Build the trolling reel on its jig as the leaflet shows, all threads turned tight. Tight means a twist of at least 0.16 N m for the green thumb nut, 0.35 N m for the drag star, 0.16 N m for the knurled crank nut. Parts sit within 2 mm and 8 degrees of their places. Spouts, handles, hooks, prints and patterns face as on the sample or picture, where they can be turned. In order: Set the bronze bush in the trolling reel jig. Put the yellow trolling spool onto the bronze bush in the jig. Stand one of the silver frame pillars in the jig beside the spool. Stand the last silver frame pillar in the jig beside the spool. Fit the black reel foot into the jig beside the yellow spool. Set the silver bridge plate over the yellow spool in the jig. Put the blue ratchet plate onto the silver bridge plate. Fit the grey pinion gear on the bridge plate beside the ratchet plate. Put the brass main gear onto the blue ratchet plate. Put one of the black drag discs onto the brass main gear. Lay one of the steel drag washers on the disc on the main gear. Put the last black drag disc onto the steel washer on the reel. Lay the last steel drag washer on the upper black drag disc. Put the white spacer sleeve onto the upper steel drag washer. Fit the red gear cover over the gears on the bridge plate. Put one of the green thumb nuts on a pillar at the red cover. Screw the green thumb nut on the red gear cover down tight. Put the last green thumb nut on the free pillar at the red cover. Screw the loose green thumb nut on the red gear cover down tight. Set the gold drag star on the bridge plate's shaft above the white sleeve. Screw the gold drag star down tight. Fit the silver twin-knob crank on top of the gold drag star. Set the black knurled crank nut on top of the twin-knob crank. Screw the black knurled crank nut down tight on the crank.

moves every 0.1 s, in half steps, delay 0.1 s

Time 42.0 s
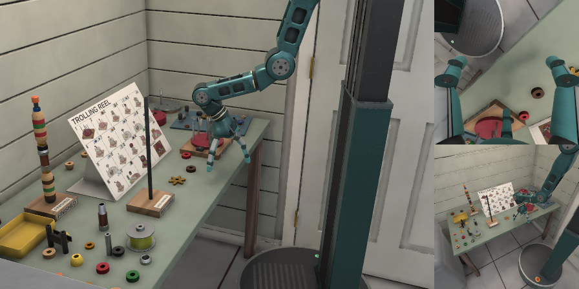C525 R512683613500600500400500504148t500416653i573542653m427542653e555598611

R500502500
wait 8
R496502499500502500500
R483496493499508502500t500506500i495497500m505497500
R469490486500518504500t500512500i490494500m510494500
R452482481500532504500t500511500i490494500m510494500
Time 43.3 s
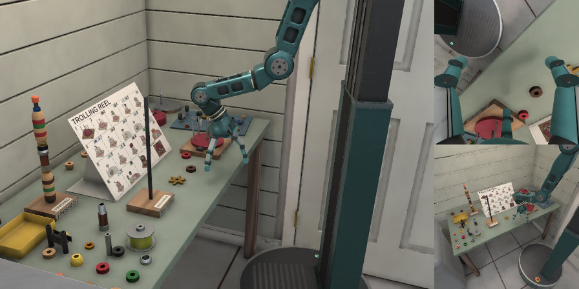C525 R509682612498600500401498511140t500422653i568539653m432539653e553598611

R438476482499544504500t500509500i491495500m509495500
R434468488497554501500t500506500i491495500m509495500
R434460497499562497500t500505500i491495500m509495500
R438456510499564497500t500505500i491495500m509495500
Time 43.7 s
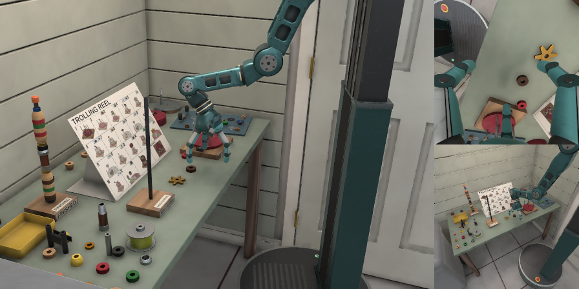C525 R495674609498600501413498549115t500432653i556532653m444532653e543595613

R446456522497564497500t500507500i491495500m509495500
R452456535497564497500t500508500i491495500m509495500
R456456545499564497500t500508500i490494500m510494500
R459456555500566500500t500508500i490494500m510494500
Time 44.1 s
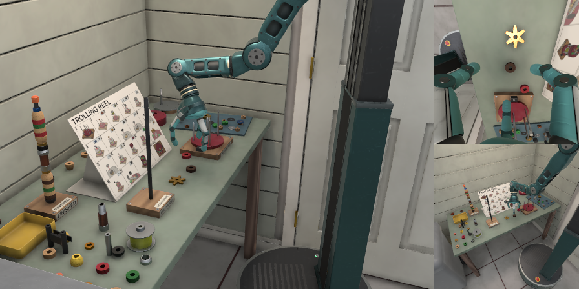C525 R484664616501600500446501584093t500441653i546526653m454526653e537592618

R461456564502566501500t500508500i490494496m510494496
R467458571500564500500t500508499i490494490m510494490
R472458579500564500500t500508499i490494486m510494486
R478458588500564500500t500511495i490494487m510494487
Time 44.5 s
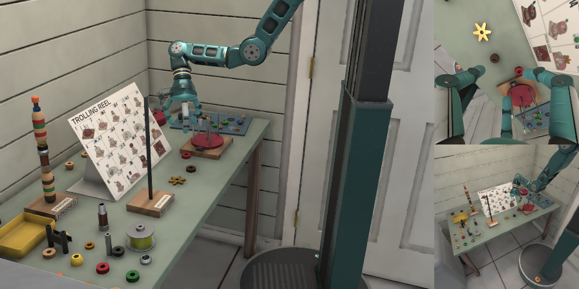C525 R477654632501600500493500600066t500451652i532519644m468519644e536590626

R480456593502564501500t500512491i490494492m510494492
R487456598502564501500t500511489i491495497m509495497
R491456602502564501500t500512488i495497499m505497499
R494458607500564500500t500510492i496497500m504497500
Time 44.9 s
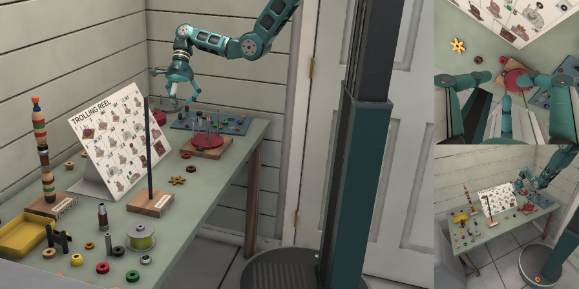C525 R474645650500600500536500593042t500464642i523513637m477513637e536589632

R497458609500564500500t500508496i496498500m504498500
R502456613502564501500t500506499
R504458614502564501500t500505500
R508458615502564501500t500505500
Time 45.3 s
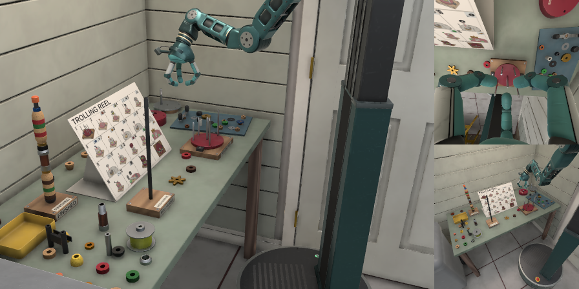C525 R474634678500600500580501560028t500475637i518511637m482511637e537584645

R509460611500564500500t500503499i498499499m502499499
R511464606501562498500t500505497i494496496m506496496
R511466597503558499500t500500499i499499500m501499500
R509474579502550501500t500504499i495497498m505497498
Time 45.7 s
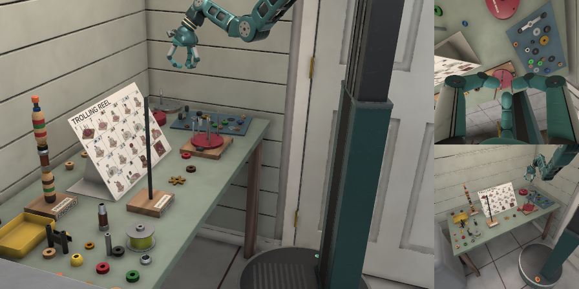C525 R476625701500600499598500518019t500479635i515508634m485508634e536578655

R507484557502538501500t500500502i503502502m497502502
R504494534502524501500
R501500518502514501500
hold
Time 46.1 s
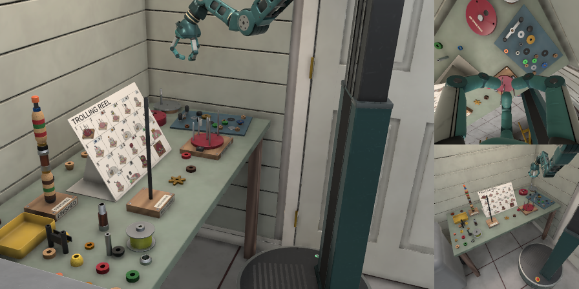C525 R478623710499600500600501496023t500480636i517510636m483510636e536575659

R500504500
hold
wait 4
R500504500
hold
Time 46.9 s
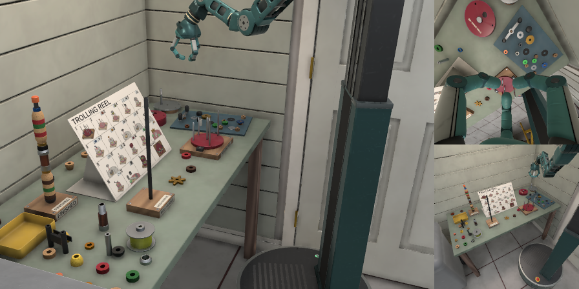C525 R478623711499600500600501496024t500480636i517510636m483510636e536575659

hold
hold
R500504500
R501512498e500508500
R501522498e500520500
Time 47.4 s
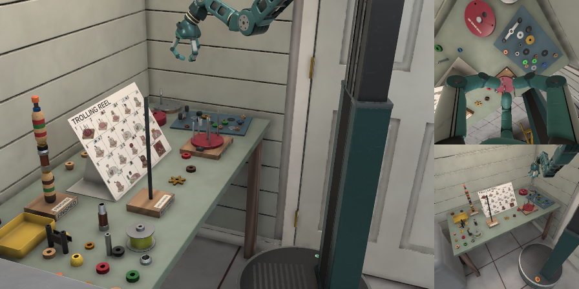C525 R478624711499600500600501496024t500480636i517510636m483510636e536575659

R500532500e497532501
R499542502e497538501
R500550500e500540500
R500548500e500538500
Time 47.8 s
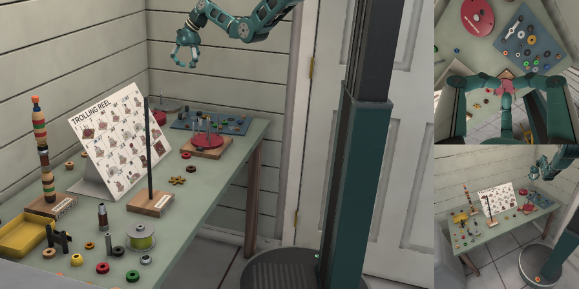C525 R478631711500600500600500496024t500480636i517510636m483510636e536581659

R500542500e498538499
R500540500e497538501
R500540500e497538501
R500538500e498538499
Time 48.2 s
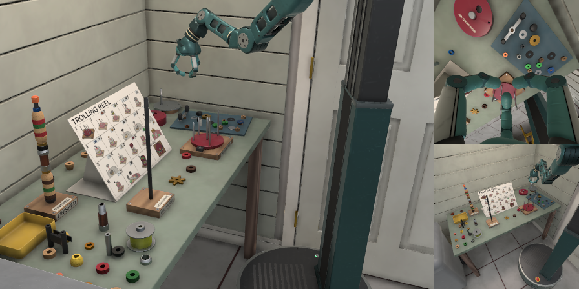C525 R478642711500600500600500496024t500480636i517510636m483510636e536592658

R500540500e500538500
R501542498e498538499
R501540498e498538499
R500538500e497538501
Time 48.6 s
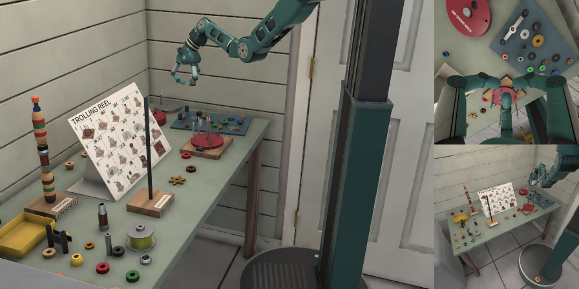C525 R478650710500600500600500496024t500480636i517510636m483510636e537600658

R500540500e497538501
R500540500e497538501
R500540500e498538499
R500540500e498538499
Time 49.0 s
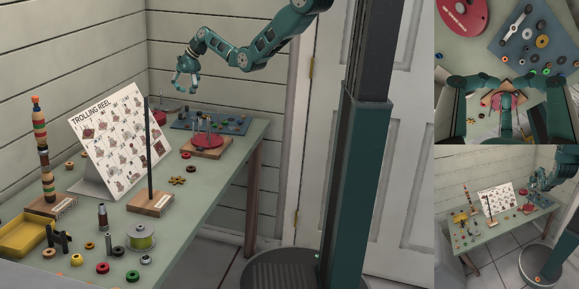C525 R478659711500600500600500496024t500480636i517510636m483510636e536609658

R500540500e498538499
R500540500e497538501
R500540500e497538501
R500540500e498538499
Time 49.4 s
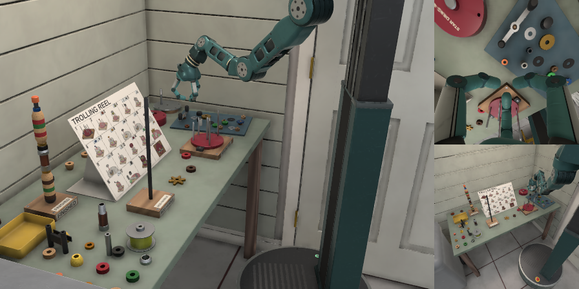C525 R478667711500600500600500496024t500480636i517510636m483510636e536617658

R500538500e498538499
R501538498e498538499
R501532498e497536501
R500524500e497530501
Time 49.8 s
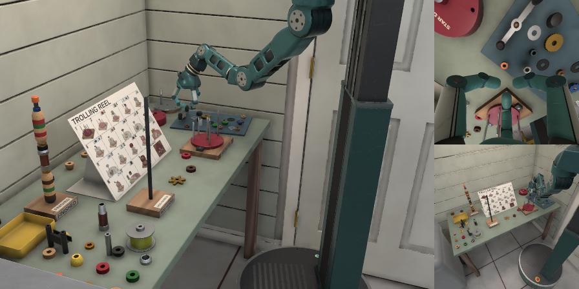C525 R478675710500600500600500496024t500480636i517510636m483510636e537626658

Re497516503
hold
hold
hold
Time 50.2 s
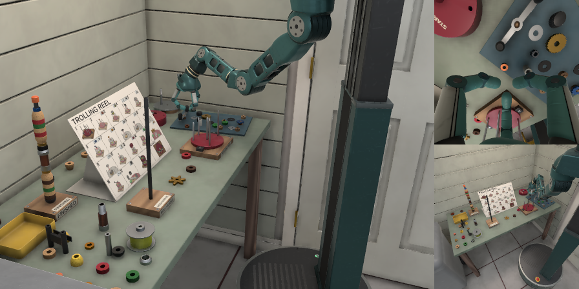C525 R478676711500600500600500496024t500480636i517510636m483510636e536628659

hold
R496516499
R492526499
R491524501
R493518501
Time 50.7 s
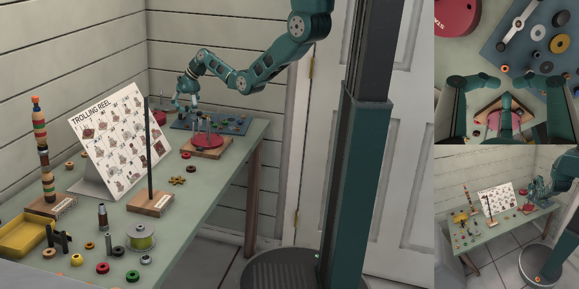C525 R477679710500600500600500496024t500480636i517510636m483510636e536628658

R496514500
R498508499500500500500
R498504499
R500504500
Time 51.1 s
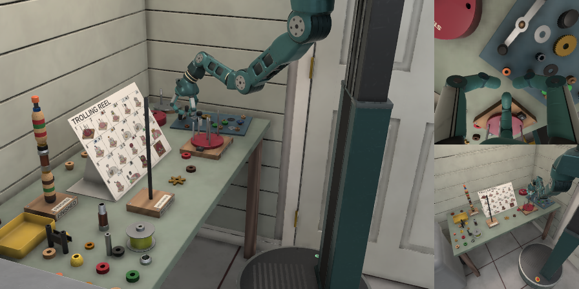C525 R476681710500600500600500496024t500480636i517510636m483510636e535627659

hold
hold
hold
R499514502
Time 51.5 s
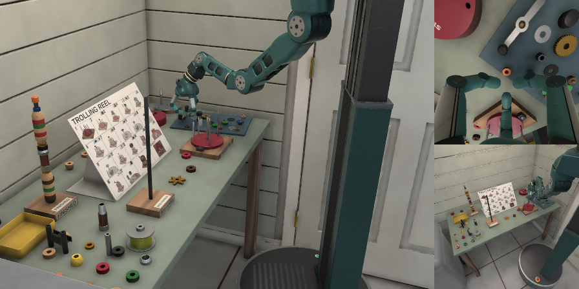C525 R476681711500600500600500496024t500480636i517510636m483510636e535627659

R497528503
R497540503
R499544502
R500542500
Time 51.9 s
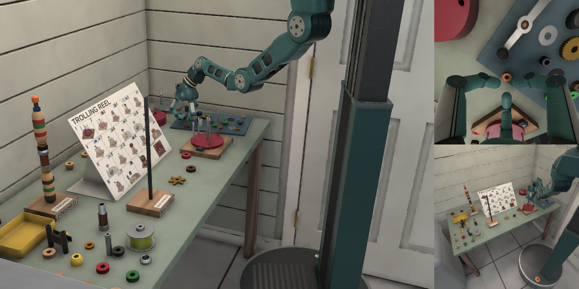C525 R475689711500600500600500496024t500480636i517510636m483510636e535626659

R500536500
R500526500
R500516500
R500508500
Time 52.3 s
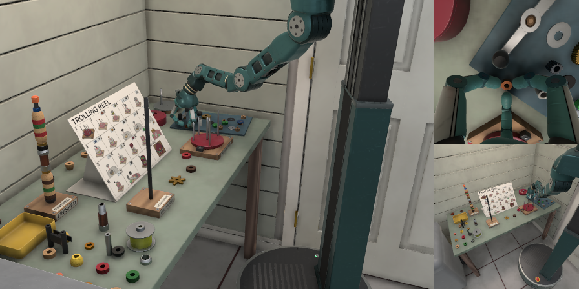C525 R475694711500600500600500496024t500480636i517510636m483510636e534625660

R500504500
Rt500503500i498499500m502499500
Rt500506500i496498500m504498500
hold
Rt500504500i496498500m504498500
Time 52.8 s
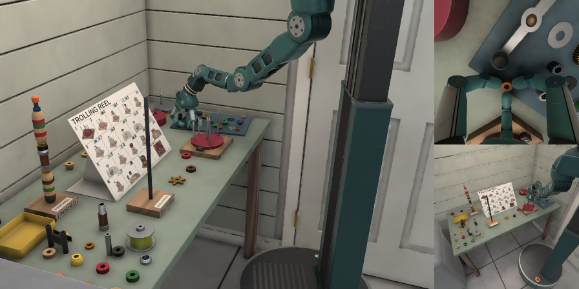C525 R475695711500600500600500496018t500483636i515509636m485509636e534625660

Rt500499500i496498500m500500501
Rt500501498i498499498m502499498
Rt500503497i496498496m505497496
Rt500503498
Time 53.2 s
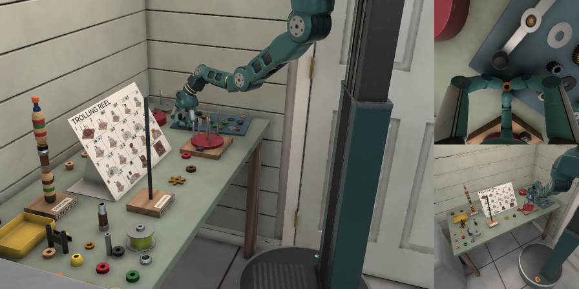C525 R475694711500600500600500496015t500485636i513508636m486508636e534625660

Rt500503499i496498498
Rt500504498m506497497
Ri495497497
Rt500505497i494496496m507496496
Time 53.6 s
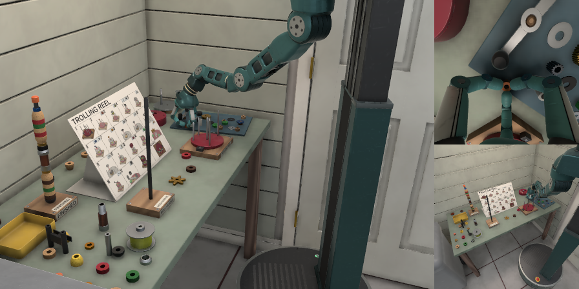C525 R475694711500600500600500496015t500485636i513508636m486508636e534625660

R500498500i493496496m508496495
R500488500t500506497i493496495m508495495e500486500
R500476500i492496495e498470499
R500466500t500506496m509495494e498460499
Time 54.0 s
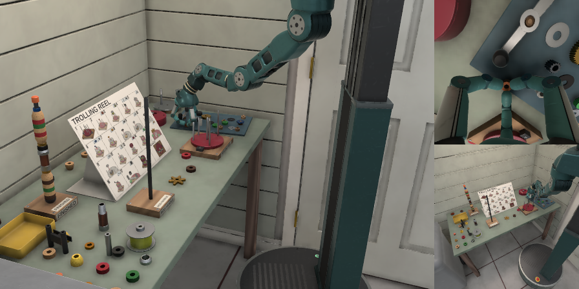C525 R475692711500600500600500496015t500485636i513508636m486508636e534624660

R500458500e500460500
R500450500e501462498
R500452500e501462498
R500460500e500460500
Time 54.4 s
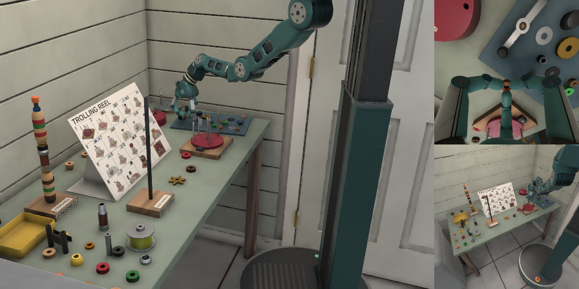C525 R476681711500600500600500496014t500485636i513508636m486508636e535614660

R500462500e500460500
R500464500e498460499
R500464500e498460499
R498464499e498460499
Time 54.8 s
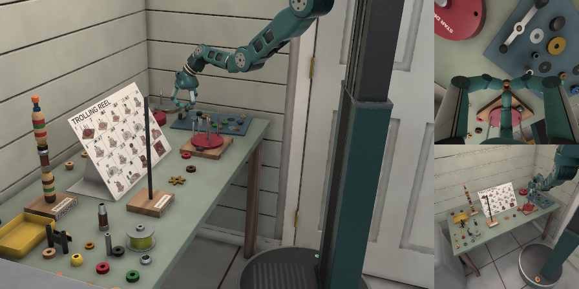C525 R476672711500600500600500496014t500485636i513508636m486508636e535605660

R498462499e500460500
R500462500e500460500
R500462500e500460500
R500462500e500460500
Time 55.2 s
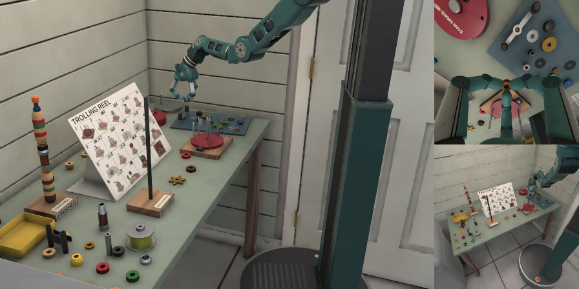C525 R475663711500600500600500496014t500485636i513508636m486508636e534596660

R500464500e500460500
R500464500e500460500
R500462500e501460498
R500460500e501460498
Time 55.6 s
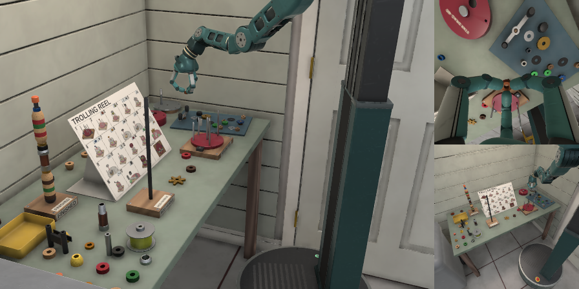C525 R475654711500600500600500496014t500485636i513508636m486508636e534587660

R501464498e500460500
R500464500e500458500
R500464500e500460500
R500466500e500460500
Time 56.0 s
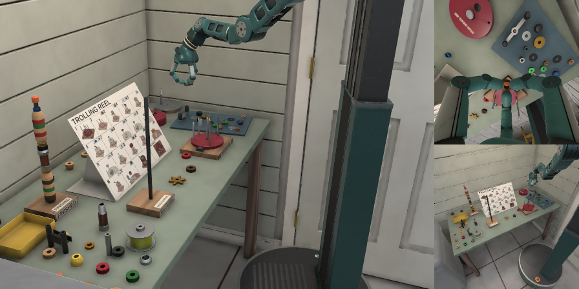C525 R475646711500600500600500496014t500485636i513508636m486508636e534578660

R500476500e497460501
R500488500e497474501
R500498500
hold
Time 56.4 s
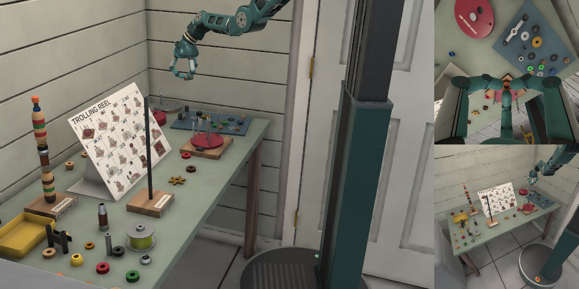C525 R476642711500600500600500496014t500485636i513508636m486508636e534573660

hold
hold
R507504488500496500500
R515508474500492500500t500507495
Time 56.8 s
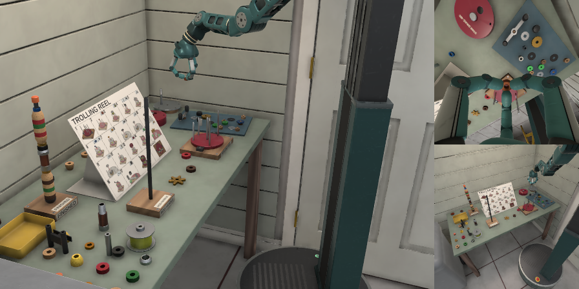C525 R476642710500600500600500497014t500485636i513508636m486508636e535574659

R526516452500484500500
R533524434500474500500
R542534416500468500500
R549538403500464500500
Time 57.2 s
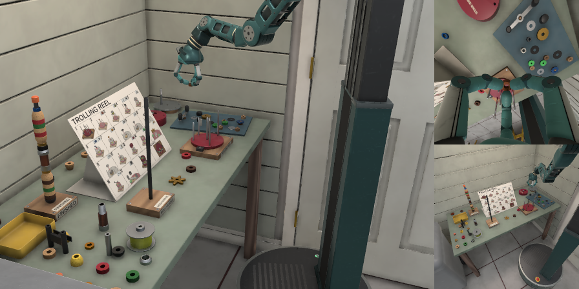C525 R483647696499600500599500515014t500485636i513508636m486508636e543586648

R552536396500460500500
R550532397498462499500
R543526408499468497500
R538522421498474499500
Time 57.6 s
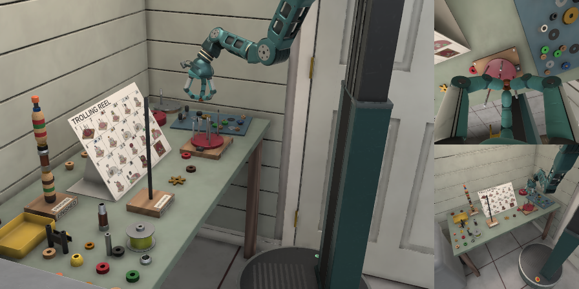C525 R494654674500600501591500541014t500485636i513508636m486508636e554596633

R527520444498482499500
R515522467498490499500
R506518485
R502512494500498500500
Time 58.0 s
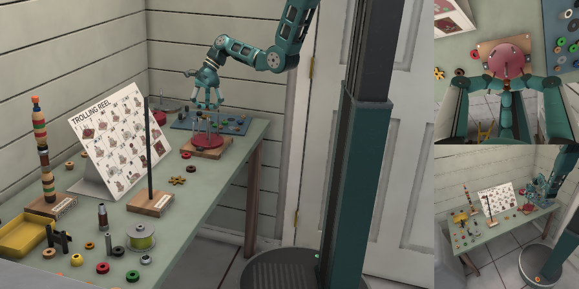C525 R498658666500600500587500550014t500485636i513508636m486508636e559598627

R500506500
R500504500
hold
Rm509496495
hold
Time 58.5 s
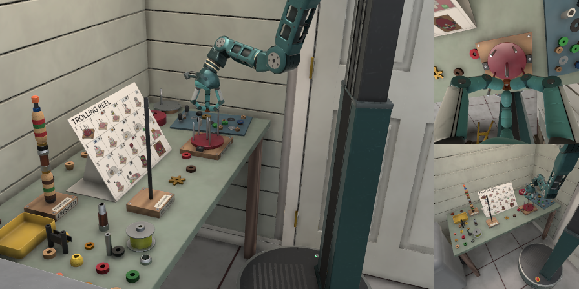C525 R498658665500600500587500550014t500485636i513508636m486508636e559598627

hold
R500506500
R500510500
R500512500
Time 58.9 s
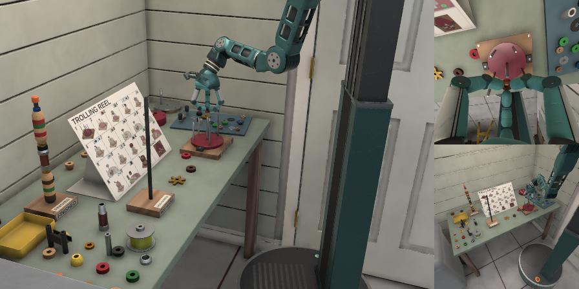C525 R498659665500600500587500550014t500485636i513508636m486508637e559598627

R500512500
R500512500
R499514502
R499514502
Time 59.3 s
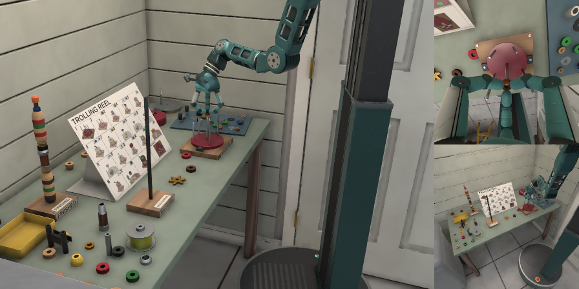C525 R498662665500600500587500550014t500485636i513508636m486508637e559598627

R500512500
R500512500m509496494
R500512500
R500510500m509496494
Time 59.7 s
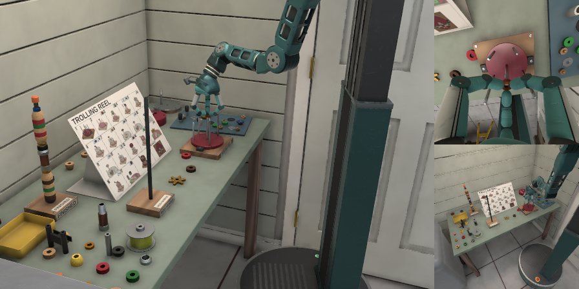C525 R498664666500600500587500550014t500485636i513508636m486508637e559598627

R500510500m509496494
R500510500m509496494
R498510499m509496494
R498510499m509496494
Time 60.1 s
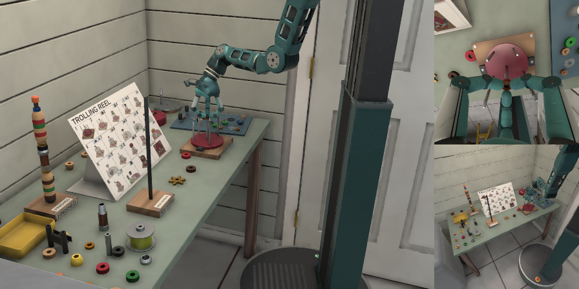C525 R498666666500600500587500550014t500485636i513508636m486508637e558598627

R500510500m509496494
R500510500m509496494
Rm509496494
Rm509496494
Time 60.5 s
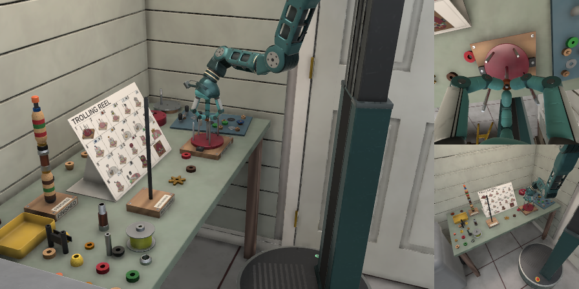C525 R498668665500600500587500550014t500485636i513508636m486508637e558598628

Rm509496494
Rm509497494
R500506500m509497494
R500518500m509497494
R500532500m509497494
R500540500m509497494
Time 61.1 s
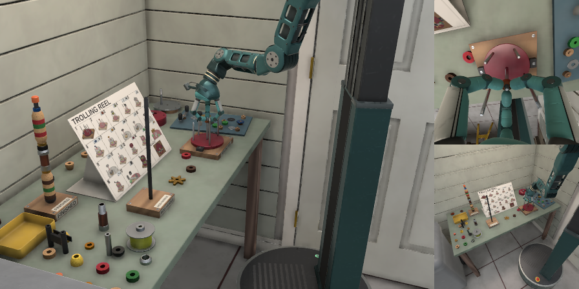C525 R498671665500600500587500550014t500485636i513508636m486508637e557598628

R500546500m509497494
R500546500m509497494
R500546500m509497494
R500544500m509497494
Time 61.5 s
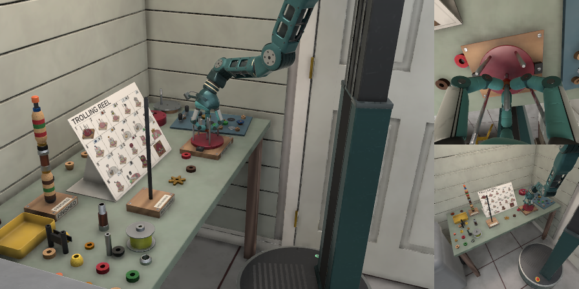C525 R498681665500600500587500550014t500485636i513508636m486508637e555596631

R500538500m509497494
R500528500m509497494
R500518500m509497494
Rm509497494
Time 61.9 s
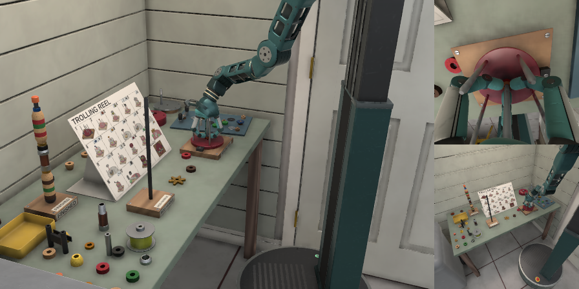C525 R498687665500600500587500550014t500485636i513508636m486508637e552595634

Rm510497494
R500502500m510497494
Ri492496495m510497494
Rt500505496i495497497m506498496
Rt500501499i499499499m502499499
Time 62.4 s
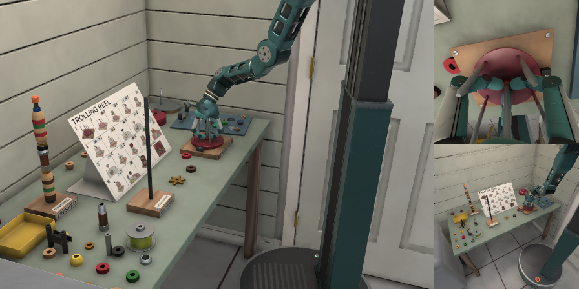C525 R498687665500600500587500550014t500485636i513508636m486508637e552595634

Rt500499500i501500500m499500500
Rt500498500i502501500m499501500
Rt500497500i502501500m498501500
Rt500496500i503502500m497502500
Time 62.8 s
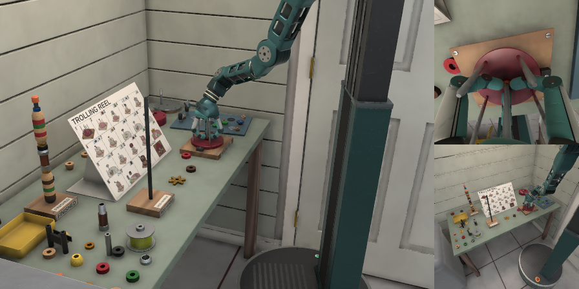C525 R498687665500600500587500550017t500483636i515508636m485509637e552595634

hold
hold
hold
R500488500
R500472500
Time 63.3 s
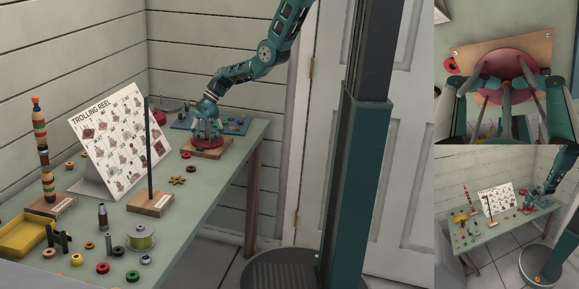C525 R498687665500600500587500550023t500480636i517510636m483510637e553595633

R500452500
R500430500t500498501i502501500m498501500
R500406500
R498394495t500498500
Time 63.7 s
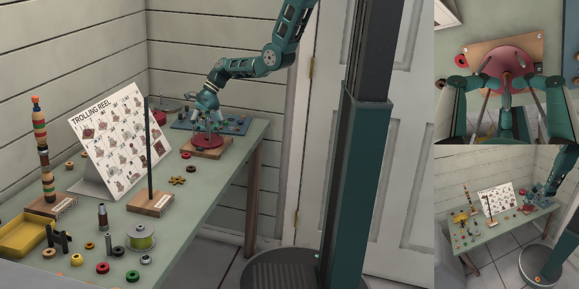C525 R498676666499600500587500550023t500480636i517510636m482510637e557597629

R493406465498496499500
R485430429498494499500
R484464399501490498500
R487492383501488498500
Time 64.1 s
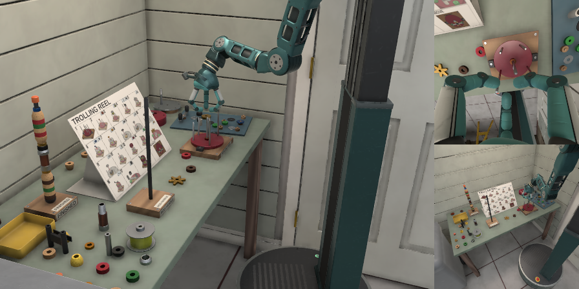C525 R495655655499600500585500553027t500478636i519511637m481511637e562600620

R493508377498488499500
R498514376497488501500
R499518379499488502500
R502520378500488500500
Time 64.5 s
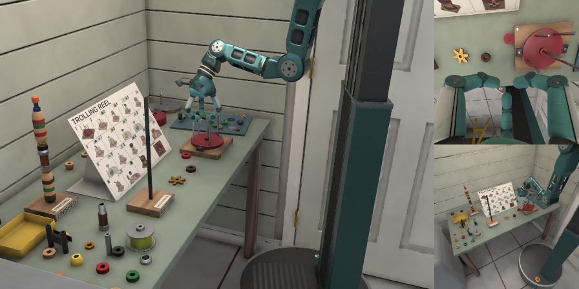C525 R494655632500600501580500560027t500478636i519511637m481511637e568601614

R502522378498488499500
R502526378497488501500
R502528378497488501500
R501528380497488501500
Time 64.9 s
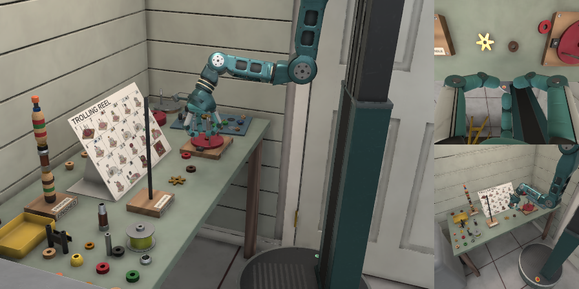C525 R494661602500600501574499568027t500478636i519511637m481511637e573601611

R498530381497490501500
R496530380497490501500
R492532380498490499500
R487532381498490499500
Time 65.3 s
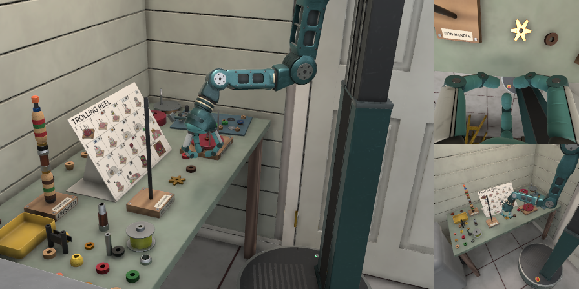C525 R494666575500600501568500573027t500478636i519511637m481511637e566601607

R483532386497492501500
R480532395497492501500
R478526416
R478520435500496500500
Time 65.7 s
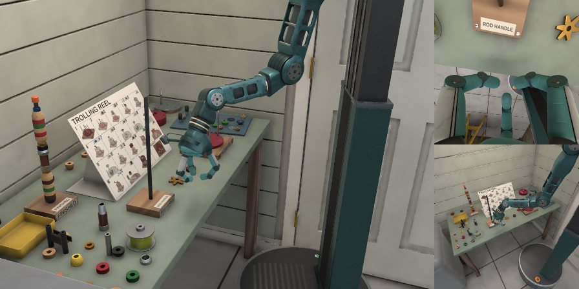C525 R490673551500600500563500578027t500478636i519511637m481511637e554598597

R484514459
R491510479
R496506494497500501500
hold
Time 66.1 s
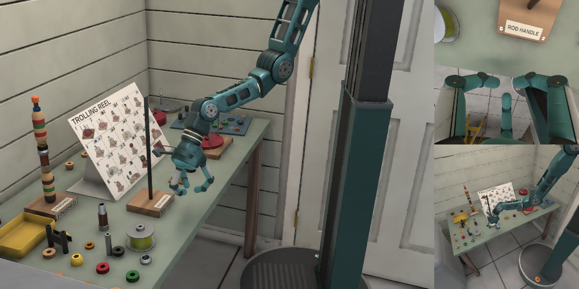C525 R487676544500600501562499578027t500478636i519511637m481511637e549595593

hold
hold
hold
hold
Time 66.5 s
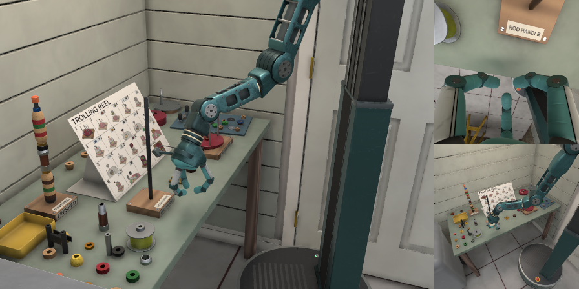C525 R487676544500600500562500579027t500478636i519511637m481511637e549595593

B503500502
B513500509
B527500519
B540501529
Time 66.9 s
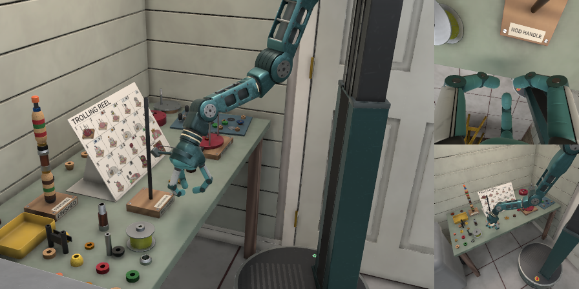C525 R485675542499600500561501580027t500478636i519511637m481511637e547595592

R490508498 B551502537
B558502540
R497504497 B560502540
B559502541
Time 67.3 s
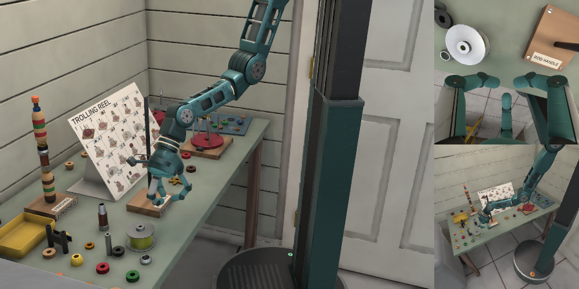C525 R467676528500600500550500587027t500478636i519511637m481511637e522595585

B554502539
B546502532
R502502501 B535501523
B522501513
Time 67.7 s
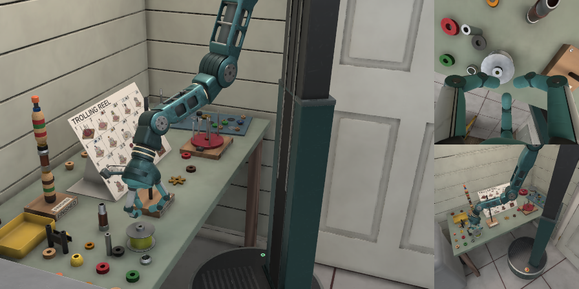C525 R457676516500600500541500591027t500478636i519511637m481511637e507595579

B508500505
R506498502
hold
hold
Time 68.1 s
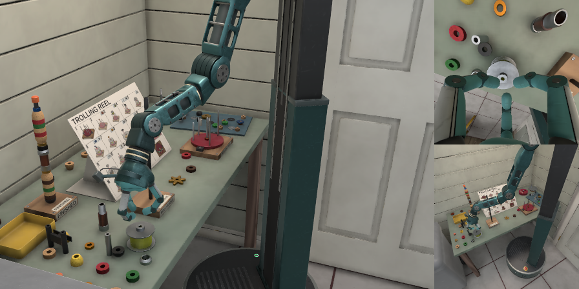C525 R455676514500600500540500592027t500478636i519511637m481511637e502595577

hold
hold
hold
hold
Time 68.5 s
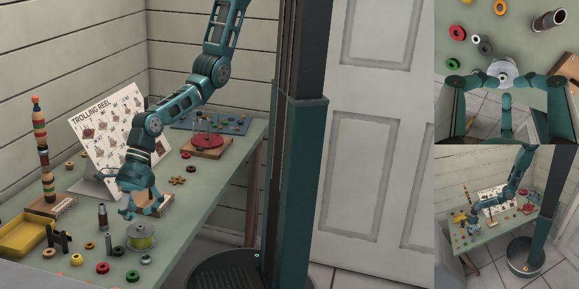C525 R454676514500600500540500592027t500478636i519511637m481511637e502595577

hold
R505508493500498500500
R504518489
R505528487500498500500
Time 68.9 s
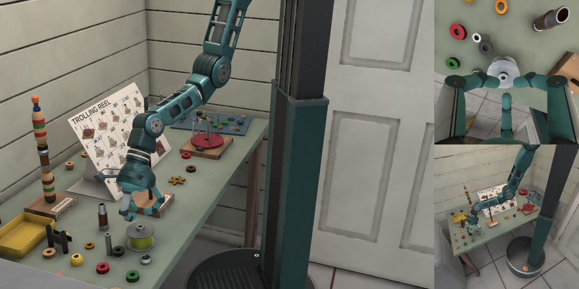C525 R455677513500600500539500592027t500478636i519511637m481511637e501595576

R504534489500498500500
R502532494
R503526499
R502518501
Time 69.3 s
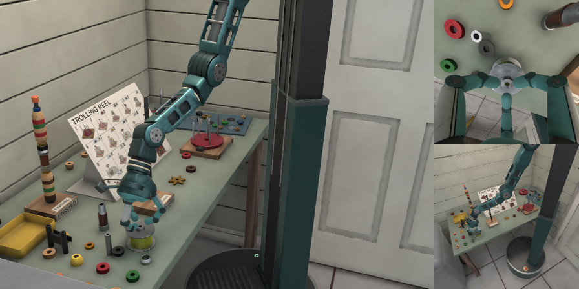C525 R456683512500600500538500592027t500478636i519511637m481511637e499592572

R500512500
hold
hold
hold
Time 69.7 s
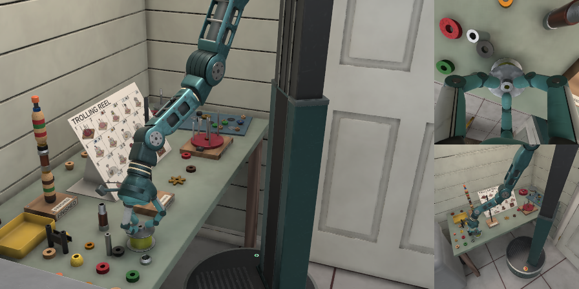C525 R456685512500600500538500592027t500478636i519511637m481511637e498592571

Rt500505500i496497500m505497500
hold
Rt500505500i496497500
Rt500504501i495497500m505497500
Rt500503501m500500499
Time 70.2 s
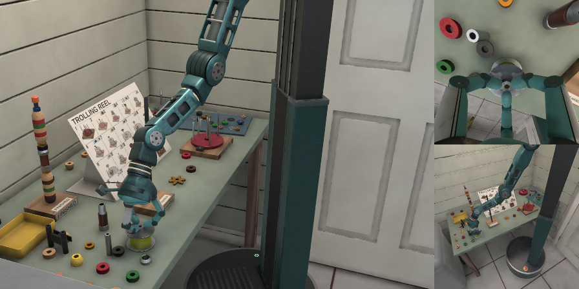C525 R456685512500600500538500592017t500483636i515508637m485509637e498592571

Rt500500499i498499498m503499498
Rt500503496i493496494m507496494
Rt500507494i490494491m512493492
hold
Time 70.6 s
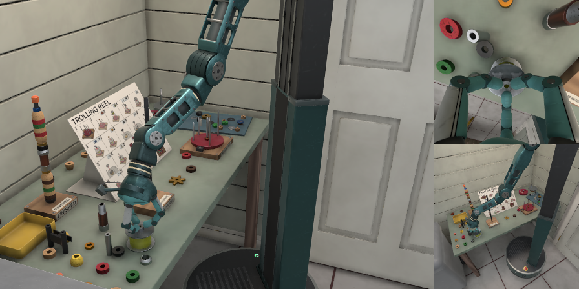C525 R456685512500600500538500592016t500483636i514508637m485508636e498592571

hold
R501490498i489494492
R503474499t500508494m512493492
R508456501499498502500
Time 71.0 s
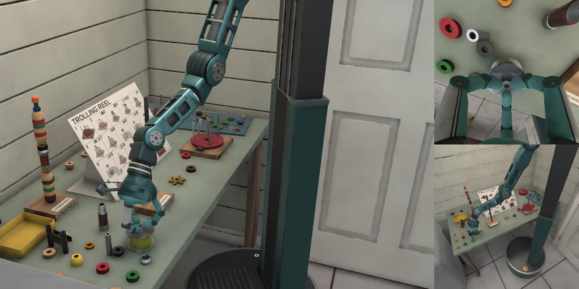C525 R456683512500600500538500592016t500483637i514508637m486508637e500593573

R523444513500496500500m512493491
R551448540500488500500i488493491
R575464567500478500500
R581480588500464500500
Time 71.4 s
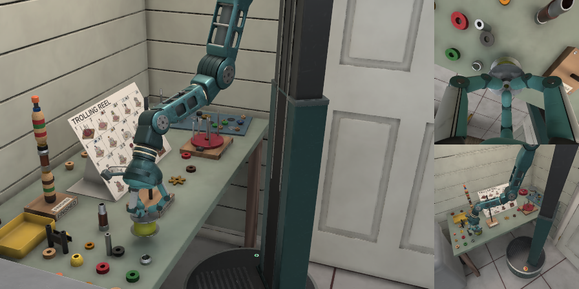C525 R464672518500600500532500595016t500483636i514508637m486508637e512599587

R576488601500454500500
R563492607500446500500
R550492606500442500500
R540490604503440499500
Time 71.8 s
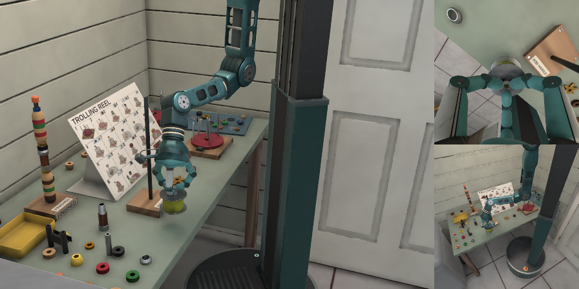C525 R479669540499600499497501600016t500483636i514508637m486508637e527601605

R534486604503438499500
R529482604500434500500
R521482603500434500500
R508482598500438504500
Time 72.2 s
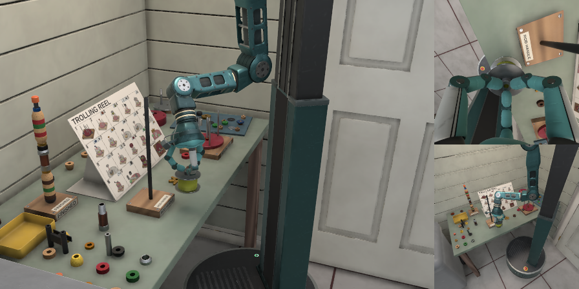C525 R487665563499600499451500587016t500483636i514508637m486508637e538600608

R490480591502442512500
R454484576504454527500
R422488566505464541500
R416488570510462545500
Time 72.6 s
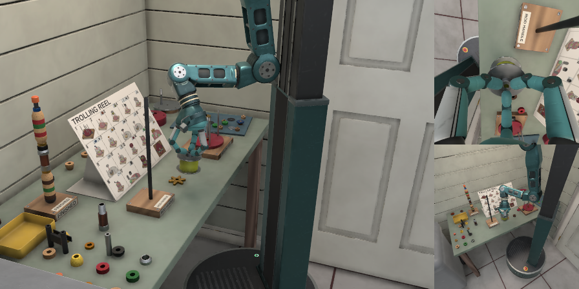C525 R483661580489599498424493565016t500483636i514508637m486508637e541599605

R422484576520456542500
R438482581527452535500
R454480583532450528500
R471480583536448519500
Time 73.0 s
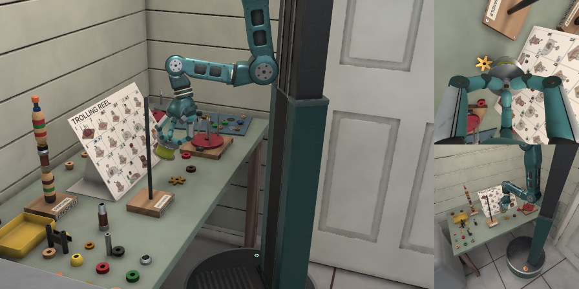C525 R466657599458591501414460531016t500483636i514508637m486508637e541599600

R484480582538446509500
R498480581539446499500
R509480581538446491500
R523480578535450482500
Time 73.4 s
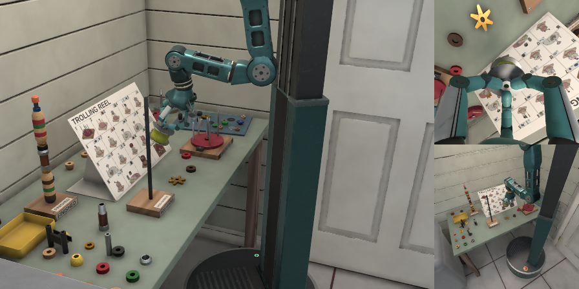C525 R464653614453588506412454489016t500483636i514508637m486508637e540599598

R535478574533454477500
R547474571527456470500
R558474566521460463500
R566472556513464462500
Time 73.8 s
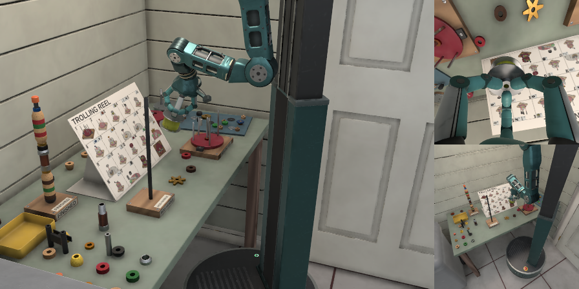C525 R473647632469594511418479446016t500483636i514508637m486508637e539600596

R570472545504466463500
R573474533493468463500t500509494m512492491
R569476528486468466500
R548476543489458478500
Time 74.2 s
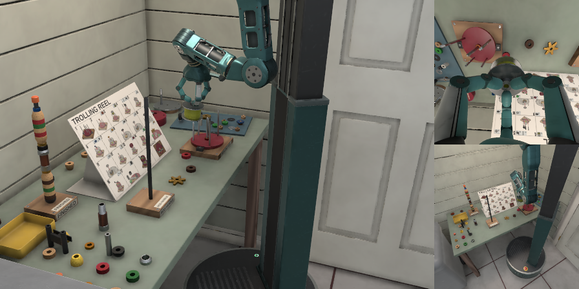C525 R488642640491599506429498429016t500483636i514508637m486508637e537600593

R525478562496446490500i489493491m512492490
R511482574501440496500i489493491m512492490
R509490575503438499500i489493491m512492490
R509506570502440501500i489493491m512492490
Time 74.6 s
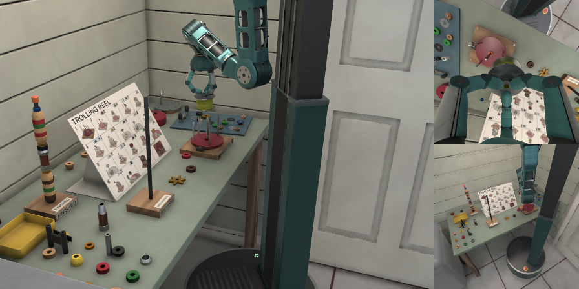C525 R496636654501600499466499406016t500483636i514508637m486508637e531600592

R510524562502446501500i489493491m512492490
R507538542504464501500i489493491m512492490
R504544521504482501500i489493491m512492490
R501534507502492501500i489493491m512492490
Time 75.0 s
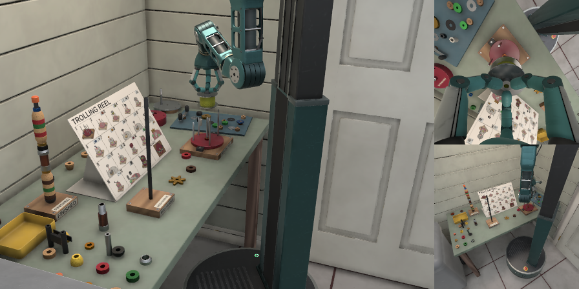C525 R498642665501600500498500400016t500483636i514508637m486508637e528600591

R499518502i489493491m512491490
R500508500t500509493i489493491m512491490
R501506498i489493491m512491490
Ri489493491m512491490
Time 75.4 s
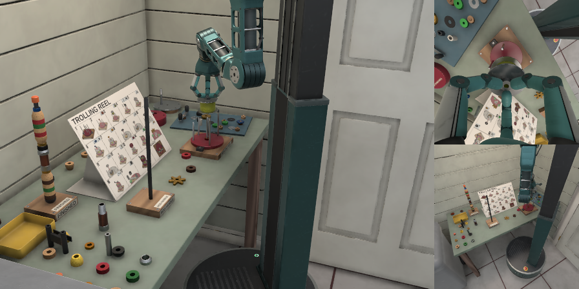C525 R498646665501600500500500400016t500483636i514508637m486508637e529600590

Ri489493491m512491490
Ri489493492m512491491
Ri489493492m512491491
Ri489493491m512491490
Ri489493491m512491490
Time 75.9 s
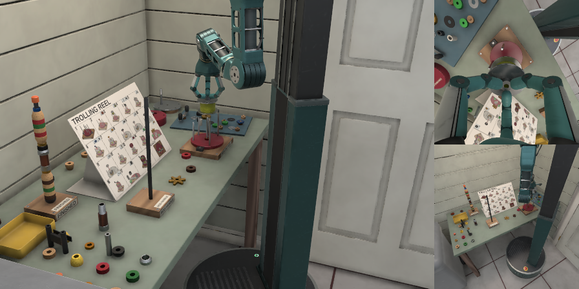C525 R498646665501600500500500400016t500483636i514508637m486508637e529600590

Ri489493491m512491490
R502504501499500502500i489493491m512491490
R502510501i489493491m512491490
R500512500499500502500i489492491m512491490
R501512498497500501500m511491490
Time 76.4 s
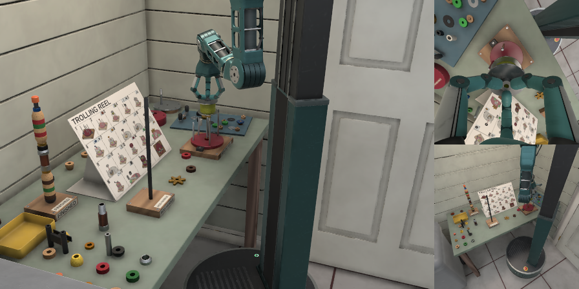C525 R498648665500600500500500400016t500483636i514508637m486508637e529600590

R501512498497500501500m511491490
R503510499499500504500m511491490
R502510501m511491490
R501512498499500502500m511491490
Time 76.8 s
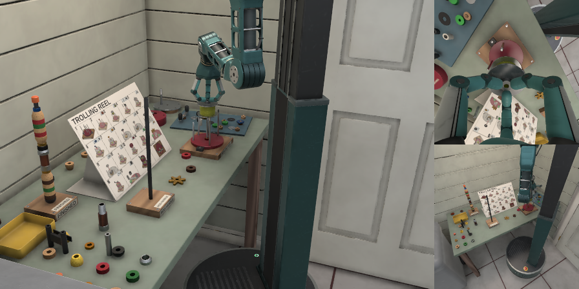C525 R498650665498600498500498400016t500483636i514508637m486508637e528600590

R501512498m511491490
R503512499m511491490
R500510500m511491490
R500508500i489492491m511491490
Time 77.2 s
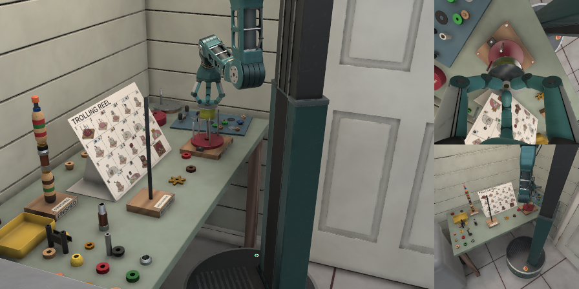C525 R498652665497600498500498400016t500483636i514508637m486508637e528600590

R500508500i489492491m511491490
R501510498i489492491m511491490
R501510498i489492491m511491490
R501508498i489492491m511491490
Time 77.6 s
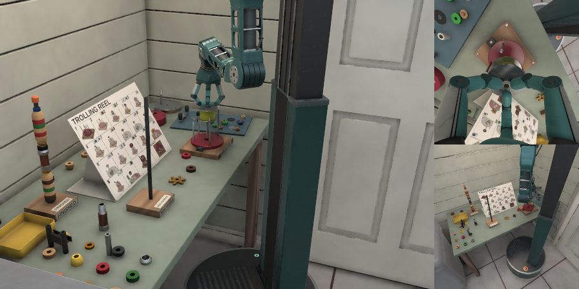C525 R498654665498600498500498400016t500483636i514508637m486508637e528600590

R502508501i489492492m511491490
Ri489492492m511491490
R501502498i489492492m511491490
Ri489492491m511491490
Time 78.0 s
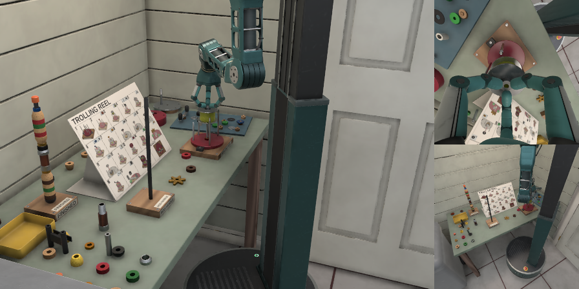C525 R498655665497600498500498400016t500483636i514508637m486508637e528600590

Ri489492491m511491490
R500502500i489492491m511491490
R500512500i489492491m511491490
R500524500i489492491m511491490
R503534499i489492492m511490490
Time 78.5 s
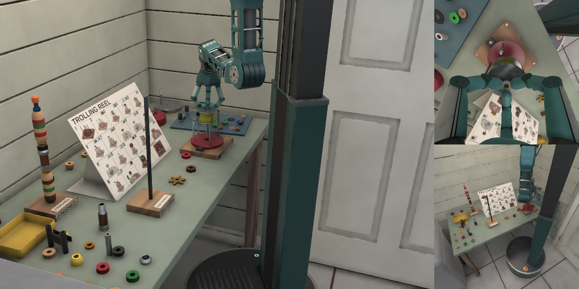C525 R498657665498600498500498400016t500483636i514508637m486508637e528600590

R503540499499500502500i489492492m511490490
R501542498i489492492m511490490
R500542500i489492491m511490490
R500540500i489492491m511490490
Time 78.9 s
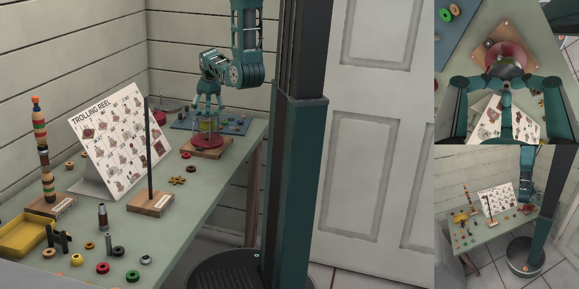C525 R498665665497600497500497400016t500483636i514508637m486508637e528600590

R500538500i489492491m511490490
R500528500i489492491m511490490
R501516498i489492492m511490490
R501508498i489492492m511490490
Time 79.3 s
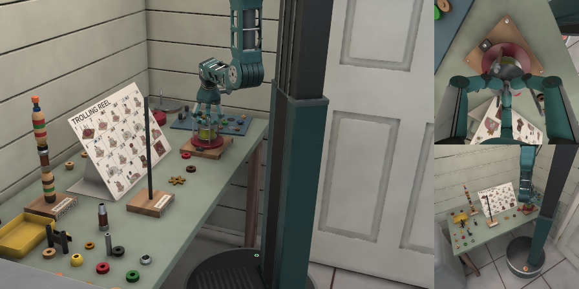C525 R498673665497600497500497400016t500483636i514508637m486508637e528601591

Ri490492492m511490490
Ri490492492m511490490
Ri490492492m511490490
R500502500t500508494i491493493m509491492
Rt500503498i496497498m504496497
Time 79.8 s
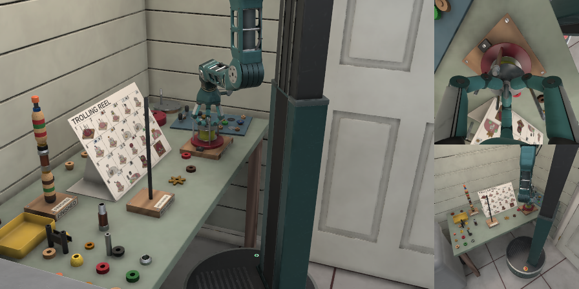C525 R498674665497600497500497400016t500483636i514508637m486508637e528601591

Rt500499500i500500501m499500500
Ri501501500
Rt500498500i502501500m498501500
Rt500497500i503502500m497502500
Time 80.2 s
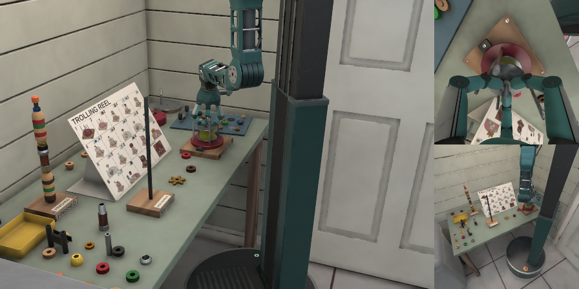C525 R498674665497600497500497400018t500482636i515508637m485509637e527601591

Rt500497500i503502500m497502500
hold
hold
R501482498501500498500m500500499
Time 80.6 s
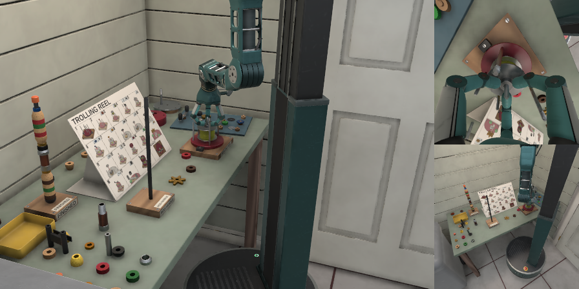C525 R498674665497600497500497400024t500479636i517510637m482510637e527601591

R501460498
R500434500501500498500
R493422495503498497500
R458446470503490497500
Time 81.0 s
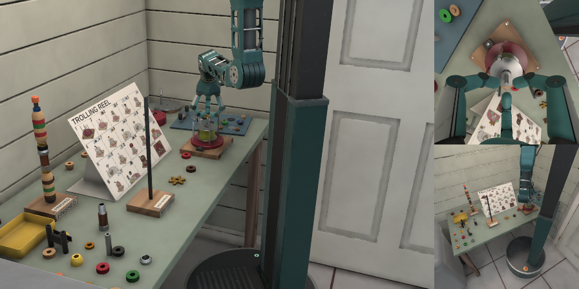C525 R497660665499600499501499400024t500479636i518510637m483510636e529600589

R424482448501482496500
R420500446501486498500t500501500
R436508455
R458510470
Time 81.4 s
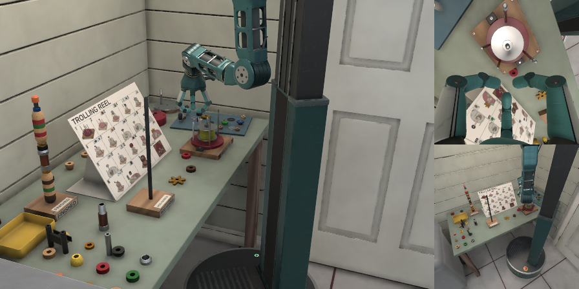C525 R483657656500600501510500400024t500480636i518510637m483510636e532600592

R477510482
R490506492
R499504497500500500500
R500502500
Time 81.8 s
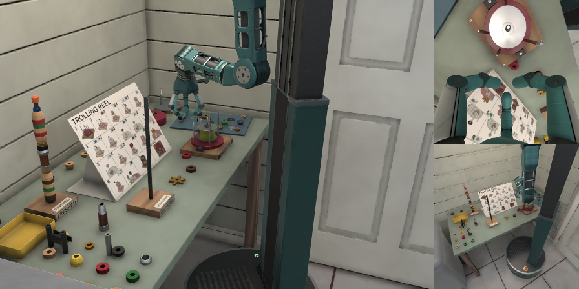C525 R479659653500600500509500400024t500480636i518510637m483510636e532600594

hold
hold
hold
B502500496
B507500486
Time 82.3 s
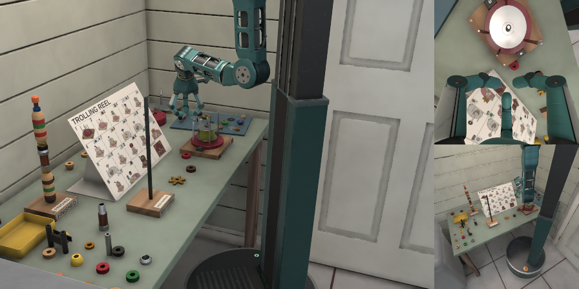C525 R479659653500600500509500400024t500480636i518510637m483510636e532600594

B513500470
B520499455
R496504500 B525499443
B529498437
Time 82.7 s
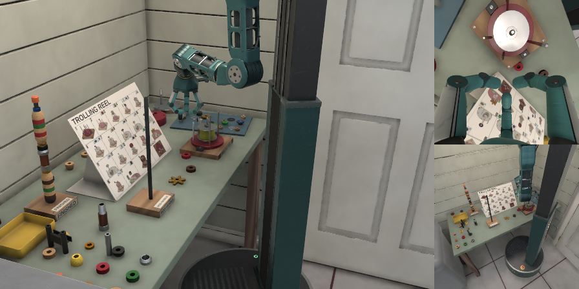C525 R477659659500600500497500400024t500480636i518510637m483510636e522600594

B532498431
B532498431
B530498434
B527498440
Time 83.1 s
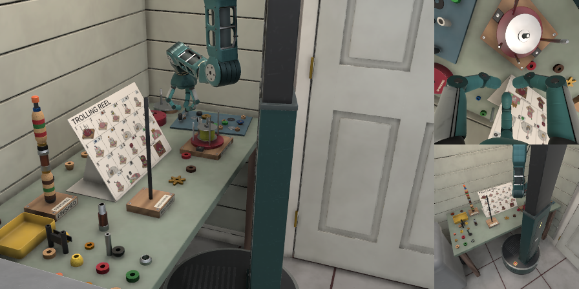C525 R476659669500600500478500402024t500480636i518510637m483510636e510600596

B523499450
B517499463
B511499477
B504500490
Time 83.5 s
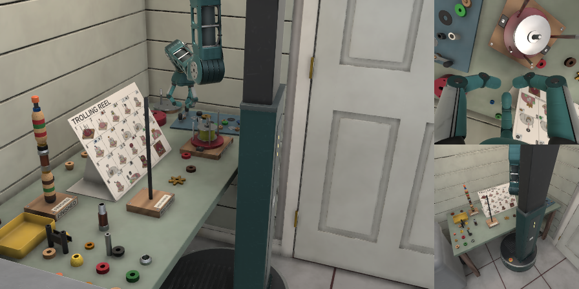C525 R476659677501600500464500407024t500480636i518510637m483510636e498600600

hold
hold
hold
hold
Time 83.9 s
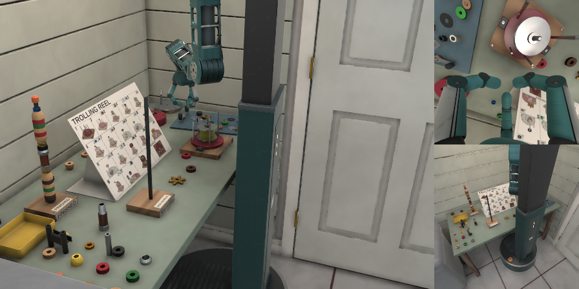C525 R477659676500600500464500407024t500480636i518510637m483510636e498600600

hold
hold
hold
R499500502
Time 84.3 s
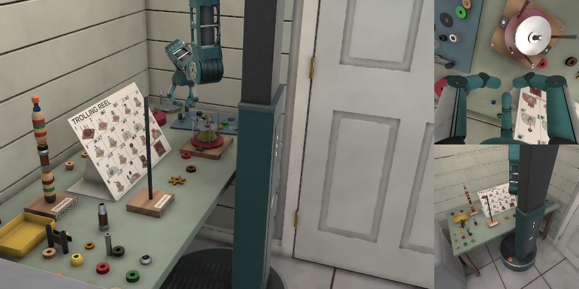C525 R477659677500600500464500407024t500480636i518510637m483510636e498600600

R488498513500496500500
R474498528500490500500
R452504545500482500500
R433510559500478500500
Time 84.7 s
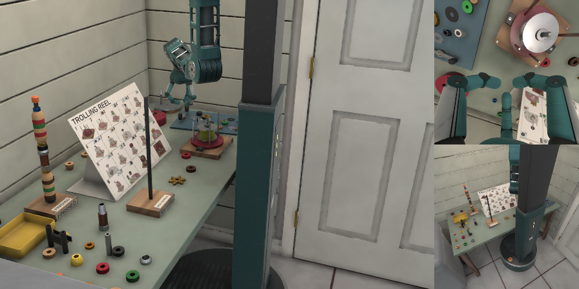C525 R473658681500600500469500405024t500480636i518510637m483510636e497601603

R413516566499474502500
R399522569499472502500
R388528559502472501500
R383530546502472501500
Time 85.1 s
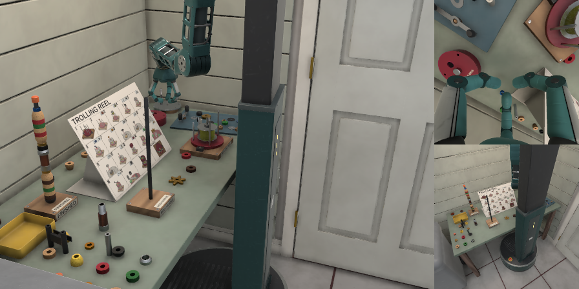C525 R450663697500600500491500400024t500480636i518510637m483510636e484600624

R379530523501472503500
R377530500501474503500
R381528470499476502500
R392522442500478500500
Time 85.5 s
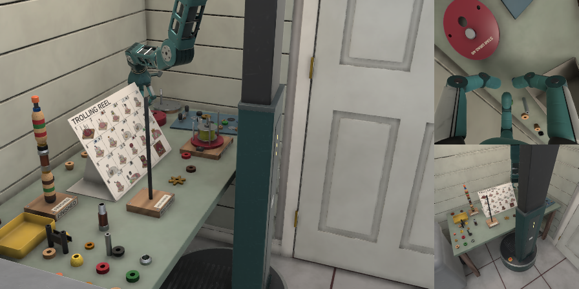C525 R426668699500600500509500400024t500480636i518510637m483510636e473596634

R412516413502482501500
R431512397501484503500
R453510391499484502500
R471510400499486502500
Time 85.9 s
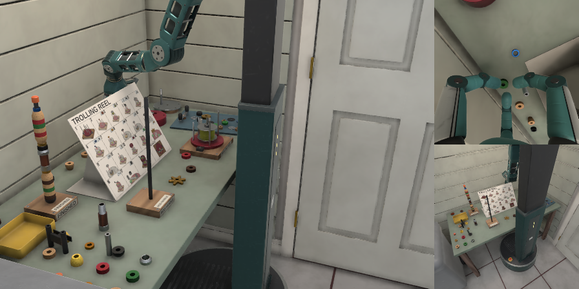C525 R407671677500600501524501403024t500480636i518510637m483510636e466595627

R486514423497490501500
R494518450497494501500
R497518475
R499514491500498500500
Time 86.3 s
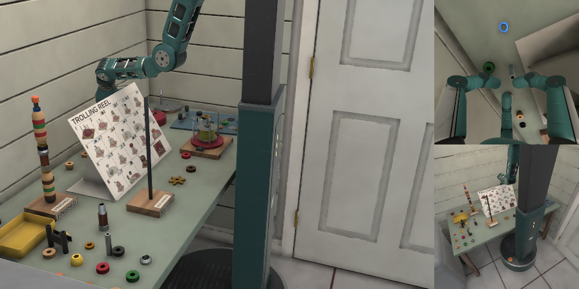C525 R405674664500600500529500404024t500480636i518510637m483510636e468597622

R499508497
R500506500
hold
hold
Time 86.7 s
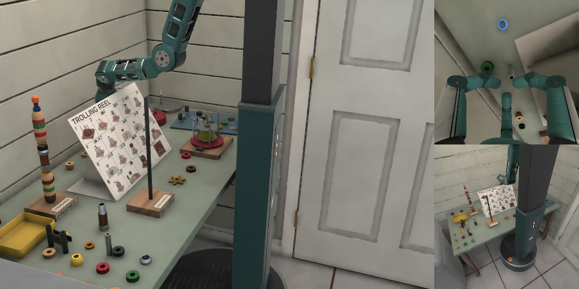C525 R405675664500600500530500405024t500480636i518510637m483510636e467596622

hold
R501502498497500497500
R503504497495500491500
R505506498494500489500
R506512496493500486500
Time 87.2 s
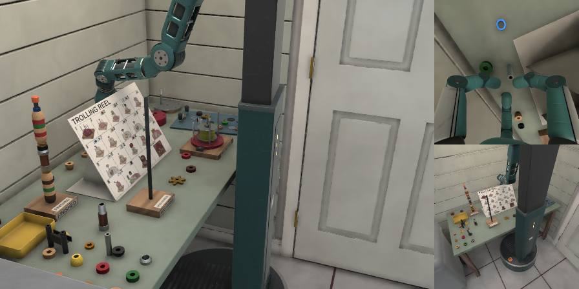C525 R405676664504600498530497405024t500480636i518510637m483510636e465595623

R506522496491500486500
R506530496491500486500
R505534498494500489500
R503532499496500494500
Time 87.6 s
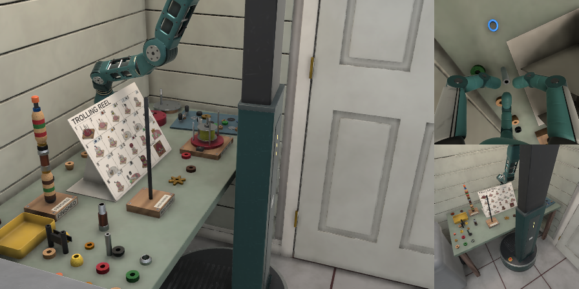C525 R407680663514599491529487405024t500480636i518510637m483510636e457591627

R500524500
R500516500
hold
hold
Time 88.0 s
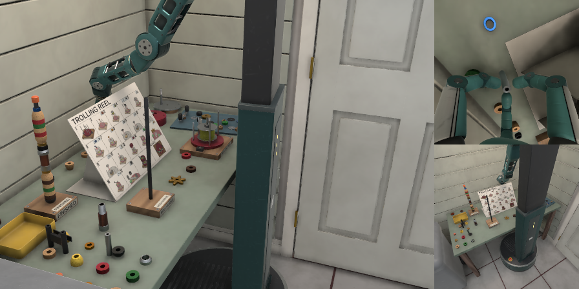C525 R407685662516598490529485405024t500480636i518510637m483510636e453589629

hold
Rt500503500i497498499m502499500
Rt500505500i495497499m504498500
hold
Rt500504500i496498500m504498500
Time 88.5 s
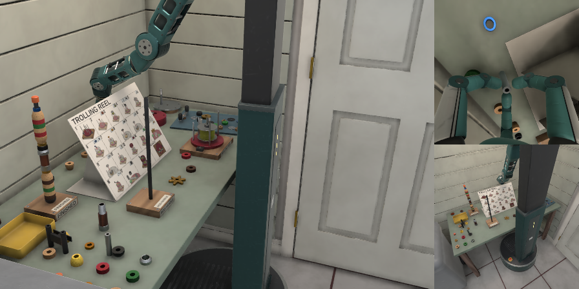C525 R407685662516598490529486405017t500484636i515508636m485509636e454589629

Rt500504500i496498500m504498500
Rt500504500i496498500m504498500
Rt500500499i499499499m501499499
Rt500502497i496497496m504497496
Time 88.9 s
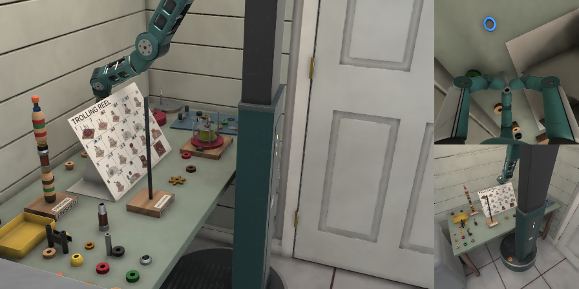C525 R407685663516598490529486405011t500487637i512507637m487507637e454589629

R500504500t500504496i492496494m508496494
Rt500505496i492495494m508495494
Ri493496495m507496495
hold
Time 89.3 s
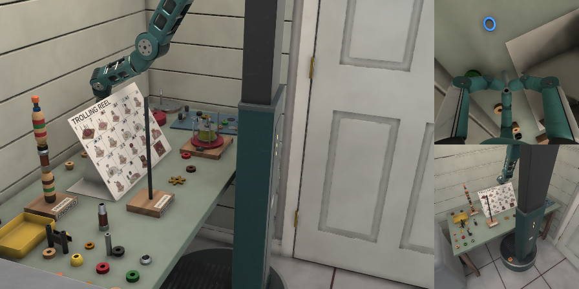C525 R407685663516598490529486405009t500487636i511506635m488507635e454589629

hold
R499488502
R497472501501500503500
R495464502505500509500
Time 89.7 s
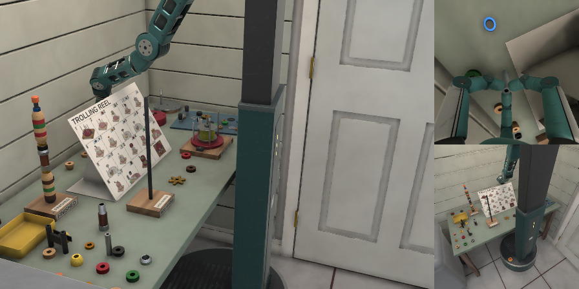C525 R407683663515598490529486405009t500487635i511506635m488507635e456591628

R495464502509500514500
R494474504510500517500
R494488504510500517500
R492498503508500512500
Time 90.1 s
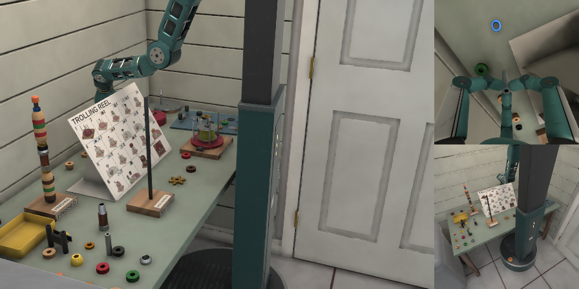C525 R406676664505600497530496405009t500487635i511506635m488507635e466596623

R495502502504500506500
R497502501503500503500
hold
hold
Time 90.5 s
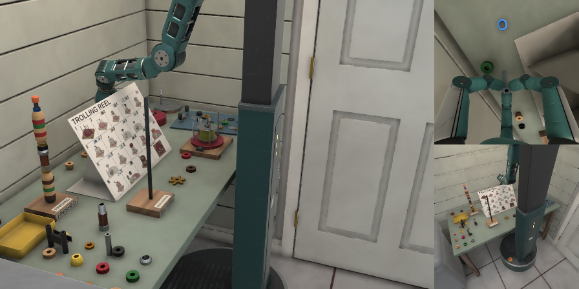C525 R405675664500600500530500405009t500487635i511506635m488507635e467597622

R500490515500502500500
R504480534500504500500
R510472560500506500500i495496496m507495495
R521468582500510500500
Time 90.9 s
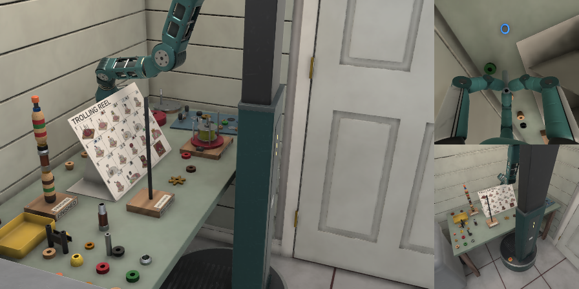C525 R406672669500600500528500404009t500487635i511506635m488507635e467596624

R540464594500518500500
R558460597500524500500
R579458583500528500500
R597458565500534500500
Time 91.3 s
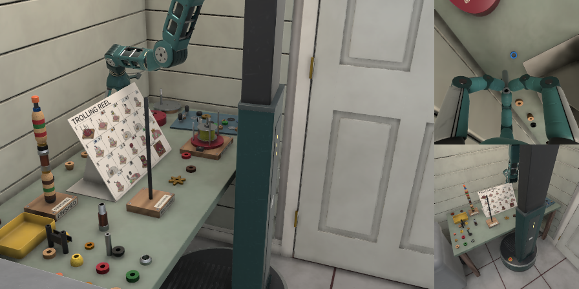C525 R416663689499600500514500401009t500487635i511506635m488507635e470596631

R612460538501538498500
R620462518501538498500i495496497m507495495
R622466497501538498500i495496497m507495495
R621468484501538498500i495496497m507495495
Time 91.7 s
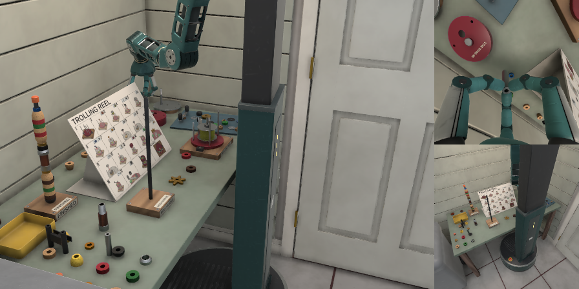C525 R441654697499600500486500401009t500487635i511506635m488507635e481599626

R621470473501538498500i495496496m507495495
R622474465499538497500i495496496m507495495
R620476460499538497500i495496496m506494495
R619478455501538498500i495496497m506494495
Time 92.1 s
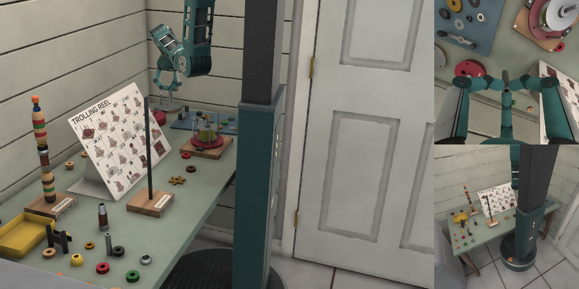C525 R464648691499600500461500408009t500487635i511506635m488507635e489601618

R618480453500536500500i495496497m506494495
R616484452498534499500i495496497m506494495
R609488453499534497500i495496496m506494494
R598494460499530497500i495496496m506494494
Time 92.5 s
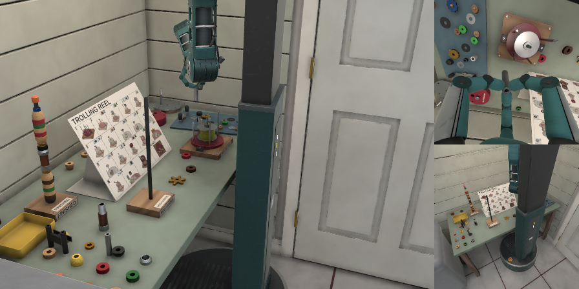C525 R493642679499600500435499424009t500487635i511506635m488507635e495601602

R576502472499524497500i495496496m506494494
R552510484499516497500i495496497m506494495
R526512493499508497500i495496497m506494495
R512512498501504498500i495496497m506494495
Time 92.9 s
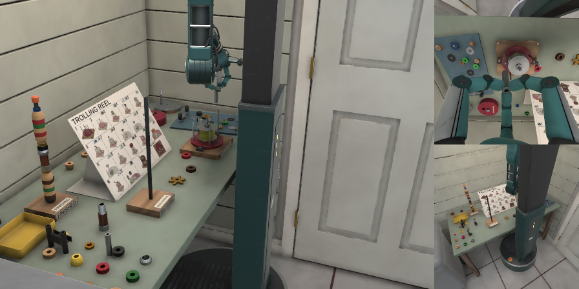C525 R507642674499600500424499435009t500487635i511506635m488507635e493600598

Ri495496496m506494495
R501506498i495495496m506494495
Ri495495496m506494495
Ri495495497m506494495
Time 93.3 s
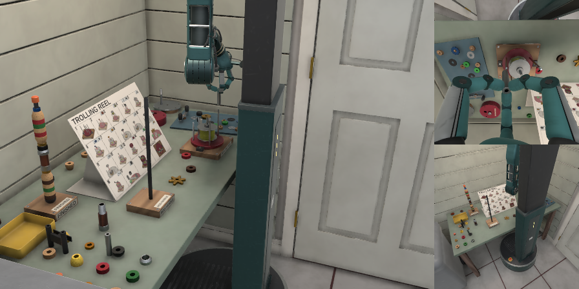C525 R508644673500600500423500436009t500487635i511506635m488507635e493600597

Ri495495497m506494495
Ri495495497m506494495
Ri495495496m506494495
Ri495495496m506494495
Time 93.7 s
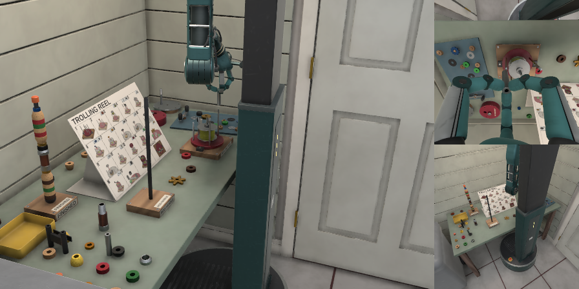C525 R508644674500600500423500436009t500487635i511506635m488507635e493600597

Ri495495496m506494495
R499506502497500501500i495495497m506494495
R499512502495500502500i495495497m506494495
R499514502493500501500i495495497m506494495
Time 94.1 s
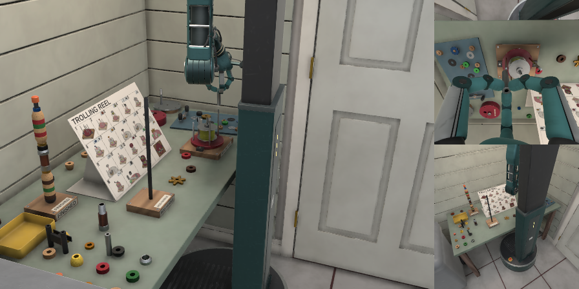C525 R508644674499600499423499436009t500487635i511506635m488507635e493600599

R499514502493500501500i495495496m506494495
R501512503495500502500i495495496m506494495
R502512501t500505497i495495496m506494495
R500512500498500499500i495495496m506494495
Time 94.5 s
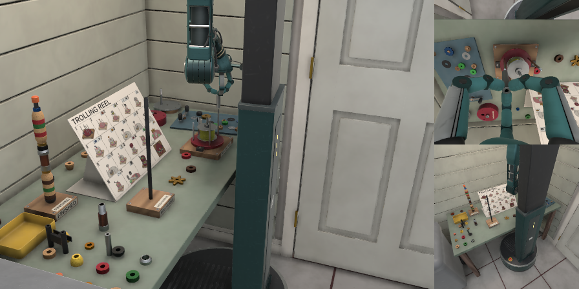C525 R508647674498600495423495436009t500487635i511506635m488507635e493601601

R498512499i495495496m506494495
R500510500500500500500i495495497m506494495
R500510500i495495497m506494495
R500510500i495495497m506494495
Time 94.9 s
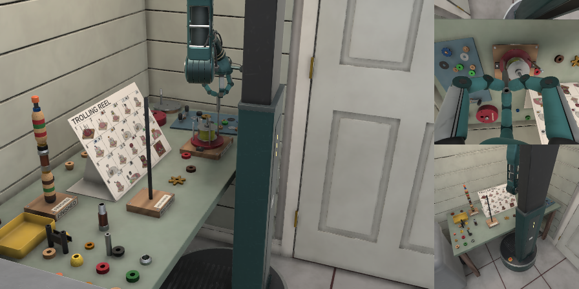C525 R508649674498600494423495436009t500487635i511506635m488507635e493601601

R500510500i495495496m506494495
R501512498i495495496m506494495
R501510498i495495496m506494495
Ri495495496m506493495
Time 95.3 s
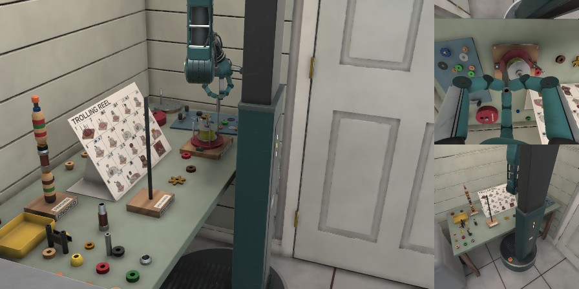C525 R508651674498600494423495436009t500487635i511506635m488507635e493601600

Ri495495497m506493495
Ri495495497m506493495
Ri495495497m506493495
R500508500i495495496m506493495
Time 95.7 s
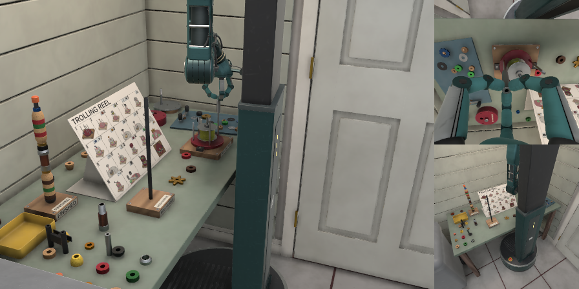C525 R508651674498600494423495436009t500487635i511506636m488507635e493601600

R500518500i495495496m506493495
R500530500i495495496m506493495
R500538500i495495496m506493495
R500540500i495495496m506493495
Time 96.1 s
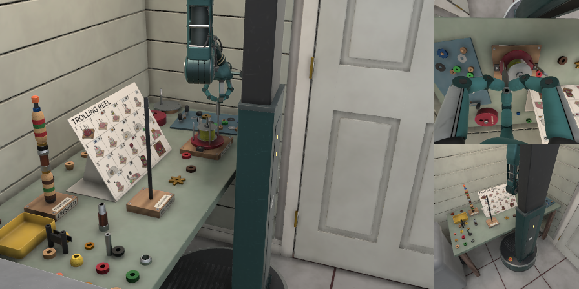C525 R508656674498600494423495436009t500487635i511506635m488507635e493601600

R500540500i495495496m506493494
R500542500i495495497m506493495
R500542500i495495497m506493495
R500540500i495495497m506493495
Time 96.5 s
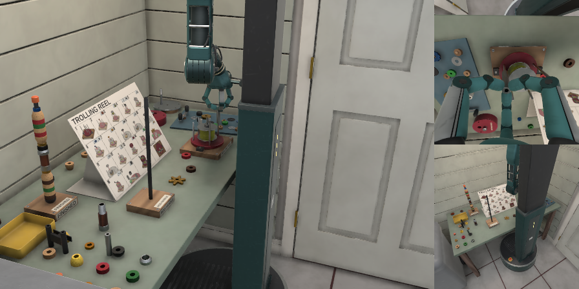C525 R508663674498600494423495436009t500487635i511506635m488507635e493601600

R500540500i495495496m506493495
R500540500i495495496m506493495
R500538500i495495496m506493495
R500530500i495495496m506493495
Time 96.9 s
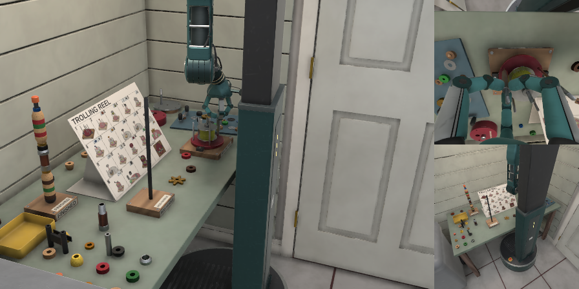C525 R508673674498600494423495436009t500487635i511506635m488507635e493601602

R500520500i495495496m506493495
R499512502i495495496m506493494
Ri496495496m506493494
Ri496495497m506493495
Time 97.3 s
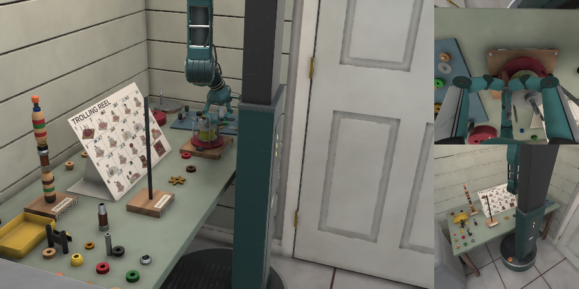C525 R508676674498600494423495436009t500487635i511506635m488507635e493601602

Ri496495497m506493495
Ri496495497m506493495
Rt500503498i497497498m503496497
R500502500t500501500i499500500m501500500
Rt500499500i501500500m499500500
Rt500498500i501501500m499501500
Rt500497500i502501500m498501500
Ri502501500
Rt500498500i502501500m498501500
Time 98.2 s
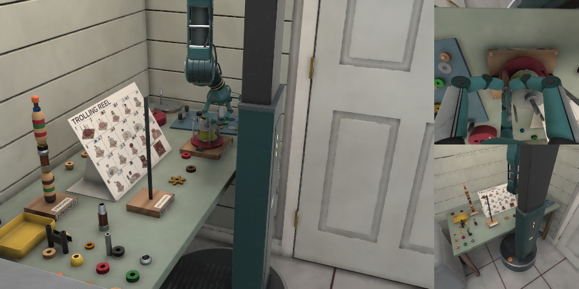C525 R508676674498600494423495436014t500484636i513507635m486508636e493601602

Ri502501500
Rt500499500
R500494500i501501501
R500480500t500499501m499500501
R500460500503500499500
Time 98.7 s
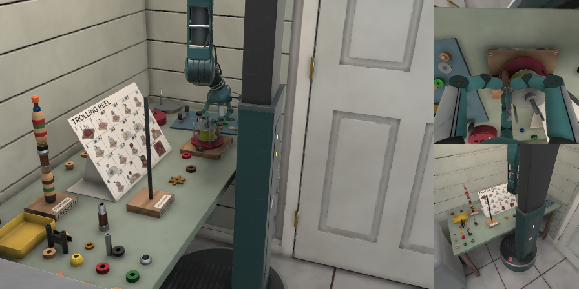C525 R508675674498600494423495436018t500483636i515509636m485509636e493601602

R500440500
R496428505504500500500t500498500i502501500m498501500
R490424520507500499500
R487432533505502498500
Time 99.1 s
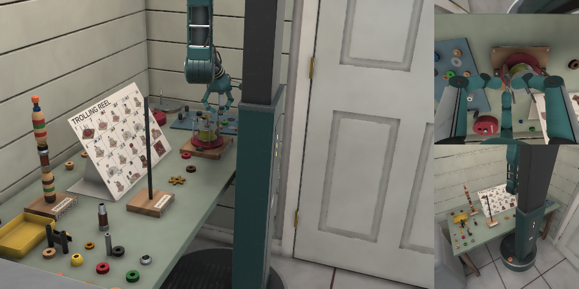C525 R508661675499600498423498436021t500481637i516509636m484509636e493600599

R484448541503506499500
R485468537502506501500
R490482526500504500500
R495492513
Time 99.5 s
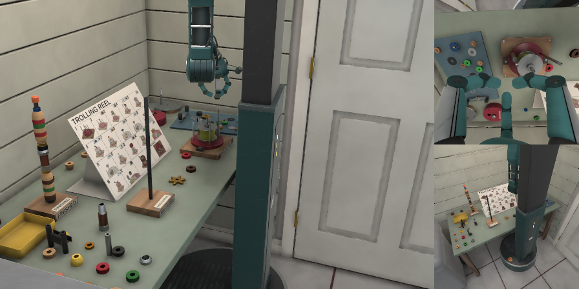C525 R505650683500600500421500439023t500480636i517510636m483510636e493601607

R499498504
hold
hold
hold
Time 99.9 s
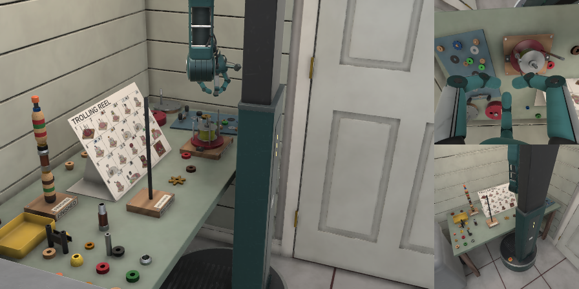C525 R504649684500600500421500439023t500480636i517510636m483510636e493601608

hold
hold
B495500500
B484500500
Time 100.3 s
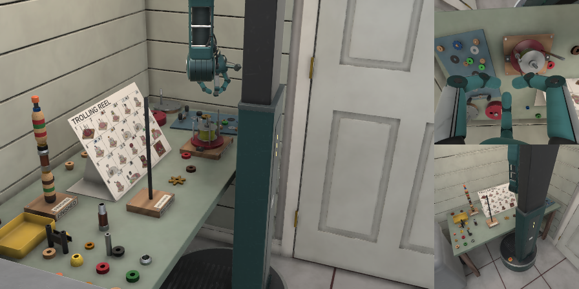C525 R504649684500600500421500439023t500480636i517510636m483510636e494601608

B472500500
B461500500
B452500501
B444500501
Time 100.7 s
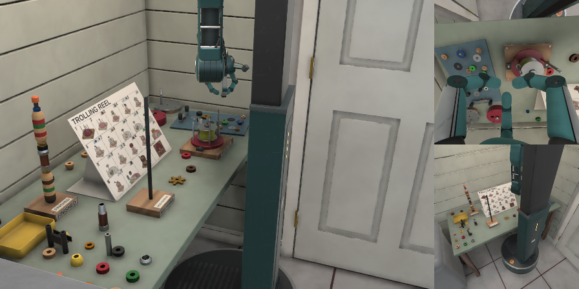C525 R517650681500600500421500439023t500480636i517510636m483510636e509601604

B439500500
B436500500
R500502500 B436500500
B437500500
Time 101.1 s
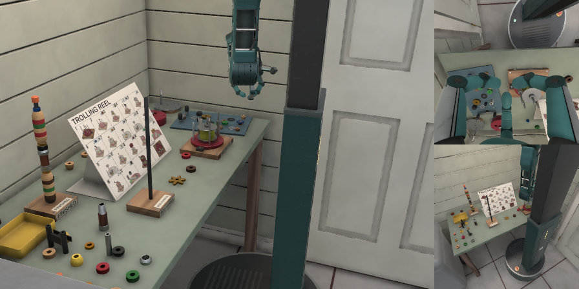C525 R544649674500600500421500439023t500480636i517510636m483510636e536601597

B442500500
B448500500
B456500500
B466500500
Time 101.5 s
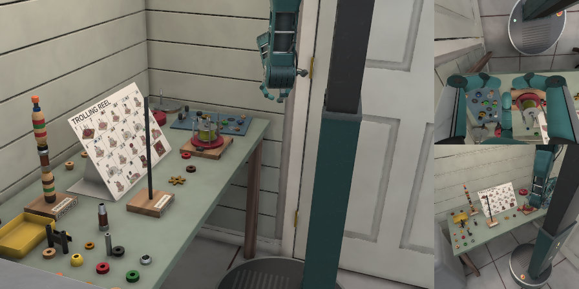C525 R568649668499600500421500439023t500480636i517510636m483510636e559601591

B477500500
B489500500
hold
hold
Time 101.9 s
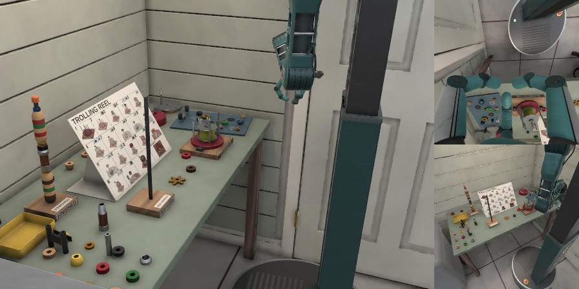C525 R577649665499600500421500439023t500480636i517510636m483510636e565601590

hold
hold
hold
hold
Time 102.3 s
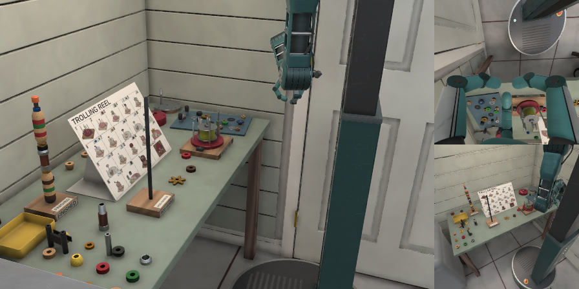C525 R575650666500600500421500439023t500480636i517510636m483510636e565601590

hold
hold
R481506493500504500500
R464512483500510500500
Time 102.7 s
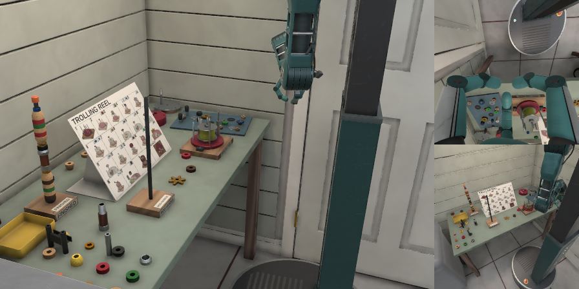C525 R575650666500600500420500439023t500480636i517510636m483510636e565601589

R445524470500514500500
R432538455500518500500
R422548436498520499500
R418554424499522502500
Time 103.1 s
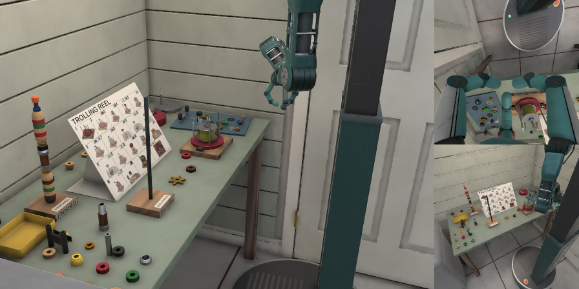C525 R562656658500600500414500449023t500480636i517510636m483510636e567601585

R422556415499520502500
R430554405499520502500
R442552397499518502500
R451550392497516503500
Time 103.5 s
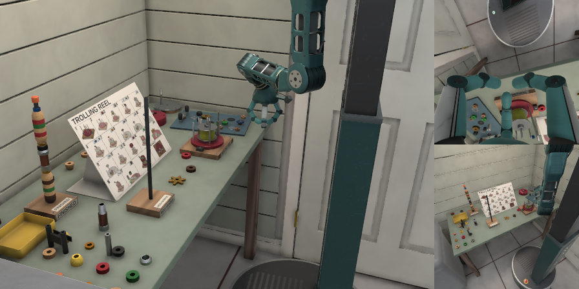C525 R547666641501600501408501461023t500480636i517510636m483510636e572600583

R457546388497512503500
R459542387498510506500
R461538387497508512500
R464536386497506514500
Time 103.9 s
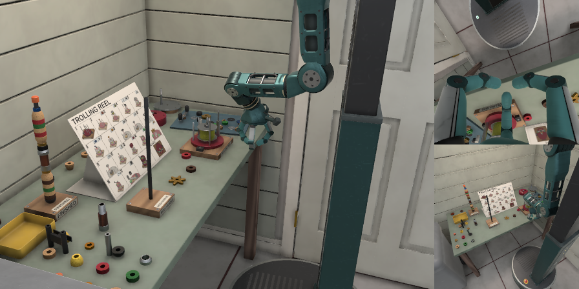C525 R536676615499600502404499471023t500480636i517510636m483510636e580600588

R472530381493506512500
R483522375490508509500
R499514373490508504500
R515506370490508498500
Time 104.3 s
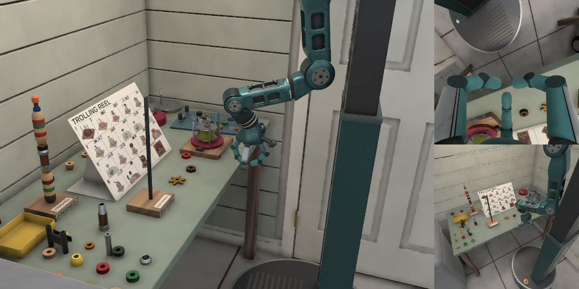C525 R531682589492600500403492476023t500480636i517510636m483510636e579600596

R531500374491506494500
R541492376495504491500
R549484377498500488500
R552478381500498489500
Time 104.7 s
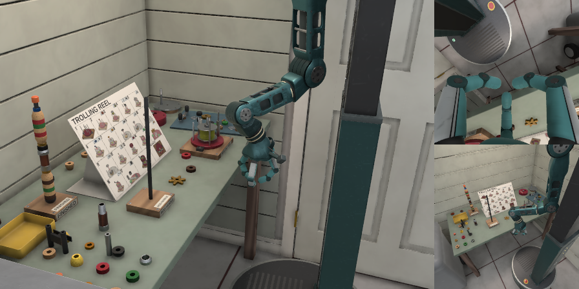C525 R539681562496600500402496479023t500480636i517510636m483510636e570601598

R551472385499498493500
R548470390
R541472409497500497500
R532474426
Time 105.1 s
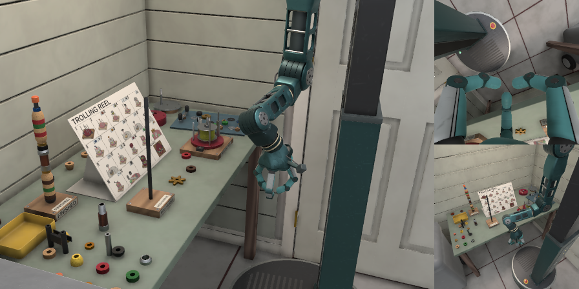C525 R548675541499600501403499478023t500480636i517510636m483510636e564601592

R520484450
R513494473
R506500490
R500500496498498499500
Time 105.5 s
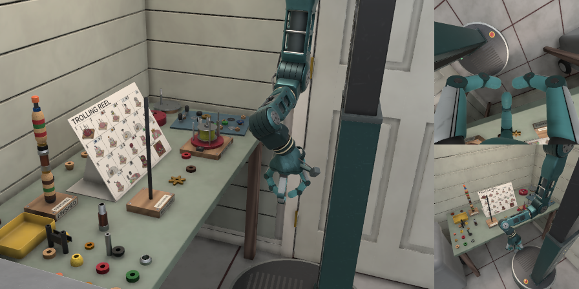C525 R554671530500600500402500478023t500480636i517510636m483510636e562601586

hold
hold
hold
B500500505
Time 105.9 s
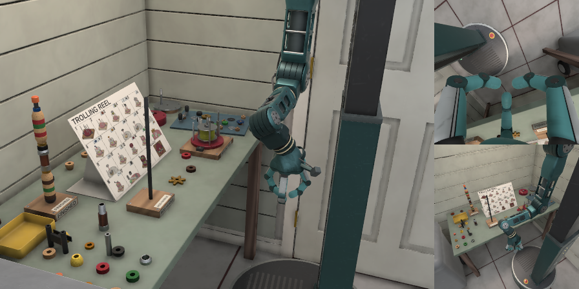C525 R554671530500600500403500477023t500480636i517510636m483510636e562601585

B500500514
B500500524
B500500533
R503502499 B500500542
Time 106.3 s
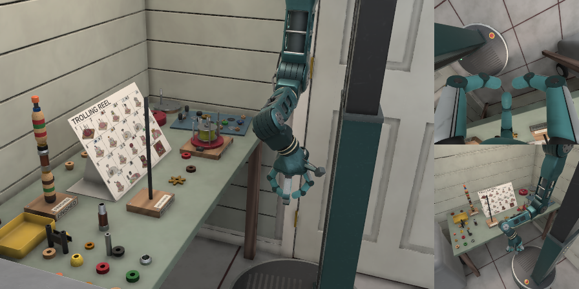C525 R557671528500600500404500471023t500480636i517510636m483510636e562601584

B500500550
B500500557
B500500564
B500500569
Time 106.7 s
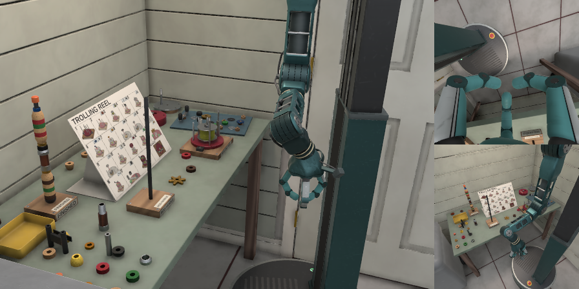C525 R568671524500600500411500455023t500480636i517510636m483510636e563601580

B500500574
B500500576
B500500579
B500500580
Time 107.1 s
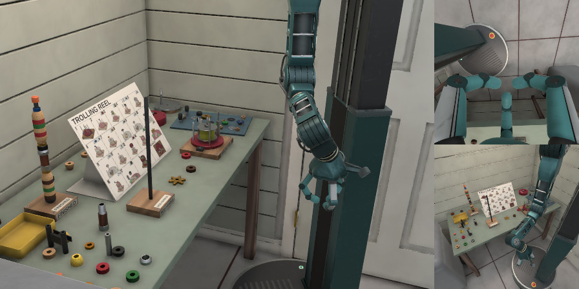C525 R581671522500600500422500438023t500480636i517510636m483510636e564601577

B500500580
B500500579
B500500577
B500500572
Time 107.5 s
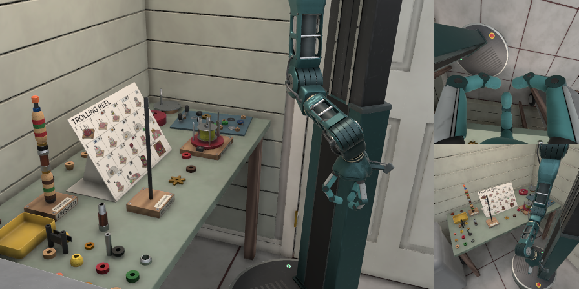C525 R599671524500600500441500419023t500480636i517510636m483510636e568601571

B500500568
B500500562
B500500555
B500500547
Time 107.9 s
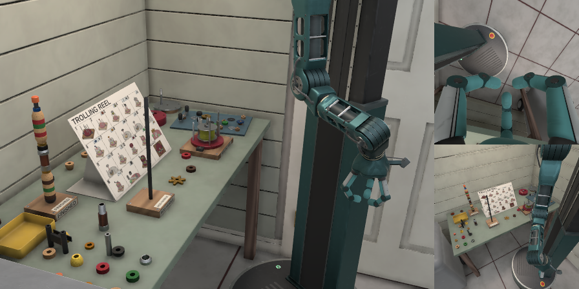C525 R610671528500600500456500410023t500480636i517510636m483510636e571601569

B500500539
B500500531
B500500521
B500500511
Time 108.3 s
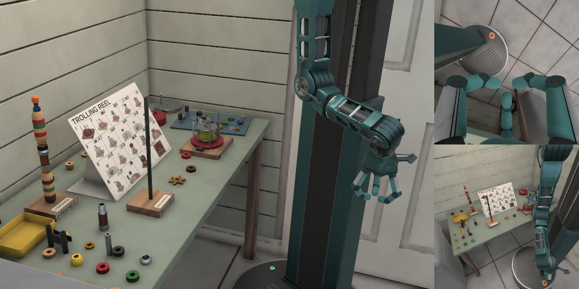C525 R616671531500600500467500406023t500480636i517510636m483510636e574601568

B502500503
B509500500
B519500499
R495504496 B529500500
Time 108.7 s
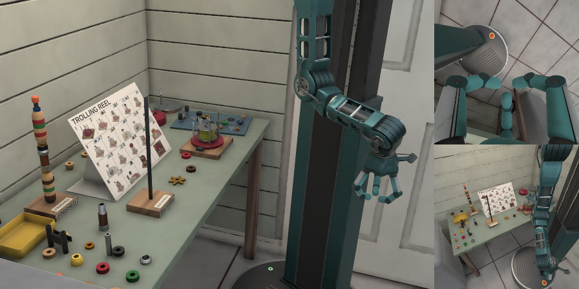C525 R615671529500600500468500405023t500480636i517510636m483510636e571601565

B539500500
B548500500
B555500500
B560500501
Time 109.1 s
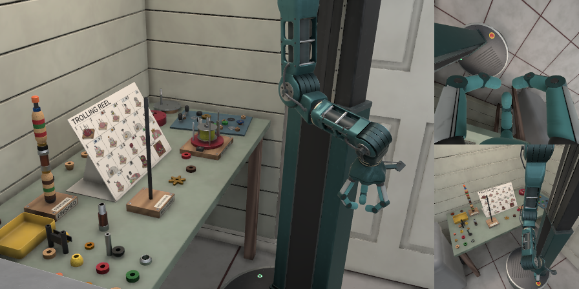C525 R599671515500600500468500405023t500480636i517510636m483510636e556601551

B563500501
B565500501
B567500500
B565500500
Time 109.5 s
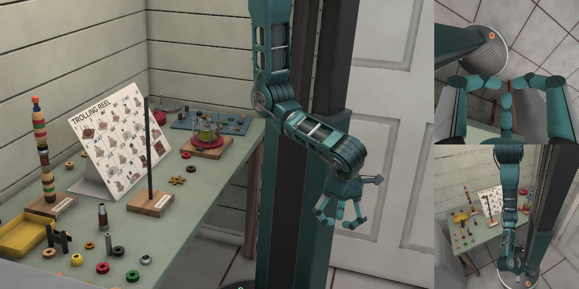C525 R579671495500600500468500405023t500480636i517510636m483510636e536601531

B562500500
B558500501
B552500501
B544500500
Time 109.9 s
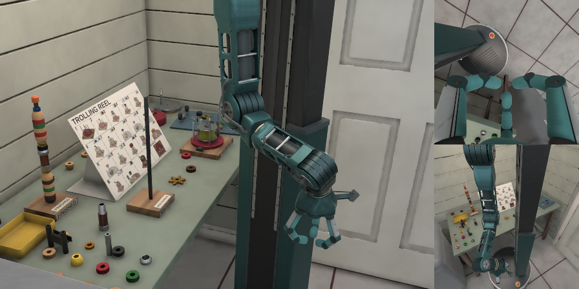C525 R560671477501600500468500405023t500480636i517510636m483510636e517601513

B535500500
B526500500
B516500500
hold
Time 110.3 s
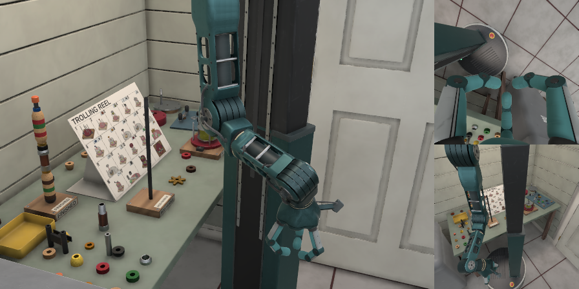C525 R551671468501600500468501405023t500480636i517510636m483510636e508601505

B501500497
B499500491
B500500485
B500500479
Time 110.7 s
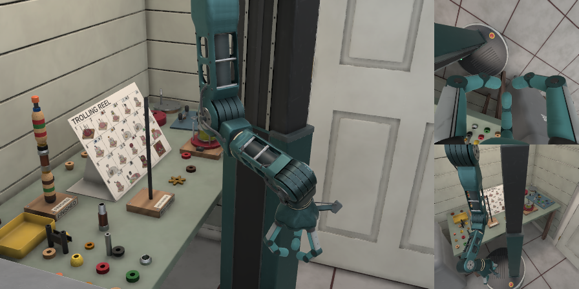C525 R550671468500600500466500406023t500480636i517510636m483510636e508601505

B500500473
B500500468
B500500463
B500500458
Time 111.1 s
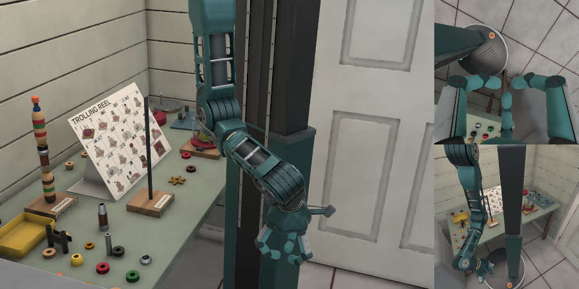C525 R544671465500600500457500410023t500480636i517510636m483510636e506601506

B500500453
R498502499500502500500 B500500448
B500500444
B500500440
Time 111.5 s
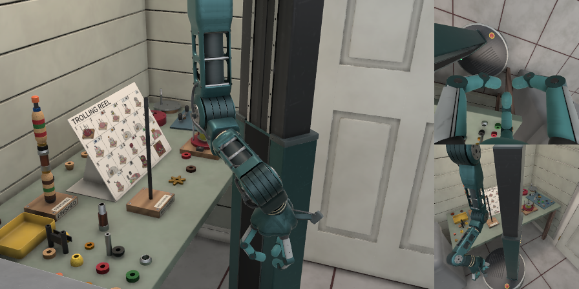C525 R536671462500600500445500417023t500480636i517510636m483510636e504601508

B500500436
B500500431
B500500428
B500500426
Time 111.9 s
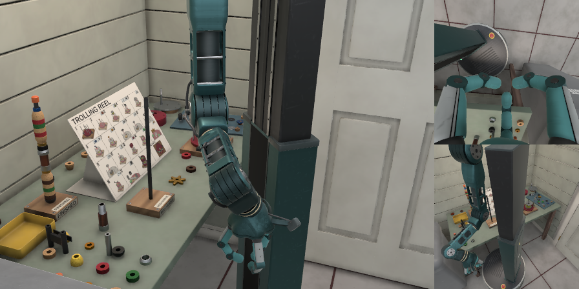C525 R521671460500600500427500432023t500480636i517510636m483510636e500601512

B500500424
B500500421
B500500418
B500500417
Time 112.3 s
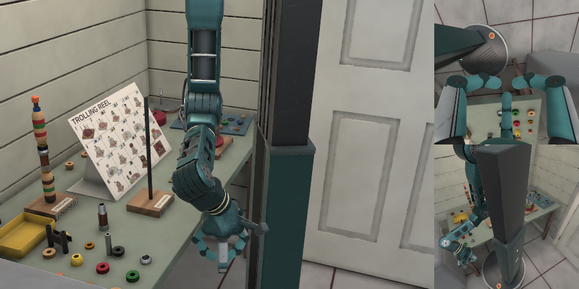C525 R505671461500600500413500451023t500480636i517510636m483510636e497601517

B500500416
B500500415
B500500415
B500500415
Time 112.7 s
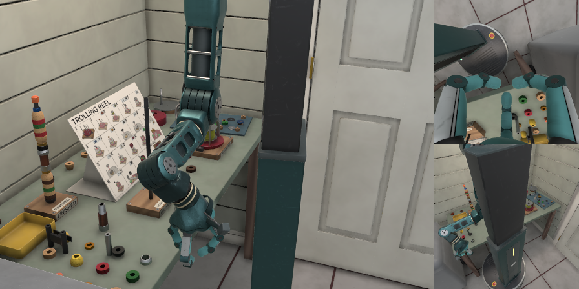C525 R489671466500600500403500475023t500480636i517510636m483510636e496601522

B500500415
B500500416
B500500418
B500500419
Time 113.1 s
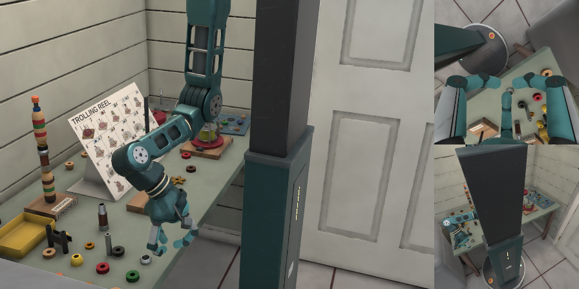C525 R475671476500600500400500500023t500480636i517510636m483510636e496601528

B500500422
B500500424
B500500427
B500500430
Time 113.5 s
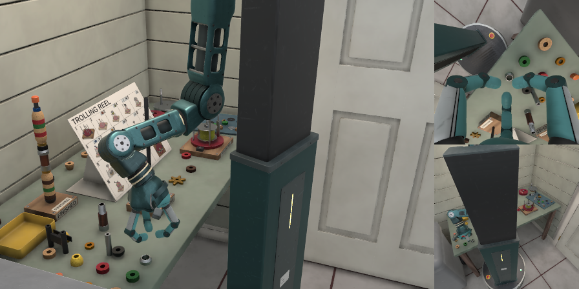C525 R465671487500600500403500524023t500480636i517510636m483510636e497601533

B500500434
B500500437
B500500442
B500500446
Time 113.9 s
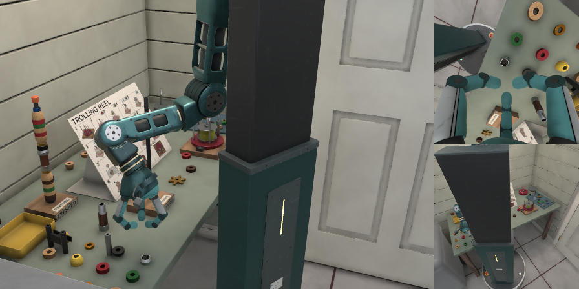C525 R459671497500600500408500540023t500480636i517510636m483510636e499601536

B500500451
B500500455
B500500460
B500500466
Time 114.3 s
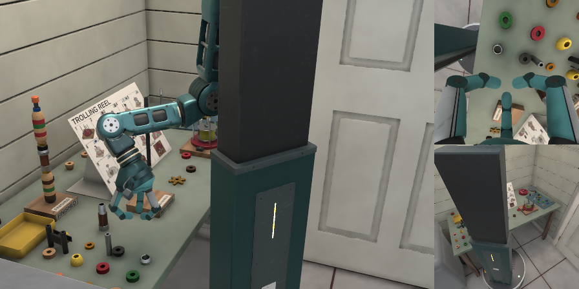C525 R456671506500600500415500553023t500480636i517510636m483510636e501601539

B500500471
B500500476
B500500482
R501502498 B500500488
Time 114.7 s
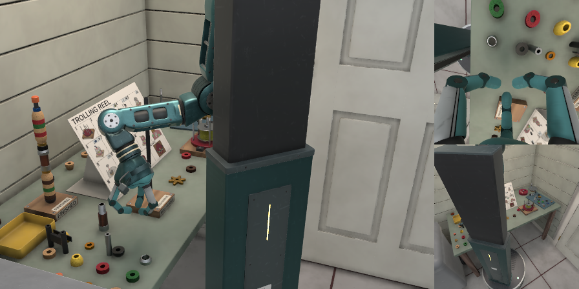C525 R454671511500600500420500561023t500480636i517510636m483510636e502601541

R501502498500498500500 B500500494
hold
hold
R488504491500502500500
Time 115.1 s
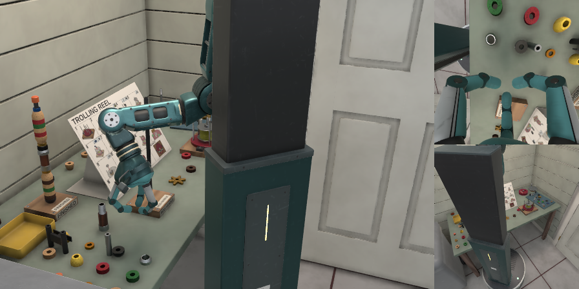C525 R454671512500600500421500561023t500480636i517510636m483510636e502601541

R476504480
R461508467500504500500
R450512458500508500500
R445510454500510500500
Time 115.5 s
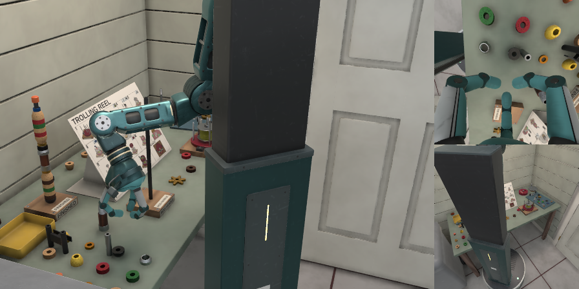C525 R448672507500600500422500563023t500480636i517510636m483510636e497600539

R450506458500508500500
R466508471500506500500
R484512487
R495512496
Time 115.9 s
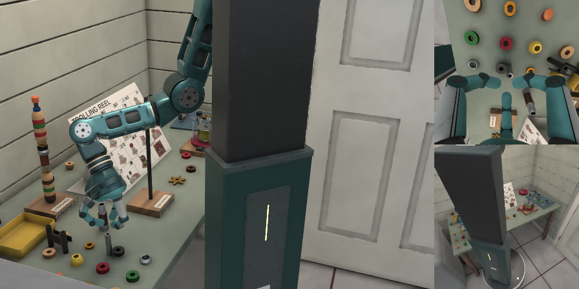C525 R439674499500600500426500567023t500480636i517510636m483510636e484597533

R500508500
R500506500
hold
hold
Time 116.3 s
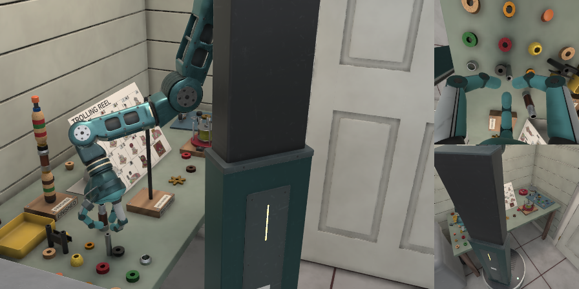C525 R439675499500600500426500567023t500480636i517510636m483510636e484597533

hold
hold
R497510501
R494520504
R492530503
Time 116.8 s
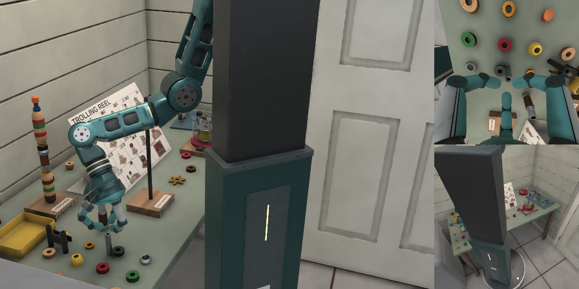C525 R438677499500600500426500567023t500480636i517510636m483510636e482596533

R495534502
R497532501
R500526500
R500518500
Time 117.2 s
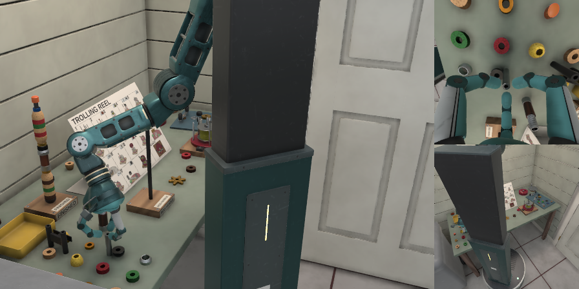C525 R437683499500600500426500567023t500480636i517510636m483510636e479595532

R500510500
R500506500
hold
hold
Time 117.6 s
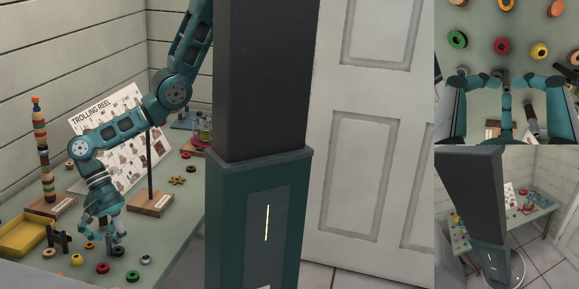C525 R437685499500600500426500567023t500480636i517510636m483510636e477594531

Rt500503500i498499500m502499500
Rt500506500i496498500m504498500
hold
Rt500504500i496498500m504498500
Rt500504500i496498500m504498500
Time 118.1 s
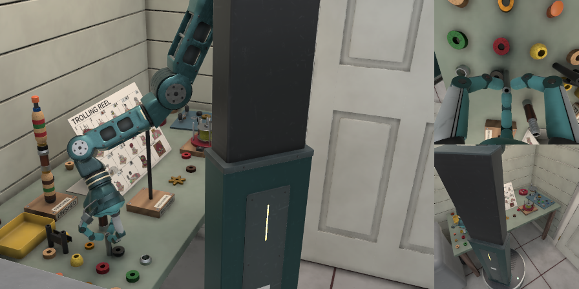C525 R437685499500600500426500567014t500486636i513508636m486508636e477594531

Rt500504500i496498500m504497500
Rt500500499i499499499m501499499
Rt500501498i496498497m504498497
Rt500504496i493496494m507496494
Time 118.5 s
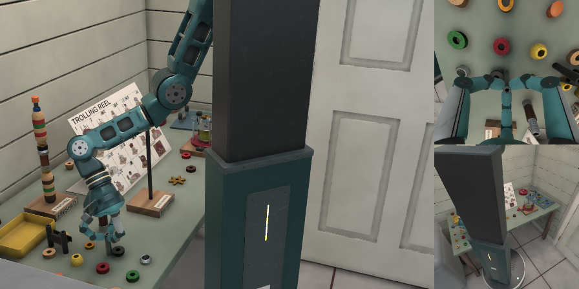C525 R437685499500600500426500567011t500487637i512507637m487507637e477594531

Rt500506495i492495493m509495493
R500502500t500506496i492496494m508495494
Rt500505497i493496495
hold
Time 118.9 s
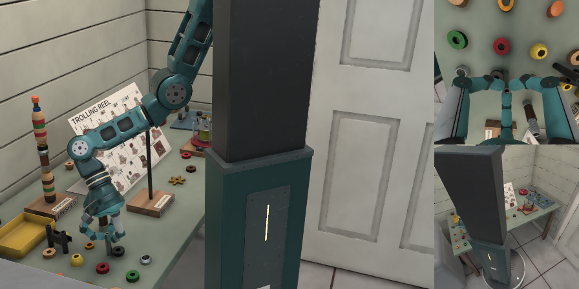C525 R437685499500600500426500567009t500488635i511506635m488507636e477594531

hold
R500488500
R500472500500498500500
R497458501500480500500
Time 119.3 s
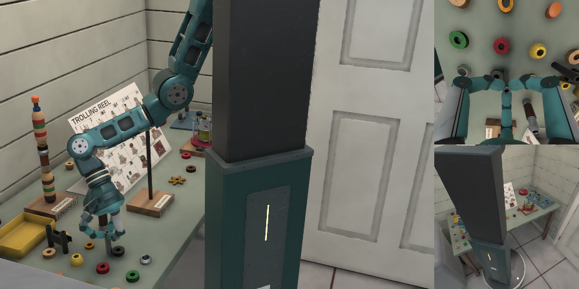C525 R437682499500600500425500567009t500488635i511506635m488507636e479595532

R492450503500460500500
R487450506500446500500
R478454506500440504500
R452464500498440516500
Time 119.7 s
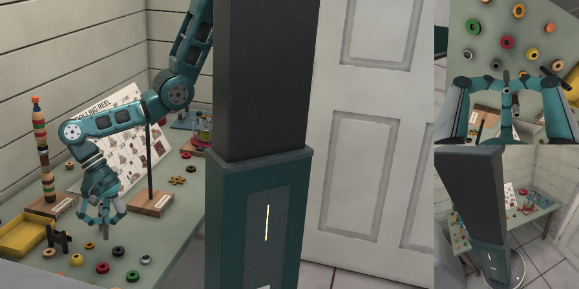C525 R435672500499600500408499540009t500488635i511506635m488507636e478594531

R431472494496442526500
R426472496496444531500
R432472503498442532500
R440472510503440529500
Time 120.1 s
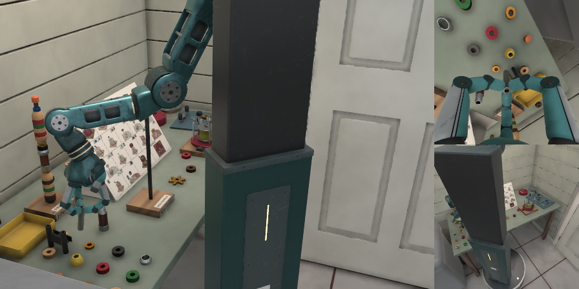C525 R418664500478597492403478492009t500488635i511506635m488507636e474592528

R448472518507440526500
R457470528510440523500
R463470539515440521500
R472466549519440516500
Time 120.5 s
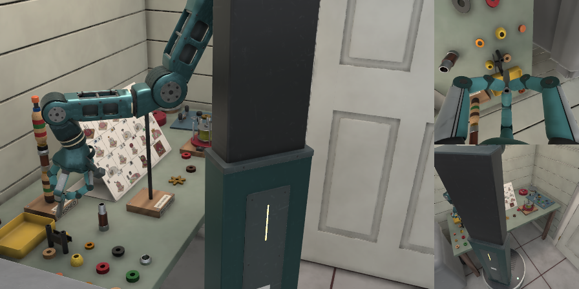C525 R408657506467593486422464448009t500488635i511506635m488507636e475593529

R480464561523440512500
R492462574527444507500
R501460584530450501500
R513458598531456497500
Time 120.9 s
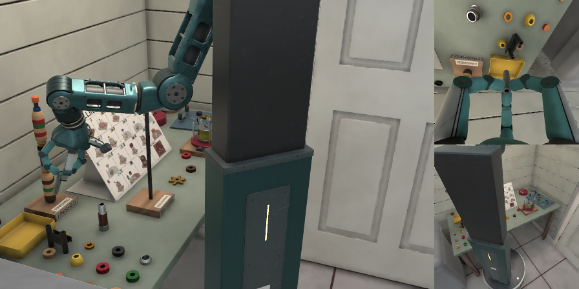C525 R405649520467594488450472418009t500488635i511506635m488507636e478594532

R522456606529462492500
R534458608526470489500
R540460609522478487500
R547462607518486488500
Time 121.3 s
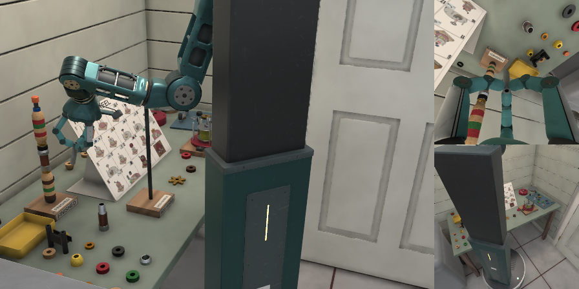C525 R413638546476597501474494404009t500488635i511506635m488507636e485598539

R553462605514492486500
R557464605510498487500
R562466604506502485500
R565468601503504486500
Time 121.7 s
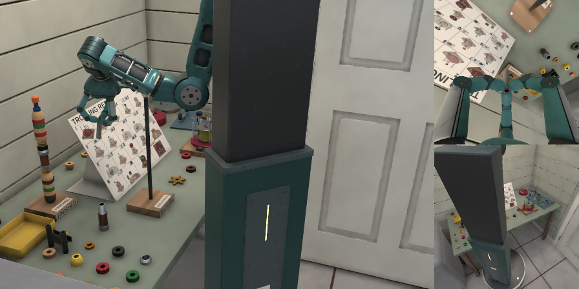C525 R426629570486599507477504403009t500488635i511506635m488507636e490599544

R566470598503508488500
R570470599499512491500
R571470597499514491500
R574472596499516493500
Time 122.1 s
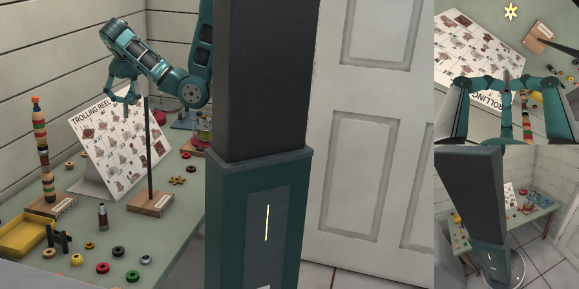C525 R442622591494600507469505405009t500488635i511506635m488507636e493599550

R575474597496518494500
R578476596496520494500
R581480595496522494500
R583484594495524496500
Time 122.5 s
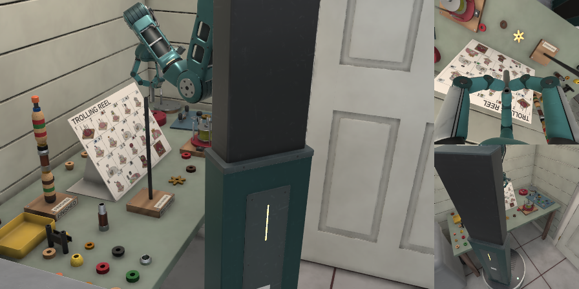C525 R457617609498600505458503409009t500488635i511506635m488507636e493599556

R586490593493526497500
R586496593494528498500
R586504593498526499500
R582516591500524500500
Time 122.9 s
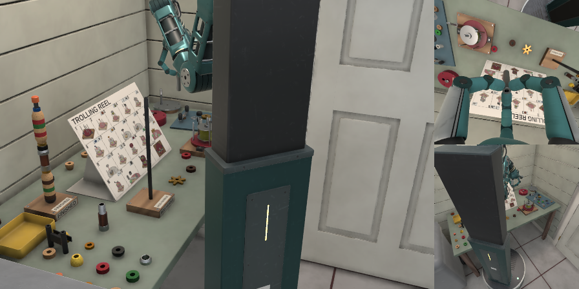C525 R479615632500600500439500421009t500488635i511506635m488507636e495595571

R581532588500524500500
R576556580502524501500
R565578565503520499500
R546592546503514499500i494495495m507494494
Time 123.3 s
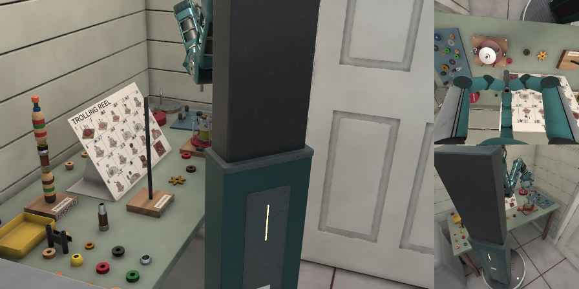C525 R496625648500600499427499432009t500488635i511506635m488507636e500593578

R527594528502508501500i494495495m507494494
R511578511502504501500i494495495m507494494
R501556503i494495495m507494494
R497534501i494495495m507494494
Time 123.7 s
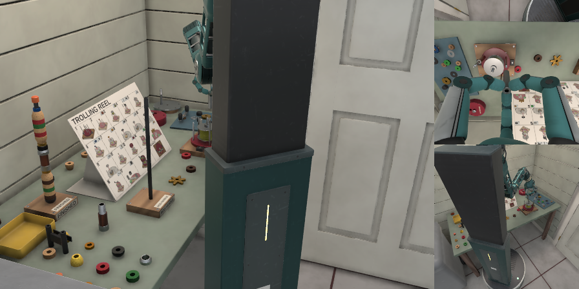C525 R500641652500600499424499435009t500488635i511506635m488507636e502594577

R497518501i494495495m507494494
R499510502i494495495m507494494
R500506500i494495495m507494494
R500504500500502500500i494495495m507494494
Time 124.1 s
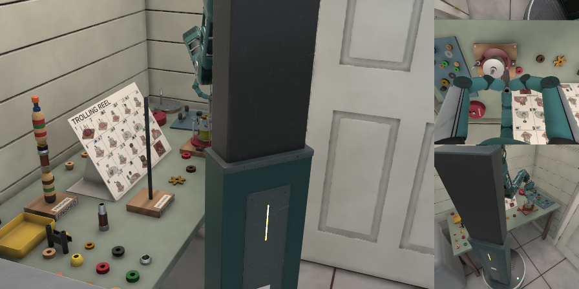C525 R500644652500600500424500435009t500488635i511506635m488507636e502594577

Ri494495495m507494494
Ri494495495m507494494
Ri494495495m507494494
Ri494495495m507494494
Ri494495495m507494494
Ri494495495m507494494
R501506498i494495495m507494494
R501510498499500502500i494495495m507494494
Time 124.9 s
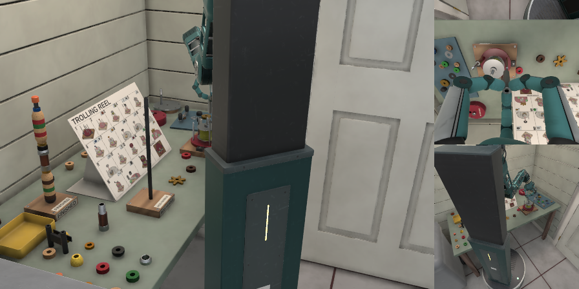C525 R500644652500600500423500436009t500488635i511506635m488507635e502594577

R501514498i494495495m507494494
R500514500497500501500i494495495m507494494
R500514500i494495495m507494494
R500512500i494495495m507494494
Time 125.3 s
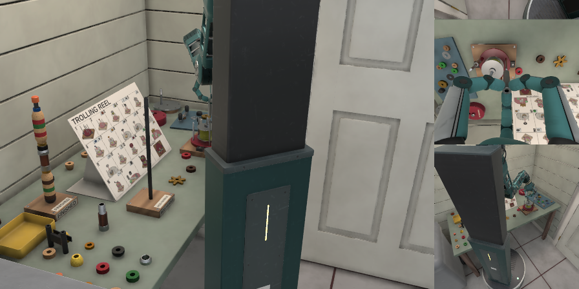C525 R500646652499600499423498436009t500488635i511506635m488507635e502594577

R500510500i494495495m507494494
R500510500i494495495m507494494
R500510500i494495495m507494494
R500510500i494495495m507494494
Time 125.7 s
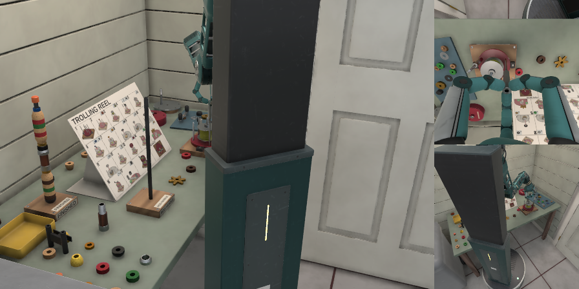C525 R500648652499600498423498436009t500488635i511506635m488507635e502594577

R500510500i494495495m507494494
R500510500i494494495m507494494
R500510500i494494495m507494494
R500508500i494494495m507494494
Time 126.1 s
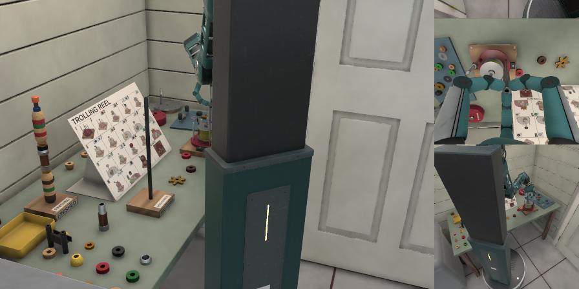C525 R500650652499600499423498436009t500488635i511506635m488507635e502594577

Ri494494495m507494494
R500502500i494494495m507494494
Ri494494495m507494494
Ri494494495m507494494
R500512500i494494495m507494494
R500524500i494494495m507494494
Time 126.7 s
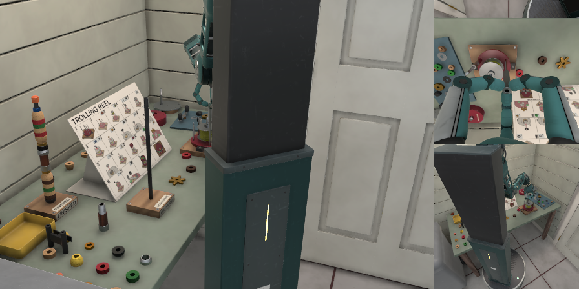C525 R500651652499600499423498436009t500488635i511506635m488507635e502594577

R500532500i494494495m507494494
R500538500i494494495m507494494
R500540500i494494495m507494494
R500540500i494494495m507494494
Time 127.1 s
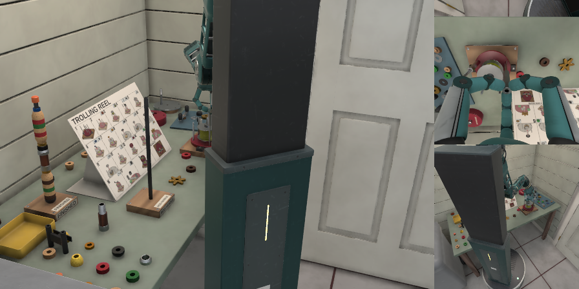C525 R500658652499600498423498436009t500488635i511506635m488507635e502594578

R500540500i494494495m507494494
R500542500i494494495m507494494
R500542500i494494495m507494494
R500542500i494494495m507493494
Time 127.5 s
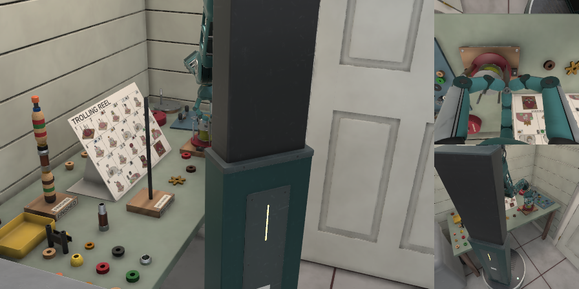C525 R500667652499600498424498436009t500488635i511506635m488507635e502593580

R500540500i494494495m507493494
R500536500i494494495m507493494
R500528500i494494495m507493494
R500518500i494494495m507493494
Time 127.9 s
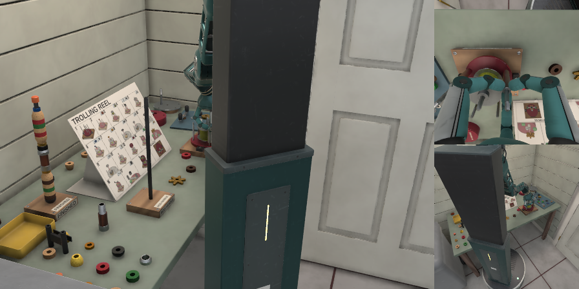C525 R500675652499600498424498436009t500488635i511506635m488507635e501591583

R500508500i494494495m507493494
R500504500i494494495m507493494
Ri494494495m507493494
Ri494494495m507493494
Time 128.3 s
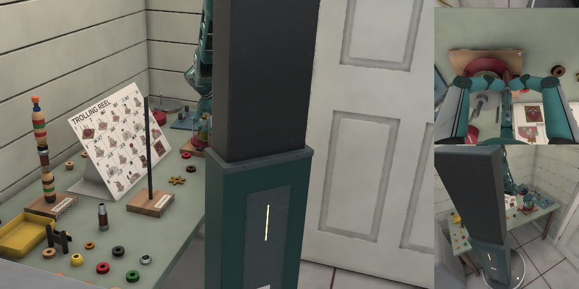C525 R500676652499600499424498436009t500488635i511506635m488507635e501591583

Rt500504498i495495496m506494495
Rt500502499i498498498m503497498
Rt500499500i500500501m500500501
Ri501500500m499501500
R500502500499498502500t500498500i501501500m498501500
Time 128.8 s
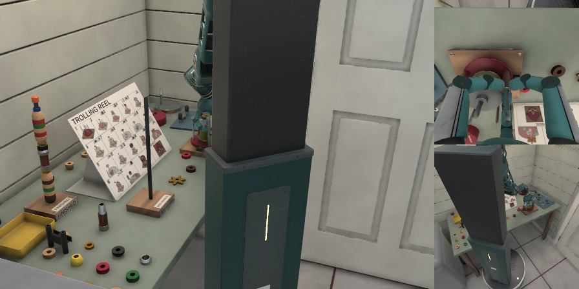C525 R500676652499600499424498436012t500486636i512507636m487507636e501591583

R500502500t500498499i502501499m498501499
R500502500500500500500
Rt500498500
Ri501501501
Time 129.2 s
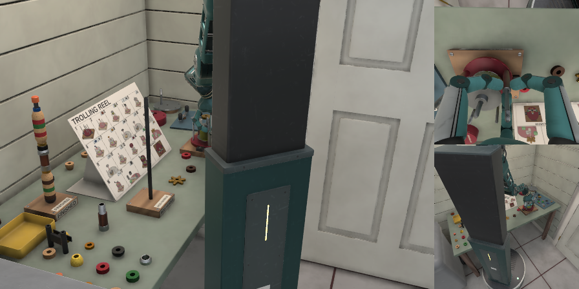C525 R500676652498600498424498435016t500484635i514508635m486508635e501591583

Rt500498501m499501501
R500490500i501501501
R500472500t500498501i502501501
R500446500t500497500i503502500m498501500
R500420500501500498500t500498500m498501500
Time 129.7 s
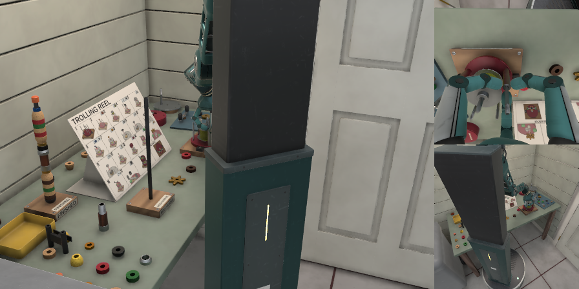C525 R500672652498600498424498435019t500482636i515509636m485509636e502593580

R494404498501516498500m498501500
R490404494501536498500
R485422494500552500500
R481444493498562499500
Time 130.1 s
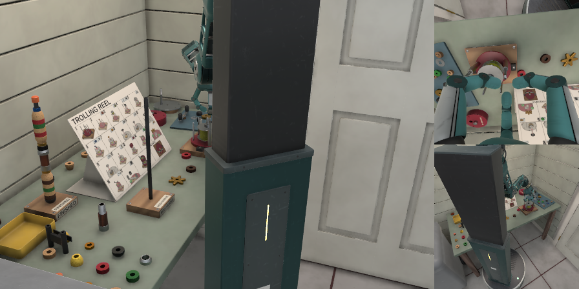C525 R499653651499600500416499445023t500480636i517510636m483510636e501593578

R480460490498568499500
R478468489498570499500
R474474511507564503500
R470478542522558509500
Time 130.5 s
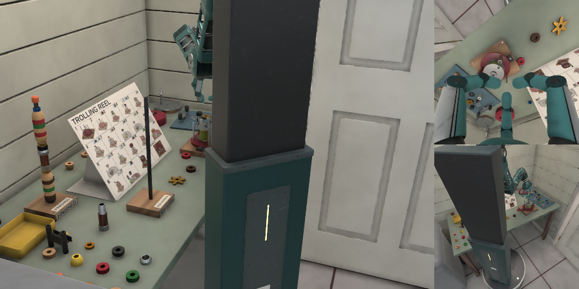C525 R495643649499600500400499492023t500480636i518510636m483510636e497590584

R465482559529556514500
R460486562531554519500
R459488555531554525500
R459490544527554530500
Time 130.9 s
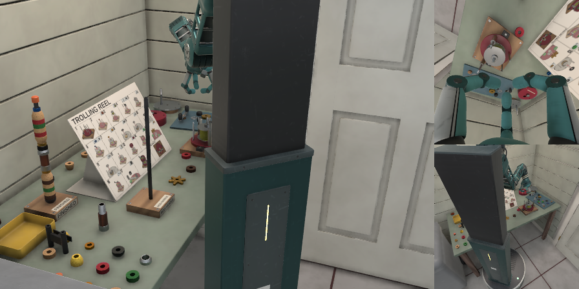C525 R486638663493597525409484537023t500480636i518510636m483510636e494584592

R461490534523556533500
R461490523519556533500
R460490514514556536500
R458490507511554537500
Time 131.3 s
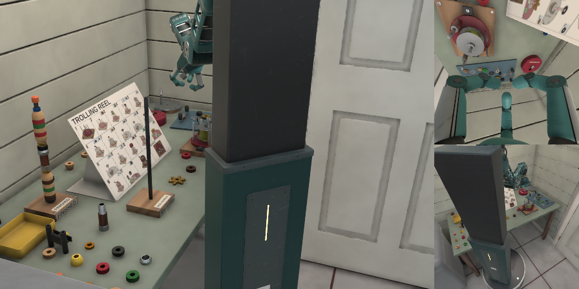C525 R477635670486588545438456565023t500480636i518510636m483510636e494584592

R460490499504556538500
R460490488500556539500
R458490477493554538500
R455488467489554539500
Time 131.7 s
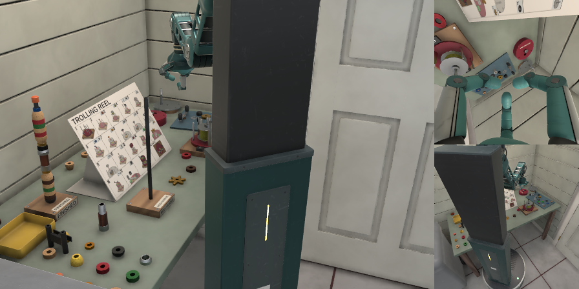C525 R468632669483582555485443581023t500480636i518510636m483510636e495586589

R453488455483552538500
R451486444476550538500
R447484427471548536500
R445482411465544533500
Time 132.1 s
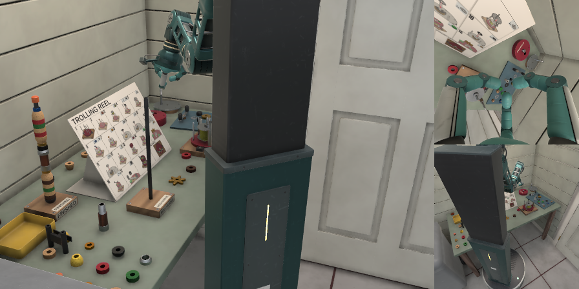C525 R458629660481584551527454585023t500480636i518510636m483510636e495589585

R446480399463536528500
R448478389465528523500
R451478386467518517500
R454478384470512512500
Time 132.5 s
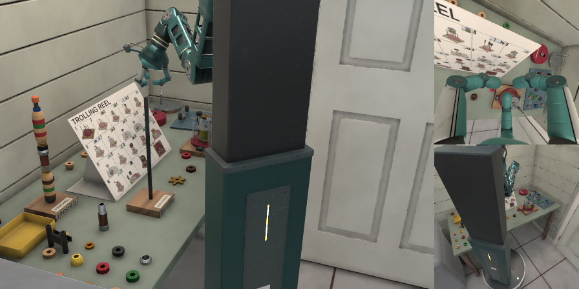C525 R446624638475590535558485580023t500480636i518510636m483510636e496594575

R457478382474506507500
R459480382477500504500
R461480381478494502500
R463480382481490499500
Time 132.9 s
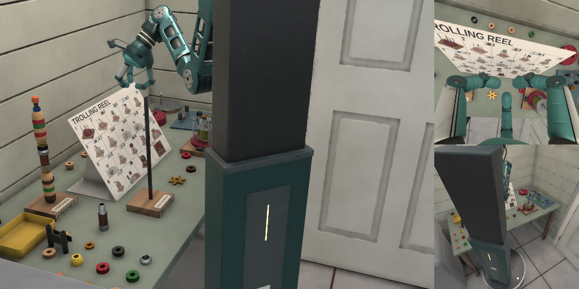C525 R434618608470594516562506578023t500480636i518510636m483510636e495597564

R466482381484488496500
R467484379486486497500
R467484377489482496500
R469484378490478494500
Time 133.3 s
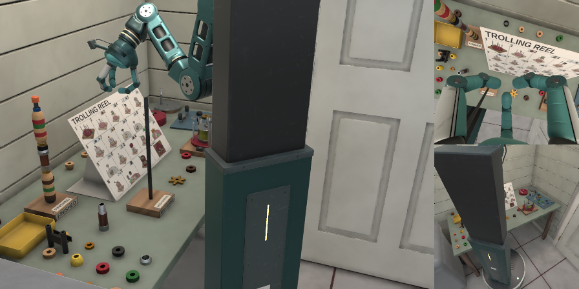C525 R427614581472596503554513583023t500480636i518510636m483510636e493598557

R469486378492474493500
R469488378497472492500
R469492378499470493500
R467496377499466493500
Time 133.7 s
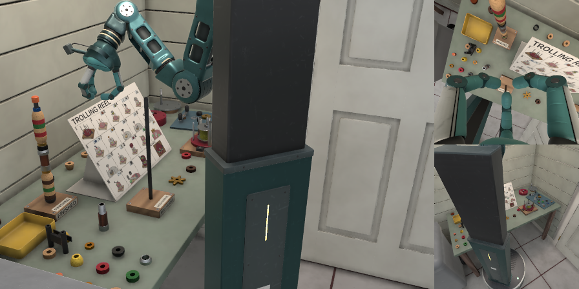C525 R420611553478597495538514591023t500480636i518510636m483510636e486598552

R466504376501462492500
R466512376506460491500
R468530380508456490500
R471548383511450489500
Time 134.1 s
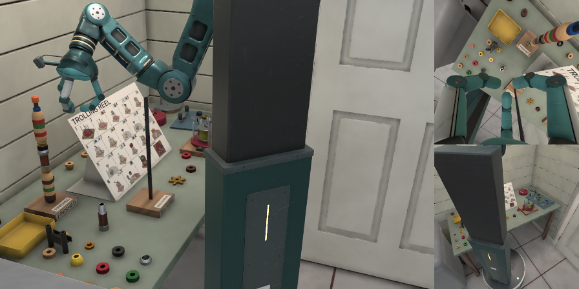C525 R413612526487599492511509599023t500480636i518510636m483510636e475594544

R480572399513448488500
R490596418514448486500
R491610441508460490500
R487614458503476497500
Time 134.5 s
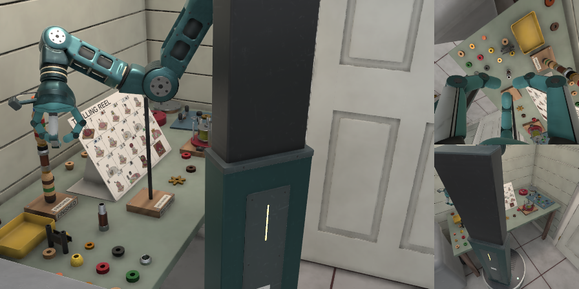C525 R410629506500600500474500597023t500480636i518510636m483510636e468590534

R488606476500486500500
R491588490
R496564499499498502500
R498538499
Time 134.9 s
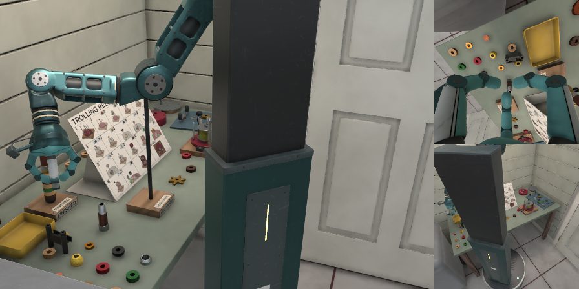C525 R408648501501600500466500594023t500480636i518510636m483510636e466588533

R500518500
R499508502
hold
hold
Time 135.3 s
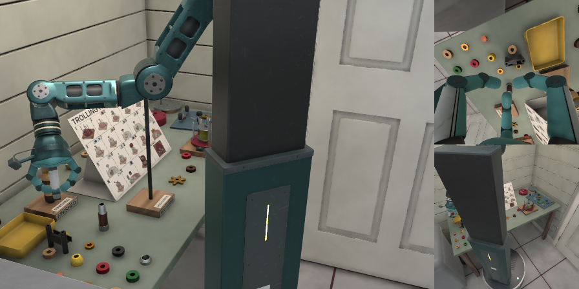C525 R408653501500600500466500594023t500480636i518510636m483510636e466588533

hold
R500508500
R500520500e500518500
R500536500e500536500
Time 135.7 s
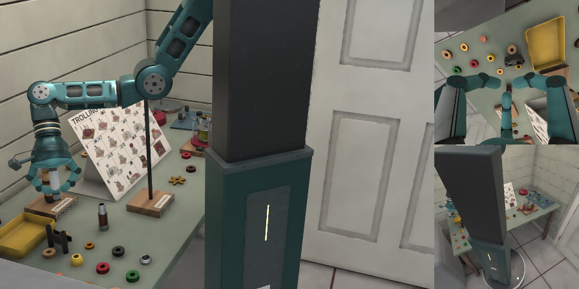C525 R408655501500600500466500594023t500480636i518510636m483510636e466590533

R500548500e500544500
R500554500e500542500
R500550500e500542500
R500544500e500542500
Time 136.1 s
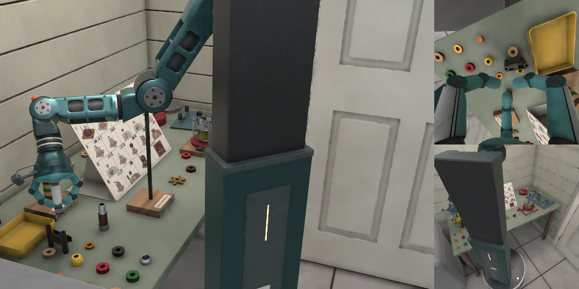C525 R408666501500600500466500594023t500480636i518510636m483510636e466599532

R500542500e500542500
R500540500e500542500
R500536500e502542501
R500524500e502536501
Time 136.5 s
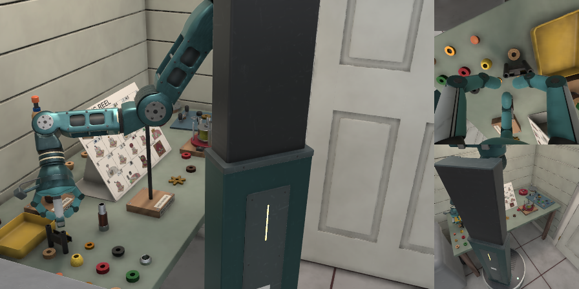C525 R408673501500600500466500594023t500480636i518510636m483510636e466606533

hold
hold
hold
hold
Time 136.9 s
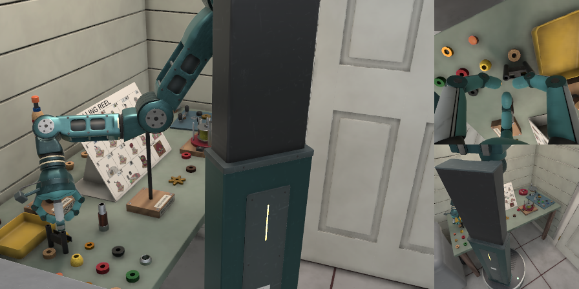C525 R408675501500600500466500594023t500480636i518510636m483510636e466611533

hold
R500512500
R503522499
R503530499
R502534501
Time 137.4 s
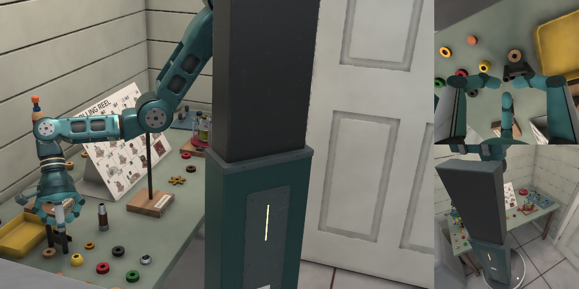C525 R408678501500600500466500594023t500480636i518510636m483510636e465610532

R502532501
R500526500
R500518500
R500512500
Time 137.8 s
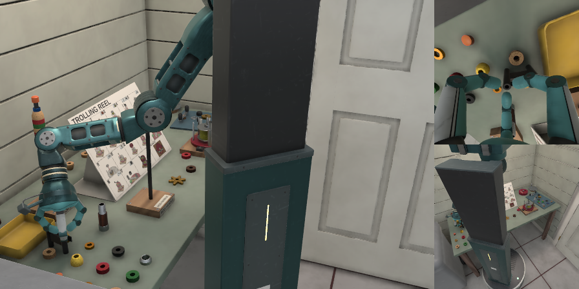C525 R409684501500600500466500594023t500480636i518510636m483510636e464610532

hold
hold
Rt500503500i498499500m502499500
Rt500505500i496498500m504498500
hold
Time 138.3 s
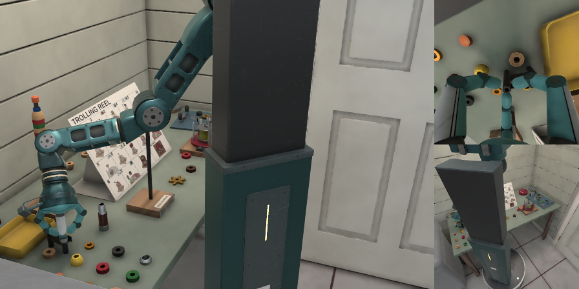C525 R408685501500600500466500594023t500481636i517510636m483510636e464609532

Rt500504500i496498500m504498500
Rt500504500i496498500m504498500
Ri496498500m504498500
Rt500499500i499500500m501500500
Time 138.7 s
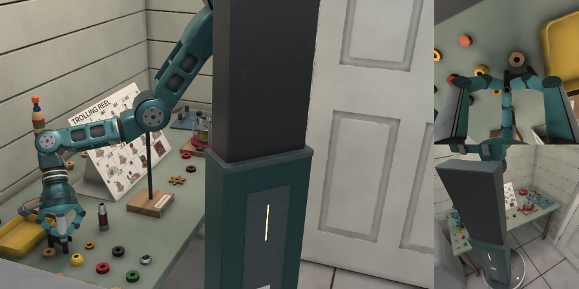C525 R409685501500600500466500594012t500487636i513507637m487507637e464609532

Rt500502498i496498497m504497497
Rt500506496i491495493m509495493
Rt500509494i488493490m512493490
Ri489494492
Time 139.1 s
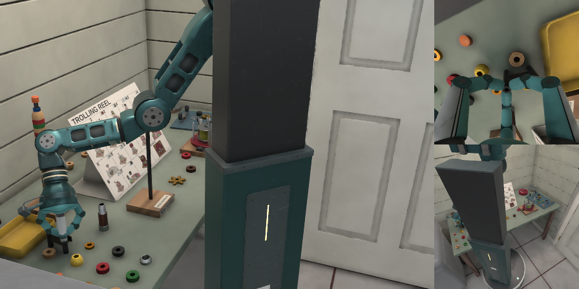C525 R409685501500600500466500594009t500487636i512507636m489506636e464609532

Rt500507495m510494492
hold
hold
R502486501
R504468501
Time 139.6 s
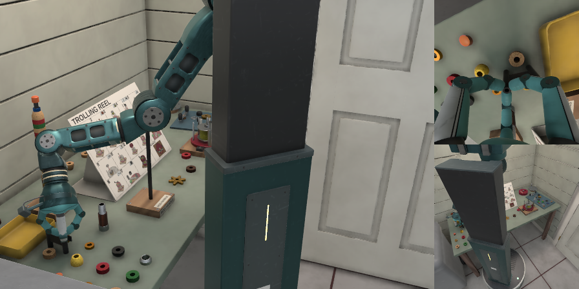C525 R409685501500600500466500594009t500488635i511507636m489507636e464609532

R518458503500506500500
R535456505500512500500
R559456509500518500500
R579454512500524500500
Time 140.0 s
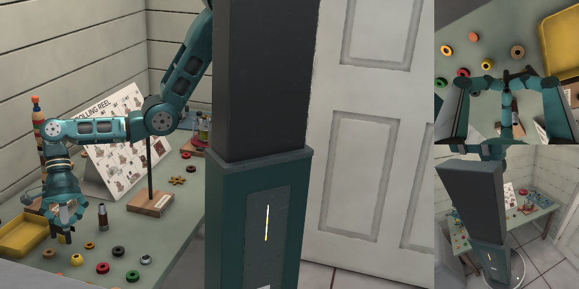C525 R414675502500600500472500596009t500488635i511507636m489507636e476616535

R595452516500528500500
R602450519501532498500
R607450523501534498500
R609452524501532498500
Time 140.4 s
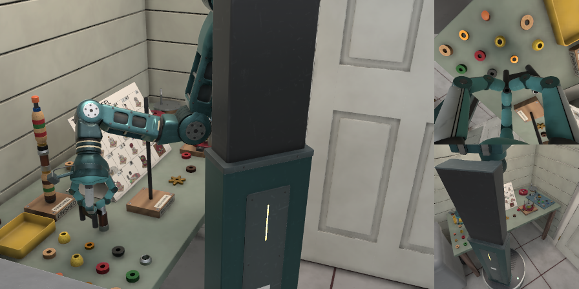C525 R435663505500600500493500600009t500488635i511507636m489507636e499623540

R608454526501530498500
R600456525501528498500
R582464522500522500500
R564474519500516500500
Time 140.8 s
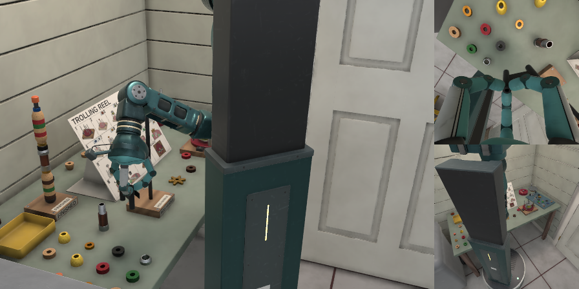C525 R455654510500600500513500599009t500488635i511507636m489507636e515623545

R540484512501510498500
R521492506501506498500
R509498504
R502502501
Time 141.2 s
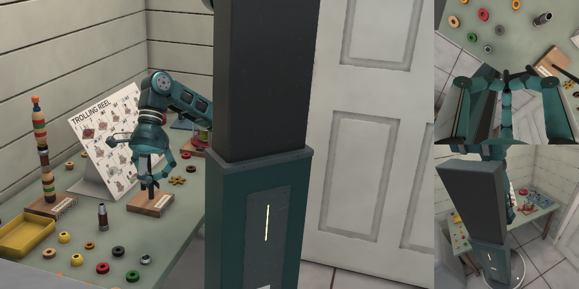C525 R465649513500600500522500598009t500488635i511507636m489507636e525622548

hold
hold
hold
B491500508
B477500523
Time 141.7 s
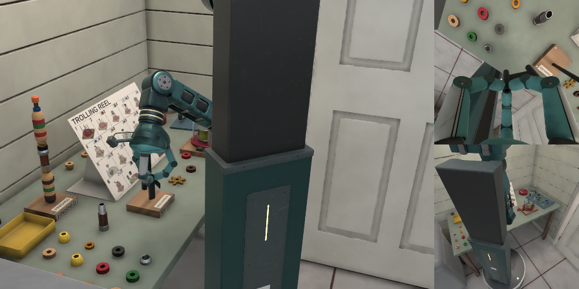C525 R465649513500600500522500598009t500488635i511507636m489507636e525622547

R502502494 B462499539
B451498550
R506502490 B445497556
B446497554
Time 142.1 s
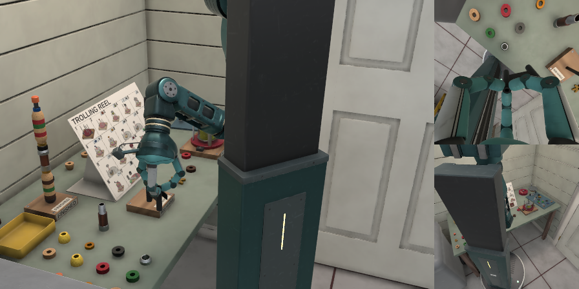C525 R473649495500600500512500599009t500488635i511507636m489507636e530622535

B452498548
B463499537
B477499523
hold
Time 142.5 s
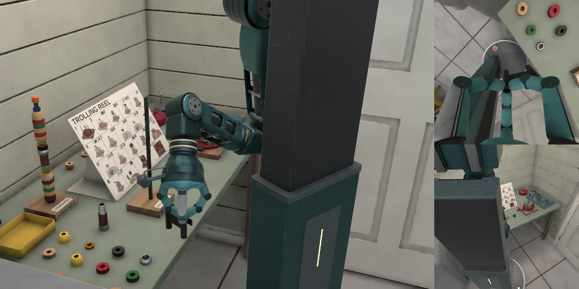C525 R491649468500600500496500600009t500488635i511507636m489507636e539622517

hold
hold
hold
hold
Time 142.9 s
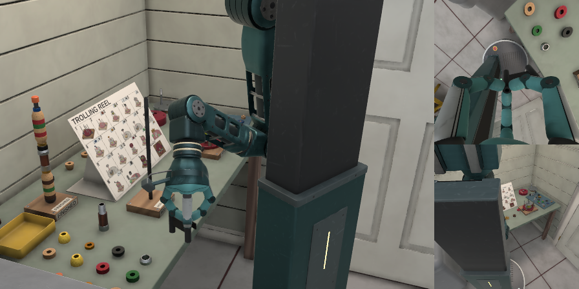C525 R490649468500600500496500600009t500488635i511507636m489507636e539622517

hold
hold
hold
hold
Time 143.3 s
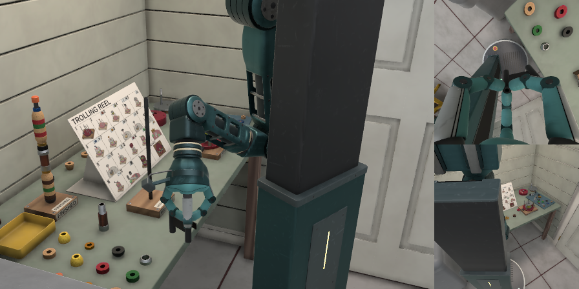C525 R491649467500600500496500600009t500488635i511507636m489507636e539622517

hold
R497508503500490500500
R493514508500476500500
R489524517500462500500
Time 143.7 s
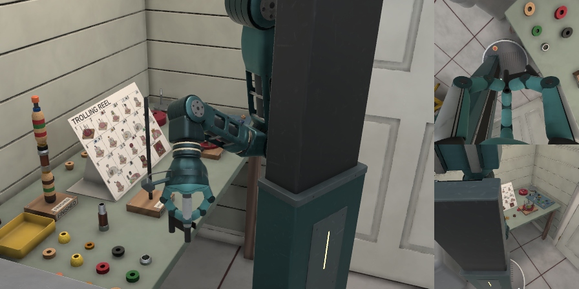C525 R490650468500600500490500600009t500488635i511507636m489507636e539622516

R487534523499452502500
R473538519494450509500
R456538513489450517500
R442536509489452528500
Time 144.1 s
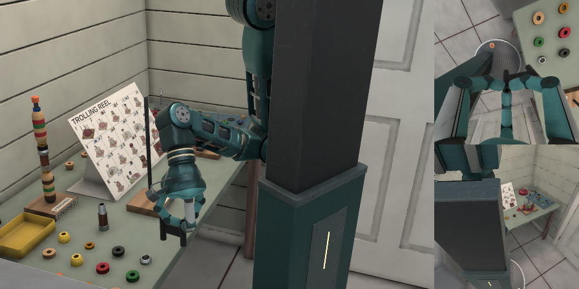C525 R485657472496600496457502590009t500488635i511507636m489507636e537622513

R433534512492458536500
R430530524499460540500i490493492m510493491
R431526537506460543500
R438522546515458543500
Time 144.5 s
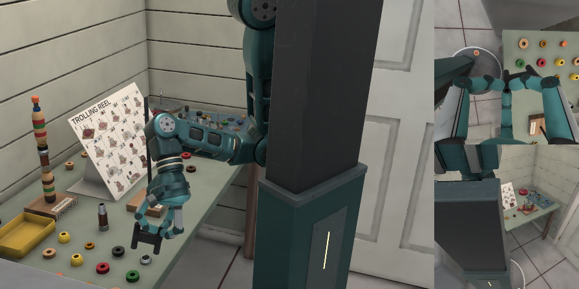C525 R470664476472595488431489572009t500488635i511507636m489506636e536623511

R444518555524456542500
R453514563530454538500
R462510569537452532500
R473508573542450525500
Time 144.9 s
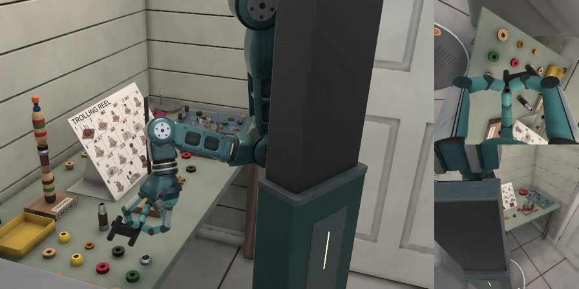C525 R458667489450586491419457540009t500488635i511507636m489506636e537623510

R483506575544450520500
R497504578545450512500
R506504582546450503500
R518502585546452493500
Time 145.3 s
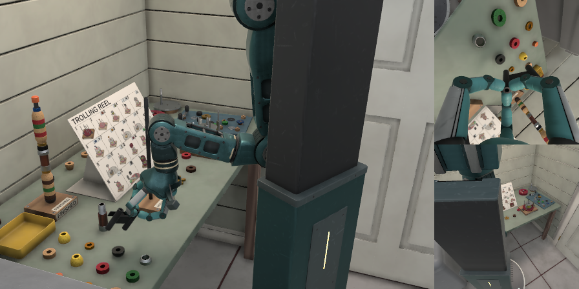C525 R456668506442582496419442492009t500488635i511507636m489506636e540622508

R530500587546452486500
R542498588543456478500i490493492m510493492
R556496587538462470500
R567494585532466463500i490493492m509493492
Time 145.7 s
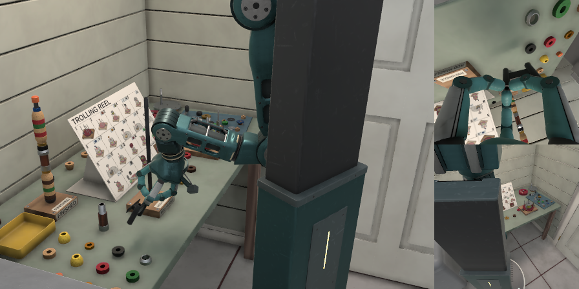C525 R464668525454589504423463448009t500487636i512507636m489506635e542622506

R577490582525472460500i490493492m509493493
R581486578513478458500i490493492m509493493
R583482572504482458500i490493492m509493493
R577478565493486463500i490493492m509493493
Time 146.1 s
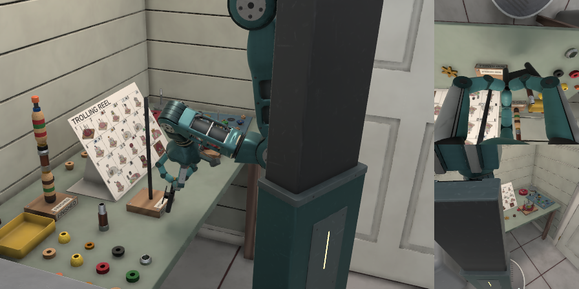C525 R482665543481598509430493429009t500487636i512507636m489506635e540622502

R565476565487488469500i490493492m509493493
R535470585490482481500i490493492m509493493
R507462606496476490500i490493492m509493493
R489456618500476496500i490493492m509493493
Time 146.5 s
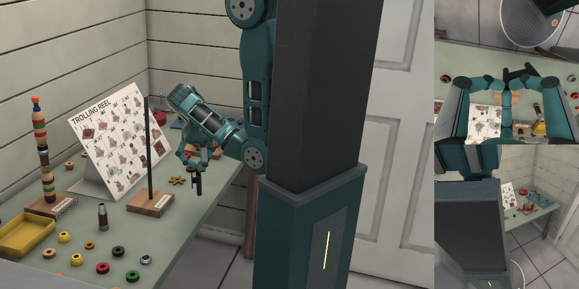C525 R494659559499600500439499421009t500487636i512507636m489506635e528623506

R479452623502478501500i490493492m509493493
R472450623502484501500i490493492m509493493
R470448619503492499500i490493492m509493493
R465446615i490493492m509493493
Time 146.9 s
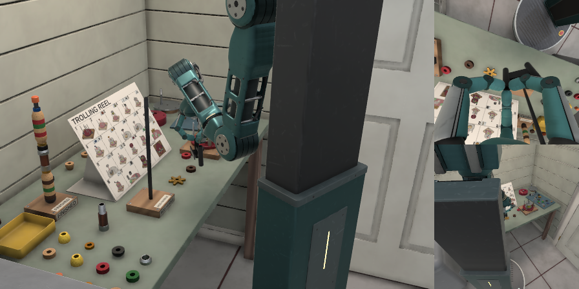C525 R489648586500600499450499413009t500487636i512507636m489506635e513621526

R462444612502502501500i490493492m509493493
R457444608502508501500i490492492m509493493
R451442605502514501500i490492492m509493493
R446444601502518501500i490492492m509493493
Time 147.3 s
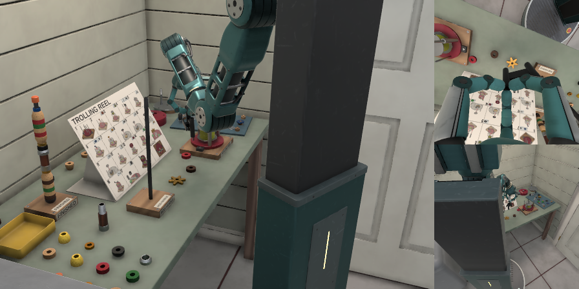C525 R481636610500600499447500415009t500487636i512507636m489506635e500608549

R448446593502522501500i490492492m509493493
R452456576502522501500i490492492m509493493
R461470553502518501500i490492492m509493493
R474484533502514501500i490492492m509493493
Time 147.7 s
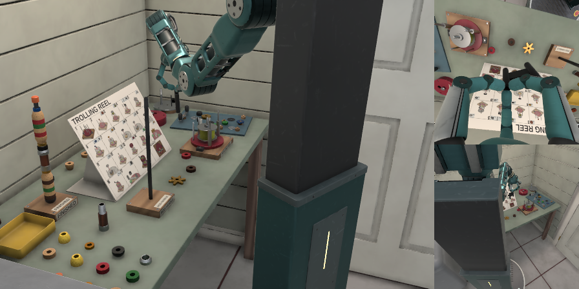C525 R470625629500600499435500424009t500487636i511507636m489506635e490591565

R487496516502508501500i490492492m509493494
R496502505i490492491m509493493
R497502501i490492491m509493493
Ri490492492m509493493
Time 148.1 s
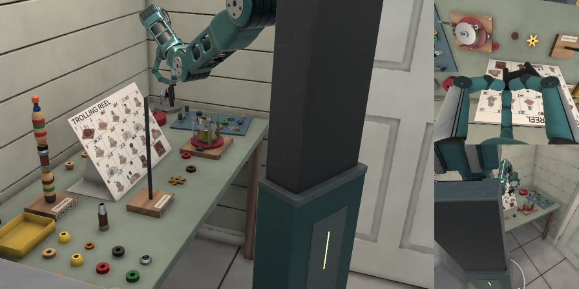C525 R467623632500600500431500428009t500487636i511507636m489506636e489588567

Ri490492492m509493493
Ri490492491m509493493 B501500499
Ri490492491m509493493 B509500490
Ri490492491m509493493 B523499475
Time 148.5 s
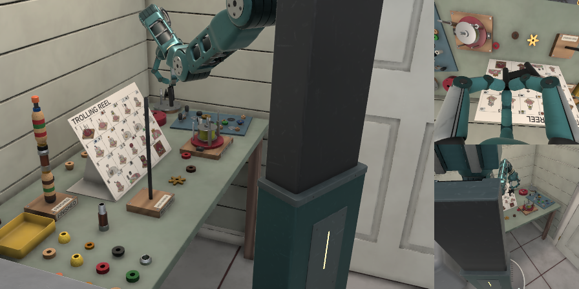C525 R468623633500600500430500428009t500487636i511507636m489506636e489588569

R501504507i490492491m509493493 B538499462
R497510512i490492491m509493493 B548499457
Ri490492491m508493493 B553499450
Ri490492491m508493493 B552499448
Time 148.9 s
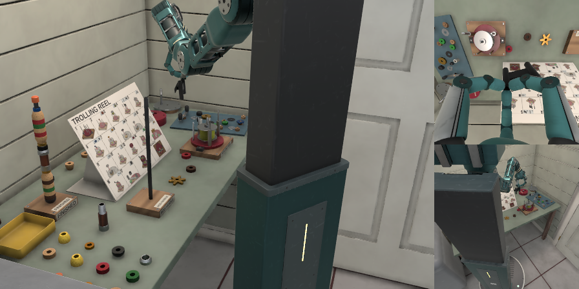C525 R478623656500600500421500439009t500487636i511507636m489506636e490588591

Ri490492491m508493493 B544499454
Ri490492491m508493493 B532500466
Ri491492491m508493493 B516500483
R501496492i491492491m508493493
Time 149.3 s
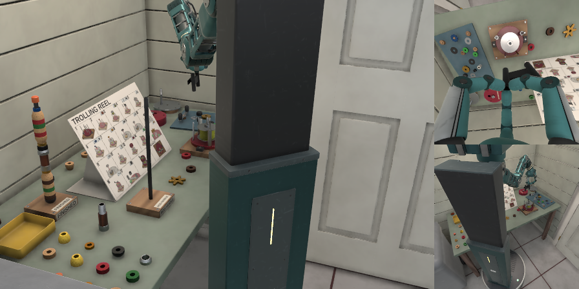C525 R488624677500600500414500449009t500487636i511507636m489506636e492588607

Ri491492491m508493493
Ri491492491m508493493
Ri491492491m508493493
R500506504i491492491m508493493
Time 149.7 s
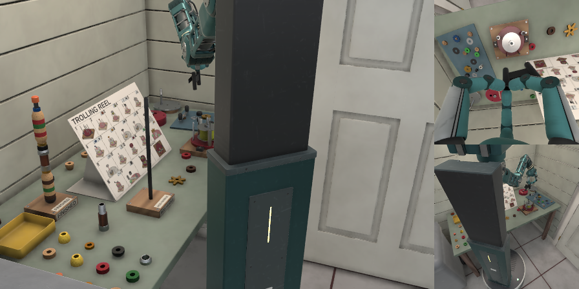C525 R488623676500600501414500449009t500487636i511507636m489506636e491588608

Ri491491491m508493493
Ri491491491m508493493
Ri491491491m508493493
Ri491491491m508493493
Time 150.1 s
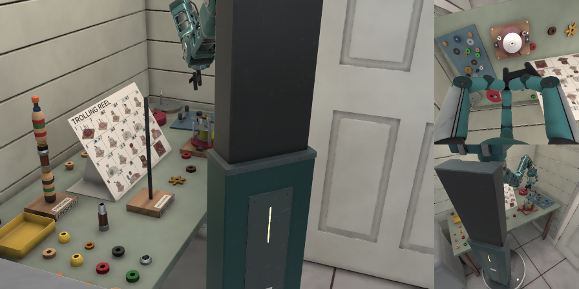C525 R489624677500600500414500449009t500487636i511507636m489506636e492588608

Ri491491491m508493493
R499508502i491491491m508493493
R499522502t500507494i491491491m508493493e500518500
R500536500i491491491m508493493e500536500
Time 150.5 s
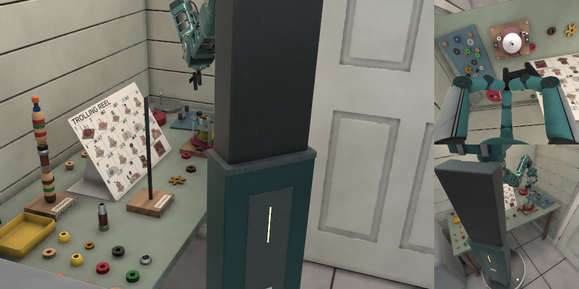C525 R489624677500600500414500449009t500487636i511507636m489506636e492588608

R501548498i491491491m508493494e500544500
R500550500i491491492m508493494e501542498
R500548500i491491492m508493494e501540498
R500540500i491491492m508493494e500538500
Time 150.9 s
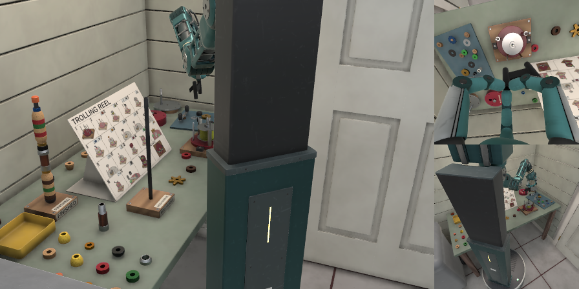C525 R489635677500600500414500449009t500487635i511507636m489506636e492599607

R500540500i491491491m508493494e500538500
R500540500i491491491m508493494e499538502
R500530500i491491491m508493494e499536504
Ri491491491m508493494e499520504
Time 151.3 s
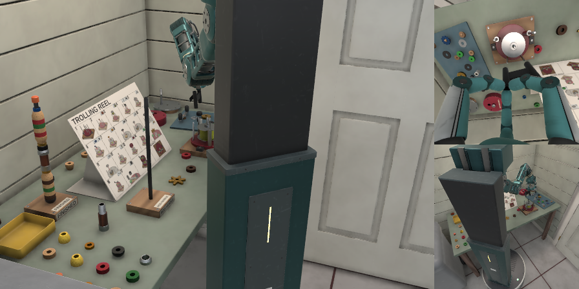C525 R489643676500600500414500449009t500487635i511507636m489506636e492608607

Ri491491491m508493494
Ri491491491m508493494
Ri491491491m508493494
Ri491491491m508493494
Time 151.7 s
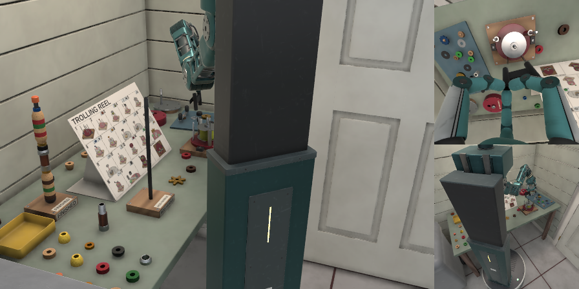C525 R489643677500600500414500449009t500487635i511507636m489506636e492608608

R500506500i491491491m508493494
R500508500499504504500i491491491m508493494
R501514498499508508500i491491491m508493494
R501524496498512510500i491491491m508493494
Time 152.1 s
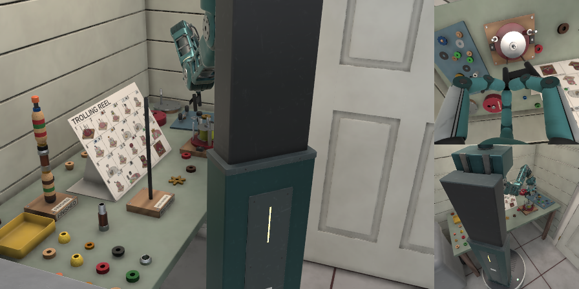C525 R489644677498600500413498451009t500487635i511507636m489506636e492608608

R502538494497512512500i491491491m508493494
R501540498499508508500i491491491m507493494
R498538499i491491491m507493494
R498526499i491491491m507493494
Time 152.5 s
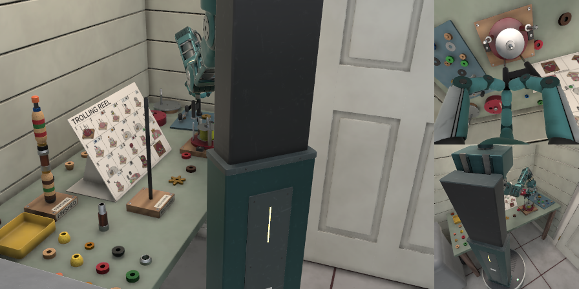C525 R489653676491600499410492457009t500487635i511507636m489506636e494610607

R500516500i491491491m507493494
Ri491491491m507493494
Ri491491491m507493494
Ri491491491m507493494
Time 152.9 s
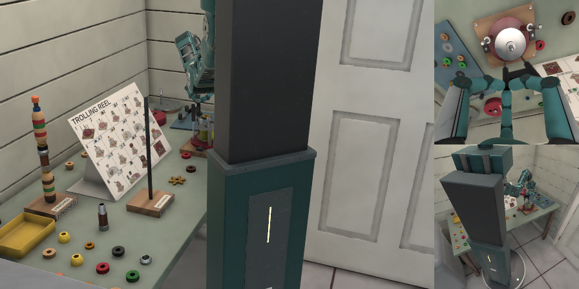C525 R489654676491600499410492457009t500487635i511507636m489506636e494611606

Rt500508494i491491491m507493494
Ri491491491m507493494
Ri491491491m507493494
Ri491491491m507493494
Ri491491491m507493494
Ri491491491m507493494
R500506500i491491491m507493494
R500508500i491491491m507493494
R500510500i491491491m507493494
R500510500i491491491m507493494
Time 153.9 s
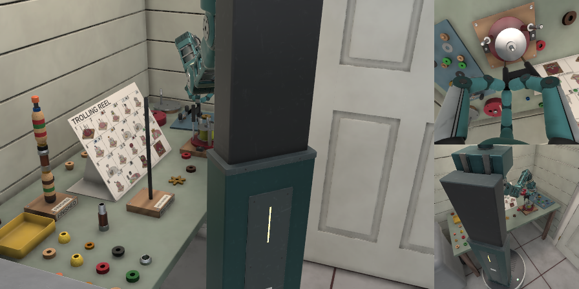C525 R489656676491600499410492457009t500487635i511507636m489506636e494611606

R500512500i491491491m507493494
R498512499i491491491m507493494
R498510499i491491491m507493494
R500508500i491491491m507493494
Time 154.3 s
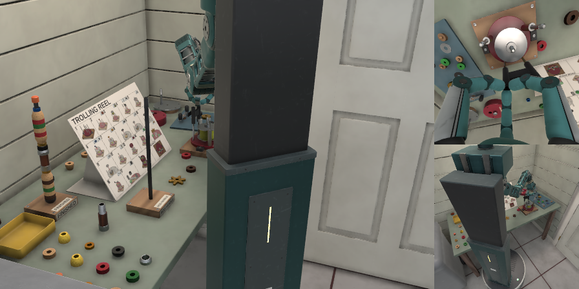C525 R489658676491600499410492457009t500487635i511507636m489506636e494611606

R500506500i491491491m507493494
Ri491491491m507493494
Ri491491491m507493494
Ri491490491m507493495
R500504500i491490491m507493495
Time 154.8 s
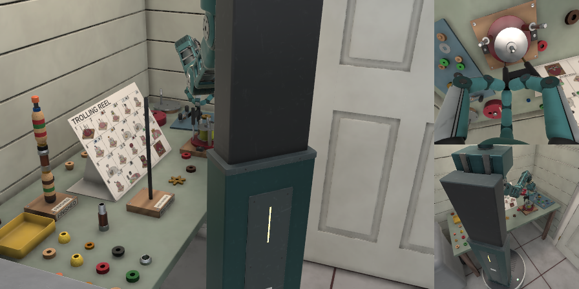C525 R489658676491600499410492457009t500487635i511507636m489506636e494611606

R500514500i491490491m507493495
R501526498i491490491m507493494
R501534498i491490491m507492494
R500540500i491490491m507492494
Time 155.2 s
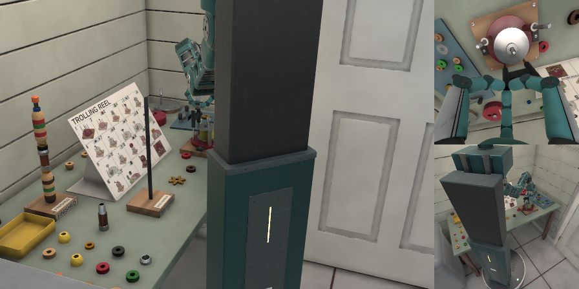C525 R489663676491600499410492457009t500487635i511507636m489506636e495612605

R500542500i491490491m507492494
R500542500i491490491m507492494
R500538500i491490491m507492494
R500534500i491490491m507492495
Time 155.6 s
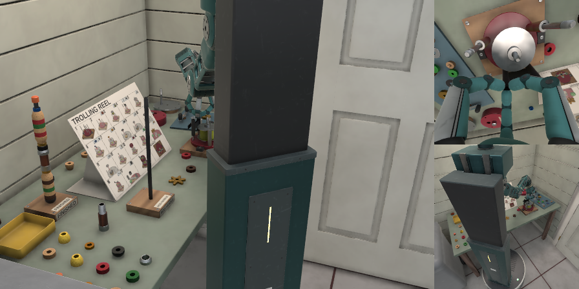C525 R489670676491600499410492457009t500487635i511507636m489506636e495613605

R500524500i491490491m507492495
R500514500i491490491m507492495
R500508500i491490491m507492494
Ri491490491m507492494
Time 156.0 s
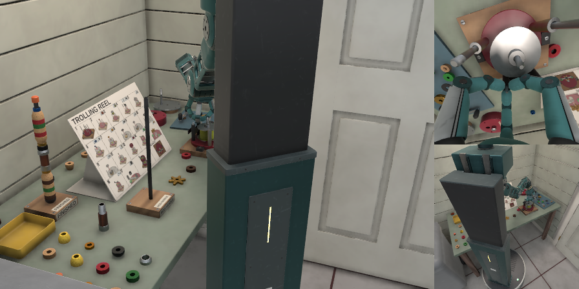C525 R489675676491600499410492457009t500487635i511507636m489506636e495613605

Ri491490491m507492494
Ri491490491m507492494
Rt500506496i493493494m505494496
Rt500502499i498497498m502498499
R500502500t500499500i501500500m499500500
Rt500498500i501501500
Rt500498500i502501500m498501500
Rt500498500i502501500m498501500
Rt500498500i502501500m498501500
hold
Rm498501500
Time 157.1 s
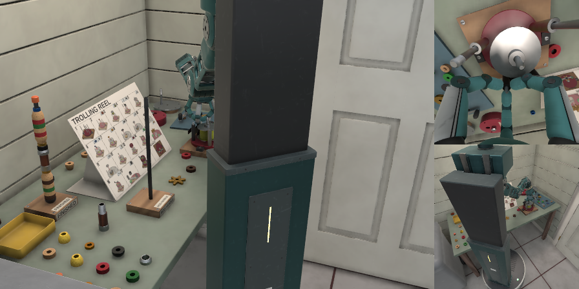C525 R489675676491600499410492457016t500484636i515508636m486508636e495613605

Rt500499500
R499496502
R499484502t500499501e500484500
R500470500e500468500
R500462500e501460498
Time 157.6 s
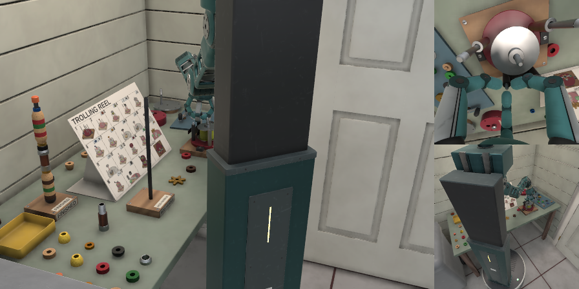C525 R489671676491600499410492457018t500482636i515508636m485509636e495609605

R501454498e501462498
R500454500e501462498
R500460500e500460500
R500464500e500460500
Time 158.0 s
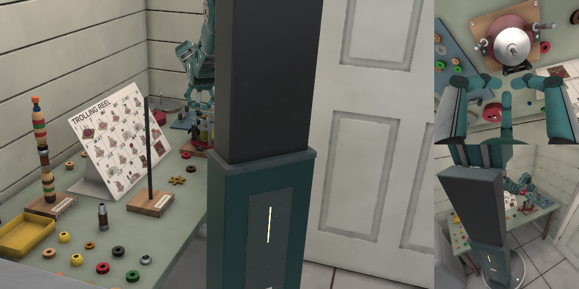C525 R489662676491600499410492457018t500482637i515508636m485509636e495603605

R500466500e500460500
R500464500e500460500
R500462500e500460500
R500464500e500460500
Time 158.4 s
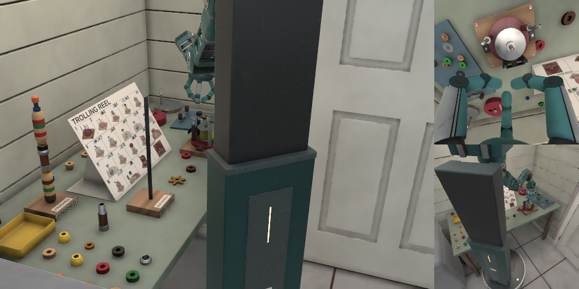C525 R489652676491600499410492457018t500482637i515508636m485509636e495592605

R500464500e500460500
R500462500e500460500
R500460500e500460500
R500462500e500460500
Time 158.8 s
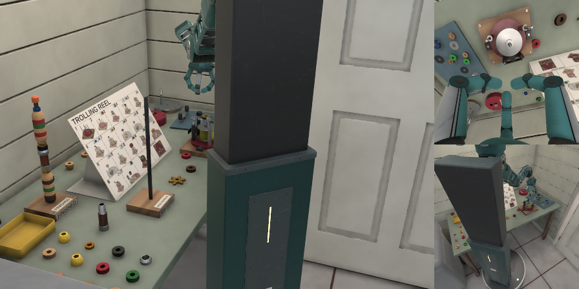C525 R489643676491600499410492457018t500482637i515508636m485509636e495583605

R500464500e500460500
R500464500e500460500
R500466500e500460500
R500474500e500460500
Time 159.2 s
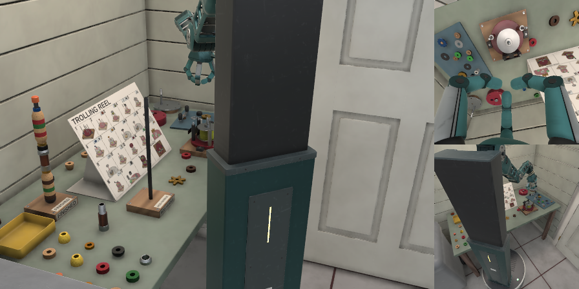C525 R489635676491600499410492457018t500482637i515508636m485509636e495574605

R500484500e500470500
hold
hold
R501502492501500496500t500499500i502501500m499501500
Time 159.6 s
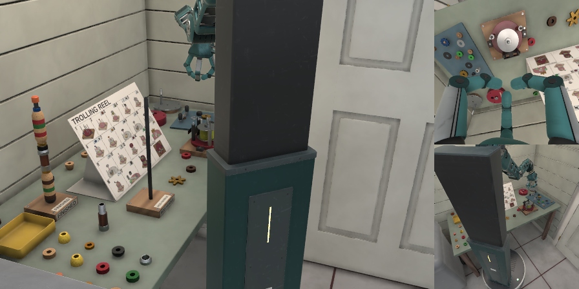C525 R489633676491600499410492457018t500482637i515508636m485509636e495570605

R506500481500500494500t500493500i506504500m494503500
R510502463501500492500t500488501i511506501m489506501
R515502446500500494500t500485503i514508505m486508505
R523504421500502496500t500486508i516509512m484509512
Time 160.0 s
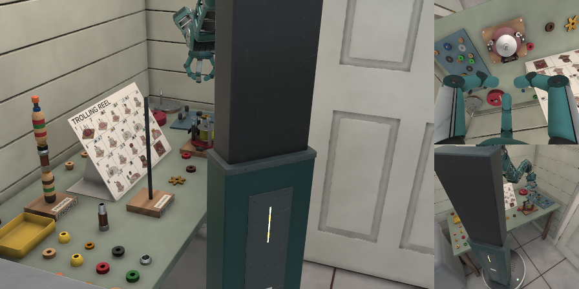C525 R491633668496600500410497457039t500471638i524514637m476514638e495579597

R530504404500502496500t500484514i513507513m488507513
R535506391500502496500t500483512i516509511m484509511
R537504386t500482507i516509506m484509506
R535506385499502497500t500483502i517510503m482510503
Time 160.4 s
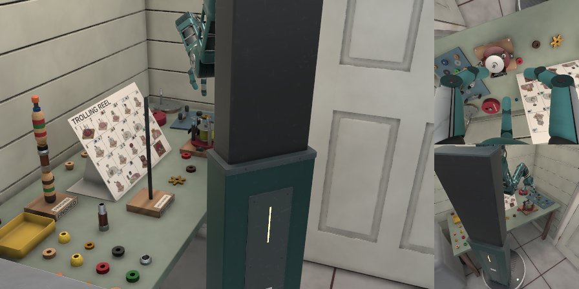C525 R497633649499600501409499459076t500454651i540523651m460523651e499590582

R535506385t500481500i517510501m483510501
R535506391498502499500t500480500i517510500m483510500
R533504397498504499500t500480500i517510499m484509499
R528504414t500486500m488507499
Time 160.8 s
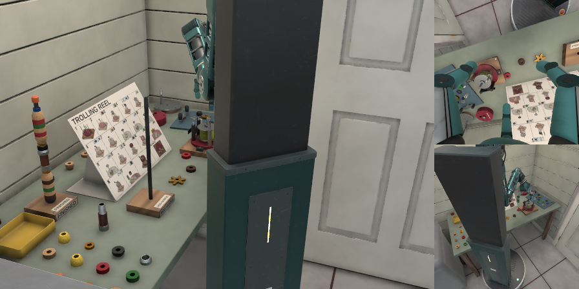C525 R506634621500600501408500460130t500426653i564537653m436537653e507600555

R522504435t500492499
R514504458t500497500i502501500
R506504479t500499500
R501504492
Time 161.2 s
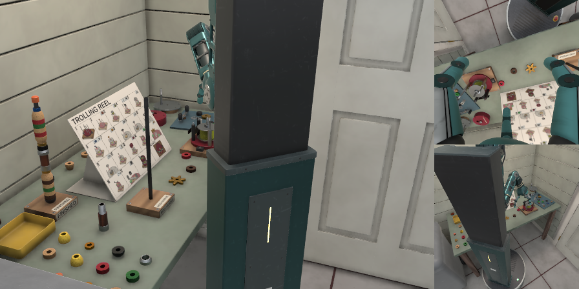C525 R509634611500600501408500461146t500418652i570540652m430541652e510601546

Rt500501500
R500502500
hold
B499500501
B492500511
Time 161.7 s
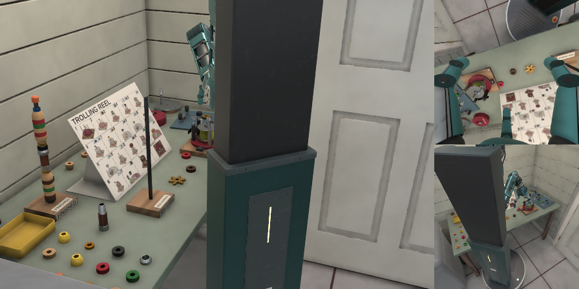C525 R509634610500600500408500461145t500419652i570540652m430541652e510601545

B481500529
B470499548
R502498490 B464498558
B465498555
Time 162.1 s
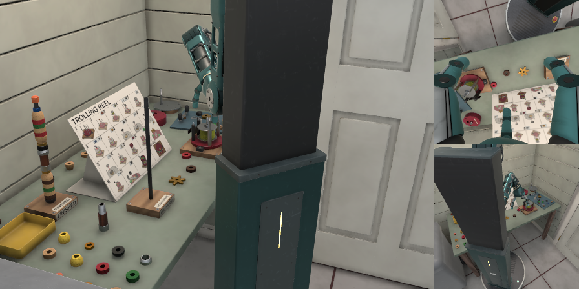C525 R504634599500600500413500451145t500419652i570540652m430541652e513601533

B474499542
R500504506 B487499522
B498499502
B501499486
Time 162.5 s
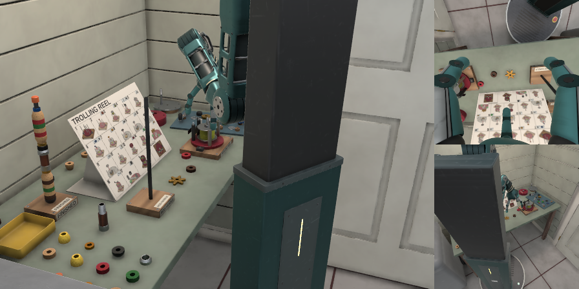C525 R502634590500600501417500444145t500419652i570540652m430541652e516601526

R497504507 B501499474
B500499464
B500499456
R506500496 B500499448
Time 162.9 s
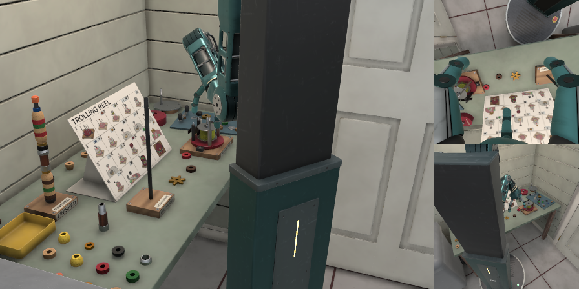C525 R508634593500600500413500451145t500419652i570540652m430541652e517601527

B500499441
B500499434
R499504504500502500500 B500499430
B500499425
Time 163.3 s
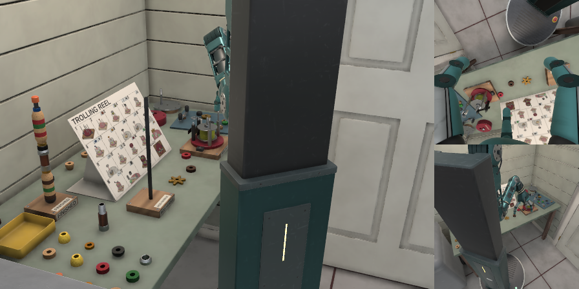C525 R527634595500600500404500471145t500419652i570540652m430541652e522601530

B500499423
B500499422
B500499421
B500499421
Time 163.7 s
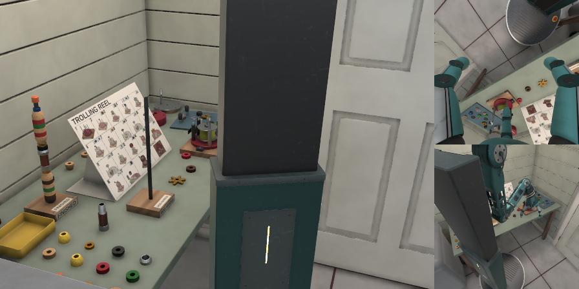C525 R548634593500600500400500495145t500419652i570540652m430541652e527601531

B500499424
B500499429
B499499434
B499499439
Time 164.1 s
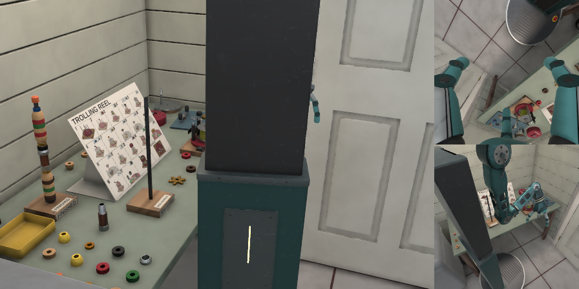C525 R567634587500600500401500517145t500419652i570540652m430541652e532601531

R498502499 B500499446
B500499454
B500499464
B500499473
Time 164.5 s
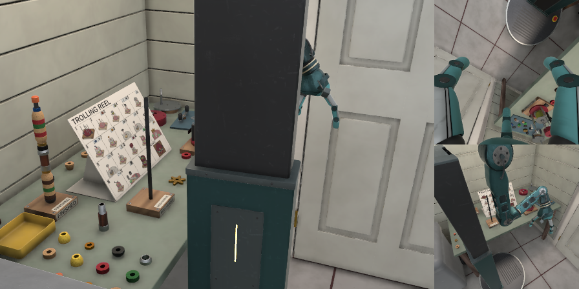C525 R578634580500600500405500531145t500419652i570540652m430541652e536601530

B499499484
R497502501500498500500 B500499494
B505499499
B515499501
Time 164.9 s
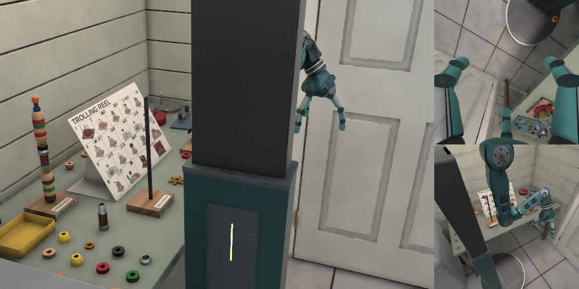C525 R580634579500600500406500533145t500419652i570540652m430541652e536601530

B527499504
B537500508
B546500510
B554500509
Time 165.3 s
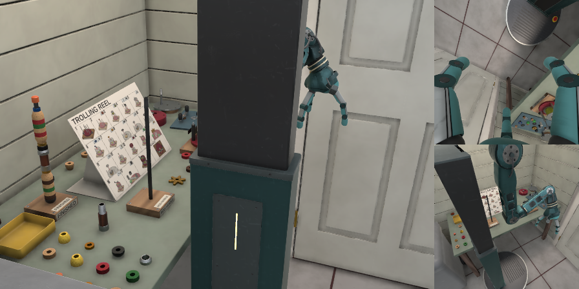C525 R586634593500600501406500534145t500419652i570540652m430541652e542601544

B560501508
B563501508
B565501506
B565502505
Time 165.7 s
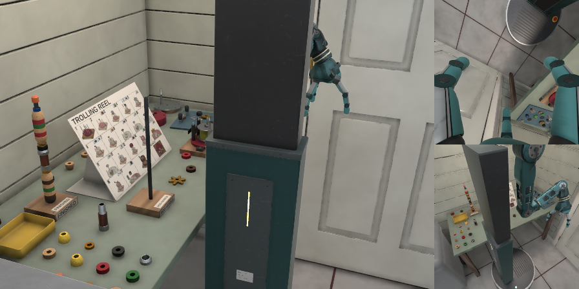C525 R594634620500600500406500534145t500419652i570540652m430541652e550601571

B564502505
B559502503
B554502501
B546501500
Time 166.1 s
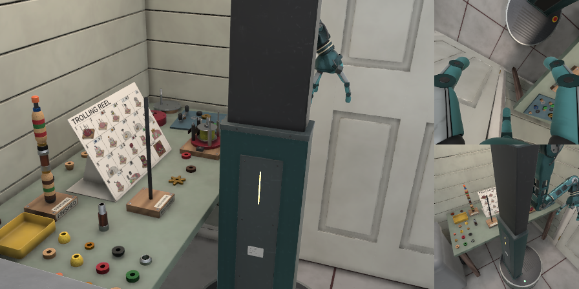C525 R600634644500600500405500533145t500419652i570540652m430541652e557601591

B538501498
B528501499
B517501499
hold
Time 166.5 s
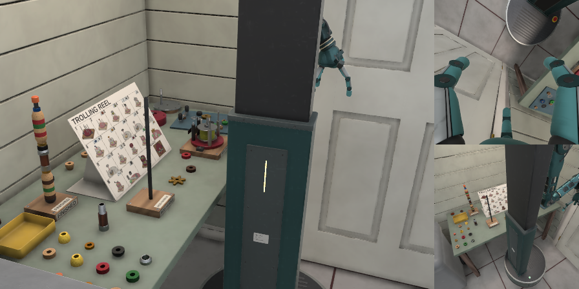C525 R605634659500600500405500532145t500419652i570540652m430541652e562601608

B502501502
B502501509
B505501517
B508501524
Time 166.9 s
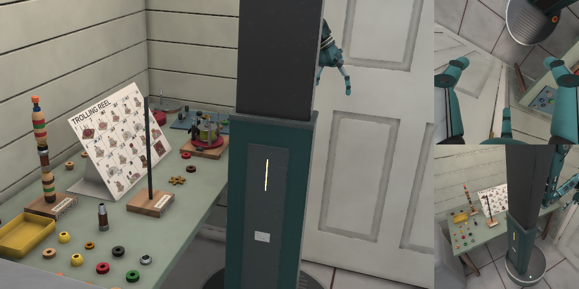C525 R604634659500600501405500531145t500419652i570540652m430541652e562601609

B511502530
B513502536
B514502541
B516502546
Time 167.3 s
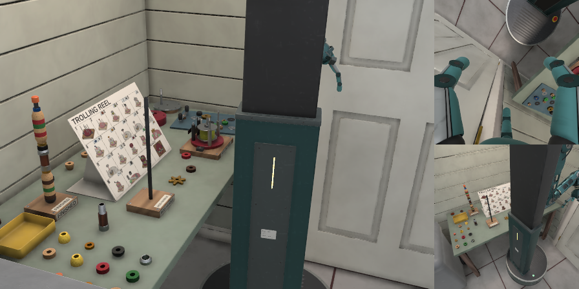C525 R596634671500600500402500519145t500419652i570540652m430541652e561601616

B518502552
B520502556
R499504504 B521502560
B522502565
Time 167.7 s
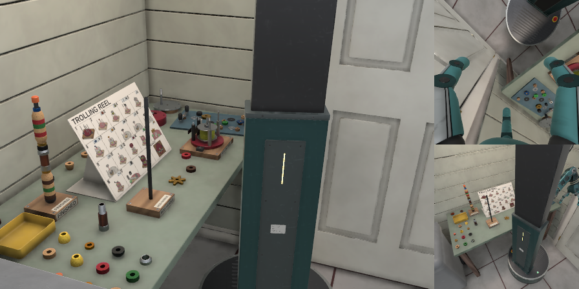C525 R582634685500600500400500501145t500419652i570540652m430541652e557601625

B524503569
B525503571
B526503573
B526503575
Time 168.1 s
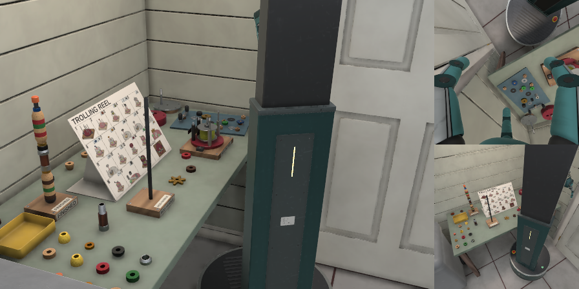C525 R560634700500600500402500478145t500419652i570540652m430541652e550601635

B526503576
B527503578
R498500499 B527503577
B527503577
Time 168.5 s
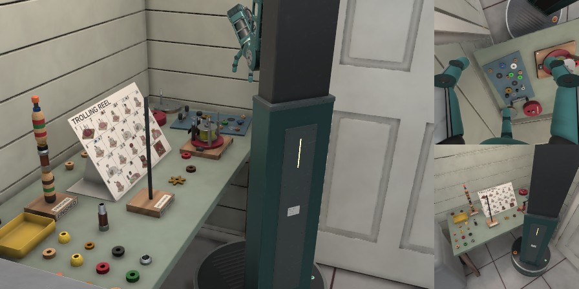C525 R533634710500600500411500454145t500419652i570540652m430541652e540601645

B527503576
B527503575
B526503573
B525503570
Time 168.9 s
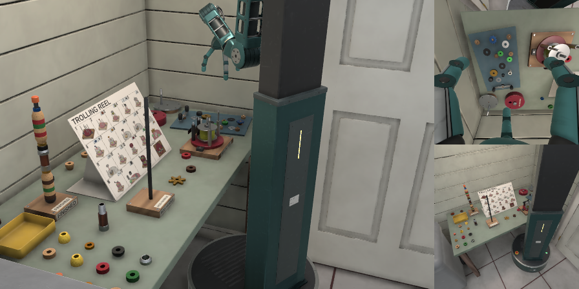C525 R508634713500600500424500435145t500419652i570540652m430541652e531601650

B524502568
B523502563
B522502561
B521502558
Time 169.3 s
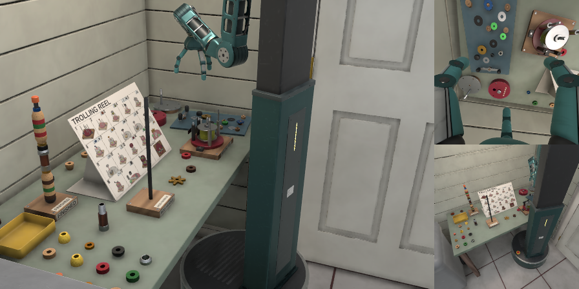C525 R480634709500600500443500418145t500419652i570540652m430541652e516601654

B519502553
B517502548
R503502499 B515501544
B514501539
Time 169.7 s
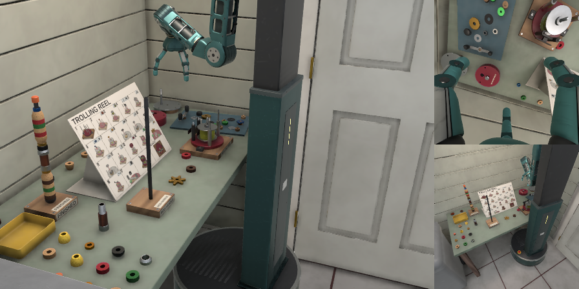C525 R464634704500600500455500410145t500419652i570540652m430541652e509601655

R502502501 B512501535
B510501530
B508501524
B506501518
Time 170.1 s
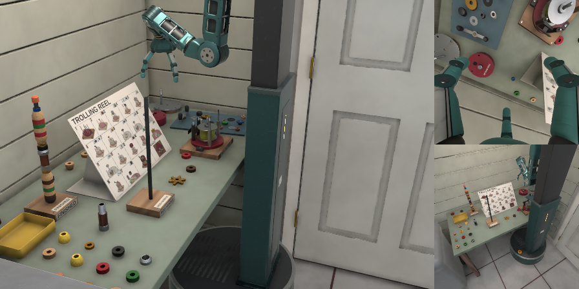C525 R452634698500600500466500406145t500419652i570540652m430541652e502601655

R502502501 B503501512
hold
hold
hold
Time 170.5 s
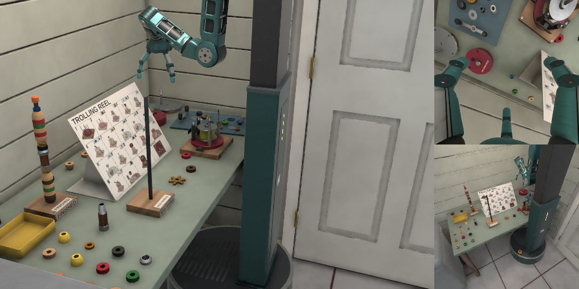C525 R451634697500600500467500406145t500419652i570540652m430541652e501601654

hold
hold
hold
hold
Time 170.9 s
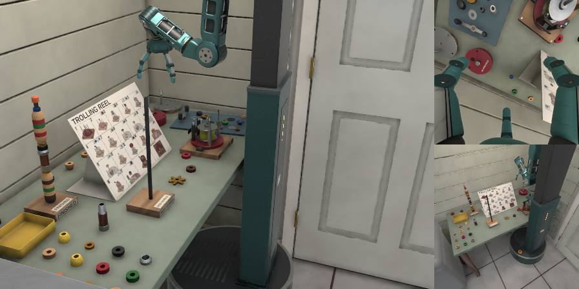C525 R451634697500600500468500405145t500419652i570540652m430541652e501601654

hold
R500502517500502500500 B500500500
R500502539500504500500
R498504564500512500500
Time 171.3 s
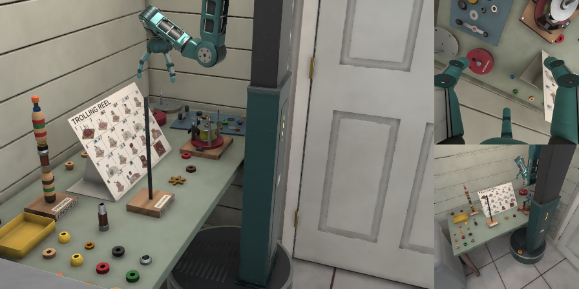C525 R451634700500600500467500406145t500419652i570540652m430541652e500601655

R496504585500524500500
R494504601500540500500
R496504613500552500500
R496504613501560498500
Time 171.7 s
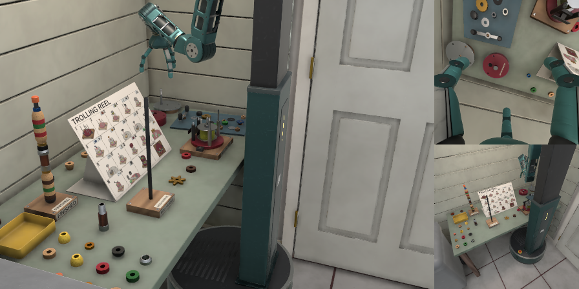C525 R450635722500600499442499419145t500419652i570540652m430541652e487599667

R497502609501564498500
R496502608503564499500
R496504608502562501500
R497504604500552500500
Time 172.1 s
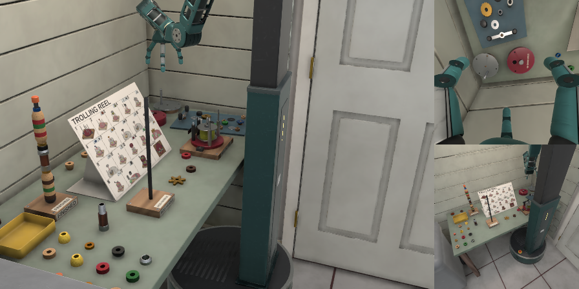C525 R450635746500600500410500455145t500419652i570540652m430541652e475588688

R497504598501542498500
R498504581503528499500
R498504564502516501500
R498504542500508500500
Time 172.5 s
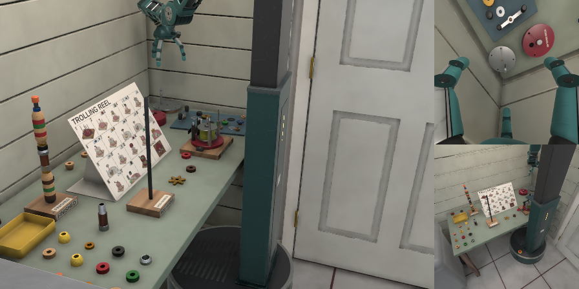C525 R449635765500600500403500477145t500419652i570540652m430541652e469573706

R500502526
R502502512
R500502506
hold
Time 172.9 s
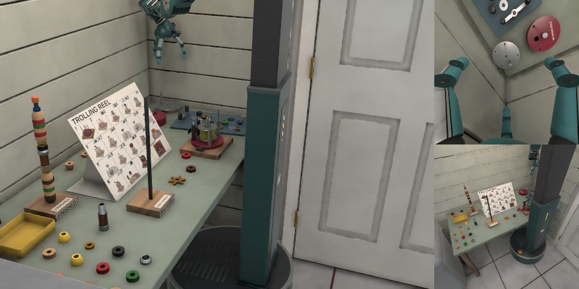C525 R449635769500600500402500479145t500419652i570540652m430541652e467567711

hold
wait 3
R500504500
R500512500e500510500
R500522500e500522500
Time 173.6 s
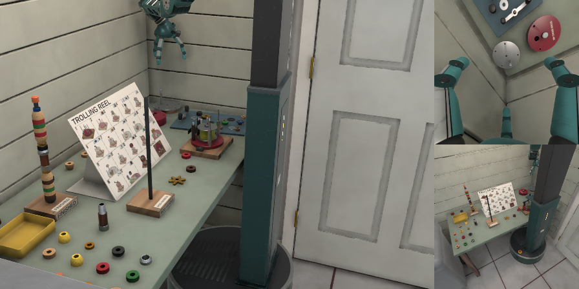C525 R449636769500600500402500479145t500419652i570540652m430541652e467568711

R500532500e500532500
R499542502e500536500
R499550502e499540502
R500554500e499540502
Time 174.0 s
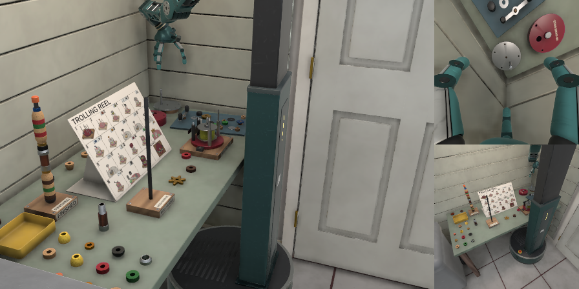C525 R449644769500600500402500479145t500419652i570540652m430541652e467576711

R498548499e500538500
R498542499e500538500
R499540502e500540500
R500542500e500542500
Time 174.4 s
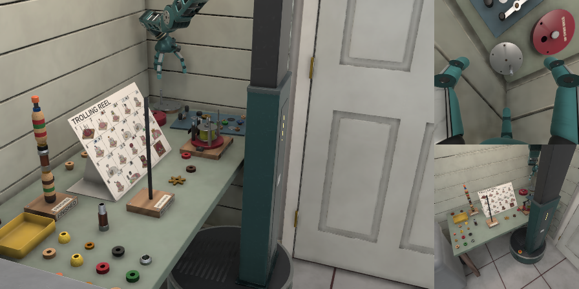C525 R449653769500600500402500479145t500419652i570540652m430541652e467582711

R500542500e501542498
R500542500e500542500
R500544500e500542500
R500544500e500542500
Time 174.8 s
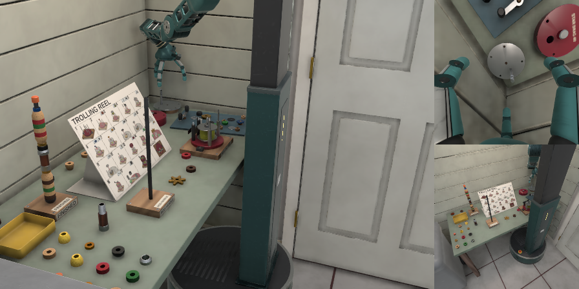C525 R449663769500600500402500479145t500419652i570540652m430541652e467593711

R500544500e500542500
R500540500e500542500
R500540500e500542500
R500544500e500540500
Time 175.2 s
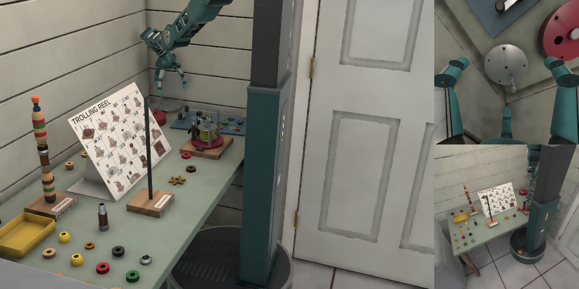C525 R449672769500600500402500479145t500419652i570540652m430541652e467603711

R500544500e500540500
R499540502e500540500
R500542500e500542500
R500544500e500542500
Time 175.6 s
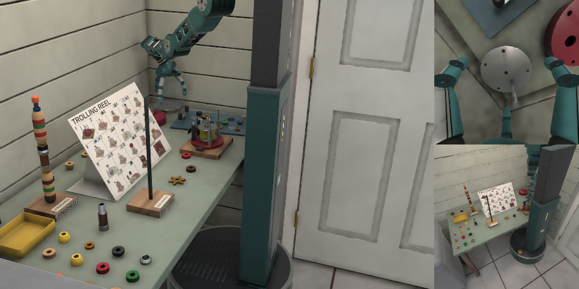C525 R449681769500600500402500479145t500419652i570540652m430541652e467612711

R500540500e501544498
R500532500e501546496
R500522500e501534498
hold
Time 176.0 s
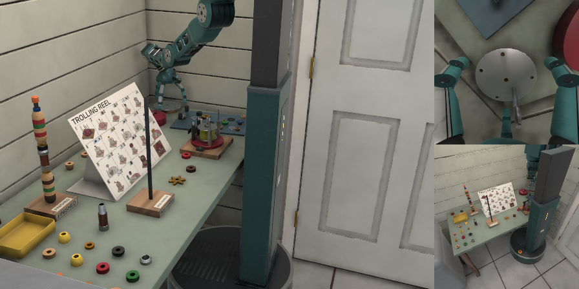C525 R449688769500600500402500479145t500419652i570540652m430541652e467621711

R500504500
hold
hold
R499510502
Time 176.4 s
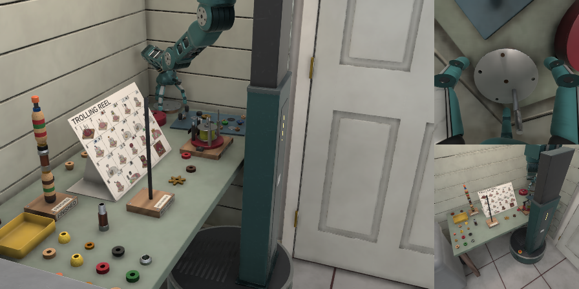C525 R449689769500600500402500479145t500419652i570540652m430541652e467621711

R499516504
R499516504
R499512502
hold
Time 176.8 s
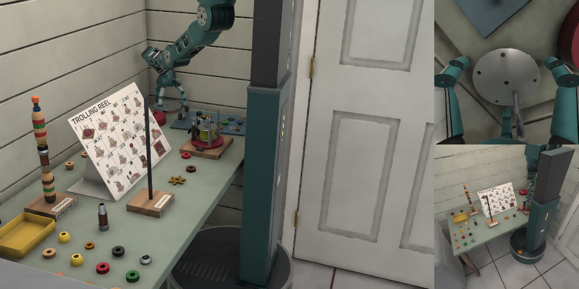C525 R449691770500600500402500479145t500419652i570540652m430541652e466618712

hold
Rt500503500i498499500m503498500
Rt500505500i496498500m505497500
Ri496498500
Rt500503500i496498500m504498500
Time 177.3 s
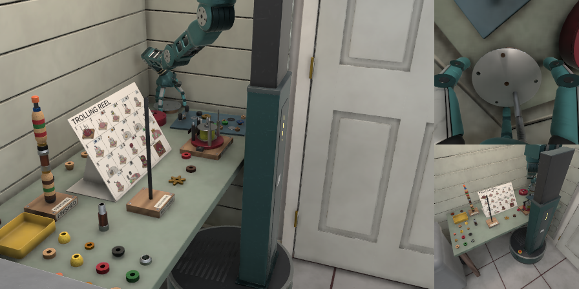C525 R449691770500600500402500479137t500423653i567539653m433538652e466618712

Rt500502500i496498500m504498500
Rt500502500i496498500m504497500
Rt500503500i496498500m504498500
Rt500503500i496498500m504497500
Rt500503500i501500500m501500500
Rt500499500i499499500m502499500
Rt500507502i488493502m512493502
Rt500515502i477487502m522487502
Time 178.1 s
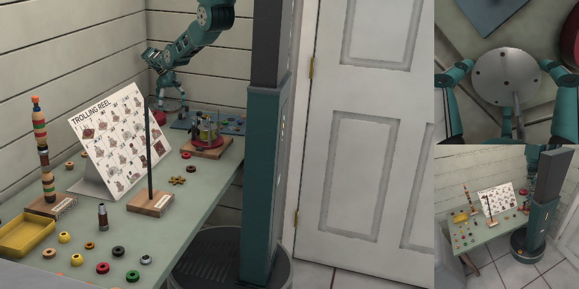C525 R449691770500600500402500479125t500428653i561535653m439535652e466618712

Rt500522501i472484500m528484500
hold
Rt500520501m527484500
Ri472484500
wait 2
R499502497
R500498496
R499494491
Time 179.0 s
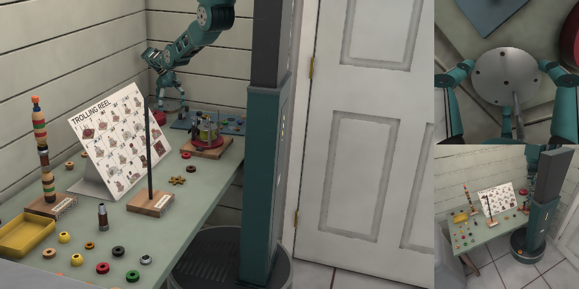C525 R449691770500600500402500479122t500429653i560535653m441534653e466619712

R503492488
R503492486
R505492487
R503494493
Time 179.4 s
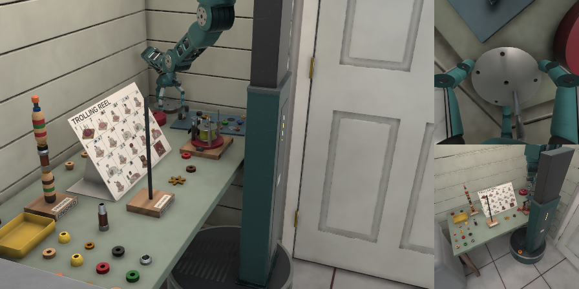C525 R450690767500600500402500479122t500429653i560535653m441534653e468623709

hold
hold
hold
hold
R500494500
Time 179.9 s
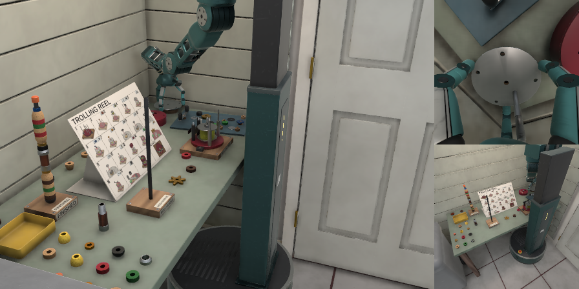C525 R450689766500600500402500479122t500429653i560535653m441534653e468625708

R500486500e502486501
R500476500e502470501
R500466500e502460501
R500458500e502460501
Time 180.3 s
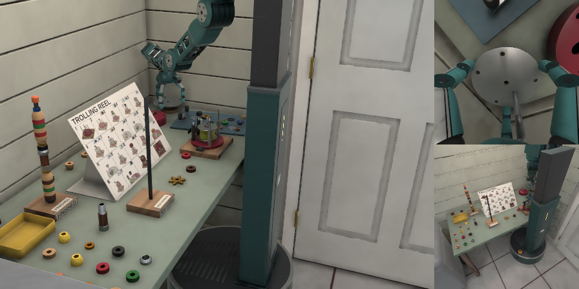C525 R450684766500600500402500479122t500429653i560535653m441534653e468620708

R500448500e503462499
R500454500e503464499
R501462498e502464501
R501464498e502462501
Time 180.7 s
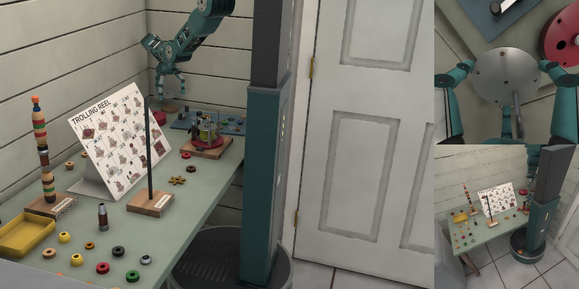C525 R450674766500600500402500479122t500429653i560535653m441534653e468613707

R500462500e500460500
R500462500e500460500
R500462500e500460500
R500460500e500460500
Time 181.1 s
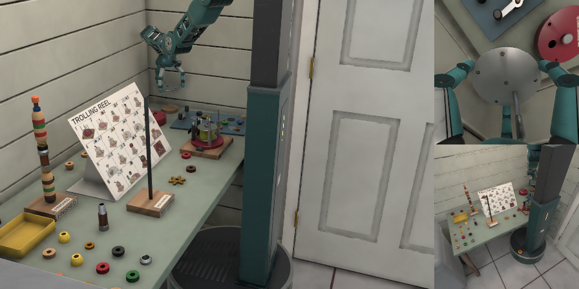C525 R450665766500600500402500479122t500429653i560535653m441534653e468603707

R500462500e500460500
R500460500e502460501
R500462500e500460500
R500462500e500460500
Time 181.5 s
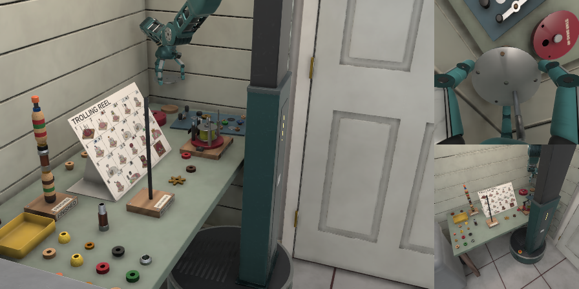C525 R450656766500600500402500479122t500429653i560535653m441534653e468594707

R500464500e500460500
R500464500e500460500
R501460498e500462500
R501458498e501462498
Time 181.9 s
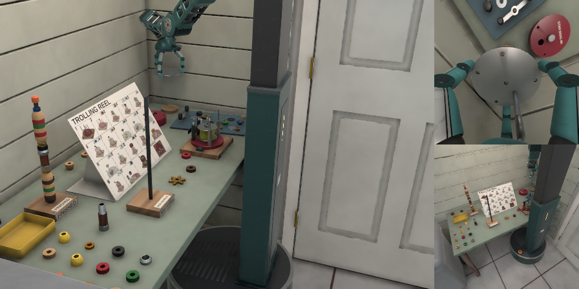C525 R450647766500600500402500479122t500429653i560535653m441534653e468585707

R500462500e500460500
R500464500e500460500
R500464500e500460500
R500468500e500460500
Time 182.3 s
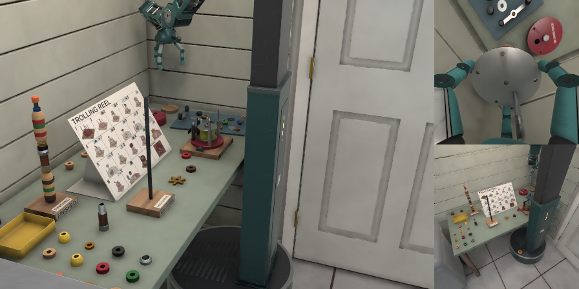C525 R450639766500600500402500479122t500429653i560535653m441534653e468576707

R500476500e499462502
R500486500e500476500
R500494500
hold
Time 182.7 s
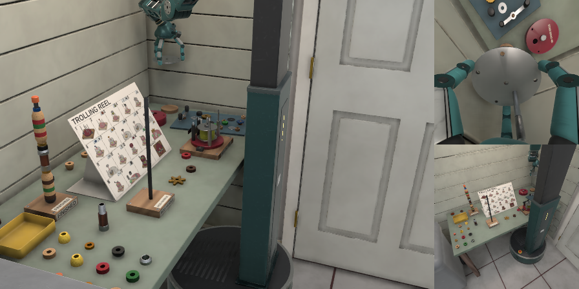C525 R450636766500600500402500479122t500429653i560535653m441534653e468571708

hold
hold
R503512493500508500500
R507528483500516500500
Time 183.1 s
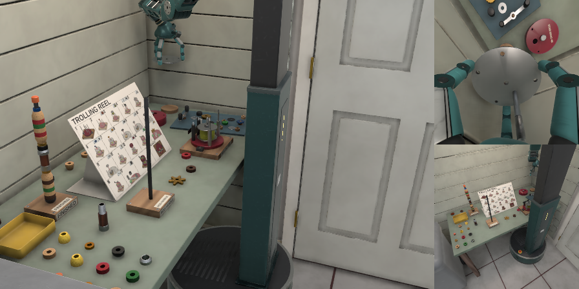C525 R450636766500600500402500481122t500429653i560535653m441534653e468571708

R510542474500524500500
R512550466500530500500
R516556461500538500500
R517558457500544500500
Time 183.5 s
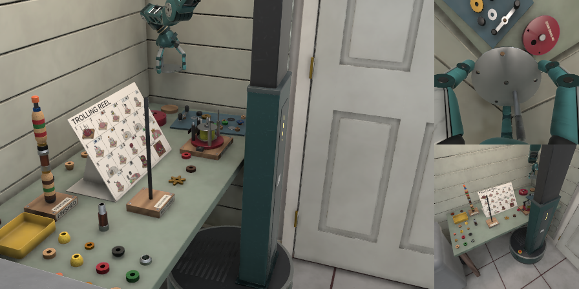C525 R453647759500600500400500504122t500429653i560535653m441534653e470574706

R517554457500548500500
R515550457499548502500
R512544460499548502500
R510540463500550500500
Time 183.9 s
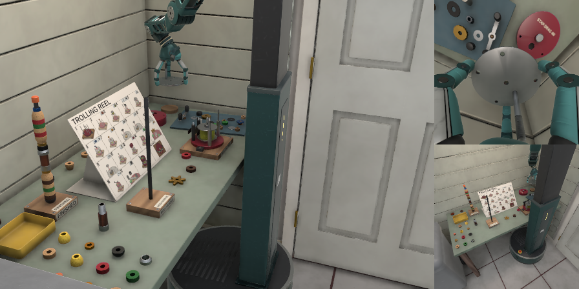C525 R456658749500600500408500539122t500429653i560535653m441534653e472577704

R507534466500550500500
R502530468500548500500
R499526471500548500500
R496522473500550500500
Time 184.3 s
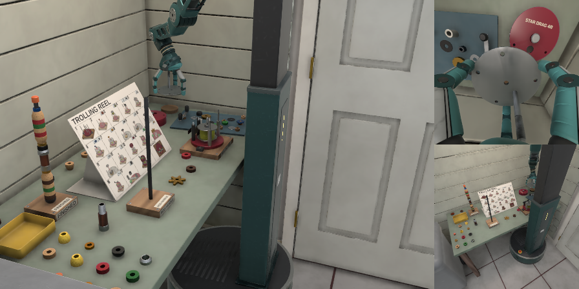C525 R457665742500600501429500570122t500429653i560535653m441534653e474578704

R493518474497550501500
R491514479499548502500
R488510482500548500500
R486508481500548500500
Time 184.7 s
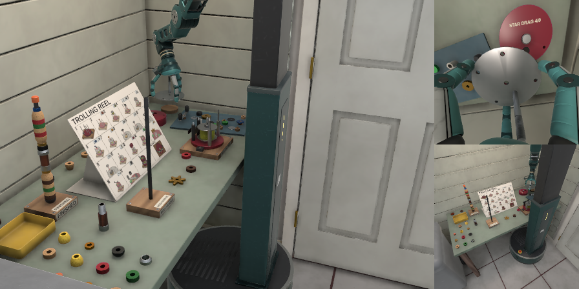C525 R454668737500600500460500592122t500429653i560535653m441534653e476580703

R483504483500548500500
R483500484499550502500
R482496486499550502500
R484494487500548500500
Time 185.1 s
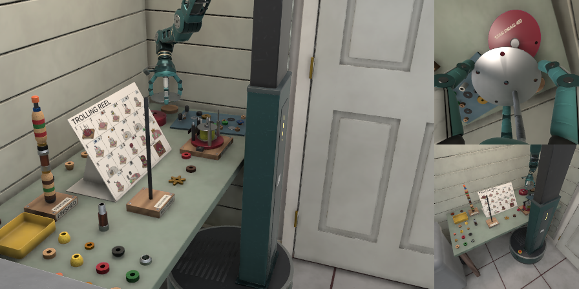C525 R451668734500600500492500600122t500429653i560535653m441534653e478583700

R484488485500548500500
R485484483500548500500
R488478480500548500500
R492474477500550500500
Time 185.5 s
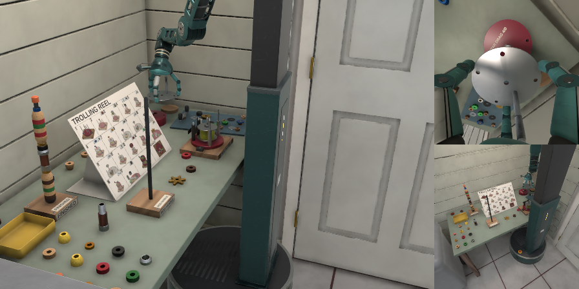C525 R447664730500600500533500594122t500429653i560535653m441534653e483590691

R498466473500550500500
R501458470499548502500
R505452465501546503500
R511450461500542500500
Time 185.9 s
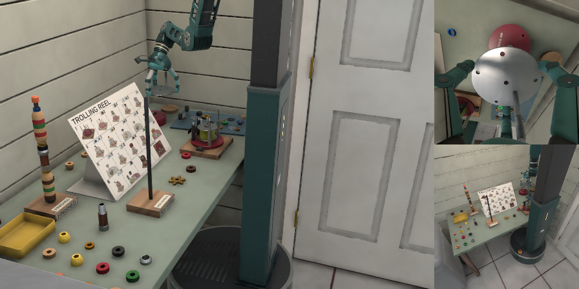C525 R447655723500600500565500576122t500429653i560535653m441534653e490596679

R513452462500534500500
R513456468500528500500
R509468478500520500500
R505482487500510500500
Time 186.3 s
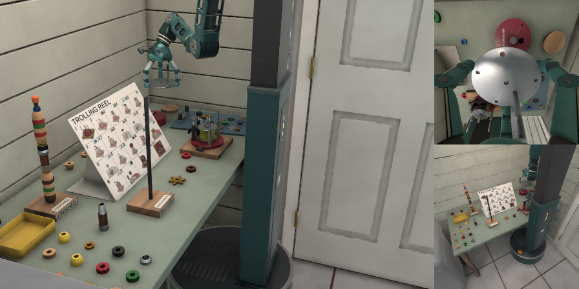C525 R450646716500600500580500560122t500429653i560535653m441534653e495599670

R502492494500504500500
R501498498
hold
hold
hold
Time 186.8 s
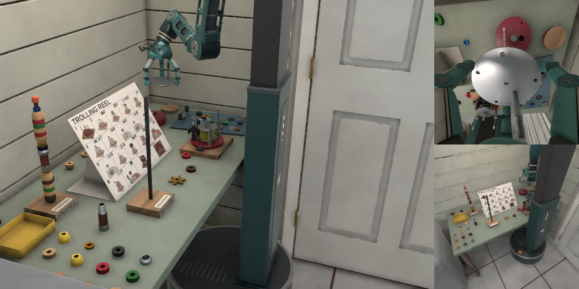C525 R450645715500600500581500559122t500429653i560535653m441534653e496600669

B493500504
B482500512
B469499521
R508498497500500500500 B458499529
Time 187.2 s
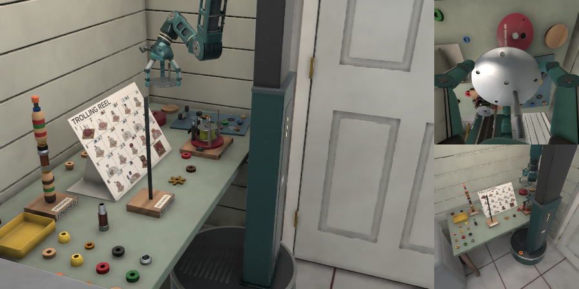C525 R453645711500600500579500561122t500429653i560535653m441534653e502600666

B449498534
B442498539
B438498541
B437498541
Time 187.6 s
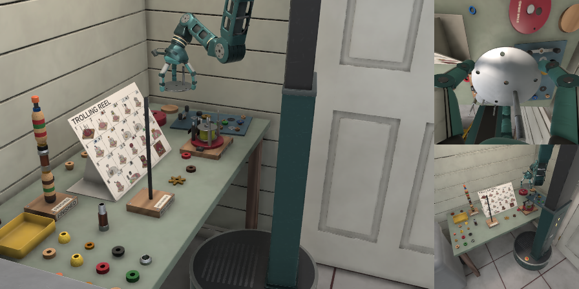C525 R472645696500600500571500570122t500429653i560535653m441534653e523599657

B439498541
R500500500 B443498538
B449498534
B459499527
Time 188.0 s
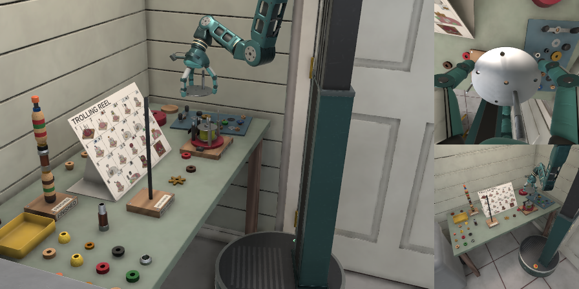C525 R489645685500600500564500577122t500429653i560535653m441534653e542599652

B470499519
B482499512
R492504503
hold
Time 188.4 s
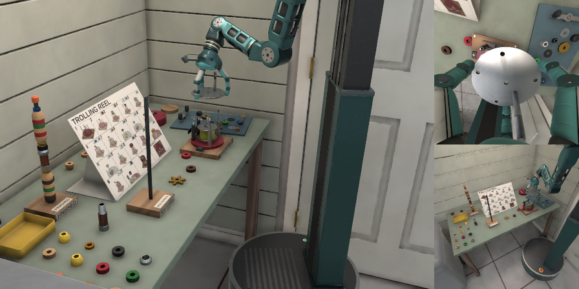C525 R498645680500600500559500580122t500429653i560535653m441534653e555599649

hold
hold
hold
hold
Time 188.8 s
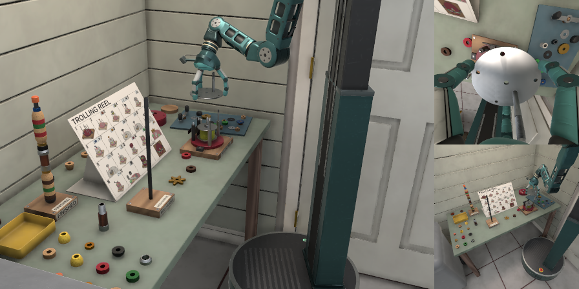C525 R497645680500600500560500580122t500429653i560535653m441534653e555599649

R503500499
hold
hold
hold
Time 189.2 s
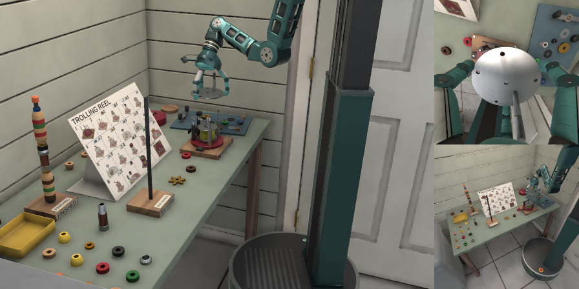C525 R497645680500600500560500580122t500429653i560535653m441534653e555599649

R500502494500506500500 B500500500
R503502488500514500500
R503506482500520500500
R501510477500528500500
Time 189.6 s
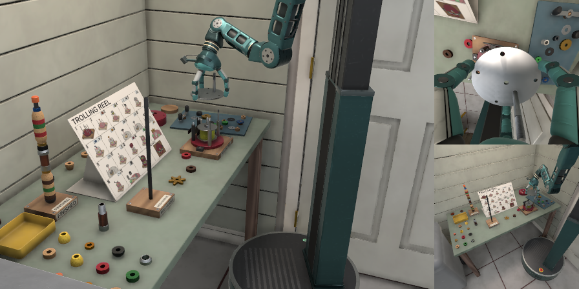C525 R498645678500600500567500574122t500429653i560535653m441534653e557600647

R500514472500534500500
R501516470500540500500
R501514470500544500500
R500510472501546503500
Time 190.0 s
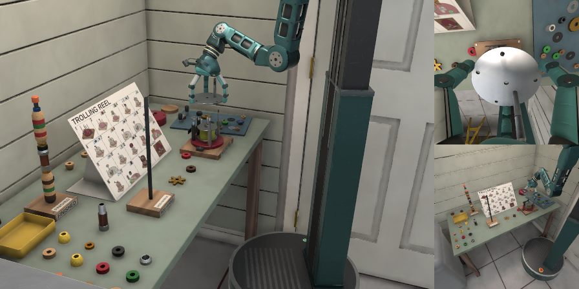C525 R498648672501600500586499551122t500429653i560535653m441534653e563601640

R500506474501544503500
R501504477500542500500
R499502482500538500500
R497502486500532500500
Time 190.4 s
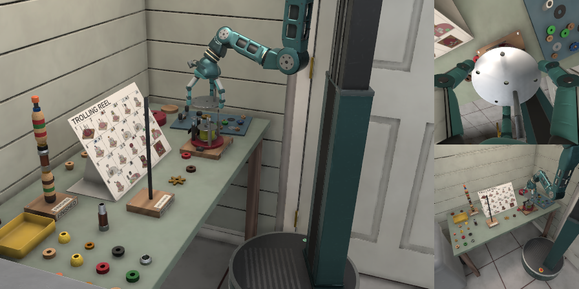C525 R497649667500600500598500522122t500429653i560535653m441534653e570601636

R498508488500524500500
R500512494500518500500
R501512496500510500500
R501508498
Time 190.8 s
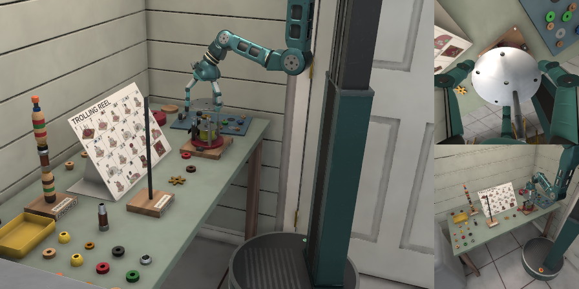C525 R497651665500600500600500508122t500429653i560535653m441534653e572601635

R501506498i472483500
R500504500
hold
Ri472483500
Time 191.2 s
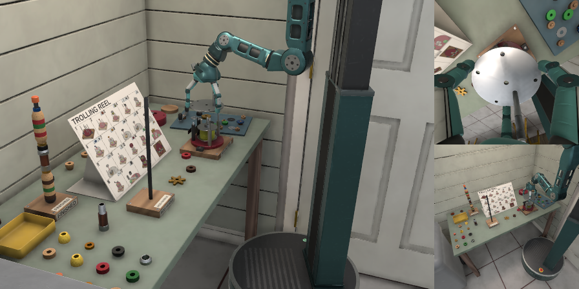C525 R497652665500600500600500508122t500429653i560535653m441534653e572601634

Ri472483500
Ri472483500
Ri472483500
Ri472483500
R500502500i472483500
R502506501500502500500i472483500
R504510501i472483500
R504512500i472483500
R504510501499500502500i472483500
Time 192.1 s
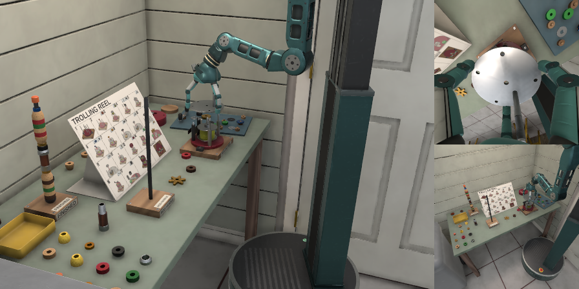C525 R498653665500600500600500507122t500429653i560535653m441534653e572601634

R502510501i472483500
R500512500i472482500
R500512500i472482500
R500510500i473482500
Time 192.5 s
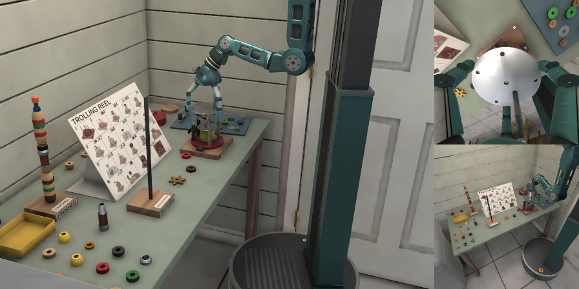C525 R498656665500600500600500507122t500429653i560535653m441534653e573601634

R500510500i473482500
R500512500i473482500
R500512500i473482500
R500510500i473482500
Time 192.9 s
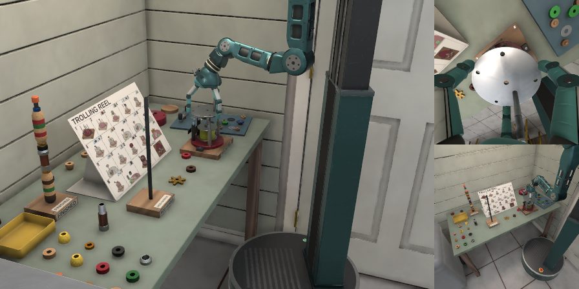C525 R498658665500600500600500507122t500429653i560535653m441534653e573601634

R500510500i473482500
R500512500i473482500
R500512500i473482500
R500510500i473482500
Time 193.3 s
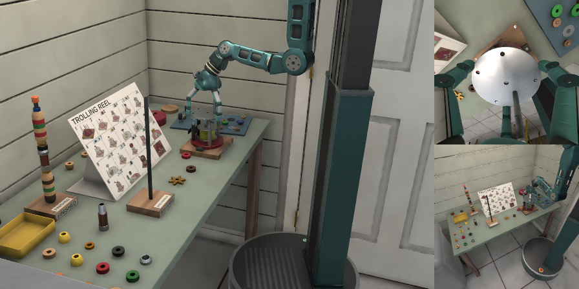C525 R498660665500600500600500507122t500429653i560535653m441534653e573601634

Ri473482500
Ri473482500
Ri473482500
Ri473482500
R500502500i473482500
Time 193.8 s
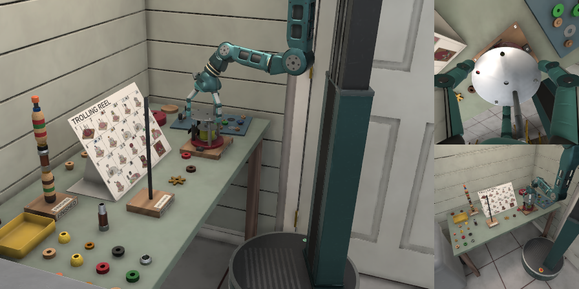C525 R498661665500600500600500507122t500429653i560535653m441534653e573601634

R502504501i473482500
R502508501i473482500
R500510500i473482500
R500510500i473482500
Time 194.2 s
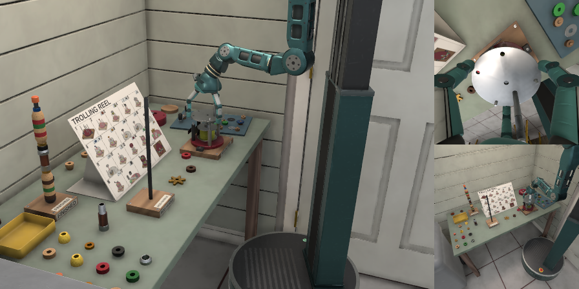C525 R498662665500600500600500507122t500429653i560535653m441534653e573601634

R500510500i473482500
R500510500i473482500
R500510500i473482500
R500512500i473482500
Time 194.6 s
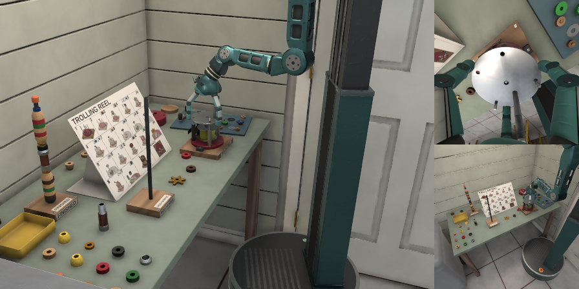C525 R498664665500600500600500507122t500429653i560535653m441534653e573601634

R500512500i473482500
R500510500i473482500
R500510500i473482500
R500510500i473482500
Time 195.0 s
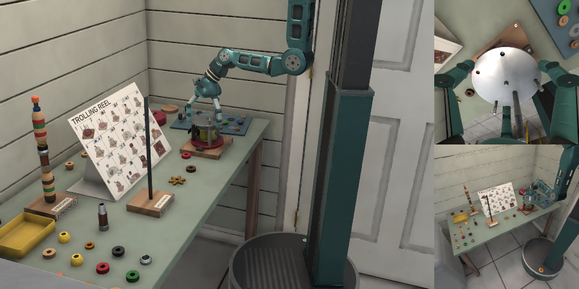C525 R498667665500600500600500507122t500429653i560535653m441534653e573601634

R500510500i473482500
R501512498i473482500
R501512498i473482500
R500510500i473482500
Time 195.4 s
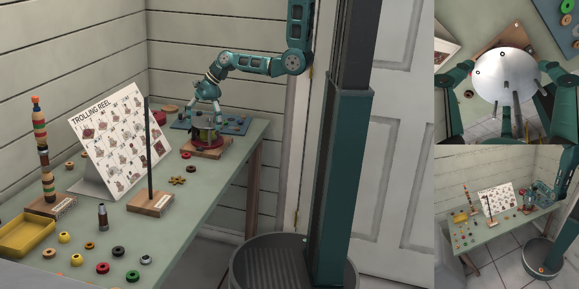C525 R498669665500600500600500507122t500429653i560535653m441534653e573601634

Ri473482500
Ri473482500
R502502501i473482500
Ri473482500
Rt500515501i479486501m520488501
R501502498t500505501i493495501m507496501
Rt500499500i501500500m499500500
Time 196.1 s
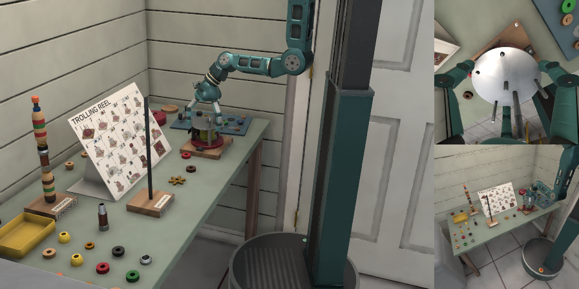C525 R498670665500600500600500507124t500429653i561535653m440535653e572601634

Rt500499500i501501500m499501500
Rt500498500i501501500m499501500
Rt500498500i502501500m498501500
Rt500497500i503502500m497502500
Rm498501500
Ri501501500m498501500
R500500500
R500494500
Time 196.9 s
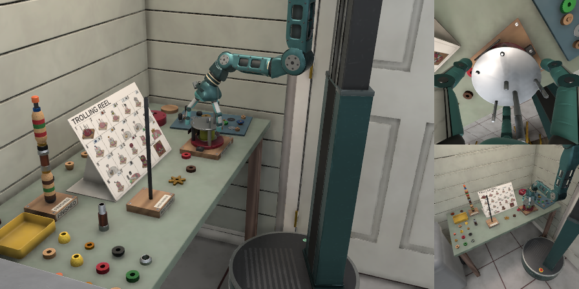C525 R498670665499600500600501507133t500424653i565537653m436537653e572601634

R500484500
R500472500t500501500
R500464500t500503500i498499500m502499500
R500454500t500509500i493496500m507496500
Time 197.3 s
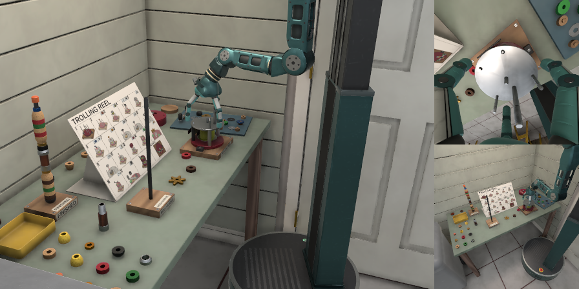C525 R498664665499600500600501507132t500425653i564537653m436537653e573601634

R500446500t500512500i490494500m510494500
R499436502i490494500m510494500
R500432504t500506500i490494500m510494500
R508442523501502498500t500504500i490494500m510494500
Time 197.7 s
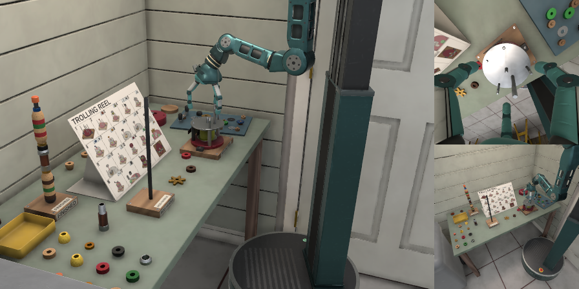C525 R498650666499600500600501507107t500437653i553531653m447531653e573601634

R518456546501504498500t500505500i490494500m510494500
R527478561500506500500t500506500i490494500m510494500
R531498568500506500500t500508500i490494498m510494497
R532512571501508498500t500509499i490494493m510494492
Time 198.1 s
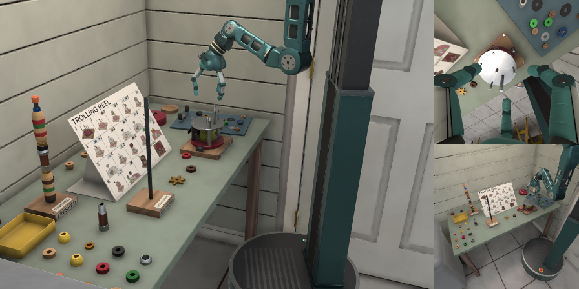C525 R504644678499600500600501503084t500444653i541524652m459524652e570601635

R532520566501508498500t500509500i490494489m510494489
R532528565501508498500t500509499i489494486m511494487
R533534563500508500500t500512493i490494490m510494491
R535540559500508500500t500512489i492495495m508496495
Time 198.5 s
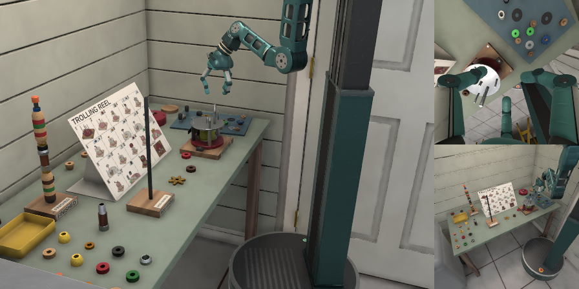C525 R511649692500600499600500496055t500456651i528516638m473516638e567601638

R533544556503508499500t500511486i497499498m502499498
R535548553503508499500t500512490i498499499m502499499
R535550553500508500500t500509494
R534552550500508500500t500503503i497498499m503498499
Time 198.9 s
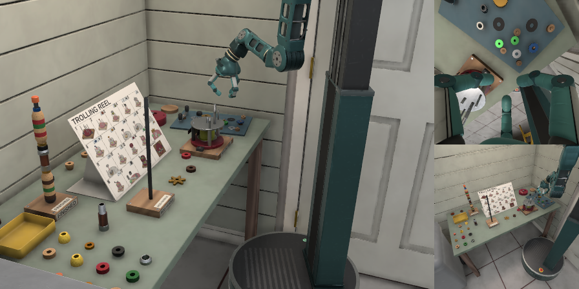C525 R519659704500600499600500490039t500471637i524514636m476514636e565601643

R535552546501506498500t500498504i492495496m508495496
R536552545503504499500t500495501i499500500m501500500
R534552544502504501500t500502496
R532550539500504500500t500504496m496502502
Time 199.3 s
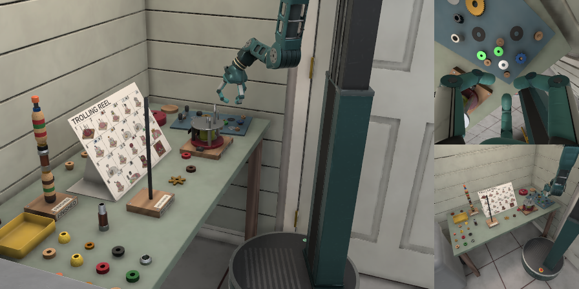C525 R527670714500600500599500486036t500469639i521512635m479512635e564600650

R526544532
R521538523
R515532517t500501500
R509524510
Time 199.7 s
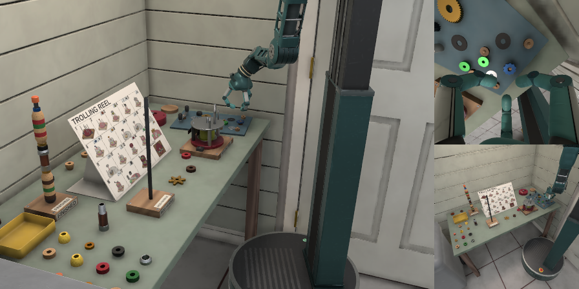C525 R532679720500600499599500486036t500473636i522513636m477513636e563599657

R504516506
R501512503
R500508500
R500506500
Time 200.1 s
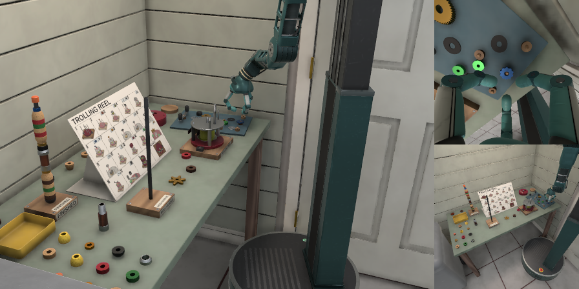C525 R532681720500600500599500486036t500473637i522513636m477513636e563598659

hold
R500504500
hold
hold
hold
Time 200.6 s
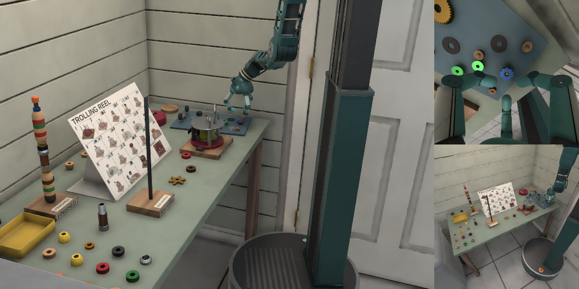C525 R532681720500600500599500486036t500473637i522513636m477513636e563598659

hold
R500512500
R500524500
R498534499
R497538501
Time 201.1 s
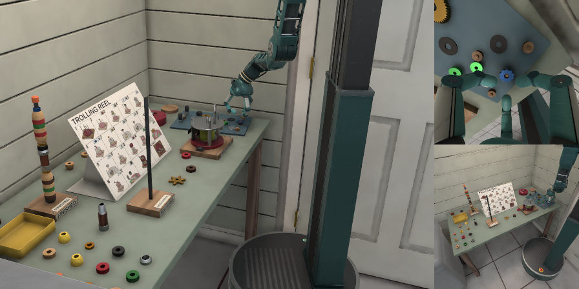C525 R532686720500600500599500486036t500473637i522513636m477513636e563598661

R499536502
R499530502
R501522498
R501514498
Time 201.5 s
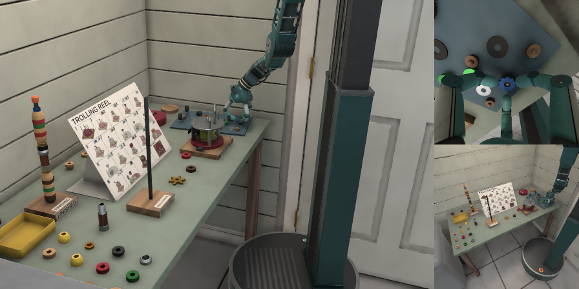C525 R532691721500600500599500486036t500473637i522513636m477513636e562596665

hold
R500504500
Rt500503500i498499500m502499500
Rt500505500i496498500m504498500
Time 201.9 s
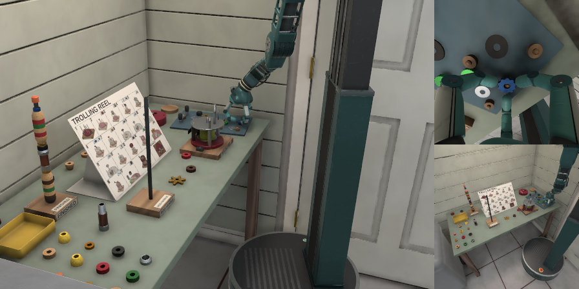C525 R532693720500600500599500486035t500474637i522513636m478513636e561596666

Rt500505500
Rt500504500i496498500m504498500
Rt500503500i496498500m504498500
Rt500503500i496498500m504498500
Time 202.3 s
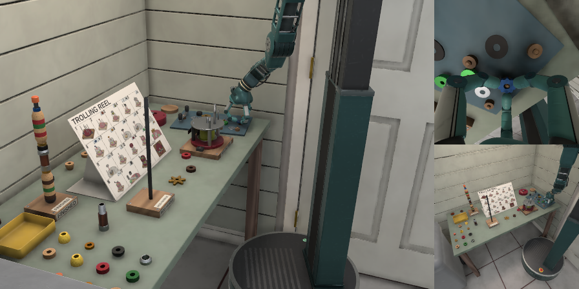C525 R532693721500600500599500486025t500479637i518511636m482510636e561596666

Rt500499500i499500500m501500500
Rt500501498i496498497m504498497
Rt500502497i495497496
Rt500503498i495497497m505497497
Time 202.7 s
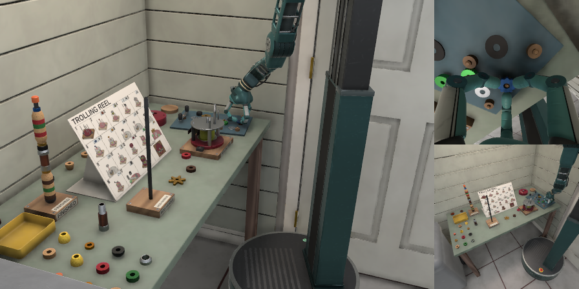C525 R532692721500600500599500486024t500479636i518510636m483510636e561596666

Rt500504498i494497497
Ri493496497m506496497
Rt500505498
R500502500i493496496m507496496
R500492500t500506497i492495495m508496495
R498478499m508495495
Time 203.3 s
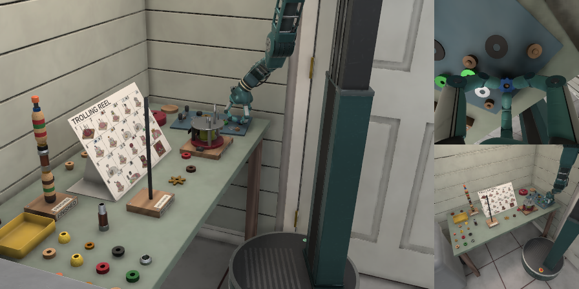C525 R532692721500600500599500486024t500479637i518510637m483510636e562596666

R496458494500498500500i491495494
R492442482500494500500
R479432451500480500500t500507496i490494494m509495494
R464428423500464500500
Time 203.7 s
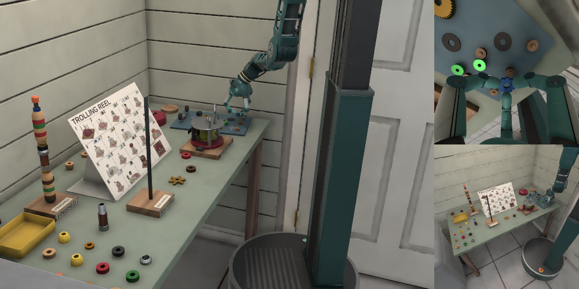C525 R530679715500600500600500493024t500479637i518510637m483510636e563600654

R457428408500454500500
R456428405500452500500
R456428405498452499500
R455430407498452499500
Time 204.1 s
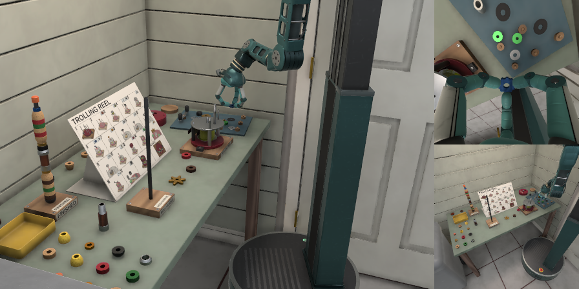C525 R521665698500600501597500523024t500479637i518510637m483510636e565601643

R452434403497454501500
R452440399497458501500
R453454402497464501500
R457470409497470501500
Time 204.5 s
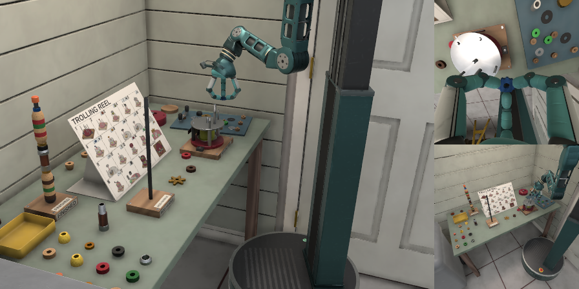C525 R510650674500600501583499556024t500479637i518510637m483510636e569601636

R467490433497480501500
R477506454497488501500
R486514475
R493512491500498500500
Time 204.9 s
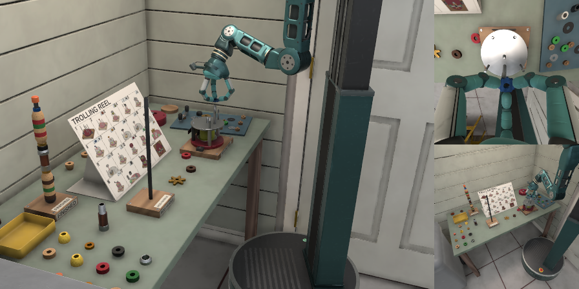C525 R505649663500600500577500564024t500479637i518510637m483510636e570601635

R499508497
R498506499
hold
hold
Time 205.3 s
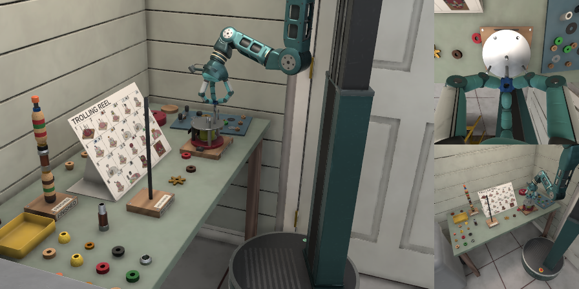C525 R504650663500600500577500564024t500479637i518510637m483510636e570601635

hold
R502502501
R503504499
R503508499
R500510500
R500510500
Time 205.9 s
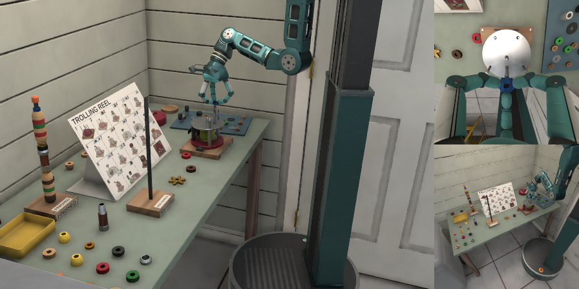C525 R505651663500600500577500564024t500479637i518510637m483510636e571601635

R500510500
R500512500
R500510500
R500510500
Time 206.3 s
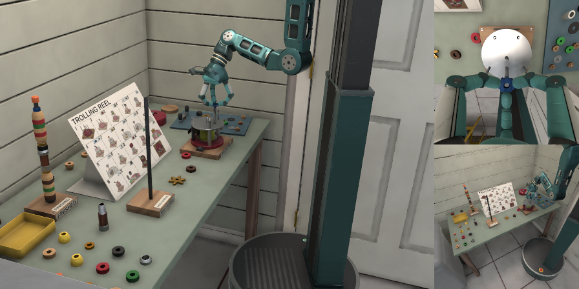C525 R505653663500600500577500564024t500479637i518510637m483510636e571601635

R500510500
R500508500
R500506500
hold
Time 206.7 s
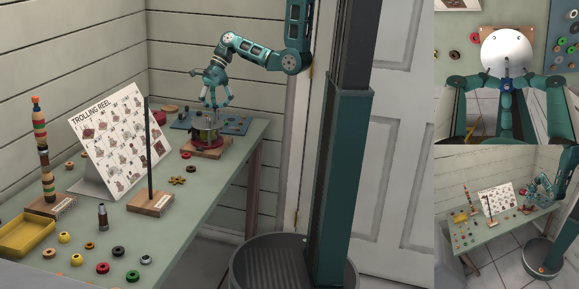C525 R505654663500600500577500564024t500479637i518510637m483510636e571601635

hold
hold
R500514500
R500526500
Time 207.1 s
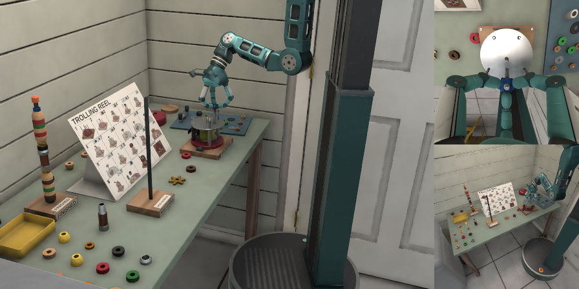C525 R505655663500600500577500564024t500479637i518510637m483510636e571601635

R500534500
R500538500
R500540500
R500540500
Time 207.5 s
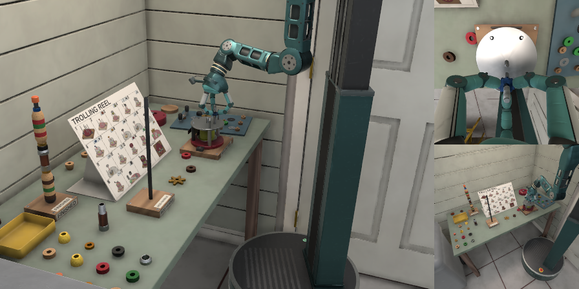C525 R505663663501600500577500564024t500479637i518510637m483510636e571601635

R500538500
R500534500
R500524500
R500516500
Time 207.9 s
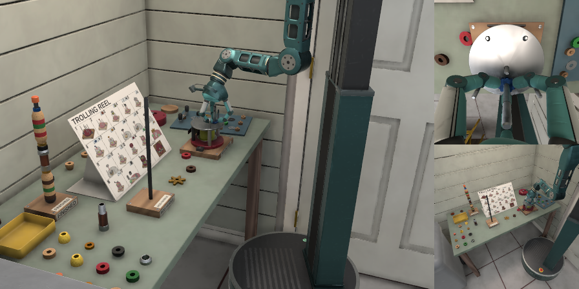C525 R505670663501600500577499564024t500479637i518510637m483510636e570601635

hold
hold
hold
Rt500505497i492495495m507496496
R500502500500498500500t500502499i497498498m502499499
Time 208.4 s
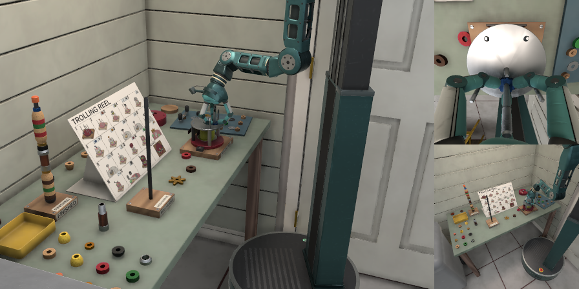C525 R505671663500600500577500564024t500479637i518510637m483510636e570601635

Rt500499500i501500500m499500500
Rt500498500i501501500m499501500
Rt500497500i502501500m498501500
Rt500496500i504502500m496502500
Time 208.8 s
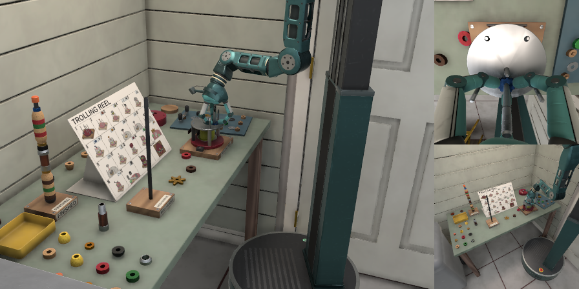C525 R505671663500600500576500565027t500478637i519511637m482511637e570601635

hold
Rt500499500
R498500499
R500484500
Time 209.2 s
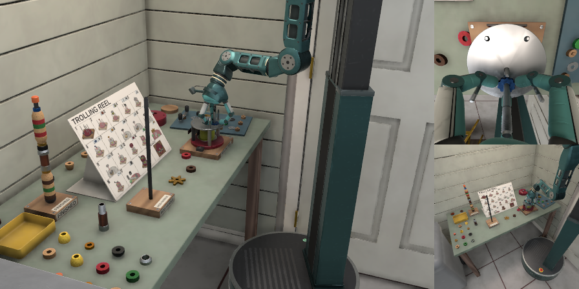C525 R505671663500600500576500565033t500475637i522512637m479512637e570601635

R500466500
R500444500
R499424504t500504500i497498500m503499500
R494420521500502500500t500506500i495497500m504497500
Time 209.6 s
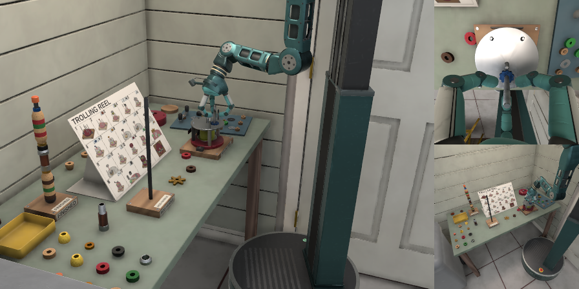C525 R505658663500600500576500565032t500476637i521512637m479512637e571601635

R487428544500506500500t500505500
R478462577498510499500t500501499i498499499m502499499
R468496606498512499500t500503498i496497497m505497497
R466510618500516500500t500499499i498499499m501499499
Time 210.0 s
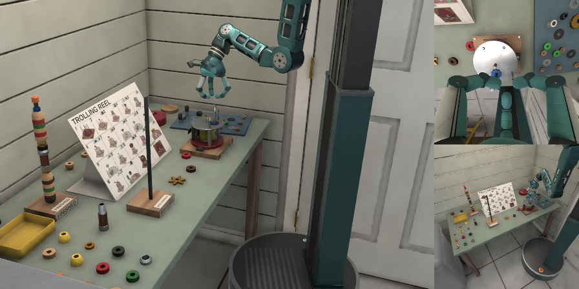C525 R500649679500600500580500560022t500481636i517510636m483510636e561601644

R466510618501518498500t500502499i496497498m504498498
R468506617501520498500t500498501i501501501m499501501
R469502615502522501500t500500501
R471500611502522501500m498501502
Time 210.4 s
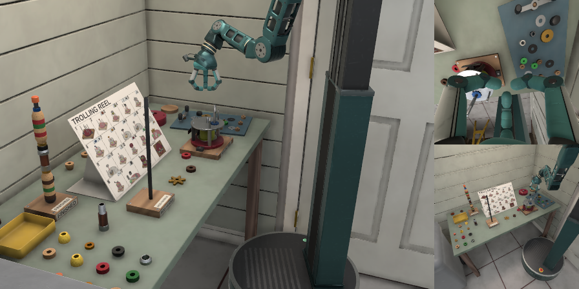C525 R493650705500600499588500547020t500481636i515509635m484509635e549596661

R473498605502520501500
R476498587502518501500
R480500565502514501500
R487500542502508501500
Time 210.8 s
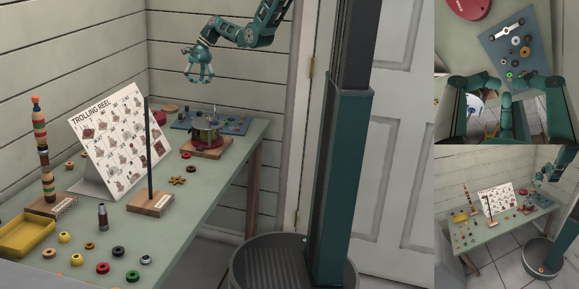C525 R488649724500600499594500534021t500481636i516509636m483510636e542587676

R493500523502504501500
hold
R499502502
hold
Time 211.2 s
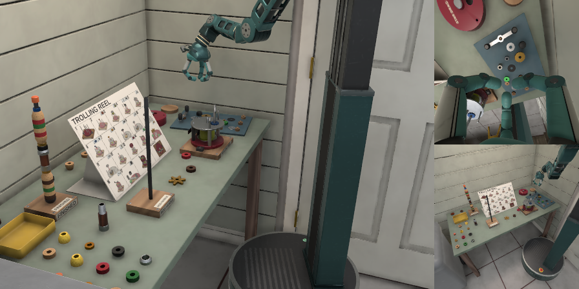C525 R487649727500600500595500533021t500481636i516509636m483510636e540585678

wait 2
R501510498e500508500
R501522498e500520500
R500536500e500534500
R499546502e500540500
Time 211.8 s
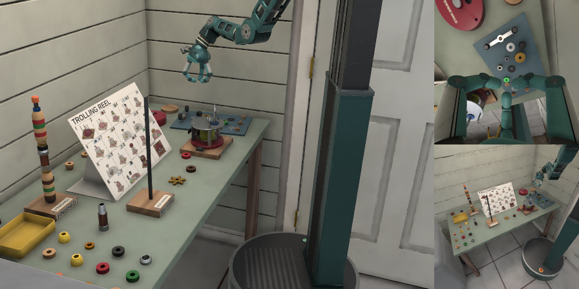C525 R487652727500600500594500533021t500481636i516509636m483510636e540589678

R499552502e499542502
R500550500e500542500
R500544500e500542500
R500544500e500542500
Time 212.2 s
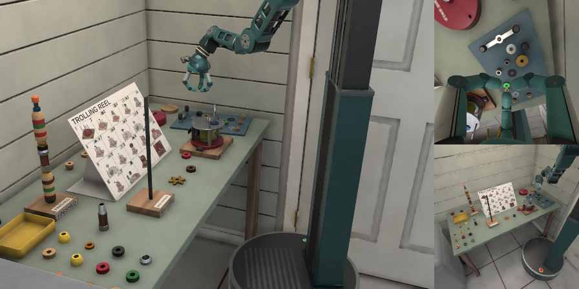C525 R487663727500600500595500533021t500481636i516509636m483510636e540599679

R500542500e500542500
R500544500e500542500
R500544500e500542500
R500544500e500542500
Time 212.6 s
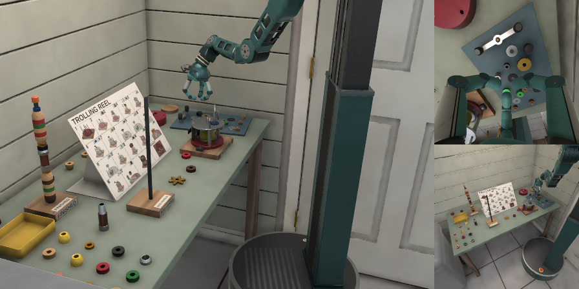C525 R487673727500600500595500533021t500481636i516509636m483510636e540608679

R500542500e500542500
R500538500e501542498
R500526500e501540498
R501514498e501524498
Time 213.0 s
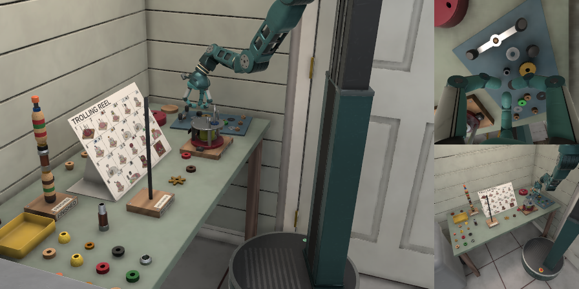C525 R487681727500600500594500533021t500481636i516509636m483510636e540617678

hold
hold
R500504500
hold
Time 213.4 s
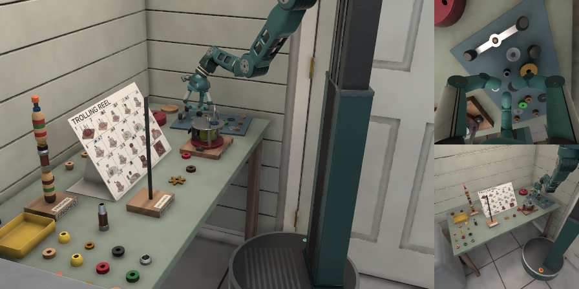C525 R488681727500600500594500533021t500481636i516509636m483510636e540618678

hold
R500510500
R500522500
R500532500
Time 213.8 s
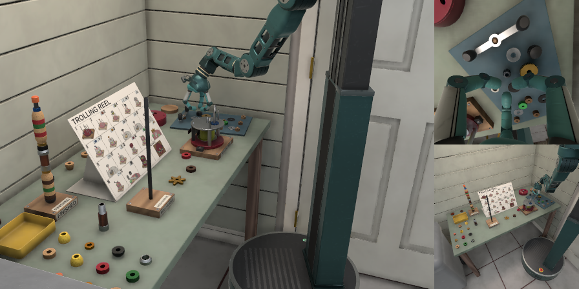C525 R488683727500600500595500533021t500481636i516509636m483510636e540617679

R500538500
R500536500
R500532500
R500524500
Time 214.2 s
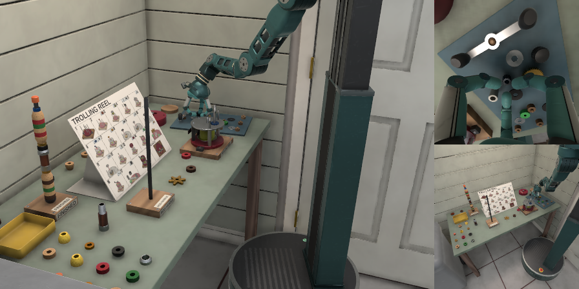C525 R488691727500600500594500533021t500481636i516509636m483510636e539616680

R500514500
R499508502
hold
R500502500
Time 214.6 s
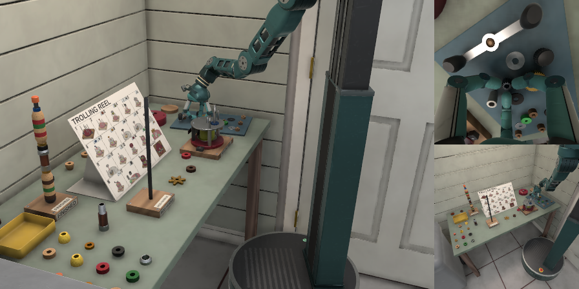C525 R487692728500600500594500533021t500481636i516509636m483510636e539616681

Rt500502500i499499500m501499500
Rt500505500i496498500m504497500
hold
Rt500504500i496498500m504497500
Rt500504500i496498500m504497500
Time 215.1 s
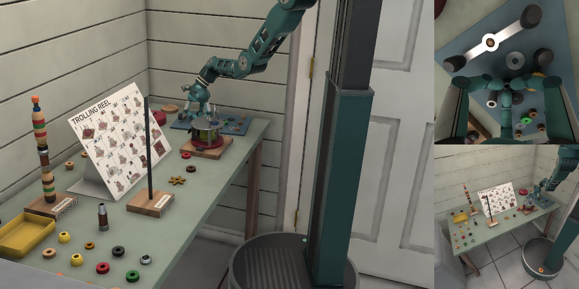C525 R487692727500600500594500533014t500485636i513508636m487508637e539616681

Rt500504500i496498500m504497500
Rt500499500i499500500m501499499
Rt500502498i496498497m504498497
Rt500502497i495497496m505497496
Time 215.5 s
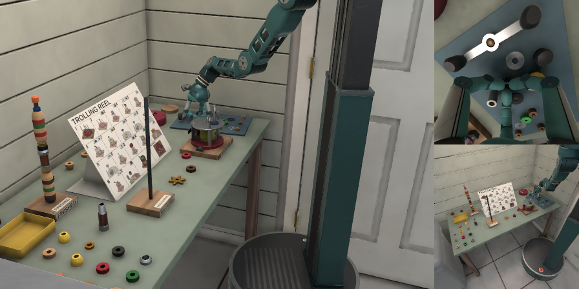C525 R487692727500600500594500533010t500487637i512507637m489507637e539616681

hold
Rt500503498i495497496m505497496
Rt500504498i494496496m506497496
hold
R500502500
R500490500i494496495
R501474498
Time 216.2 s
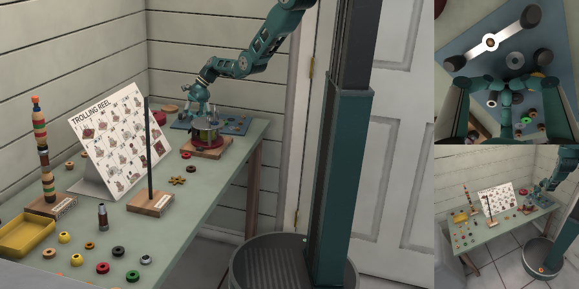C525 R488692727500600500594500533010t500487636i512507637m489507637e539616680

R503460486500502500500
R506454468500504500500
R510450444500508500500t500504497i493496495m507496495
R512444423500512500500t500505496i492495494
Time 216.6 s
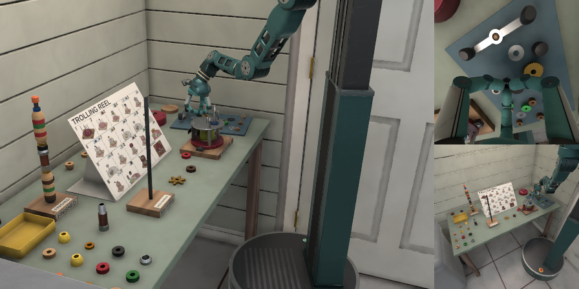C525 R488683723500600500595500531010t500487636i512507636m489507637e544622671

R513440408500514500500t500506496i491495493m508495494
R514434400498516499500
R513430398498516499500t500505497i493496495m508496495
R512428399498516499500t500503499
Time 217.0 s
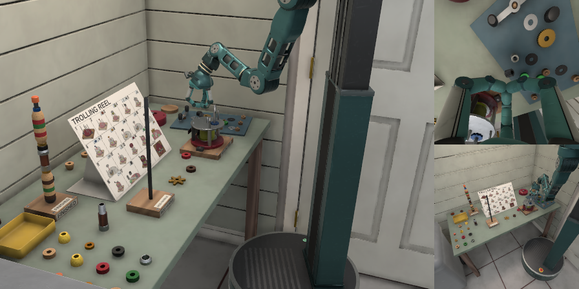C525 R491670705500600501598500521000t500491633i507504633m493504633e549629659

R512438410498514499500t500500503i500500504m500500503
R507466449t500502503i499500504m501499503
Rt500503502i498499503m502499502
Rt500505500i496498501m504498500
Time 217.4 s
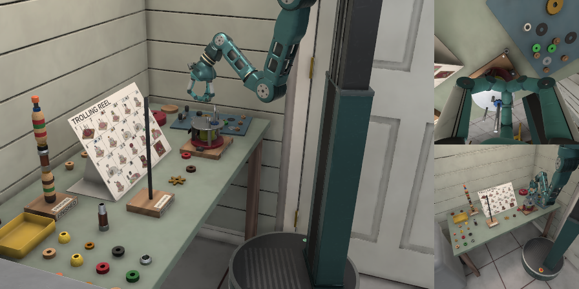C525 R493657687499600501599500512000t500491637i507504636m493504637e554631650

Rt500503498i497498498m504498497
R500502500500500500500t500501497i498499497m503498497
Rt500496498i503502498m498501498
Rt500491499i508505499m492504499
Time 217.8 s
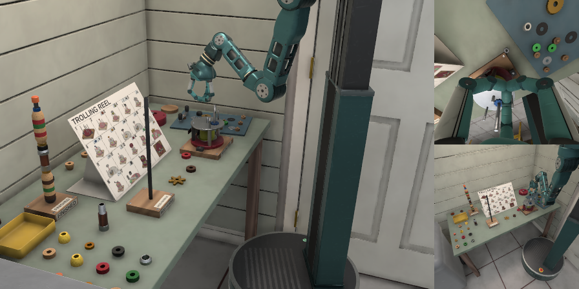C525 R493657688500600500599500512000t500492637i507504637m493504637e554631650

Rt500490500i509505500m491505500
hold
hold
Rm498501500
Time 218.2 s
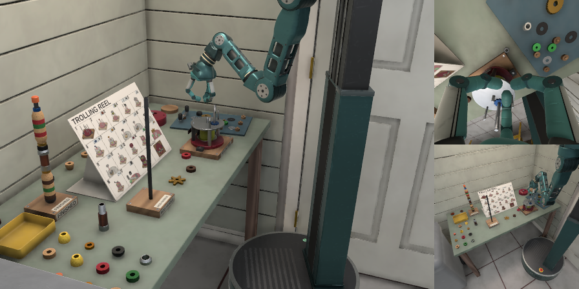C525 R493657688500600500599500512019t500482637i515509636m485509637e554631650

hold
hold
hold
R496506505500492500500
R492510510500480500500
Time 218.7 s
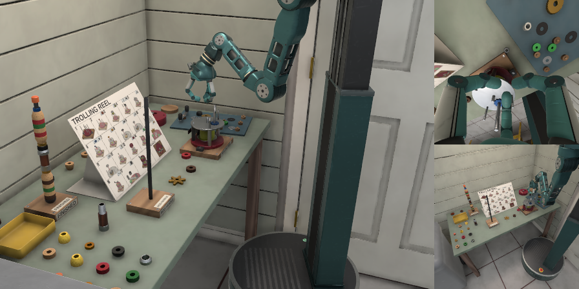C525 R493658688500600500599500514021t500481637i516509636m484509637e553631651

R488518514500468500500
R485526522500458500500
R481538527500448500500
R478550528500446500500
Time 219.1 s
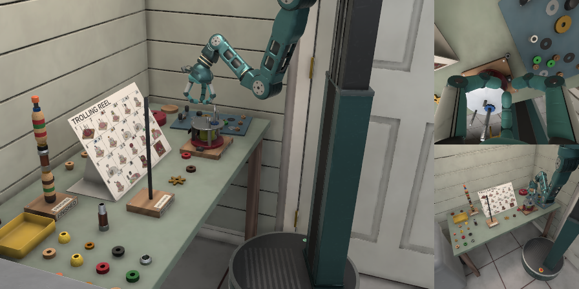C525 R490663692500600500590500544021t500481637i516509636m484509637e549629656

R484568519500460500500
R492578510500480500500
R499566504500492500500
R499544502
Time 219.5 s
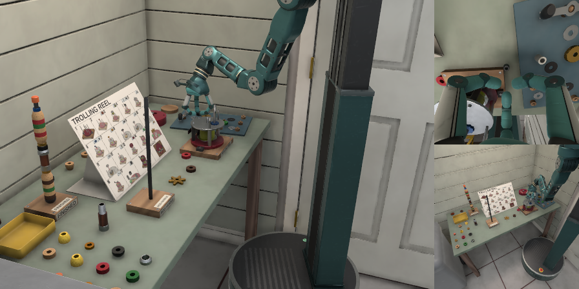C525 R487676695501600500579500561021t500481637i516509636m484509637e547628659

R500526500
R500514500
R500508500
hold
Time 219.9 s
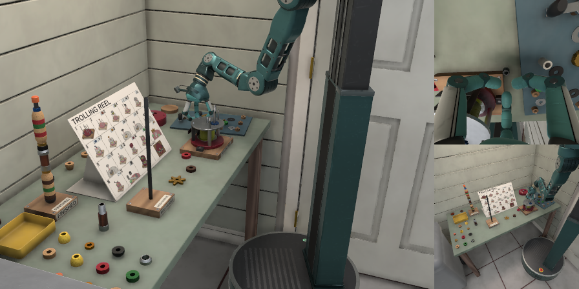C525 R487681695500600500579500561021t500481637i516509636m484509637e547628659

hold
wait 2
R500516500
R500530500
R501538498
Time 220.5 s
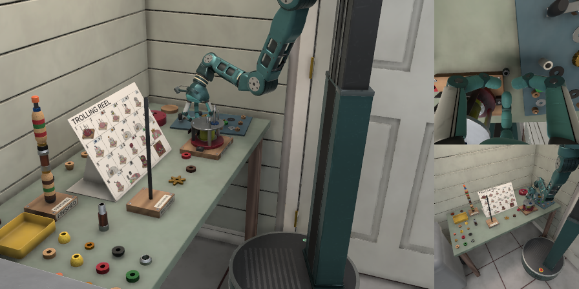C525 R488684695500600500579500561021t500481637i516509636m484509637e547628659

R501544498
R500544500
R500536500
R500524500
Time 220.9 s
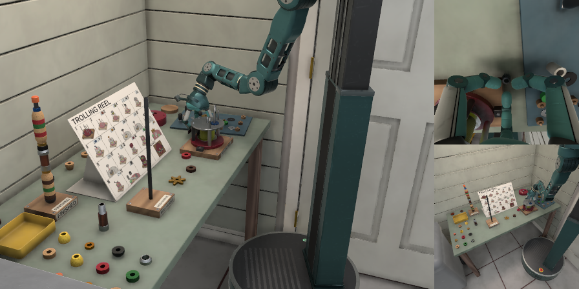C525 R488691695501600500579500561021t500481637i516509636m484509637e547628659

R500516500
hold
R500504500
Rt500503500i498499500m503499500
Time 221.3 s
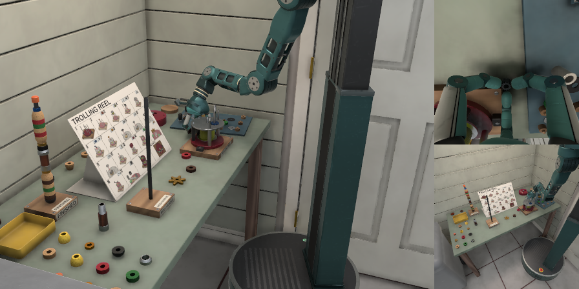C525 R488695695500600500579500561021t500481637i516509636m484509637e547628659

Rt500506500i496498500m504497500
hold
Rt500505500i496498500m505497500
Rt500504500i496498500m505497500
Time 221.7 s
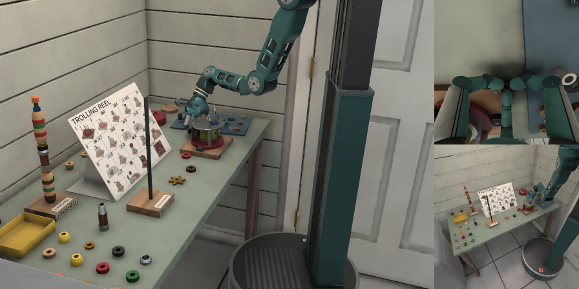C525 R488695695500600500579500561013t500486637i513507636m487507637e547628659

Rt500499499i496498500m500500499
Rt500501498i498499498m503498497
Rt500503497i496498496m505497495
Ri497498497m505497497
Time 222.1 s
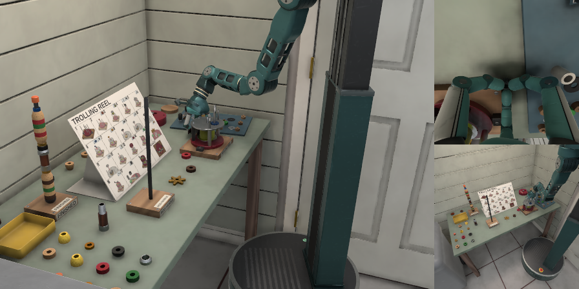C525 R488695695500600500579500561010t500486636i511506636m488507636e547628659

Rt500504498i496498497
Rm506496496
Rt500505497i495497496
Ri494496496m507495495
R500500500t500506497i493496495m508495495
R500486500t500507496m509494494
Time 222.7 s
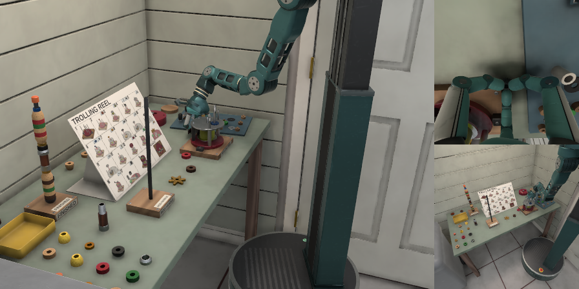C525 R488695695500600500579500561010t500487636i511506636m488507636e547628659

R500468500t500505497i495497496m506496496
R500444500
R501424498500502500500m506496495
R502406490500510500500m507495495
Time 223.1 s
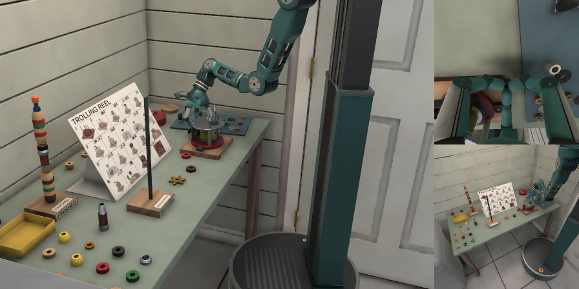C525 R488682695500600500580500561010t500487637i511506636m488507637e547628658

R503398475500518500500t500506496i494496495m508495494
R510404454500532500500i493496495m508494494
R516414439498544499500i493495494m509494493
R525420428498550499500t500507496
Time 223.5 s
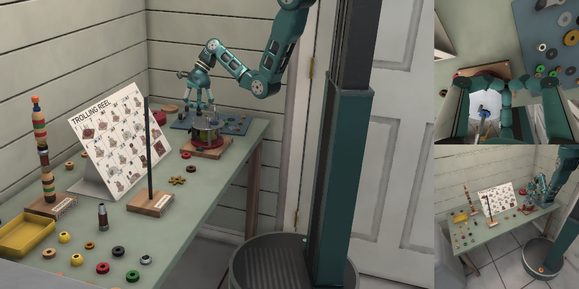C525 R490661686500600500591500541010t500487637i511506636m488507637e551630653

R529424423498550499500m509494494
R528438425498544499500m509494493
R527456433499538497500
R523478449501528498500
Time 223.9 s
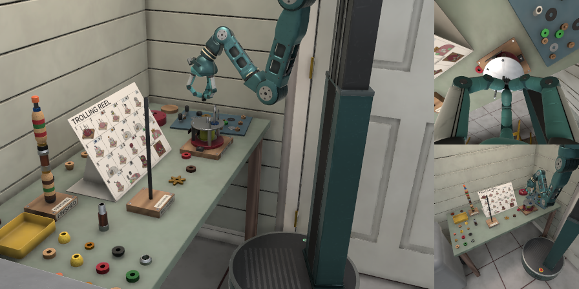C525 R496647670500600500600500508010t500487637i511506636m488507637e556632645

R515498467500518500500m509494493
R507508481t500506496i494496495m507494494
R502510494498502499500t500505496i495497496m506495495
R500508500m506495495
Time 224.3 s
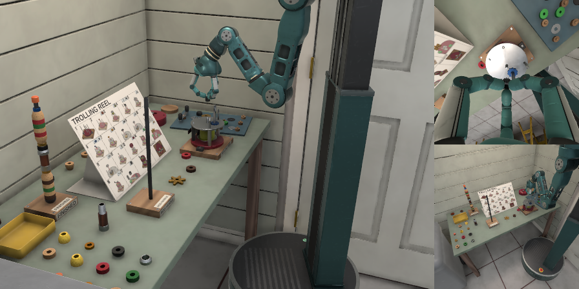C525 R498647665500600500600500500010t500487637i511506636m488507637e559633642

R500506500m506495495
Rm506495495
Rt500505497m506495496
Rm506495496
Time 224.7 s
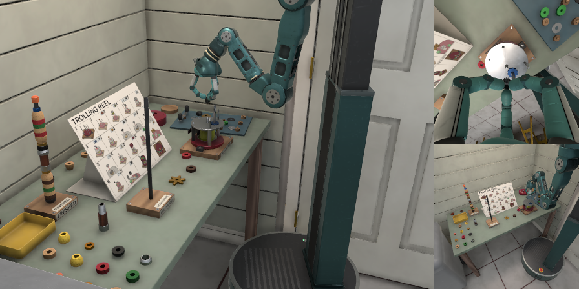C525 R498647665500600500600500500010t500487637i511506636m488507637e559633642

Rm506495495
Rm506495495
Rm506495495
R500504500m506495495
R500516500m506495495
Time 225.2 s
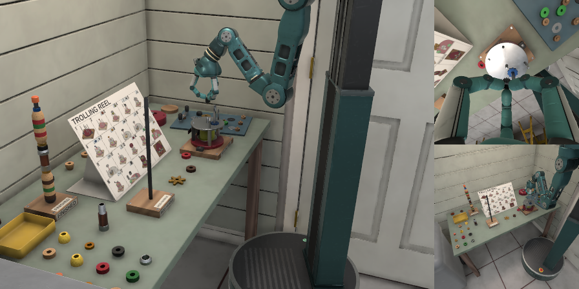C525 R498647665500600500600500500010t500487637i511506636m488507637e559633641

R499530502m506495495
R499546502m506495495
R502556501m506495495
R502550501i496497496m506494495
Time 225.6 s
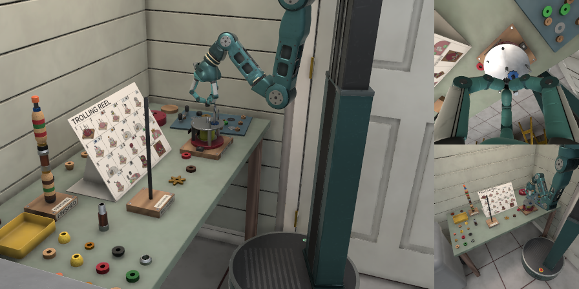C525 R498655666500600499600500500010t500487637i511506636m488507637e564634639

R500536500i496497496m506494495
R500524500i496497496m505494495
R500514500i495496496m505495495
Ri495496497m505495496
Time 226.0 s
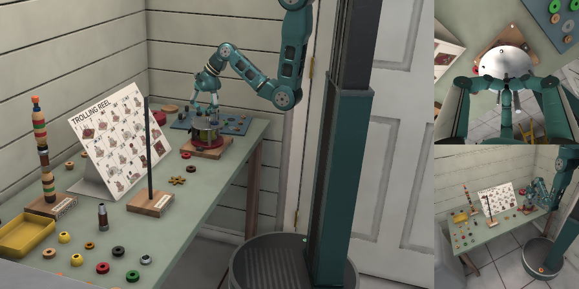C525 R498661666500600500600500500010t500487637i512507636m488507637e567634637

Ri495496497m505495496
Ri495496497m505495496
Rt500505496i495496496m505495495
Ri495496496m505495496
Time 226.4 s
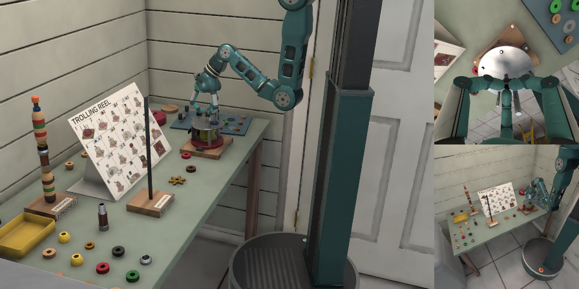C525 R498662666500600500600500500010t500487637i512507636m488507637e567634637

Ri495496496m505495496
Ri495496496m505495496
Ri495496496m505495496
R499504497i495496496m505495496
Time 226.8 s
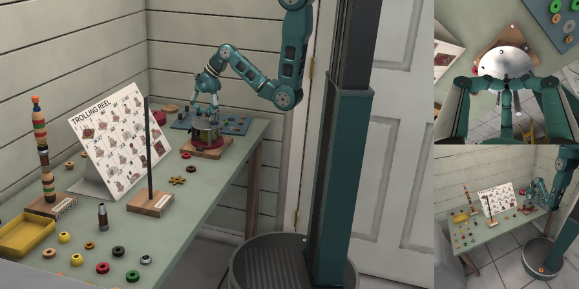C525 R498662666500600500600500500010t500487637i512507636m488507637e567634637

R499508497i495496496m505495496
R500510500i495496496m505495496
R500512500i495496496m505495496
R500512500i495496496m505495496
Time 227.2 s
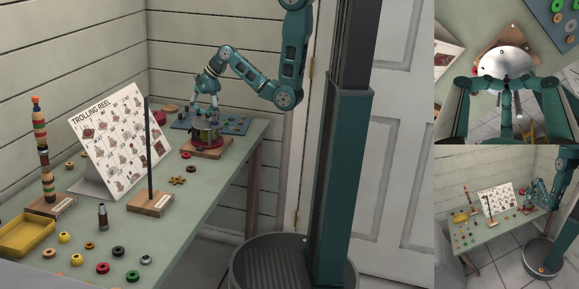C525 R498663665500600500600500500010t500487637i512507636m488507637e568634637

R500510500i495496496m505495496
R500510500i495496496m505495496
R500512500i495496496m505495496
R500512500i495496496m505495496
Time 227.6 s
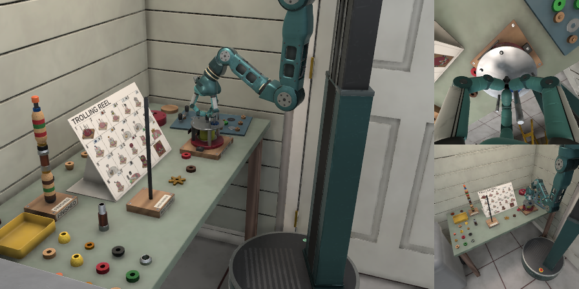C525 R498665665500600500600500500010t500487637i512507636m488507637e568634636

R500512500i495496496m505495496
R500512500i495496496m505495496
R500510500i495496496m505495496
R500510500i495496496m505495496
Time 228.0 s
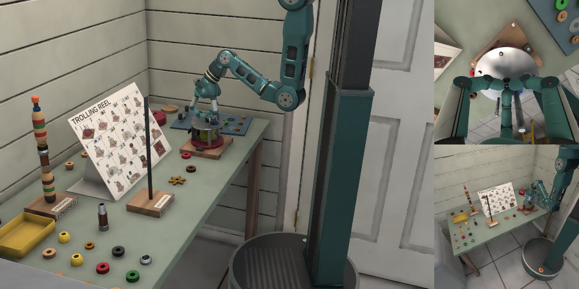C525 R498667665500600500600500500010t500487637i512507636m488507637e569634636

Ri495496496m505495496
Ri495496496m505495496
Ri495496495m505495496
R500504500i495496495m505495496
Rt500503498i496497497m504496497
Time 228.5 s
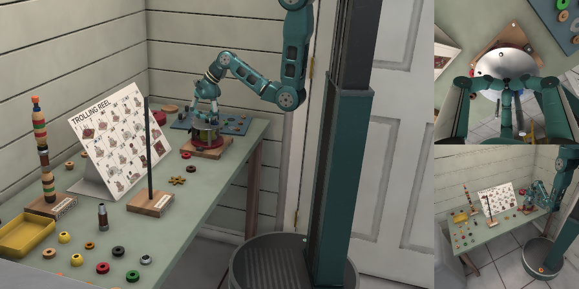C525 R498668665500600500600500500010t500487636i512507636m488507637e570634636

Rt500501499i499499499m501499499
Rt500499500i501500500m499500500
R500502500t500498500i501501500m499501500
Rt500497500i502501500m498501500
R500502500t500496500i503502500m496502500
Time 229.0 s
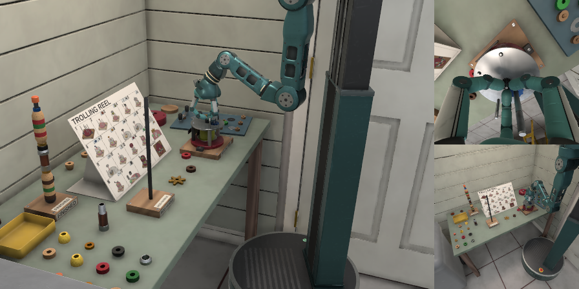C525 R498668665500600500600500500012t500486636i512507636m488507637e570634636

hold
Rm498501500
hold
R500500500
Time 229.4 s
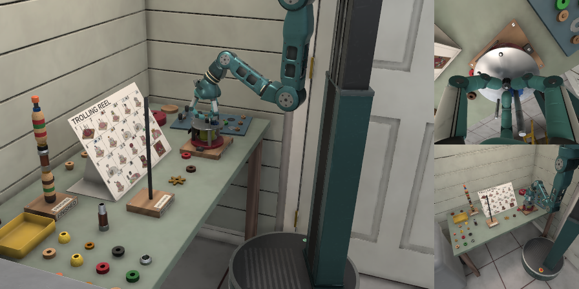C525 R498668665500600500600500500018t500482636i515509636m485509636e570634636

R500484500
R500464500t500497500i503502500m498501500
R500438500t500492500i507504500m493504500
R498424506t500487501i511507500m489507500
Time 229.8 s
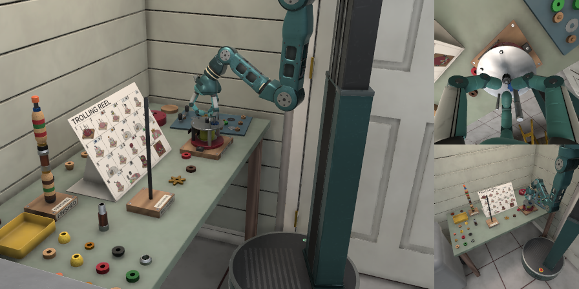C525 R498660665500600500600500500024t500479636i517510636m483510636e567634637

R496442537500502500500t500489500
R495474571500504500500t500494500
R494512597501506498500t500498500
R494542607501508498500
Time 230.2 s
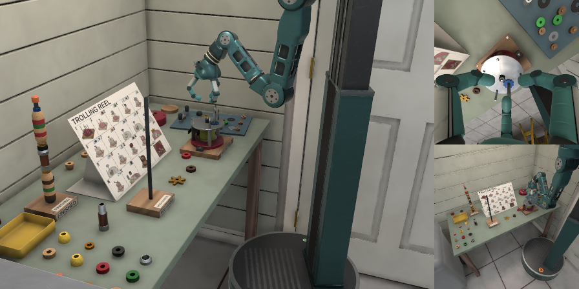C525 R497653679500600500600500497045t500469636i526515636m473515637e558633645

R496558613500510500500
R496562613500510500500
R496560613502508501500
R496556613502508501500
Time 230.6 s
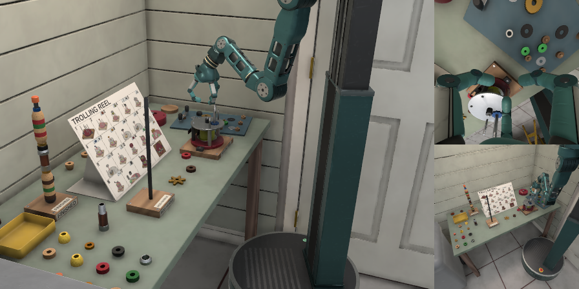C525 R496665703500600499600499491045t500469637i527515636m473515637e553630655

R495552614502510501500
R495548614502510501500
R494544605504510501500
R496538591504508501500
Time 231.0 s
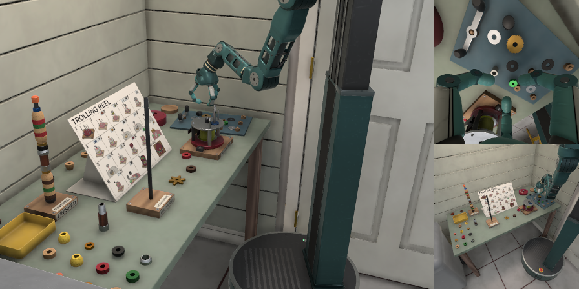C525 R496674725500600499599500484045t500469637i527515636m473515637e549626666

R496530563502506501500
R498524538
R498520516
R498514506
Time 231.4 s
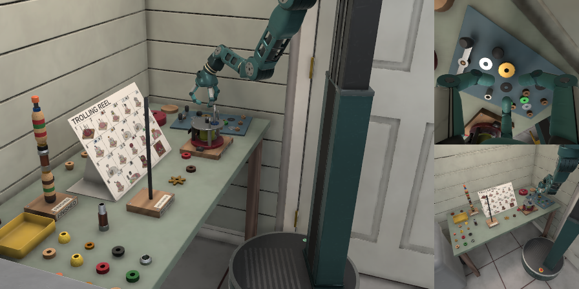C525 R495681738500600499598500481045t500469637i527515636m473515637e545620677

R499508502
R500504500
hold
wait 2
R500514500
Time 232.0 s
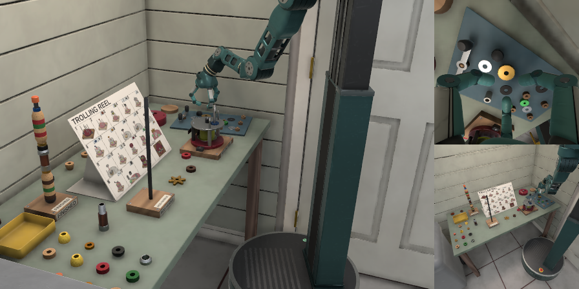C525 R495681738500600500598500481045t500469637i527515636m473515637e545620677

R498528499
R498538499
R499542502
R499540502
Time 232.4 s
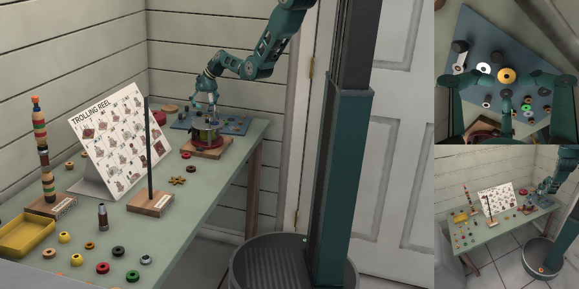C525 R495688738500600499598500481045t500469637i527515636m473515637e544619678

R500534500
R500524500
R500516500
hold
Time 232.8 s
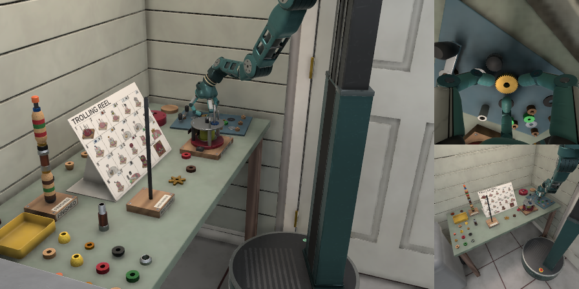C525 R495694738500600500598500481045t500469637i527515636m473515637e544618680

hold
Rt500501500i498499500m503499500
Rt500503500i496498500m504497500
Rt500503500
Rt500506500i496498500m504497500
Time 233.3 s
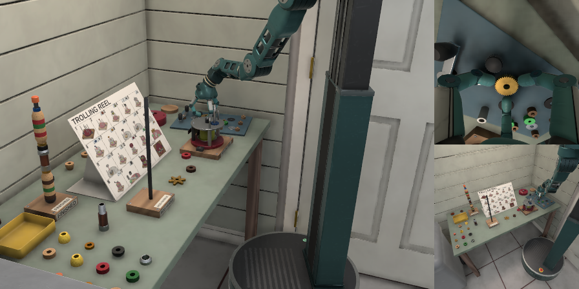C525 R495694738500600500598500481040t500471637i525514636m476514637e544618680

Ri496498500m504497500
Rt500504500i496498500m504497500
Rt500499499i499499499m502499499
Rt500502498i496497497m505497497
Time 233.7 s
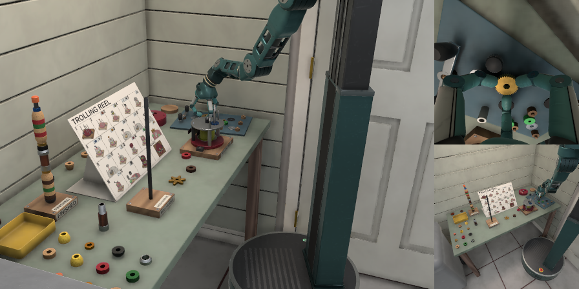C525 R495694738500600500598500481034t500474637i522513637m478513637e544618680

hold
Rt500504499i495497498
Rt500504498m506497497
Ri494496497
Rt500505497i493496496m507496496
Rt500505498
R500494500e501492498
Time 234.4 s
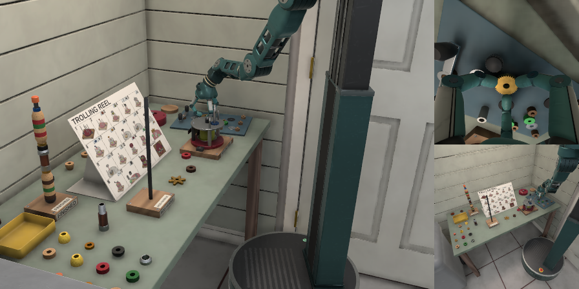C525 R495694738500600500598500481033t500474636i522513636m479512636e544618680

R500480500e501476498
R499462502e501464498
R500450500i494496497e501462496
R500452500t500505497i493496496e501462496
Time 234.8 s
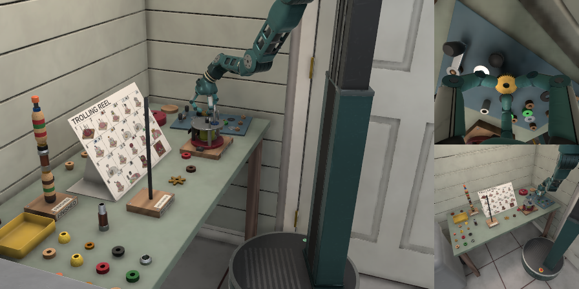C525 R495686738500600500598500481033t500474637i521512636m479512636e544612679

R500460500i493495496m507496496e501462498
R500464500t500506496i492495495m508495495e500462500
R500464500i492494495m508495495e501460498
R500468500t500507496i491494495m509495495e500458500
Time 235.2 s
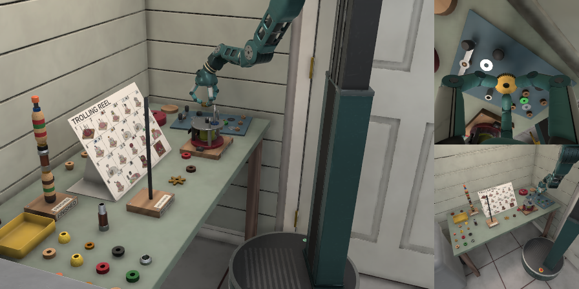C525 R495677738500600500598500481033t500474637i521512636m479512636e544603679

R500478500i491494495e497460503
Ri491494495
Ri491494495
hold
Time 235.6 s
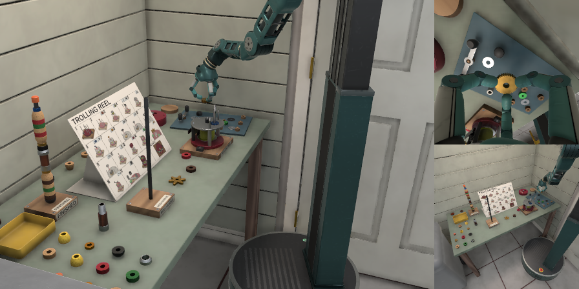C525 R495674738500600500598500481033t500474637i521512636m479512636e544598680

hold
hold
R503496488500498500500
R504488474500494500500
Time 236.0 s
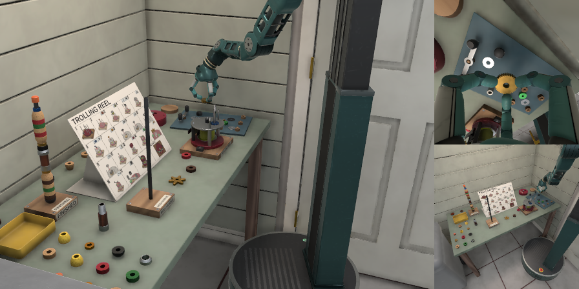C525 R495674738500600500598500481033t500474637i521512637m479512636e544598680

R506480453500486500500i491494494m508494495
R508472432500476500500i491494494m508494495
R510464409500466500500i492493494m508494495
R512456395500460500500i492493494m508494495
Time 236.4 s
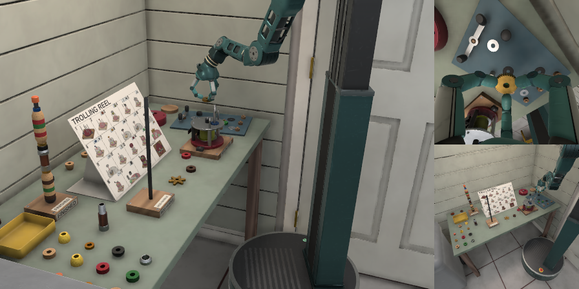C525 R497667723500600500600500498033t500474637i521512636m479512636e550606666

R512452389500456500500i492493494m508494495
R511452386498454499500i492493494m508494495
R513454387498454499500i492493494m508494495
R513456387498454499500i492493494m508494495
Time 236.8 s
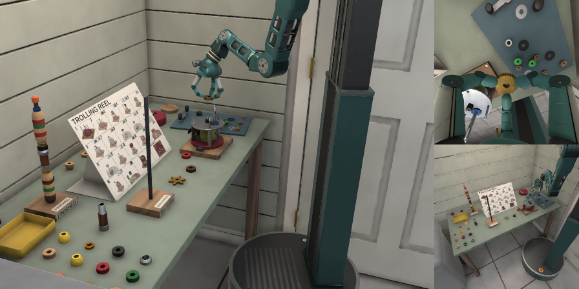C525 R499658701499600501596500527033t500474637i521512636m479512636e555611655

R514458385498458499500i492493494m508494495
R516462386498462499500i492493494m508494495
R516472395498468499500i492493494m508494495
R515482409498474499500i492493494m508494495
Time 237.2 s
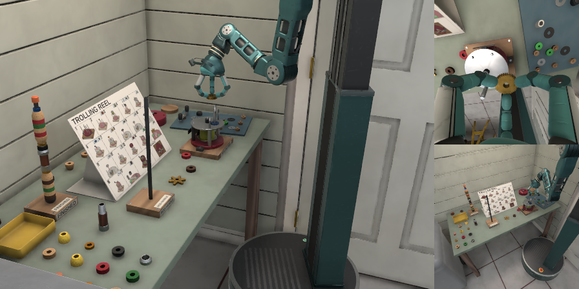C525 R502649677499600501584500555033t500474637i521512636m479512636e561613644

R510496431496482499500i492493494m508494495
R507506455498490499500i492493494m508494495
R503510477498496499500i492493494m508494495
R501510492i492493494m508494495
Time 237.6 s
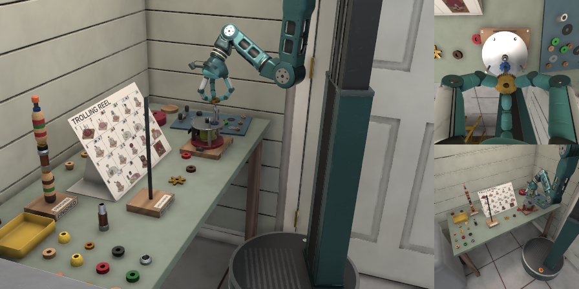C525 R505648663500600501577500564033t500474637i521512636m479512636e567614638

R501508498i492493494m508494495
Ri492493494m508494495
Ri492493494m508494495
Ri492493494m508494495
Ri492492494m508494495
Ri492492494m508494495
Ri492492494m508494495
R498502499i492492494m508494495
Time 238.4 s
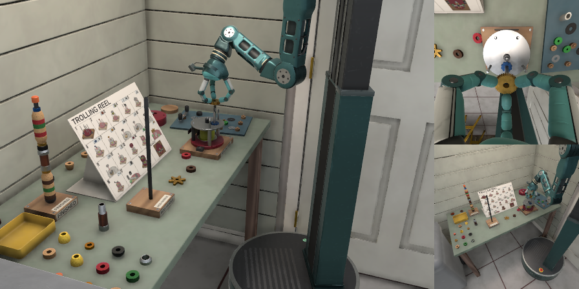C525 R504649663500600500577500564033t500474637i521512636m479512636e568614637

R500502500i492492494m508494495
R502504501i492492494m507494495
R504506500i492492494m507494495
R503508499i492492494m507494495
R500510500i492492494m507494495
R500510500i492492494m507494495
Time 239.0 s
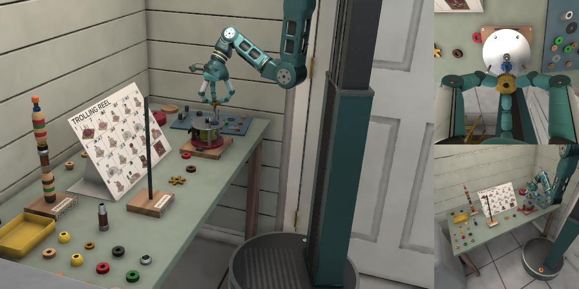C525 R505650663500600500577500564033t500474637i521512636m479512636e568614637

R500510500i492492494m507494495
R500510500i492492494m507494495
R500510500i492492494m507494495
R500510500i492492494m507494495
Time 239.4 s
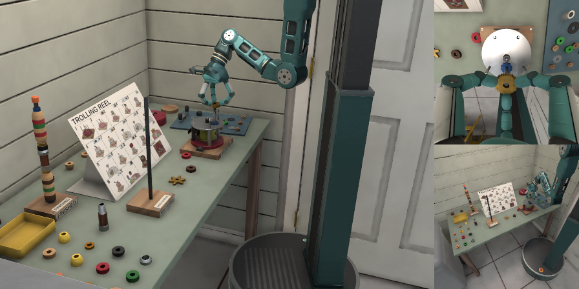C525 R505652663500600500577500564033t500474637i521512636m479512636e569614636

R500508500i492492494m507494495
R500506500i492492494m507494496
Ri492492494m507494496
Ri492492494m507494496
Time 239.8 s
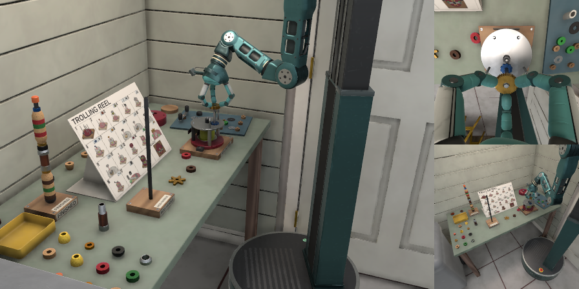C525 R505653663500600500577500564033t500474637i521512636m479512637e569614636

Ri492492494m507494495
R500502500i492492494m507494495
R500512500i492492494m507494495
R500524500i492492494m507494495
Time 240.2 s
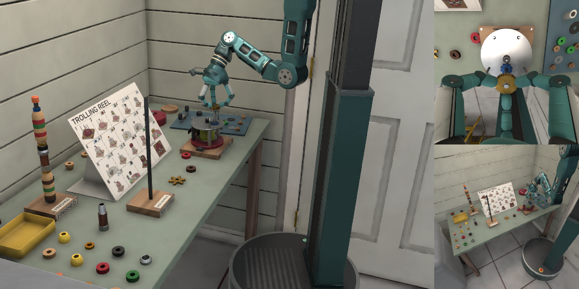C525 R505653663500600500577500564033t500474637i521512636m479512637e569614636

R500532500i492492494m507494495
R500536500i492492494m507494495
R500538500i492492494m507494495
R500538500i492492494m507493495
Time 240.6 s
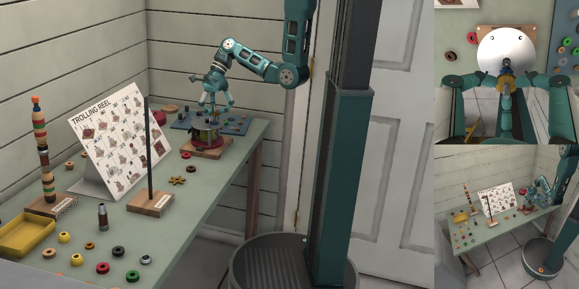C525 R505662663500600500577500564033t500474637i521512636m479512637e570614635

R500534500i492492494m507493495
R500530500i492492494m507493495
R500522500i492492494m507493496
R500514500i492492494m507493496
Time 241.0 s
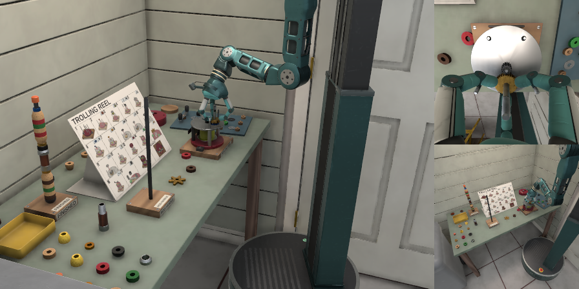C525 R505668663500600500577500564033t500474637i521512636m479512637e571614635

Ri492492494m507493495
Ri492492494m507493495
Ri492492494m507493495
Ri492492494m507493496
R500502500t500506497i492492494m507493496
Ri492492494m507493496
Rt500507496i493492494m506493495
Ri493492494m506493495
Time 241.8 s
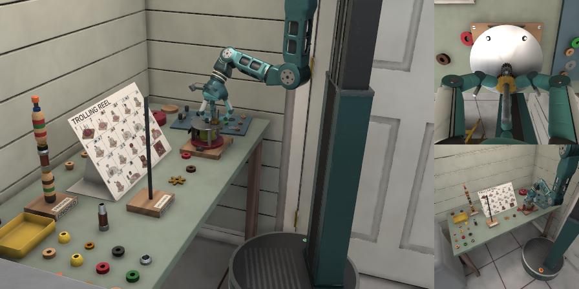C525 R505668663500600500577500564033t500474637i521512636m479512637e571614635

Rt500506497i493493495m506494496
Rt500503499i497497498m502498499
R500504500t500499500i501500500m499500500
hold
Rt500497500i502501500m498501500
Rt500497500i503502500m497502500
Rt500497500i503502500m496502500
Rt500499500
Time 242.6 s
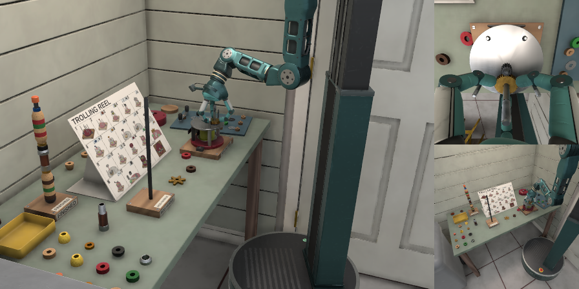C525 R505668663500600500577500564039t500471637i524514636m477514637e571614635

hold
hold
R500486500
R500466500t500501500i499500500m501500500
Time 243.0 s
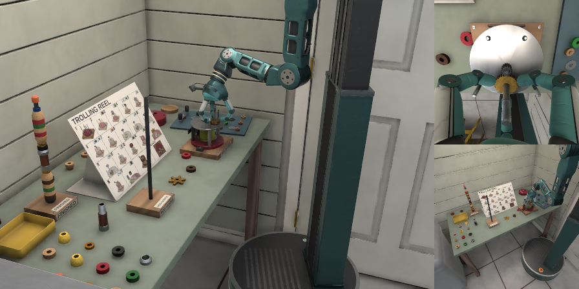C525 R505667663500600500577500564041t500471637i525514636m475514637e571614635

R500440500
R501418503
R497428535500518500500
R491456576500540500500
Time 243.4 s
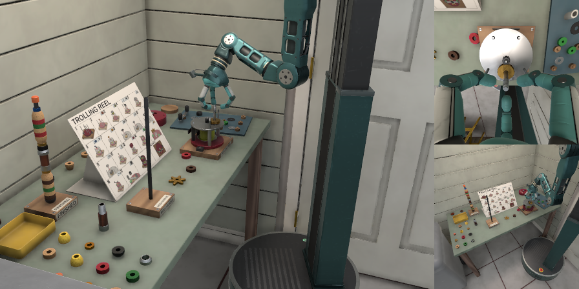C525 R505653664500600500578500563040t500472637i524514636m476514637e569614636

R488494605498554499500
R489528618498564499500
R491552619501566498500
R491564615503566499500
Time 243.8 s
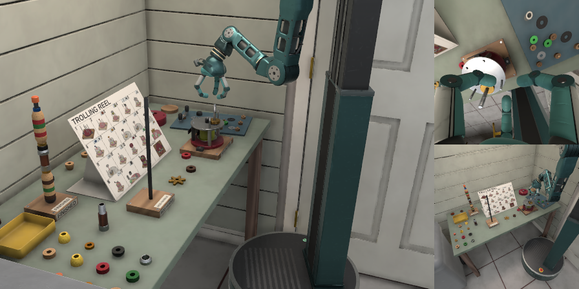C525 R503653687500600499597500525040t500472637i524514636m476514637e562613643

R492570611503568499500
R492574607504568500500
R491576598504564501500
R491574587502558501500
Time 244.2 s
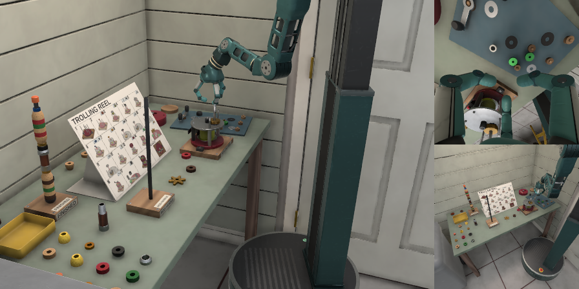C525 R501668711500600499597499475040t500472637i524514636m476514637e557612652

R494560564503544499500
R495548539504530500500
R497534518504516501500
R498520506
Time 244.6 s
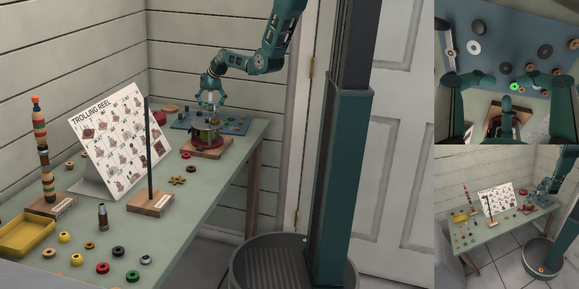C525 R500680724500600499585500447040t500472637i524514636m476514637e551608661

R500512500
R500508500
hold
hold
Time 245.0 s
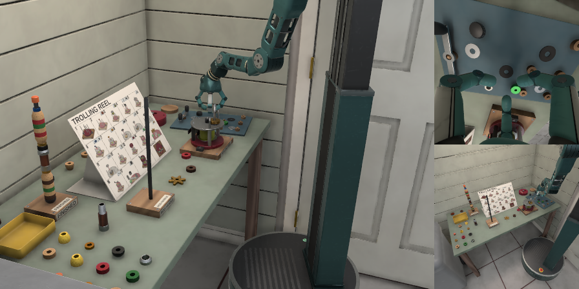C525 R500682724500600500585500447040t500472637i524514636m476514637e551608662

hold
R499512497
R498522499
R497530501
R499538502
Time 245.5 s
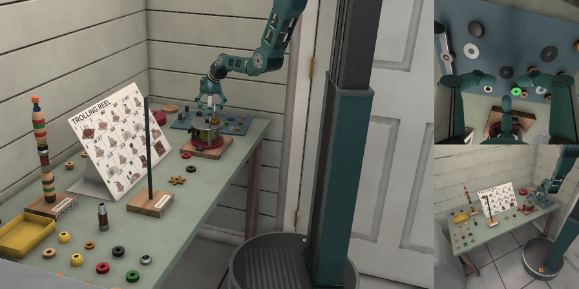C525 R500685724500600500585500447040t500472637i524514636m476514637e550608663

R500540500
R500538500
R500534500
R500528500
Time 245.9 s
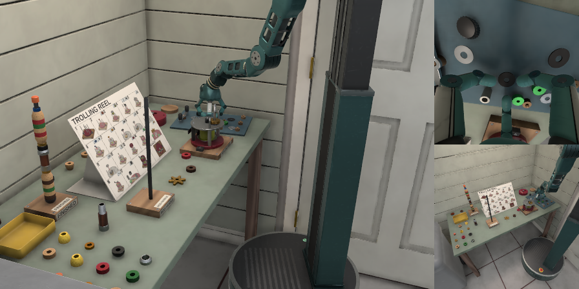C525 R500693724500600500585500447040t500472637i524514636m476514637e548606666

R500518500
R499510502
R500506500
hold
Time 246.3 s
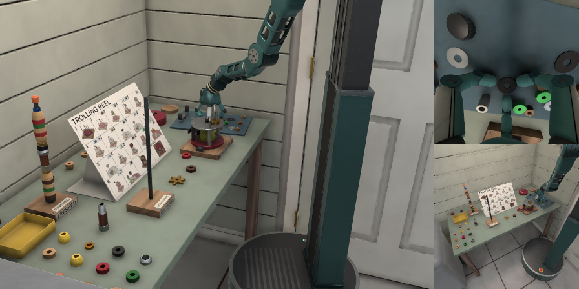C525 R500696724500600500585500447040t500472637i524514636m476514637e547605667

hold
hold
R500504500
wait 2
Rt500505500i496498500m504497500
hold
Ri496498500
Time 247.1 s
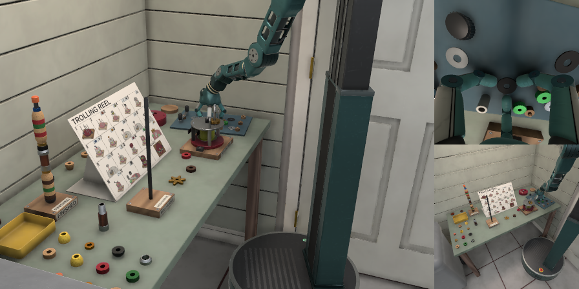C525 R500696724500600500585500447034t500475637i522513636m478513637e547605667

Rt500503500i496498500m504497500
Rt500503500i496498500m504497500
Rt500503500i496498500m504497500
Rt500500499i498499499m502499499
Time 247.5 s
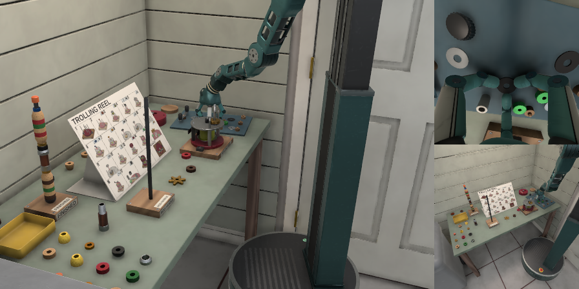C525 R500696724500600500585500447029t500477637i520511637m480511637e547605667

Rt500502498i495497497m505497497
Rt500502497m505497496
R500504500t500502498
hold
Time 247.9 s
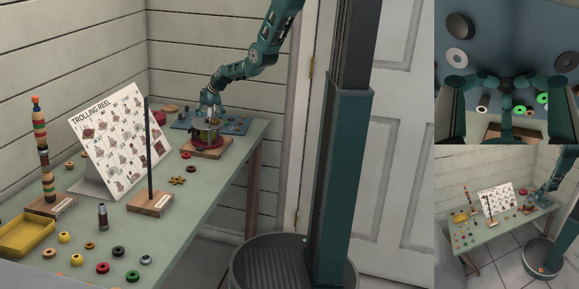C525 R500696724500600500585500447028t500477636i519511637m481511637e547605667

Rm504498498
hold
R500496500
R500484500
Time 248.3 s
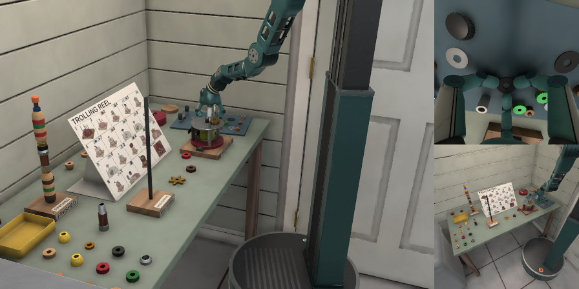C525 R500695724500600500585500447028t500476636i519511636m481511636e547606667

R500466496500496500500
R500446485501490498500
R502430462501476498500
R504420435500456500500
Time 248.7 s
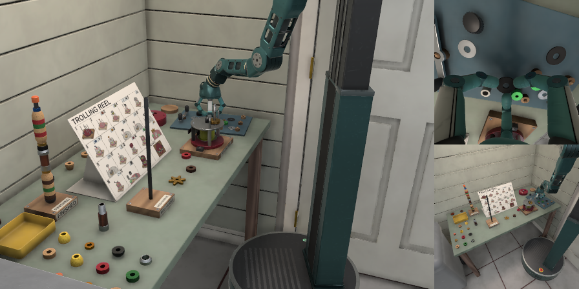C525 R500686721500600500588500452028t500476636i519511636m481511636e550608662

R507418417498442499500
R509418409498438499500
R508420404498436499500
R507422402498436499500
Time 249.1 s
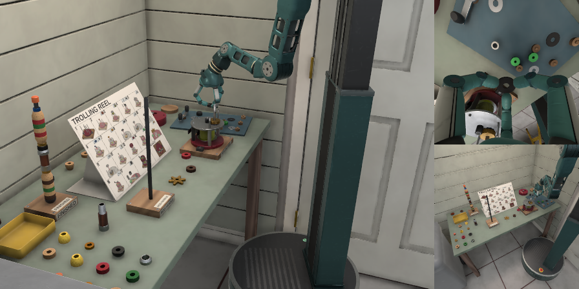C525 R502665701500600501600500498028t500476636i519511636m481511636e559613648

R509428398498438499500
R510434394498438499500
R511446392498440499500
R509464398496446499500
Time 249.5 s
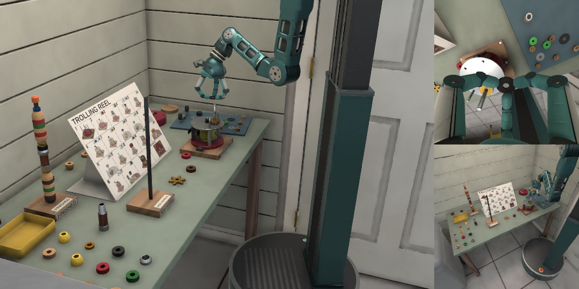C525 R503651681500600502593499538028t500476636i519511636m481511636e563614642

R506484414496456499500i497497497m503497498
R503504439498468499500
R502514462498482499500i497497497m503497498
R500514483497492501500i497497498m503497498
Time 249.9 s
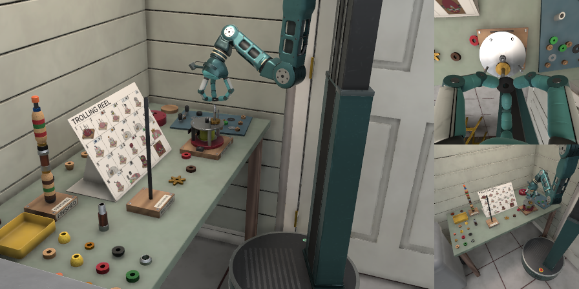C525 R505649664501600501577499563028t500476636i519511636m481511636e568614637

R500512496i497497498m503497498
R500508500i497497498m503497498
Ri497497498m503497498
Ri497497498m503497498
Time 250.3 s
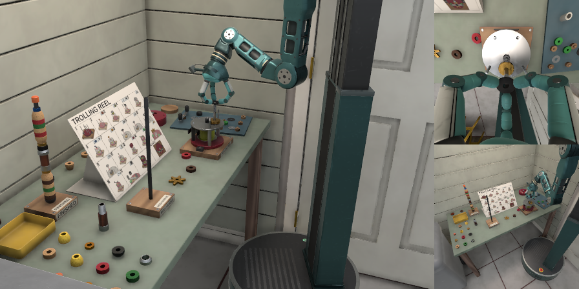C525 R505650663500600500577500564028t500476636i519511636m481511636e568614636

Ri497497498m503497498
Ri497497498m503497498
Ri497497498m503497498
Ri497496498m503497498
Ri497496498m503497498
R500506500i497496498m503497498
R500510500i497496498m503496498
R503512499i497496498m503496498
R502510501i497496498m503496498
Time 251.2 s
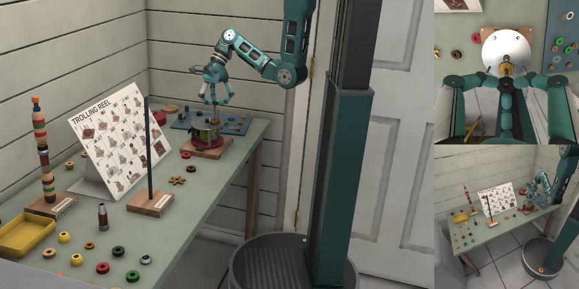C525 R505652663500600500577500564028t500476636i519511636m481511636e569614636

R500510500i497496498m503496498
R500510500i497496498m503496498
R500510500i497496498m503496498
R500510500i497496498m503496498
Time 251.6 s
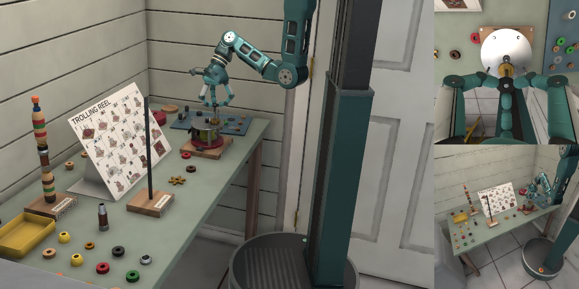C525 R505653663500600500576500564028t500476636i519511636m481511636e569614636

R500512500i497496498m503496498
R500512500i497496498m503496498
R500508500i497496498m503496498
Ri498496498m502496498
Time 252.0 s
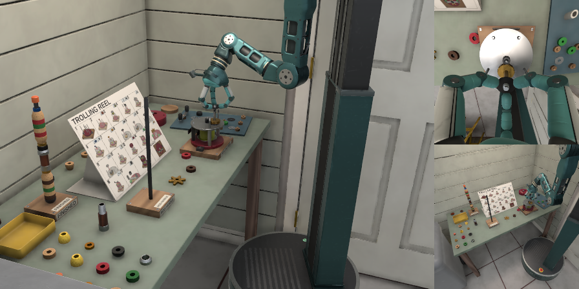C525 R505655663500600500577500564028t500476636i519511636m481511636e570614636

Ri498496498m502496498
Ri498496498m502496498
Ri498496498m502496498
R500510500i498496498m502496498
R500522500i498496498m502496498
R500532500i498496498m502496498
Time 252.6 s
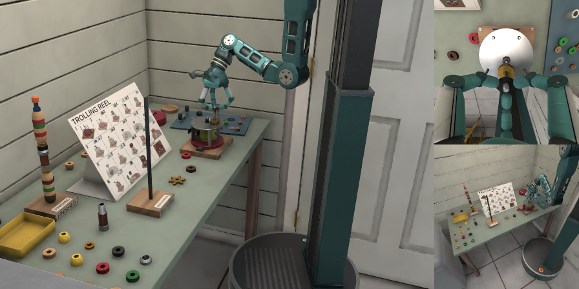C525 R505657663500600500577500564028t500476636i519511636m481511636e570614635

R500538500i498496498m502496498
R500540500i498496498m502496498
R500538500i498496498m502496498
R500532500i498496498m502496498
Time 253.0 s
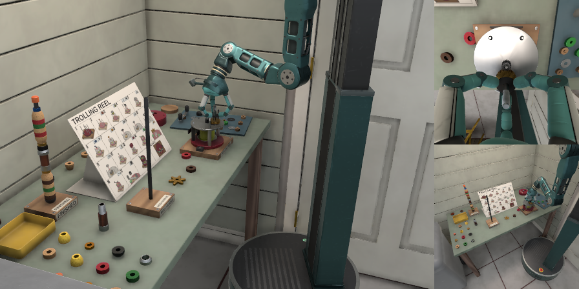C525 R505665663500600500577500564028t500476636i519511636m481511636e571614635

R500522500i498496498m502496498
R500510500i498496498m502496498
R500506500t500502499i498496498m502496498
Ri498496498m502496498
Ri498496498m502496498
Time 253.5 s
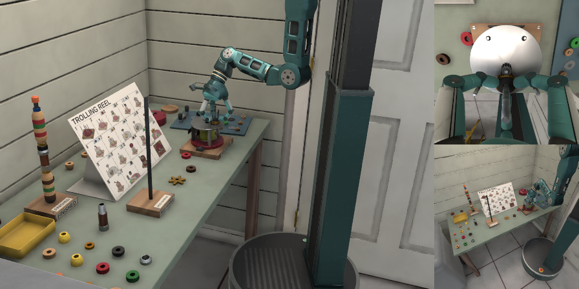C525 R505668663500600500577500564028t500476636i519511636m481511636e571614634

Ri498496498m502496498
R500502500i498496498m502496498
Ri498496498m503496498
Rt500503499i498496498m502496498
Ri498496498m502496498
Rt500502499i499498499m501498499
Rt500500499i500499500m500499500
R500504500t500499500i501500500m499500500
Rt500498500i502501500m498501500
Rt500497500
Rt500496500i503502500m497502500
hold
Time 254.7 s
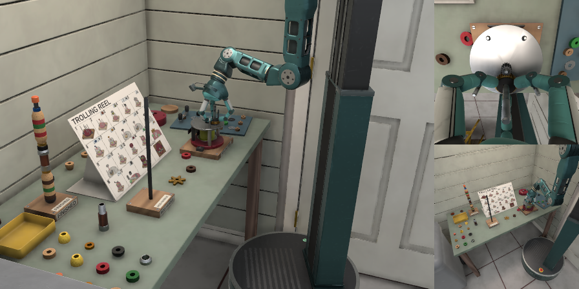C525 R505668663500600500577500564032t500474636i521512636m480512636e571614634

Rt500499500
Ri502501500
R500494500m499501500
R500474500t500500501
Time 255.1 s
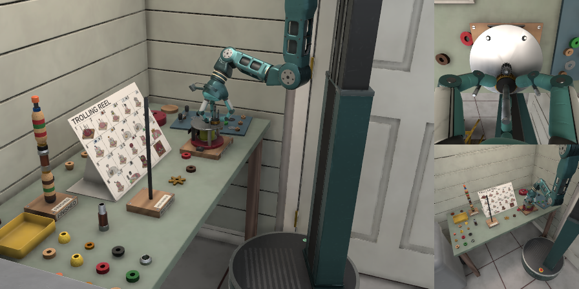C525 R505668663500600500577500564037t500472636i523513636m477513636e571614634

R500450500t500501501i499500501m500500501
R500424500
R490420513500490500500
R466446547501468498500
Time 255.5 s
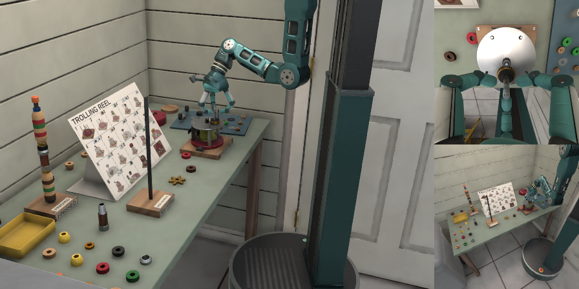C525 R505655663499600501576500565037t500473637i523513637m477513637e568614637

R442480576502452501500
R421506589505450509500
R416520591509452514500
R420526593516448515500
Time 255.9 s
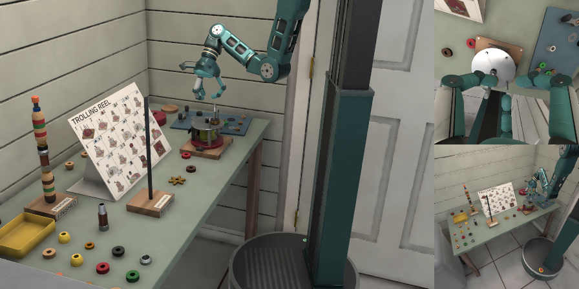C525 R491651680495600503550500587036t500473637i523513637m477513637e549610653

R428528588521446513500
R440528579522442509500
R453528574524438505500
R466526564523438501500
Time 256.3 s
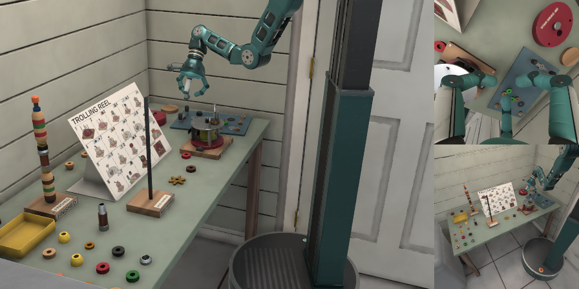C525 R476657699484598513510489599036t500473637i523513637m477513637e535601666

R476522555521436496500
R487518544518434492500
R497516533515434489500
R506512524510434485500
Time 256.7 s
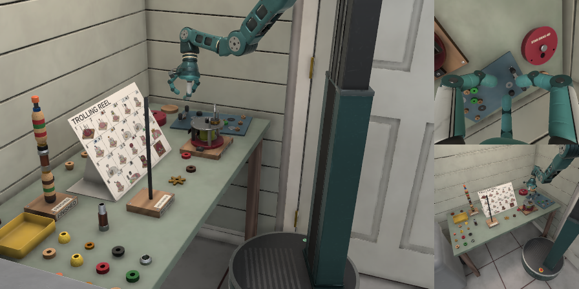C525 R472661711480596518462476589036t500473637i523513637m477513637e525593674

R510508517505434483500
R516506513499434480500
R520502508497434480500
R525498503494436478500
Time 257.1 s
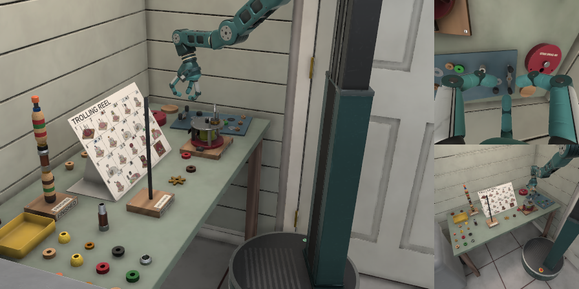C525 R475662714486598511421482558036t500473637i523513637m477513637e518584678

R530494501491436479500
R529492503492436482500
R522494509495436485500
R510494517497432490500
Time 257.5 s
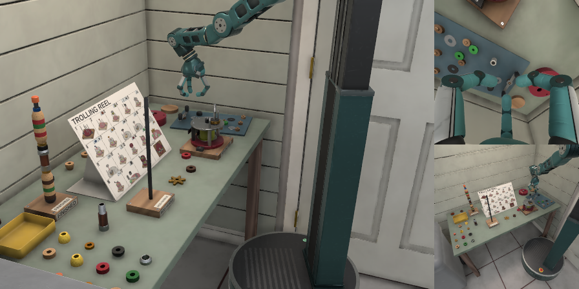C525 R482661715497600501401497514036t500473637i523513637m477513637e515581678

R504496523499430497500
R501496524500432500500
R501496524500432500500
R501494524500432500500
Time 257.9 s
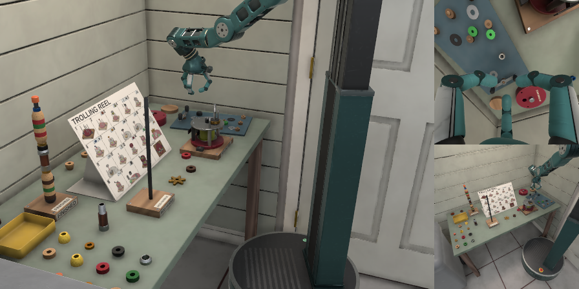C525 R483659719499600499405499469036t500473637i523513637m477513637e517585675

R503494525502432501500
R503492525502432501500
R502490522500432500500
R502490522500432500500
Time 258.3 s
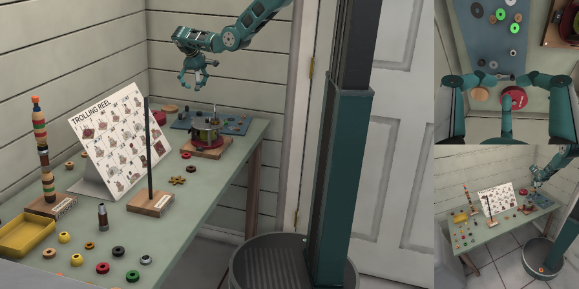C525 R483657726500600499438499422036t500473637i523513637m477513637e525594671

R501490524502432501500
R500488526502432501500
R500488526500432500500
R500488526500434500500
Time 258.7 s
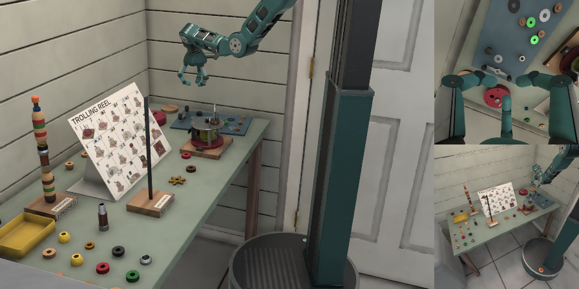C525 R483654731500600499485499401036t500473637i523513637m477513637e531598670

R497490523500438500500
R496492520502448501500
R498496516502462501500
R498502510500476500500
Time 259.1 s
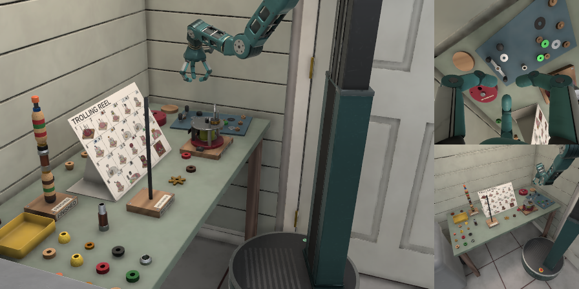C525 R483651736500600500528500404036t500473637i523513637m477513637e534598672

R500504506500488500500
hold
R500504500
hold
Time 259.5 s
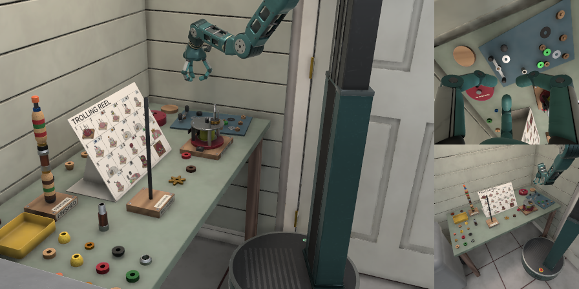C525 R483652737500600500536500407036t500473637i523513637m477513637e534598673

hold
R500504500
R500512500e500510500
R500526500e500526500
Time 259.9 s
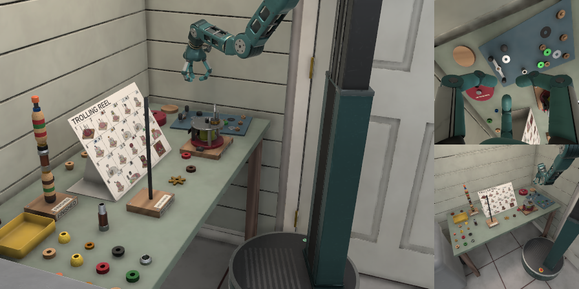C525 R483653737500600500536500407036t500473637i523513637m477513637e534599673

R500542500e500538500
R498552499e500542500
R498552499e500542500
R500546500e500540500
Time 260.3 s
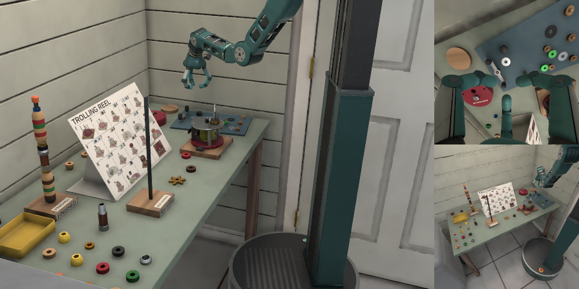C525 R483662737500600500535500406036t500473637i523513637m477513637e534605673

R500542500e500540500
R500542500e500540500
R500542500e500540500
R500542500e500540500
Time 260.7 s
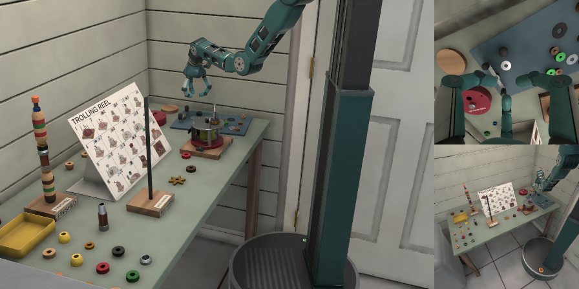C525 R483672737500600500535500407036t500473637i523513637m477513637e534616673

R500540500e500540500
R501540498e500540500
R500536500e500540500
R500526500e499538502
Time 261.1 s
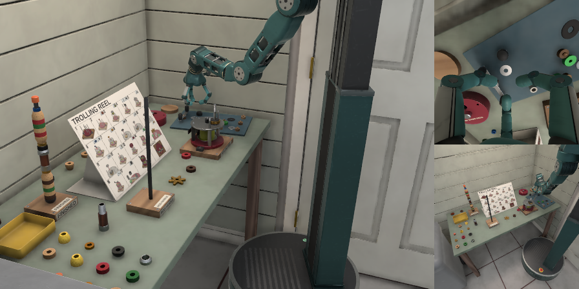C525 R483680737500600500535500407036t500473637i523513637m477513637e534625673

R500512500e499522502
R500504500
hold
hold
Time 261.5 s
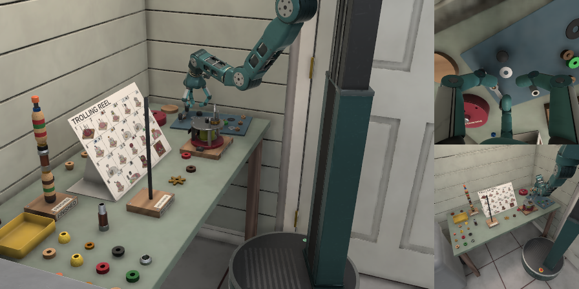C525 R483681737500600500536500407036t500473637i523513637m477513637e534628673

hold
R500514500
R498524499
R497530501
R497536501
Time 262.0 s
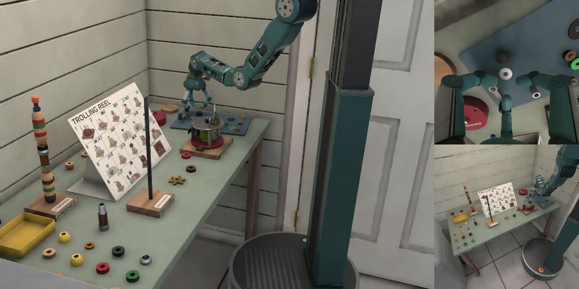C525 R482685737500600500535500406036t500473637i523513637m477513637e534628673

R499540502
R500540500
R500532500
R500526500
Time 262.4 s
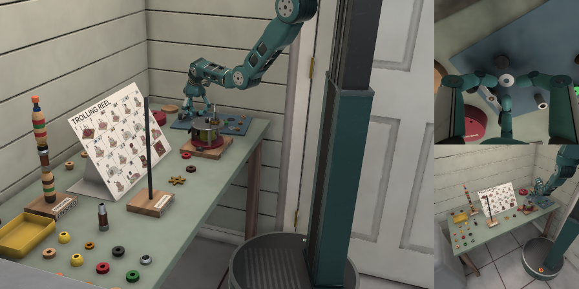C525 R482693737501600500536500407036t500473637i523513637m477513637e533627673

R500518500
R500512500
R500508500
hold
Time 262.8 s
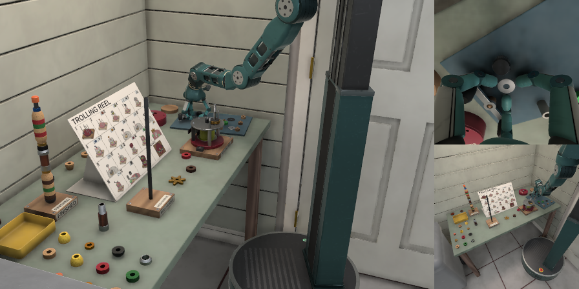C525 R482696737500600500536500407036t500473637i523513637m477513637e533627674

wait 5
R501502498t500505500i495497500m505497500
hold
hold
Rt500503500i495497500m505497500
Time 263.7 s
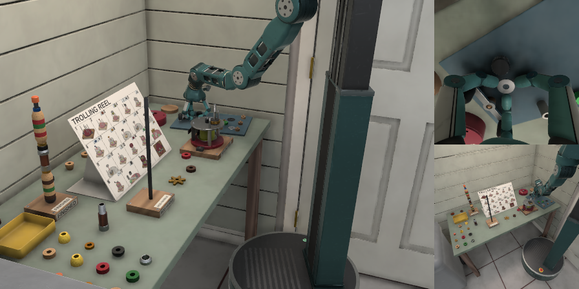C525 R482696737500600500535500407028t500478637i519511637m481511637e533627673

Rt500503500i495497500m505497500
R499504502t500500499i498499498m502499498
Rt500501497i495497496m505497496
R499504502t500502497
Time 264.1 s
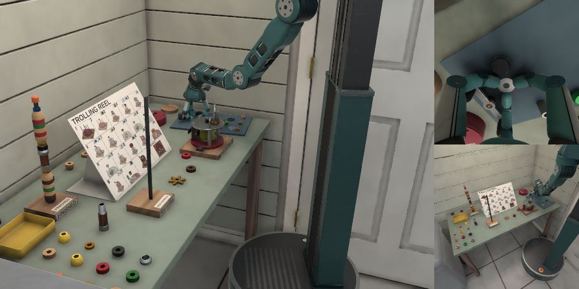C525 R482696737500600500536500407026t500478637i518510637m482511637e533627674

hold
hold
hold
R500498500
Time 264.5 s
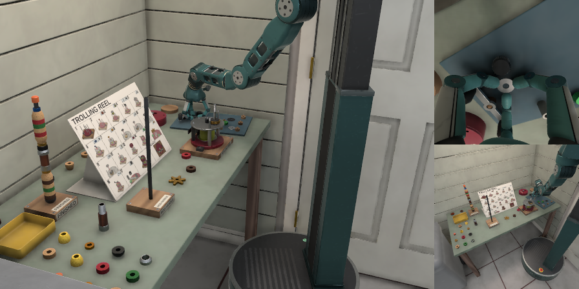C525 R482696737500600500536500407026t500477636i518510637m482511637e533627674

R500488500e500486500
R498474499e500470500
R498462499e500460500
R500452500e502460501
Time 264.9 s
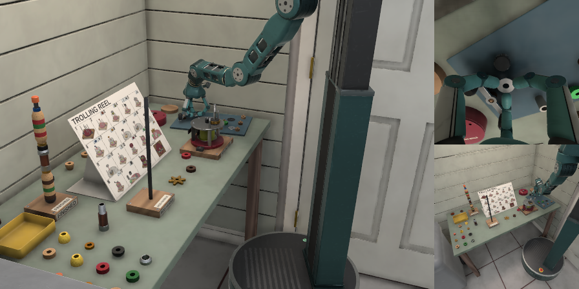C525 R482690737500600500535500407026t500477636i518510637m482511637e533622673

R500452500e502460501
R500460500e502460501
R500464500e500460500
R500464500e500460500
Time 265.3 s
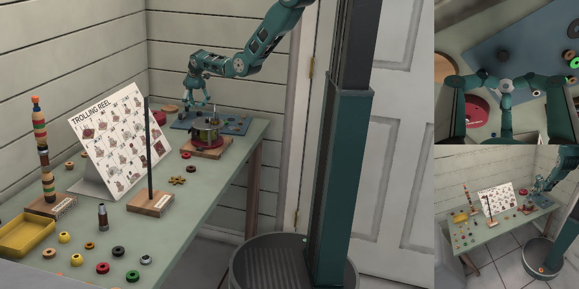C525 R482680737500600500536500407026t500477636i518510637m482511637e533613673

R500462500e500460500
R500462500e500460500
R500464500e500460500
R500464500e500460500
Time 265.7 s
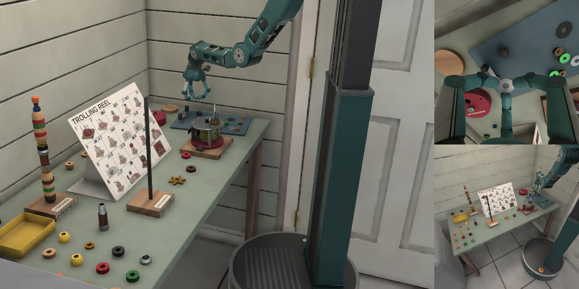C525 R482671737500600500536500407026t500477636i518510637m482511637e533604673

R500468500e500460500
R500478500e499462502
Re499478502
R500500500
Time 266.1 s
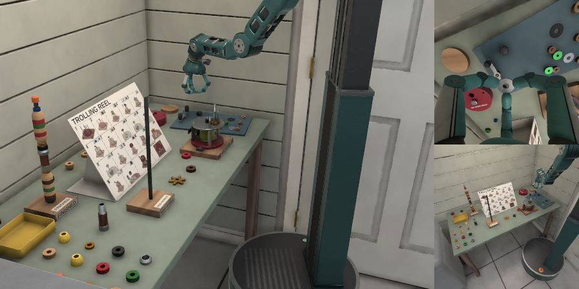C525 R482666737500600500536500407026t500477636i518510637m482511637e533597674

hold
hold
hold
R505498487
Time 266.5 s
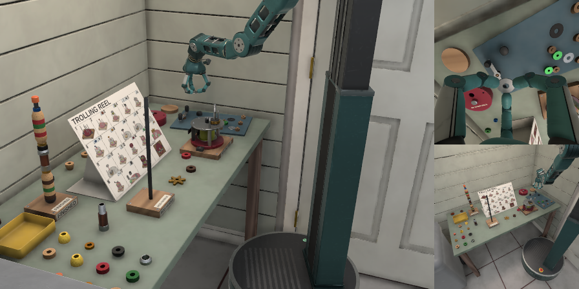C525 R482666737500600500536500407026t500477636i518510637m482511637e533597674

R509494471t500502499i496496497m504496497
R516490450i496496497m504496497
R523484432500502500500i496496497m504496497
R529480411500504500500i496496497m504496497
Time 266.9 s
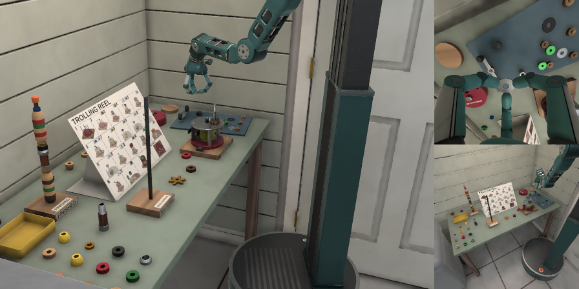C525 R485663727500600500535500406026t500477636i518510637m482511637e539604665

R533476395500506500500i496496497m504496497
R536474387498508499500i496496497m504496497
R536474387498508499500i496496497m504496497
R535474387498508499500i496496497m504496497
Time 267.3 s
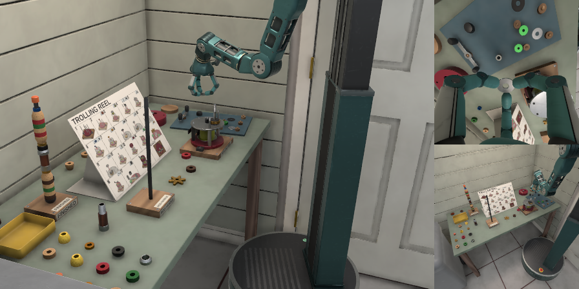C525 R493657703500600501530501405026t500477636i518510637m482511637e551611648

R533474386498508499500i496496497m504496497
R532472388498508499500i496496497m504496497
R531474390498510499500i496496497m504496497
R529480400498510499500i496496497m504496497
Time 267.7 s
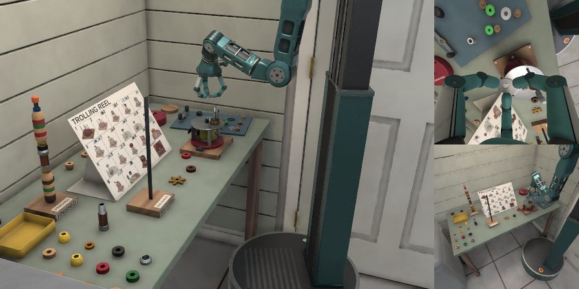C525 R500651679499600501524501403026t500477636i518510637m482511637e563614638

R524486413498508499500i496496497m504496497
R516498438498506499500i496496497m504496497
R509508461498506499500i496496497m504496497
R504510480i496496497m504496497
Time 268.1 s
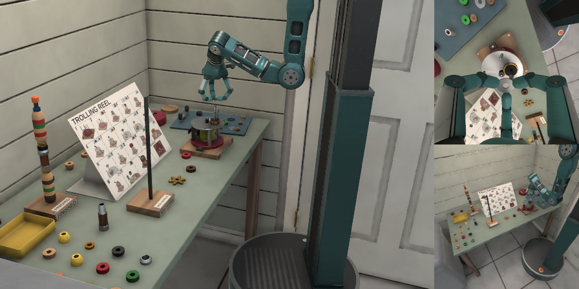C525 R504649664499600501518501402026t500477636i518510637m482511637e569614636

R499510491i496496497m504496497
R499508497498500499500i496496497m504496497
Ri496496497m504496497
Ri496496497m504496497
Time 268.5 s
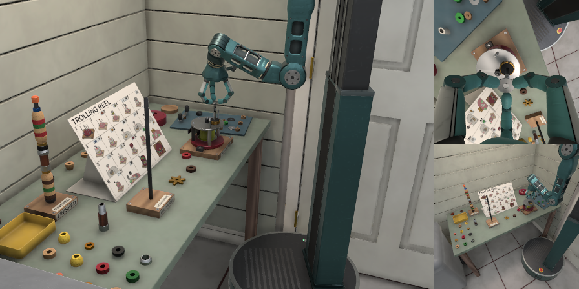C525 R504650663500600500518500402026t500477636i518510637m482511637e570614636

Ri497496497m504496497
Ri497496497m504496497
Ri497496497m504496497
Ri497496497m504496497
Ri497496497m504496497
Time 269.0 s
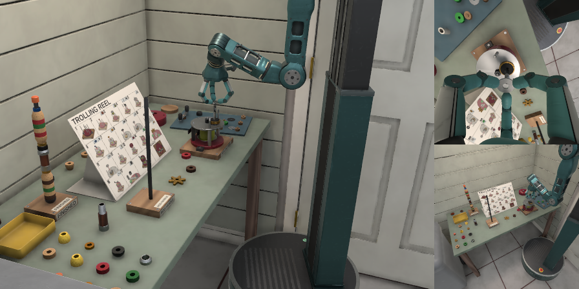C525 R504650663500600500518500402026t500477636i518510636m482511637e570614636

R500504500i497496497m504496497
R501508498t500503499i497496498m504496497
R503510497i497496498m504496497
R503512497i497496498m504496497
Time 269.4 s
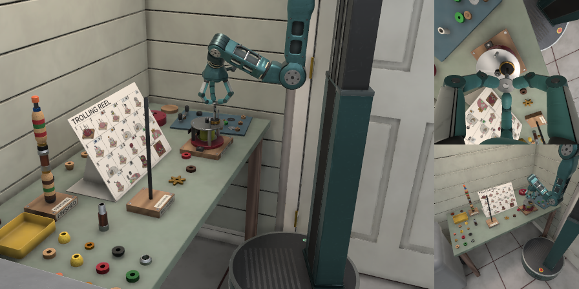C525 R504651663500600500518500402026t500477636i518510636m482511637e570614636

R501512498i497496498m504496497
R500510500i497496498m504496497
R499510502i497496498m504496497
R500510500i497496498m503496497
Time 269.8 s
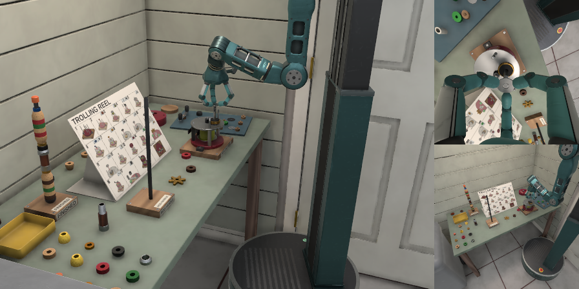C525 R505653662500600500518500402026t500478636i518510636m482511637e571614636

R500510500i497496497m503496497
R500510500i497496497m503496497
R500510500i497496497m503496497
Ri497496498m503496498
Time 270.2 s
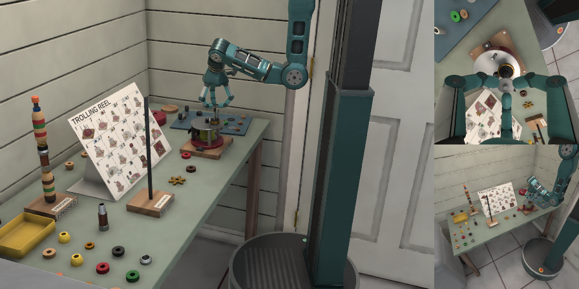C525 R505655663500600500518500402026t500478637i518510636m482511636e571614636

R500504500i497496498m503496497
Ri497496498m503496497
Ri497496498m503496498
R500504500i497496498m503496498
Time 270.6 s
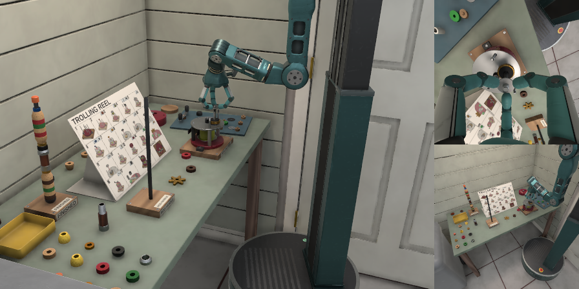C525 R505655663500600500518500402026t500478637i518510636m482511636e572614636

R500514500i497496498m503496498
R500526500i497496498m503496498
R500534500t500503498i497496498m503496498
R500538500i497496498m503496498
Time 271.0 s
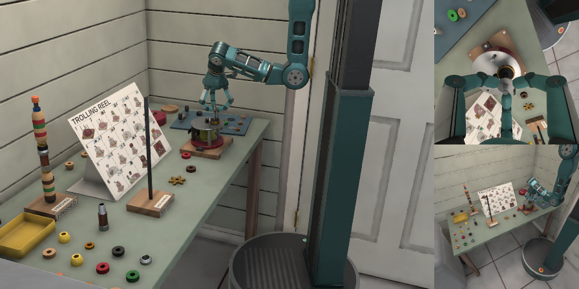C525 R505658663500600500518500402026t500478637i518510636m482511636e572614636

R500538500i497496498m503496498
R500534500i497496497m503496497
R500524500i497496497m503496497
R500514500i497496497m503496497
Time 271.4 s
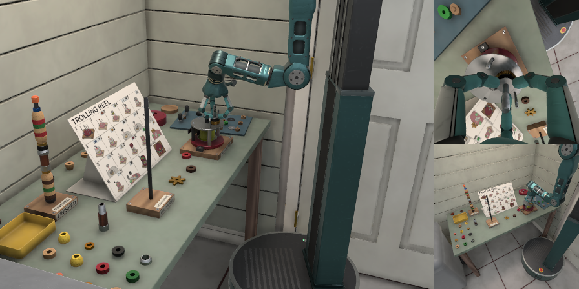C525 R505666663500600500518500402026t500478636i518510636m482511636e573614636

R500508500i497496498m503496498
Ri497496498m503496498
Rt500502499i497496498m503496498
Ri497496498m503496498
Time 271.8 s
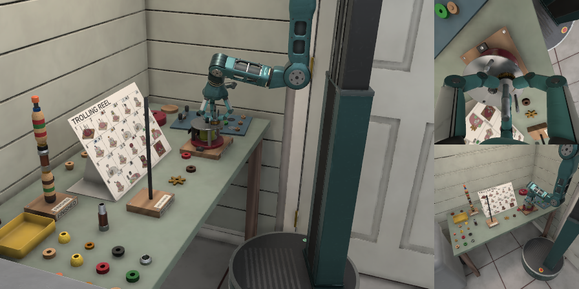C525 R505667663500600500518500402026t500478636i518510636m482511636e573614636

Ri498497498m502497498
Rt500501500i499499500m501499500
Rt500499500i501500500m499500500
Rt500498500i501501500m499501500
Rt500497500i502501500m498501500
R500502500t500497500i503502500m497502500
Rt500497500i504502500m497502500
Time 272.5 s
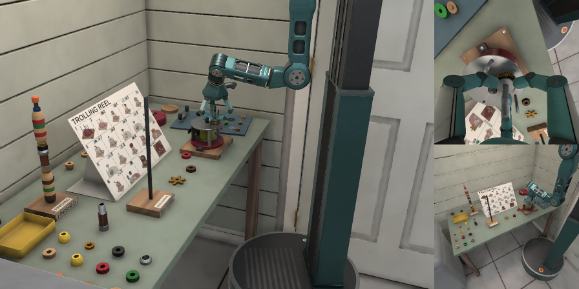C525 R505667663500600500518500402029t500476636i519511636m481511636e573614636

hold
hold
R500484500
R500462500t500499501i502501501m498501501
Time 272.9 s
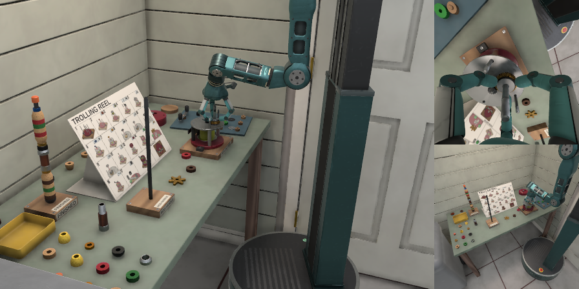C525 R505667663500600500518500402035t500473636i522513636m478513636e573614636

R500436500
R501422507m498501500
R510436540500508500500i501501500
R516464578500518500500
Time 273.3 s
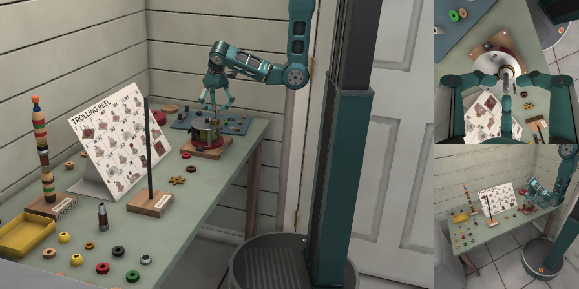C525 R505652664499600500517500402038t500472637i523513637m476514637e570614636

R522500601501522498500
R524532613501524498500
R525550616500526500500
R524558611500526500500
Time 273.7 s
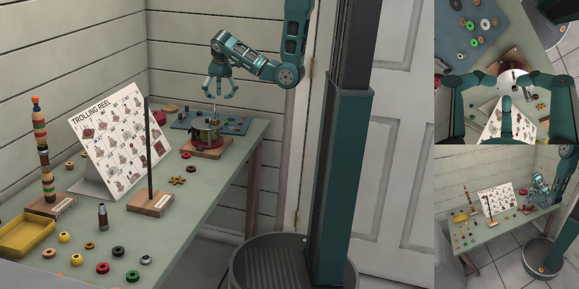C525 R510654687500600499500499400039t500472637i524514637m476514636e565614639

R525562609503524499500
R525564609503524499500
R526564607502524501500
R526562607502526501500
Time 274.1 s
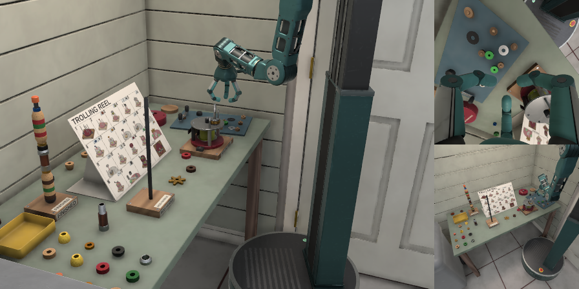C525 R516666710500600499481499402039t500472637i524514637m476514636e558613648

R525558598504524500500
R522550584504520500500
R515540560502516501500
R509532536502510501500
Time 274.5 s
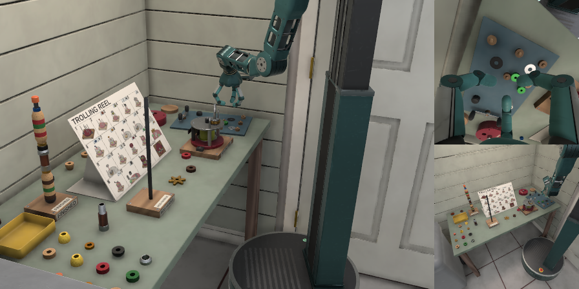C525 R522677730500600499465499406039t500472637i524514637m476514636e552609661

R504522517503504499500
R502514505
hold
R500506500
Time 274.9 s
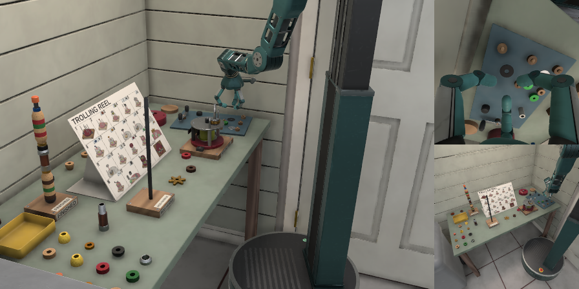C525 R523681734500600500463500407039t500472637i524514637m476514636e551608664

hold
hold
hold
R501512498
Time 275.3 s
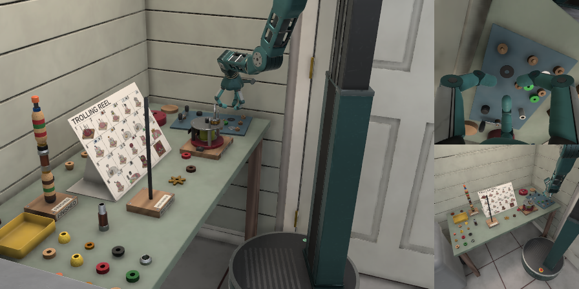C525 R523682734500600500463500407039t500472637i524514637m476514636e551608664

R501522498
R500530500
R499536502
R499540502
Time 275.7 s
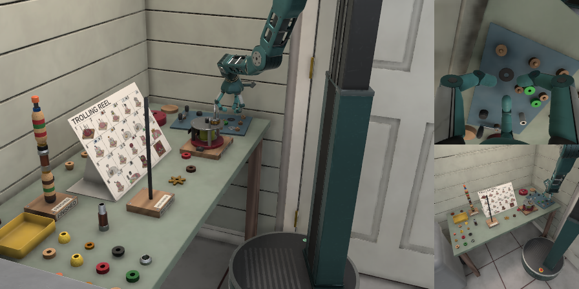C525 R523688734500600500463500407039t500472637i524514637m476514636e550607666

R499538502
R500534500
R500526500
R498518499
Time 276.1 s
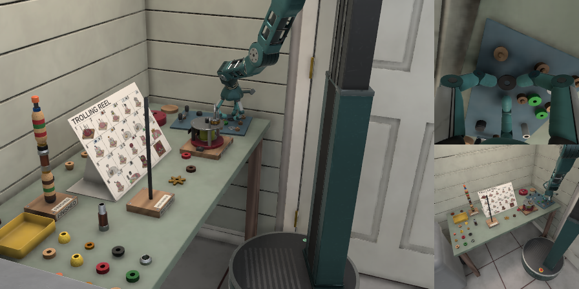C525 R523695734500600500463500407039t500472637i524514637m476514636e547605669

R498512499
hold
hold
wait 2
Ri502501501
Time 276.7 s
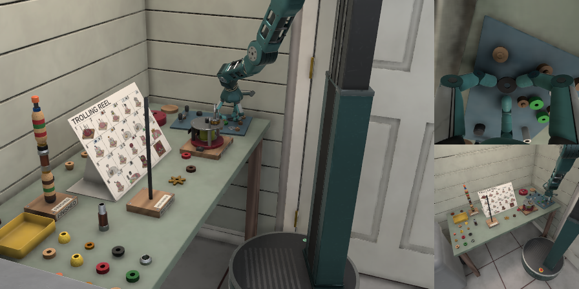C525 R523696734500600500463500407038t500472637i523513636m476514636e547604670

hold
Rt500503500i499499501m502499501
Rt500505499i496498500m504498500
hold
R500502500t500504500i496498500m505497500
Ri496498500
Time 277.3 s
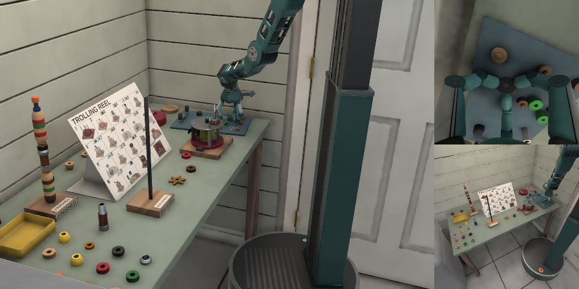C525 R523696734500600500463500407029t500477636i520511636m480512636e547604670

Rt500503500i496498500m504498500
Rt500499499i498499498m502499498
Rt500501498i495497497m505497497
hold
Ri496498497m504498497
hold
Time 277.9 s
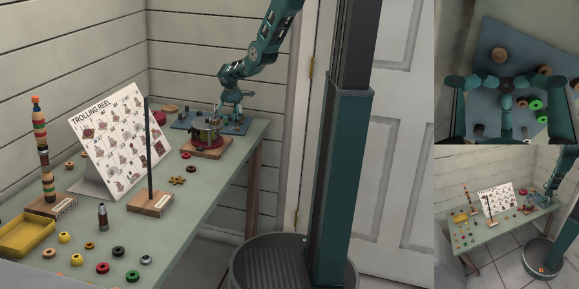C525 R523696734500600500463500407028t500477636i519511636m481511637e547604670

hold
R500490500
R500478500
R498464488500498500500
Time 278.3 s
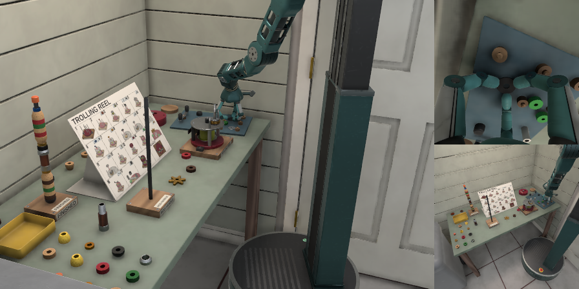C525 R523695734500600500463500407028t500477636i519511636m481511636e547605669

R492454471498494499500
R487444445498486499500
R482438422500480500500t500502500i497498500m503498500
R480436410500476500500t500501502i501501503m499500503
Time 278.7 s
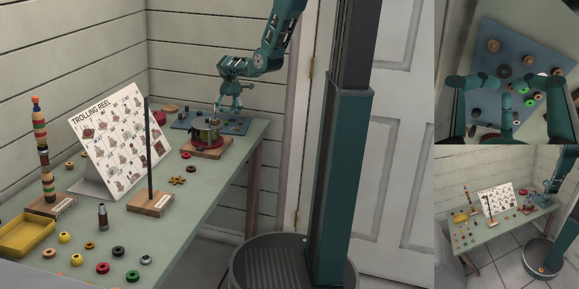C525 R521684728500600500467500405022t500479635i516509634m484509634e552609659

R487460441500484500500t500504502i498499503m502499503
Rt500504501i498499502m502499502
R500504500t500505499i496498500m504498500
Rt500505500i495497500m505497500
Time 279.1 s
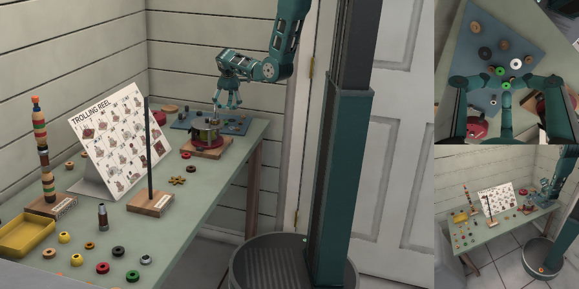C525 R518675715500600501478501402016t500483637i514508637m486508637e558612648

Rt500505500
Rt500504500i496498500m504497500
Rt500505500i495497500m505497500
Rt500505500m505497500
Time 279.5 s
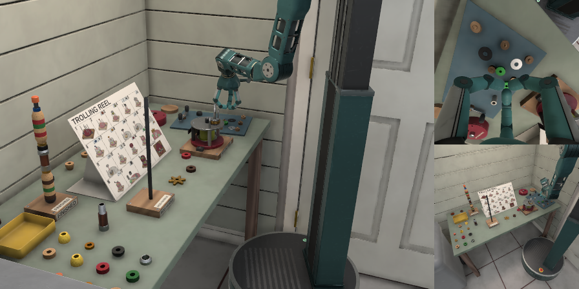C525 R518675715500600500478500402007t500488637i510506637m490506637e558612648

Rt500505500i495497500m505497500
R500504504500504500500t500495499i505503499m495503499
R506506513500512500500t500489499i510506498m490506498
R511510526500522500500t500484499i515508498m485509498
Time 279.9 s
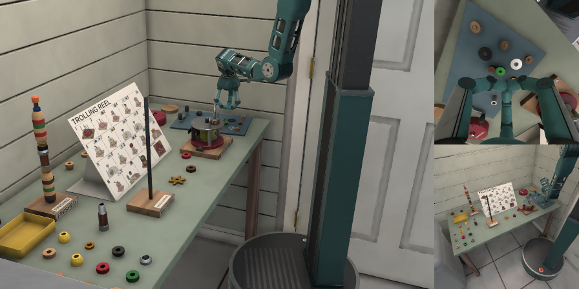C525 R518675716500600500477500403001t500491637i508504638m493504638e558612649

R515518543500534500500t500485501i514508500m486508500
R517520554500542500500
R515512553500546500500t500496500
R512508546500542500500
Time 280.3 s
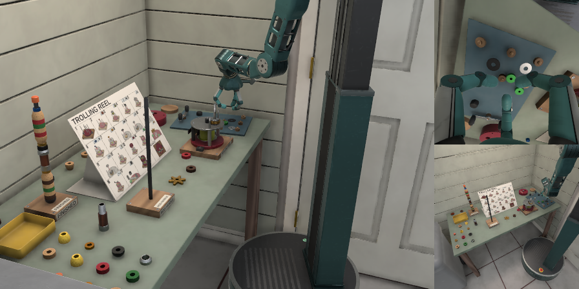C525 R522679726500600500451500413037t500473637i523513636m477513636e551609660

R506510528500530500500
R503512514501518498500
R500512504501508498500
R500510500
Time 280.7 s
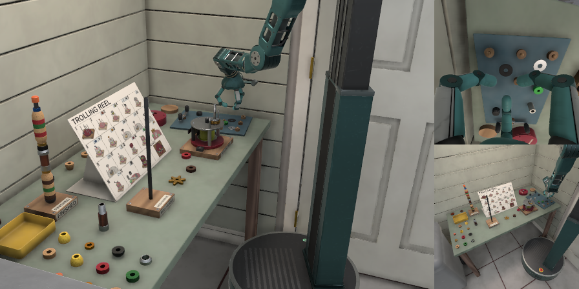C525 R523680731500600500434500425039t500472636i524514636m476514637e548606666

hold
R500504500
hold
hold
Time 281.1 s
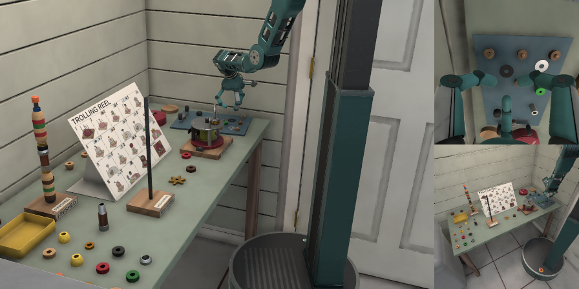C525 R523681731500600500434500425039t500472636i524514636m476514637e548606666

hold
R500512500
R500522500
R500532500
R500538500
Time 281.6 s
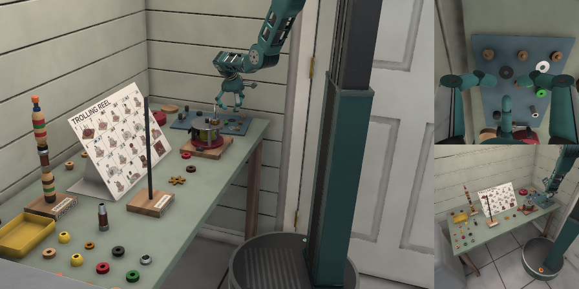C525 R523684731500600500434500425039t500472636i524514636m476514637e547606667

R500540500
R500540500
R499534502
R500526500
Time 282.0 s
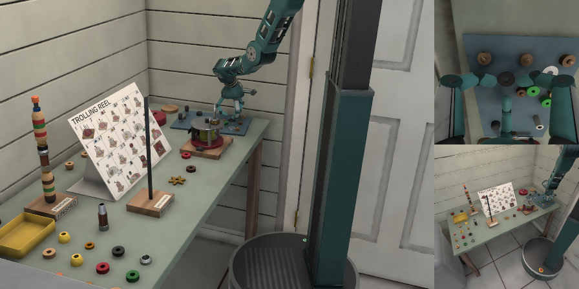C525 R523693731500600500434500425039t500472636i524514636m476514637e544603671

R500518500
R500512500
hold
hold
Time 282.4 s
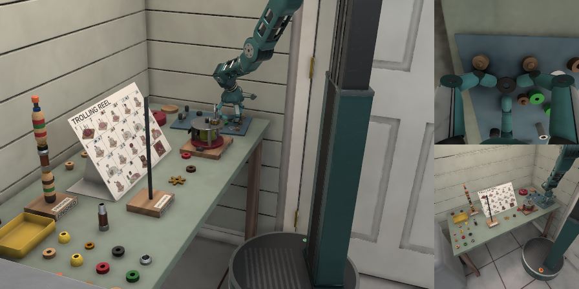C525 R523696731500600500434500425039t500472636i524514636m476514637e543602673

hold
R501504498
hold
R500504500
hold
Rt500506500i496498500m504498500
hold
Ri496498500m504498500
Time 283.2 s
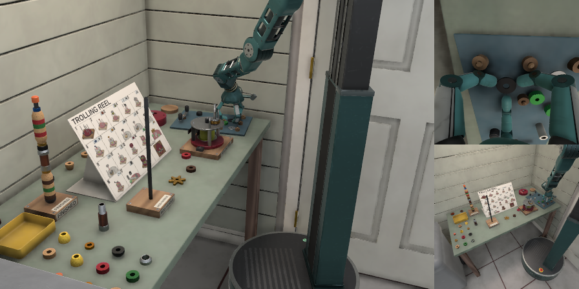C525 R523696731500600500434500425035t500475636i523513636m477513636e543602673

Rt500503500i496498500m504498500
Rt500502500i496498500m504498500
Rt500498500i499500500m501500500
Rt500500498i498499498m503499498
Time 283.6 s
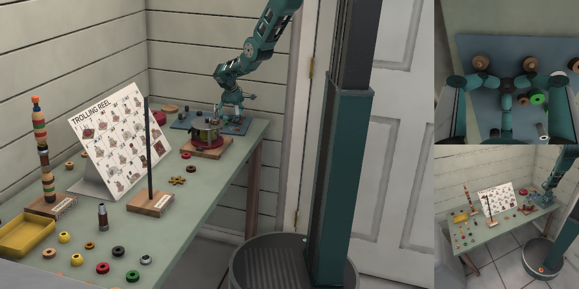C525 R523696731500600500434500425029t500478637i520512637m480512637e543602673

Rt500501498i496498497m504498497
hold
Rt500503499i495497498m505497498
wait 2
R500494500
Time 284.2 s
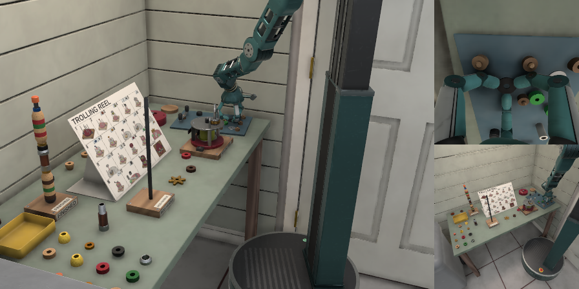C525 R523696731500600500434500425029t500477636i520511636m480511636e543602673

R500482500
R497468492500498500500
R496456479500492500500
R492448456500482500500
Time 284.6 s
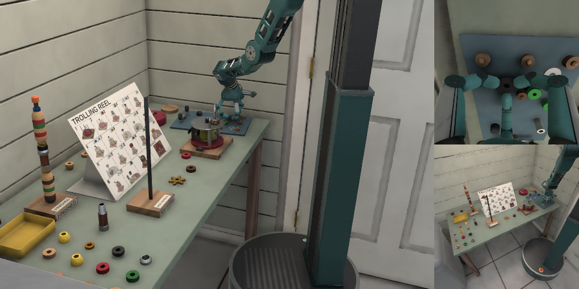C525 R523690730500600500435500424028t500477636i519511636m481511636e547606666

R487442435500472500500
R481434419500464500500
R476428409498458499500
R473426405498456499500
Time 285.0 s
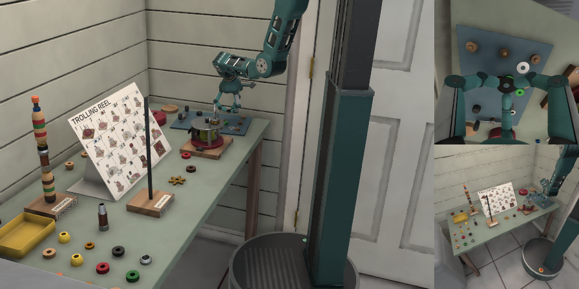C525 R520678718500600501450501413028t500477636i519511636m481511636e554611653

R471426405497454501500
R470430404497456501500
R469432399498458499500
R470438397498460499500
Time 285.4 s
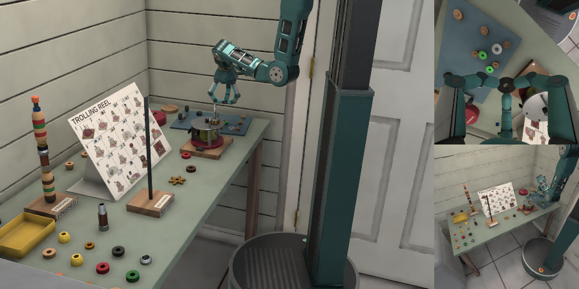C525 R514661697500600500482500402028t500477636i519511636m481511636e563614640

R469446395497462501500
R472462398497470501500
R474478408498476499500
R481496430498484499500
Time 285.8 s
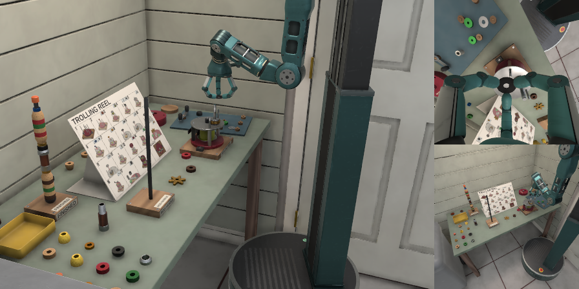C525 R507649672500600501511501401028t500477636i519511636m481511636e569614637

R486510454497490501500
R492514477
R497512492
R499510497
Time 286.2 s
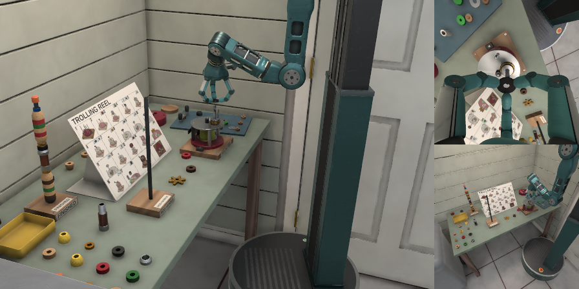C525 R505650663500600500517500401028t500477636i519511636m481511636e569614636

hold
hold
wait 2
R498504499
R499508497
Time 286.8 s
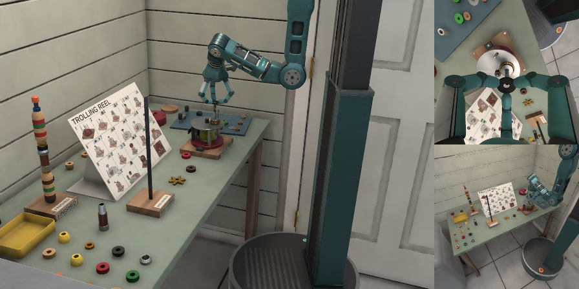C525 R505650663500600499517500401028t500477636i519511636m481511636e570614636

R500512496
R501512498
R500510500
R500510500
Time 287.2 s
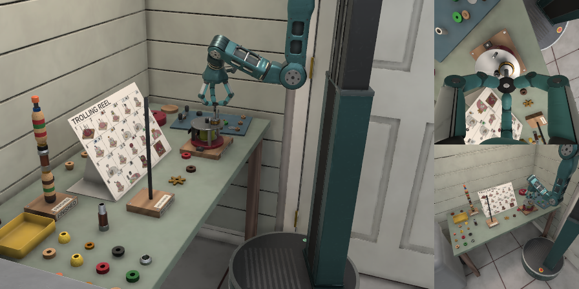C525 R504652663500600500517500401028t500477636i519511636m481511636e570614636

R500512500
R500512500
R500510500
R500510500
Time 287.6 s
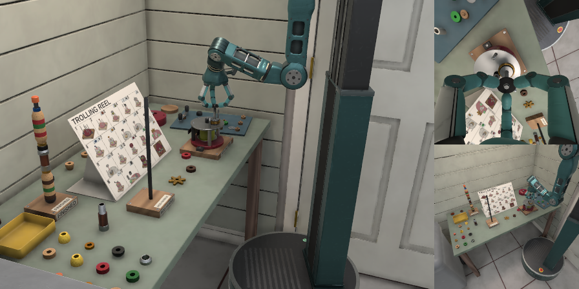C525 R504654663500600499517500401028t500477636i519511636m481511636e571614636

R500508500
hold
hold
R500514500
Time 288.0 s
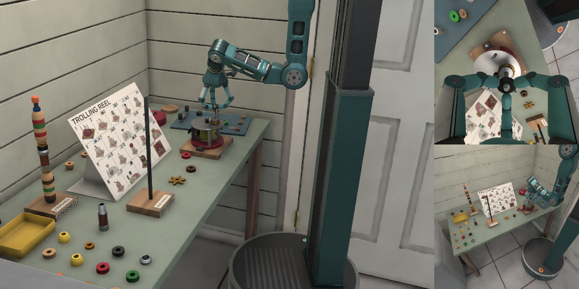C525 R504655663500600499517500401028t500477636i519511636m481511636e571614636

R500526500
R500534500
R500538500
R501540498
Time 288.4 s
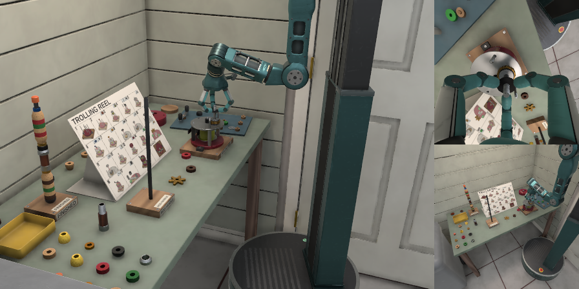C525 R504660663500600500517500401028t500477636i519511636m481511636e572614636

R500534500i496497498m504497498
R500524500
R500514500i496496498m504497498
Ri496496497m504497497
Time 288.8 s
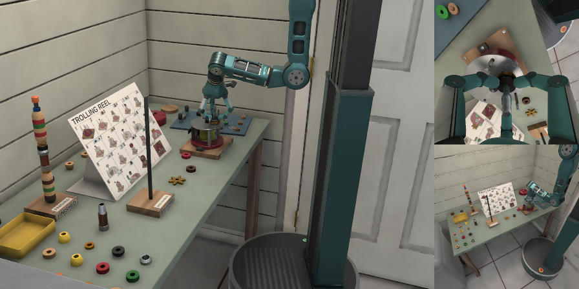C525 R504666663500600499517499401028t500477636i519511636m481511637e573614636

Ri496496497m503497497
R500506500i496496498m503497498
Ri497496498m504497498
Ri497496498m504497498
Ri497496498m504497498
Ri497496498m503497498
Ri497496498m503497498
R500502500i497496498m503497498
Ri497496498m503497498
Ri497496498m503497498
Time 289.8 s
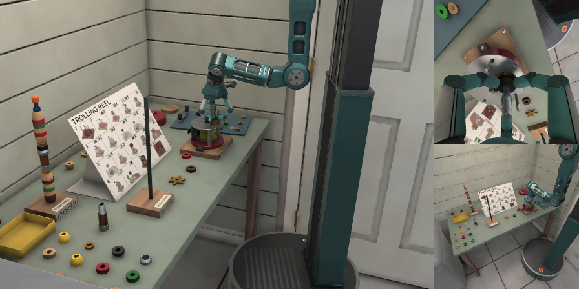C525 R504666663500600500517500401028t500477636i519511636m481511636e573614636

Ri497496498m503497498
Rt500502499i498498499m502498499
R500504500t500501500i499499500m501499500
Rt500499500i501500500m499500500
Rt500498500i502501500m498501500
Rt500497500
Rt500497500i503502500m497502500
Ri503502500m497502500
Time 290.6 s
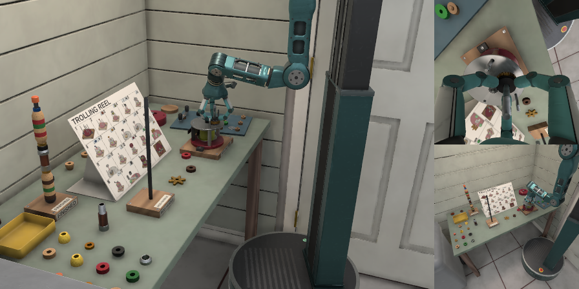C525 R504667663500600499517500401032t500475636i521512636m479512636e573614636

Rt500498500
Rt500499500
R500496500
R500482500
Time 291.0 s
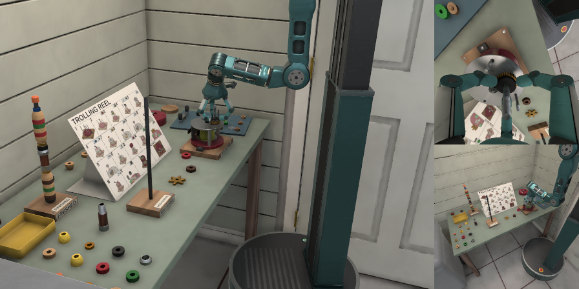C525 R504667663500600500517500401038t500473636i523514636m477514636e573614636

R500462500t500501500i499500500m501500500
R500436500
R503424510501506498500
R513438542501524498500
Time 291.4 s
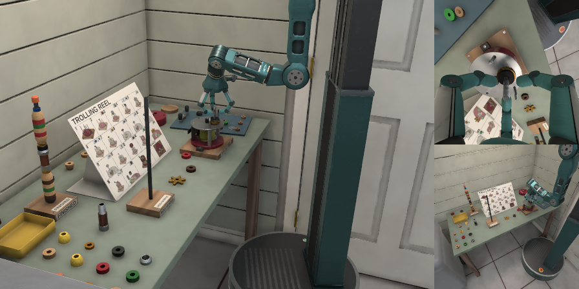C525 R505658663499600500517500401037t500473636i523513636m477513636e572614636

R526466575500542500500
R535504596500554500500
R536536603500562500500
R536558603501564498500
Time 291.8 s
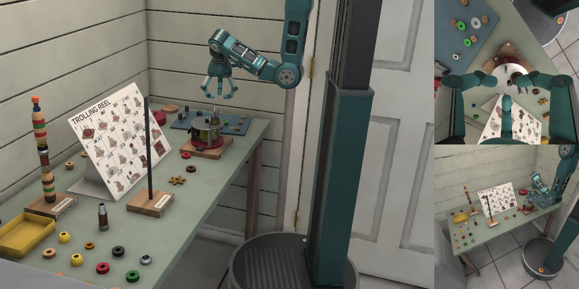C525 R511651680500600499483499401036t500474636i523513636m477513636e565614638

R534570598503564499500
R533578591503564499500
R531582579503562499500
R526580564503558499500
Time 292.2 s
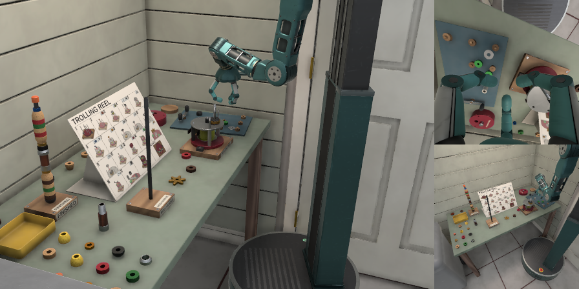C525 R518663698500600499444499417036t500474636i523513636m477513636e560613643

R520572547503548499500
R512554529500532500500
R507540514502518501500
R502524505502508501500
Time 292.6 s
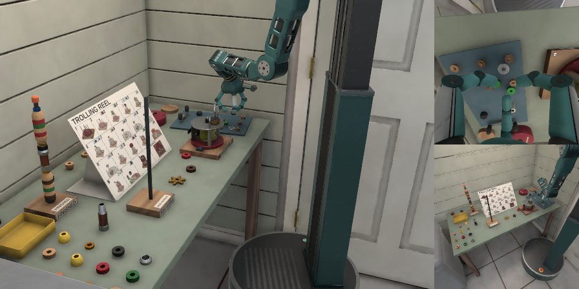C525 R522679709500600499418499443036t500474636i523513636m477513636e553611652

R502514501
hold
R500504500
hold
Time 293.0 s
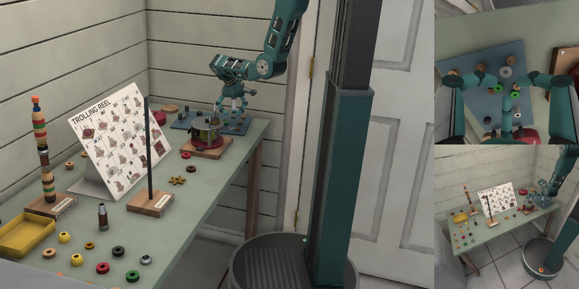C525 R523682709499600500417499445036t500474636i523513636m477513636e553611653

hold
hold
R500512500
R500522500
R500532500
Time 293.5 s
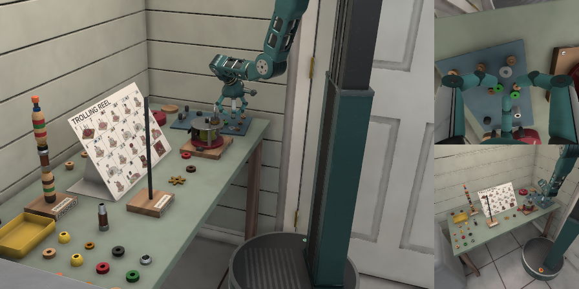C525 R523683709500600500417500445036t500474636i523513636m477513636e552611653

R499536502
R499538502
R500538500
R501534498
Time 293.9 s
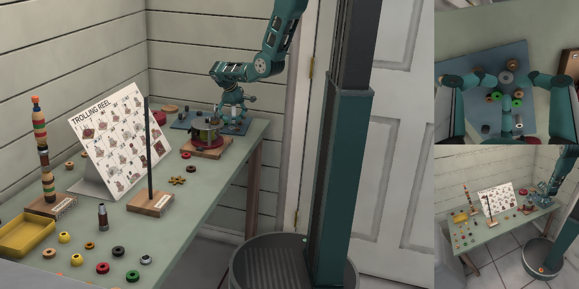C525 R523691710500600500417500445036t500474636i523513636m477513636e550610655

R500526500
R500518500
R500512500
hold
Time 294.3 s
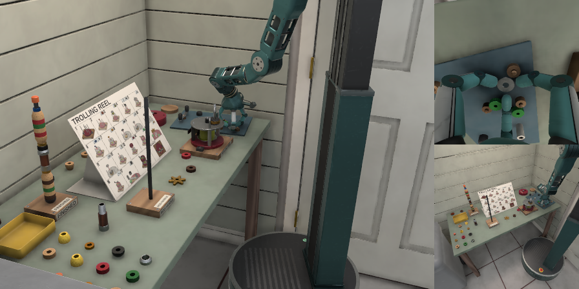C525 R523696710500600500417500445036t500474636i523513636m477513636e549609657

R500504500
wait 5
Rt500500501
Rt500502500i498499500m502499500
Rt500504500i496498500m504498500
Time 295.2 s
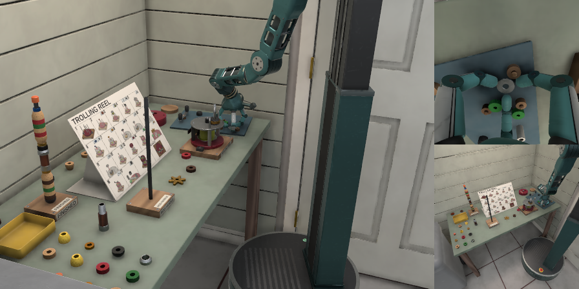C525 R523696710500600500417500445036t500474636i523513636m477513636e549609657

R500504500t500504500
Rt500504500i496498500m504498500
Rt500503500i496498500m504498500
Rt500503500i496498500m504498500
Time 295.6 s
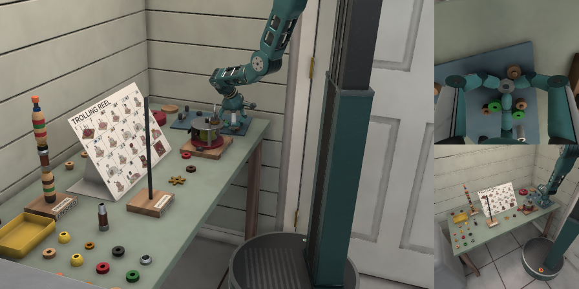C525 R523696710500600500417500445027t500478636i519511636m481511636e549609657

Rt500499500i499500500m501500500
R500504500t500501499i497498498m503498498
Rt500502498i495497497m505497497
Ri496498497
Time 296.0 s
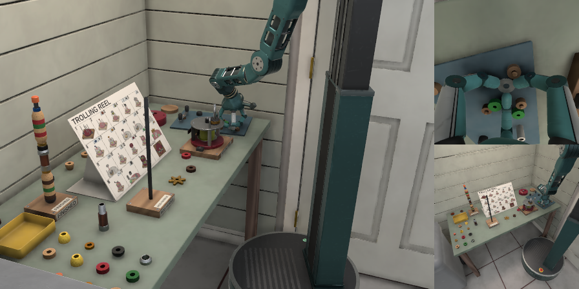C525 R523696710499600500417499445026t500478636i518511637m481511637e549609657

hold
hold
R500486500
R498470499501504498500
R487464499501522498500
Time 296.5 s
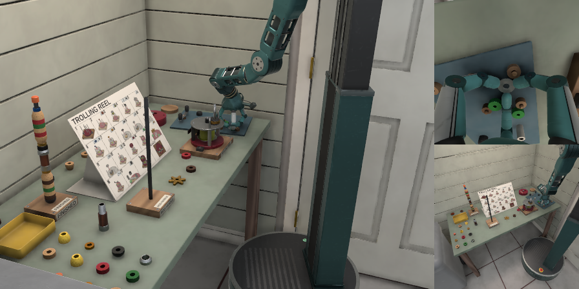C525 R523694710499600500417500445026t500478636i518511636m482511637e550610656

R477468497500540500500
R471476497500554500500
R467484497498562499500
R465486495498566499500
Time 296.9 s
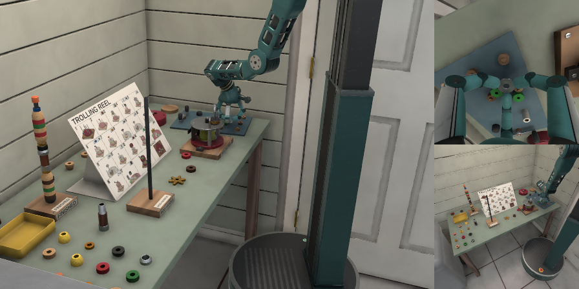C525 R518687709500600501403500475026t500478636i518511636m482511637e543606662

R464486492498566499500
R464486492499566502500
R461484495502566505500
R455484504504564510500
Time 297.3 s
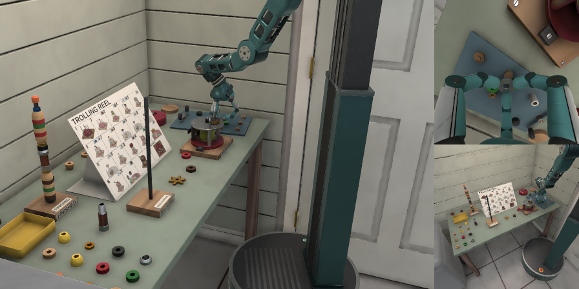C525 R510683707499600501403499525026t500478636i518511636m482511637e536601669

R449486510507562514500
R449484510509564516500
R451482509508564518500
R458478503506564517500
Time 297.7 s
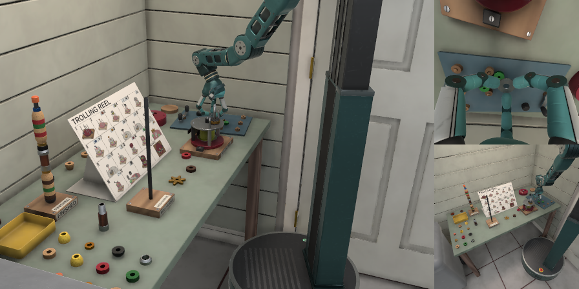C525 R500680709492599508423489563026t500478636i518511636m482511637e534599671

R463474496502564516500
R470472488499564514500
R475468481495564513500
R479462472491566512500
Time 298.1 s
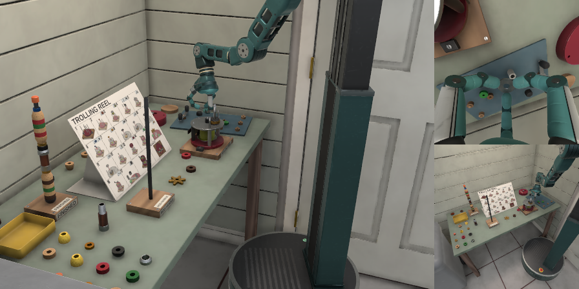C525 R491673708486598516469480593026t500478636i518511636m482511637e539603668

R487460462486564509500
R496456451482560508500
R504454441481558503500
R517452431481556499500
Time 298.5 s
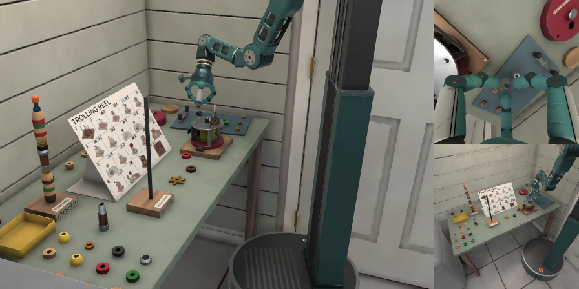C525 R488663699487598512516490598026t500478636i518511636m482511637e545607660

R527452422481552494500
R541452415482550491500
R552456409486548488500
R551468411491546490500
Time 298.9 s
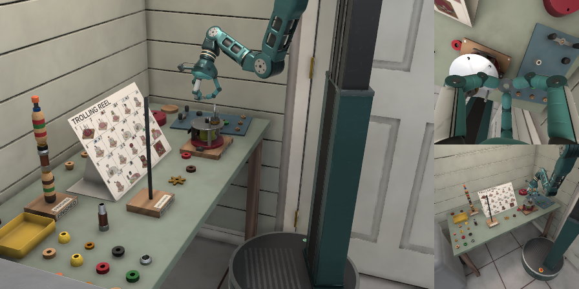C525 R495652681494600503553501585026t500478636i518511636m482511637e555612649

R546480417495544491500
R533496438496534494500
R521512459499522497500
R510516480500510500500
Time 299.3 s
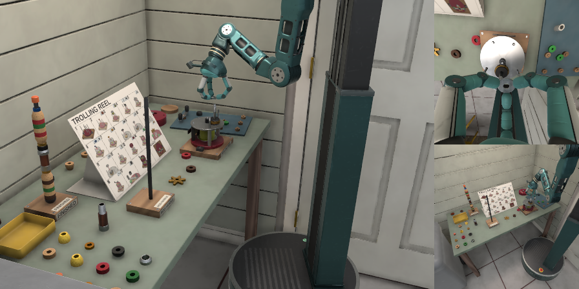C525 R503648666499600500573500568026t500478636i518511636m482511637e565614639

R502514494500504500500
R500510500
hold
hold
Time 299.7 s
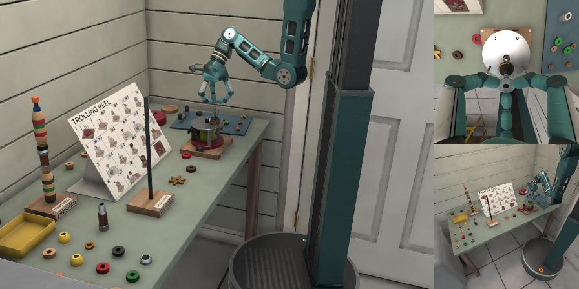C525 R504650663500600500577500564026t500478636i518511636m482511637e568614637

hold
hold
R500506500
R500510500
R501512498
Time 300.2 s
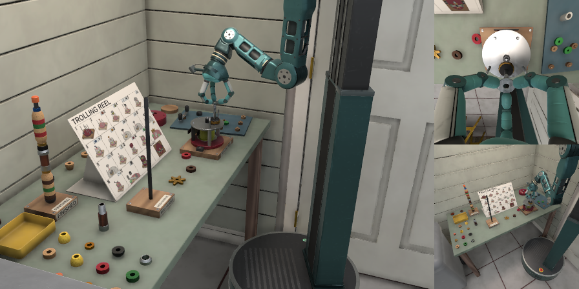C525 R505651663500600500577500564026t500478636i518511636m482511637e569614636

R501510498
R500510500
R500510500
R500510500
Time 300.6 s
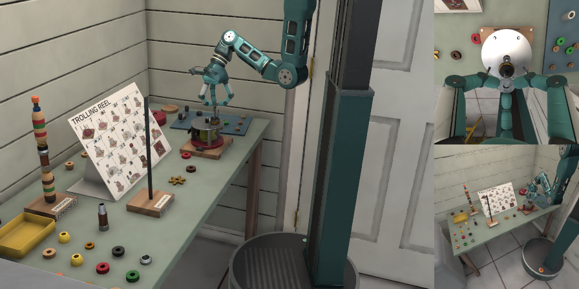C525 R505653663500600500577500564026t500478636i518511636m482511637e569614636

R500512500
R500512500
R500510500
R500508500
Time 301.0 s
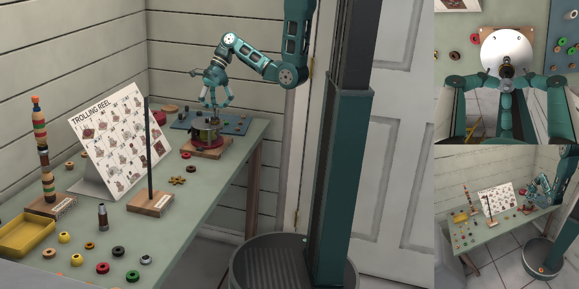C525 R505655663500600500577500564026t500478636i518511636m482511637e569614636

hold
hold
hold
R500512500
R500524500
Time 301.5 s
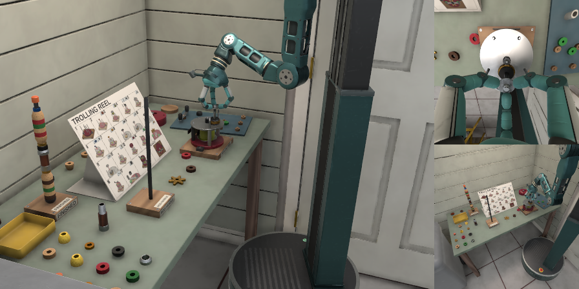C525 R505655663500600500577500564026t500478636i518511636m482511637e570614635

R500534500
R500536500
R500534500
R502530501
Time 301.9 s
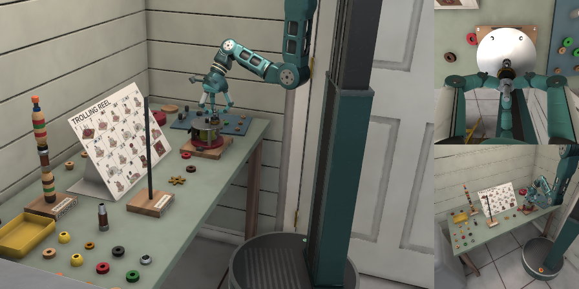C525 R505662663500600500577500564026t500478636i518511636m482511637e571614635

R502522501
R500514500
hold
Ri497498499m505497497
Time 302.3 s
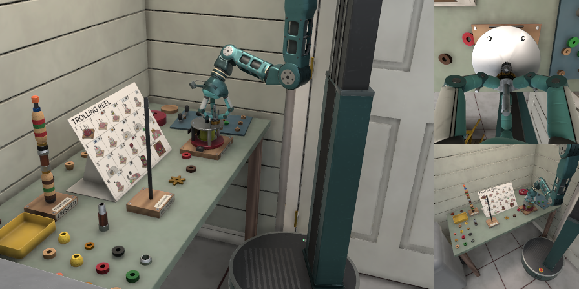C525 R505666663500600500577500564026t500478636i518511636m482511636e571614634

hold
hold
hold
hold
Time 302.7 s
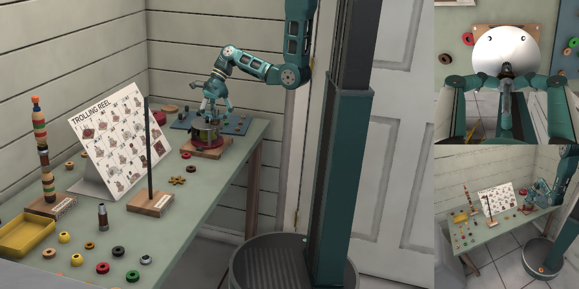C525 R505666663500600500577500564026t500478636i519511637m482510636e571614634

hold
Rt500501499i498499499m502499498
Rt500501500i499500500m501500500
Rt500499500i501500500m499500500
Rt500498500i502501500m498501500
Rt500497500i503502500m497502500
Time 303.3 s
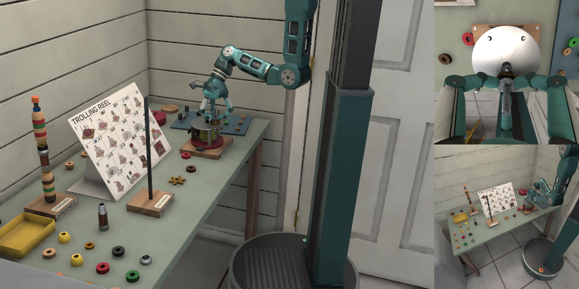C525 R505666663500600500577500564027t500478636i519511636m482511636e571614634

Rt500496500i504502500m497502500
hold
Rt500499500m498501500
R500498500
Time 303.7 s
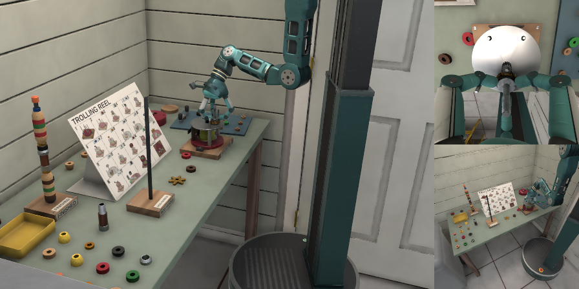C525 R505666663500600500577500564034t500474636i522513636m479512636e571614634

R500484500
R500464500t500504500i498499500m502499500
R500440500t500506500i496498500m504498500
R497426507
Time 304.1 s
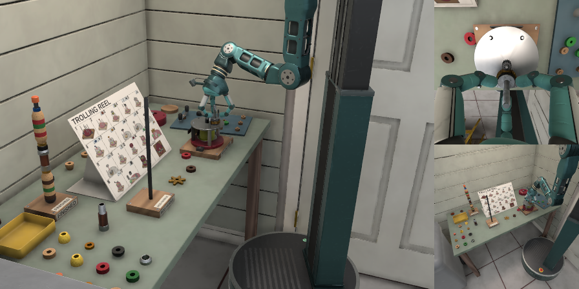C525 R505660663500600500577500564033t500476636i522513636m479512636e570614635

R488440540498512499500i496498500m504498500
R478470577498526499500t500500499i498499499m502499499
R471510600500536500500t500499500i498499500m501499500
R470542607500538500500i498499499m502499499
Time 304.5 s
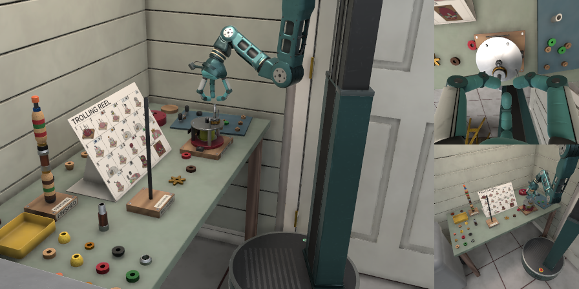C525 R502650674499600500585501553024t500480636i518510636m482510636e562613643

R473562605500538500500t500502499i496498498m504498498
R474570602503538499500t500501500i499500500m501500500
R474574597503540499500t500502499i497499499m502499499
R471574594502542501500t500500501i502501502m498501502
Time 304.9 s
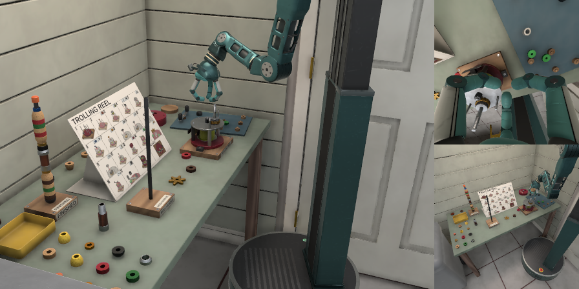C525 R496663697500600499596500526020t500480635i516509635m485509635e554611654

R473568584502538501500
R475562572504534501500
R481548548504524501500
R490534526502512501500
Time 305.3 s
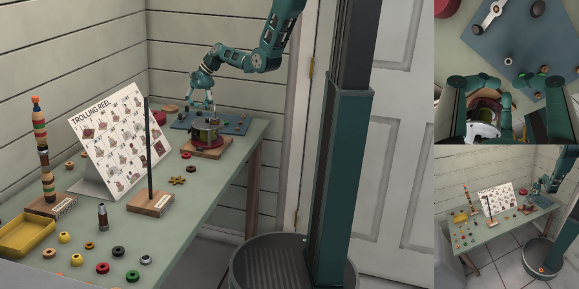C525 R490676715500600499600500499023t500480636i517510637m483510637e547607664

R496522509502506501500
R499514502
R498510499
R498506499
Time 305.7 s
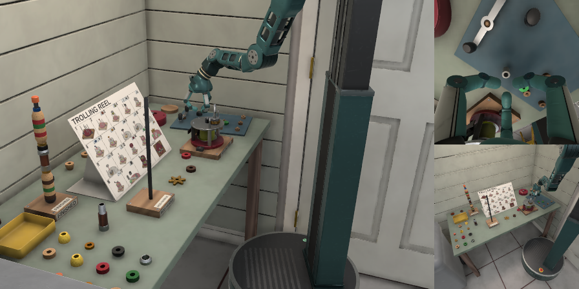C525 R490680717500600500600500495023t500480636i517510637m483510637e546606665

hold
hold
hold
R500512500
R497522501
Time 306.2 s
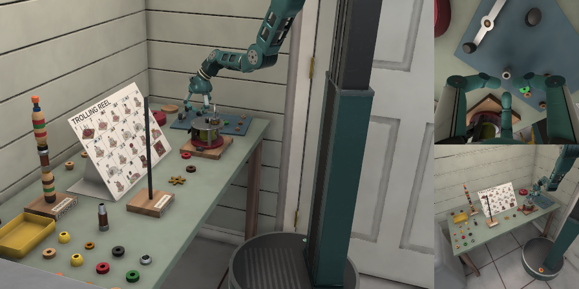C525 R489681717500600500600500495023t500480636i517510637m483510637e546606666

R497530501
R497534501
R497532501
R498526499
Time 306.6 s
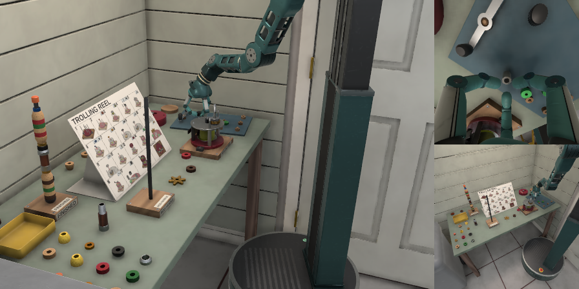C525 R489686717500600500600500495023t500480636i517510637m483510637e544605668

R501518498
R500510500
R499506502
hold
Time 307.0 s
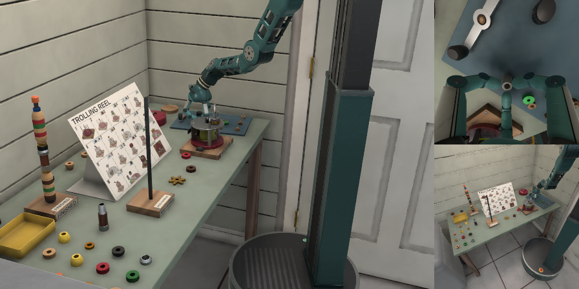C525 R489690717500600500600500495023t500480636i517510637m483510637e543603669

hold
Rt500503500i497498500m503498500
Rt500505500i495497500m505497500
Rt500505500
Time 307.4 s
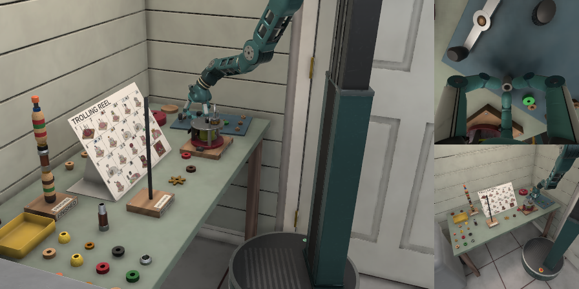C525 R489690717500600500600500495018t500483636i515509637m485509637e543603669

Rt500504500i495497500m505497500
Rt500504500i500500499m500500499
Rt500500499i498499498m502499498
Rt500502498i494497496m506497496
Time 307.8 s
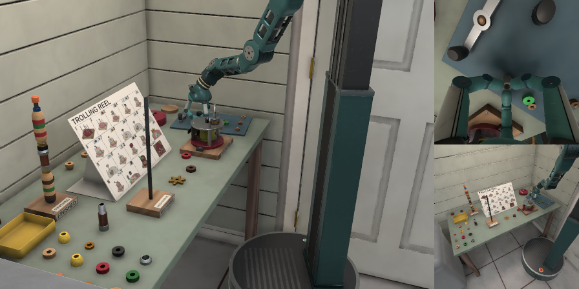C525 R489690717500600500600500495013t500486637i514508637m486508637e543603669

hold
hold
hold
R500492500t500503498i493496496m507496496
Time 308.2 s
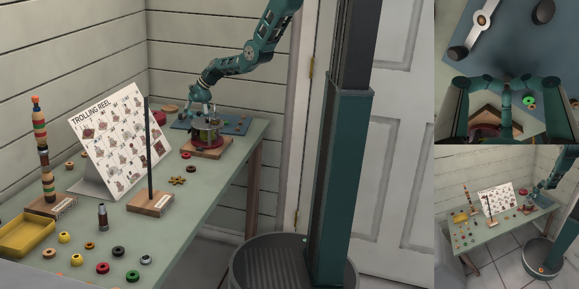C525 R489690717500600500600500495013t500486636i513508637m487508637e543603669

R501478498i493496495
R500460489500498500500t500505497i493496495m508496495
R504448474500496500500i492495494m508495494
R511440451500490500500t500506496i491495494m509495494
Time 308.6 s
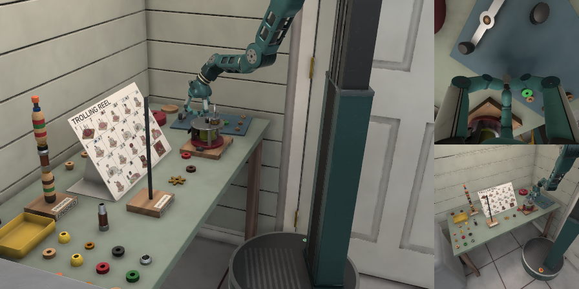C525 R489681714499600500600501497012t500486636i513507637m487507637e547607664

R517434429500484500500
R521428416500480500500
R525428411500476500500
R528428408498476499500
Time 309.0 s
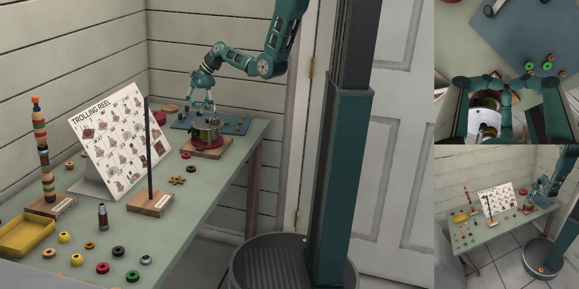C525 R493666697499600501599501511012t500486636i513507637m487507637e556612650

R530428409498476499500
R530430409498478499500
R530436409499480497500
R528446414499484497500
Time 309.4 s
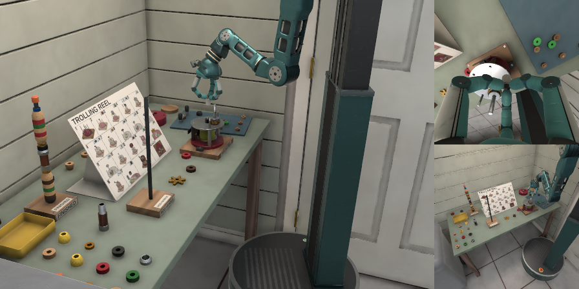C525 R500650677499600501596500527012t500486636i513507637m487507637e564614640

R524458424498488499500
R517478442496492499500
R511496461496494499500
R506506481
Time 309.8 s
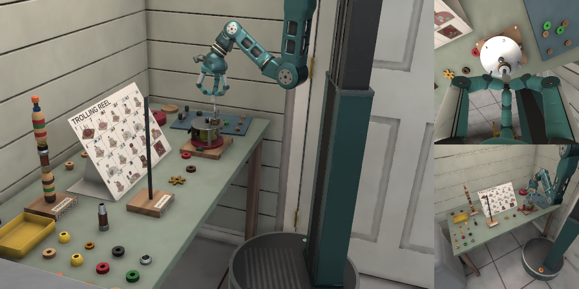C525 R504644664500600500594500534012t500486636i513507637m487507637e570614635

R501508492
R499506497
hold
R500504500
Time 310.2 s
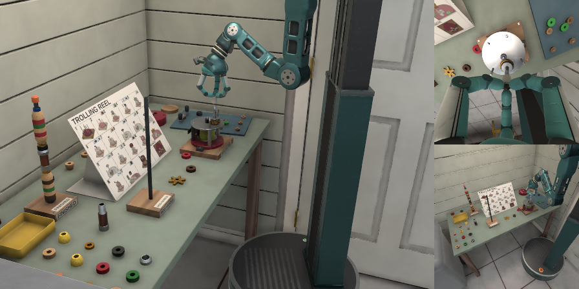C525 R504645663500600500594500534012t500486636i513507637m487507637e571614635

hold
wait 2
R500504500501500498500
R501506498504500495500
R501508498504500495500
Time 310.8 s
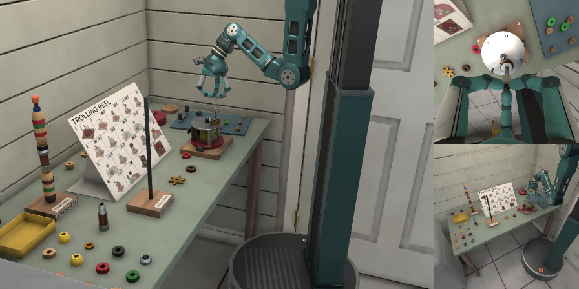C525 R504645663502600501594498534012t500486636i513507637m487507637e571614635

R500510500
R500510500
R502510501
R500510500
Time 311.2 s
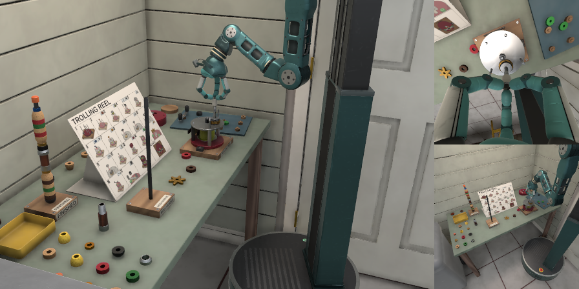C525 R505647663503600502594497534012t500486636i513507637m487507637e571614635

R500510500
R500512500
R500512500
R500508500
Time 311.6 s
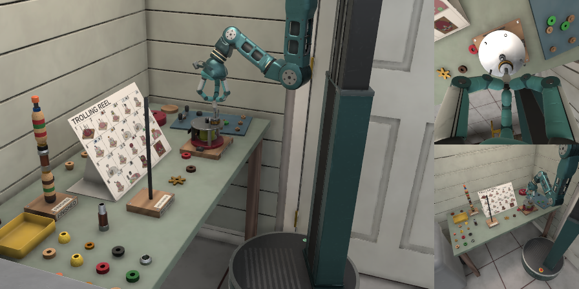C525 R505649663503600502594497534012t500486636i513507637m487507637e572614634

hold
hold
R500512500
R500524500
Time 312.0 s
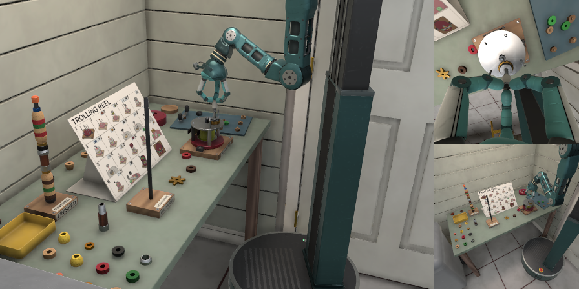C525 R504649663502600502594497534012t500486636i513507637m487507637e572614634

R500532500
R500536500
R500534500
R500528500500500500500
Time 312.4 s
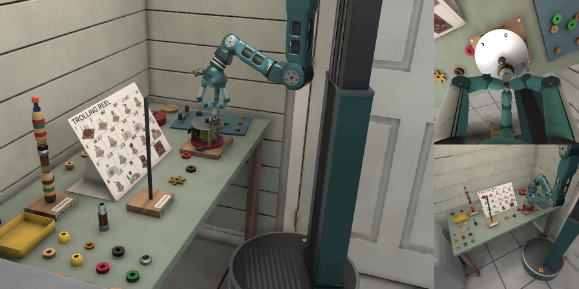C525 R505657663503600501594497534012t500486636i513507637m487507637e574614633

R500520500i492495494m509494493
R500512500
R500508500
hold
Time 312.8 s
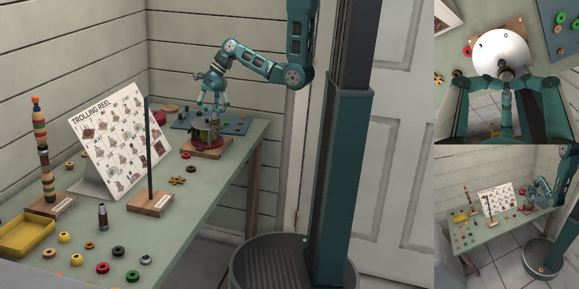C525 R504659663503600501594497534012t500486636i513507637m487507637e574614633

hold
R500502500
hold
hold
hold
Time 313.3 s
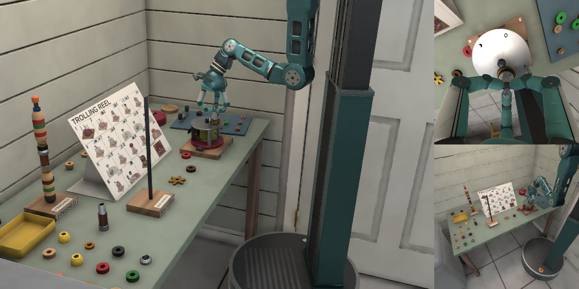C525 R505659663503600501594497534012t500486636i513507637m487507637e574614633

R500504500t500504497i495497496m505496496
Rt500501500i499499500m501499500
Rt500499500i501500500m499500500
Rt500498500i502501500m498501500
Rt500497500
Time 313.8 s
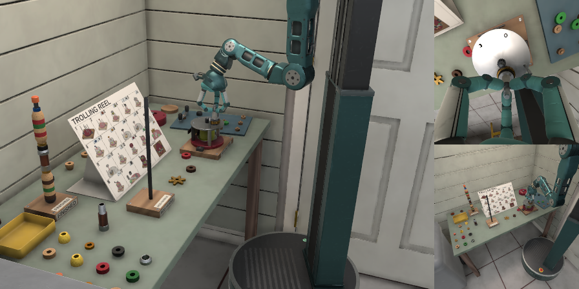C525 R505659663503600501594497534013t500485636i513507637m487507637e574614633

Rt500497500i503502500m497502500
hold
Rt500498500
R500500500t500499500
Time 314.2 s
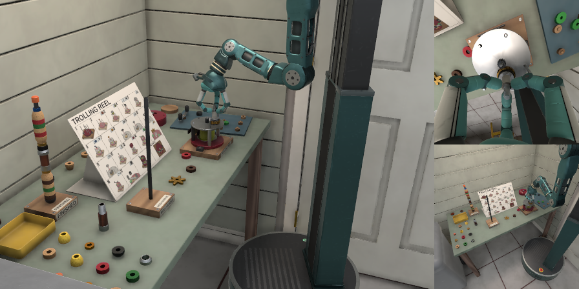C525 R505659663503600501594497534019t500482636i516509637m484509637e574614633

R500486500
R500468500499498502500t500498501i502501500m498501500
R493450506499494504500t500495501i505503500m495503500
R483444515497486503500t500495500
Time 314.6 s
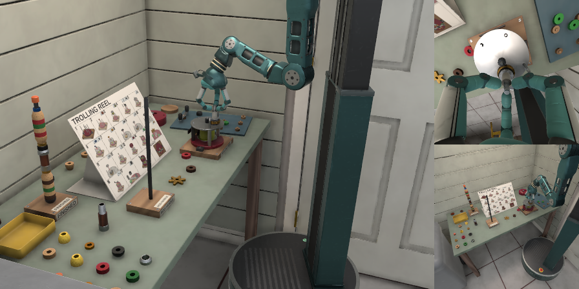C525 R504654663502600501594498535022t500480637i517510637m483510637e572614634

R460470536497466501500
R440506553499448502500
R439528560499444502500
R450538555500446500500
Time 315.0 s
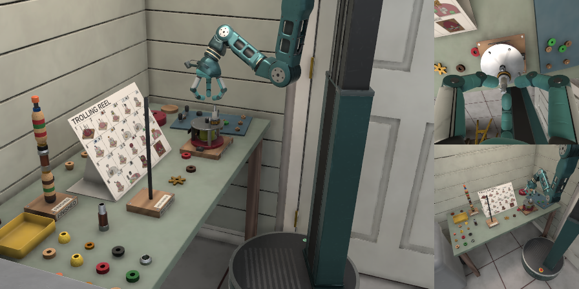C525 R495650672500600500580500561031t500476636i521512637m479512637e557613646

R467540539500456500500
R481536525499466502500
R493528512499478502500
R498518506500488500500
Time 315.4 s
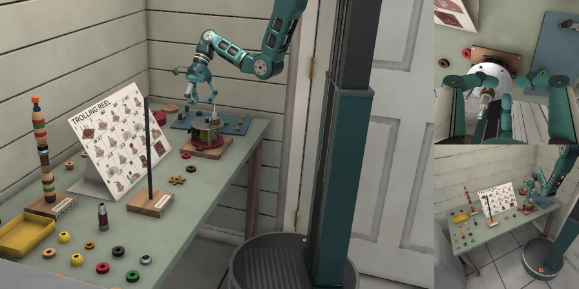C525 R489658680499600499557501582032t500476636i521512637m479512637e549610653

R501510503
hold
hold
R500502500
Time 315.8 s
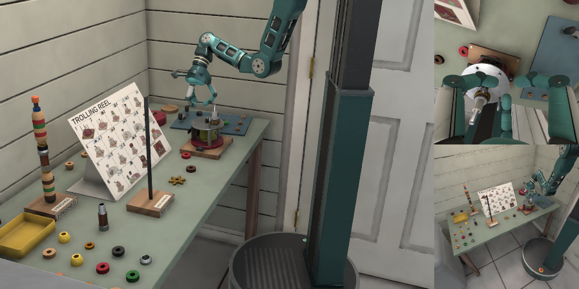C525 R489659680500600499555501584032t500476636i521512637m479512637e549610653

hold
B507500495
B519500486
B532499475
B543499466
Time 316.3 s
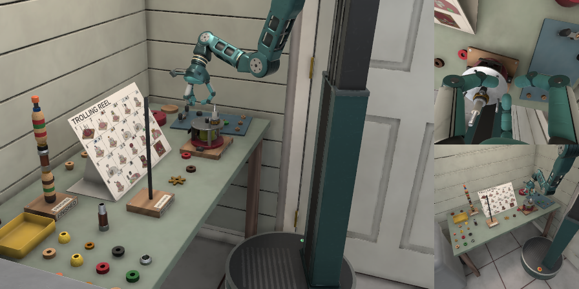C525 R484659684499600499558501581032t500476636i521512637m479512637e542610655

B553498460
R495506502 B559498455
B561497453
R501502503 B560497453
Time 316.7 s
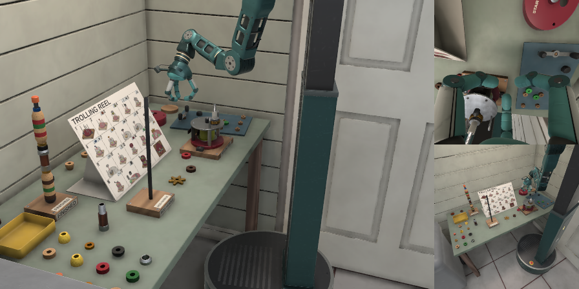C525 R467660697500600499567501574032t500476636i521512637m479512637e526610660

B557497457
B552498462
B543499469
B532499476
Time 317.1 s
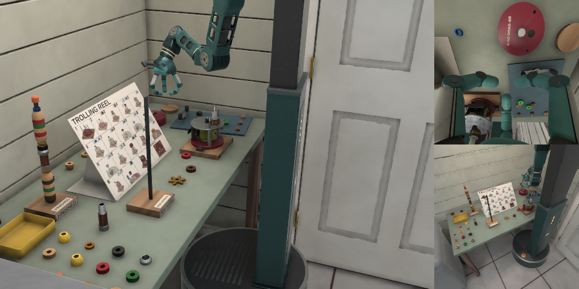C525 R450660716500600499577501564032t500476636i521512637m479512637e500610672

B519499485
R506498496
hold
hold
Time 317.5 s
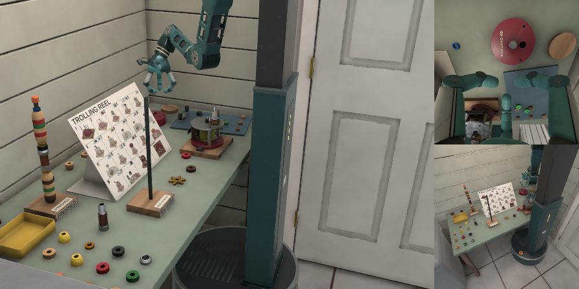C525 R448659719500600499578501562032t500476636i521512637m479512637e496610674

hold
hold
B500500500
R500510500e500506500
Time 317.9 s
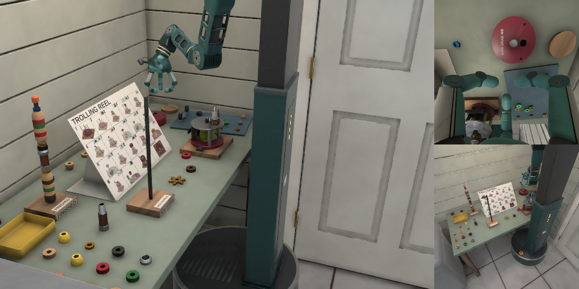C525 R448660719500600499578501562032t500476636i521512637m479512637e497610674

R503522499e500522500
R503536499e500536500
R500544500e500542500
R497540501e500540500
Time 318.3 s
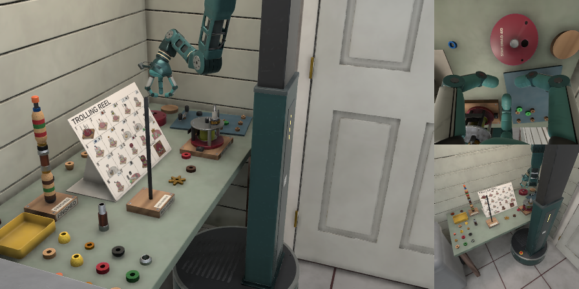C525 R449666718499600499578501562032t500476636i521512637m479512637e497617674

R497526501e500526500
hold
hold
hold
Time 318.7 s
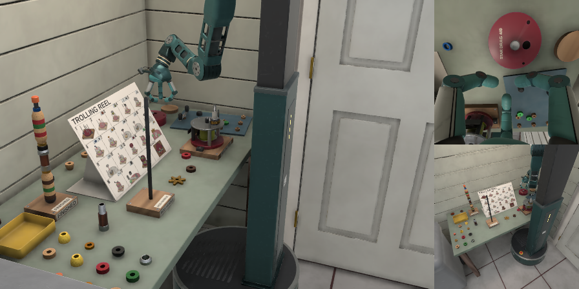C525 R448669719500600500578501562032t500476636i521512637m479512637e497620674

hold
R500504500
R497508503500496500500
R487514510500490500500
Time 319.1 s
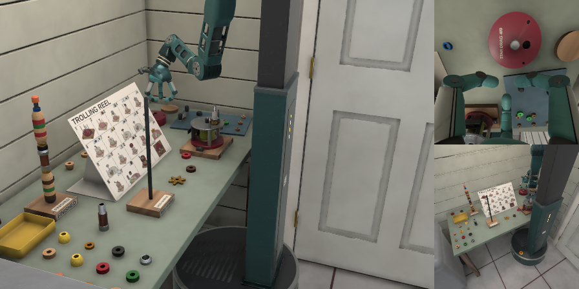C525 R448670719500600499578501563032t500476636i521512637m479512637e496620674

R477520519501482498500
R467530528501474498500
R459532533500470500500
R457528537502470501500
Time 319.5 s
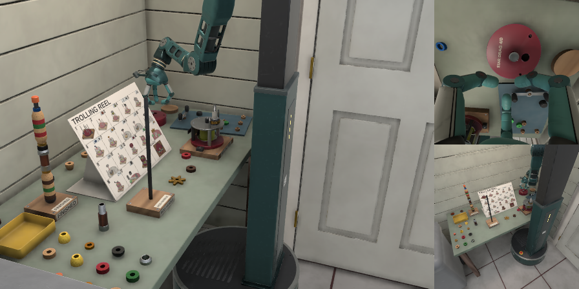C525 R441675724501600499565500576032t500476636i521512637m479512637e489615683

R464522531502474501500
R479520520500482500500
R490518509
R497514503
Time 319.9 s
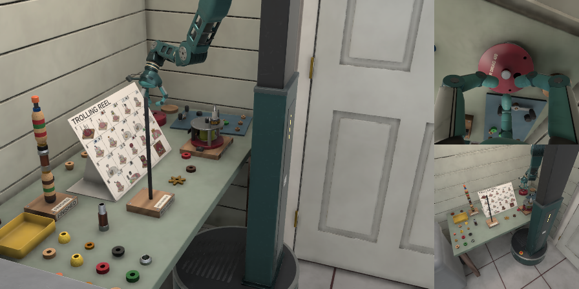C525 R436679729501600500554500584032t500476636i521512637m479512637e483610690

R500508500
R500506500
hold
R500502500500498500500
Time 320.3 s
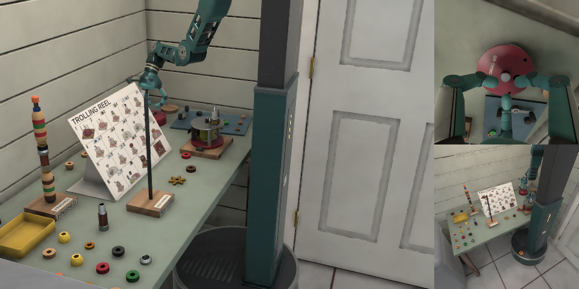C525 R436681729501600500554500584032t500476636i521512637m479512637e482609691

hold
R500502500500500500500
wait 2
R501512498
R501522496
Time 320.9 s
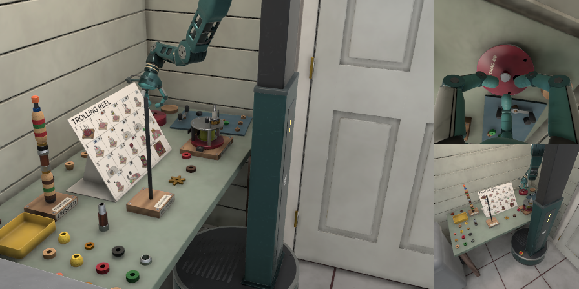C525 R436681729500600500554500584032t500476636i521512637m479512637e482609691

R501528496
R499532497
R499530497
R500526500
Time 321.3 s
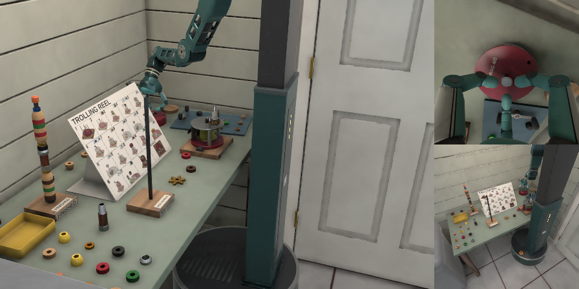C525 R436686729501600500554500584032t500476636i521512637m479512637e482608692

R500518500
R499512502
R500506500
hold
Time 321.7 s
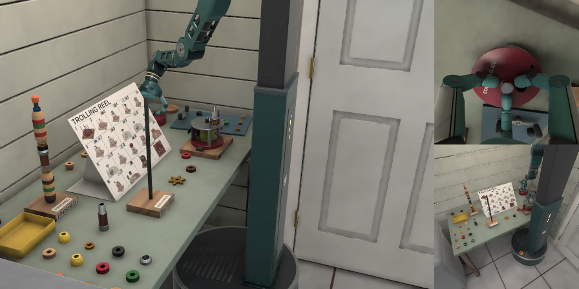C525 R436690729501600500554500584032t500476636i521512637m479512637e481607694

hold
Rt500503500i497498500m503498500
Rt500506500i495497500m505497500
hold
Rt500504500i495497499m505497499
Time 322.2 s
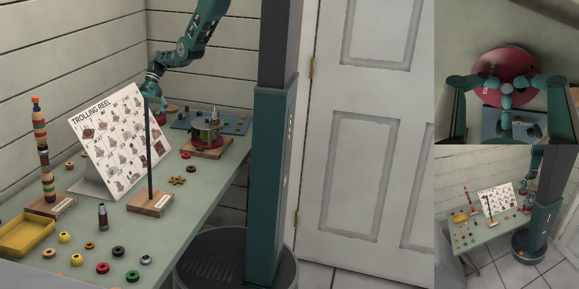C525 R436690728500600500554500584023t500481636i517510637m483510637e481607694

Rt500503500i495497499m505497499
Rt500498500i500500499m505497500
Rt500501499i497498498m502499499
Rt500504497i492496495m506496495
Rt500507496i490494494m507496494
Rm507496494
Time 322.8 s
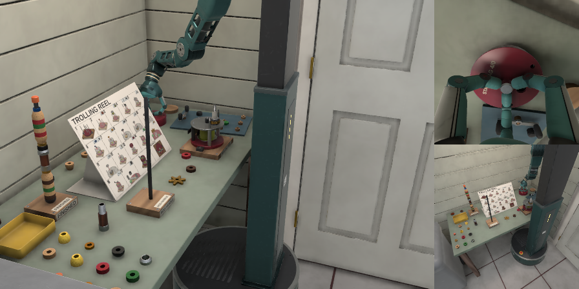C525 R436690728501600500554500584018t500482636i515509636m486508636e481607694

Rt500505497i492495494
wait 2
R500488500
R500474500
R501460496
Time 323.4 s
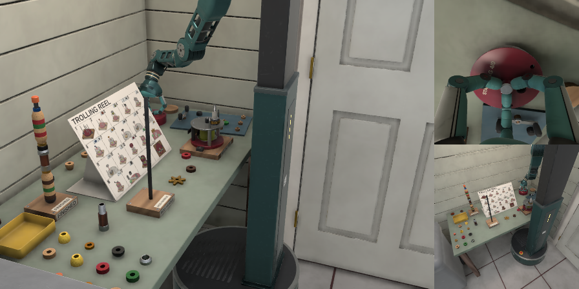C525 R436687728500600500554500584018t500482636i515509636m486508636e482608692

R505448487i492494494m508495495
R516456461499502502500t500506496i490494493m509495494
R527470433t500507495i489493492m510494493
R534478415500502500500m510494492
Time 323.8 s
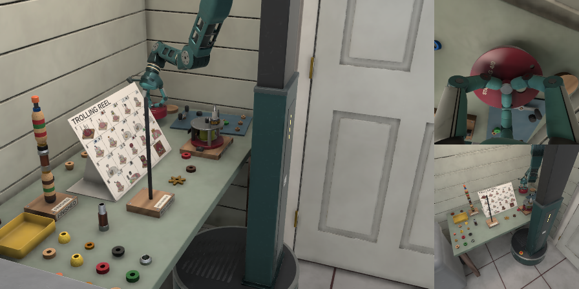C525 R439678720499600500554500584017t500482635i515509636m486508636e488615682

R536478411501504498500i489493492
R532476414500504500500t500507496i489493492
R527474427
R524478441498502499500
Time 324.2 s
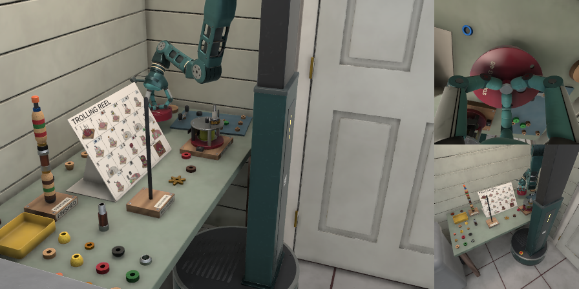C525 R446672702500600501556500583017t500483635i515509636m486508636e499622666

R517484453
R512490466500502500500
R507494477
hold
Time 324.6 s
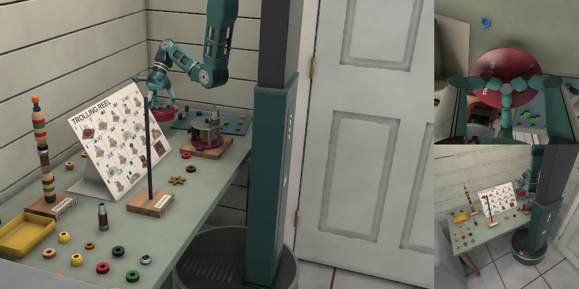C525 R449669694500600501557500582017t500483635i515509636m486508636e503623661

R501500498
R499502502498500499500
Ri489492492m510493493
hold
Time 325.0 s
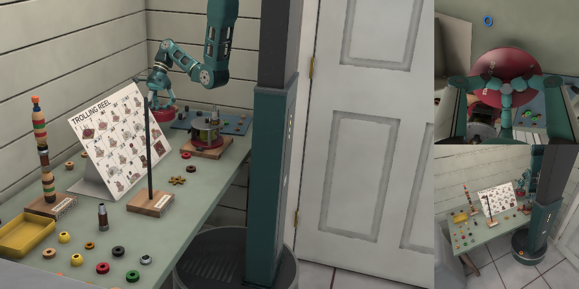C525 R449669693500600500558500582017t500483635i515509636m486508636e503623660

R500500500i489492492
R500492500i489492491e501492498
R500476500i489492491e501476498
R500462500i489492491m510493492e500462500
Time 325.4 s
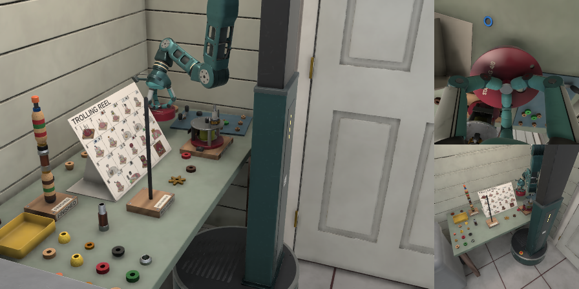C525 R449666693500600500558500582017t500483635i515509636m486508636e503621660

R500452500i489492491m510493492e500458500
R500450500i489492491m510493492e500458500
R500456500i489492491m510493492e500458500
R500460500i489492491m510493492e500458500
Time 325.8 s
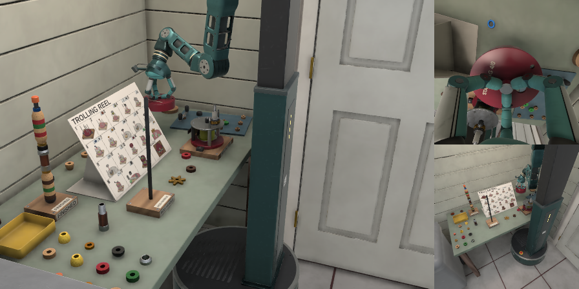C525 R449657693500600500558500582017t500483635i515509636m486508636e503614660

R500462500i489492491m510493492e501458498
R500470500i489492491m510493492e503458499
R501484498i489492491m510493492e503472497
Ri489492491m510493492
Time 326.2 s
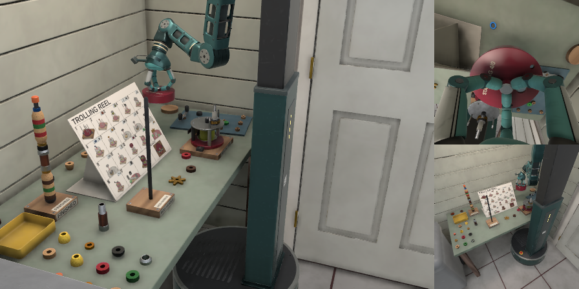C525 R449649693500600500558500582017t500483635i515509636m486508636e503604660

R500502500i489492491m510493492
Ri489492491m510493492
Ri489492491m510493492
Ri489492491m510493492
Ri489492491m510493492 B500500493
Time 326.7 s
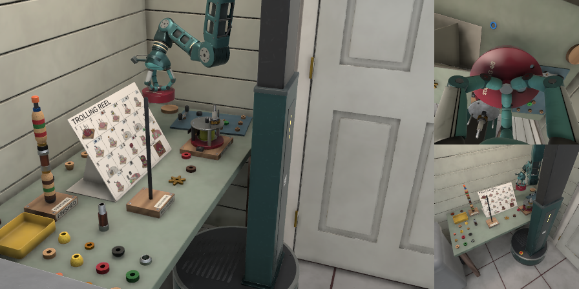C525 R449649693500600500558500582017t500483635i515509636m486508636e503603660

Ri489492491m510493492 B500500477
R502500501i489492491m510493492 B500500460
Ri489492491m510493492 B500500452
R501500503i489491491m510493492 B500500456
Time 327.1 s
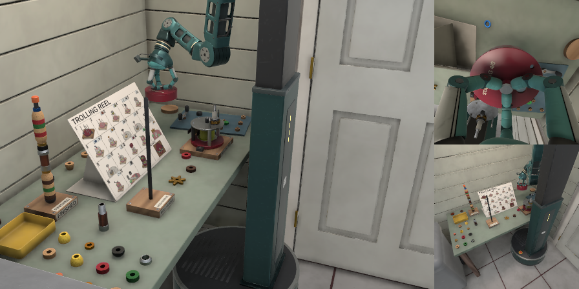C525 R453649700500600500564500577017t500483635i515509636m486508636e505603662

Ri489491491m510493492 B500500471
Ri489491491m510493492 B499500488
R499502497i489491491m510493492 B497500494
Ri489491491m510493492 B493500488
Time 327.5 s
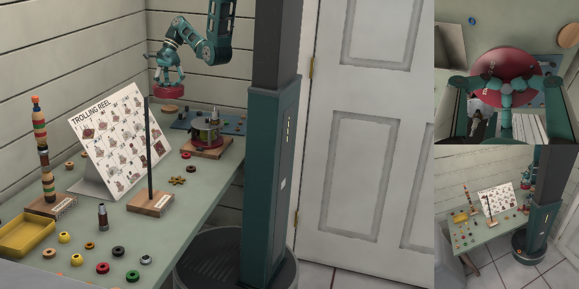C525 R458649706500600500570500572017t500483635i515509636m486508636e506603664

Ri489491491m510493492 B488500478
Ri489491491m510493492 B483500468
Ri489491491m510493492 B480501460
Ri489491491m510493492 B476501452
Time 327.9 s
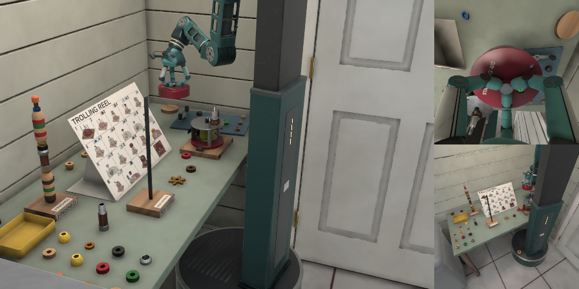C525 R467649708500600500575500566017t500483635i515509636m486508636e514603662

Ri489491491m510493492 B472501446
R501500498i489491491m510493492 B469502441
Ri489491491m510493492 B467502434
R503500499i489491491m510493492 B465502431
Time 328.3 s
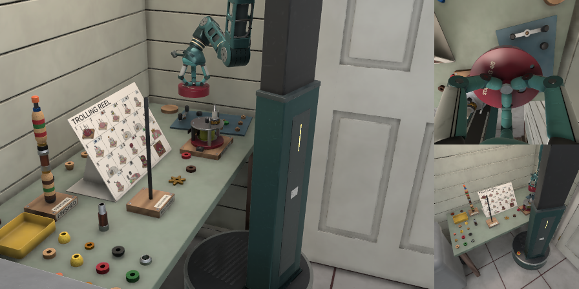C525 R486649711500600500584500555017t500483635i515509636m486508636e524603659

Ri489491491m510493492 B462503427
Ri489491491m510493492 B460503422
Ri489491491m510493492 B459503421
R501500498i489491491m510493492 B458503420
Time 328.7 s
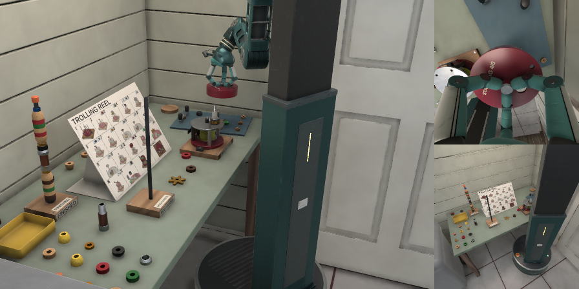C525 R520649709500600500595500532017t500483635i515509636m486508636e545603648

Ri489491491m510493492 B458504418
Ri489491491m510493492 B459504419
Ri489491491m510493492 B459503423
Ri489491491m510493492 B460503426
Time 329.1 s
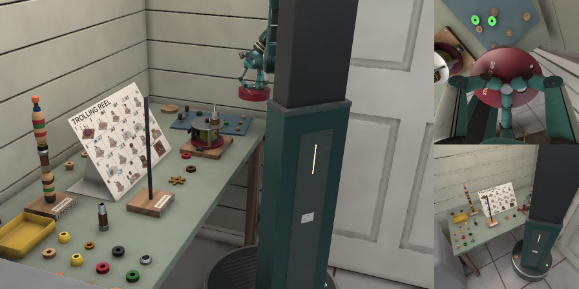C525 R552649699500600500600500507017t500483635i515509636m486508636e561603634

Ri489491491m510493492 B462503426
Ri489491491m510493492 B464503429
Ri489491491m510493492 B466503435
Rt500506497i489491491m510493492 B469502442
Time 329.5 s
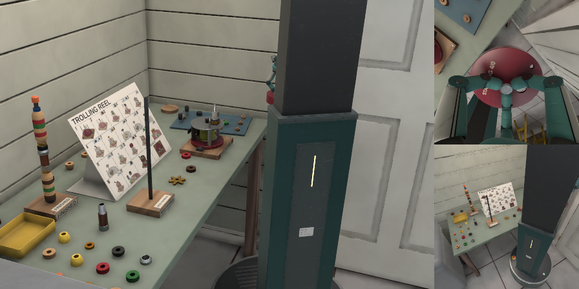C525 R577649683500600500599500485017t500483635i515509636m486508636e571603618

Ri490491491m510493492 B472502448
Ri490491491m510493492 B476502454
Ri490491491m510493492 B479502461
Ri490491491m510493492 B483501469
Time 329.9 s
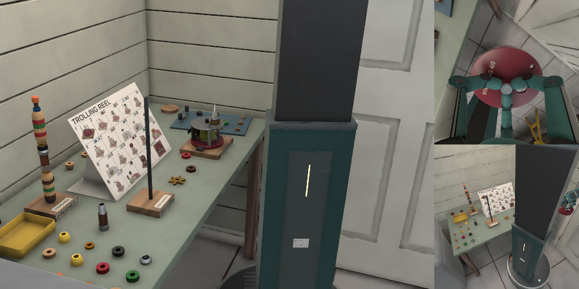C525 R592649669500600500595500469017t500482636i515509636m486508636e576603607

R497502503i490490491m510493492 B488501477
Ri490490491m510492492 B493501484
Ri490490491m510492492 B496501491
Ri490490491m510492492
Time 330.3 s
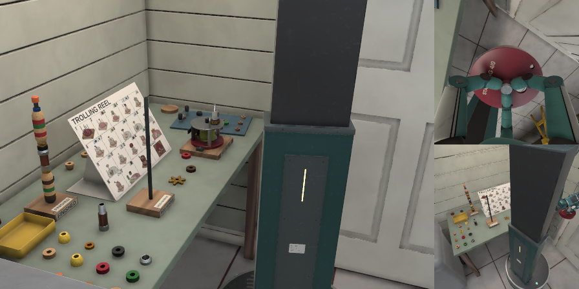C525 R597649662500600500593500463017t500482636i515509636m486508636e577603602

Ri490490491m510492492
R500500500i490490491m510492492
Ri490490491m510492492
Ri490490491m510492492
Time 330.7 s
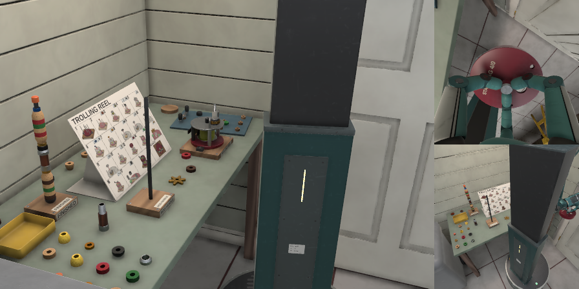C525 R597649663500600500593500463017t500482636i515509636m486508636e577603602

Ri490490491m510492492
Rt500507496i490490491m510492492
Ri490490491m510492492
Ri490490491m510492492
Ri490490491m510492492 B500500500
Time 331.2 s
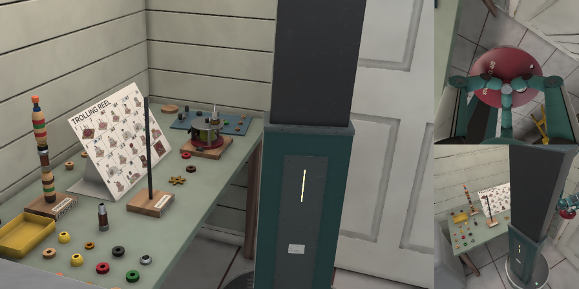C525 R597649663500600500593500463017t500482636i515509636m486508636e577603602

R489498500i490490491m510492492
R476494501500502500500i490490491m510492492
R460490503500504500500i490490491m510492492
R445486502500504500500i490490491m510492492
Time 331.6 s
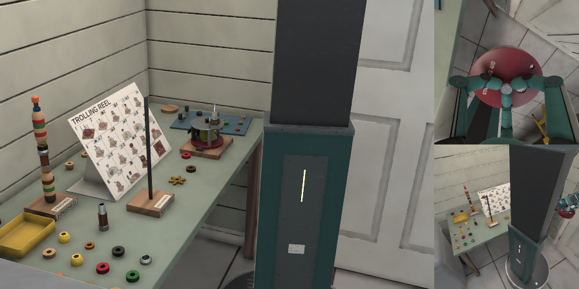C525 R592648663500600500592500462017t500482636i515509636m486508636e575603601

R430484502500504500500i490490491m510492492
R415482503500506500500i490490491m510492492
R407482501500506500500i490490491m509492492
R402482502501506503500i490490491m509492492
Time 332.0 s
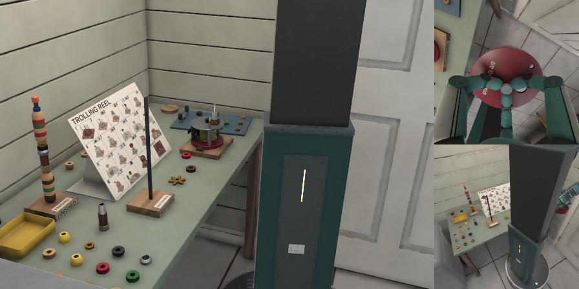C525 R577644664501600500591499459017t500482636i515509636m486508636e572604597

R400482501501506503500i490490491m509492492
R401484499501506503500i490490491m509492492
R401486499500506500500i490490491m509492492
R399486500500506500500i490490491m509492492
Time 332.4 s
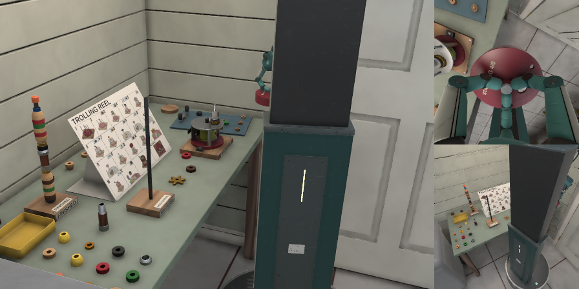C525 R553640664501600500589499454017t500482636i515509636m486508636e571604594

R398486502501506503500i490490491m509492492
R398488502i490490491m509492492
R400490503499504502500i490490491m509492492
R402492502499504502500i490490491m509492492
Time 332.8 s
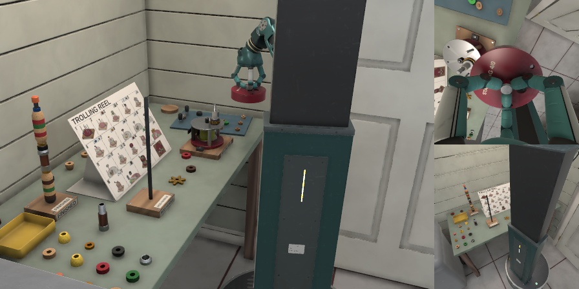C525 R530637665501600500587499451017t500482636i515509636m486508636e569604600

R402496504502504501500i490490491m509492492
R402498504502504501500i490490491m509492492
R412502504499504502500i490490491m509492492
R425506504i490490491m509492492
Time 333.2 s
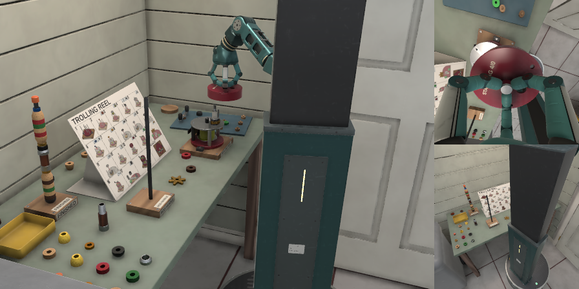C525 R509636666501600500585499448017t500482636i515509636m486508636e561602607

R442512505i490490491m509492492
R462516504i490490491m509492492
R480514503502502501500i490490491m509492493
R493510501i490490491m509492493
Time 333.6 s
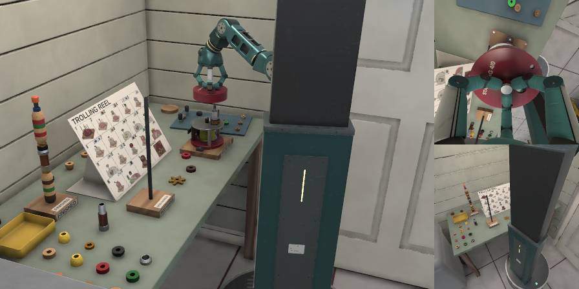C525 R499639667500600500585500447017t500482636i515509636m486508636e556601610

R498508499i490490491m509492493
Ri490490491m509492492
Ri490490491m509492492
Ri490490491m509492493
Ri490490491m509492493
Ri490490491m509492493
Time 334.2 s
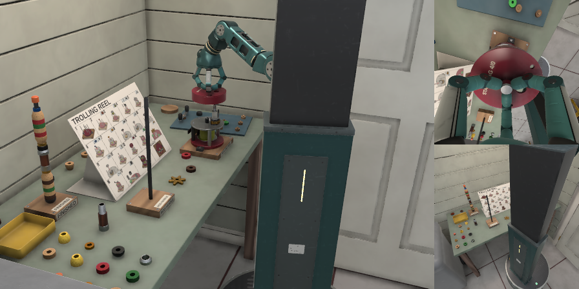C525 R499640667500600500585500447017t500482636i515509636m486508636e557601610

Ri490490491m509492493
Ri490490491m509492493
R500502500i490490491m509492493
R497512497498498499500i490490491m509492493
R495528491i490490491m509492493
R495546491499498502500i490490491m509492493
R496560494499498502500i490490491m509492493
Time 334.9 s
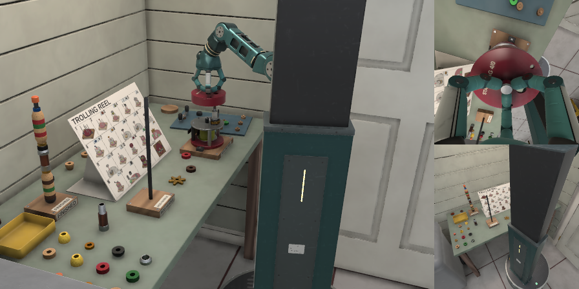C525 R498644666500600499585499448017t500482636i515509636m486508636e557601609

R497558497i490490491m509492493
R498548499500498500500i490489491m509492493
R500532500i490489491m509492493
R500518500i490489491m509492493
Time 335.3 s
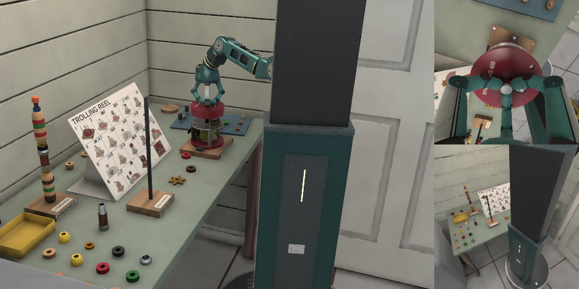C525 R498656665500600499586499450017t500482636i515509636m486508636e558602608

Ri490489491m509492493
Ri490489491m509492493
Ri490489491m509492493
R500502500i490489491m509492493
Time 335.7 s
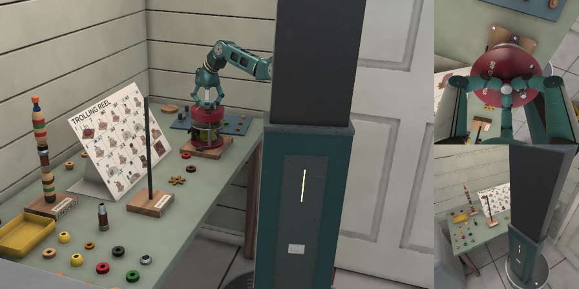C525 R498657665500600499586499449017t500482636i515509636m486508636e558602608

Ri490489491m509492493
Ri490489491m509492493
Ri490489491m509492493
Ri490489491m509492493
Ri490489491m509492493
R502504501502502501500i490489491m509492493
R502508501i490489491m509492493
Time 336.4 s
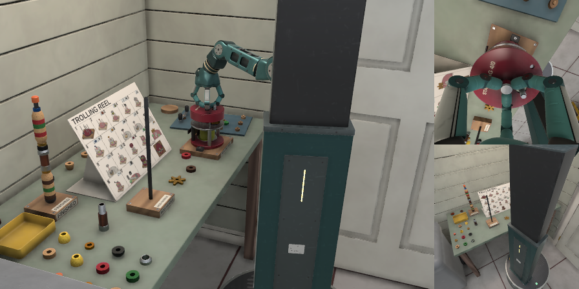C525 R498657665500600500586500449017t500482636i515509636m486508636e558602608

R501510498500500500500i490489491m509492493
R500512500i490489491m509492493
R500512500i490489491m509492493
R500512500i490489491m508492493
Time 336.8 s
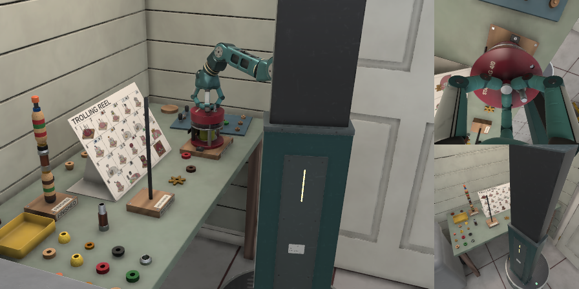C525 R498659665500600500586500449017t500482636i515509636m486508636e558602608

R500510500i490489491m508492493
R500510500i490489491m508492493
R500510500i490489491m508492493
R500512500i490489491m508492493
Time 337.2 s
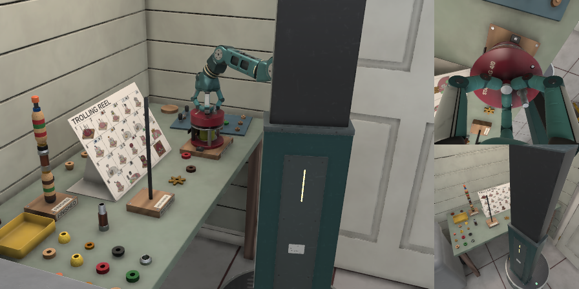C525 R498662665500600499586500449017t500482636i515509636m486508636e558602608

R502512501i490489491m508492493
R502512501i490489491m508492493
Ri491489491m508492493
Ri491489491m508492493
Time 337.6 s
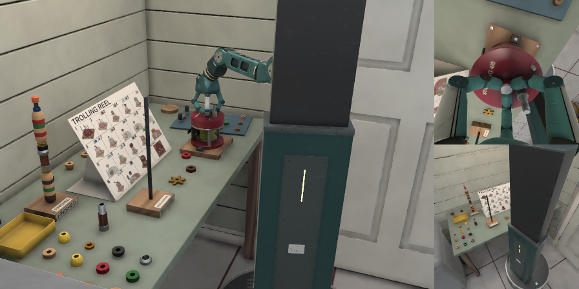C525 R498663665500600500586500449017t500482636i515509636m486508636e558602608

Ri491489491m508492493
Ri491489491m508492493
Ri491489491m508492493
Ri491489491m508492493
R499504497500498500500i491489492m508492493
Ri491489492m508492493
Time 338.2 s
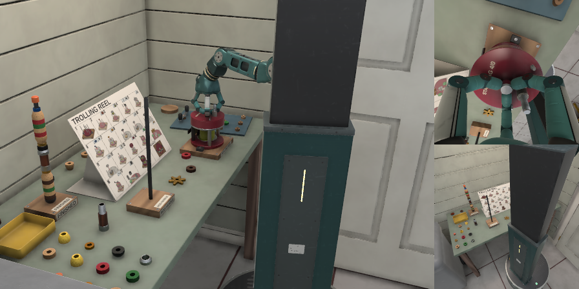C525 R498664665500600500586500449017t500482636i515509636m486508636e558602608

R501504498i491489491m508492493
Ri491489491m508492493
R504504501i491489491m508492493
R501502503500502500500i491489491m508492493
Rt500508496i491489492m508492493
R499502502500502500500i491489492m508492493
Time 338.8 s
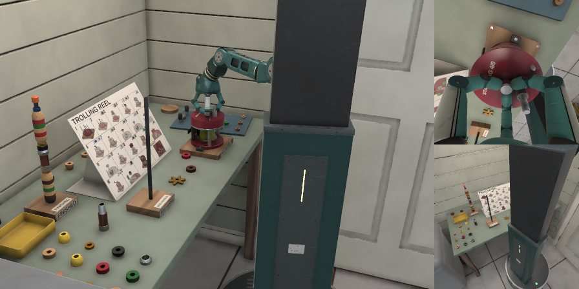C525 R498664665500600500586500449017t500482636i515509636m486508636e558602608

Ri491489491m508492493
R497502501500502500500i491489491m508492493
R496502499i491489491m508492493
Ri491489491m508492493
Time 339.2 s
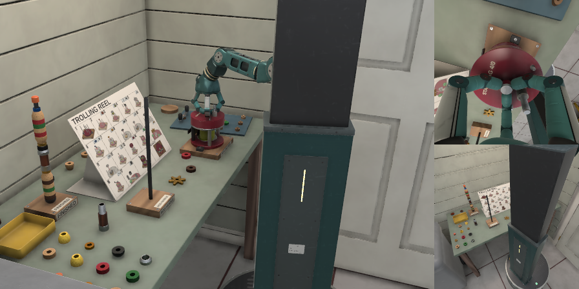C525 R498664665500600500585500448017t500483636i515509636m486508636e558602608

R501504498500498500500i491489491m508492493
Ri491489491m508492493
R502502501i491489491m508492493
Ri491489491m508492493
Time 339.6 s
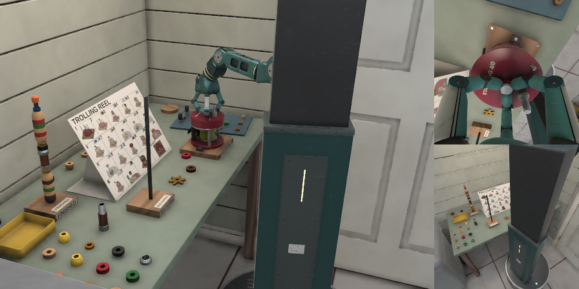C525 R498664665500600500586500449017t500483636i515509636m486508636e558602608

Ri491489491m508492493
Ri491489491m508492493
Ri491489491m508492493
Ri491489491m508492493
R500504500t500506496i492492493m507494494
Rt500502499i497496498m503497498
R500502500500498500500t500499500i500500501m500500501
Rt500499500i501501500m499501500
Rt500498500i502501500m498501500
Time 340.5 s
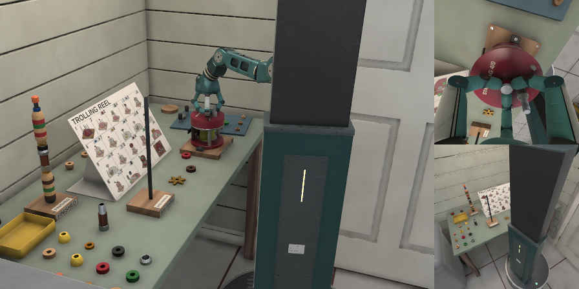C525 R498663665500600500586500449020t500481636i516510636m485509636e558602608

R500504500t500498499i502501499m498501499
Rt500498500m498501500
hold
Rm498501500
R500500500i501500501
R500486500
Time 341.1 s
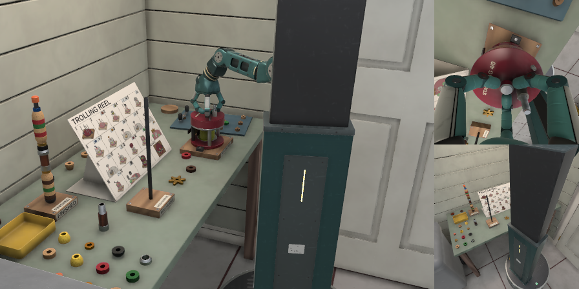C525 R498664665500600500586500449025t500479636i518510636m482510636e558602608

R500466500t500498501i502501501m498501501
R500442500t500495501i504502500m496502501
R501426496
R507430481500492500500t500497500
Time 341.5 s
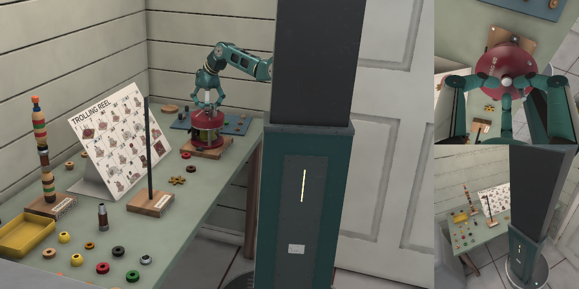C525 R498656665500600500586500449029t500477637i520511637m480511636e558602608

R512446466500482500500
R511466468500482500500
R506480479500490500500
R504492491498496499500
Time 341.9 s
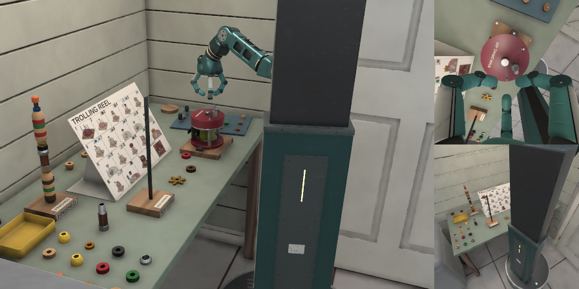C525 R500643660500600501591501458034t500474636i522513636m478513637e560602606

hold
hold
hold
hold
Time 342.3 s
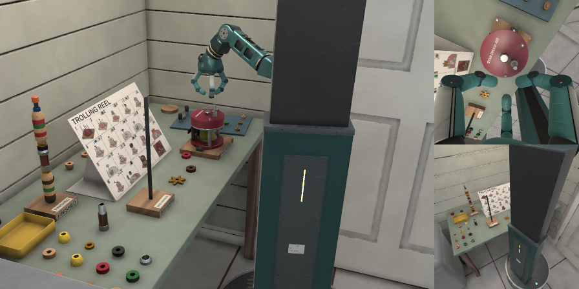C525 R500642659500600500591500459035t500474636i522513636m478513637e560602605

B507500498
B519500495
B533500490
R500506511 B545499486
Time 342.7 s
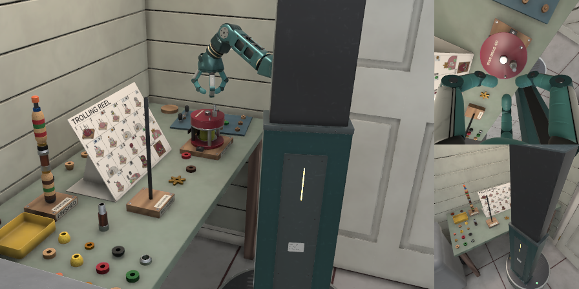C525 R501642661500600500591500459035t500474636i522513636m478513637e561602609

B554499483
B559499484
B560499484
B555499484
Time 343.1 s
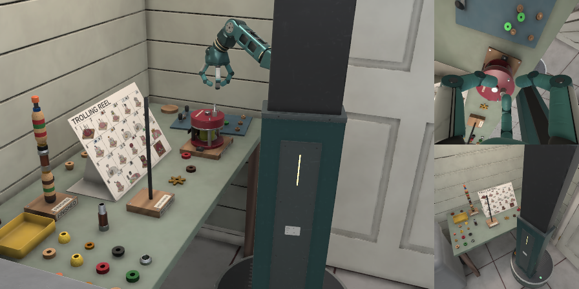C525 R508642692500600500589500454035t500474636i522513636m478513637e566602638

B548499487
B538499490
B525500494
B511500498
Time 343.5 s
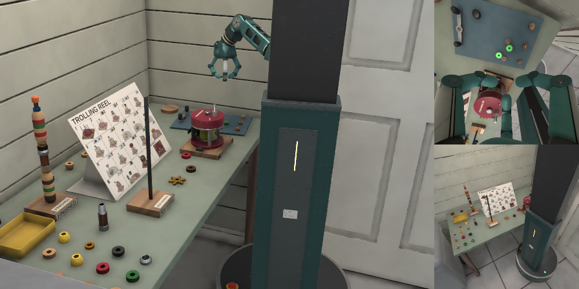C525 R515642714500600499587500451035t500474636i522513636m478513637e570602656

hold
hold
hold
hold
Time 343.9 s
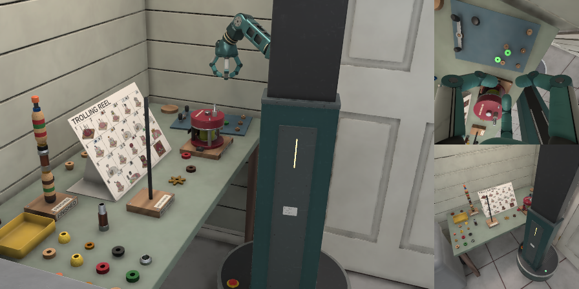C525 R515642714500600500587500451035t500474636i522513636m478513637e570602656

hold
hold
hold
hold
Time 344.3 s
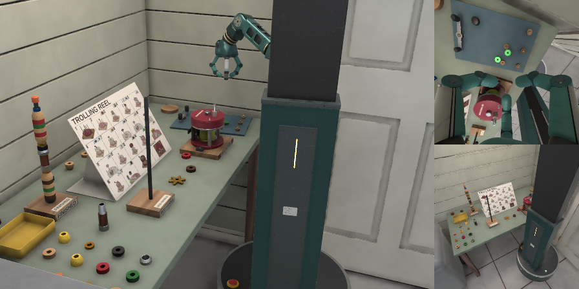C525 R515642715500600500587500451035t500474636i522513636m478513637e570602656

R500518500500498500500
R500538504500496500500
R503560508500492500500
R503578510500490500500
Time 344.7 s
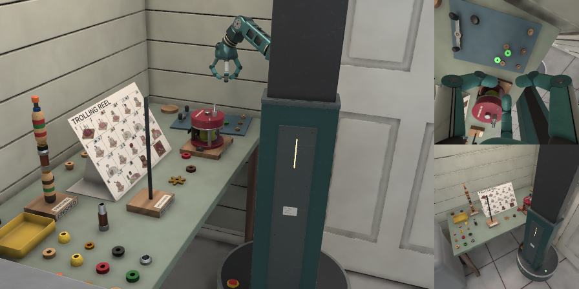C525 R515646715500600500588500452035t500474636i522513636m478513637e570602656

R503598510500488500500
R500606511502486501500
R500600511502486501500
R501586509502488501500
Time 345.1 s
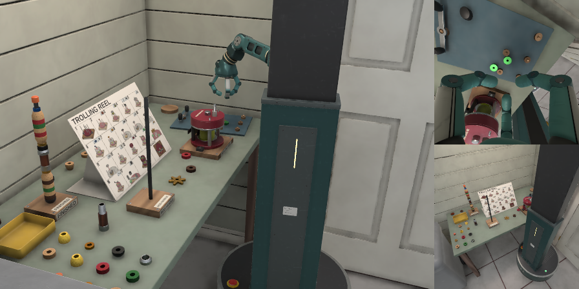C525 R516668718500600500592500461035t500474636i522513636m478513637e569602658

R501564507
R501542503
R499522502
R500512500500498500500
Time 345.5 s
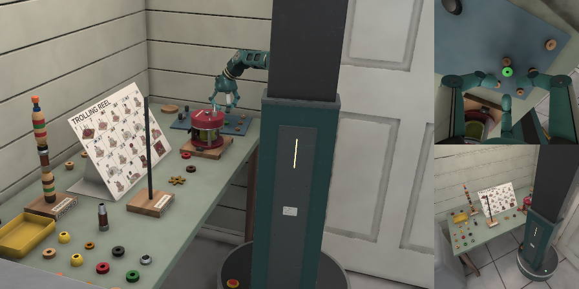C525 R516680719500600500594500465035t500474636i522513636m478513637e567601661

hold
R500504500
R500504500
hold
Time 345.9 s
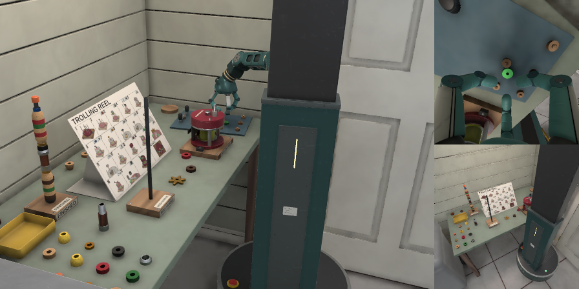C525 R516681719500600500594500466035t500474636i522513636m478513637e567601662

hold
R500514500
R502528501
R502538501
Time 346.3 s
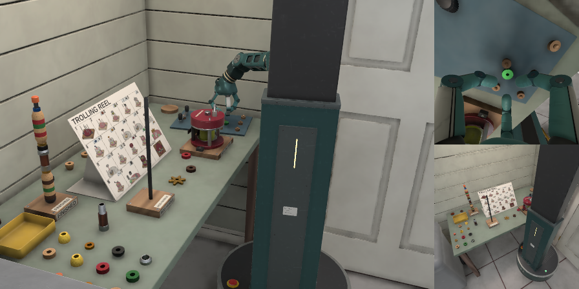C525 R516684719500600500594500466035t500474636i522513636m478513637e566601663

R502542501
R502540501
R502534501
R500524500
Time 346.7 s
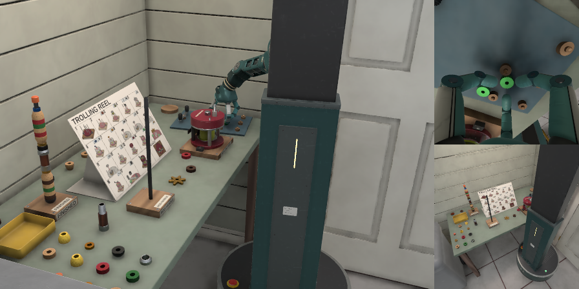C525 R516692719500600500594500466035t500474636i522513636m478513637e564599667

R500516500
hold
hold
hold
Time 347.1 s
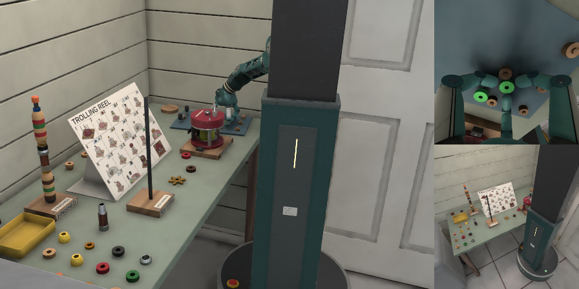C525 R516694719500600500594500466035t500474636i522513636m478513637e563598668

R500504500t500506500i496498500m505497500
hold
Rt500506500i496498500
Rt500504500i496497500m505497500
Rt500503500i496498500m505497500
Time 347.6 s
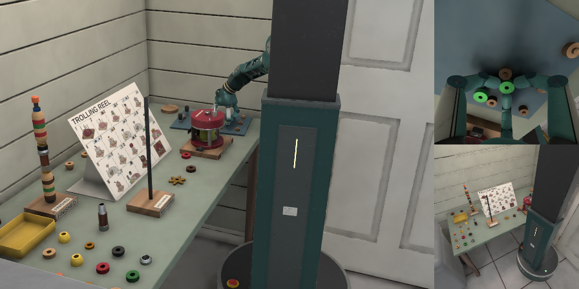C525 R516694719500600500594500466024t500480637i519511636m482510637e563598669

Rt500498499i499500499m501499499
R500502500t500501498i497498497m504498497
Rt500504496i493496495m507496494
Rt500506497i492495495m508495494
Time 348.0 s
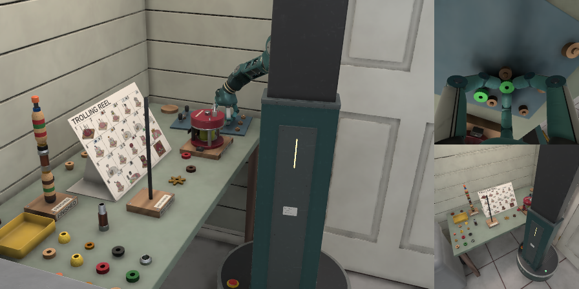C525 R516694719500600500594500466022t500480636i517510636m484509637e563598668

hold
hold
hold
R500490500
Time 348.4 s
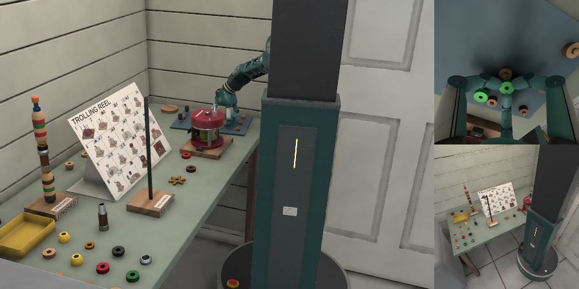C525 R516694719500600500594500466020t500481635i517510635m485509636e563598668

R500474500500498500500
R497460497500484500500
R491452496500468500500
R488462493500450500500
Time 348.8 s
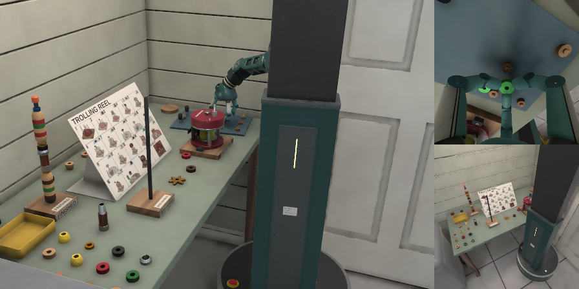C525 R516687718500600500597500474020t500481635i517510635m485509636e565600665

R485476494500438500500
R483486493500434500500
R484490491498434499500
R484490491498434499500
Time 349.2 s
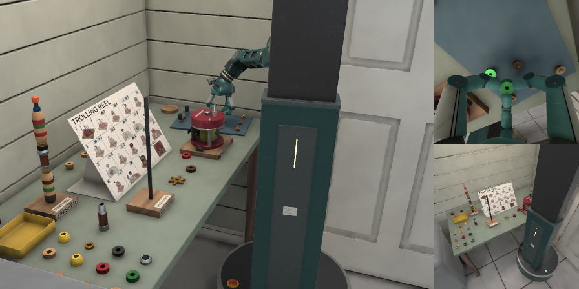C525 R512681717500600501596500526020t500481635i517510635m485509636e562598670

R484490491500434500500
R487490490500434500500
R487490490498434499500
R487490490498434499500
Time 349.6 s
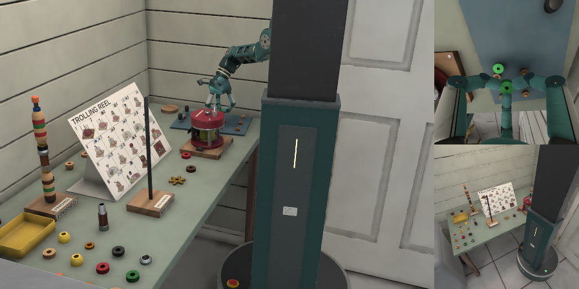C525 R509679714500600501572499570020t500481635i517510635m485509636e556593678

R487490490500434500500
R487488488500434500500
R488486487498434499500
R487486488498434499500i493495495m507495495
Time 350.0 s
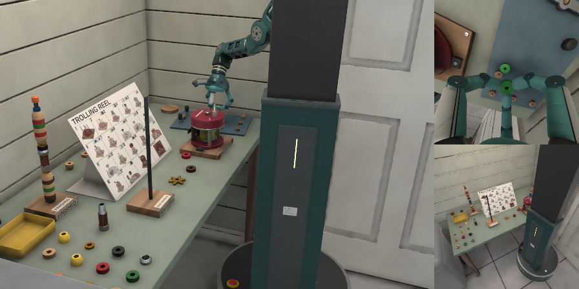C525 R506676712500600500529500596020t500481635i517510635m485509636e548587683

R487486488500434500500i493495495m507495495
R488486487500434500500i493495495m507495495
R489486485500434500500i493495496m507495496
R489484485500434500500i494495496m507495496
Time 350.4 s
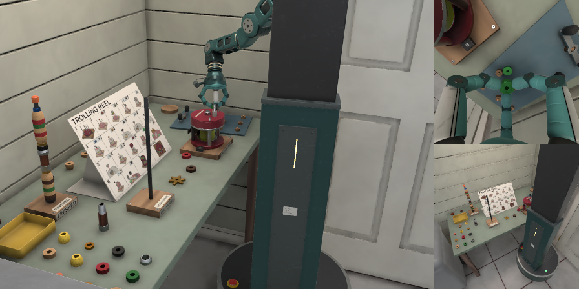C525 R504672709499600500478500598020t500481635i517510635m485509636e540581685

R491484484500434500500i494494496m507495495
R491482486500434500500i494494496m507495495
R488484487502434501500i494494496m507495495
R480488492507434505500i494494496m507495495
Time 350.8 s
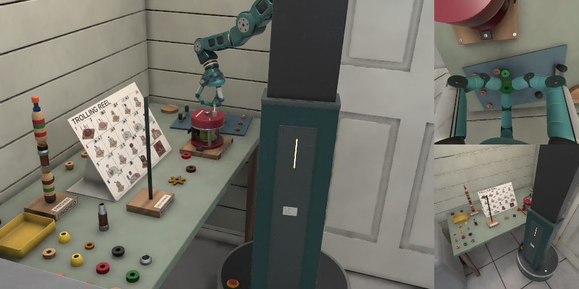C525 R501668706499600500433499575020t500481635i517510635m485509636e535581681

R471492497510436508500i494494496m507494495
R469490496510436508500i494494496m507494495
R472488495510436508500i494494496m507494495
R478488489509434506500i494494496m507494495
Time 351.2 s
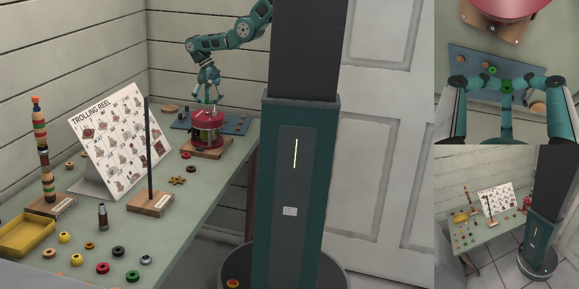C525 R495665705491600505406490533020t500481635i517510635m485509636e535585673

R482484486507434503500i494494496m507494495
R488482480507434499500i494494496m507494495
R494480476506436496500i494494496m507494495
R500478472505434493500i494494496m506494495
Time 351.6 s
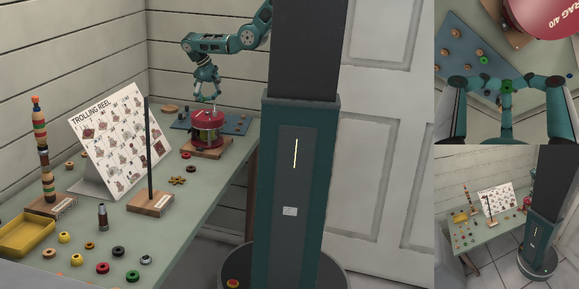C525 R492661701489599505402490484020t500481635i517510636m485509636e538590665

R509478467504434491500i494494496m506494495
R516476461501434487500i494494496m506494495
R520476456497436486500i494494495m506494495
R520476456498436488500i494494495m506494495
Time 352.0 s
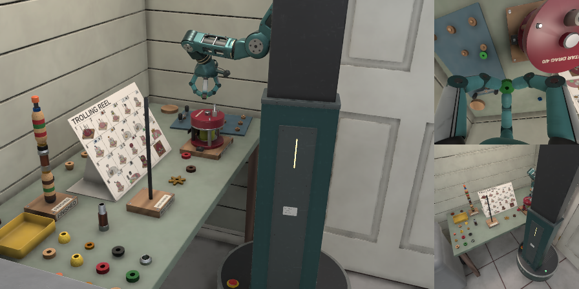C525 R495655693496600502421498438020t500481635i517510635m485509636e545595657

R516478459497434490500i494494495m506494495
R509482462498434495500i494494496m506494495
R501484466498434499500i494494496m506494495
R500484468500434500500i494494496m506494495
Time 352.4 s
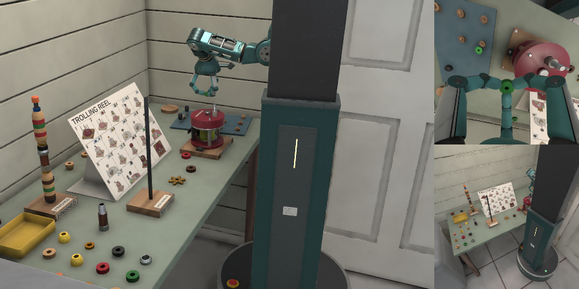C525 R497651685500600500455500411020t500481635i517510635m485509636e551598652

R501484466500434500500i494494495m506494495
R501486464500434500500i494494495m506494495
R502488462500434500500i494494495m506494495
R501488460500434500500i494494495m506494495
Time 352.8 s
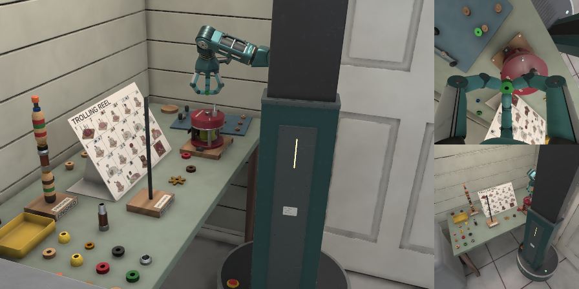C525 R497646677500600500511500401020t500481635i517510635m485509636e562602647

R504490458500434500500i494494495m506494495
R504492457499432502500i494494495m506494495
R505494455497434501500i494494496m506494495
R506498453498434499500i494493496m506494495
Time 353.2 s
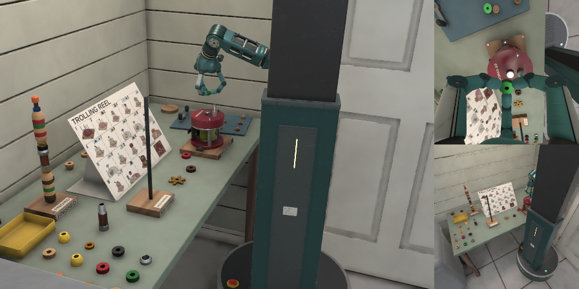C525 R498644667500600500558500418020t500481635i517510635m485509636e571603645

R507502449500434500500i494493496m506494495
R509506452500440500500i494493495m506494495
R508510454500448500500i494493495m506494495
R507516462497460501500i494493495m506494495
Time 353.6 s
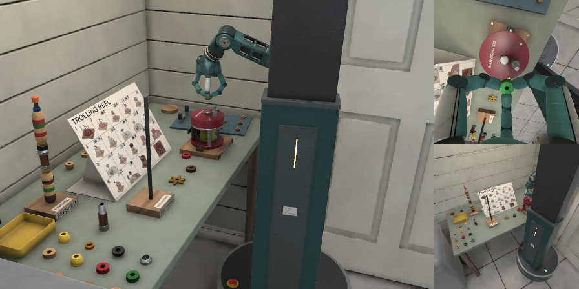C525 R499645656500600501588500453020t500481635i517510635m485509636e578604644

R505518472497472501500i494493495m506494495
R504516484500484500500i494493495m506494495
R502512494500494500500i494493495m506494495
R501510498i494493495m506494495
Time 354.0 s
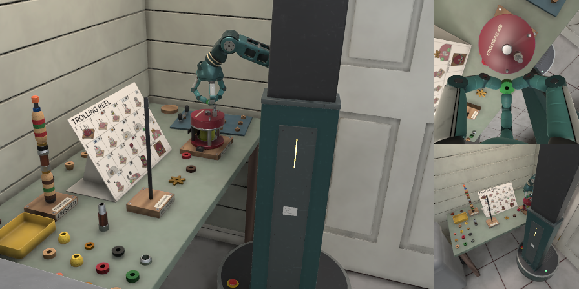C525 R500647652500600501594500466020t500481635i517510635m485509636e581604643

R500506500498500499500i494493495m506494495
Ri494493495m506494495
Ri495493495m506494495
Ri495493496m506494495
Ri495493496m506494495
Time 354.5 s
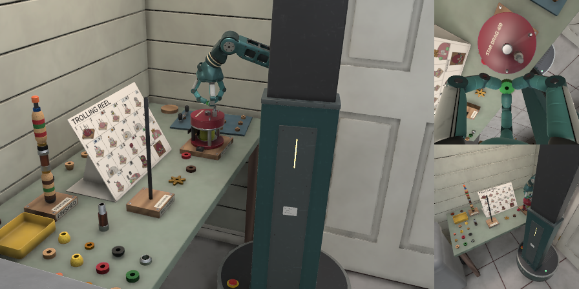C525 R500648652500600500594500466020t500481635i517510635m485509636e581604643

Ri495493496m506494495
Rt500505497i495493496m506494495
R500506500i495493496m506494495
R501522498i495493496m506494495
R501538498i495493495m506494495
R502546501i495493495m506494495
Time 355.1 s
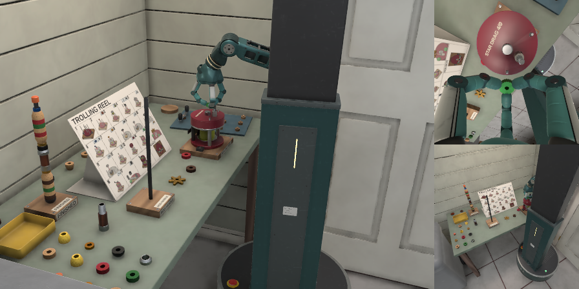C525 R500652652500600500594500466020t500481635i517510635m485509636e582604643

R502548501i495493495m505494495
R500536500i495493496m505494495
R498518499i495493496m505494495
R500508500i495493496m506494496
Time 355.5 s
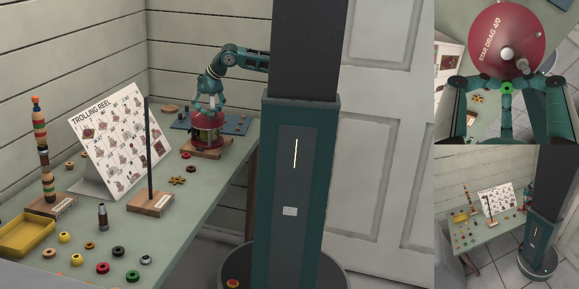C525 R500659652500600500594500466020t500482635i517510635m484509635e582604643

Ri495493496m506494496
Ri495493496m505494496
Ri495493496m506494495
Ri495493496m506494495
Ri495493496m505494495
Ri495493496m505494496
Ri495493496m505494496
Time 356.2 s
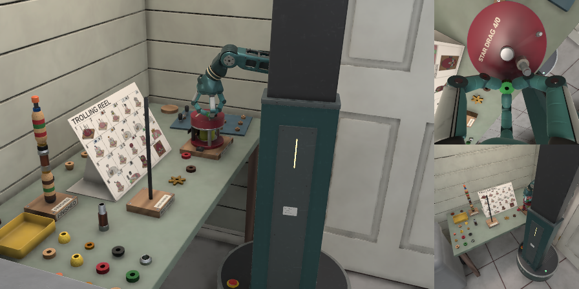C525 R500659652500600500594500466020t500482635i517510635m484509635e583604643

Ri495493496m505494496
R500506500i495493496m505493496
R500508500i495493496m505493496
R500510500i495493496m505493496
R500510500i495493496m505493496
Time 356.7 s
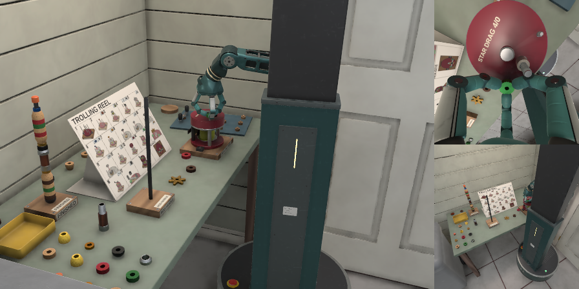C525 R500661652500600500594500466020t500482635i517510635m484509636e583604643

R500510500i495493496m505493496
R500508500i495493496m505493496
R501510498i495493496m505493496
R501512498i495493496m505493496
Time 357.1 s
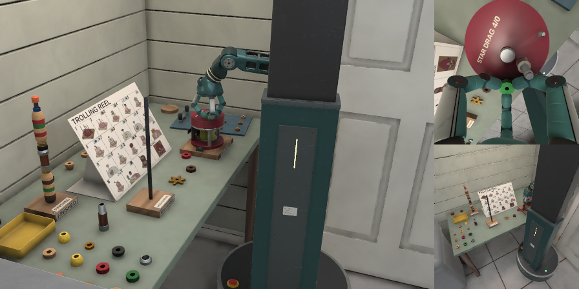C525 R500662652500600500594500466020t500482635i517510635m484509635e583604643

R500502500i495493496m505494496
Rt500504498i495493496m505494496
Ri495493496m505494496
Ri495493496m505494496
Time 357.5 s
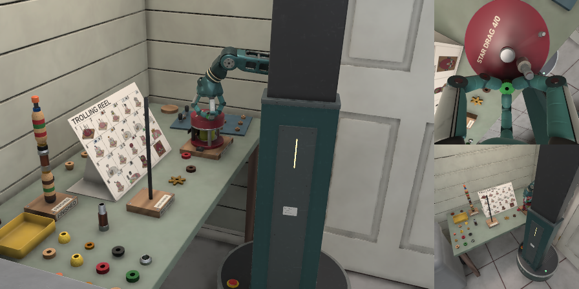C525 R500662652500600500594500466020t500482635i517510635m484509635e582604643

Ri495493496m505494496
Ri495493496m505494496
Ri495493496m505494496
R501504498t500505497i495493496m505494496
R501504498500502500500i495493496m505494496
R501506498500524500500i495492496m505494496
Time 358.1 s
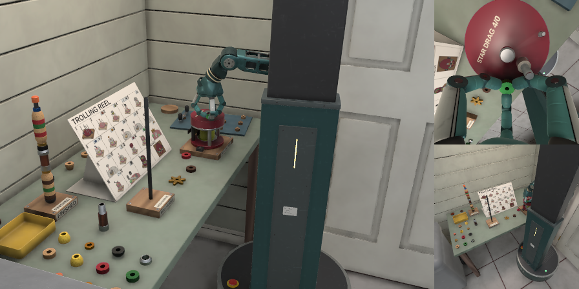C525 R500662652500600500594500466020t500482635i517510635m485509635e583604643

R501506498500554500500i495492496m505494496
R501504498500570500500t500504498i495492496m505494496
R501504498500576500500i495492496m505494496
R501504498501576498500i495492496m505494496
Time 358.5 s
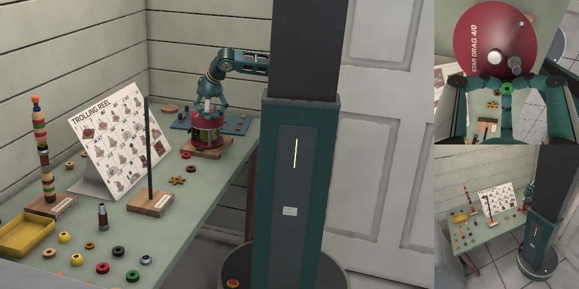C525 R500662652500600500568500427021t500481635i517510635m485509635e578604643

R501504498501576498500t500505498i495492497m505494497
R501504498500576500500i495492497m505494497
R501504498500572500500i495493497m505494497
R501504498501550498500i495493496m505493496
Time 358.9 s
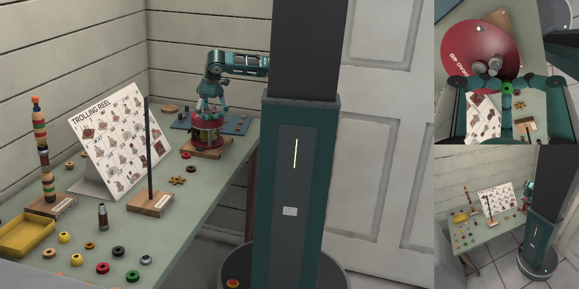C525 R500662652499600500519500402020t500481635i516510635m485509636e569603642

R501506498501522498500t500504498i496494497m504494497
Rt500502499i498497499m502498499
R501504498t500499500i500500501m500500501
Ri501501500m499501500
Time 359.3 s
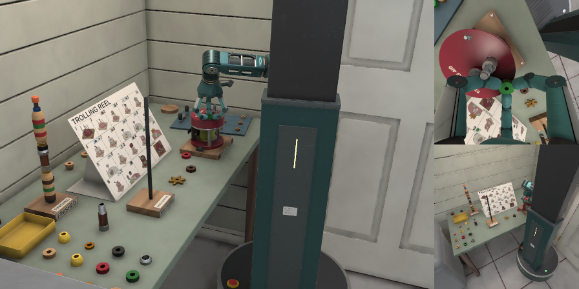C525 R500661652500600500509500400022t500480635i517510636m484509636e567603642

Rt500498500i502501500m498501500
R501500498500488500500t500498500i502501500
R501492498500472500500t500497500i503502500m497502500
R500486500500464500500t500497500i502501500m498501500
R500484500500462500500t500498500m497501500
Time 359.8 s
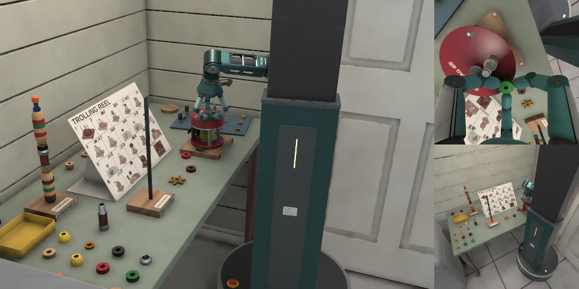C525 R500660652500600500523500403028t500477635i519511635m482511636e570603642

R504492491500474500500
R510500480t500500501i501501501
R507508483t500500501
R503514493
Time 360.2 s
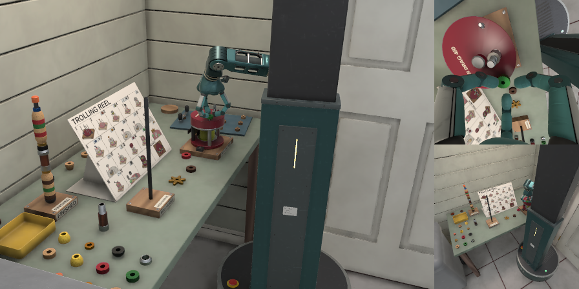C525 R501659649501600500538500407031t500476636i520512636m480512636e573604642

R510512502
R523508503t500499501m499500500
R526508493500498500500
R523508479500496500500
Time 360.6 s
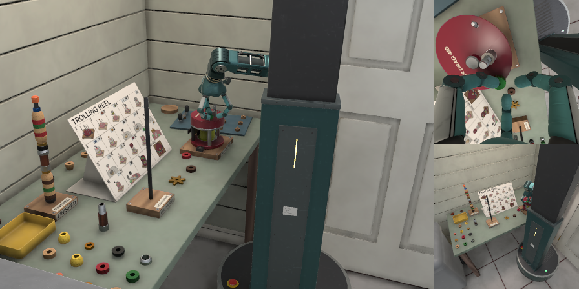C525 R504660649500600500537500407031t500476635i521512636m479512636e576604643

R509508471498494499500t500499502
R494508472499494497500
R480508481499494497500
R473508493498494499500
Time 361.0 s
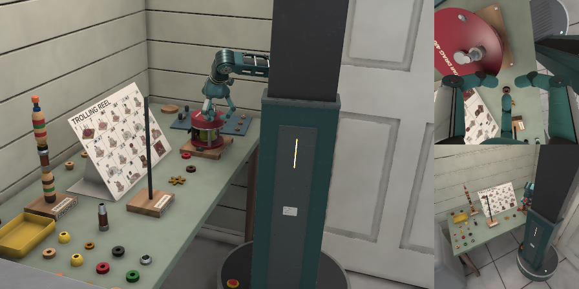C525 R504660644500600501541501409032t500475636i521512636m479512636e575604642

R473508509498494499500
R480508522498494499500t500498503
R494506530498494499500
R509506532498494499500t500496504
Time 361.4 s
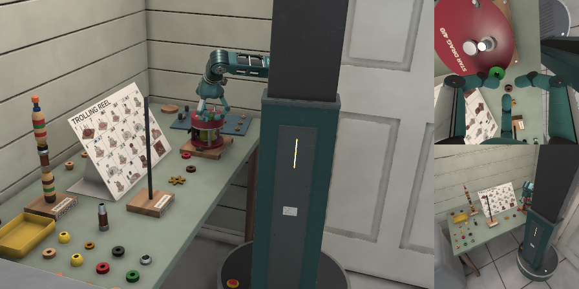C525 R499660646500600501546501411030t500478635i521512636m479512636e573604642

R525508523498494499500t500495504
R535508510501494498500
R533508494501494498500
R528510479499494497500
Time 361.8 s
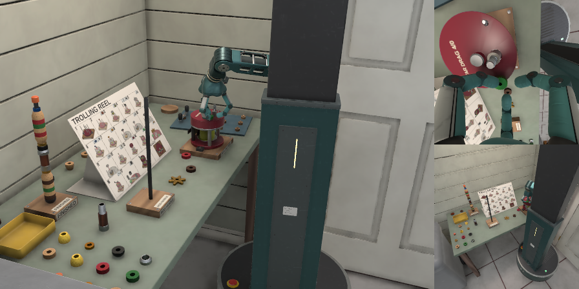C525 R503659650499600500549501413032t500476636i521512636m479512636e578604643

R516510472499494497500
R501512470499494497500
R486512477498494499500
R477512488496494499500t500501502
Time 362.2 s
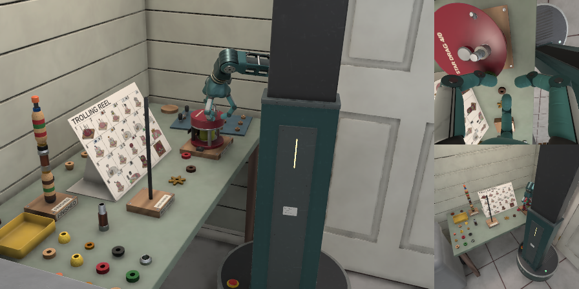C525 R505659645499600501554502416034t500473637i521512636m479512636e579604643

R474510505497494497500
R475510518499494497500
R487510527498494499500
R504508532498494499500
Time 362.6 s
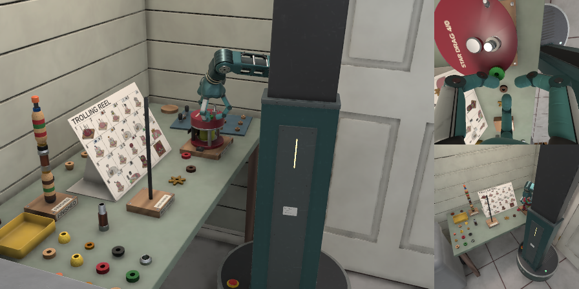C525 R500660647500600501558501418030t500478636i521512636m479512636e576604643

R520508525498494499500t500495503
R533508513499494497500t500495503
R536510497501494498500t500495503
R530510484501494498500t500496503
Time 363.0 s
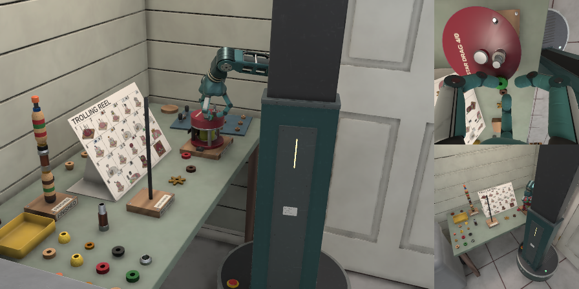C525 R503660650499600500561501421032t500476636i521512636m479512636e580604644

R519510475499494497500
R506510470497494497500t500499502
R489512474497494497500t500501502
R477512487499494497500
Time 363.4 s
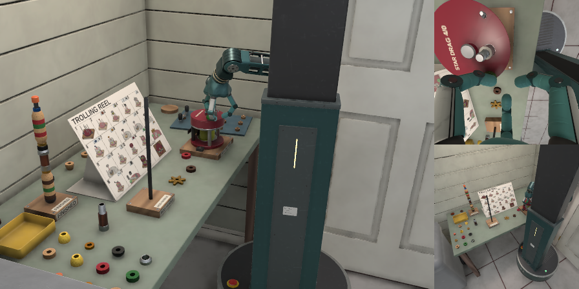C525 R506659646499600501565501424034t500473637i521512636m479512636e582604644

R474510500498494499500t500501502
R474510516498494499500
R483508526498494499500
R498508532499494497500
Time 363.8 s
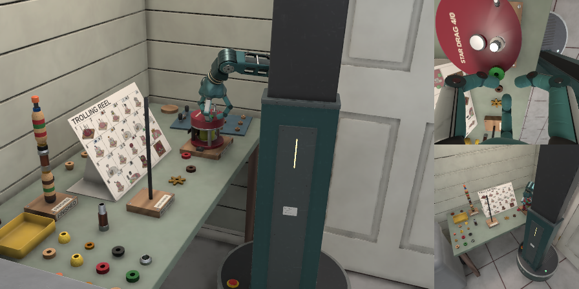C525 R501660647499600501569501427030t500478636i521512636m479512636e579604643

R517508528499494497500t500495503
R529508518500494500500
R534508501501494498500t500495503
R533510487499494497500
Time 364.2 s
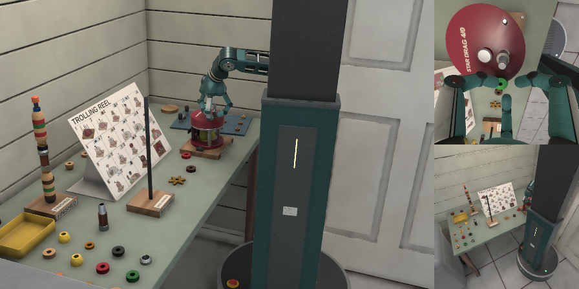C525 R504660651499600501572501431032t500475637i521512636m479512636e584604644

R522510477499494497500
R510512470499494497500t500500502
R493512475499494497500
R481510484499494497500t500502501
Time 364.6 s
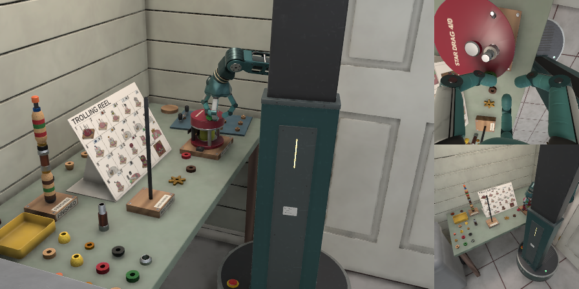C525 R507660646499600501575502434034t500473637i521512636m479512636e585604644

R474510496497494497500t500501502
R472510510499494497500
R486508520498494499500
R501508524498494499500t500496503
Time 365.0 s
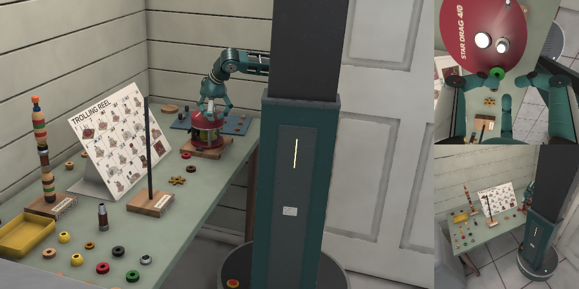C525 R502660647500600501578501437030t500478636i521512636m479512636e581604644

R509508521
Rt500495503
hold
Rt500496503
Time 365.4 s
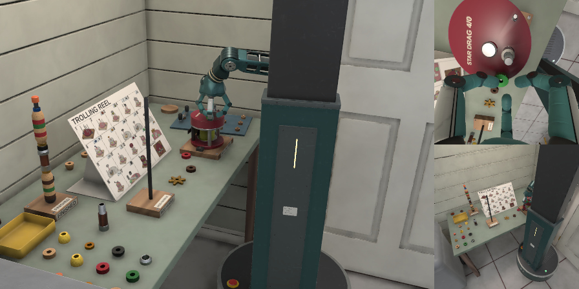C525 R502660650499600500580501439032t500476636i521512636m479512636e583604644

Rt500496503
hold
R511508511
R521510517
R527510509499500497500
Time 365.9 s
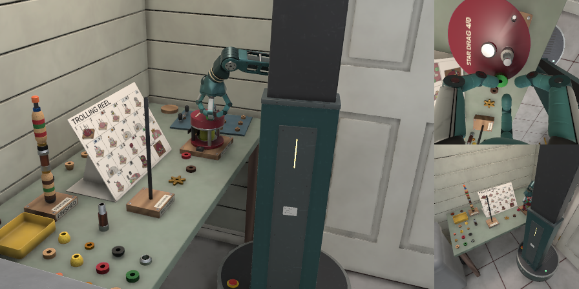C525 R503660651499600500580501440032t500475636i521512636m479512636e585604644

R531510493
R523510479
R514512471
R496512473t500500502
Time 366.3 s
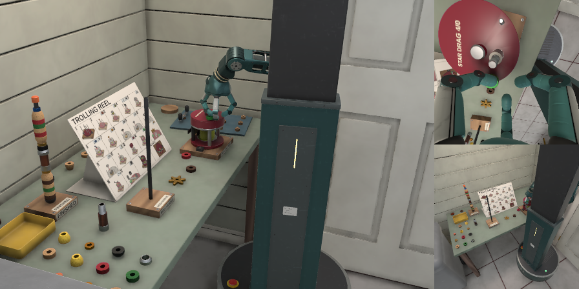C525 R507660649499600500580501440034t500473637i521512636m479512636e588603644

R480512479t500501501
R474510494t500501501
R473510509t500500502
R480508522
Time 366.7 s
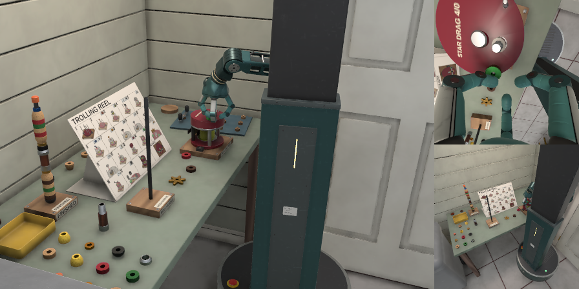C525 R504660646500600500580501439031t500477636i521512636m479512636e582604644

R493508529
R510508528t500496503
R526508521t500495504
R534508507
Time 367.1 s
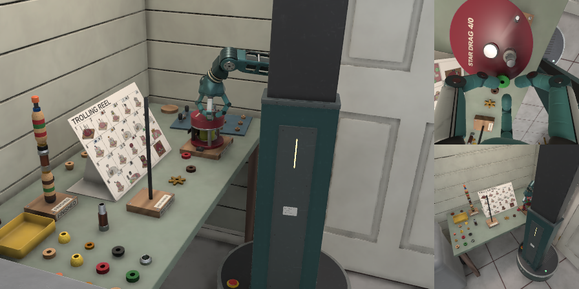C525 R503660651499600500580501440031t500477636i521512636m479512636e584604644

R534510490t500496503
R524510477t500497503
R512512470
R494512472t500500502
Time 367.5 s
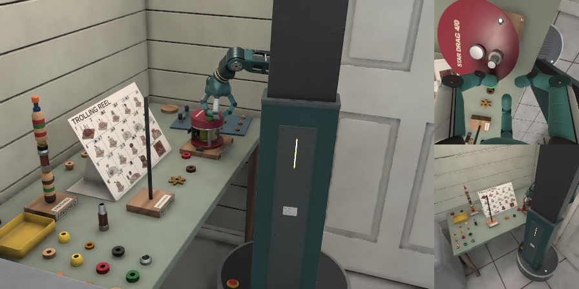C525 R507660649499600500580501440034t500473637i521512636m479512636e588603644

R480512479
R474510494t500500501
R472510510t500499502
R480510522
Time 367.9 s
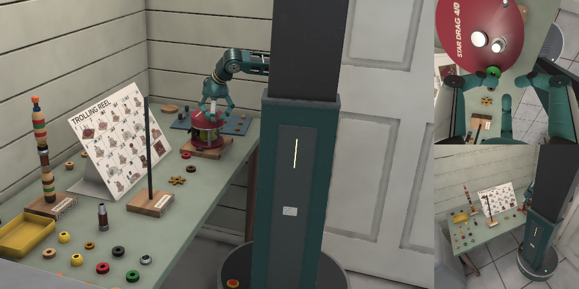C525 R504660646500600500580501440031t500477636i521512636m479512636e582604644

R494508530
R512508529t500496503
R526508521t500495503
R533508504
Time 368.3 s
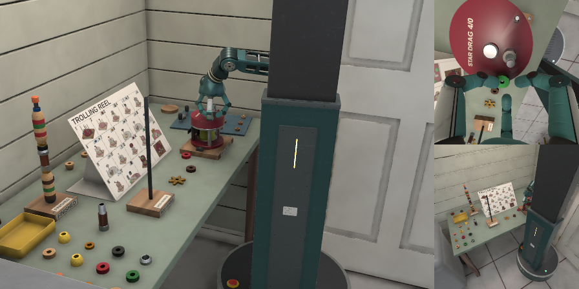C525 R503660651499600500580501440031t500476636i521512636m479512636e584604644

R534508490
R524510477
R510510470
R493510474t500501501
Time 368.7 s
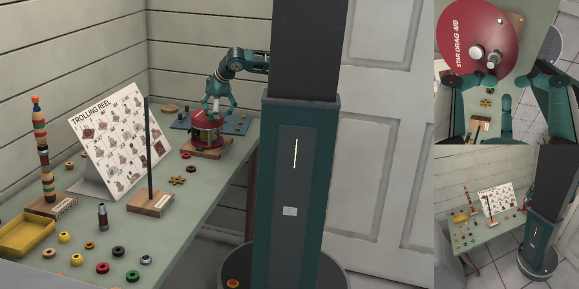C525 R508660649499600500580501440034t500473637i521512636m479512636e588603644

R480510481
R472510495
R470508510t500499502
R480508522
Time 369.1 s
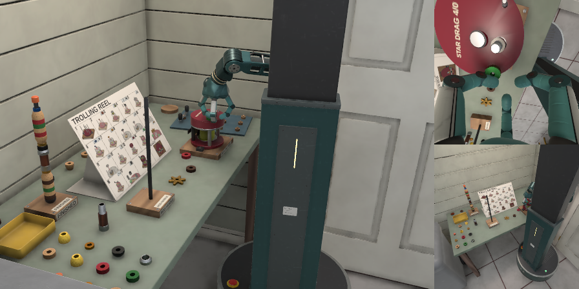C525 R504661646500600500580501440031t500478635i521512636m479512636e582604644

R493508529
R512506529t500496503
R526506521
R532508506t500496503
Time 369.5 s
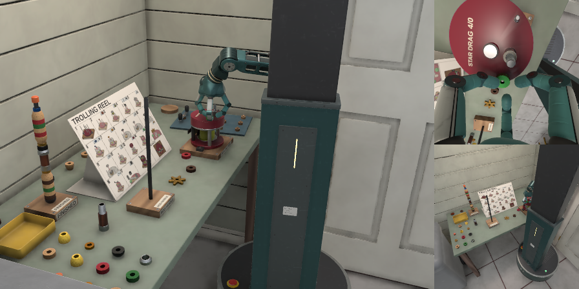C525 R503660651499600500580500440031t500476636i521512636m479512636e584604644

R534508490
R524510477
R510510470
R494510472
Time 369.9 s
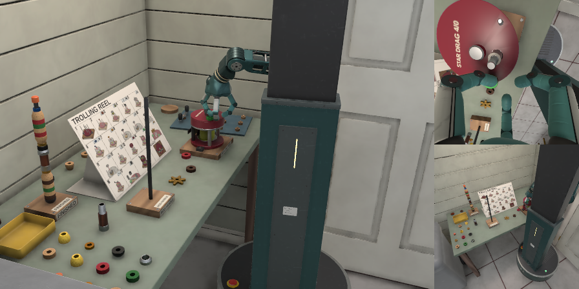C525 R508660649499600501580501440034t500473637i521512636m479512636e588603644

R478510478t500501501
R471510493
R470508510t500499502
R483508521
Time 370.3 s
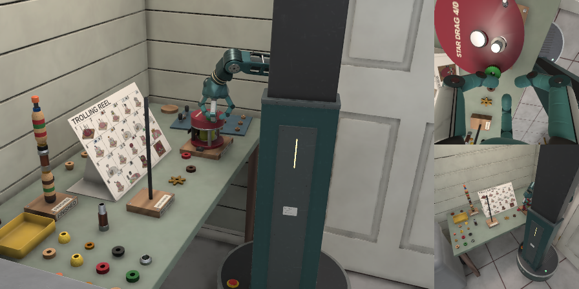C525 R504661646500600500580501440031t500478635i521512636m479512636e582604644

R500506526
R509502521t500496503
R506496511t500496503
R497496507500490500500t500496502
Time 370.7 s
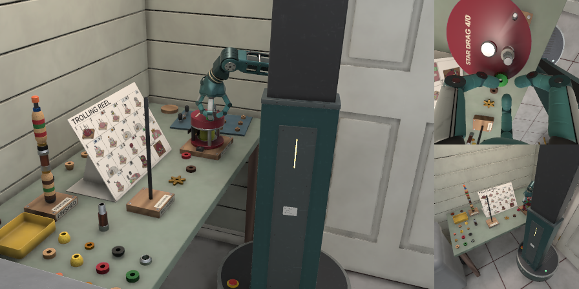C525 R503660650500600500580500440032t500476637i521512636m479512636e583604644

R488498508500476500500t500499500
R487500510500470500500t500501498
R488502508500468500500
R491508505500478500500
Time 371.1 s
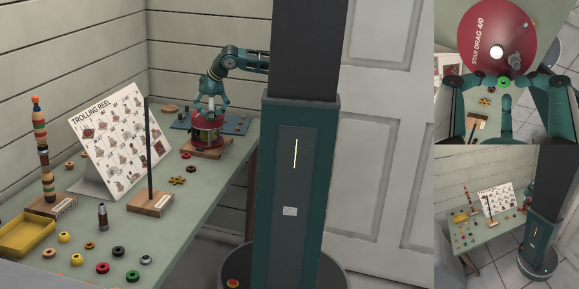C525 R501659651500600500588500452033t500474638i521512636m479512636e583604643

R497512503t500501500
R500514500
R500516500t500502500i499499500m501499500
R500512500t500507500i494496500m506497500
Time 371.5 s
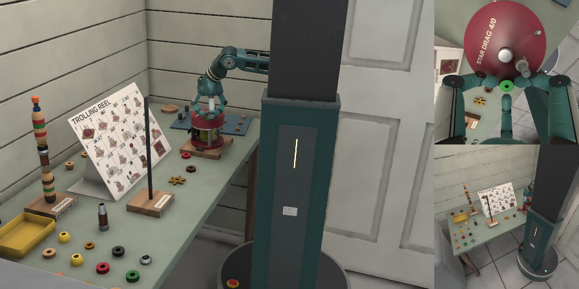C525 R500661652500600500592500461032t500475636i521512636m479512636e582604643

R500506500t500506500i495497500m505497500
Rt500507496i491495494m509495495
Rt500500499i497499499m502499499
Rt500508494i487493491m512493491
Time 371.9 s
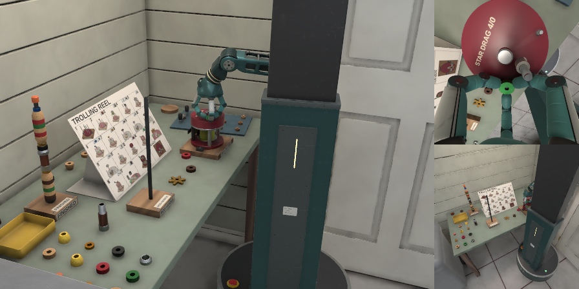C525 R500662652500600500592500461023t500481636i517510636m483510636e582604643

Rt500515490i479488484m520488484
Rt500519486i475486477m524486478
hold
hold
R500500500500516500500t500518487i476486478m523486479
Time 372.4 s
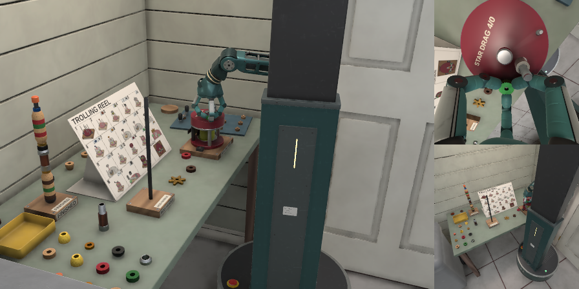C525 R500663652500600500592500461021t500481635i516509636m484509635e582604643

R500500500500534500500t500514490i480488483m520489484
R500502500500544500500t500513491i482489485m518490486
R500502500500546500500
R500502500500546500500t500514491i481489484m519489485
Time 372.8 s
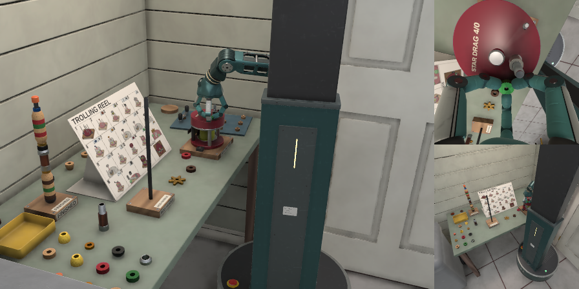C525 R500663652500600500576500436021t500481635i516509636m484509635e580604643

R500502500500546500500
R500502500500546500500t500516489i479487481m521488482
R500502500500546500500t500517487i477486478m523486479
R500502500500532500500t500518486i476486477m524486478
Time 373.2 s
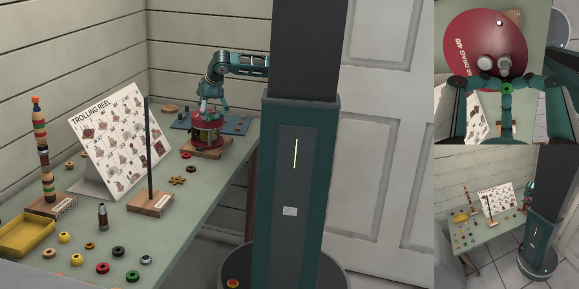C525 R500663652500600500550500413021t500481635i516509636m484509635e575604643

R500502500501514498500
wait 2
Rt500512493i484490488m516490488
Rt500502499i497498499m503498499
Rt500499500i501500500m499500500
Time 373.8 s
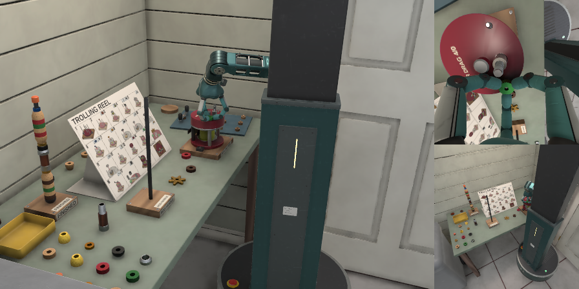C525 R500663652500600500545500411021t500481635i516509636m484509635e574604643

R500502500500496500500t500498500i501501500m499501500
R500502500500462500500t500498500i502501500m498501500
R500502500500426500500t500497500i502501500m498501500
R502502501499412502500
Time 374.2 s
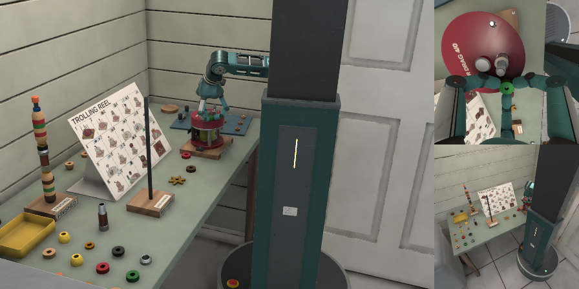C525 R500663652501600500562499421025t500479636i518510636m482510636e578604643

R502502501499416502500
R500502500501446503500i501501500m499501500
R499502502502480501500t500503501i498499500m502499501
R500502500500496500500t500506501i496498500m504498501
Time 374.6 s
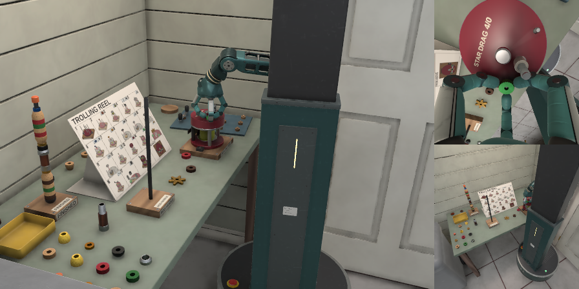C525 R500662652500600500592500460029t500477636i519511636m481511636e582604643

Rm504498500
Rt500505500i496497500m505497500
Rt500503498i495497497m505497497
Rt500511492i485491488m515491488
Rt500515488i480488482m520489482
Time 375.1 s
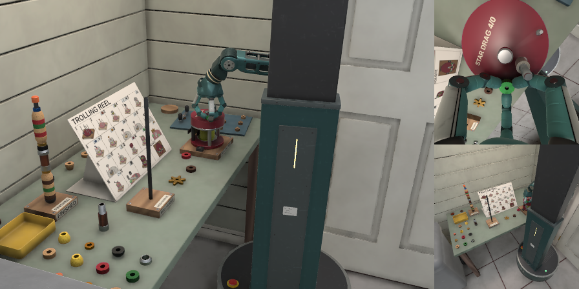C525 R500662652500600500592500460021t500481637i517510637m484509637e582604643

Ri481489484m519489484
Ri480488483m520489483
Rt500517487i478487481m522487481
Rt500519485i476486478m524486478
Rt500519484i475485476m525486476
R502500501
R502500501500500500500
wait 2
R502500501500520500500t500518485i476486478m524486478
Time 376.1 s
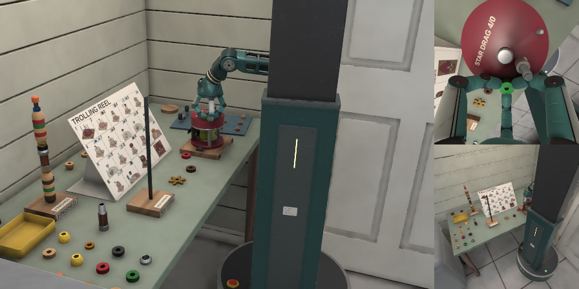C525 R500663652500600500592500461020t500482636i516509636m485509636e583604643

R502500501500538500500
R502500501500546500500t500519484i475485476m525486476
R503500499500548500500
R503500499500548500500
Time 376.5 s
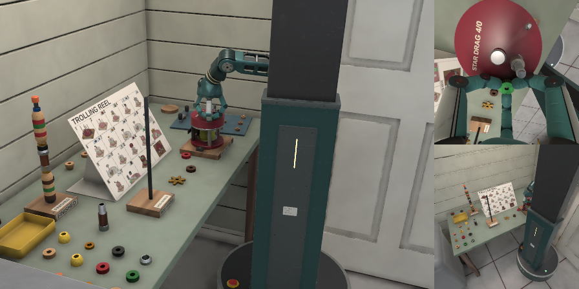C525 R500663652500600500581500441020t500482636i516509636m484509636e581604643

R503500499500546500500
R503500499500548500500
R503500499500546500500
R503500499500528500500
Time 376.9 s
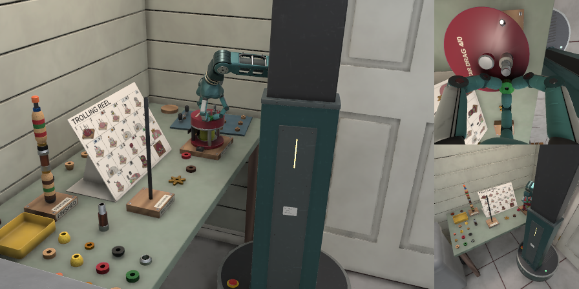C525 R500663652500600500556500417020t500482636i516509636m484509636e576604643

R503500499501512498500
hold
hold
Rt500515488i480488483m520488483
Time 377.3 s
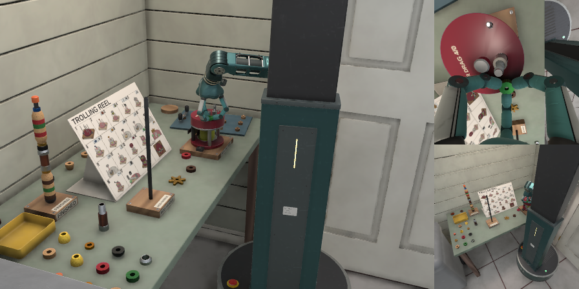C525 R500663652500600500545500411020t500482636i516509636m484509636e574604643

Rt500505496i492495495m508495495
Rt500499500i500500501m500500501
R503500499500496500500t500499500i501501500m499501500
R502500501500462500500t500498500i502501500m498501500
R502502501500426500500t500498499i502501499m498501499
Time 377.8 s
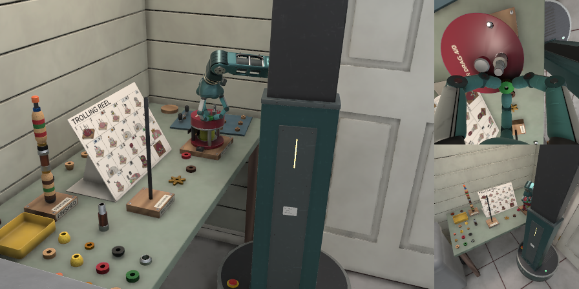C525 R500662652501600500555500417024t500479637i517510637m483510637e576604643

R502502501499412502500t500496499i503502499m497502499
R500502500499414502500
R500502500501446503500
R500502500502480501500t500504501i498499501m502499501
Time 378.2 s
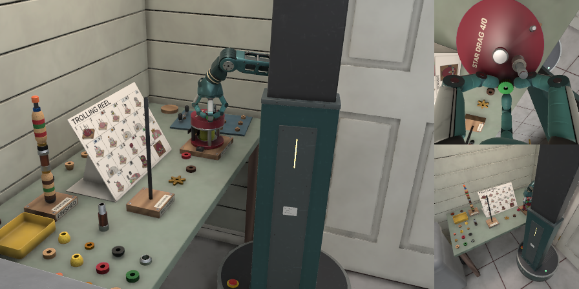C525 R500662652500600500591500459030t500476636i520512636m480511636e582604643

R500502500500496500500t500506501i495497501m504498501
Ri496498500m504498500
Rt500499500i495497500m505497500
Rt500500499i499500499m501500499
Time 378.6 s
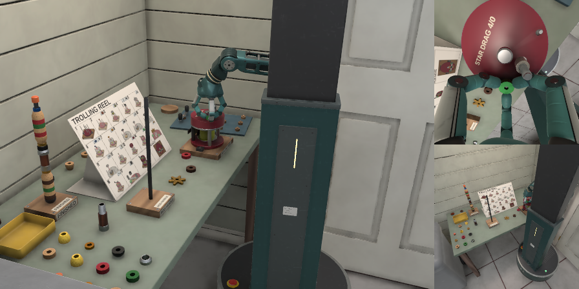C525 R500662652500600500592500461023t500480637i517510637m483510637e583604643

Rt500508495i489494493m510494493
Rt500516489i481489484m519489484
Rt500516489m519489484
Rt500517488i479488482m520488482
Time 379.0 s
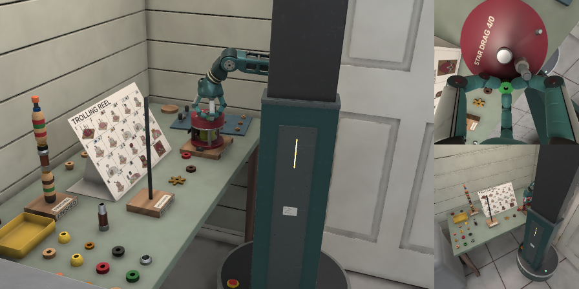C525 R500662652500600500592500461020t500480636i516509636m485509636e583604643

R500500500500502500500t500519486i476486478m523486478
R500500500500518500500t500520485i475485477m524486477
R500500500500536500500t500519486i477486479m523486479
R500500500500546500500i477486478m524486478
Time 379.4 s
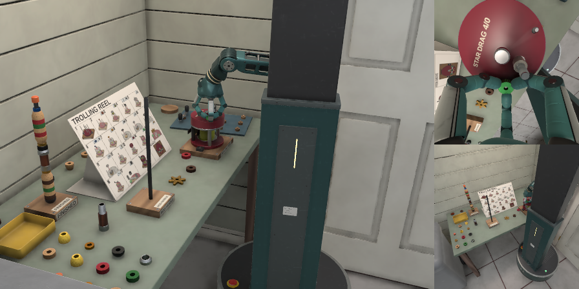C525 R500662652500600500586500449020t500481636i515509636m484509636e581604643

R500500500500546500500t500520485i476486477m525485477
R500500500500536500500
R500502500500490500500
hold
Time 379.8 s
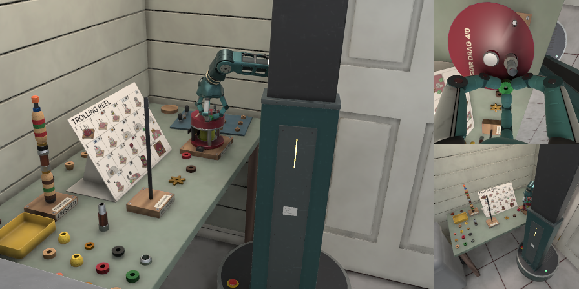C525 R500662652500600500577500436020t500481636i515509636m485509636e580604643

hold
hold
hold
Rt500514490i483489486m517489486
R500502500500496500500t500503498i495497497m505497497
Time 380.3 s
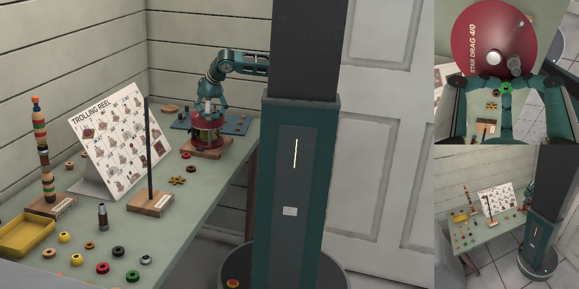C525 R500662652501600500578500438020t500481636i515509636m485509636e580604643

Rt500499500i500500501m500500501
Rt500498500i501501500m499501500
Rt500498500i502501500m498501500
Rt500498499i502501499m498501499
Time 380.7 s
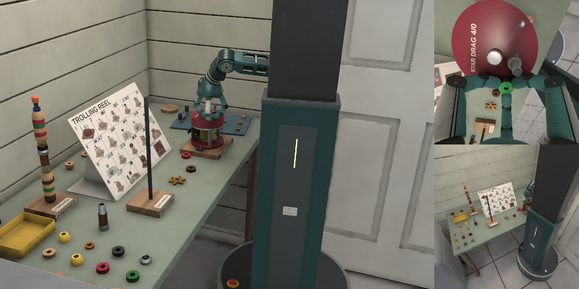C525 R500662652500600500579500439024t500478637i517510637m483510637e580604643

Rt500498499m498501499
Rt500498500
R502498501t500500501i501501500
R502486501
R500468500t500499500i503502500m497502500
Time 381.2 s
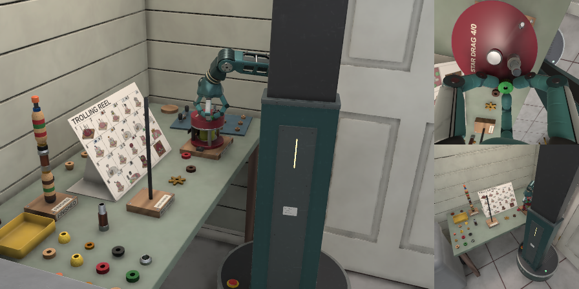C525 R501661652501600500580500439028t500477637i519511636m481511636e580604644

R500448500t500497500i504502501m496502501
R499434502
R497436507500496500500i502501500
R494446515500492500500
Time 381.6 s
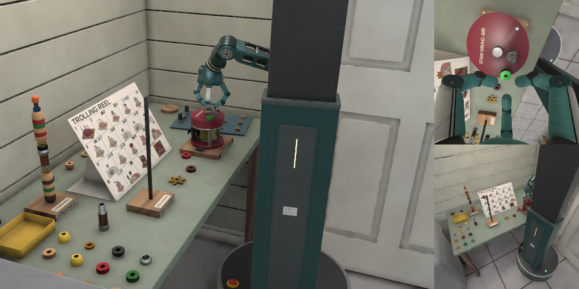C525 R500648653500600500580500440035t500474637i522513637m478513637e579604643

R497464514500492500500
R496480509500494500500
hold
R499500502
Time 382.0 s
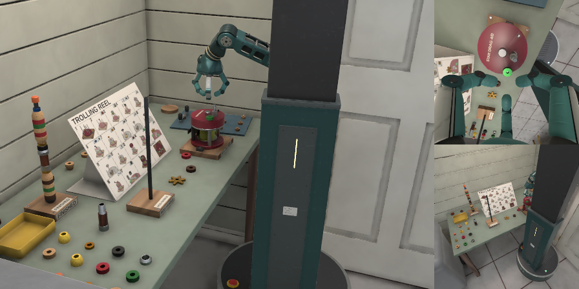C525 R500642655500600500583500444035t500474637i522513636m478513637e577604644

hold
hold
B504500496
B517500485
B532499471
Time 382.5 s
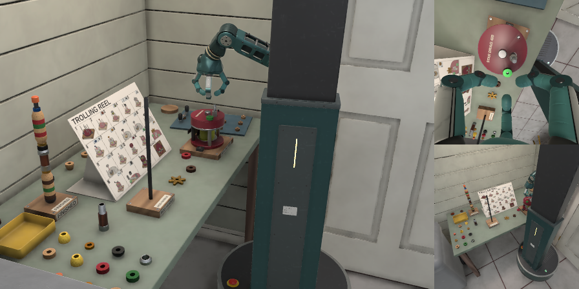C525 R500642658500600501582500443035t500474637i522513636m478513637e578604646

R503502510 B542499462
B541499464
B532499472
B516500485
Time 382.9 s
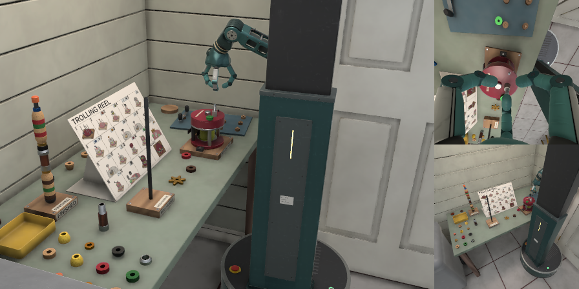C525 R509642685500600499575500434035t500474637i522513636m478513637e585604662

R496500483
hold
hold
hold
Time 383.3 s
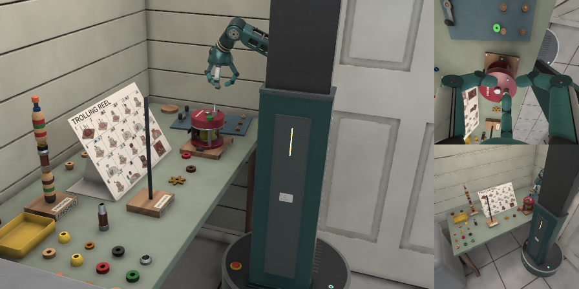C525 R509642683500600501575500434035t500474637i522513636m478513637e585604663

hold
hold
hold
hold
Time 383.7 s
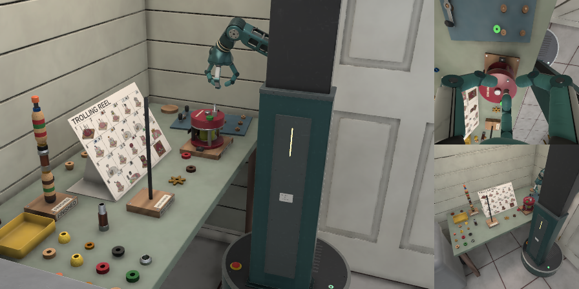C525 R509642685500600500575500434035t500474637i522513636m478513637e585604663

hold
R499516514
R498534532
R498554547500502500500
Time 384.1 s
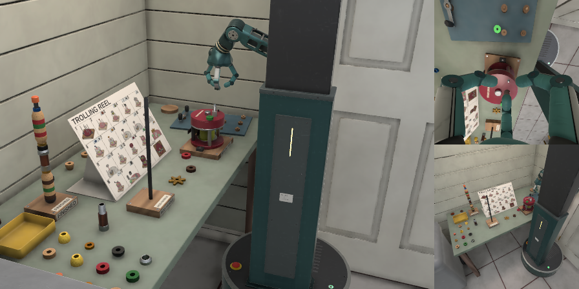C525 R509645687500600500575500434035t500474637i522513636m478513637e585604663

R495572556
R491588565500498500500
R491600572500496500500
R489600571501496503500
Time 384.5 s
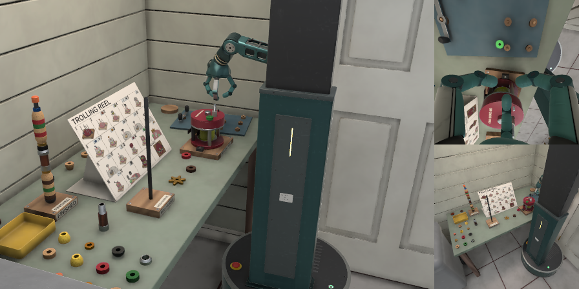C525 R507663701501600499576499434035t500474637i522513636m478513637e581604665

R490590563501496503500
R493572545
R495552524
R498532510
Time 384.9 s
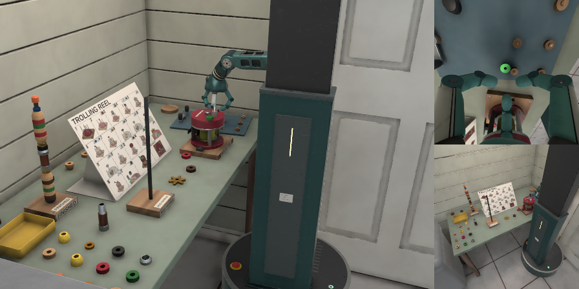C525 R506679711500600499577499436035t500474637i522513636m478513637e575603670

R500516504
R499508502
R500506500
hold
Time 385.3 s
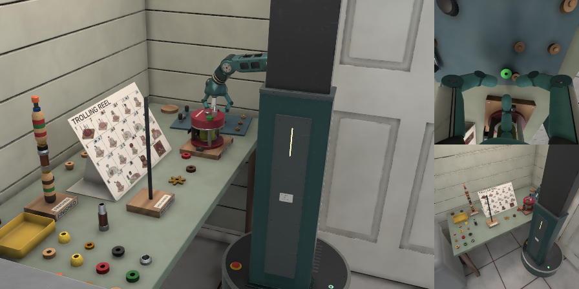C525 R506681712500600500577500436035t500474637i522513636m478513637e574603670

hold
hold
R498514499
R498526499
R498536499
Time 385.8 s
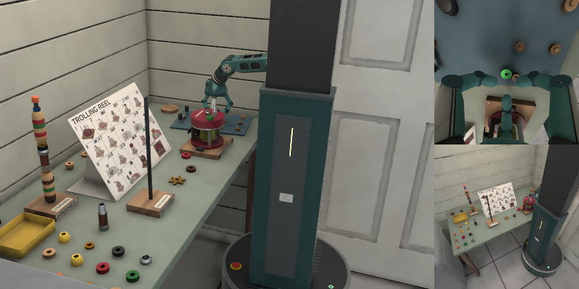C525 R506683711500600500577500436035t500474637i522513636m478513637e573602671

R498542499
R500542500
R500536500
R500526500
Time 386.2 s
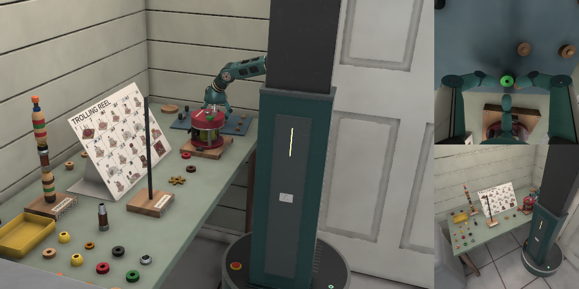C525 R505691711500600500577500436035t500474637i522513636m478513637e569601673

R500514500
hold
R500504500
Rt500504500i498499500m503498500
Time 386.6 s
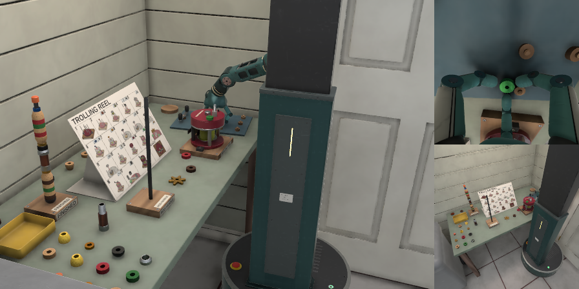C525 R505694711500600500577500436035t500474637i522513636m478513637e568601673

Rt500506500i496498500m505497500
hold
Rt500504500i496498500m505497500
Rt500503500i496498500m505497500
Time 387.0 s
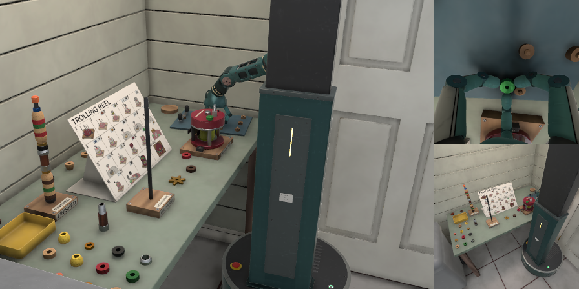C525 R505694712500600500577500436027t500479637i520511636m481511637e567601673

Rt500503500i496498500m505497500
Rt500499499i499500499m501499499
Rt500501497i496498497m504498496
Rt500504496i493496495m507496494
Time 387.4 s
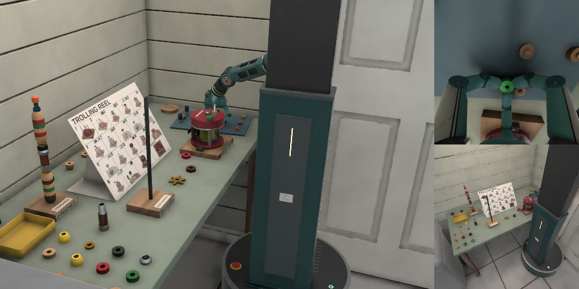C525 R505694711500600500577500436022t500480637i518510637m484509637e567601673

Rt500506497i491495495m508495494
Ri492495495
hold
hold
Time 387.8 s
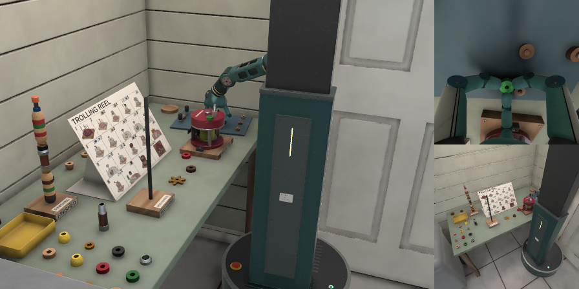C525 R505694711500600500577500436020t500481636i517510636m485509636e567601673

hold
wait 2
R499504502
hold
hold
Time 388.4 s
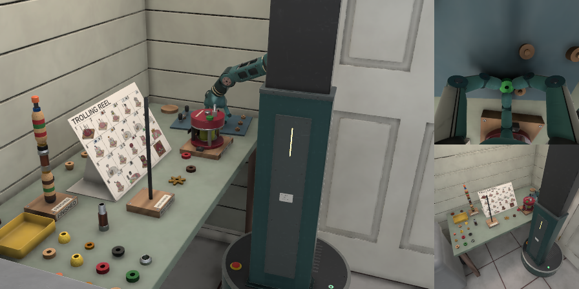C525 R505694712500600500577500436020t500481636i517510636m485509636e567601674

hold
R500488500
R502472501
R513454501500508500500
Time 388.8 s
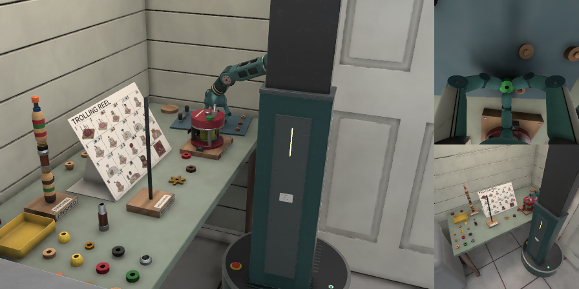C525 R505691712500600500577500436020t500481636i517510636m485509636e569601672

R527436502500520500500
R547418506500538500500
R564406508500552500500
R572400507501560498500
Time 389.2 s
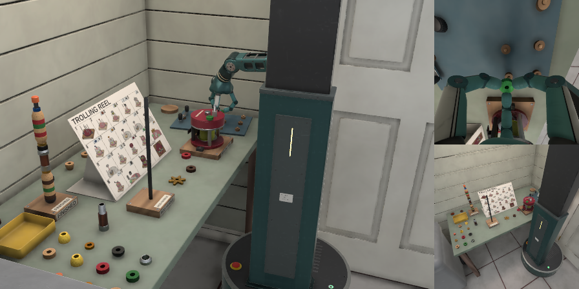C525 R515673713499600500558501418020t500481636i517510636m485509636e582604666

R572398507499562497500
R566400507499560497500
R562404507499556497500
R552418506501548498500
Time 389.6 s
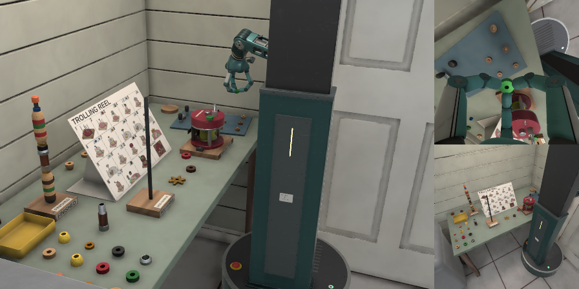C525 R530651714499600500516500401020t500481636i517510636m485509636e588604662

R539438505501536498500
R526460504499524497500
R514478503499514497500
R506492502
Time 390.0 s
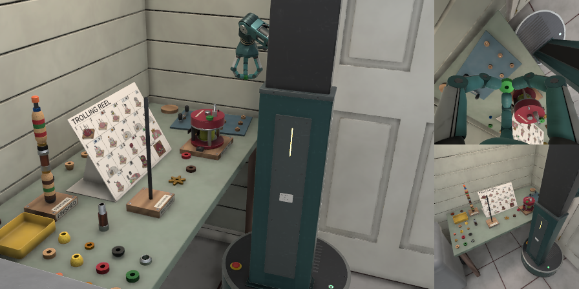C525 R536640714500600500497500400020t500481636i517510636m485509636e588604662

R501500503500502500500
R499502502
hold
hold
Ri493494495m507495496 B494500503
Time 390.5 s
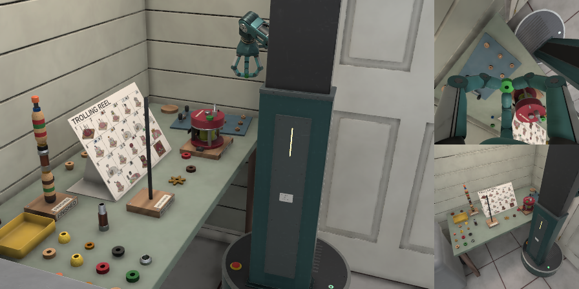C525 R536640715500600500496500400020t500481636i517510636m485509636e588604662

B484500508
Ri493494495m507495496 B473500516
Ri493494494m507495495 B463499524
R496500490i493494495m507495495 B453498529
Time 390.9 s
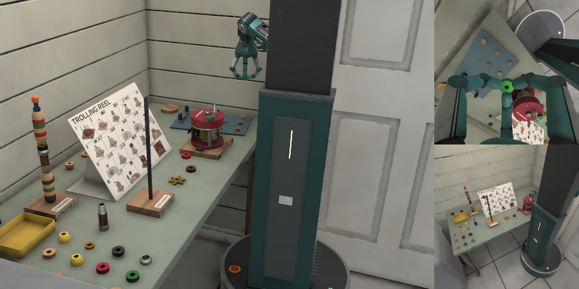C525 R532640707500600499498499400020t500481636i517510636m485509636e584604652

Ri493494495m507494495 B445498531
Ri493494495m507494495 B440498532
Ri493494495m507494495 B436498534
Ri493494495m507494495 B435497534
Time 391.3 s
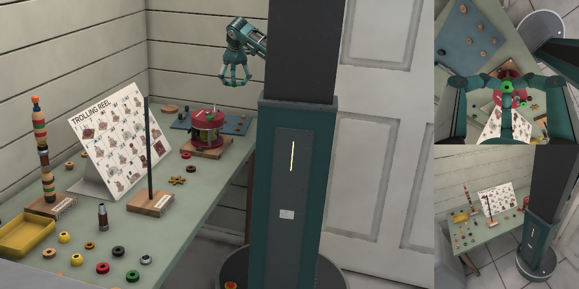C525 R519640677500600500508500400020t500481636i517510636m485509636e576604628

Ri493494495m507494495 B435497535
Ri493494495m507494495 B437498532
Rt500504498i493494495m507494495 B441498528
Ri493494495m507494495 B448498527
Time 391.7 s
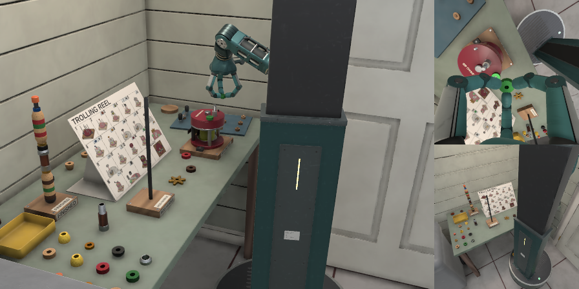C525 R509640643500600500518500402020t500481636i517510636m485509636e571604600

Ri493494495m507494495 B456498523
Ri493494495m507494495 B465499517
R501502507i493494495m507494495 B475499511
Ri493494495m507494495 B487499506
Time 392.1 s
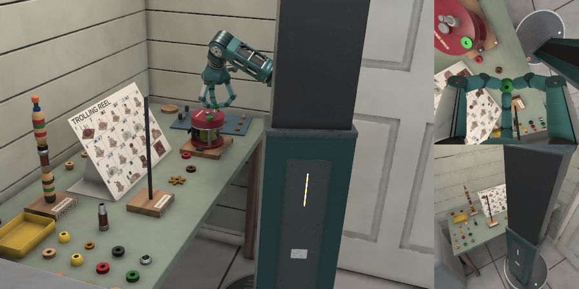C525 R505640620500600500524500403020t500481636i517510636m485509636e569604584

Ri493494495m507494495
Ri493494495m507494495
Ri493494495m507494495
Ri493494495m507494495
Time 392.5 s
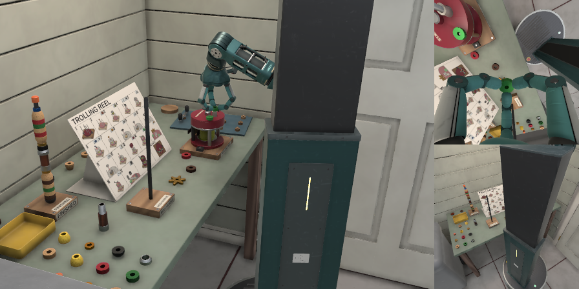C525 R504640619500600500525500403020t500481636i517510636m485509636e569604584

R500502496i493494495m507494495
Ri493494495m507494495
Ri493494495m507494495
Ri493494495m507494495
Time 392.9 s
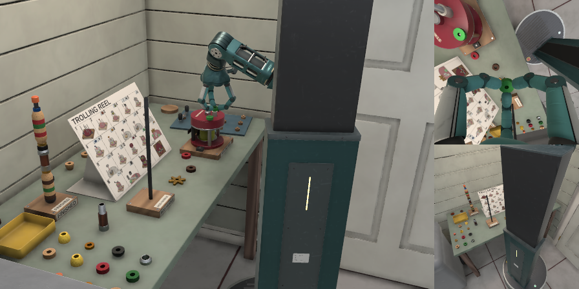C525 R504640618500600500525500403020t500481636i517510636m485509636e569604583

Ri493494495m507494495
Ri493494495m507494495
R500502506i493494495m507494495 B500500500
R502502522i493494495m507494495
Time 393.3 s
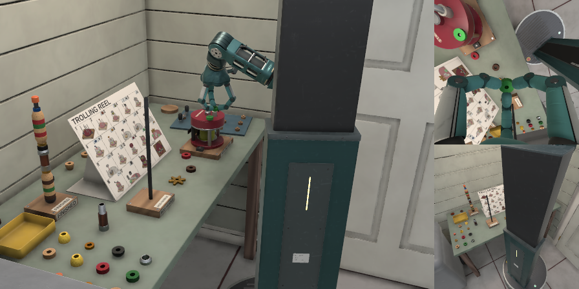C525 R504640619500600500525500403020t500481636i517510636m485509636e569604583

R501504546i493494495m507494495
R501508572i493494495m507494495
R503510594500502500500i493494495m506494495
R506510610500504500500i493494495m506494495
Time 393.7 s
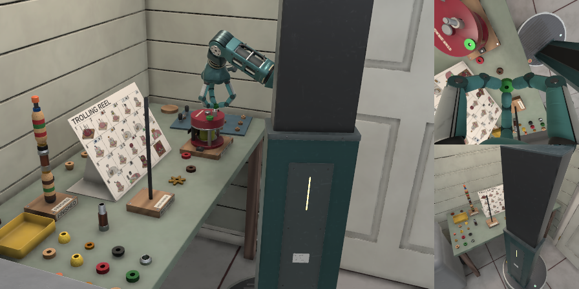C525 R505641631500600499525500403020t500481636i517510636m485509636e564604586

R508510620503504499500i493494495m506494495
R507510621503506499500i493494495m506494495
R506510619502506501500i493493495m506494495
R505512605502504501500i493493495m506494495
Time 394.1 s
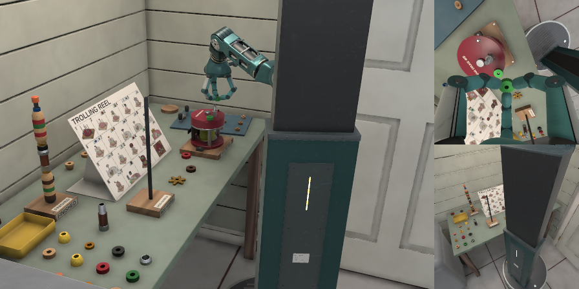C525 R507643654500600499521499402020t500481636i517510636m485509636e557603594

R505516584503504499500i494493495m506494495
R503518557503504499500i494493495m506494495
R500518532i494493495m506494495
R499514513i494493495m506494495
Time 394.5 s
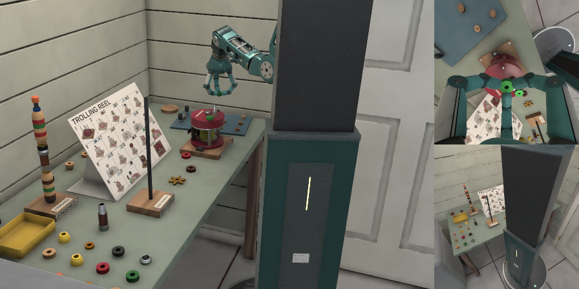C525 R508646674500600499518499402020t500481636i517510636m485509636e551599605

R501510503i494493495m506494495
R500508500i494493495m506493495
Ri494493495m506493495
Ri494493495m506493495
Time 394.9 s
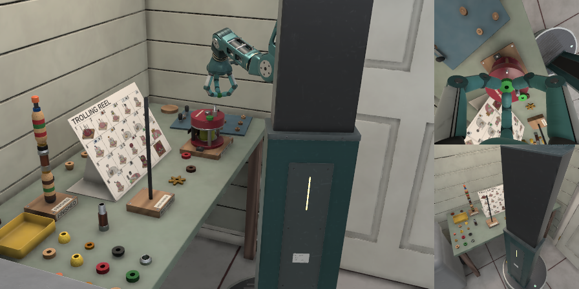C525 R508648675500600500518500402020t500481636i517510636m485509636e551599605

Ri494493495m506493495
Ri494493495m506493495
Ri494493495m506493495
Ri494493495m506493495
Ri494493495m506493495
R499510497i494493495m506493495
R497526497i494493495m506493495
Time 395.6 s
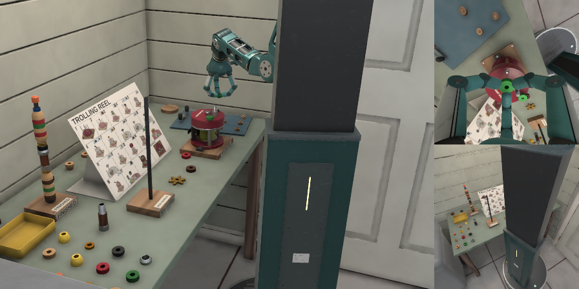C525 R508648674500600500518500402020t500481636i517510636m485509636e551599605

R497540497i494493495m506493495
R499546497i494493495m506493495
R499540497i494493495m506493495
R499526497i494493495m506493495
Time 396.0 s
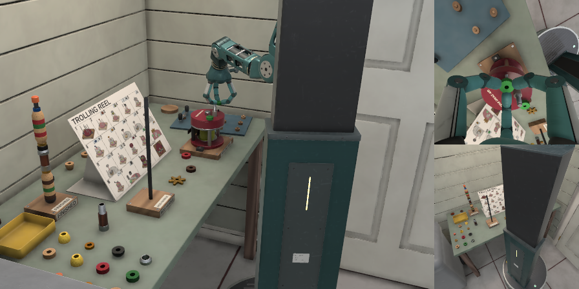C525 R508657674500600500518500402020t500481636i517510636m485509636e552600605

R498514499i494493495m506493495
Ri494493495m506493495
R500502500i494493495m506493495
Ri494493495m506493495
R500502500i494493495m506493495
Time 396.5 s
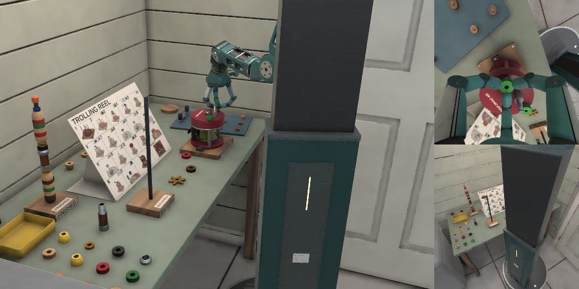C525 R508659674500600500518500402020t500481636i517510636m485509636e552600604

Ri494493495m506493495
Ri494493495m506493495
Ri494493495m506493495
R500502500i494493495m506493495
Ri494493495m506493495
R500506500i494493495m506493495
R500510500i494493495m506493495
R500510500i494493495m506493495
R500508500i494493495m506493495
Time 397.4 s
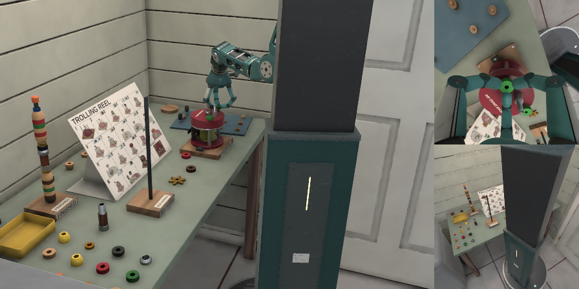C525 R508660674500600500518500402020t500481636i517510636m485509636e552600605

R500508500i494493495m506493495
R500510500i494493495m506493495
R500510500i494493495m506493495
R500510500t500505497i494493495m506493495
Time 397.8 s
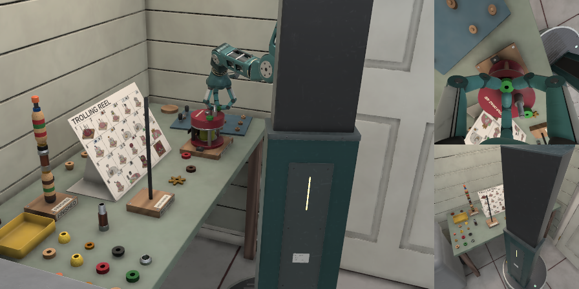C525 R508661674500600500518500402020t500481636i517510635m485509636e552600605

Ri494493495m506493495
Ri494493495m506493495
Ri494493495m506493495
Ri494493496m506493496
Ri494493496m506493495
R501506498i494493496m506493495
R501504498498518499500i494493496m506493495
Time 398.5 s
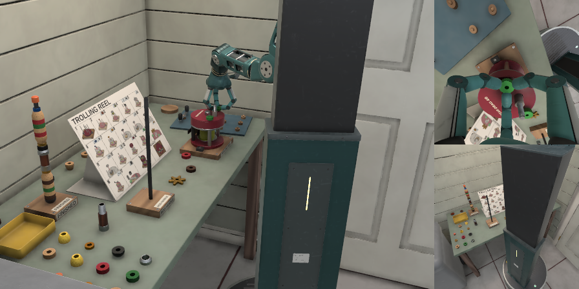C525 R508661674500600501518501402020t500481636i517510635m485509636e552600605

R501504498498554499500i494493496m506493496
R501504498500582500500i494493496m506493496
R501504498500592500500i494493496m506493495
R501504498500592500500i494493496m506493495
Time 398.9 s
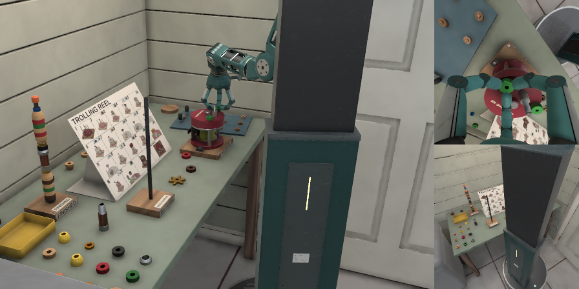C525 R508661674500600500475500403020t500481636i517510635m485509636e546597609

R501504498498592499500i495493496m506493495
R501504498498576499500i495493496m506493495
R501504498501540498500i495493496m506493495
Rt500503499i497496498m503496498
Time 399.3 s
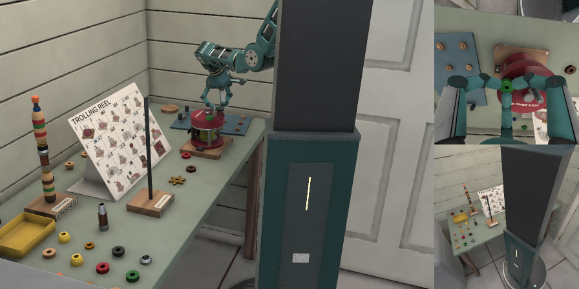C525 R508661674500600500424500435020t500481636i517510635m485509636e539592615

Rt500501500i500499500m500499500
Rt500499500i501500500m499500500
Rt500498500i502501500m499501500
R499502497499492502500t500497500i502501500m499501500
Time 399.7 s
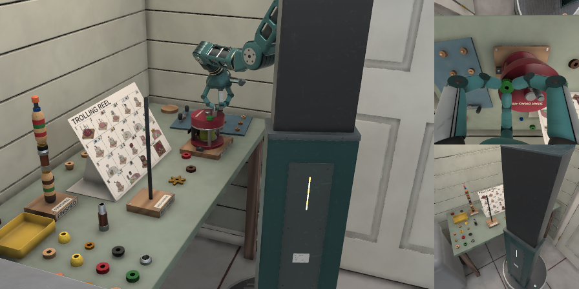C525 R508661674500600500423501436022t500481636i517510635m484509636e539592615

R499496497499478502500t500497500i503502500m498501500
R500490500500466500500t500497500i502501500m498501500
R500486500500462500500
R496490505500468500500i500500501m498501500
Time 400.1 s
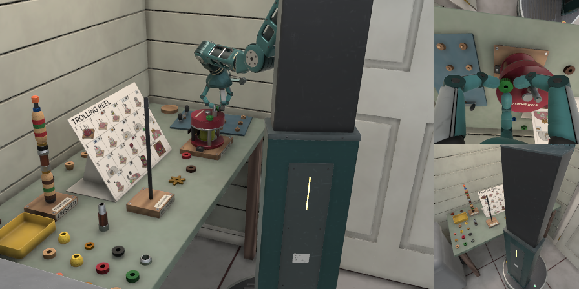C525 R508660674500600500433500426028t500477636i520511635m482511636e541594613

R491498518i501500501m498501500
R488504523
R492512514
R493514501
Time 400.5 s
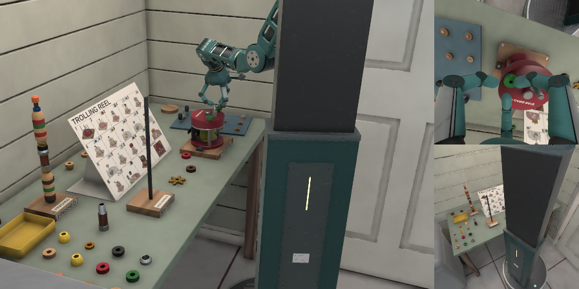C525 R507659677500600500444500417030t500476636i520512636m480512636e540593614

R483508495
R475506499502498501500
R476506512500496500500i501501502
R483506526500494500500
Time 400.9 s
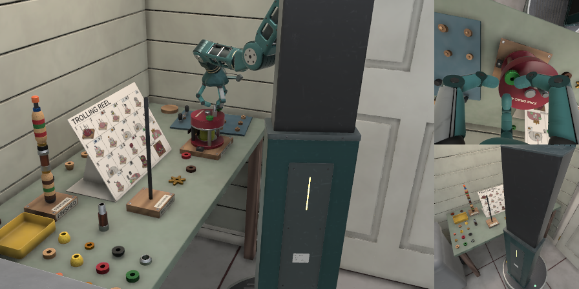C525 R504660677500600500445500416031t500476636i520512635m479512636e537591616

R499506530500494500500
R514506525501494503500
R525506512501494503500i500500502
R531508497500494500500
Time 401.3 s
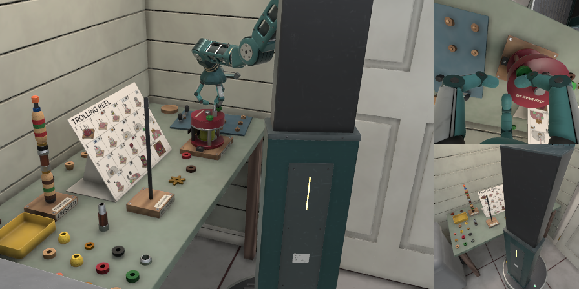C525 R504659683500600500449500414031t500476636i520512636m479512636e538591618

R527506481500494500500
R514506469500494500500i503502503
R499506465500494500500
R484506470500494500500i505503503
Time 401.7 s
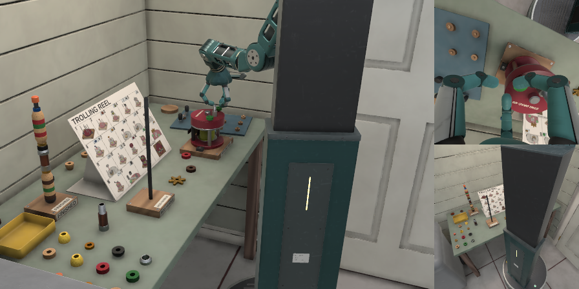C525 R508660679500600500453500412029t500476636i518511635m479512636e543595613

R473508483500494500500i505503503
R468508498500494500500
R471508512500494500500i504503504
R482508523500494500500
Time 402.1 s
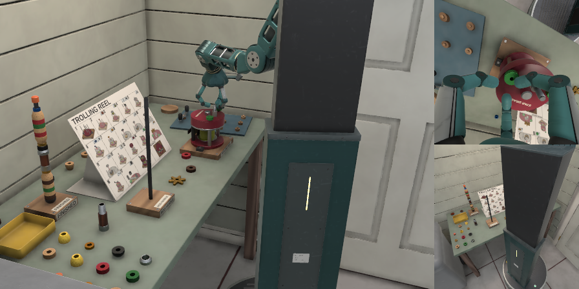C525 R504659676500600500457500410031t500476636i521512636m479512636e541594613

R495508528500494500500
R509510525500494500500
R521510517501494503500i500500502
R529510503501494503500i499500502
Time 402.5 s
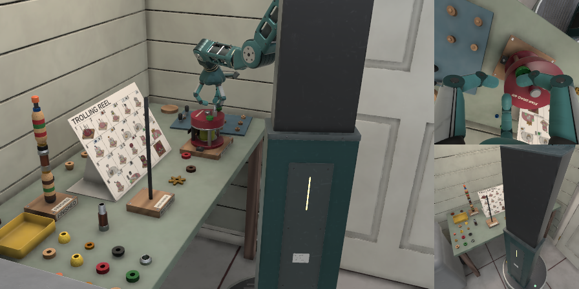C525 R503659682501600500462500408033t500476636i523513637m479512636e539592617

R529510486500494500500i500500502
R519510473500494500500
R505508465500494500500
R489508468500494500500
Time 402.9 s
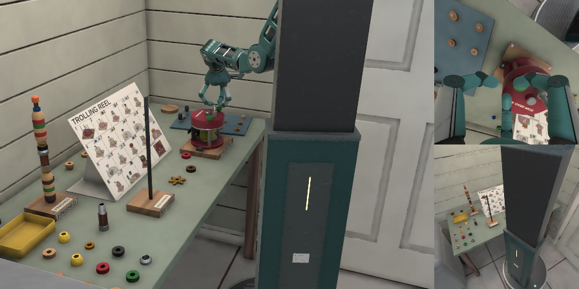C525 R507660680500600500466500406030t500476636i519511636m479512636e543595613

R477508478500494500500
R469508492500494500500i504503503
R468508509500494500500
R477508521500494500500i504502503
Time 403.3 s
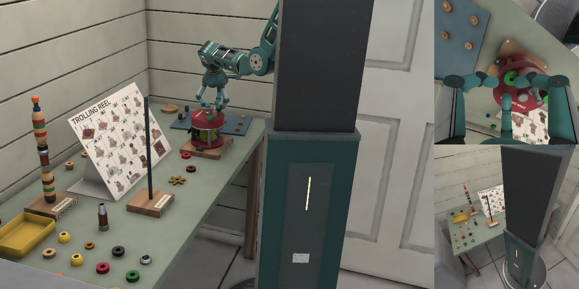C525 R503660676500600500471500404031t500476636i521512636m479512636e541594612

R491510527499494502500
R507510526499494502500
R519510518500494500500i500500502
R527510507500494500500i499500502
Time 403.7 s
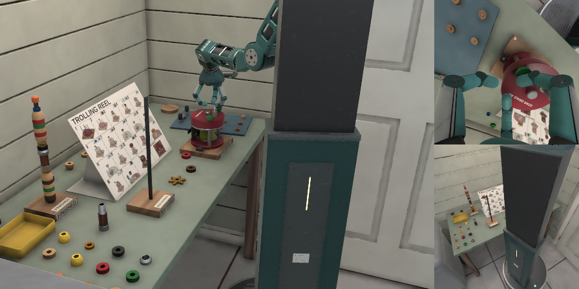C525 R502659681500600500475500403033t500476636i523513637m479512636e541593615

R530510490500494500500
R522508477500494500500i501500502
R511508468500494500500
R496508468500494500500i503502503
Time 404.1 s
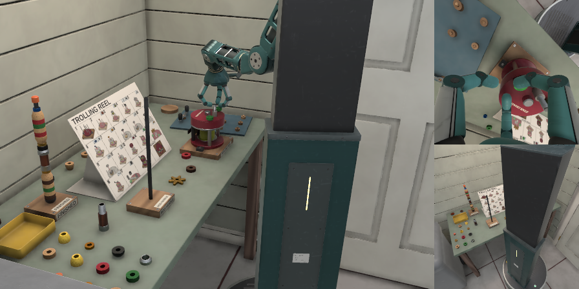C525 R507660679500600500479500402030t500476636i519511636m479512636e545596611

R480508475500494500500i504502503
R471508486500494500500
R469508503499494502500i504502503
R474508517499494502500
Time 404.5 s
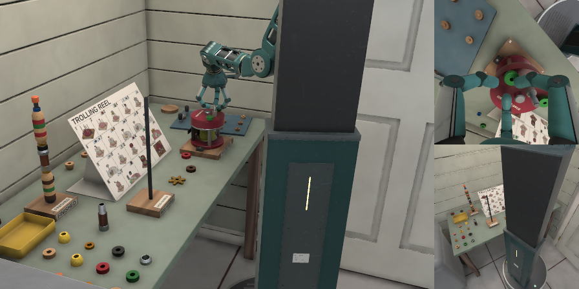C525 R503660675501600500484500401031t500476636i521512636m479512636e543596610

R485508526500494500500
R502510527500494500500
R515510521499494502500
R527510509499494502500i499500502
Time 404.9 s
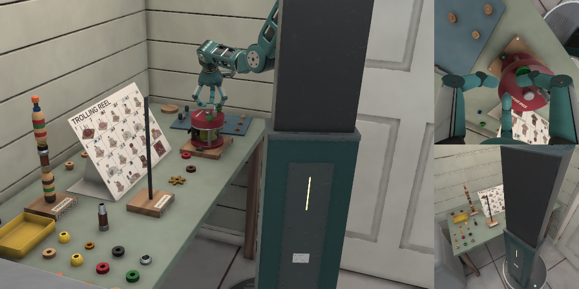C525 R501660680501600500489500401033t500476636i523513637m479512636e542594614

R530510495502492501500
R525508482502492501500
R510508474500494500500
R498508473
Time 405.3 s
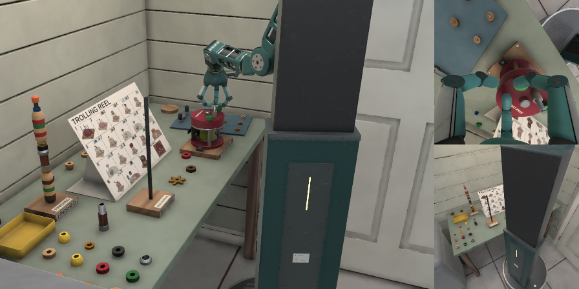C525 R506660679500600500494500400030t500476636i519511636m479512636e547597610

R496508483498498499500i504502503
Ri505503503
hold
R500508496
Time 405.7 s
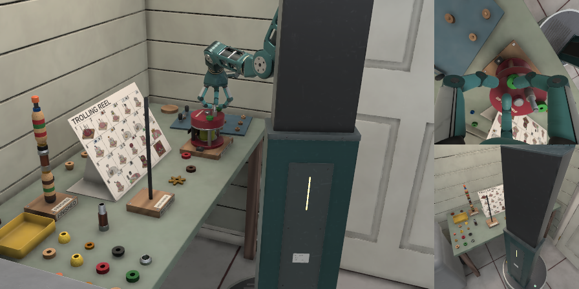C525 R505660677500600500496500400030t500476636i519511636m479512636e547597609

R496508490i505503503
R488508480
R480508481
R472508495
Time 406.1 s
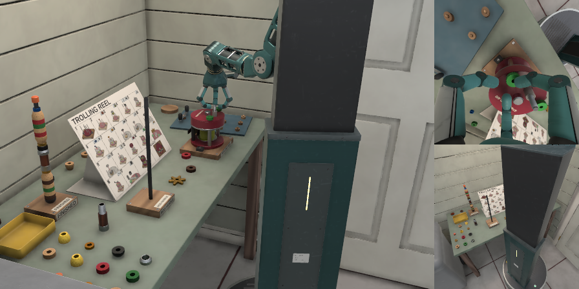C525 R504660675501600500496500400031t500476636i521512636m479512636e546597608

R473508513
R483510526
R500510528i500500502
R517510522
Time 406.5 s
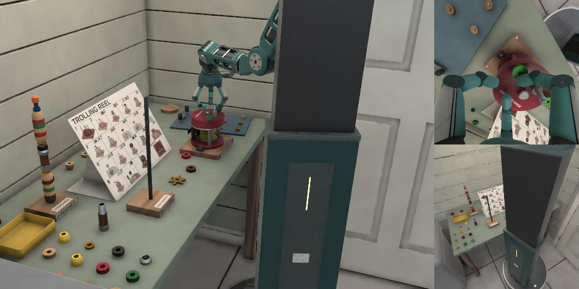C525 R500660678501600500496500400034t500476636i524514637m479512636e542595613

R527510513i499499502
R531508497i499500502
R527508481
R516508470i502501503
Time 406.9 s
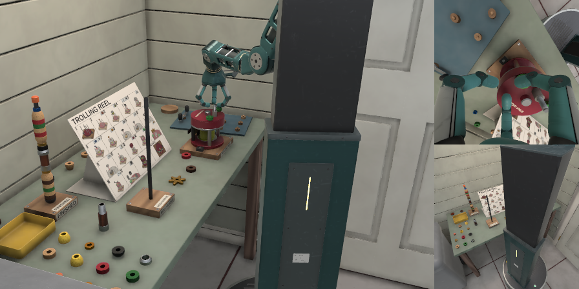C525 R504660680500600500495500400031t500476636i520512636m479512636e545596612

R500508468
R483508472i504502503
R472508484500500500500
R470508501i505503503
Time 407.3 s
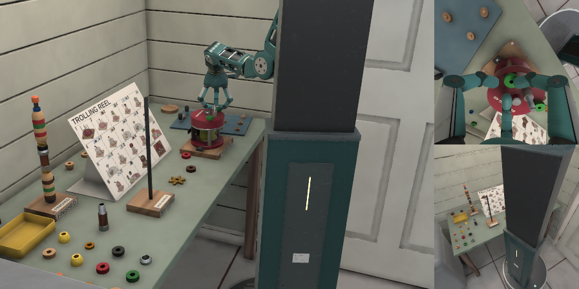C525 R505660674500600500496500400030t500476636i519511636m479512636e547598608

R473508515
R483508526
R500510528
R517510522i499500502
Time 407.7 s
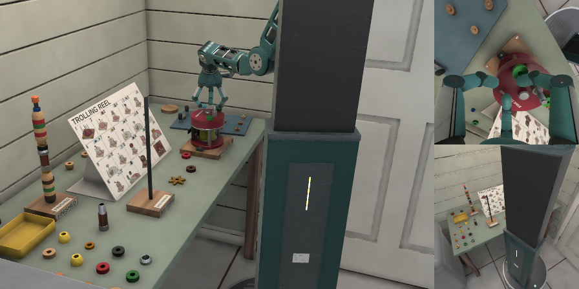C525 R500660677501600500496500400033t500476636i524514637m479512636e543595611

R528510511
R531508497i500500502
R526508483
R516508470
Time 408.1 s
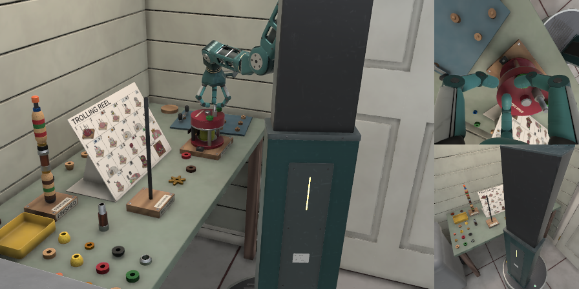C525 R505660679500600500496500400030t500476636i519511636m479512636e546597610

R500508468
R483508472i504502503
R474508485i504502503
R470508501i504502503
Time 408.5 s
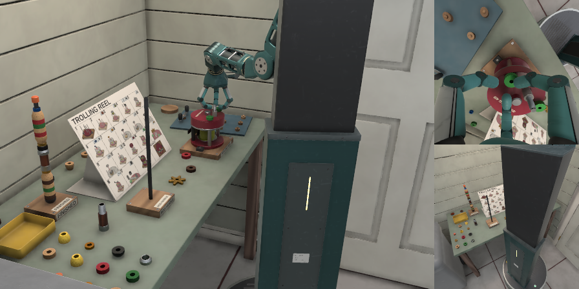C525 R504660674500600500496500400030t500476636i519511636m479512636e547598608

R473508515
R483508526
R500510528
R517510522
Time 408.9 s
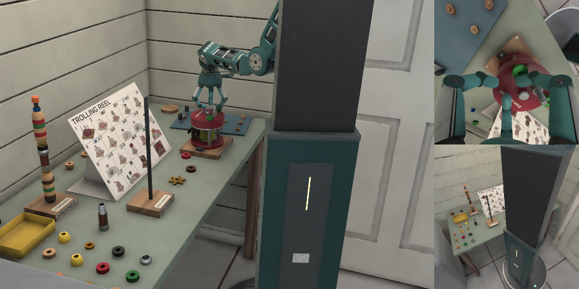C525 R500660678501600500496500400033t500476636i523513637m479512636e542595612

R528510511
R534508496i501501502
R529508481
R516508470
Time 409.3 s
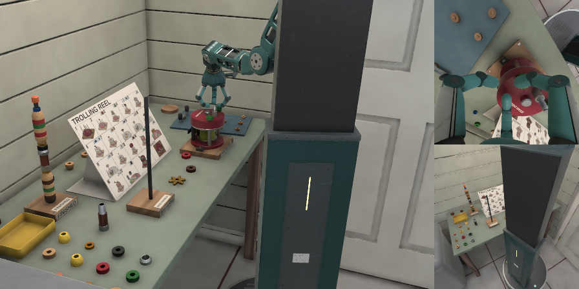C525 R505660679500600500496500400030t500476636i519511636m479512636e546597610

R500508468i504502503
R483508474
R472508484i504503503
R470508501
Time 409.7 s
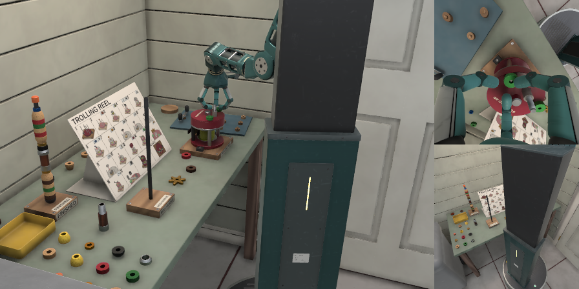C525 R505660675500600500496500400030t500476636i520511636m479512636e547598608

R473508513
R483508526499500502500
R500510528
R516510524i500500502
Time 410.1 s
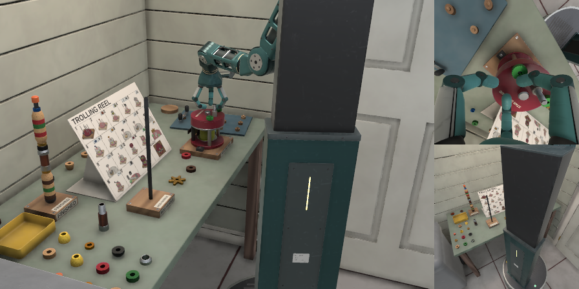C525 R500660678500600500496500400033t500476636i523513637m479512636e543595612

R527508513i500500502
R533508498
R529508481
R516508470
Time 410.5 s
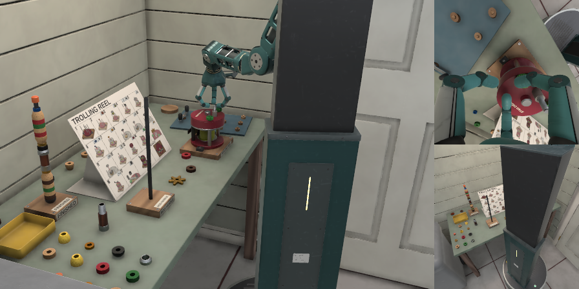C525 R505660679500600500496500400030t500476636i519511636m479512636e546597610

R500508468
R483508472
R473508483i504502503
R468508500i504502503
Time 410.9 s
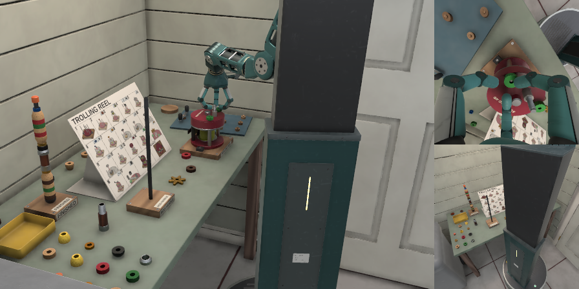C525 R504660674500600500496500400031t500476636i521512636m479512636e546597608

R473508515
R483508527
R498510532i499499502
R516510526i498499502
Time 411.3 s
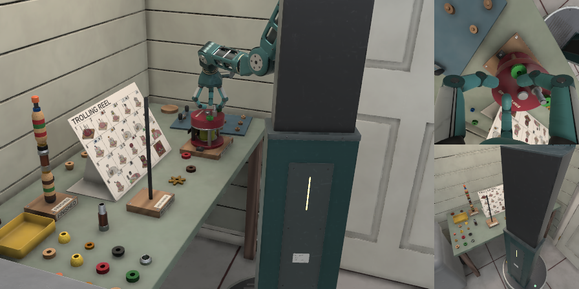C525 R500660678500600500496500400034t500476636i524514637m479512636e543595612

R528510516
R533508498i499500502
R526508483
R510508474
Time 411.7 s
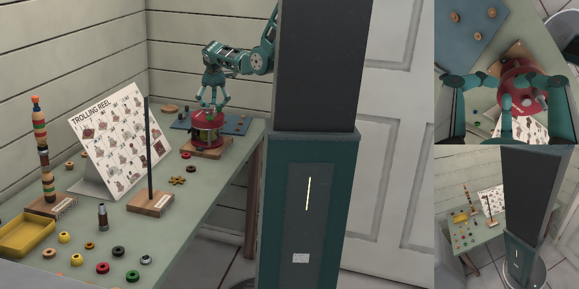C525 R504660680500600500496500400030t500476636i519511636m479512636e545596611

R500508474i504502503
Ri505503503
R499508493
Ri506503503
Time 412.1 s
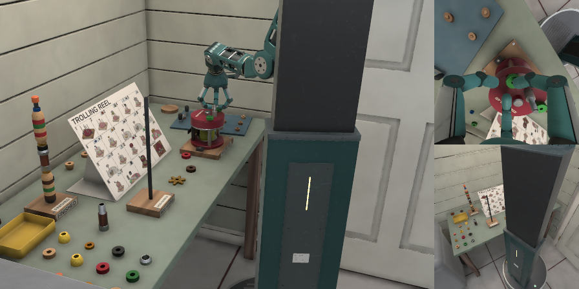C525 R505660676500600500496500400029t500476636i518511636m479512636e547597608

hold
R497508492i506503503
R490508483
R481508484i506503503
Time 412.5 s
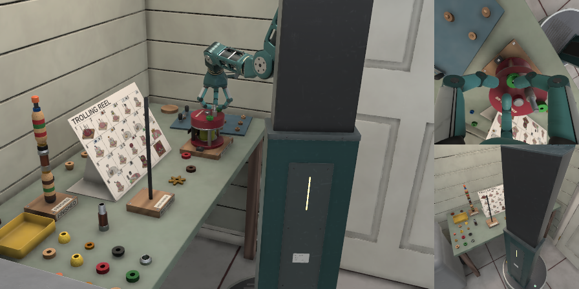C525 R504660676500600500496500400031t500476636i520512636m479512636e547597608

R473508498i505503503
R473508513
R483508526i501500503
R496510531i496498502
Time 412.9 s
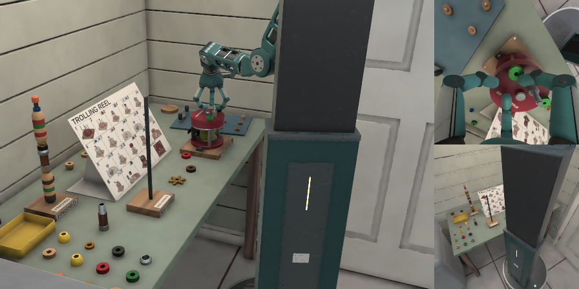C525 R500660676501600499496499400037t500476636i529517637m479512636e543595611

R513512533i492495501
R525512519i494496501
R532510500i496497501
R526508483
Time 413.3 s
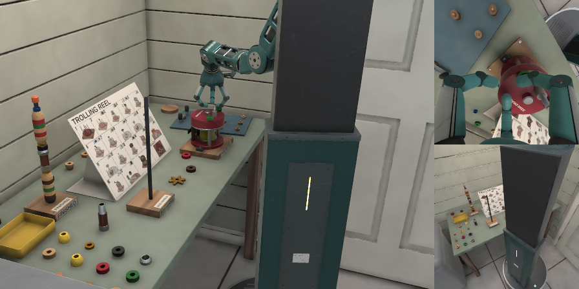C525 R503660680500600500496500400030t500476636i520511636m479512636e545596612

R511506472
R500504474i503502503
R495498485i504502503
R500494494500502500500i504502503
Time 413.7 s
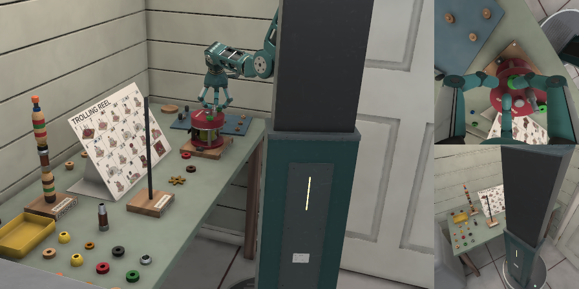C525 R505660676500600500496500400029t500476636i518510637m479512636e547597608

R507496494i503502500
R512500492500504500500i501500498
R514502491500506500500
R511504494
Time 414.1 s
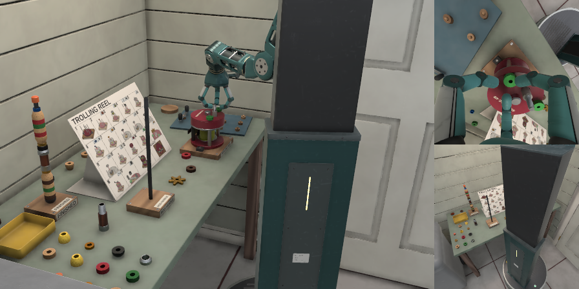C525 R506659675500600500494500400031t500476636i521512638m479512636e548598607

R503510497
R500516500
R498518499
R500514500t500505501i496497500m504498500
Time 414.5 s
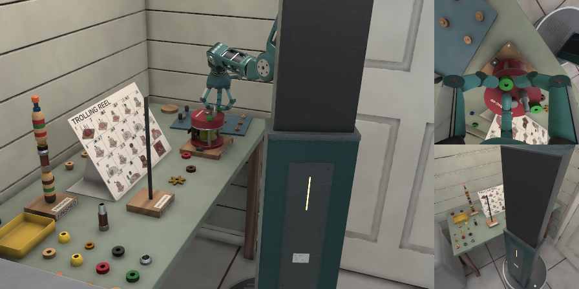C525 R508661674500600500492500400031t500476636i521512637m479512636e549599606

Rt500510501i491495500m509495500
Rt500504498i494496497m506497497
Rt500510492i486492489m514492489
Rt500516485i478487478m521488479
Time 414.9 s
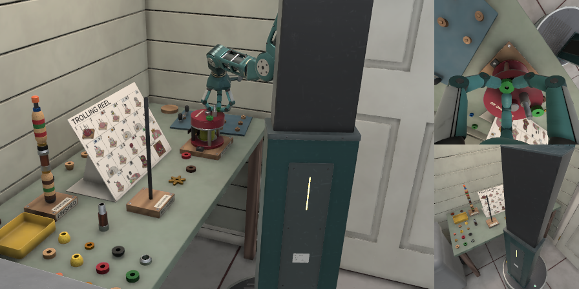C525 R508662674500600500492500400022t500480637i517510637m484509636e549599606

Rt500515489i481489483m518489484
Rt500513492i484490487m516491488
hold
hold
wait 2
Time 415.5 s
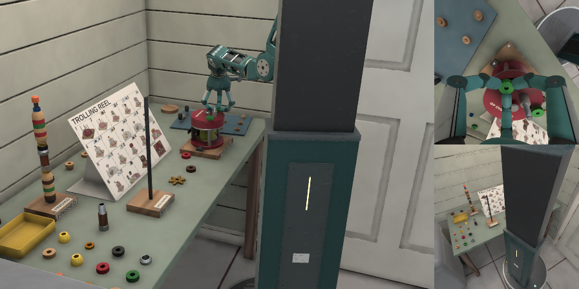C525 R508662674500600500492500400021t500481635i516509635m484509635e549599606

R499500497
hold
Rt500513490i482489485m517490486
Ri483489485
Rt500514490i481488484m518489485
R499500497500502500500t500517487i478487480m521487481
R499500497500516500500t500518486i477486478m522487479
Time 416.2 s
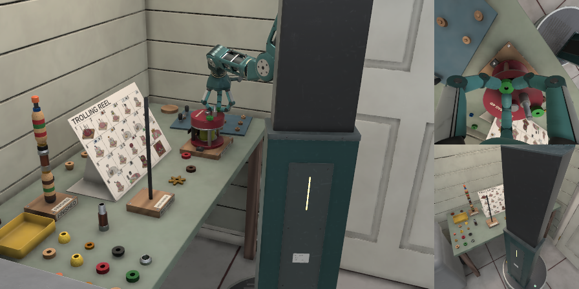C525 R508662674500600500492500400021t500481635i516509635m484509635e549599606

R499500497500534500500i477486478
R499500497500542500500i477486478
R499498497500542500500
R499500497500544500500
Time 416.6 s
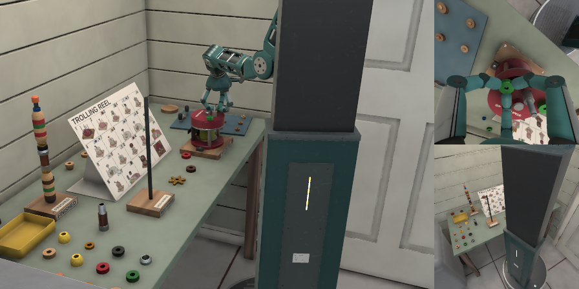C525 R508662674500600500465500406021t500481635i516509635m484509635e546597609

R499500497500544500500
R499498497500544500500
R499498497500542500500
R499498497500534500500
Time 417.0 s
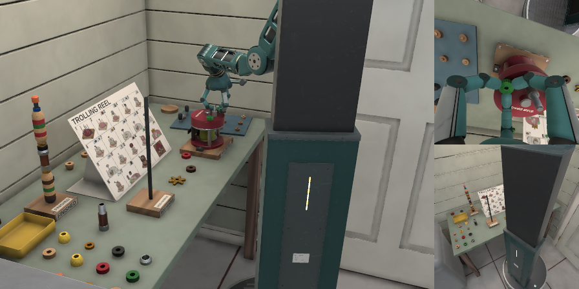C525 R508662674500600500438500422021t500481635i516509635m484509635e542594612

R499498497500522500500
R499498497500516500500
R499498497500516500500
R499498497500518500500i477485478m522486480
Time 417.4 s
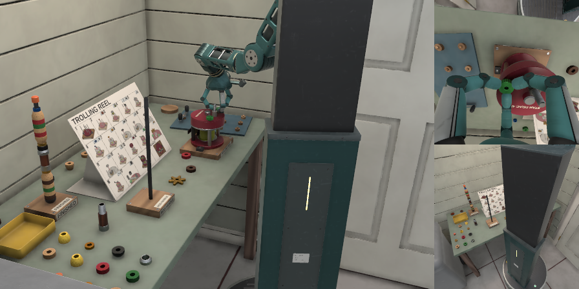C525 R508662674500600500428500431021t500481635i516509635m484509635e540593614

R499498497500516500500i477485478m522486480
R499498497500510500500i478485478m522486480
R499500497500506500500i478485478m522486479
Ri478485478m522486479
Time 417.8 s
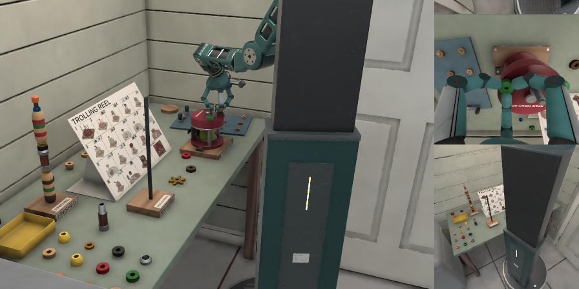C525 R508662674500600500423500436021t500481635i516509636m484509635e539592615

Ri478485478m522486479
Ri478485478m522486479
Ri478485478m522486479
R499500497500504500500i478485478m522486480
Ri478485478m522486480
Ri478485478m522486480
Ri478485478m522486480
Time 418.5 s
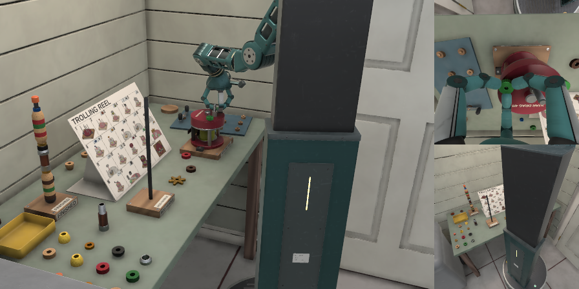C525 R508662674500600500423500437021t500481635i516509636m484509635e539592615

Rt500515489i481487483m518488484
Rt500506496i492495494m508495495
Rt500499500i500500501m500500501
Ri501501500m499500500
R499500497500498500500t500498500i502501500m498501500
R499500497500474500500t500498499i502501499m498501499
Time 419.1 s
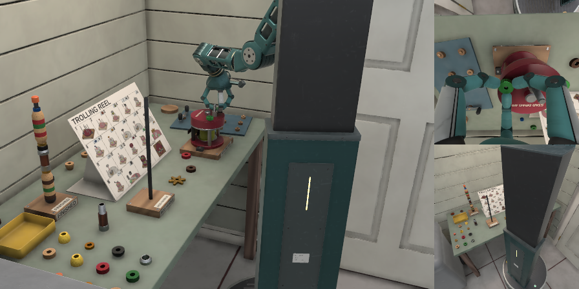C525 R508662674500600500423500436024t500478636i517510636m483510636e539592615

R501502498500446500500
R501502498500432500500
R500502500500430500500
R500502500502430501500
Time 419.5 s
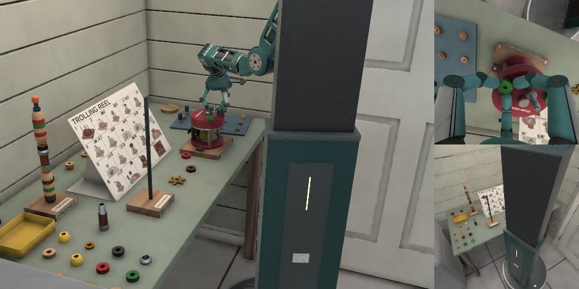C525 R508662674500600499460499408027t500477635i519511635m482511635e545596609

R500502500502434501500
R500502500500456500500
R500502500500482500500t500502501i499499501m501500501
Rt500505501i497498501m503498501
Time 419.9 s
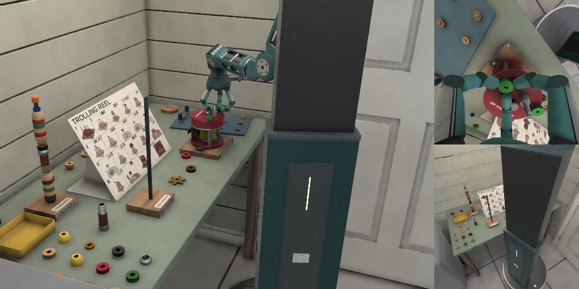C525 R508662674500600500492500400027t500477635i519511636m482511635e549599606

hold
Rt500499500i496498500m504498500
Rt500498500i501500500m504498500
Rt500503498i496498497m504498497
Rt500512493i486492489m513492490
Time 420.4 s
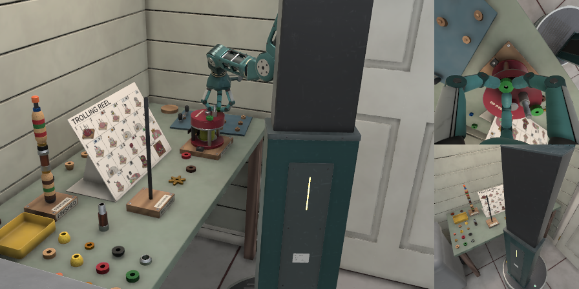C525 R508662674500600500492500400023t500478636i517510637m485509637e549599606

Rt500517490i480488484m518490484
Rt500515491m517490486
Rt500517489i479488483m520488483
Rt500519487i477486480m522487480
R500504500t500520485i475485477m524486477
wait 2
R500504500500518500500
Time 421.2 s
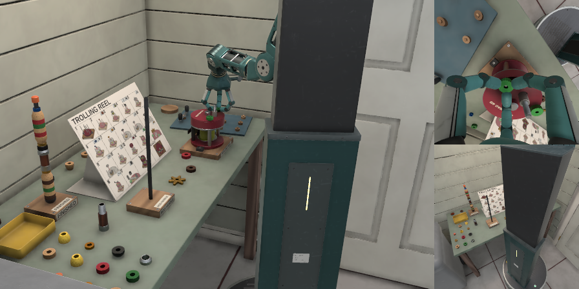C525 R508662674500600500492500400020t500480636i516509636m486508636e549599606

R500504500500536500500
R500506500500544500500
R500506500500544500500
R500504500500534500500
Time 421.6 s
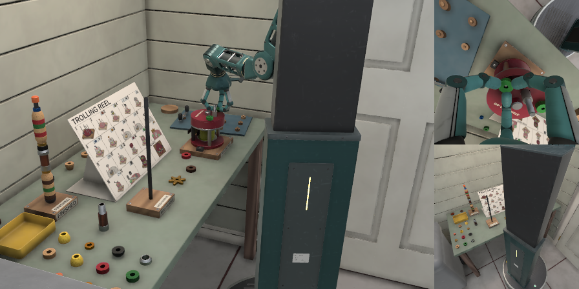C525 R508662674500600500472500404020t500480636i516509636m486508636e547598608

R500504500498522499500
R501504498498518499500
R501504498500516500500
R500502500500496500500
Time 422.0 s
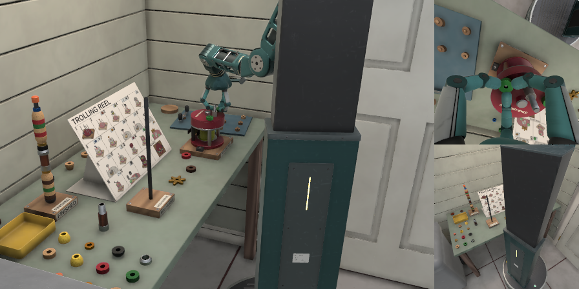C525 R508662674500600500454500411020t500480636i516509636m486508636e544596610

hold
hold
hold
hold
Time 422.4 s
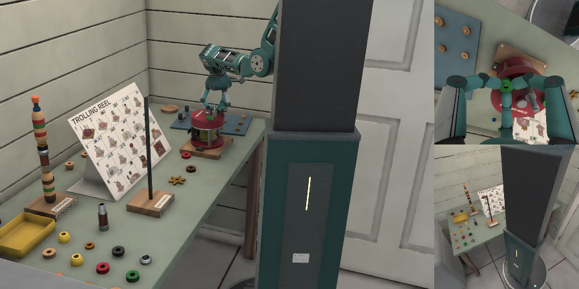C525 R508662674500600500457500410020t500480636i516509636m486508636e544596610

Rt500514491i483489486m517490486
Rt500503498i495497497m505497497
Rt500499500i501500500m499500500
R500502500t500498500m499501500
Rt500497500i502501500m498501500
Rt500497500i502501500m498501500
Ri502501500m498501500
Rt500499500
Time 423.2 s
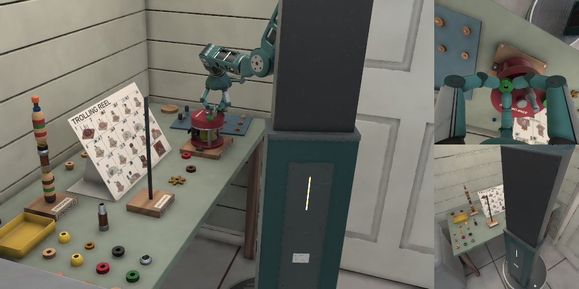C525 R508662674500600500457500410026t500477636i518510636m483510636e544596610

Rt500501500m498501500
R500498500m498501500
R500484500
R498464499t500498500i502501500m497502500
R498442495500496500500t500493500i507504500m493504500
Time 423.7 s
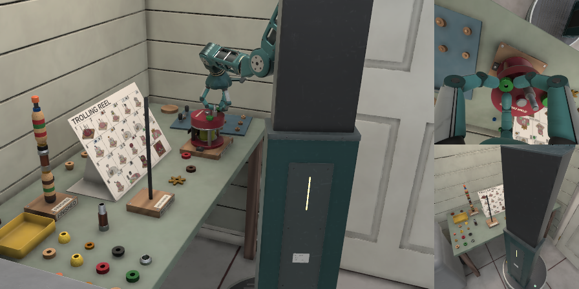C525 R508659674500600500457500410028t500477636i519511637m481511636e545597609

R494428483500490500500
R482438448500470500500
R467460409498448499500
R461488387498438499500
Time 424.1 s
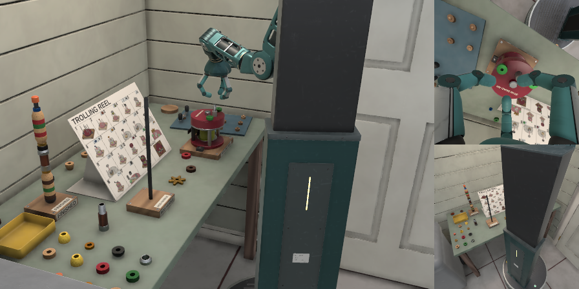C525 R506646669500600501467500406042t500471636i525515637m475515637e546598605

R461510383500436500500
R461526383500436500500
R457536386498436499500
R458544390497436501500
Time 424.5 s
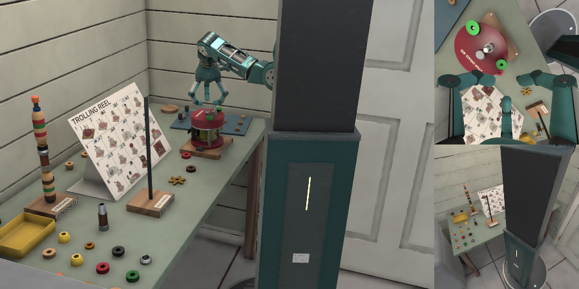C525 R496647641501600501520501402043t500470636i526515637m474515637e556603590

R456550394497436501500
R455558396497438501500
R454564400499436502500
R454570406499436502500
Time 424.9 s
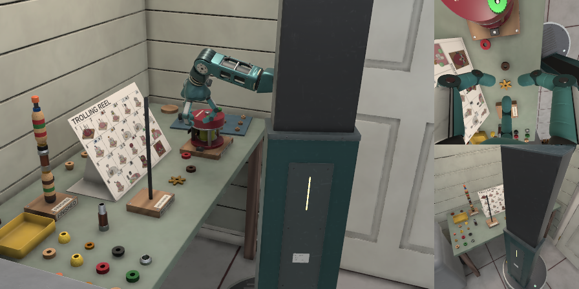C525 R488656621501600500559500419043t500470636i526515637m474515637e560603586

R453574412497438501500
R456574426497442501500
R462570444497450501500
R472556463497464501500
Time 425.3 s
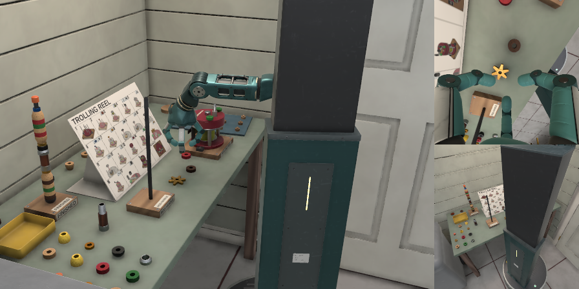C525 R477673601501600501591499459043t500470636i526515637m474515637e556603585

R484544481499478502500
R492530493499490502500
R497516497
R498508499
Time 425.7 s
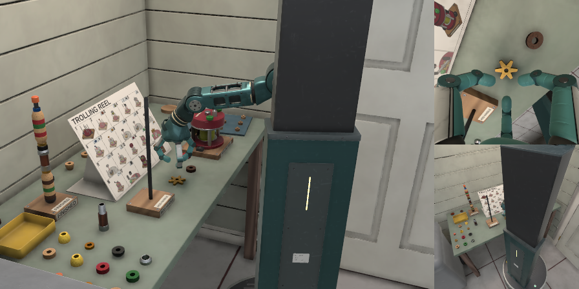C525 R474681597501600500596500472043t500470636i526515637m474515637e552602585

hold
hold
hold
hold
R499514502
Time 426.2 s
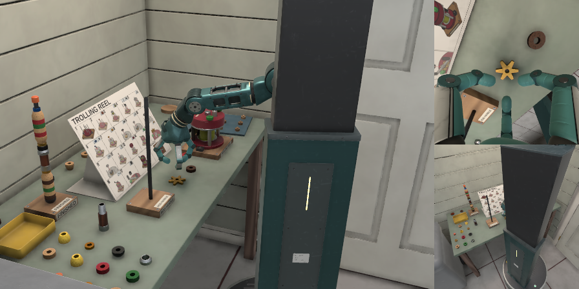C525 R474681597500600500596500472043t500470636i526515637m474515637e552602585

R501526503
R501534503
R499542502
R500546500
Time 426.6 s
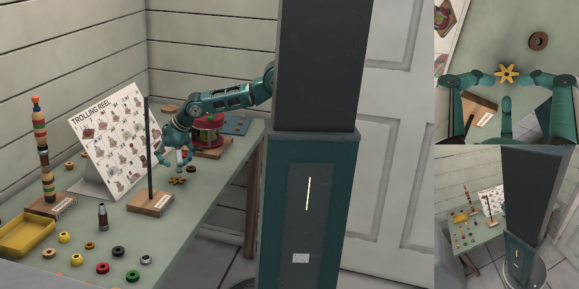C525 R474687597500600500596500472043t500470636i526515637m474515637e549602586

R500544500
R498538499
R498530499
R500522500
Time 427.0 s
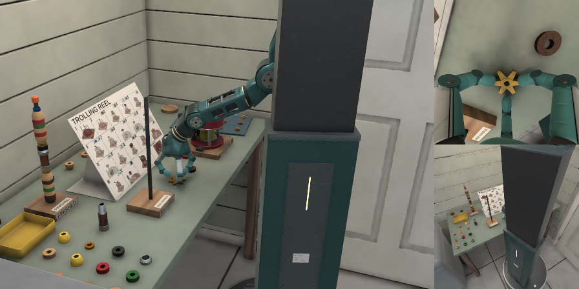C525 R474695597501600500596500472043t500470636i526515637m474515637e544600586

R500514500
hold
hold
Rt500504500i497498500m503499500
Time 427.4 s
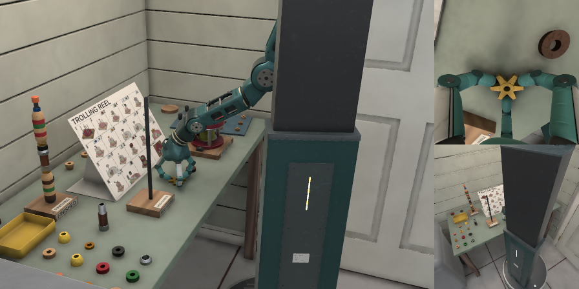C525 R474697597500600500596500472043t500470636i526515637m474515637e542600587

Rt500506500i495497500m504497500
R500504500
Rt500504500i495497500m504497500
Rt500498501i499500500m501500500
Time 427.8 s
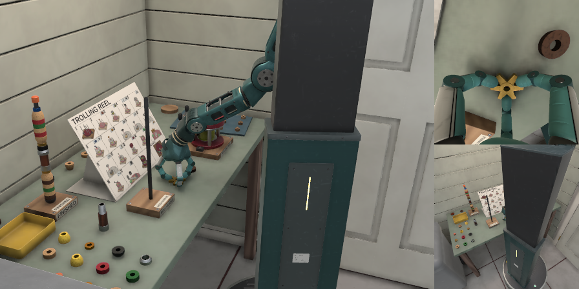C525 R474697597500600500596500472034t500475636i522513637m478513637e542600587

Rt500500499i496498498m503498498
Rt500503497i493496495m506496496
Rt500505496i491495494m509495494
Rt500503499i495497497m505497497
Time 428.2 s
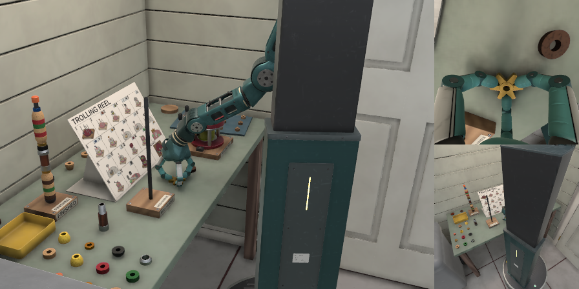C525 R474698598500600500596500472032t500475636i521512636m479512636e542600587

Rt500502499
hold
hold
R498490499
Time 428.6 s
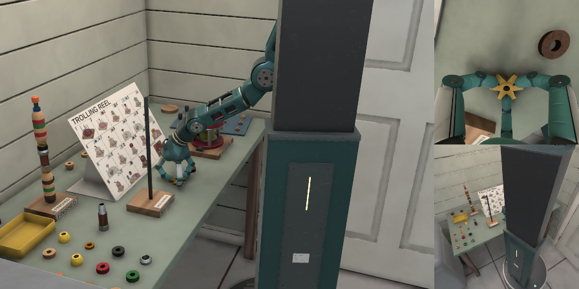C525 R474698598500600500596500472032t500475636i521512636m479512636e542600587

R499476502
R504458512500506500500
R512442529500516500500i494496496m505497497
R520426553500528500500t500503499i493496496m506497497
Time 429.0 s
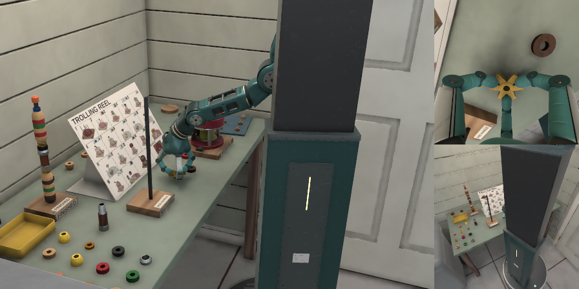C525 R475688601500600500594500467032t500475636i521512636m479512636e550602586

R527418571500536500500t500504498i492495495m507496496
R531416579500542500500m508496496
R536416581501544498500
R540420583501542498500
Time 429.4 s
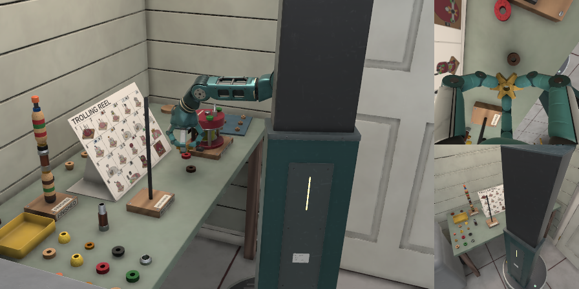C525 R481672615499600499583500444032t500475636i521512636m479512636e557603587

R543424586501542498500
R545430591501540498500
R546436596503538499500
R548446601503536499500
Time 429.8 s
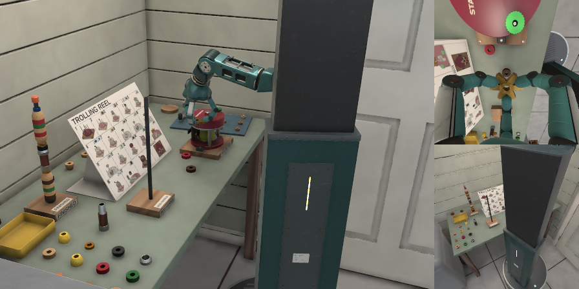C525 R492654636500600499559500419032t500475636i521512636m479512636e559603589

R547456603501534498500
R543470597501530498500
R536484588503524499500
R526500564501518498500
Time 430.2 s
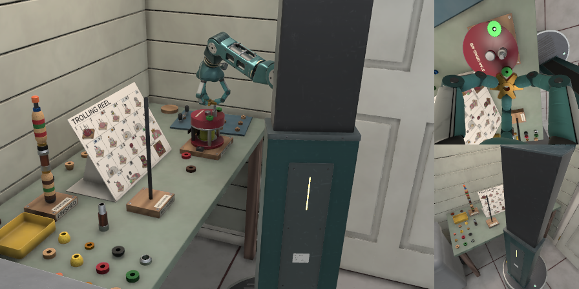C525 R502647657500600500539500408032t500475636i521512636m479512636e556602596

R516508541501512498500
R506510522
R503510508
R501508503502500501500
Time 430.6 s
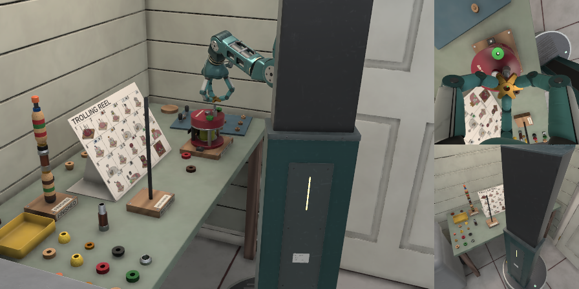C525 R504648663500600499534499406032t500475636i521512636m479512636e554601599

hold
hold
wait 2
R498504499
R498508499499500502500
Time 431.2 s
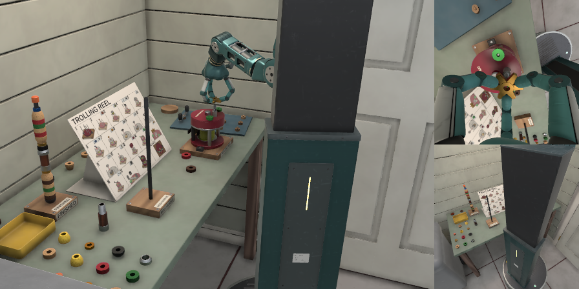C525 R504649663500600500534500406032t500475636i521512636m479512636e555602598

R500512500497500501500
R502514501497500501500
R500512500
R500510500499500502500
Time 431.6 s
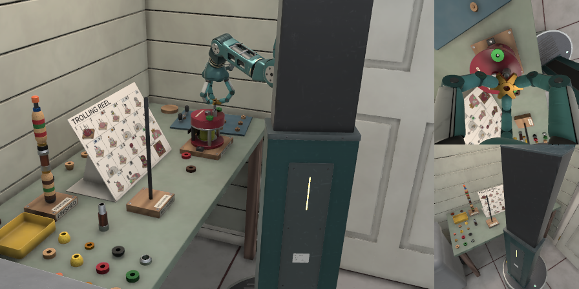C525 R505651663499600499534499406032t500475636i521512636m479512636e555602598

R498510499
R500510500
R500510500
R500512500
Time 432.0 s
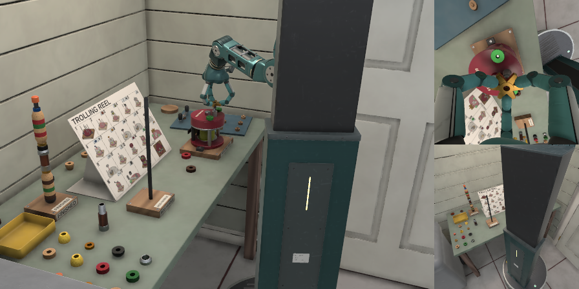C525 R504652663498600498534499406032t500475636i521512636m479512636e555602598

R498510499
R498510499
R500510500
R500510500
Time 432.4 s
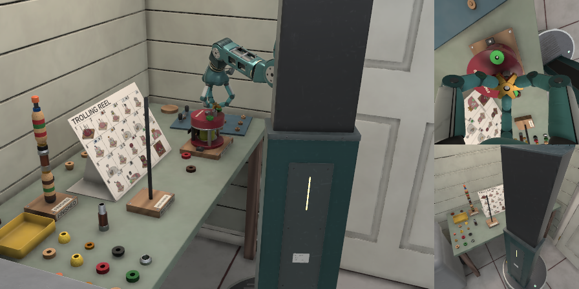C525 R504655663498600498534499406032t500475636i521512636m479512636e555602598

R500510500
R498510499m508497495
R498510499
R498508499m508497495
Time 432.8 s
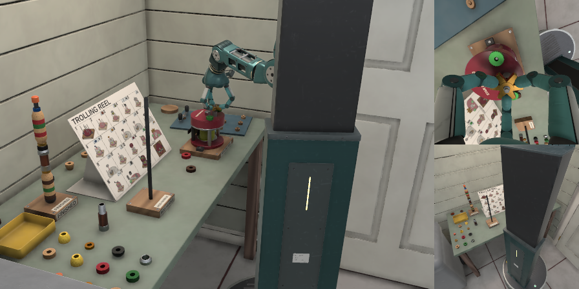C525 R505656663499600498534499406032t500476635i521512636m479512636e555602598

R498512499m508497495
R498514499m508497495
R497502501m508497496
Rm508497496
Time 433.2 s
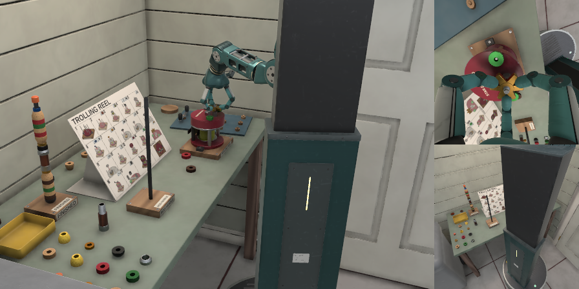C525 R505657663498600499534500406032t500475635i521512635m479512635e555602598

Rm508497496
Rm508497496
Rm508497496
Rm509497496
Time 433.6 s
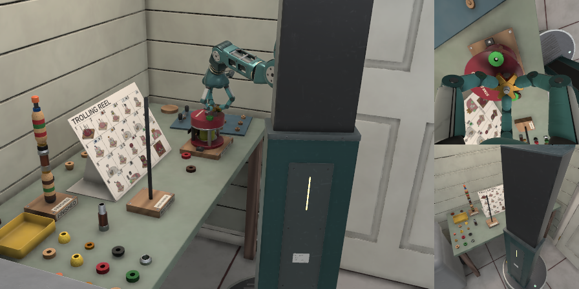C525 R505656663498600499534499406032t500475635i521512636m479512636e555602598

R498502499m509497496
R498504499501500498500m509497496
R498504499503514497500m509497495
R498504499501550496500m509497495
R498506499499580497500m509497495
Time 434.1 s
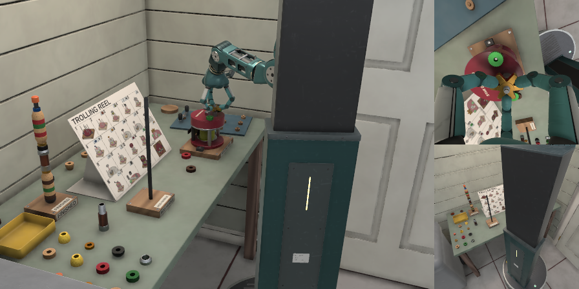C525 R505656663499600500530500405032t500475635i521512636m479512636e555602598

R498506499500592500500m509497495
R498504499500594500500m509497495
R498504499499592497500m509497495
R498504499499578497500m509497495
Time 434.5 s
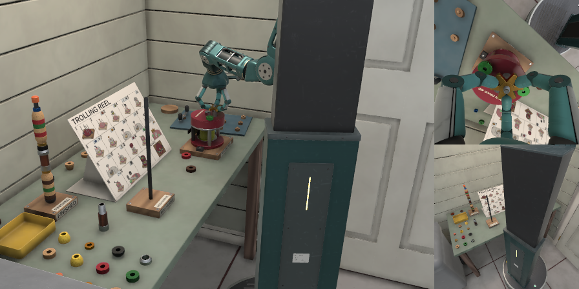C525 R505657663499600500467500406032t500475635i521512636m479512636e548599602

R498504499500544500500m509497495
R498504499500514500500t500502499i495497497m505498497
R498500499t500501500i499499500m501500500
R498498499t500499500i501500500m499500500
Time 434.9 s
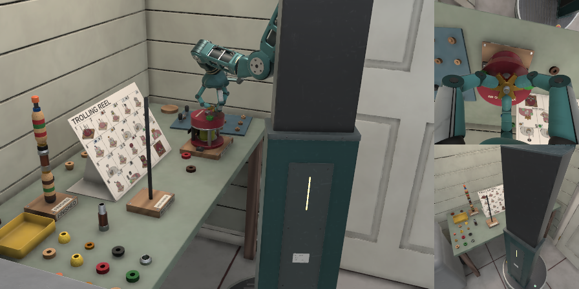C525 R505657663500600500435500424032t500475635i521512636m479512636e543597606

R498494499t500498500i502501500m499501500
R500492500t500497500i502501500m498501500
R503492499t500497500i503502500m497502500
R505494498t500494502i507504503m493504503
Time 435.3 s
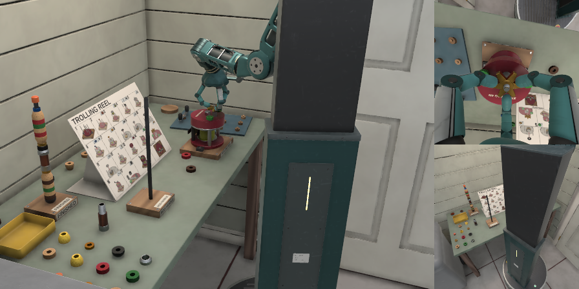C525 R504655663500600500435500424036t500473636i523513636m478513636e543597606

R507496499t500491508i511506510m489506511
R507496499t500486515i513508515m486508516
R504494500t500488514i511506513m489506513
R504496500t500493508
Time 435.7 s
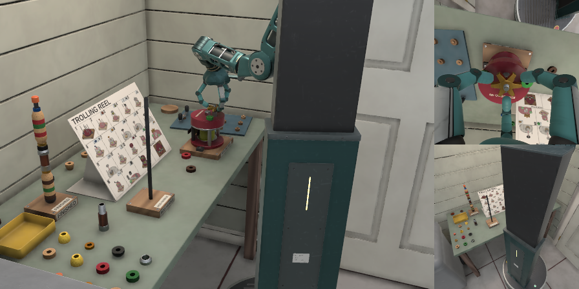C525 R506653663500600500435500424064t500461647i536521648m464521649e544597605

hold
hold
Rt500498500
hold
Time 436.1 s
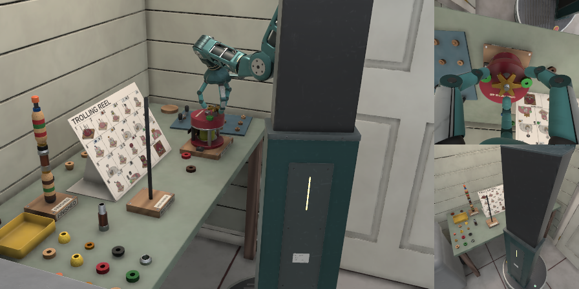C525 R506653663500600500435500424073t500456652i539523653m461523652e544598605

R501500498
R503496499
R505496498
R507500499
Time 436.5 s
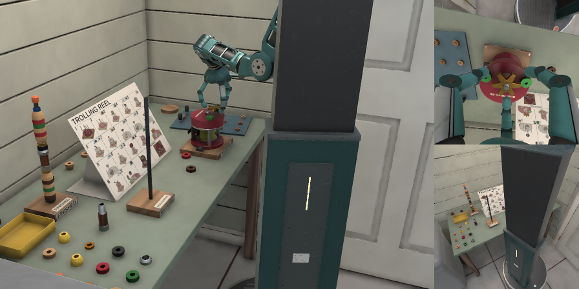C525 R507652663500600500435500424074t500455652i539523653m461523652e544598605

R505502498
R504502500
R508502507
R516502526
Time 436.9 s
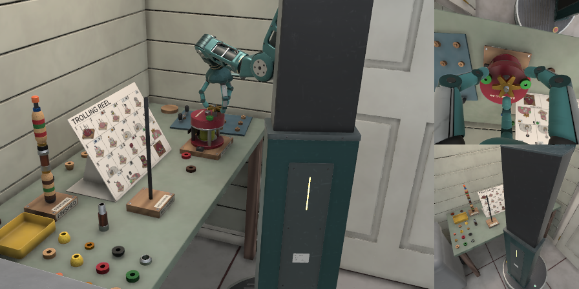C525 R509652663500600500435500424074t500455652i539523653m461523652e546598605

R526502536
R539502531
R549502511
R552504489
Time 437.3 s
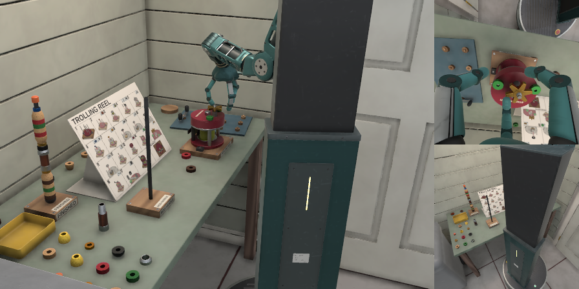C525 R516652668500600500435500424075t500455652i539523653m459523653e549599605

R547504469
R531504454
R510504448m503498500
R487504447
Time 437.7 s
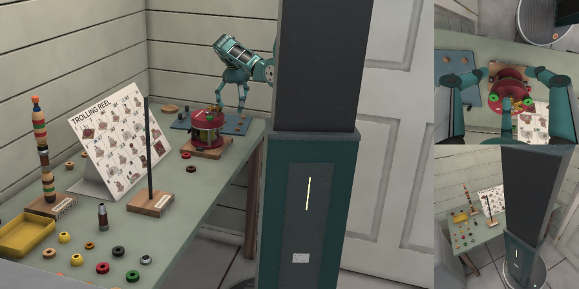C525 R523652661499600500435500424075t500455652i539523653m459524653e555601599

R468504455
R454504471m501499500
R446504489
R445502513m498501500
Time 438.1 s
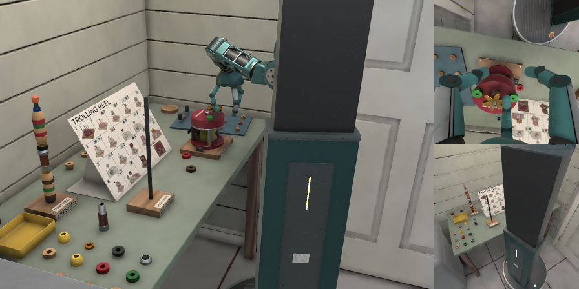C525 R516652653500600500435500424071t500455652i539523653m464521652e555602596

R455502532m497502500
R471502546m496503500
R490502552m495503500
R511502552
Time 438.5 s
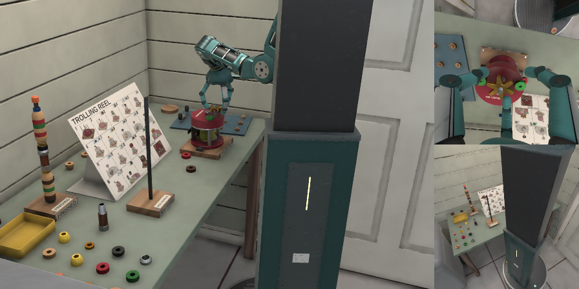C525 R508652662500600500435500424072t500455652i539523653m462522652e546598604

R530504544m496502501
R545504529
R553504508
R552502489
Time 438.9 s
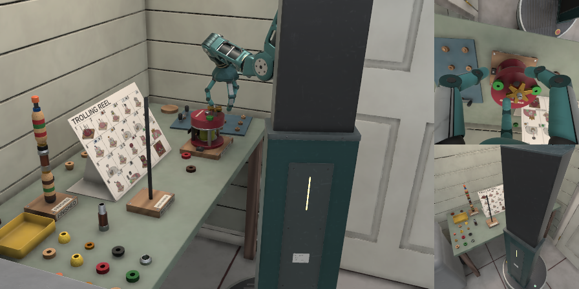C525 R517652668499600500435499424077t500455652i539523653m457525653e549599605

R545504468m502499500
R529504454m504498500
R511504446m505497500
R489504446m505497499
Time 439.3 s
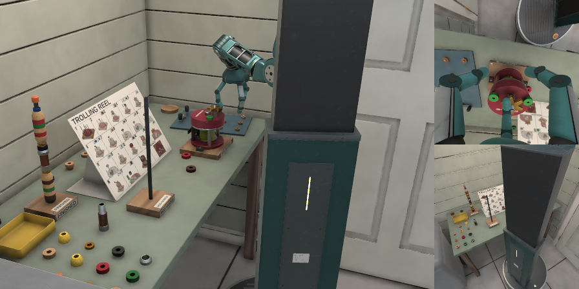C525 R523652661499600500435500424076t500455652i539523653m457525653e555601599

R468504455m504498499
R452504470
R445504491
R445502513m498501501
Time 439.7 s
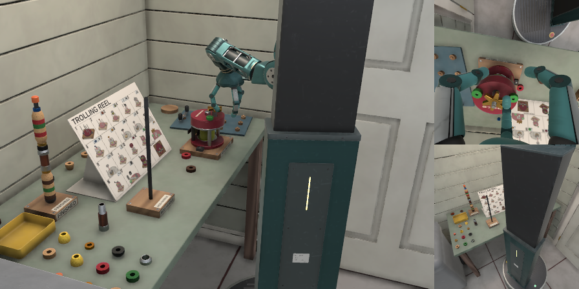C525 R516652653500600500435500424071t500455652i539523653m464521652e555602596

R455502532m496502501
R471502545
R490502552m495503501
R511502552
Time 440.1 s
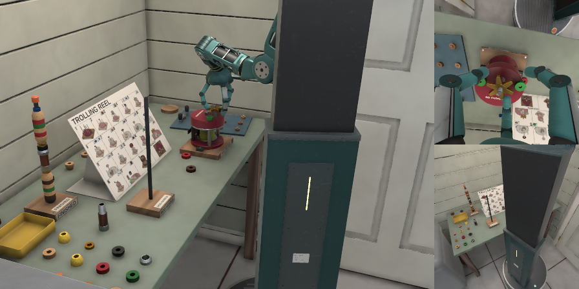C525 R508653662500600500435500424072t500455652i539523653m463522652e546598604

R530504544m496502501
R544504530m497502500
R552504510
R553502487m501499500
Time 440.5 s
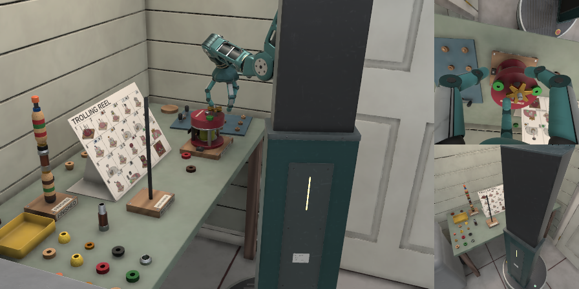C525 R516653669500600500435499424077t500455652i539523653m456525653e549599606

R545502468m503498500
R529504454m505497500
R511504446
R489504446m506497499
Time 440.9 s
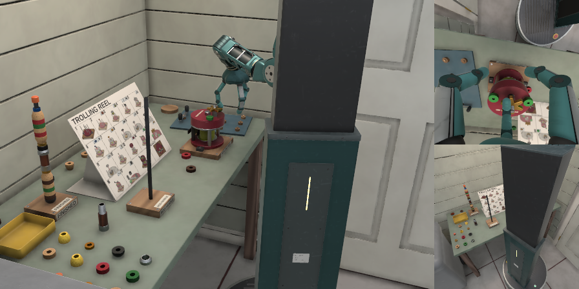C525 R523653660500600500435500424075t500455652i539523653m459524653e556602597

R468504455
R451502472
R445502491
R445502513m498501501
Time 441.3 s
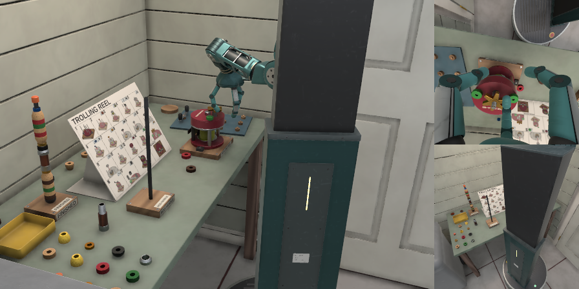C525 R515653653500600500435500424071t500455652i539523653m465520652e553601597

R454502529m497502501
R470502544m496503501
R492504553m495503501
R511504554
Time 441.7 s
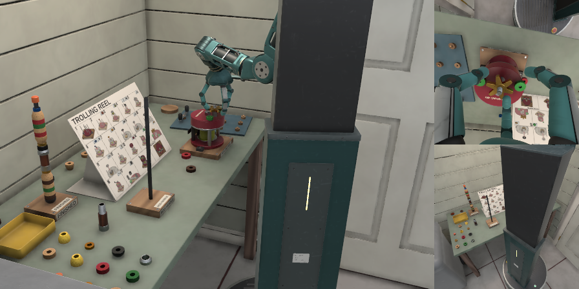C525 R508653662500600500435500424072t500455652i539523653m463521652e546598604

R530502544m496503501
R545502529
R553504508
R553504487
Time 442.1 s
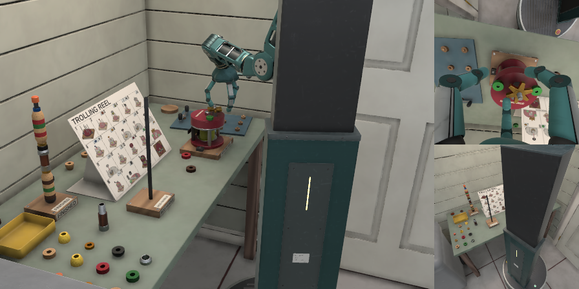C525 R515653668500600500435500424077t500455652i539523653m457525653e547598606

R545504468m503498499
R531504454m504498499
R510504448m505497499
R489504448
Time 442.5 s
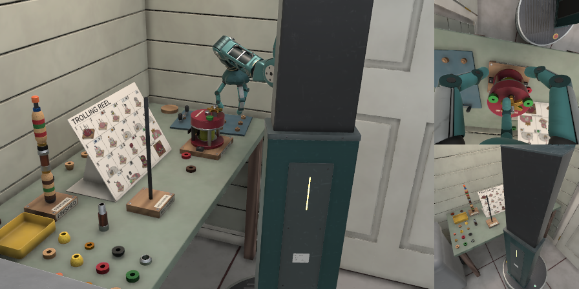C525 R523653660500600500435500424075t500455652i539523653m459523652e556602597

R468502455m503498500
R454502471
R446502489
R446504511m498501500
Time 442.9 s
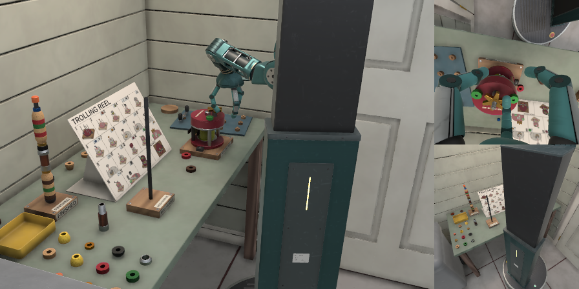C525 R515653653500600500435500424071t500455652i539523653m464521652e553601597

R453502531m497502501
R471502546m496503501
R489502554m495503501
R511502552
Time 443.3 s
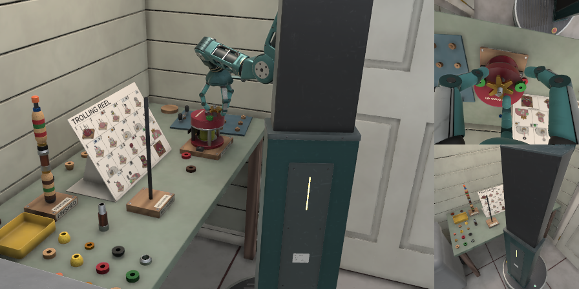C525 R508653662500600500435500424072t500455652i539523653m463522653e545598604

R530502542m496502500
R543504526
R543504511
R525502501
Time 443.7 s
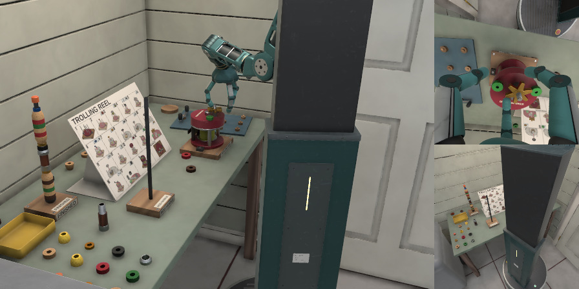C525 R516653668499600500435500424076t500455652i539523653m457525653e549599606

R507502499m502499500
Rm503498500
R500504500m504498500
R503504499m505497500
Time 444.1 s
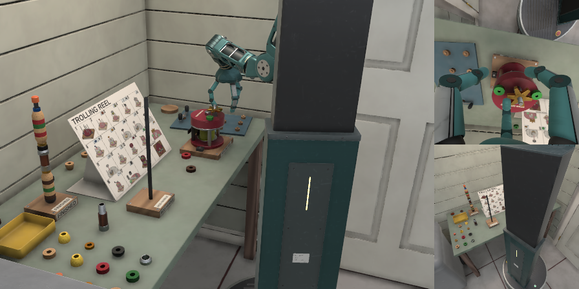C525 R517653668500600500435500424076t500455652i539523653m458525653e549599605

R508502497
R510502496m505497500
R512502496
R510502496
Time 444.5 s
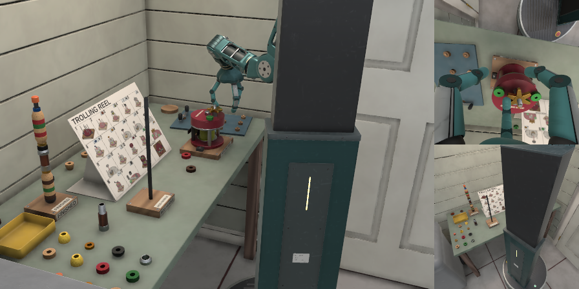C525 R519653668500600500435500424074t500455652i539523653m460523653e550599604

R509504493m504498499
R509504493
R510502491
R510502491
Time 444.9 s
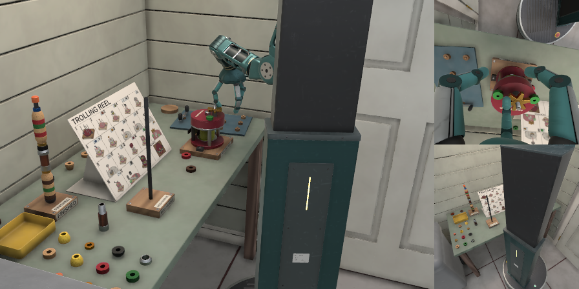C525 R521653666500600500435500424073t500455652i539523653m461522652e552600602

R508502490
R506502490
R504502489
R504502489
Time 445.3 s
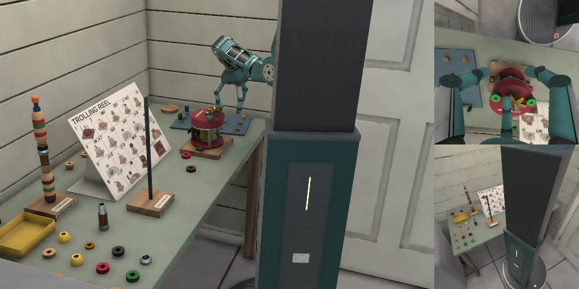C525 R522653664500600500435500424073t500455652i539523653m462522652e554601601

R504504489
R503504488
R503502488m501499500
R501502487
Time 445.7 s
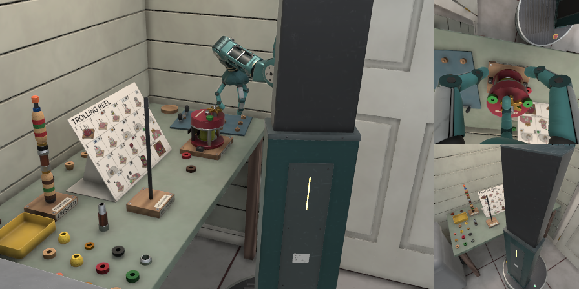C525 R523653662500600500435500424073t500455652i539523653m462522652e555601599

R500502489m500500501
R498502488
R497504486m499500501
R497504486
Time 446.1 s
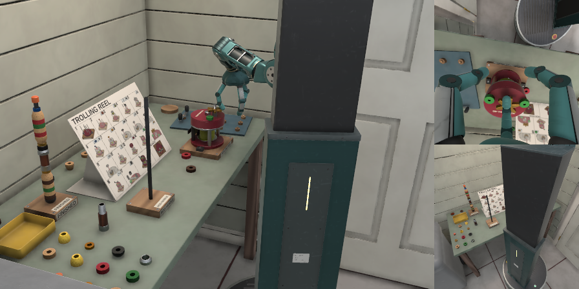C525 R523653659500600500435500424073t500455652i539523653m462522653e556602597

R496504488m499501500
R493502491
R493502491m498501500
R494502489
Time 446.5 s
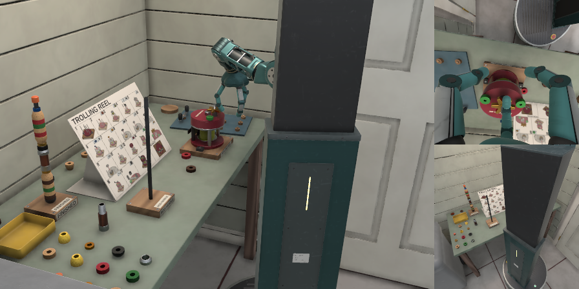C525 R522654657500600500435500424072t500455652i539523653m462522653e556602596

R492502488m497502500
R489500489
R488500491
R490502494m496503500
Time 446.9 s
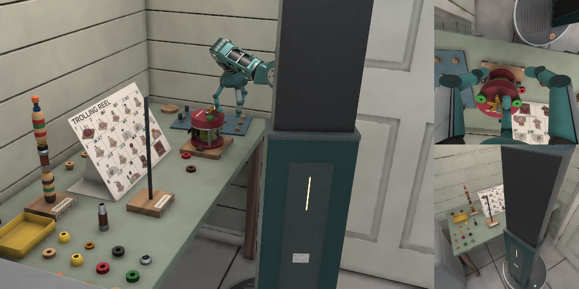C525 R520653655500600500435500424072t500455652i539523653m463521652e556602596

R487504495m495503500
R487504495m494503500
R487502495
R487502495m493504501
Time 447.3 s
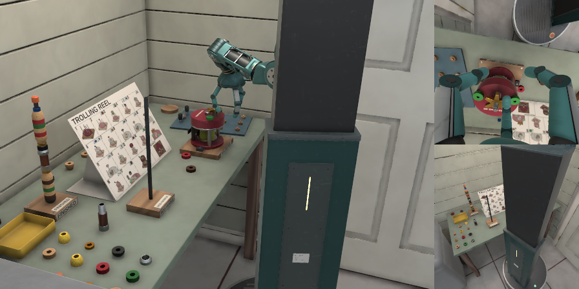C525 R518653654500600500435500424072t500455652i539523653m464521652e555602596

R486504497m492504501
R486504499m491505501
R500502500
R504504501m490506501
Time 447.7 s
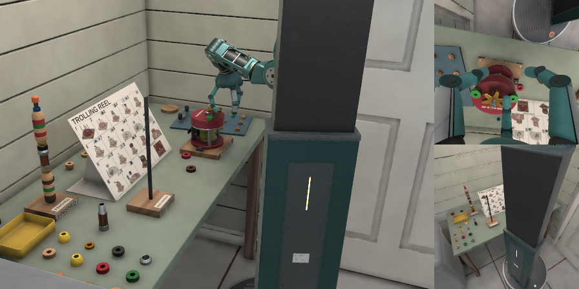C525 R517653653500600500435500424073t500455652i539523653m462522652e554602596

Rm491505501
hold
hold
Rm493504501
hold
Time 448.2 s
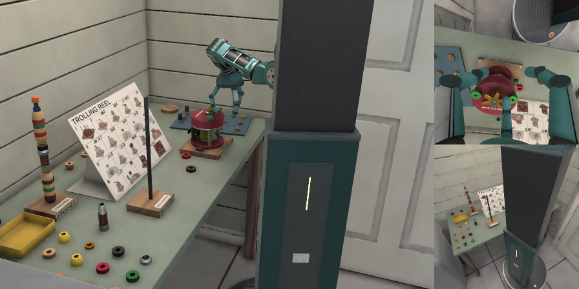C525 R518653653499600500435500424074t500455652i539523653m461523652e555602596

R500498500m493504502
R503488499t500502498i498499499m498501499
R483490495t500507492i493496491m508495490
R455498493t500511488i489494485m510494491
R444500506t500512487i490494486m510494489
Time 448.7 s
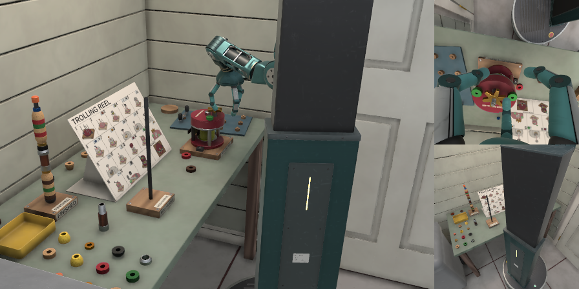C525 R515651652500600500435500424065t500460648i534520648m463521648e552601597

R445502523t500506493i497498493m505497493
R457502543t500499499i497498497m504498494
R471502557t500497501m504498496
R487502542500484500500t500499500
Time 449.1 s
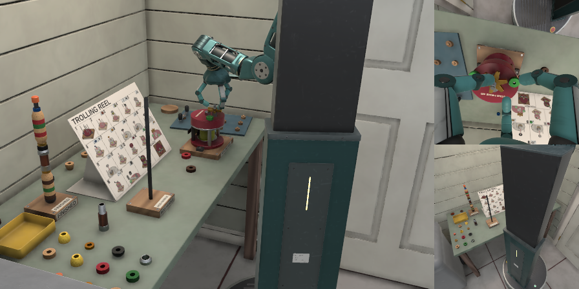C525 R504651659500600500435500424048t500467639i527516637m471517638e543597605

R498502516500466500500t500501497m503498498
R502512501500470500500t500503497m502499499
R503524497t500503499
R503524497t500501501i497498498m503498499
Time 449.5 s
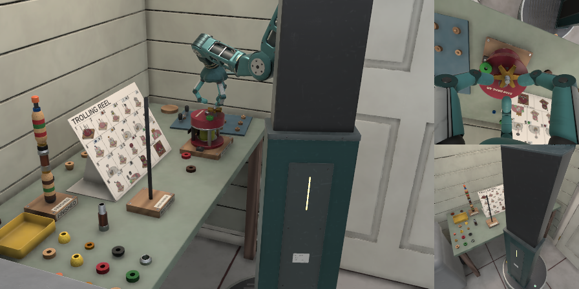C525 R504653663500600499450500413044t500468637i526515637m474515636e544598605

Rt500499501i500500499m500500501
Rt500500499i499499499m501499499
Rt500503497i496498498m504498498
R501502498502498501500t500502499i501501501m499501500
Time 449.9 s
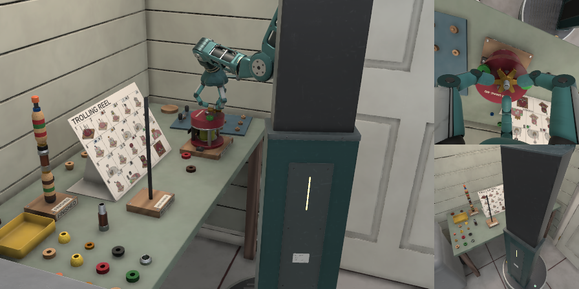C525 R504655663500600499450500413042t500468637i525514636m475514636e545598604

R501502498500470500500i498499499m502499499
R498502499500434500500i503502501m497502501
R500502500500414500500i502501501m498501501
R500502500499412502500
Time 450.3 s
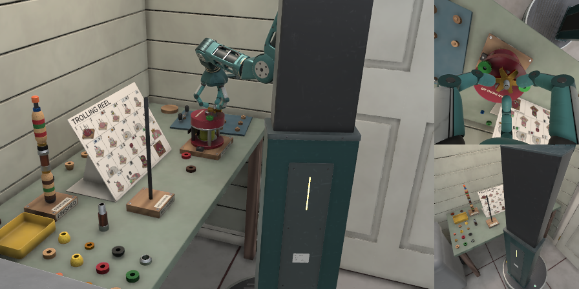C525 R504655663501600500481500402040t500470636i524514635m476514635e550600601

R500502500499412502500
R500502500502412501500
R501504503502440501500
R501510503
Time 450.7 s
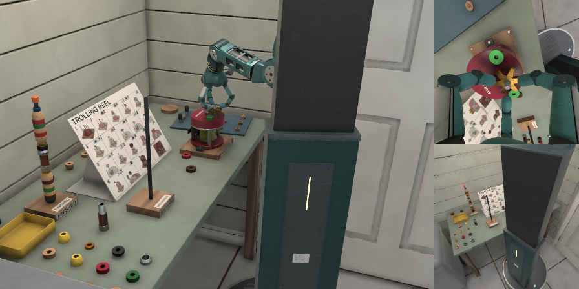C525 R504655663500600500543500410042t500470636i525515636m475515636e555602598

R500514500500496500500
R500514500
R500514500
R500514500t500503500i499499500m501499500
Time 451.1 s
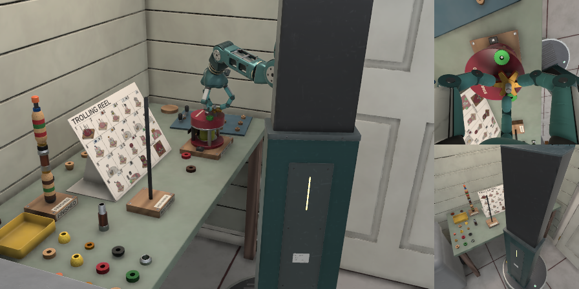C525 R504657663500600500548500412042t500470636i525515636m475515636e556602598

Rt500506500i494496500m506496500
Rm509495500
R500502500t500504500i501500500m499500500
Rt500499500m498501499
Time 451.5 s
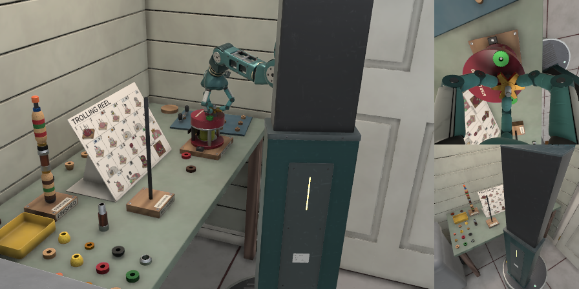C525 R504658663500600500547500412035t500475637i523513637m478513638e556602598

Rt500505497i490494494m510494494
Rt500512492i479488486m521488486
Rt500519487i472484477m528484477
Rt500519487i474485478
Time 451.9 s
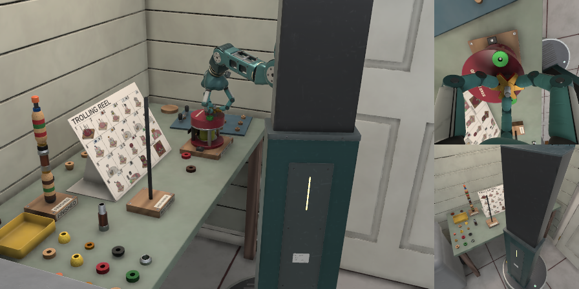C525 R505659663501600500547499412032t500476636i521512636m479512636e556602598

R495500502500502500500
R495500502500516500500
R495500502500534500500
R495500502500544500500
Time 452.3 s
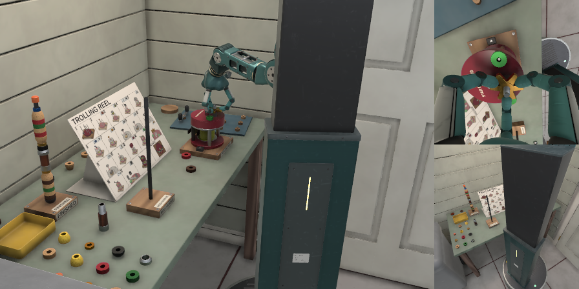C525 R505658663500600500540500408032t500476636i521512636m479512636e555602598

R495500502500548500500
R495500502500548500500
R495500502500548500500
R495500502500548500500
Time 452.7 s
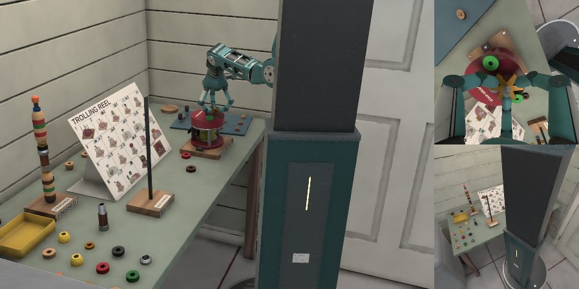C525 R505658663501600500507500400032t500476636i521512636m479512636e552601599

R495500502500548500500
R495500502499550502500
R495500502499550502500
R495500502500550500500
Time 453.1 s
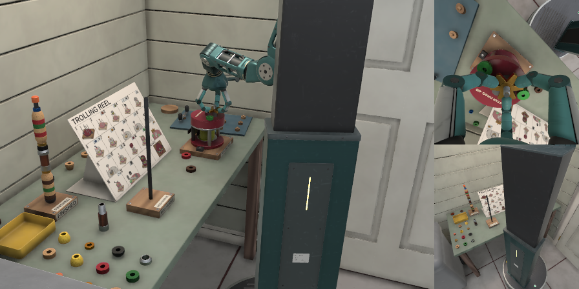C525 R505658663500600500477500403032t500476636i521512636m479512636e549600601

R495500502500550500500
R495500502500540500500
R495500502500528500500
R495500502500522500500
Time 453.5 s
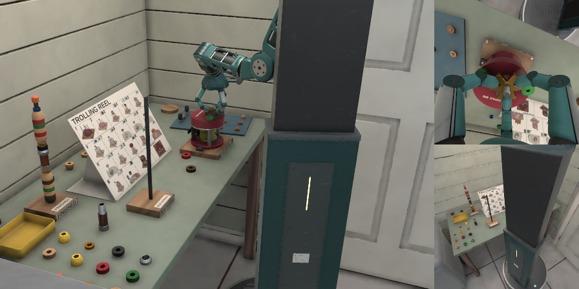C525 R505658663501600500447500415032t500476636i521512636m479512636e544598605

R498502499500494500500t500519486i475484477m525484477
Ri475484477m525484477
Ri475484477m525484477
Ri475484477m525484477
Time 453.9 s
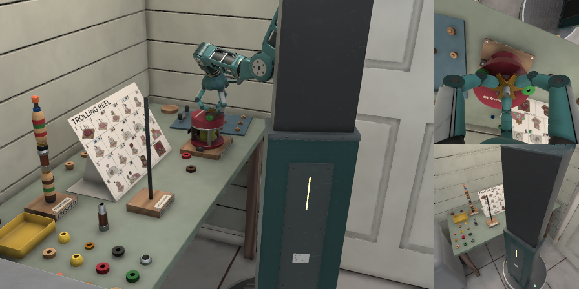C525 R505658663501600500448500415032t500476636i521512636m479512636e544598604

Ri475484477m525484477
Rt500511493i484490489m516490489
Rt500501499i498499499m502499499
Rt500499500i501500500m499500500
Rt500498500i501501500m499501500
Rt500497500i502501500m498501500
Rt500497500i503501500m497502500
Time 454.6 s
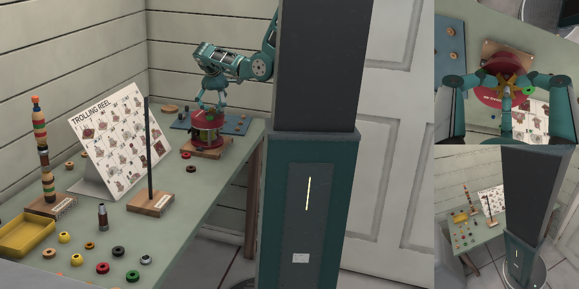C525 R504658663501600500448500415035t500474636i522513636m478513636e544598605

R500502500t500497500
Ri502501500
hold
R500494500t500506500i496498500m504498500
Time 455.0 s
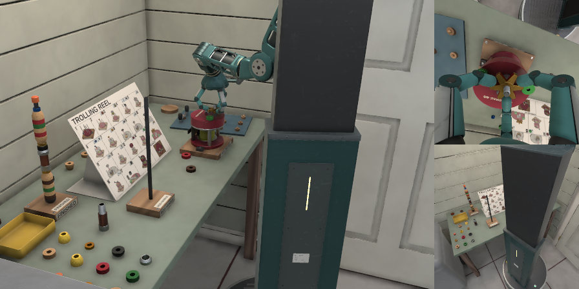C525 R504658663501600500448500415040t500471636i524514636m476514636e544598605

R500478500
R493462495500494500500m504498500
R484452485500484500500t500501500i498499499m502499499
R467462470500468500500t500506497i490494494m510494494
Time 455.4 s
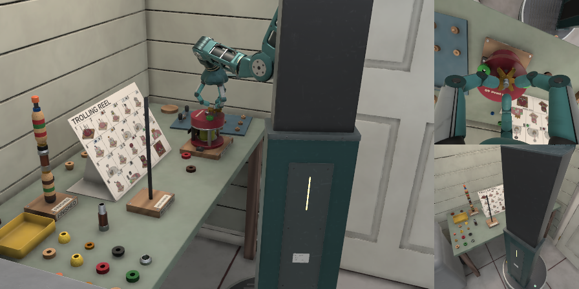C525 R503651662500600500453500412030t500477636i521512636m479512636e545598604

R442490451500450500500t500501500i499499500m501499500
R425512435500440500500t500504498i493496497m507496497
R418518426500436500500t500498502i504502503m496502503
R416518423499436502500
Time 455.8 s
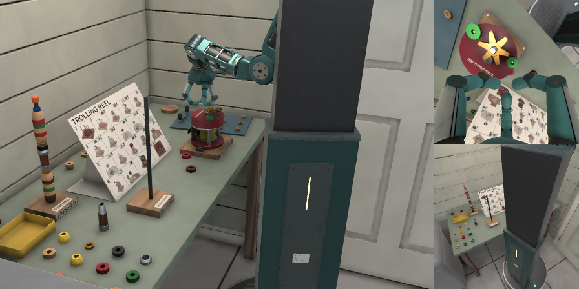C525 R490650651501600500487500401020t500480635i515509634m485509634e544599600

R420514425499438502500
R430512433499444502500
R448510447499454502500t500499500
R464508462499468502500
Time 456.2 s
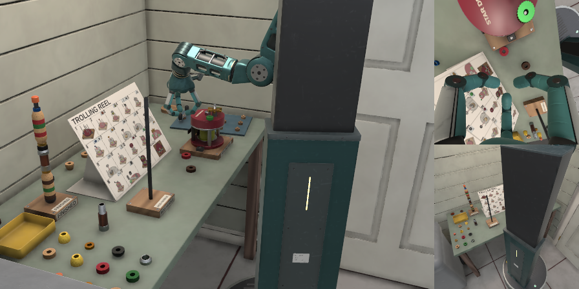C525 R473653635501600501535500406027t500478636i519511636m481511636e540599594

R479506477499480502500
R489504489499490502500
R497504497
hold
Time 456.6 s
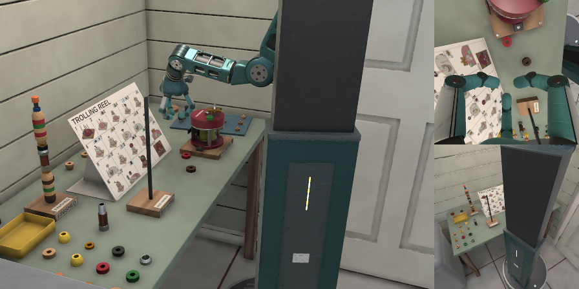C525 R470653631500600500544500410028t500478636i519511636m481511636e540598594

R500502500500500500500
R500502500
B500500497
B500500489
B500500483
B500500486
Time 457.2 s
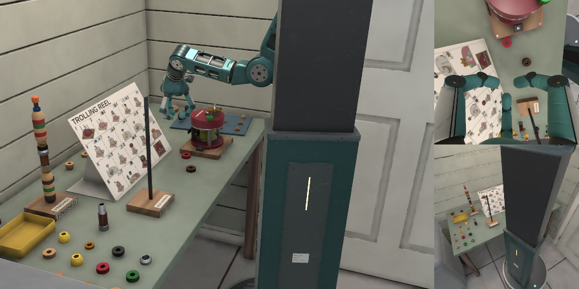C525 R471653633500600500543500410028t500478636i519511636m481511636e540599594

B503500494
B511500498
B522500498
R499504504498500499500 B533500497
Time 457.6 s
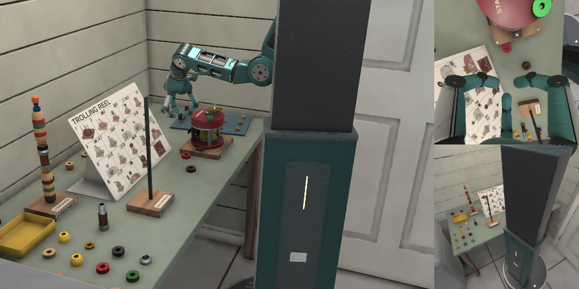C525 R473653638500600501540501408028t500478636i519511636m481511636e542599599

B542500495
B551500494
B557500493
R501502503 B562500492
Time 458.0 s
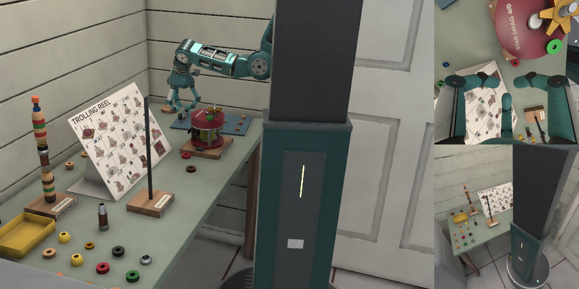C525 R475653659500600500539500408028t500478636i519511636m481511636e543598621

B564499491
B566499491
B564500493
B562500494
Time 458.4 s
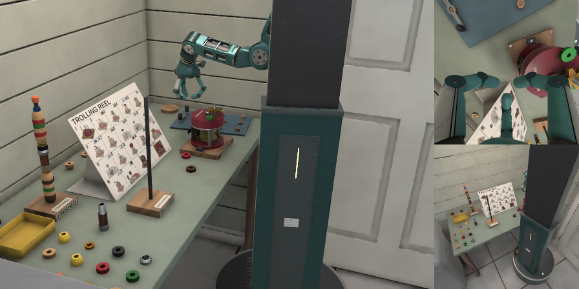C525 R479653690500600500537500407028t500478636i519511636m481511636e546598651

B557499492
B551499493
B542500496
B533500498
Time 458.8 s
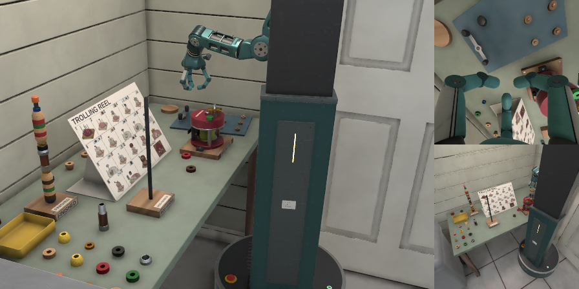C525 R483654717500600499535500406028t500478636i519511636m481511636e549598674

B523500497
B512500498
hold
hold
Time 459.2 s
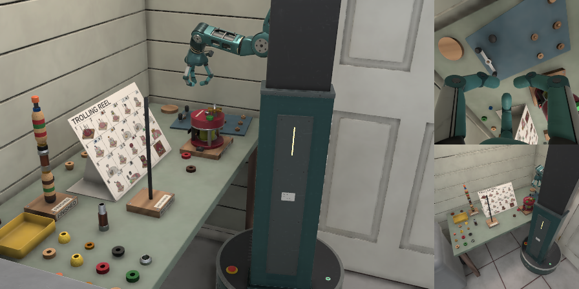C525 R485654726500600499534499406028t500478636i519511636m481511636e550598680

hold
hold
hold
hold
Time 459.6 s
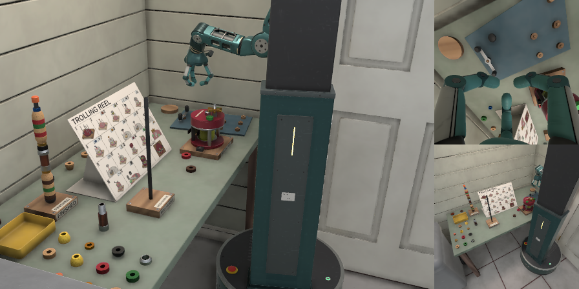C525 R485653725500600500534500406028t500478636i519511636m481511636e550598680

hold
hold
hold
R500506500
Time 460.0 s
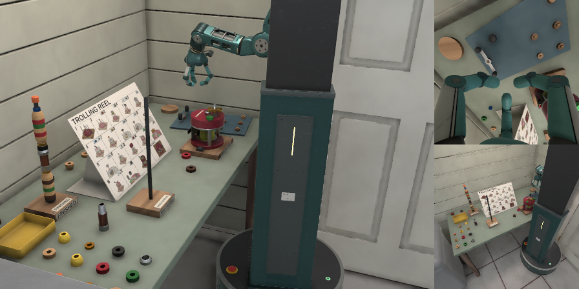C525 R485653725500600500534500406028t500478636i519511636m481511636e550598680

R499518502e500516500
R499534502e500534500
R500548500e500544500
R500554500e500544500
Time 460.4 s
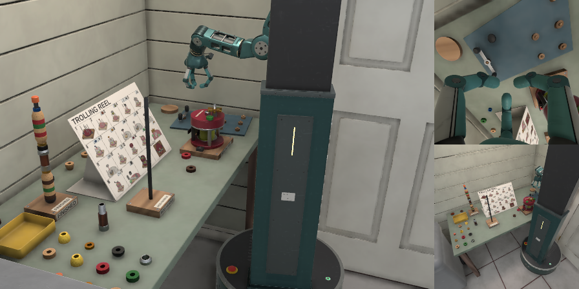C525 R485659725500600500534500406028t500478636i519511636m481511636e550604680

R500552500e500542500
R500544500e500540500
R500540500e500540500
R500536500e500542500
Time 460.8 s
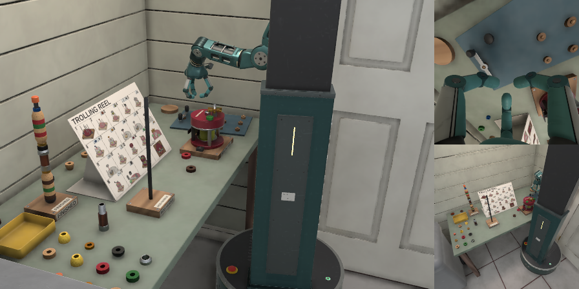C525 R485669725500600500534500406028t500478636i519511636m481511636e550613680

R500526500e500538500
hold
hold
hold
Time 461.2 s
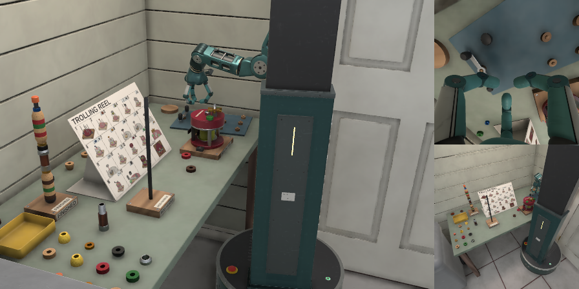C525 R485673725500600500534500406028t500478636i519511636m481511636e550618680

hold
hold
R484510496500492500500
R464516492500482500500
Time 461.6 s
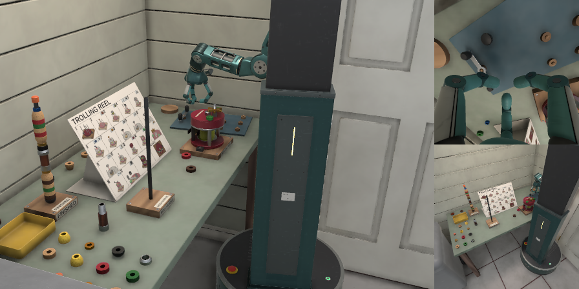C525 R484673725500600500535500406028t500478636i519511636m481511636e550618680

R442518490500470500500
R430520487500464500500
R442522490502470501500
R460520493501480503500
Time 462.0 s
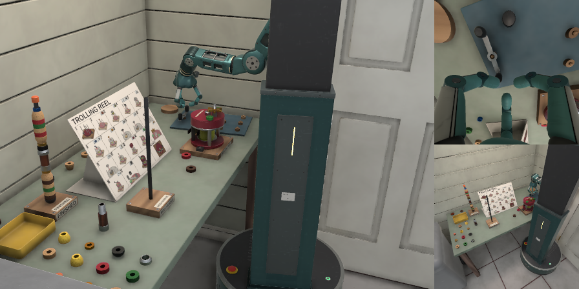C525 R470678723501600500557500418028t500478636i519511636m481511636e541614682

R480516496499490502500
R494512498
hold
R502506501
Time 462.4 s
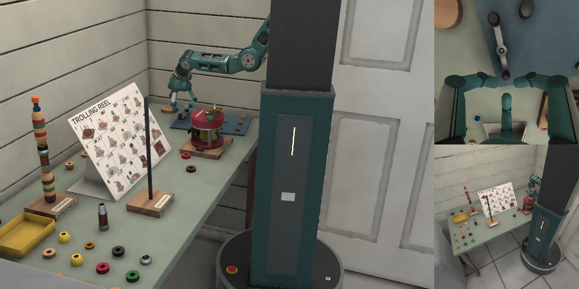C525 R468680722500600500560500420028t500478636i519511636m481511636e539613683

hold
hold
R500502500
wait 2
R499512502
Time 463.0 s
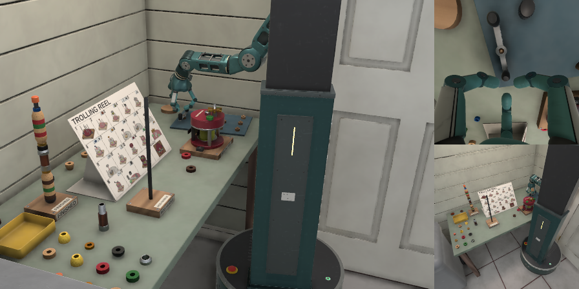C525 R468680722500600500560500420028t500478636i519511636m481511636e539613683

R499522502
R499528504
R497532503
R499530502
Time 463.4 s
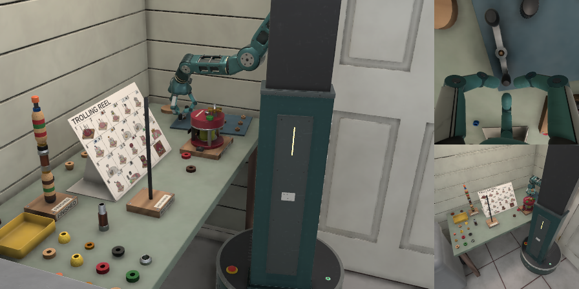C525 R468685723500600500560500420028t500478636i519511636m481511636e538612684

R500526500
R500520500
R500512500
hold
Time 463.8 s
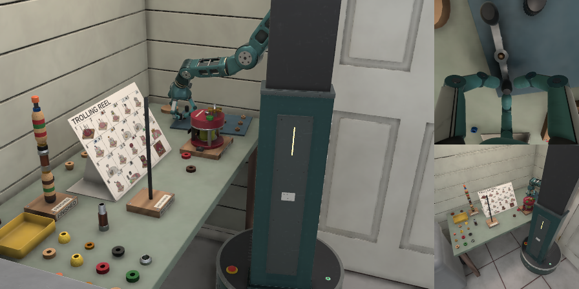C525 R467690723500600500560500420028t500478636i519511636m481511636e536611685

hold
Rt500503500i498499500m502499500
Rt500505500i496498500m504498500
Rt500505500
Rt500504500i496498500m504498500
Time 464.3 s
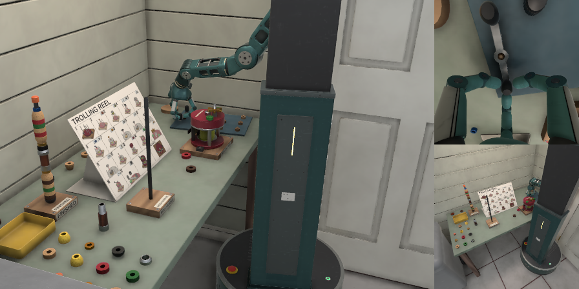C525 R467690723500600500560500420021t500482636i516509636m483510636e536611685

Rt500504500i496498500m504498500
Ri496498500m504498500
Rt500499500i500500499m502499500
Rt500503497i494496495m506497495
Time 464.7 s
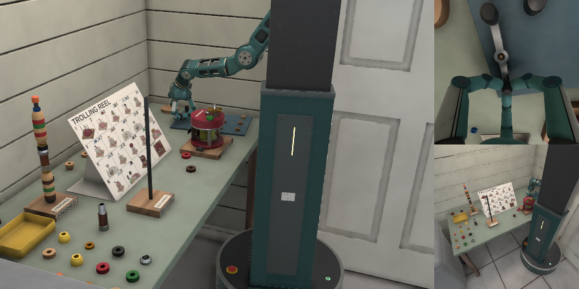C525 R468690723500600500560500420016t500484637i514508637m486508637e536611685

Rt500508493i488493490m512493490
Rt500512491i483490487m516491487
Rt500511493
Ri485491488
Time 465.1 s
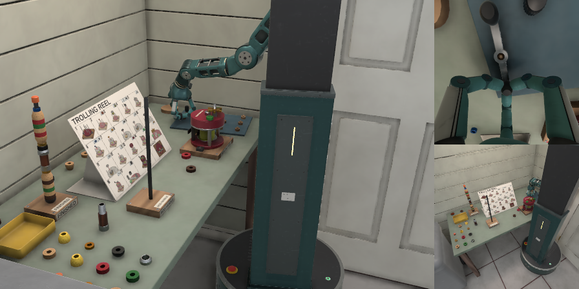C525 R468690723500600500560500420013t500485635i513508635m487507635e536611685

hold
hold
R500498500
R500486500e500482500
R500470500e498464499
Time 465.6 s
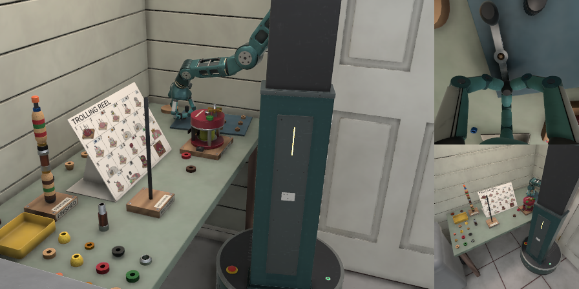C525 R468689723500600500560500420013t500485635i513508636m487507635e536610684

R500456500e500458500
R500448500e505462498
R500452500e503462497
R500462500e500460500
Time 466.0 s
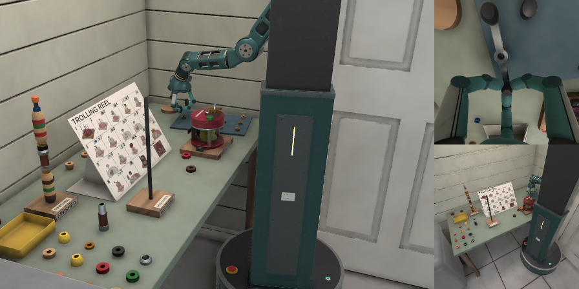C525 R467678723500600500560500420013t500485635i513508636m487507635e536601684

R503464499e500460500
R500466500e498458499
R500478500e495458502
R500492500
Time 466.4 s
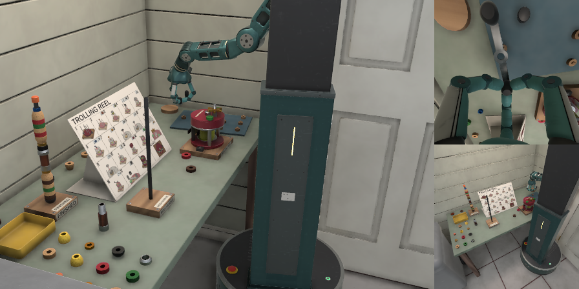C525 R467671723500600500560500420013t500485635i513508636m487507635e536594684

hold
hold
hold
hold
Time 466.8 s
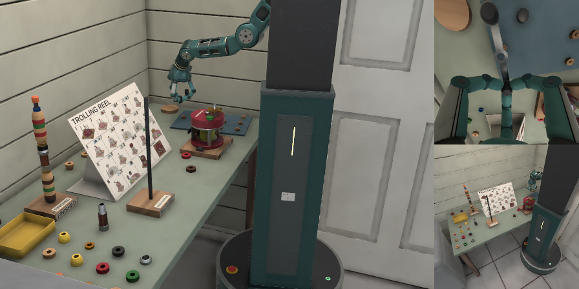C525 R467670723500600500560500420013t500485635i513508636m487507635e536591685

R506494490
R512486475500498500500
R522476455
R532466437
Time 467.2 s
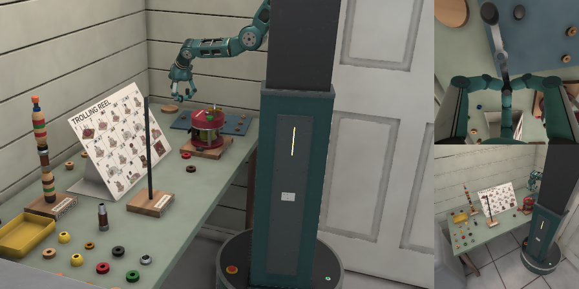C525 R469668719500600500561500421013t500485635i513508636m487507635e539593683

R542454418501498498500
R545444404
R547440398500500500500
R548442396500502500500
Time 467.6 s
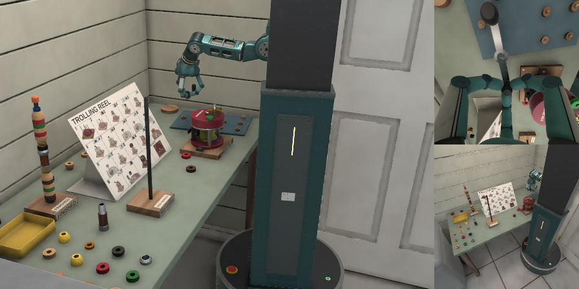C525 R479655697499600501561501421013t500485635i513508636m487507635e555601671

R546446396499504497500
R547450394499506497500
R548456392498508499500
R548464390498510499500
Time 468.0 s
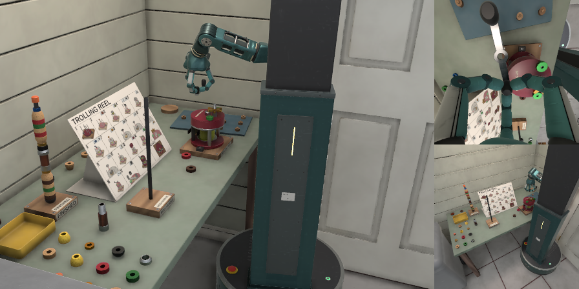C525 R488645677500600501559501419013t500485635i513508636m487507635e562603667

R548478396499510497500
R542490407499510497500
R531504428498508499500
R519516454498506499500
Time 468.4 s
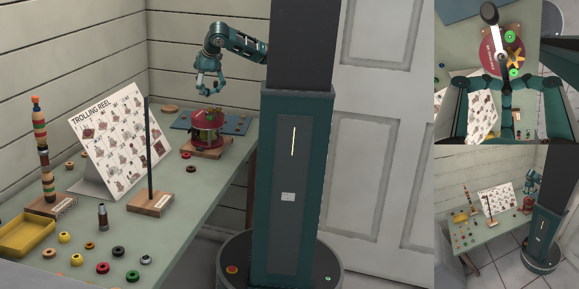C525 R499640654499600500552501415013t500485635i513508636m487507635e567603663

R510518476
R504514491501502498500
R501508498
hold
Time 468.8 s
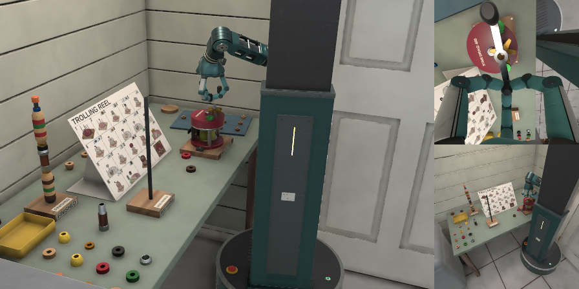C525 R500643651500600501550501414013t500485635i513508636m487507635e567603662

R500502500498500499500i485490487
Ri485490487
R500502500i485490487
Ri485490487
Ri485490487
Ri485490487
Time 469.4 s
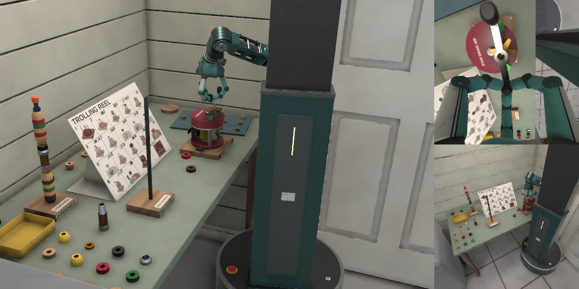C525 R500643651500600500550500414013t500485635i513508636m487507635e567603662

R500504500i485490487
R500512500502500501500i485490487
R501520498i485490487
R501520498i485490487
R500518500i485490487
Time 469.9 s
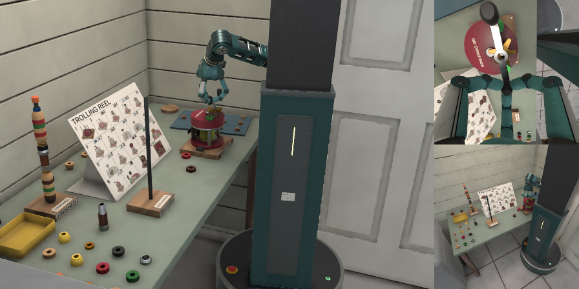C525 R500646651500600500550500414013t500485635i513508636m487507635e567603662

R500514500i485490487
R500508500i485490487
Ri485490487
Ri485490487
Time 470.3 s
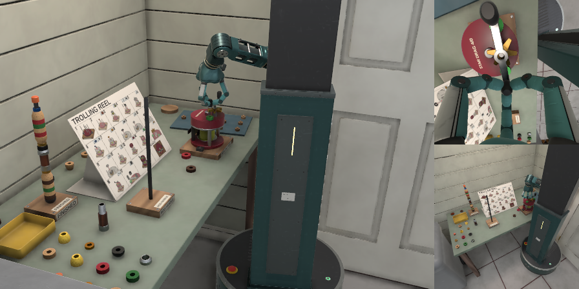C525 R500648651500600500550500414013t500485635i513508636m487507635e568603663

Ri485490487m514491488
Ri485490487
Ri485490487
Ri485490487
Ri485489487m514491488
Ri485489487m514491488
R498504499i485489487m514491488
R498508499i485489487m514491488
R500510500i485489487m514491488
R502512501i485489487m514491488
R502512501i485489487m514491488
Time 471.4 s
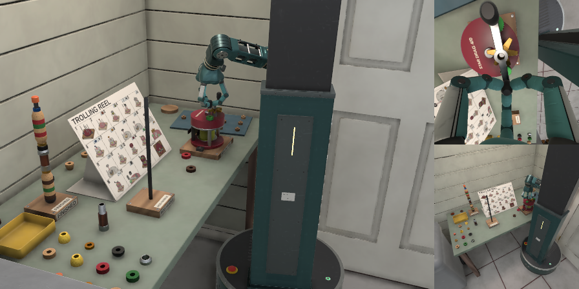C525 R500649651500600500550500414013t500485635i513508636m487507635e568603663

R500514500498500499500i485489487m514491488
R500514500i485489487m514491488
R500512500i485489487m514491488
R500510500i485489487m514491488
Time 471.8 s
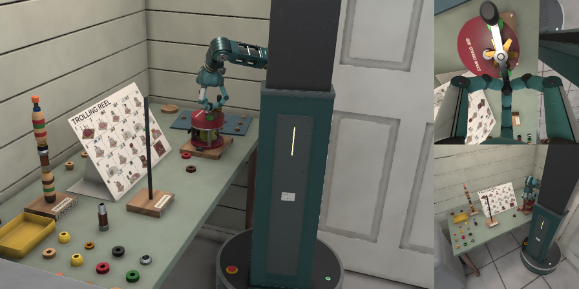C525 R500652651500600500550499414013t500485635i513508636m487507635e568603663

R500508500i485489487m514491488
Ri485489487m514491488
Ri485489487m514491488
Ri485489487m514491488
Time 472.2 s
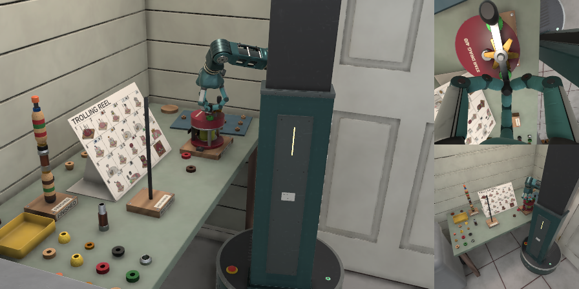C525 R500653651500600500550500414013t500485635i513508636m487507635e568603663

Rt500508495i489492491m511493491
Rt500503498i496497497m504497497
Rt500499500i501500500m499500500
Rt500498500
Rt500498500i502501500m498501500
Rt500498500i502501500m498501500
Rt500498500
hold
Rm499501500
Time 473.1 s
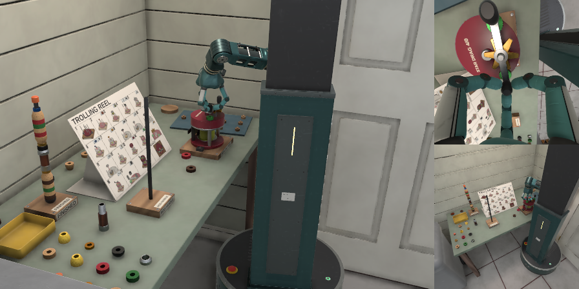C525 R500653651500600500550500414020t500481636i516509636m484509636e568603663

R500498500t500497500i502501500m497502500
R500484500t500493501i506503501m493504501
R499466504
R494456526500504500500
R489458554500510500500i502501500
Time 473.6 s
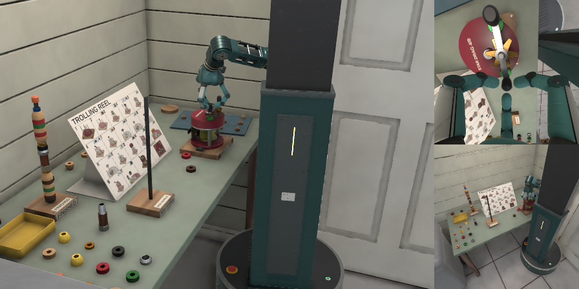C525 R500647652500600500550500413033t500475636i521512637m478512637e567603663

R485474587500518500500
R481490611502524501500
R480502619502526501500
R481510624502528501500
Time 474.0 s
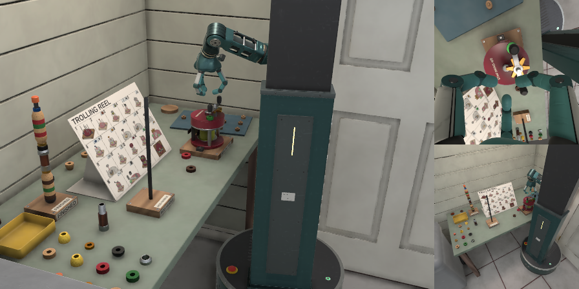C525 R496642672500600500537500407035t500474637i522513637m477513637e565603666

R481514624502528501500
R481514624502528501500
R483516623503530499500
R485518623503530499500
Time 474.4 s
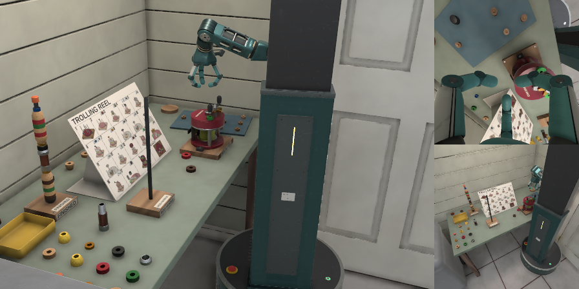C525 R493645699500600499516499401035t500474637i522513637m477513637e558601671

R483518623502530501500
R483518623502530501500
R485518619502528501500
R486518611502524501500
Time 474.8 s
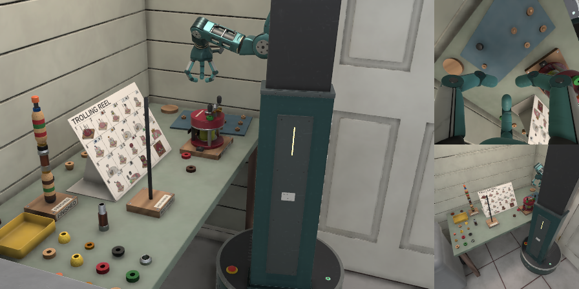C525 R490648726501600499494499400035t500474637i522513637m477513637e547597682

R486516594502520501500
R489514571502516501500
R493512545502510501500
R497508525
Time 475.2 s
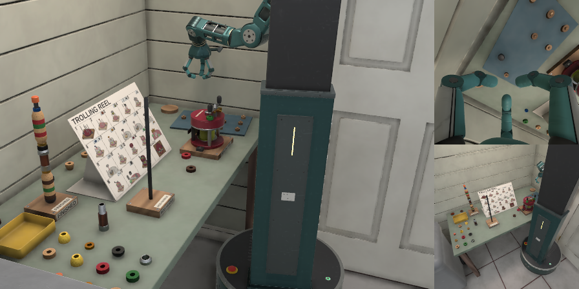C525 R488651745500600499480499402035t500474637i522513637m477513637e539591692

R498504510502502501500
hold
hold
R500504500
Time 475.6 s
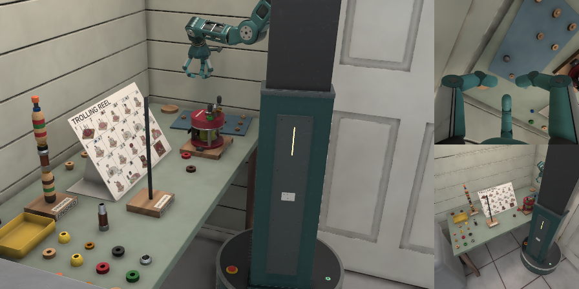C525 R487651747500600500478500402035t500474637i522513637m477513637e538590693

R500510500e500508500
R500524500e500522500
R500538500e500536500
R500548500e500542500
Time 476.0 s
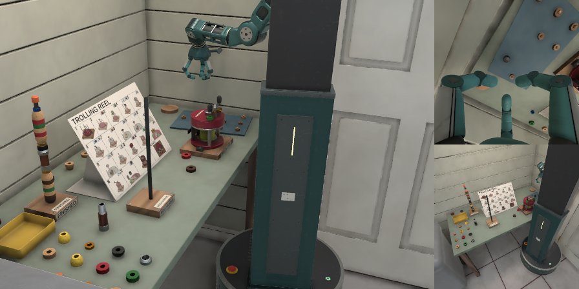C525 R487655747500600500478500402035t500474637i522513637m477513637e538594693

R500554500e500542500
R500550500e498540499
R500544500e500540500
R500540500e500540500
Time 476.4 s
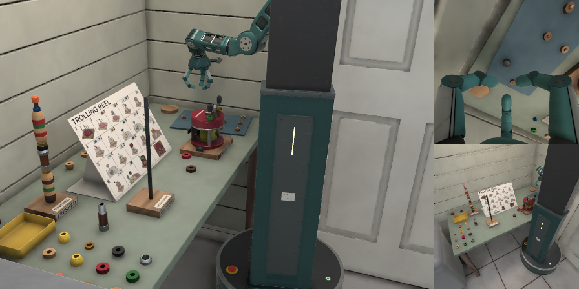C525 R487666747500600500478500402035t500474637i522513637m477513637e538603693

R500540500e500540500
R500542500e500540500
R500540500e500540500
R500540500e500540500
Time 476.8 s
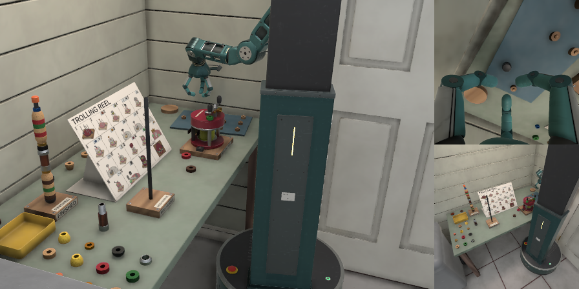C525 R487673747500600500478500402035t500474637i522513637m477513637e538610693

R500538500e500540500
R500530500e501540498
Re501526498
hold
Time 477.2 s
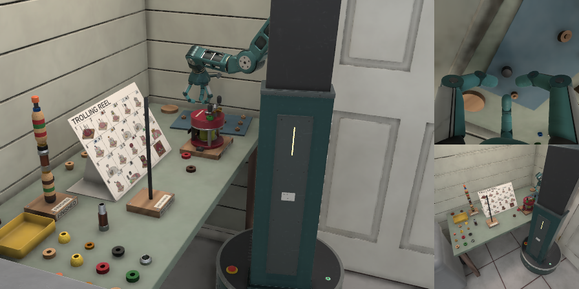C525 R487681747500600500478500402035t500474637i522513637m477513637e538620693

R500502500
hold
hold
R500516500
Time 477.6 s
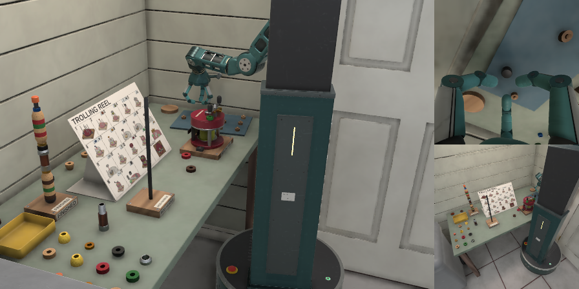C525 R487681747500600500478500402035t500474637i522513637m477513637e538620693

R503528499
R503538499
R501544498
R500542500
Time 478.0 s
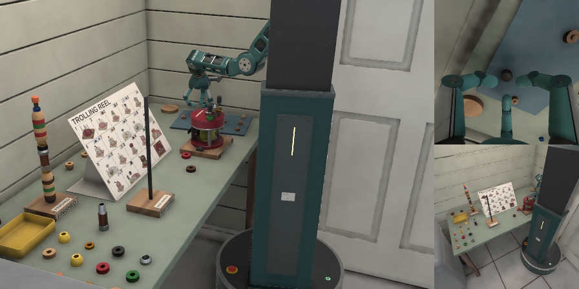C525 R488687746500600500478500402035t500474637i522513637m477513637e538619693

R500534500
R500524500
R500516500
hold
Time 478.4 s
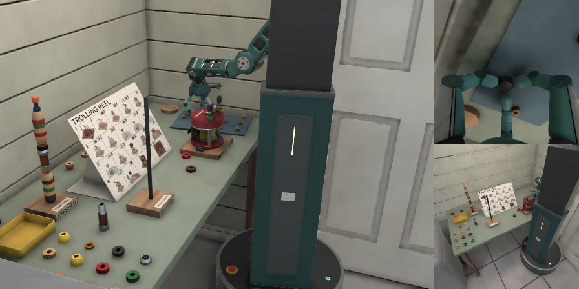C525 R488693746500600500478500402035t500474637i522513637m477513637e537619694

R500504500
Rt500504500i497498500m503498500
Rt500506500i495497500m505497500
hold
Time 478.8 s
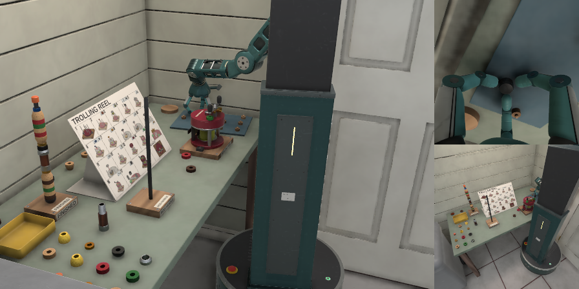C525 R487694746500600500479500402032t500476637i521512637m478512637e537618694

Rt500504500i495497500m505497500
Rt500503500i495497500m505497500
Rt500503500i495497500m502499500
Rt500500499i497499498m503498498
Rt500502497i495497495m506496495
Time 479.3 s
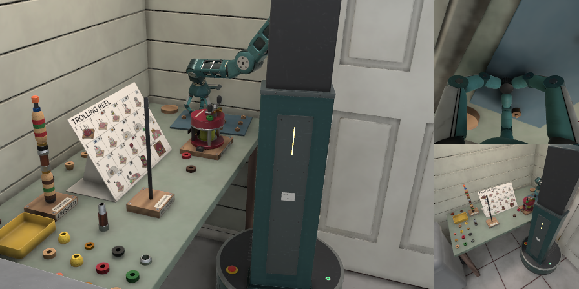C525 R487694746500600500479500402022t500481637i516509638m483510638e537618694

Rt500505496i492495493m510494493
Rt500505496m509495494
hold
hold
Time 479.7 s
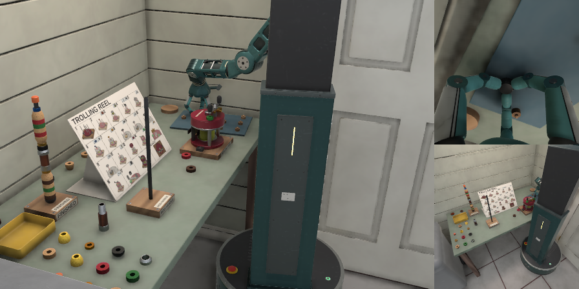C525 R487694746500600500479500402020t500481635i515509636m484509636e537618694

R500488500t500504498
R500470500
R504454495
R510440491500498500500
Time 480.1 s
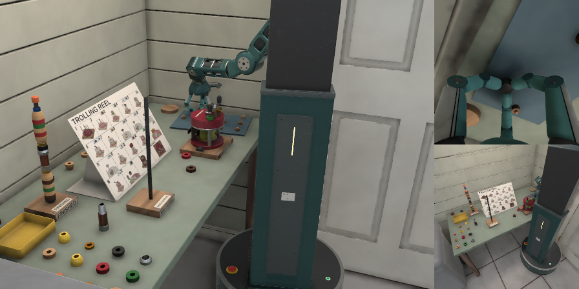C525 R488691746500600500478500402020t500481635i515509636m484509636e538619693

R515422484500496500500
R519410480500496500500
R521406480499496497500
R517412483499496497500
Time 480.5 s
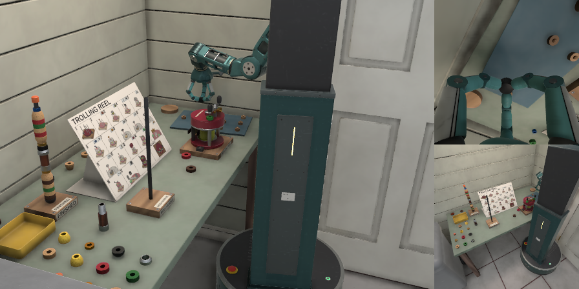C525 R491671742499600500481500402020t500481635i515509636m484509636e543623689

R512428486
R511448489498498499500
R507466494
R503480497
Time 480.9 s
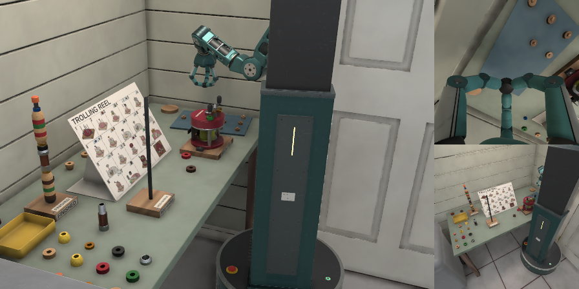C525 R494657740500600500483500401020t500481635i515509636m484509636e543623689

hold
R500500500
hold
hold
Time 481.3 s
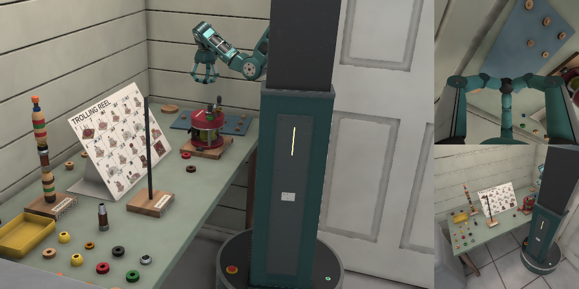C525 R494655739500600500483500401020t500481635i515509636m484509636e542623689

B498500503
B491500511
R501502498 B481500524
B470499538
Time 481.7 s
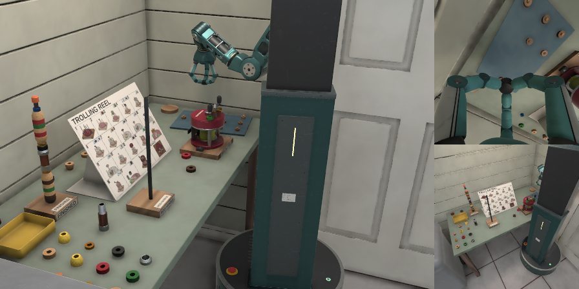C525 R491655734500600499486499401020t500481635i515509636m484509636e541623685

R497500490i493495495m508494494 B461498550
Ri493495495m508494494 B454498558
R500500496i493494495m507494494 B448497564
R501500498502498501500i493494494m507494494 B443496570
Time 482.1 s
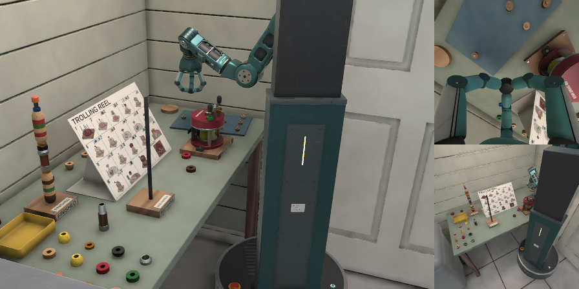C525 R476655698500600499503499400020t500481635i515509636m484509636e534623659

Ri493494494m507494494 B440496574
Ri493494494m507494494 B439496574
Ri493494495m507494495 B440496575
Ri493494495m507494495 B442496572
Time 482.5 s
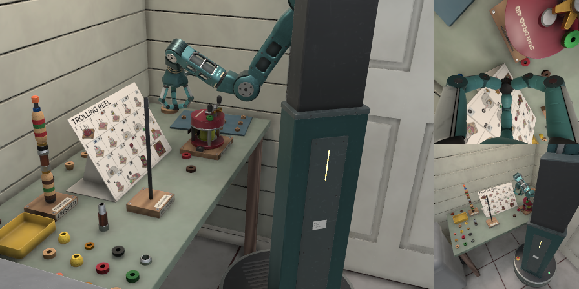C525 R467655646500600500527500404020t500481635i515509636m484509636e532623622

Ri493494495m507494495 B445496567
Ri493494495m507494495 B451497560
Ri493494495m507494495 B458497550
R500502504i493494495m507494495 B467498540
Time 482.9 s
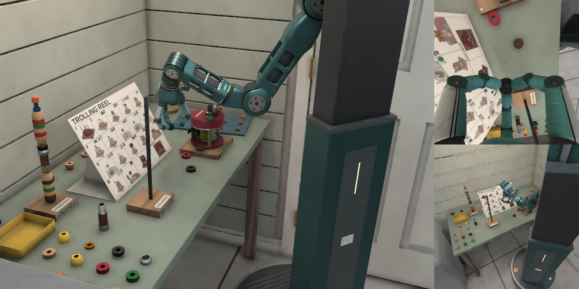C525 R469654604500600501545501410020t500481635i515509636m484509636e537623592

Ri493494495m507494495 B476499528
R499504508498502499500i493494495m507494495 B486499516
R499504508i493494495m507494495
Ri493494495m507494495
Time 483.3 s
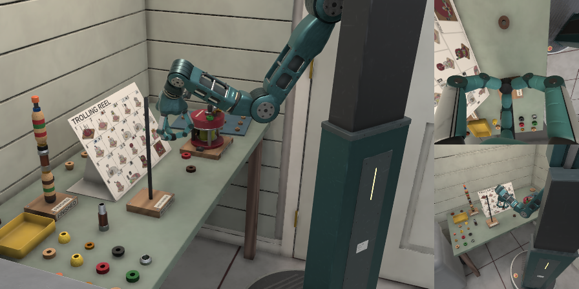C525 R472654591500600500549500413020t500481635i515509636m484509636e540623583

Ri493494495m507494495
Ri493494495m507494495
Ri493494495m507494495
Ri493494495m507493495
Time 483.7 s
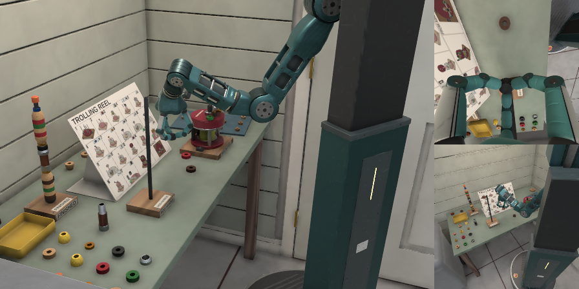C525 R471655592500600500549500413020t500481635i515509636m484509636e540623584

Ri493494495m507493495
Ri493494495m507493495
Ri493494495m507493495
Ri493494495m507493495
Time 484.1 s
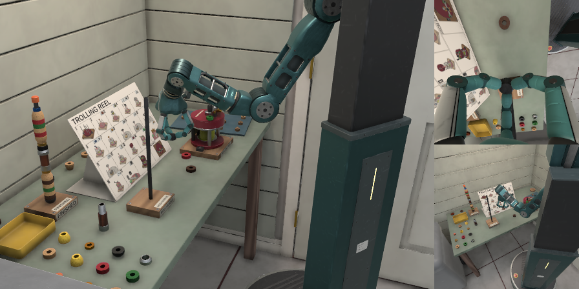C525 R471655592500600500549500413020t500481635i515509636m484509636e540623584

R503500503i493494495m507493495
R509494516i493494495m507493495
R516488535500502500500i493494495m507493495
R524480557i493494494m507493494
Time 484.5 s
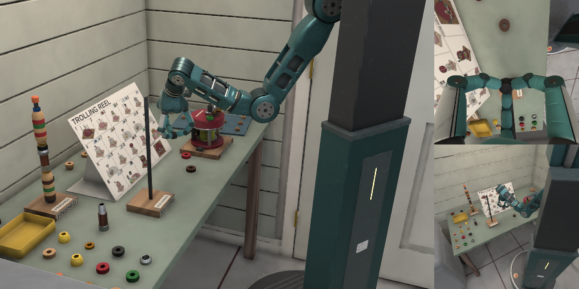C525 R473653596500600500548500412020t500481635i515509636m484509636e541624585

R532474575500504500500i493494494m507493494
R539468591i493494495m507493495
R543466601500504500500i493494495m507493495
R546466607i493494495m507493495
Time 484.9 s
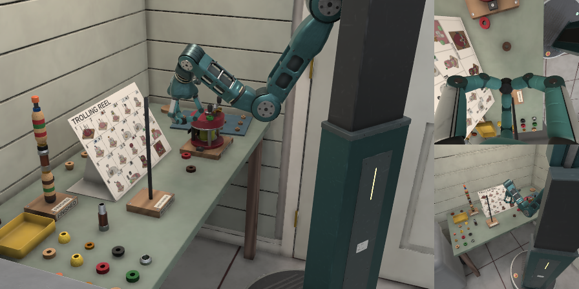C525 R481646615500600500546500411020t500481635i515509636m484509636e544625593

R547468609501504498500i493494495m507493495
R547472609503506499500i493494495m507493495
R547478609502506501500i493494495m507493495
R547484607500506500500i494494495m507493495
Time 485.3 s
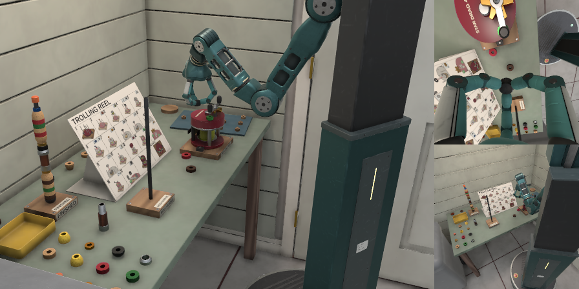C525 R491640636500600500543500410020t500481635i515509636m484509636e545625601

R549490604500508500500i494494495m507493495
R546500594503510499500i494494495m507493495
R539512576503508499500i494494495m507493495
R526520549500506500500i494494495m507493495
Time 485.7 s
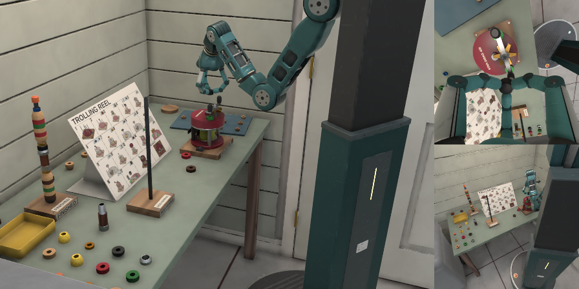C525 R502639659500600500537500407020t500481635i515509636m484509636e549624612

R515522527500504500500i494494495m507493495
R506518511i494493495m507493495
R503512503i494493495m507493495
Ri494493495m507493495
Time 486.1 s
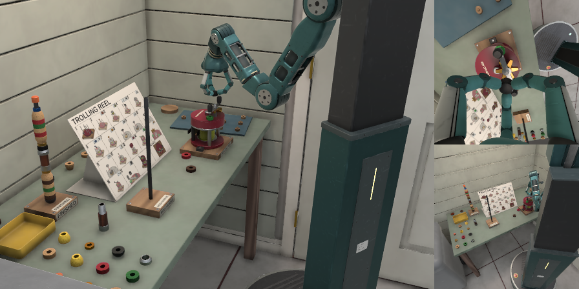C525 R504642663500600500536500407020t500481635i515509636m484509636e551624613

R500504500i494493495m507493495
Ri494493495m507493495
Ri494493495m507493495
Ri494493495m507493495
Ri494493495m507493495
Ri494493495m507493495
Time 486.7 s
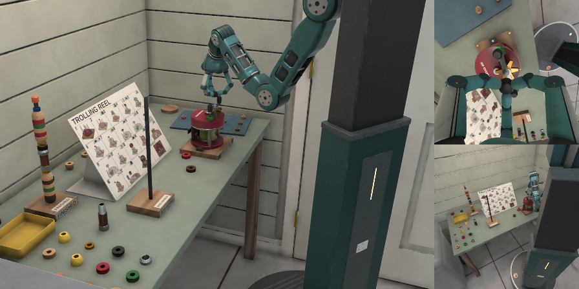C525 R504643663500600500536500407020t500481635i515509636m484509636e551625613

Ri494493495m507493495
R500506500i494493495m507493495
R502516501i494493495m507493495
R504528501i494493495m506493495
R504532500i494493495m506493495
R503528499i494493495m506493495
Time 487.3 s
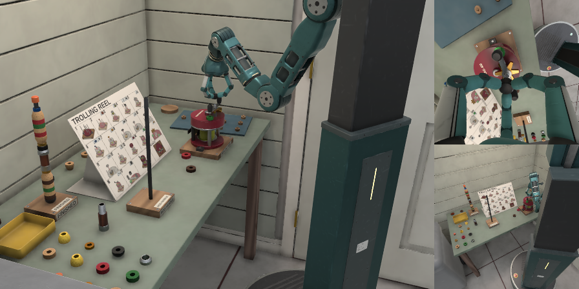C525 R505646663500600500535500407020t500481635i515509636m484509636e554626611

R500518500i494493495m506493495
R500510500i494493495m506493495
R500506500i494493495m506493495
Ri494493495m506493495
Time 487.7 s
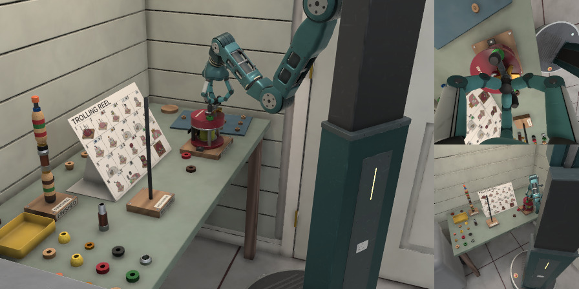C525 R505650663500600500536500407020t500481635i515509636m484509636e555626610

Ri494493495m506493495
Ri494493495m506493495
Ri494493495m506493495
Ri494493495m506493495
Ri494493495m506493495
Ri494493495m506493495
R500504500i494493495m506493495
R500508500i494493495m506493495
R501510498i494493495m506493495
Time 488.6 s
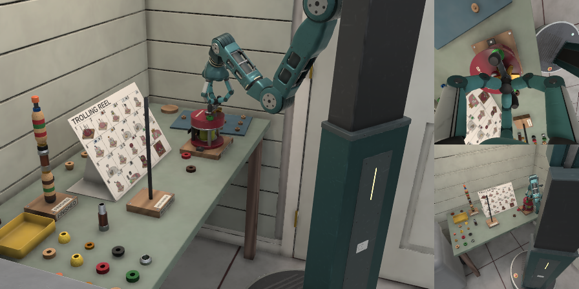C525 R505650663500600500536500407020t500481635i515509636m484509636e555626610

R500510500i494493495m506492495
R500510500i494493495m506492495
R500510500i494493495m506493495
R500512500i494493495m506493495
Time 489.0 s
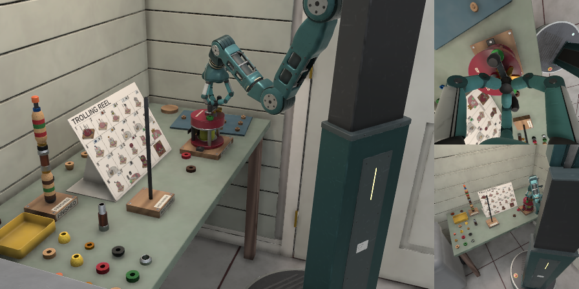C525 R505651663500600500536500407020t500481635i515509636m484509636e555627610

R500514500i495493495m506493495
R500516500i495493496m506493496
R499502502i495493496m506493496 B500500500
Ri495493496m506493496
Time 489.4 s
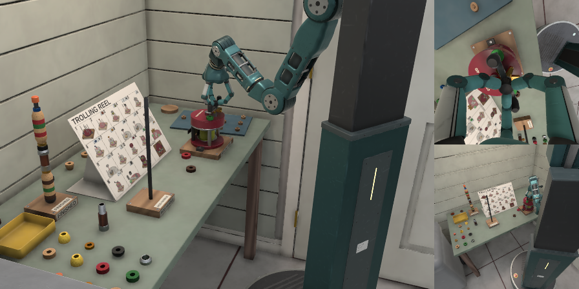C525 R505652663500600500535500407020t500481635i515509635m484509635e555627610

Rt500505498i495493496m506493495
R500504500i495493496m506493495
Ri495493496m506493496
Ri495493496m506493496
Ri495493496m506493496
Ri495493496m506493496
R502506501500508500500i495493496m505492496
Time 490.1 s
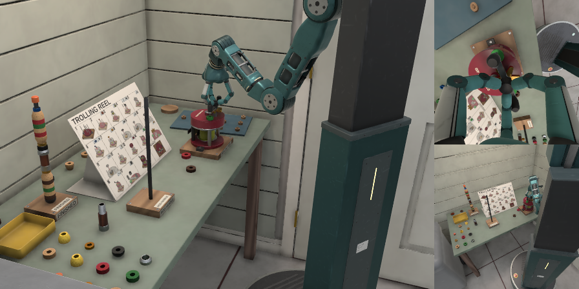C525 R505651663500600500536500407020t500481635i515509635m484509636e555627610

R502506501500528500500i495493496m505492495
R500506500500544500500i495493496m505492495
R500506500500550500500i495493496m505492495
R500506500500542500500i495493496m505492495
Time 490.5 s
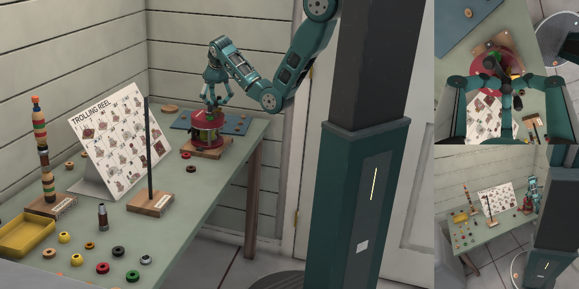C525 R505652663499600500513500401020t500481635i515509635m484509635e553626610

R500506500499524497500i495493496m505492495
R500506500499510497500t500503499i497496498m503495498
Rt500501500i499499500m501499500
R502506501500500500500t500499500i501500500m499500500
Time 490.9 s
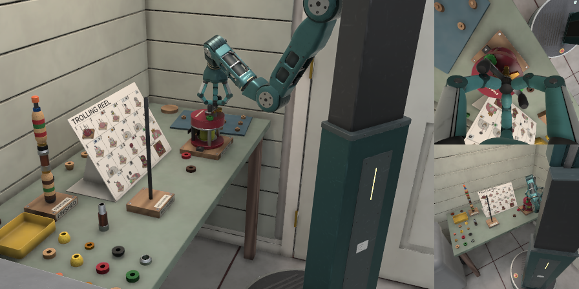C525 R505652663500600500497500400020t500481635i515509635m484509635e551625610

Rt500498500i501501500m499501500
R500502500500496500500t500497500i502501500m498501500
R500494500500486500500t500497500i502501500m498501500
R502486501500478500500i503502500m498501500
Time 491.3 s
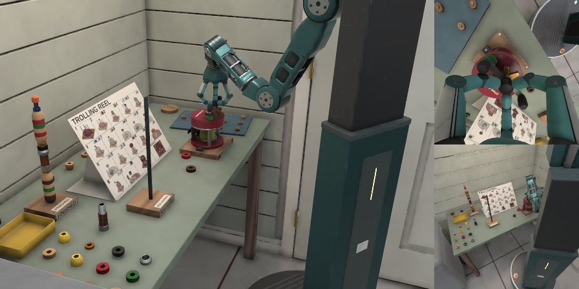C525 R505651663500600500500500400025t500478636i517510636m482510636e552625610

R500482500500474500500m498501500
R495486502500478500500
R479494509500488500500t500499501i501501501
R474504511
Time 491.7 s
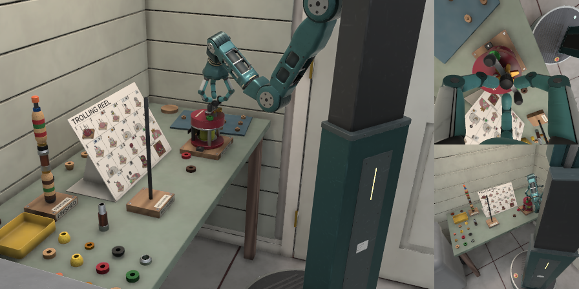C525 R504648663500600500517500401029t500477635i520511635m480511636e551625612

R483514506
R494516498
R497510486m499500501
R488510482i501501502
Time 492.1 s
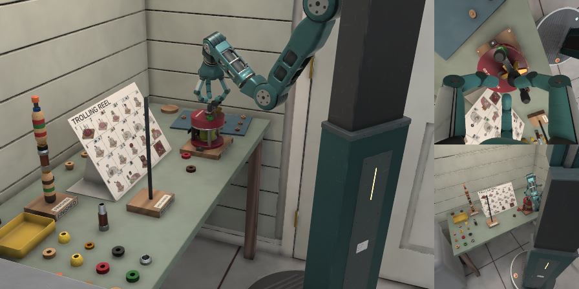C525 R501649664500600501517500402030t500476636i520512635m480512636e550624612

R475508492
R470508505
R478508522
R491510529i501500503
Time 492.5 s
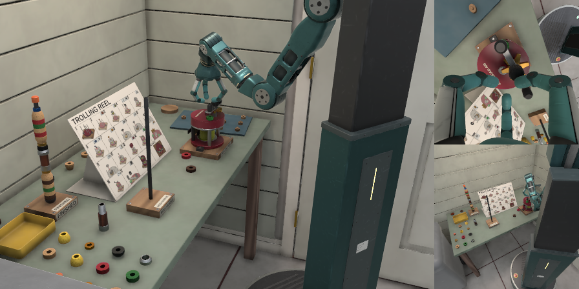C525 R496649664500600500517500402032t500476637i522512636m479512637e546622613

R510510528
R525506519
R533506504
R532506489
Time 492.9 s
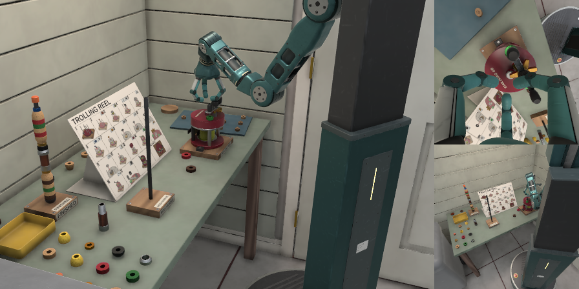C525 R498650669500600500517500402028t500476637i517510635m479512637e548623614

R525506471i507504504
R510506463i508505505
R491508468i508505505
R478508480i508505505
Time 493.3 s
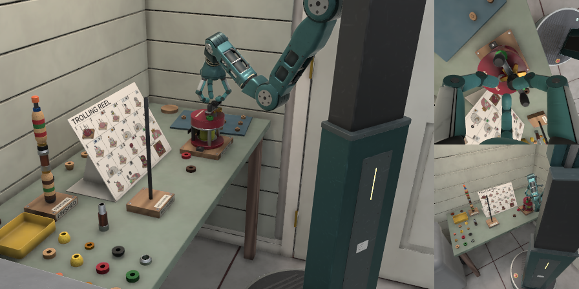C525 R502649664500600501517501402029t500476637i519511635m479512637e550625611

R470510494
R469510507
R477512521i502501504
R489512528i499500504
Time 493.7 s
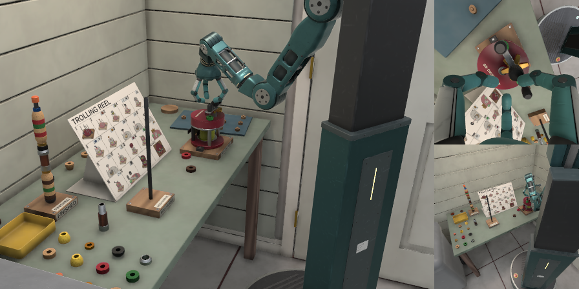C525 R497649664501600501517500402035t500476636i526515637m479512637e546622613

R506514528i498499503
R522514522i498499503
R534512507i499500503
R533510492
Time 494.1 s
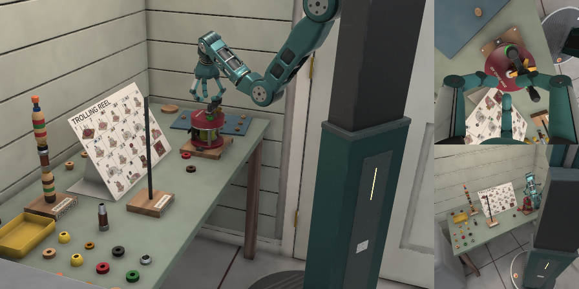C525 R497649668500600500517500402031t500476637i521512637m479512637e547622615

R524510477
R508510469i506503504
R492510467i507504504
R479510477i508505505
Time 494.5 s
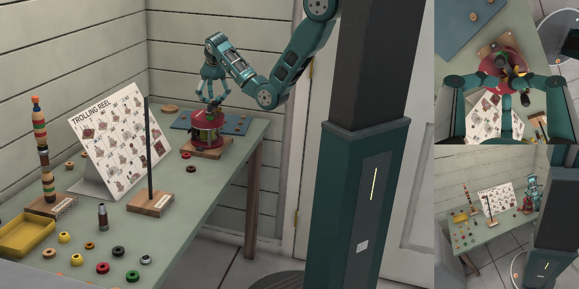C525 R502649664500600501517501402028t500476637i517510636m479512637e550625611

R471510493
R469512507i506504504
R475512520
R487514527
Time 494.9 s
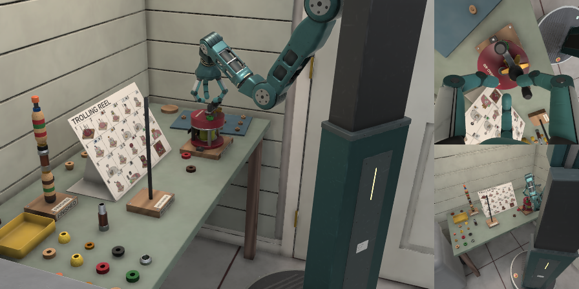C525 R497649664501600501517500402035t500476636i526515637m479512637e546622613

R506514528i499499503
R524514520i498499503
R534512507i499500503
R533510492i502501503
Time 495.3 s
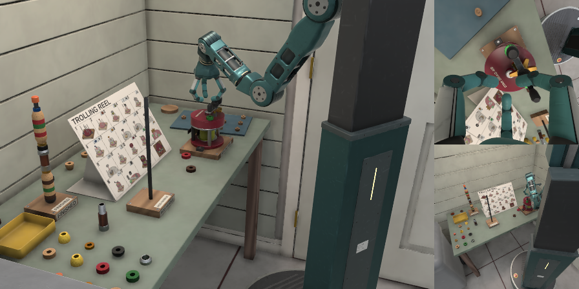C525 R498649668500600500517500402030t500476637i520511636m479512637e548623614

R524510477
R508510469
R491510468i507504504
R479510477
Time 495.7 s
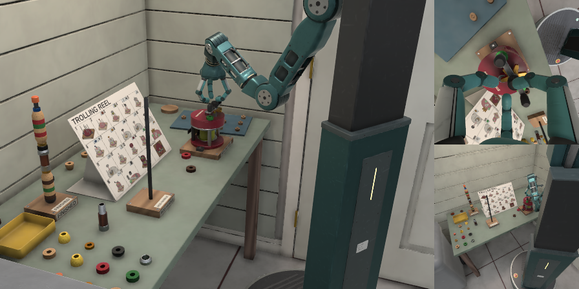C525 R502649664500600501517501402029t500476637i518510635m479512637e550625611

R471510493i507504505
R469510507i506503504
R475512520
R487514527i500500503
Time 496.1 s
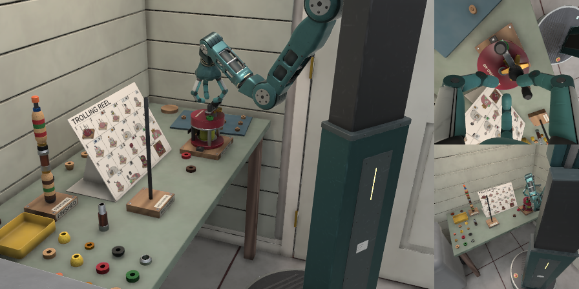C525 R497649664500600501517500402035t500476636i525515637m479512637e546622613

R509514527i499499503
R524512520i499499503
R534512507i500500503
R533510492i502501503
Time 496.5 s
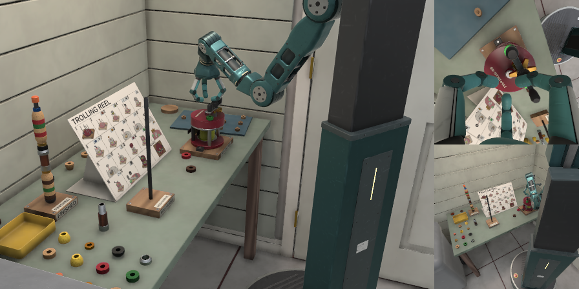C525 R498650668500600500517500402030t500476637i520511636m479512637e548623614

R524510477
R508510469i506503504
R491510468i507504504
R477510478i508504505
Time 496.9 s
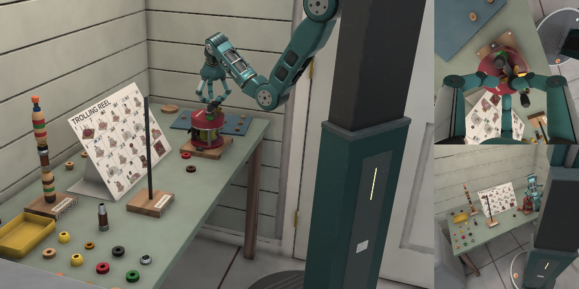C525 R502650664500600501517501402029t500476637i518510635m479512637e550625611

R469510492
R469512507i506503504
R477512519
R489514528i500500503
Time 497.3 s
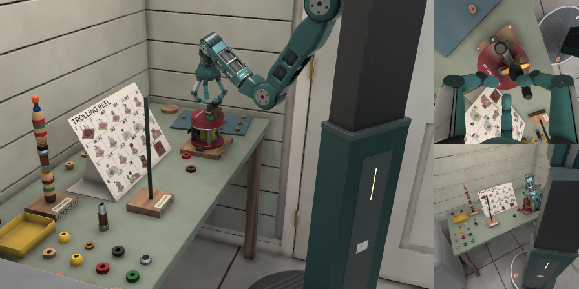C525 R497649664500600501517500402035t500476636i525515637m479512637e546622613

R506514528i499499503
R524512520i499499503
R534510507i500500503
R531510493
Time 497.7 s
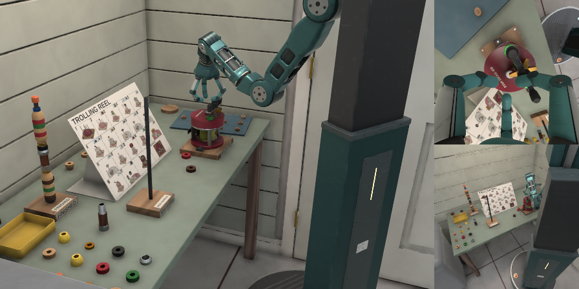C525 R498650668500600500517500402030t500476637i520511636m479512637e548623614

R514510480
R501510475
Ri506503504
R497510490i507504505
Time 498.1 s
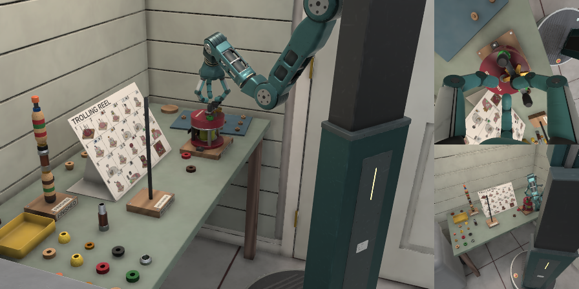C525 R501650665500600501517501402029t500476637i518510636m479512637e550624612

hold
Ri507504505
R499510491
R494510478
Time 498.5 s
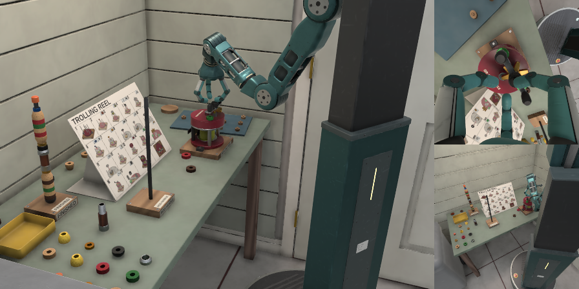C525 R501649665500600501518501402030t500476637i519511636m479512637e550624612

R487510473i507504504
R475510486
R473510504
R479510520
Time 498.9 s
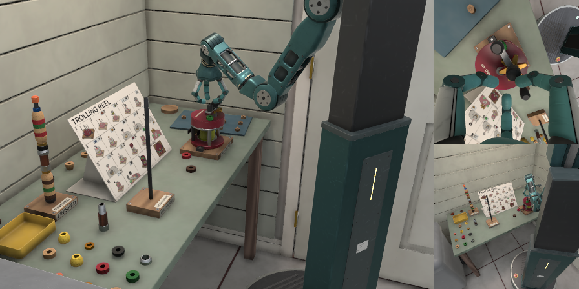C525 R497649662500600501518501402034t500476636i524514637m479512637e547623612

R491510529i501501503
R510510528i500500503
R524510520i499499502
R534510507i500500502
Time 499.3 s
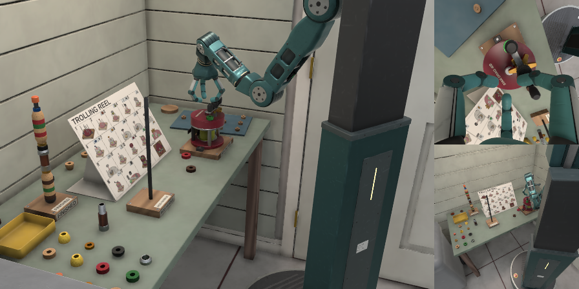C525 R497649667500600500517500402032t500476637i522513637m479512637e547622614

R533510492
R524510477
R510508470
R492508471i506503504
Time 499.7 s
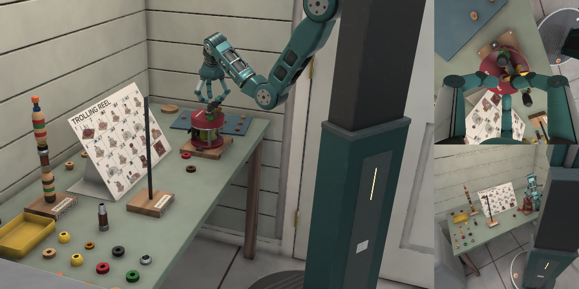C525 R502650665500600501517501402030t500476637i519511636m479512637e551625611

R478508480
R469510492i505503504
R469510507
R478510522
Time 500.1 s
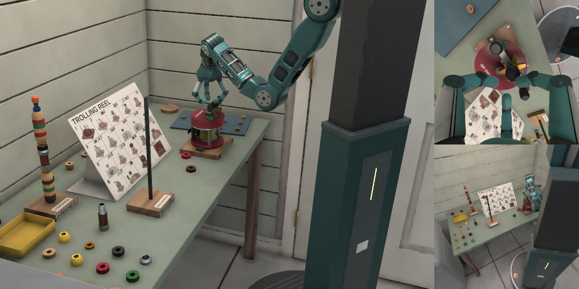C525 R498650662500600501517501402033t500476637i523513637m479512637e548624611

R491510529
R510510528i500500502
R524510520
R532510506i501501502
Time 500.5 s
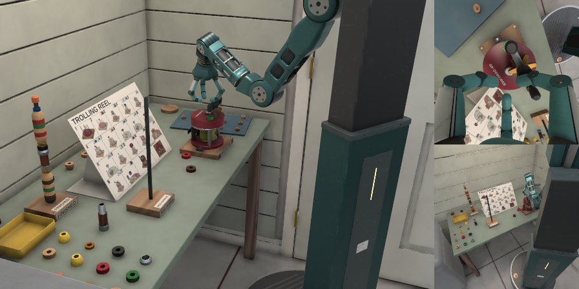C525 R496650666500600500517500402032t500476636i522513637m479512637e546622614

R534508490
R527508476i505503503
R510508470
R491508473i506504504
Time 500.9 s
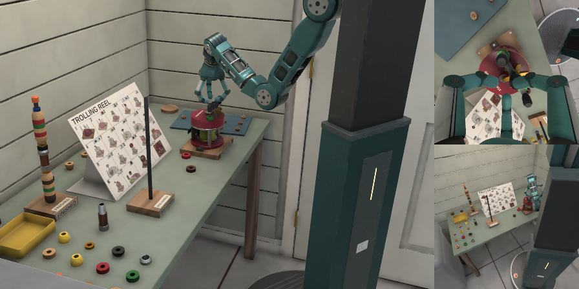C525 R502650665500600501517501402029t500476637i518510636m479512637e550624612

R478508480
R468508494i505503503
R469510507
R477510521i501501502
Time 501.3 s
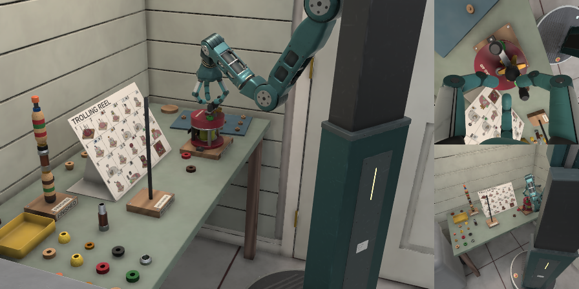C525 R497650662500600501517501402034t500476636i524514637m479512637e547623612

R491510529i500500502
R510510530i499499502
R524510520i498499502
R533508504
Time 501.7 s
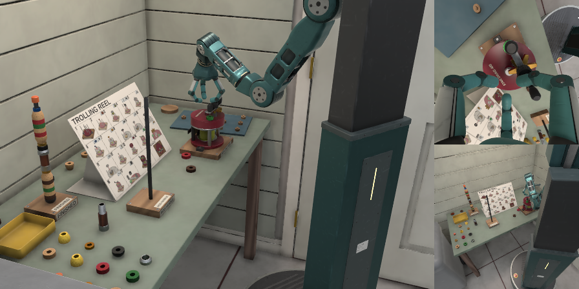C525 R497650667500600500517500402032t500476637i521512637m479512637e547622614

R534508490
R524508477
R509508471i505503504
R492508471i506503504
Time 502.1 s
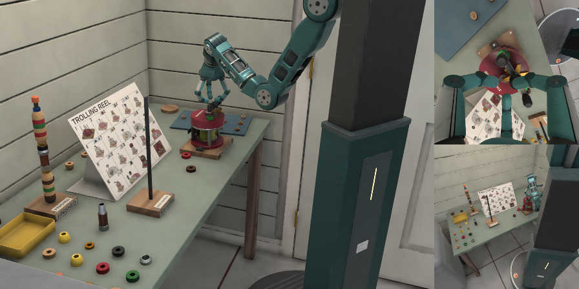C525 R502650665500600501517501402029t500476637i518510636m479512637e550624612

R478508480i507504504
R468508494
R469510507i505503503
R478510522
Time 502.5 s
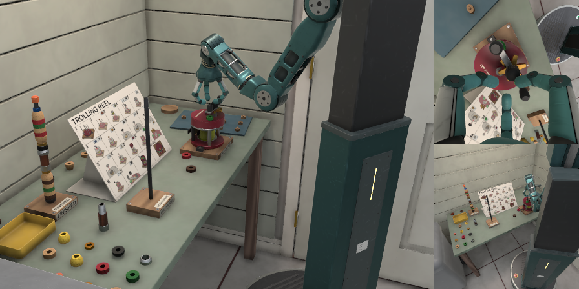C525 R497650662500600501517501402033t500476637i523513637m479512637e547623612

R493510529i501501502
R510510528i500500502
R524510520i499500502
R532508506
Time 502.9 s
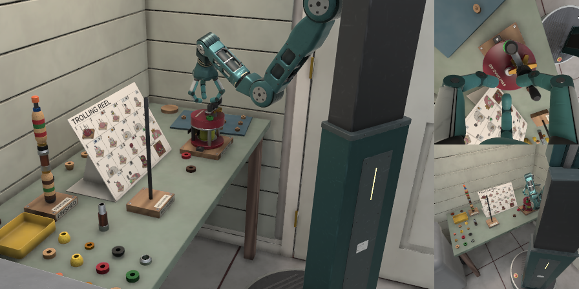C525 R497650667500600500517500402032t500476637i522512636m479512637e547622614

R534508490
R525508475
R510508470
R491508473i505503504
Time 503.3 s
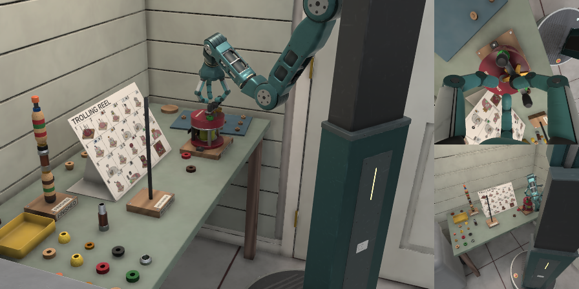C525 R502650665500600501517501402030t500476637i519511636m479512637e551625611

R478508480i506503504
R468510494
R469510507
R478510522
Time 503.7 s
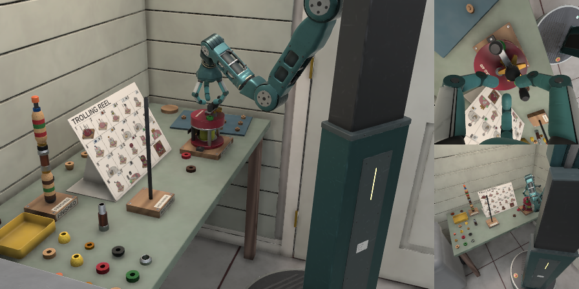C525 R497650662500600501517501402033t500476637i523513637m479512637e547623612

R493510529
R510510528
R524510520i501500502
R532508506
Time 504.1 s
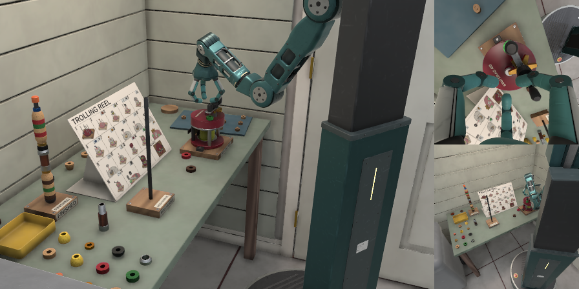C525 R497650667500600500517500402031t500476637i521512637m479512637e547622614

R534508490i503502503
R525508475
R510508470i505503504
R492508471i506503504
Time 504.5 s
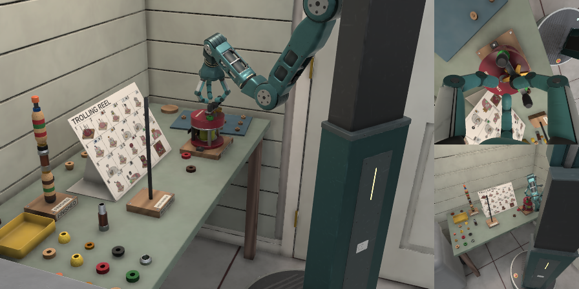C525 R502650665500600501517501402030t500476637i519511636m479512637e551625611

R478508480
R468510494i505503504
R468510509
R478510522
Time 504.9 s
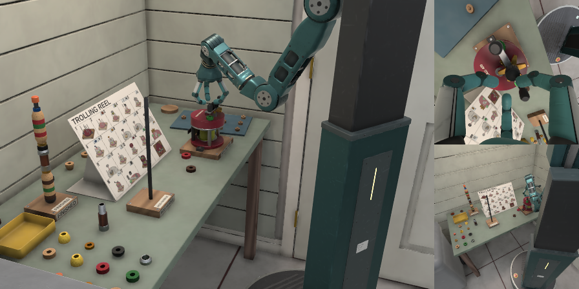C525 R497650662500600501517501402033t500476637i523513637m479512637e547623612

R493510529
R510510528i500500502
R524510520i500500502
R532510506
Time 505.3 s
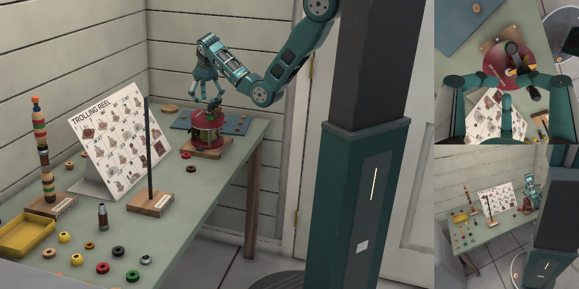C525 R497650667500600500517500402031t500476636i521512637m479512637e547623614

R532508491
R517508479i505503503
R503508477
R498508484i506503504
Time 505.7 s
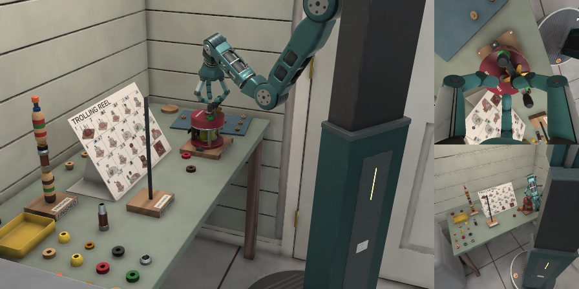C525 R501650666500600501517501402029t500476637i518511636m479512637e550624612

Ri506503504
hold
hold
R497510486i506503504
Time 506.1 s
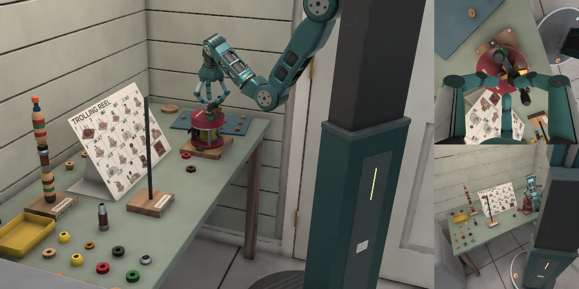C525 R501650664500600501517501402031t500476637i520512636m479512637e550624612

R491510479
R480510486
R472510500
R476510516
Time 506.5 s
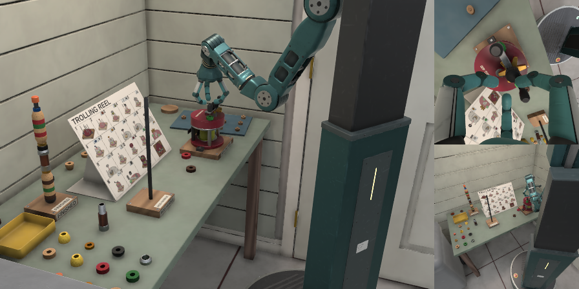C525 R498650662500600501517501402033t500476636i524514637m479512637e548624611

R486512529
R503512529i500500502
R520512525i499499502
R530510512
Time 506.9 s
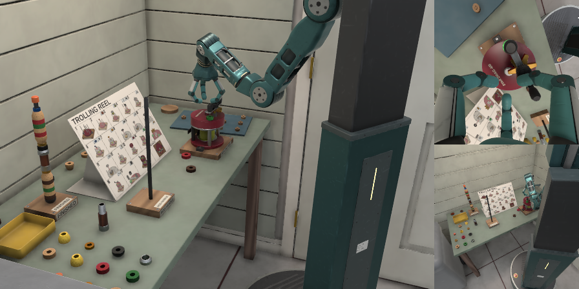C525 R496650666501600500517500402033t500476636i524514637m479512637e547622614

R534508496i501501503
R528508479
R516508470
R497508469i505503504
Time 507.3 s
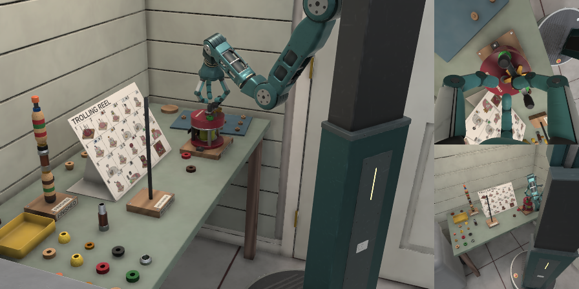C525 R502651665500600501517501402029t500476637i518510636m479512637e551625611

R482510475i506503504
R471510491i506503504
R468510504
R474510517i503502503
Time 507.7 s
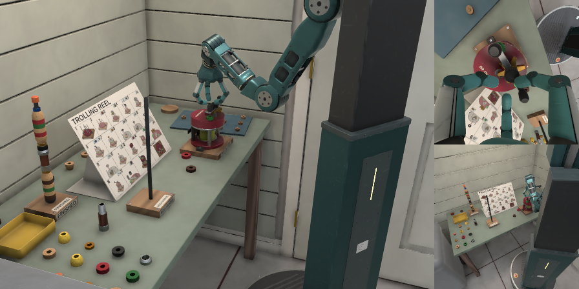C525 R498650662500600501517501402033t500476637i523513637m479512637e548624611

R485512526
R503510529i501500502
R520510525i500500502
R530510510i500500502
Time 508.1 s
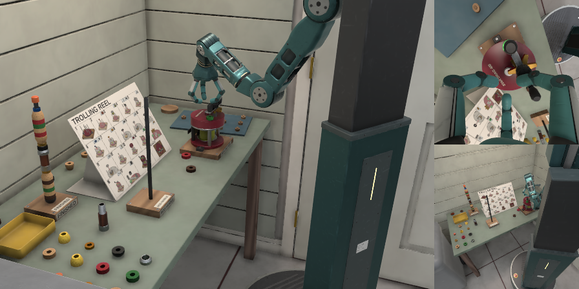C525 R496651667501600500517500402032t500476637i522513637m479512637e547622614

R535510494
R528508479
R514508469i505503504
R497508471i506504504
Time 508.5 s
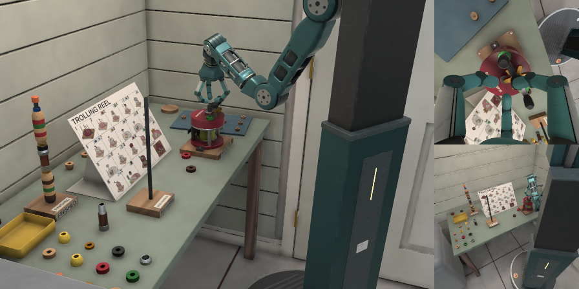C525 R502651665500600501517501402029t500476637i518510635m479512637e551625611

R481508477
R471510491i506504504
R469510503i505503504
R474510517
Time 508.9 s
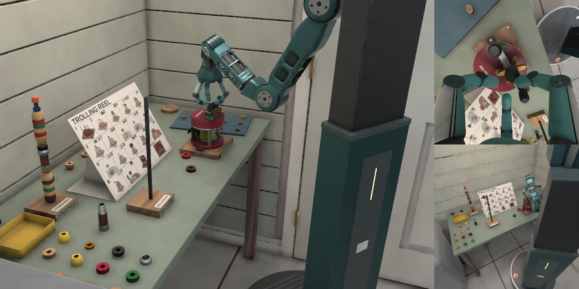C525 R499651662500600501517501402032t500476637i522513636m479512637e549624611

R487510527i501501503
R505510530i500500503
R520512525i499500502
R530510510
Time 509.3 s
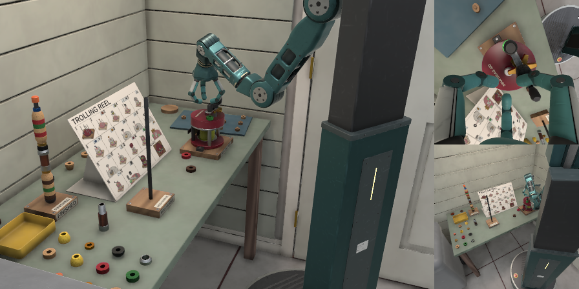C525 R496651667500600500517500402032t500476637i522513637m479512637e547622614

R536510495i502501503
R527510481
R514508471i506503504
R497508469i507504504
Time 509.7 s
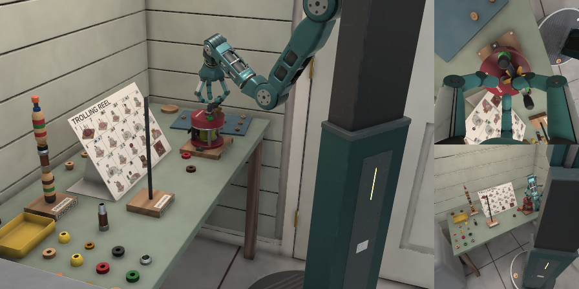C525 R502651666500600501517501402029t500476637i517510635m479512637e551625611

R482510475i507504504
R472510489i507504504
R469510503
R474510517
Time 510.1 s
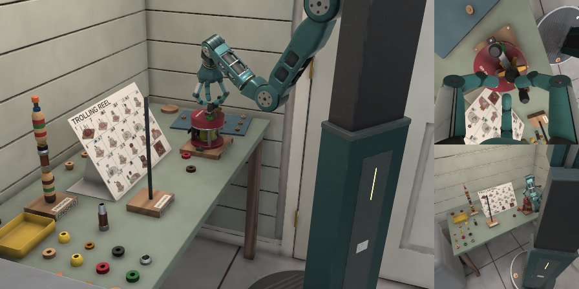C525 R498651662500600501517501402034t500476637i524514637m479512637e548624611

R483512527i500500503
R503512529i499499503
R520512525i498499503
R532510513i499500503
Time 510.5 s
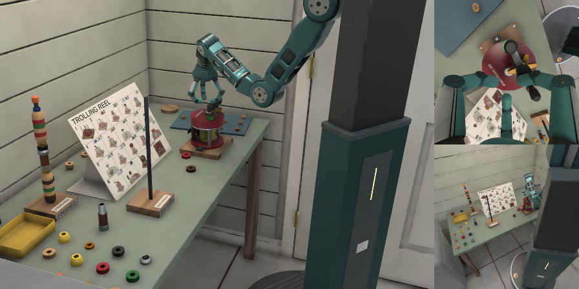C525 R496651667501600500517500401032t500476637i522513637m479512637e547622614

R536510495i502501503
R528510479
R514510469i506504504
R497510469i507504505
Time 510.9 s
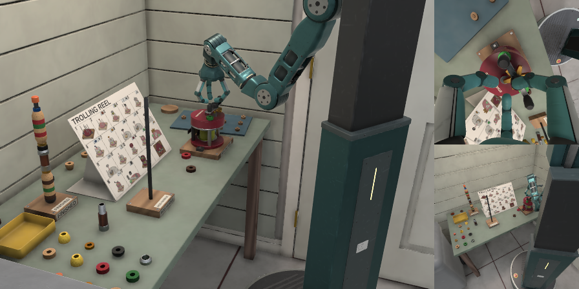C525 R502651665500600501517501402028t500476637i517510635m479512637e551625611

R482510475i508505505
R470510488
R467512502i507504504
R474512517
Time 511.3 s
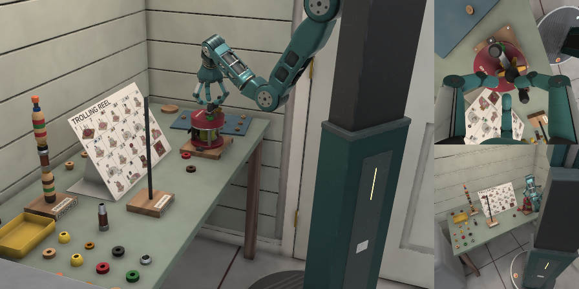C525 R498651662500600501517501402033t500476637i523513637m479512637e548624611

R486512529
R503512531i500500503
R520514525i499499503
R532512513i499500503
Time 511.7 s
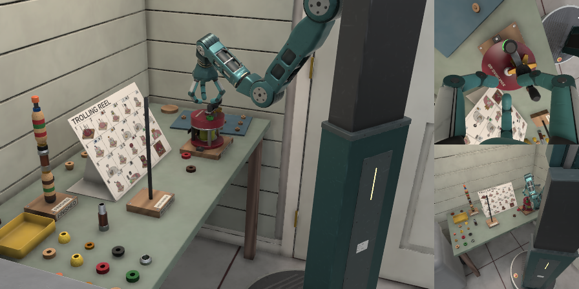C525 R496651667501600500517500401033t500476636i523513637m479512637e547622614

R536510497
R529510481
R514510469
R497510469i507504505
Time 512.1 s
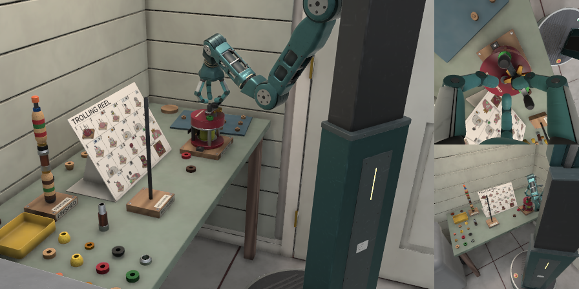C525 R502651666500600501517501402029t500476637i517510635m479512637e551625611

R482510475i508504505
R472510489i508504505
R467512502
R473512515
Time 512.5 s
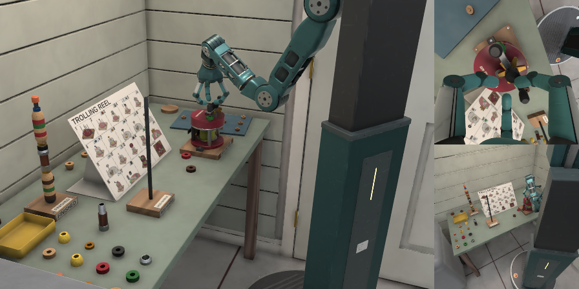C525 R498651662500600501517501402033t500476637i524514637m479512637e548624611

R485514526
R503514529i500500504
R519514527i499500503
R531512514i500500503
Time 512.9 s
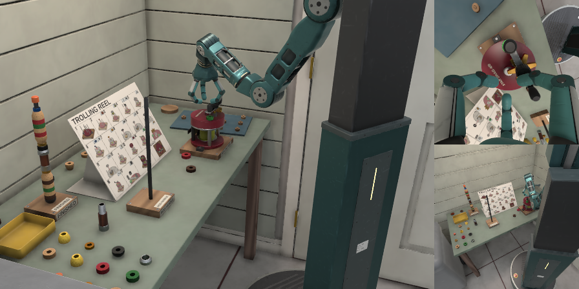C525 R496651666501600500517500401032t500476636i522513637m479512637e547622614

R536512497
R522512483
R506510474i507504505
R499510480i508505505
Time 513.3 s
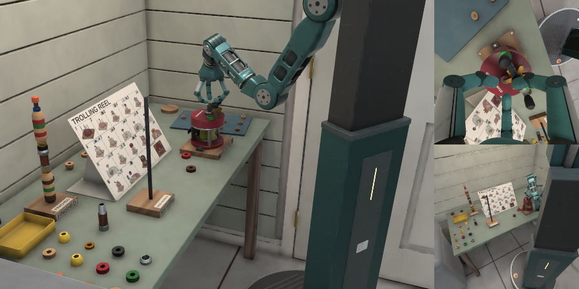C525 R501651666500600501517501402028t500476637i517510635m479512637e550624612

Ri509505505
hold
Ri509505506
R501512492i509505506
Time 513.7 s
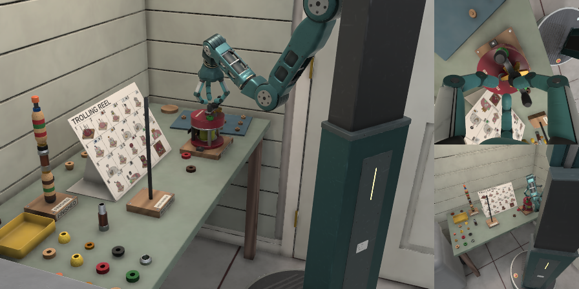C525 R500651665500600501518501402030t500476637i519511635m479512637e550624612

R498510484
R492510477i509505506
R482512486i509505506
R472512500
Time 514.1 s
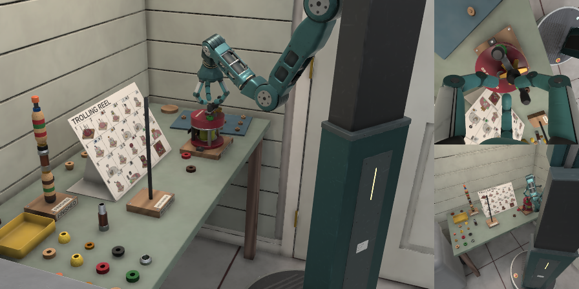C525 R499651663500600501518501402032t500476636i522513636m479512637e549624611

R475512514i505503505
R482516523i501500504
R498518527i496498502
R516518526i495497502
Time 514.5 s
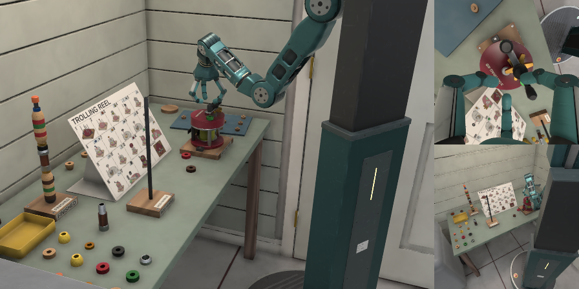C525 R496650665501600501517500402037t500476637i528516639m479512637e546622614

R529516514i496497502
R534514501i497498502
R528512483
R516510472i504502504
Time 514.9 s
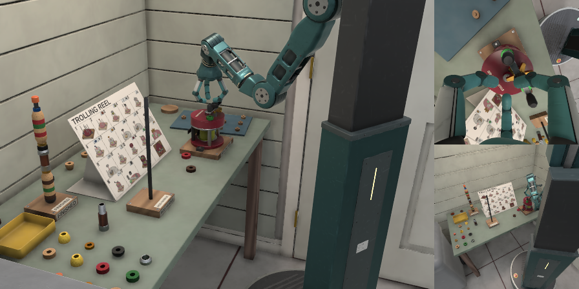C525 R500651667500600500517500402029t500476637i518510636m479512637e549624613

R497510469i506503505
R482510475i507504505
R470512488i507504505
R467512502i507504504
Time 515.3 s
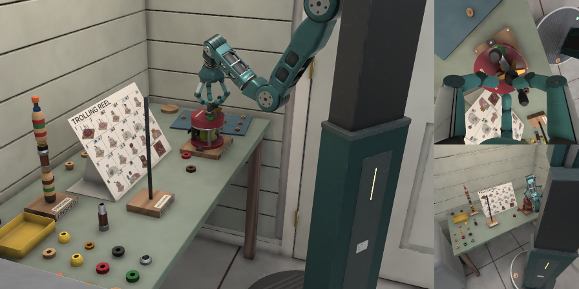C525 R501651663500600501517501402029t500476637i518511636m479512637e550625611

R473512515
R485514526
R503514531i500500503
R519514527
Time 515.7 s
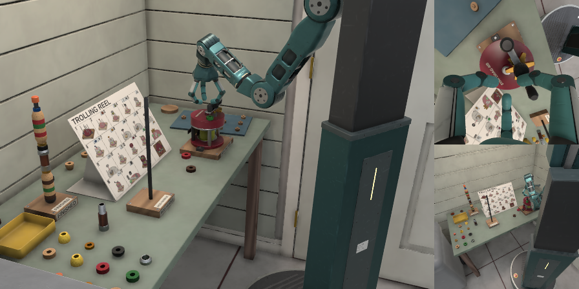C525 R496651665501600501517500402033t500476636i524514637m479512637e547622614

R532512513i501500503
R536510497
R530510480
R516510470i507504505
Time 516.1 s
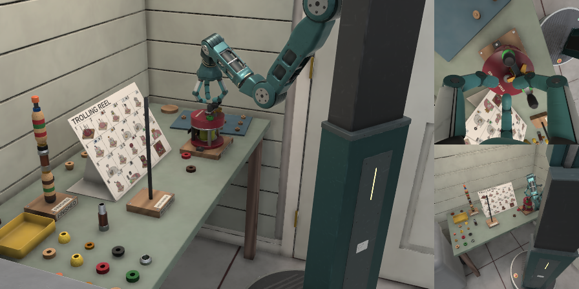C525 R501651667500600501517501401029t500476637i517510635m479512637e550624613

R497512469
R483512474i508505505
R471512486i508505505
R467512502
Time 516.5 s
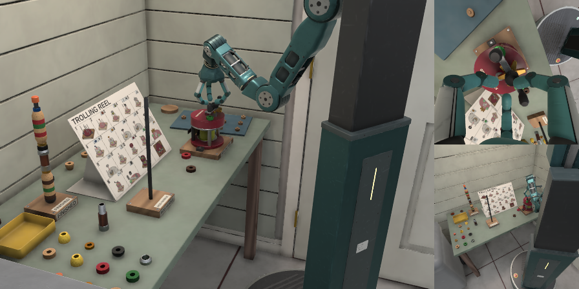C525 R500651662500600501517501402031t500476637i520512636m479512637e549624611

R472514517i505503505
R481516525i500500504
R500516528i498499504
R517516526i497499503
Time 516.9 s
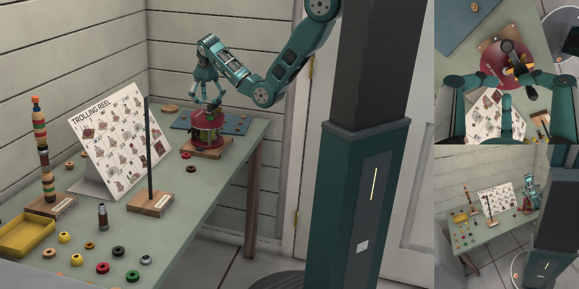C525 R496651665501600500517500402035t500476637i526515637m479512637e546622614

R531514514i499499504
R536512497i501501504
R529512481
R516512470i508504505
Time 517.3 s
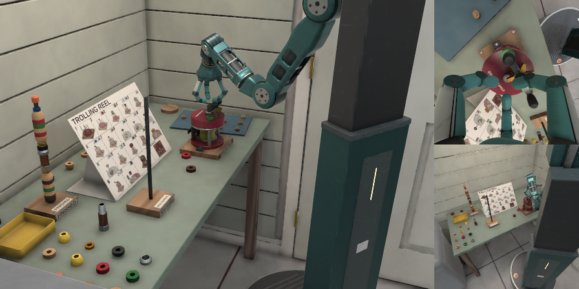C525 R501651667500600501517501401027t500476637i516509635m479512637e550624613

R498512467i509505506
R483512474i510506506
R472514489i509505506
R467514502i508505505
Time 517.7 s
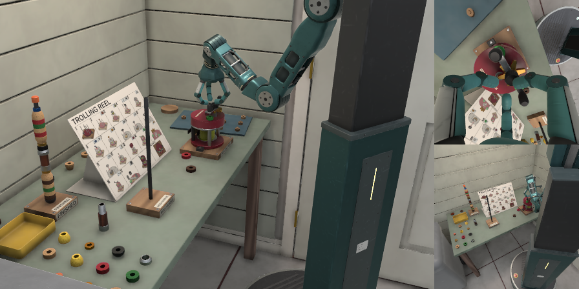C525 R500651663500600501517501402031t500476637i520512636m479512637e549624611

R471516514
R480518522
R498518527i497498504
R516518526i496498503
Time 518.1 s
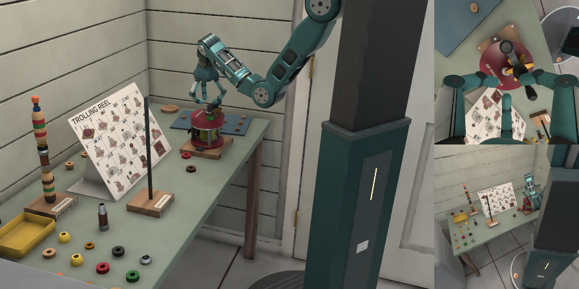C525 R496650665501600500517500402036t500476636i528516637m479512637e546622614

R528516516i496498503
R534516501i498499504
R527514485i501501504
R517512474i505503505
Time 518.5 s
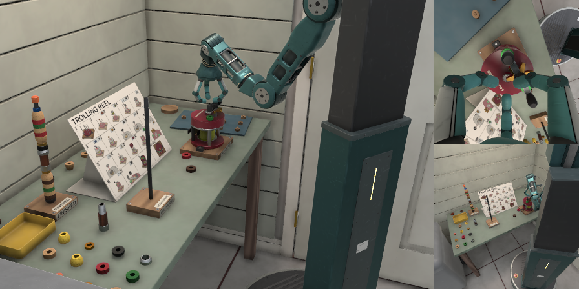C525 R501651667500600500517500401027t500476637i516509635m479512637e550624613

R499512470i508505506
R483512472i509505506
R471512486i510506506
R467514502i509505506
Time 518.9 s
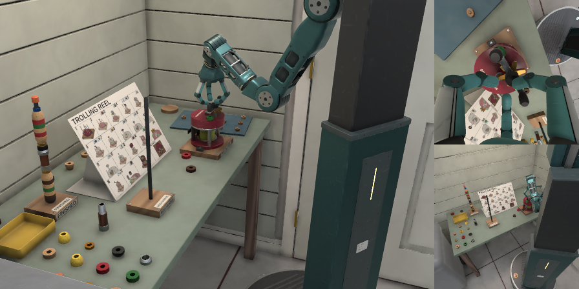C525 R500651662500600501517501402030t500476637i519511636m479512637e549624611

R473514515
R481516525
R499518530i498499504
R517518526i498499503
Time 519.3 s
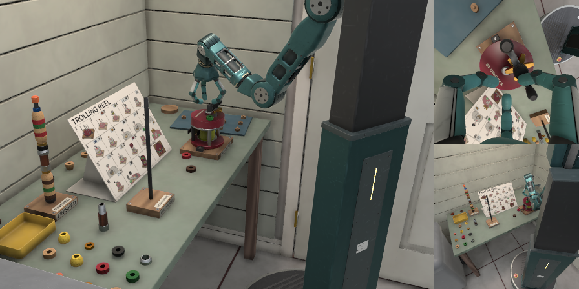C525 R496650665501600500517500402035t500476636i525515638m479512637e546622614

R529516514i499500503
R535514499
R524514484
R508512475i508505506
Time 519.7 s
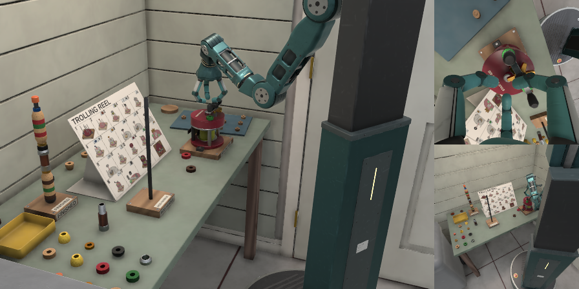C525 R500651667500600501517501401027t500476637i516509635m479512637e550624613

R500512478i510506506
Ri510506506
Ri511506506
Ri511506506
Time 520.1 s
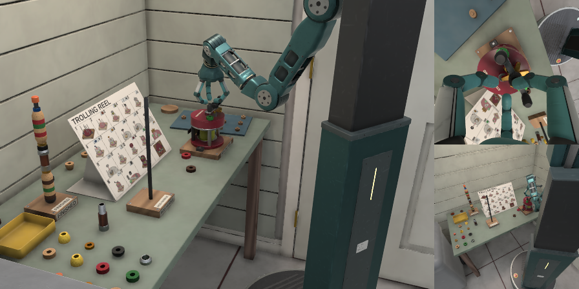C525 R500651665500600501518501402029t500476637i518510635m479512637e550624612

R502512494
R503504493i511507507
R505498493
R511498494500494500500i510506506
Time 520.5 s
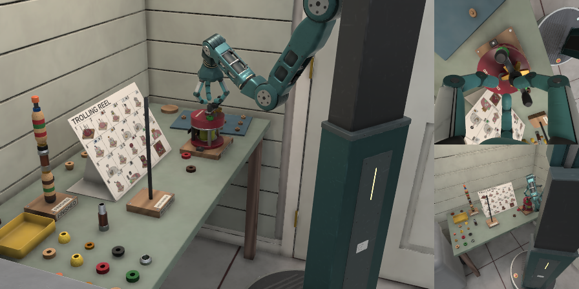C525 R500650664500600500518500402032t500476636i522512637m479512637e550624612

R516502493500488500500
R520504493499486502500i502501501
R517502494499488502500i494497496
R510510496500492500500i492495495
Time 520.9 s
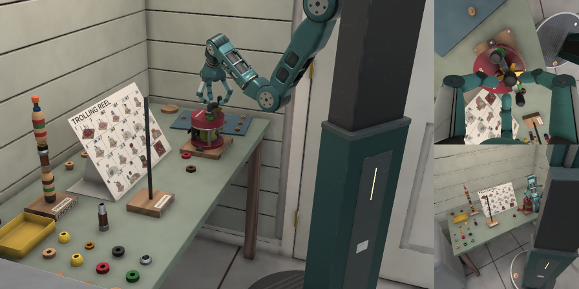C525 R503650663500600500525500403038t500476637i529517642m479512637e553626611

R503518497
R501522498
R500520500500498500500i498499499
R499514502500490500500
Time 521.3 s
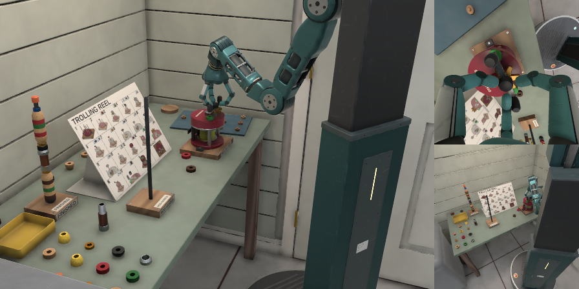C525 R504653662500600500528500404032t500476637i522513637m479512637e555627609

R499506502500484500500t500501500i497498499m503498500
R500502500500488500500t500507500i492496500m505497500
Rt500510500i493496500
Rt500504500m505497500
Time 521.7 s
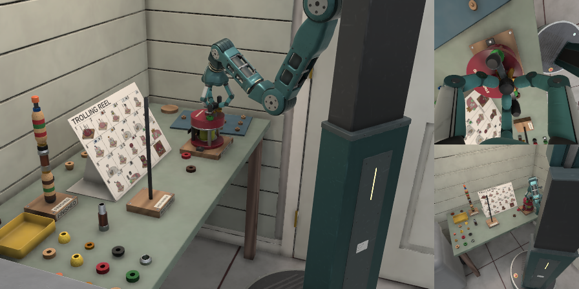C525 R504654663500600500536500407024t500479637i518510637m482510637e556627609

Rt500497499i500500499m505497500
Rt500503496i492496495m506496496
Rt500513491i482490486m515491487
Rt500517489i478487482m518489483
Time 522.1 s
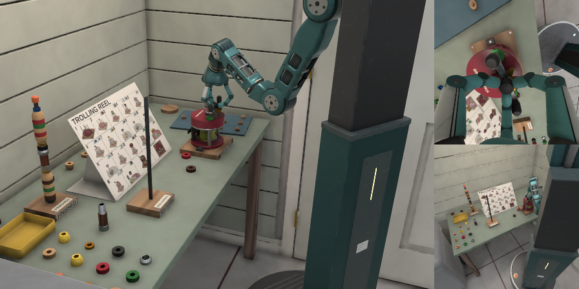C525 R504654662500600500536500407021t500480636i517510637m485508637e556627609

Rt500515490i479488483
Rt500517489i477487481m520488482
Rt500516490i479487482m519489483
Rt500515490i480488483m518489484
Ri480488483
R499500502
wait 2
R500500500500534500500i479487482m518489483
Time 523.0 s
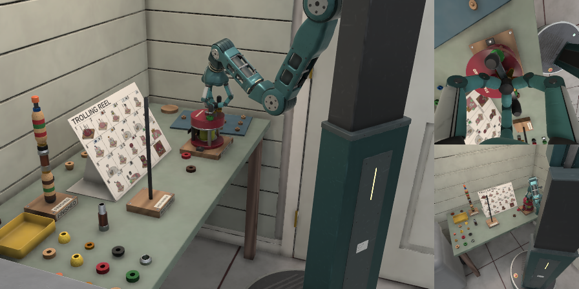C525 R504654663500600500536500407020t500481636i516509637m485508636e556627609

R500500500500564500500t500517489i478486480m520488481
R500500500500548500500t500515491i480487483m518489484
R500500500500518500500t500511493i484490488m514491488
Rt500504498i494496497m505497497
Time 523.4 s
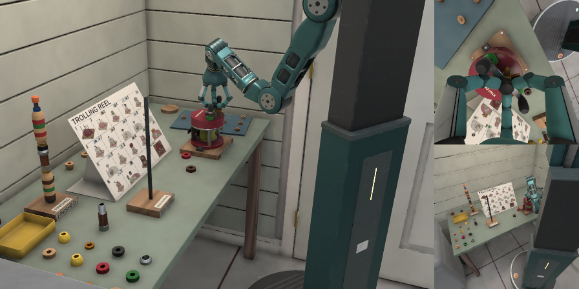C525 R504654663500600500506500400020t500481636i516509637m485508636e553626609

Rt500499500i500500501m499500500
Rt500498500i501501500
R500502500500496500500t500498500i502501500m498501500
R500502500500472500500t500498499i502501499m498501499
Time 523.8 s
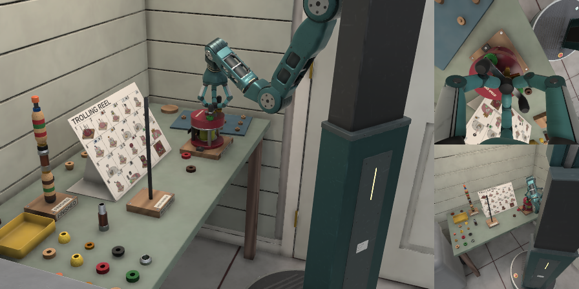C525 R504654663500600500507500400024t500478636i518510638m484509637e553626610

R500502500500450500500t500497499i502501499m498501499
R502502501500462500500t500498500
Rt500504500i497498499m503498500
R500502500499496502500t500506501i495497500
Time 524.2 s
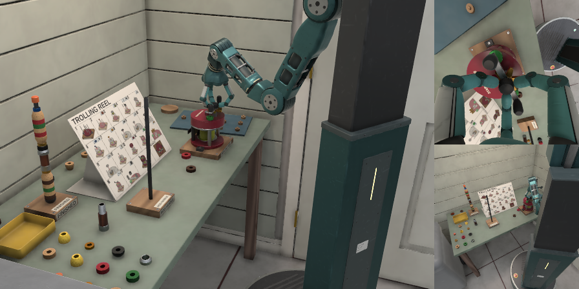C525 R505654663500600500531500405027t500477636i519511637m483510636e555627609

hold
R500504500500500500500t500500499i499500499m501499499
R500504500500506500500t500507495i489494492m511494492
R500504500500530500500t500515488i480489482m520488482
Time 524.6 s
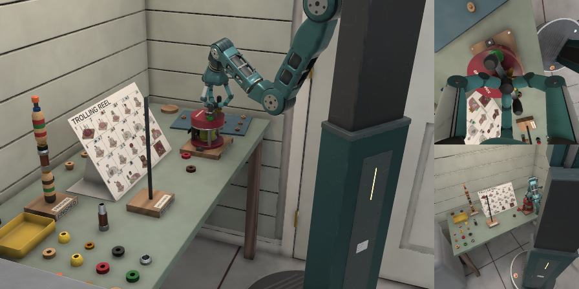C525 R504654663500600500530500405022t500480636i517510636m484509636e555627609

R500502500500550500500t500520485i475485476m525485475
R498502499500538500500t500519486m525486476
R498500499500516500500t500515490i481489484m520488483
Rt500505497i492496495m508496495
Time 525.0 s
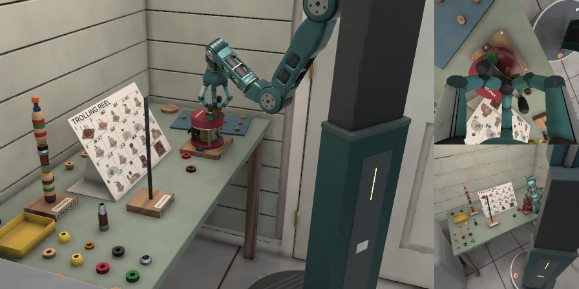C525 R504654663500600500506500400020t500481635i516509636m485509636e553626610

Rt500499500i500500501m499500500
Rt500498500i501501500
R500502500500496500500t500498500i502501500m498501500
R500502500500472500500t500498500m498501500
R500502500500452500500
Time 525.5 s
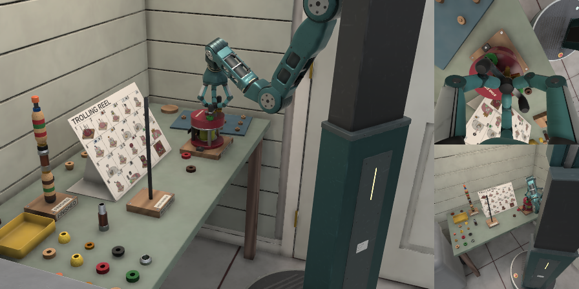C525 R504654663500600500507500400024t500479636i518510636m484509636e553626610

R502502501500462500500i501500499
R502502501500484500500t500503501i501500500m502499500
Rt500505500m504498500
Rt500505501
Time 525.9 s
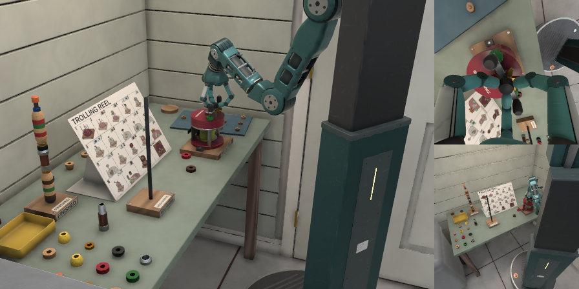C525 R505654663500600500531500405026t500478636i519511636m482510636e555627609

R500504500500500500500t500502499i497498499m503498498
R501504498500504500500t500508495i489493493m511494492
R501504498500530500500t500513490i482490486m517490485
R500502500500552500500t500514490i482490486m518490485
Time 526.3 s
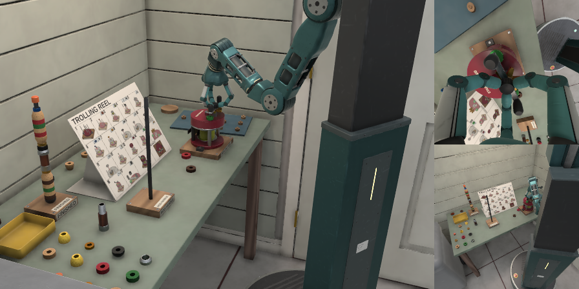C525 R504654663500600500528500404021t500481636i517510635m485509636e555627609

R500502500500540500500t500516489i481489485m520488483
R501500498500516500500t500513491i484491488m517490487
Rt500504497i494497496m506496496
Rt500499500i501500500m499500500
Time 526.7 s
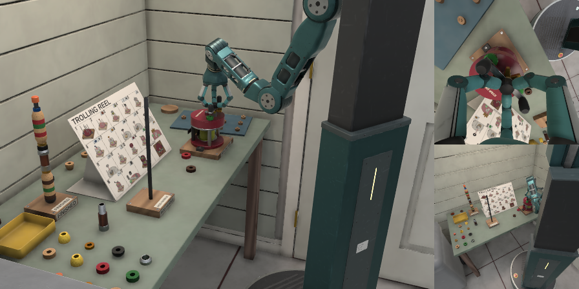C525 R504654663500600500506500400020t500481636i517510635m485509636e553626610

Rt500498500i501501500
R500502500500496500500t500498500i502501500m498501500
R500502500500472500500i502501500
R500502500500452500500
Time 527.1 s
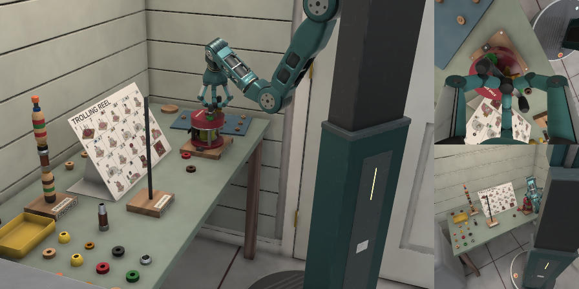C525 R504654663500600500510500400025t500478636i518511635m483510636e554626609

R500502500502462501500t500499500
R500502500502484501500t500503500i499499501m502499501
R500502500500496500500t500505501i494497501m504498501
Ri497498501
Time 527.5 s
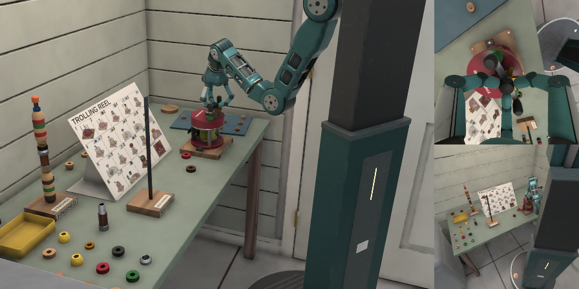C525 R504654663500600500531500405026t500478636i519511636m483510636e556627609

Rt500500499i500500499m501500500
Rt500507494i490494492m511494492
Rt500515488i480489483m520489482
Rt500521484i475485476m525485474
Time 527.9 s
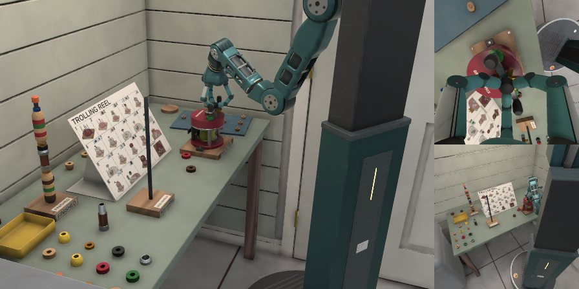C525 R504654663500600500532500405021t500481636i517510635m485508636e556627609

Rt500520485i476486478m524486476
hold
R500500500500504500500
R500500500500514500500
R500500500500526500500
R500500500500532500500
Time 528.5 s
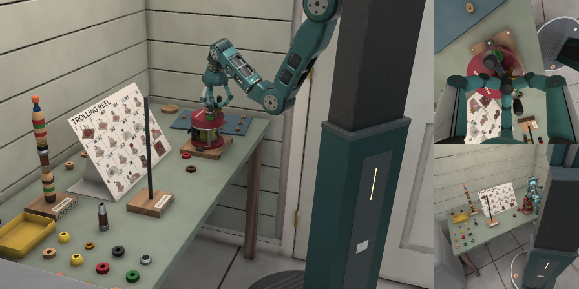C525 R504654663500600500526500403020t500481636i517510635m485509636e555627609

R500500500500532500500
R500500500500522500500
hold
hold
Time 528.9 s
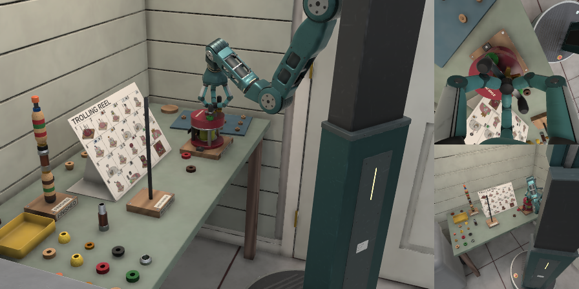C525 R504654663500600500509500400020t500481636i517510635m485509636e553626609

R500502500500500500500
hold
hold
hold
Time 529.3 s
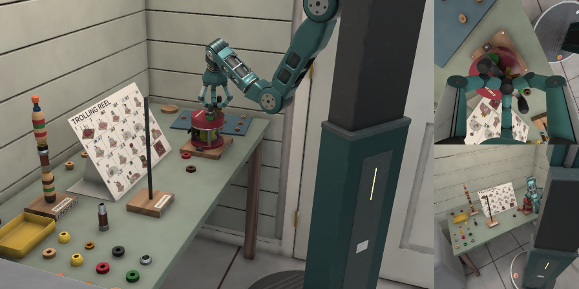C525 R504654663500600500509500400020t500481636i517510635m485509636e553626609

hold
Rt500518487i477487481m523487479
R500500500t500509495i489493493m512493492
Rt500499500i499500500m501500500
Ri501500500m499500500
Rt500498500i502501500m498501500
Rt500498499m498501499
Rt500497499i502501499m498501499
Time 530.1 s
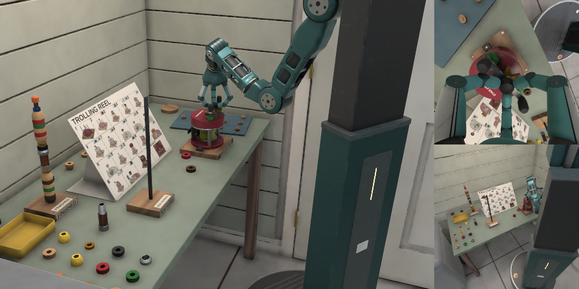C525 R504654663500600500509500400024t500479636i519511636m484509637e553626609

hold
Rt500499500
R501492498i500500501m498501501
R501478498t500498501i502501501m496503501
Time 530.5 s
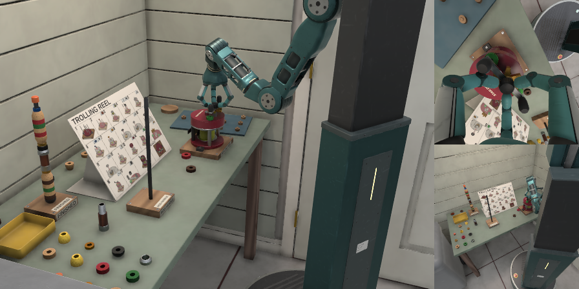C525 R504654663500600500508500400028t500476636i520512635m482510636e553626610

R500464500t500492501i507504501m491505501
R499454502t500488505i511506505m488507505
R502446501498498499500t500491504
R502444501
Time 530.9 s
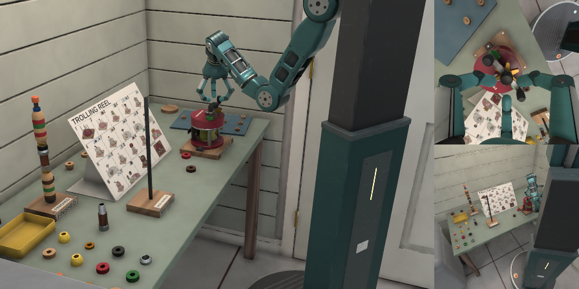C525 R504645663500600500509500400047t500468639i528516639m473516639e549624612

R500454500
R500466500
R500478500
R500488500
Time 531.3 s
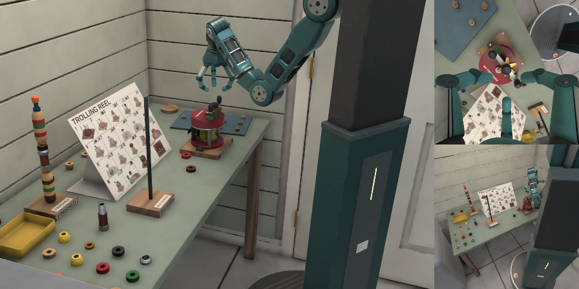C525 R504636663500600500509500400054t500465640i531518641m469518641e546621615

R500496500500502500500t500499501
hold
hold
R500504500
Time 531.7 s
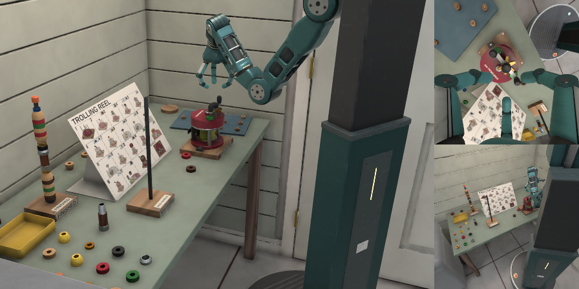C525 R504634663500600500509500400055t500464641i531518641m469518641e545621616

hold
hold
hold
hold
hold
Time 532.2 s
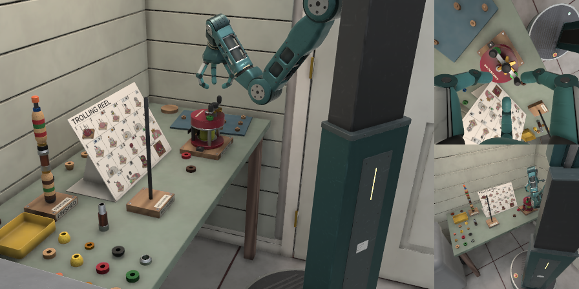C525 R504634663500600500509500400055t500464641i531518641m469518641e545621616

hold
hold
hold
hold
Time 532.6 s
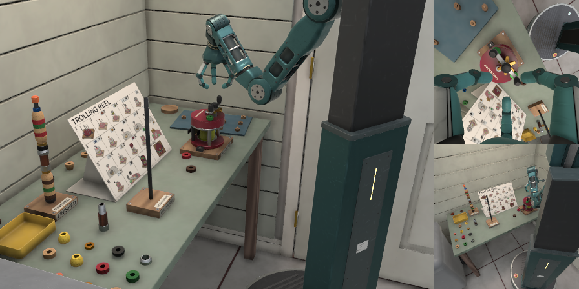C525 R504634663500600500509500400055t500464641i531518641m469518641e545621616

hold
hold
hold
hold
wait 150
done
